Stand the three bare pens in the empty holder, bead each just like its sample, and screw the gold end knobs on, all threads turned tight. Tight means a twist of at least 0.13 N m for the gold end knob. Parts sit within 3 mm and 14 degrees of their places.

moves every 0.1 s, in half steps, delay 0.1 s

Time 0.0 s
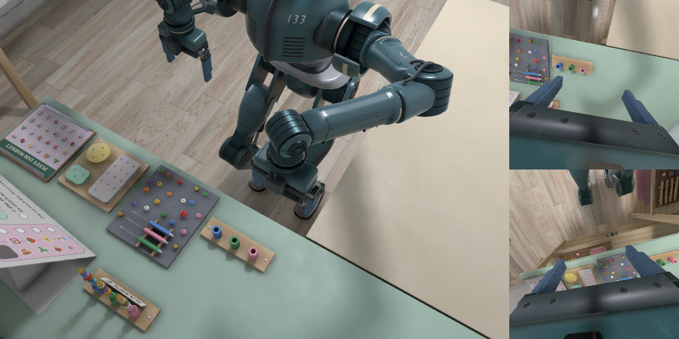C559 R453702447501600499582499443110e402660501 L511697353500600500582500443110e576656387

hold
R500496500 L500496500
R500486500e500486500 L500486500e500486500
R500472500e500472500 L500472500e500472500
R500460500e500460500 L500460500e500460500
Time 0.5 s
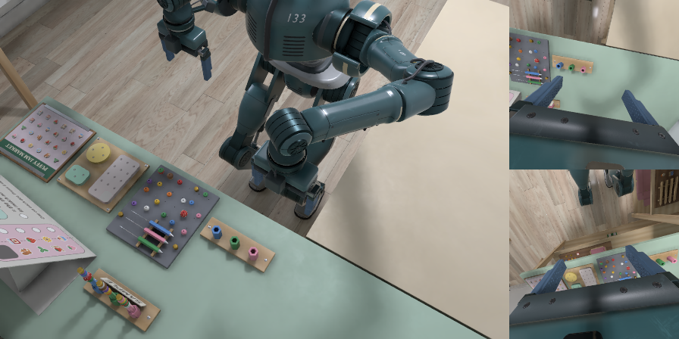C559 R453700446501600499582499443110e402659501 L511695353500600500582500443110e576655387

R500450500e500456500 L500450500e499456502
R500446500e503452499 L500446500e497452501
R500452500e500454500 L500450500e499454502
R500458500e500456500 L500458500e500456500
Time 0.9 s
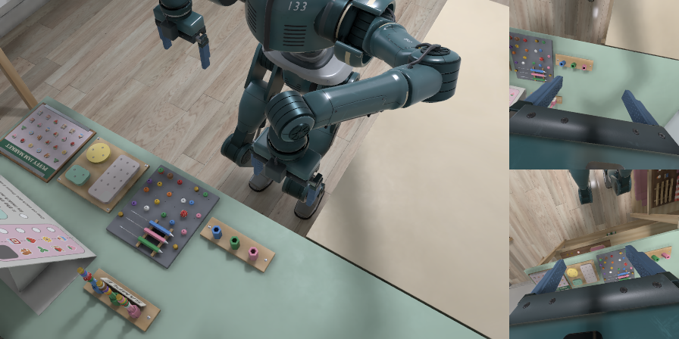C559 R453690447501600499582499443110e402650501 L511684353500600500582500443110e575646387

R500458500e500458500 L500460500e500458500
R500458500e500458500 L500458500e500460500
R500458500e500458500 L500458500e500458500
R500460500e500458500 L500460500e500458500
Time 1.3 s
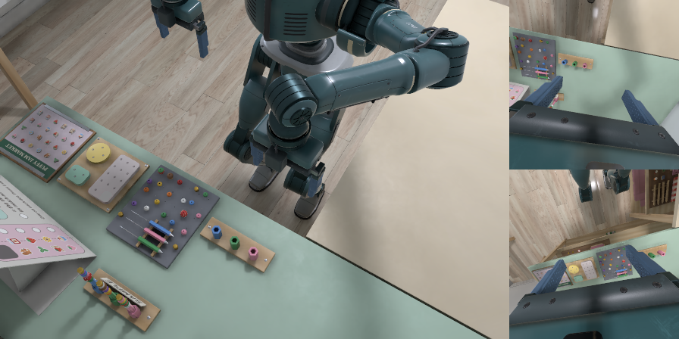C559 R453681446501600499582499443110e403641501 L511675353500600500582500443110e575637387

R500460500e500458500 L500460500e500458500
R500460500e500460500 L500458500e500460500
R500460500e500460500 L500460500e500460500
R500460500e500460500 L500462500e501460498
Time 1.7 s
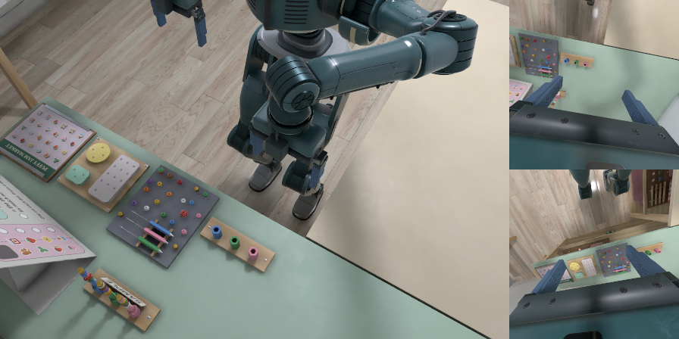C559 R453672446501600499582499443110e403632501 L511667353500600500582500443110e575628387

R500466500e498462499 L500468500e503460499
R500480500e497472501 L500480500e504470498
L500492500
R500500500
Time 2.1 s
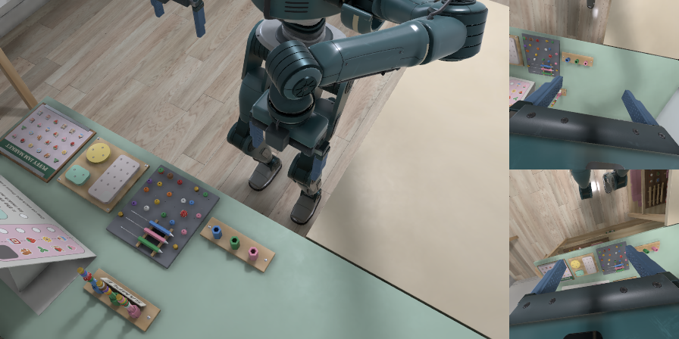C559 R453666447501600499582499443110e402625501 L511661353500600500582500443110e576620387

hold
hold
hold
B500499502
B501497508
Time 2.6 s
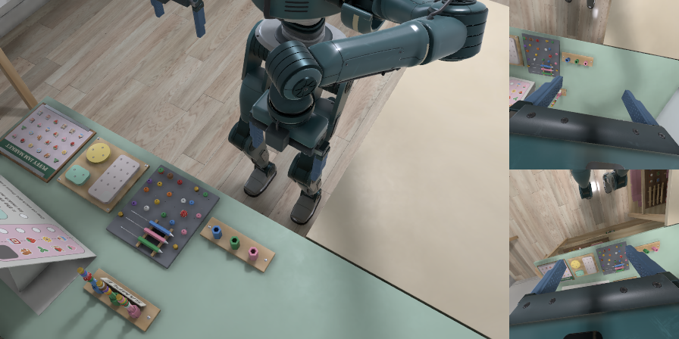C559 R453667447501600499582499443110e402624501 L511661353500600500582500443110e576620387

B502494519
B503490532
B503486544
B504483553
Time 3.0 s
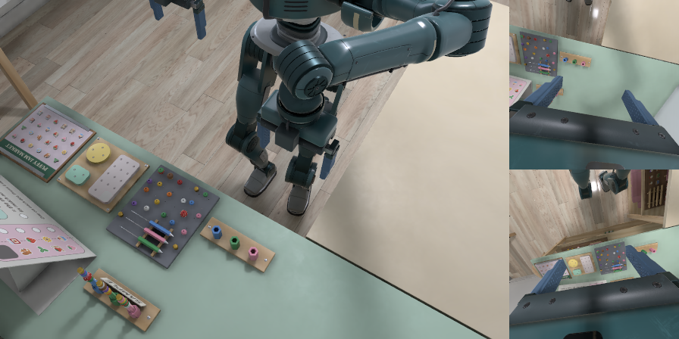C559 R454667444501600499585499448110e400624495 L516661353500600500585500447110e579620390

B506481561
B507478570
B508476576
B508475580
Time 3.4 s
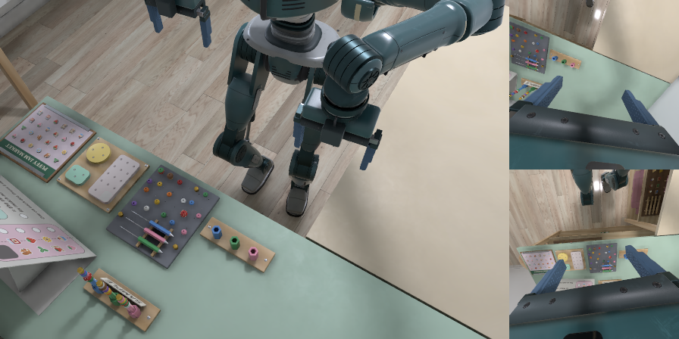C559 R456667435501600500593499463110e395624476 L533661356500600500593500462110e589620403

B508475581
B508474582
B508475581
B507476576
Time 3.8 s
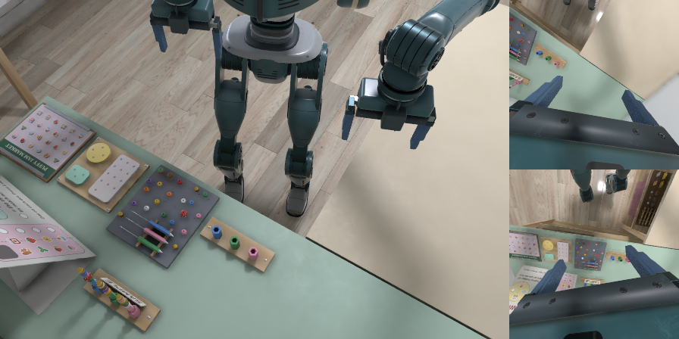C559 R462667423501600500599499486110e393624449 L555661365500600500599500485110e599620424

B507478573
B506479566
B506482557
B504485547
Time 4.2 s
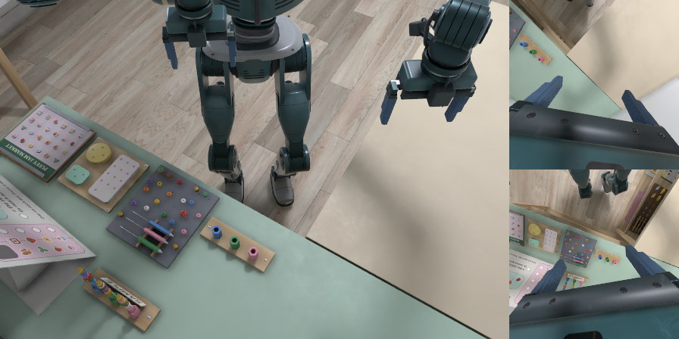C559 R470667414501600500600499507110e396624425 L573661377500600500600500506110e603620443

B503489537
B502492526
B501496513
hold
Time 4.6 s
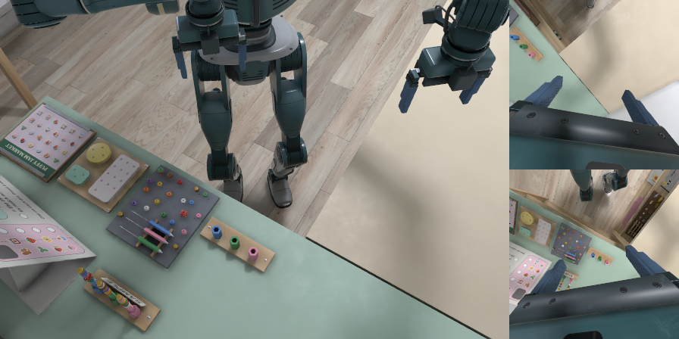C559 R475667410501600500598499518110e400624412 L581661384500600500598500517110e604620454

hold
hold
hold
hold
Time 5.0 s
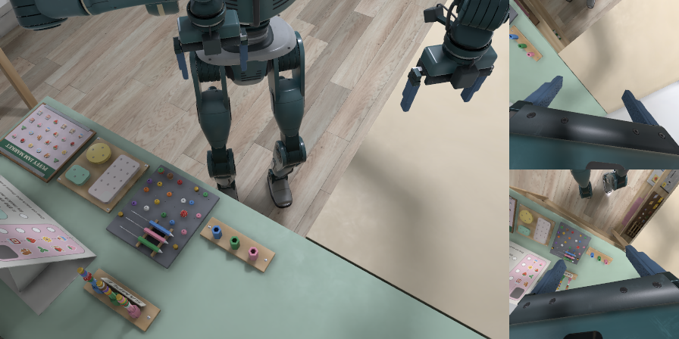C559 R475667410501600500598499519110e401624412 L582661385500600500598500518110e604620455

hold
R501502503503502499500
R504506509510506495500
R510510518518512490500
R513514527529520485500
R517514537539528480500
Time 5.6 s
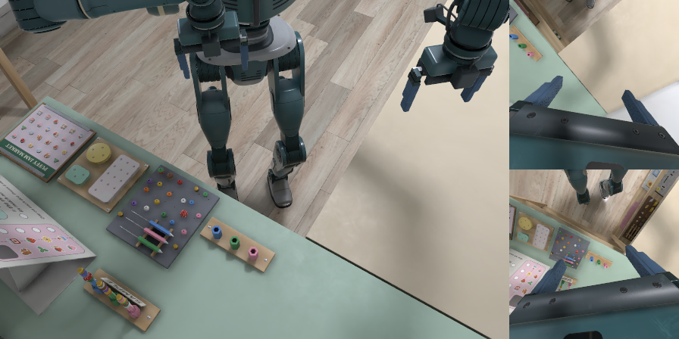C559 R476668412504600507599495514110e400626412 L582661385500600500598500518110e604620455

R523510543550534477500
R528502546560542477500e468542506
R534492543570552476500
R537478535579560477500
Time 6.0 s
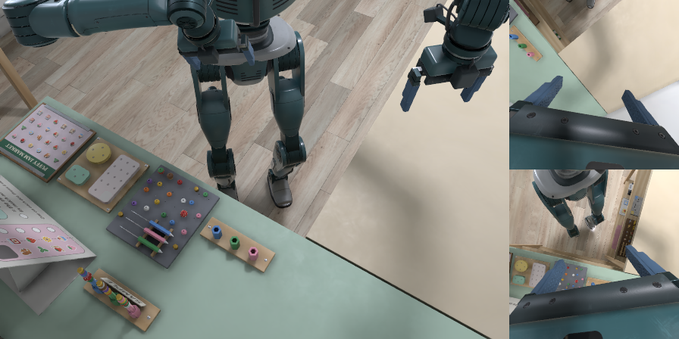C559 R480670420524590536597479486110e394634412 L582661385500600500598500518110e604620455

R538464519589566479500
R535452496599572482500
R530446467607576485500
R521448433616578489500
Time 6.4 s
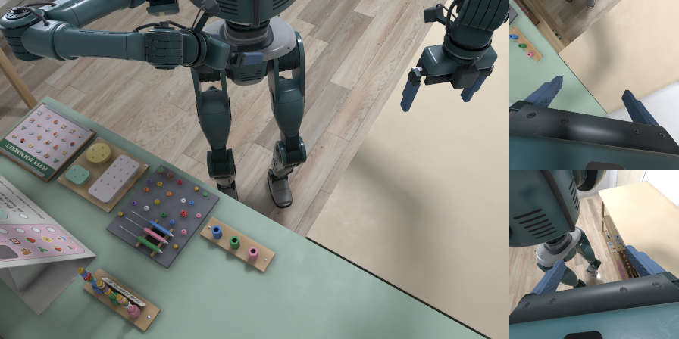C559 R488663424560551562574493433110e385646415 L582661385500600500598500518110e604620455

R505460399624580491500
R485482367629580494500
R460510347634580495500
R433544334639578494500
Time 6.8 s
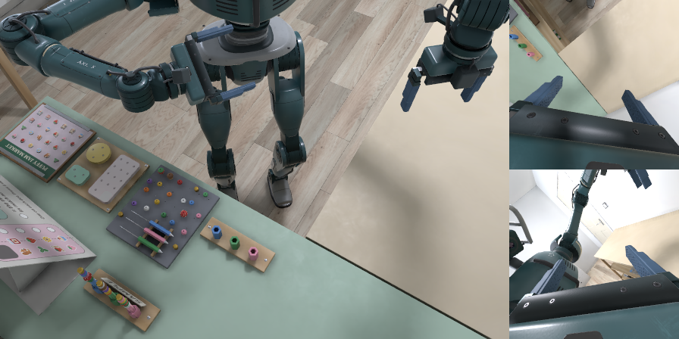C559 R489655404593498537531558424110e375657425 L582661385500600500598500518110e604620455

R406582338640576492500
R383618352637576490500
R361646376635576489500
R348664411629574487500
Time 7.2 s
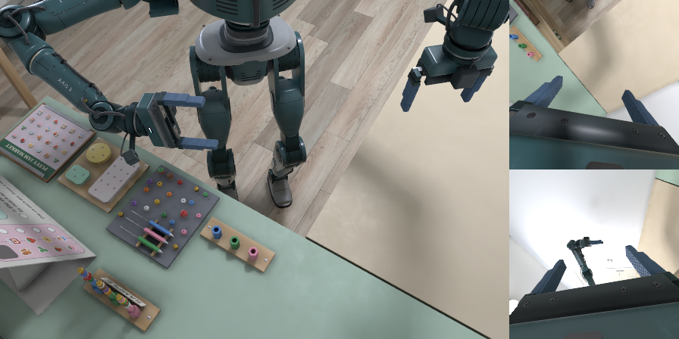C559 R470670371595488471513599500110e366662439 L582661385500600500598500518110e604620455

R342670450620570486500
R340668486611568485500
R344660517601568486500
R360640541589564488500
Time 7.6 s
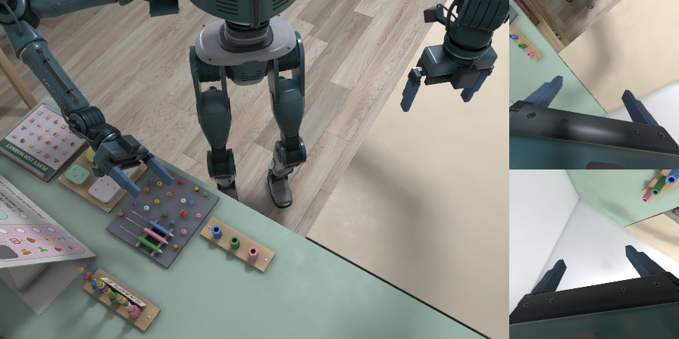C559 R438705359569525432541564565110e361660452 L582661385500600500598500518110e604620455

R375622555579558488500
R391600563567552491500
R410578564558546492500
R429558559546538494500
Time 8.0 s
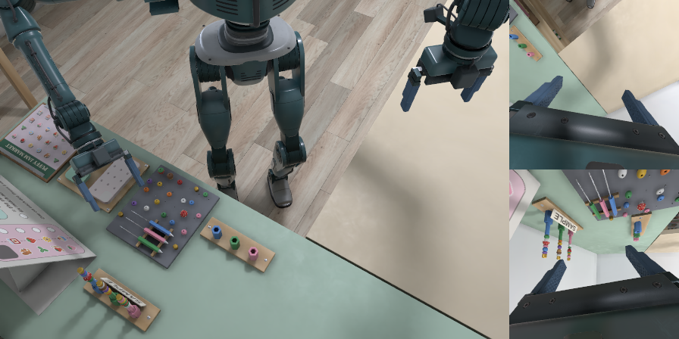C559 R411731370542561433574519564110e358655461 L582661385500600500598500518110e604620455

R448540548534528495500e501480510
R465526532523518498500
R482514517512510500500
hold
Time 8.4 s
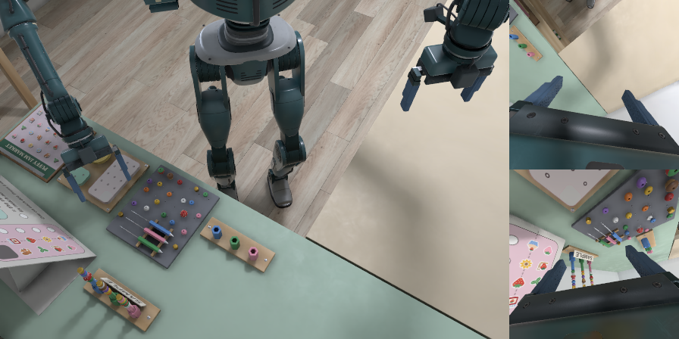C559 R399741380532576443587501549110e358651464 L582661385500600500598500518110e604620455

R500500500500500500500
hold
hold
R505502492500496500460
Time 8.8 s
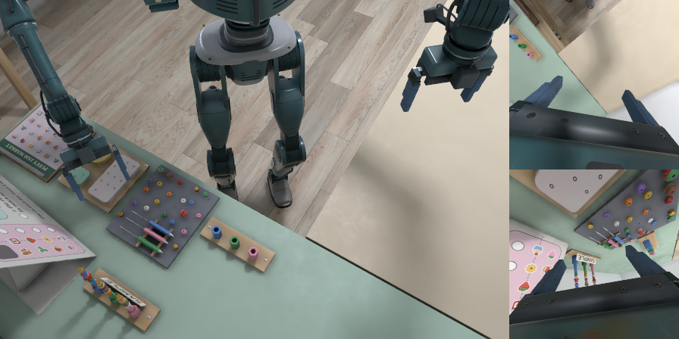C559 R398742381531577443588500547110e358651464 L582661385500600500598500518110e604620455

R515508481502492501460
R529516462504484505460
R541520443505476508460
R550518425508464510460
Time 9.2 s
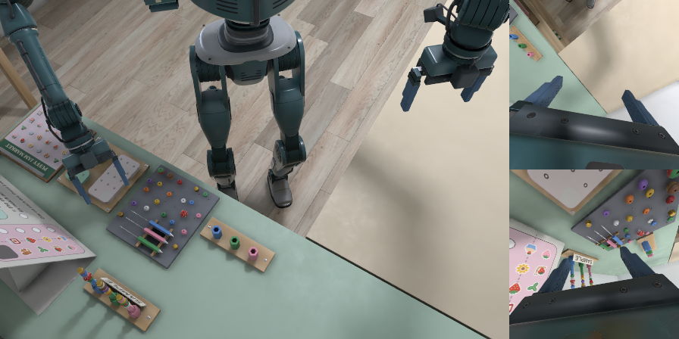C559 R401743377533578446585500553087e359654460 L582661385500600500598500518110e604620455

R554518418510456511460
R552522429510456511460
R547528445508462510460
R537536464506472509467
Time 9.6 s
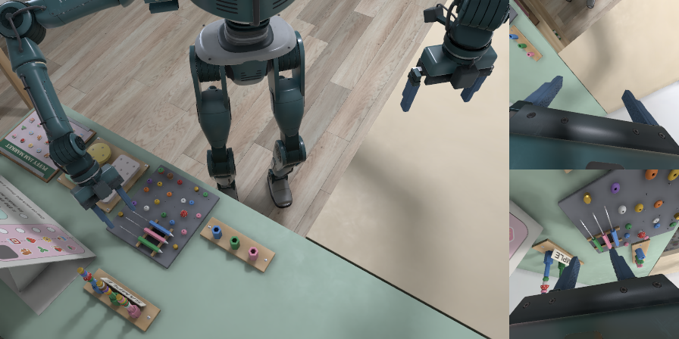C559 R412748362540583462567501574051e365667444 L582661385500600500598500518110e604620455

R526542481504480505500
R517536492502488504500
R509522496501494503500
R504510498
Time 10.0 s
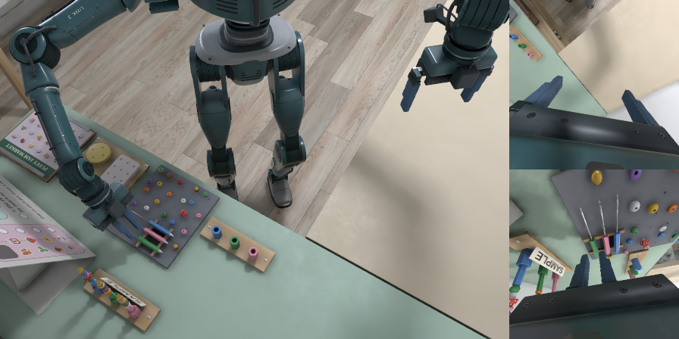C559 R418755357542586472554501584018e371674435 L582661385500600500598500518110e604620455

hold
R500500500500500500500
R500500500
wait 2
R501504498
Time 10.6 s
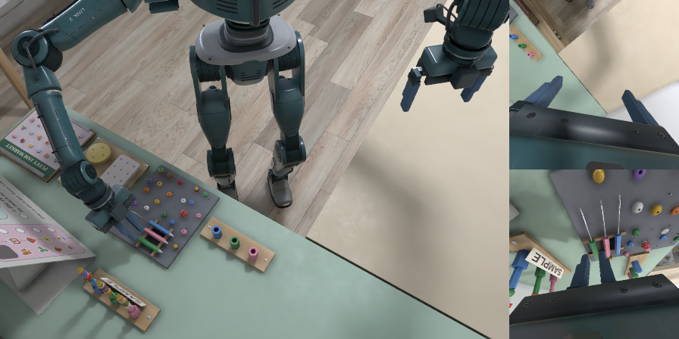C559 R419757356542586473553501585018e372675434 L582661385500600500598500518110e604620455

R504510498
R508520495
R510526492
R513526491
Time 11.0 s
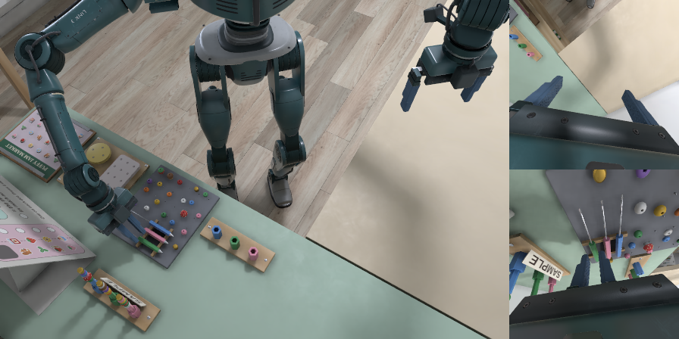C559 R420759356542586473553501585018e373676433 L582661385500600500598500518110e604620455

R513526491
R510522495
R508518495
R505510496
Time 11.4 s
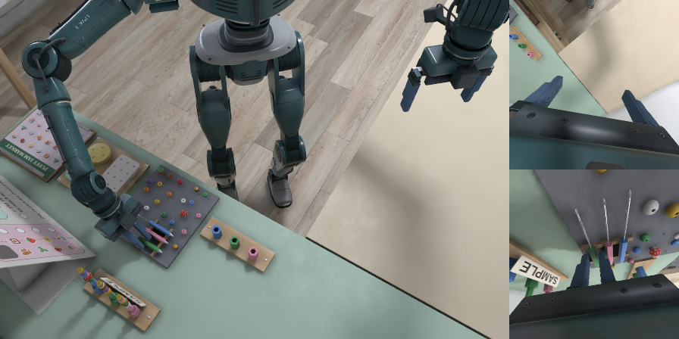C559 R422764354542586473553501585018e376680431 L582661385500600500598500518110e604620455

R504506498
hold
R500502500
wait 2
R497486501
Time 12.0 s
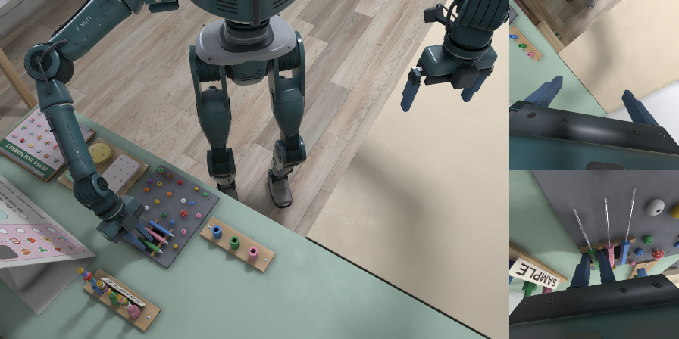C559 R423766354542587473553501585018e377681430 L582661385500600500598500518110e604620455

R493472503
R486456508500498500500
R479454515
R480468513
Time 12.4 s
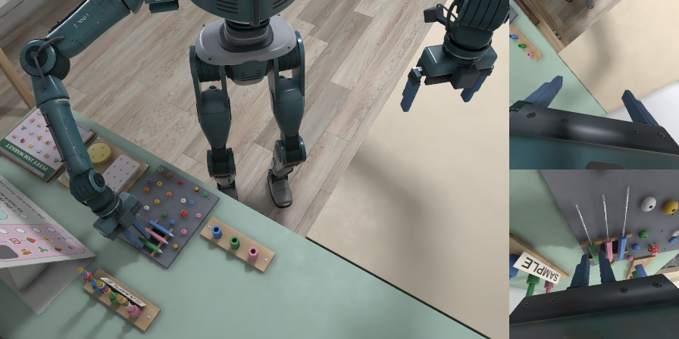C559 R421761354542587473553501585018e375678432 L582661385500600500598500518110e604620455

R487488509
R496500502
hold
hold
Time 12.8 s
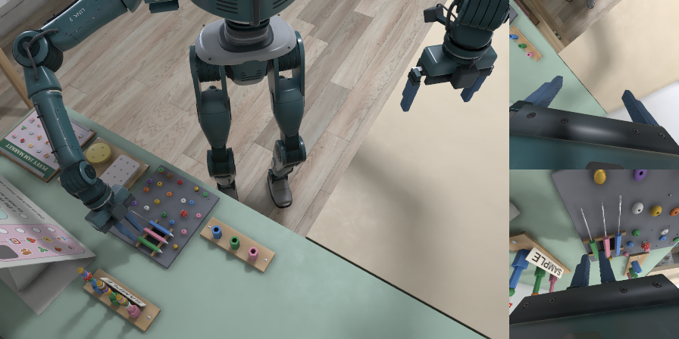C559 R418756356542587473552501585018e372676434 L582661385500600500598500518110e604620455

hold
R501506498
R504512498
R508520495
R510524495
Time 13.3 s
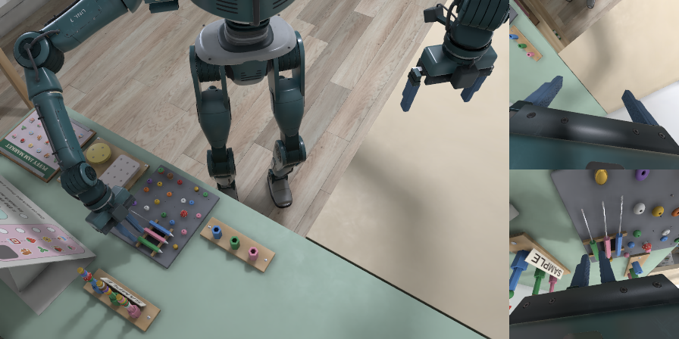C559 R419758356542587473552501585018e373676434 L582661385500600500598500518110e604620455

R512528493
R513526491500502500500
R512522493
R510516495
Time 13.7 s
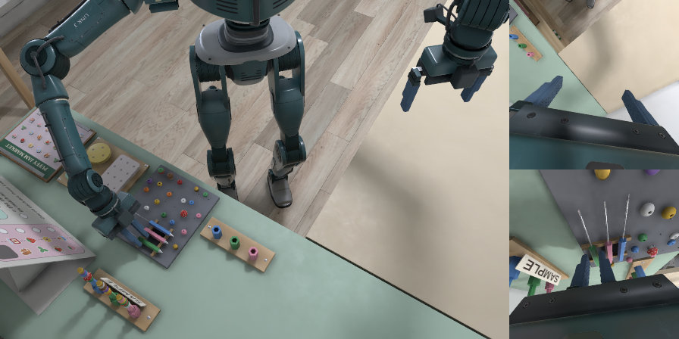C559 R421763354542587473553501585018e376680431 L582661385500600500598500518110e604620455

R505512496
R504508498
hold
hold
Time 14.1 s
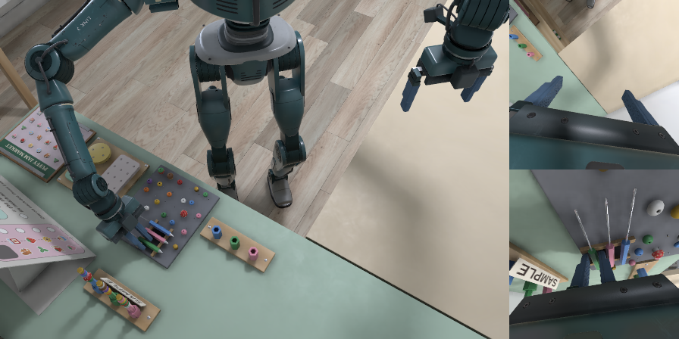C559 R423766354542587473553501585018e377682430 L582661385500600500598500518110e604620455

hold
R500500500500500500495
hold
R500500500500500500496
R500500500500500500496
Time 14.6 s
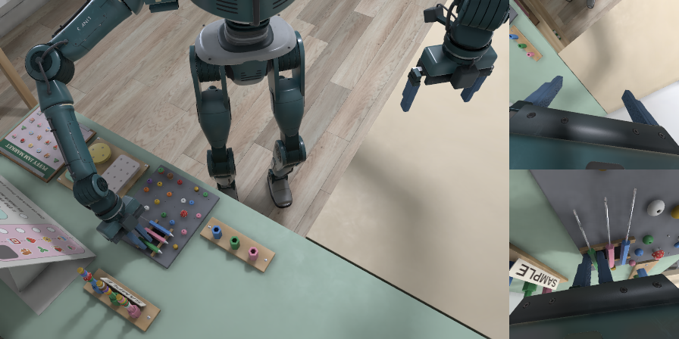C559 R423766354542587473553501585013e377682430 L582661385500600500598500518110e604620455

hold
R500500500500500500497
R500492500
R500480500500498500497
R503460499496492507500
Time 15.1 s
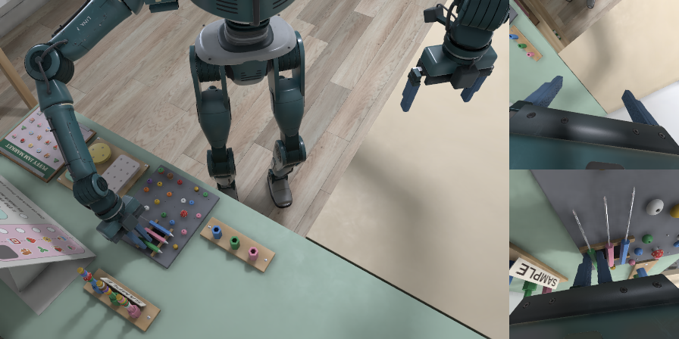C559 R423765354542587473553501585011e377682430 L582661385500600500598500518110e604620455

R512442500490482520500
R523432501483472530500
R533438500482464536500
R540448500481462538500
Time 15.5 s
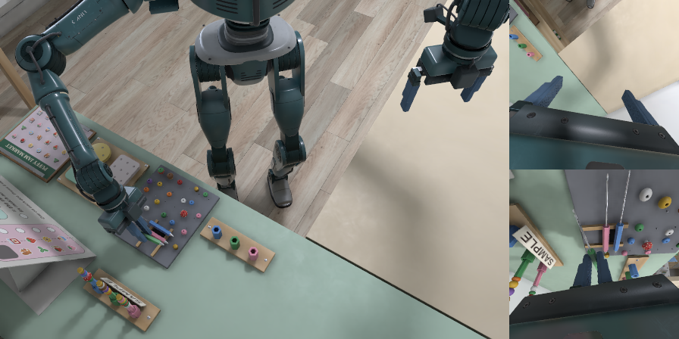C559 R426753354533590471539515591011e375676430 L582661385500600500598500518110e604620455

R543458499480462539500
R545464500478460538500
R546468498478460538500
R546472498480462539500e526494467
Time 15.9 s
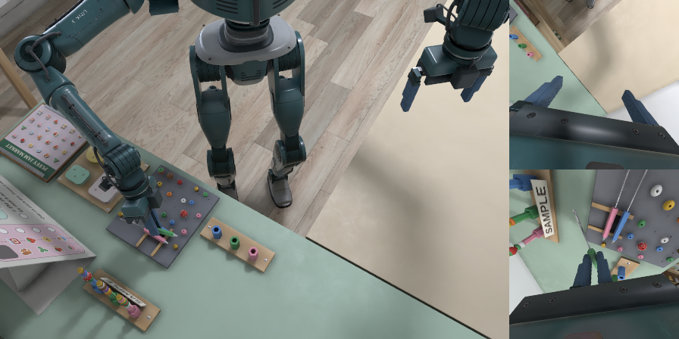C559 R435744354516592465505535594011e377673426 L582661385500600500598500518110e604620455

R544474497480462539500e530494464
R544476497478462538500e530496467
R544478497478462538500
R546482498480462539500
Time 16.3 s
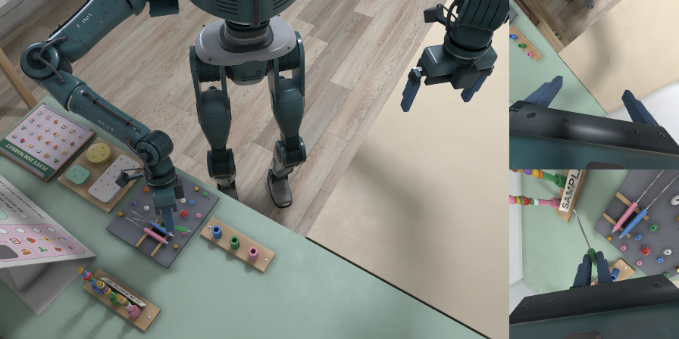C559 R444739353502588453469545584011e382672420 L582661385500600500598500518110e604620455

R549482498480462539500
R550484499478462538500
R552484497478460538500
R552488497480462539500
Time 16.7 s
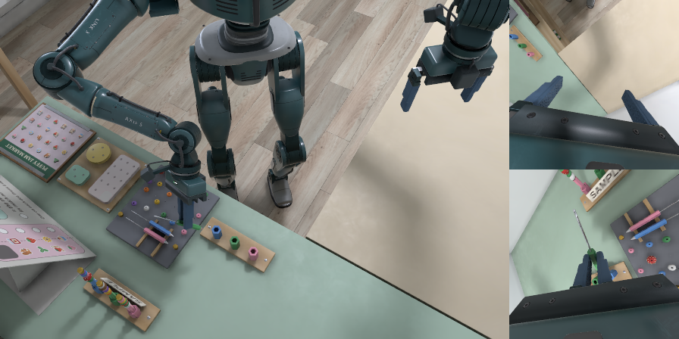C559 R455736353492579439436542564011e390672413 L582661385500600500598500518110e604620455

R555490499480462539500
R559494500478462538500
R562498499478460538500
R562506499478462538500
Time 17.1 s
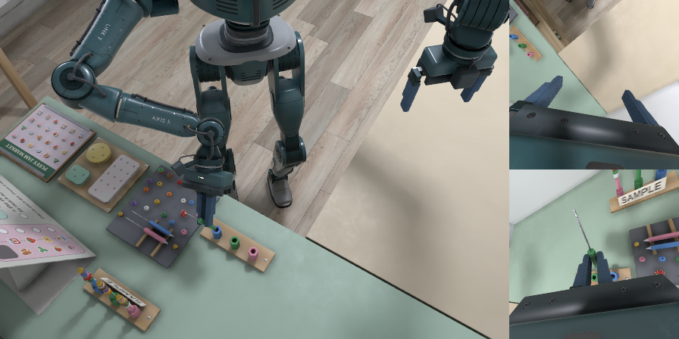C559 R467734353490567426411528537011e400673407 L582661385500600500598500518110e604620455

R562516499480466535500e563504476
R555528499482470531500e557508482
R539534499486474526500
R523536501491480518500
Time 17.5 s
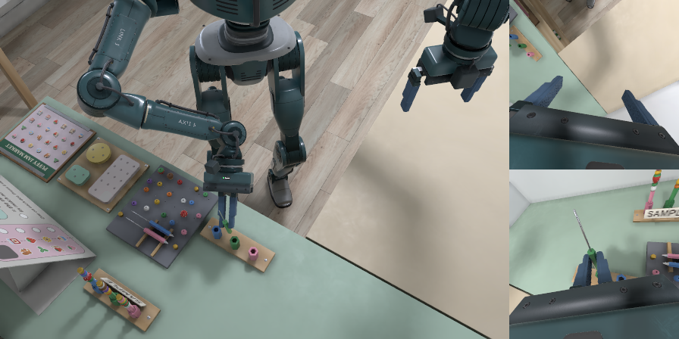C559 R478738352494554416401508511011e413675403 L582661385500600500598500518110e604620455

R511526502495488511500
R503516502497494505500
R503508499
R501504498499498502500
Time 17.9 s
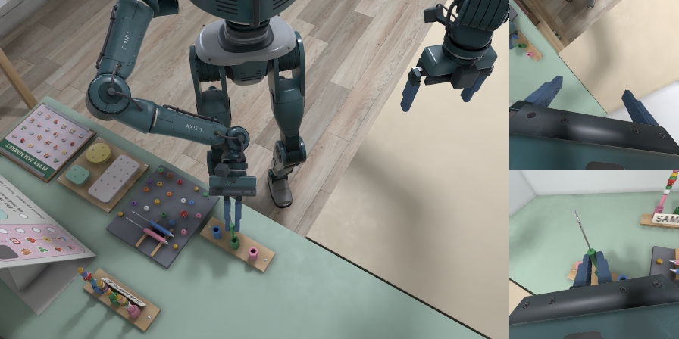C559 R481743352497550413400500503011e417678402 L582661385500600500598500518110e604620455

R500502500
R500500500500500500500
hold
hold
R499504502
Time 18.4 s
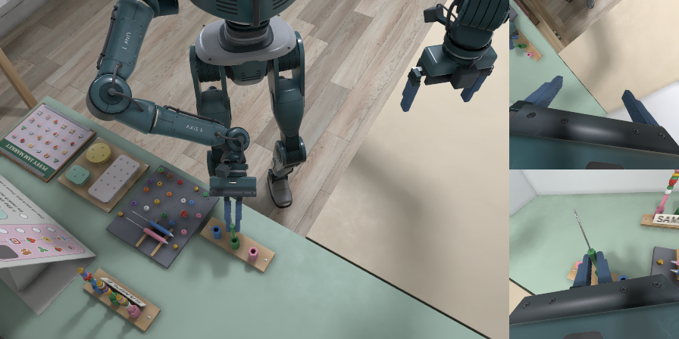C559 R481743352497550413400500503011e417678402 L582661385500600500598500518110e604620455

R499508502
R500510500
R500512500
R500512500
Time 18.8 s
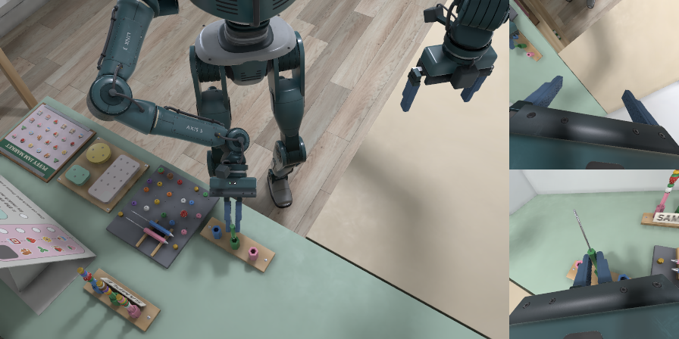C559 R481744352497550413400500503011e418679403 L582661385500600500598500518110e604620455

R500512500
R500512500
R500512500
R500512500
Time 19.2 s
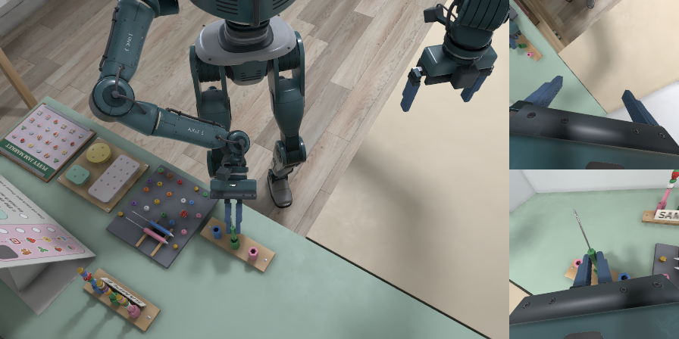C559 R481747352497550413400500503011e418680403 L582661385500600500598500518110e604620455

R500512500
R499512502
R500512500
R500512500
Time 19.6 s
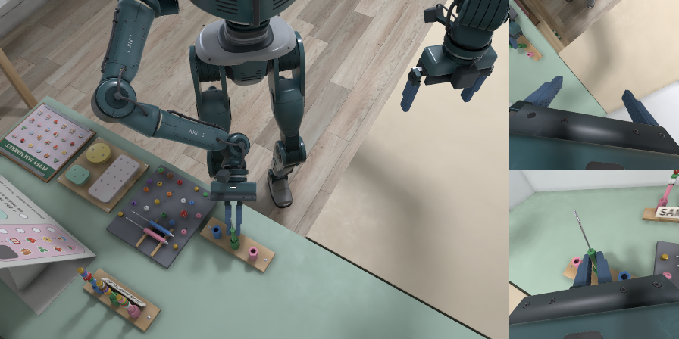C559 R481749352497550413400500503011e419682403 L582661385500600500598500518110e604620455

R499514502
R499512502
R499512502
R499512502
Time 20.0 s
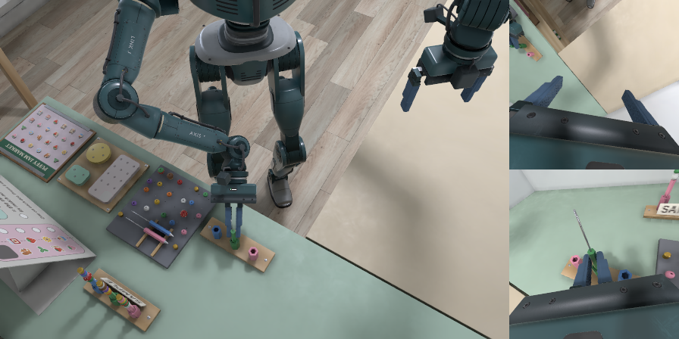C559 R481752352498550413400500503011e419683404 L582661385500600500598500518110e604620455

R499512502
R499512502
R499512502
R499514502
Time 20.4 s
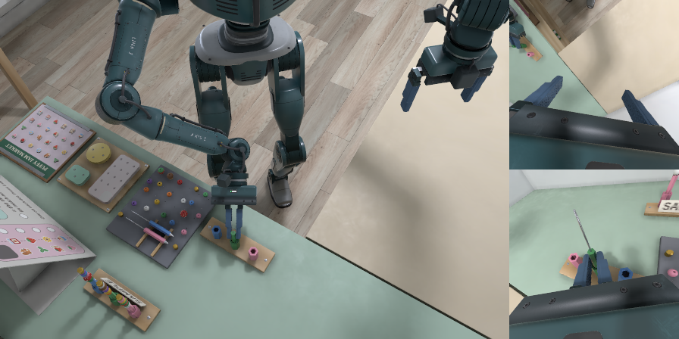C559 R481754352497549413400500503011e420685404 L582661385500600500598500518110e604620455

R499514502
R499510502
R500500500
hold
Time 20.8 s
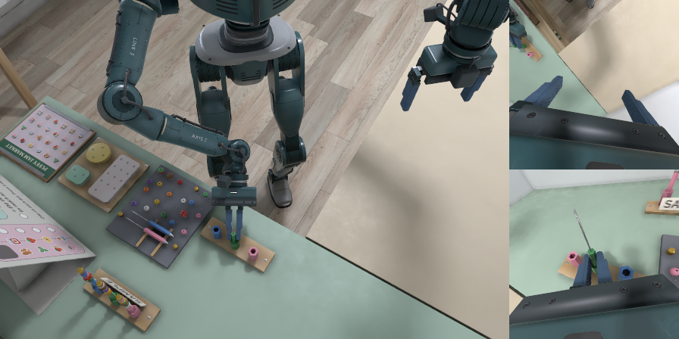C559 R481755352497549413400500503011e421686404 L582661385500600500598500518110e604620455

hold
hold
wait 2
R499500502500500500510
hold
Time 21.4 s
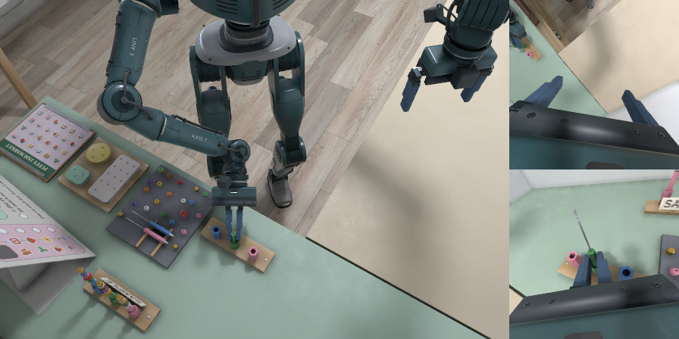C559 R481755352497550413400500503011e421685404 L582661385500600500598500518110e604620455

hold
hold
R500498504
R502490515
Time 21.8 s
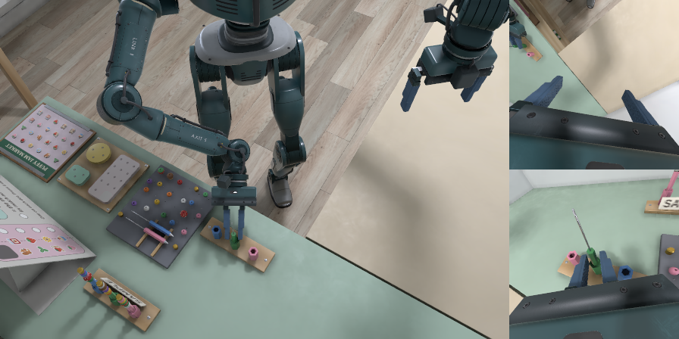C559 R481755352497550413400500503021e420685404 L582661385500600500598500518110e604620455

R496480533503504495500
R479470551510516485500
R461466558513526475500
R443470552519534467500
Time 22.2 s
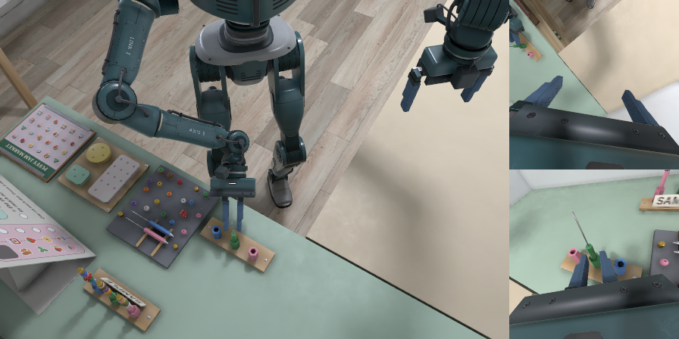C559 R479752359496552415400504507021e417684405 L582661385500600500598500518110e604620455

R433478538521538463500
R428484528522540462500
R429490521521540459500
R435492516520540461500
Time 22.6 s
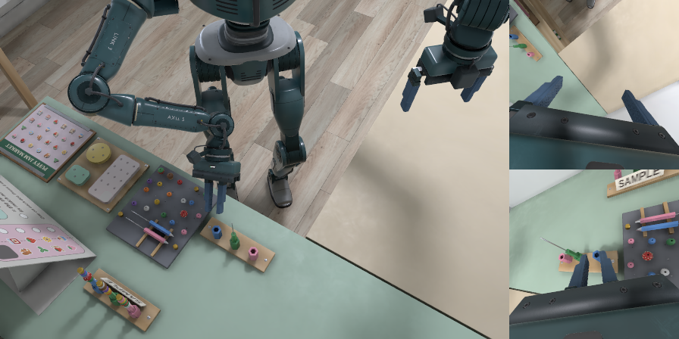C559 R466747368490565425410526534021e402683410 L582661385500600500598500518110e604620455

R439496514522540462500e436476533
R440496512522540462500
R440496509522538462500
R442500508522538462500
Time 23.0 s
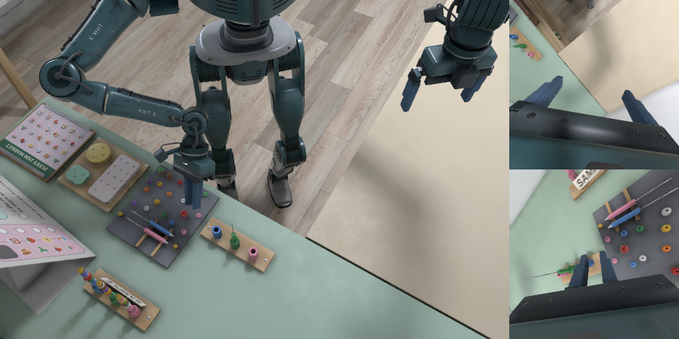C559 R453745371491578438433542562021e388678417 L582661385500600500598500518110e604620455

R444500507520540461500
R445500505521540459500
R446500503522538462500
R444500502522538462500
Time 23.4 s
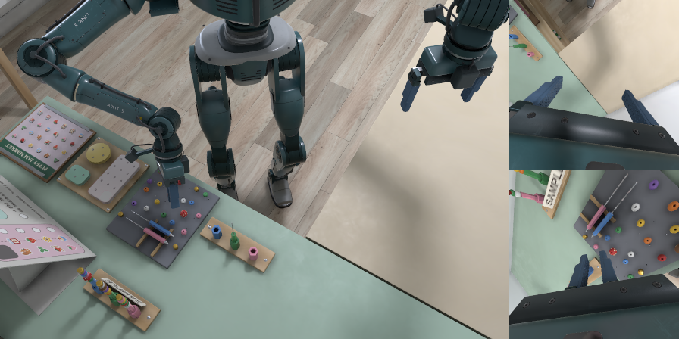C559 R441745372500588452467545583021e376673427 L582661385500600500598500518110e604620455

R445502501520538461500
R443504500520538461500
R440506497522538462500
R438508496522540462500
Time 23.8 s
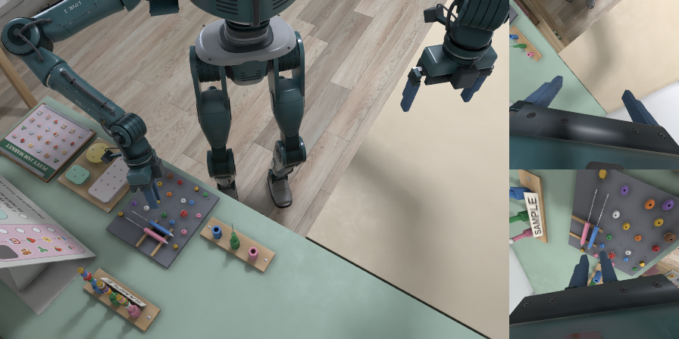C559 R430745372514592464503536593021e368668437 L582661385500600500598500518110e604620455

R438512494520538461500
R439522492521536463500
R445530486519532467500
R463538484514526474500
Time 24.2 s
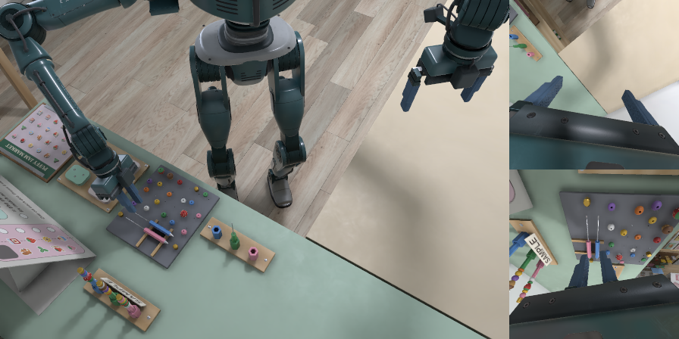C559 R416748371531591471537517592021e364665444 L582661385500600500598500518110e604620455

R480538483511522479500
R498532489507514485500
R504522493504508493500
hold
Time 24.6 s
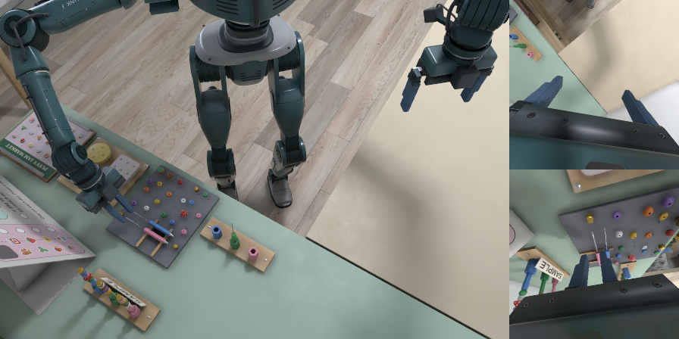C559 R411755368541587473552502585021e365668442 L582661385500600500598500518110e604620455

hold
hold
R503504499498500499495
R507510497
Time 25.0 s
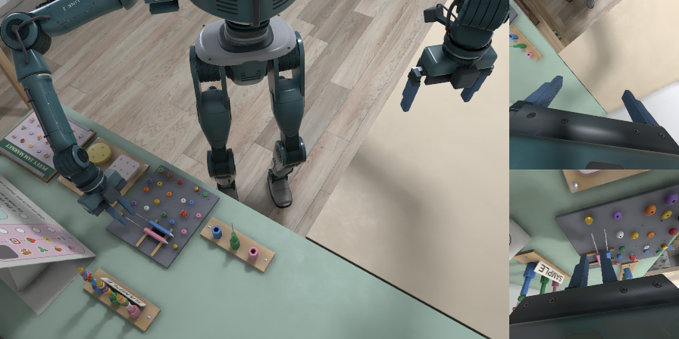C559 R412756367541587473553501585021e366669442 L582661385500600500598500518110e604620455

R513518494500498500496
R515524491500498500500
R516528489
R514526490e513514483
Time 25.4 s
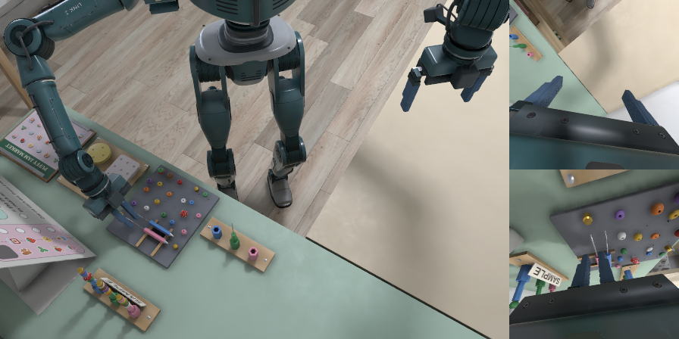C559 R414761366542587473553501585016e368672440 L582661385500600500598500518110e604620455

R512524493e511510486
R509518494e509510489
R508512495e506508494
R505508496e504504493
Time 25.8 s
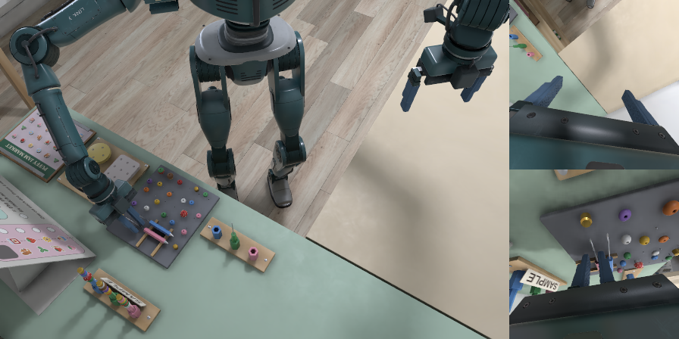C559 R417765364542587473553501585016e370674437 L582661385500600500598500518110e604620455

hold
hold
hold
hold
R499500502500500500495
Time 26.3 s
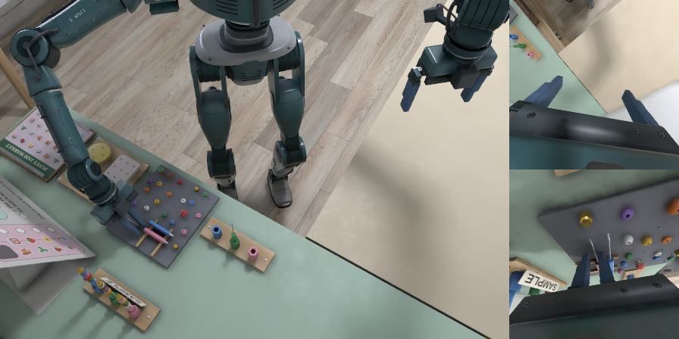C559 R417766364542587473553501585016e371675436 L582661385500600500598500518110e604620455

hold
R500500500500500500496
R500500500500500500497
R500500500500500500497
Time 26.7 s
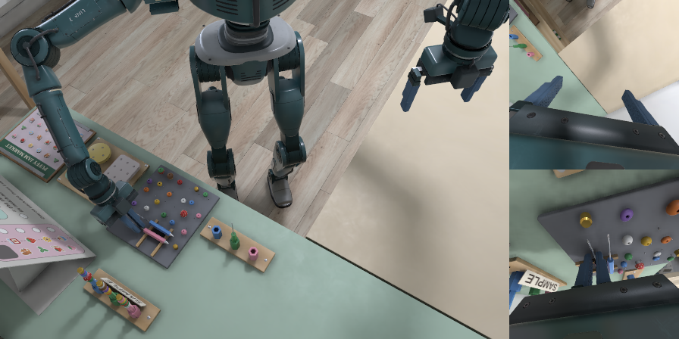C559 R417766364542587473553501585005e370675436 L582661385500600500598500518110e604620455

hold
R500500500500500500497
hold
hold
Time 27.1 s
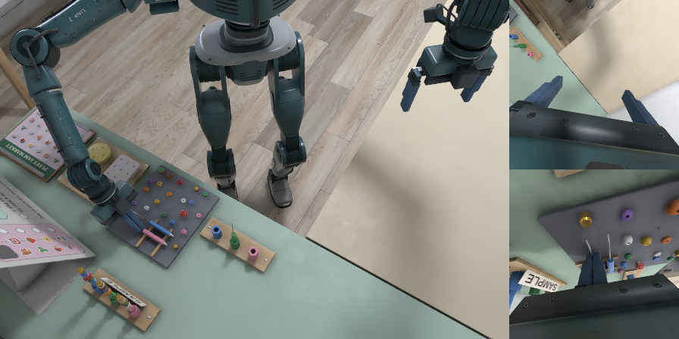C559 R417766364542587473553501585001e370675436 L582661385500600500598500518110e604620455

hold
hold
hold
R500500500500500500517
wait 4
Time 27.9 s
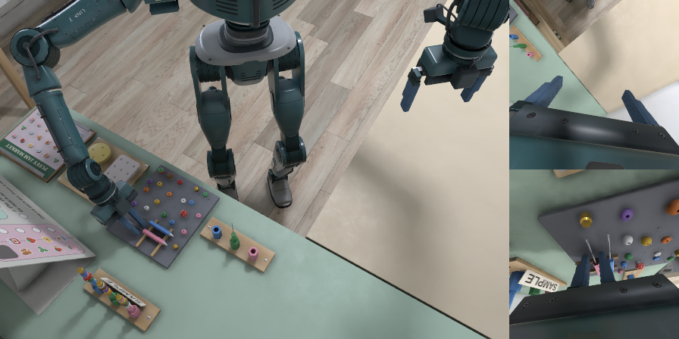C559 R417766364542587473553501585018e370675436 L582661385500600500598500518110e604620455

hold
R499496502
R495488504
R493474503
R498460499
R512456493
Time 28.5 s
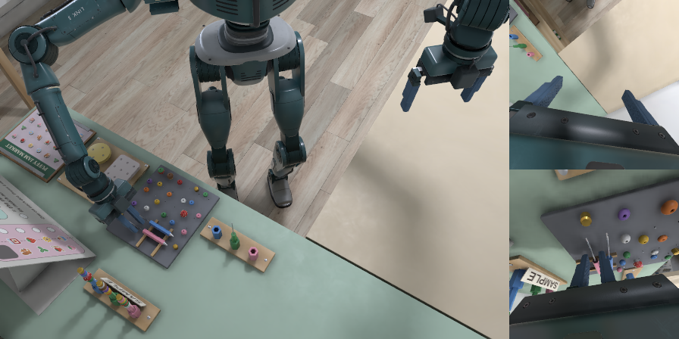C559 R416763365542587473553501585018e369673437 L582661385500600500598500518110e604620455

R523466486
R527480484
R519496488
R509504494
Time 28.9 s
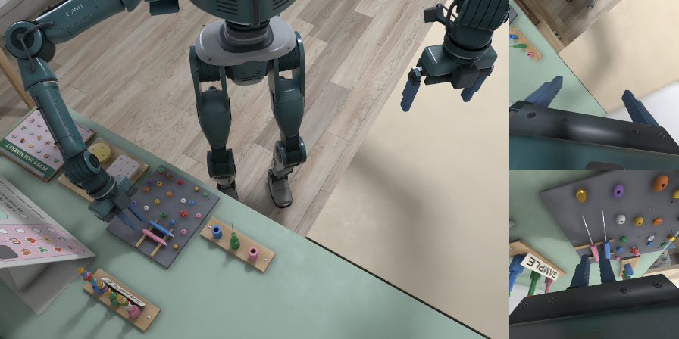C559 R420756362542587473553501585018e369672436 L582661385500600500598500518110e604620455

R504504498
hold
hold
R501504498
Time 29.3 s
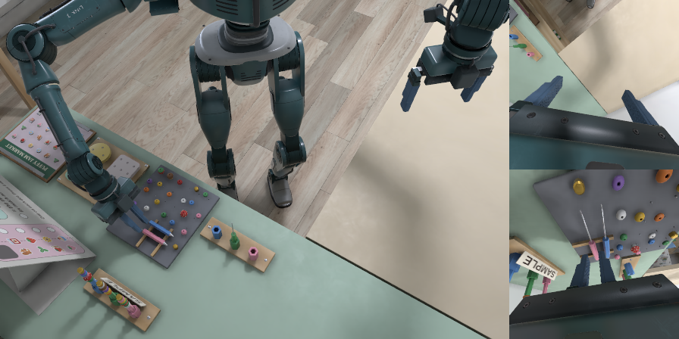C559 R421757362542587473553501585018e370672436 L582661385500600500598500518110e604620455

R505510496
R509518494501500498500
R511524490
R513528491
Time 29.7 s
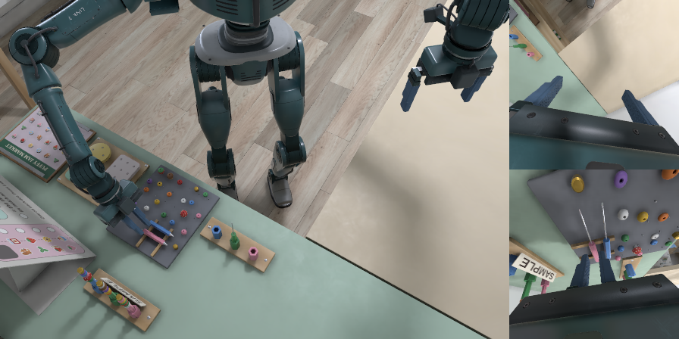C559 R422759361543586473553500585018e371673434 L582661385500600500598500518110e604620455

R514526492
R512522493
R509518494
R505512496
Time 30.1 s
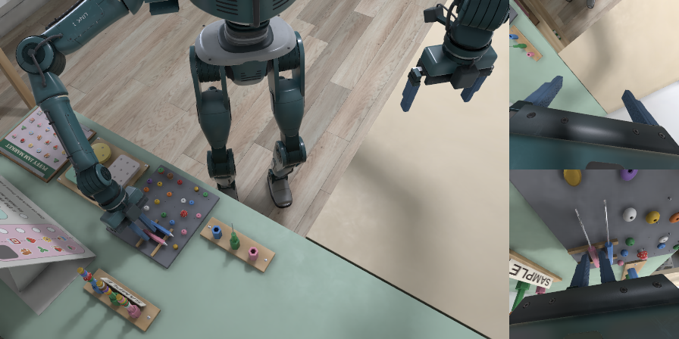C559 R425764359543586473553500585018e374677432 L582661385500600500598500518110e604620455

R504508498
hold
hold
hold
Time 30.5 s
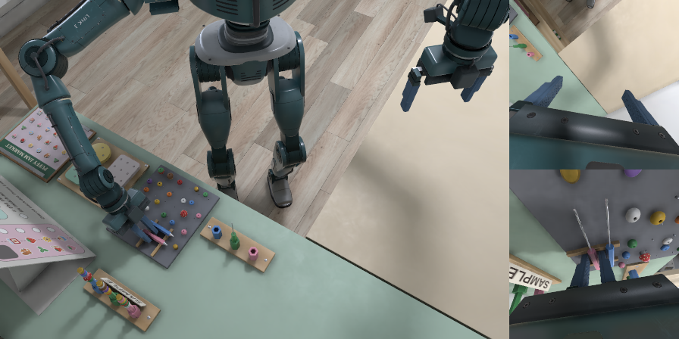C559 R426766359543586473553500585018e375678431 L582661385500600500598500518110e604620455

R500500500500500500495
hold
R500500500500500500495
R500500500500500500496
hold
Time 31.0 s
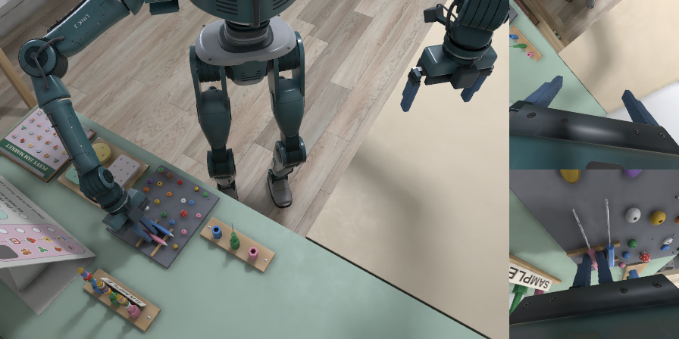C559 R425766359543586473553500585012e375678431 L582661385500600500598500518110e604620455

R500500500500500500497
R500492500500500500497
R500478500
R503452499496494507497
R508422498491484518500e485454502
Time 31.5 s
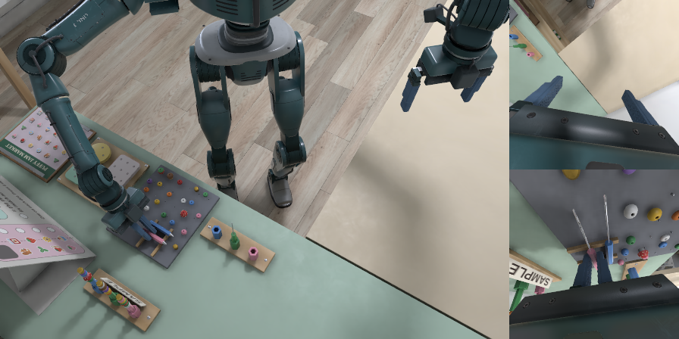C559 R425763359542586473552501585011e374677431 L582661385500600500598500518110e604620455

R521402497485472528500
R533400493480466535500
R543408492480462539500
R550418489480462539500
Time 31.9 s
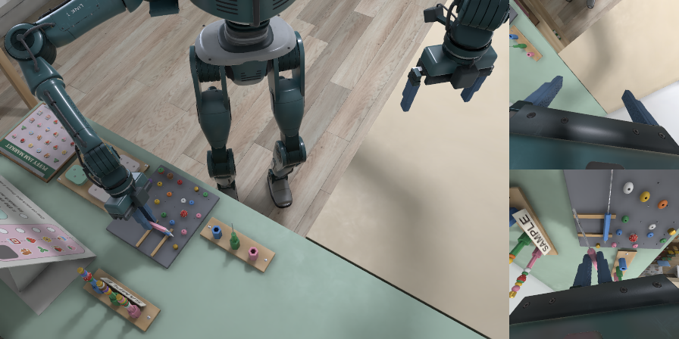C559 R431743358529591470532520593011e372669431 L582661385500600500598500518110e604620455

R552430488480462539500
R555438488480460539500
R558442487479460541500
R561450486479462541500e548478447
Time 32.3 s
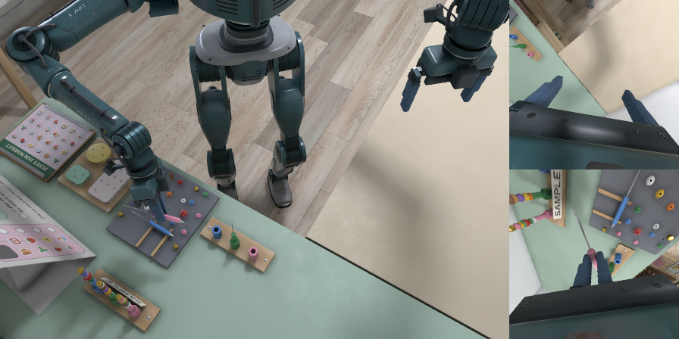C559 R442729356512592463497538592011e377665424 L582661385500600500598500518110e604620455

R564454486478462538500e551482450
R566458485478460538500e554484452
R566466485480460539500e562486452
R569470485479462541500e569482451
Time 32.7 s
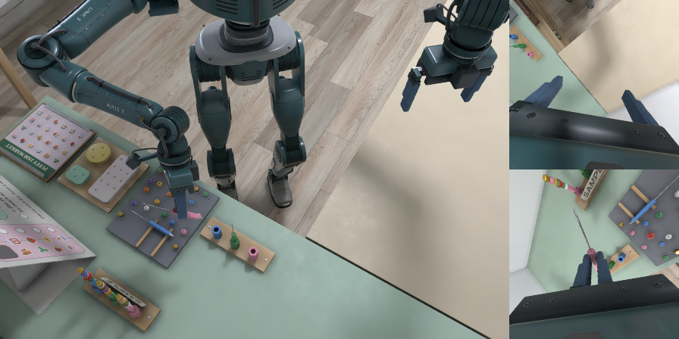C559 R455720353499587450460546580011e387662413 L582661385500600500598500518110e604620455

R573476485479462541500
R576484485478462538500
R579498484478460538500
R579510484478460538500
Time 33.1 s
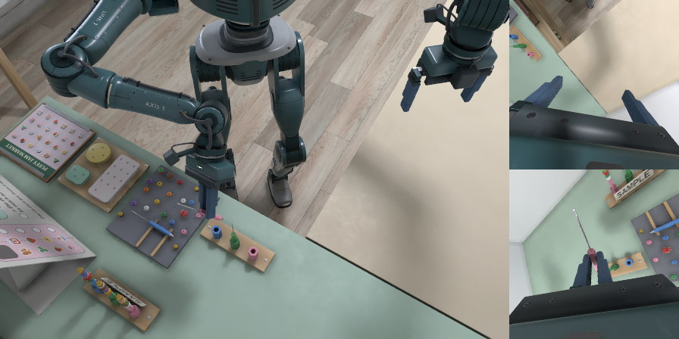C559 R471715349491576436428540557011e403659404 L582661385500600500598500518110e604620455

R576528485479462541500
R572546487479462541500
R562566488478462538500
R549582491480462535500
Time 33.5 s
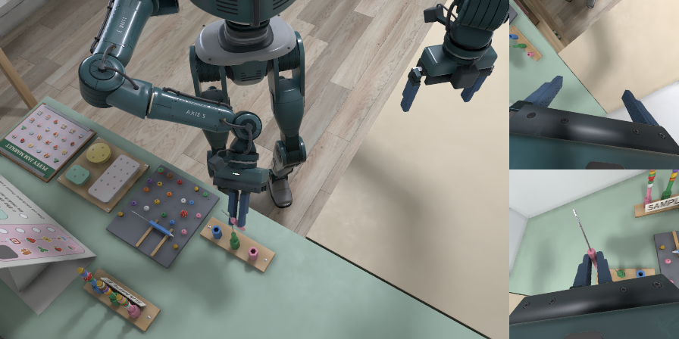C559 R486722346490562423407521529011e420661398 L582661385500600500598500518110e604620455

R532586494483468530500e552538500
R518580497487476525500
R508562498491484518500
R503540499495490508500
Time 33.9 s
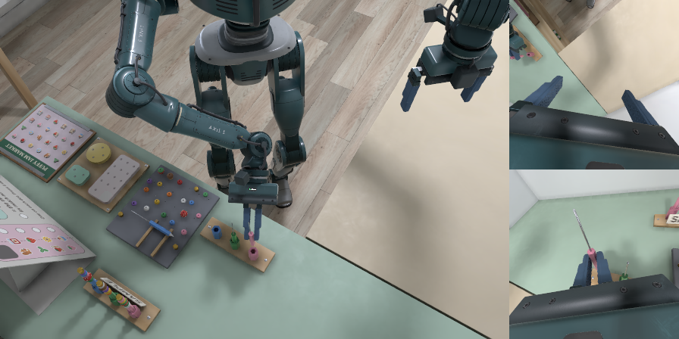C559 R493739345495551414400503508011e432669398 L582661385500600500598500518110e604620455

R500520500498494503500
R499510502
R500504500
R500502500500500500500
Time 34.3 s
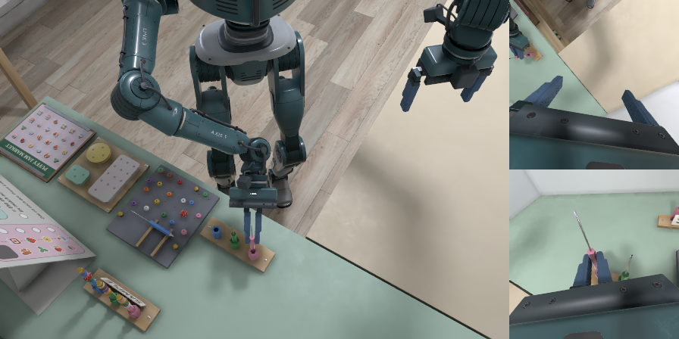C559 R493743345496550413400500504011e434672399 L582661385500600500598500518110e604620455

hold
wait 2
R500502500
R502506501
R502510501
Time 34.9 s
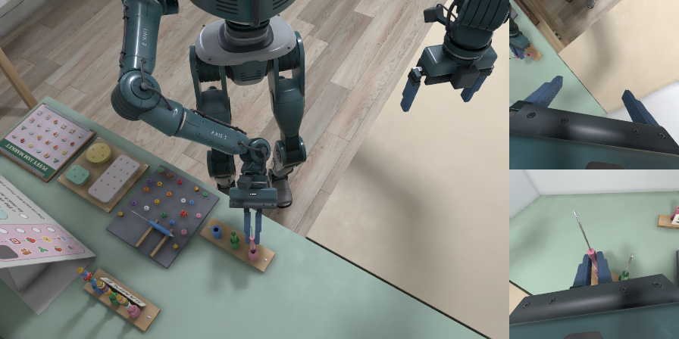C559 R493744345496550413400500504011e434673399 L582661385500600500598500518110e604620455

R501512503
R499512502
R500512500
R500512500
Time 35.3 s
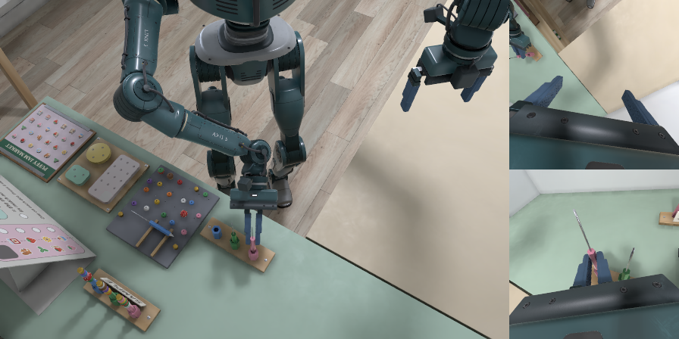C559 R493746345496550413400500504011e435674399 L582661385500600500598500518110e604620455

R500512500
R498512499
R498512499
R500512500
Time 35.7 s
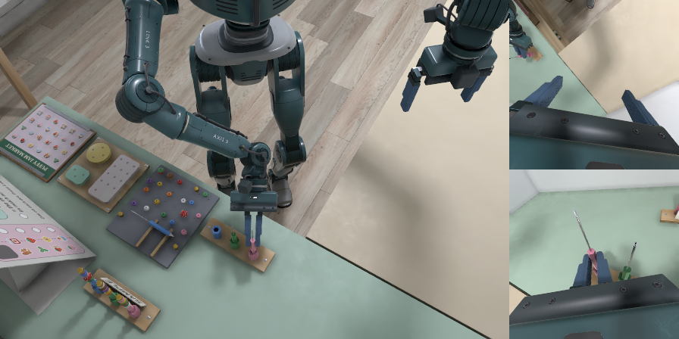C559 R493748345496550413400500504011e435676400 L582661385500600500598500518110e604620455

R502512501
R500512500
R499512502
R499512502
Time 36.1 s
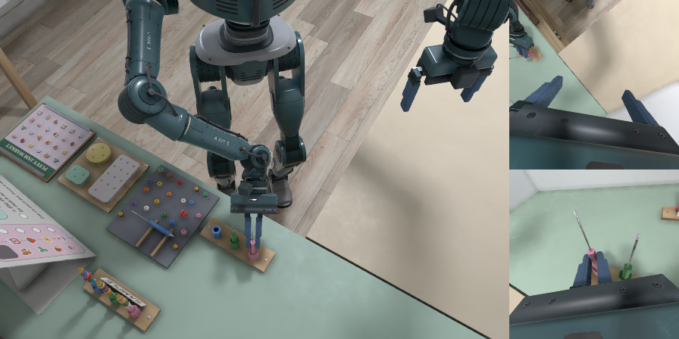C559 R493751345496550413400500504011e436677400 L582661385500600500598500518110e604620455

R500512500
R500512500
R500512500
R500512500
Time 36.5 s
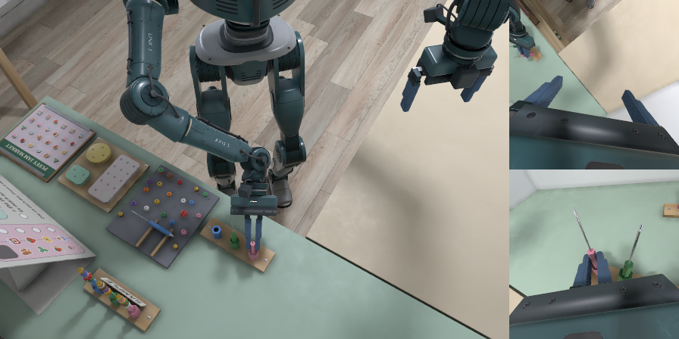C559 R493753345496550413400500504011e437679401 L582661385500600500598500518110e604620455

R500512500
R500510500
R499510502
R499510502
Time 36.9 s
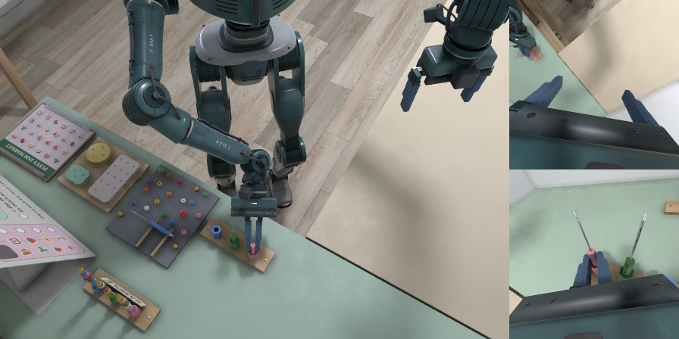C559 R493755345496550413400500504011e437681401 L582661385500600500598500518110e604620455

hold
R500500500
hold
hold
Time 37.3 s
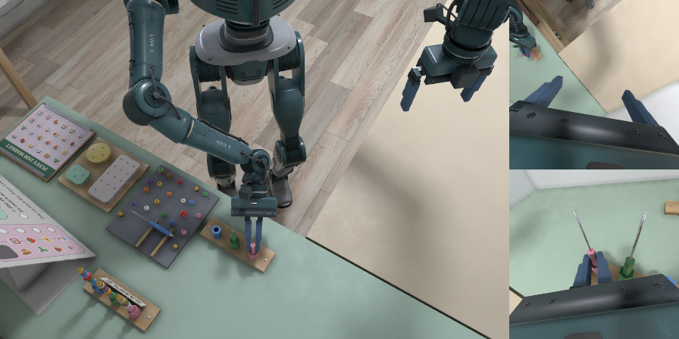C559 R493755345496550413400500504011e437681401 L582661385500600500598500518110e604620455

hold
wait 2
R499500502500500500510
hold
hold
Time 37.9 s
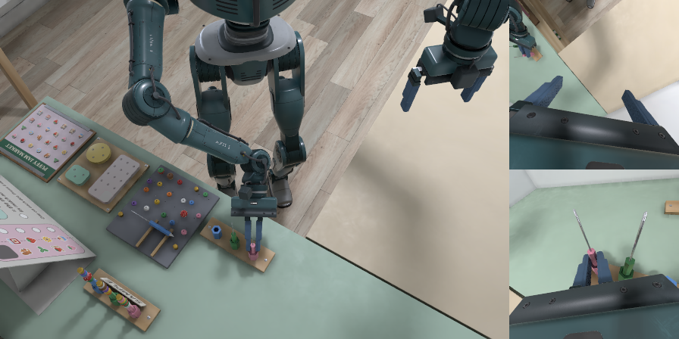C559 R493756345496550413400500504017e437681401 L582661385500600500598500518110e604620455

R500500500
R501496506
R501490517
R497478538503506495500
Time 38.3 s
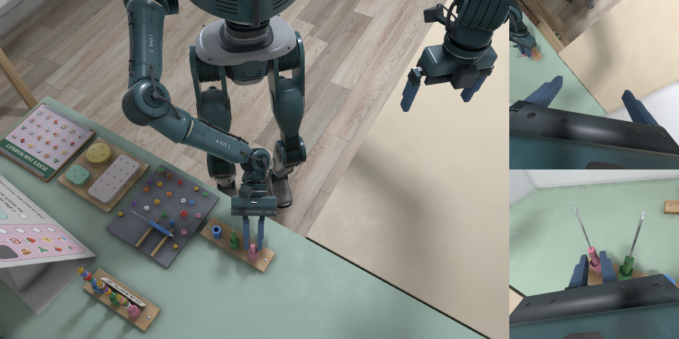C559 R493755346496550413400500504021e437681401 L582661385500600500598500518110e604620455

R491466563509516482500
R476460575515526472500
R458462570519534467500
R444468559519540462500
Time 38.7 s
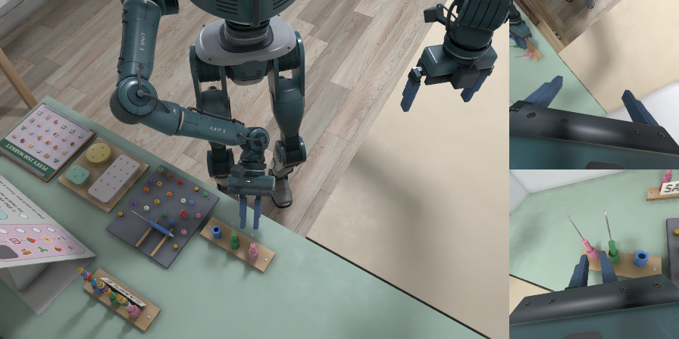C559 R489748359493557418402513517021e431678400 L582661385500600500598500518110e604620455

R438478548520540461500e424494511
R436484537521540459500e421492516
R435488527521540459500
R436492523523540460500
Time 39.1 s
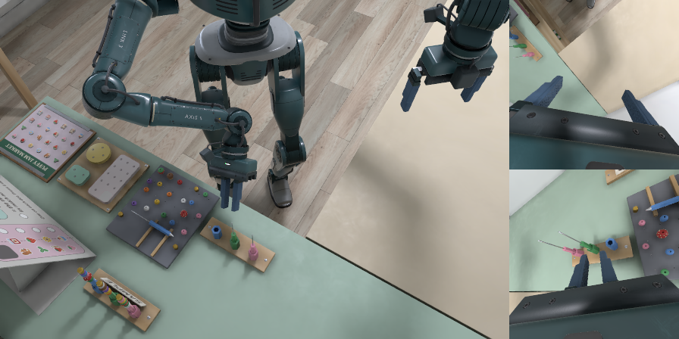C559 R477743368490571430418534547021e415677403 L582661385500600500598500518110e604620455

R438494520522540462500
R437496517522540462500
R439500514520538461500
R440500509520538461500
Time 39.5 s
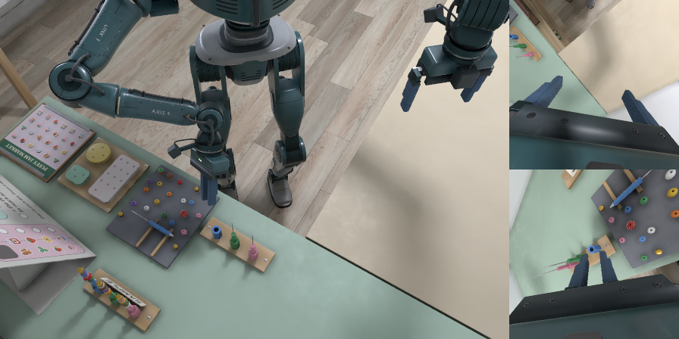C559 R464742372494583445447544572021e398676410 L582661385500600500598500518110e604620455

R440502509520538461500
R440502505520538461500
R440506505522538462500
R438506501523538460500
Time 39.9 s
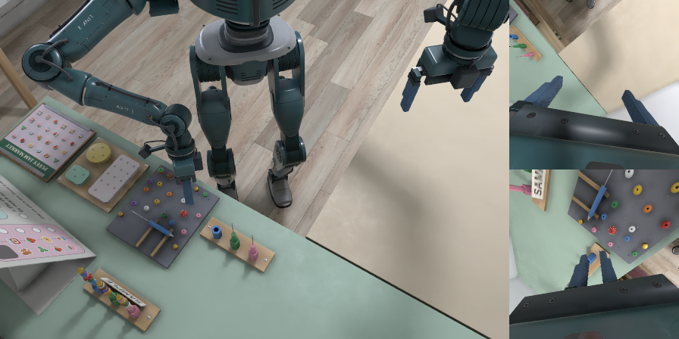C559 R451743374506590457482543589021e382673421 L582661385500600500598500518110e604620455

R439508499521538459500
R435510494520538461500
R433514493520538461500
R434522489522538462500
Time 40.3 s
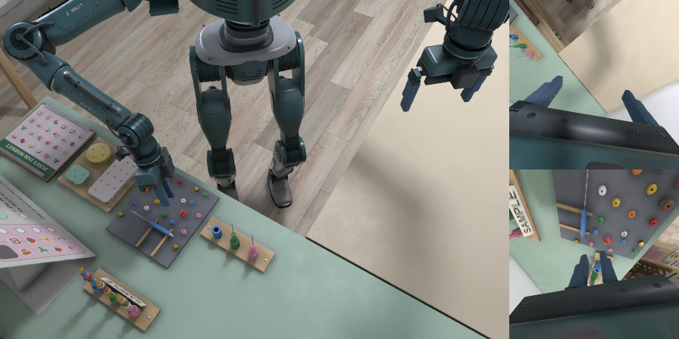C559 R438744373522592467518529594021e371669433 L582661385500600500598500518110e604620455

R436528485521536463500
R446536480518532469500
R463544479513526475500
R485544483509518482500
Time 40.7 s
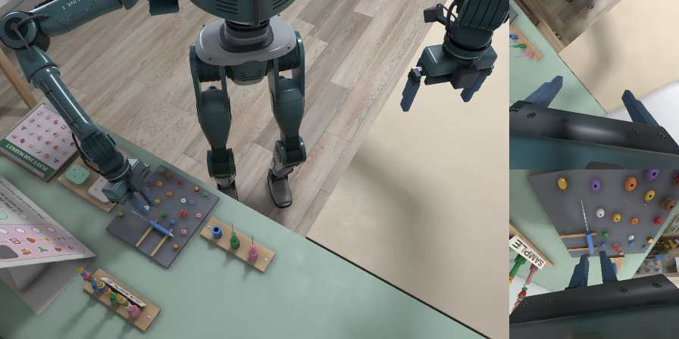C559 R425751370537589472546509588021e367667440 L582661385500600500598500518110e604620455

R498534489506512487500
R504518493
R504508498501502498500e504496490
Re502494494
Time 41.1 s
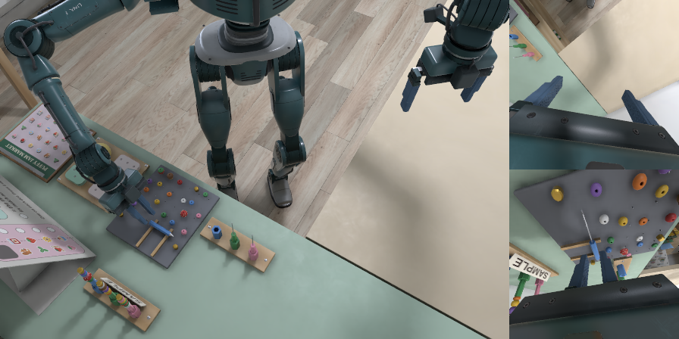C559 R424757367542587472553502585021e368671438 L582661385500600500598500518110e604620455

hold
R499500502
hold
R500502500
R504506498
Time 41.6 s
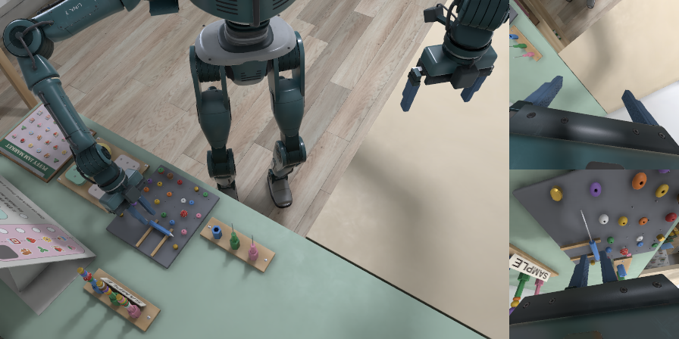C559 R425757368542587472553502585021e368670437 L582661385500600500598500518110e604620455

R508514495
R512522493501500498500
R512526493
R513526491
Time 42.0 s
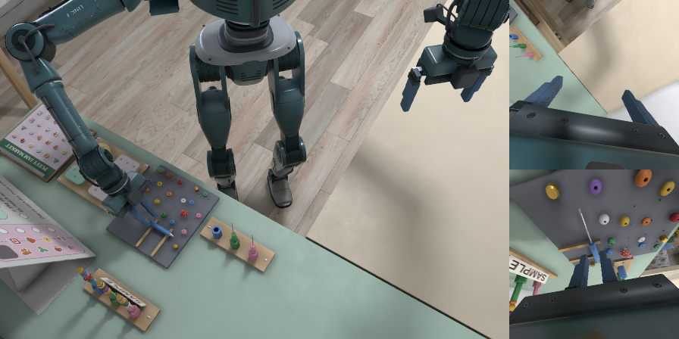C559 R426759367542586473553501585021e370672436 L582661385500600500598500518110e604620455

R512524493
R510520495
R508516495
R505510496
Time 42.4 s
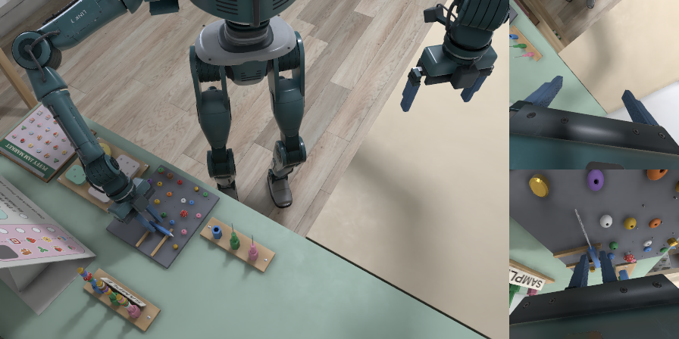C559 R428764365542586473553501585021e372675433 L582661385500600500598500518110e604620455

hold
R500500500
R500500500
hold
hold
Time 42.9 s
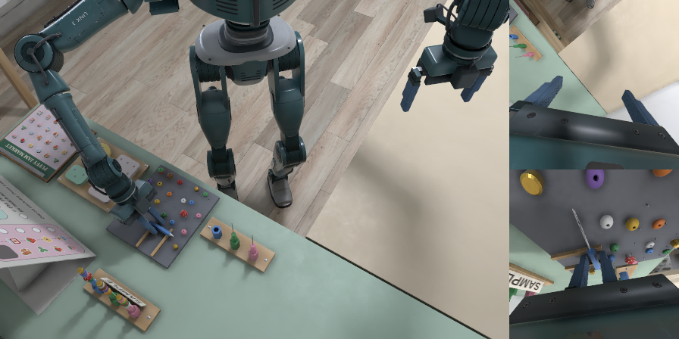C559 R429766365542586473553501585021e373676432 L582661385500600500598500518110e604620455

R500500500500500500495
hold
R500500500500500500495
hold
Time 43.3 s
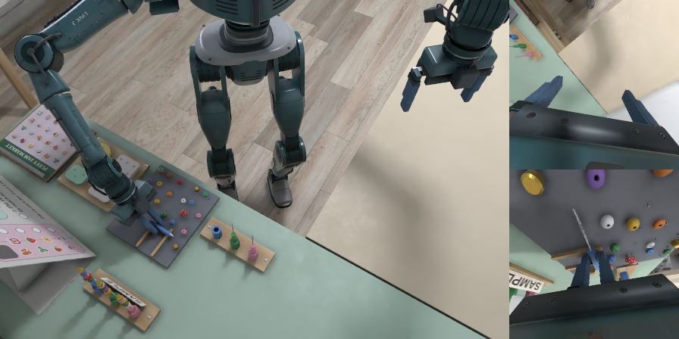C559 R429766365542586473553501585013e373676432 L582661385500600500598500518110e604620455

R500500500500500500496
hold
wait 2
R500492500500500500497
R500480500
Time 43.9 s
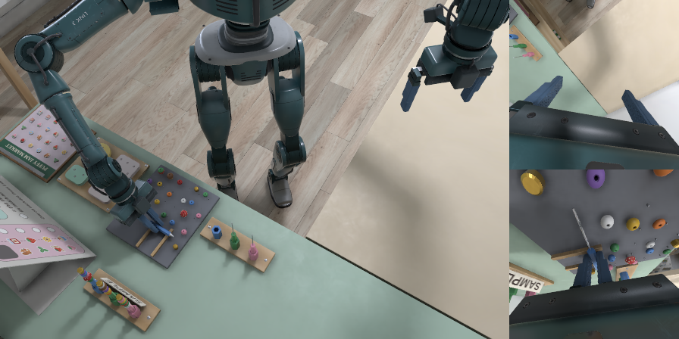C559 R429766365542586473553501585011e373676432 L582661385500600500598500518110e604620455

R501462498496492507500
R504448500490480520500
R510444499483472530500
R517446499482466536500
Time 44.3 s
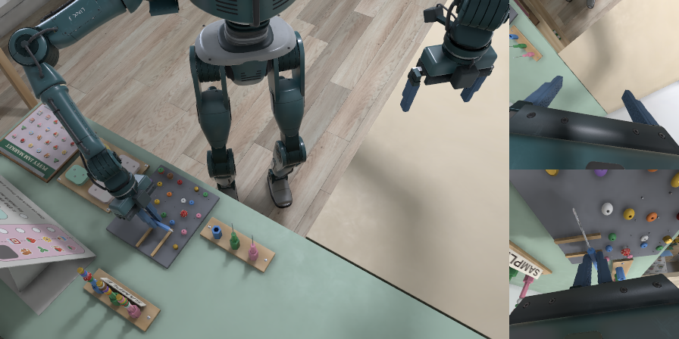C559 R430757365537589472545509589011e372672433 L582661385500600500598500518110e604620455

R523452498480462539500
R527458496480460539500
R527464496478462538500
R527466496478462538500
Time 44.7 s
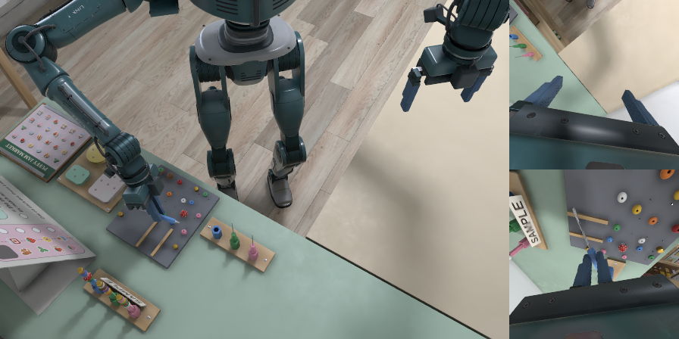C559 R435748364520592467514531594011e372669431 L582661385500600500598500518110e604620455

R529470495480462539500
R532472494480462539500e527494465
R532476494480462539500
R532476494480462539500
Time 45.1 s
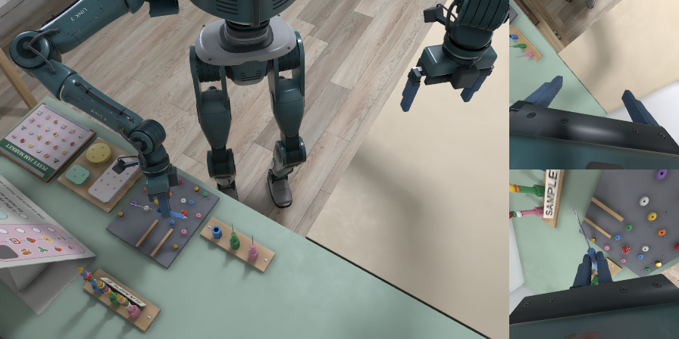C559 R441741363504590456478543587011e377668425 L582661385500600500598500518110e604620455

R534478495480462539500
R537480495478462538500
R538482496478460538500
R539484494480460539500
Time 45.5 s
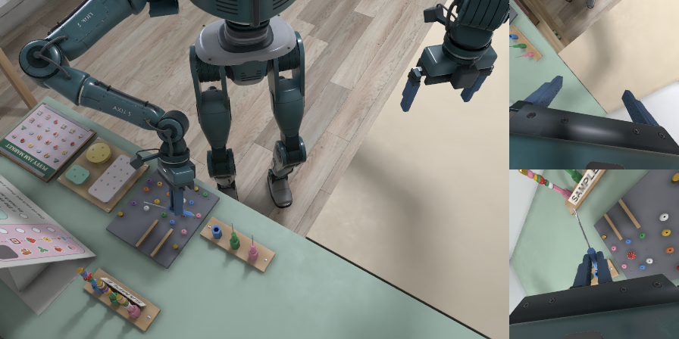C559 R449737362493581441439543567011e385669416 L582661385500600500598500518110e604620455

R540486492480462539500
R544490495478462538500
R546494494478462538500e549500467
R549500493478462538500
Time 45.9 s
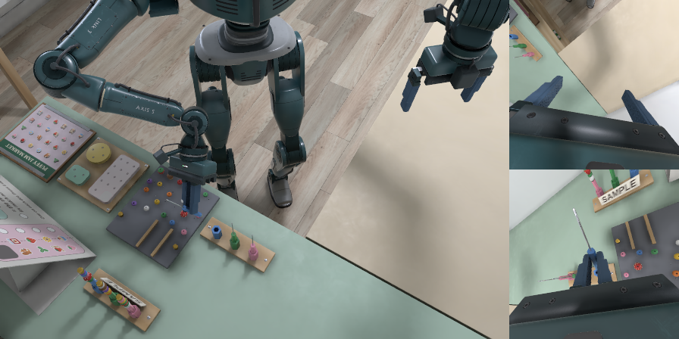C559 R457734361490570429416532543011e392669412 L582661385500600500598500518110e604620455

R549510493478464538500
R544524497482466536500
R534530498484470533500
R523534498486474526500
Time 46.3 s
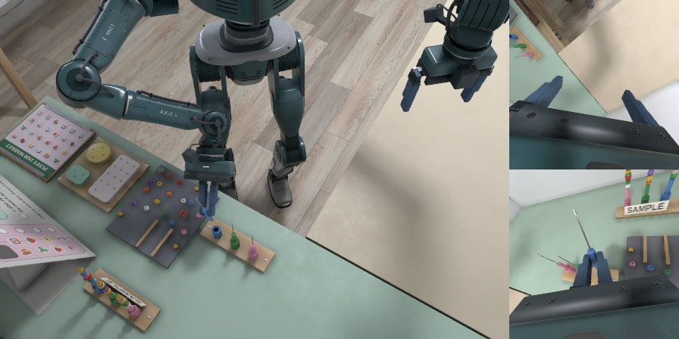C559 R467737360493557418402511517011e403671406 L582661385500600500598500518110e604620455

R513530499489480517500
R506524499494488510500
R503514499497494505500
hold
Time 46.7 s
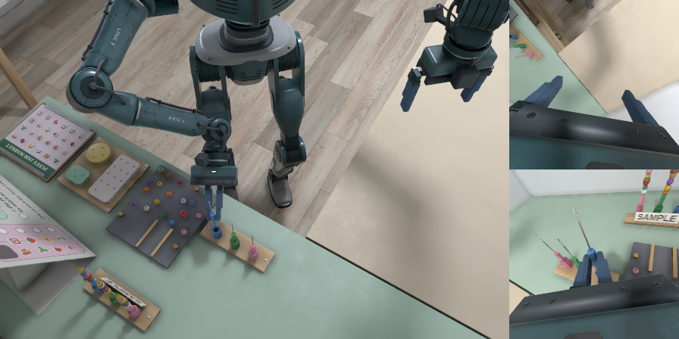C559 R469743360496550413400500504011e408674404 L582661385500600500598500518110e604620455

R500504500499498502500
hold
hold
hold
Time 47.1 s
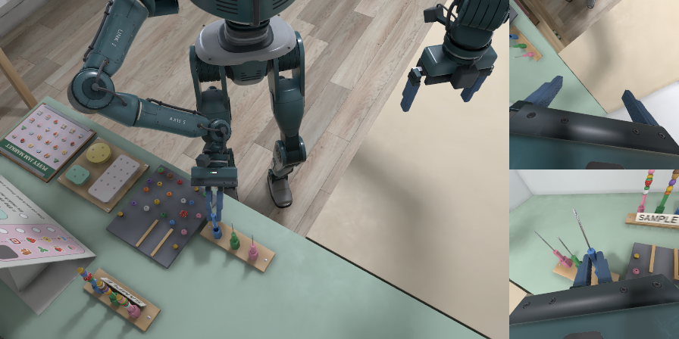C559 R469744359497549413400499503011e408675404 L582661385500600500598500518110e604620455

R499502502
R499506502
R499510502
R500512500
R499512502
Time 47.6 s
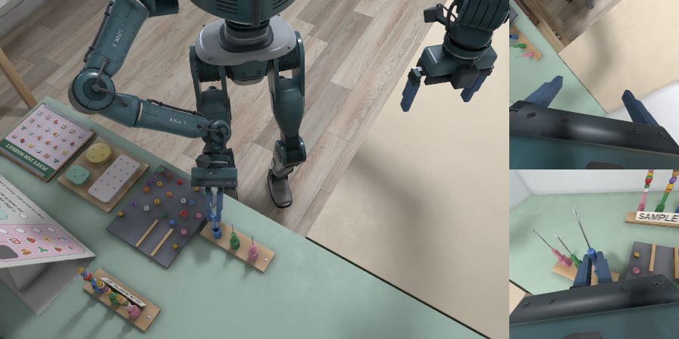C559 R469745360497549413400499503011e409676405 L582661385500600500598500518110e604620455

R499512502
R500512500
R501512498
R500512500
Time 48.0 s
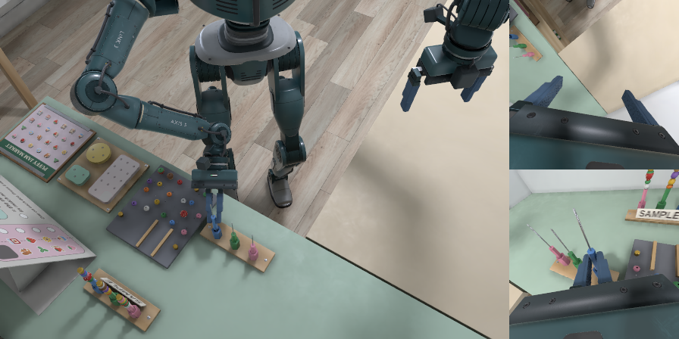C559 R469748360497549413400499503011e409677405 L582661385500600500598500518110e604620455

R500510500
R500510500
R500512500
R500512500
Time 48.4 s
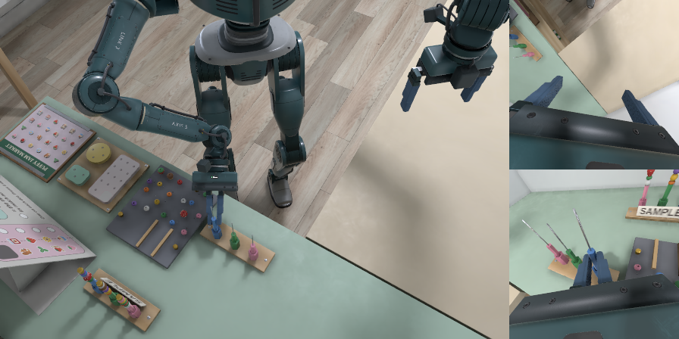C559 R469750360497549413400499503011e410679405 L582661385500600500598500518110e604620455

R499512502
R499512502
R499512502
R499514502e509500496
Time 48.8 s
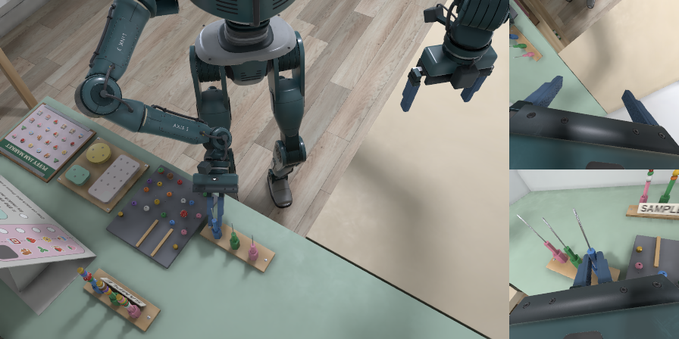C559 R469752360497549413400499503011e410680405 L582661385500600500598500518110e604620455

R499514502e509500496
R499512502e504504500
R499512502
R499512502
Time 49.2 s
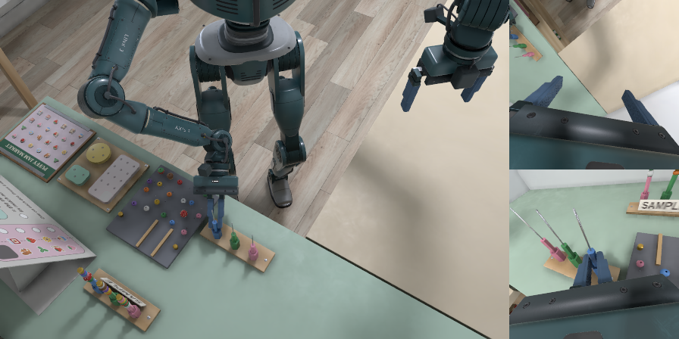C559 R469755360497549413400499503011e412681405 L582661385500600500598500518110e604620455

R499512502
R500500500500500500500
hold
hold
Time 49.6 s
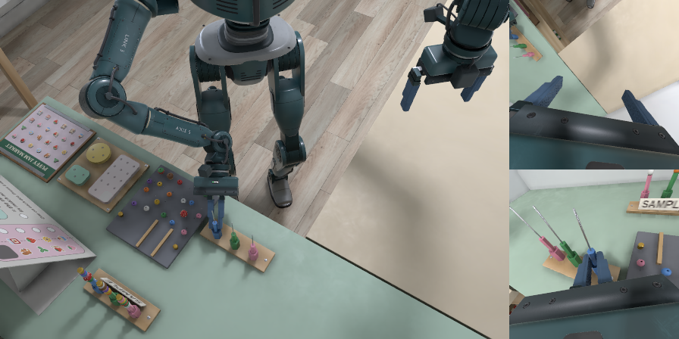C559 R469756360497549413400499503011e412682405 L582661385500600500598500518110e604620455

R499500502502500501500
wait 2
R499500502500500500511
R499500502502500501500
hold
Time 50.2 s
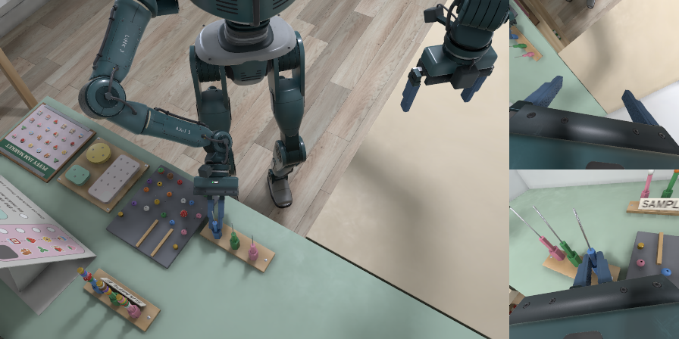C559 R469756360497549413400499503013e412682405 L582661385500600500598500518110e604620455

hold
hold
R500496507
R502488520
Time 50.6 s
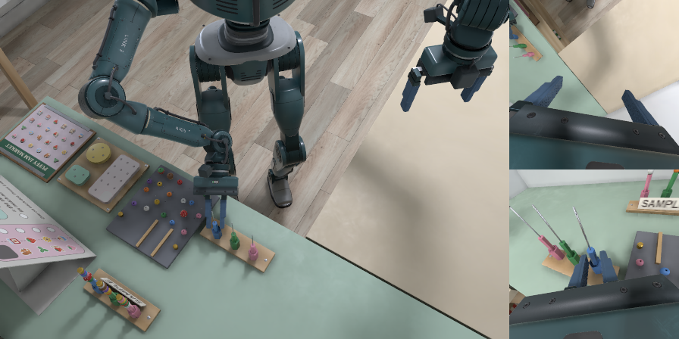C559 R469756360497550413400499503022e412681405 L582661385500600500598500518110e604620455

R491476544509504496500
R474466567522508495500
R446470570538512493500
R420480558549516491500
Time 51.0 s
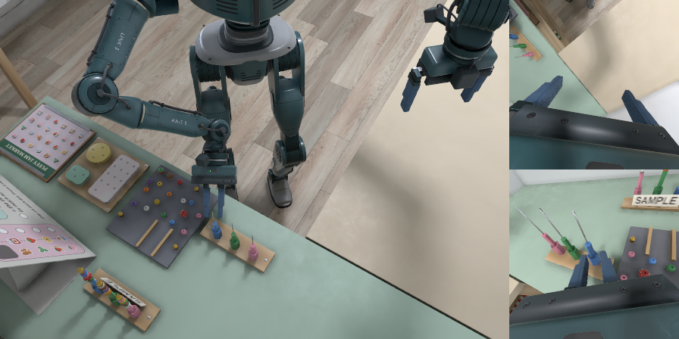C559 R466750370495558419400501506022e403677407 L582661385500600500598500518110e604620455

R406490540557518489500
R404500529559518490500e408434548
R404508520557518489500
R405512515557518489500
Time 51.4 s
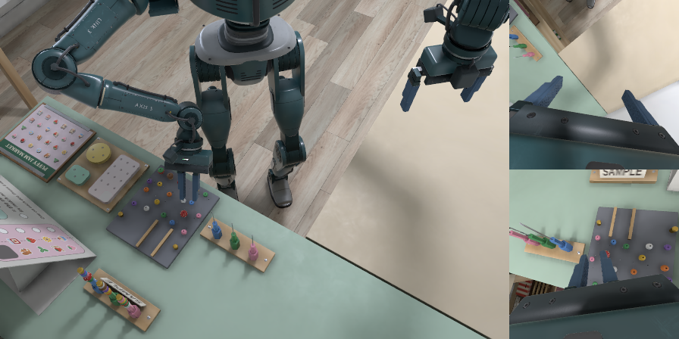C559 R449749378493582444402503517022e388667414 L582661385500600500598500518110e604620455

R406516509555518488500
R410522504552518488500
R421530502544514490500
R433536500536510492500
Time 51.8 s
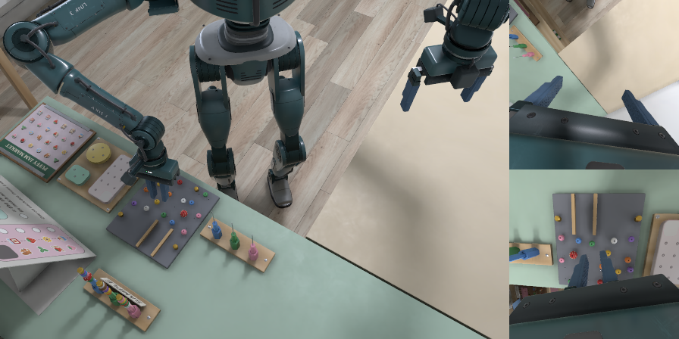C559 R430752380496598480405502531022e376660424 L582661385500600500598500518110e604620455

R457536501525508494500
R477530502514504497500
R493518500507502500500
hold
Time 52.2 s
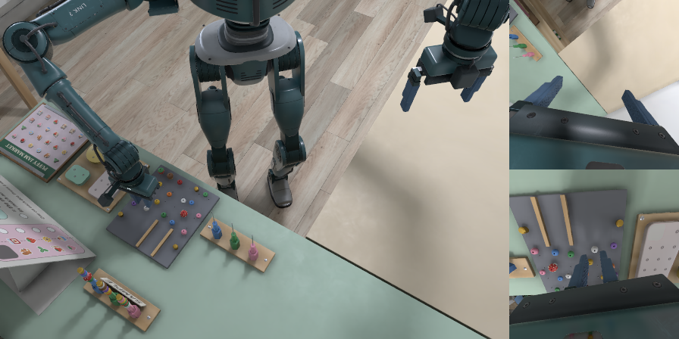C559 R420759380500600499407501537022e376662424 L582661385500600500598500518110e604620455

R500502500
hold
hold
R500502500
R500508500
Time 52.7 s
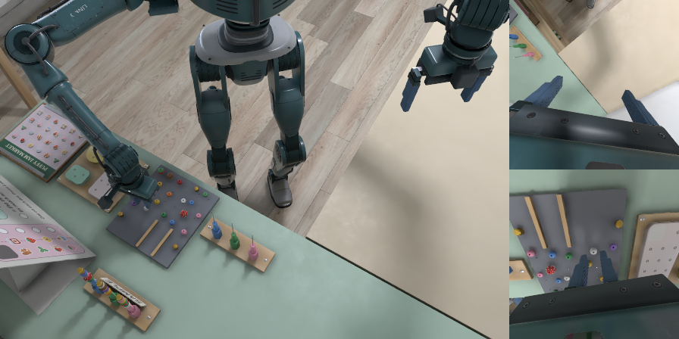C559 R419760380500600500407500537022e377662424 L582661385500600500598500518110e604620455

R501518498498500499500
R501526498
R500528500
R500524500
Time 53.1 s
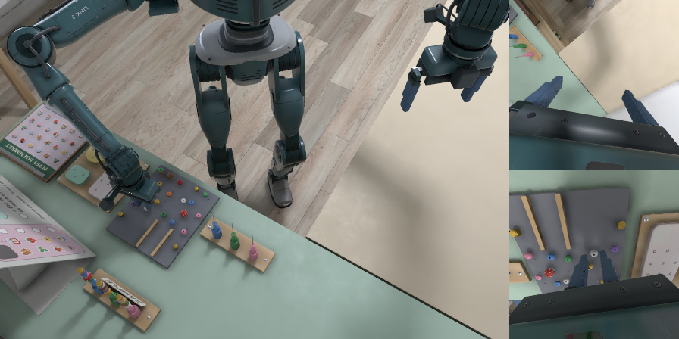C559 R420763380500600500407500537022e377664423 L582661385500600500598500518110e604620455

R500516500
R500510500
R500506500
hold
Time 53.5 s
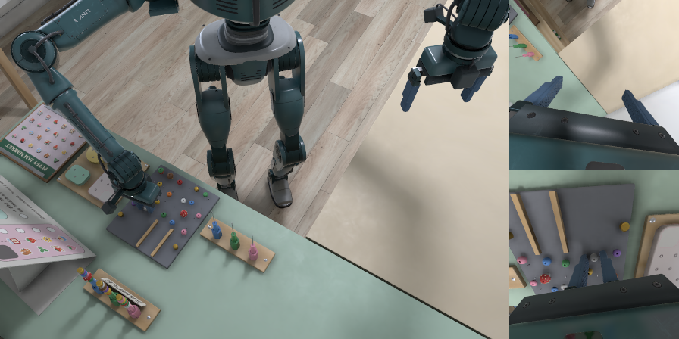C559 R420767380500600500407500537022e379665422 L582661385500600500598500518110e604620455

hold
R500500500500500500494
hold
R500500500500500500494
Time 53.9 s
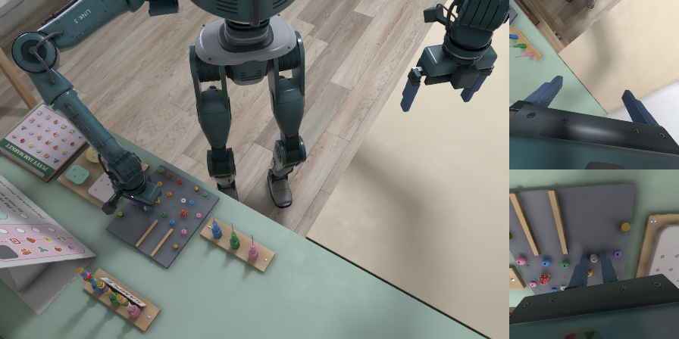C559 R420767380500600500407500537016e379666422 L582661385500600500598500518110e604620455

hold
R500500500500500500495
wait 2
R500490500
R500478500
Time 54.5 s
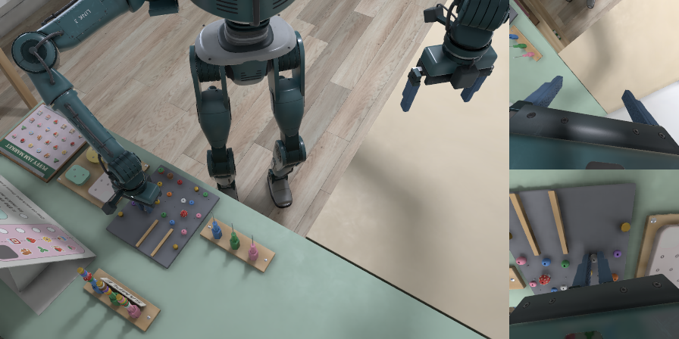C559 R420767380500600500407500537013e379666422 L582661385500600500598500518110e604620455

R508456495e493478503
R524432489e496468500
R546416480e509468487
R570412469
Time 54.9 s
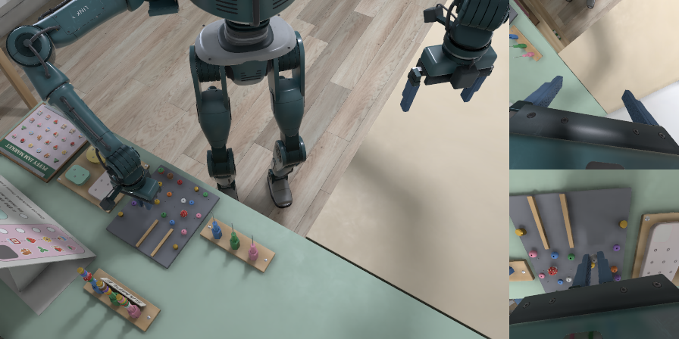C559 R421759379500600499407501537013e377661423 L582661385500600500598500518110e604620455

R587420460
R596428457
R600438455
R604442452e576482444
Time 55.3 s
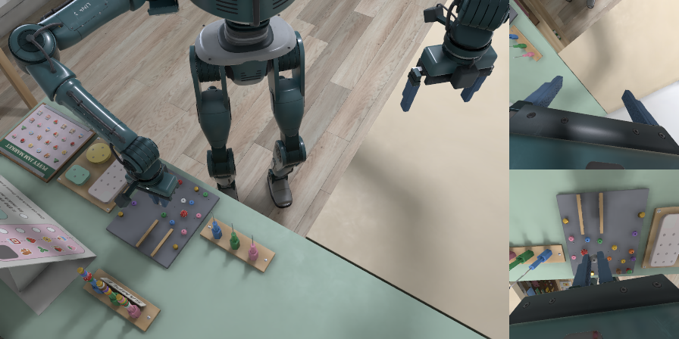C559 R438742371500600500407501537013e385656415 L582661385500600500598500518110e604620455

R605448451e587482446
R608450450e593482450
R608458450e599490456
R608462450e605496462
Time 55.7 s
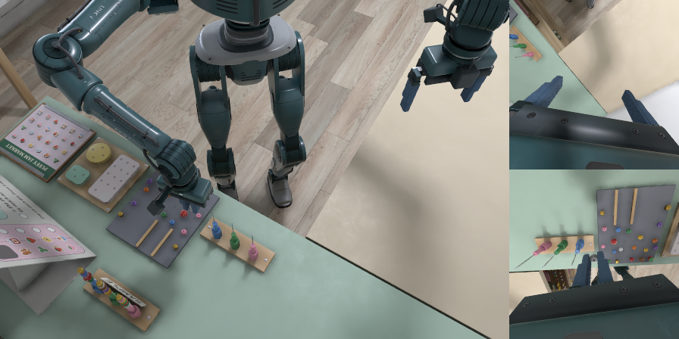C559 R460731361501600500407500537013e403653404 L582661385500600500598500518110e604620455

R607470452e609500470
R603478454e611504478
R587490460e601510486
R570502469e584514494
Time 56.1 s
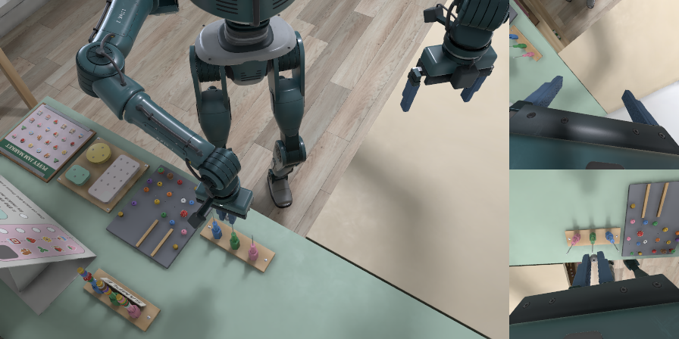C559 R482724351501600501407500537013e425653397 L582661385500600500598500518110e604620455

R547512478
R525516487
R509512494
R501508498498500499500
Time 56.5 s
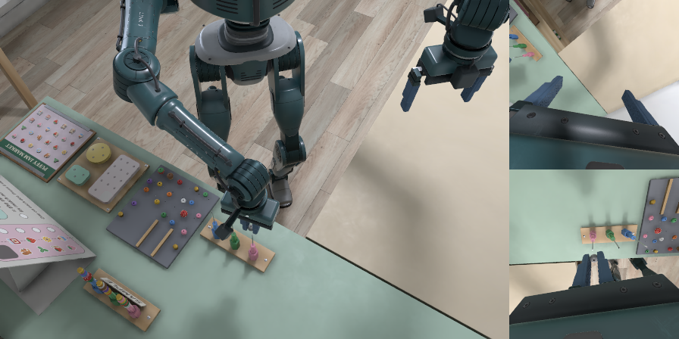C559 R493726347501600501407501537013e439656397 L582661385500600500598500518110e604620455

hold
hold
hold
R498502499
R498508499
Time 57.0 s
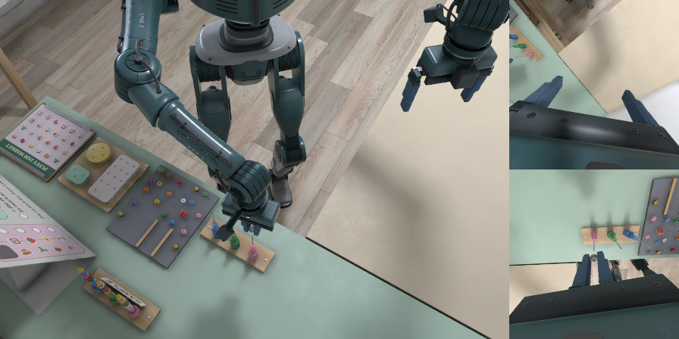C559 R493727347501600500407501537013e439656397 L582661385500600500598500518110e604620455

R500512500
R501512498
R501510498
R500510500
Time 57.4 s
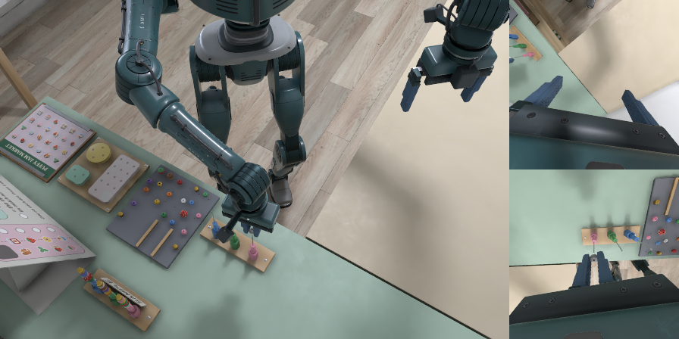C559 R493729346501600500407501537013e439657397 L582661385500600500598500518110e604620455

R500512500
R500512500
R500512500
R500510500
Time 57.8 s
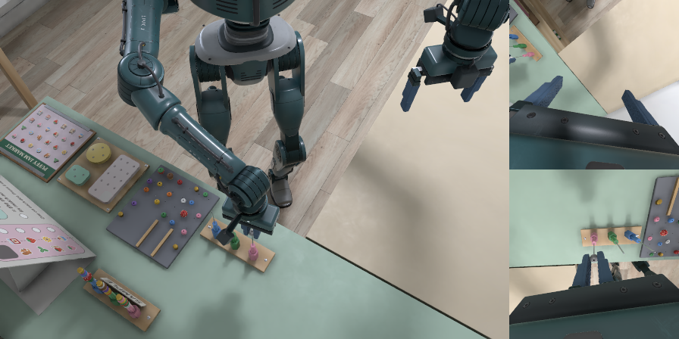C559 R493731346501600500407501537013e440659397 L582661385500600500598500518110e604620455

R500512500
R500512500
R500512500
R500512500
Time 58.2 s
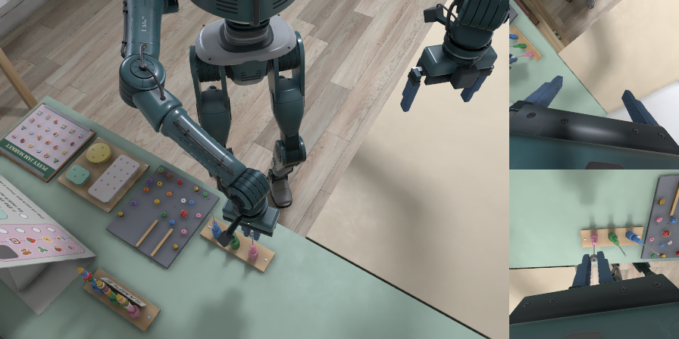C559 R493733346501600500407501537013e440660397 L582661385500600500598500518110e604620455

R500512500
R500510500
R498510499
R498510499
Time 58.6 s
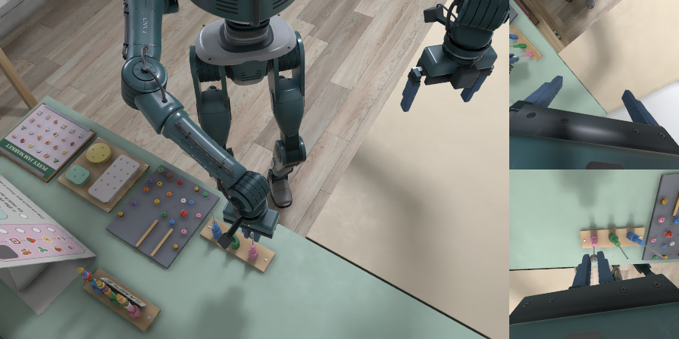C559 R493736346501600500407501537013e441662397 L582661385500600500598500518110e604620455

R500512500
R502512501
R500512500
R500510500
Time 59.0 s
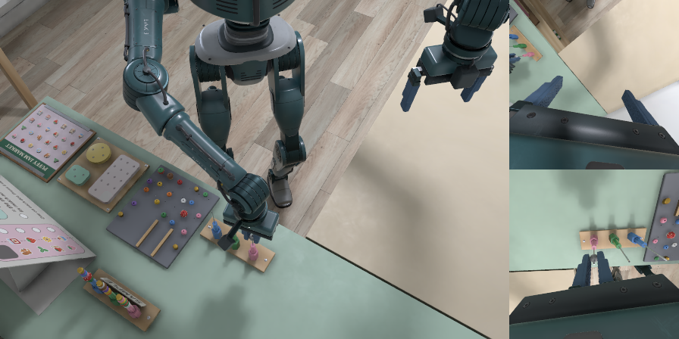C559 R493738346501600500407501537013e441663397 L582661385500600500598500518110e604620455

R500510500
R501512498
R501512498
R500512500
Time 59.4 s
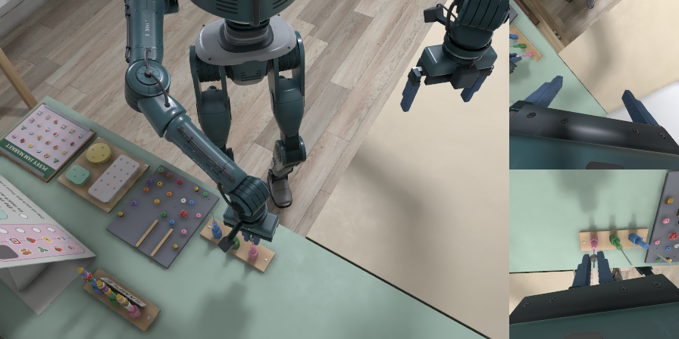C559 R493740346501600500407501537013e442665398 L582661385500600500598500518110e604620455

R500510500
R500512500
R500512500
R500512500
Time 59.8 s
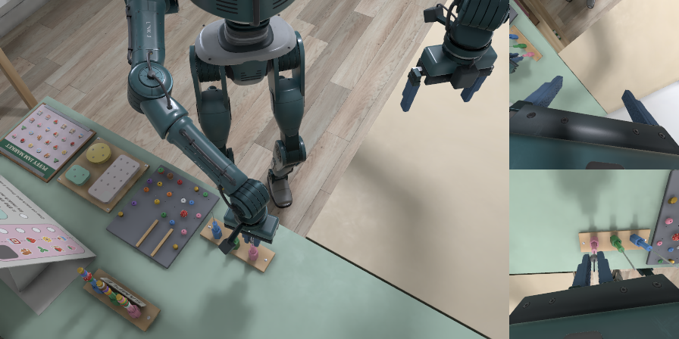C559 R493743346501600500407501537013e443666398 L582661385500600500598500518110e604620455

R498510499
R500510500
R500512500
R500512500
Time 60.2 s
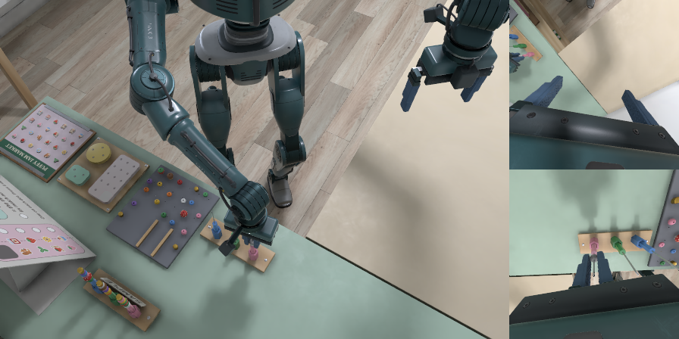C559 R493745346501600500407501537013e443668398 L582661385500600500598500518110e604620455

R500512500
R500510500
R500508500
hold
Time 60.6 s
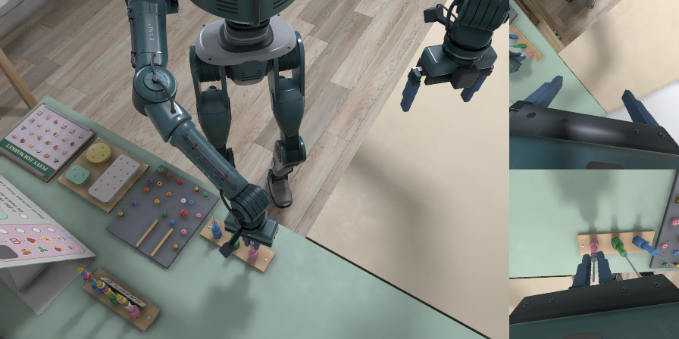C559 R493748346501600500407501537013e444669399 L582661385500600500598500518110e604620455

hold
R500500500500500500510
R500500500500500500508
hold
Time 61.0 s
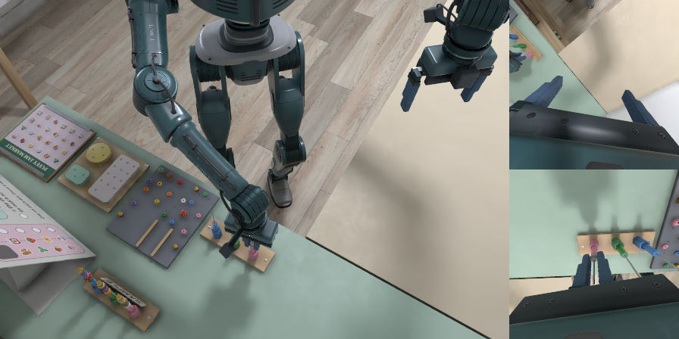C559 R493748346501600500407501537016e444670399 L582661385500600500598500518110e604620455

hold
hold
R500492500
R500480500e496482495
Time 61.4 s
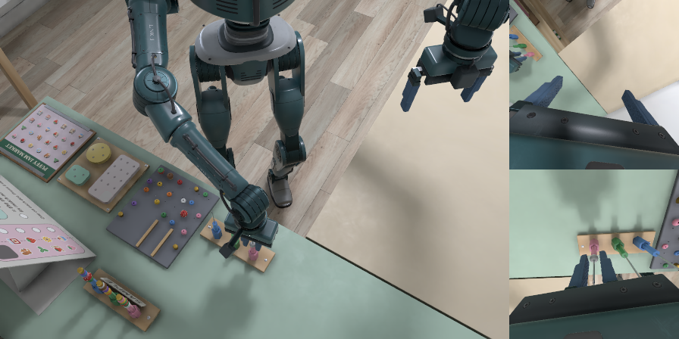C559 R493748346501600500407501537021e444670399 L582661385500600500598500518110e604620455

R500456500e488468492
R500432500e485454490
R498408503500498500500
R492396512500496500500
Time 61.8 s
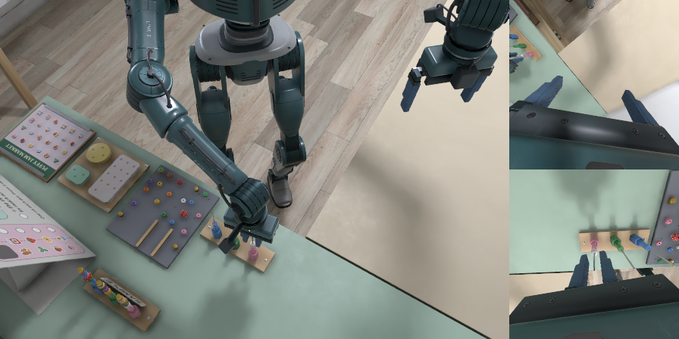C559 R493737346501600500407501537021e440660397 L582661385500600500598500518110e604620455

R473422535502488501500
R448468567502476501500
R433512587502466501500e391482511
R428536591502462501500e399494517
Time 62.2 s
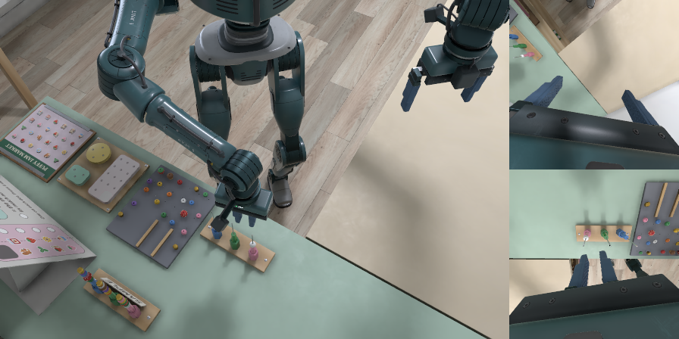C559 R488724353501600499404501529021e429653397 L582661385500600500598500518110e604620455

R430552591502458501500e408506522
R434560589503454499500e418516524
R436568585503452499500e426522527
R439574577502454501500e439526525
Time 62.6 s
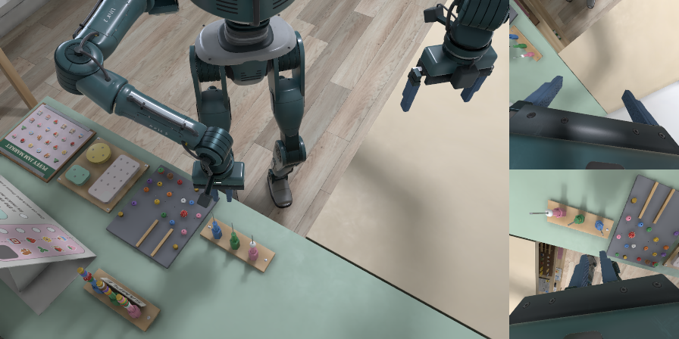C559 R474733371501600499400501499021e409654401 L582661385500600500598500518110e604620455

R446580570502460501500e453530522
R456578558500466500500e470532517
R470572540500474500500e484530511
R480566528500482500500e494528506
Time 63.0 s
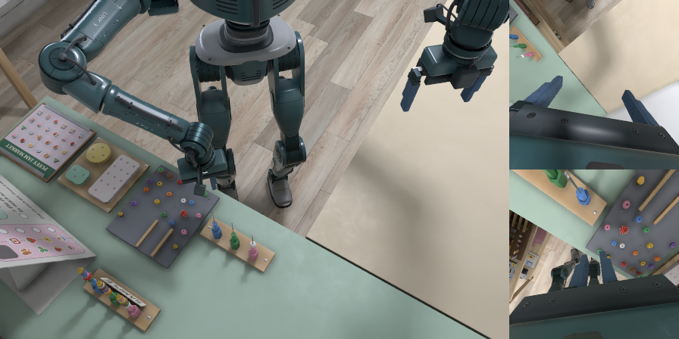C559 R463749385500600500404500471021e399659406 L582661385500600500598500518110e604620455

R489550514500488500500
R494532506
R499516502500498500500
hold
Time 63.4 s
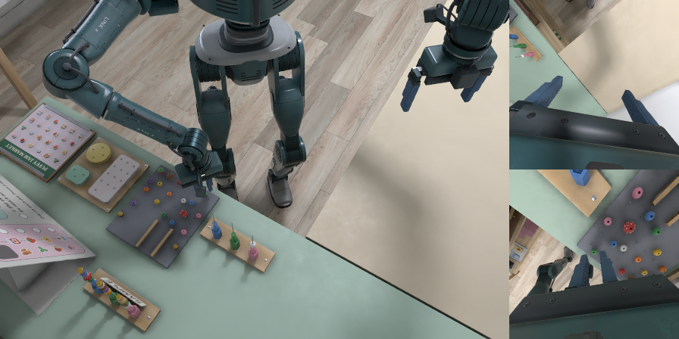C559 R460760389500600499408500461021e399664406 L582661385500600500598500518110e604620455

hold
R501502498
R501506498
R502512501
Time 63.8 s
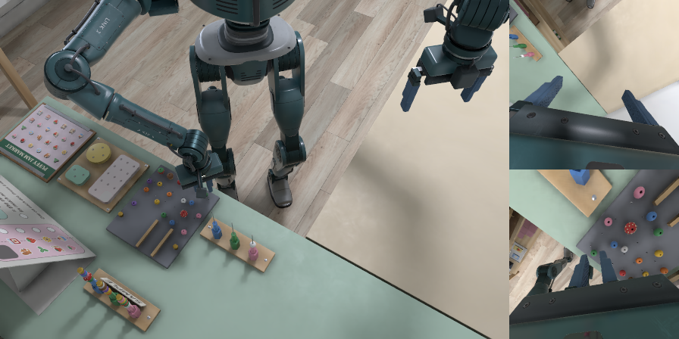C559 R460761389500600500408500461021e399665406 L582661385500600500598500518110e604620455

R502520501
R503526499
R500526500
R500520500
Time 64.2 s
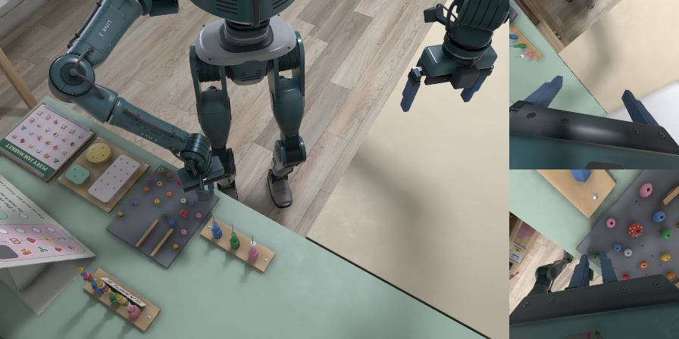C559 R460765389500600500408500461021e400667406 L582661385500600500598500518110e604620455

R500514500
R500510500
hold
hold
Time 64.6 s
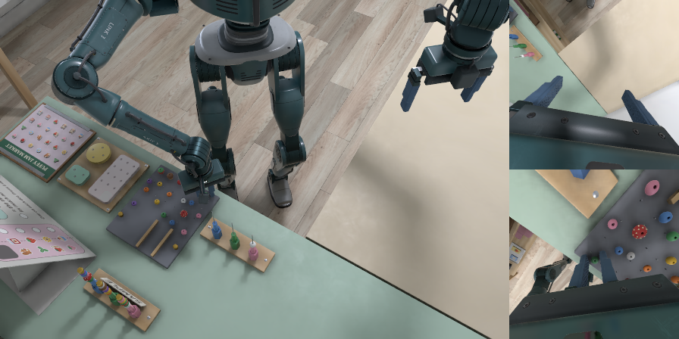C559 R460768389500600500408500461021e401669406 L582661385500600500598500518110e604620455

hold
R500500500500500500494
hold
R500500500500500500494
hold
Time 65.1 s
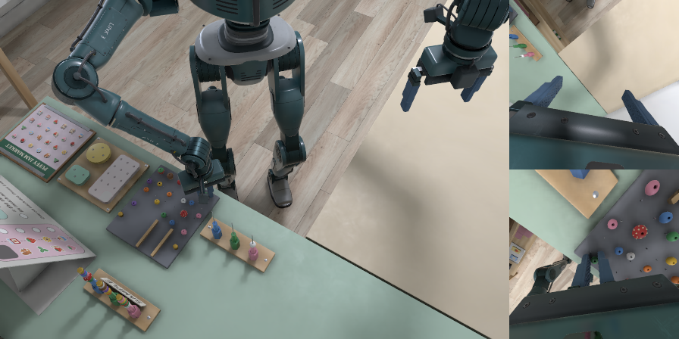C559 R460768389500600500408500461014e401669406 L582661385500600500598500518110e604620455

R500500500500500500496
hold
R500492500500500500496
R500478500500500500504
R506456490500504500500
R518434476500512500500
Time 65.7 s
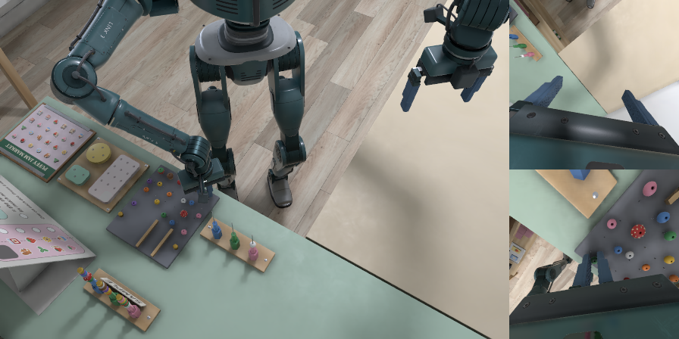C559 R460766389500600499408500461013e401668406 L582661385500600500598500518110e604620455

R533418455500522500500
R546412439502530501500e535460479
R556414424502536501500e546460477
R560418420500540500500e558470475
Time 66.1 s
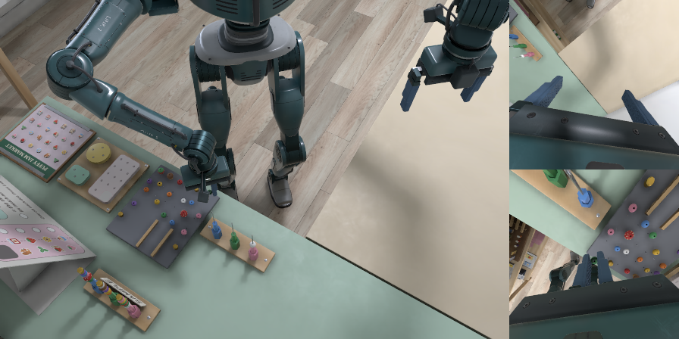C559 R466750381500600500403500475013e403661404 L582661385500600500598500518110e604620455

R563422417500544500500e564472477
R564428415500544500500
R565436413498540499500
R564444415498534499500
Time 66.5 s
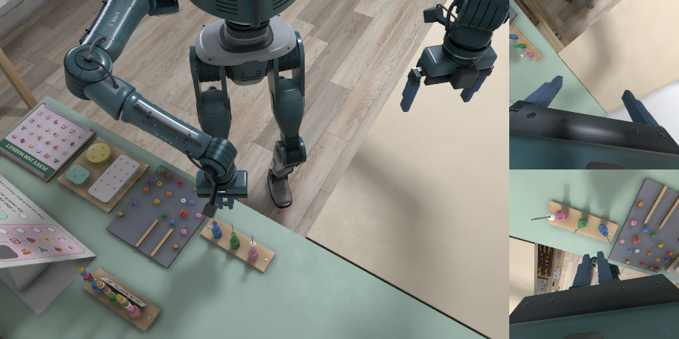C559 R481732362501600501400501508013e421655398 L582661385500600500598500518110e603620455

R556460424498528499500
R545480436499520502500
R532498454499514502500
R519510474
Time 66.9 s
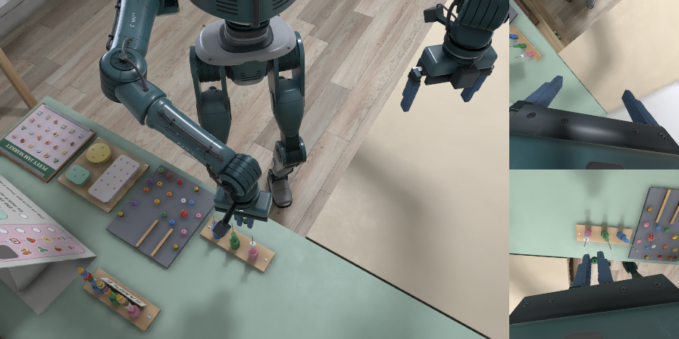C559 R492725347501600501404501527013e438657397 L582661385500600500598500518110e603620455

R506514490498502499500
R500510496
hold
hold
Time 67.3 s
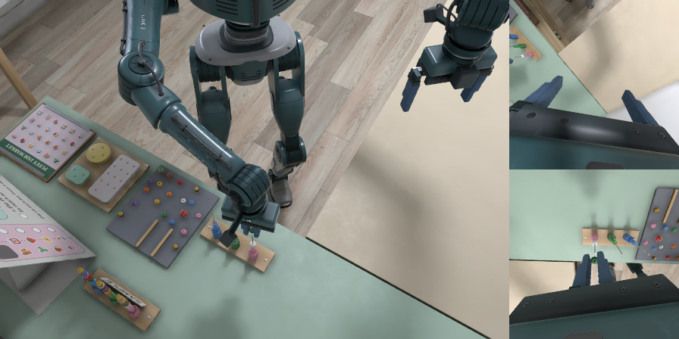C559 R493727345501600501404501529013e440658397 L582661385500600500598500518110e603620455

hold
R500504500
R500508500
R498510499e506500499
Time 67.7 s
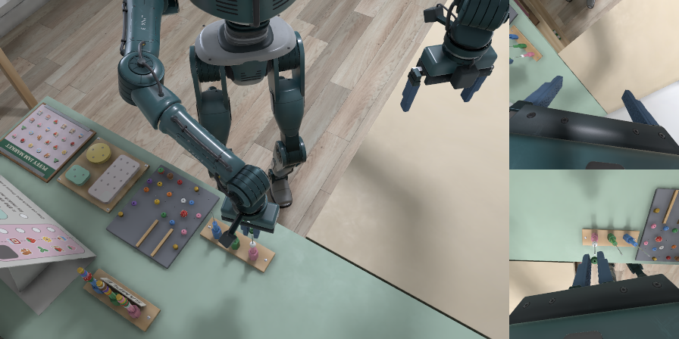C559 R493728345501600500404501529013e440658397 L582661385500600500598500518110e604620455

R498512499
R498512499
R500512500
R498510499
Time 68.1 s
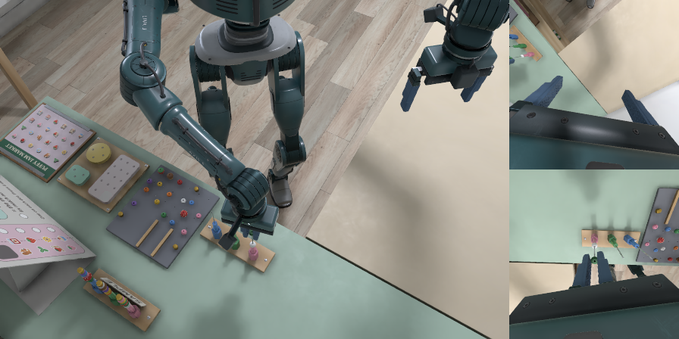C559 R493730345501600500404501529013e441659397 L582661385500600500598500518110e604620455

R500510500
R500512500
R500512500
R500512500
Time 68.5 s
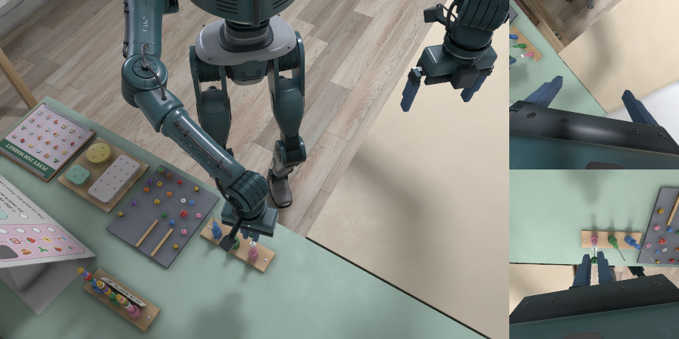C559 R493732345501600500404501528013e441660397 L582661385500600500598500518110e604620455

R500512500
R500512500
R500510500
R500510500
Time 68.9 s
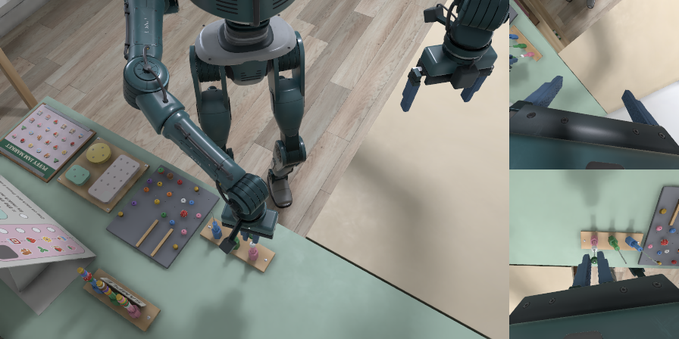C559 R492735345501600501404501529013e442662397 L582661385500600500598500518110e604620455

R500512500
R500512500
R500512500
R500512500
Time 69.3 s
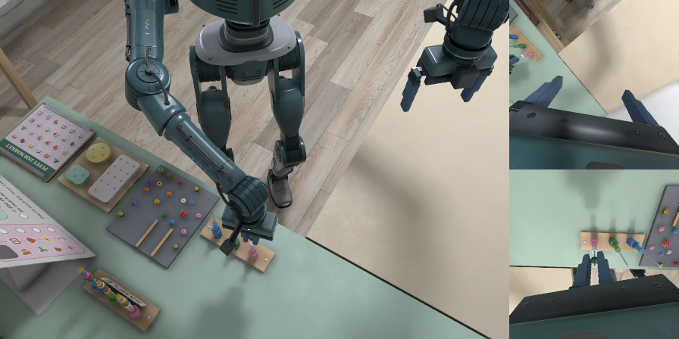C559 R492737345501600500404501528013e442663398 L582661385500600500598500518110e604620455

R500512500
R501510498
R501510498
R500512500
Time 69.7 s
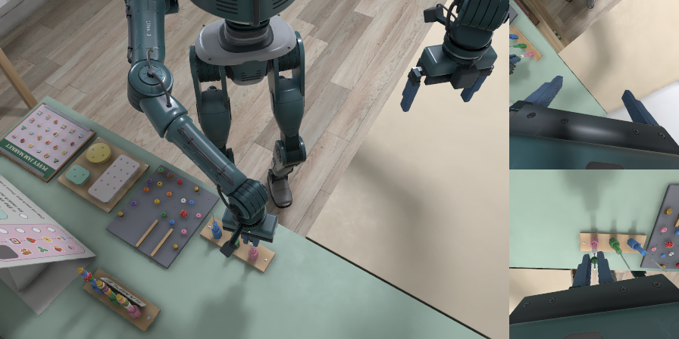C559 R493740345501600500404501529013e443665398 L582661385500600500598500518110e604620455

R500512500
R500512500
R500512500
R500510500
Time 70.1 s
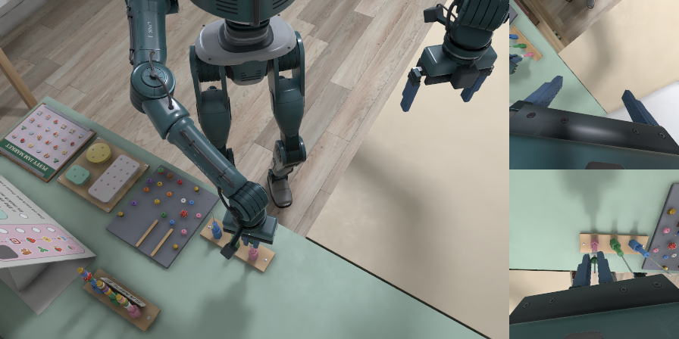C559 R492742345501600500404501529013e444666398 L582661385500600500598500518110e604620455

R500510500
R500512500
R500512500
R500510500
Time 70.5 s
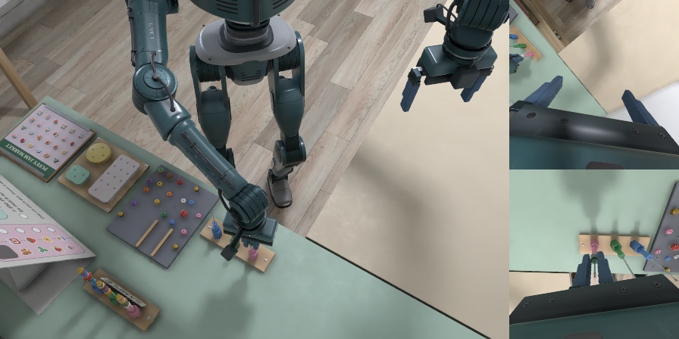C559 R492745345501600501404501529013e445668399 L582661385500600500598500518110e604620455

hold
hold
R500500500499502502512
hold
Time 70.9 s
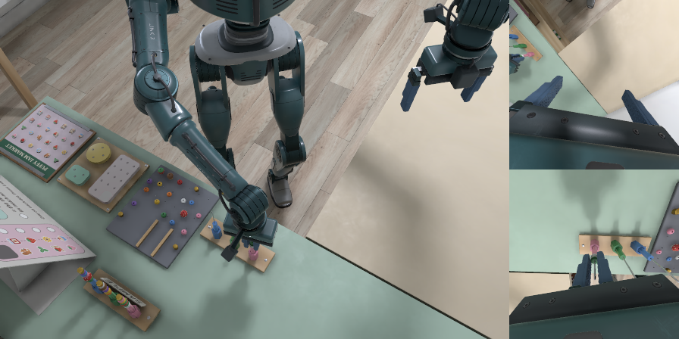C559 R493745345501600500404501529013e445668399 L582661385500600500598500518110e604620455

R500500500500500500500
hold
R500498500
R500488500
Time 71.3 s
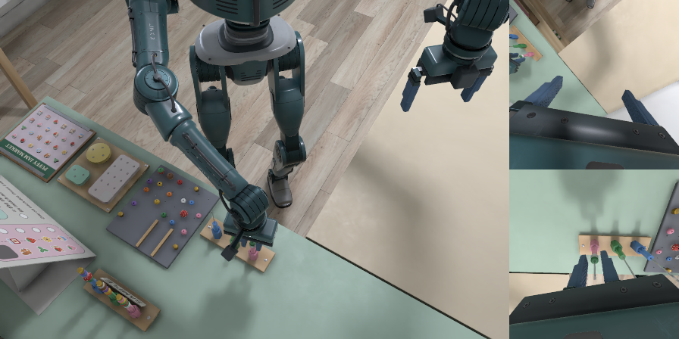C559 R492745345501600500404501529025e445668399 L582661385500600500598500518110e604620455

R500470500
R500440500e483456494
R499414502
R491396511500504500500
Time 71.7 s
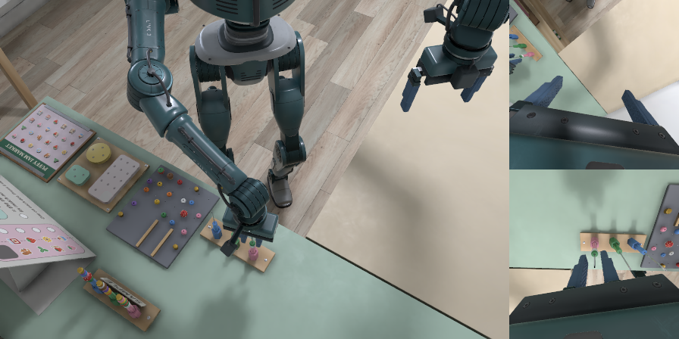C559 R493737345501600500404501529025e443664398 L582661385500600500598500518110e604620455

R478396524500510500500
R451432547500518500500e412446501
R427474570503526499500e385460512
R413510585503532499500
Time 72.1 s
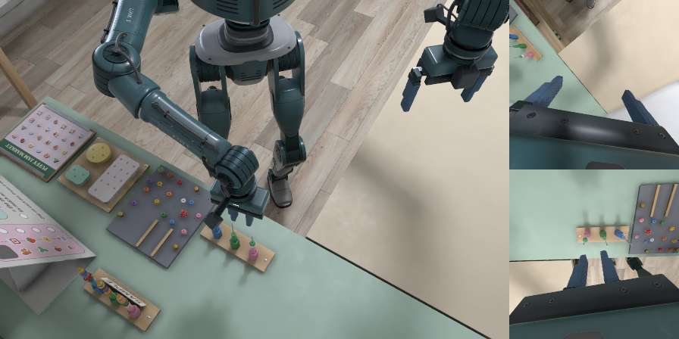C559 R484719354501600499408501540025e424650398 L582661385500600500598500518110e604620455

R411526588502536501500
R411536588502540501500
R412542586502542501500e404504539
R413548585502544501500e407506545
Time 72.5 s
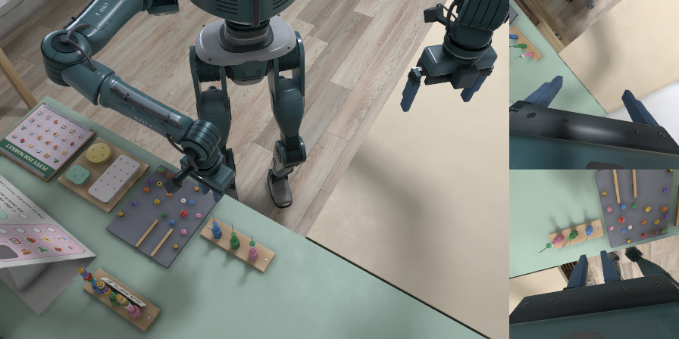C559 R468724369501600499420501560025e406649402 L582661385500600500598500518110e604620455

R415550586500546500500e414514550
R417554582501544498500e418518554
R417556582503544499500e422522559
R419560579502542501500
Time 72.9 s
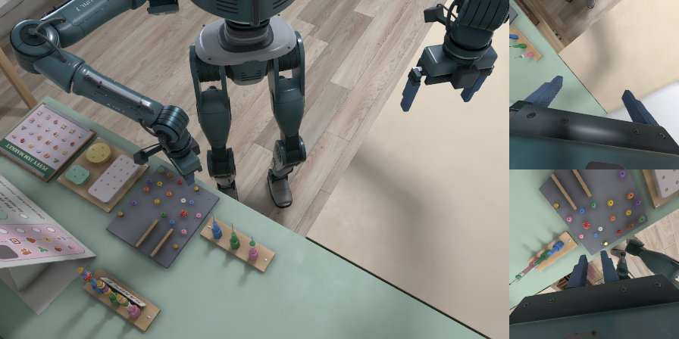C559 R450735386501600499443502582025e388651413 L582661385500600500598500518110e604620455

R419564579502540501500
R426562571500532500500
R436560564500526500500
R451558552502520501500
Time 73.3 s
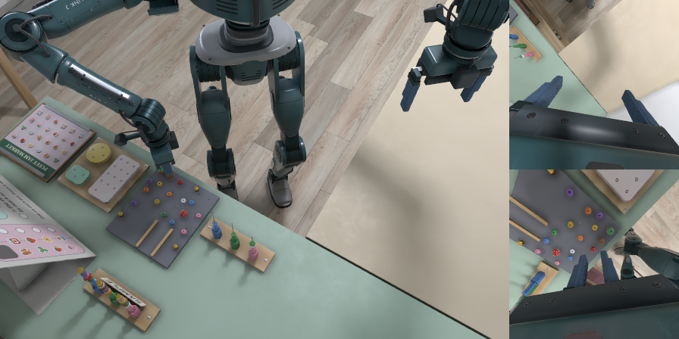C559 R434748402500600499467501594025e374657426 L582661385500600500598500518110e604620455

R462550537502516501500e479522534
R476538523500510500500
R488526511
R496514502499502502500
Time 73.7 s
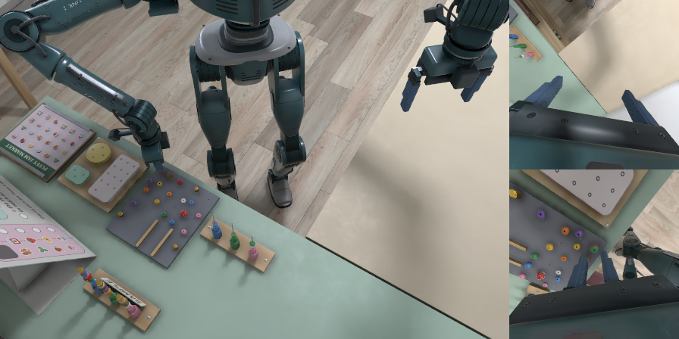C559 R427758409500600499477501597025e369662434 L582661385500600500598500518110e604620455

hold
hold
hold
R500506500
R499512497501500498500
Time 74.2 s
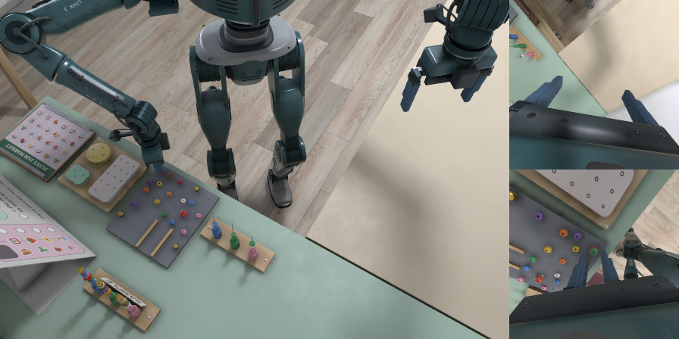C559 R427759409499600499477501597025e369662433 L582661385500600500598500518110e604620455

R499522497
R498528499
R499528502
R500522500
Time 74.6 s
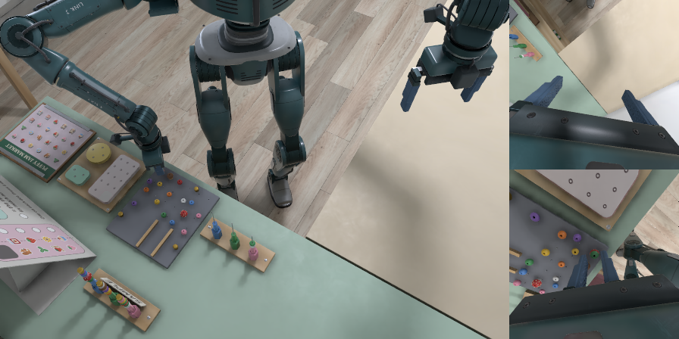C559 R426763409500600500477500597025e370664432 L582661385500600500598500518110e604620455

R500516500
R500510500
hold
hold
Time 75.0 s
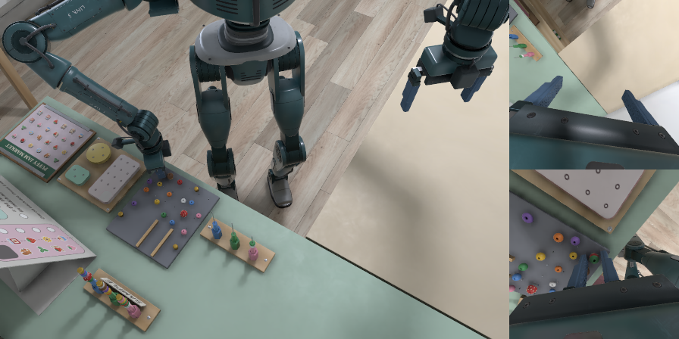C559 R426767409500600500477500597025e372665431 L582661385500600500598500518110e604620455

hold
R501500498500500500494
hold
R500500500500500500494
hold
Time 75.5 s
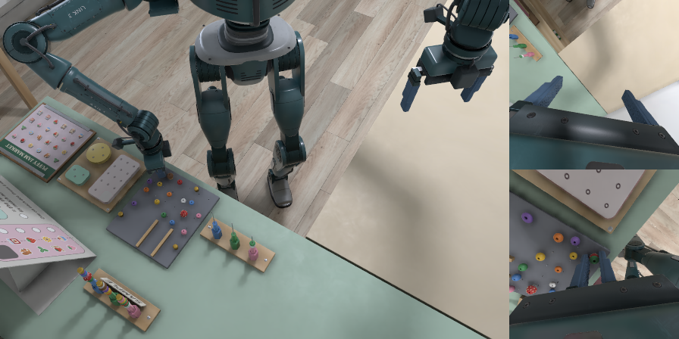C559 R426767408500600500477501597019e372665431 L582661385500600500598500518110e604620455

R500500500500500500494
R500500500
R500492500
R500478500
R512458489
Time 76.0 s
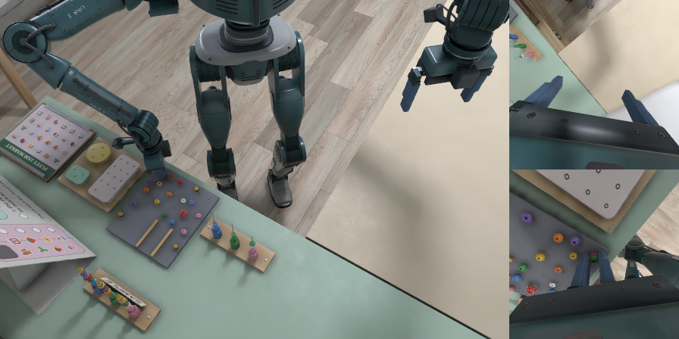C559 R426766409500600500477500597017e371665431 L582661385500600500598500518110e604620455

R531438470
R554428449
R572428432e542478441
R583432422e562474425
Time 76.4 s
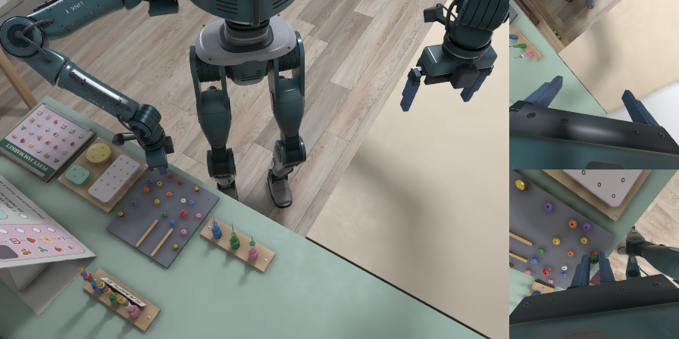C559 R432755403500600499477501597017e373662429 L582661385500600500598500518110e604620455

R586436417e567480429
R589440417e575480431
R590444415
R589448417
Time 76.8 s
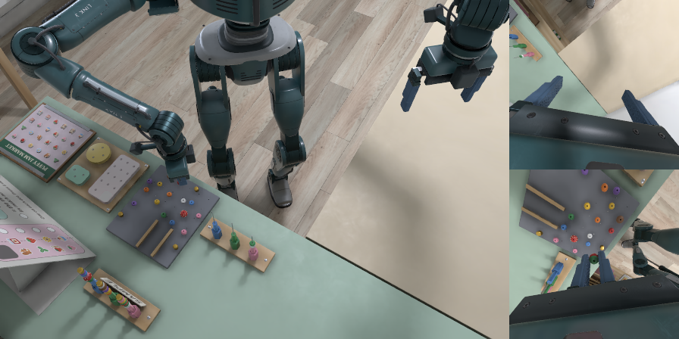C559 R450741386501600500477500597017e386657414 L582661385500600500598500518110e604620455

R591450413
R591454413
R594456413
R590462415e606492468
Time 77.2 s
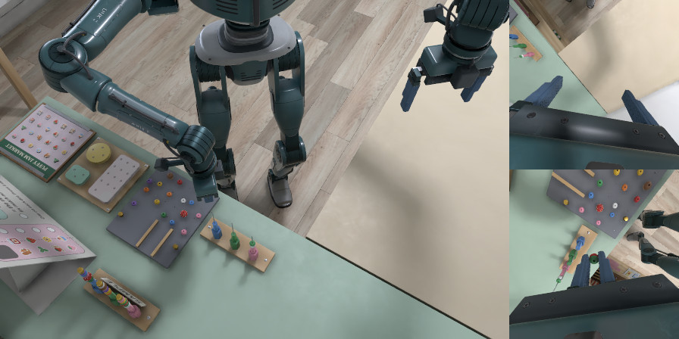C559 R469730369501600501477500597017e405655403 L582661385500600500598500518110e604620455

R588468418e612496474
R578480426e608502483
R563494438
R542504456
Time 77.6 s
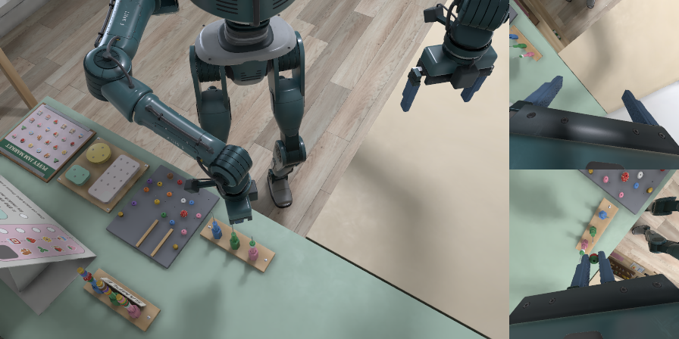C559 R487724352501600501477499597017e428655397 L582661385500600500598500518110e604620455

R522512476
R508514488
R502510494
hold
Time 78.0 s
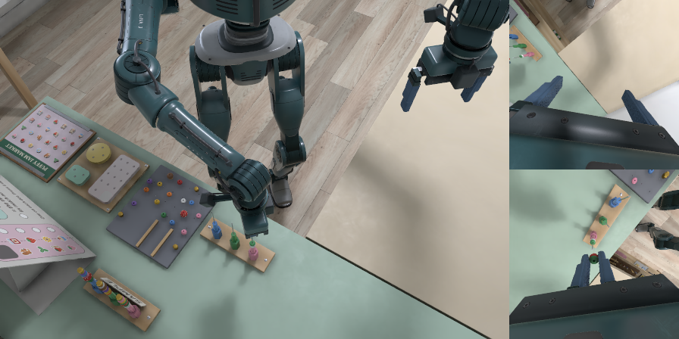C559 R493725346501600500477500597017e439657397 L582661385500600500598500518110e604620455

hold
hold
R498504499
R498508499
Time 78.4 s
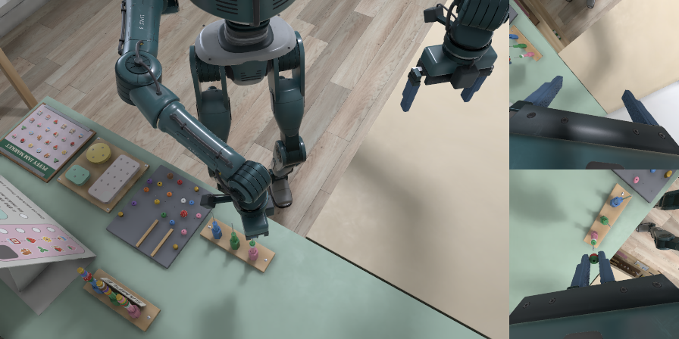C559 R493726346501600500477500597017e439658397 L582661385500600500598500518110e604620455

R498512499
R498512499
R498512499
R499512497
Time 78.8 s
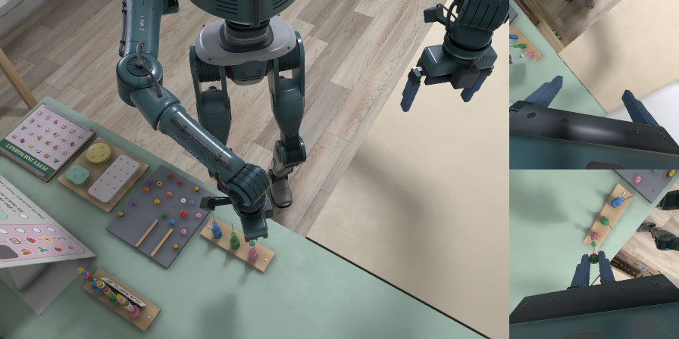C559 R493728346501600500477500597017e440659397 L582661385500600500598500518110e604620455

R499512497
R500512500
R500510500
R500512500
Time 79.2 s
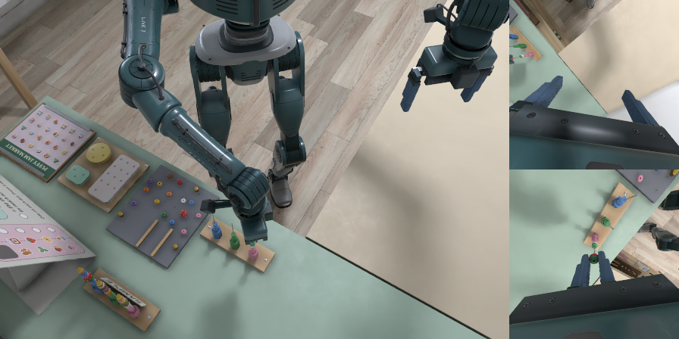C559 R493731345501600500477500597017e440660397 L582661385500600500598500518110e604620455

R500512500
R500512500
R500510500
R500512500
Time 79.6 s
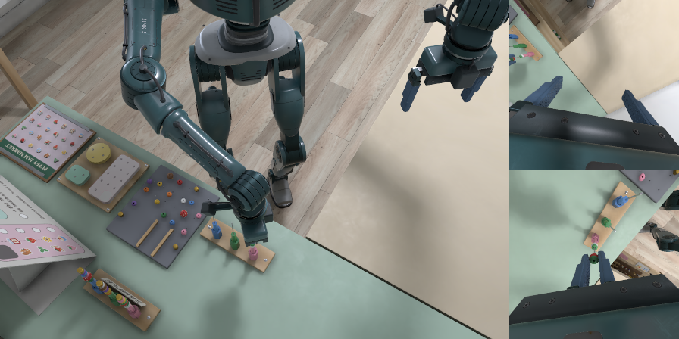C559 R493733345501600500477500597017e441662397 L582661385500600500598500518110e604620455

R499512502
R501512503
R500512500
R500512500
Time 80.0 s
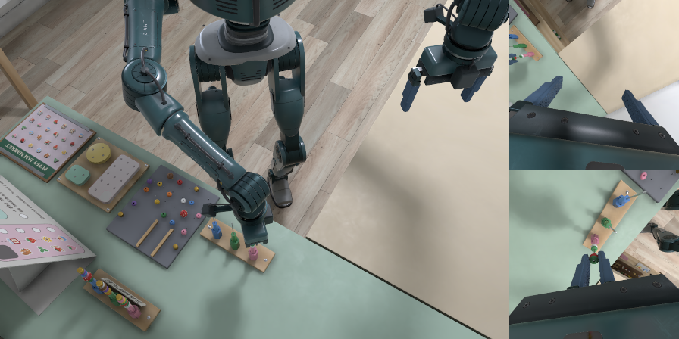C559 R493736346501600500477500597017e441664397 L582661385500600500598500518110e604620455

R500512500
R500512500
R500512500
R502512501
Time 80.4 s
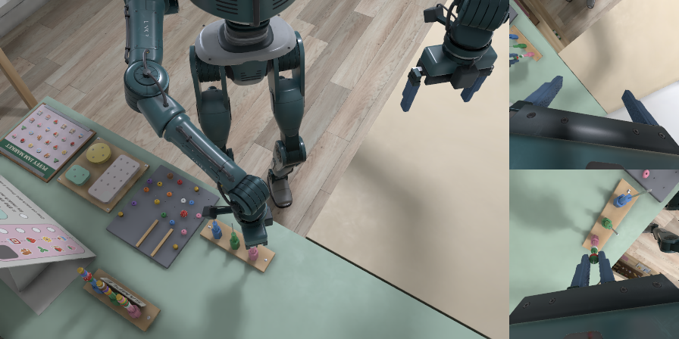C559 R493738346501600500477500597017e441665398 L582661385500600500598500518110e604620455

R502512501
R500512500
R500512500
R500512500
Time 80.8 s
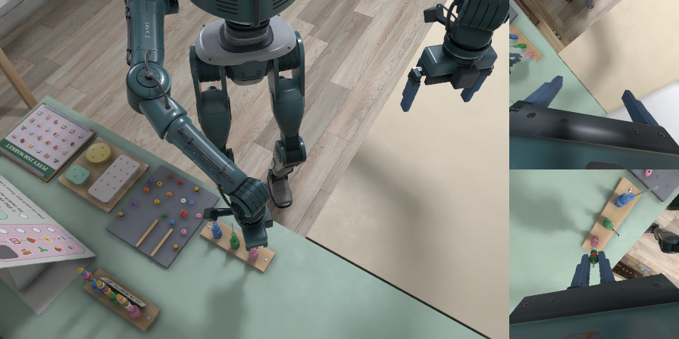C559 R493741346501600500477500597017e442666398 L582661385500600500598500518110e604620455

R500508500
R500504500
hold
hold
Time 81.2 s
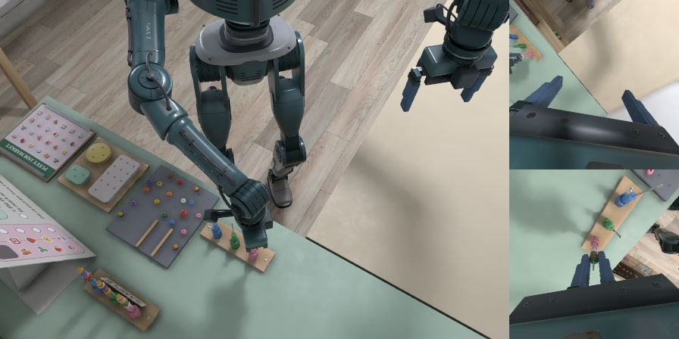C559 R493742346501600500477500597017e443667398 L582661385500600500598500518110e604620455

R500502500500500500510
R500502500500500500507
hold
hold
R500492500
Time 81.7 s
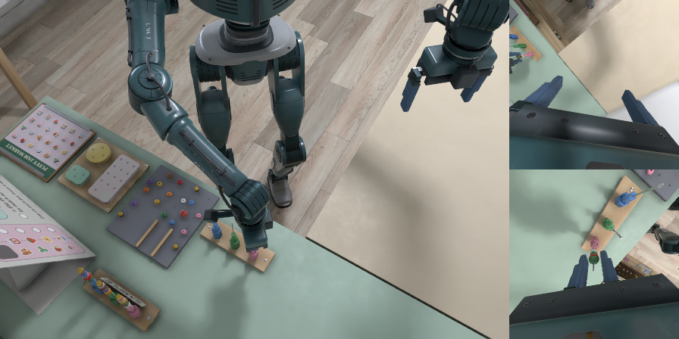C559 R493742346501600500477500597024e443667398 L582661385500600500598500518110e604620455

R500478500e498480496
R500454500
R500426500
R483420515500502500500
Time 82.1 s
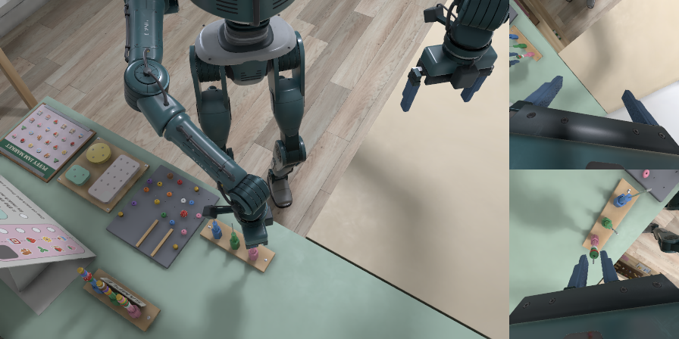C559 R493736346501600500477500597024e442664398 L582661385500600500598500518110e604620455

R449436539500508500500
R420468563500514500500e378462505
R405496575503520499500e372474518 Le499498502
R400518579503524499500
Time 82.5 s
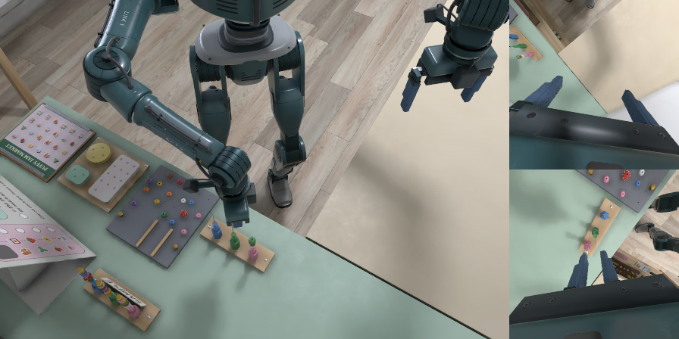C559 R482724355501600499484501599024e425655397 L582661385500600500598500518110e604620455

R402528580502524501500
R402534580502526501500
R403540578503528499500
R403546578503528499500e405508556
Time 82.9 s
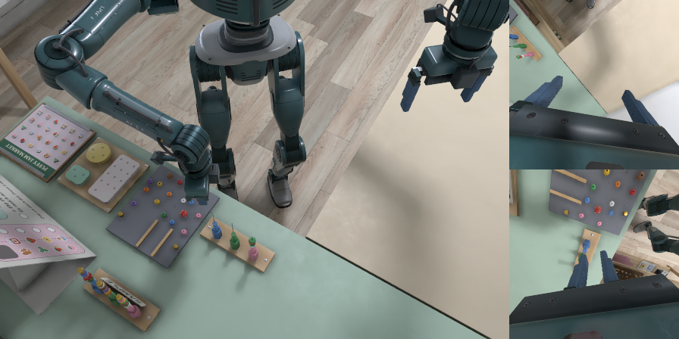C559 R462730371501600499502501600024e401654405 L582661385500600500598500518110e604620455

R406548577502528501500
R411552573502528501500
R411560573502526501500
R418564566500522500500
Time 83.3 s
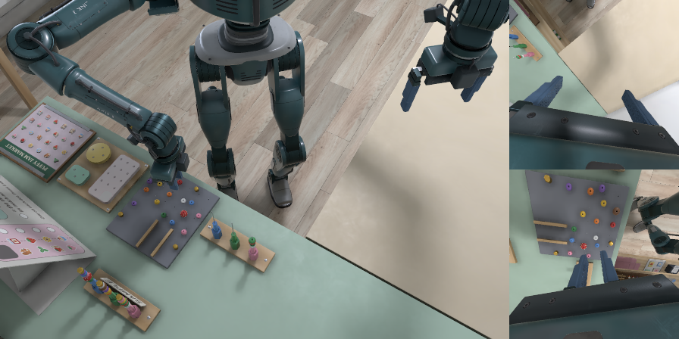C559 R443741386501600499522500598024e383657417 L582661385500600500598500518110e604620455

R425568559500520500500
R443566544500516500500
R461562532502510501500
R477552518502506501500
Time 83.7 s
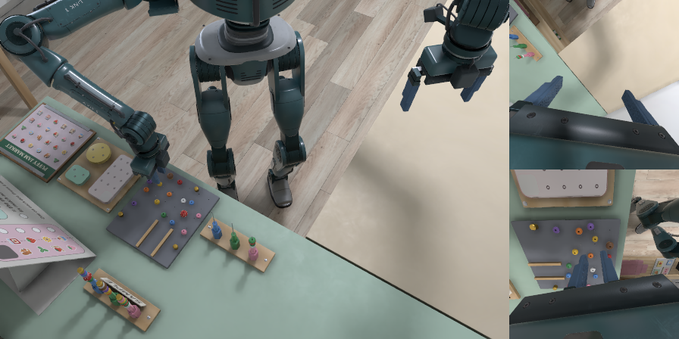C559 R428754397501600499535501594024e372661429 L582661385500600500598500518110e604620455

R488536507500504500500
R496518502
R499508502
R500502500
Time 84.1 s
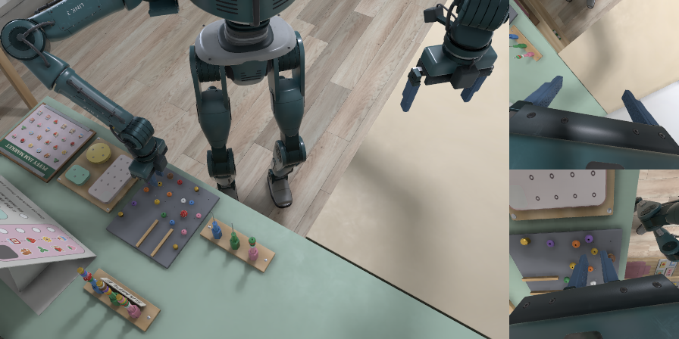C559 R426761399500600500537500593024e372664430 L582661385500600500598500518110e604620455

hold
hold
hold
R500504500500500500497e505494492
R500512500e506496490
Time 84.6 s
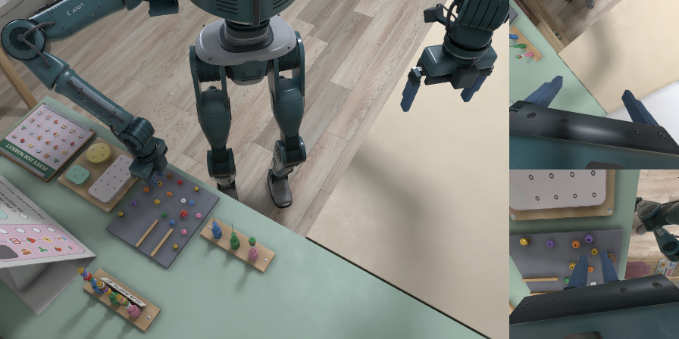C559 R426761399500600500537500593024e372664430 L582661385500600500598500518110e603620455

R501520498e509506489
R502524501
R502522501499500502500
R500520500
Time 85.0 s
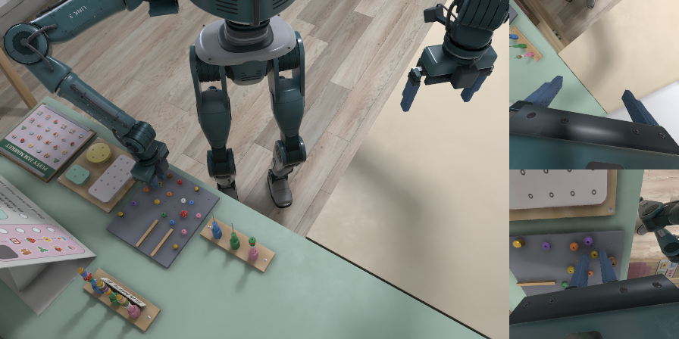C559 R426765399500600500537500593021e374664428 L582661385500600500598500518110e603620455

R500514500
R500508500
hold
hold
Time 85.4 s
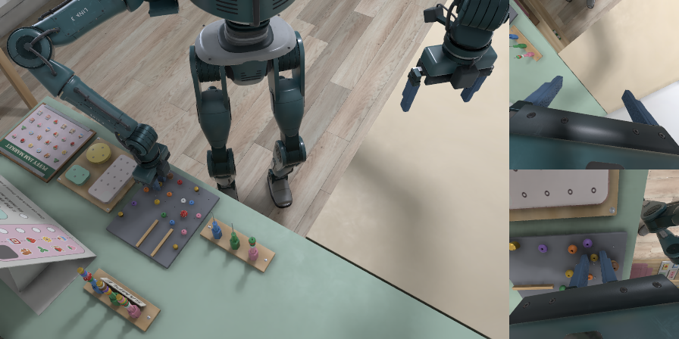C559 R426768399499600499537501593021e375666427 L582661385500600500598500518110e603620455

R500500500
hold
R500500500500500500494
hold
R500500500500500500494
R500500500500500500495
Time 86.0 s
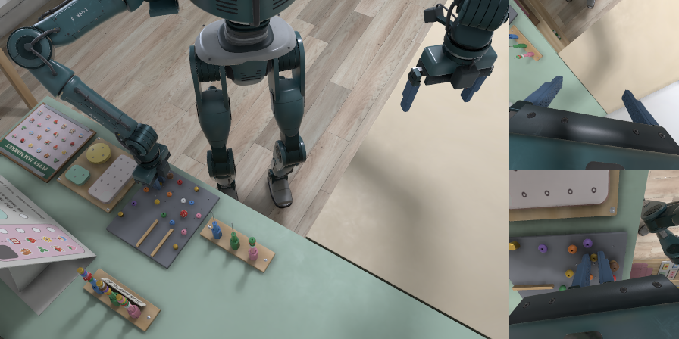C559 R426768399499600499537501593014e375666427 L582661385500600500598500518110e603620455

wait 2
R500498500500500500496
R500486500500500500504
R502468497
R515442488
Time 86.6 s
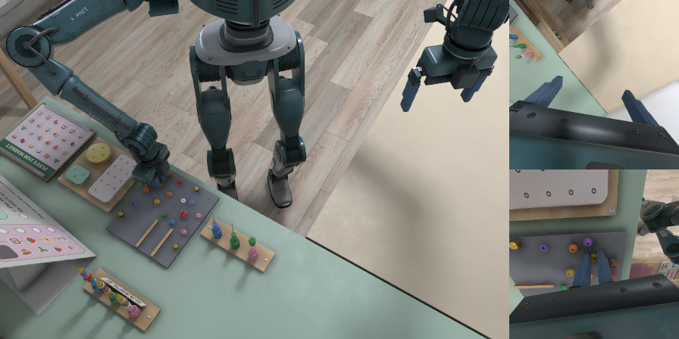C559 R426766399500600499537501593013e374665427 L582661385500600500598500518110e603620455

R529422476
R553414458
R571418444
R582426434e557478437
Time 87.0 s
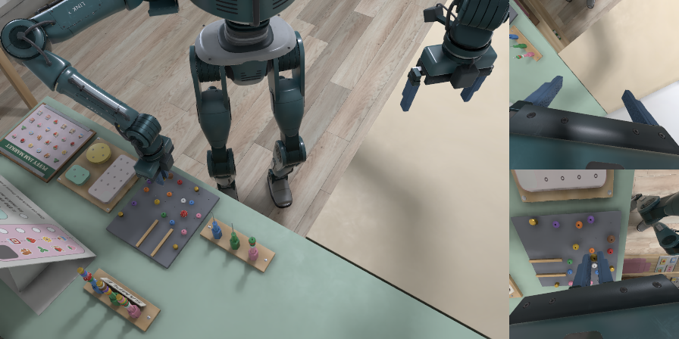C559 R434750392500600499537501593013e375661426 L582661385500600500598500518110e603620455

R586434429e565478435
R589442427e574480436
R592446426e582482438
R596450424e591484442
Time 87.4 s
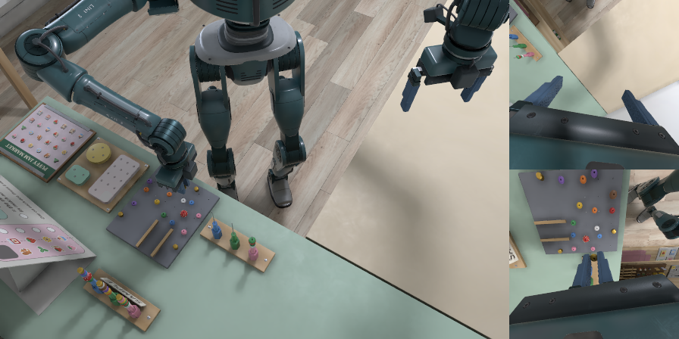C559 R452737378500600500537500593013e388657413 L582661385500600500598500518110e604620455

R597456422e597488448
R598460420e606492453
R598464420e610496461
R592474426e611500471
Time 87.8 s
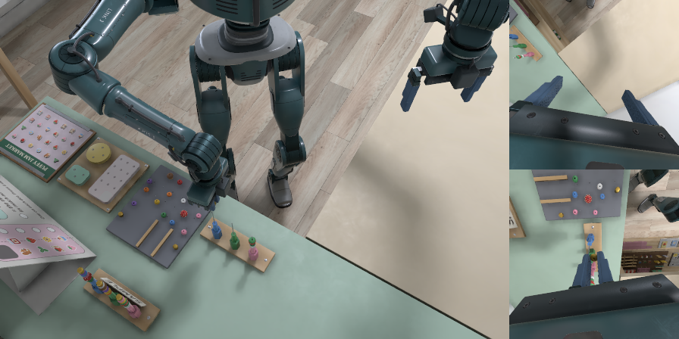C559 R473727362500600500537500593013e408654401 L582661385500600500598500518110e603620455

R586484429
R572496439
R556506453
R532514473
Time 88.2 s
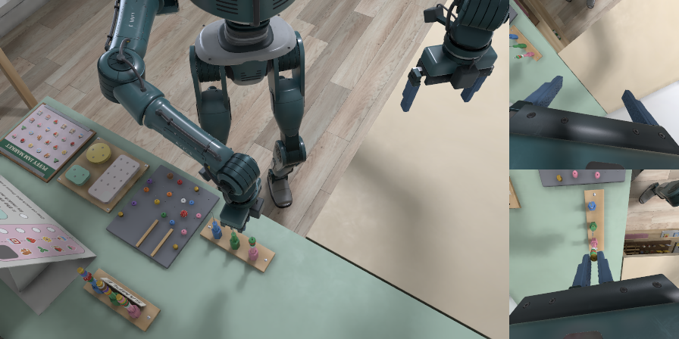C559 R490724348500600501537499593013e432656397 L582661385500600500598500518110e603620455

R514516485
R503512492
R500508496
hold
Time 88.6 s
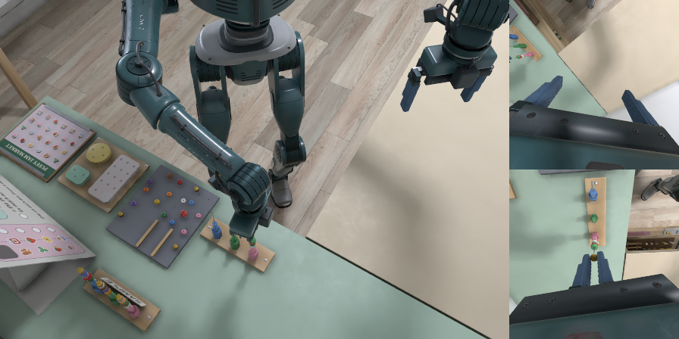C559 R493727345500600500537500593013e440658397 L582661385500600500598500518110e603620455

R500502500
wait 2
R500504500
R500508500
R502510501
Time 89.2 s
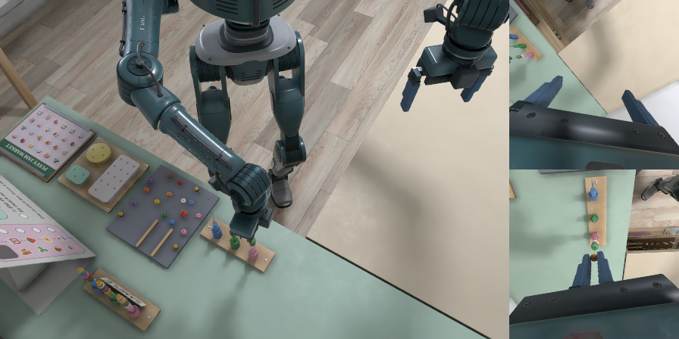C559 R493728345500600500537500593013e440659397 L582661385500600500598500518110e604620455

R502510501
R500512500
R500512500
R500512500
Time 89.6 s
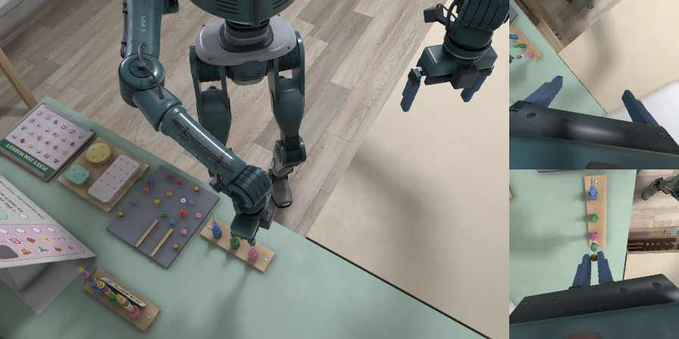C559 R493730345500600500537500593013e440660397 L582661385500600500598500518110e604620455

R500512500
R500512500
R500512500
R500512500
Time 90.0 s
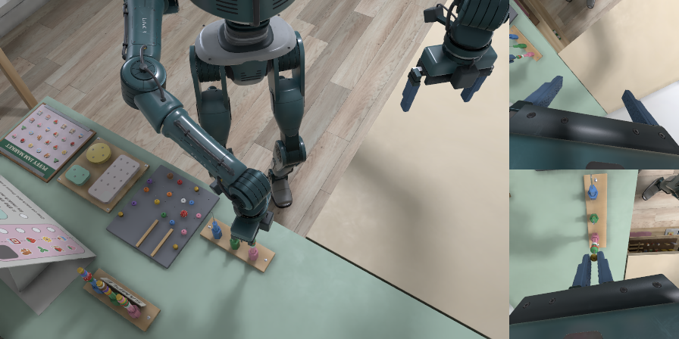C559 R493732345500600500537500593013e441662397 L582661385500600500598500518110e604620455

R499512502
R501512503
R499512502
R499512502
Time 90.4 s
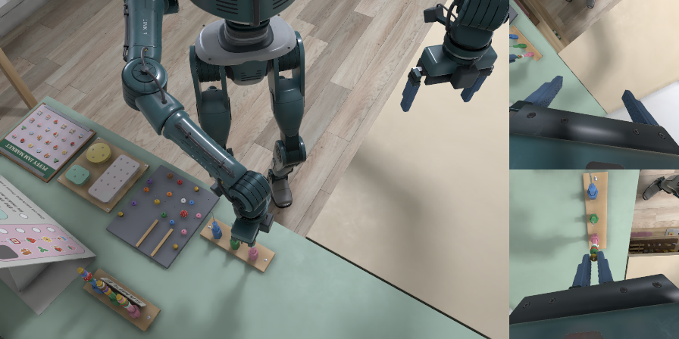C559 R493735346500600500537500593013e441663397 L582661385500600500598500518110e604620455

R499512502
R502512501
R502510501
R502508501
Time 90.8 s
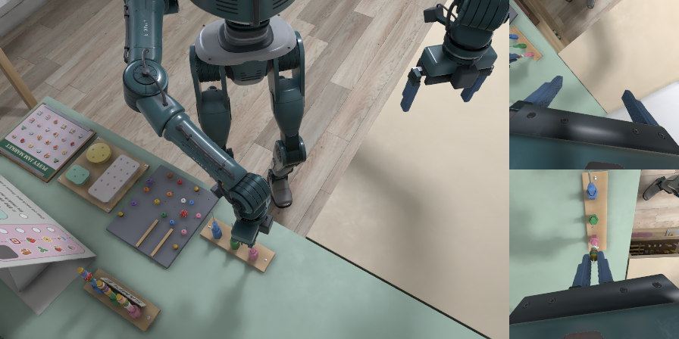C559 R493737346500600500537500593013e441664398 L582661385500600500598500518110e604620455

hold
hold
hold
R500500500500500500510
R500500500500500500509
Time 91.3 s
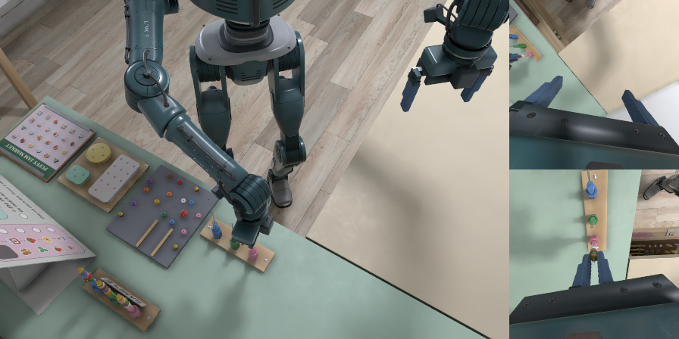C559 R493738346500600500537500593013e442665398 L582661385500600500598500518110e604620455

hold
hold
R500492500
R497478501500498500500
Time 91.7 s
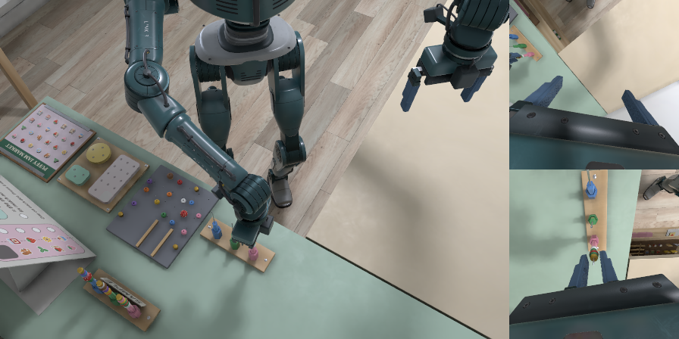C559 R493738346500600500537500593022e442665398 L582661385500600500598500518110e604620455

R485458505500492500500e472466496
R462438511500484500500
R431438523500474500500
R400462534501466498500
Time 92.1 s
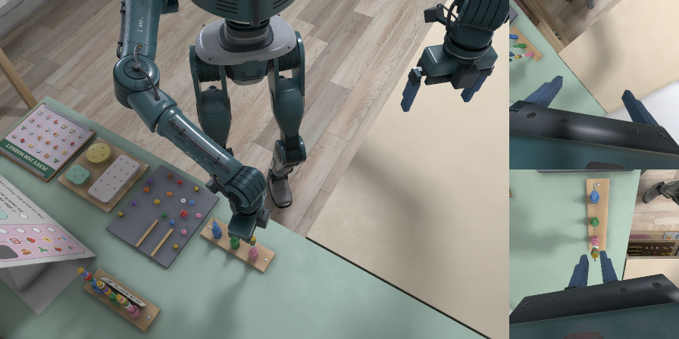C559 R490730347500600499531501595022e435659397 L582661385500600500598500518110e604619455

R383496539503460499500
R379526541502454501500e381498531
R386554541502452501500e400510534
R396574536500452500500
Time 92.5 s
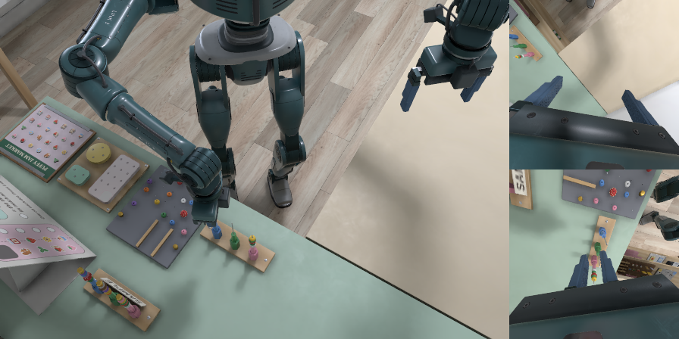C559 R465729356501600499500501600022e405656403 L582661385500600500598500518110e604620455

R415590529503456499500
R437600521502462501500
R458596514500470500500
R475584510500476500500
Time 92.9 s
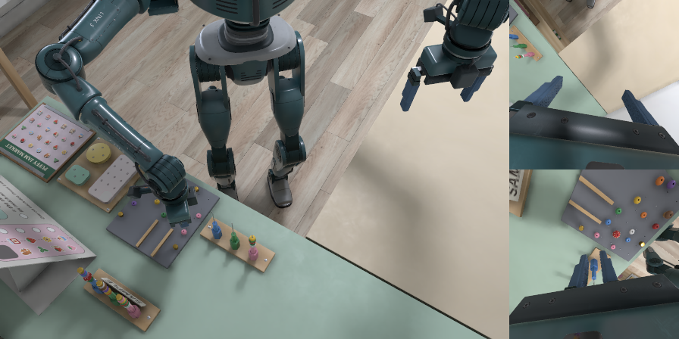C559 R449745361501600500473500596022e397662407 L582661385500600500598500518110e604619455

R488562504500486500500e507522500
R496542502500492500500
R500522500
hold
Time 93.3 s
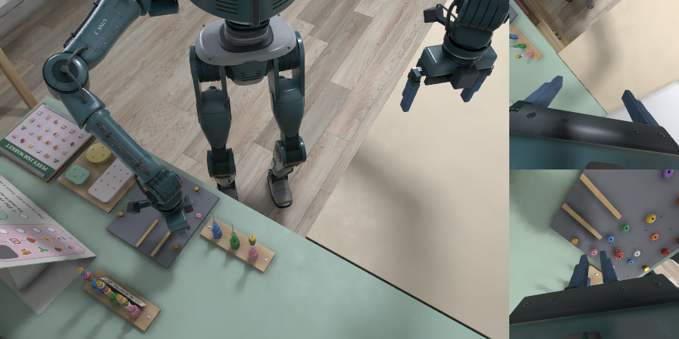C559 R446759362501600500461500592022e398668407 L582661385500600500598500518110e603620455

hold
R500500500
hold
R500502500500498500500
R499506497500494500500
R499512497500490500500
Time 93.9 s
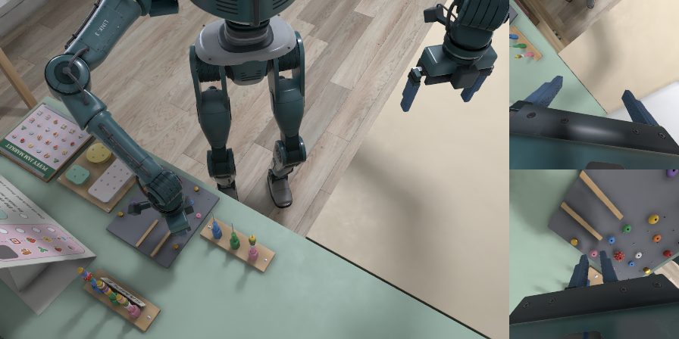C559 R446760362501600500461500592022e398669407 L582661385500600500598500518110e603620455

R501518498499488502500
R501522498499488502500
R501526498
R501522498
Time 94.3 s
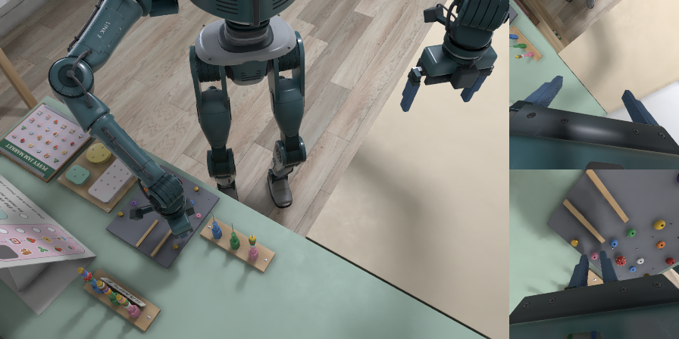C559 R446764362500600500454500589022e400671407 L582661385500600500598500518110e603620455

R500516500
R500508500
hold
hold
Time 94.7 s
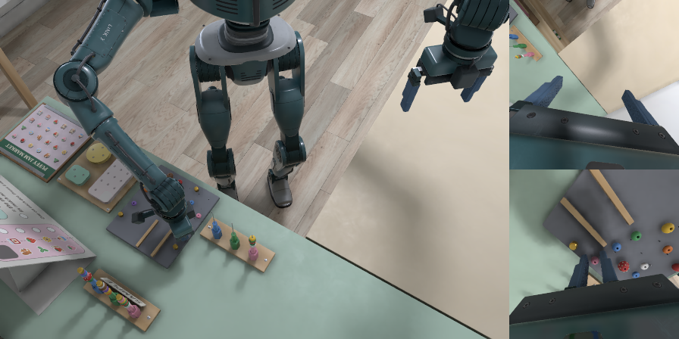C559 R446767361500600499453500588022e401673407 L582661385500600500598500518110e603620455

hold
R500500500500500500494
hold
R500500500500500500494
hold
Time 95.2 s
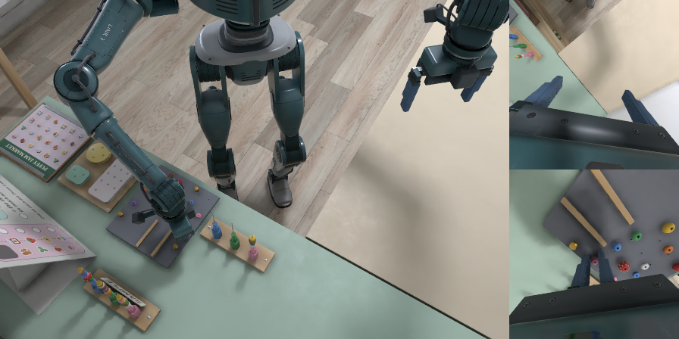C559 R446767361500600499453500588016e401673407 L582661385500600500598500518110e603620455

R500500500500500500495
hold
R500492500
R500478500
R503452499
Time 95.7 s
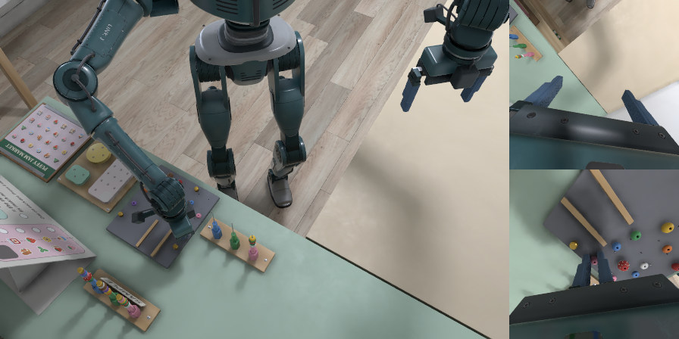C559 R446766361500600499453501588014e401673407 L582661385500600500598500518110e603620455

R507422497
R521398492e492446495
R540386485
R558390480
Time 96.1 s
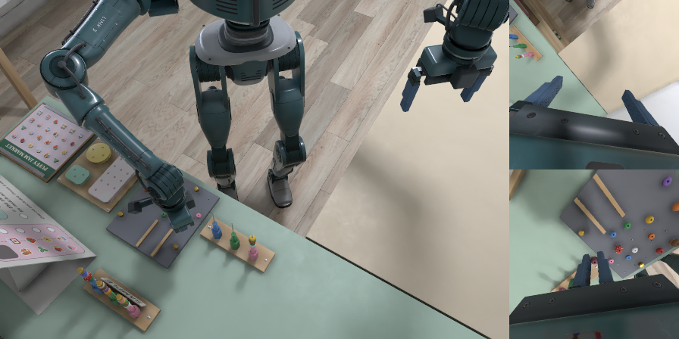C559 R449749360500600499453501588014e398665407 L582661385500600500598500518110e603620455

R575398475
R590412467
R602426463e587472468
R607444462e602478470
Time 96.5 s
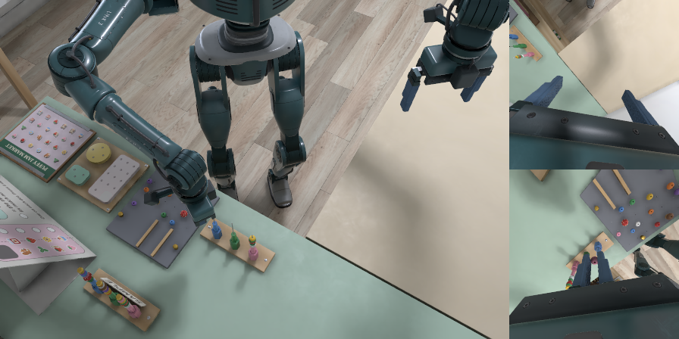C559 R465729355500600500453500588014e407657402 L582661385500600500598500518110e603620455

R609462463e609490477
R601484465498500499500e607502485
R579506472
R551520480
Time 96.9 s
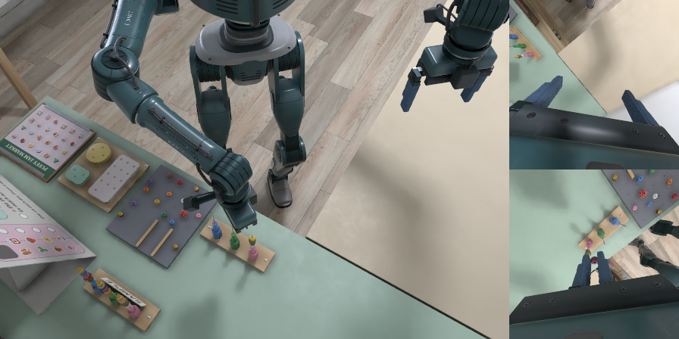C559 R487723347500600500453500588014e429654397 L582661385500600500598500518110e604620455

R525522490
R508516495
R502510497
R501506498
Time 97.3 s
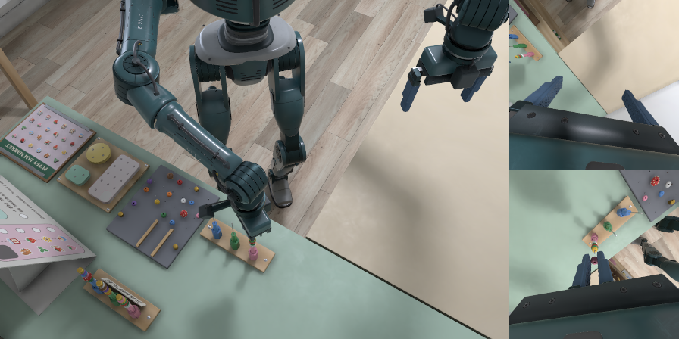C559 R492726345501600500453501588014e438658397 L582661385500600500598500518110e603620455

hold
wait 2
R499502502
R499506502
R500510500
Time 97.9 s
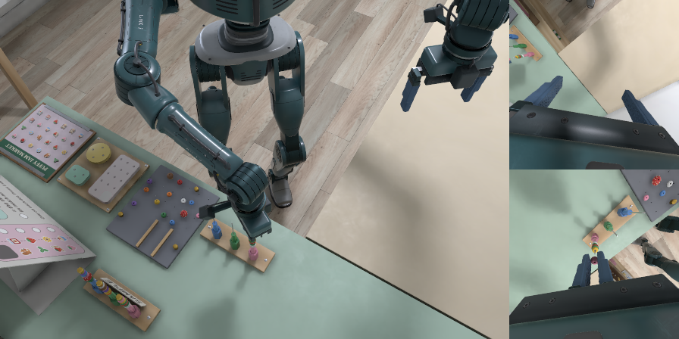C559 R492727345501600500453501588014e439658397 L582661385500600500598500518110e604620455

R500512500
R502512501
R500512500
R500512500
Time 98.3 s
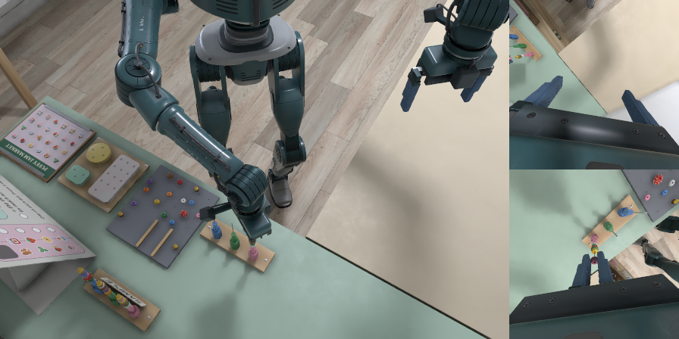C559 R492729346501600500453501588014e439659397 L582661385500600500598500518110e604620455

R500512500
R502510501
R500510500
R500512500
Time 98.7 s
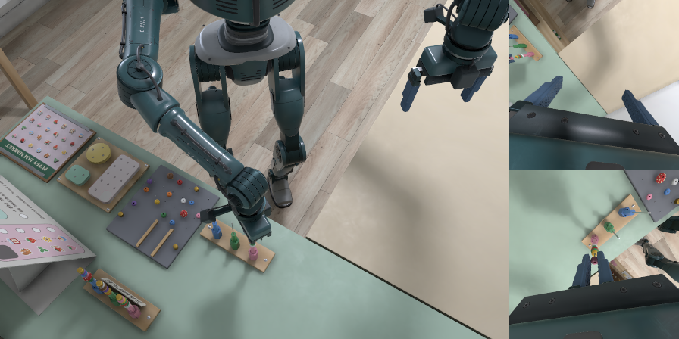C559 R492731346501600500453501588014e439661397 L582661385500600500598500518110e604620455

R500512500
R502512501
R500510500
R500512500
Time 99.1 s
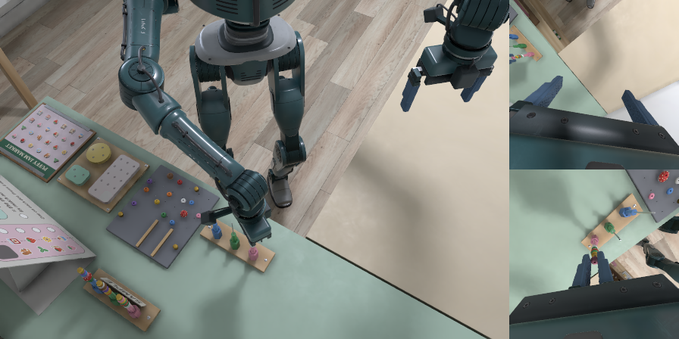C559 R492734346501600500453501588014e440662397 L582661385500600500598500518110e604620455

R500512500
R500510500
hold
hold
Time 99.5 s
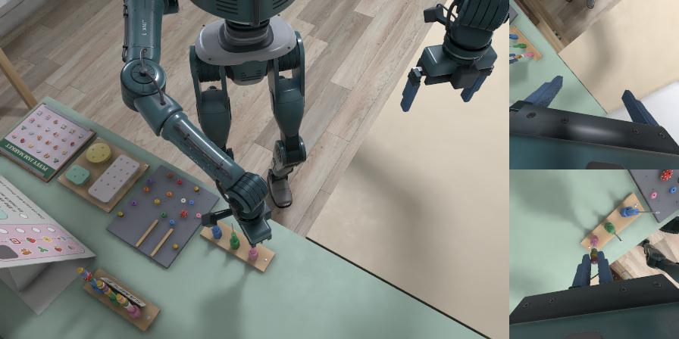C559 R492736346501600500453501588014e440664397 L582661385500600500598500518110e604620455

hold
R500500500500500500510
R500500500500500500508
hold
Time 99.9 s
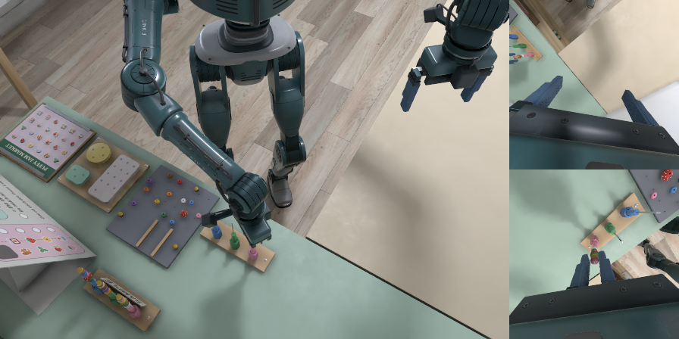C559 R492736346501600500453501588022e440664397 L582661385500600500598500518110e604620455

hold
R500494500
R500482500
R490464508
R473448521e448460496
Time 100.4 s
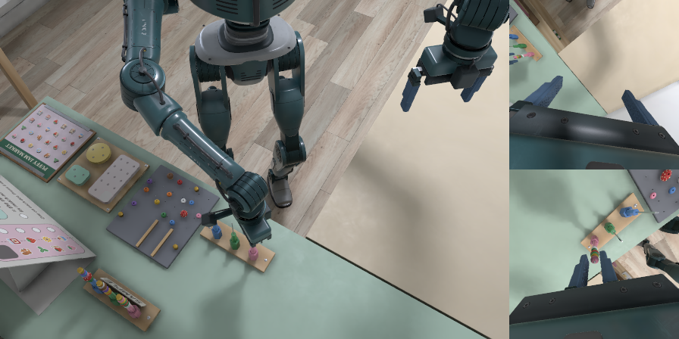C559 R492735346501600500453501588022e440663397 L582661385500600500598500518110e604620455

R449450539500498500500
R426470557
R410496571503496499500
R405514575503496499500
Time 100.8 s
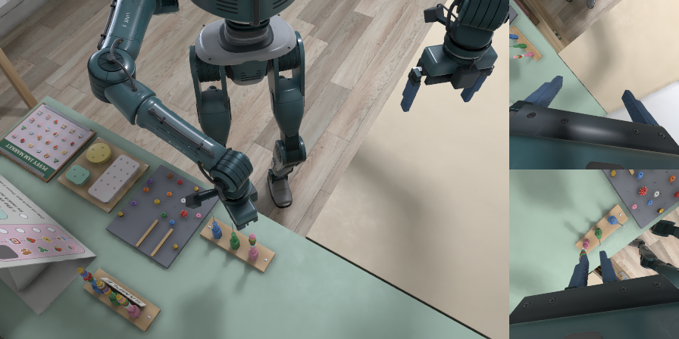C559 R483726353501600499452501588022e424655398 L582661385500600500598500518110e604619455

R405528575503496499500e390498535
R406536573502496501500e403502540
R409544572502496501500e409508546
R413552570502496501500e417512549
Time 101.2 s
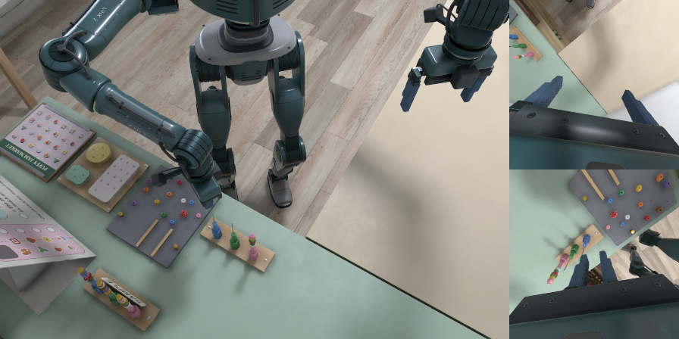C559 R463730368501600499449501586022e401655405 L582661385500600500598500518110e604620455

R415558567503496499500
R419564564503496499500
R426568560500496500500
R437572550
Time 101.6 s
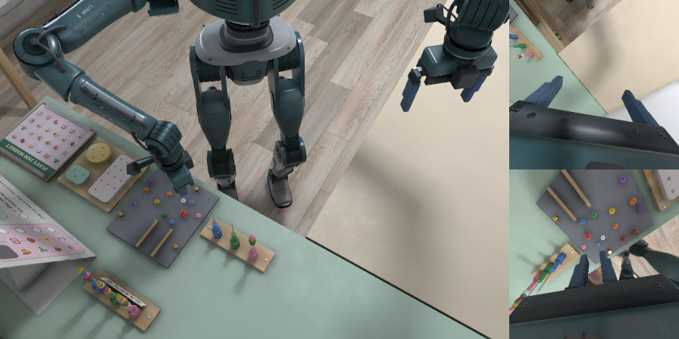C559 R446742382501600500447501585022e385658415 L582661385500600500598500518110e603620455

R452570538500498500500
R468562525
R480548513
R491532506
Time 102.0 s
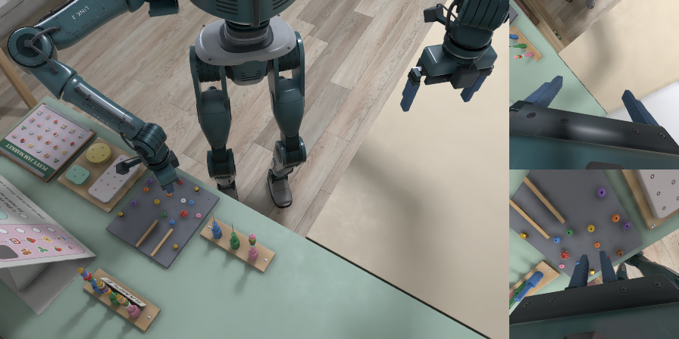C559 R435756390501600499446501584022e378663422 L582661385500600500598500518110e603620455

R499518502
R500508500
hold
hold
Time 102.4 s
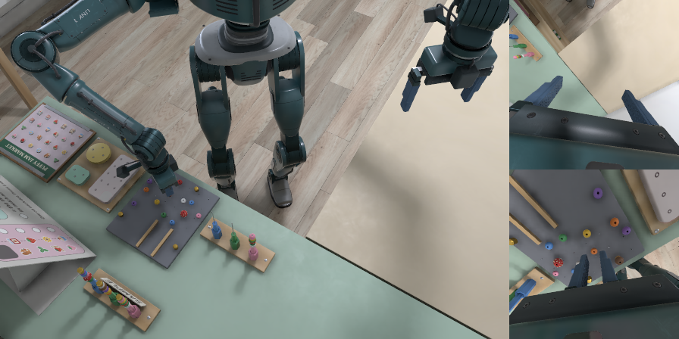C559 R434761391501600499446501584022e379665422 L582661385500600500598500518110e603620455

R500506500
R501512498
R501520498502498501500e512502489
R500524500
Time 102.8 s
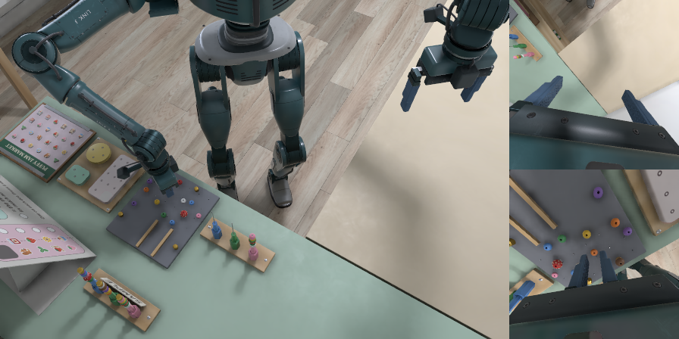C559 R434763391501600499446501584022e379666422 L582661385500600500598500518110e603620455

R500524500
R500520500
R500514500
R500508500
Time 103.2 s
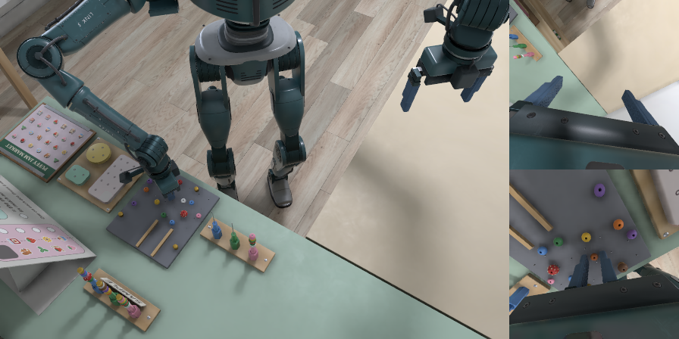C559 R434767391500600500445500583022e381667420 L582661385500600500598500518110e604620455

R500504500
hold
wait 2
R500500500500500500494
hold
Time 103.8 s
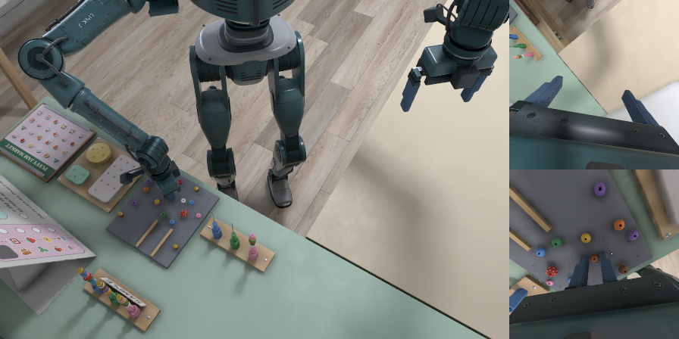C559 R434768391500600500445500583022e382668420 L582661385500600500598500518110e604620455

hold
R500500500500500500494
hold
hold
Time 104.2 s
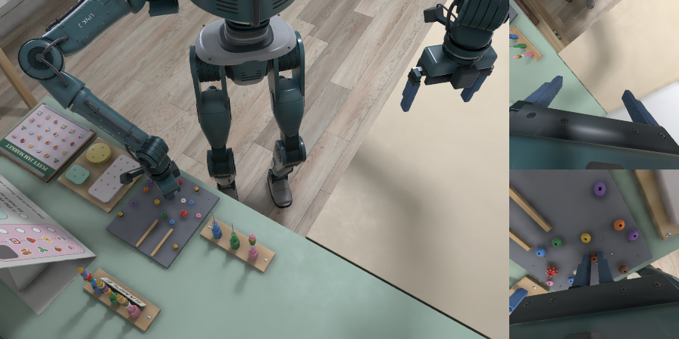C559 R434768391500600500445500583013e382668420 L582661385500600500598500518110e604620455

R500492500
R500482500500500500496
R505460496500500500504
R514436490
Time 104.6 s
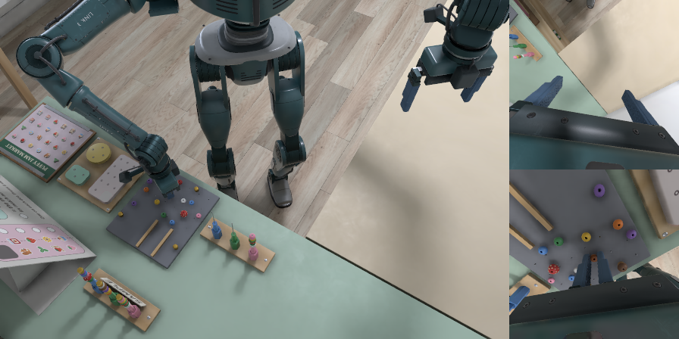C559 R434766391500600500445500583013e381667420 L582661385500600500598500518110e604620455

R528416478
R545410462
R562412452e535470463
R571418444e552468452
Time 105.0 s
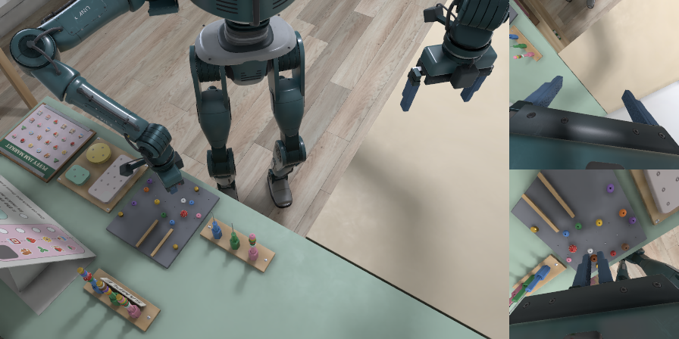C559 R441748385500600500445500583013e381662419 L582661385500600500598500518110e604620455

R576426440
R579434436
R583440432
R586448432
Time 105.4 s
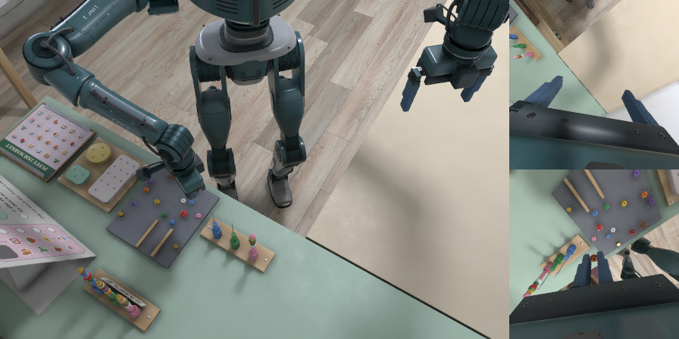C559 R457733372500600501445500583013e393656409 L582661385500600500598500518110e604620455

R583458432
R580466434e591490465
R569482444e583494474
R558496454
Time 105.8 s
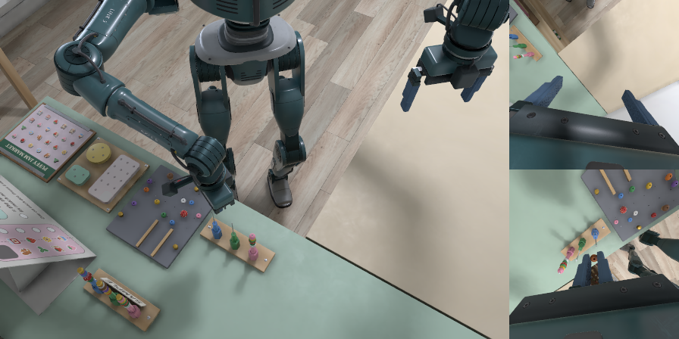C559 R476724357501600501445499583013e416654399 L582661385500600500598500518110e604619455

R538510470
R520514484
R507514493
hold
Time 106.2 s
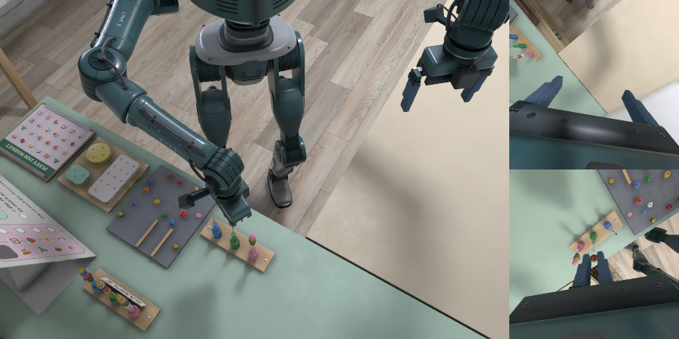C559 R481726353501600501445500583013e423655398 L582661385500600500598500518110e604620455

R500504500
R500502500
hold
hold
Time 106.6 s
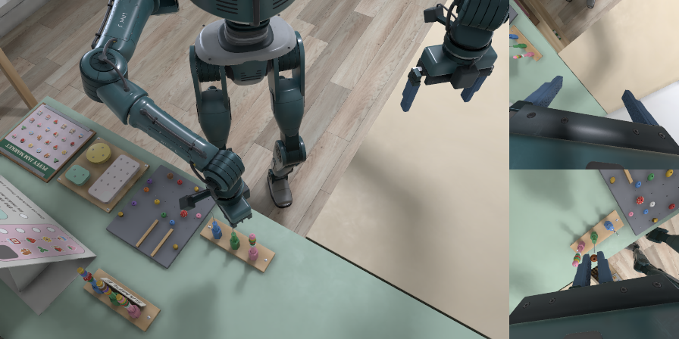C559 R481727353501600501445500583013e423656398 L582661385500600500598500518110e604620455

hold
R500502500
R500506500
R499512502
R497512501
R497512501
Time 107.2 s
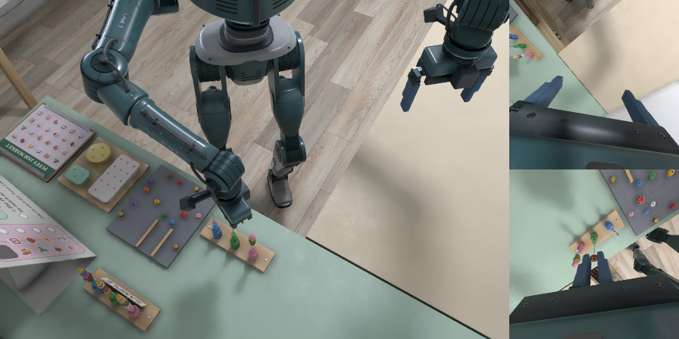C559 R481729353501600501445500583013e423657398 L582661385500600500598500518110e604620455

R498512499
R500512500
R500512500
R500512500
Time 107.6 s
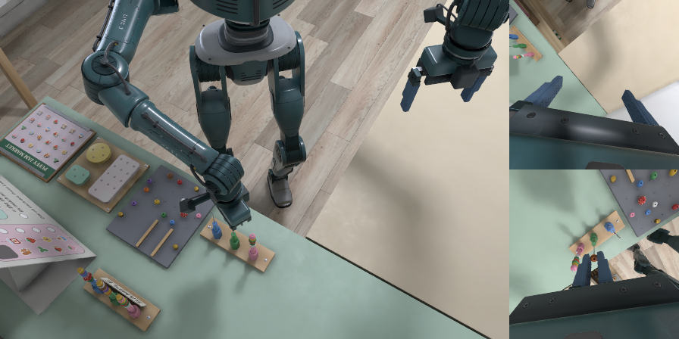C559 R481731353501600501445500583013e423658398 L582661385500600500598500518110e604620455

R500512500
R502512501
R500512500
R500512500
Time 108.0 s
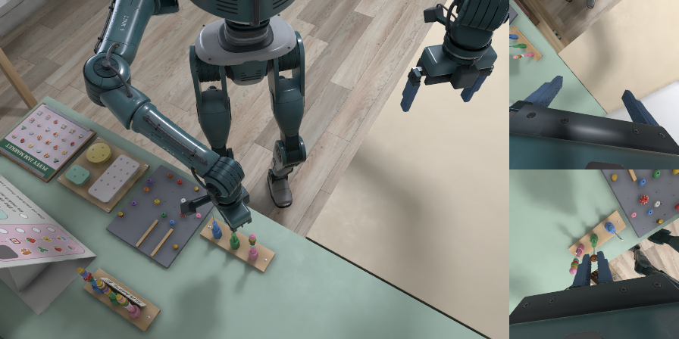C559 R481734353501600501445500583013e424660398 L582661385500600500598500518110e604620455

R500512500
R500512500
R500512500
R500512500
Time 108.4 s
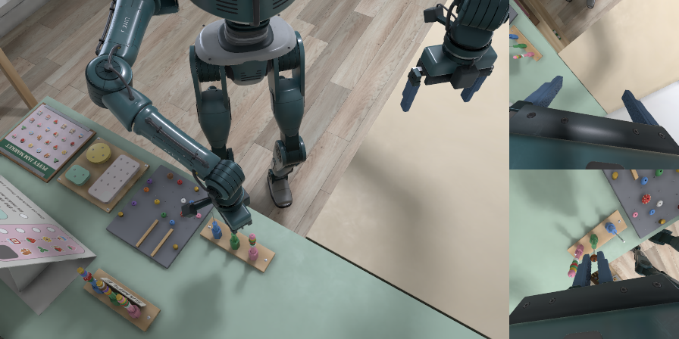C559 R481736353501600501445500583013e424661398 L582661385500600500598500518110e604620455

R500512500
R500512500
R500512500
R500512500
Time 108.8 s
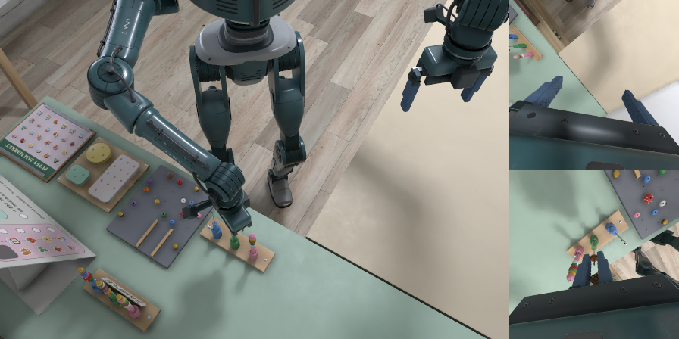C559 R481739353501600501445500584013e424662398 L582661385500600500598500518110e604620455

R500512500
R500512500
R500512500
R500512500
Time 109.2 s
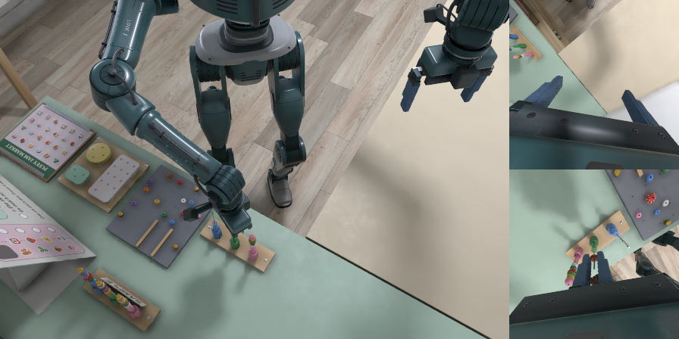C559 R481741353501600501445500583013e425664398 L582661385500600500598500518110e604620455

R500512500
R500512500
R500512500e506498499
R500512500
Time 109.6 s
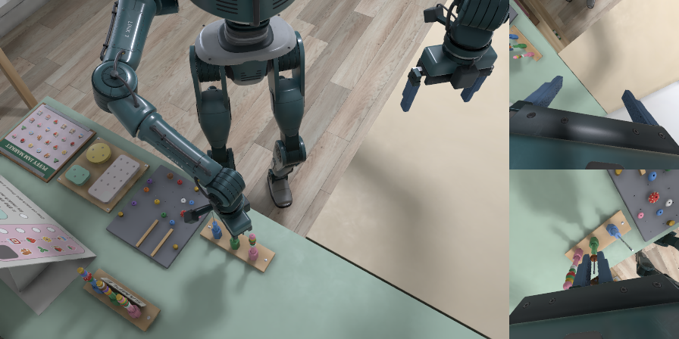C559 R481744353501600501445500583013e426665398 L582661385500600500598500518110e604620455

R500510500
R500512500
R500512500
R500512500
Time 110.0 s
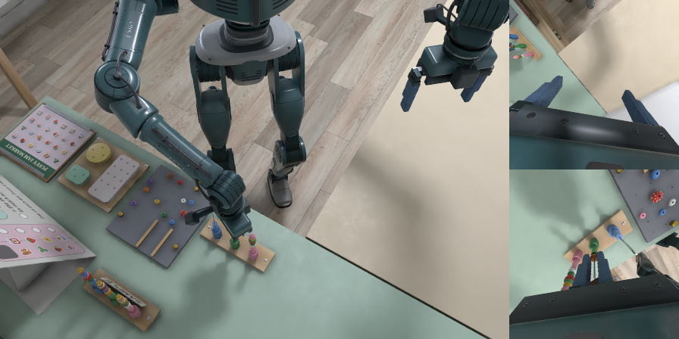C559 R481746353501600501445500583013e426666398 L582661385500600500598500518110e603620455

R500510500
R500508500
hold
R500502500
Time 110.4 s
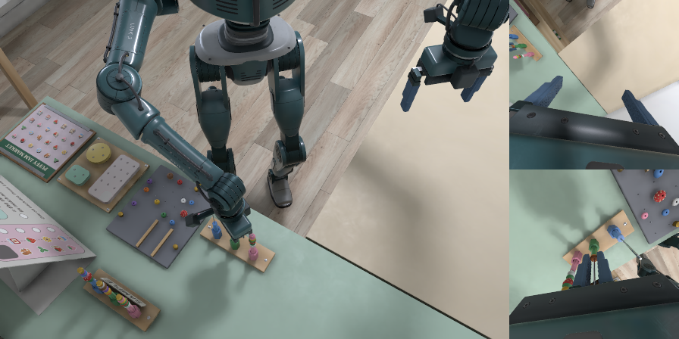C559 R481748353501600501445500583013e427667398 L582661385500600500598500518110e603620455

hold
hold
R500500500500502500510
R500500500500502500509
hold
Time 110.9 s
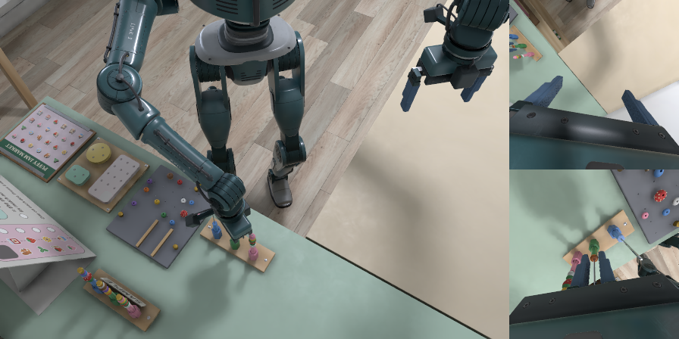C559 R481749353501600501446500584022e427667398 L582661385500600500598500518110e603620455

hold
R500494500
R500482500
R500456500
R500428500
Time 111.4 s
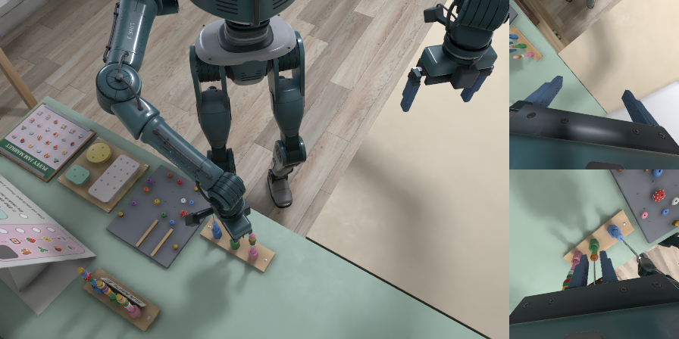C559 R481747353501600501446500584022e427666398 L582661385500600500598500518110e603620455

R497404501500498500500
R492390505500496500500e471436501
R469400518500494500500
R436426537500490500500
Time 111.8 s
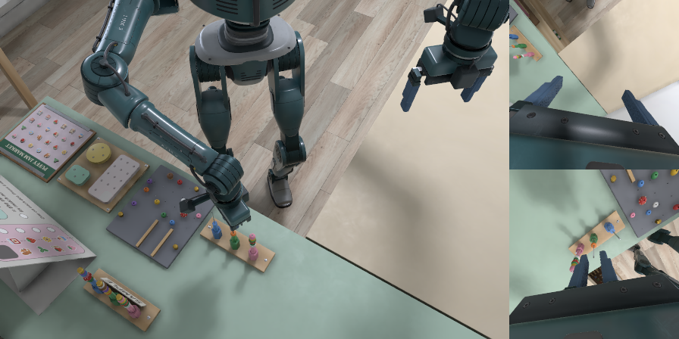C559 R480729354501600500444500583022e422657398 L582661385500600500598500518110e603620455

R407462552500486500500
R396494559502482501500
R394520563502480501500
R398538560502478501500e402508556
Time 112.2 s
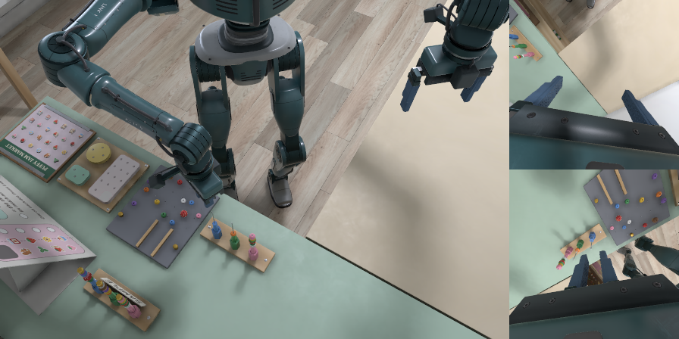C559 R464719363501600499437501578022e402650404 L582661385500600500598500518110e603620455

R401552558500478500500
R406560554500480500500
R413574551502480501500
R422586545502480501500
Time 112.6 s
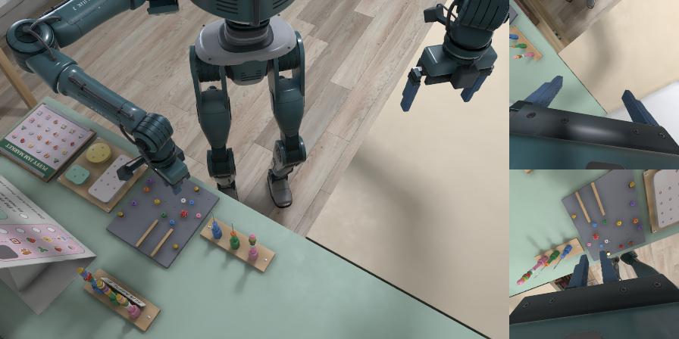C559 R443728375501600499426501567022e383653416 L582661385500600500598500518110e604620455

R436592537500482500500
R447594531500484500500
R465586521500488500500e495522508
R479574510500492500500e505516496
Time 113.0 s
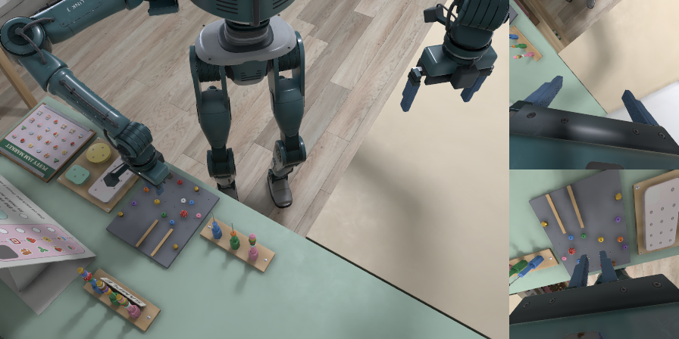C559 R429747383500600499418501557022e375660425 L582661385500600500598500518110e604620455

R491554504500494500500
R496538502
R500518500
R500508500
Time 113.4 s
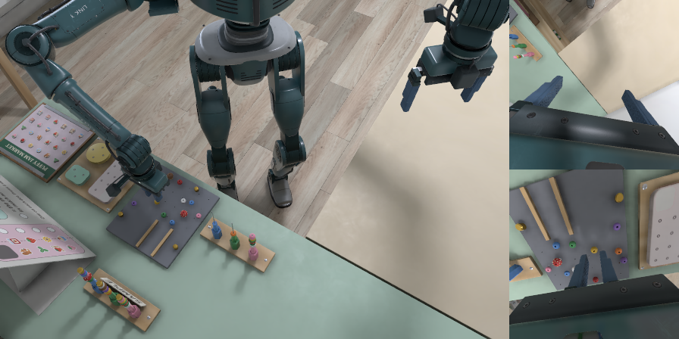C559 R426759385500600500415500553022e377663424 L582661385500600500598500518110e604619455

hold
hold
hold
R500504500
R500512500
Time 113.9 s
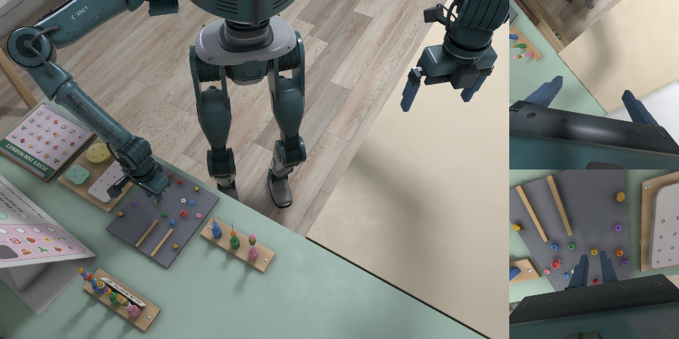C559 R426760385500600499415500553022e377664423 L582661385500600500598500518110e604619455

R500520500
R500526500
R498526499
R500520500
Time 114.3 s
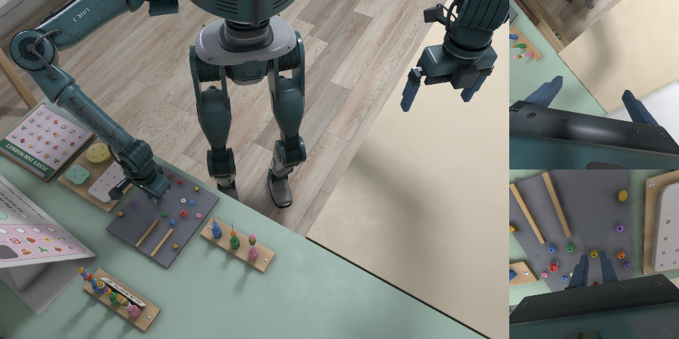C559 R426764385500600499415500553022e378665422 L582661385500600500598500518110e604619455

R500514500
R500508500
hold
hold
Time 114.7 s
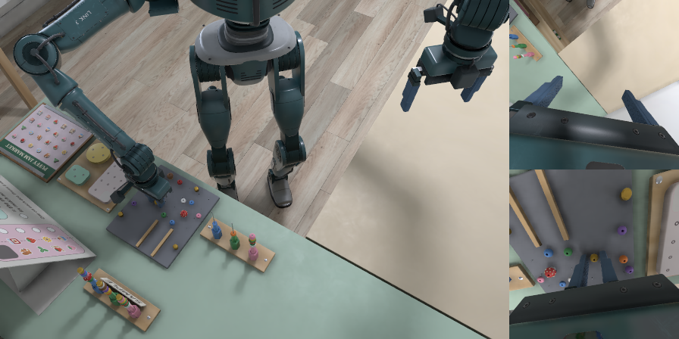C559 R426767384500600499415500553022e379667422 L582661385500600500598500518110e604619455

R500500500
hold
R500500500500500500494
hold
R500500500500500500494
hold
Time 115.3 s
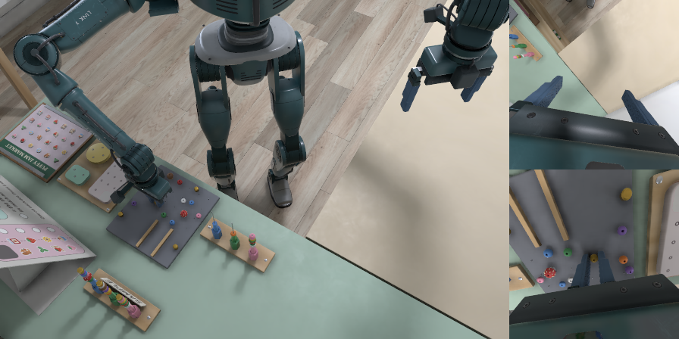C559 R426767384500600499415500553016e379667422 L582661385500600500598500518110e604619455

R500500500500500500495
hold
R500498500500500500495
R500488500
R504474498
R515450491
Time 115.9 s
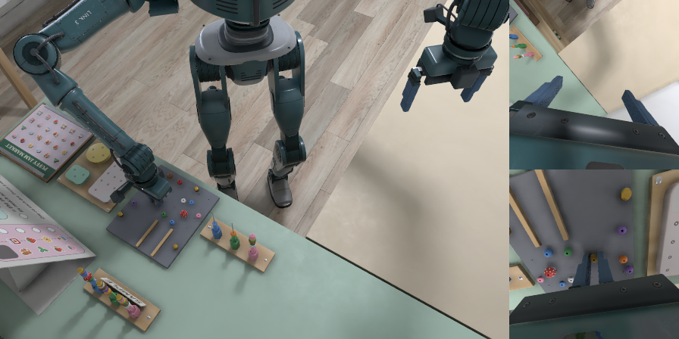C559 R426767385500600499415500553014e379666422 L582661385500600500598500518110e604619455

R531432482
R553422469
R572422461e538472458
R584426454
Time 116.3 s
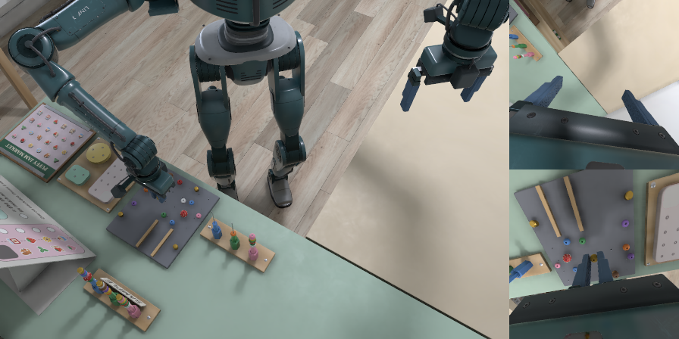C559 R432754381500600499415501553014e380663421 L582661385500600500598500518110e604619455

R586430450
R586434450
R591436446
R593442448
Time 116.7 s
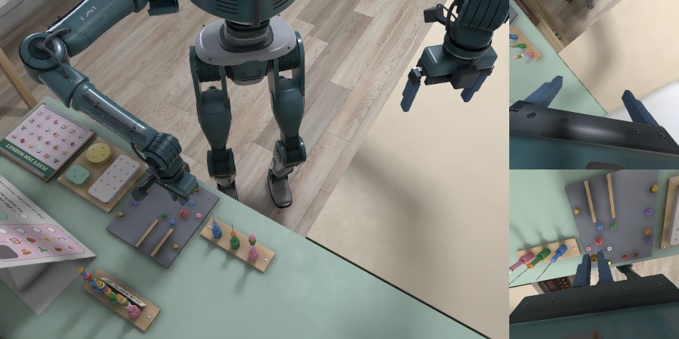C559 R450739371501600500415501553014e391658410 L582661385500600500598500518110e603620455

R593446448
R589454450e586484462
R582464453e585486471
R570480461e576496477
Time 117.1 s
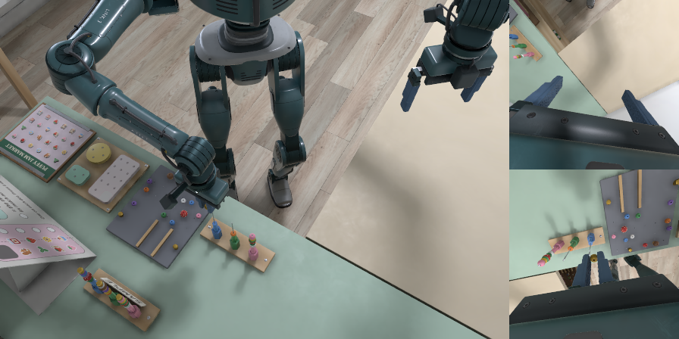C559 R469727360501600500415500553014e409655401 L582661385500600500598500518110e604619455

R554496471e559506485
R532508480e539508491
R514512490
R504510498
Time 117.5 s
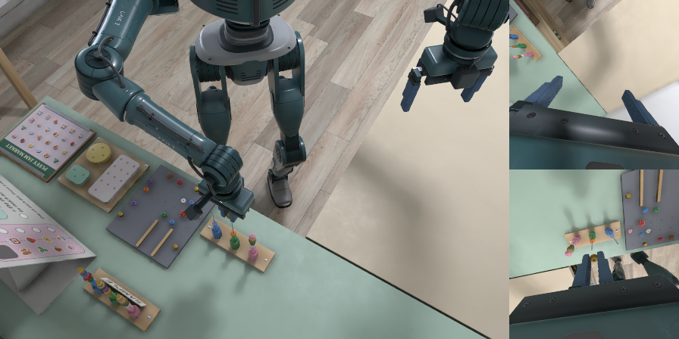C559 R481725354501600500415500553014e422655398 L582661385500600500598500518110e603620455

R503506499
hold
hold
hold
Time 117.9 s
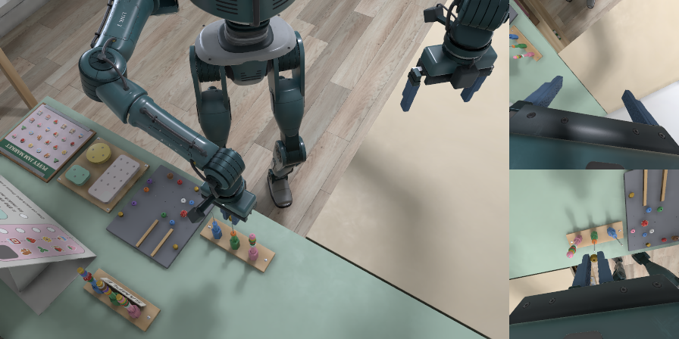C559 R482727353501600500415501553014e423656398 L582661385500600500598500518110e603620455

R497502501
R498508499
R498512499
R500512500
R500510500
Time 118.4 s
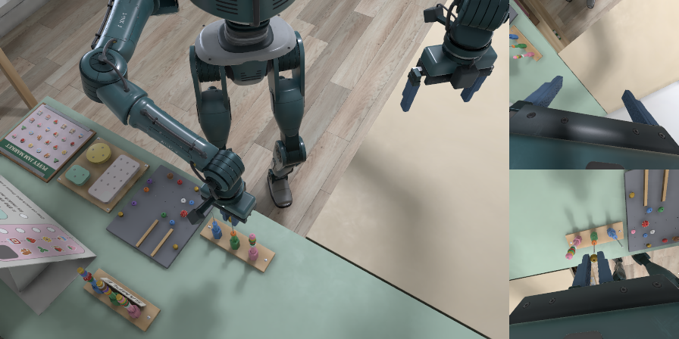C559 R481728353501600500415501553014e423656398 L582661385500600500598500518110e603620455

R500510500
R500512500
R500512500
R500512500
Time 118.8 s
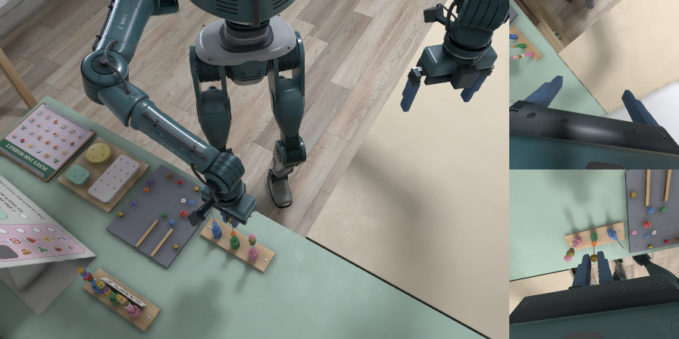C559 R481731353501600500415501553014e423658398 L582661385500600500598500518110e603620455

R498512499
R498512499
R500512500
R500510500
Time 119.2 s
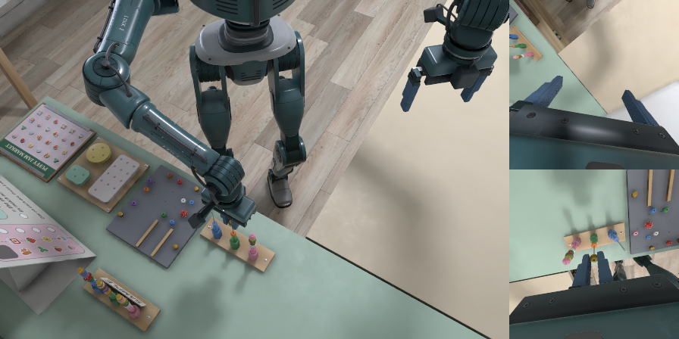C559 R481733353501600500415501553014e423659398 L582661385500600500598500518110e603620455

R500510500
R500512500
R500512500
R500512500
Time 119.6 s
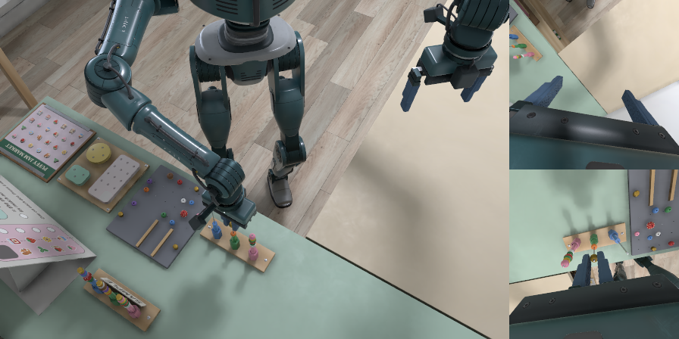C559 R481736353501600500415501553014e424660398 L582661385500600500598500518110e603620455

R500512500
R500512500
R500510500
R500510500
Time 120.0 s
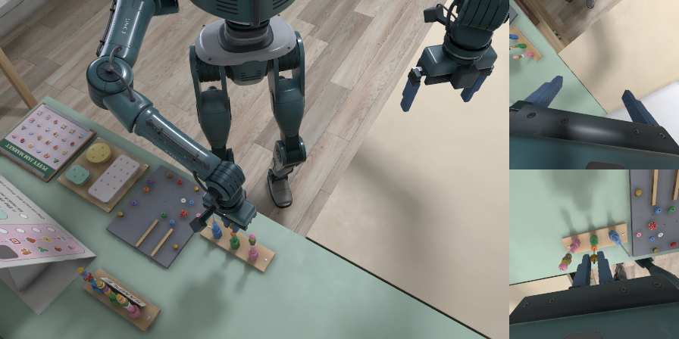C559 R481738353501600500415501553014e424662398 L582661385500600500598500518110e603620455

R500512500
R500512500
R500512500
R500512500
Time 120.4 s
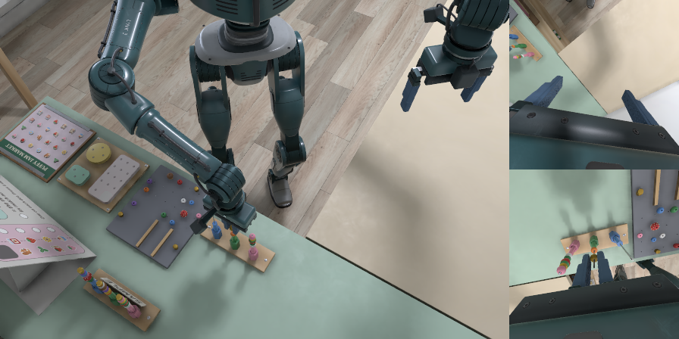C559 R481740353501600500415501553014e425663398 L582661385500600500598500518110e603620455

R500512500
R500510500
R500510500
R500512500
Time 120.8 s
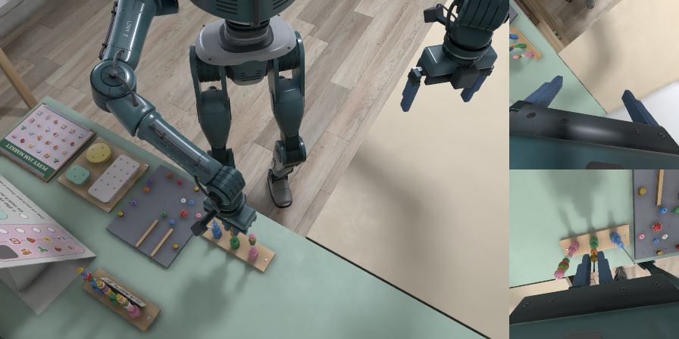C559 R481743353501600500415501553014e425664398 L582661385500600500598500518110e603620455

R500512500
R500512500
R500512500e506498499
R500510500e506498499
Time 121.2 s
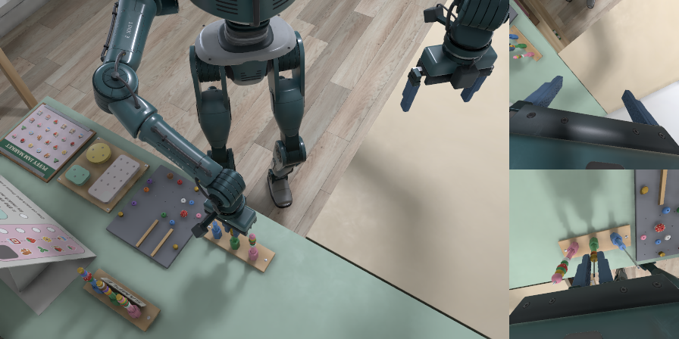C559 R481745353501600500415501553014e426666398 L582661385500600500598500518110e603620455

R501502498
hold
hold
hold
R500500500500500500510
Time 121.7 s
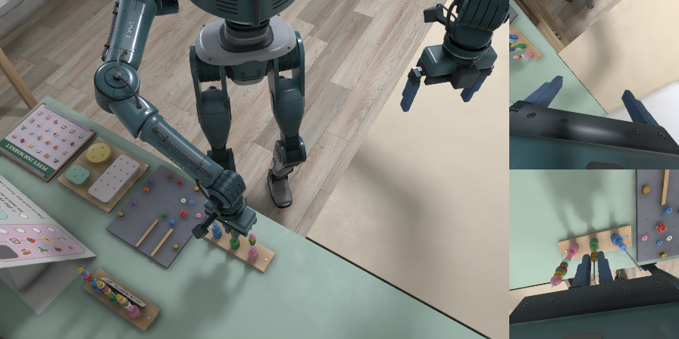C559 R481746353501600500415501553014e426665398 L582661385500600500598500518110e603620455

R500500500500500500508
hold
hold
R500494500
R500482500
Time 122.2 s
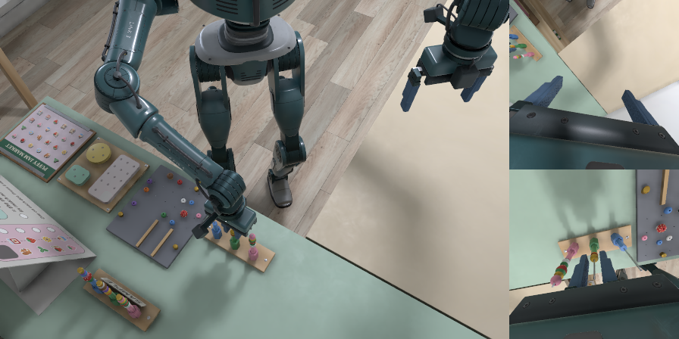C559 R481746353501600500415501553022e426665398 L582661385500600500598500518110e603620455

R500456500
R500428500
R493406503
R481402514e462444504 Le500500500
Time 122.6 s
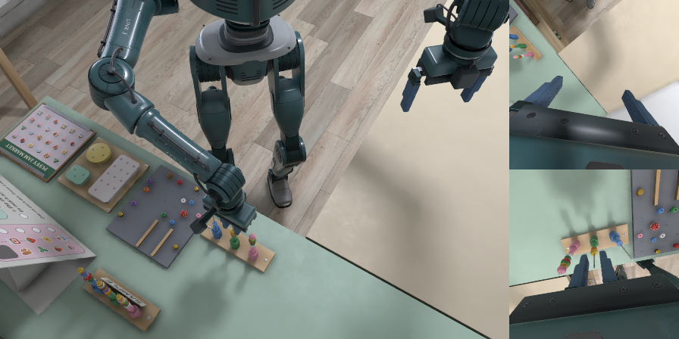C559 R481737353501600500415501553022e424661398 L582661385500600500598500518110e603620455

R456428531
R428476554500502500500
R407516569
R401536574502504501500
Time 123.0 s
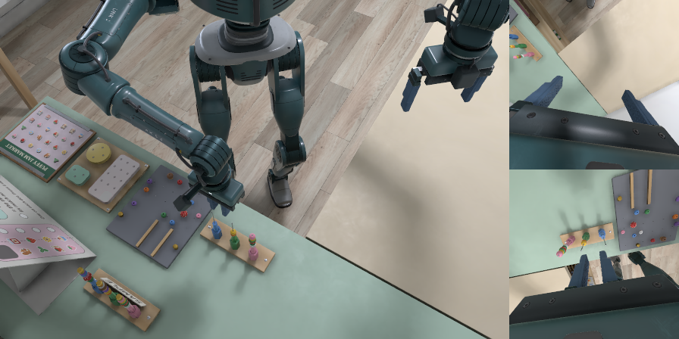C559 R473723359501600499415501553022e411653400 L582661385500600500598500518110e604620455

R403544574502504501500e404508550
R406550570502504501500e411510555
R407552569502504501500e417512559
R409554568503504499500
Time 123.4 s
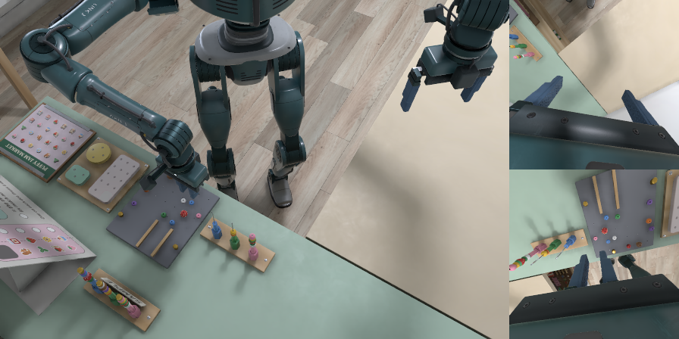C559 R453732374500600499417501556022e390654411 L582661385500600500598500518110e604620455

R409558568500504500500
R410560566500504500500
R414564564502504501500
R424562556502504501500
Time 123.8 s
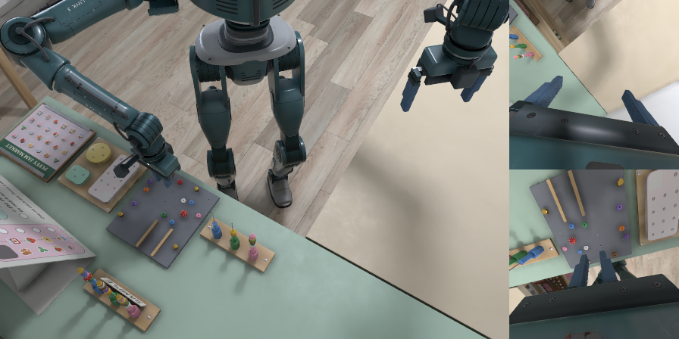C559 R434743388500600499419501558022e375658425 L582661385500600500598500518110e604620455

R437560547
R453554537500502500500
R469542523
R484530511
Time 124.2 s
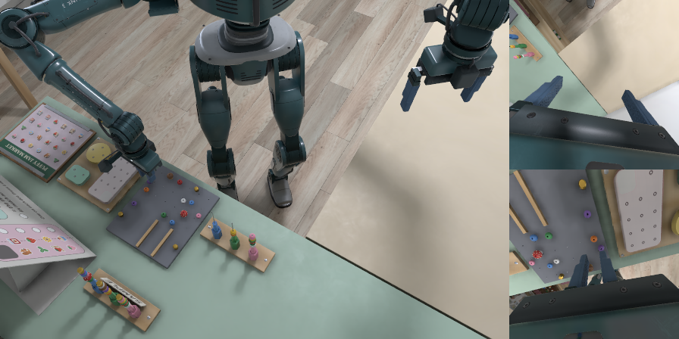C559 R420756398500600499420500560022e368661435 L582661385500600500598500518110e604620455

R495518504
R499508502
hold
hold
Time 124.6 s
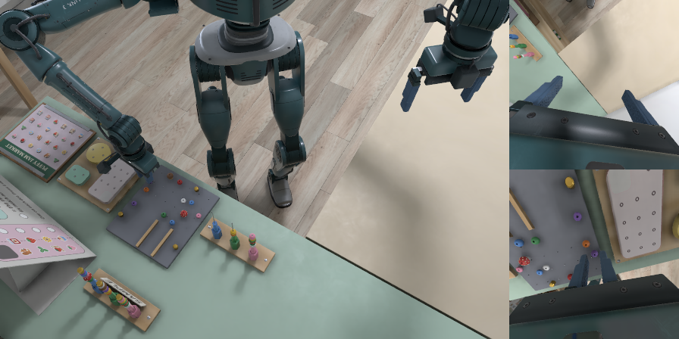C559 R418760400500600499420500560022e368662436 L582661385500600500598500518110e604620455

hold
R500506500
R500512500
R502520501
R502526501
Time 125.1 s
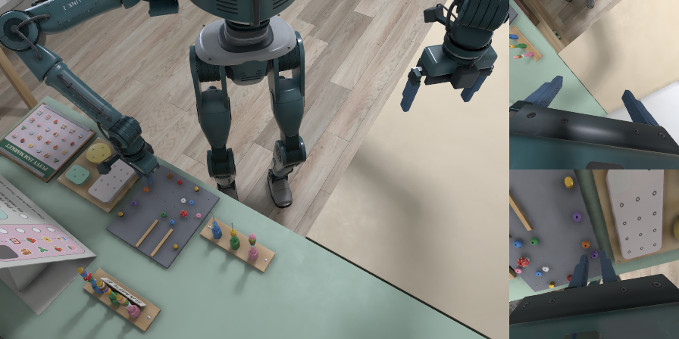C559 R418761400500600499420500560022e368663435 L582661385500600500598500518110e604620455

R502526501e510504485
R501520498
R501512498
R499508502
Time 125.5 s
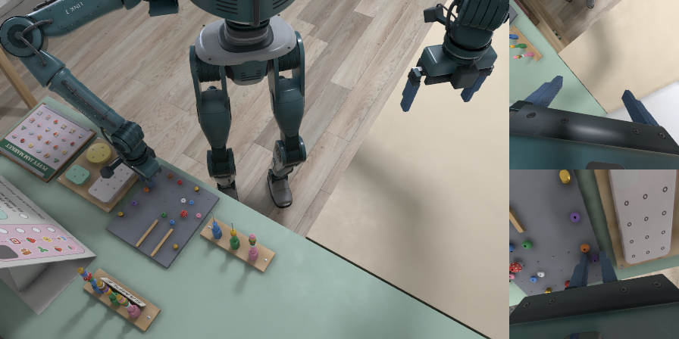C559 R418766400500600499420500560022e370664433 L582661385500600500598500518110e604620455

R500504500
hold
hold
hold
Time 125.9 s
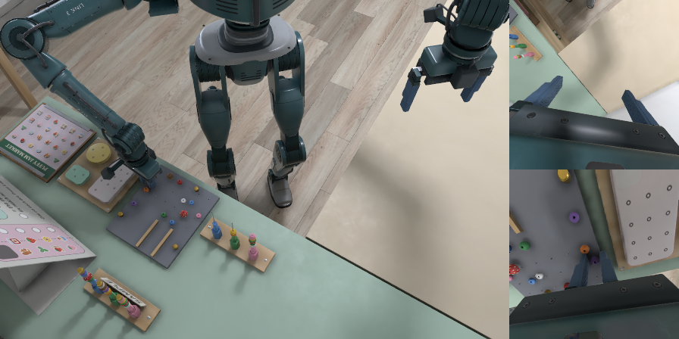C559 R418768400500600499420500560022e371664432 L582661385500600500598500518110e604620455

R500500500500500500494
hold
hold
R500500500500500500494
hold
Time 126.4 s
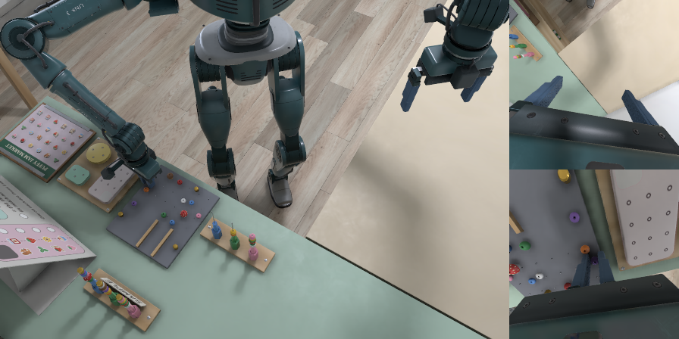C559 R418768400500600499420500560016e371664432 L582661385500600500598500518110e604620455

hold
R500498500
R500488500500500500495
R501472498
R515452488
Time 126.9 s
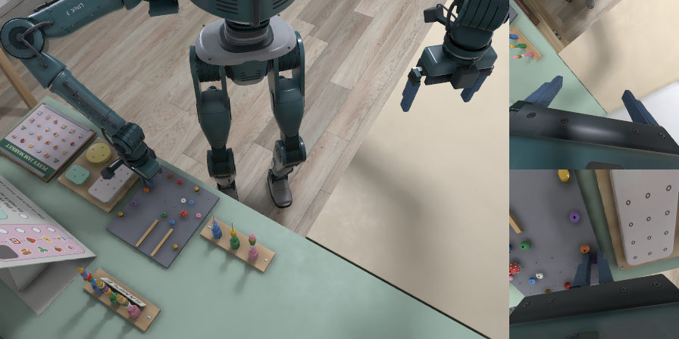C559 R418767400500600499420500560013e370664432 L582661385500600500598500518110e604620455

R532436475
R556428457
R570430445
R580432437
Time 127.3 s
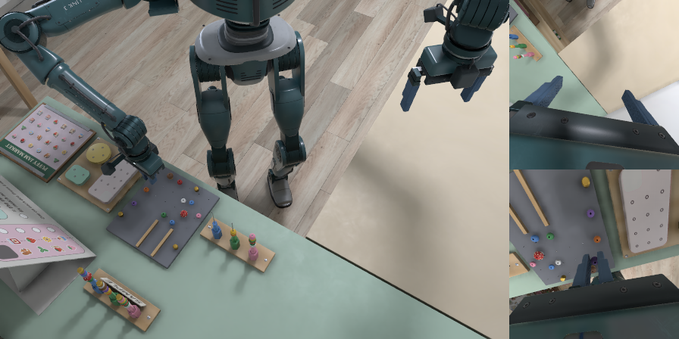C559 R424755395500600499420500560013e371661431 L582661385500600500598500518110e604620455

R583436437e554478434
R586440436e565478432
R585444433e570478435
R588446433
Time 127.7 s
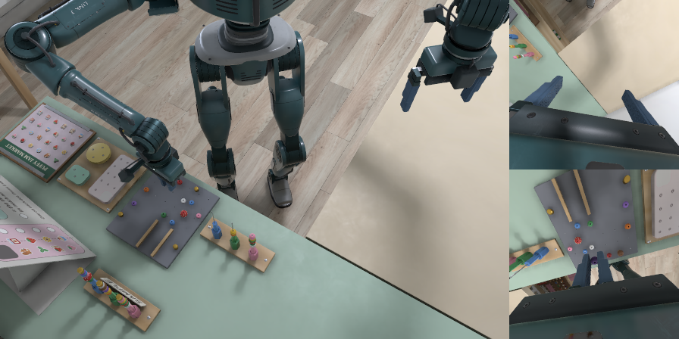C559 R442741382500600500420500560013e382657418 L582661385500600500598500518110e604620455

R589448431
R590452429
R589458431
R584466435498500499500
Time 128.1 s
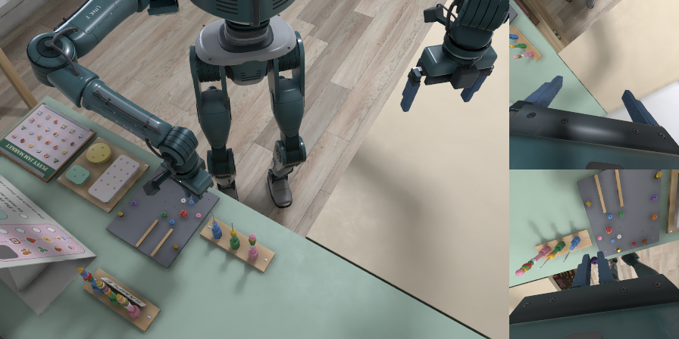C559 R460730368500600500420500560013e399654406 L582661385500600500598500518110e603620455

R577474442
R564488451
R550500463e563504483
R529508476e539502491
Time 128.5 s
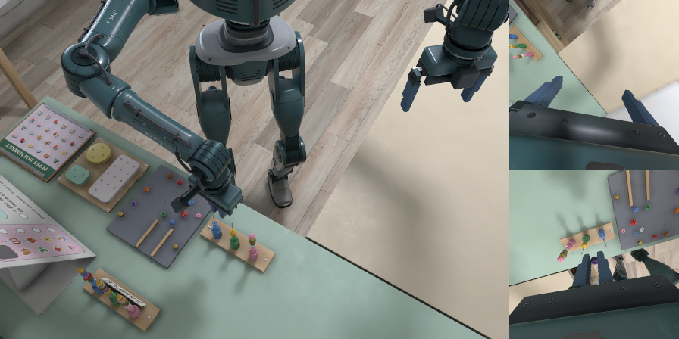C559 R476725356501600500420500560013e416654399 L582661385500600500598500518110e603620455

R513512487
R503510495
hold
R500502500
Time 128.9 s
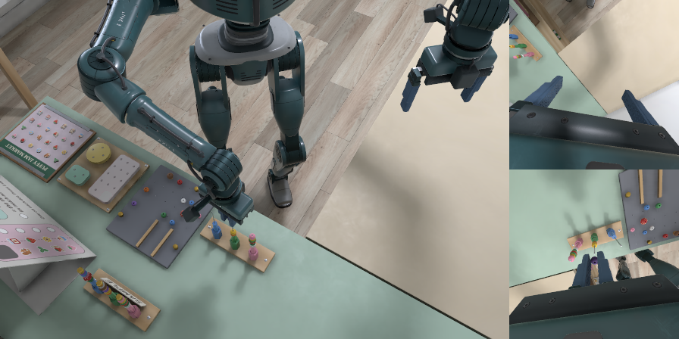C559 R480726352501600500420501560013e422655398 L582661385500600500598500518110e604620455

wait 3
R502502501
R502508501
R502512501
R500512500
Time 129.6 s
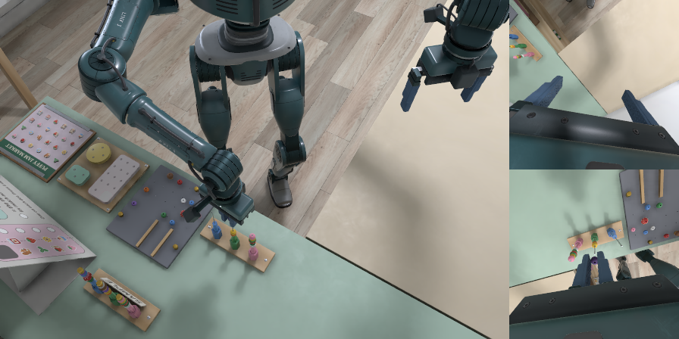C559 R481727352501600500420501560013e423656398 L582661385500600500598500518110e604620455

R500510500
R500512500
R500512500
R500512500
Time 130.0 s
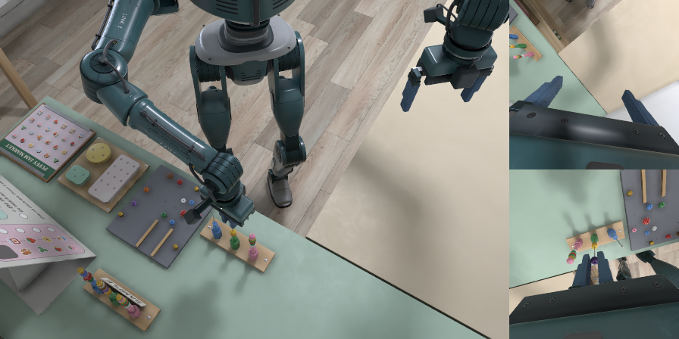C559 R481730352501600500420501560013e423657398 L582661385500600500598500518110e604620455

R500512500
R500512500
R500512500
R500512500
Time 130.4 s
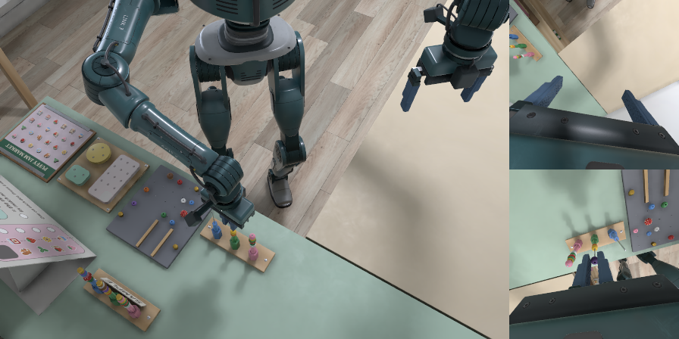C559 R481732352501600500420501560013e423659398 L582661385500600500598500518110e604620455

R499512502
R500512500
R500512500
R500512500
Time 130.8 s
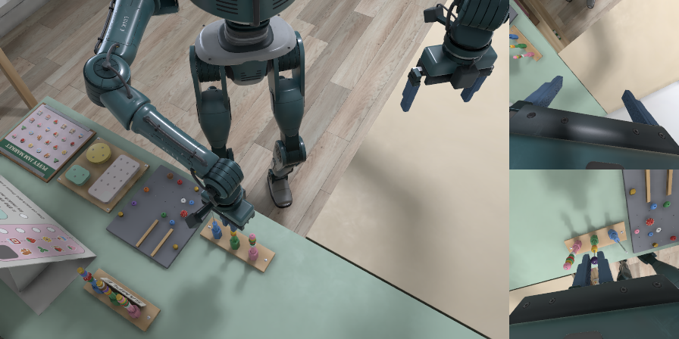C559 R481735353501600500420501560013e423660398 L582661385500600500598500518110e604620455

R500512500
R500512500
R500512500
R500512500
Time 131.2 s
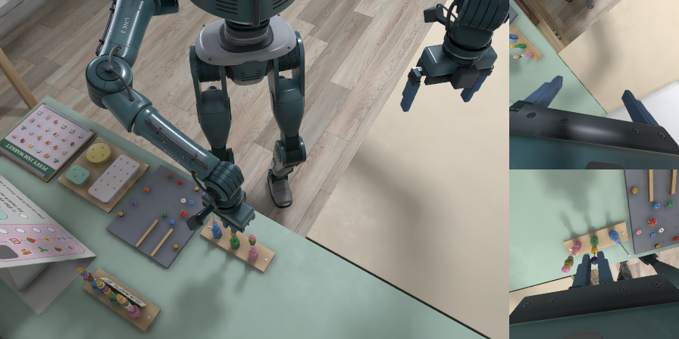C559 R481737353501600500420501560013e424661398 L582661385500600500598500518110e604620455

R500512500
R500512500
R500512500
R500512500
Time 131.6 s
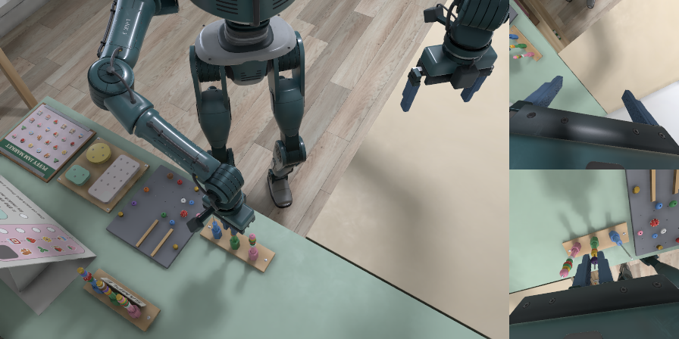C559 R481740352501600500420501560013e424663398 L582661385500600500598500518110e604620455

R500512500
R500510500
R500508500
hold
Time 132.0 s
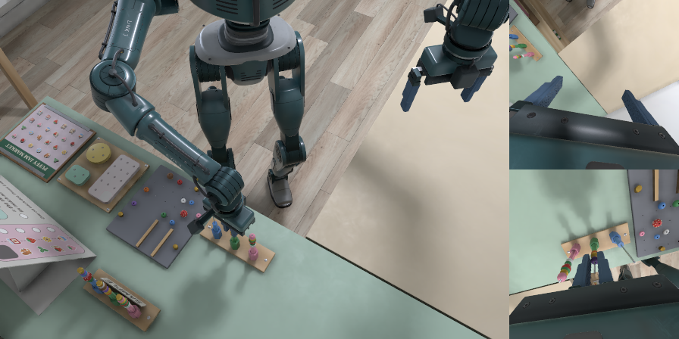C559 R481742352501600500420501560013e425664398 L582661385500600500598500518110e604620455

R500502500
hold
hold
R500500500500500500512
hold
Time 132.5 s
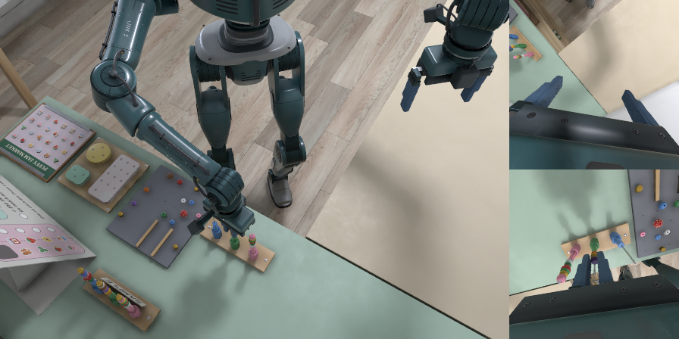C559 R481743352501600499420501560013e425665398 L582661385500600500598500518110e604620455

hold
hold
R500494500
R500480500e499484497
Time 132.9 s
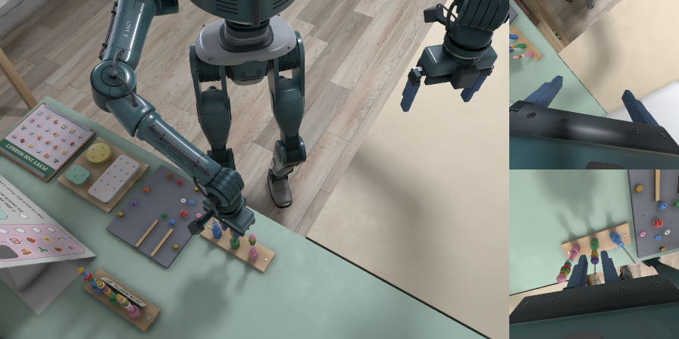C559 R481743352501600499420501560025e425665398 L582661385500600500598500518110e604620455

R500454500e495468497
R500426500
R487414513500504500500
R464422539502512501500
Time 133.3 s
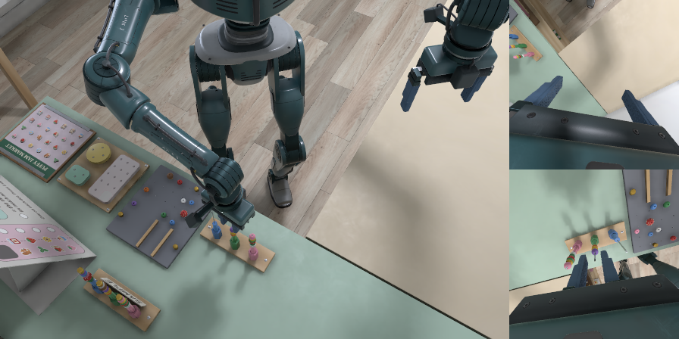C559 R481732353501600499420501560025e423659398 L582661385500600500598500518110e604619455

R440452564503518499500
R426492583501522498500e401480532
R419524591500526500500
R418542592502530501500
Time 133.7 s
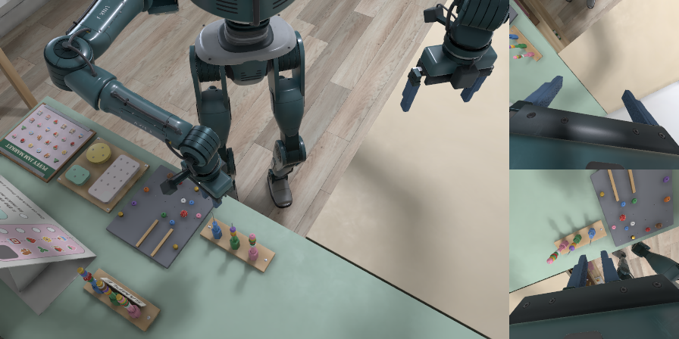C559 R468724366501600499429501570025e407652402 L582661385500600500598500518110e604619455

R423552588503532499500
R423558588503532499500
R425562585502532501500
R429566583502530501500e437522555
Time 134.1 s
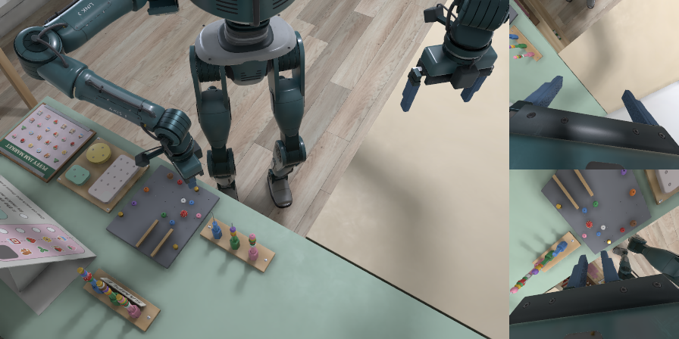C559 R452735384501600499446501584025e388655412 L582661385500600500598500518110e604620455

R432570577502528501500e449518550
R439570570502524501500
R450564556500518500500
R462558542500514500500
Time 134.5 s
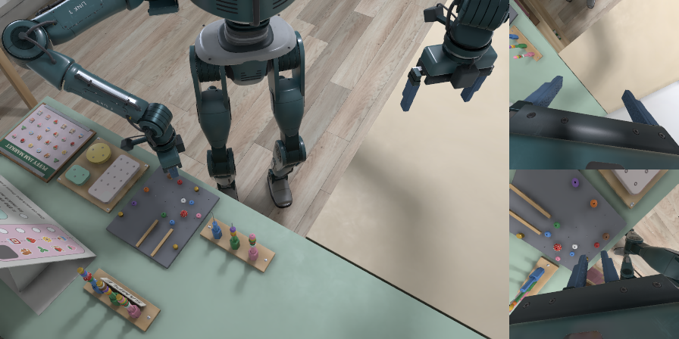C559 R438749400500600500463500593025e377659423 L582661385500600500598500518110e604619455

R476546527500508500500
R488534516502504501500
R494520506
R500508500500502500500
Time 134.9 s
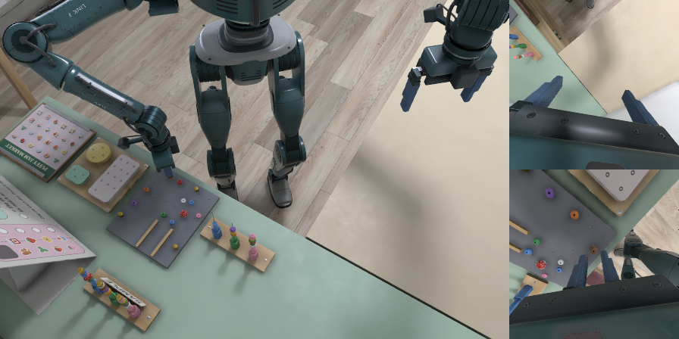C559 R434758405500600500468500595025e374663427 L582661385500600500598500518110e604620455

hold
hold
hold
R498506499
R499514497
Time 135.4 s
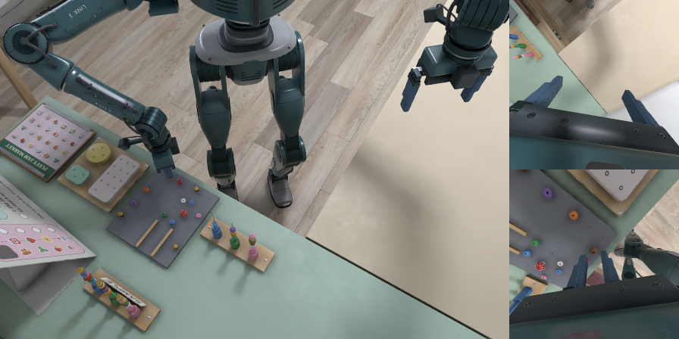C559 R434759405500600500469500595025e374664427 L582661385500600500598500518110e604620455

R499522497
R501528498
R500528500
R499524502
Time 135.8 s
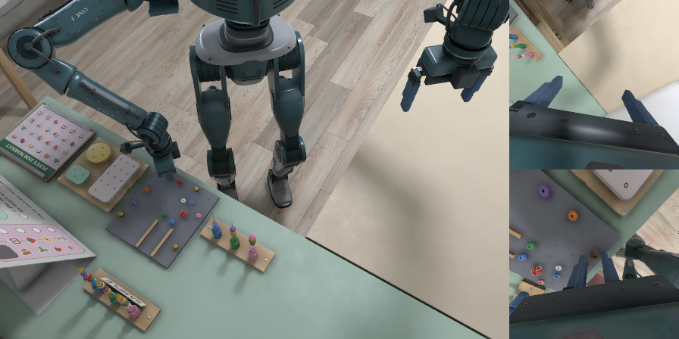C559 R434764404500600500469500595025e376665426 L582661385500600500598500518110e604619455

R500516500
R500510500
hold
hold
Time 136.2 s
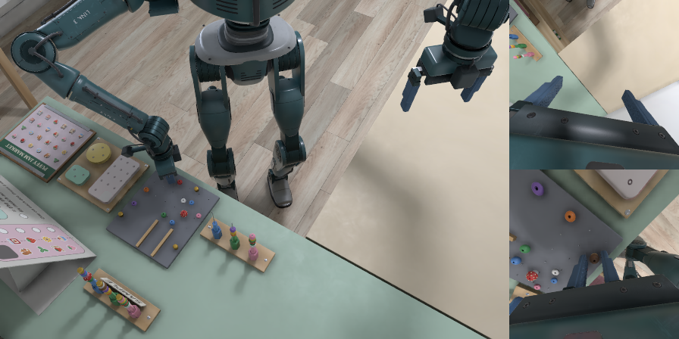C559 R433767404500600500469500595025e377667425 L582661385500600500598500518110e604619455

hold
R500500500498500499494
hold
R500500500500500500494
hold
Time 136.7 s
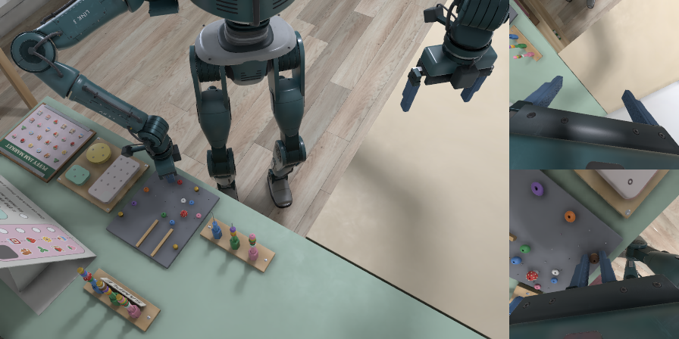C559 R433767404500600499469501595018e376667425 L582661385500600500598500518110e604619455

R500500500500500500494
R500500500
R500492500
R500480500
R508458491
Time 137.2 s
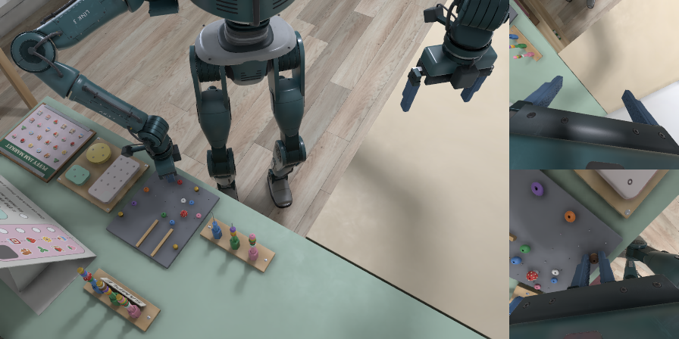C559 R433766404500600499469501595017e376667425 L582661385500600500598500518110e604620455

R522438476
R541424455e516470475
R558422439e535470456
R568422427e548474447
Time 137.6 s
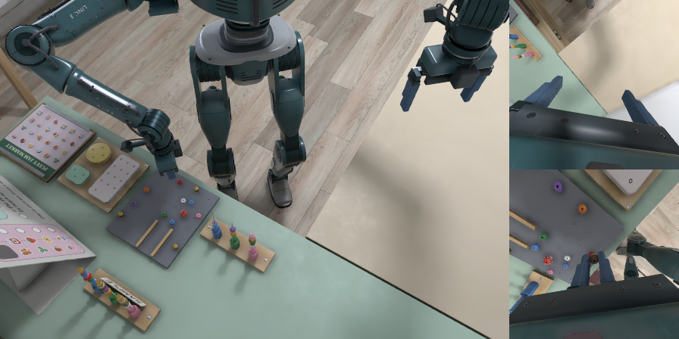C559 R438755400501600499469501595017e377663424 L582661385500600500598500518110e604620455

R572428425e556474446
R574432421
R576436418
R576442418
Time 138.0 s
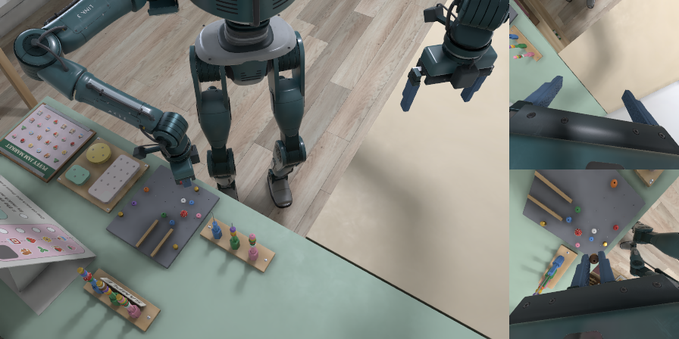C559 R453739384501600500469501595017e388657412 L582661385500600500598500518110e603620455

R578444415
R576450418
R575458420e589484464
R567472429
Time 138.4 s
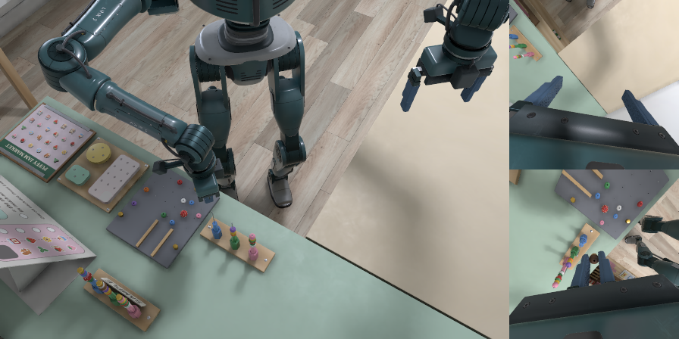C559 R469727367501600500469500595017e405654403 L582661385500600500598500518110e604620455

R555488440
R537502460
R518512479
R505512492
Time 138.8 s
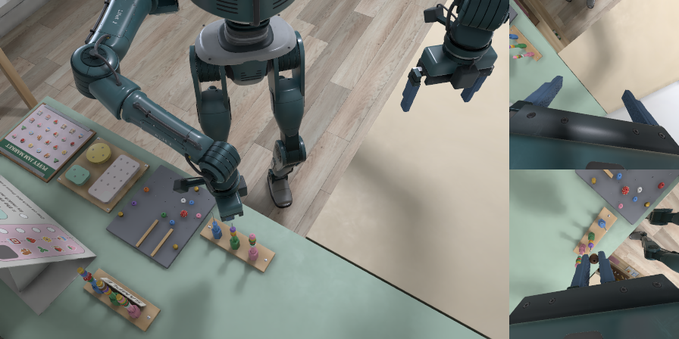C559 R481724354501600500469500595017e422655398 L582661385500600500598500518110e604619455

R500510496
hold
hold
hold
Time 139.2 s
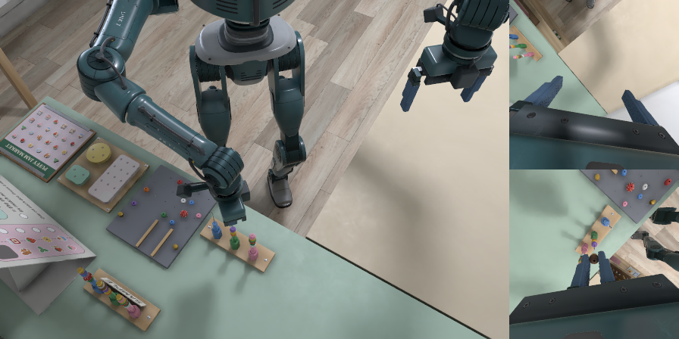C559 R481725353501600500469500595017e422655398 L582661385500600500598500518110e604619455

hold
R500506500
R500510500
R500512500
R500510500
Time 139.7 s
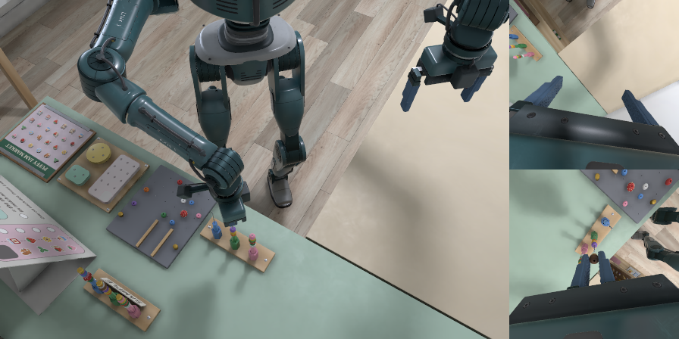C559 R481726353501600500469500595017e422656398 L582661385500600500598500518110e604619455

R502512501
R502512501
R500512500
R500510500
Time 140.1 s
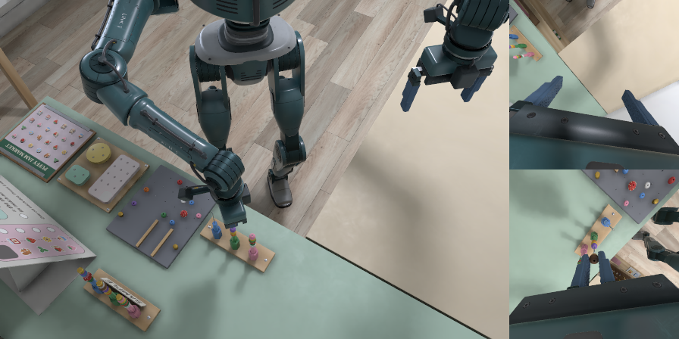C559 R481729353501600500469500595017e423657398 L582661385500600500598500518110e604619455

R500512500
R500512500
R500512500
R500510500
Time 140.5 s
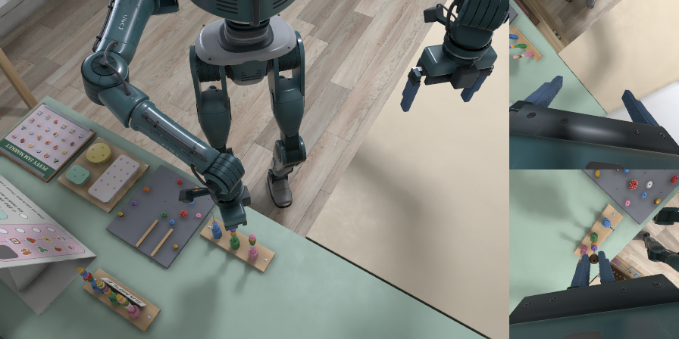C559 R481731353501600500469500595017e423659398 L582661385500600500598500518110e604619455

R500510500
R500512500
R500512500
R500512500
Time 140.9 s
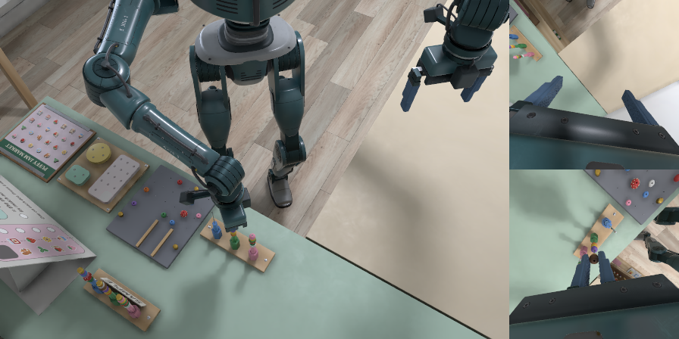C559 R481734353501600500469500595017e423660398 L582661385500600500598500518110e604619455

R500510500
R500512500
R498512499
R498512499
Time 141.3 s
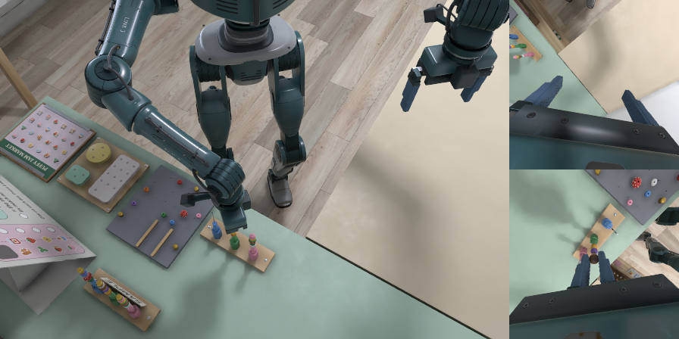C559 R481736353501600500469500595017e424661398 L582661385500600500598500518110e604619455

R500510500
R500510500
hold
R500504500
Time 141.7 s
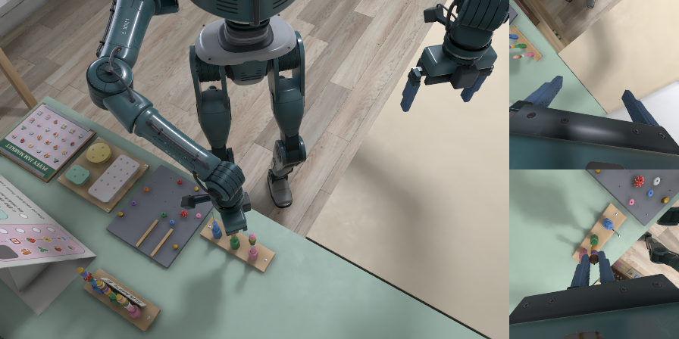C559 R481738353501600500469500595017e424662398 L582661385500600500598500518110e604619455

hold
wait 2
R500502500500500500510
R500502500500500500508
hold
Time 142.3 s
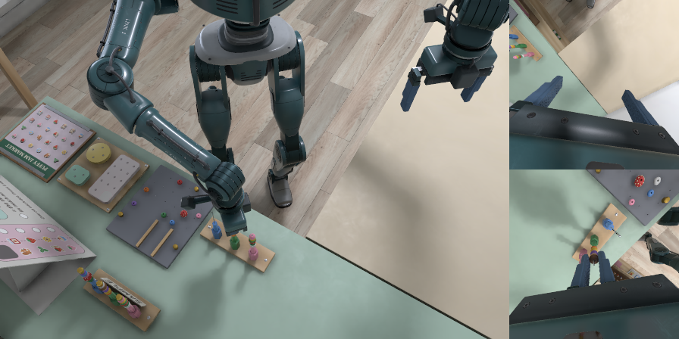C559 R481739353501600500469501595022e424663398 L582661385500600500598500518110e604619455

hold
R500492500e501488498
R500478500
R490458508500506500500
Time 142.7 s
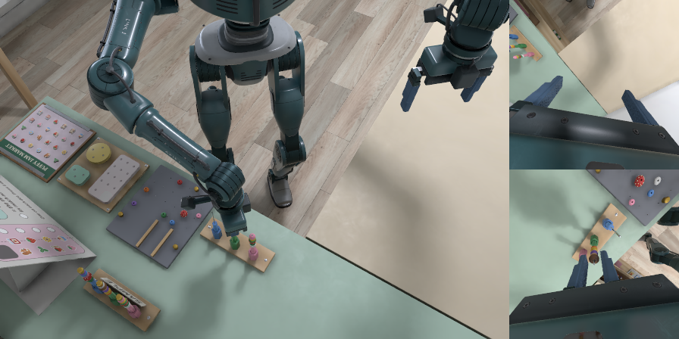C559 R481738353501600500469500595025e424662398 L582661385500600500598500518110e604620455

R474438522500516500500
R452446543500530500500
R427474567500542500500
R411512581502550501500e394490537
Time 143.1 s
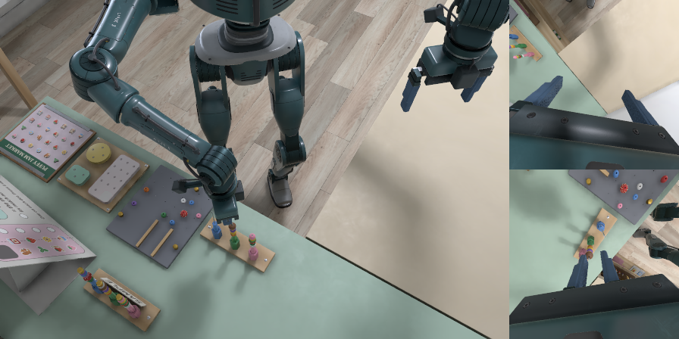C559 R476728358501600499480501598025e415656399 L582661385500600500598500518110e604620455

R407538583502556501500e402500542
R412556579502558501500e411512547
R417568575502554501500e422520548
R427578567503548499500
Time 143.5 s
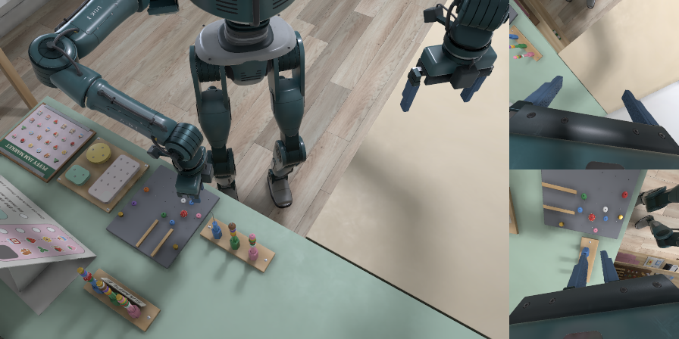C559 R458734374500600499518501598025e395655408 L582661385500600500598500518110e604620455

R442588553501538498500
R462588533500524500500
R484578514
R496562502
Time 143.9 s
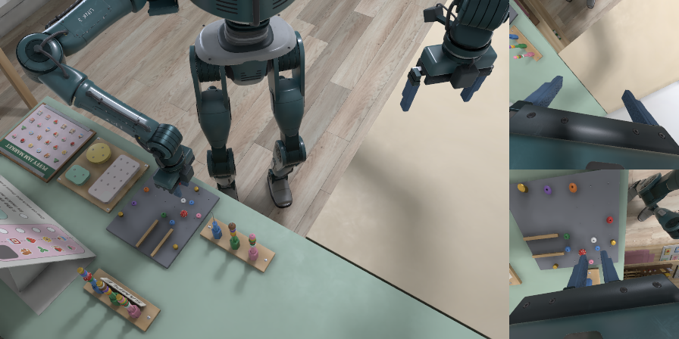C559 R446751385501600499544500590025e386662415 L582661385500600500598500518110e604620455

R500540500500500500500
R500520500
hold
hold
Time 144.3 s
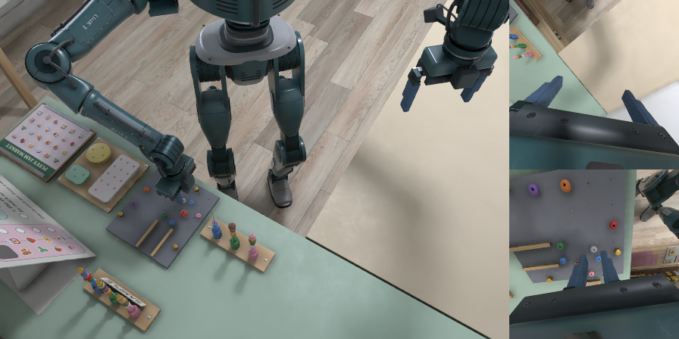C559 R445761385500600499545500589025e388667414 L582661385500600500598500518110e604620455

hold
hold
R500504500500504500496
R501508498500508500500
R501516498502512501500
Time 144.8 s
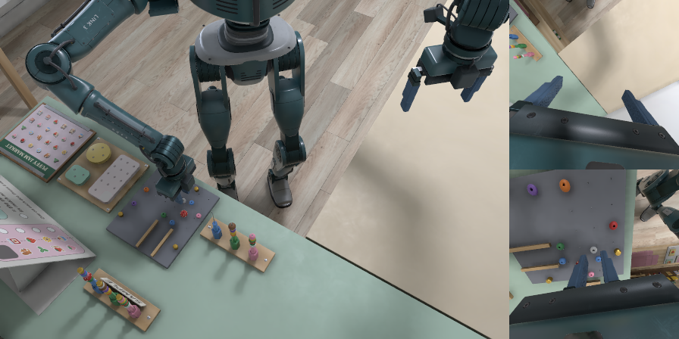C559 R445761385500600499546500589021e388667414 L582661385500600500598500518110e604620455

R501520498502512501500
R500526500500508500500
R500524500e512506493
R500518500e508504495
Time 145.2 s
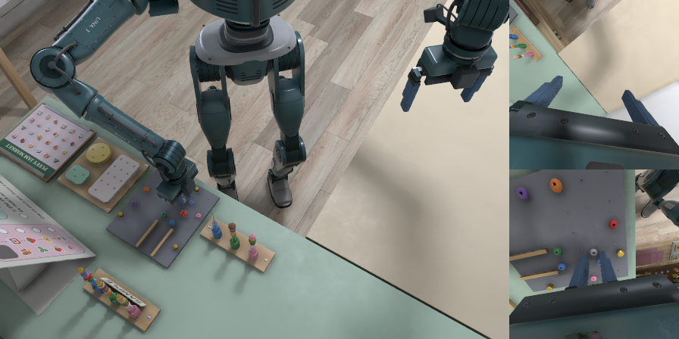C559 R445765385500600500552500585021e389669413 L582661385500600500598500518110e604620455

R500512500e504504498
R500506500
hold
hold
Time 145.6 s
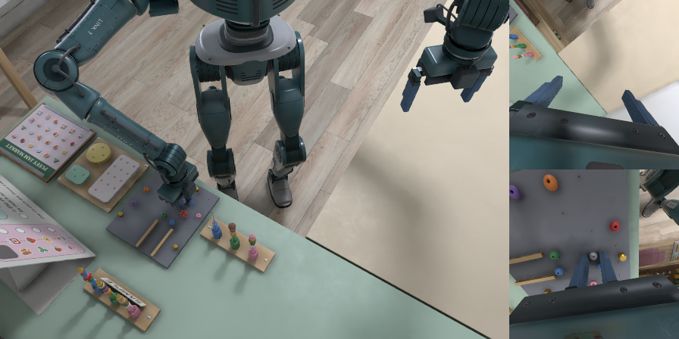C559 R445768385500600500552500585021e390670413 L582661385500600500598500518110e604620455

hold
R500500500500502500494
hold
R500500500500500500495
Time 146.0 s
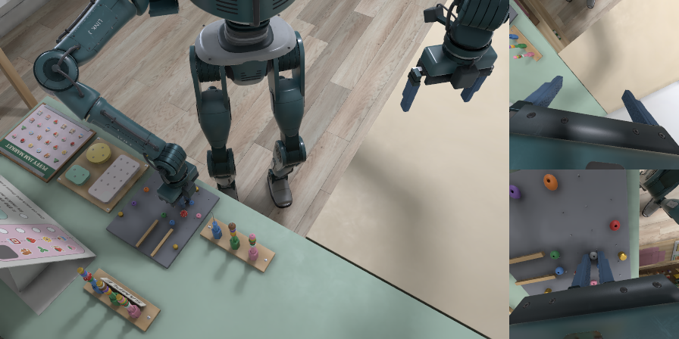C559 R445768385500600500553500585015e390670413 L582661385500600500598500518110e603620455

hold
R500498500
R500486500500500500496
R500470500500500500496
R504440498500500500504
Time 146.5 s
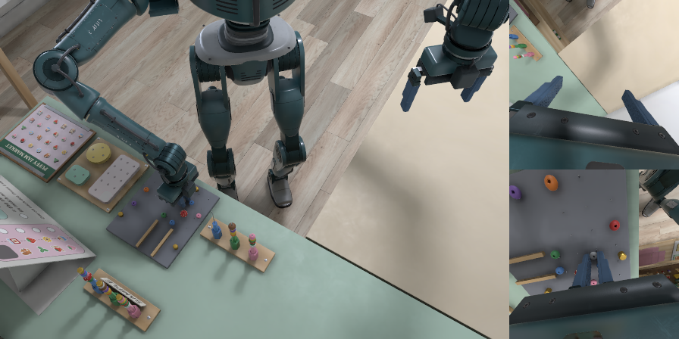C559 R445767385500600500553500585013e390670413 L582661385500600500598500518110e603620455

R508414491
R526396478
R544396461e520456480
R562402444e544456464
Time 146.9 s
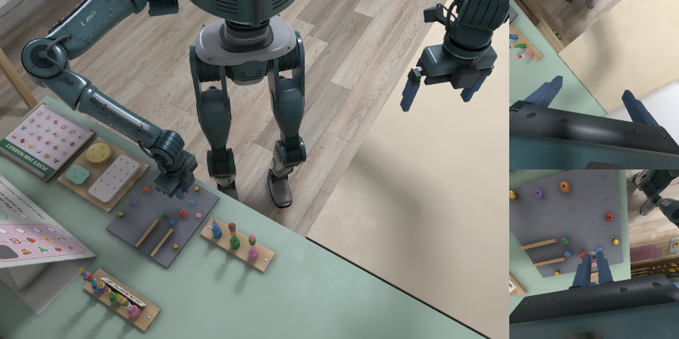C559 R447751383500600499553500585013e387663414 L582661385500600500598500518110e603620455

R570414435
R577426431
R582436427
R584450428
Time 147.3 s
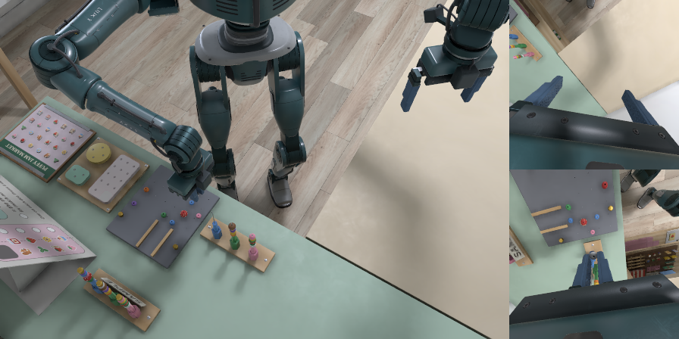C559 R462732370501600500553500585013e399656406 L582661385500600500598500518110e603620455

R581462428
R566486440
R551504454
R530516472e543504492
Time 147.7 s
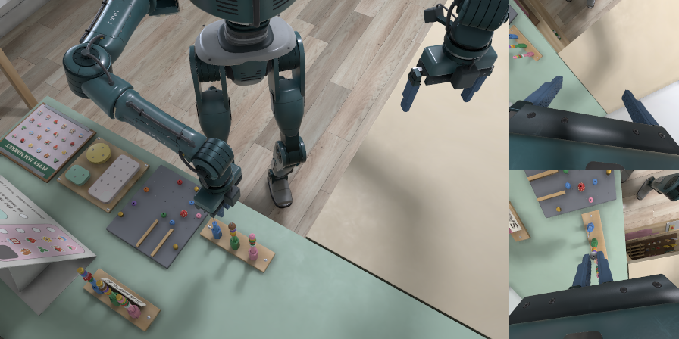C559 R478724356501600501553499585013e418655399 L582661385500600500598500518110e603620455

R513516487e521506497
R502512497e506506499
R500508500e500504500
hold
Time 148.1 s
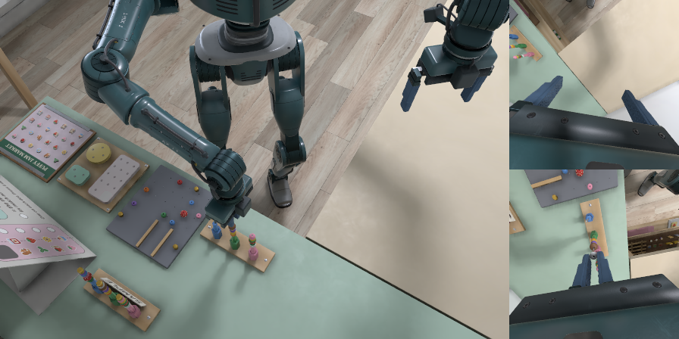C559 R482727353501600500553499585013e424656398 L582661385500600500598500518110e603620455

hold
R500500500
hold
hold
R500504500
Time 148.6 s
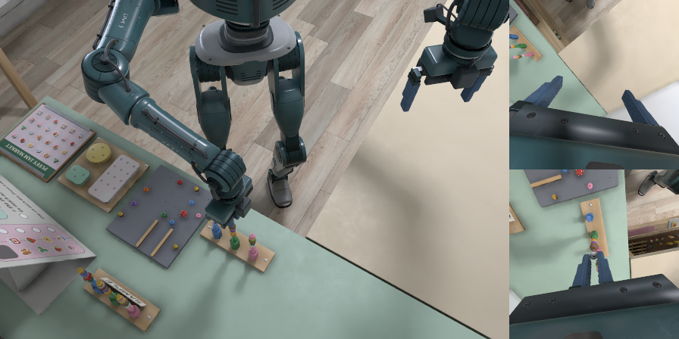C559 R482727353501600500553500585013e424656398 L582661385500600500598500518110e603620455

R500508500
R501510498
R501510498
R502510501
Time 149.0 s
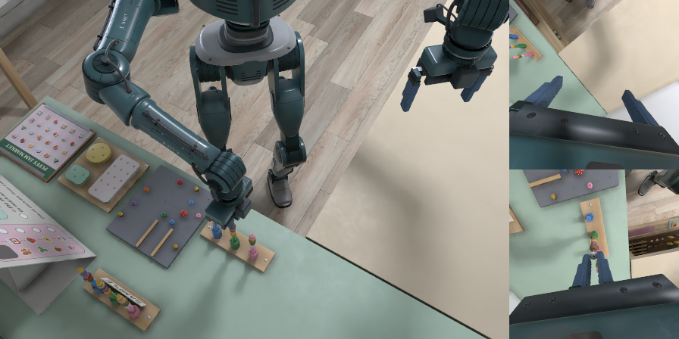C559 R482729353501600500553500585013e424657398 L582661385500600500598500518110e603620455

R502510501
R500510500
R500512500
R500512500
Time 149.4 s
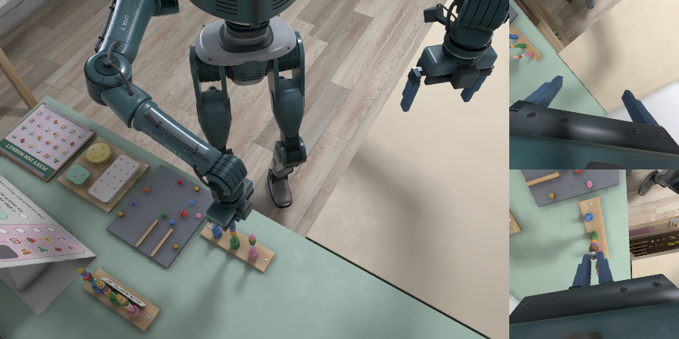C559 R482731353501600500553500585013e425658397 L582661385500600500598500518110e603620455

R500510500
R500510500
R500510500
R500510500
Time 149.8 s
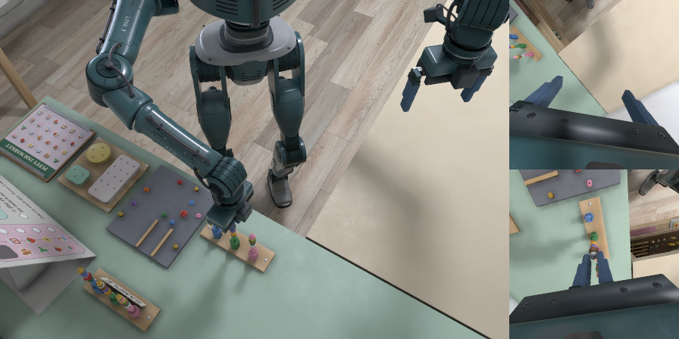C559 R482733353501600500553500585013e425660398 L582661385500600500598500518110e603620455

R500510500
hold
hold
hold
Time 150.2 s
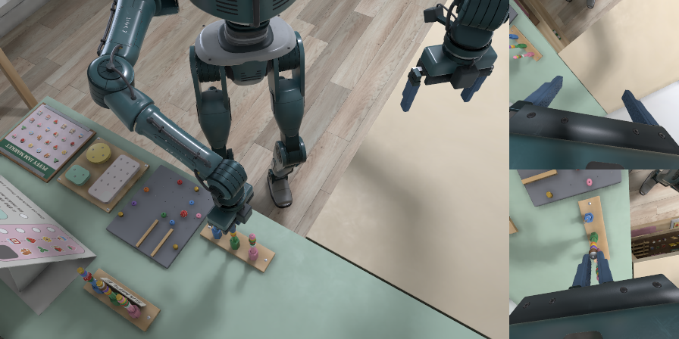C559 R482735353501600500553500585013e425661398 L582661385500600500598500518110e603620455

R500502500500500500510
R500502500500500500509
hold
hold
R500492500
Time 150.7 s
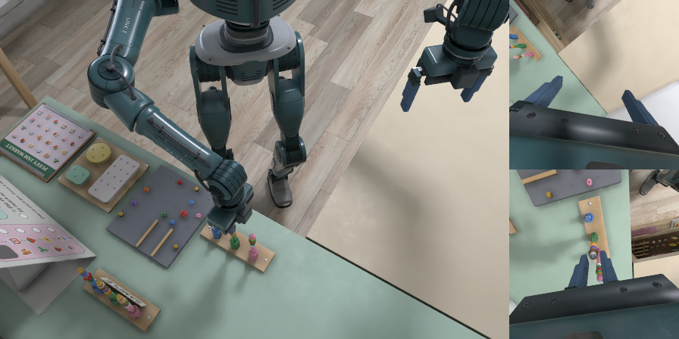C559 R482735353501600500553500585022e425661398 L582661385500600500598500518110e603620455

R499478502500498500500
R484462506500494500500
R458448518500488500500
R426460531500480500500e415468517
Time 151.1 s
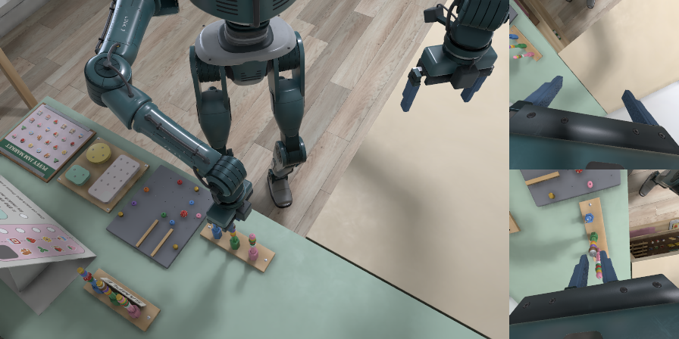C559 R481731353501600500551500586022e423659398 L582661385500600500598500518110e603620455

R401490544500474500500e395482531
R388524550502468501500e392496540
R388544550502464501500
R394560547500464500500
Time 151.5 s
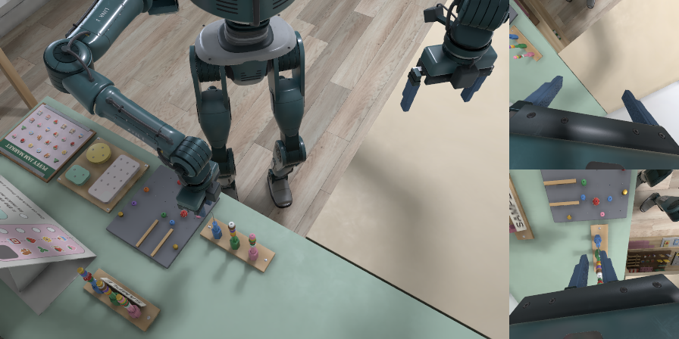C559 R462728361500600499535500594022e403655404 L582661385500600500598500518110e604620455

R400572545500464500500
R410580540502466501500
R424584534502470501500
R441584526500476500500e476524523
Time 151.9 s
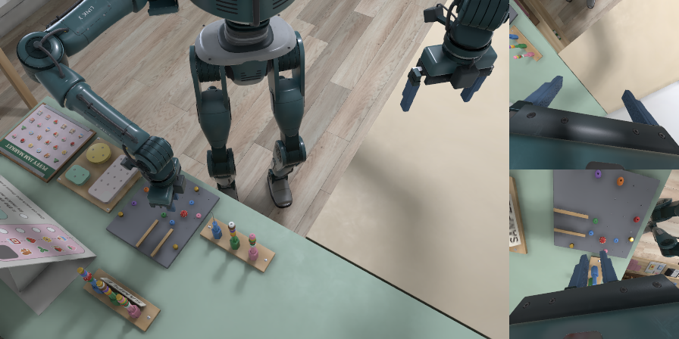C559 R442742370500600499510501600022e387660414 L582661385500600500598500518110e604620455

R460574517500482500500
R477558509500488500500
R491538504500494500500
R497520501
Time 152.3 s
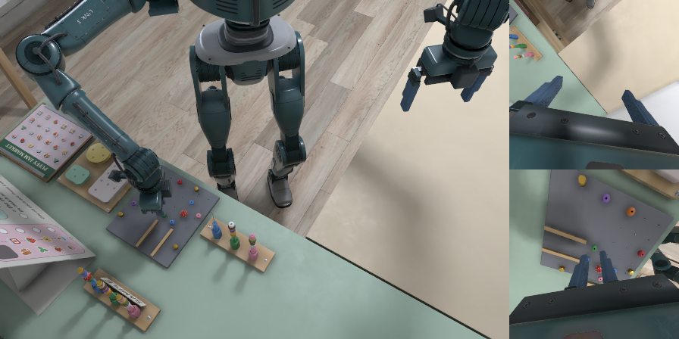C559 R432758374500600500495500600022e383664417 L582661385500600500598500518110e604620455

R500508500
R500502500500500500500
hold
hold
R500504500
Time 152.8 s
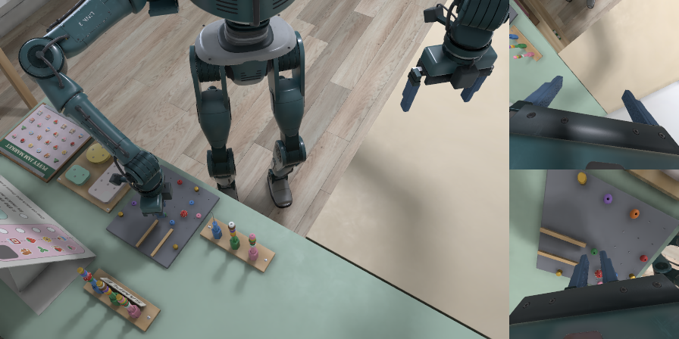C559 R432760375500600499494501600022e384666417 L582661385500600500598500518110e604620455

R500512500
R500520500
R501526498
R503526499
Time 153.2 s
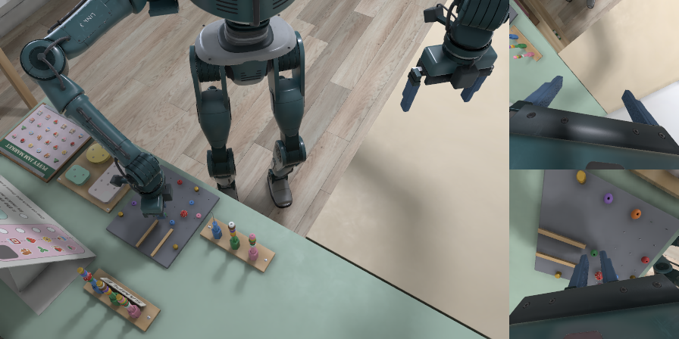C559 R432762375500600500495500600022e385667417 L582661385500600500598500518110e604620455

R502520501
R500512500
R500508500
R500504500
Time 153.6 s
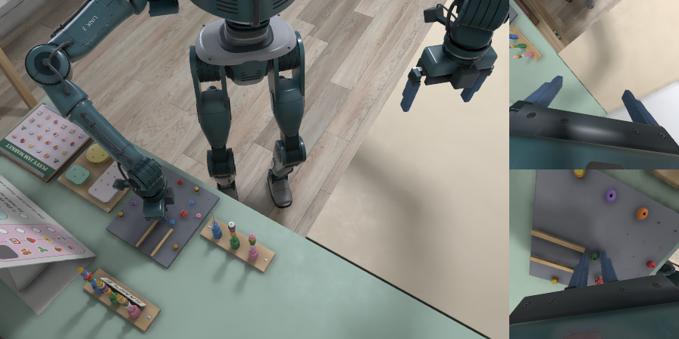C559 R432767374500600499495501600022e386669416 L582661385500600500598500518110e604620455

hold
hold
R500500500500500500494
hold
R500500500500500500494
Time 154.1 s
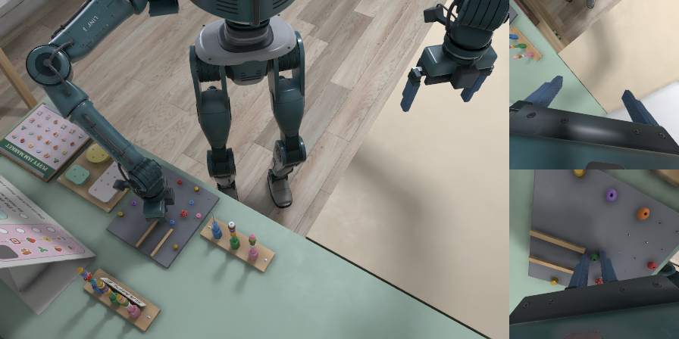C559 R432767374500600499495501600017e386669416 L582661385500600500598500518110e604620455

R500500500500500500494
hold
hold
R500492500
R500480500500500500495
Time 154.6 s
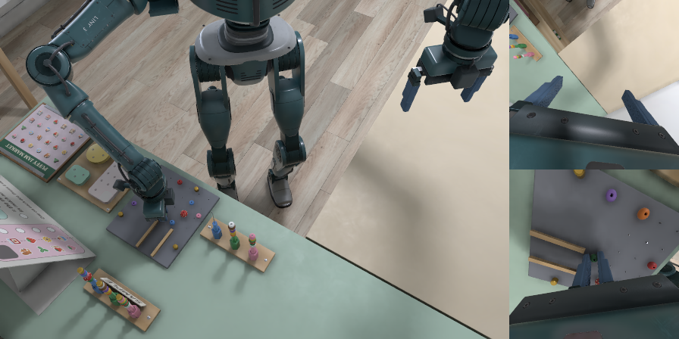C559 R432767374500600499495501600014e386669416 L582661385500600500598500518110e604620455

R509456496
R523428491e494466498
R544408483e505458489
R562400478e522460476
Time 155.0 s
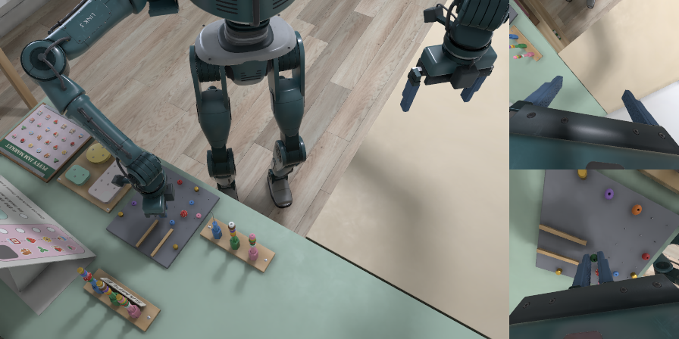C559 R434758374500600499495501600013e385665416 L582661385500600500598500518110e604620455

R578400471e538466467
R583404467e551468461
R585412467e559466459
R587422468
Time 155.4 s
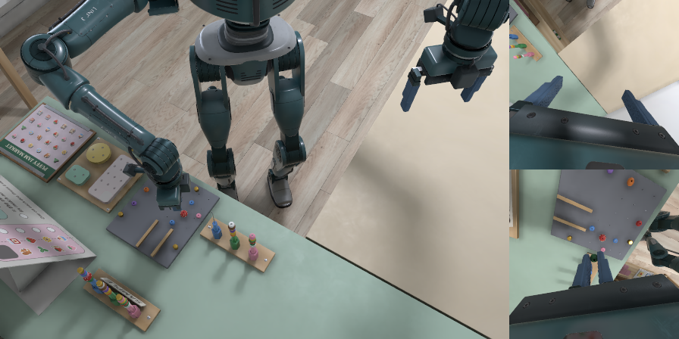C559 R451735367500600500494500600013e395656408 L582661385500600500598500518110e604620455

R581442469
R572464472
R550488482
R528504489
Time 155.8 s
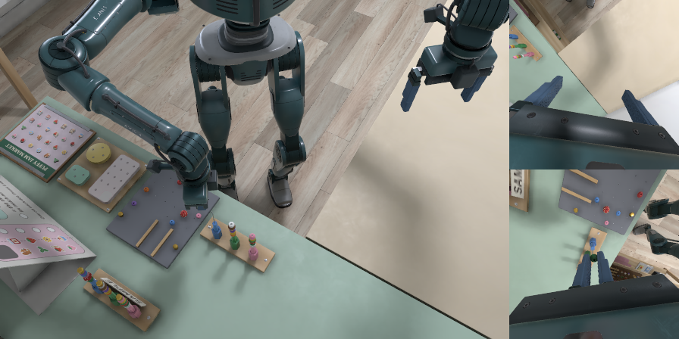C559 R466725362500600500494500600013e405653403 L582661385500600500598500518110e604620455

R509512496
R501510498
hold
R501502498
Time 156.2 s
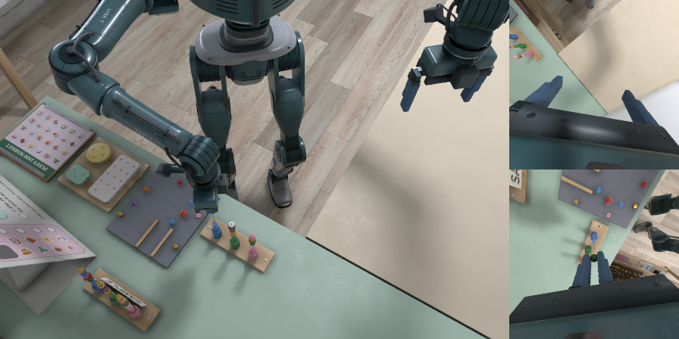C559 R469726361501600500495500600013e408654401 L582661385500600500598500518110e604620455

hold
R500500500
hold
R500502500
R500506500
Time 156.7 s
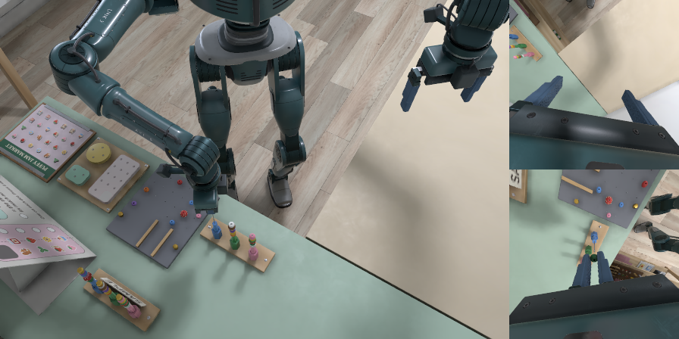C559 R469727360501600500494500600013e409655401 L582661385500600500598500518110e604620455

R502512501
R500512500
R499512502
R499512502
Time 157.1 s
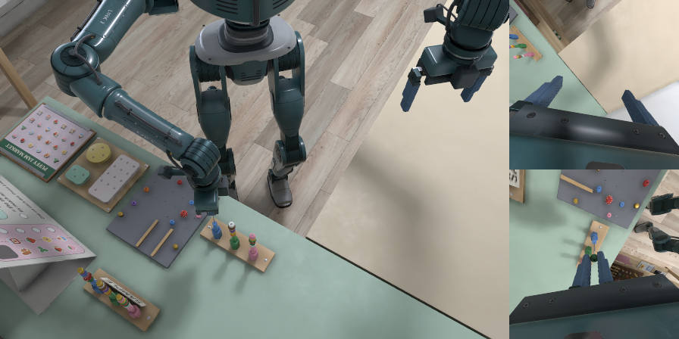C559 R469729360501600500494500600013e409655401 L582661385500600500598500518110e604620455

R500514500
R500512500
R500512500
R500512500
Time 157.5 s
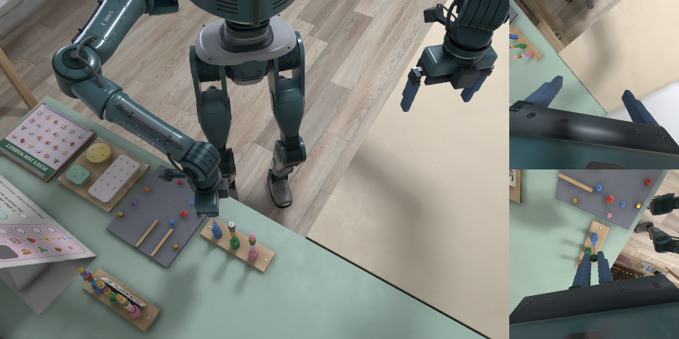C559 R469731361501600500494500600013e409657401 L582661385500600500598500518110e604620455

R500512500
R500512500
R500512500
R500512500
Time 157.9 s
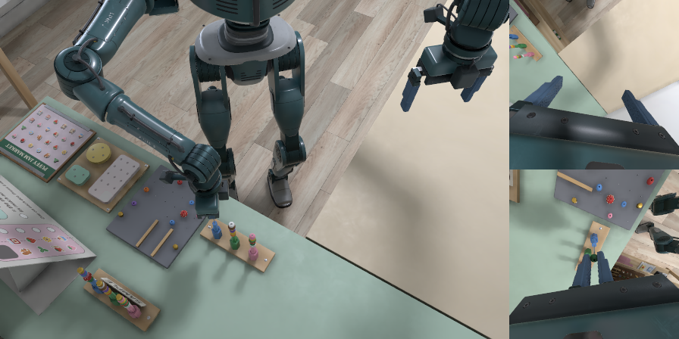C559 R469734361501600500495500600013e409658401 L582661385500600500598500518110e604620455

R500510500
R500510500
R500512500
R500512500
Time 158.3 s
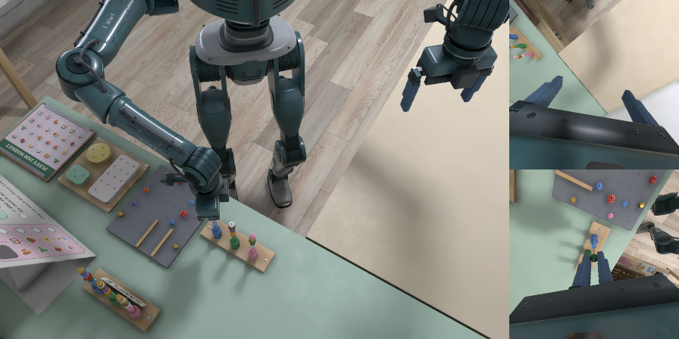C559 R469736361501600500494500600013e410659401 L582661385500600500598500518110e604620455

R500512500
R500512500e503500499
R500512500e503500499
R501510498e503502499
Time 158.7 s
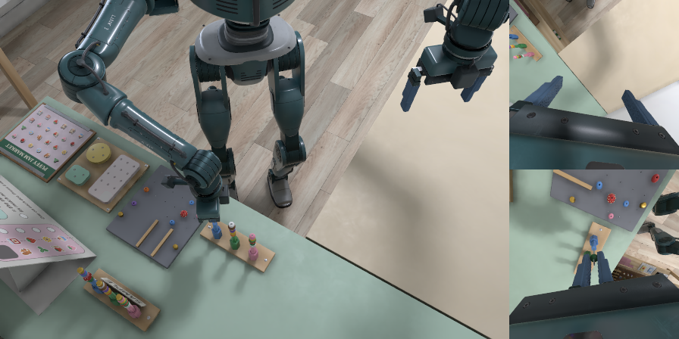C559 R469739361501600500495500600013e410660401 L582661385500600500598500518110e604619455

R500512500e503506499
R500512500e503504499
R500512500
R502512501
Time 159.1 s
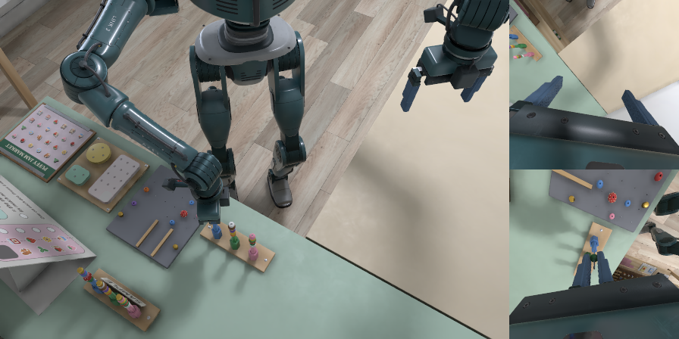C559 R469741360500600500495500600013e411661401 L582661385500600500598500518110e604620455

R500512500
R500512500
R500512500
R500512500
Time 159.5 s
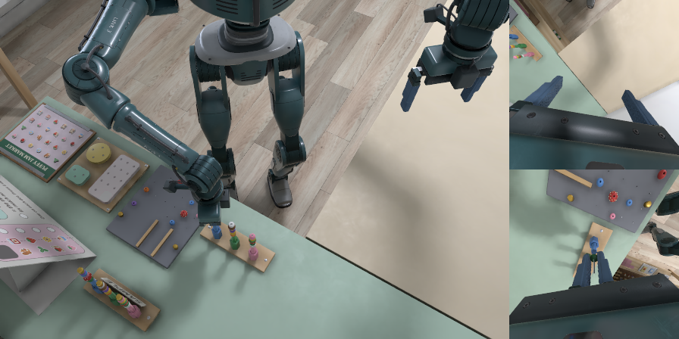C559 R470744361501600500494500600013e411662401 L582661385500600500598500518110e604620455

R500512500
R500512500
R500512500
R500512500
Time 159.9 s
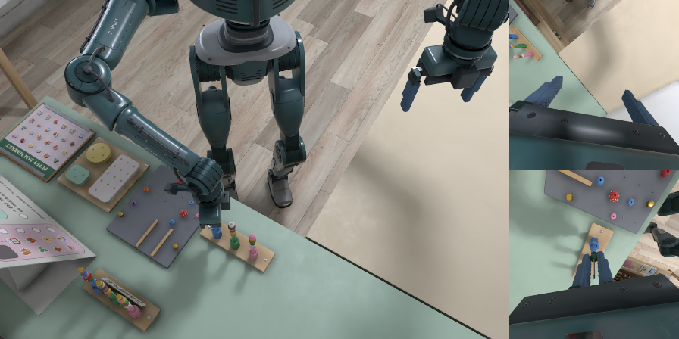C559 R469746360500600500495500600013e412664401 L582661385500600500598500518110e604620455

R500508500
hold
hold
R500500500500500500514
hold
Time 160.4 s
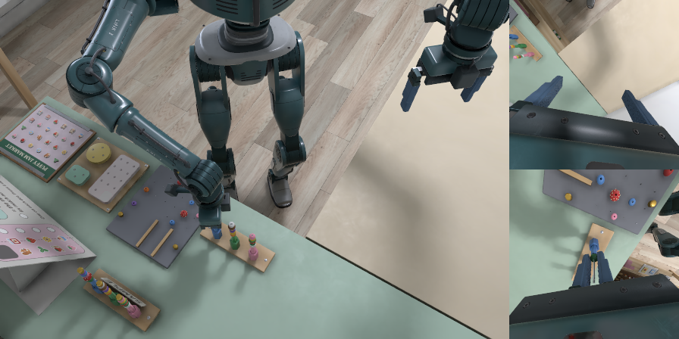C559 R469748360500600500495500600013e412665401 L582661385500600500598500518110e604620455

hold
hold
hold
R500488500
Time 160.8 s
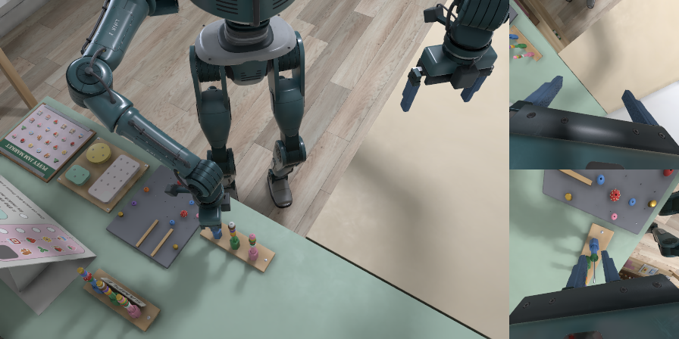C559 R469748360500600500495500600027e412665401 L582661385500600500598500518110e604620455

R500472500
R500446500
R497422501
R488404507e469446508
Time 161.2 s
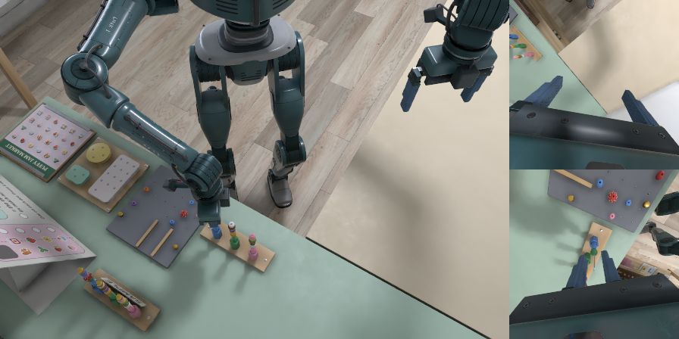C559 R469740361501600500495500600027e411662401 L582661385500600500598500518110e604620455

R473408516
R449464532
R432530544
R429580545
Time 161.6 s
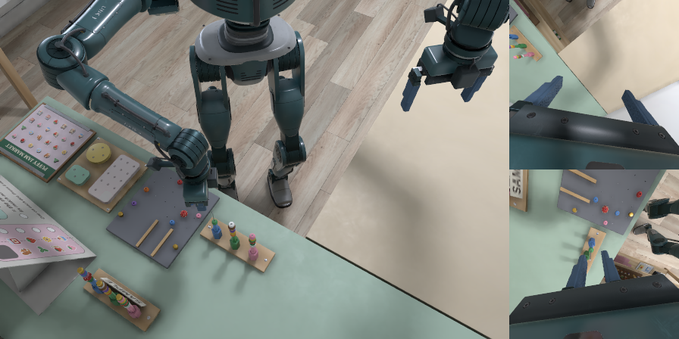C559 R462727365501600499494501600027e402653404 L582661385500600500598500518110e604620455

R439594537
R451596533e470534521
R460588526e480530516
R471576519e488526511
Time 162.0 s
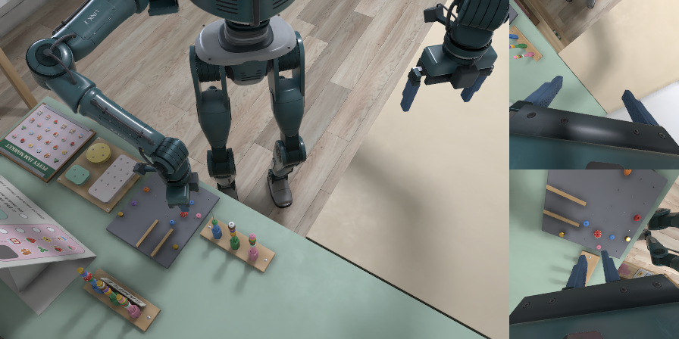C559 R450746373500600500494500600027e392661410 L582661385500600500598500518110e603620455

R480560513e497522505
R488542507
R495524504
R499512502
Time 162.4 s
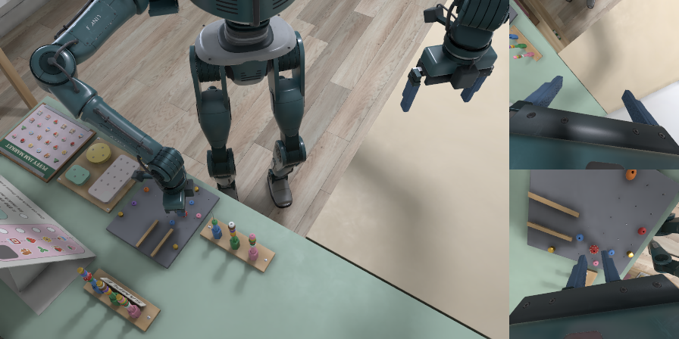C559 R446758375500600500495500600027e391665411 L582661385500600500598500518110e604620455

hold
hold
hold
R501506498
R499512497
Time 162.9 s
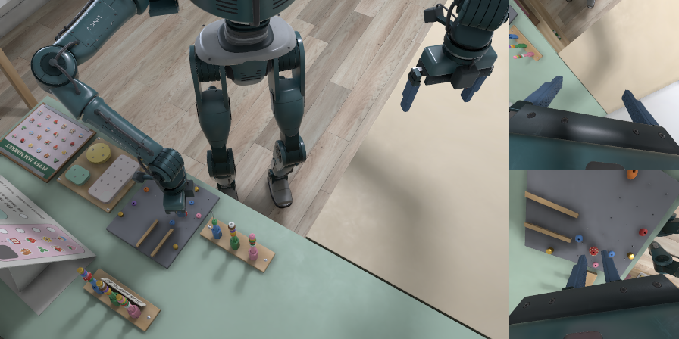C559 R446759375500600499494501600027e392666411 L582661385500600500598500518110e604620455

R498522499
R500530500
R500530500
R500524500
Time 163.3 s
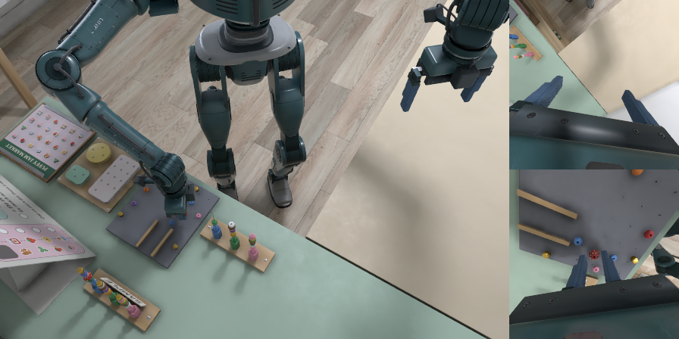C559 R446764375500600500495500600027e393668411 L582661385500600500598500518110e604620455

R500516500
R501510498
hold
hold
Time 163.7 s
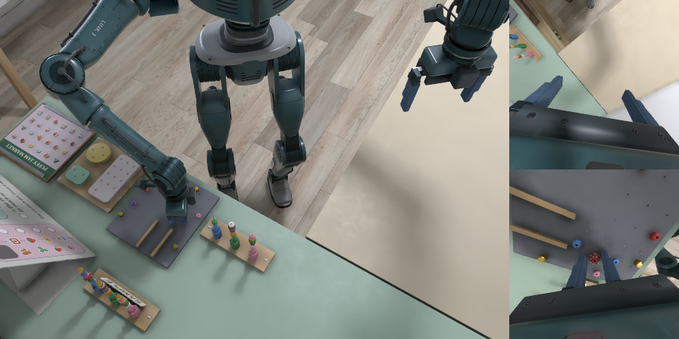C559 R446767375500600500495500600027e394670410 L582661385500600500598500518110e604620455

hold
R499500502500500500494
hold
R500500500501500498494
R500500500501500498494
R498500499500500500500
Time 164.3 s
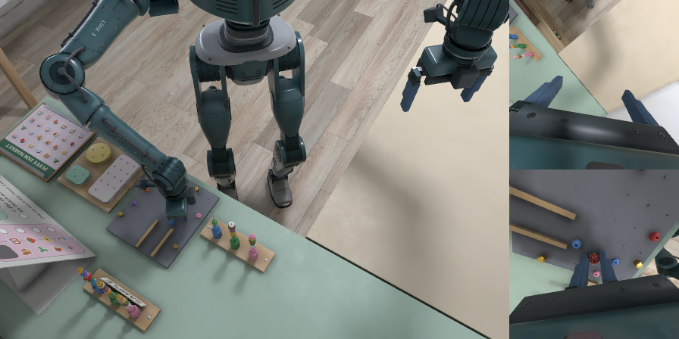C559 R446767375501600500494500600021e394671410 L582661385500600500598500518110e604620455

R500500500500500500494
R500494500
R500482500
R504460498
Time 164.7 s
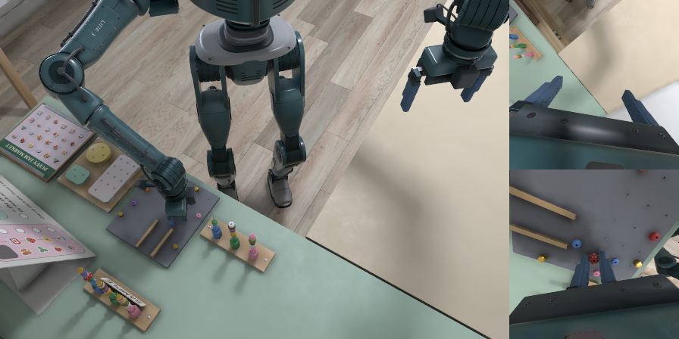C559 R446766375501600500494500600018e394670410 L582661385500600500598500518110e604620455

R512436493
R524416485e500458493
R536402478
R547396471
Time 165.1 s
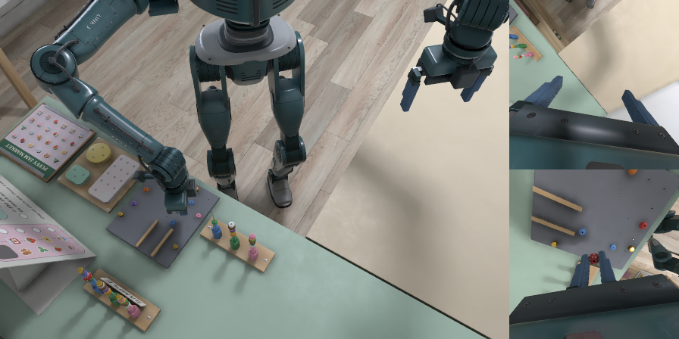C559 R449752373501600500495500600018e392665410 L582661385500600500598500518110e604620455

R554398468
R556406464
R555420466e545466474
R554438468
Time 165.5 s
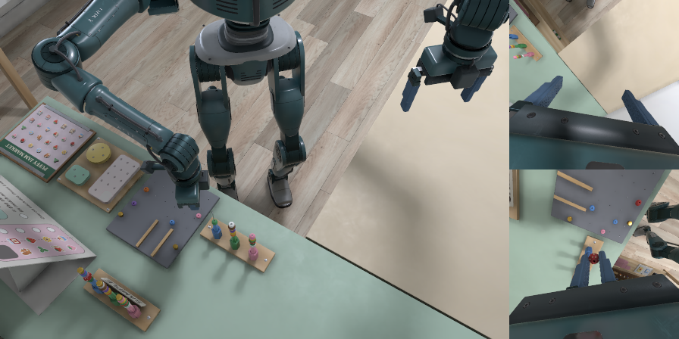C559 R460731366501600500494500600018e398657406 L582661385500600500598500518110e604620455

R549460472
R535486479
R517504487
R506510494
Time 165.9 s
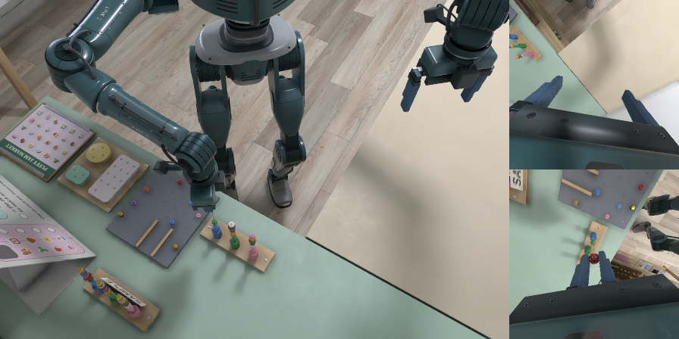C559 R469724361501600500494500600018e407653402 L582661385500600500598500518110e604619455

R501508498
R500504500
hold
hold
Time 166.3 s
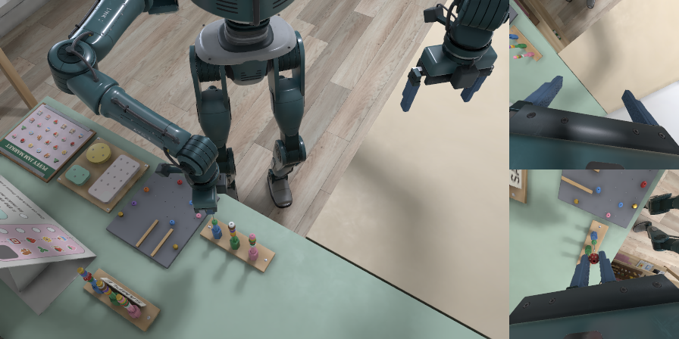C559 R469726361501600500494500600018e408654402 L582661385500600500598500518110e604619455

R500502500
R500506500498500503500
R500510500498500506500
R502510501499500509500
R502510501499500509500
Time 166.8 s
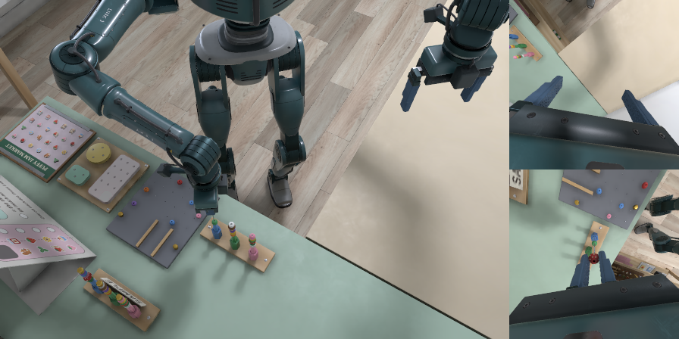C559 R469727361499600499494500600018e409654401 L582661385500600500598500518110e604619455

R500512500500500507500
R500512500500500504500
R500512500
R500512500
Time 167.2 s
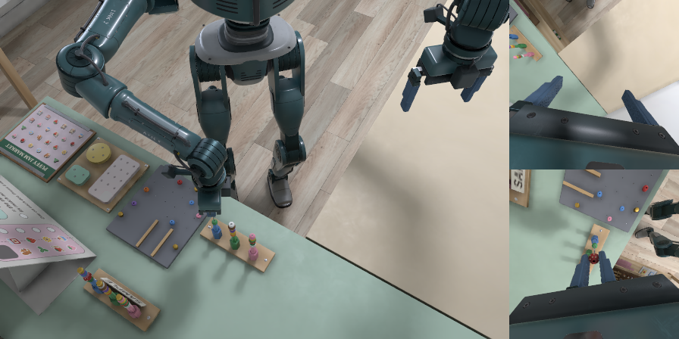C559 R469729361494600499494501600018e412655400 L582661385500600500598500518110e604619455

R500512500
R500512500
R500510500
R500510500
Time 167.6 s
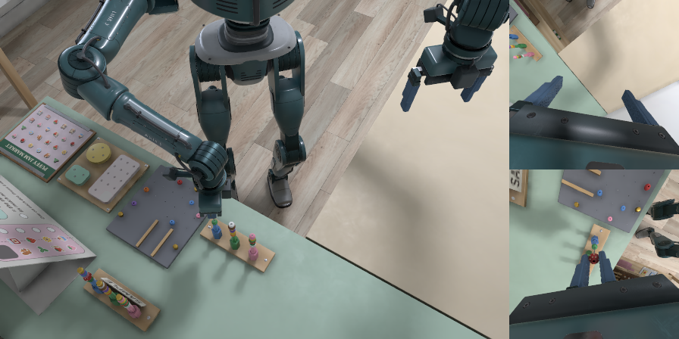C559 R469732361494600499494501600018e412656400 L582661385500600500598500518110e604619455

R500512500
R500512500
R500512500
R500512500
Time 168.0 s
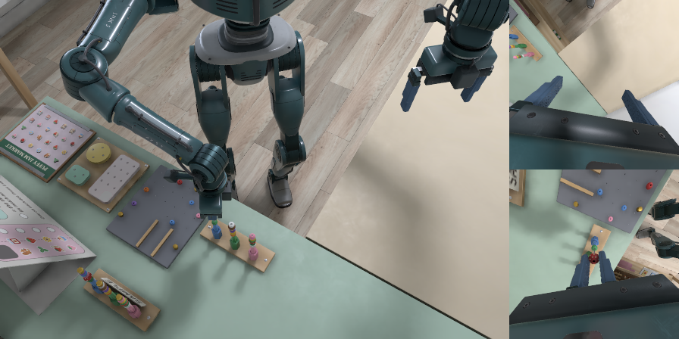C559 R469734361494600499494501600018e412658400 L582661385500600500598500518110e604619455

R499514502
R498514499
R498512499
R500512500e507500497
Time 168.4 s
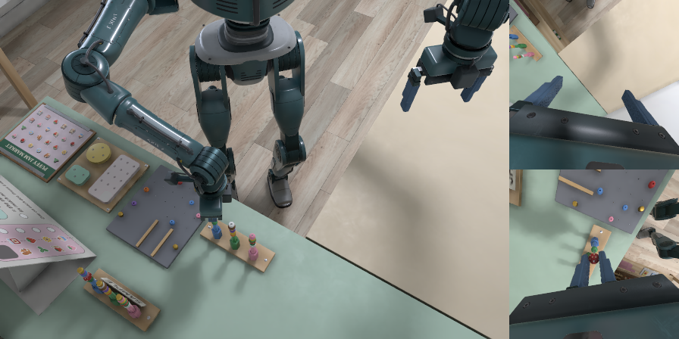C559 R469737360494600499494501600018e413659400 L582661385500600500598500518110e604619455

R500512500
R500510500
R500510500
R500512500
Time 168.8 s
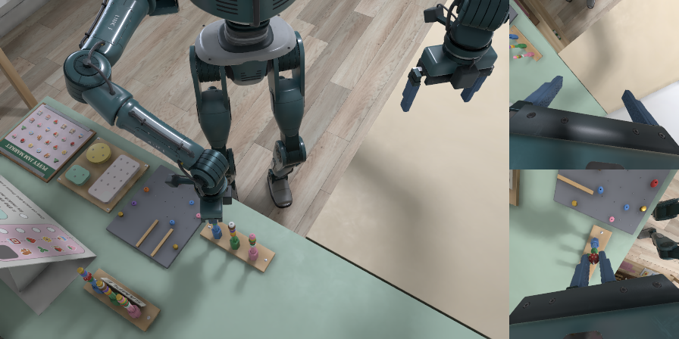C559 R469739361494600499494501600018e413659400 L582661385500600500598500518110e603620455

R500512500
R500512500
R500512500
R500512500
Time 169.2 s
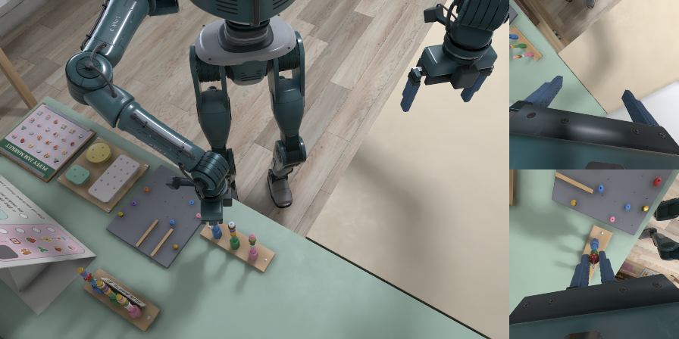C559 R469742361494600499494501600018e414661400 L582661385500600500598500518110e603620455

R500512500
R500510500
R500506500
hold
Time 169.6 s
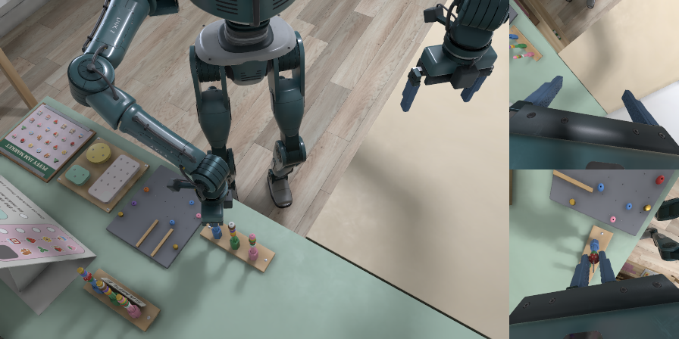C559 R469744361494600499494501600018e414662400 L582661385500600500598500518110e603620455

hold
hold
R498502499500500500510
R498502499500500500507
hold
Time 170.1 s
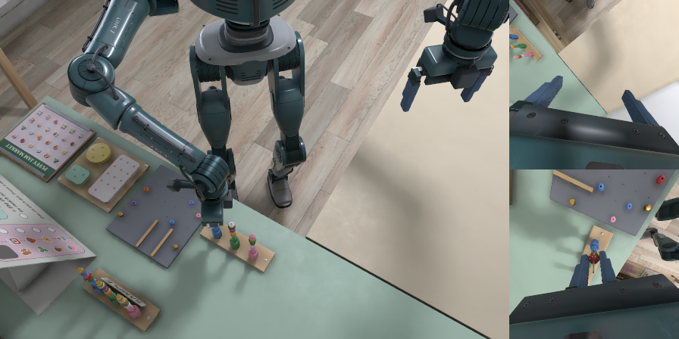C559 R469744361494600499494501600025e414662400 L582661385500600500598500518110e603620455

hold
R500492500
R500478500
R500452500
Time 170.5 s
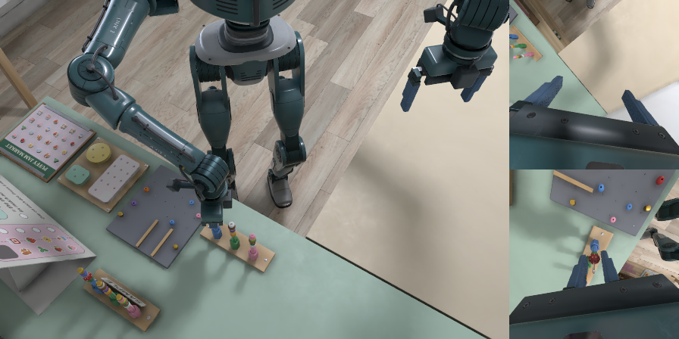C559 R469743361494600499494501600025e414662400 L582661385500600500598500518110e603620455

R500420500
R489420514500508500500e472456506
R467450536499524497500e450464518
R451508552500538496500
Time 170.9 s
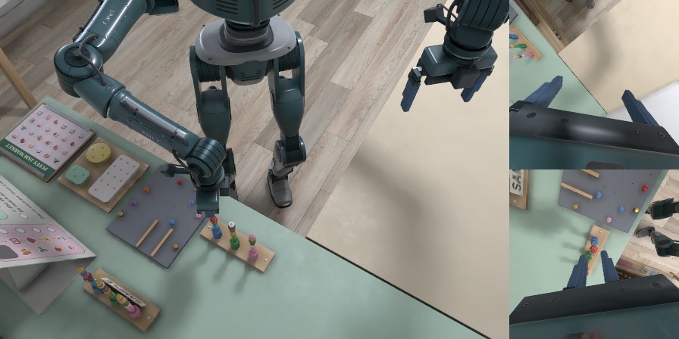C559 R468729362494600499498501600025e410655401 L582661385500600500598500518110e603620455

R448564555500546493500
R458602547500546493500
R471612531500538493500
R485604516500526496500
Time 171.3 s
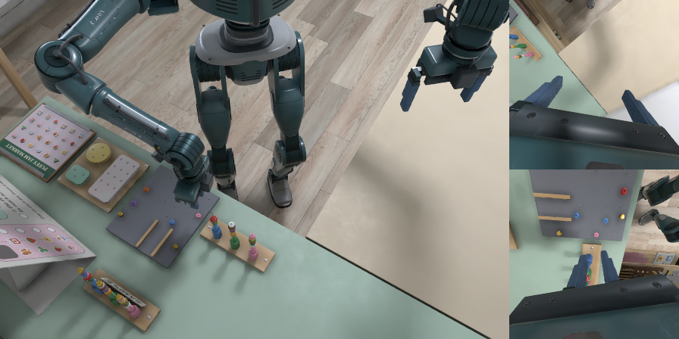C559 R458743372499600499529501596025e398659406 L582661385500600500598500518110e604620455

R493586507499512497500e510536499
R499564502
R500540500
R500522500500500500500
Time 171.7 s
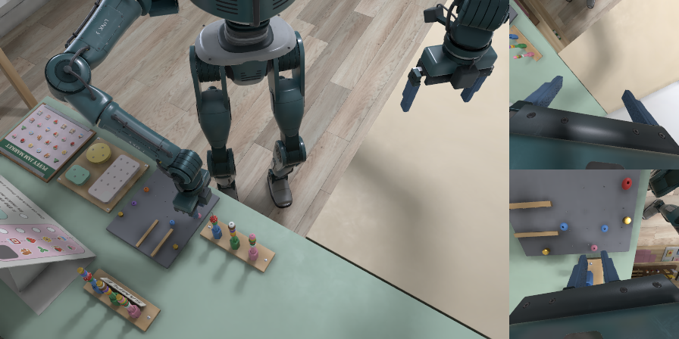C559 R456759374500600499537501593025e399667407 L582661385500600500598500518110e603620455

hold
hold
hold
hold
R501506498500500500494
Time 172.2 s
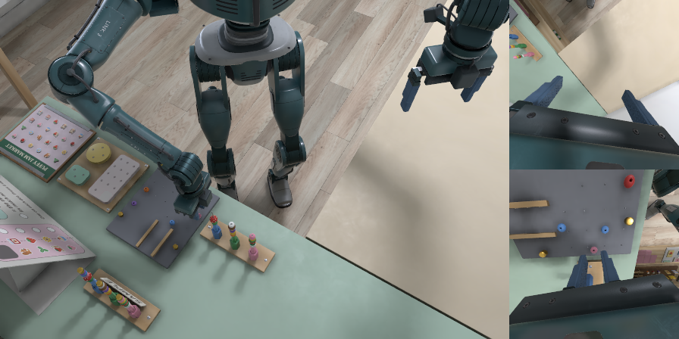C559 R457761374500600499537501593025e400669406 L582661385500600500598500518110e603620455

R501512498
R501520498500500500495
R500524500
R502524501
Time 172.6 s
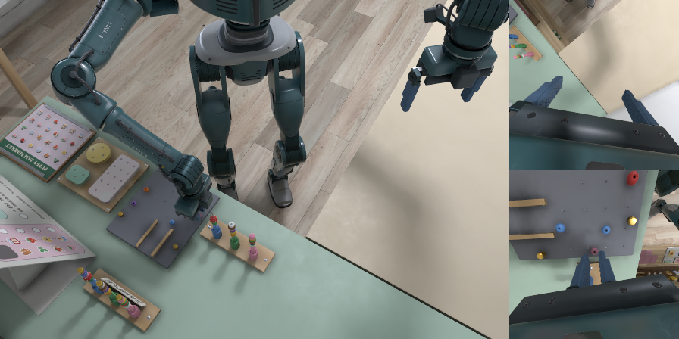C559 R457764373500600499537501593018e401670406 L582661385500600500598500518110e603620455

R502520501
R500514500
R498508499
hold
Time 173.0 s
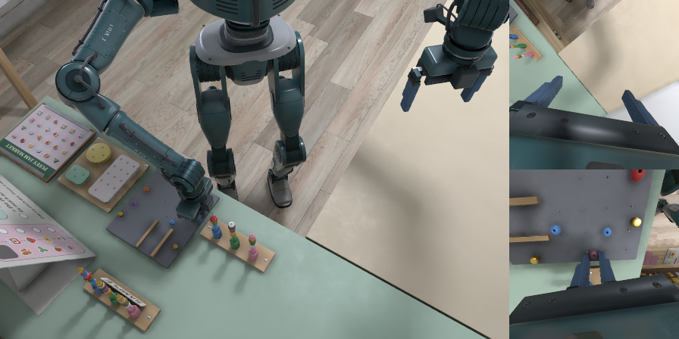C559 R457768374500600499537501593018e402672406 L582661385500600500598500518110e603620455

hold
hold
R500500500500500500494
hold
R500500500500500500495
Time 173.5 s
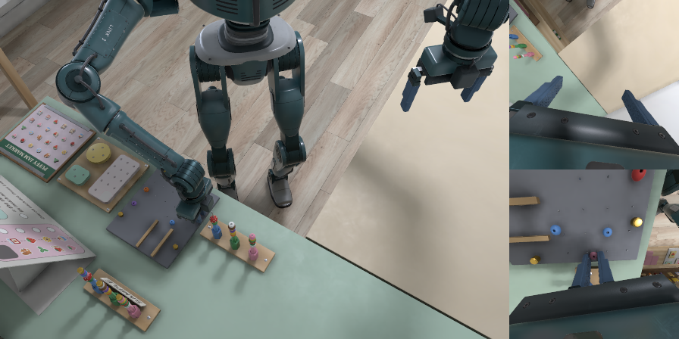C559 R457768374500600499537501593014e402673406 L582661385500600500598500518110e603620455

hold
R500500500500500500496
R500500500500500500504
R500492500
R500478500
R505452496
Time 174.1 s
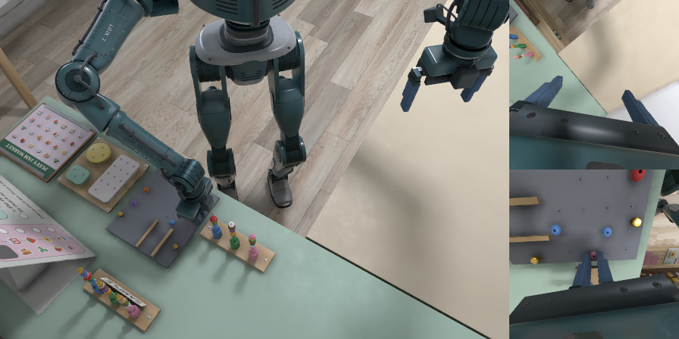C559 R457767374500600499537501593013e402672406 L582661385500600500598500518110e603620455

R511424490
R519398481e498448492
R527384472e508444488
R534382465e519448486
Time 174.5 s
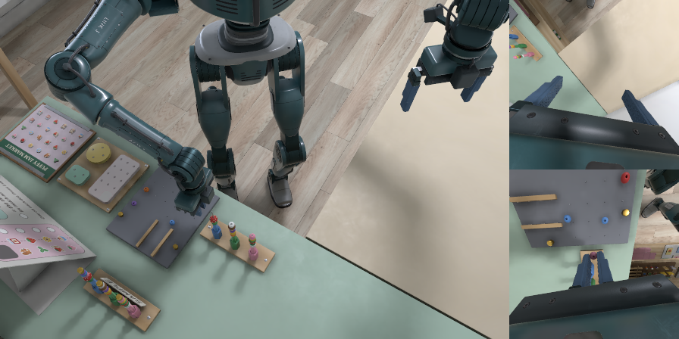C559 R459750371500600499537501593013e400665406 L582661385500600500598500518110e603620455

R538392463e523454486
R539410461e532460483
R537434464
R528464471
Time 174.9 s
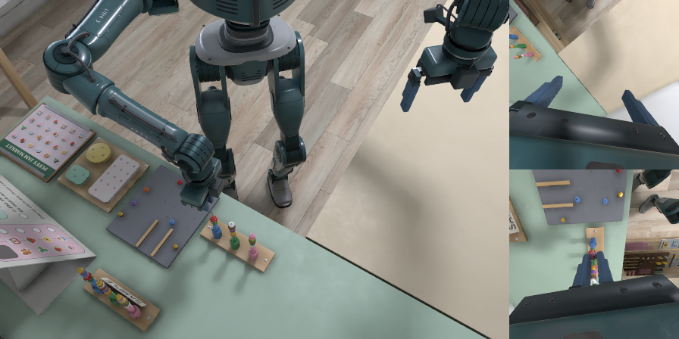C559 R467728363501600499537500593013e405655403 L582661385500600500598500518110e604620455

R515494484
R504510493
R501512498
hold
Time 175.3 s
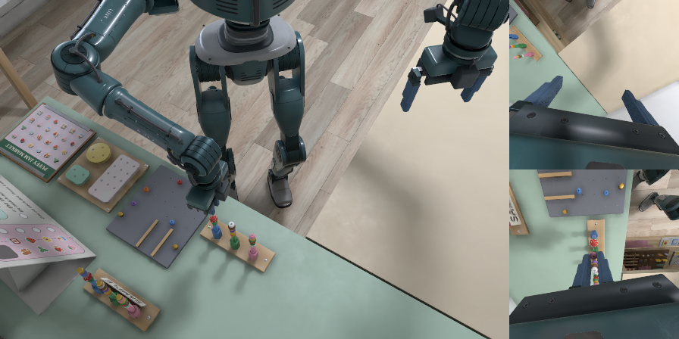C559 R470727360501600500537500593013e409654401 L582661385500600500598500518110e604620455

hold
hold
R500504500
R500508500
R500510500
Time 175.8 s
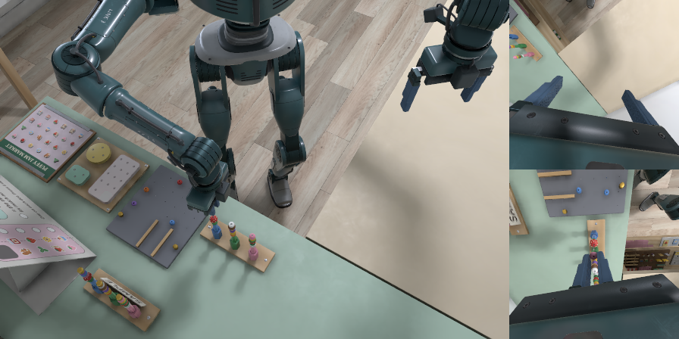C559 R470728360501600499537500593013e410655401 L582661385500600500598500518110e604620455

R499510502
R499512502
R499512502
R500512500
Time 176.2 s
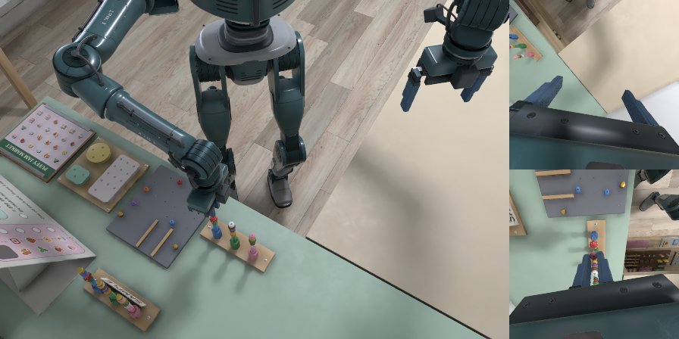C559 R470730360501600499537500593013e410656401 L582661385500600500598500518110e604620455

R500510500
R500510500
R500510500
R500512500
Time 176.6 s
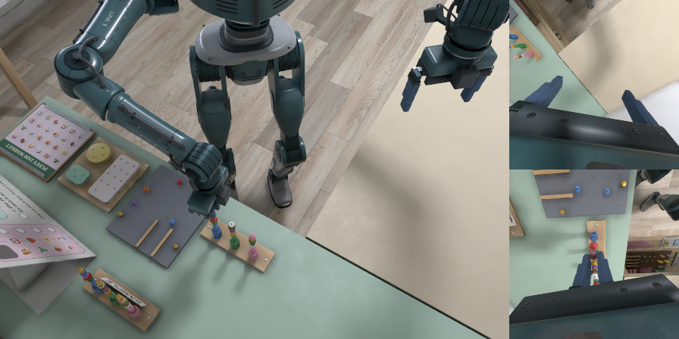C559 R470732360500600500537500593013e410657401 L582661385500600500598500518110e604620455

R500512500
R500512500
R500510500
R500510500
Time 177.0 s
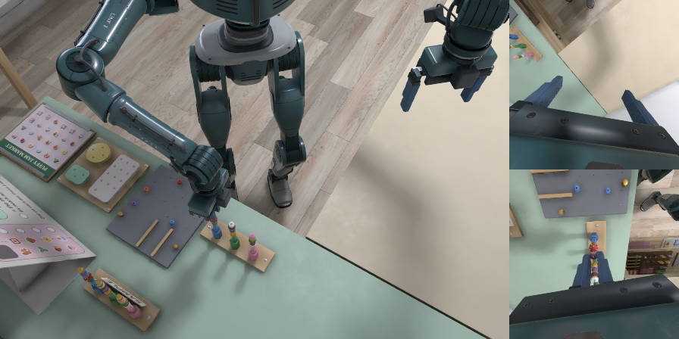C559 R470735360500600499537500593013e410658401 L582661385500600500598500518110e604620455

R501512498
R501512498
R500510500
R500510500
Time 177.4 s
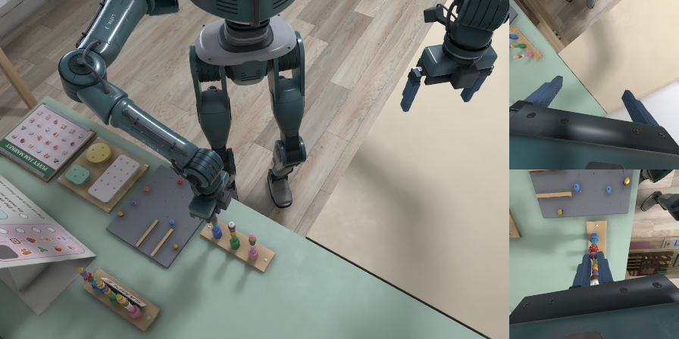C559 R470737360500600499537500593013e411660401 L582661385500600500598500518110e604620455

R500512500
R502512501
R500510500
R500508500
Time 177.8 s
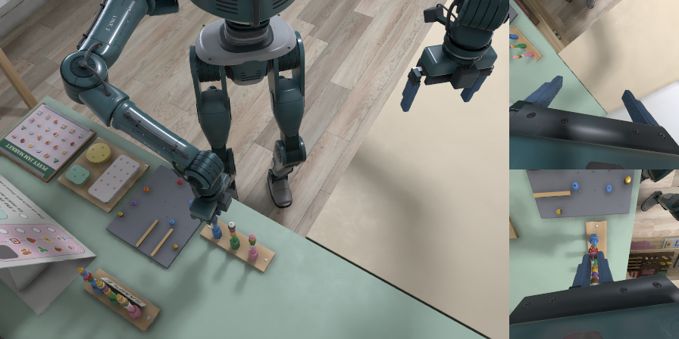C559 R470739360500600500537500593013e411661401 L582661385500600500598500518110e604620455

hold
hold
hold
R500502500500500500510
R500502500500500500509
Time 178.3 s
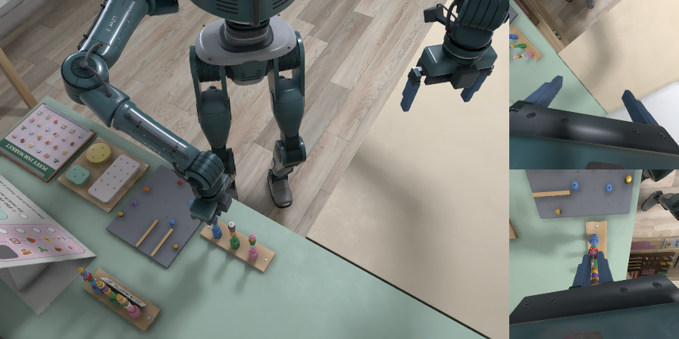C559 R470740360500600499537500593013e411661401 L582661385500600500598500518110e604620455

hold
hold
R498492499
R497478501
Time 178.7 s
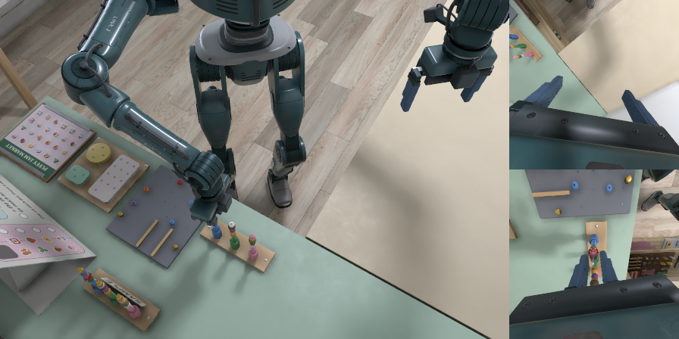C559 R470740360500600499537500593022e411661401 L582661385500600500598500518110e604620455

R477476507500504500500e473480509
R444486517501508498500e449482517
R411512524501510498500
R397542532500514500500
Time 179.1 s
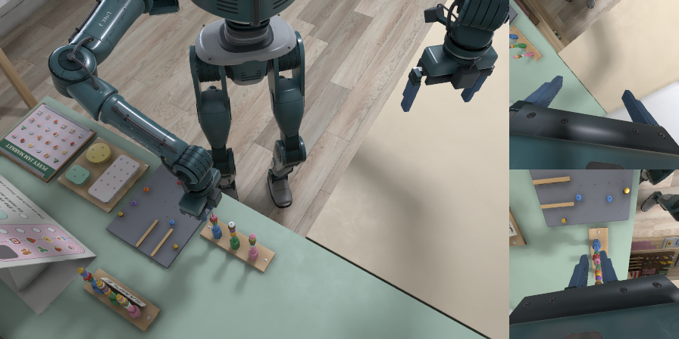C559 R460738363501600499541500591022e402659404 L582662385500600500598500518110e603620455

R400562531500516500500
R411576529502514501500
R429574521502512501500
R448568514500508500500e483520515
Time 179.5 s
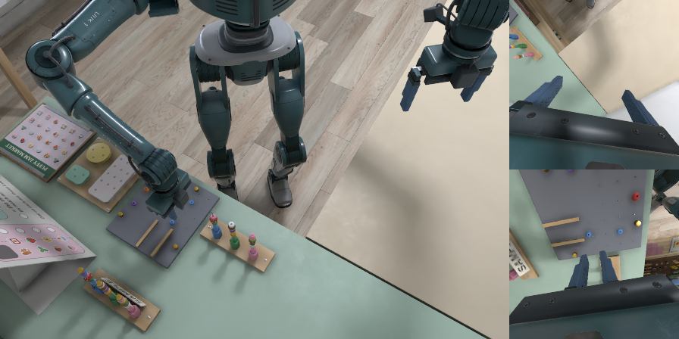C559 R443750368501600500549500587022e391662411 L582661385500600500598500518110e603620455

R470552507500506500500
R486538503
R496522502
R500508500
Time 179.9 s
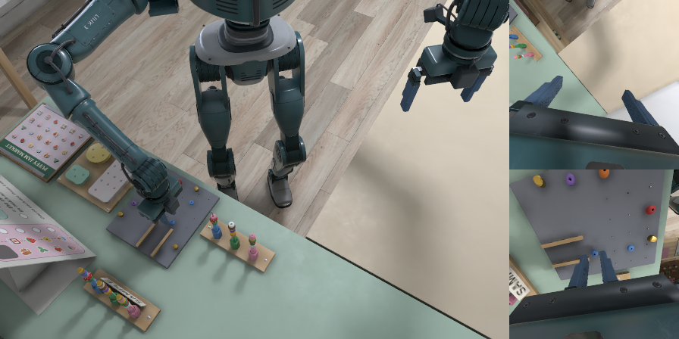C559 R437760370500600500553500585022e389666413 L582661385500600500598500518110e604620455

hold
hold
R500504500
R501510498
R501520498
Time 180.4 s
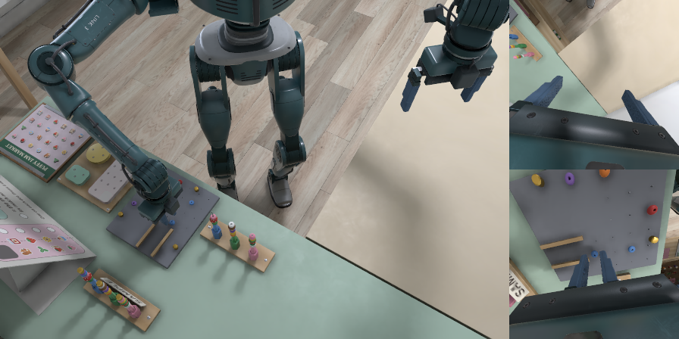C559 R437761370500600500553500585022e389667413 L582661385500600500598500518110e604620455

R501526498
R500524500
R500520500
R500512500
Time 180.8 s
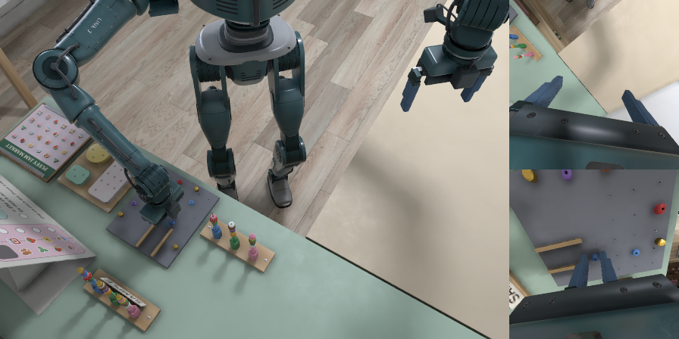C559 R437765369500600500553500585022e391669412 L582661385500600500598500518110e603620455

R500508500
hold
hold
hold
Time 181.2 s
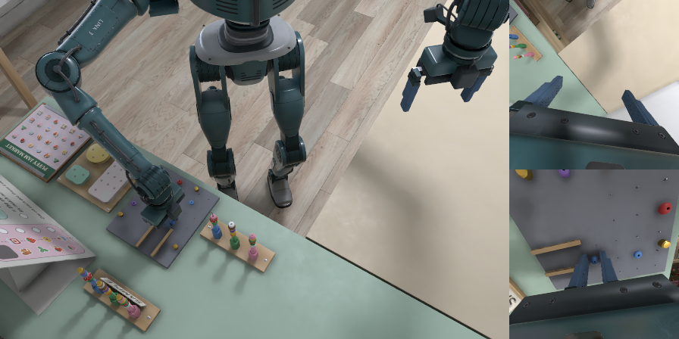C559 R437767369500600500553500585022e392670412 L582661385500600500598500518110e603620455

R500500500500500500494
hold
R500500500500500500494
R500500500500500500494
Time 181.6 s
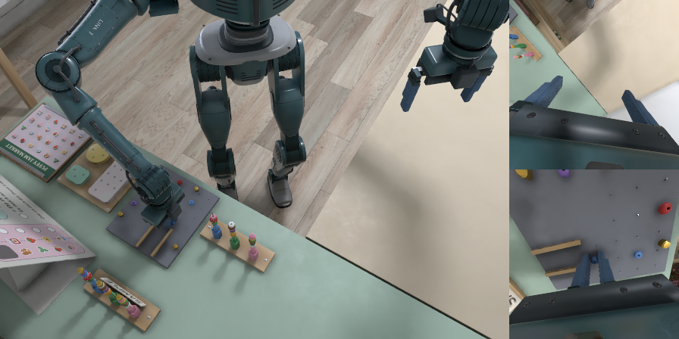C559 R437767369500600500553500585015e392670412 L582661385500600500598500518110e603620455

hold
hold
R500494500500500500495
R500482500
R507458497
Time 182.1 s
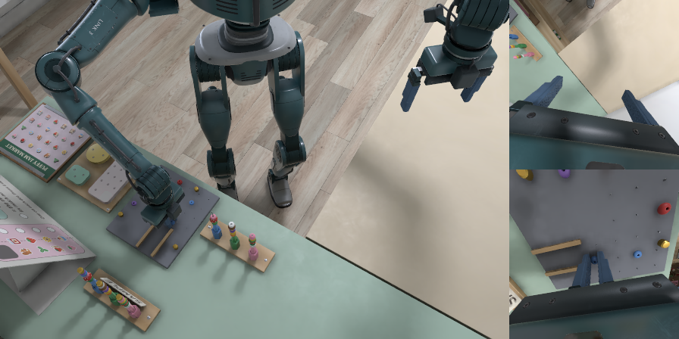C559 R437767369500600500553500585014e391670412 L582661385500600500598500518110e603620455

R515432495
R531412492e500458493
R549402486500500500500
R563400483
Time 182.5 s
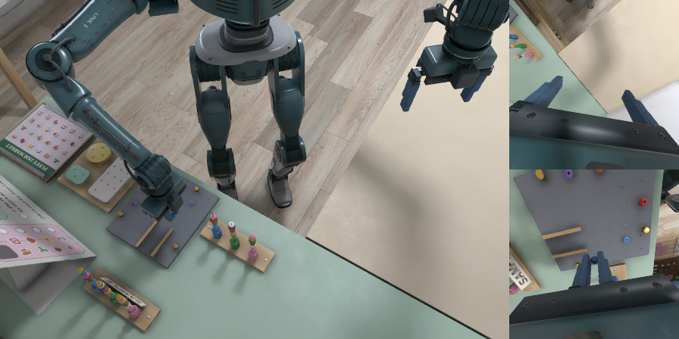C559 R442752368501600499553500585014e390665412 L582661385500600500598500518110e604620455

R571402481
R574408481
R574420481e550466470
R568440482e553474472
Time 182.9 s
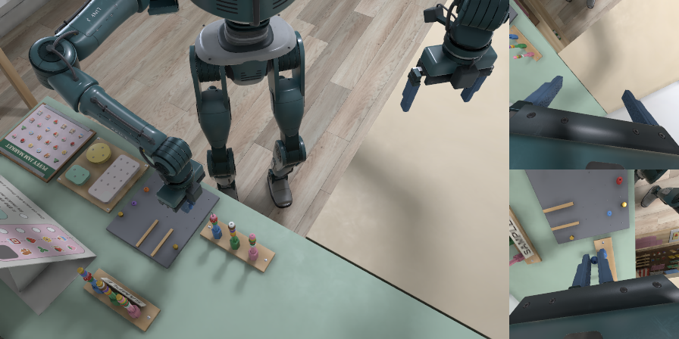C559 R457732364501600500553500585014e396657407 L582661385500600500598500518110e604619455

R561462482e550480477
R544486487e540496483
R523504493
R508510498
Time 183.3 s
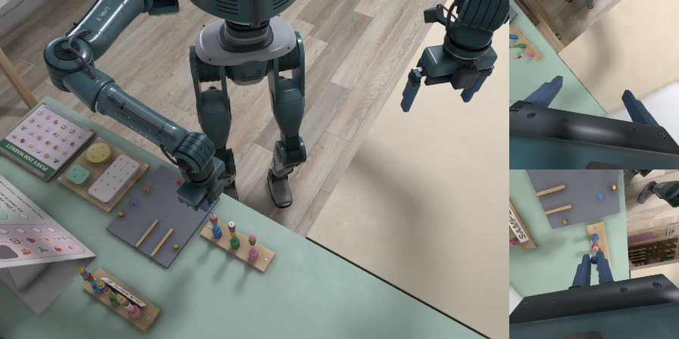C559 R468725361501600500553500585014e406653402 L582661385500600500598500518110e603620455

R501510498
hold
R500502500
hold
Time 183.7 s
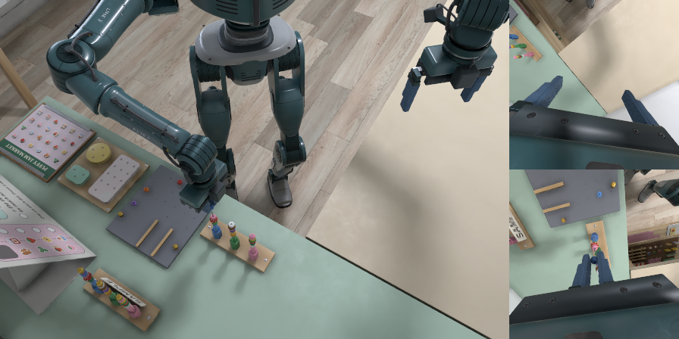C559 R468726361501600500553500585014e407654402 L582661385500600500598500518110e603620455

hold
hold
R500504500
R500508500
R500512500
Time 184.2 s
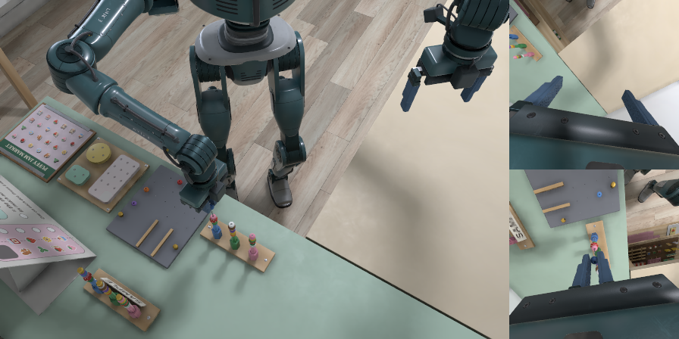C559 R468727361501600500553500585014e407654402 L582661385500600500598500518110e603620455

R500512500
R500512500
R500512500
R500512500
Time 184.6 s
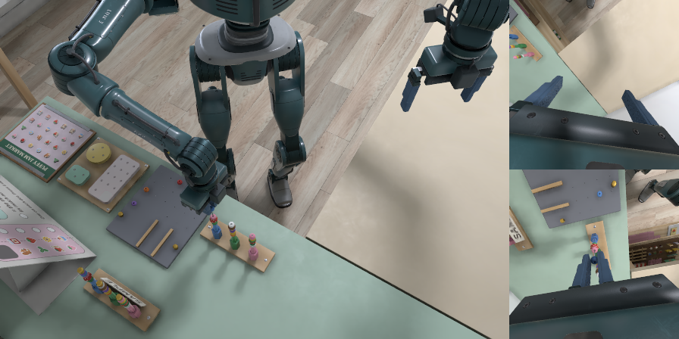C559 R468729361501600500553500585014e408655402 L582661385500600500598500518110e603620455

R500512500
R500512500
R500512500
R500510500
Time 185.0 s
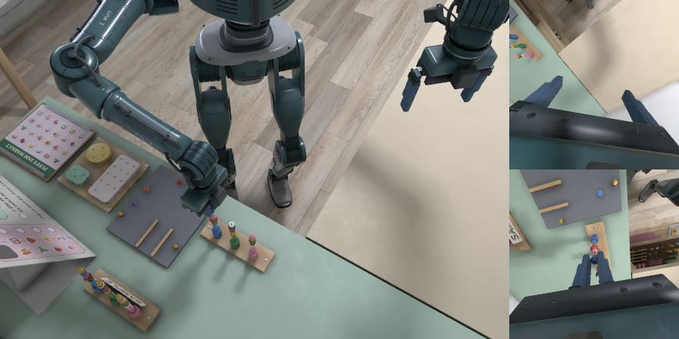C559 R468732361501600500553500585014e408657402 L582661385500600500598500518110e603620455

R500510500
R500512500
R500514500
R500512500
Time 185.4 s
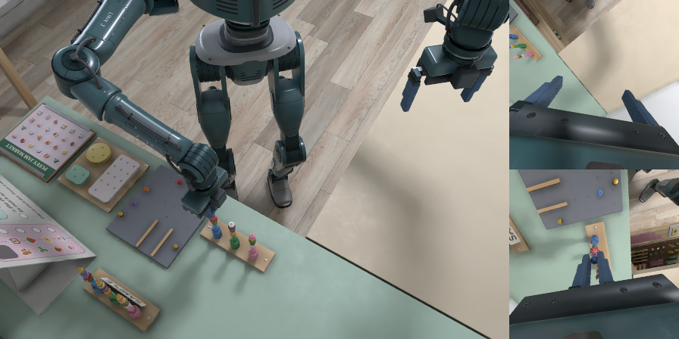C559 R468734361501600500553500585014e408658402 L582661385500600500598500518110e603620455

R500512500
R500512500
R500512500
R500508500
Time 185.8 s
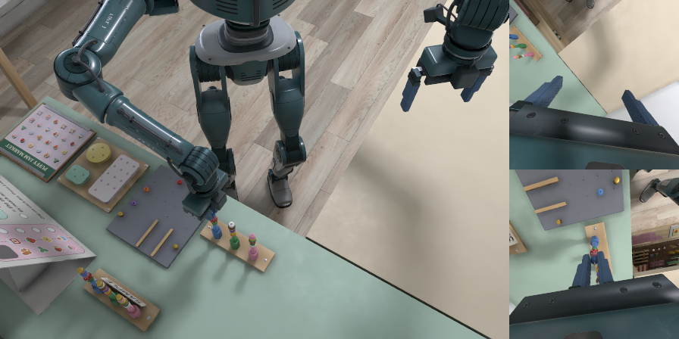C559 R468737361501600500553500585014e409659401 L582661385500600500598500518110e603620455

hold
hold
R500502500500500500510
R500502500500500500508
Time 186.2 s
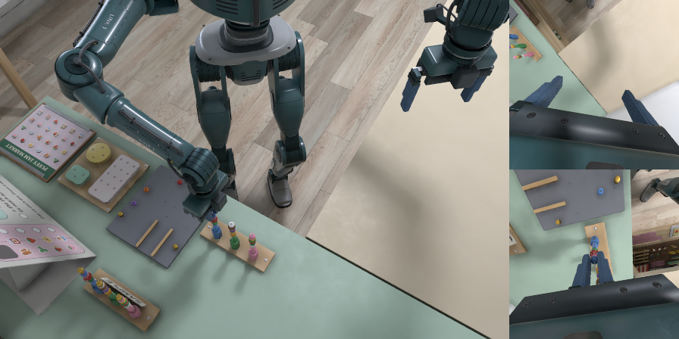C559 R468738361501600500553500585014e409660401 L582661385500600500598500518110e603620455

hold
hold
R500496500
R499486502
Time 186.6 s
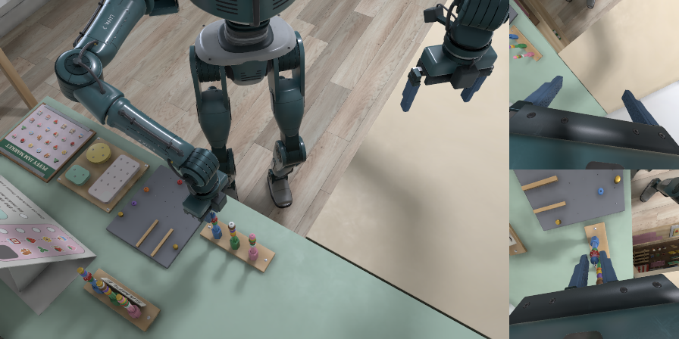C559 R468738361501600500553500585022e409660401 L582661385500600500598500518110e603620455

R493474503500498500500
R465472514500488500500e463478514
R431480527500478500500e431476530
R402502539500468500500
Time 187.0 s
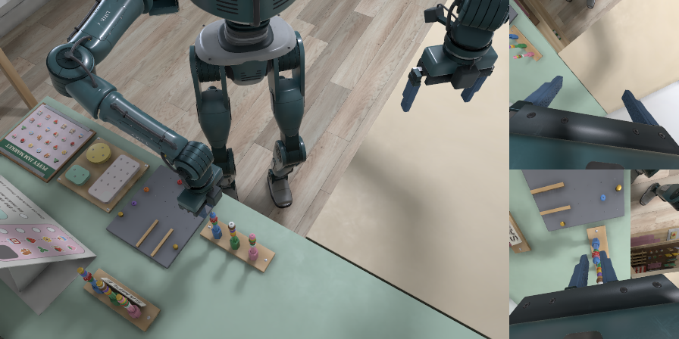C559 R464733363501600499548500588022e405658403 L582661385500600500598500518110e603620455

R389522543500458500500
R384538545502450501500
R387546544502448501500
R389554543500446500500
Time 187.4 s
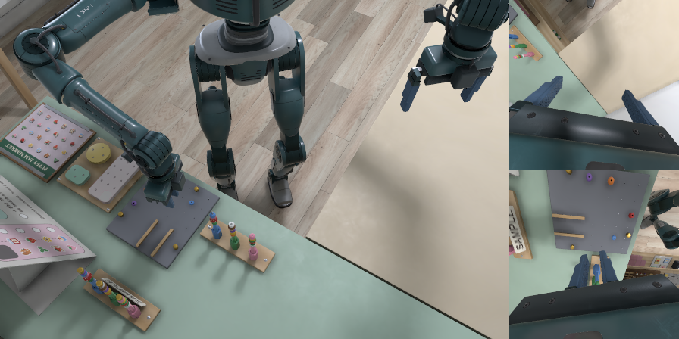C559 R441738372501600499518500598022e387657414 L582661385500600500598500518110e604620455

R394558544500446500500
R400560541500452500500e452506557
R412560534500460500500
R432558525500470500500
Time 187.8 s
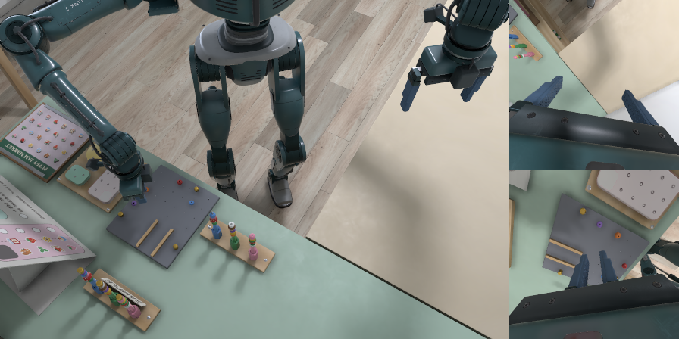C559 R419750380501600499483501598022e374660427 L582661385500600500598500518110e604620455

R452552519501480503500
R472538511499488502500
R488526504500494500500
R497512501500498500500
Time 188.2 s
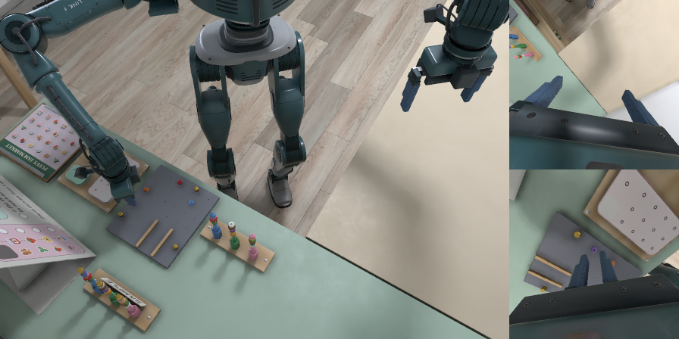C559 R410760384500600499469501595022e371662432 L582661385500600500598500518110e604620455

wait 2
R500500500
hold
R500504500500496500500
R500508500500492500500
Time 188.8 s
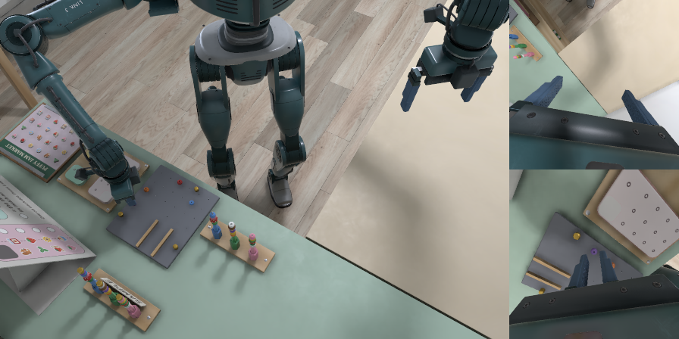C559 R410761384500600499469501595022e371662431 L582661385500600500598500518110e604620455

R501516498500488500500
R501522498500488500500
R500524500500492500500
R500524500500496500500
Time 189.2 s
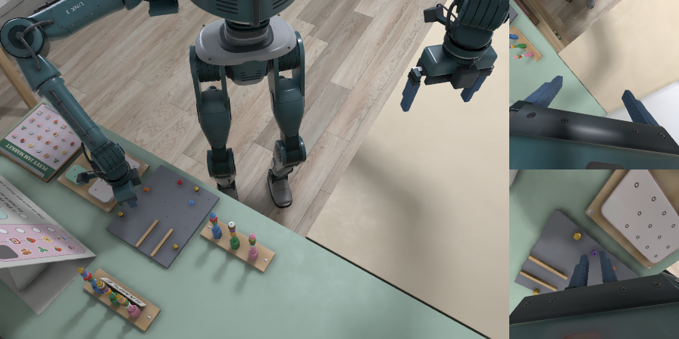C559 R410764384500600499462501593022e372664430 L582661385500600500598500518110e604620455

R500520500
R500512500
hold
hold
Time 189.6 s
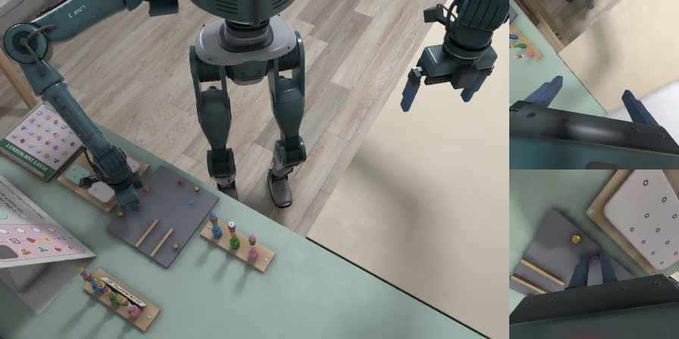C559 R410768384500600499461501592022e373665429 L582661385500600500598500518110e604620455

hold
R500500500500500500494
hold
R500500500500500500494
hold
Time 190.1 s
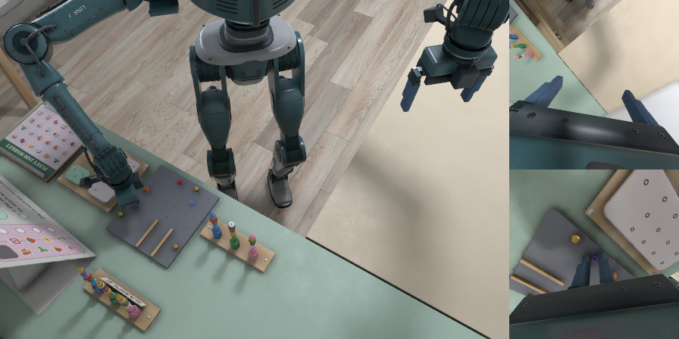C559 R410768384500600499461501592016e373665429 L582661385500600500598500518110e604620455

R500500500500500500496
hold
R500494500500500500496
R500482500500500500504
R509462496
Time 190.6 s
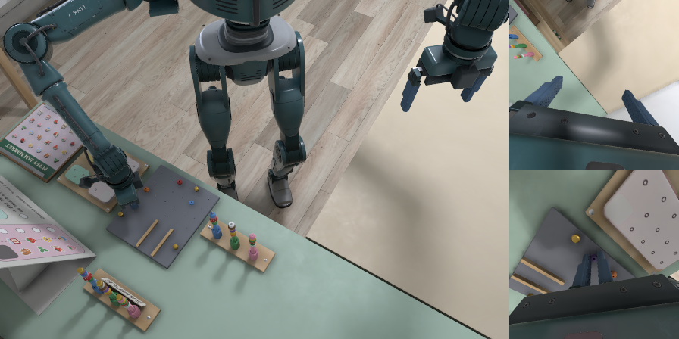C559 R410767384500600499461501592013e373665429 L582661385500600500598500518110e604620455

R525440490
R548426481e506474487
R568420472
R583424467
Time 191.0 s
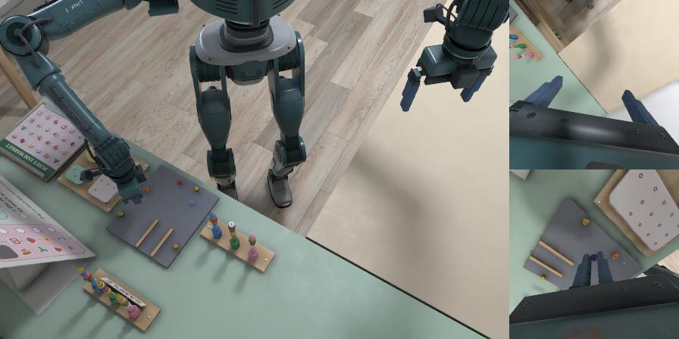C559 R417755381500600499461501592013e372661429 L582661385500600500598500518110e604620455

R592426464
R594432465
R595436463
R596440461e565478442
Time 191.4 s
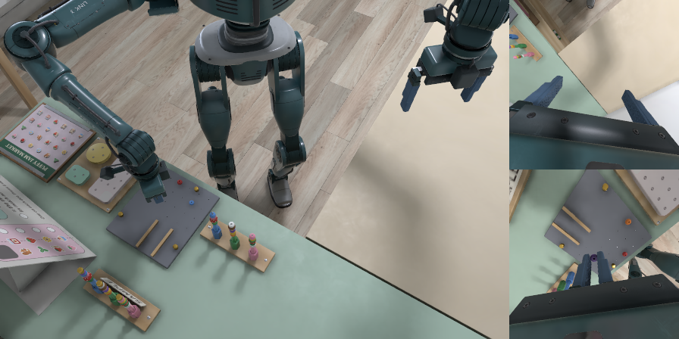C559 R436739374500600499460501592013e380658419 L582661385500600500598500518110e603620455

R600442459e574476443
R600448459e579480446
R595460463e576486456
R581474469
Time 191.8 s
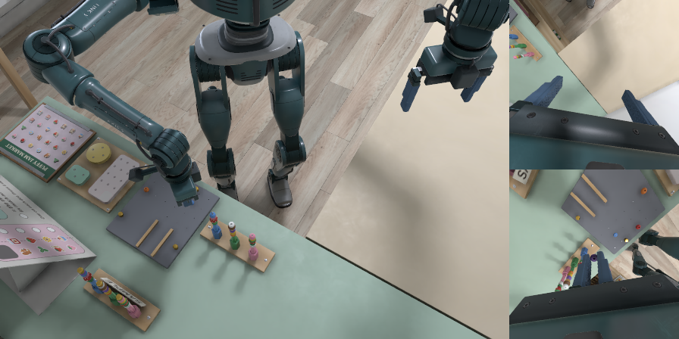C559 R457728366501600500461500592013e395653408 L582661385500600500598500518110e604620455

R567488474
R545502481
R524510492
R509512496
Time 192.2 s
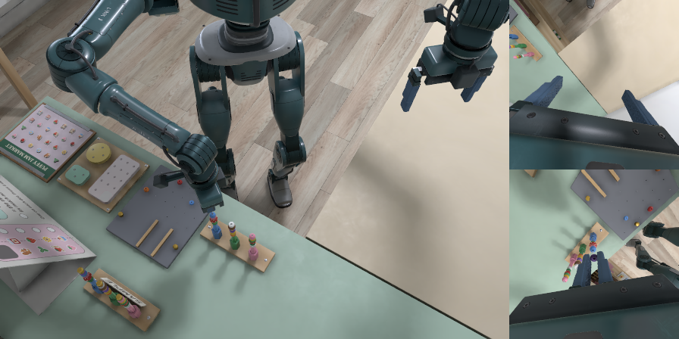C559 R469726361501600500461500592013e408653402 L582661385500600500598500518110e603620455

R501508498
R501504498
hold
hold
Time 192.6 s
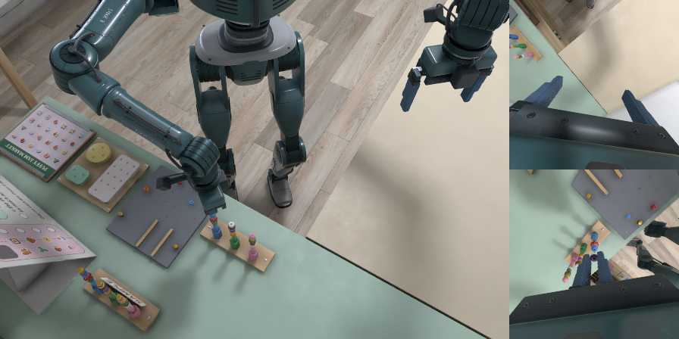C559 R470727360501600500461501592013e409654401 L582661385500600500598500518110e603620455

hold
R499502502
R499504502
R499508502
R500510500
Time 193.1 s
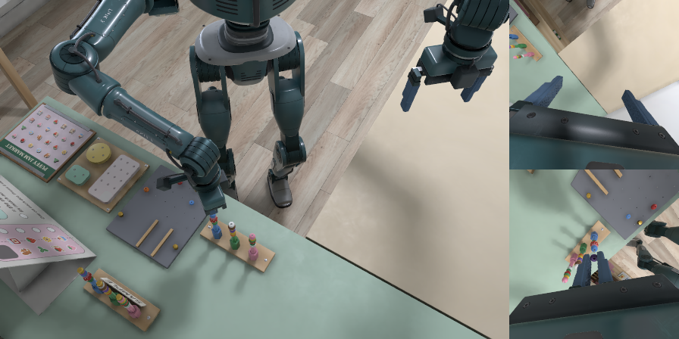C559 R470728361501600500461501592013e409654401 L582661385500600500598500518110e603620455

R500512500
R500512500
R498510499
R498510499
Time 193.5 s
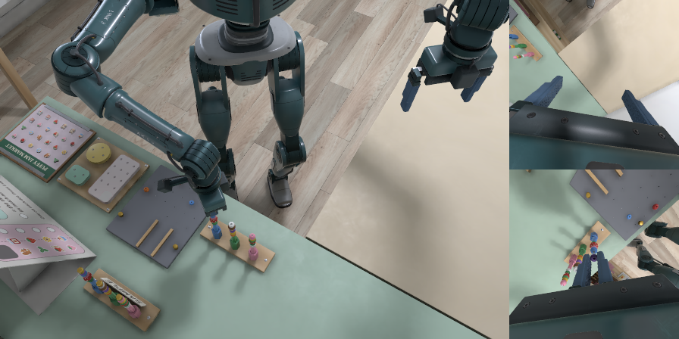C559 R470730361501600500461500592013e409655401 L582661385500600500598500518110e603620455

R500510500
R500510500
R500510500
R500510500
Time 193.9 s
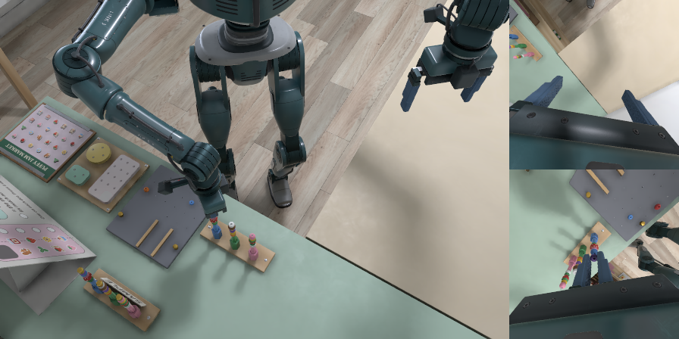C559 R469732361501600500461501592013e409656401 L582661385500600500598500518110e603620455

R500510500
R500510500
R500510500
R500506500
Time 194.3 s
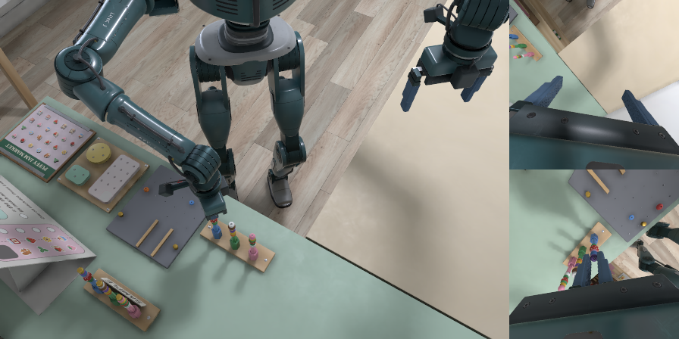C559 R469735361501600500461501592013e410658401 L582661385500600500598500518110e603620455

hold
hold
R500502500500500500510 L489510498501496503460
R500500500500500500507 L479524496501492506460
R498488499 L458548492503482514460
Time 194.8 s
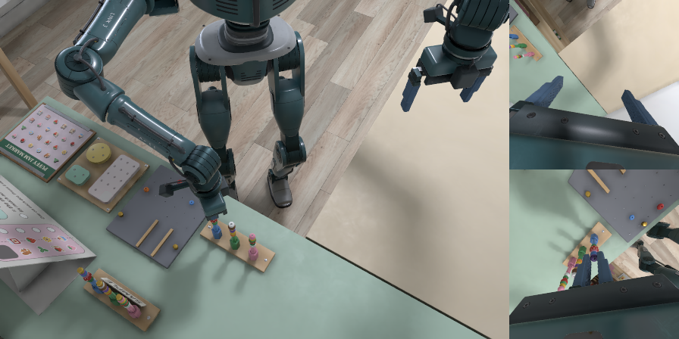C559 R469735361501600500461501592014e410658401 L581662385500600500598500519104e603620455

R492478497 L440566490503472521460
R465488487 L428578490504464527460
R435510480e465500514 L424582489506458532460
R417544473e464516515 L425578488506454535460
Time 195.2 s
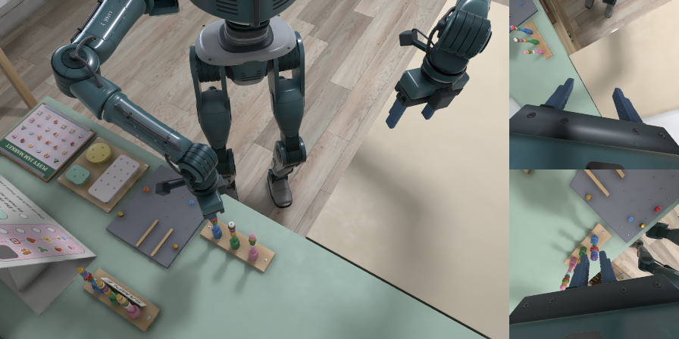C559 R467732360501600499461501592020e407657402 L570674383486599501592512537068e604626451

R415572474e473526513 L429574488506454535465
R421588476e480542513 L434570489506452535500
R435586480e493542507 L435564490506454535500
R454578487 L438562489506454535500
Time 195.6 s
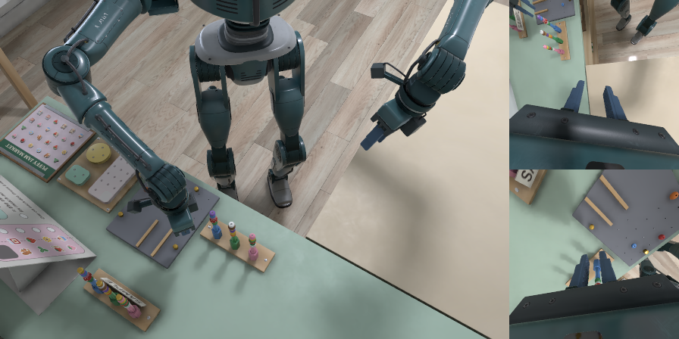C559 R450745354501600500461500592020e401662405 L555690380463593498570529565032e606633449

R470562491 L442558487506454535500
R484544495 L445558489506452535500
R495528497 L446558487504452535500
L445558486505454534500
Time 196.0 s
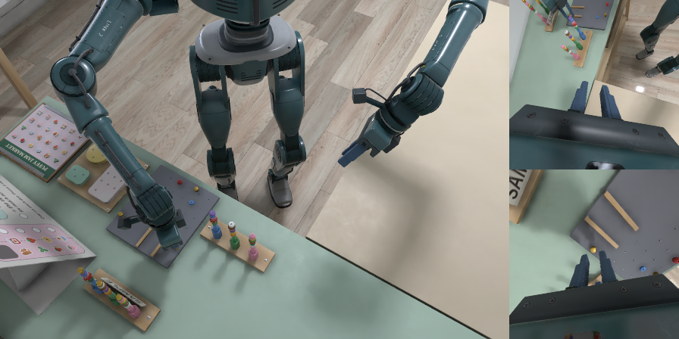C559 R442759352501600500461500592020e402669406 L543703378444582487537539585024e609642449

R500504500 L448556486505454534500e500534496
L446556485505454534500
L447556483505454534500
L448558481506454535500
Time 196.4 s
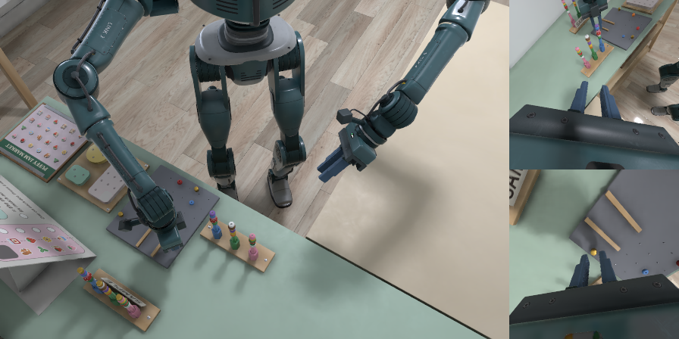C559 R442761352501600500461501592020e402670406 L531715375433568469497540592024e609650448

L448560481506452535500
L447562478505452534500
L444564476505452534500
L443566473505454534500
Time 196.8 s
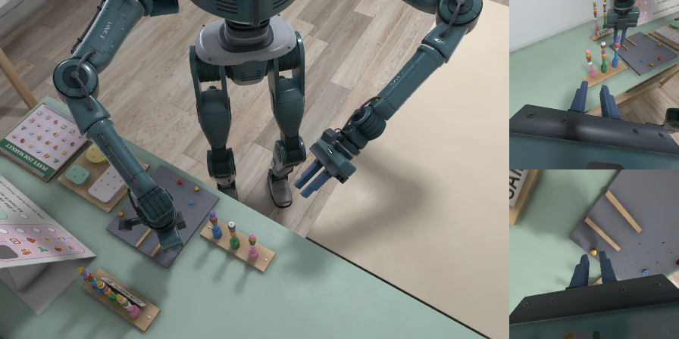C559 R442760352500600499461501592020e402670406 L520727370432553449458530586024e604659442

L441570470506454532500
L438570463504456531500
L439566459503460528500
L449554458503468521500
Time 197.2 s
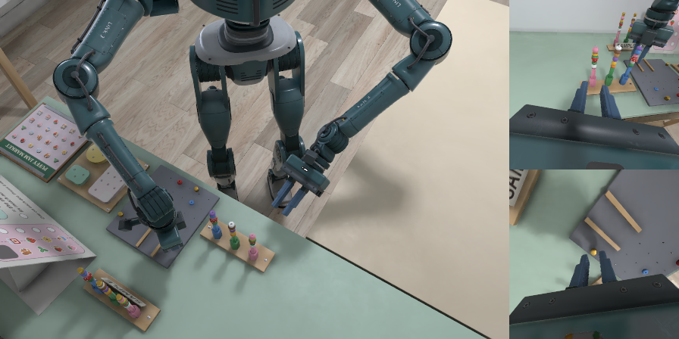C559 R442760352500600499461501592020e402670406 L508741364441540430428512568024e592676436

L459540460502476515500
L474524467501486510500
L482516479501492506500
L493504488
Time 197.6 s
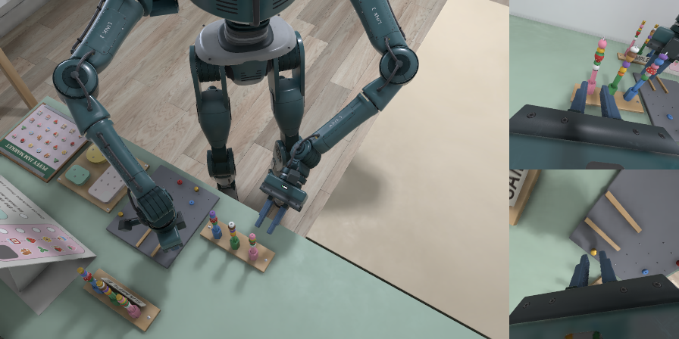C559 R442760352501600499461501592020e402670406 L499750356450535421416501554024e579690434

L498502496500498500500
hold
hold
R500506500 L499500494
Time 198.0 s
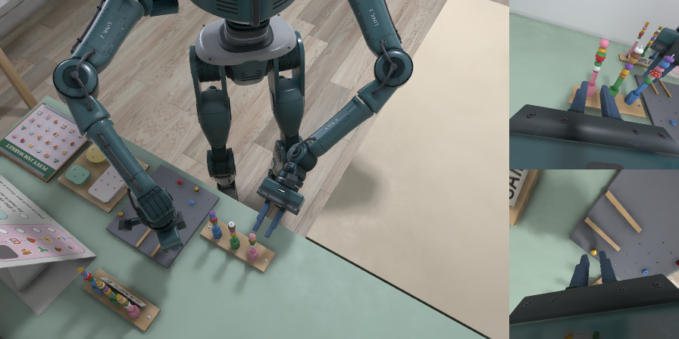C559 R442760352501600499461501592020e402670406 L498751354451534420415500552024e577691434

R501512498 L496502488
R501520498 L491504477498502499500
R501524498 L488506471
R502524501 L485508471
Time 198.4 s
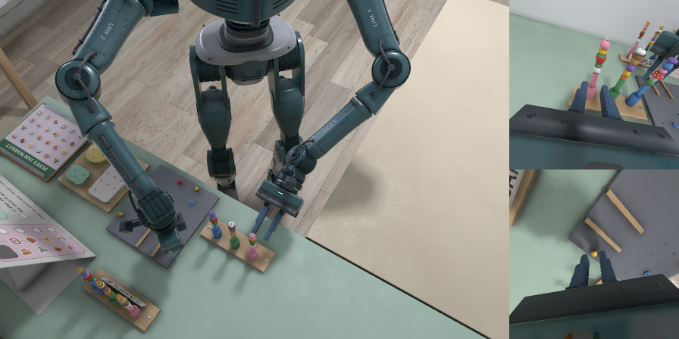C559 R442763352501600499461501592020e404672405 L497751351450534420415501553024e573692433

R500520500 L484510473
R500514500 L485510479
R500510500 L488508481
L493506488
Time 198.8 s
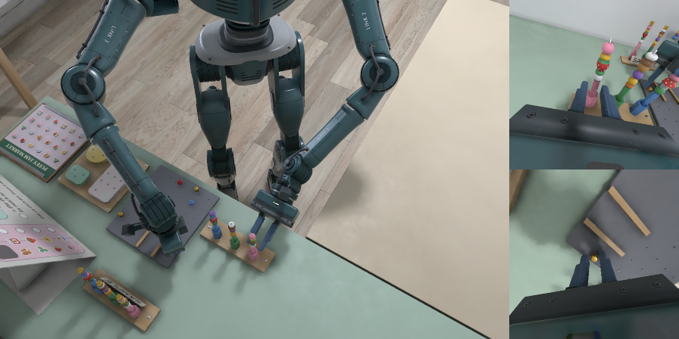C559 R442767352500600500461501592020e405674405 L494753346450534420415501553024e568694432

L495504492
L498502496
hold
hold
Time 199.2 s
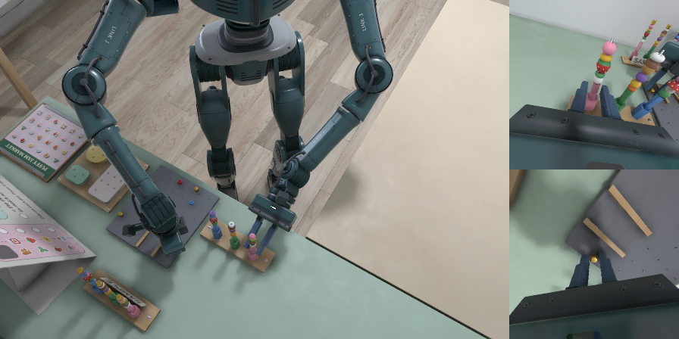C559 R442767352500600499461501592020e405674405 L493754344450534420415501553024e566695432

hold
R500500500500500500480 L500500500500500500476
hold
hold
hold
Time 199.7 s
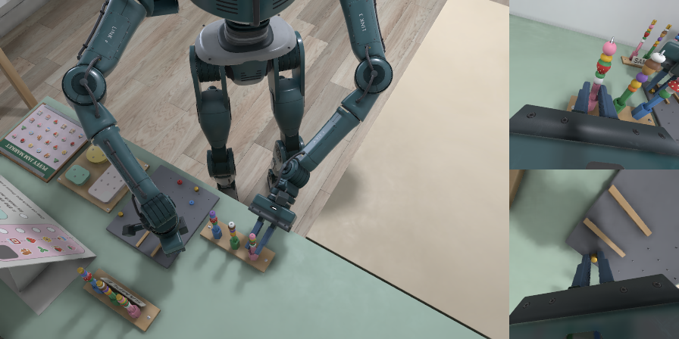C559 R442767352500600499461501592013e405674405 L493754344450534420415501553012e566695432

hold
hold
R500492500
R500480500
R506454499500490500500e492470495
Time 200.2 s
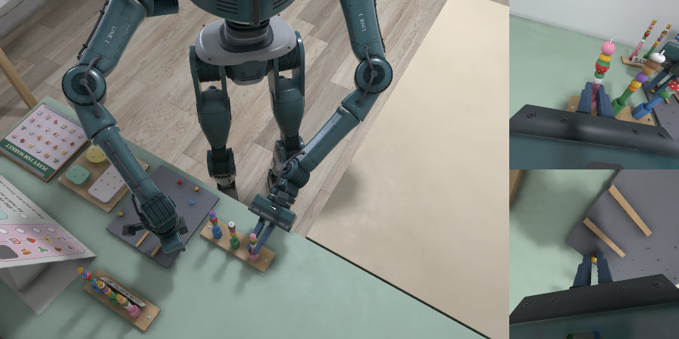C559 R442766352500600499461501592012e404673405 L493754344450534420415501553009e566695432

R518428497500474500500
R539406494500452500500
R562400492502432501500
R579404491502416501500
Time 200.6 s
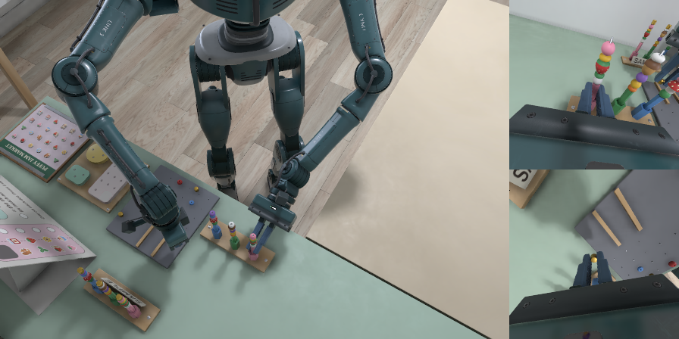C559 R446754351501600499445501583012e403667405 L493754344450534420415501553009e566695432

R589414490500410500500e552464474
R595426489500408500500e563466476
R603430487500406500500e577472476
R606440487500412500500e584482480
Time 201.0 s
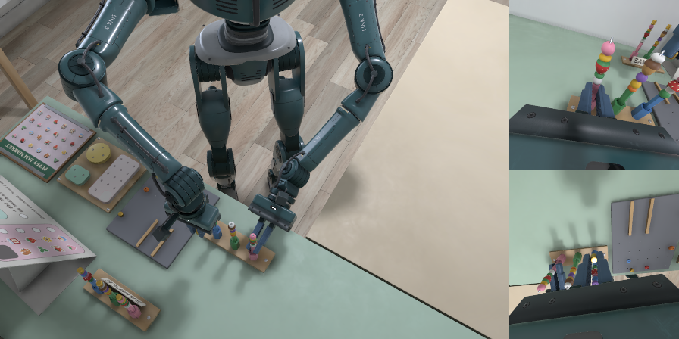C559 R464735349501600500406501535012e413659400 L493754344450534420415501553009e566695432

R606450487500420500500e590488486
R595470489500436500500e589494490
R582488490500454500500
R556506493500470500500
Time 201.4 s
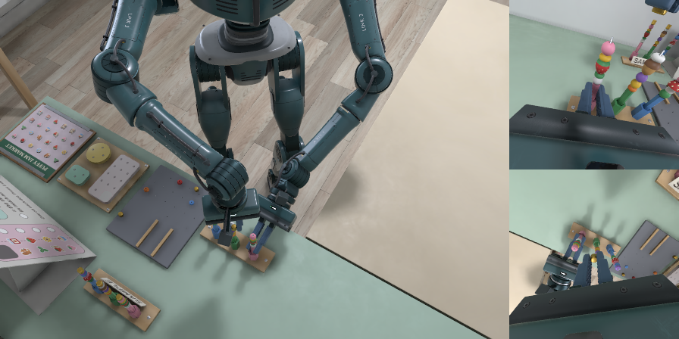C559 R485725347500600500402501479012e431656397 L493754344450534420415501553009e566695432

R528514497498484499500
R510514499498492499500
R503510499
hold
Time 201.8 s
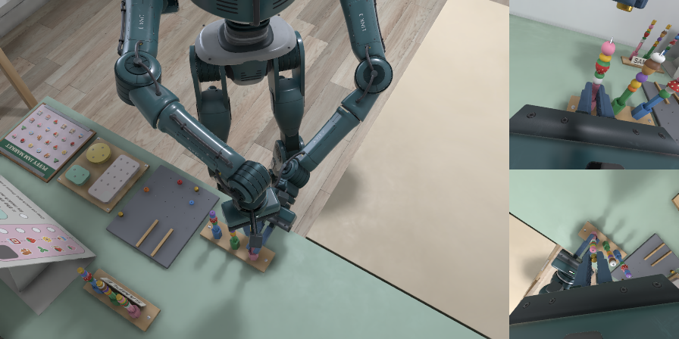C559 R493727346500600500406500465012e439658397 L493754344450534420415501553009e566695432

hold
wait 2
R500504500
R500508500
R500512500
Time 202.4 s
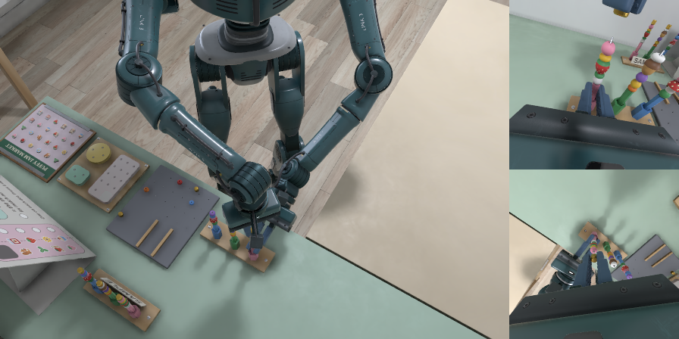C559 R493727346501600500406500465012e439659397 L493754344450534420415501553009e566695432

R501510498
R503510499
R502510501
R500512500
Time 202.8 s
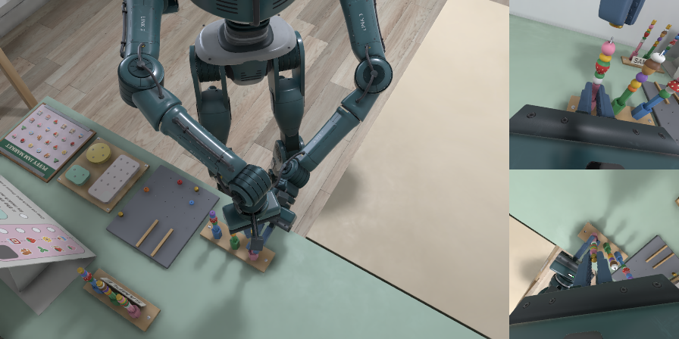C559 R493730346501600500406500465012e440660397 L493754344450534420415501553009e566695432

R500512500
R500510500
R500508500
R500506500
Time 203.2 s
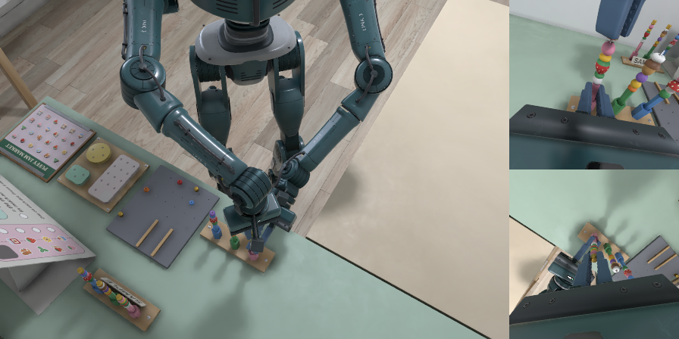C559 R493732346500600500406500465012e441661397 L493754344450534420415501553010e566695432

hold
hold
R500500500
hold
hold
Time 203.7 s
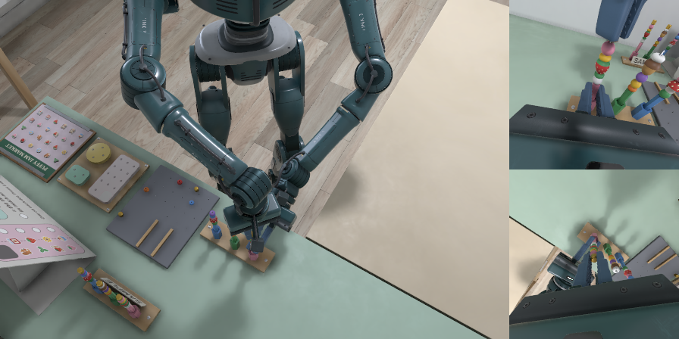C559 R493732346500600500406500465012e441661397 L493754344450534420415501553009e566695432

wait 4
R501500498501504498500
R501500498501530498500
R501500498500562500500
R500500500500590500500
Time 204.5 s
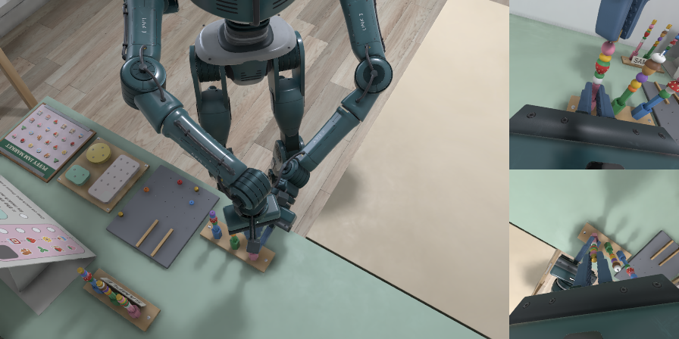C559 R493732346501600500402501479012e441662397 L493754344450535420415500553009e566695432

R500500500500606500500e500496500
R500500500498614499500
R500500500500616500500
R501500498500616500500e502498501
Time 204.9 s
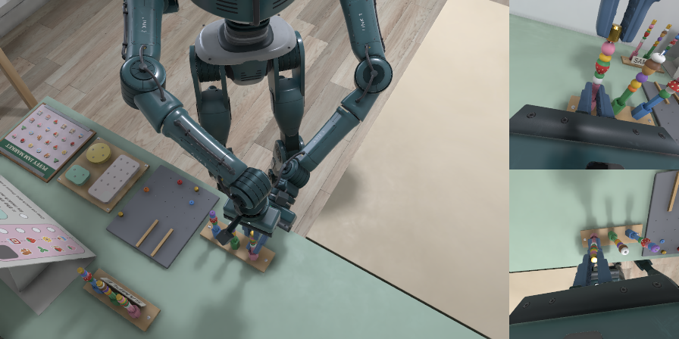C559 R493732346500600500414500551012e441661397 L493754344450534420415501553009e565695432

R501500498500616500500
R500500500500616500500
R500500500498616499500e499494497
R500500500498616499500
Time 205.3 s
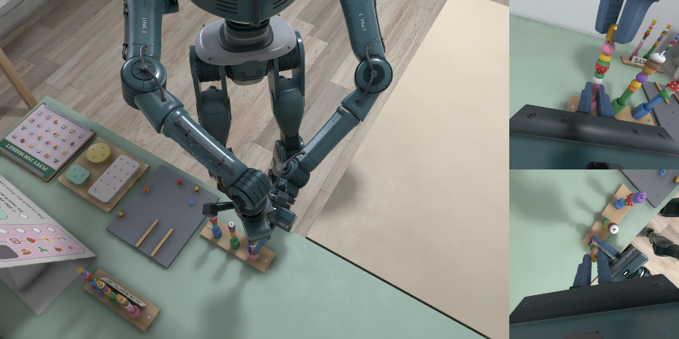C559 R493732346500600500479500598012e441661397 L493754344450534420415501553009e566695432

R500500500500616500500
R500502500500616500500
R500502500500616500500e503494499
R500500500500616500500
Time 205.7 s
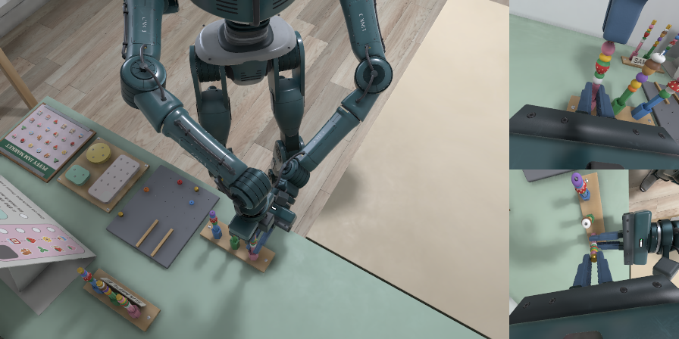C559 R493732346500600500558500581012e441661397 L493754344450534420415501553009e566695432

R500502500500616500500
R500502500500616500500
R500502500500616500500e502492501
R500502500500614500500
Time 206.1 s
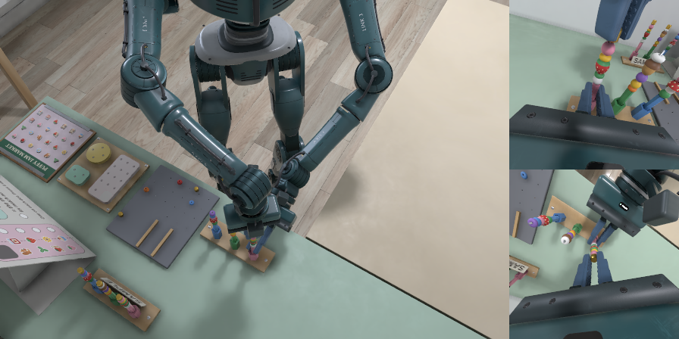C559 R493732346501600500599499512012e441660397 L493754344450534420415501553009e566695432

R500502500500614500500
R500502500500614500500
R500502500500616500500e503494499
R500502500500616500500
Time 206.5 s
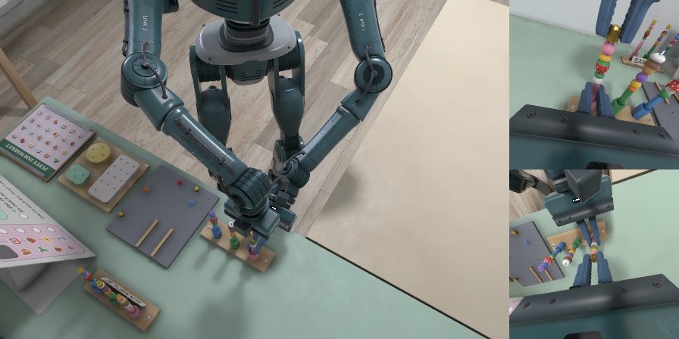C559 R493732346501600500576500435012e441659397 L493754344450534420415501553009e565695432

R500502500500614500500
R500502500500616500500
R500502500500612500500e503496499
R500502500500600500500
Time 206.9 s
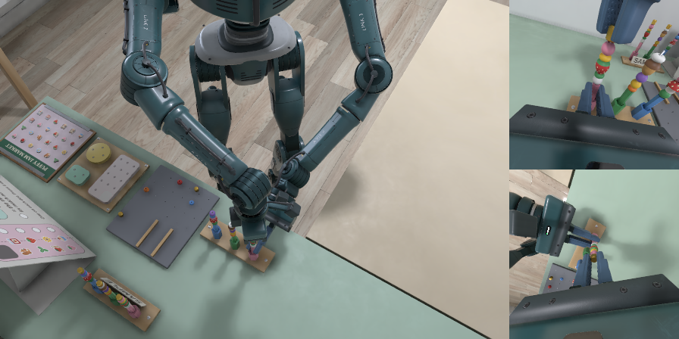C559 R493732346501600500504500400012e441659397 L493754344450535420415501553009e566695432

R500502500500582500500
R500502500500550500500
hold
hold
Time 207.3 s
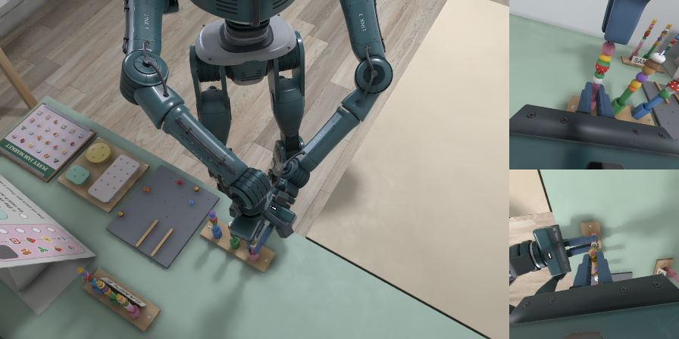C559 R493732346501600500457500410012e442658397 L493754344450535420415501553009e566695432

hold
R500502500500500500510
R500502500500500500508
hold
hold
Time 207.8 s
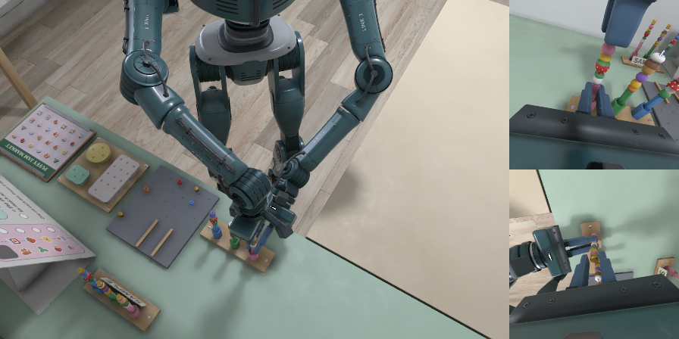C559 R493733346500600500456500410020e442658397 L493754344450534420415501553009e566695432

R501498498500484500500
R501498498500454500500
R500500500500424500500e500498500
R500500500500404500500
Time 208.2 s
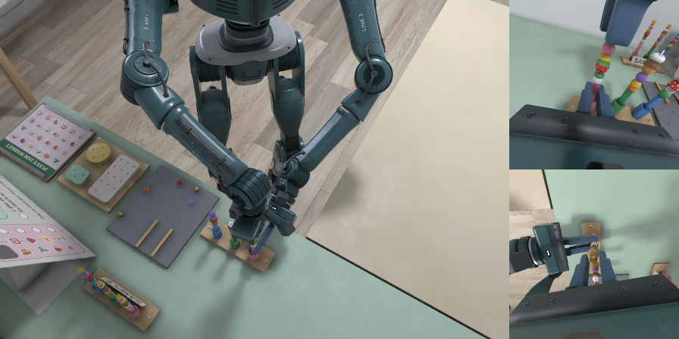C559 R493732346500600500470500405020e442658397 L493754344450534420415501553009e566695432

R500500500500392500500
R500502500502390501500
R500500500503388499500e502502501
R500498500501386498500
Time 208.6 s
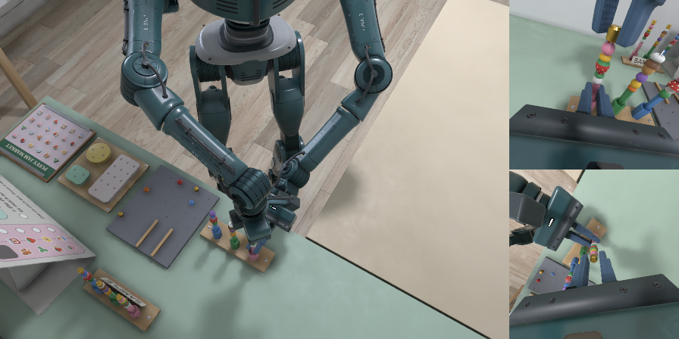C559 R493733346500600500541500409020e441659397 L493754344450534420415501553009e566695432

R500498500500388500500
R500500500500388500500
R500500500500388500500e501502498
R500502500500386500500
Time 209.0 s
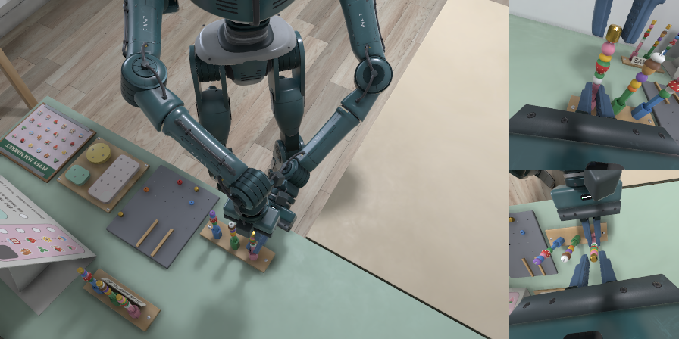C559 R493732346501600500594500466020e441660397 L493754344450534420415501553009e566695432

R500500500500388500500
R500500500500388500500e500498500
R500500500500386500500
R500500500500388500500
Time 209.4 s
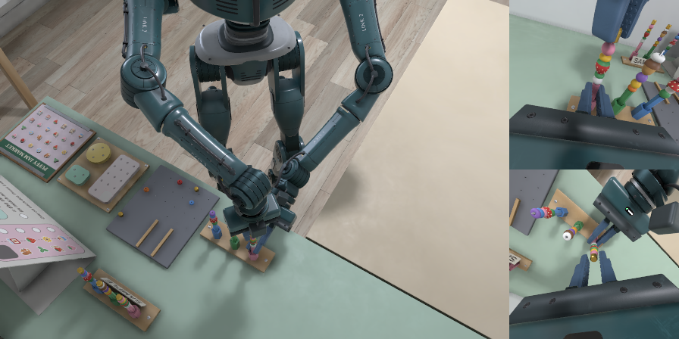C559 R493732346501600500589499545020e441660397 L493754344450534420415501553009e566695432

R500502500500388500500
R500500500500388500500e497500501
R500500500500388500500
R501498498500386500500
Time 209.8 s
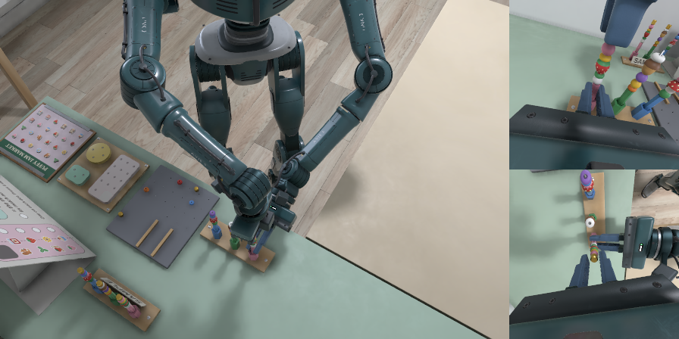C559 R493733346501600500530500595020e441661397 L493754344450534420415501553009e566695432

R500500500502388501500e504502500
R500500500500388500500
R500500500500388500500
R500500500500388500500e500500500
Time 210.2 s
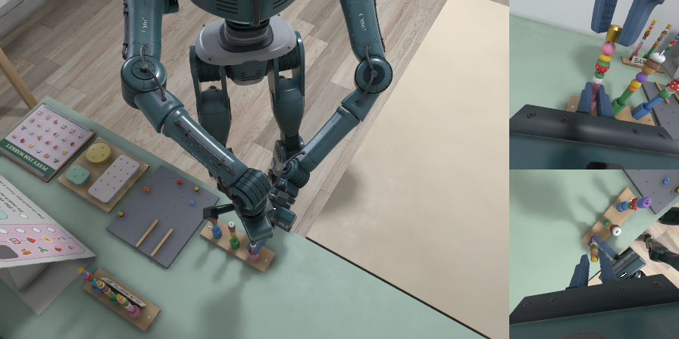C559 R494732346501600500452500588020e441661397 L493754344450534420415501553009e566695432

R500500500500388500500
R501500498500388500500
R500502500500388500500
R500500500500388500500e500498500
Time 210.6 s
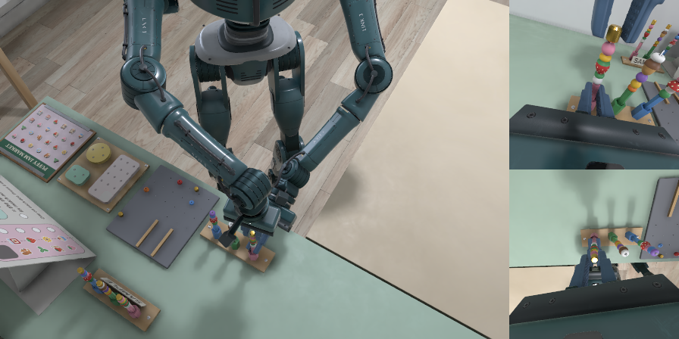C559 R493732346500600500403500526020e441662397 L493754344450534420415501553009e566695432

R499500502500396500500
R500498500500410500500
R500502500500436500500
R500502500500468500500
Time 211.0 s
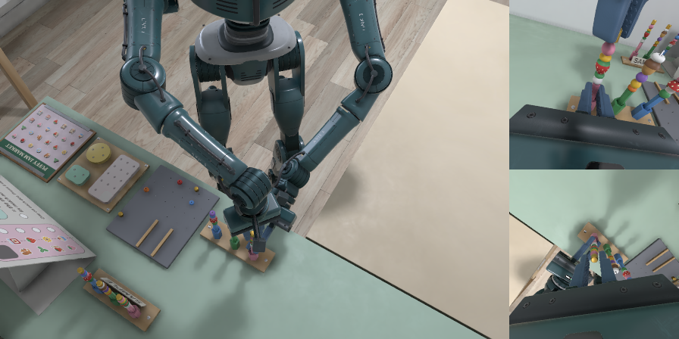C559 R493732346500600500411500454020e441662397 L493754344450534420415501553009e565695432

R500500500
hold
hold
R500500500500502500480
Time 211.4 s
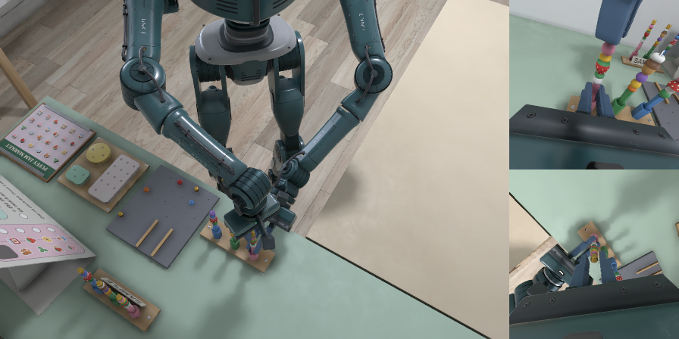C559 R493732346500600500418500442020e440662397 L493754344450534420415501553009e566695432

hold
hold
hold
R500500500500516500500
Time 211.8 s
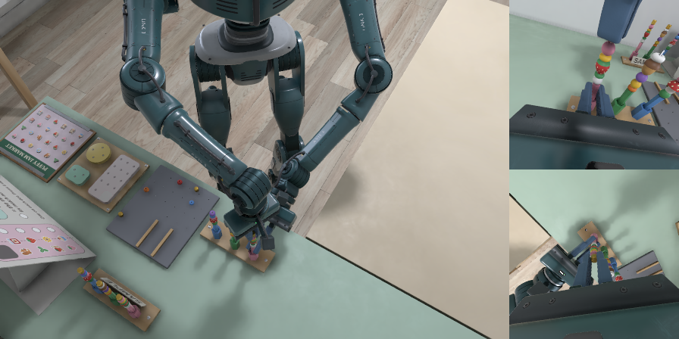C559 R493732346500600500418500443012e440662397 L493754344450534420415501553009e566695432

R500500500500544500500e500494500
R500500500500574500500
R501500498500596500500
R501500498500608500500e502500501
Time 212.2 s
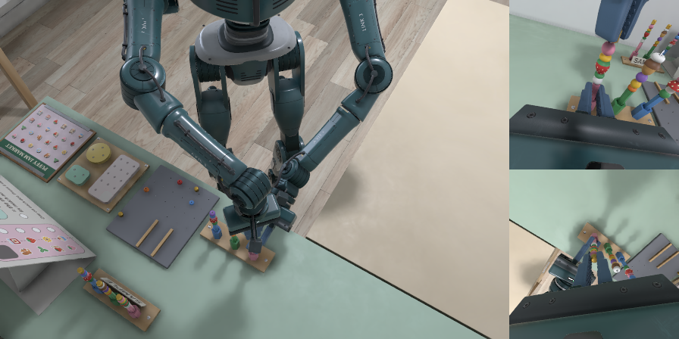C559 R493732346500600500403500477012e440662397 L493754344450534420415501553009e566695432

R500500500500612500500
R500500500500612500500e500496500
R500500500500614500500
R500500500500612500500
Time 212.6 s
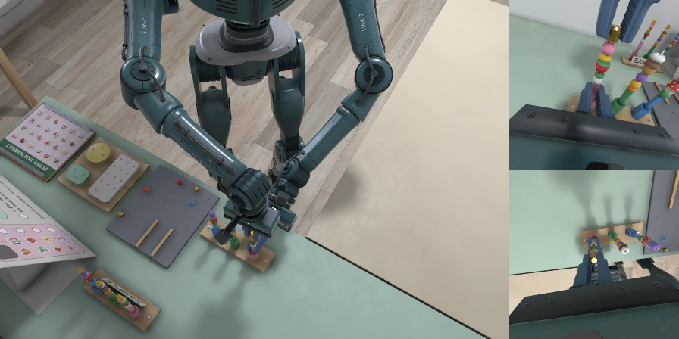C559 R493732346501600500416500554012e441662397 L493754344450534420415500553009e566695432

R502500501500612500500e503494499
R502500501500612500500
R502500501500612500500
R500502500500614500500
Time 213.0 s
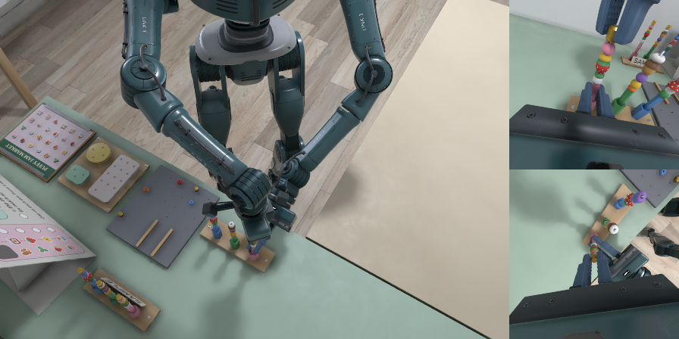C559 R493732346500600500480500598012e441661397 L493754344450534420415500553009e566695432

R501502498500614500500e504496500
R501500498500614500500
R501500498500612500500
R500500500498612499500e499496497
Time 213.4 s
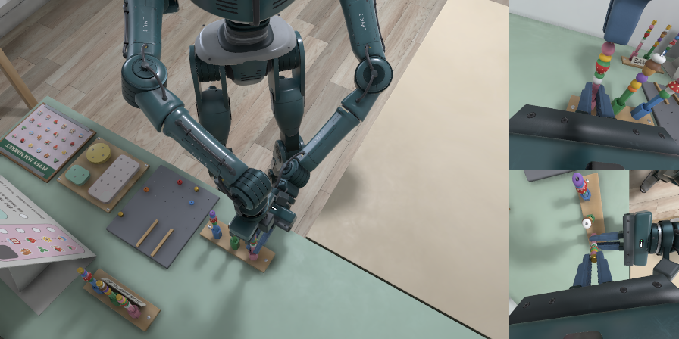C559 R493732346500600500557500582012e441660397 L493754344450535421415500553009e566695432

R500500500498612499500
R500500500500612500500
R501500498500612500500e504496500
R501500498500614500500
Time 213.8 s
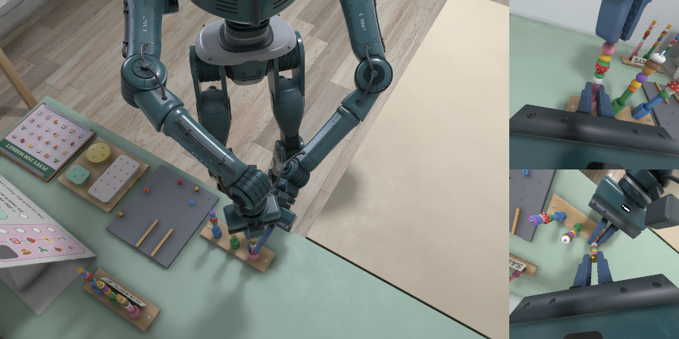C559 R493732346500600500599500516012e441660397 L493754344450535420415500553009e566695432

R500500500498612499500
R500502500498612499500e498494499
R500500500500614500500
R501500498500614500500
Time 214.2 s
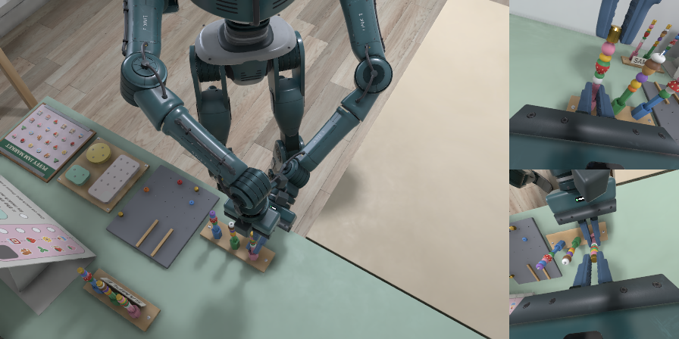C559 R493732346500600500580500440012e441659397 L493754344450535420415501553009e566695432

R501502498500612500500
R500502500498612499500e498494499
R500502500498612499500
R500502500500604500500
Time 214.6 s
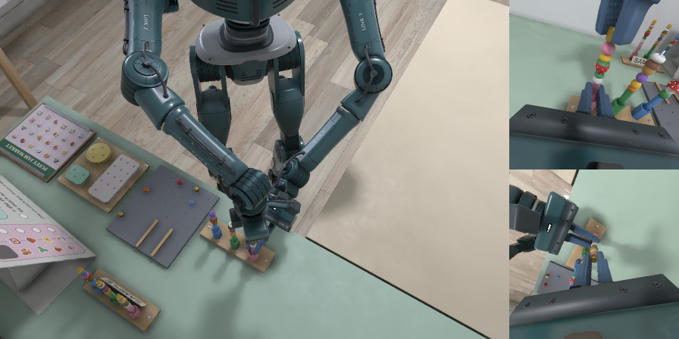C559 R493732346501600500511500401012e442659397 L493754344450535420415501553009e565695432

R500502500500590500500
R500500500500566500500
R500500500500530500500e503492499
R500500500500508500500
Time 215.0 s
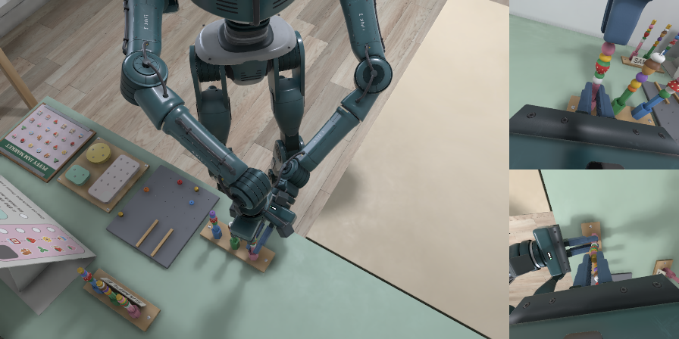C559 R493732346501600500456500410012e442658397 L493754344450534420415501553009e565695432

hold
hold
R498500499500500500510
R500500500500500500508
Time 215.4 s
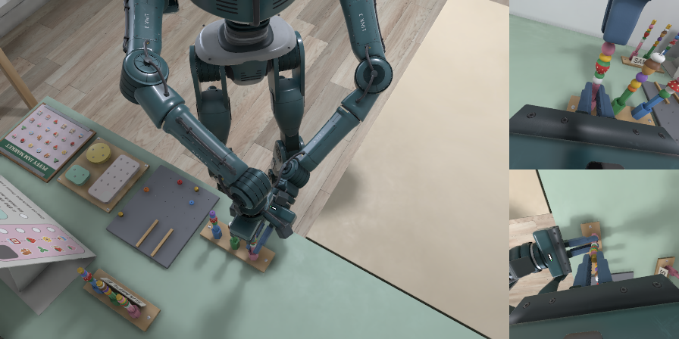C559 R494732346501600500455500411012e442657397 L493754344450534420415501553009e566695432

hold
hold
R500500500500484500500
R500500500500454500500
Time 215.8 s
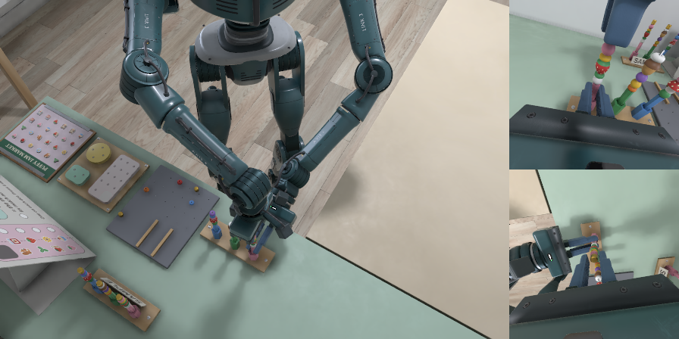C559 R494732346501600500456500410020e442657397 L493754344450534420415501553009e566695432

R500500500500424500500
R500502500500404500500
R500502500502392501500e501502503
R500500500502388501500
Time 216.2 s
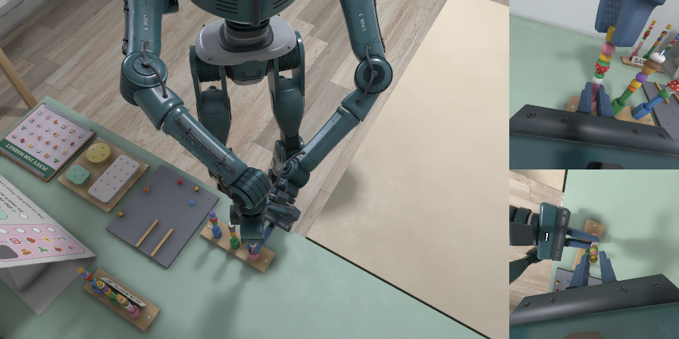C559 R493733346501600500511500401020e441658397 L493754344450534420415501553009e566695432

R501498498500388500500
R500502500501388498500
R500500500501388498500e501500498
R498500499500388500500
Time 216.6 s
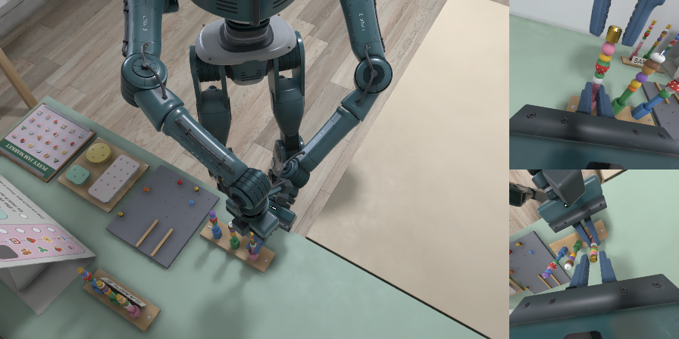C559 R494733346501600500580499440020e441660397 L493754344450534420415501553009e565695432

R500498500500388500500
R500500500500388500500
R500500500500388500500e500502500
R500502500500388500500
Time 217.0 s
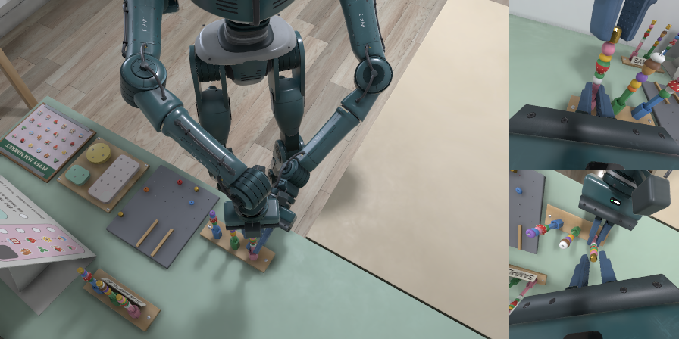C559 R493732346501600500599499515020e441660397 L493754344450534420415501553009e565695432

R500500500500386500500
R500502500500388500500e500500500
R500500500500388500500
R501498498500388500500
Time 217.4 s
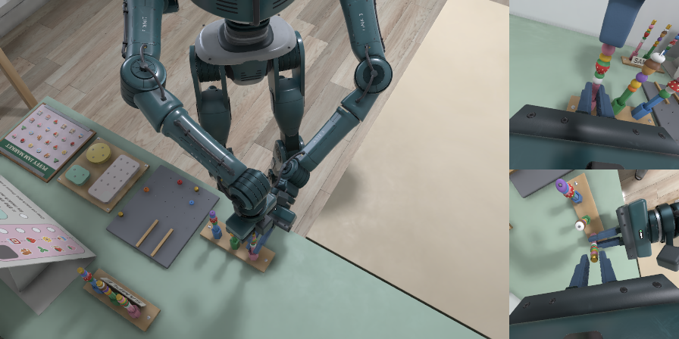C559 R493733346501600500558499582020e441661397 L493754344450534420415501553009e565695432

R500500500500388500500
R500500500500388500500e500502500
R500500500500388500500
R500500500500386500500
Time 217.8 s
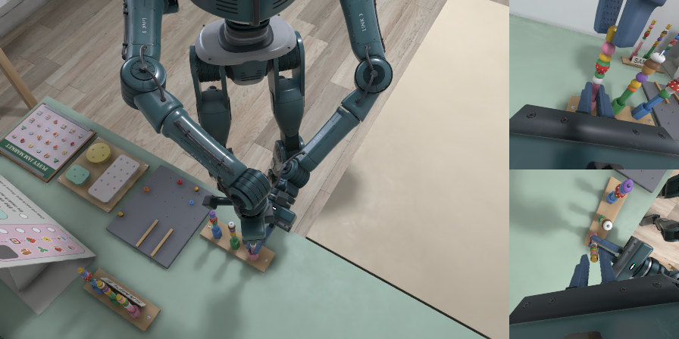C559 R493733346501600500480500598020e441661397 L493754344450534420415501553009e566695432

R500500500500388500500e500500500
R500500500500388500500
R501500498500388500500
R500500500500388500500e500500500
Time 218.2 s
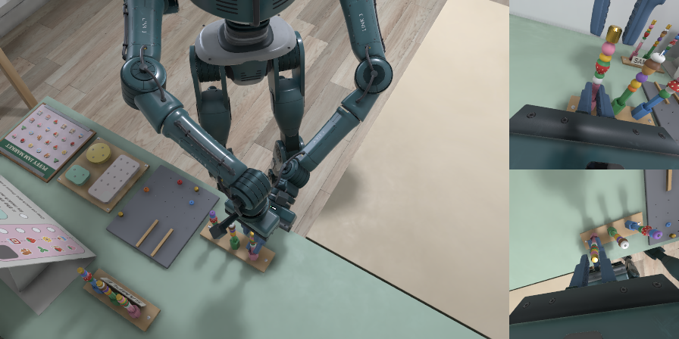C559 R493733346501600500416500554020e441662397 L493754344450534420415501553009e566695432

R500500500500386500500
R500500500500388500500
R500500500500396500500e497502501
R500500500500410500500
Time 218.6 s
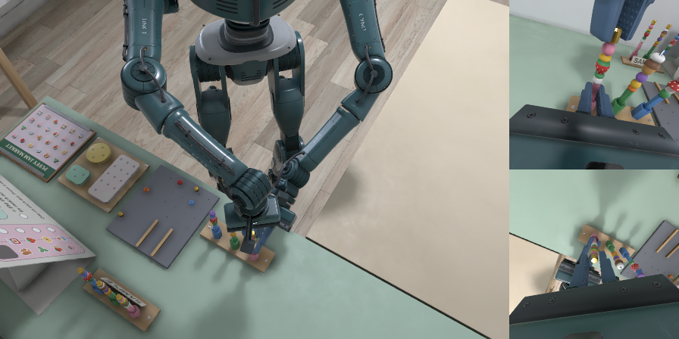C559 R493732346500600500403500477020e441662397 L493754344450534420415501553009e566695432

R500500500500436500500
R500502500501470498500
hold
R500500500500500500500
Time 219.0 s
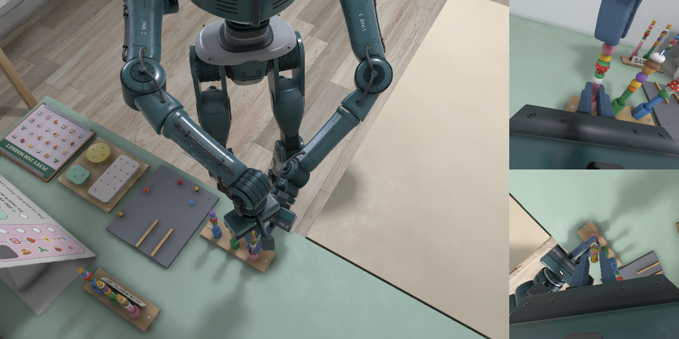C559 R493733346501600500418501443020e441663397 L493754344450534420415501553009e566695432

hold
R500500500500500500480
R500500500
hold
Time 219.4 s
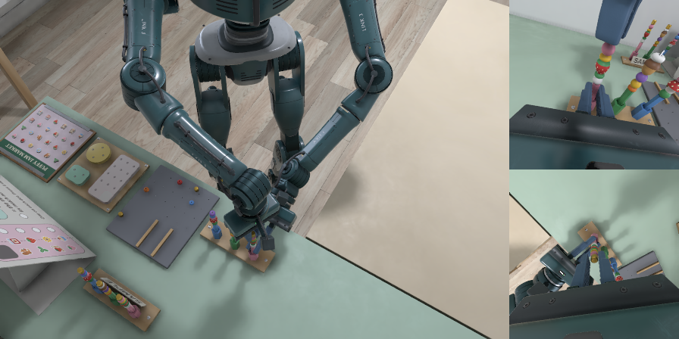C559 R493733346501600500418501443013e441663397 L493754344450534420415501553009e566695432

hold
R500500500500516500500
R500500500500544500500e500492500
R500500500500576500500
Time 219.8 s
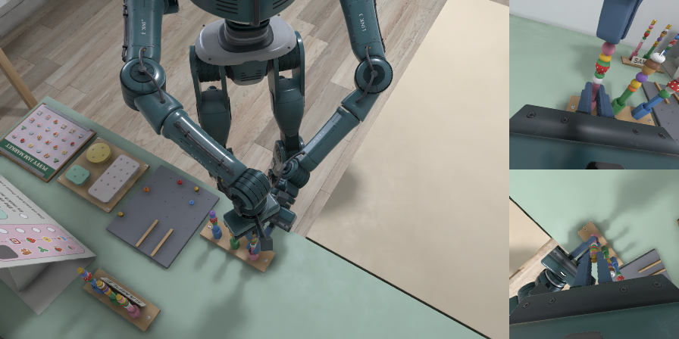C559 R493733346501600500414501449012e440663397 L493754344450534420415501553009e566695432

R500500500500598500500
R500500500500608500500
R500500500500612500500e500496500
R502500501500612500500
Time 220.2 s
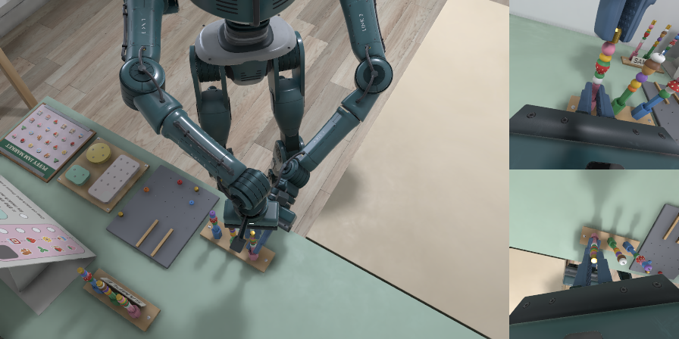C559 R493733346501600500401501516012e440662397 L493754344450534420415501553009e566695432

R502500501500612500500
R502500501502612501500e507496500
R500500500500612500500
R502500501500614500500
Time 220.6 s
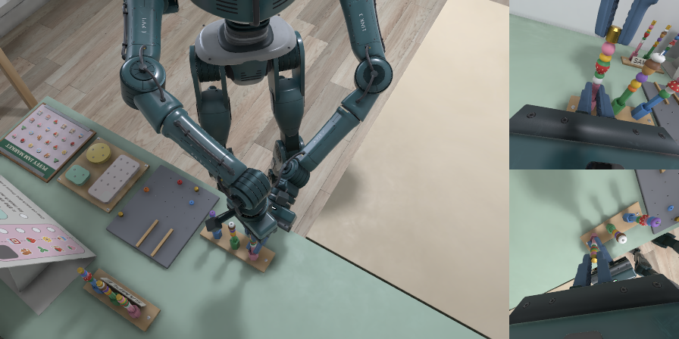C559 R493733346500600500443500582012e441661397 L493754344450534420415500553009e566695432

R500500500500614500500
R501500498500614500500e504496500
R501500498500612500500
R503500499500614500500
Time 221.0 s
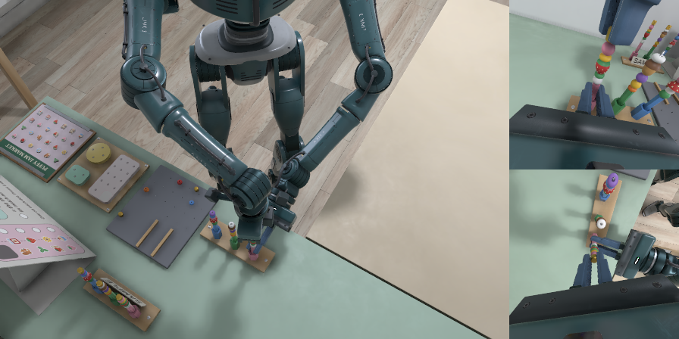C559 R493733346500600500521500598012e441661397 L493754344450535420415500553009e566695432

R500500500501612498500e501498498
R500500500499612497500
R501500498498612499500
R501500498500614500500e502498501
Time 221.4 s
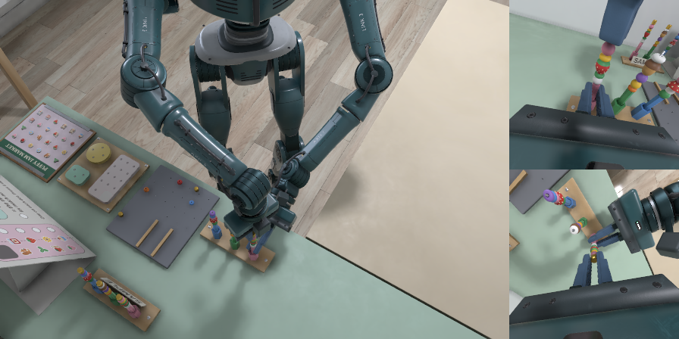C559 R493733346501600500585500553012e441660397 L493754344450535421415500553009e566695432

R501500498500612500500
R501500498500614500500e502492501
R501500498498612499500
R501500498498612499500
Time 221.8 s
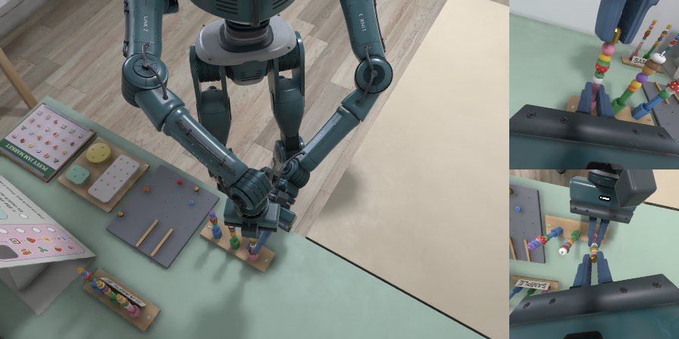C559 R493733346500600500597500475012e442660397 L493754344450535421415500553009e566695432

R500500500498612499500
R500500500500612500500e502494501
R500500500500614500500
R499500497500614500500
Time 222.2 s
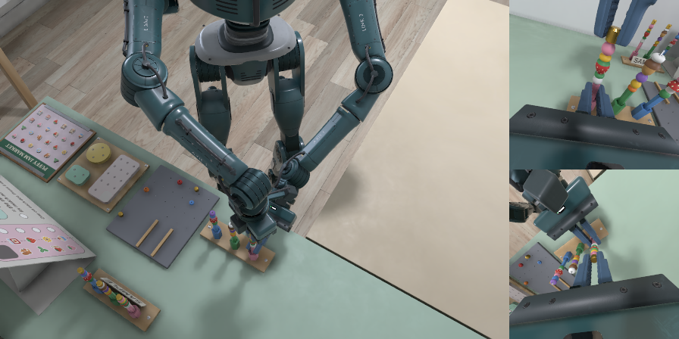C559 R493733346500600500549500413012e441659397 L493754344450535420415501553009e566695432

R498502499500612500500e499492502
R498500499500604500500
R500500500500590500500
R500500500500566500500
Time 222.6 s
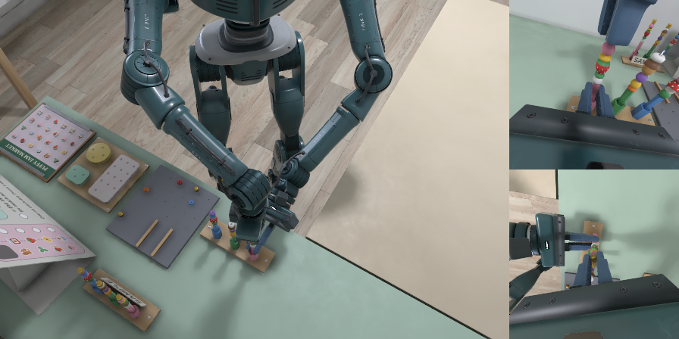C559 R493733346501600501476501403012e442658397 L493754344450535420415501553009e565695432

R500500500500532500500
hold
hold
R500500500500500500510
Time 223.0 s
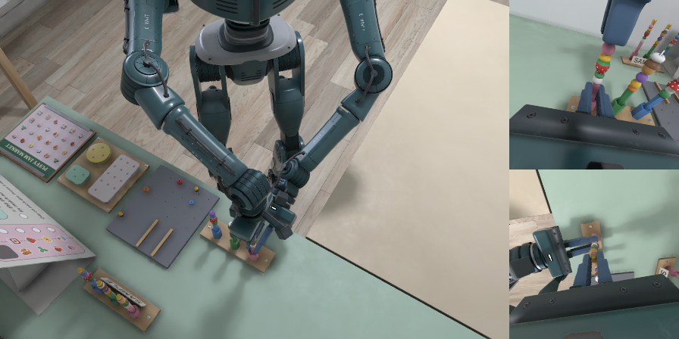C559 R493733346501600500455501411012e442658397 L493754344450535420415501553009e566695432

R500500500500500500508
hold
hold
R500500500500494500500
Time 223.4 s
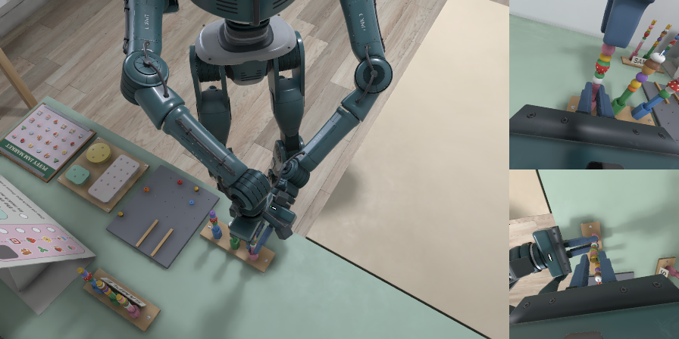C559 R493733346501600500455501411020e442658397 L493754344450534420415501553009e566695432

R500500500500470500500
R500500500500440500500
R500500500500414500500e500500500
R500500500500396500500
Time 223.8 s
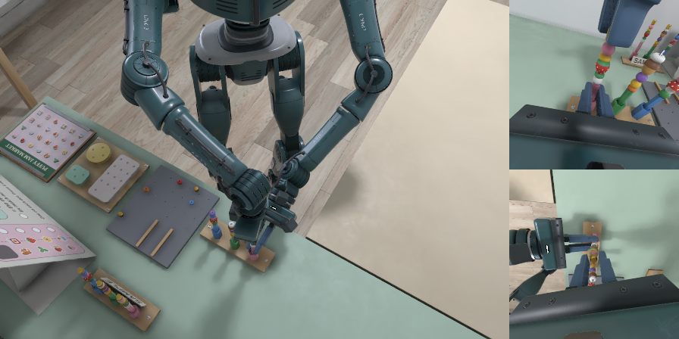C559 R493733346501600500483500402020e442659397 L493754344450534420415501553009e566695432

R500500500500388500500
R500502500500388500500
R500500500500388500500e500500500
R500500500500388500500
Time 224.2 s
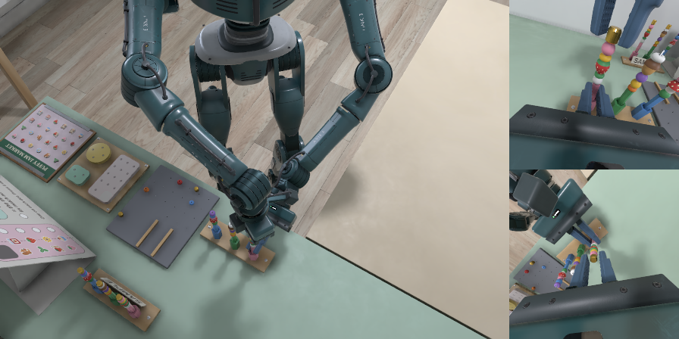C559 R493733346501600500558500418020e441660397 L493754344450534420415501553009e566695432

R500500500500386500500
R500500500500388500500
R500500500500388500500e501500498
R500500500500388500500
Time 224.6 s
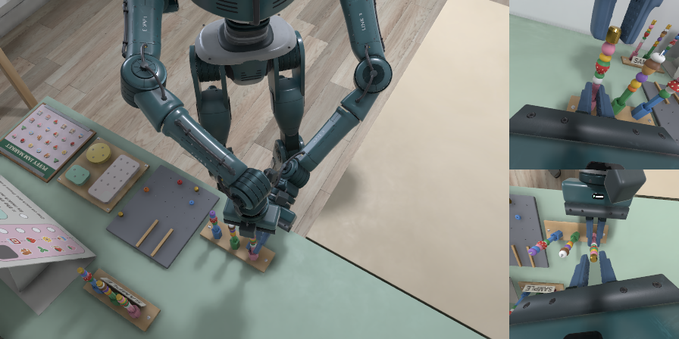C559 R493733346501600500599499485020e441660397 L493754344450534420415501553009e565695432

R500500500500388500500
R500500500502386501500
R500500500502388501500e504502500
R501500498500388500500
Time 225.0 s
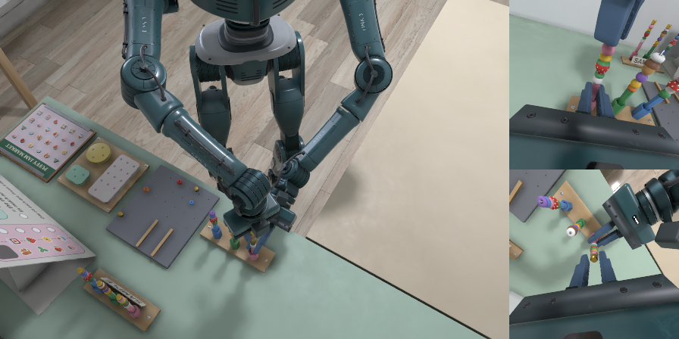C559 R493733346501600500579499561020e441661397 L493754344450534420415501553009e566695432

R500500500500386500500
R499500502500388500500e498498499
R500500500500388500500
R501498498500388500500
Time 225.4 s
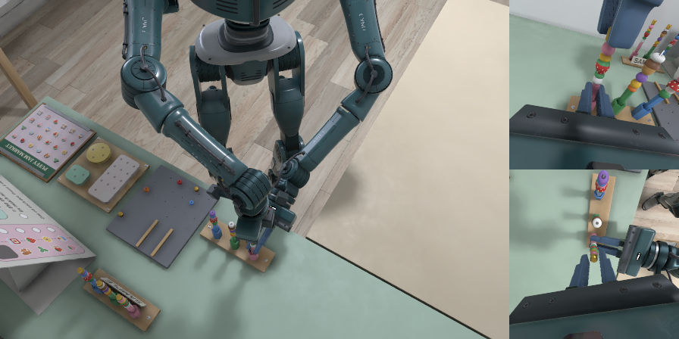C559 R493733346501600500511500599020e441661397 L493754344450534420415501553009e566695432

R500500500500386500500
R500500500500388500500e500496500
R500502500500388500500
R501500498500386500500
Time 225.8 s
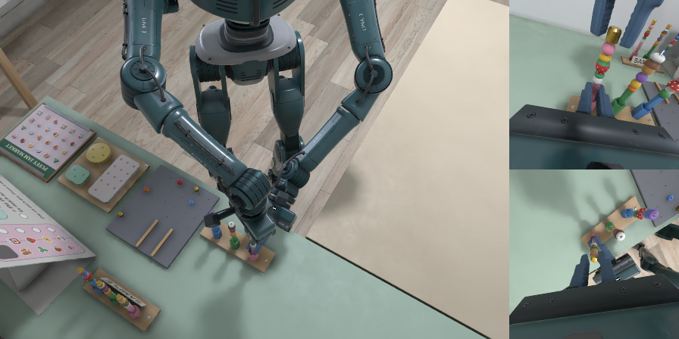C559 R493733346501600500436500577020e441661397 L493754344450534420415501553009e566695432

R500500500500388500500
R500500500500388500500
R500500500500388500500e497498501
R500500500500390500500
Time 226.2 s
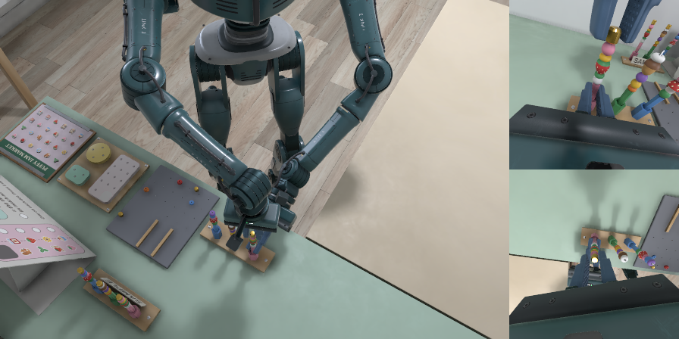C559 R493733346501600500400501507020e441662397 L493754344450534420415501553009e565695432

R500498500500402500500
R500500500500420500500
R500502500500452500500
hold
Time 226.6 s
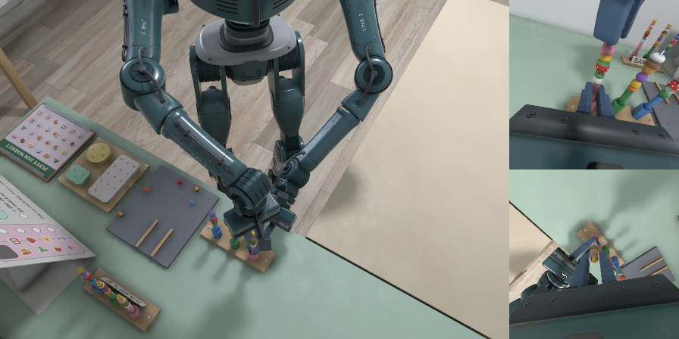C559 R493733346501600500416500445020e440663397 L493754344450534420415501553009e566695432

hold
hold
R500500500500500500480
hold
hold
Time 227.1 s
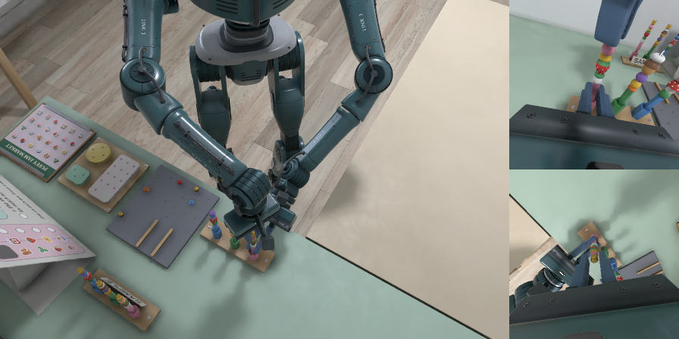C559 R493733346501600500418500443016e440663397 L493754344450534420415501553009e566695432

hold
R500500500500516500500e503492499
R500500500500546500500
R500500500500576500500
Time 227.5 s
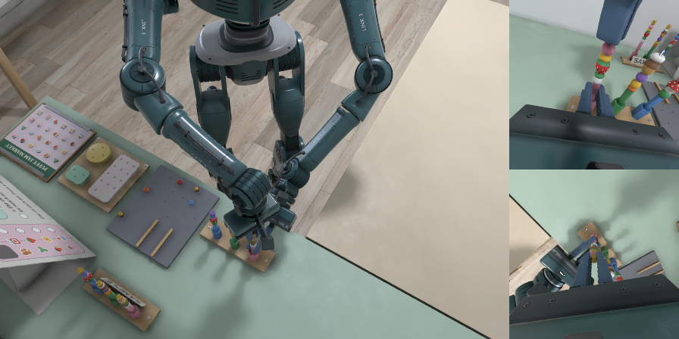C559 R493733346501600500416500446012e440662397 L493754344450534420415501553009e566695432

R500500500500596500500
R500500500500606500500e500496500
R500500500500612500500
R502500501500612500500
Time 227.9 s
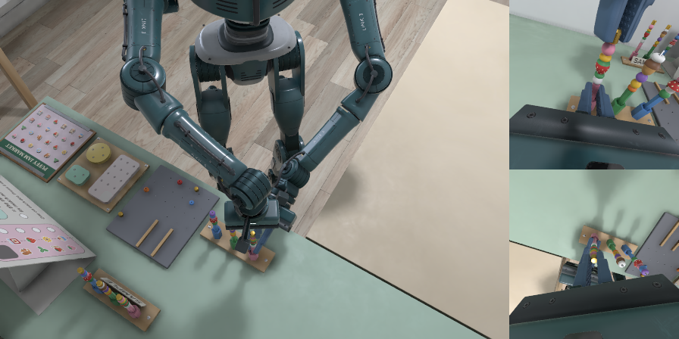C559 R493733346501600500400501507012e441662397 L493754344450534420415501553009e566695432

R502500501500612500500e503498499
R502500501500612500500
R500500500500612500500
R500500500501614498500e504494498
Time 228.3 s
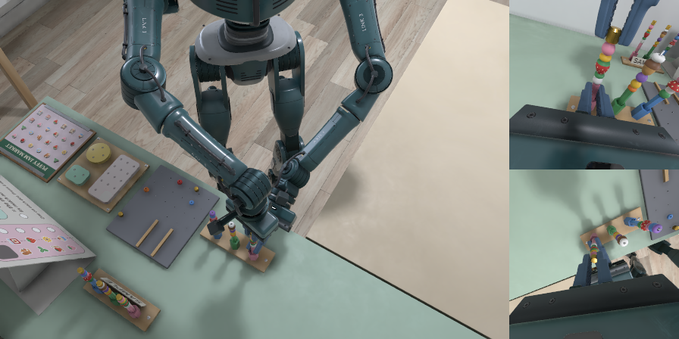C559 R493733346500600500435500576012e441662397 L493754344450534420415500553009e566695432

R501500498501614498500
R503500499500612500500
R502500501500612500500
R502500501498612499500
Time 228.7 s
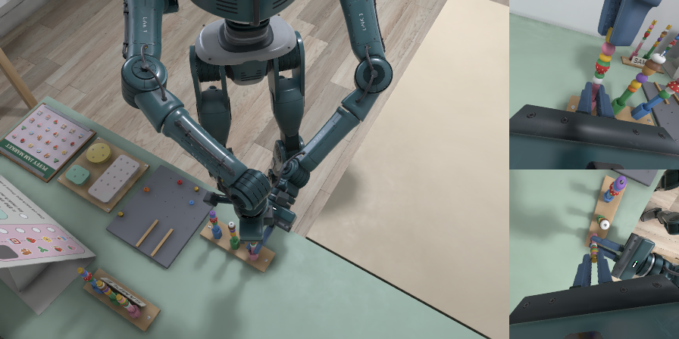C559 R493733346500600500511500599012e441661397 L493754344450535421415500553009e566695432

R501500498498614499500e501496498
R501500498500612500500
R501500498500612500500
R501500498498614499500e500492500
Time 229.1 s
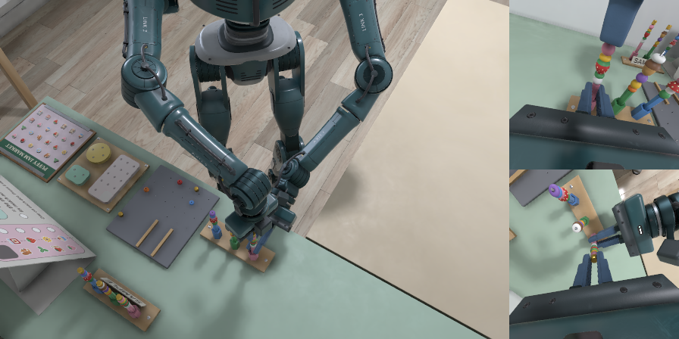C559 R493733346500600500579500561012e441661397 L493754344450535420415500553009e566695432

R501500498498612499500
R501500498498614499500
R501500498500612500500
R500500500500612500500e500498500
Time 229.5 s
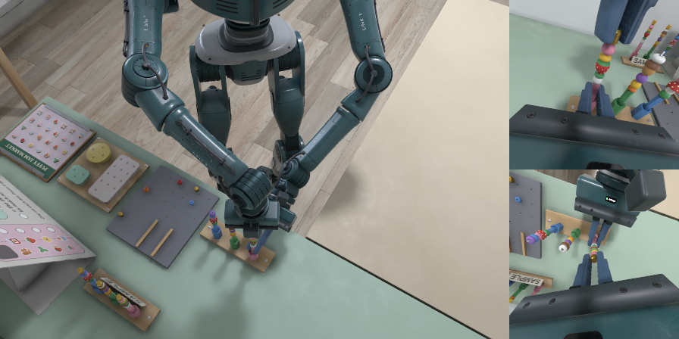C559 R493733346500600500599500485012e442660397 L493754344450535421415500553009e566695432

R500500500498612499500
R500500500498612499500e498490499
R499500497500614500500
R499500497500612500500
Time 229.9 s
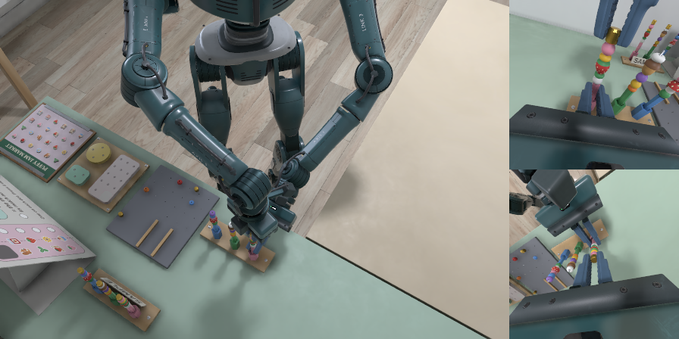C559 R493733346501600500558500419012e441659397 L493754344450534420415501553009e566695432

R500500500500612500500
R500500500498606499500e499494497
R500500500500592500500
R500500500500564500500
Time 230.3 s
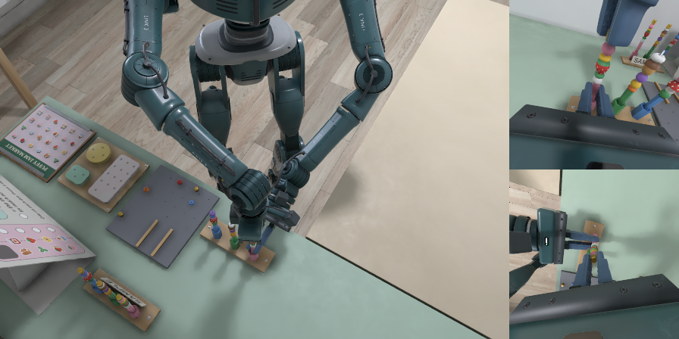C559 R494733346501600500483500401012e442659397 L493754344450535420415501553009e566695432

R500500500500530500500
hold
hold
R500500500500500500510
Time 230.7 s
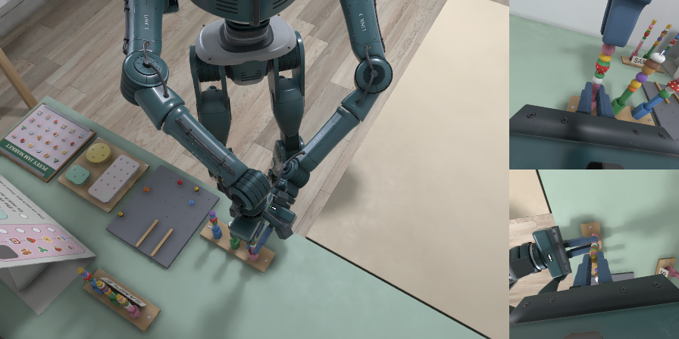C559 R494733346501600500456500410012e442658397 L493754344450534420415501553009e566695432

R500500500500500500508
hold
hold
R500500500500494500500
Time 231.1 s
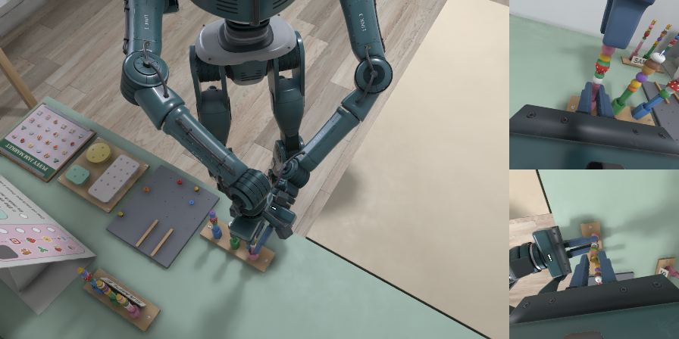C559 R494733346501600500456500410020e442658397 L493754344450534420415501553009e566695432

R500500500500470500500
R500500500500440500500
R500500500500414500500e500500500
R500500500500398500500
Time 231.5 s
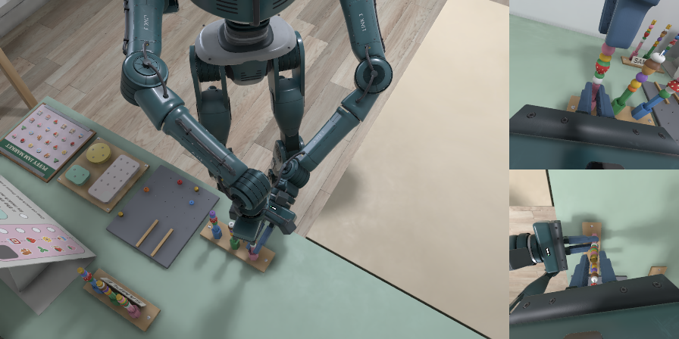C559 R493733346501600500476500403020e442659397 L493754344450534420415501553009e566695432

R500500500500390500500
R500500500500388500500
R500500500500390500500e500500500
R500500500502390501500
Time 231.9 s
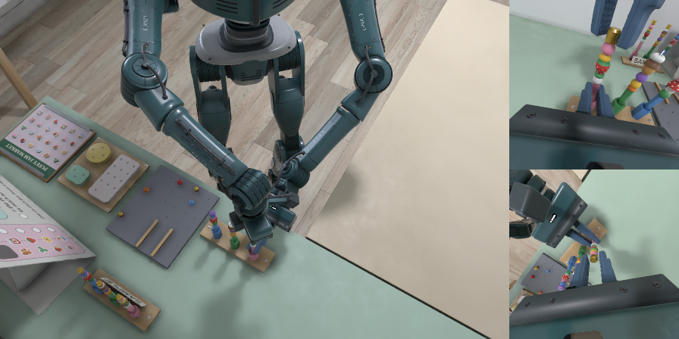C559 R493733346501600500549499413020e441660397 L493754344450534420415501553009e565695432

R500500500500388500500
R500500500500388500500
R500500500500388500500e501502498
R500500500500390500500
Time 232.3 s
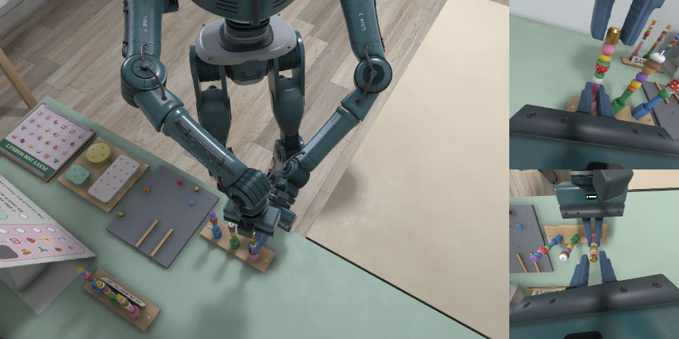C559 R493733346501600500597499474020e441660397 L493754344450534420415501553009e565695432

R500500500500390500500
R498500499500388500500e500498500
R500500500500388500500
R501498498500390500500
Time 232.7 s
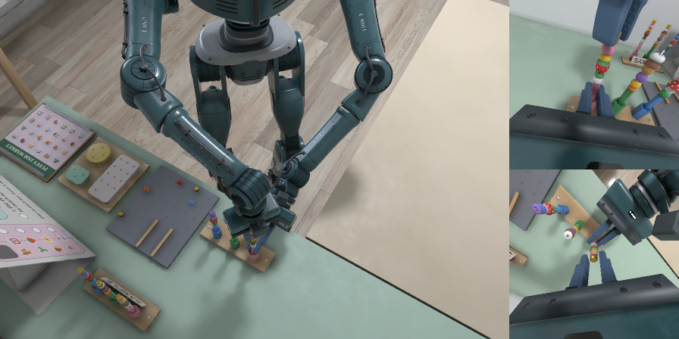C559 R493733346501600500586499551020e441661397 L493754344450534420415501553009e566695432

R500502500502390501500
R500500500500388500500e504498498
R502500501500386500500
R500500500500388500500
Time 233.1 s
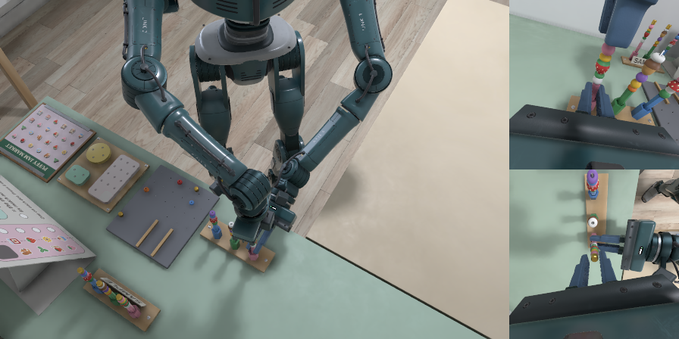C559 R493733346501600500524499597020e441661397 L493754344450534420415501553009e565695432

R500500500500388500500
R500500500500390500500
R500500500500390500500e500498500
R500502500500388500500
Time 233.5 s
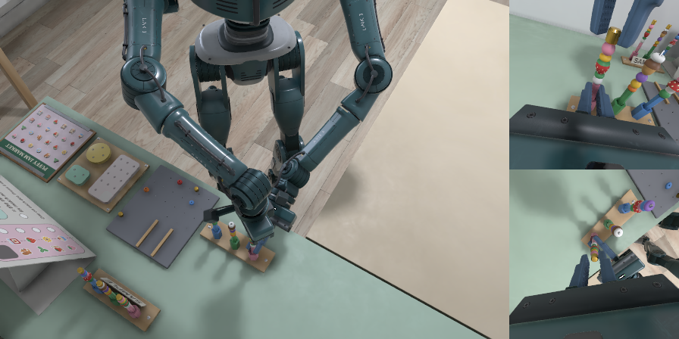C559 R494733346501600500447500585020e441662397 L493754344450534420415501553009e565695432

R500500500500386500500
R500500500500388500500
R498500499500388500500e497500501
R500500500500392500500
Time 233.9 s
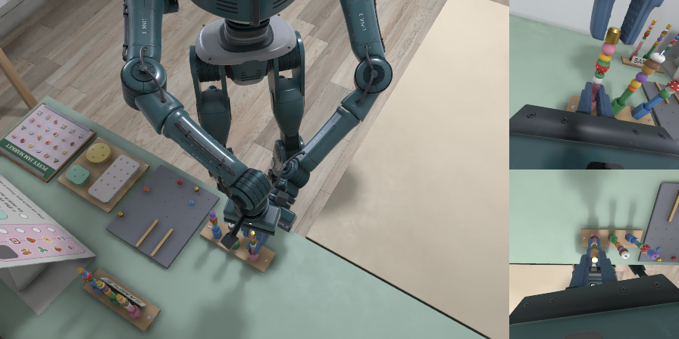C559 R493733346500600500402500520020e441662397 L493754344450534420415501553009e565695432

R501500498500402500500
R500500500500422500500
R500500500500454500500e500496500
R500500500500482500500
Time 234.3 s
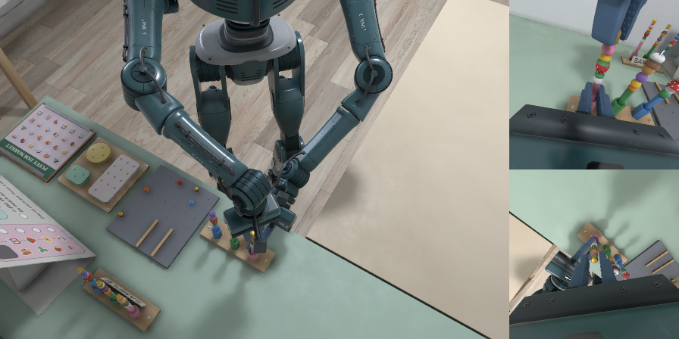C559 R493733346500600500411500454020e441663397 L493754344450534420415501553009e566695432

hold
hold
R500500500500500500480
hold
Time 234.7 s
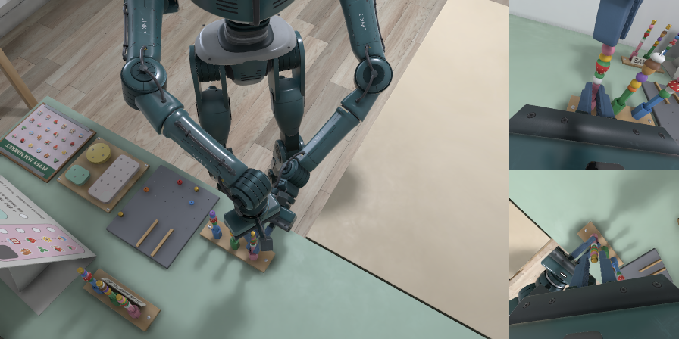C559 R493733346500600500415500447020e441662397 L493754344450534420415501553009e565695432

hold
hold
R500500500500506500500
R500500500500530500500
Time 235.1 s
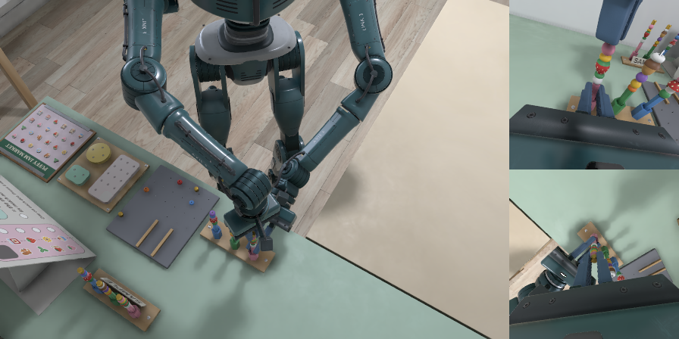C559 R493733346500600500415500447012e441662397 L493754344450534420415501553009e566695432

R500500500500560500500
R500500500500586500500
R500500500500602500500e500496500
R500500500500612500500
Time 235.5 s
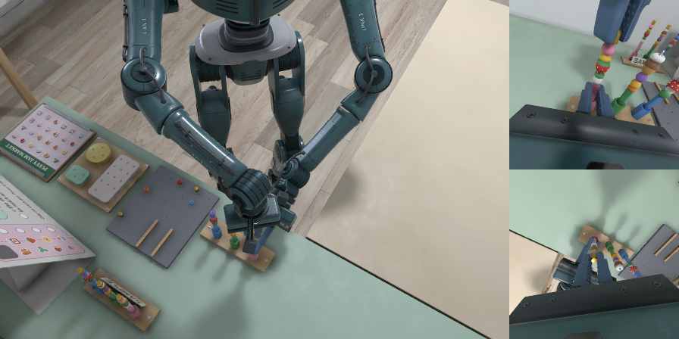C559 R493733346500600500400500491012e441663397 L493754344450534420415501553009e566695432

R502500501500612500500
R502500501500612500500e499496502
R502500501500610500500
R502500501500612500500
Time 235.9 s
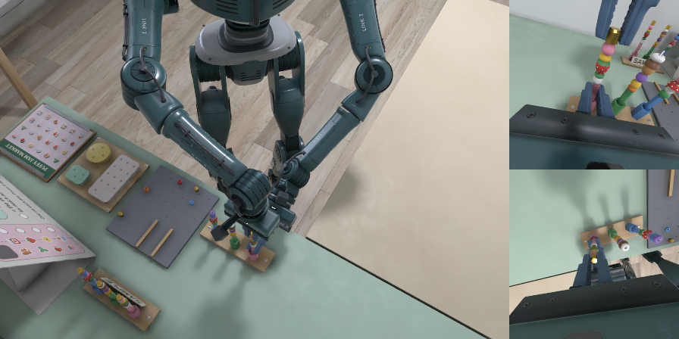C559 R493733346500600500424500565012e441662397 L493754344450534420415500553009e566695432

R502500501500612500500e503496499
R502500501500612500500
R503500499500612500500
R503500499500612500500e501498503
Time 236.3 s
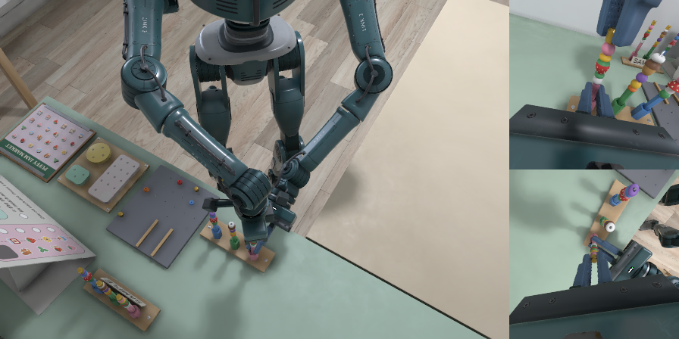C559 R493733346500600500493500600012e441661397 L493754344450534420415500553009e566695432

R501500498498612499500
R501500498498614499500
R501500498499608497500e498494499
R501500498501584498500
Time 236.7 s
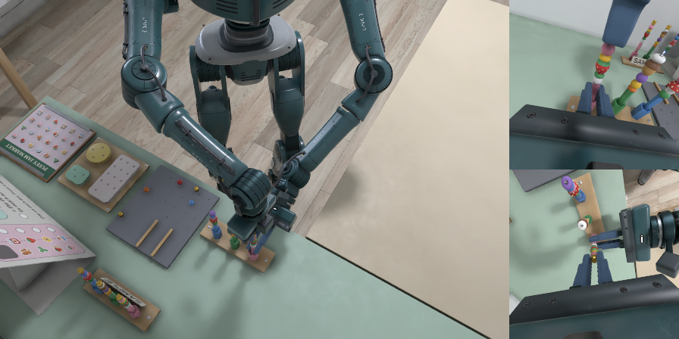C559 R493733346500600500567500574012e441661397 L493754344450535421415500553009e566695432

R501500498500556500500
R501500498500542500500
R501500498498538499500
R500500500498538499500
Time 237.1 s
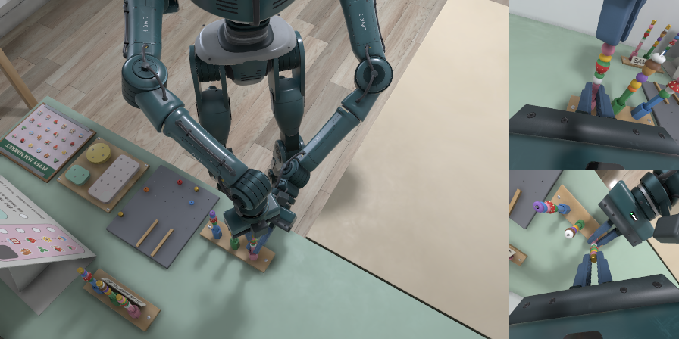C559 R493733346500600500591499542012e441660397 L493754344450535421415500553009e566695432

R500500500500536500500
R500500500500490500500 L500500500500500500500
hold
R500500500500484500500
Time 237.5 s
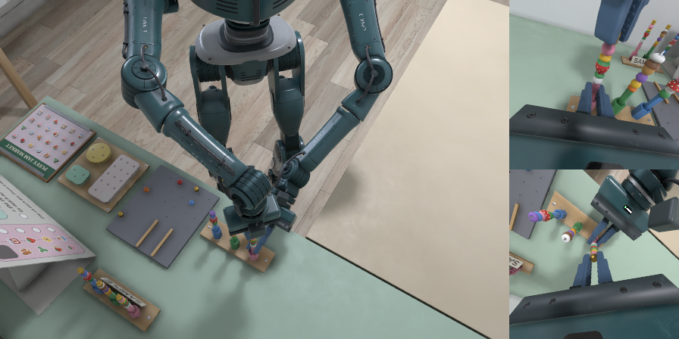C559 R493733346501600500594500535012e441661397 L493754344450534420415500553009e566695432

hold
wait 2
R500500500500504500500
R500500500500526500500
R500500500500556500500
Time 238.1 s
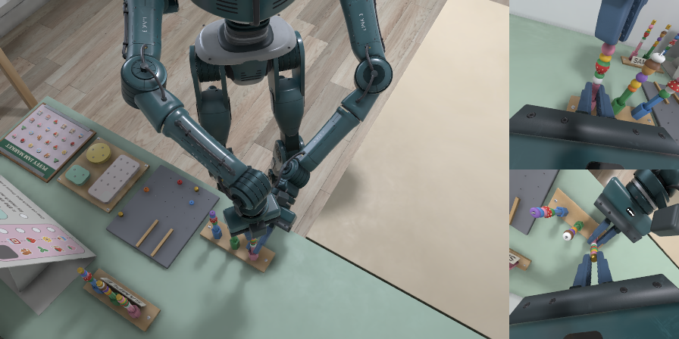C559 R493733346500600500593500536012e441661397 L493754344450534421416500553009e566695432

R500500500500582500500e503494499
R500500500500596500500
R500500500500590500500
R500500500500574500500
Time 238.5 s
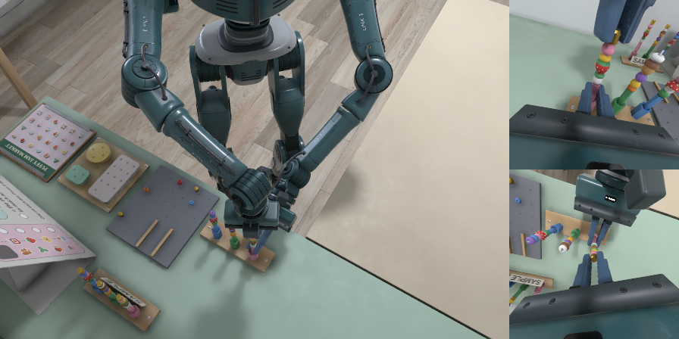C559 R493733346500600500599500485012e441660397 L493754345450534421416500554009e566695432

R500500500500544500500
hold
hold
hold
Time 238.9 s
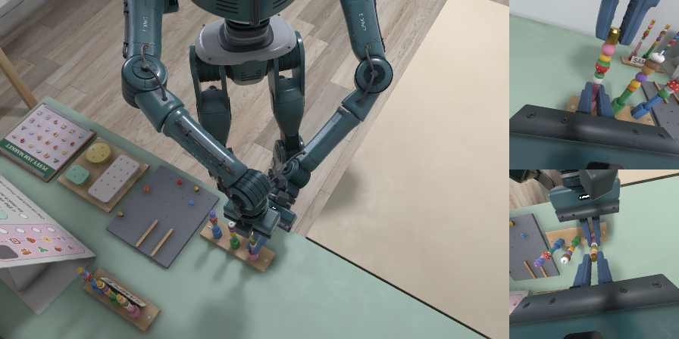C559 R493733346500600500588500453012e441661397 L493754345450534421416500554009e566695432

L500500500500500500515
hold
hold
hold
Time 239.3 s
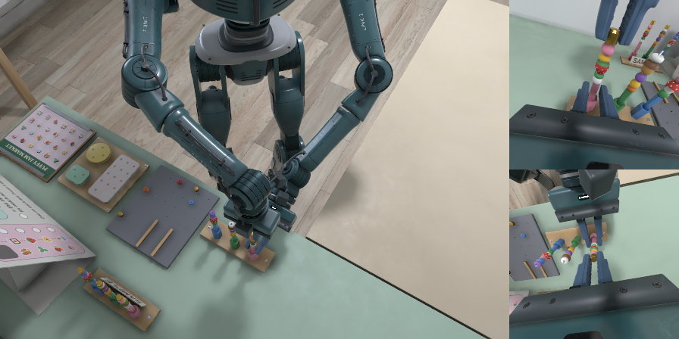C559 R493733346500600500588500453012e441661397 L493754345449534421416500554024e566695432

R500500500500504500500 L502498504
R500500500500512500500 L509494513
R500500500500518500500 L517490522
R502500501500518500500 L522486533
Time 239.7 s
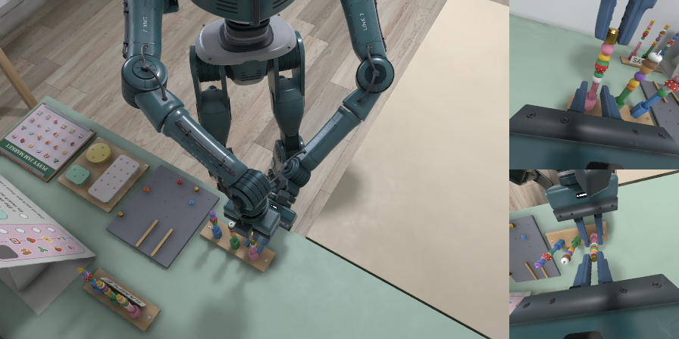C559 R493733346500600500585500448012e441661397 L494753346450534421416500554024e569694433

R502500501500514500500 L522488533
R500500500500508500500 L515490524
L509494513
R500500500
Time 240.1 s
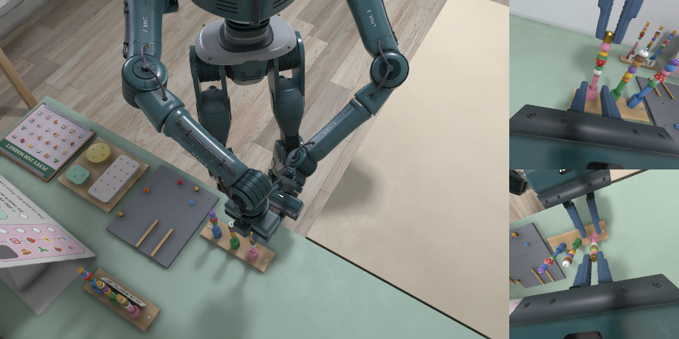C559 R493733346500600500581500441012e441661397 L497751352450534421416500554024e575692434

hold
L500500500
hold
R500500500500500500510 L500498507
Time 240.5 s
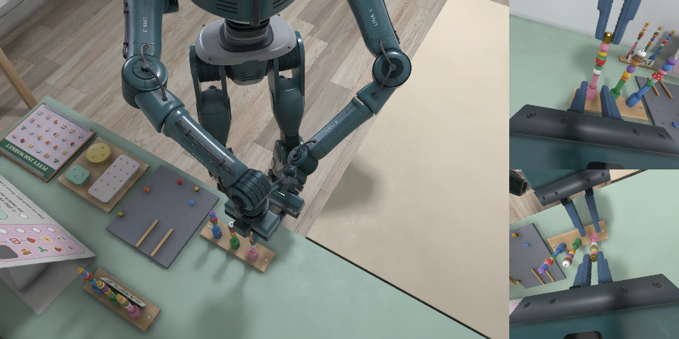C559 R493733346500600500581500441012e441661397 L498751352450534421416500554024e576692434

R500500500500500500508 L500496514
R500494500e500488500 L490494527
R500482500 L470494540
R492464509500492500500 L457496541
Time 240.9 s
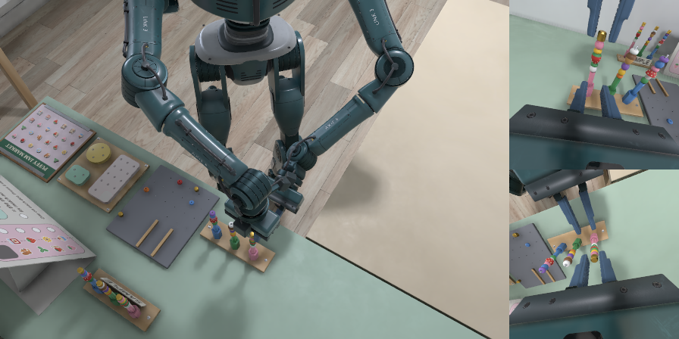C559 R493732346500600500581500441020e441660397 L496750356450534421416500554024e577691434

R478450527500480500500 L451500528
R457460549501464498500 L458504514
R438490572501448498500 L473504502
R425522588500436500500e385488517 L486504496
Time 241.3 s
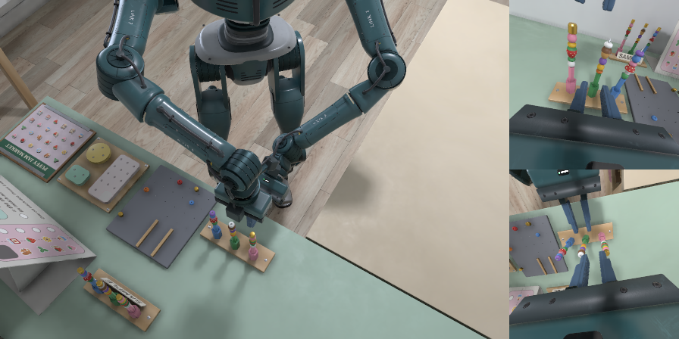C559 R488724353501600500590499457020e431654397 L487750361449534421416500554024e573692433

R426542590500428500500e399502521
R427554589502422501500e410510526
R430560584502420501500e422516526
R431568582502420501500e430520529 Le499492494
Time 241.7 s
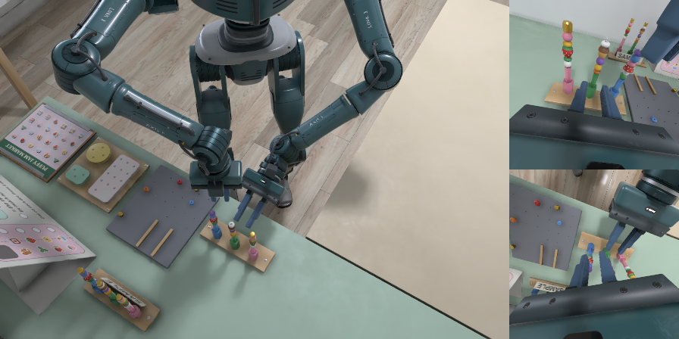C559 R472733371501600499600500508020e410653401 L486750361449534421416500554024e571693432

R433572579502422501500e436522530
R439572573503430499500
R446572566502440501500
R457566553500454500500
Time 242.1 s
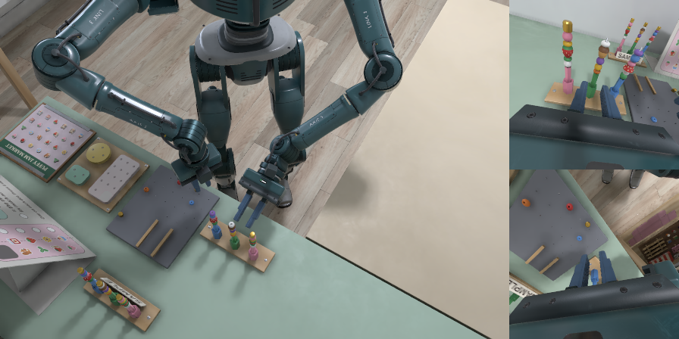C559 R459748387501600500582500558020e396658407 L486750361449534421416500554024e571692432

R468560539500466500500
R478546524500478500500
R488532511500488500500
R495518504
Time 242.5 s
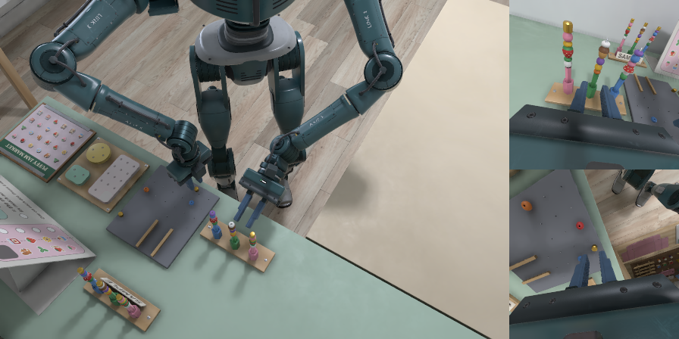C559 R453759394500600499567500574020e392663410 L486750361449534421416500554024e571692432

R499508502
R502502501500500500500
R500500500
hold
R500502500 L499502497501498498500
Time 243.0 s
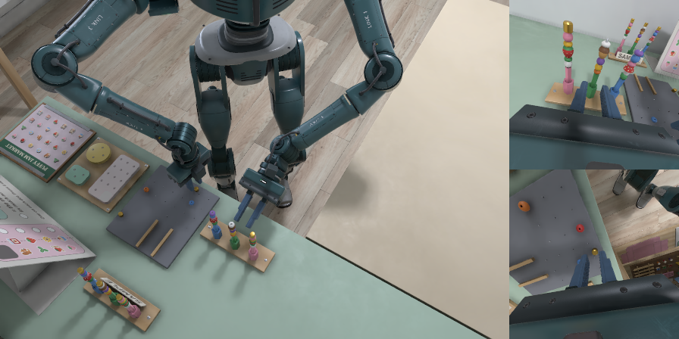C559 R453761394500600499566500575020e392664410 L486750361449534421416500554024e571692432

R502508501 L495504492
R502516501 L490506486
R502524501502500501500 L486508481
R502526501e514508492 L485510476
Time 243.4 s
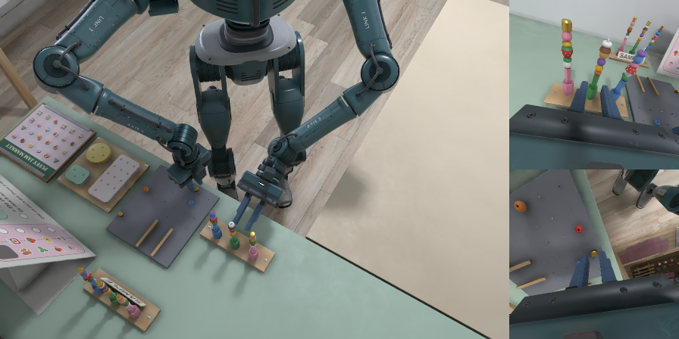C559 R453763394500600499566500575020e392665410 L485751359450535420415501553024e569692431

R502524501 L484512473500498500500
R501516498 L485510476
R500512500 L486508481
L492506486
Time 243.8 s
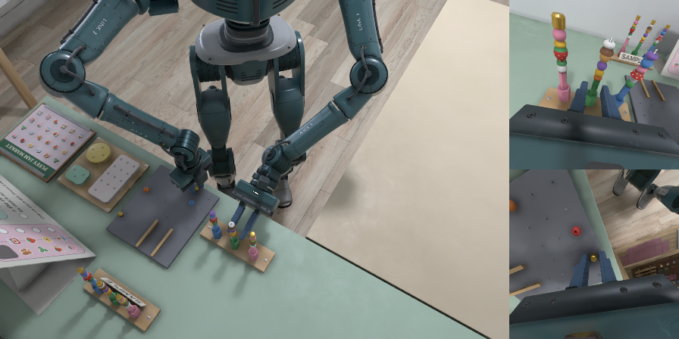C559 R453767394500600500566500575020e395667409 L482753354451535420415501552024e563694431

L494504491
hold
L498500499
hold
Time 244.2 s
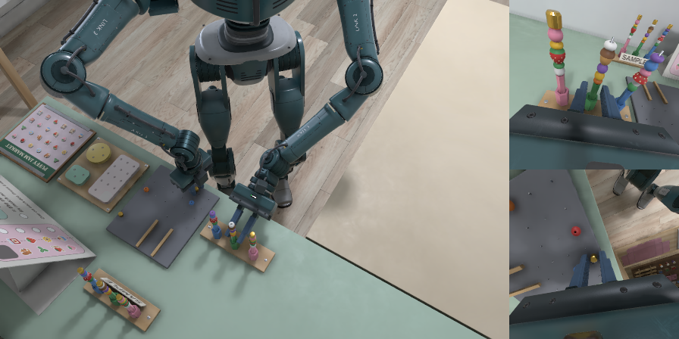C559 R453768394500600500566500575020e395668409 L481754352451535420415501552024e560694430

hold
R500500500500500500480 L500500500500500500475
hold
hold
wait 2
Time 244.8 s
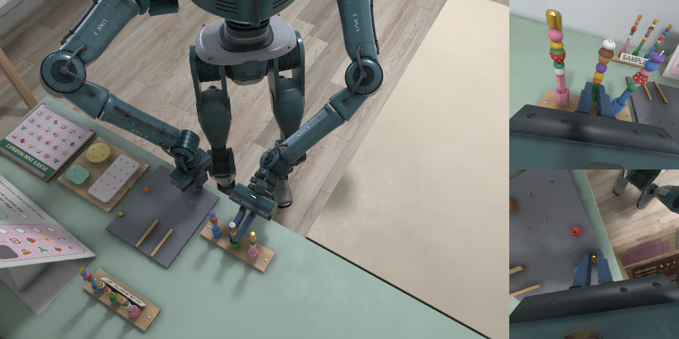C559 R453768394500600500566500575012e395668409 L481754352451535420415501552010e560695430

hold
R500498500
R500486500
R501470498500496500500
R506442490500474500500
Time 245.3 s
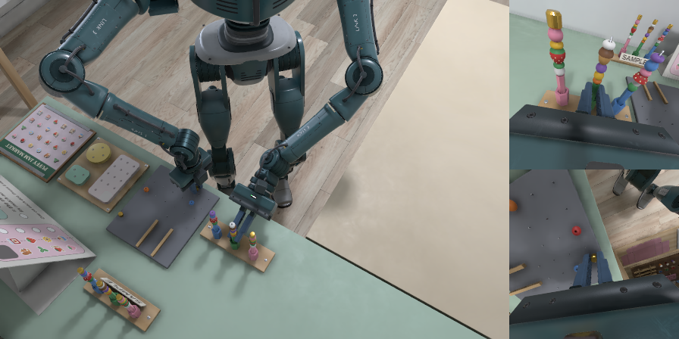C559 R453766394500600500566500575012e395667409 L481754352451535420415501552009e560695430

R514418478500450500500
R523406465500428500500
R532412454500414500500e520446484
R538424448500408500500e531456482
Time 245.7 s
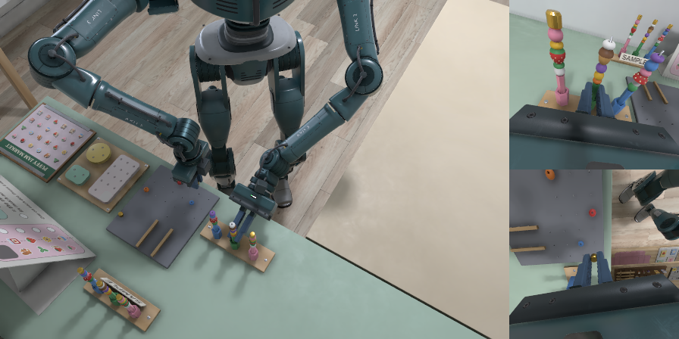C559 R457749389500600500532500595012e393659409 L481754352451535420415501552009e560695430

R538434444500406500500e536464480
R539442442500406500500e535474482
R540446440500406500500e541480481
R544448435500406500500e549484479
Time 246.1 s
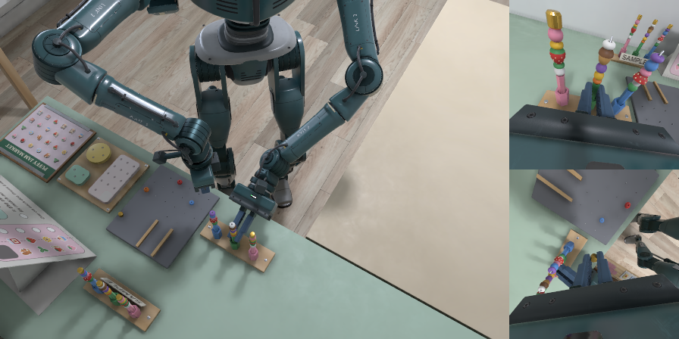C559 R465735378501600500466500594012e400651405 L481754352451535420415501552009e560695430

R545452434500406500500e551488480
R547458430500410500500e555498481
R548466429498418499500e562498480
R545484434498434499500
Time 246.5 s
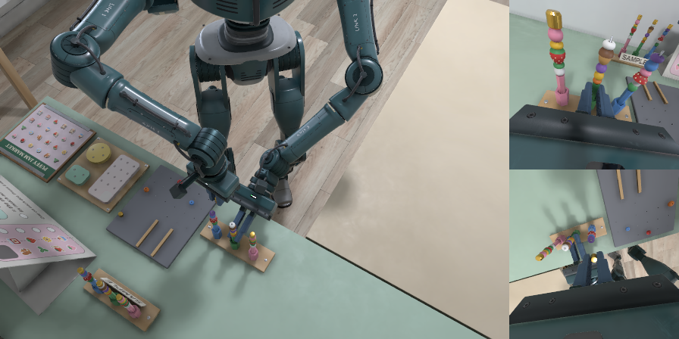C559 R474726364500600500416500554012e411649401 L481754352451535420415501552009e560694431

R538496444498450499500
R523510467500470500500
R511514483500484500500
R503512495
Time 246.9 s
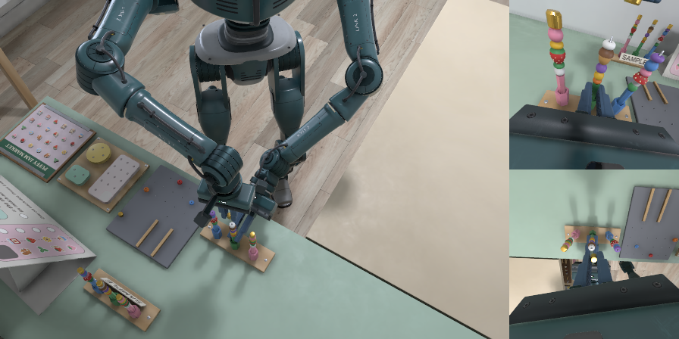C559 R481726354501600501403500525012e423651398 L481754352451535420415501552009e560695431

R501508498498496499500
hold
hold
hold
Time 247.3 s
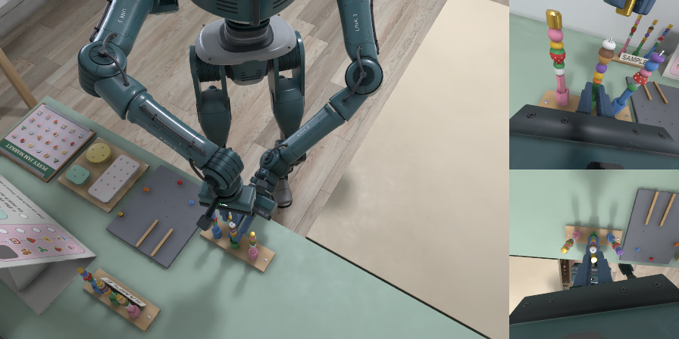C559 R481727354501600500403501523012e423652398 L481754352451535420415501552009e560695431

R500502500
R501506498
R501510498
R501512498
R501512498
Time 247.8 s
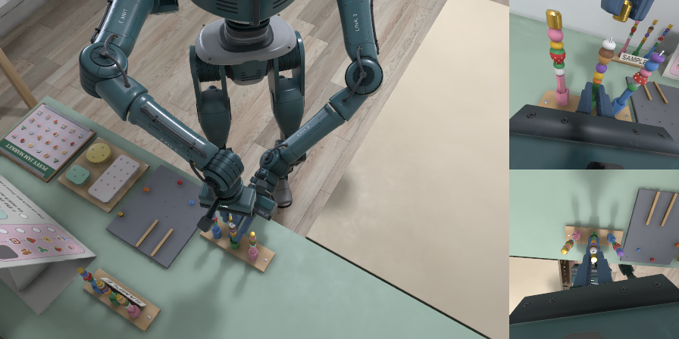C559 R481728353501600500403501523012e424653398 L481754352451535420415501552009e560695431

R501512498
R500512500
R500510500
R500510500
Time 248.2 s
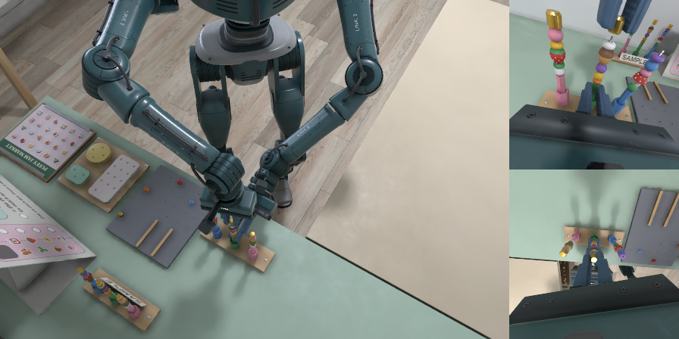C559 R481731353501600500403501523012e424654397 L481754352451535420415501552009e560695431

R500510500
R500510500
hold
R500500500
hold
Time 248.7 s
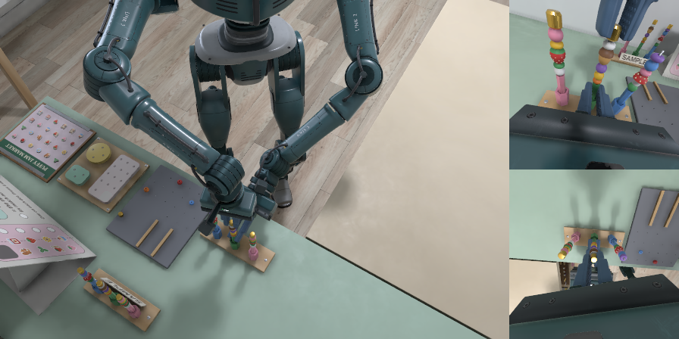C559 R481732353501600500403501523012e424655397 L481754352451535420415501552009e560695431

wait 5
R500500500500506500500
R500500500500530500500
R500500500500558500500
R500500500500582500500
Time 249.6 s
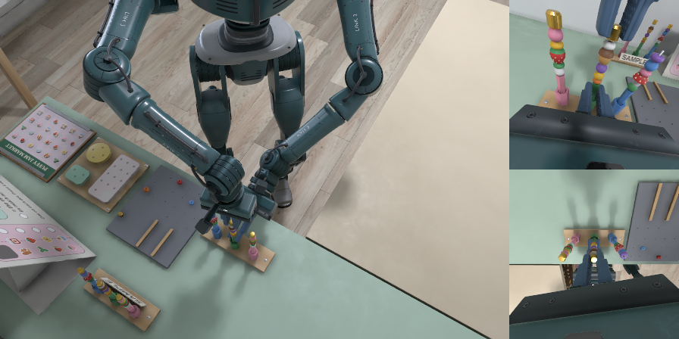C559 R481732353501600500407501537012e424655397 L481754352451535420415501552009e560695431

R500500500500598500500e504492498
R500500500500608500500
R500500500500610500500
R500500500500610500500e503494499
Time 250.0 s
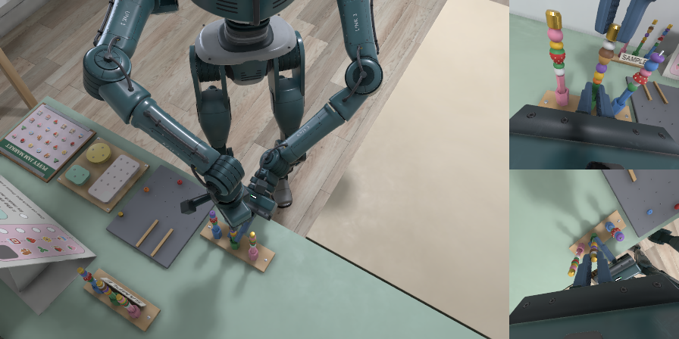C559 R481732353501600500453501588012e425654397 L481754352451535420415501552009e560694431

R500500500500610500500
R500500500500608500500
R500502500500608500500e507492500
R500500500500610500500
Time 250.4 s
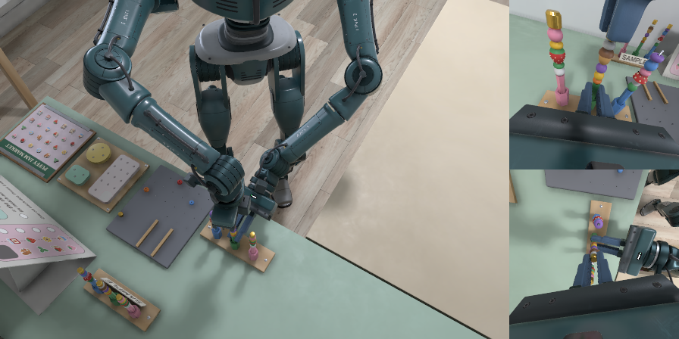C559 R481732353501600500529500596012e425654397 L481754352451535420415501552009e560694431

R500500500500610500500
R500500500500608500500
R500502500500608500500e508490498
R500500500500610500500
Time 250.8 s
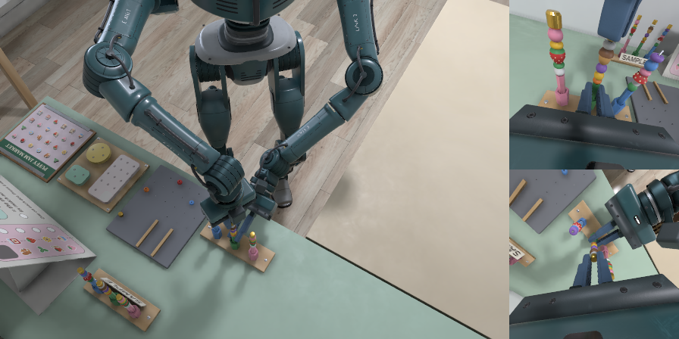C559 R481732353501600500588499547012e425652397 L481754352451535420415501552009e560695431

R500500500499610502500
R500502500500610500500
R500502500500610500500e504490500
R500500500500610500500
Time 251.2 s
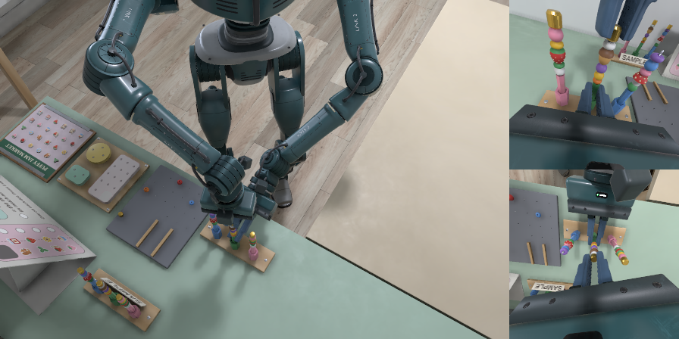C559 R481732353501600500596499471012e426651397 L481754352451534420415501552009e560695431

R500500500499610502500
R500502500500610500500e507488500
R500502500500610500500
R500500500500608500500
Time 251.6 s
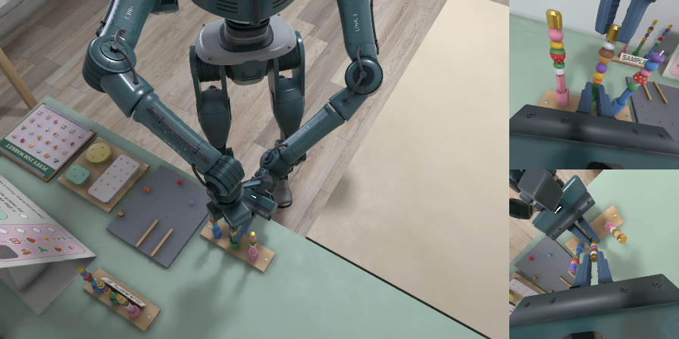C559 R481732353501600500548499412012e427649397 L481754352451535420415501552009e560695431

R500500500500606500500
R500500500500596500500e506486502
R500500500499578502500
R500500500499546502500
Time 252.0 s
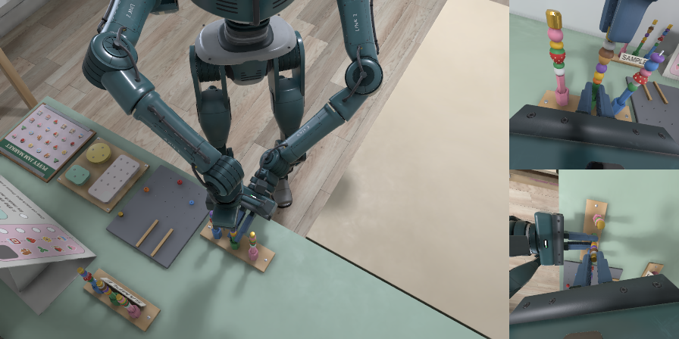C559 R481732353501600500478500402012e428647397 L481754352451535420415501552009e560695431

hold
hold
R500502500500500500500
R500502500500500500510
R500500500500500500508
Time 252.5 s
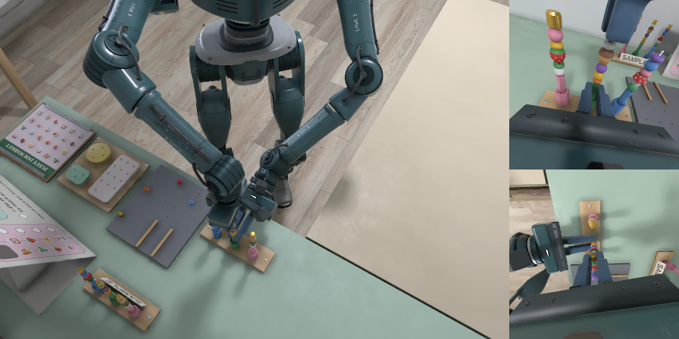C559 R481732353501600500466500406012e429646397 L481754352451535420415501552009e560695431

R500500500
hold
R500500500500496500500
R500500500500470500500
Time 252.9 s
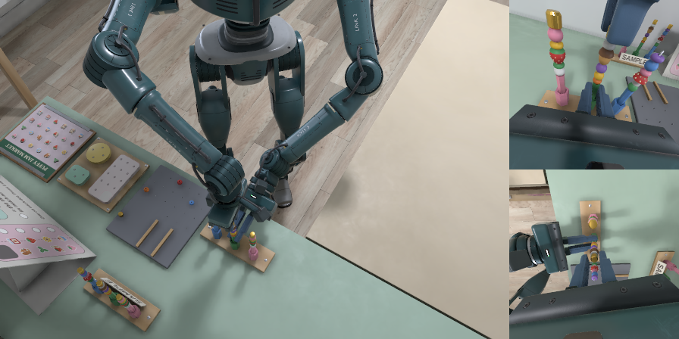C559 R481732353501600500466500406020e429646397 L481754352451535420415501552009e560695431

R500500500500440500500
R500500500500414500500
R500500500500398500500e496508500
R500502500500390500500
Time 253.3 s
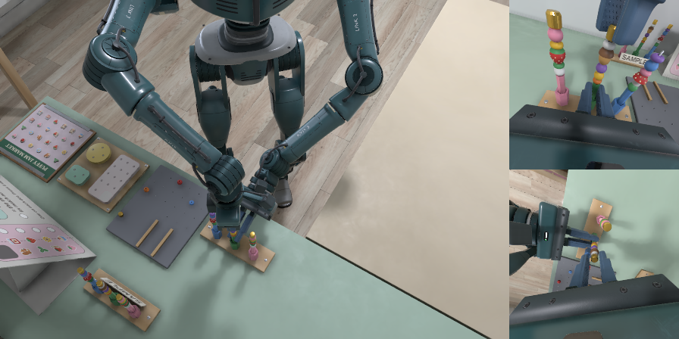C559 R481732353501600500512500401020e428647397 L481754352451535420415501552009e560695431

R500500500500388500500
R498500499500388500500e496508500
R500500500501388498500
R500500500500388500500
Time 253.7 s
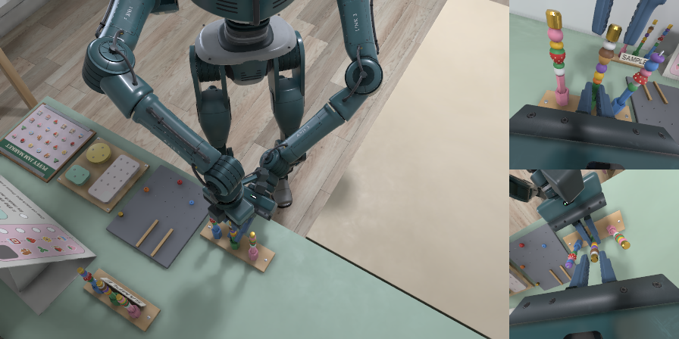C559 R481732353501600500580499439020e427649397 L481754352451535420415501552009e560694431

R500500500500388500500e498510499
R500500500500388500500
R501500498500388500500e500504500
R500500500500388500500
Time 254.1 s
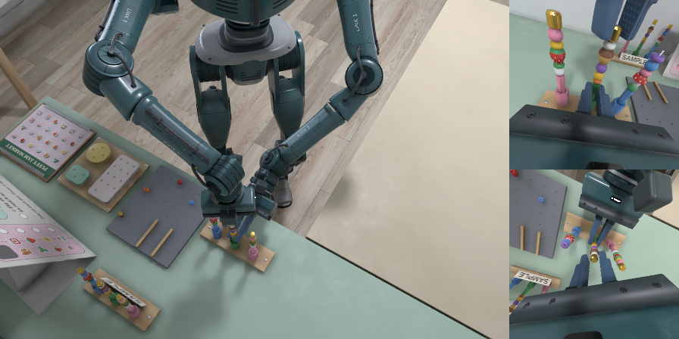C559 R481732353501600500599499514020e426651397 L481754352451535420415501552009e560695430

R500500500500386500500
R500502500500388500500e497506501
R500500500500390500500
R502498501500388500500
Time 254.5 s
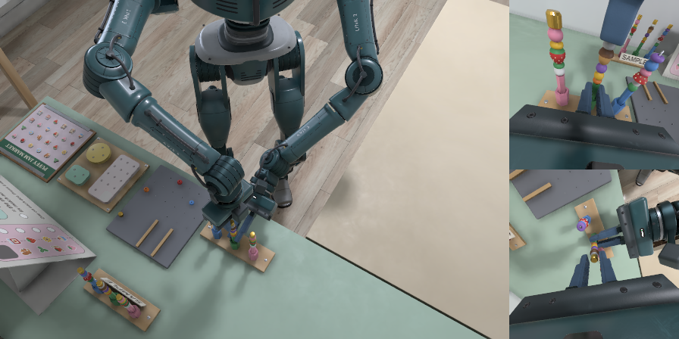C559 R481732353501600500558500581020e425653397 L481754352451535420415501552009e560694431

R500500500500388500500e500506500
R500500500500386500500
R500500500500388500500
R500500500500388500500e501506498
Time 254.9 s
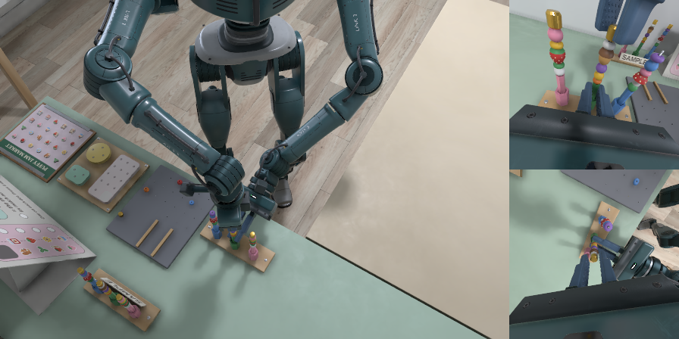C559 R481732353501600500482500598020e425654397 L481754352451535420415501552009e560695431

R500500500500388500500
R503500499500388500500
R500500500500388500500e501500498
R500500500500388500500
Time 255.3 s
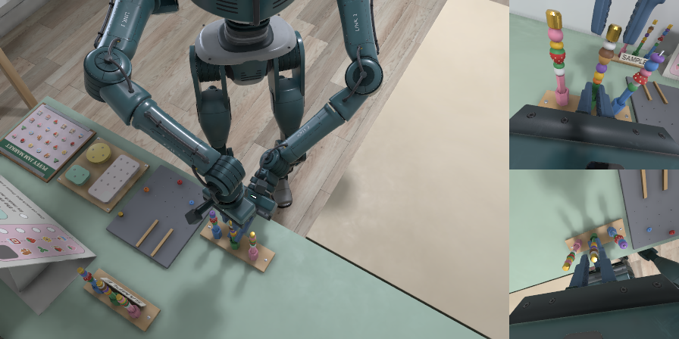C559 R481732353501600500417500556020e425656397 L481754352451535420415501552009e560695431

R500500500500386500500
R500500500501388498500
R500500500501392498500e497504501
R500500500500404500500
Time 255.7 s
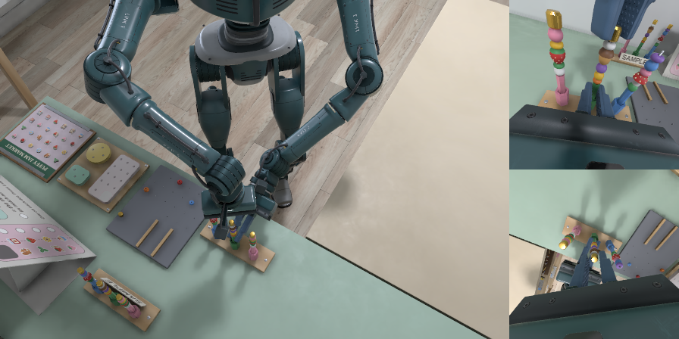C559 R481732353501600501405501469020e424657398 L481754352451535420415501552009e560695430

R500500500498422499500
R500500500500454500500
R500500500500482500500
hold
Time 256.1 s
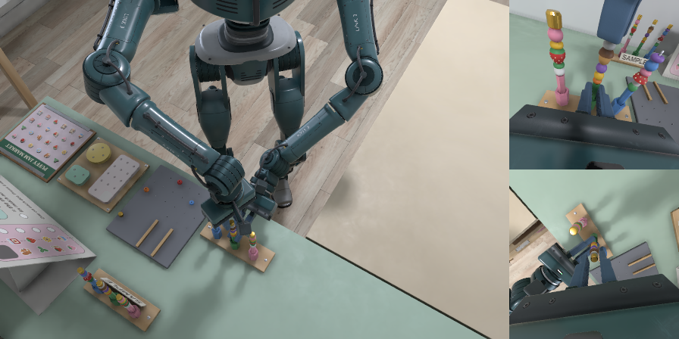C559 R481732353501600500422501437020e424657398 L481754352451535420415501552009e560695431

hold
R498500499500500500480
hold
R500500500
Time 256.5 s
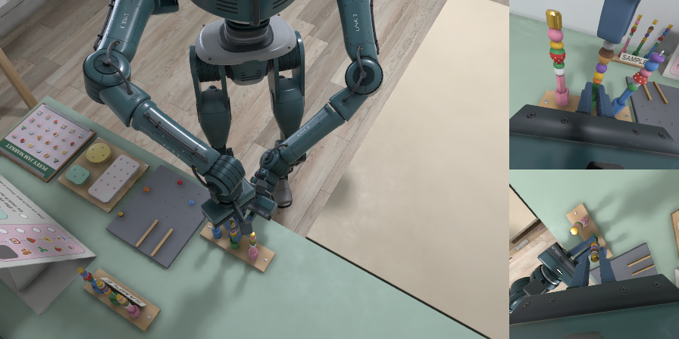C559 R481732353501600500423501436014e424657398 L481754352451535420415501552009e560695431

hold
R502500501500506500500
R500500500500530500500e503490499
R500500500500560500500
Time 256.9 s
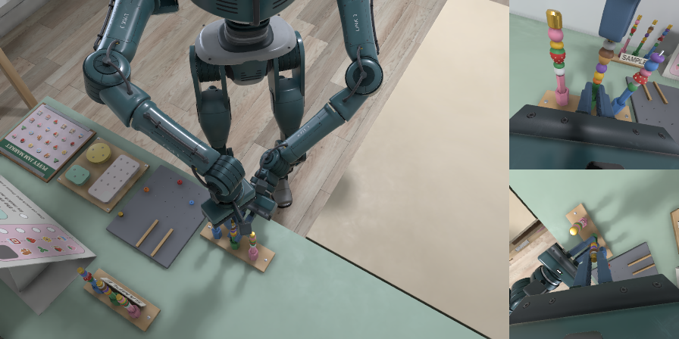C559 R481732353501600500421500439012e424657398 L481754352451535420415501552009e560695431

R500500500500588500500
R502502501500604500500
R500500500500610500500e504494498
R500500500500612500500
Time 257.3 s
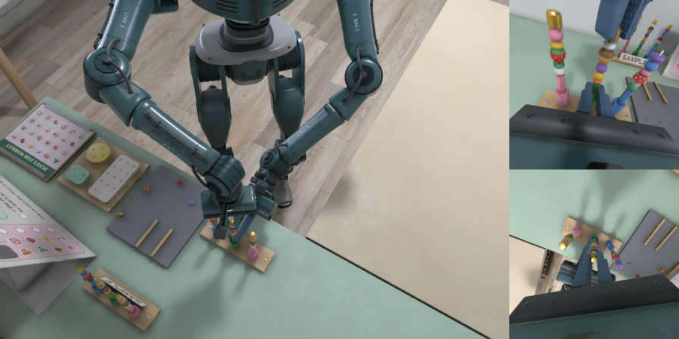C559 R481732353501600500400501498012e424656397 L481754352451535420415501552009e560695431

R500500500500614500500
R502500501500610500500e504494498
R502502501500612500500
R502500501500612500500
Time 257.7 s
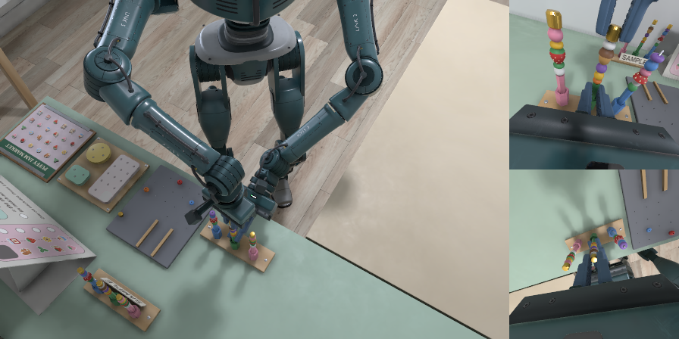C559 R481732353501600500429500571012e425655397 L481754352451535420415501552009e560695431

R500500500500612500500e500496500
R500502500500612500500
R500502500500612500500e501492498
R500502500499612502500
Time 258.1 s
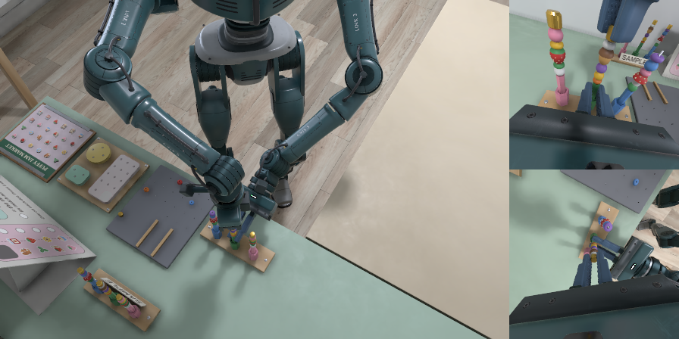C559 R481732353501600501502499600012e425654397 L481754352451535420415501552009e560695431

R500500500499610502500
R500500500500612500500e506492499
R500502500500614500500
R500502500499612502500
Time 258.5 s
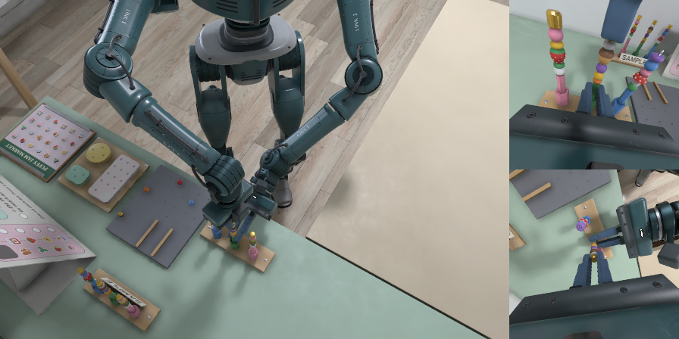C559 R481732353501600500573499568012e425653397 L481754352451535420415501552009e560695431

R500502500499612502500e504492500
R500502500500610500500
R500502500500612500500
R498502499500612500500e502490501
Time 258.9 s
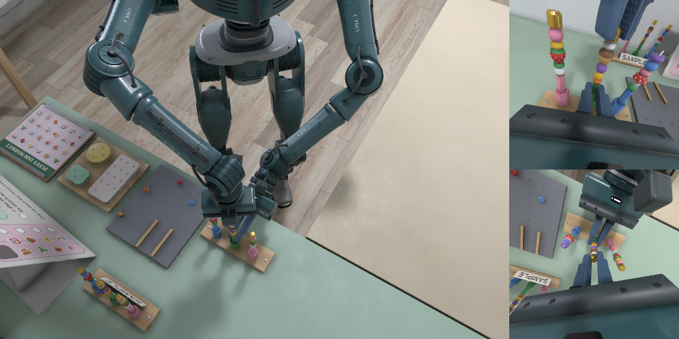C559 R481732353501600500600499495012e426651397 L481754352451534420415500552009e560695431

R498502499500612500500
R500502500499614502500
R500502500499612502500e507488500
R500502500500612500500
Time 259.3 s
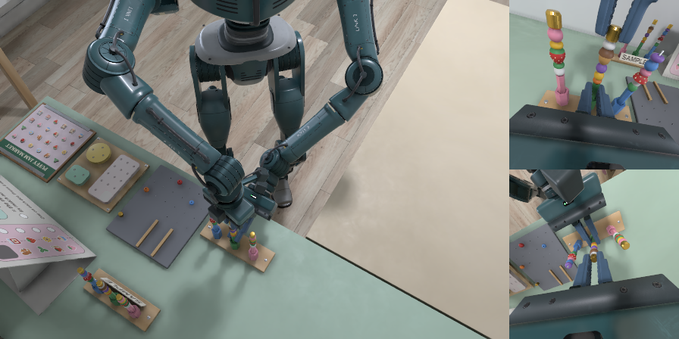C559 R481732353501600500566499425012e427650397 L481754352451535420415501552009e560695430

R500502500500612500500e507490500
R500502500502608501500
R500502500500598500500e507490500
R500502500500580500500
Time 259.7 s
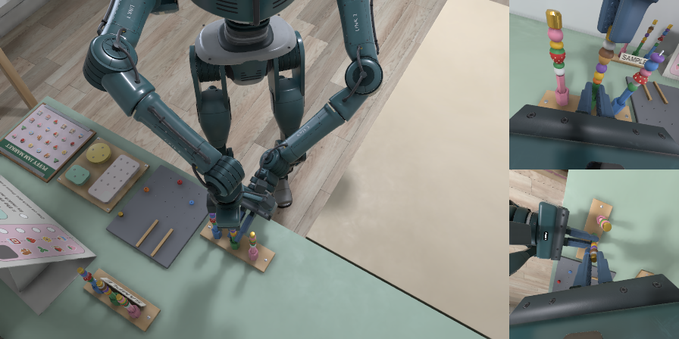C559 R482732353501600501494501400012e428648397 L481754352451535420415501552009e560695431

R499502502500546500500
R500502500500516500500
hold
hold
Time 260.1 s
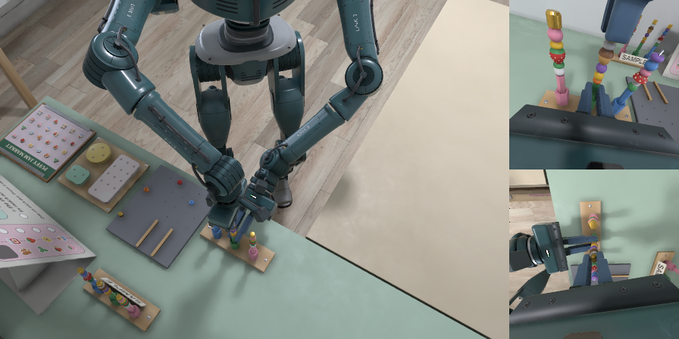C559 R482732353501600500465501406012e429646397 L481754352451535420415501552009e560695431

R500502500500500500510
R500502500500500500508
R500500500
hold
R500498500500482500500
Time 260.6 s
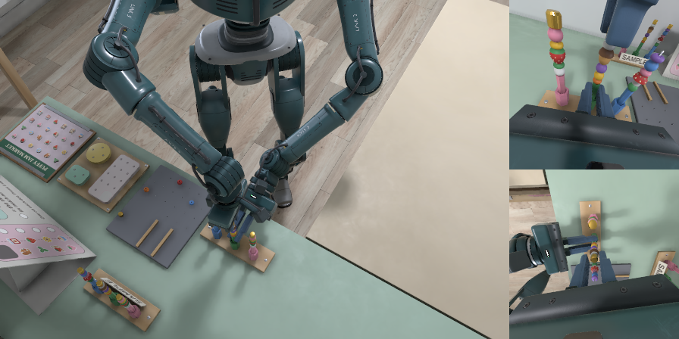C559 R481732353501600500465501406020e429647397 L481754352451535420415501552009e560695431

R500500500500454500500
R500500500500426500500e498506499
R500500500500404500500
R500500500500392500500e494506501
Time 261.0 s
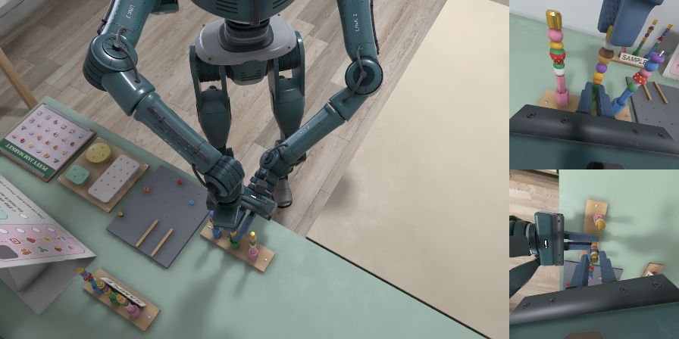C559 R481732353501600500494500400020e428647397 L481754352451535420415501552009e560694431

R500500500500390500500
R500500500500388500500
R500500500500388500500e494506501
R500500500500390500500
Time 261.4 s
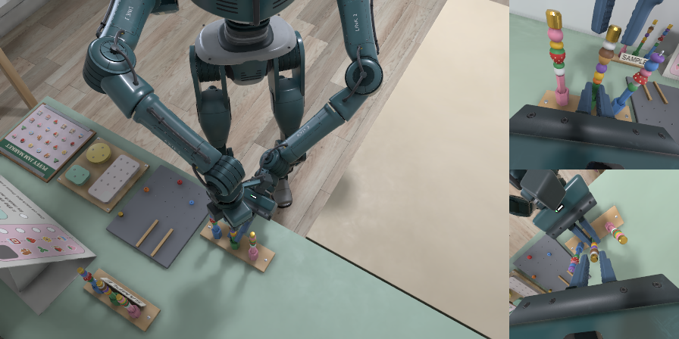C559 R481732353501600500566500425020e427650397 L481754352451535420415501552009e560695431

R501498498500388500500
R500502500500388500500e498508499
R500502500501388498500
R500500500501388498500
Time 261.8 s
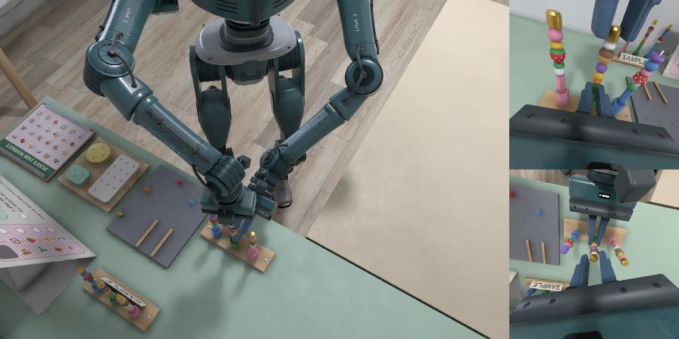C559 R481732353501600500600499495020e426651397 L481754352451535420415501552009e560694431

R500500500500390500500e497506501
R500500500500386500500
R502500501500388500500
R498500499500388500500e500504500
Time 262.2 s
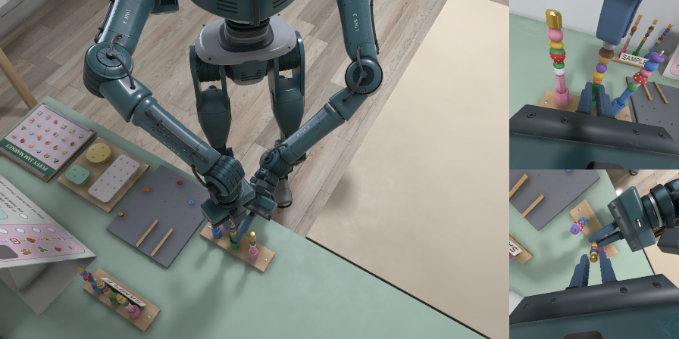C559 R481732353501600500565499576020e425654397 L481754352451535420415501552009e560695431

R500500500500390500500
R500500500500388500500
R500500500500388500500e497506501
R500500500500386500500
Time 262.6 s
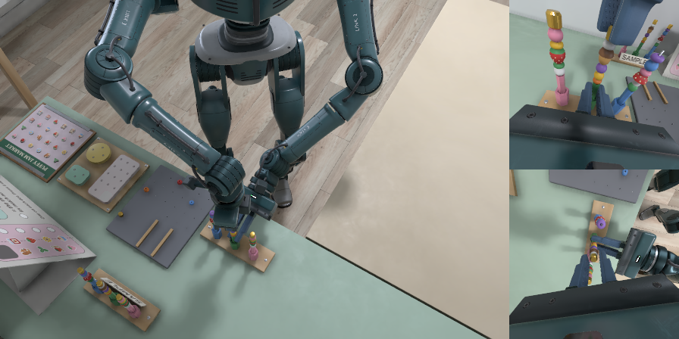C559 R481732353501600500502500600020e425654397 L481754352451535420415501552009e560695431

R503500499498386499500
R500500500500390500500e497502501
R500500500500388500500
R500500500500388500500
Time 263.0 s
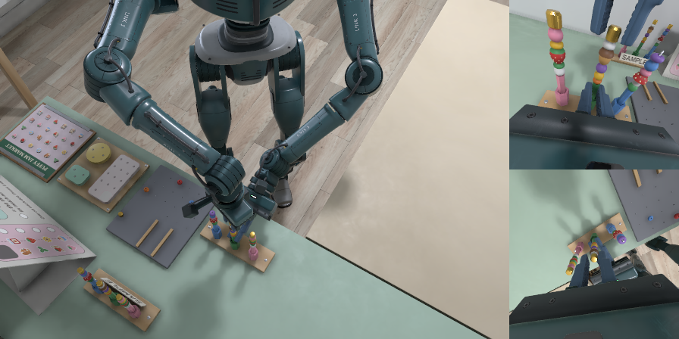C559 R481732353501600500429500571020e425655397 L481754352451535420415501552009e560695431

R500502500501388498500e497504501
R500500500500388500500
R501498498500388500500
R500500500500396500500e500500500
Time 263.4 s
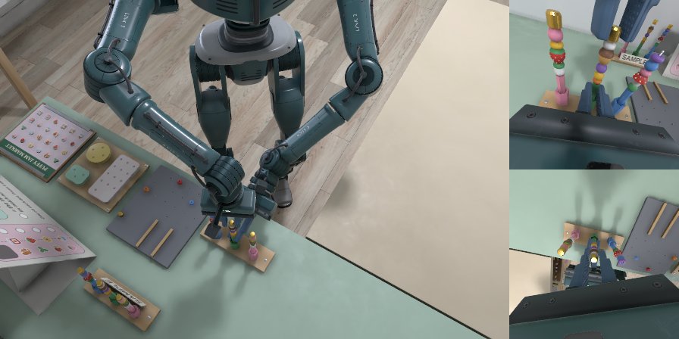C559 R481732353501600500400501498020e424656397 L481754352451535420415501552009e560695431

R498500499500408500500
R500500500500438500500
R502500501500470500500
hold
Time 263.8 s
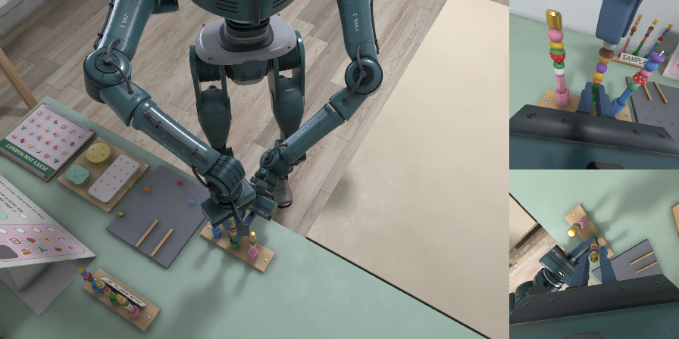C559 R481732353500600500421500439020e424657397 L481754352451535420415501552009e560694431

R500500500
hold
R500500500500500500480
hold
hold
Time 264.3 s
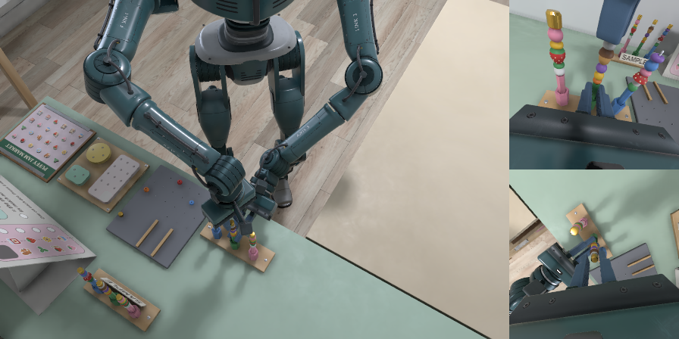C559 R481732353501600500423500436015e424657397 L481754352451535420415501552009e560694431

hold
hold
hold
R500500500500516500500
R500500500500546500500
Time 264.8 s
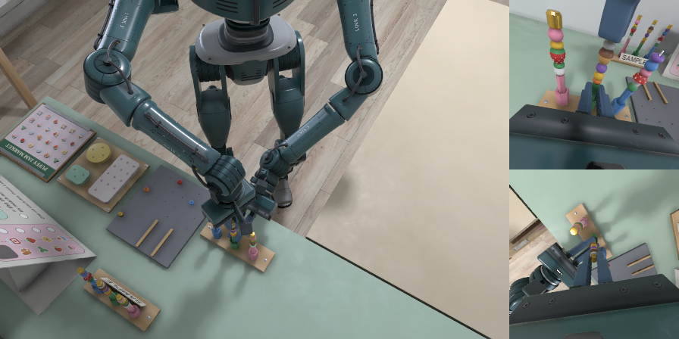C559 R481732353500600500422500437012e424657398 L481754352451535420415501552009e560695431

R500500500501576498500e501498498
R500500500500596500500
R500500500500606500500
R502500501500610500500e503492499
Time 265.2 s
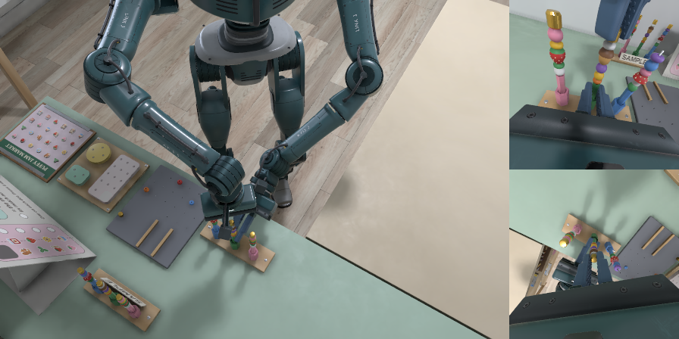C559 R481732353500600500401500489012e424656397 L481754352451535420415501552009e560695430

R502500501500612500500
R502500501500612500500
R502502501500612500500e500496500
R500502500500612500500
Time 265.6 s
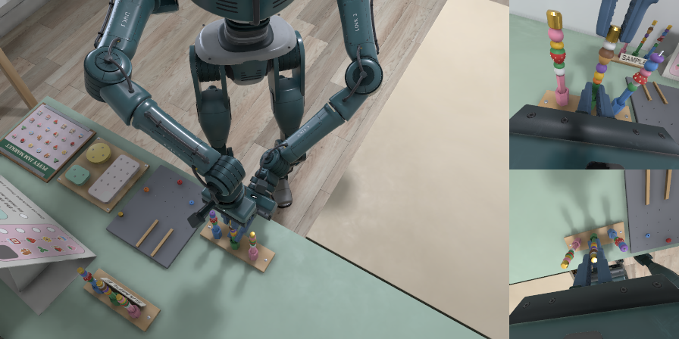C559 R481732353500600500422500563012e425656397 L481754352451534420415500552009e560695431

R500500500500614500500
R500500500498612499500e498494499
R500500500498612499500
R500500500500612500500e506490502
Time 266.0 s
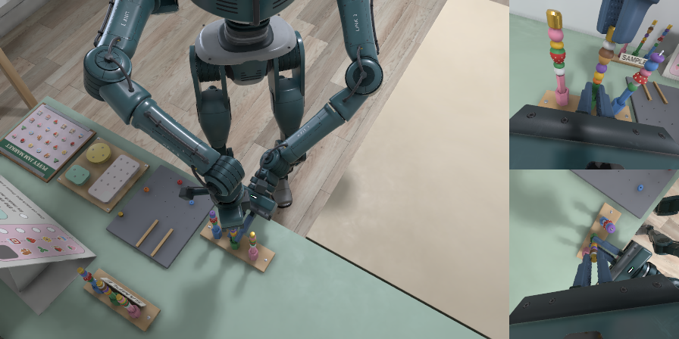C559 R481732353501600500491500600012e425655397 L481754352451534420415501552009e560695431

R501502498500612500500
R501500498499612502500
R500500500500612500500e503494499
R500502500500612500500
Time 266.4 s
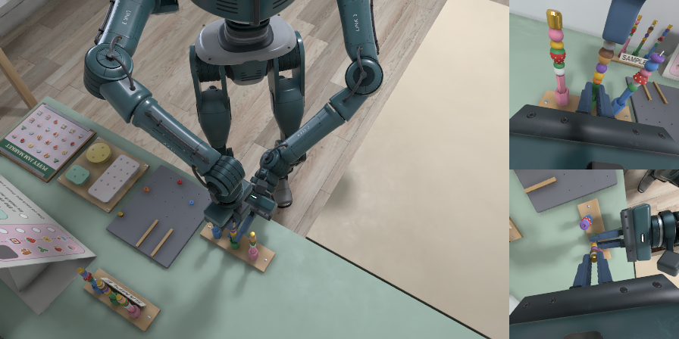C559 R481732353501600500566499575012e425653397 L481754352451535420415500552009e560695431

R500502500499612502500
R500500500499610502500e504488500
R500500500500612500500
R500502500500612500500
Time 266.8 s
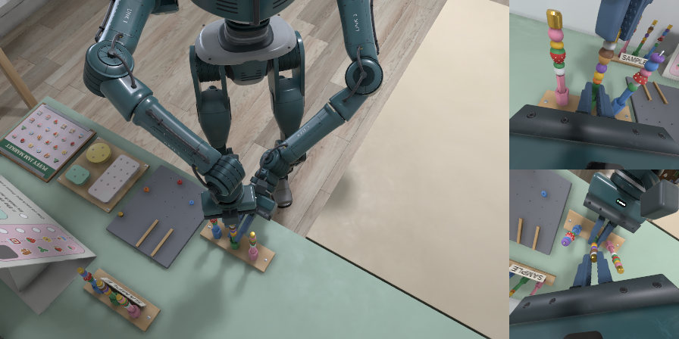C559 R481732353501600500600499505012e426652397 L481754352451535420415500552009e560695431

R498502499499612502500e504492500
R498500499499612502500
R500502500500612500500e504488500
R500502500500612500500
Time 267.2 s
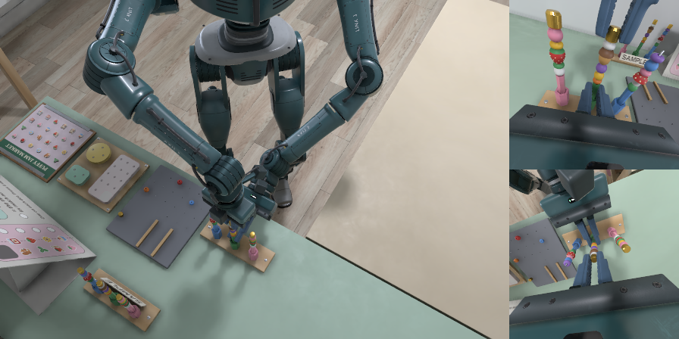C559 R481732353501600500574499432012e427650397 L481754352451535420415501552009e560695430

R500502500499614502500
R500502500499612502500e506488502
R498502499500604500500
R497502501500590500500
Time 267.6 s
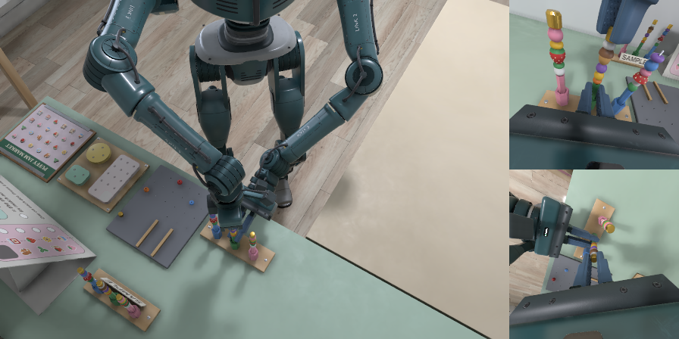C559 R482732353501600500503500400012e428648397 L481754352451535420415501552009e560695431

R498502499500564500500
R500500500500530500500
hold
hold
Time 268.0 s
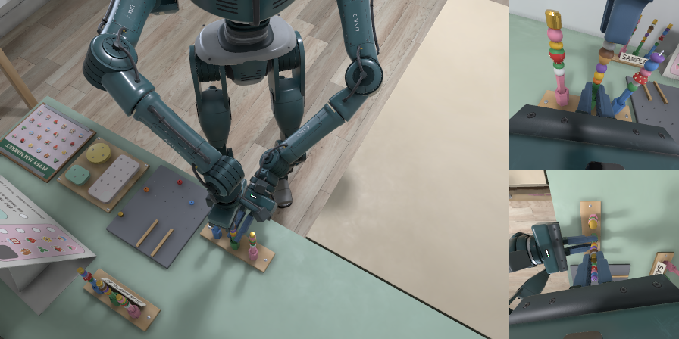C559 R481732353501600500466500406012e428647397 L481754352451535420415501552009e560695430

R500500500500500500510
R500502500500500500508
hold
R500500500
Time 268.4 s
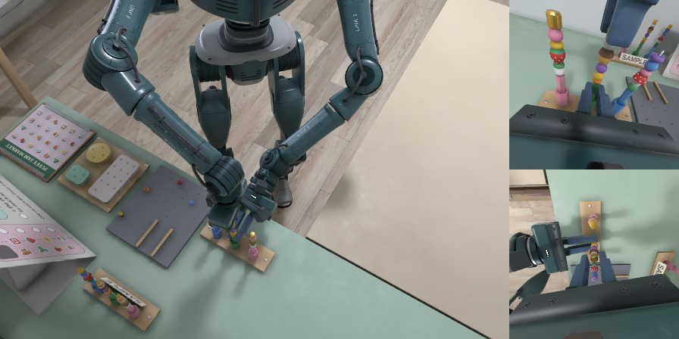C559 R481733353501600500466500406020e428647397 L481754352451535420415501552009e560695430

R500498500500496500500e506494499
R500498500500470500500e503496499
R500500500500440500500
R500502500500412500500
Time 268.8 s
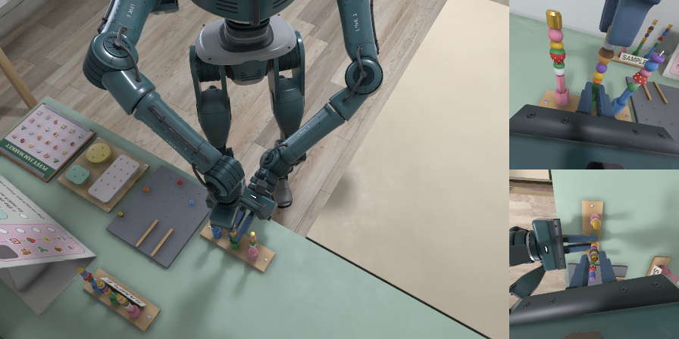C559 R481732353501600500479500402020e429647397 L481754352451535420415501552009e560694431

R500500500500398500500e496510500
R500498500500390500500
R500498500500388500500
R500500500500386500500e496510500
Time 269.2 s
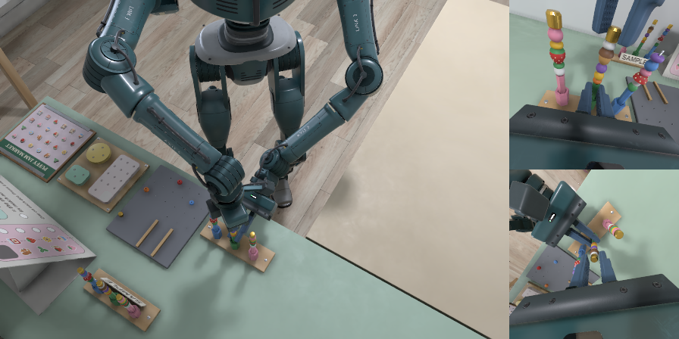C559 R481732353501600500550500413020e427649397 L481754352451535420415501552009e560695430

R500502500500388500500
R500500500500388500500e501504498
R500500500500388500500
R501500498500388500500
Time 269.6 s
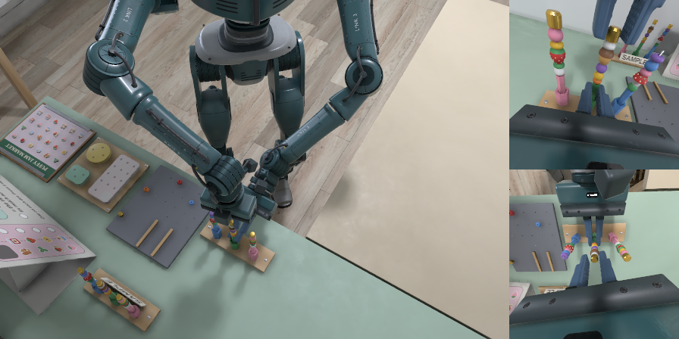C559 R481732353501600500597499476020e426651397 L481754352451535420415501552009e560695431

R500502500500390500500e497506501
R500500500500390500500
R500498500500388500500
R500500500500388500500e498510499
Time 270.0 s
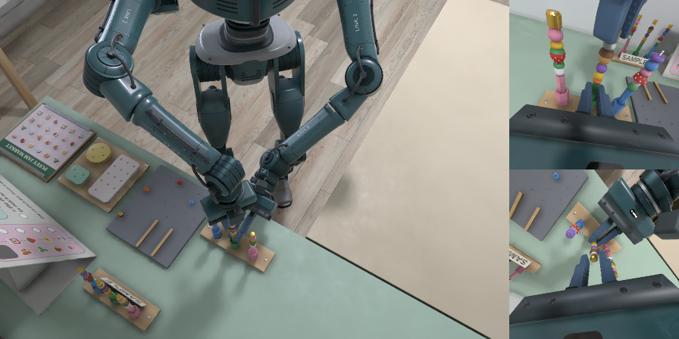C559 R481732353501600500585499552020e426652397 L481754352451535420415501552009e560695431

R500500500500388500500
R502500501500388500500e500504500
R500502500500388500500
R500500500500386500500
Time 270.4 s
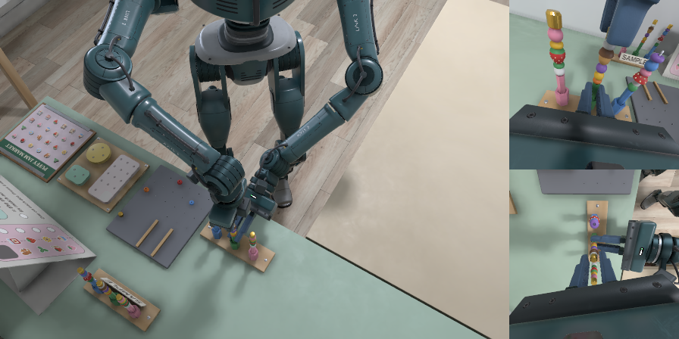C559 R481732353501600500521500598020e425654397 L481754352451535420415501552009e560695431

R500500500500388500500e501504498
R500500500500388500500
R500500500500388500500
R500500500500388500500e497504501
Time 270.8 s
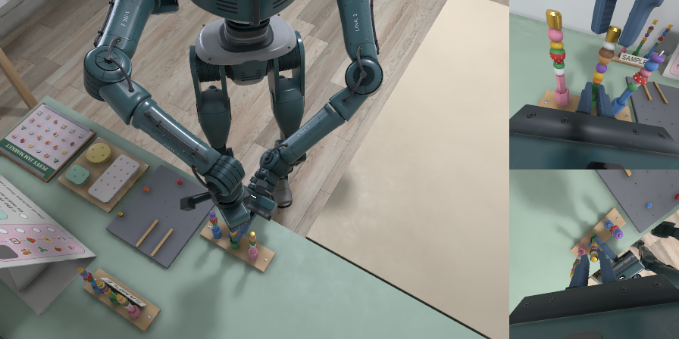C559 R481732353501600500444500583020e425655397 L481754352451535420415501552009e560695431

R500500500500388500500
R502500501500388500500
R500500500500388500500e500500500
R500500500500388500500
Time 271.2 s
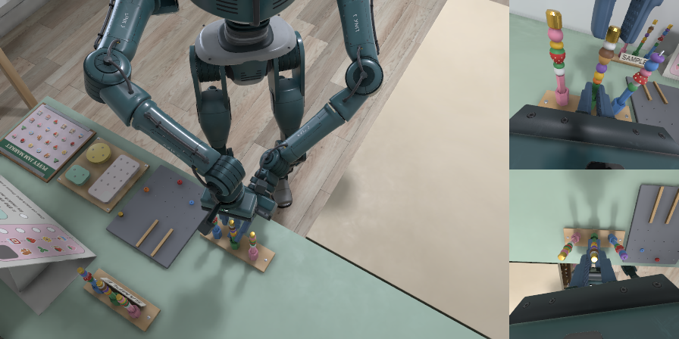C559 R481733353501600500402501518020e424656397 L481754352451535420415501552009e560695430

R501498498500392500500
R500502500500402500500
R498500499500420500500e497502501
R500500500500454500500
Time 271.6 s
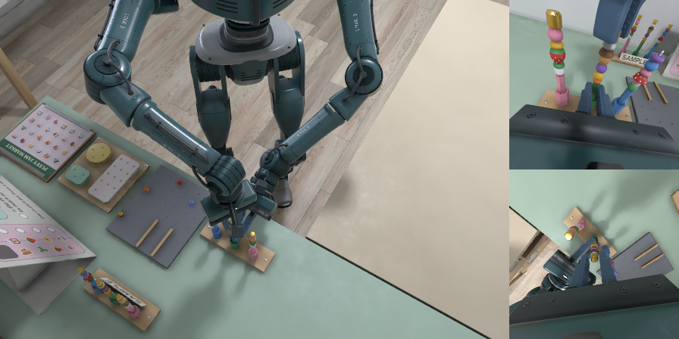C559 R481732353500600500418500442020e424657398 L481754352451535420415501552009e560695431

R500500500500484500500
hold
R500500500
R500500500501500498480
hold
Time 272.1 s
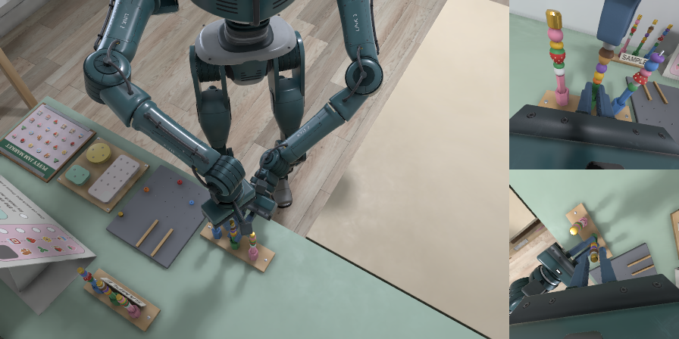C559 R481732353500600500423500436020e424657398 L481754352451535420415501552009e560695431

R500500500500500500500
hold
R502500501500504500500
R500500500500530500500
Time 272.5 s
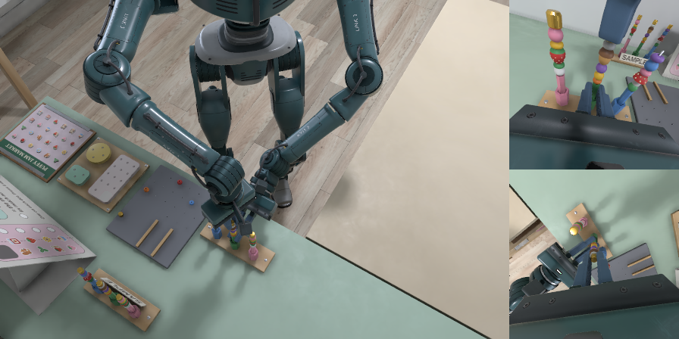C559 R481732353501600500423501436012e424657398 L481754352451535420415500552009e560695431

R500500500500560500500e504496498
R500500500500586500500
R500500500500602500500
R500500500500610500500e504496498
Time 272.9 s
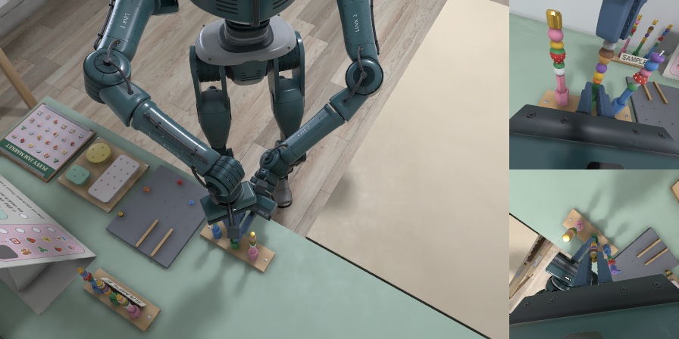C559 R481732353501600500405501469012e424657397 L481754352451535420415501552009e561695430

R500500500500612500500
R500500500500612500500e503490499
R500502500500612500500
R500500500499614502500
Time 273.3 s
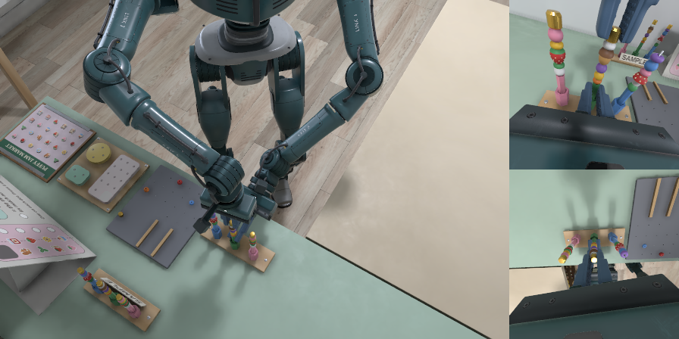C559 R481732353501600500411501546012e424656397 L481754352451535420415501552009e560695431

R502502501500612500500e504496498
R500500500500610500500
R500500500500612500500
R500500500500612500500e504494498
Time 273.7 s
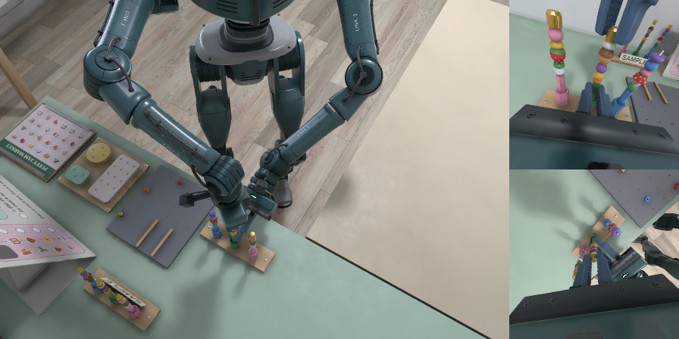C559 R481732353501600500472500596012e425655397 L481754352451535420415501552009e560695431

R500500500500612500500
R500500500500612500500
R500502500500612500500e507492500
R500500500500612500500
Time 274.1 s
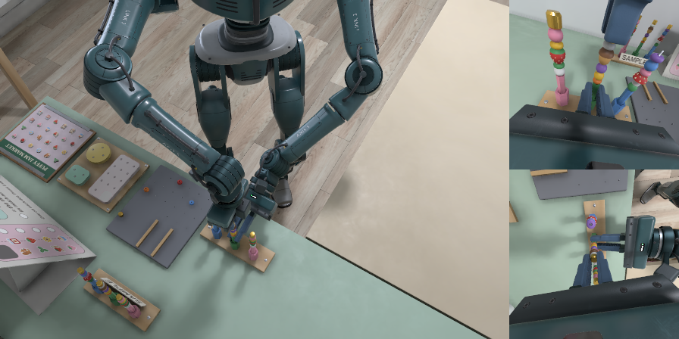C559 R481732353501600500549499587012e425654397 L481754352451535420415501552009e560695431

R500500500500612500500
R500500500500610500500e503494499
R500500500500610500500
R500500500499612502500
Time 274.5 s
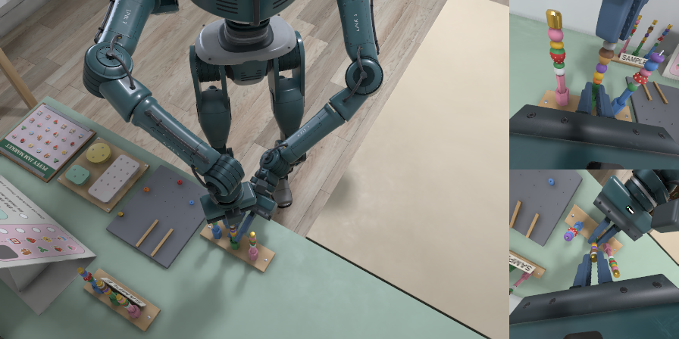C559 R481732353501600500597499525012e426652397 L481754352451535420415501552009e560695431

R500502500500614500500e508490498
R500502500500614500500
R500500500500612500500
R500500500500610500500e506492499
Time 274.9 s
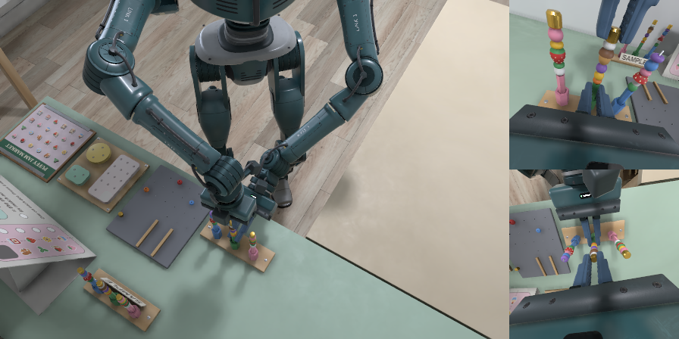C559 R481732353501600500585499448012e427650397 L481754352451535420415501552009e560695431

R500500500500612500500
R500500500501612503500
R500502500501610503500e512488500
R500502500500596500500
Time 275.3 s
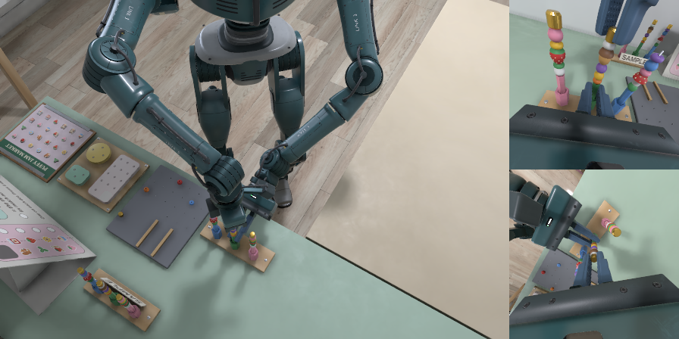C559 R481732353501600500522500402012e428649397 L481754352451535420415501552009e560695431

R497500501500578500500
R497500501500548500500
R500500500
hold
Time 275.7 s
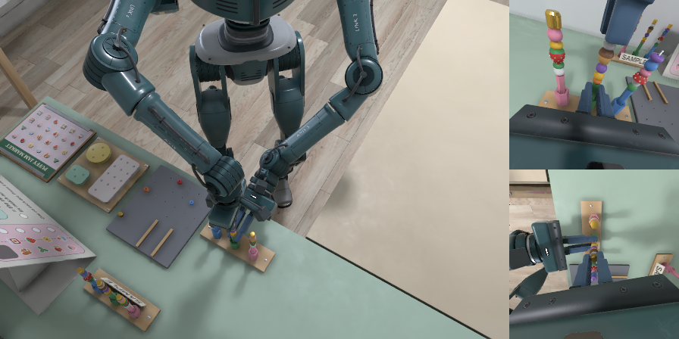C559 R481732353501600500467501406012e428647397 L481754352451535420415501552009e560695431

hold
R500502500500500500510
R500502500500500500508
hold
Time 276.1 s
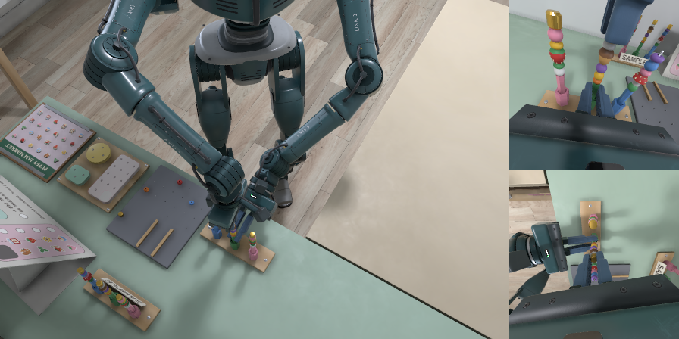C559 R481733353501600500466501406014e428647397 L481754352451535420415501552009e560695431

hold
R500498500500484500500
R500498500500456500500
R500500500500426500500e497504501
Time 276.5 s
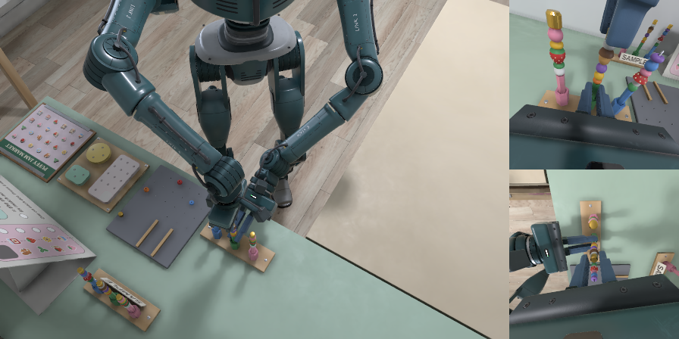C559 R481733353501600500470501405020e428647397 L481754352451535420415501552009e560695431

R500500500500404500500
R500500500500392500500
R500500500500388500500e496508500
R500500500500388500500
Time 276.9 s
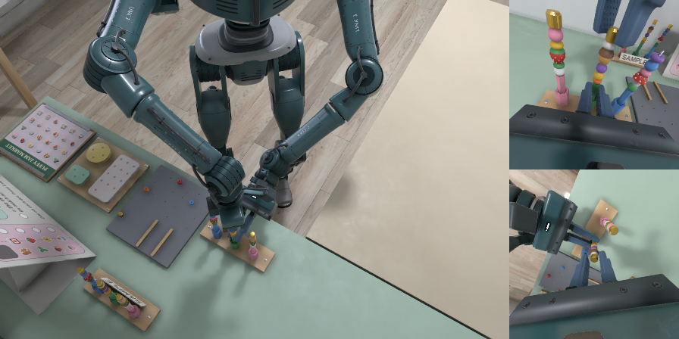C559 R481732353501600500532500405020e427649397 L481754352451535420415501552009e560695430

R502500501500388500500
R500502500500390500500e494508501
R500500500501388498500
R501500498500388500500e500504500
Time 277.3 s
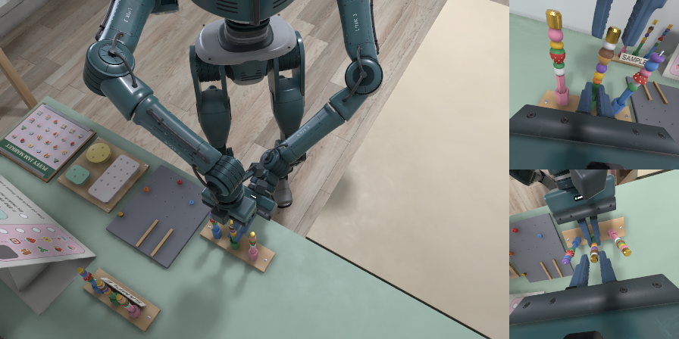C559 R481733353501600500590499457020e426651397 L481754352451535420415501552009e560695431

R500500500500388500500
R500500500500388500500
R500500500500388500500e497504501
R500500500500388500500
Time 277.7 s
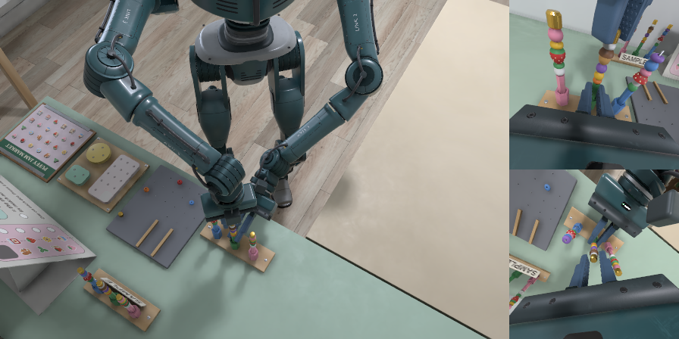C559 R481733353501600500594499535020e426653397 L481754352451535420415501552009e560695431

R500500500500388500500
R500500500500388500500e497508501
R501500498500388500500
R500500500500388500500e498502499
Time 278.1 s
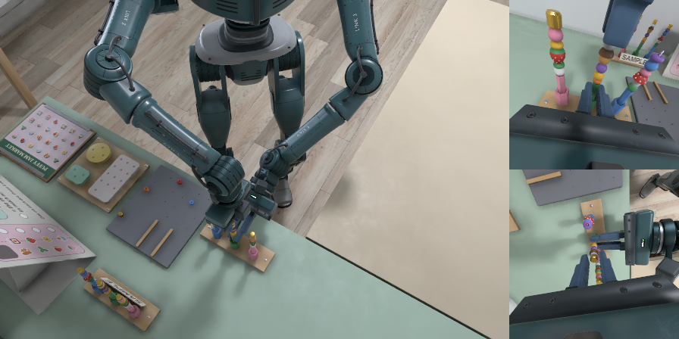C559 R481733353501600500540500592020e425654397 L481754352451535420415501552009e560695431

R500500500500390500500
R500498500500388500500
R500500500500388500500e497504501
R500502500500386500500
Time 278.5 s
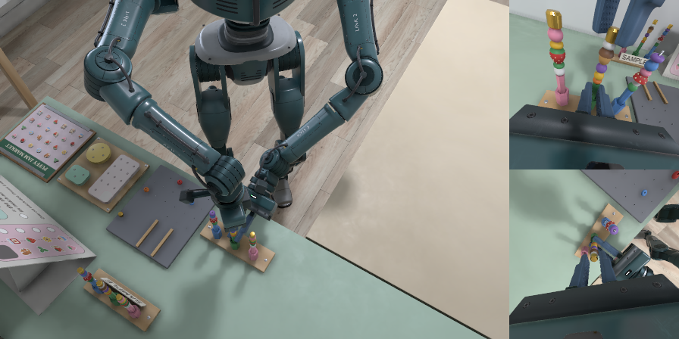C559 R481732353501600500463500593020e425655397 L481754352451535420415501552009e560695431

R502500501500386500500
R500500500500388500500e500500500
R500500500500390500500
R501500498500388500500
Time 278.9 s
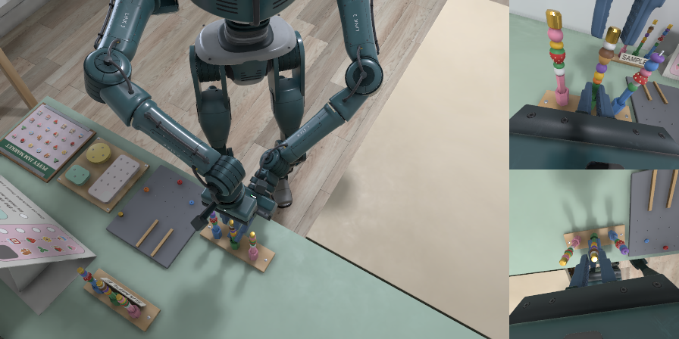C559 R481733353501600500407501537020e424656397 L481754352451535420415501552009e560695431

R500502500500388500500
R498500499500398500500e497500501
R500500500501410498500
R502498501500436500500
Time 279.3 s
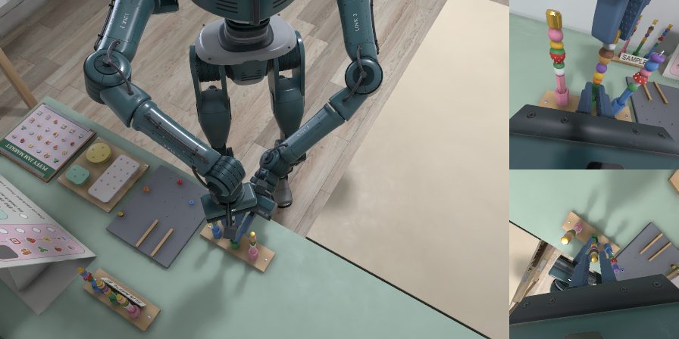C559 R481733353500600500408500461020e424657398 L481754352451535420415501552009e560695431

R500498500500468500500
R500500500
hold
hold
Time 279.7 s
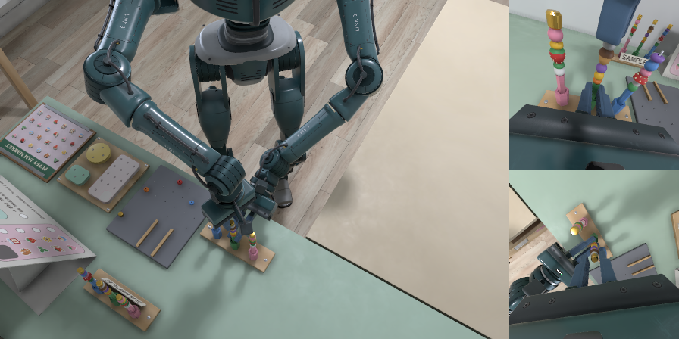C559 R481732353501600500423501436020e424657398 L481754352451535420415501552009e560695430

R500500500500500500480
hold
hold
hold
hold
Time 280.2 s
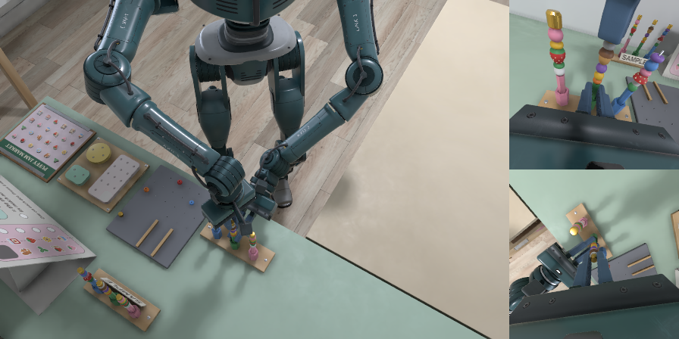C559 R481732353501600500423501436012e424657398 L481754352451535420415501552009e560695431

hold
R500500500500516500500
R500500500500546500500
R500500500500574500500e503492499
R500500500500596500500
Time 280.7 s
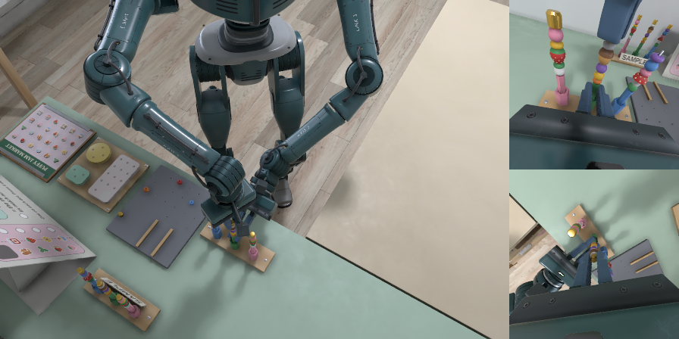C559 R481732353501600500415501448012e424657398 L481754352451535420415501552009e560695431

R502500501500608500500
R502502501500612500500e500498500
R500500500500612500500
R500500500500610500500
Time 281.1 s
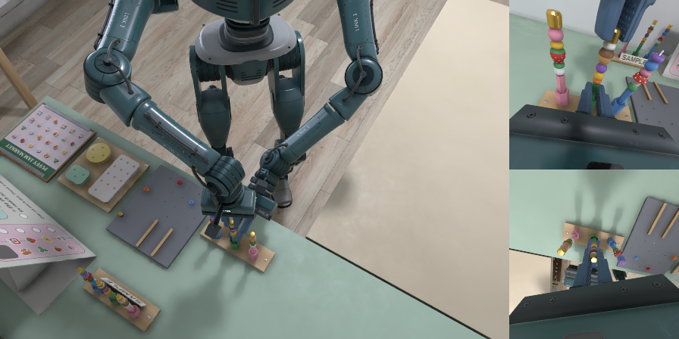C559 R481733353501600500402501519012e424656397 L481754352451535420415501552009e560695431

R500500500500612500500e504496498
R500502500500612500500
R502500501500612500500e504488498
R502500501500612500500
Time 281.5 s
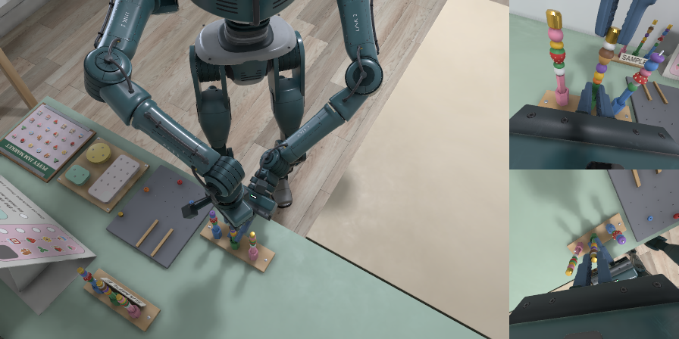C559 R481733353501600500445500583012e425656397 L481754352451535420415501552009e560695431

R502502501500612500500
R500502500500612500500
R500500500500612500500e501494498
R500500500499614502500
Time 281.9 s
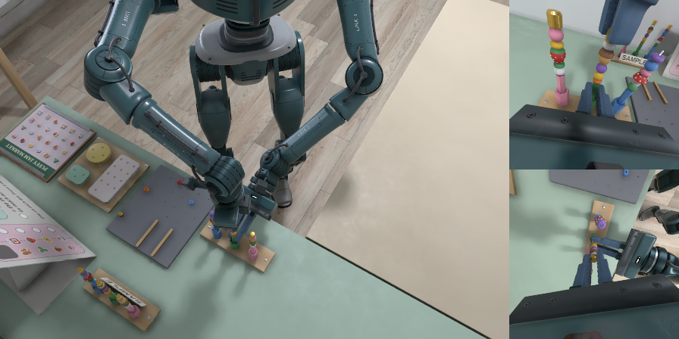C559 R481733353501600500521499598012e425655397 L481754352451534420415500552009e560695431

R501502498499612502500e506490502
R500502500500612500500
R500502500500612500500e502490501
R500502500500614500500
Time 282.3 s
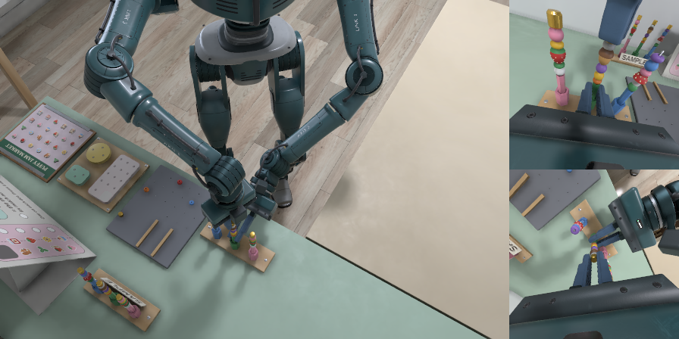C559 R481733353501600500585499553012e426653397 L481754352451535420415500553009e561695431

R500502500500598500500
R500500500500496500500e500500500 L500500500500500500500
hold
hold
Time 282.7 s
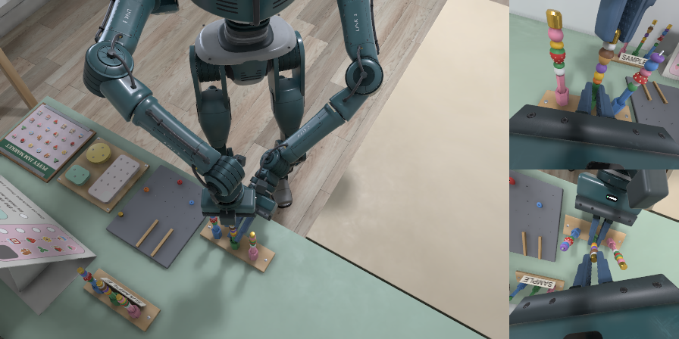C559 R481733353501600500599499515012e426652397 L481754352451535420415500552009e560695431

hold
hold
hold
R500500500500504500500
R500500500500526500500
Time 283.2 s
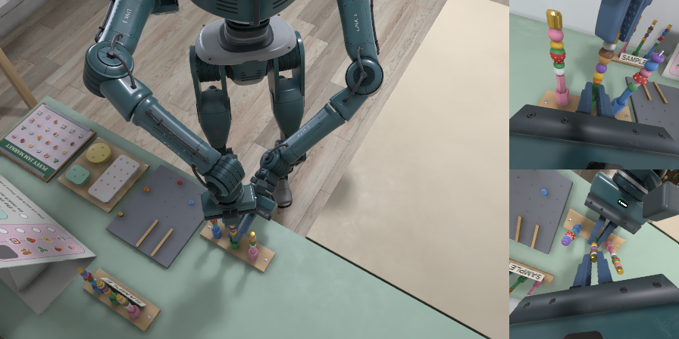C559 R481733353501600500598499517012e426652397 L481754352451535420415500553009e560695431

R500500500500554500500
R500500500500582500500
R500500500500596500500e506492499
R500500500500590500500
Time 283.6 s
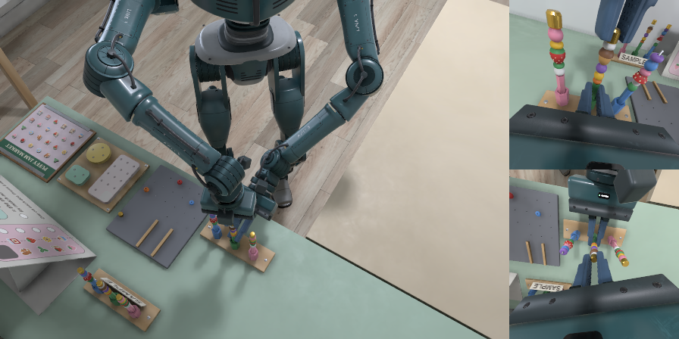C559 R481733353501600500597499475012e426652397 L481754352450535420415500553009e561695431

R500500500500574500500
R500500500500544500500
R500500500500518500500
hold
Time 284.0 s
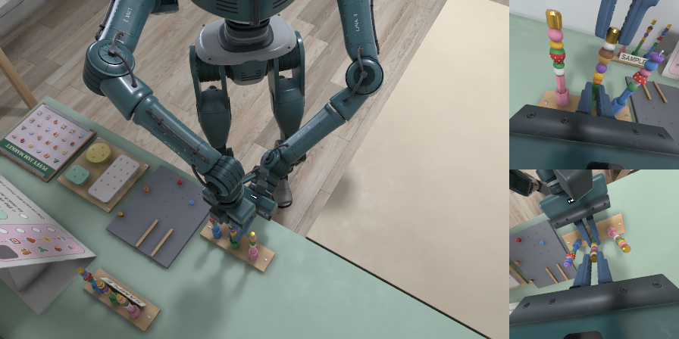C559 R482733353501600500577499437012e426651397 L481754352450535420415501553009e561695431

hold
L500500500500500500515
hold
hold
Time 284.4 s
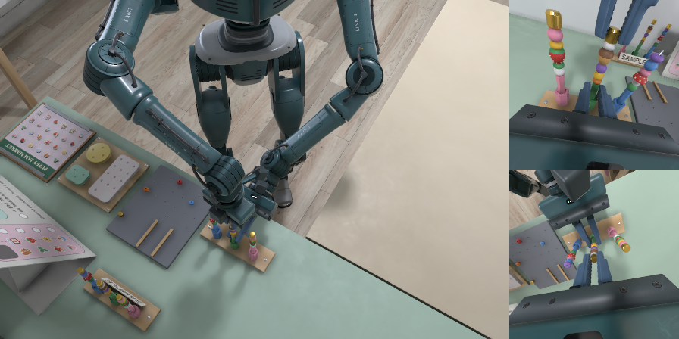C559 R482733353501600500577499436012e426651397 L481754352450535420415501553024e561695431

hold
R500500500500502500500 L502500501
R500500500500508500500 L506496509
R500500500500514500500 L512492519
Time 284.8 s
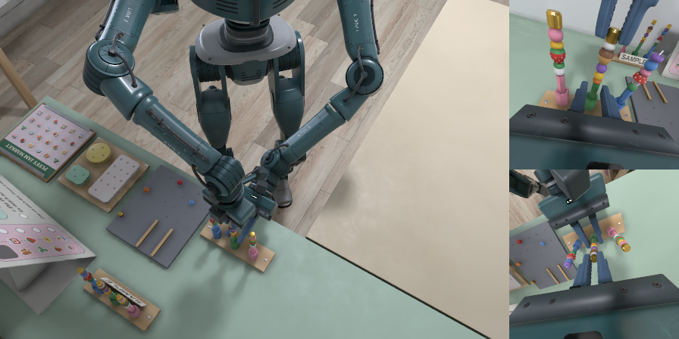C559 R482733353501600500576499434012e426651397 L481754353450535420415501553024e561694431

R500500500500518500500 L519488529
R500500500500518500500e502492501 L521486535
R500500500500512500500 L518488528
L512492519
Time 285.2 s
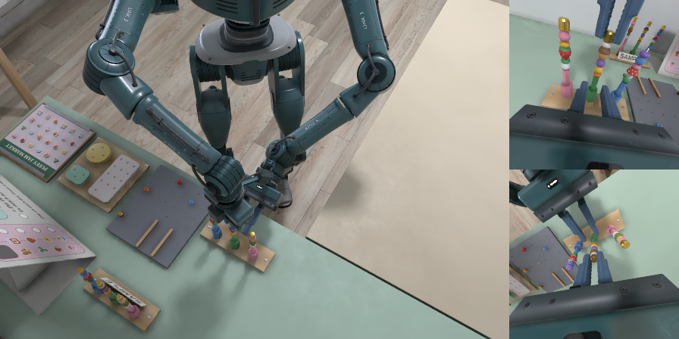C559 R481733353501600500568499427012e427650397 L485751358450535420415501553024e567693431

hold
hold
L500500500
hold
R500500500500500500510 L501498503
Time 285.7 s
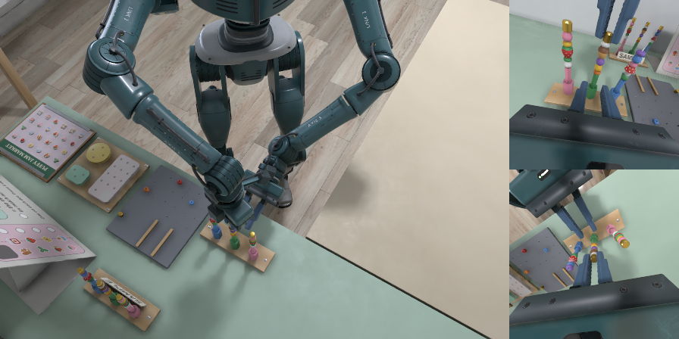C559 R482733353501600500567499426012e427650397 L486751360450535420415501553024e570692432

R500500500500500500508 L498496511
R500498500 L497494519
R500486500 L481494533
R494472501500498500500 L464494541
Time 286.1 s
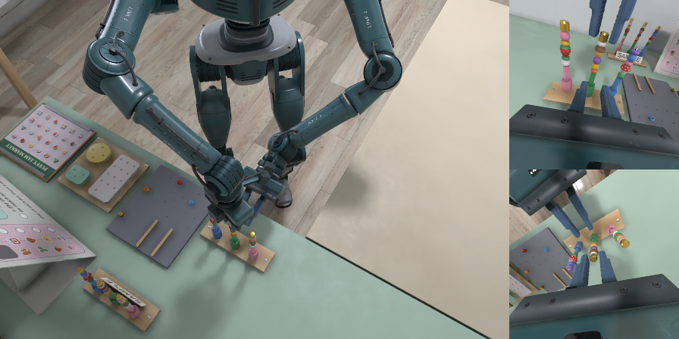C559 R481732353501600500567499426020e427650397 L485750363450534420415500553024e571692432

R474458507500486500500 L451498535
R445452515500474500500 L453502522
R414470523500458500500 L465506506
R391498530502446501500e402486530 L481504497
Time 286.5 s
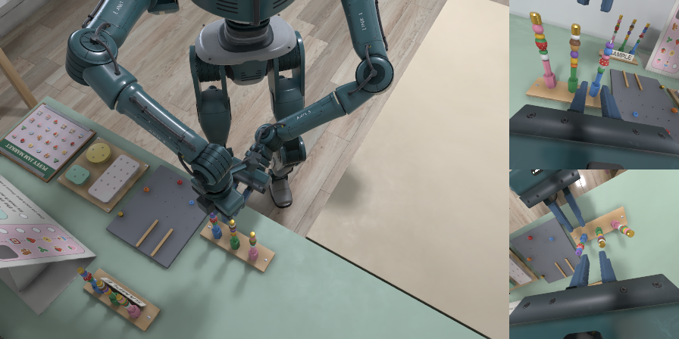C559 R474724355501600499576499435020e420645399 L476750369450534420415500553024e566694431

R383522532502438501500e401498537 L492504495
R383534532500432500500e402512542
R384544533500426500500e409520546
R384550533502422501500e421524547
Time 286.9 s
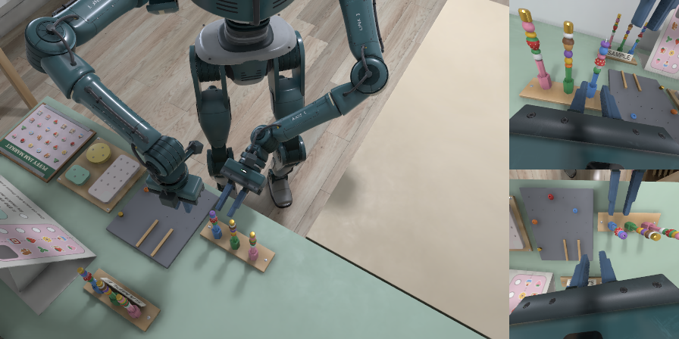C559 R450728362501600499597499476020e399645406 L474750368450534420415500553024e564694431

R388552531502422501500e429526548
R394556529500424500500e430532555
R392560531500426500500e437538555
R395564528499430502500 L500500500
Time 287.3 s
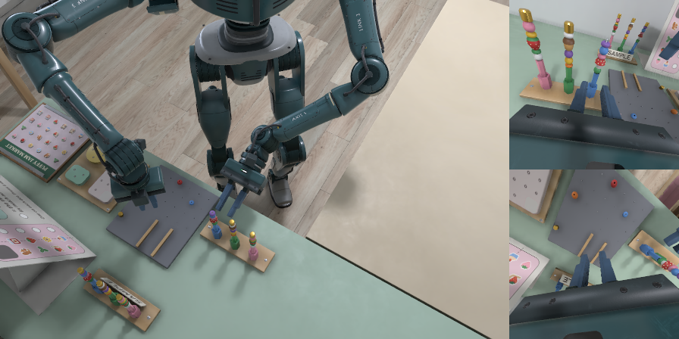C559 R427740368501600500595499530020e383650417 L474750368450534420415500553024e564694431

R403564526499438502500
R417562523500450500500
R434558517500464500500
R455550512500474500500e490524515
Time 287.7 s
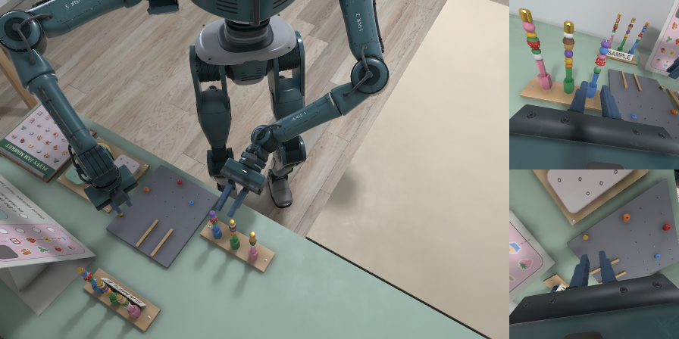C559 R407753373500600499575500566020e374656426 L474750368450534420415500553024e564694431

R474536507499484502500
R488524504499490502500
R497512501500496500500
hold
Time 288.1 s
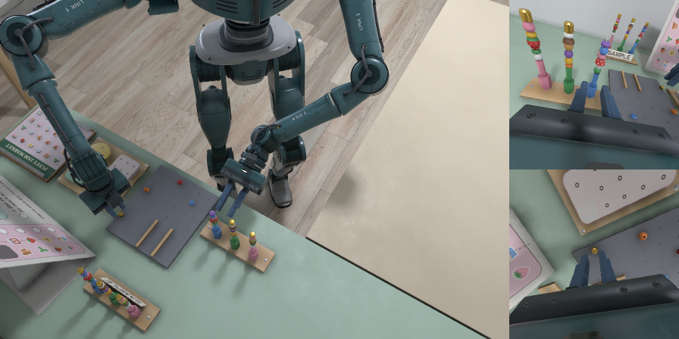C559 R402760375500600499568501574020e373660428 L474750368450534420415500553024e564694431

hold
hold
R500504500 L496502495
R499512502 L493504488
R501522503 L487508483
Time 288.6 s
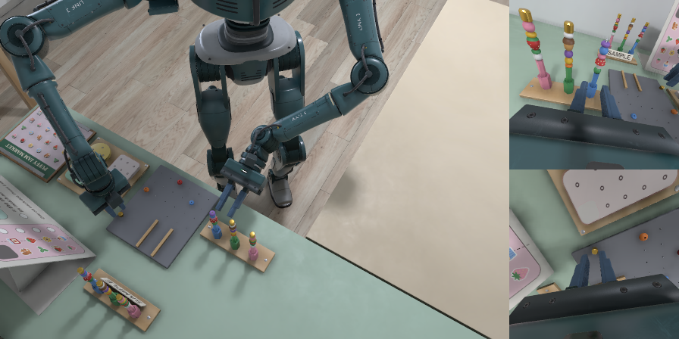C559 R402760375500600499568501574020e373660428 L474750368450534420415500553024e563694431

R501526503 L483510478
R499524502 L483512475
R499520502 L486510474
R500514500 L488508478
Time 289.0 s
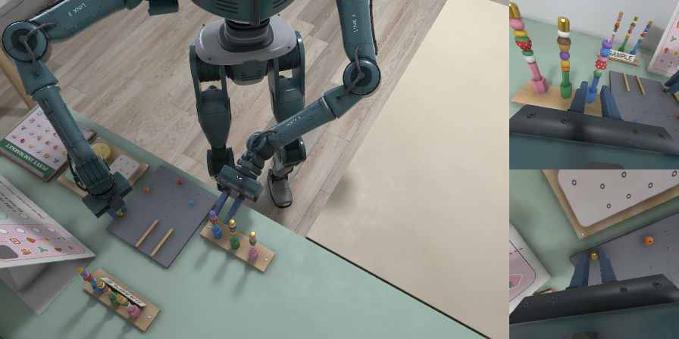C559 R402765375500600499568501574020e374662426 L471752363450534420415501553024e559696431

R501510498 L487506483
L491506487498498499500
L494504494
L499502497500500500500
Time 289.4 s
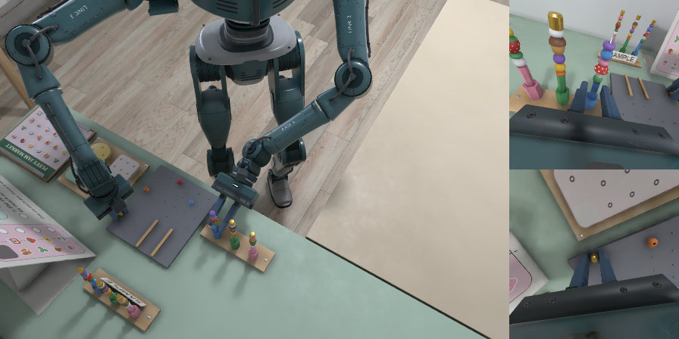C559 R402767375500600499568501574020e375664426 L469754360451534420415501553024e554697431

hold
hold
hold
R499500502500500500480 L500500500500500500475
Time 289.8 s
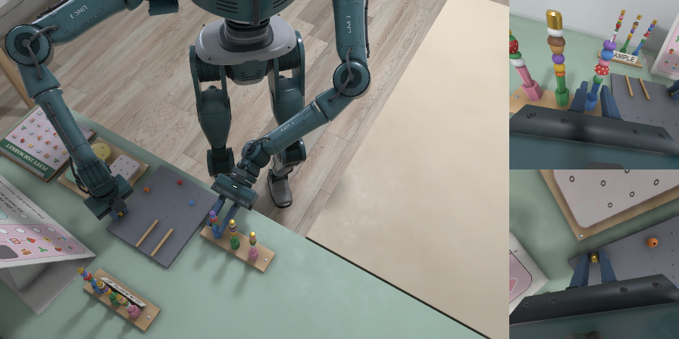C559 R402767375500600499568501574020e375664426 L469754359451534420415501553024e554697431

hold
R500500500
hold
hold
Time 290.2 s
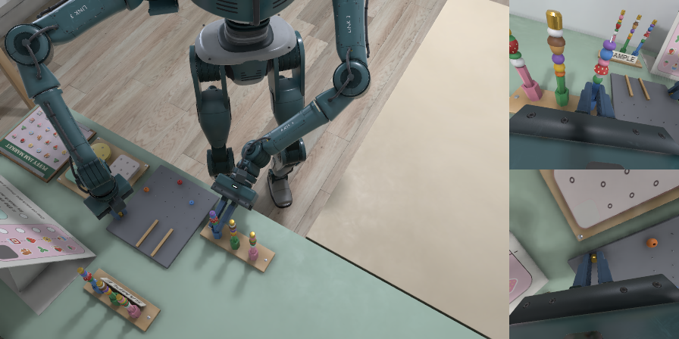C559 R402767375500600499568501574012e375664426 L469754359451534420415501553010e554697431

hold
R500498500
R500486500
R503468499500496500500
R514440497500476500500
R533418493500454500500
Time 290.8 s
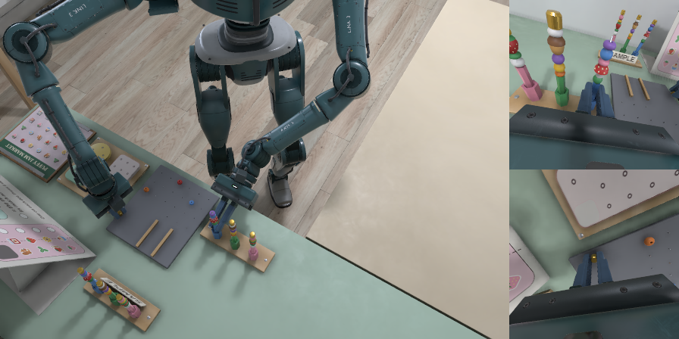C559 R402764375500600499567501574012e374662427 L469754359451534420415501553009e554697431

R555412488500432500500
R575416483500416500500e513470480
R583426482500406500500e523470467
R583438482502406501500
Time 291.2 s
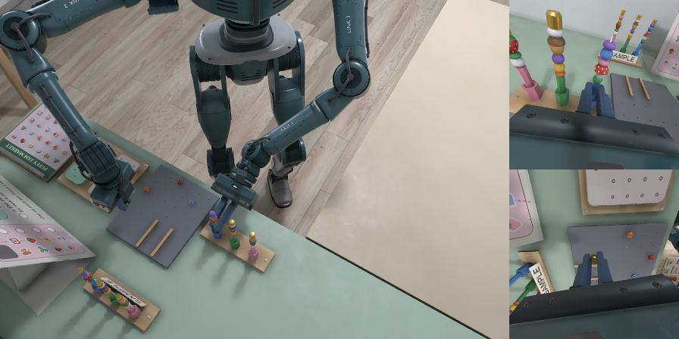C559 R413747373500600499528501596012e374657427 L469754359451534420415501553009e554697431

R580448482502406501500
R582452483500406500500
R583456482500404500500
R586458481500406500500e552482455
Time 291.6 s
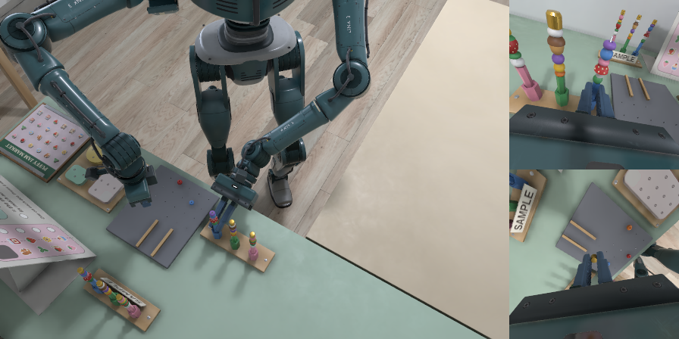C559 R430735369500600499462501592012e380653419 L469754359451534420415501553009e554697431

R589462479500406500500e558480454 Le498494496
R593466481500408500500e564482455
R598470480501410498500
R597476479500420500500
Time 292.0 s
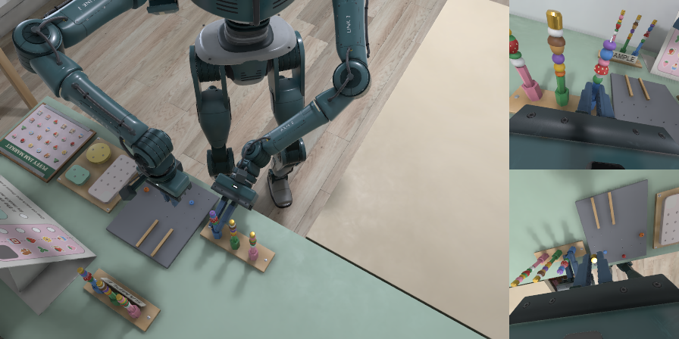C559 R449727365500600499412501548012e392649410 L469754359451534420415501553009e553696431

R588490480498436499500
R571502486498454499500
R541512491500472500500
R518514495500486500500
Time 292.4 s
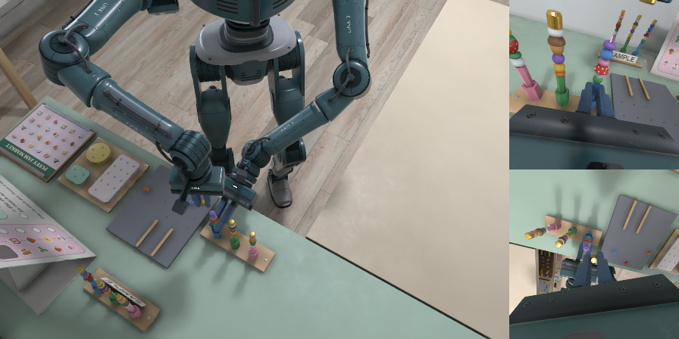C559 R467724362501600499400501502012e406650402 L469754359451534420415501553009e553696430

R507512497
R503506499498498499500
R500502500500498500500
hold
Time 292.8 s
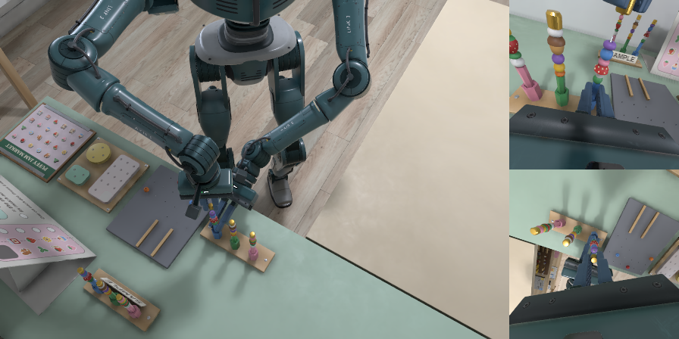C559 R470727361501600499400501495012e409651401 L469754359451534420415501553009e553696430

hold
hold
R500504500
R501508498
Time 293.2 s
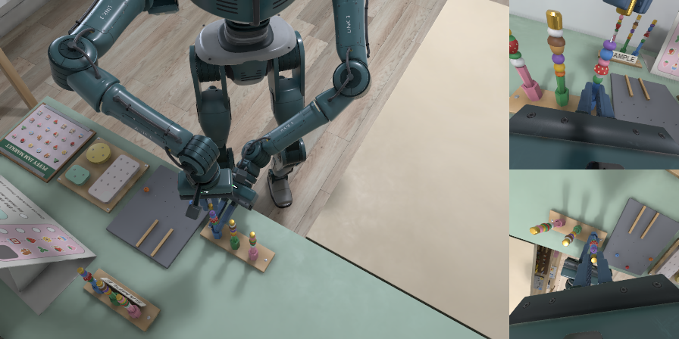C559 R469727361501600500400501495012e409651401 L469754359451534420415501553009e553696430

R499510497
R499510497
R499512497
R501512498
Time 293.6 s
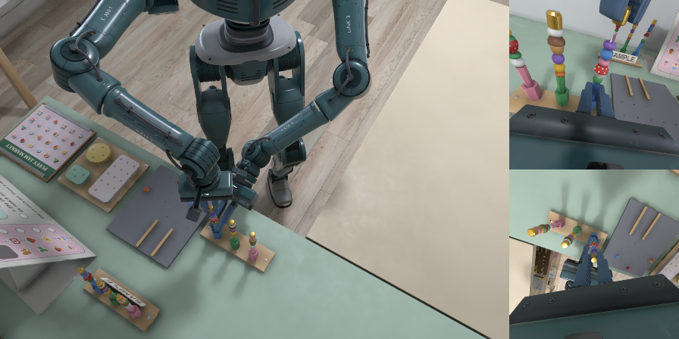C559 R469729360501600500400501495012e409652401 L469754359451534420415501553009e553696430

R501512498e503500499
R500510500e503498499
R500510500
R500512500
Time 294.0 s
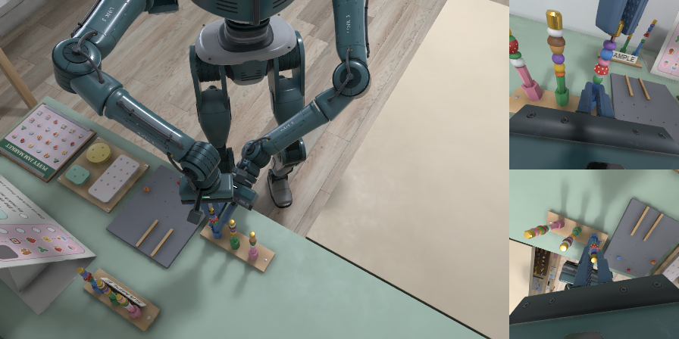C559 R469731360501600500400501495012e410653401 L469754359451534420415501553009e553696431

R500508500
R500500500
hold
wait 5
R498500499500504500500
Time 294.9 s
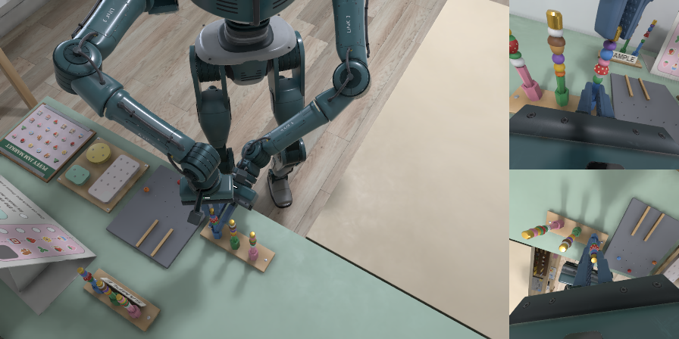C559 R469732360501600500400501495012e410653401 L469754359451534420415501553009e553696431

R498500499500530500500
R498500499500562500500
R500500500499588502500e503496499
R500500500499606502500
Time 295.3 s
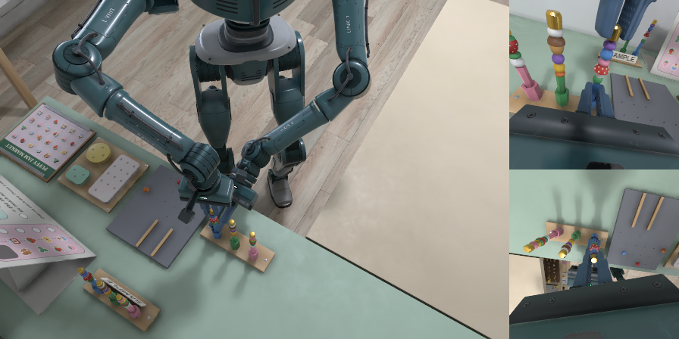C559 R469732360501600500403501524012e410654401 L469754359451534420415501553009e553696430

R500500500500614500500e503494499
R500500500500614500500
R500500500500612500500
R500500500500614500500e503494499
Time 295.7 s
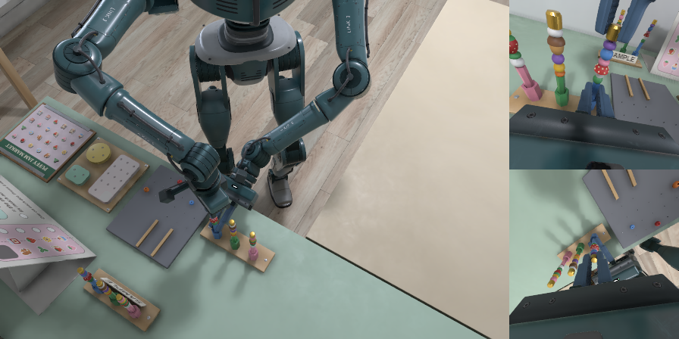C559 R469732360501600500449501586012e410653401 L469754359451534420415501553009e553696430

R500500500500614500500
R500500500500616500500
R500500500500614500500e503492499
R500500500500614500500
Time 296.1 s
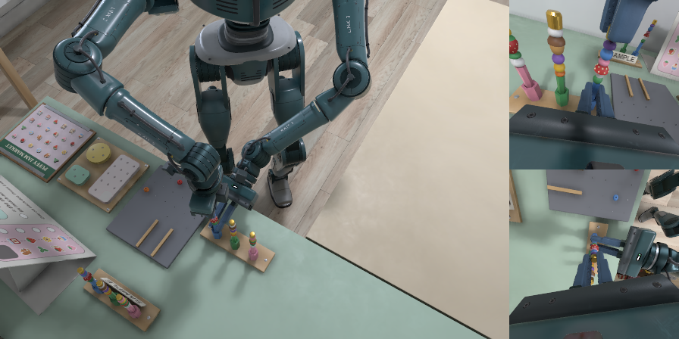C559 R469732360501600500528500596012e411652401 L469754359451534420415501553009e554696430

R501500498500614500500
R499500497500616500500e499494502
R498500499498616499500
R498500499497616501500
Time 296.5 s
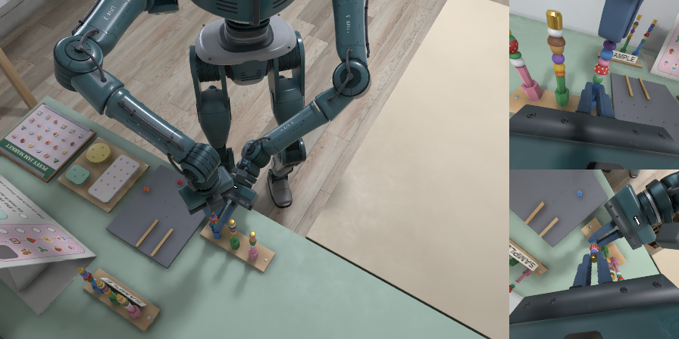C559 R469732360501600500589499545012e411651400 L469754359451535420415501553009e553696430

R499500497500612500500e503494499
R499500497500614500500
R499500497499616502500e502490501
R498500499497614501500
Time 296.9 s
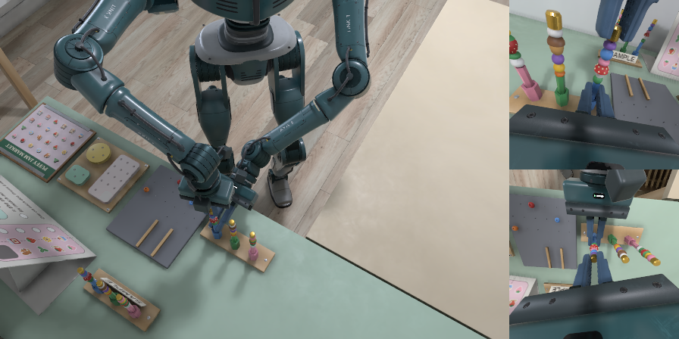C559 R469732360501600500594499466012e412650400 L469754359451535420415501553009e553696430

R498500499498614499500e503490499
R498500499500614500500
R498500499500614500500
R498500499499614502500e502490501
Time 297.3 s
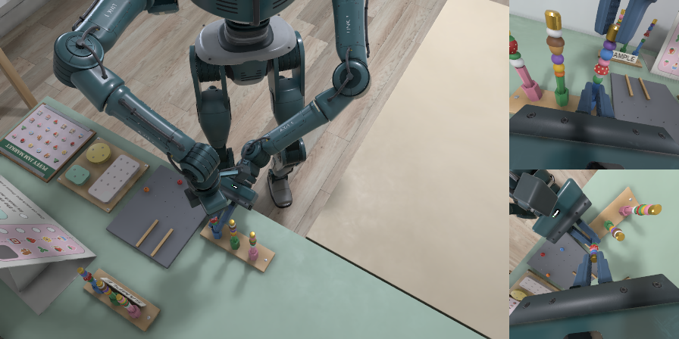C559 R469732360501600500540500408012e412648400 L469754359451535420415501553009e553696430

R498500499499600502500
R498500499499580502500
R498500499499548502500
R498500499500518500500
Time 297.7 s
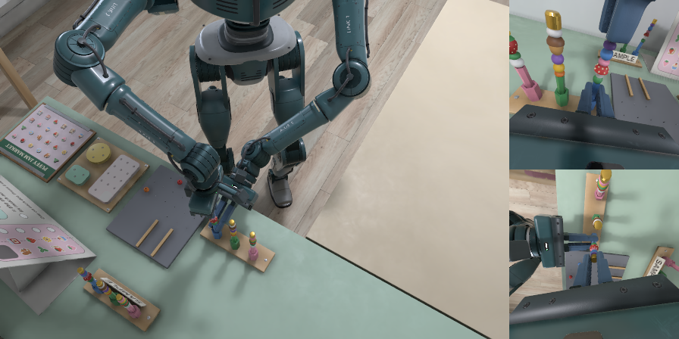C559 R469732360501600500476500403012e413647400 L469754359451535420415501553009e553696430

hold
hold
R498500499499500502510
R498500499499500502508
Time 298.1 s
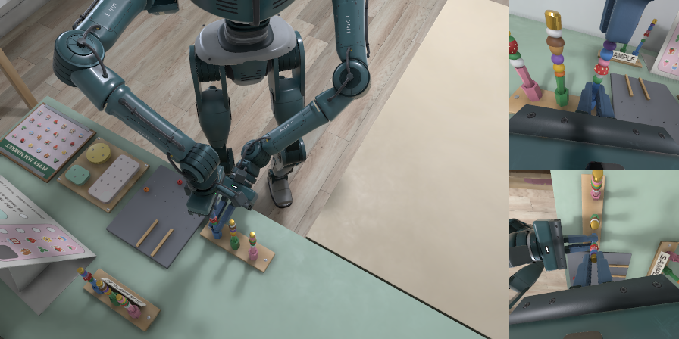C559 R469732360501600500472500404012e413647400 L469754359451535420415501553009e553696430

hold
hold
R502500501500494500500
R502500501500470500500e503496499
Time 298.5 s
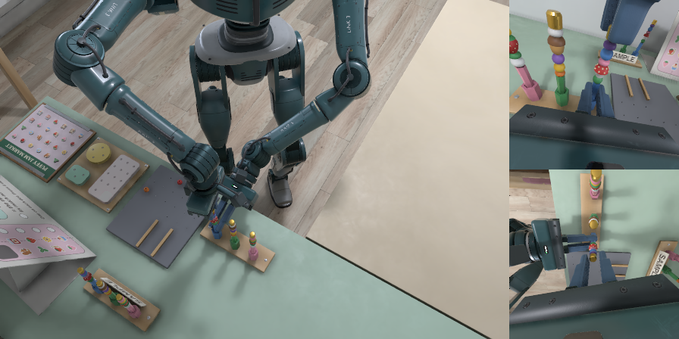C559 R469732360501600500473500404020e413647400 L469754359451534420415501553009e554696430

R502500501500440500500
R500500500500414500500
R500502500500396500500e497506501
R500502500500390500500
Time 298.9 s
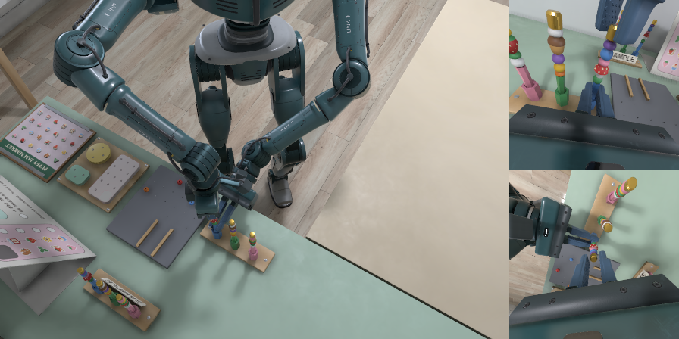C559 R469732360501600500518499402020e413648400 L469754359451534420415501553009e553696431

R500500500500386500500
R500500500500386500500e494508501
R500500500500388500500
R500500500500390500500e500500500
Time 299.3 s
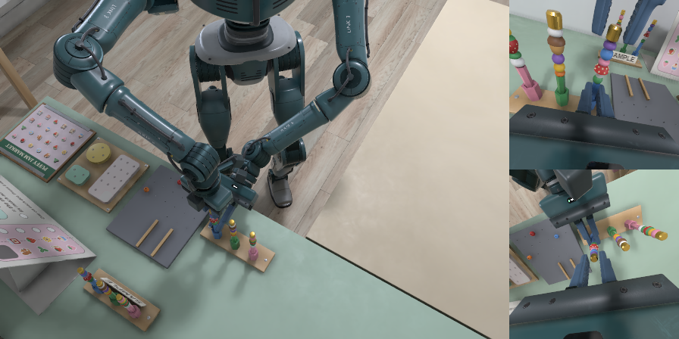C559 R469732360501600499584499445020e412649400 L469754359451534420415501553009e554696430

R498500499500388500500
R500500500500388500500
R500500500500388500500
R500500500500388500500e501506498
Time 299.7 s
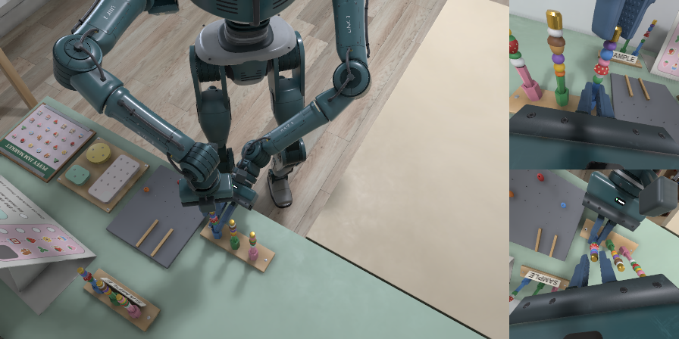C559 R469732360501600499597499522020e411650401 L469754359451534420415501553009e554696430

R501500498500388500500
R500502500499388502500
R500502500499388502500e500504500
R500498500500388500500
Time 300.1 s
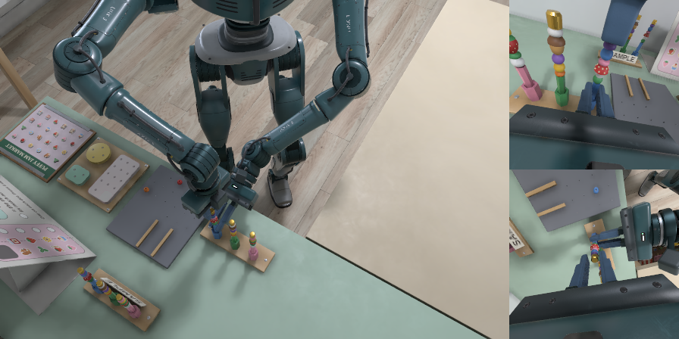C559 R469732360501600499552500586020e411652401 L469754359451534420415501553009e553696431

R500498500500388500500e500500500
R500500500500388500500
R502500501500386500500
R500500500500388500500e500504500
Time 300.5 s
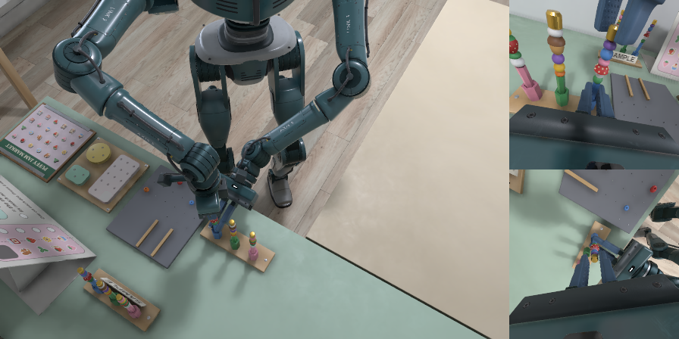C559 R469732360501600500474501597020e410652401 L469754359451534420415501553009e553696431

R500500500500388500500
R500500500500386500500e500500500
R500500500500388500500
R500500500500388500500
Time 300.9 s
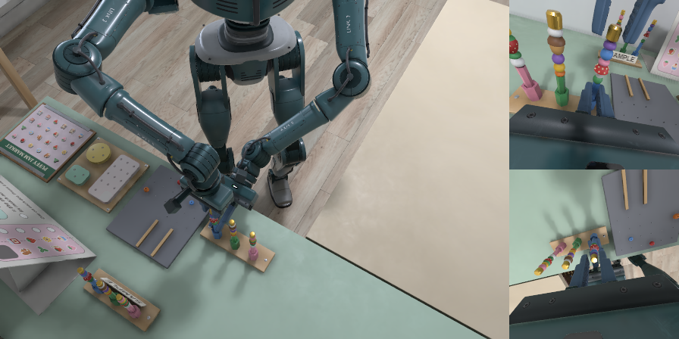C559 R469732360501600500413501549020e410653401 L469754359451534420415501553009e553696431

R500502500500386500500e498504499
R500500500498388499500
R501500498498392499500e498500499
R500500500500402500500
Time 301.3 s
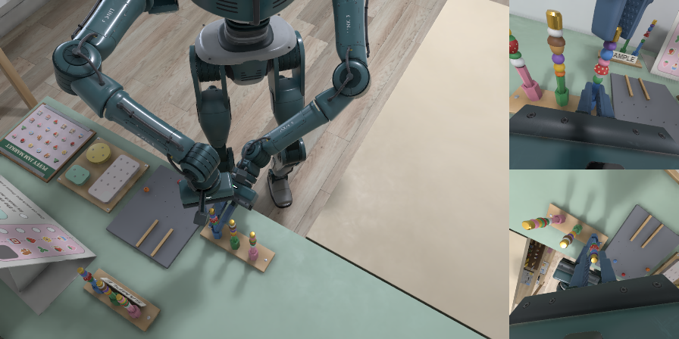C559 R469732360501600500404501471020e410654401 L469754359451534420415501553009e553696431

R500500500500420500500
R500500500500452500500
hold
hold
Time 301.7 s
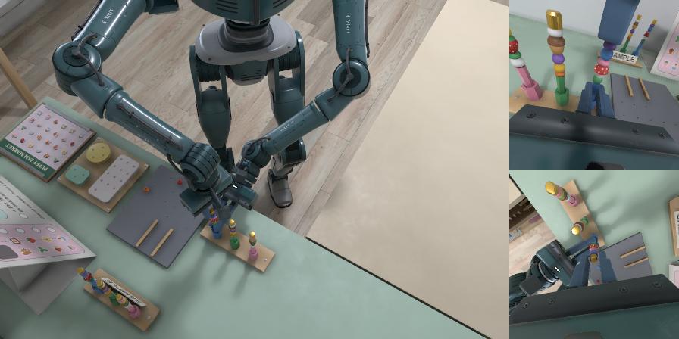C559 R469732360501600500428501430020e410655401 L469754359451534420415501553009e553696431

R500500500500500500500
hold
hold
R500500500500500500480
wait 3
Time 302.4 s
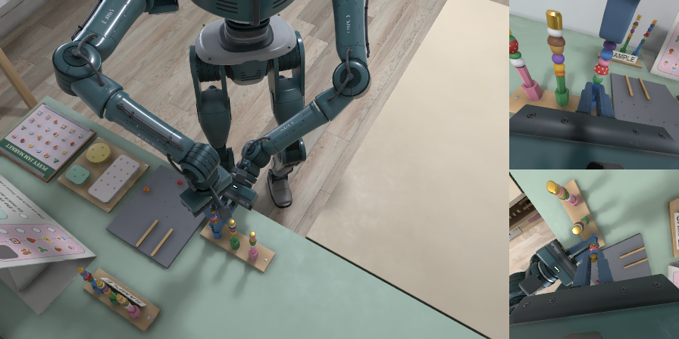C559 R469732360501600500429501430013e410655401 L469754359451534420415501553009e553696431

R498500499500506500500
R498500499500530500500e501494498
R500500500500560500500
R500500500499588502500
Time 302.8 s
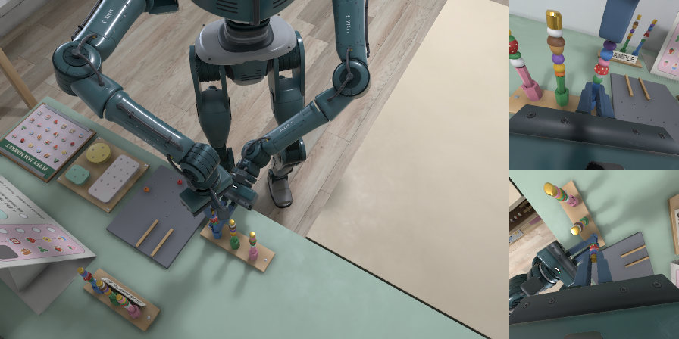C559 R469732360501600500423501436012e410655401 L469754359451535420415501553009e553696431

R500500500500604500500e501496498
R500500500500610500500
R500500500500612500500e504492500
R500500500500612500500
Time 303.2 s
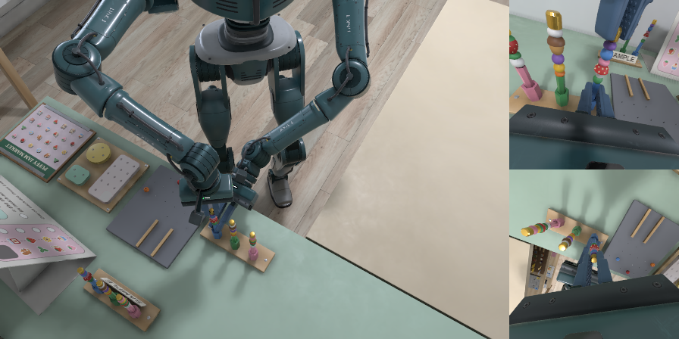C559 R469732360501600500400501500012e410654401 L469754359451534420415501553009e553696431

R500500500500612500500
R500500500500614500500e503496499
R500500500500612500500
R501500498500614500500
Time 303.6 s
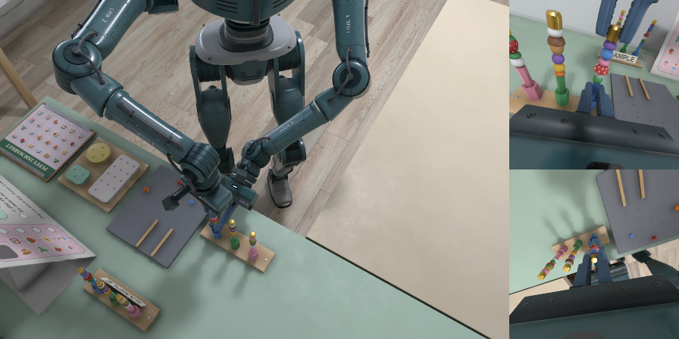C559 R469732360501600500431501572012e410653401 L469754359451534420415501553009e553696431

R501500498500612500500e503496499
R501500498500612500500
R500500500500612500500e503492499
R500500500498614499500
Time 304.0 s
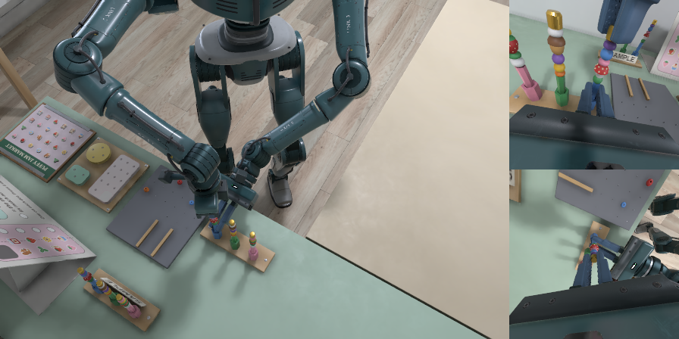C559 R469732360501600500503500600012e411652401 L469754359451534420415500553009e553696431

R500500500497612501500
R499500497500612500500e503494499
R499500497500612500500
R499500497500612500500
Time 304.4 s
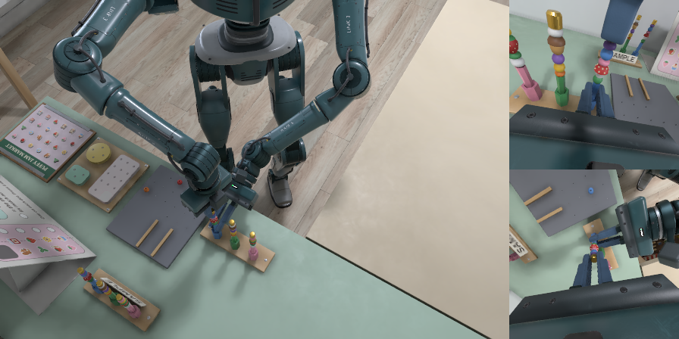C559 R469732360501600500575499566012e411651401 L469754359451534420415501553009e553696431

R498500499500612500500e503492499
R498500499500612500500
R498500499499614502500
R498500499499612502500e503494499
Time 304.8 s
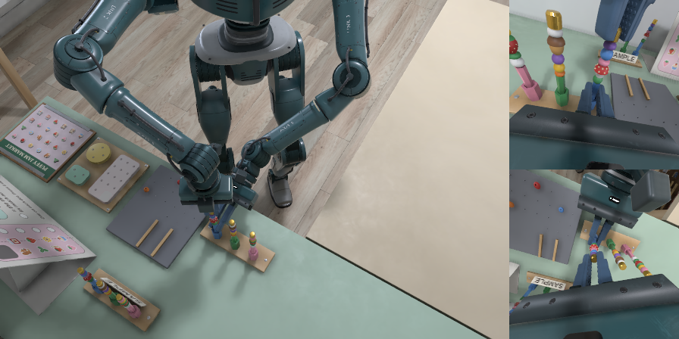C559 R469732360501600500600499492012e411650400 L469754359451535420415501553009e553696430

R498500499499612502500
R498500499500612500500e503492499
R498500499500612500500
R498500499499614502500e504486500
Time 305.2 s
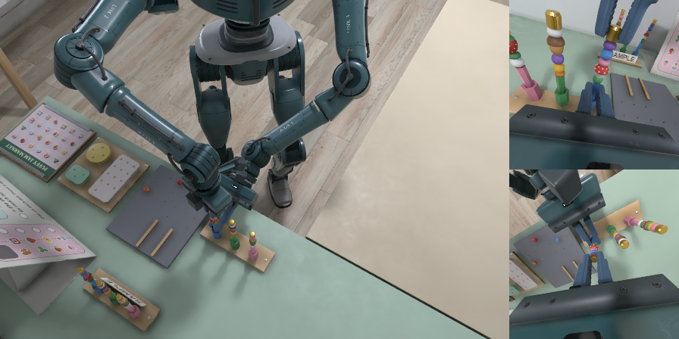C559 R469732360501600500564499423012e412649400 L469754359451535420415501553009e553696430

R498500499499612502500
R498500499499598502500
R498500499500580500500
R498500499500548500500
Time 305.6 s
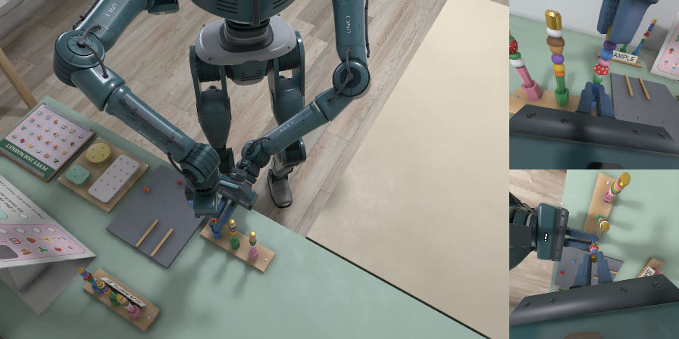C559 R469732360501600500485500401012e413648400 L469754359451535420415501553009e553696430

hold
hold
hold
R498500499499500502510
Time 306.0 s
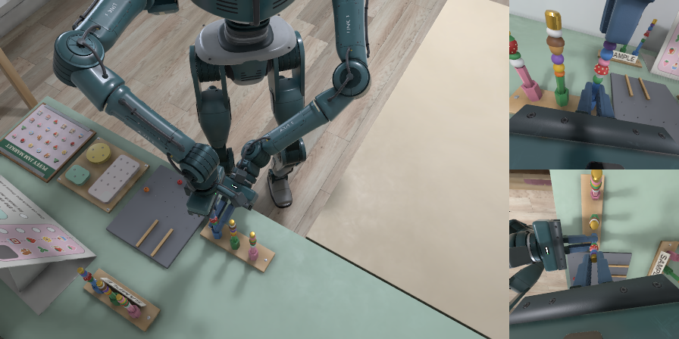C559 R469732360501600500471500404012e413648400 L469754359451535420415501553009e553696430

R498500499499500502508
hold
hold
R502500501500482500500
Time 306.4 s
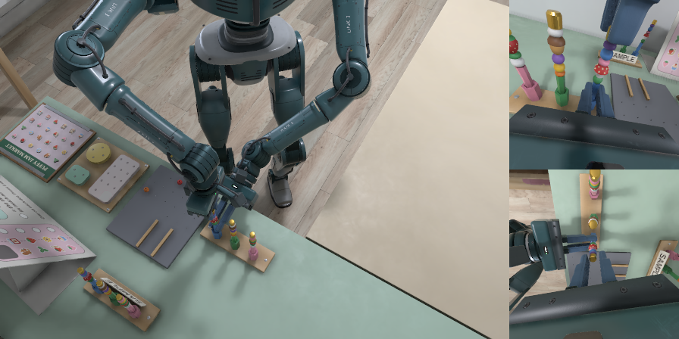C559 R469732360501600500471500404020e413648400 L469754359451534420415501553009e553696431

R502500501500454500500e503496499
R502502501500424500500
R500500500500402500500
R500500500500392500500
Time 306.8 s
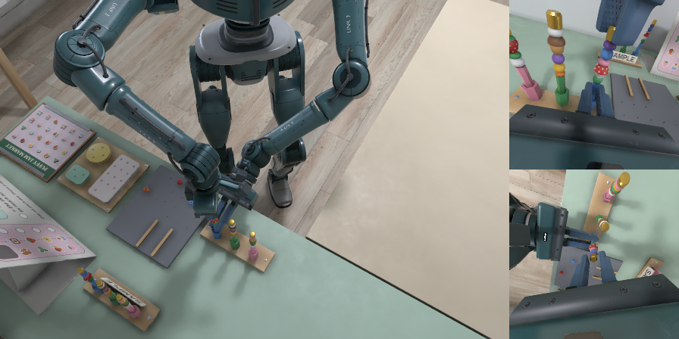C559 R469732360501600499510499400020e413647400 L469754359451534420415501553009e553696431

R500500500500390500500e497504501
R500500500500388500500
R500500500500388500500
R500500500500386500500e497506501
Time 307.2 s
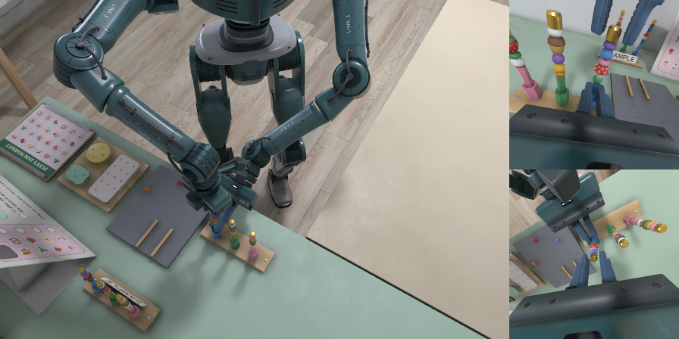C559 R469732360501600499578499437020e412649400 L469754359451534420415501553009e553696431

R500500500500388500500
R500500500500388500500
R500502500500388500500e500502500
R500500500500388500500
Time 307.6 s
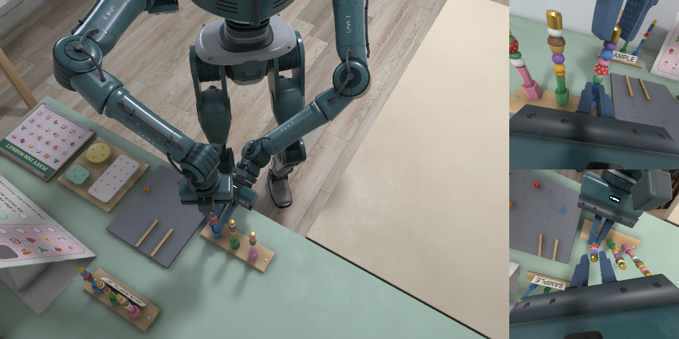C559 R469732360501600500599499512020e411651401 L469754359451534420415501553009e553696431

R501498498499388502500
R500500500499388502500
R500500500500388500500e500502500
R500502500500388500500
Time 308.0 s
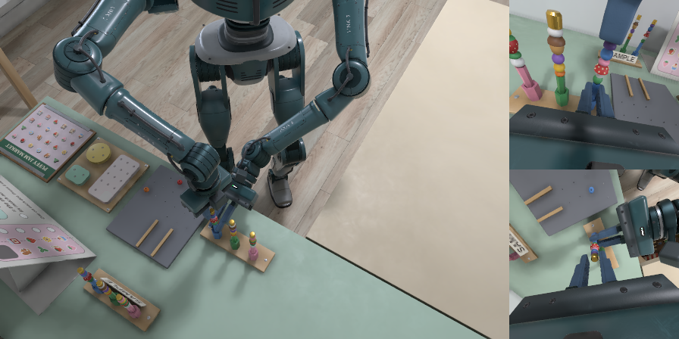C559 R469732360501600499560500580020e411652401 L469754359451534420415501553009e553696431

R501500498500388500500
R500500500500388500500e500502500
R500500500500388500500
R500500500499386502500
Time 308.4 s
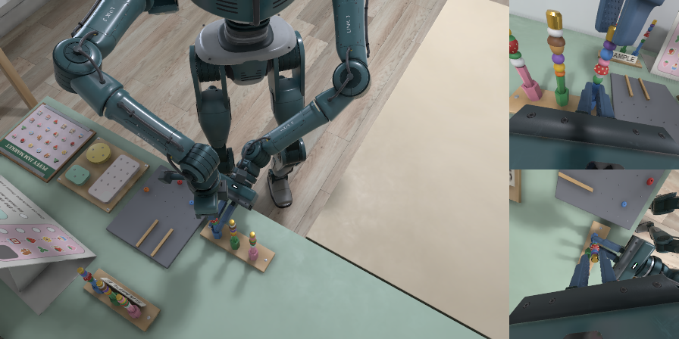C559 R469732360501600500484501599020e411652401 L469754359451534420415501553009e553696431

R500500500499386502500
R500500500500388500500e500502500
R500500500500388500500
R500500500500388500500
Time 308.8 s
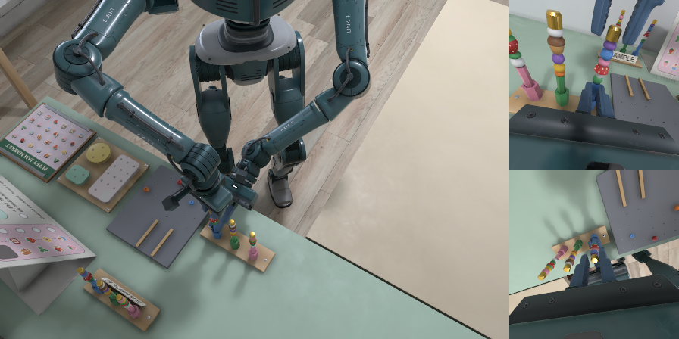C559 R469732360501600500418501557020e410654401 L469754359451534420415501553009e553696431

R500500500500386500500e502500501
R500500500500388500500
R500498500500386500500
R499502502500396500500e502502501
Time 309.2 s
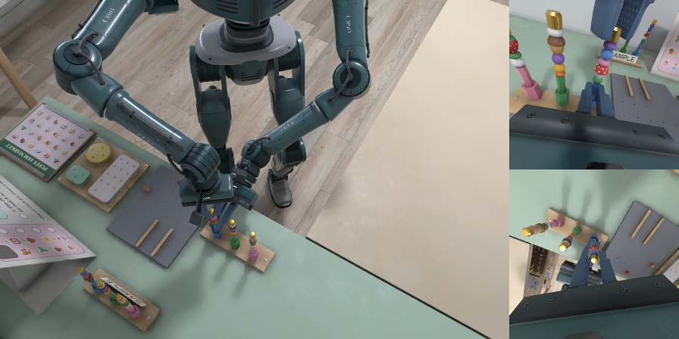C559 R469732360501600499402501480020e410654401 L469754359451534420415501553009e553696431

R500502500500408500500
R501500498500436500500
R500500500500468500500
hold
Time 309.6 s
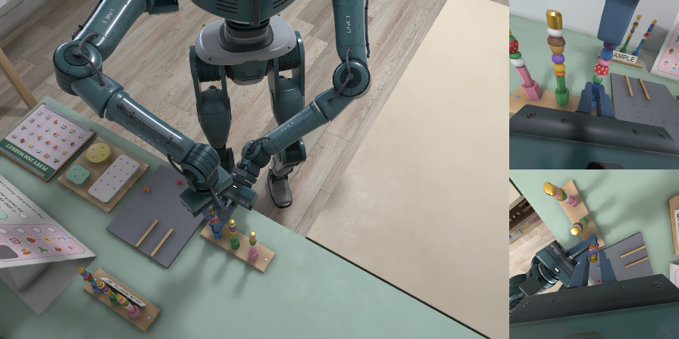C559 R469732360501600500428500430020e410654401 L469754359451534420415501553009e553696431

hold
hold
R500500500500502500480
hold
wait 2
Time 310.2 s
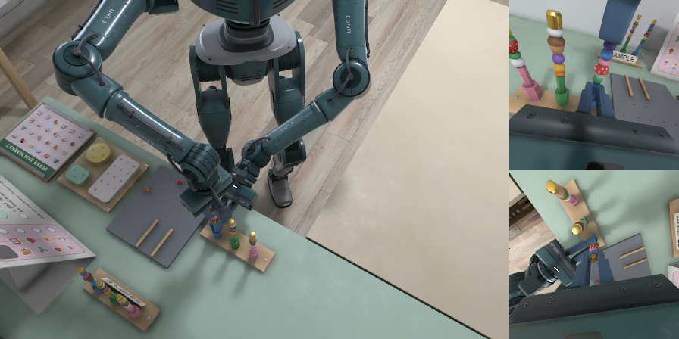C559 R469732360501600500429500430013e410654401 L469754359451534420415501553009e553696430

hold
hold
R500500500500516500500
R500500500500544500500
R500500500500574500500e499498497
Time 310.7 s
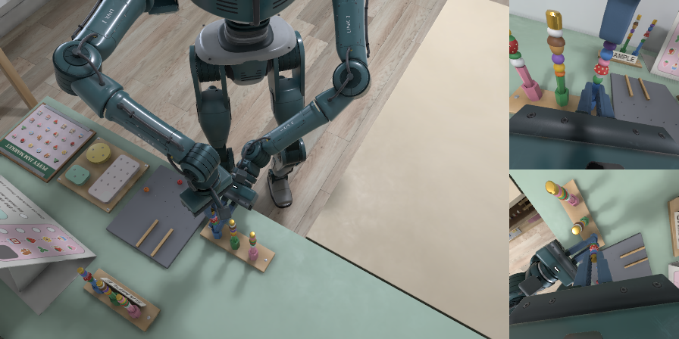C559 R469732360501600500423500436012e410655401 L469754359451534420415501553009e553696430

R500500500500596500500
R500500500500608500500e504494500
R500500500500612500500
R500500500500614500500
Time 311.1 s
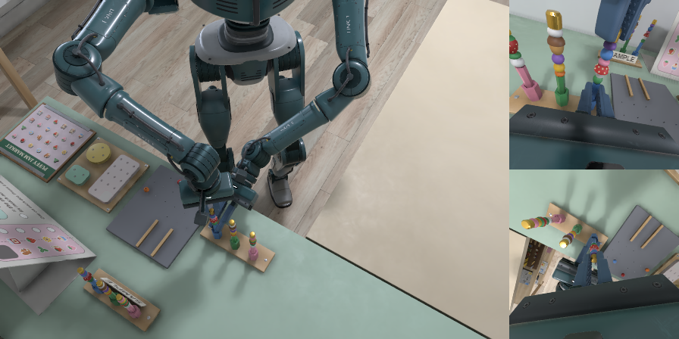C559 R469732360501600500401501489012e410654401 L469754359451534420415501553009e553696431

R500500500500614500500e503494499
R500500500500612500500
R500500500500612500500
R501500498500612500500e503498499
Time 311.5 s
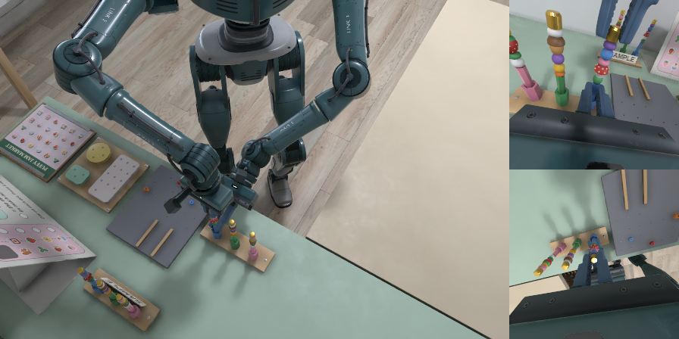C559 R469732360501600500424501565012e410653401 L469754359451534420415501553009e553696431

R501500498500612500500
R501500498500612500500e503494499
R500500500498612499500
R500500500497614501500e503490499
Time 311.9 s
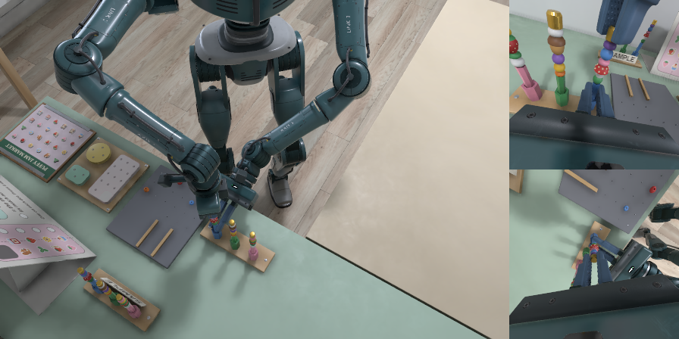C559 R469732360501600500494500600012e411653401 L469754359451534420415500553009e553696431

R498500499500612500500
R499500497500612500500
R499500497500614500500e503494499
R498500499499614502500
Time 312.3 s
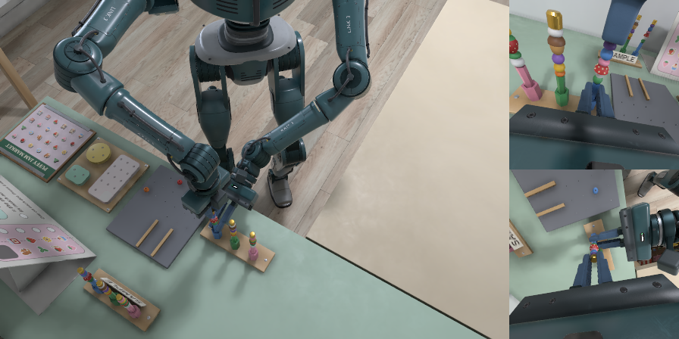C559 R469732360501600500567499574012e411652401 L469754359451535420415501553009e554696430

R498500499499612502500
R498500499500612500500e503492499
R498500499500610500500
R498500499499612502500
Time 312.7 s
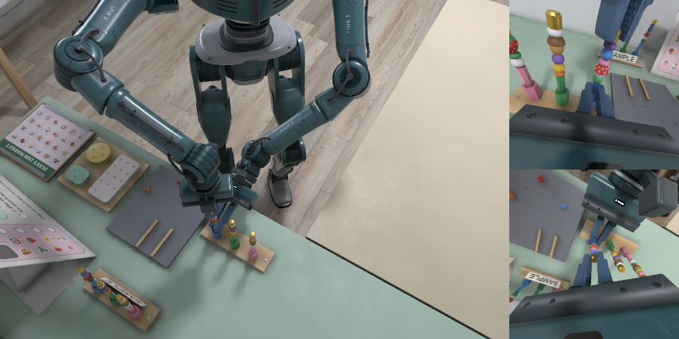C559 R469732360501600500600499502012e411651400 L469754359451535420415501553009e553696431

R498500499499612502500
R498500499499612502500e506490499
R498500499500612500500
R498500499500614500500
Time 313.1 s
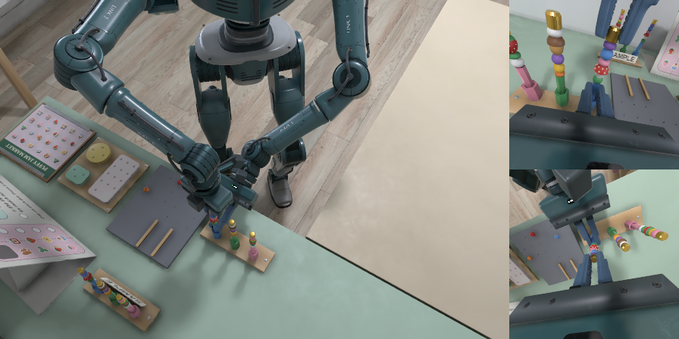C559 R469732360501600500563499423012e412649400 L469754359451535420415501553009e553696430

R498500499500612500500e506490499
R498500499499604502500
R500500500499590502500
R500500500499564502500
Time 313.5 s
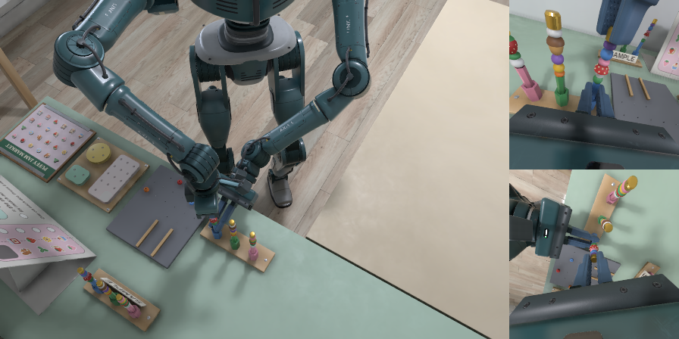C559 R469732360501600500500500400012e413648400 L469754359451535420415501553009e553696430

R498500499500532500500
hold
hold
hold
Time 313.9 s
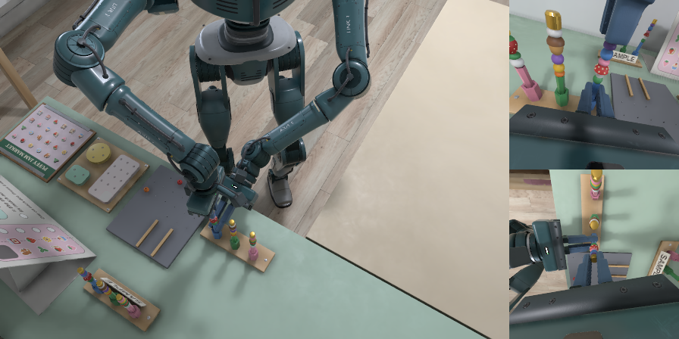C559 R469732360501600500471500404012e413648400 L469754359451535420415501553009e553696430

R500500500499500502510
R500500500499500502508
hold
hold
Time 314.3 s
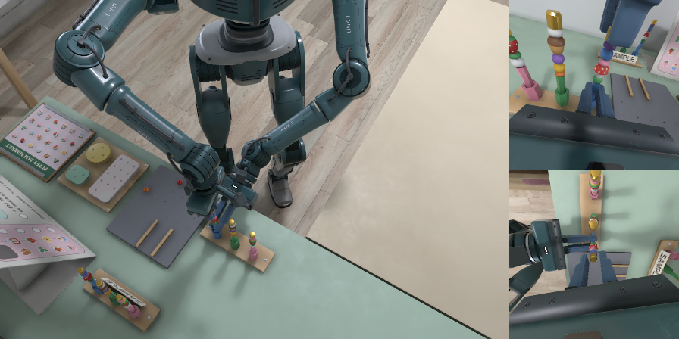C559 R469732360501600500471500404020e413647400 L469754359451534420415501553009e553696431

R500500500500482500500
R500500500500454500500
R500500500500426500500e500500500
R500500500500404500500
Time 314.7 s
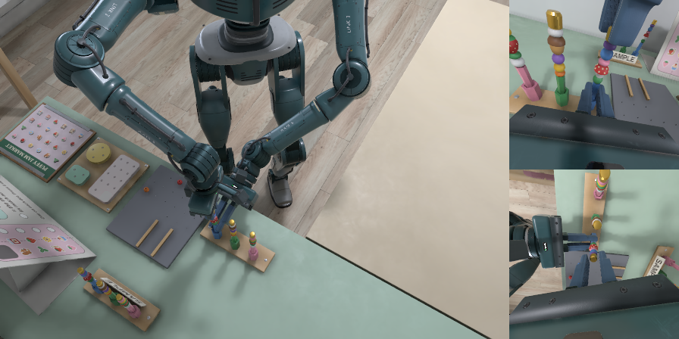C559 R469732360501600499485499401020e412648400 L469754359451534420415501553009e553696431

R500500500500390500500
R500502500500388500500e498510499
R500500500500388500500
R501500498500386500500
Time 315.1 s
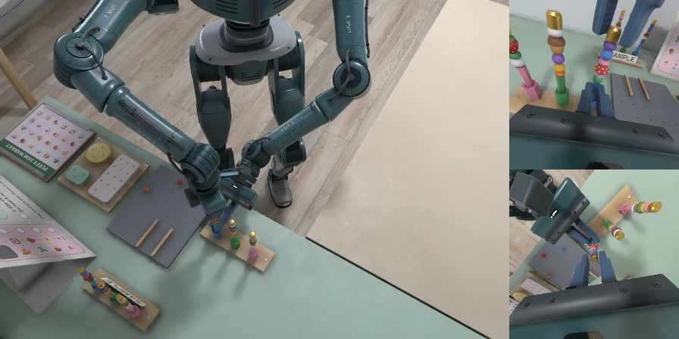C559 R469733360501600499555499416020e412649400 L469754359451534420415501553009e554696430

R500500500500390500500e501506498
R500500500500388500500
R500500500500388500500
R499502502500386500500e500502500
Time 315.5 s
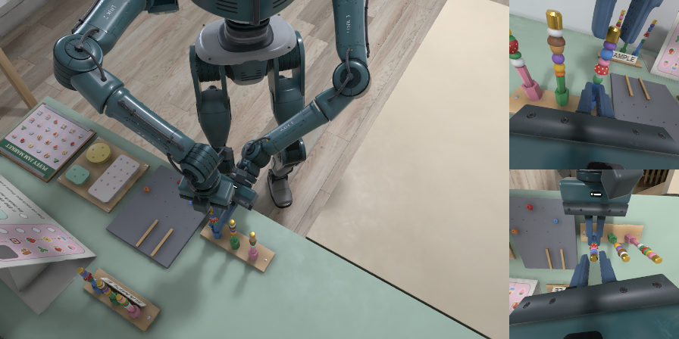C559 R469732360501600499598499482020e411650400 L469754359451534420415501553009e553696431

R500500500500386500500
R501498498499388502500
R500498500499388502500
R500500500500388500500e500500500
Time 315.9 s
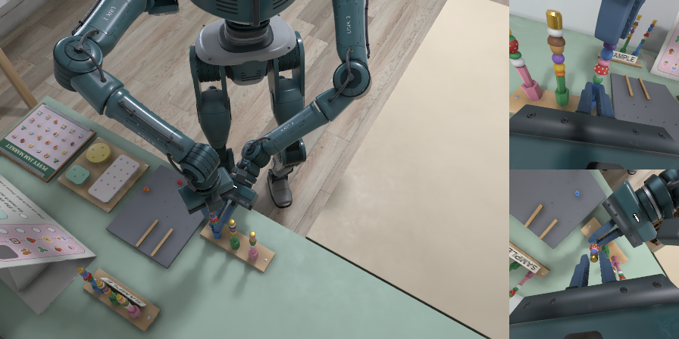C559 R469732360501600499581500559020e411651401 L469754359451534420415501553009e554696430

R500502500500388500500
R501500498500388500500
R500502500500388500500
R500500500500388500500e500502500
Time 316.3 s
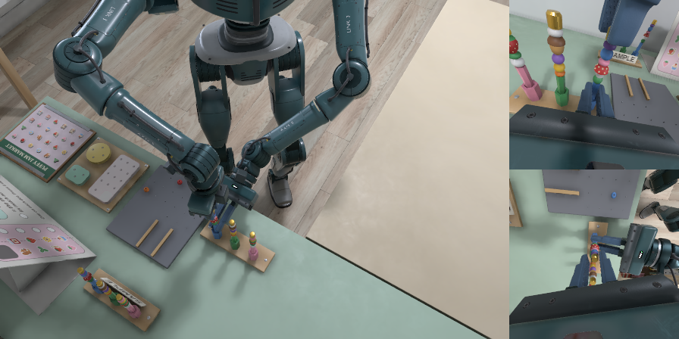C559 R469733360501600500514500599020e411652401 L469754359451534420415501553009e553696431

R500500500499388502500
R500498500499388502500
R500500500500386500500e500504500
R500500500500388500500
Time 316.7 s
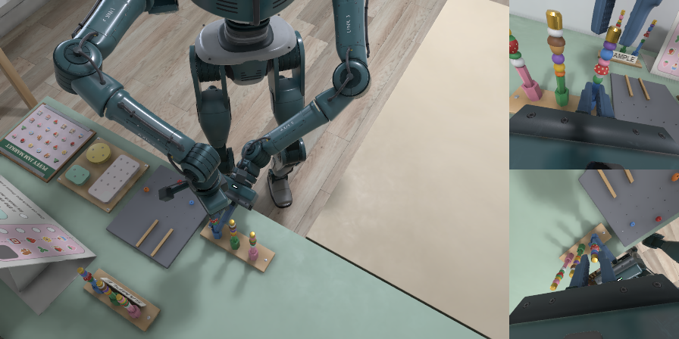C559 R469732360500600499438501579020e410653401 L469754359451534420415501553009e553696431

R500500500500388500500e500502500
R500500500500388500500
R500500500500388500500e502498501
R500500500500388500500
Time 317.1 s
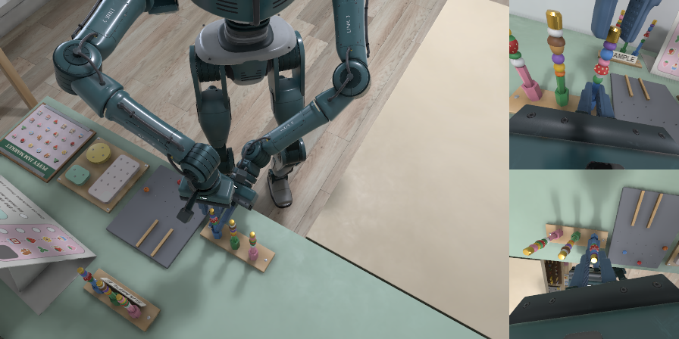C559 R469732360501600500401501510020e410654401 L469754359451534420415501553009e553696431

R500500500500396500500
R500502500500410500500
R500500500500436500500
R500500500500470500500
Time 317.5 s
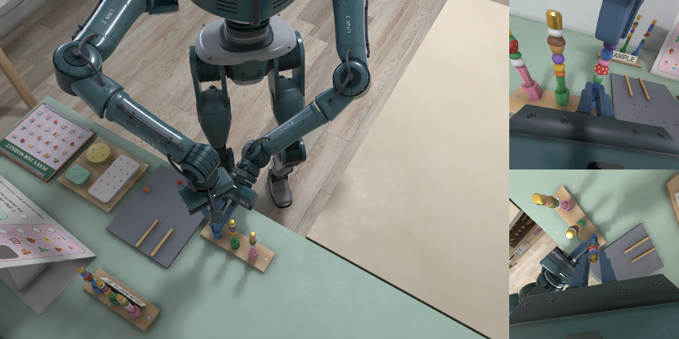C559 R469733360501600500420500440020e410655401 L469754359451534420415501553009e553696431

R500500500500492500500
hold
hold
R500500500500500500480
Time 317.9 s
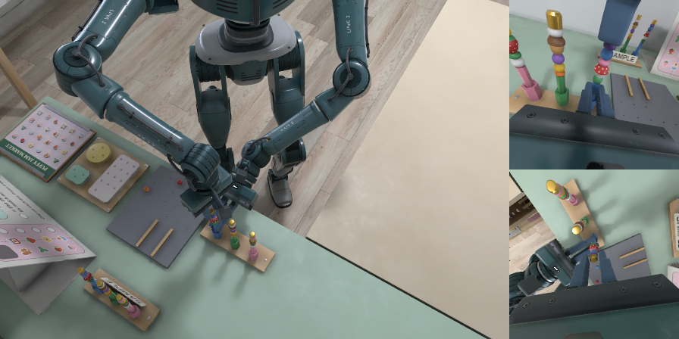C559 R469732360501600500429500430020e410655401 L469754359451534420415501553009e553696431

hold
hold
hold
R500500500500518500500e501492498
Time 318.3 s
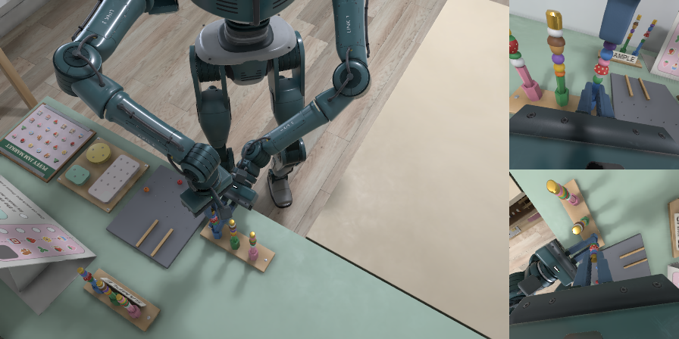C559 R469732360501600500429500430012e410655401 L469754359451534420415501553009e553696431

R500500500500546500500
R500500500500576500500
R500500500500596500500e498498499
R500500500500606500500
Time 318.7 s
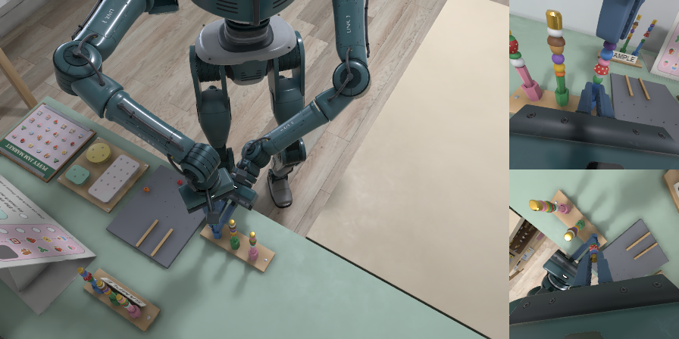C559 R469732360501600500408501462012e410654401 L469754359451534420415501553009e553696431

R500500500500612500500e504494500
R500500500500614500500
R500500500500612500500
R500500500500612500500e506496499
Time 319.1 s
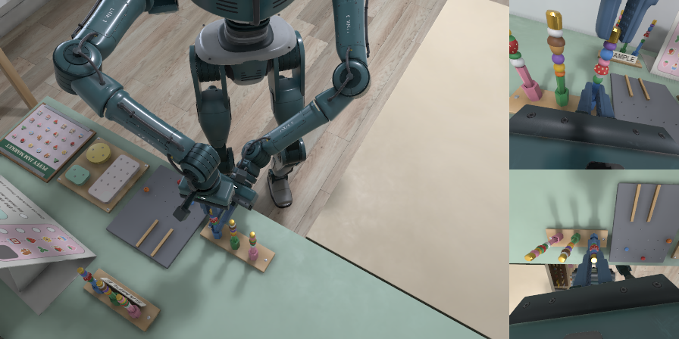C559 R469732360501600500408501539012e410654401 L469754359451534420415501553009e553696431

R500500500500612500500
R501500498500612500500
R501500498500612500500e503494499
R500500500498612499500
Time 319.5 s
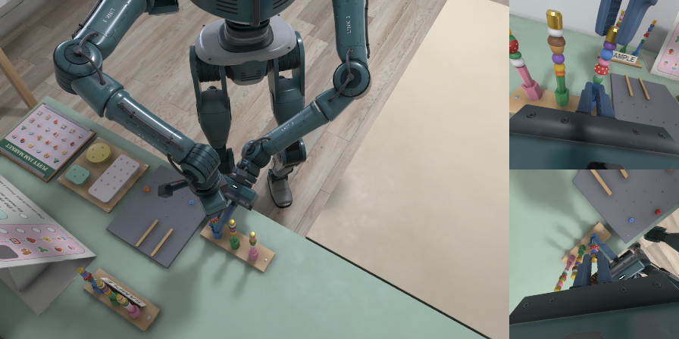C559 R469732360501600500464500593012e410653401 L469754359451534420415501553009e554696430

R500500500497612501500
R500500500500614500500e503494499
R499500497500614500500
R499500497500612500500
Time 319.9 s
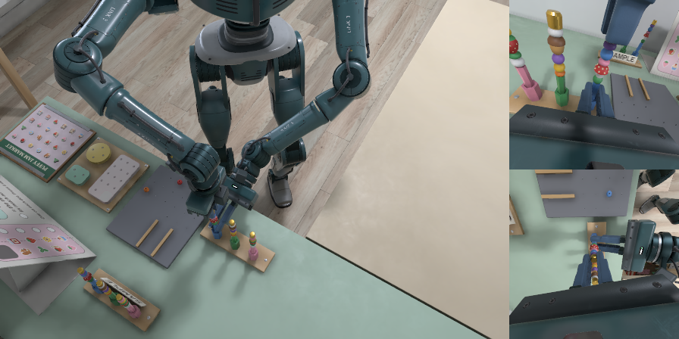C559 R469733360501600500543500590012e411652401 L469754359451534420415501553009e553696431

R499500497500612500500e503494499
R498500499500612500500
R498500499499612502500
R498500499499614502500e503494499
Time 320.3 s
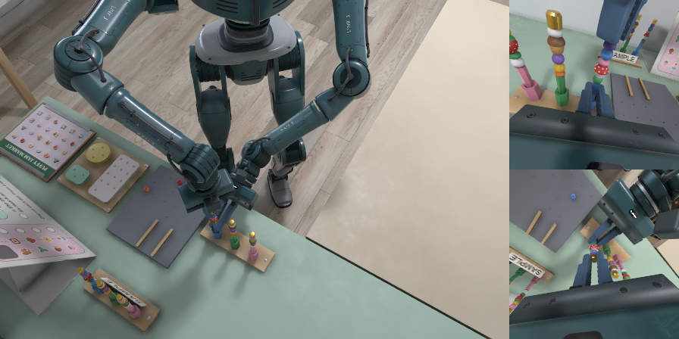C559 R469733360501600500595499532012e411651400 L469754359451535420415501553009e553696430

R499500497499614502500
R499500497499614502500
R498500499499612502500e503494499
R498500499498612499500
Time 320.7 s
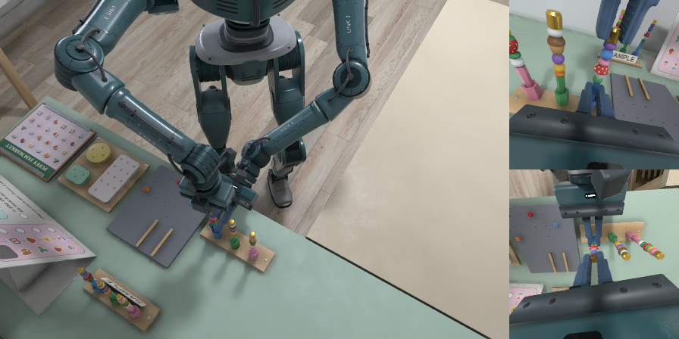C559 R469733360501600500589499454012e412651400 L469754359451535420415500553009e553696430

R498500499498612499500e503488499
R498500499500612500500
R498500499501614503500
R498500499499606502500e506492499
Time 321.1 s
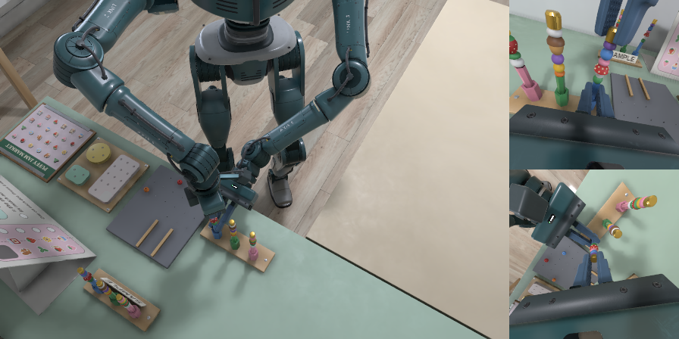C559 R469733360501600500529499404012e412649400 L469754359451535420415501553009e553696430

R498500499499592502500
R498500499500564500500
R498500499500530500500
hold
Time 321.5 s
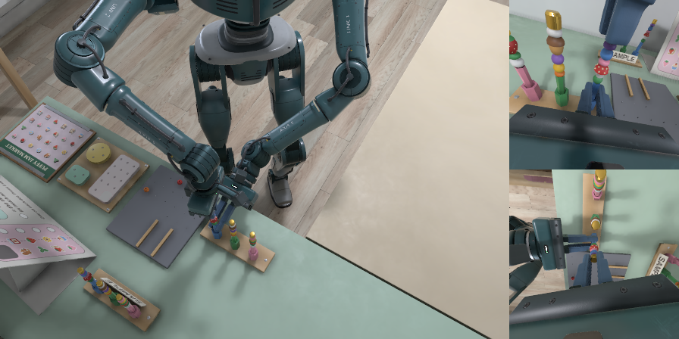C559 R469733360501600500473500404012e413648400 L469754359451535420415501553009e553696430

hold
R500500500499500502510
R500500500499500502508
hold
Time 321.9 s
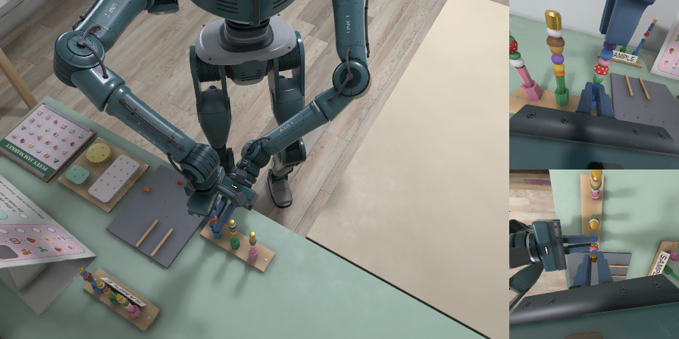C559 R469733360501600499471500404017e413648400 L469754359451534420415501553009e553696430

hold
R500500500500494500500
R500500500500470500500
R500502500500440500500e500500500
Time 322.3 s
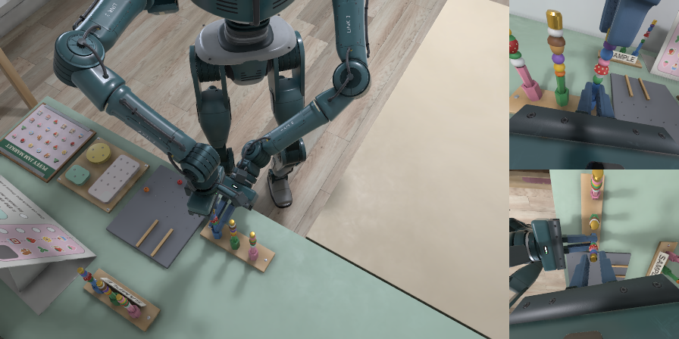C559 R469732360501600499475500403020e413648400 L469754359451534420415501553009e553696431

R500502500500412500500
R500500500500396500500
R500500500500390500500e498510499
R500500500500388500500
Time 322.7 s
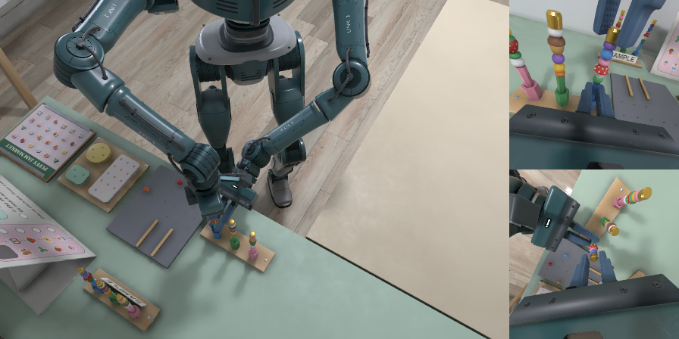C559 R469733360501600499537499407020e412649400 L469754359451534420415501553009e553696431

R500500500500388500500e501506498
R500500500500388500500
R500500500500388500500
R500500500500388500500e500502500
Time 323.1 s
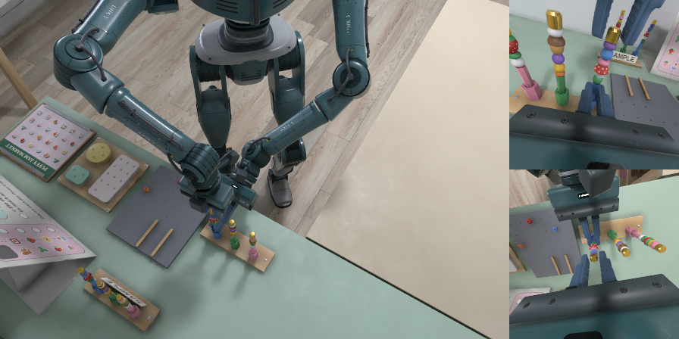C559 R469733360501600499593499463020e412650400 L469754359451534420415501553009e553696431

R500500500500388500500
R501498498500388500500
R500500500499386502500e500502500
R500500500499388502500
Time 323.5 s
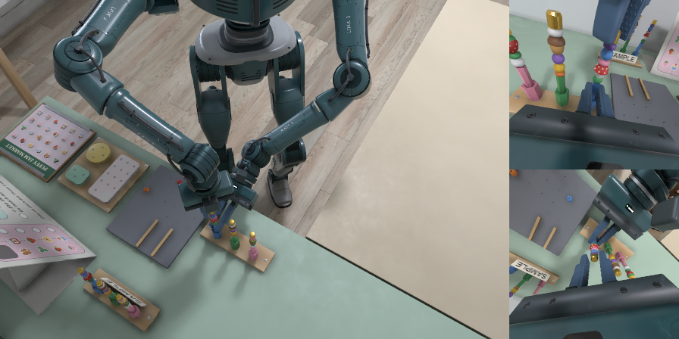C559 R469733360501600500591499541020e411651401 L469754359451534420415501553009e554696430

R502500501500388500500
R500500500500388500500
R498502499500388500500e500502500
R500500500500388500500
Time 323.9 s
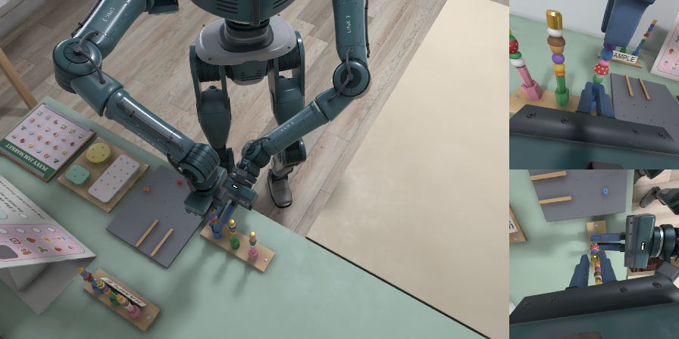C559 R469733360501600499534500594020e410653401 L469754359451534420415501553009e553696431

R500500500499386502500
R500500500499386502500e500502500
R500500500500388500500
R501500498500388500500
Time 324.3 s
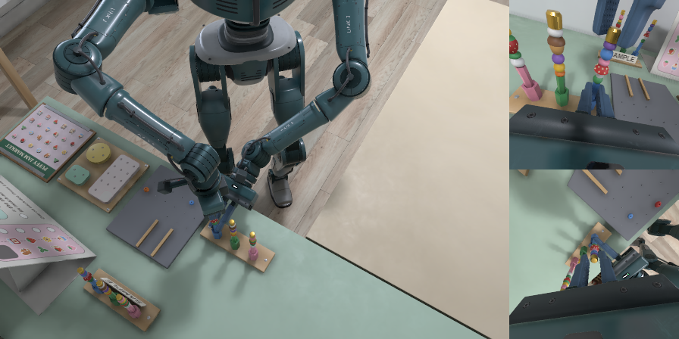C559 R469733360501600499455501589020e410653401 L469754359451534420415501553009e553696431

R500502500500388500500e503502499
R500500500500386500500
R500498500500388500500
R500500500500388500500
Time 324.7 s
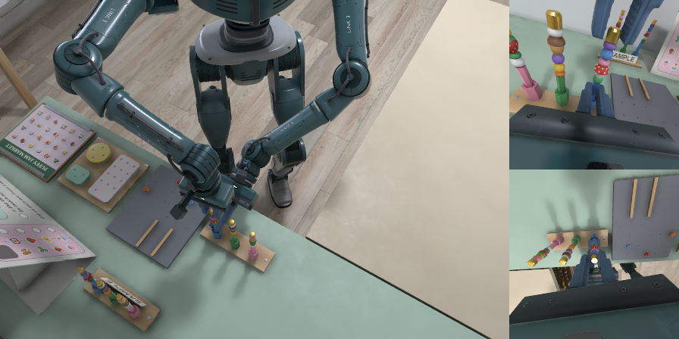C559 R469733360501600500404501529020e410653401 L469754359451534420415501553009e553696431

R500500500500388500500e498502499
R500500500500390500500
R500500500500402500500
R500500500500420500500e497498501
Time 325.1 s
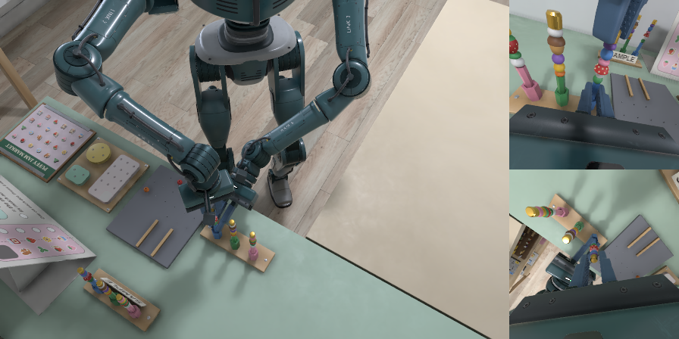C559 R469733360501600500412501453020e410655401 L469754359451534420415501553009e553696431

R500500500500452500500
hold
hold
hold
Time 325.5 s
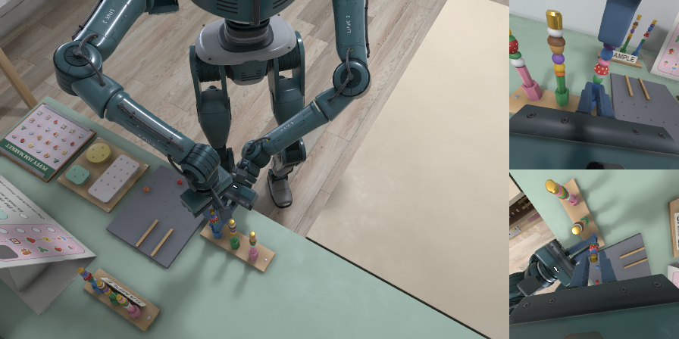C559 R469733360501600500429500430020e410655401 L469754359451534420415501553009e553696431

R500500500500500500480
hold
hold
hold
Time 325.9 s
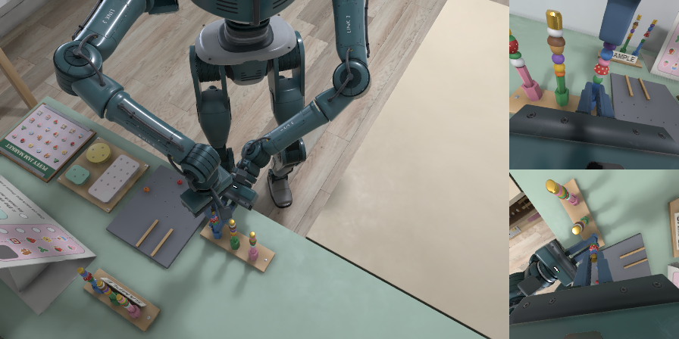C559 R469733360501600500429500430012e410655401 L469754359451534420415501553009e553696431

R500500500500516500500
R500500500500546500500
R500500500500576500500
R500500500500598500500e498496499
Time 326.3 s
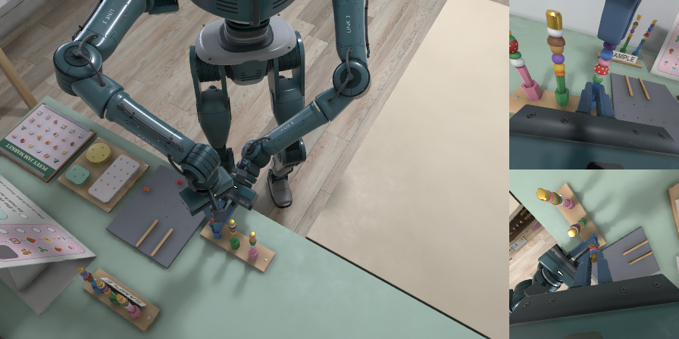C559 R469733360501600500416501446012e410655401 L469754359451534420415501553009e553696431

R500500500500608500500
R500500500500612500500e504492500
R500500500500612500500
R500500500500612500500
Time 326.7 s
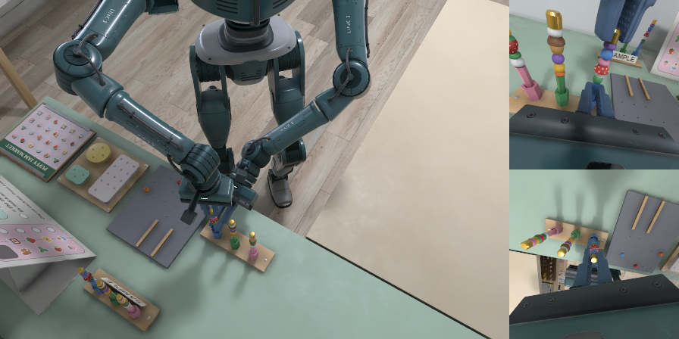C559 R469733360501600500402501520012e410654401 L469754359451534420415501553009e553696431

R500500500500614500500e500498500
R500500500500612500500
R501500498499612502500e506492499
R501500498499612502500
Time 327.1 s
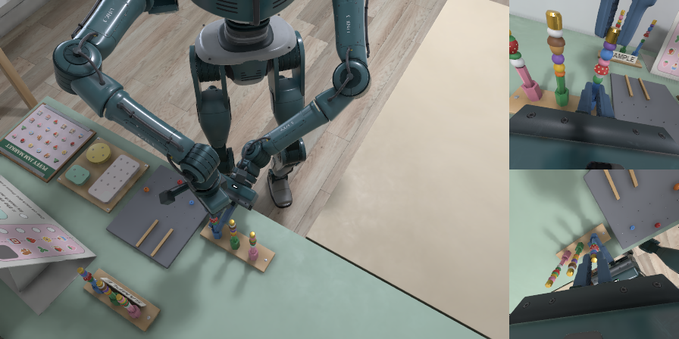C559 R469733360501600500446501584012e410654401 L469754359451534420415501553009e553696431

R501500498500614500500
R498500499498614499500e500494500
R498500499498614499500
R500500500500614500500
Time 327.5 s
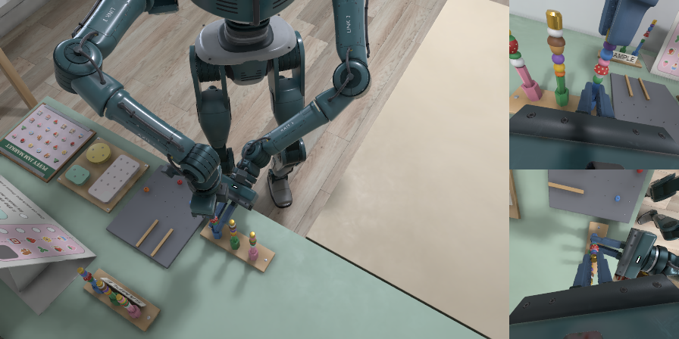C559 R469733360501600500523500597012e411653401 L469754359450534420415501553009e554696431

R501500498500598500500e503496499
R501500498500568500500
R500500500500546500500
R500500500500490500500 L500500500500500500500
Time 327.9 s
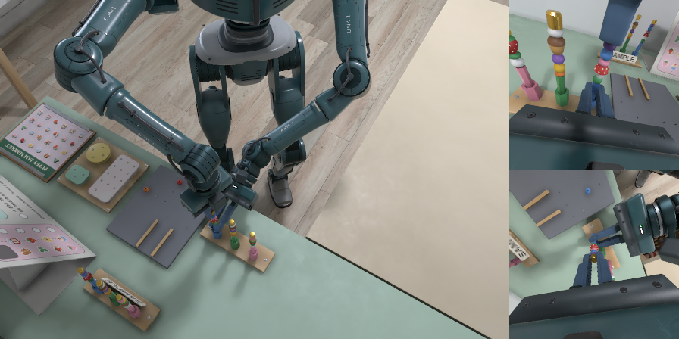C559 R469733360501600500574499567012e411652401 L469754359450534420415500553009e554696431

hold
hold
hold
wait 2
R500500500500504500500
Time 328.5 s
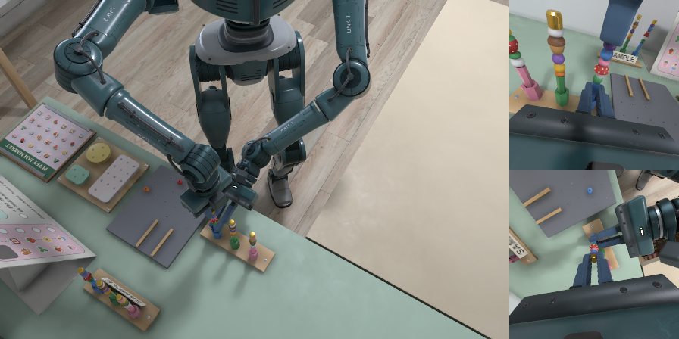C559 R469733360501600500569499572012e411652401 L469754359450534420415500553009e553696431

R500500500500528500500
R500500500500556500500e503492499
R500500500500580500500
R500500500500592500500
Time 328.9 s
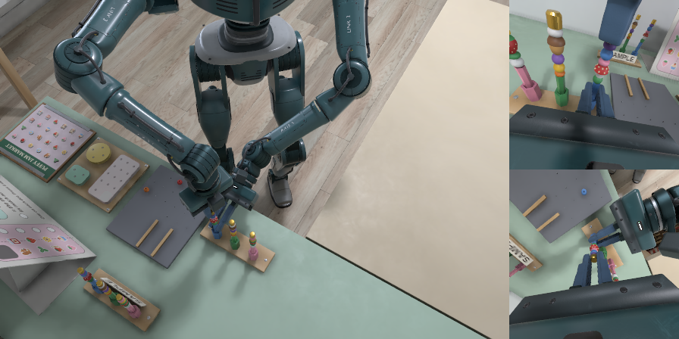C559 R469733360501600500581499558012e411652401 L469754359450534421416501554009e554696430

R500500500500572500500
R500500500500544500500
R500500500500528500500
R500500500500524500500
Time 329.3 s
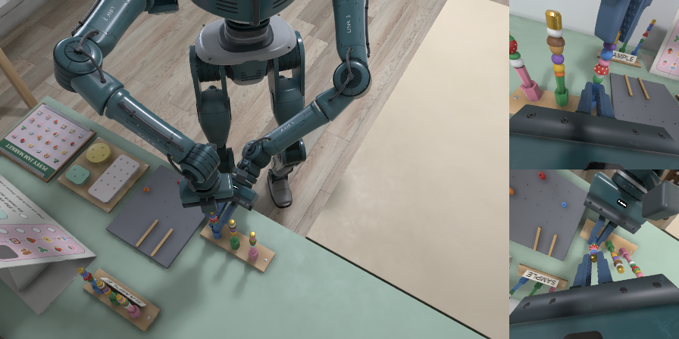C559 R469733360501600500599499513012e411652401 L469754359450534421416501554009e554696431

R500500500500524500500e503494499
R500500500500522500500
R500500500500514500500
hold
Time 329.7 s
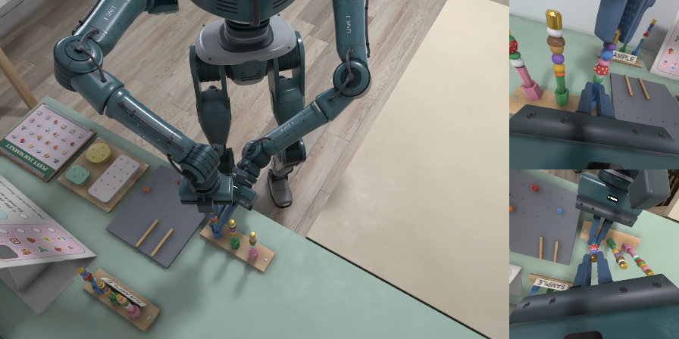C559 R469733360501600500600499496012e411651400 L469754359450534420415501553009e554696430

hold
L500500500500500500515
hold
hold
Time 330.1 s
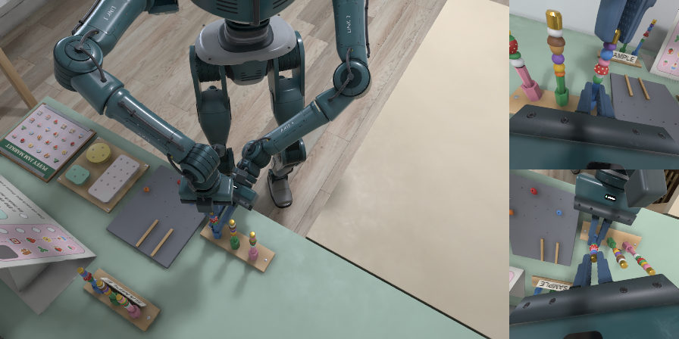C559 R469733360501600500600499494012e411651401 L469754359450534420415501553015e554696430

hold
R500500500500502500500 L502500501
R500500500500508500500 L506496509
R500500500500514500500 L512492519
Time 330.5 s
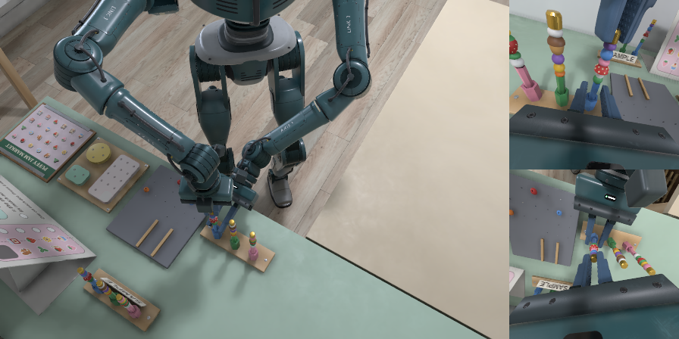C559 R469733360501600500600499493012e411651401 L469754359450534420415501553024e555696430

R500500500500518500500 L518488528
R500500500500518500500 L521486535
R500500500500512500500 L518488531
L512492519
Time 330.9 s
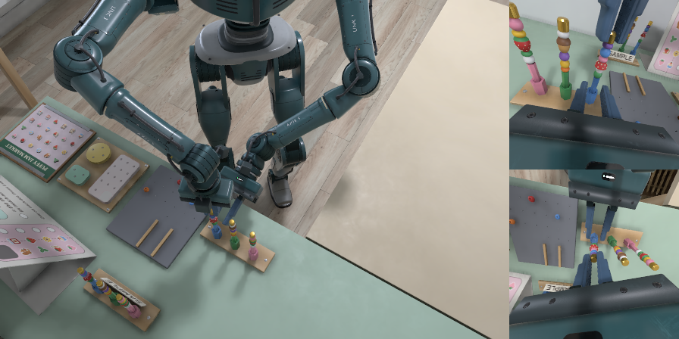C559 R469733360501600500598499482012e411651401 L472752365450534420415501553024e560695431

L505496508
hold
hold
hold
R500500500500500500518 L500500500500500500506
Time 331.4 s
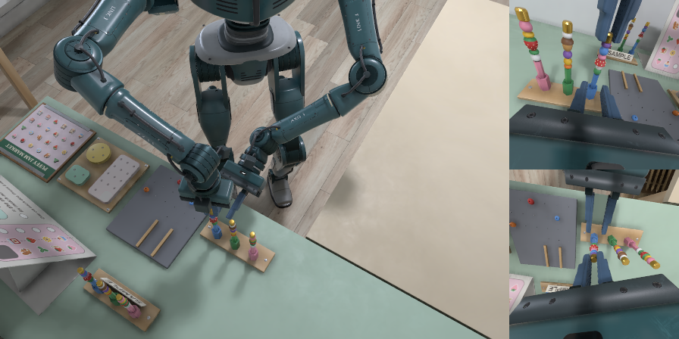C559 R469733360501600500598499480012e411651401 L474751367450534420415501553024e563694431

hold
hold
hold
hold
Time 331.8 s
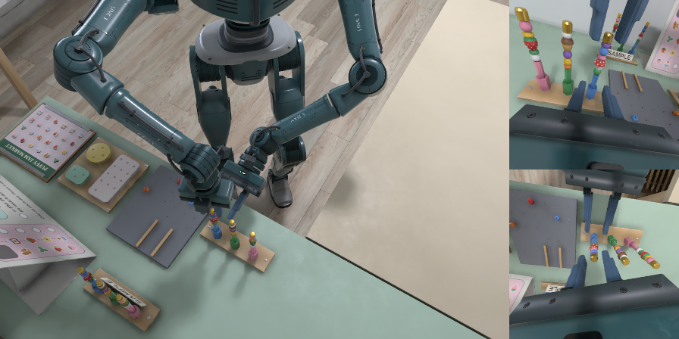C559 R469733360501600500598499480030e411651401 L474751367450534420415501553030e563694431

hold
R500492500 L502498504
R500480500 L508494514
R500458500 L518488528
R500434500e495464504 L527482543
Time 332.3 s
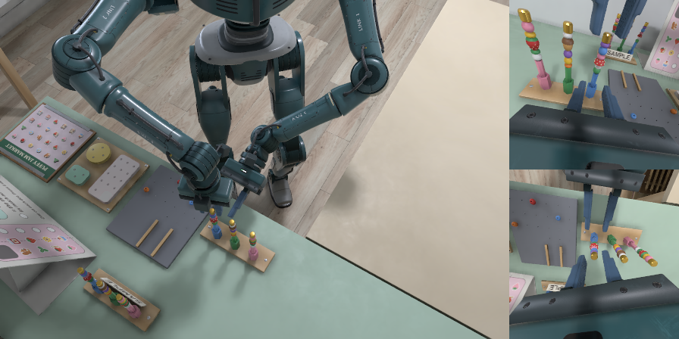C559 R469730360501600500598499480030e411650401 L475750369450534420415501553030e564694431

R500424500e494460506 L533478549
R500426500e497464505 L529480547
R500444500e497474505 L522486536
R500462500 L513490525
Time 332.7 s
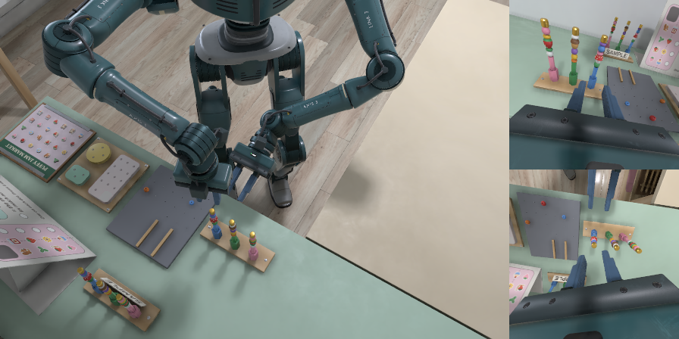C559 R470715360501600500598499480030e409643402 L481746379450534420415501553030e573692433

R500480500 L509494513
hold
hold
L500500500
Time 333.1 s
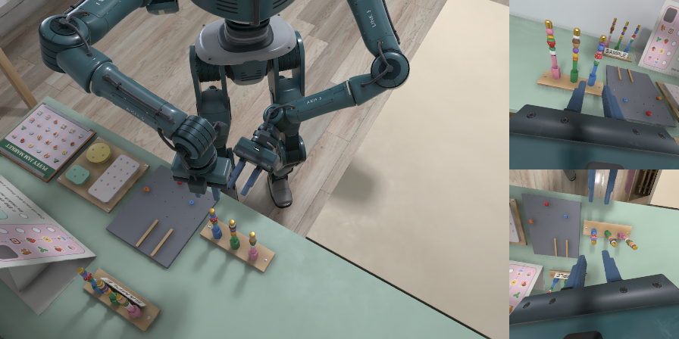C559 R470711360501600500598499480030e409641403 L482745381450534420415501553030e576692434

hold
hold
hold
hold
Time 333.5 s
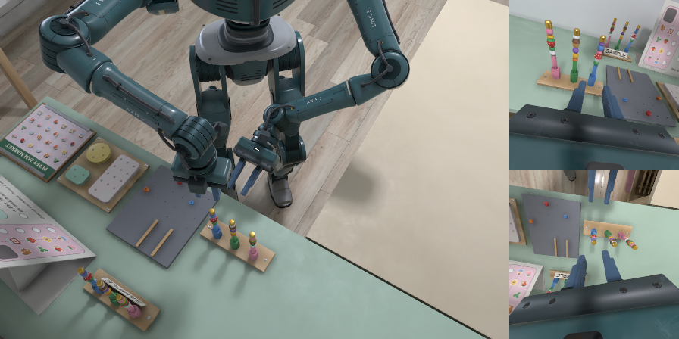C559 R470711360501600500598499480030e409641403 L482745381450534420415501553030e576692434

hold
hold
hold
hold
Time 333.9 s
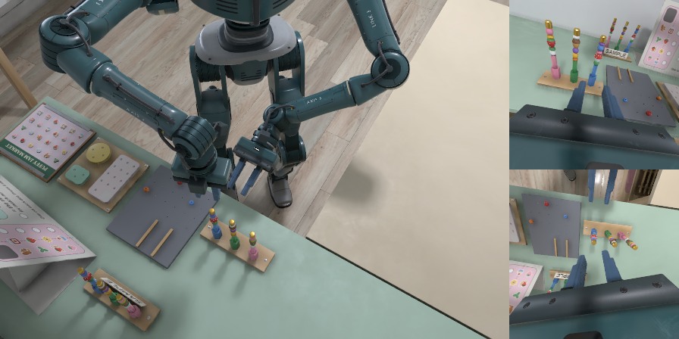C559 R470711360501600500598499480030e409641403 L482745381450534420415501553030e576692434

done
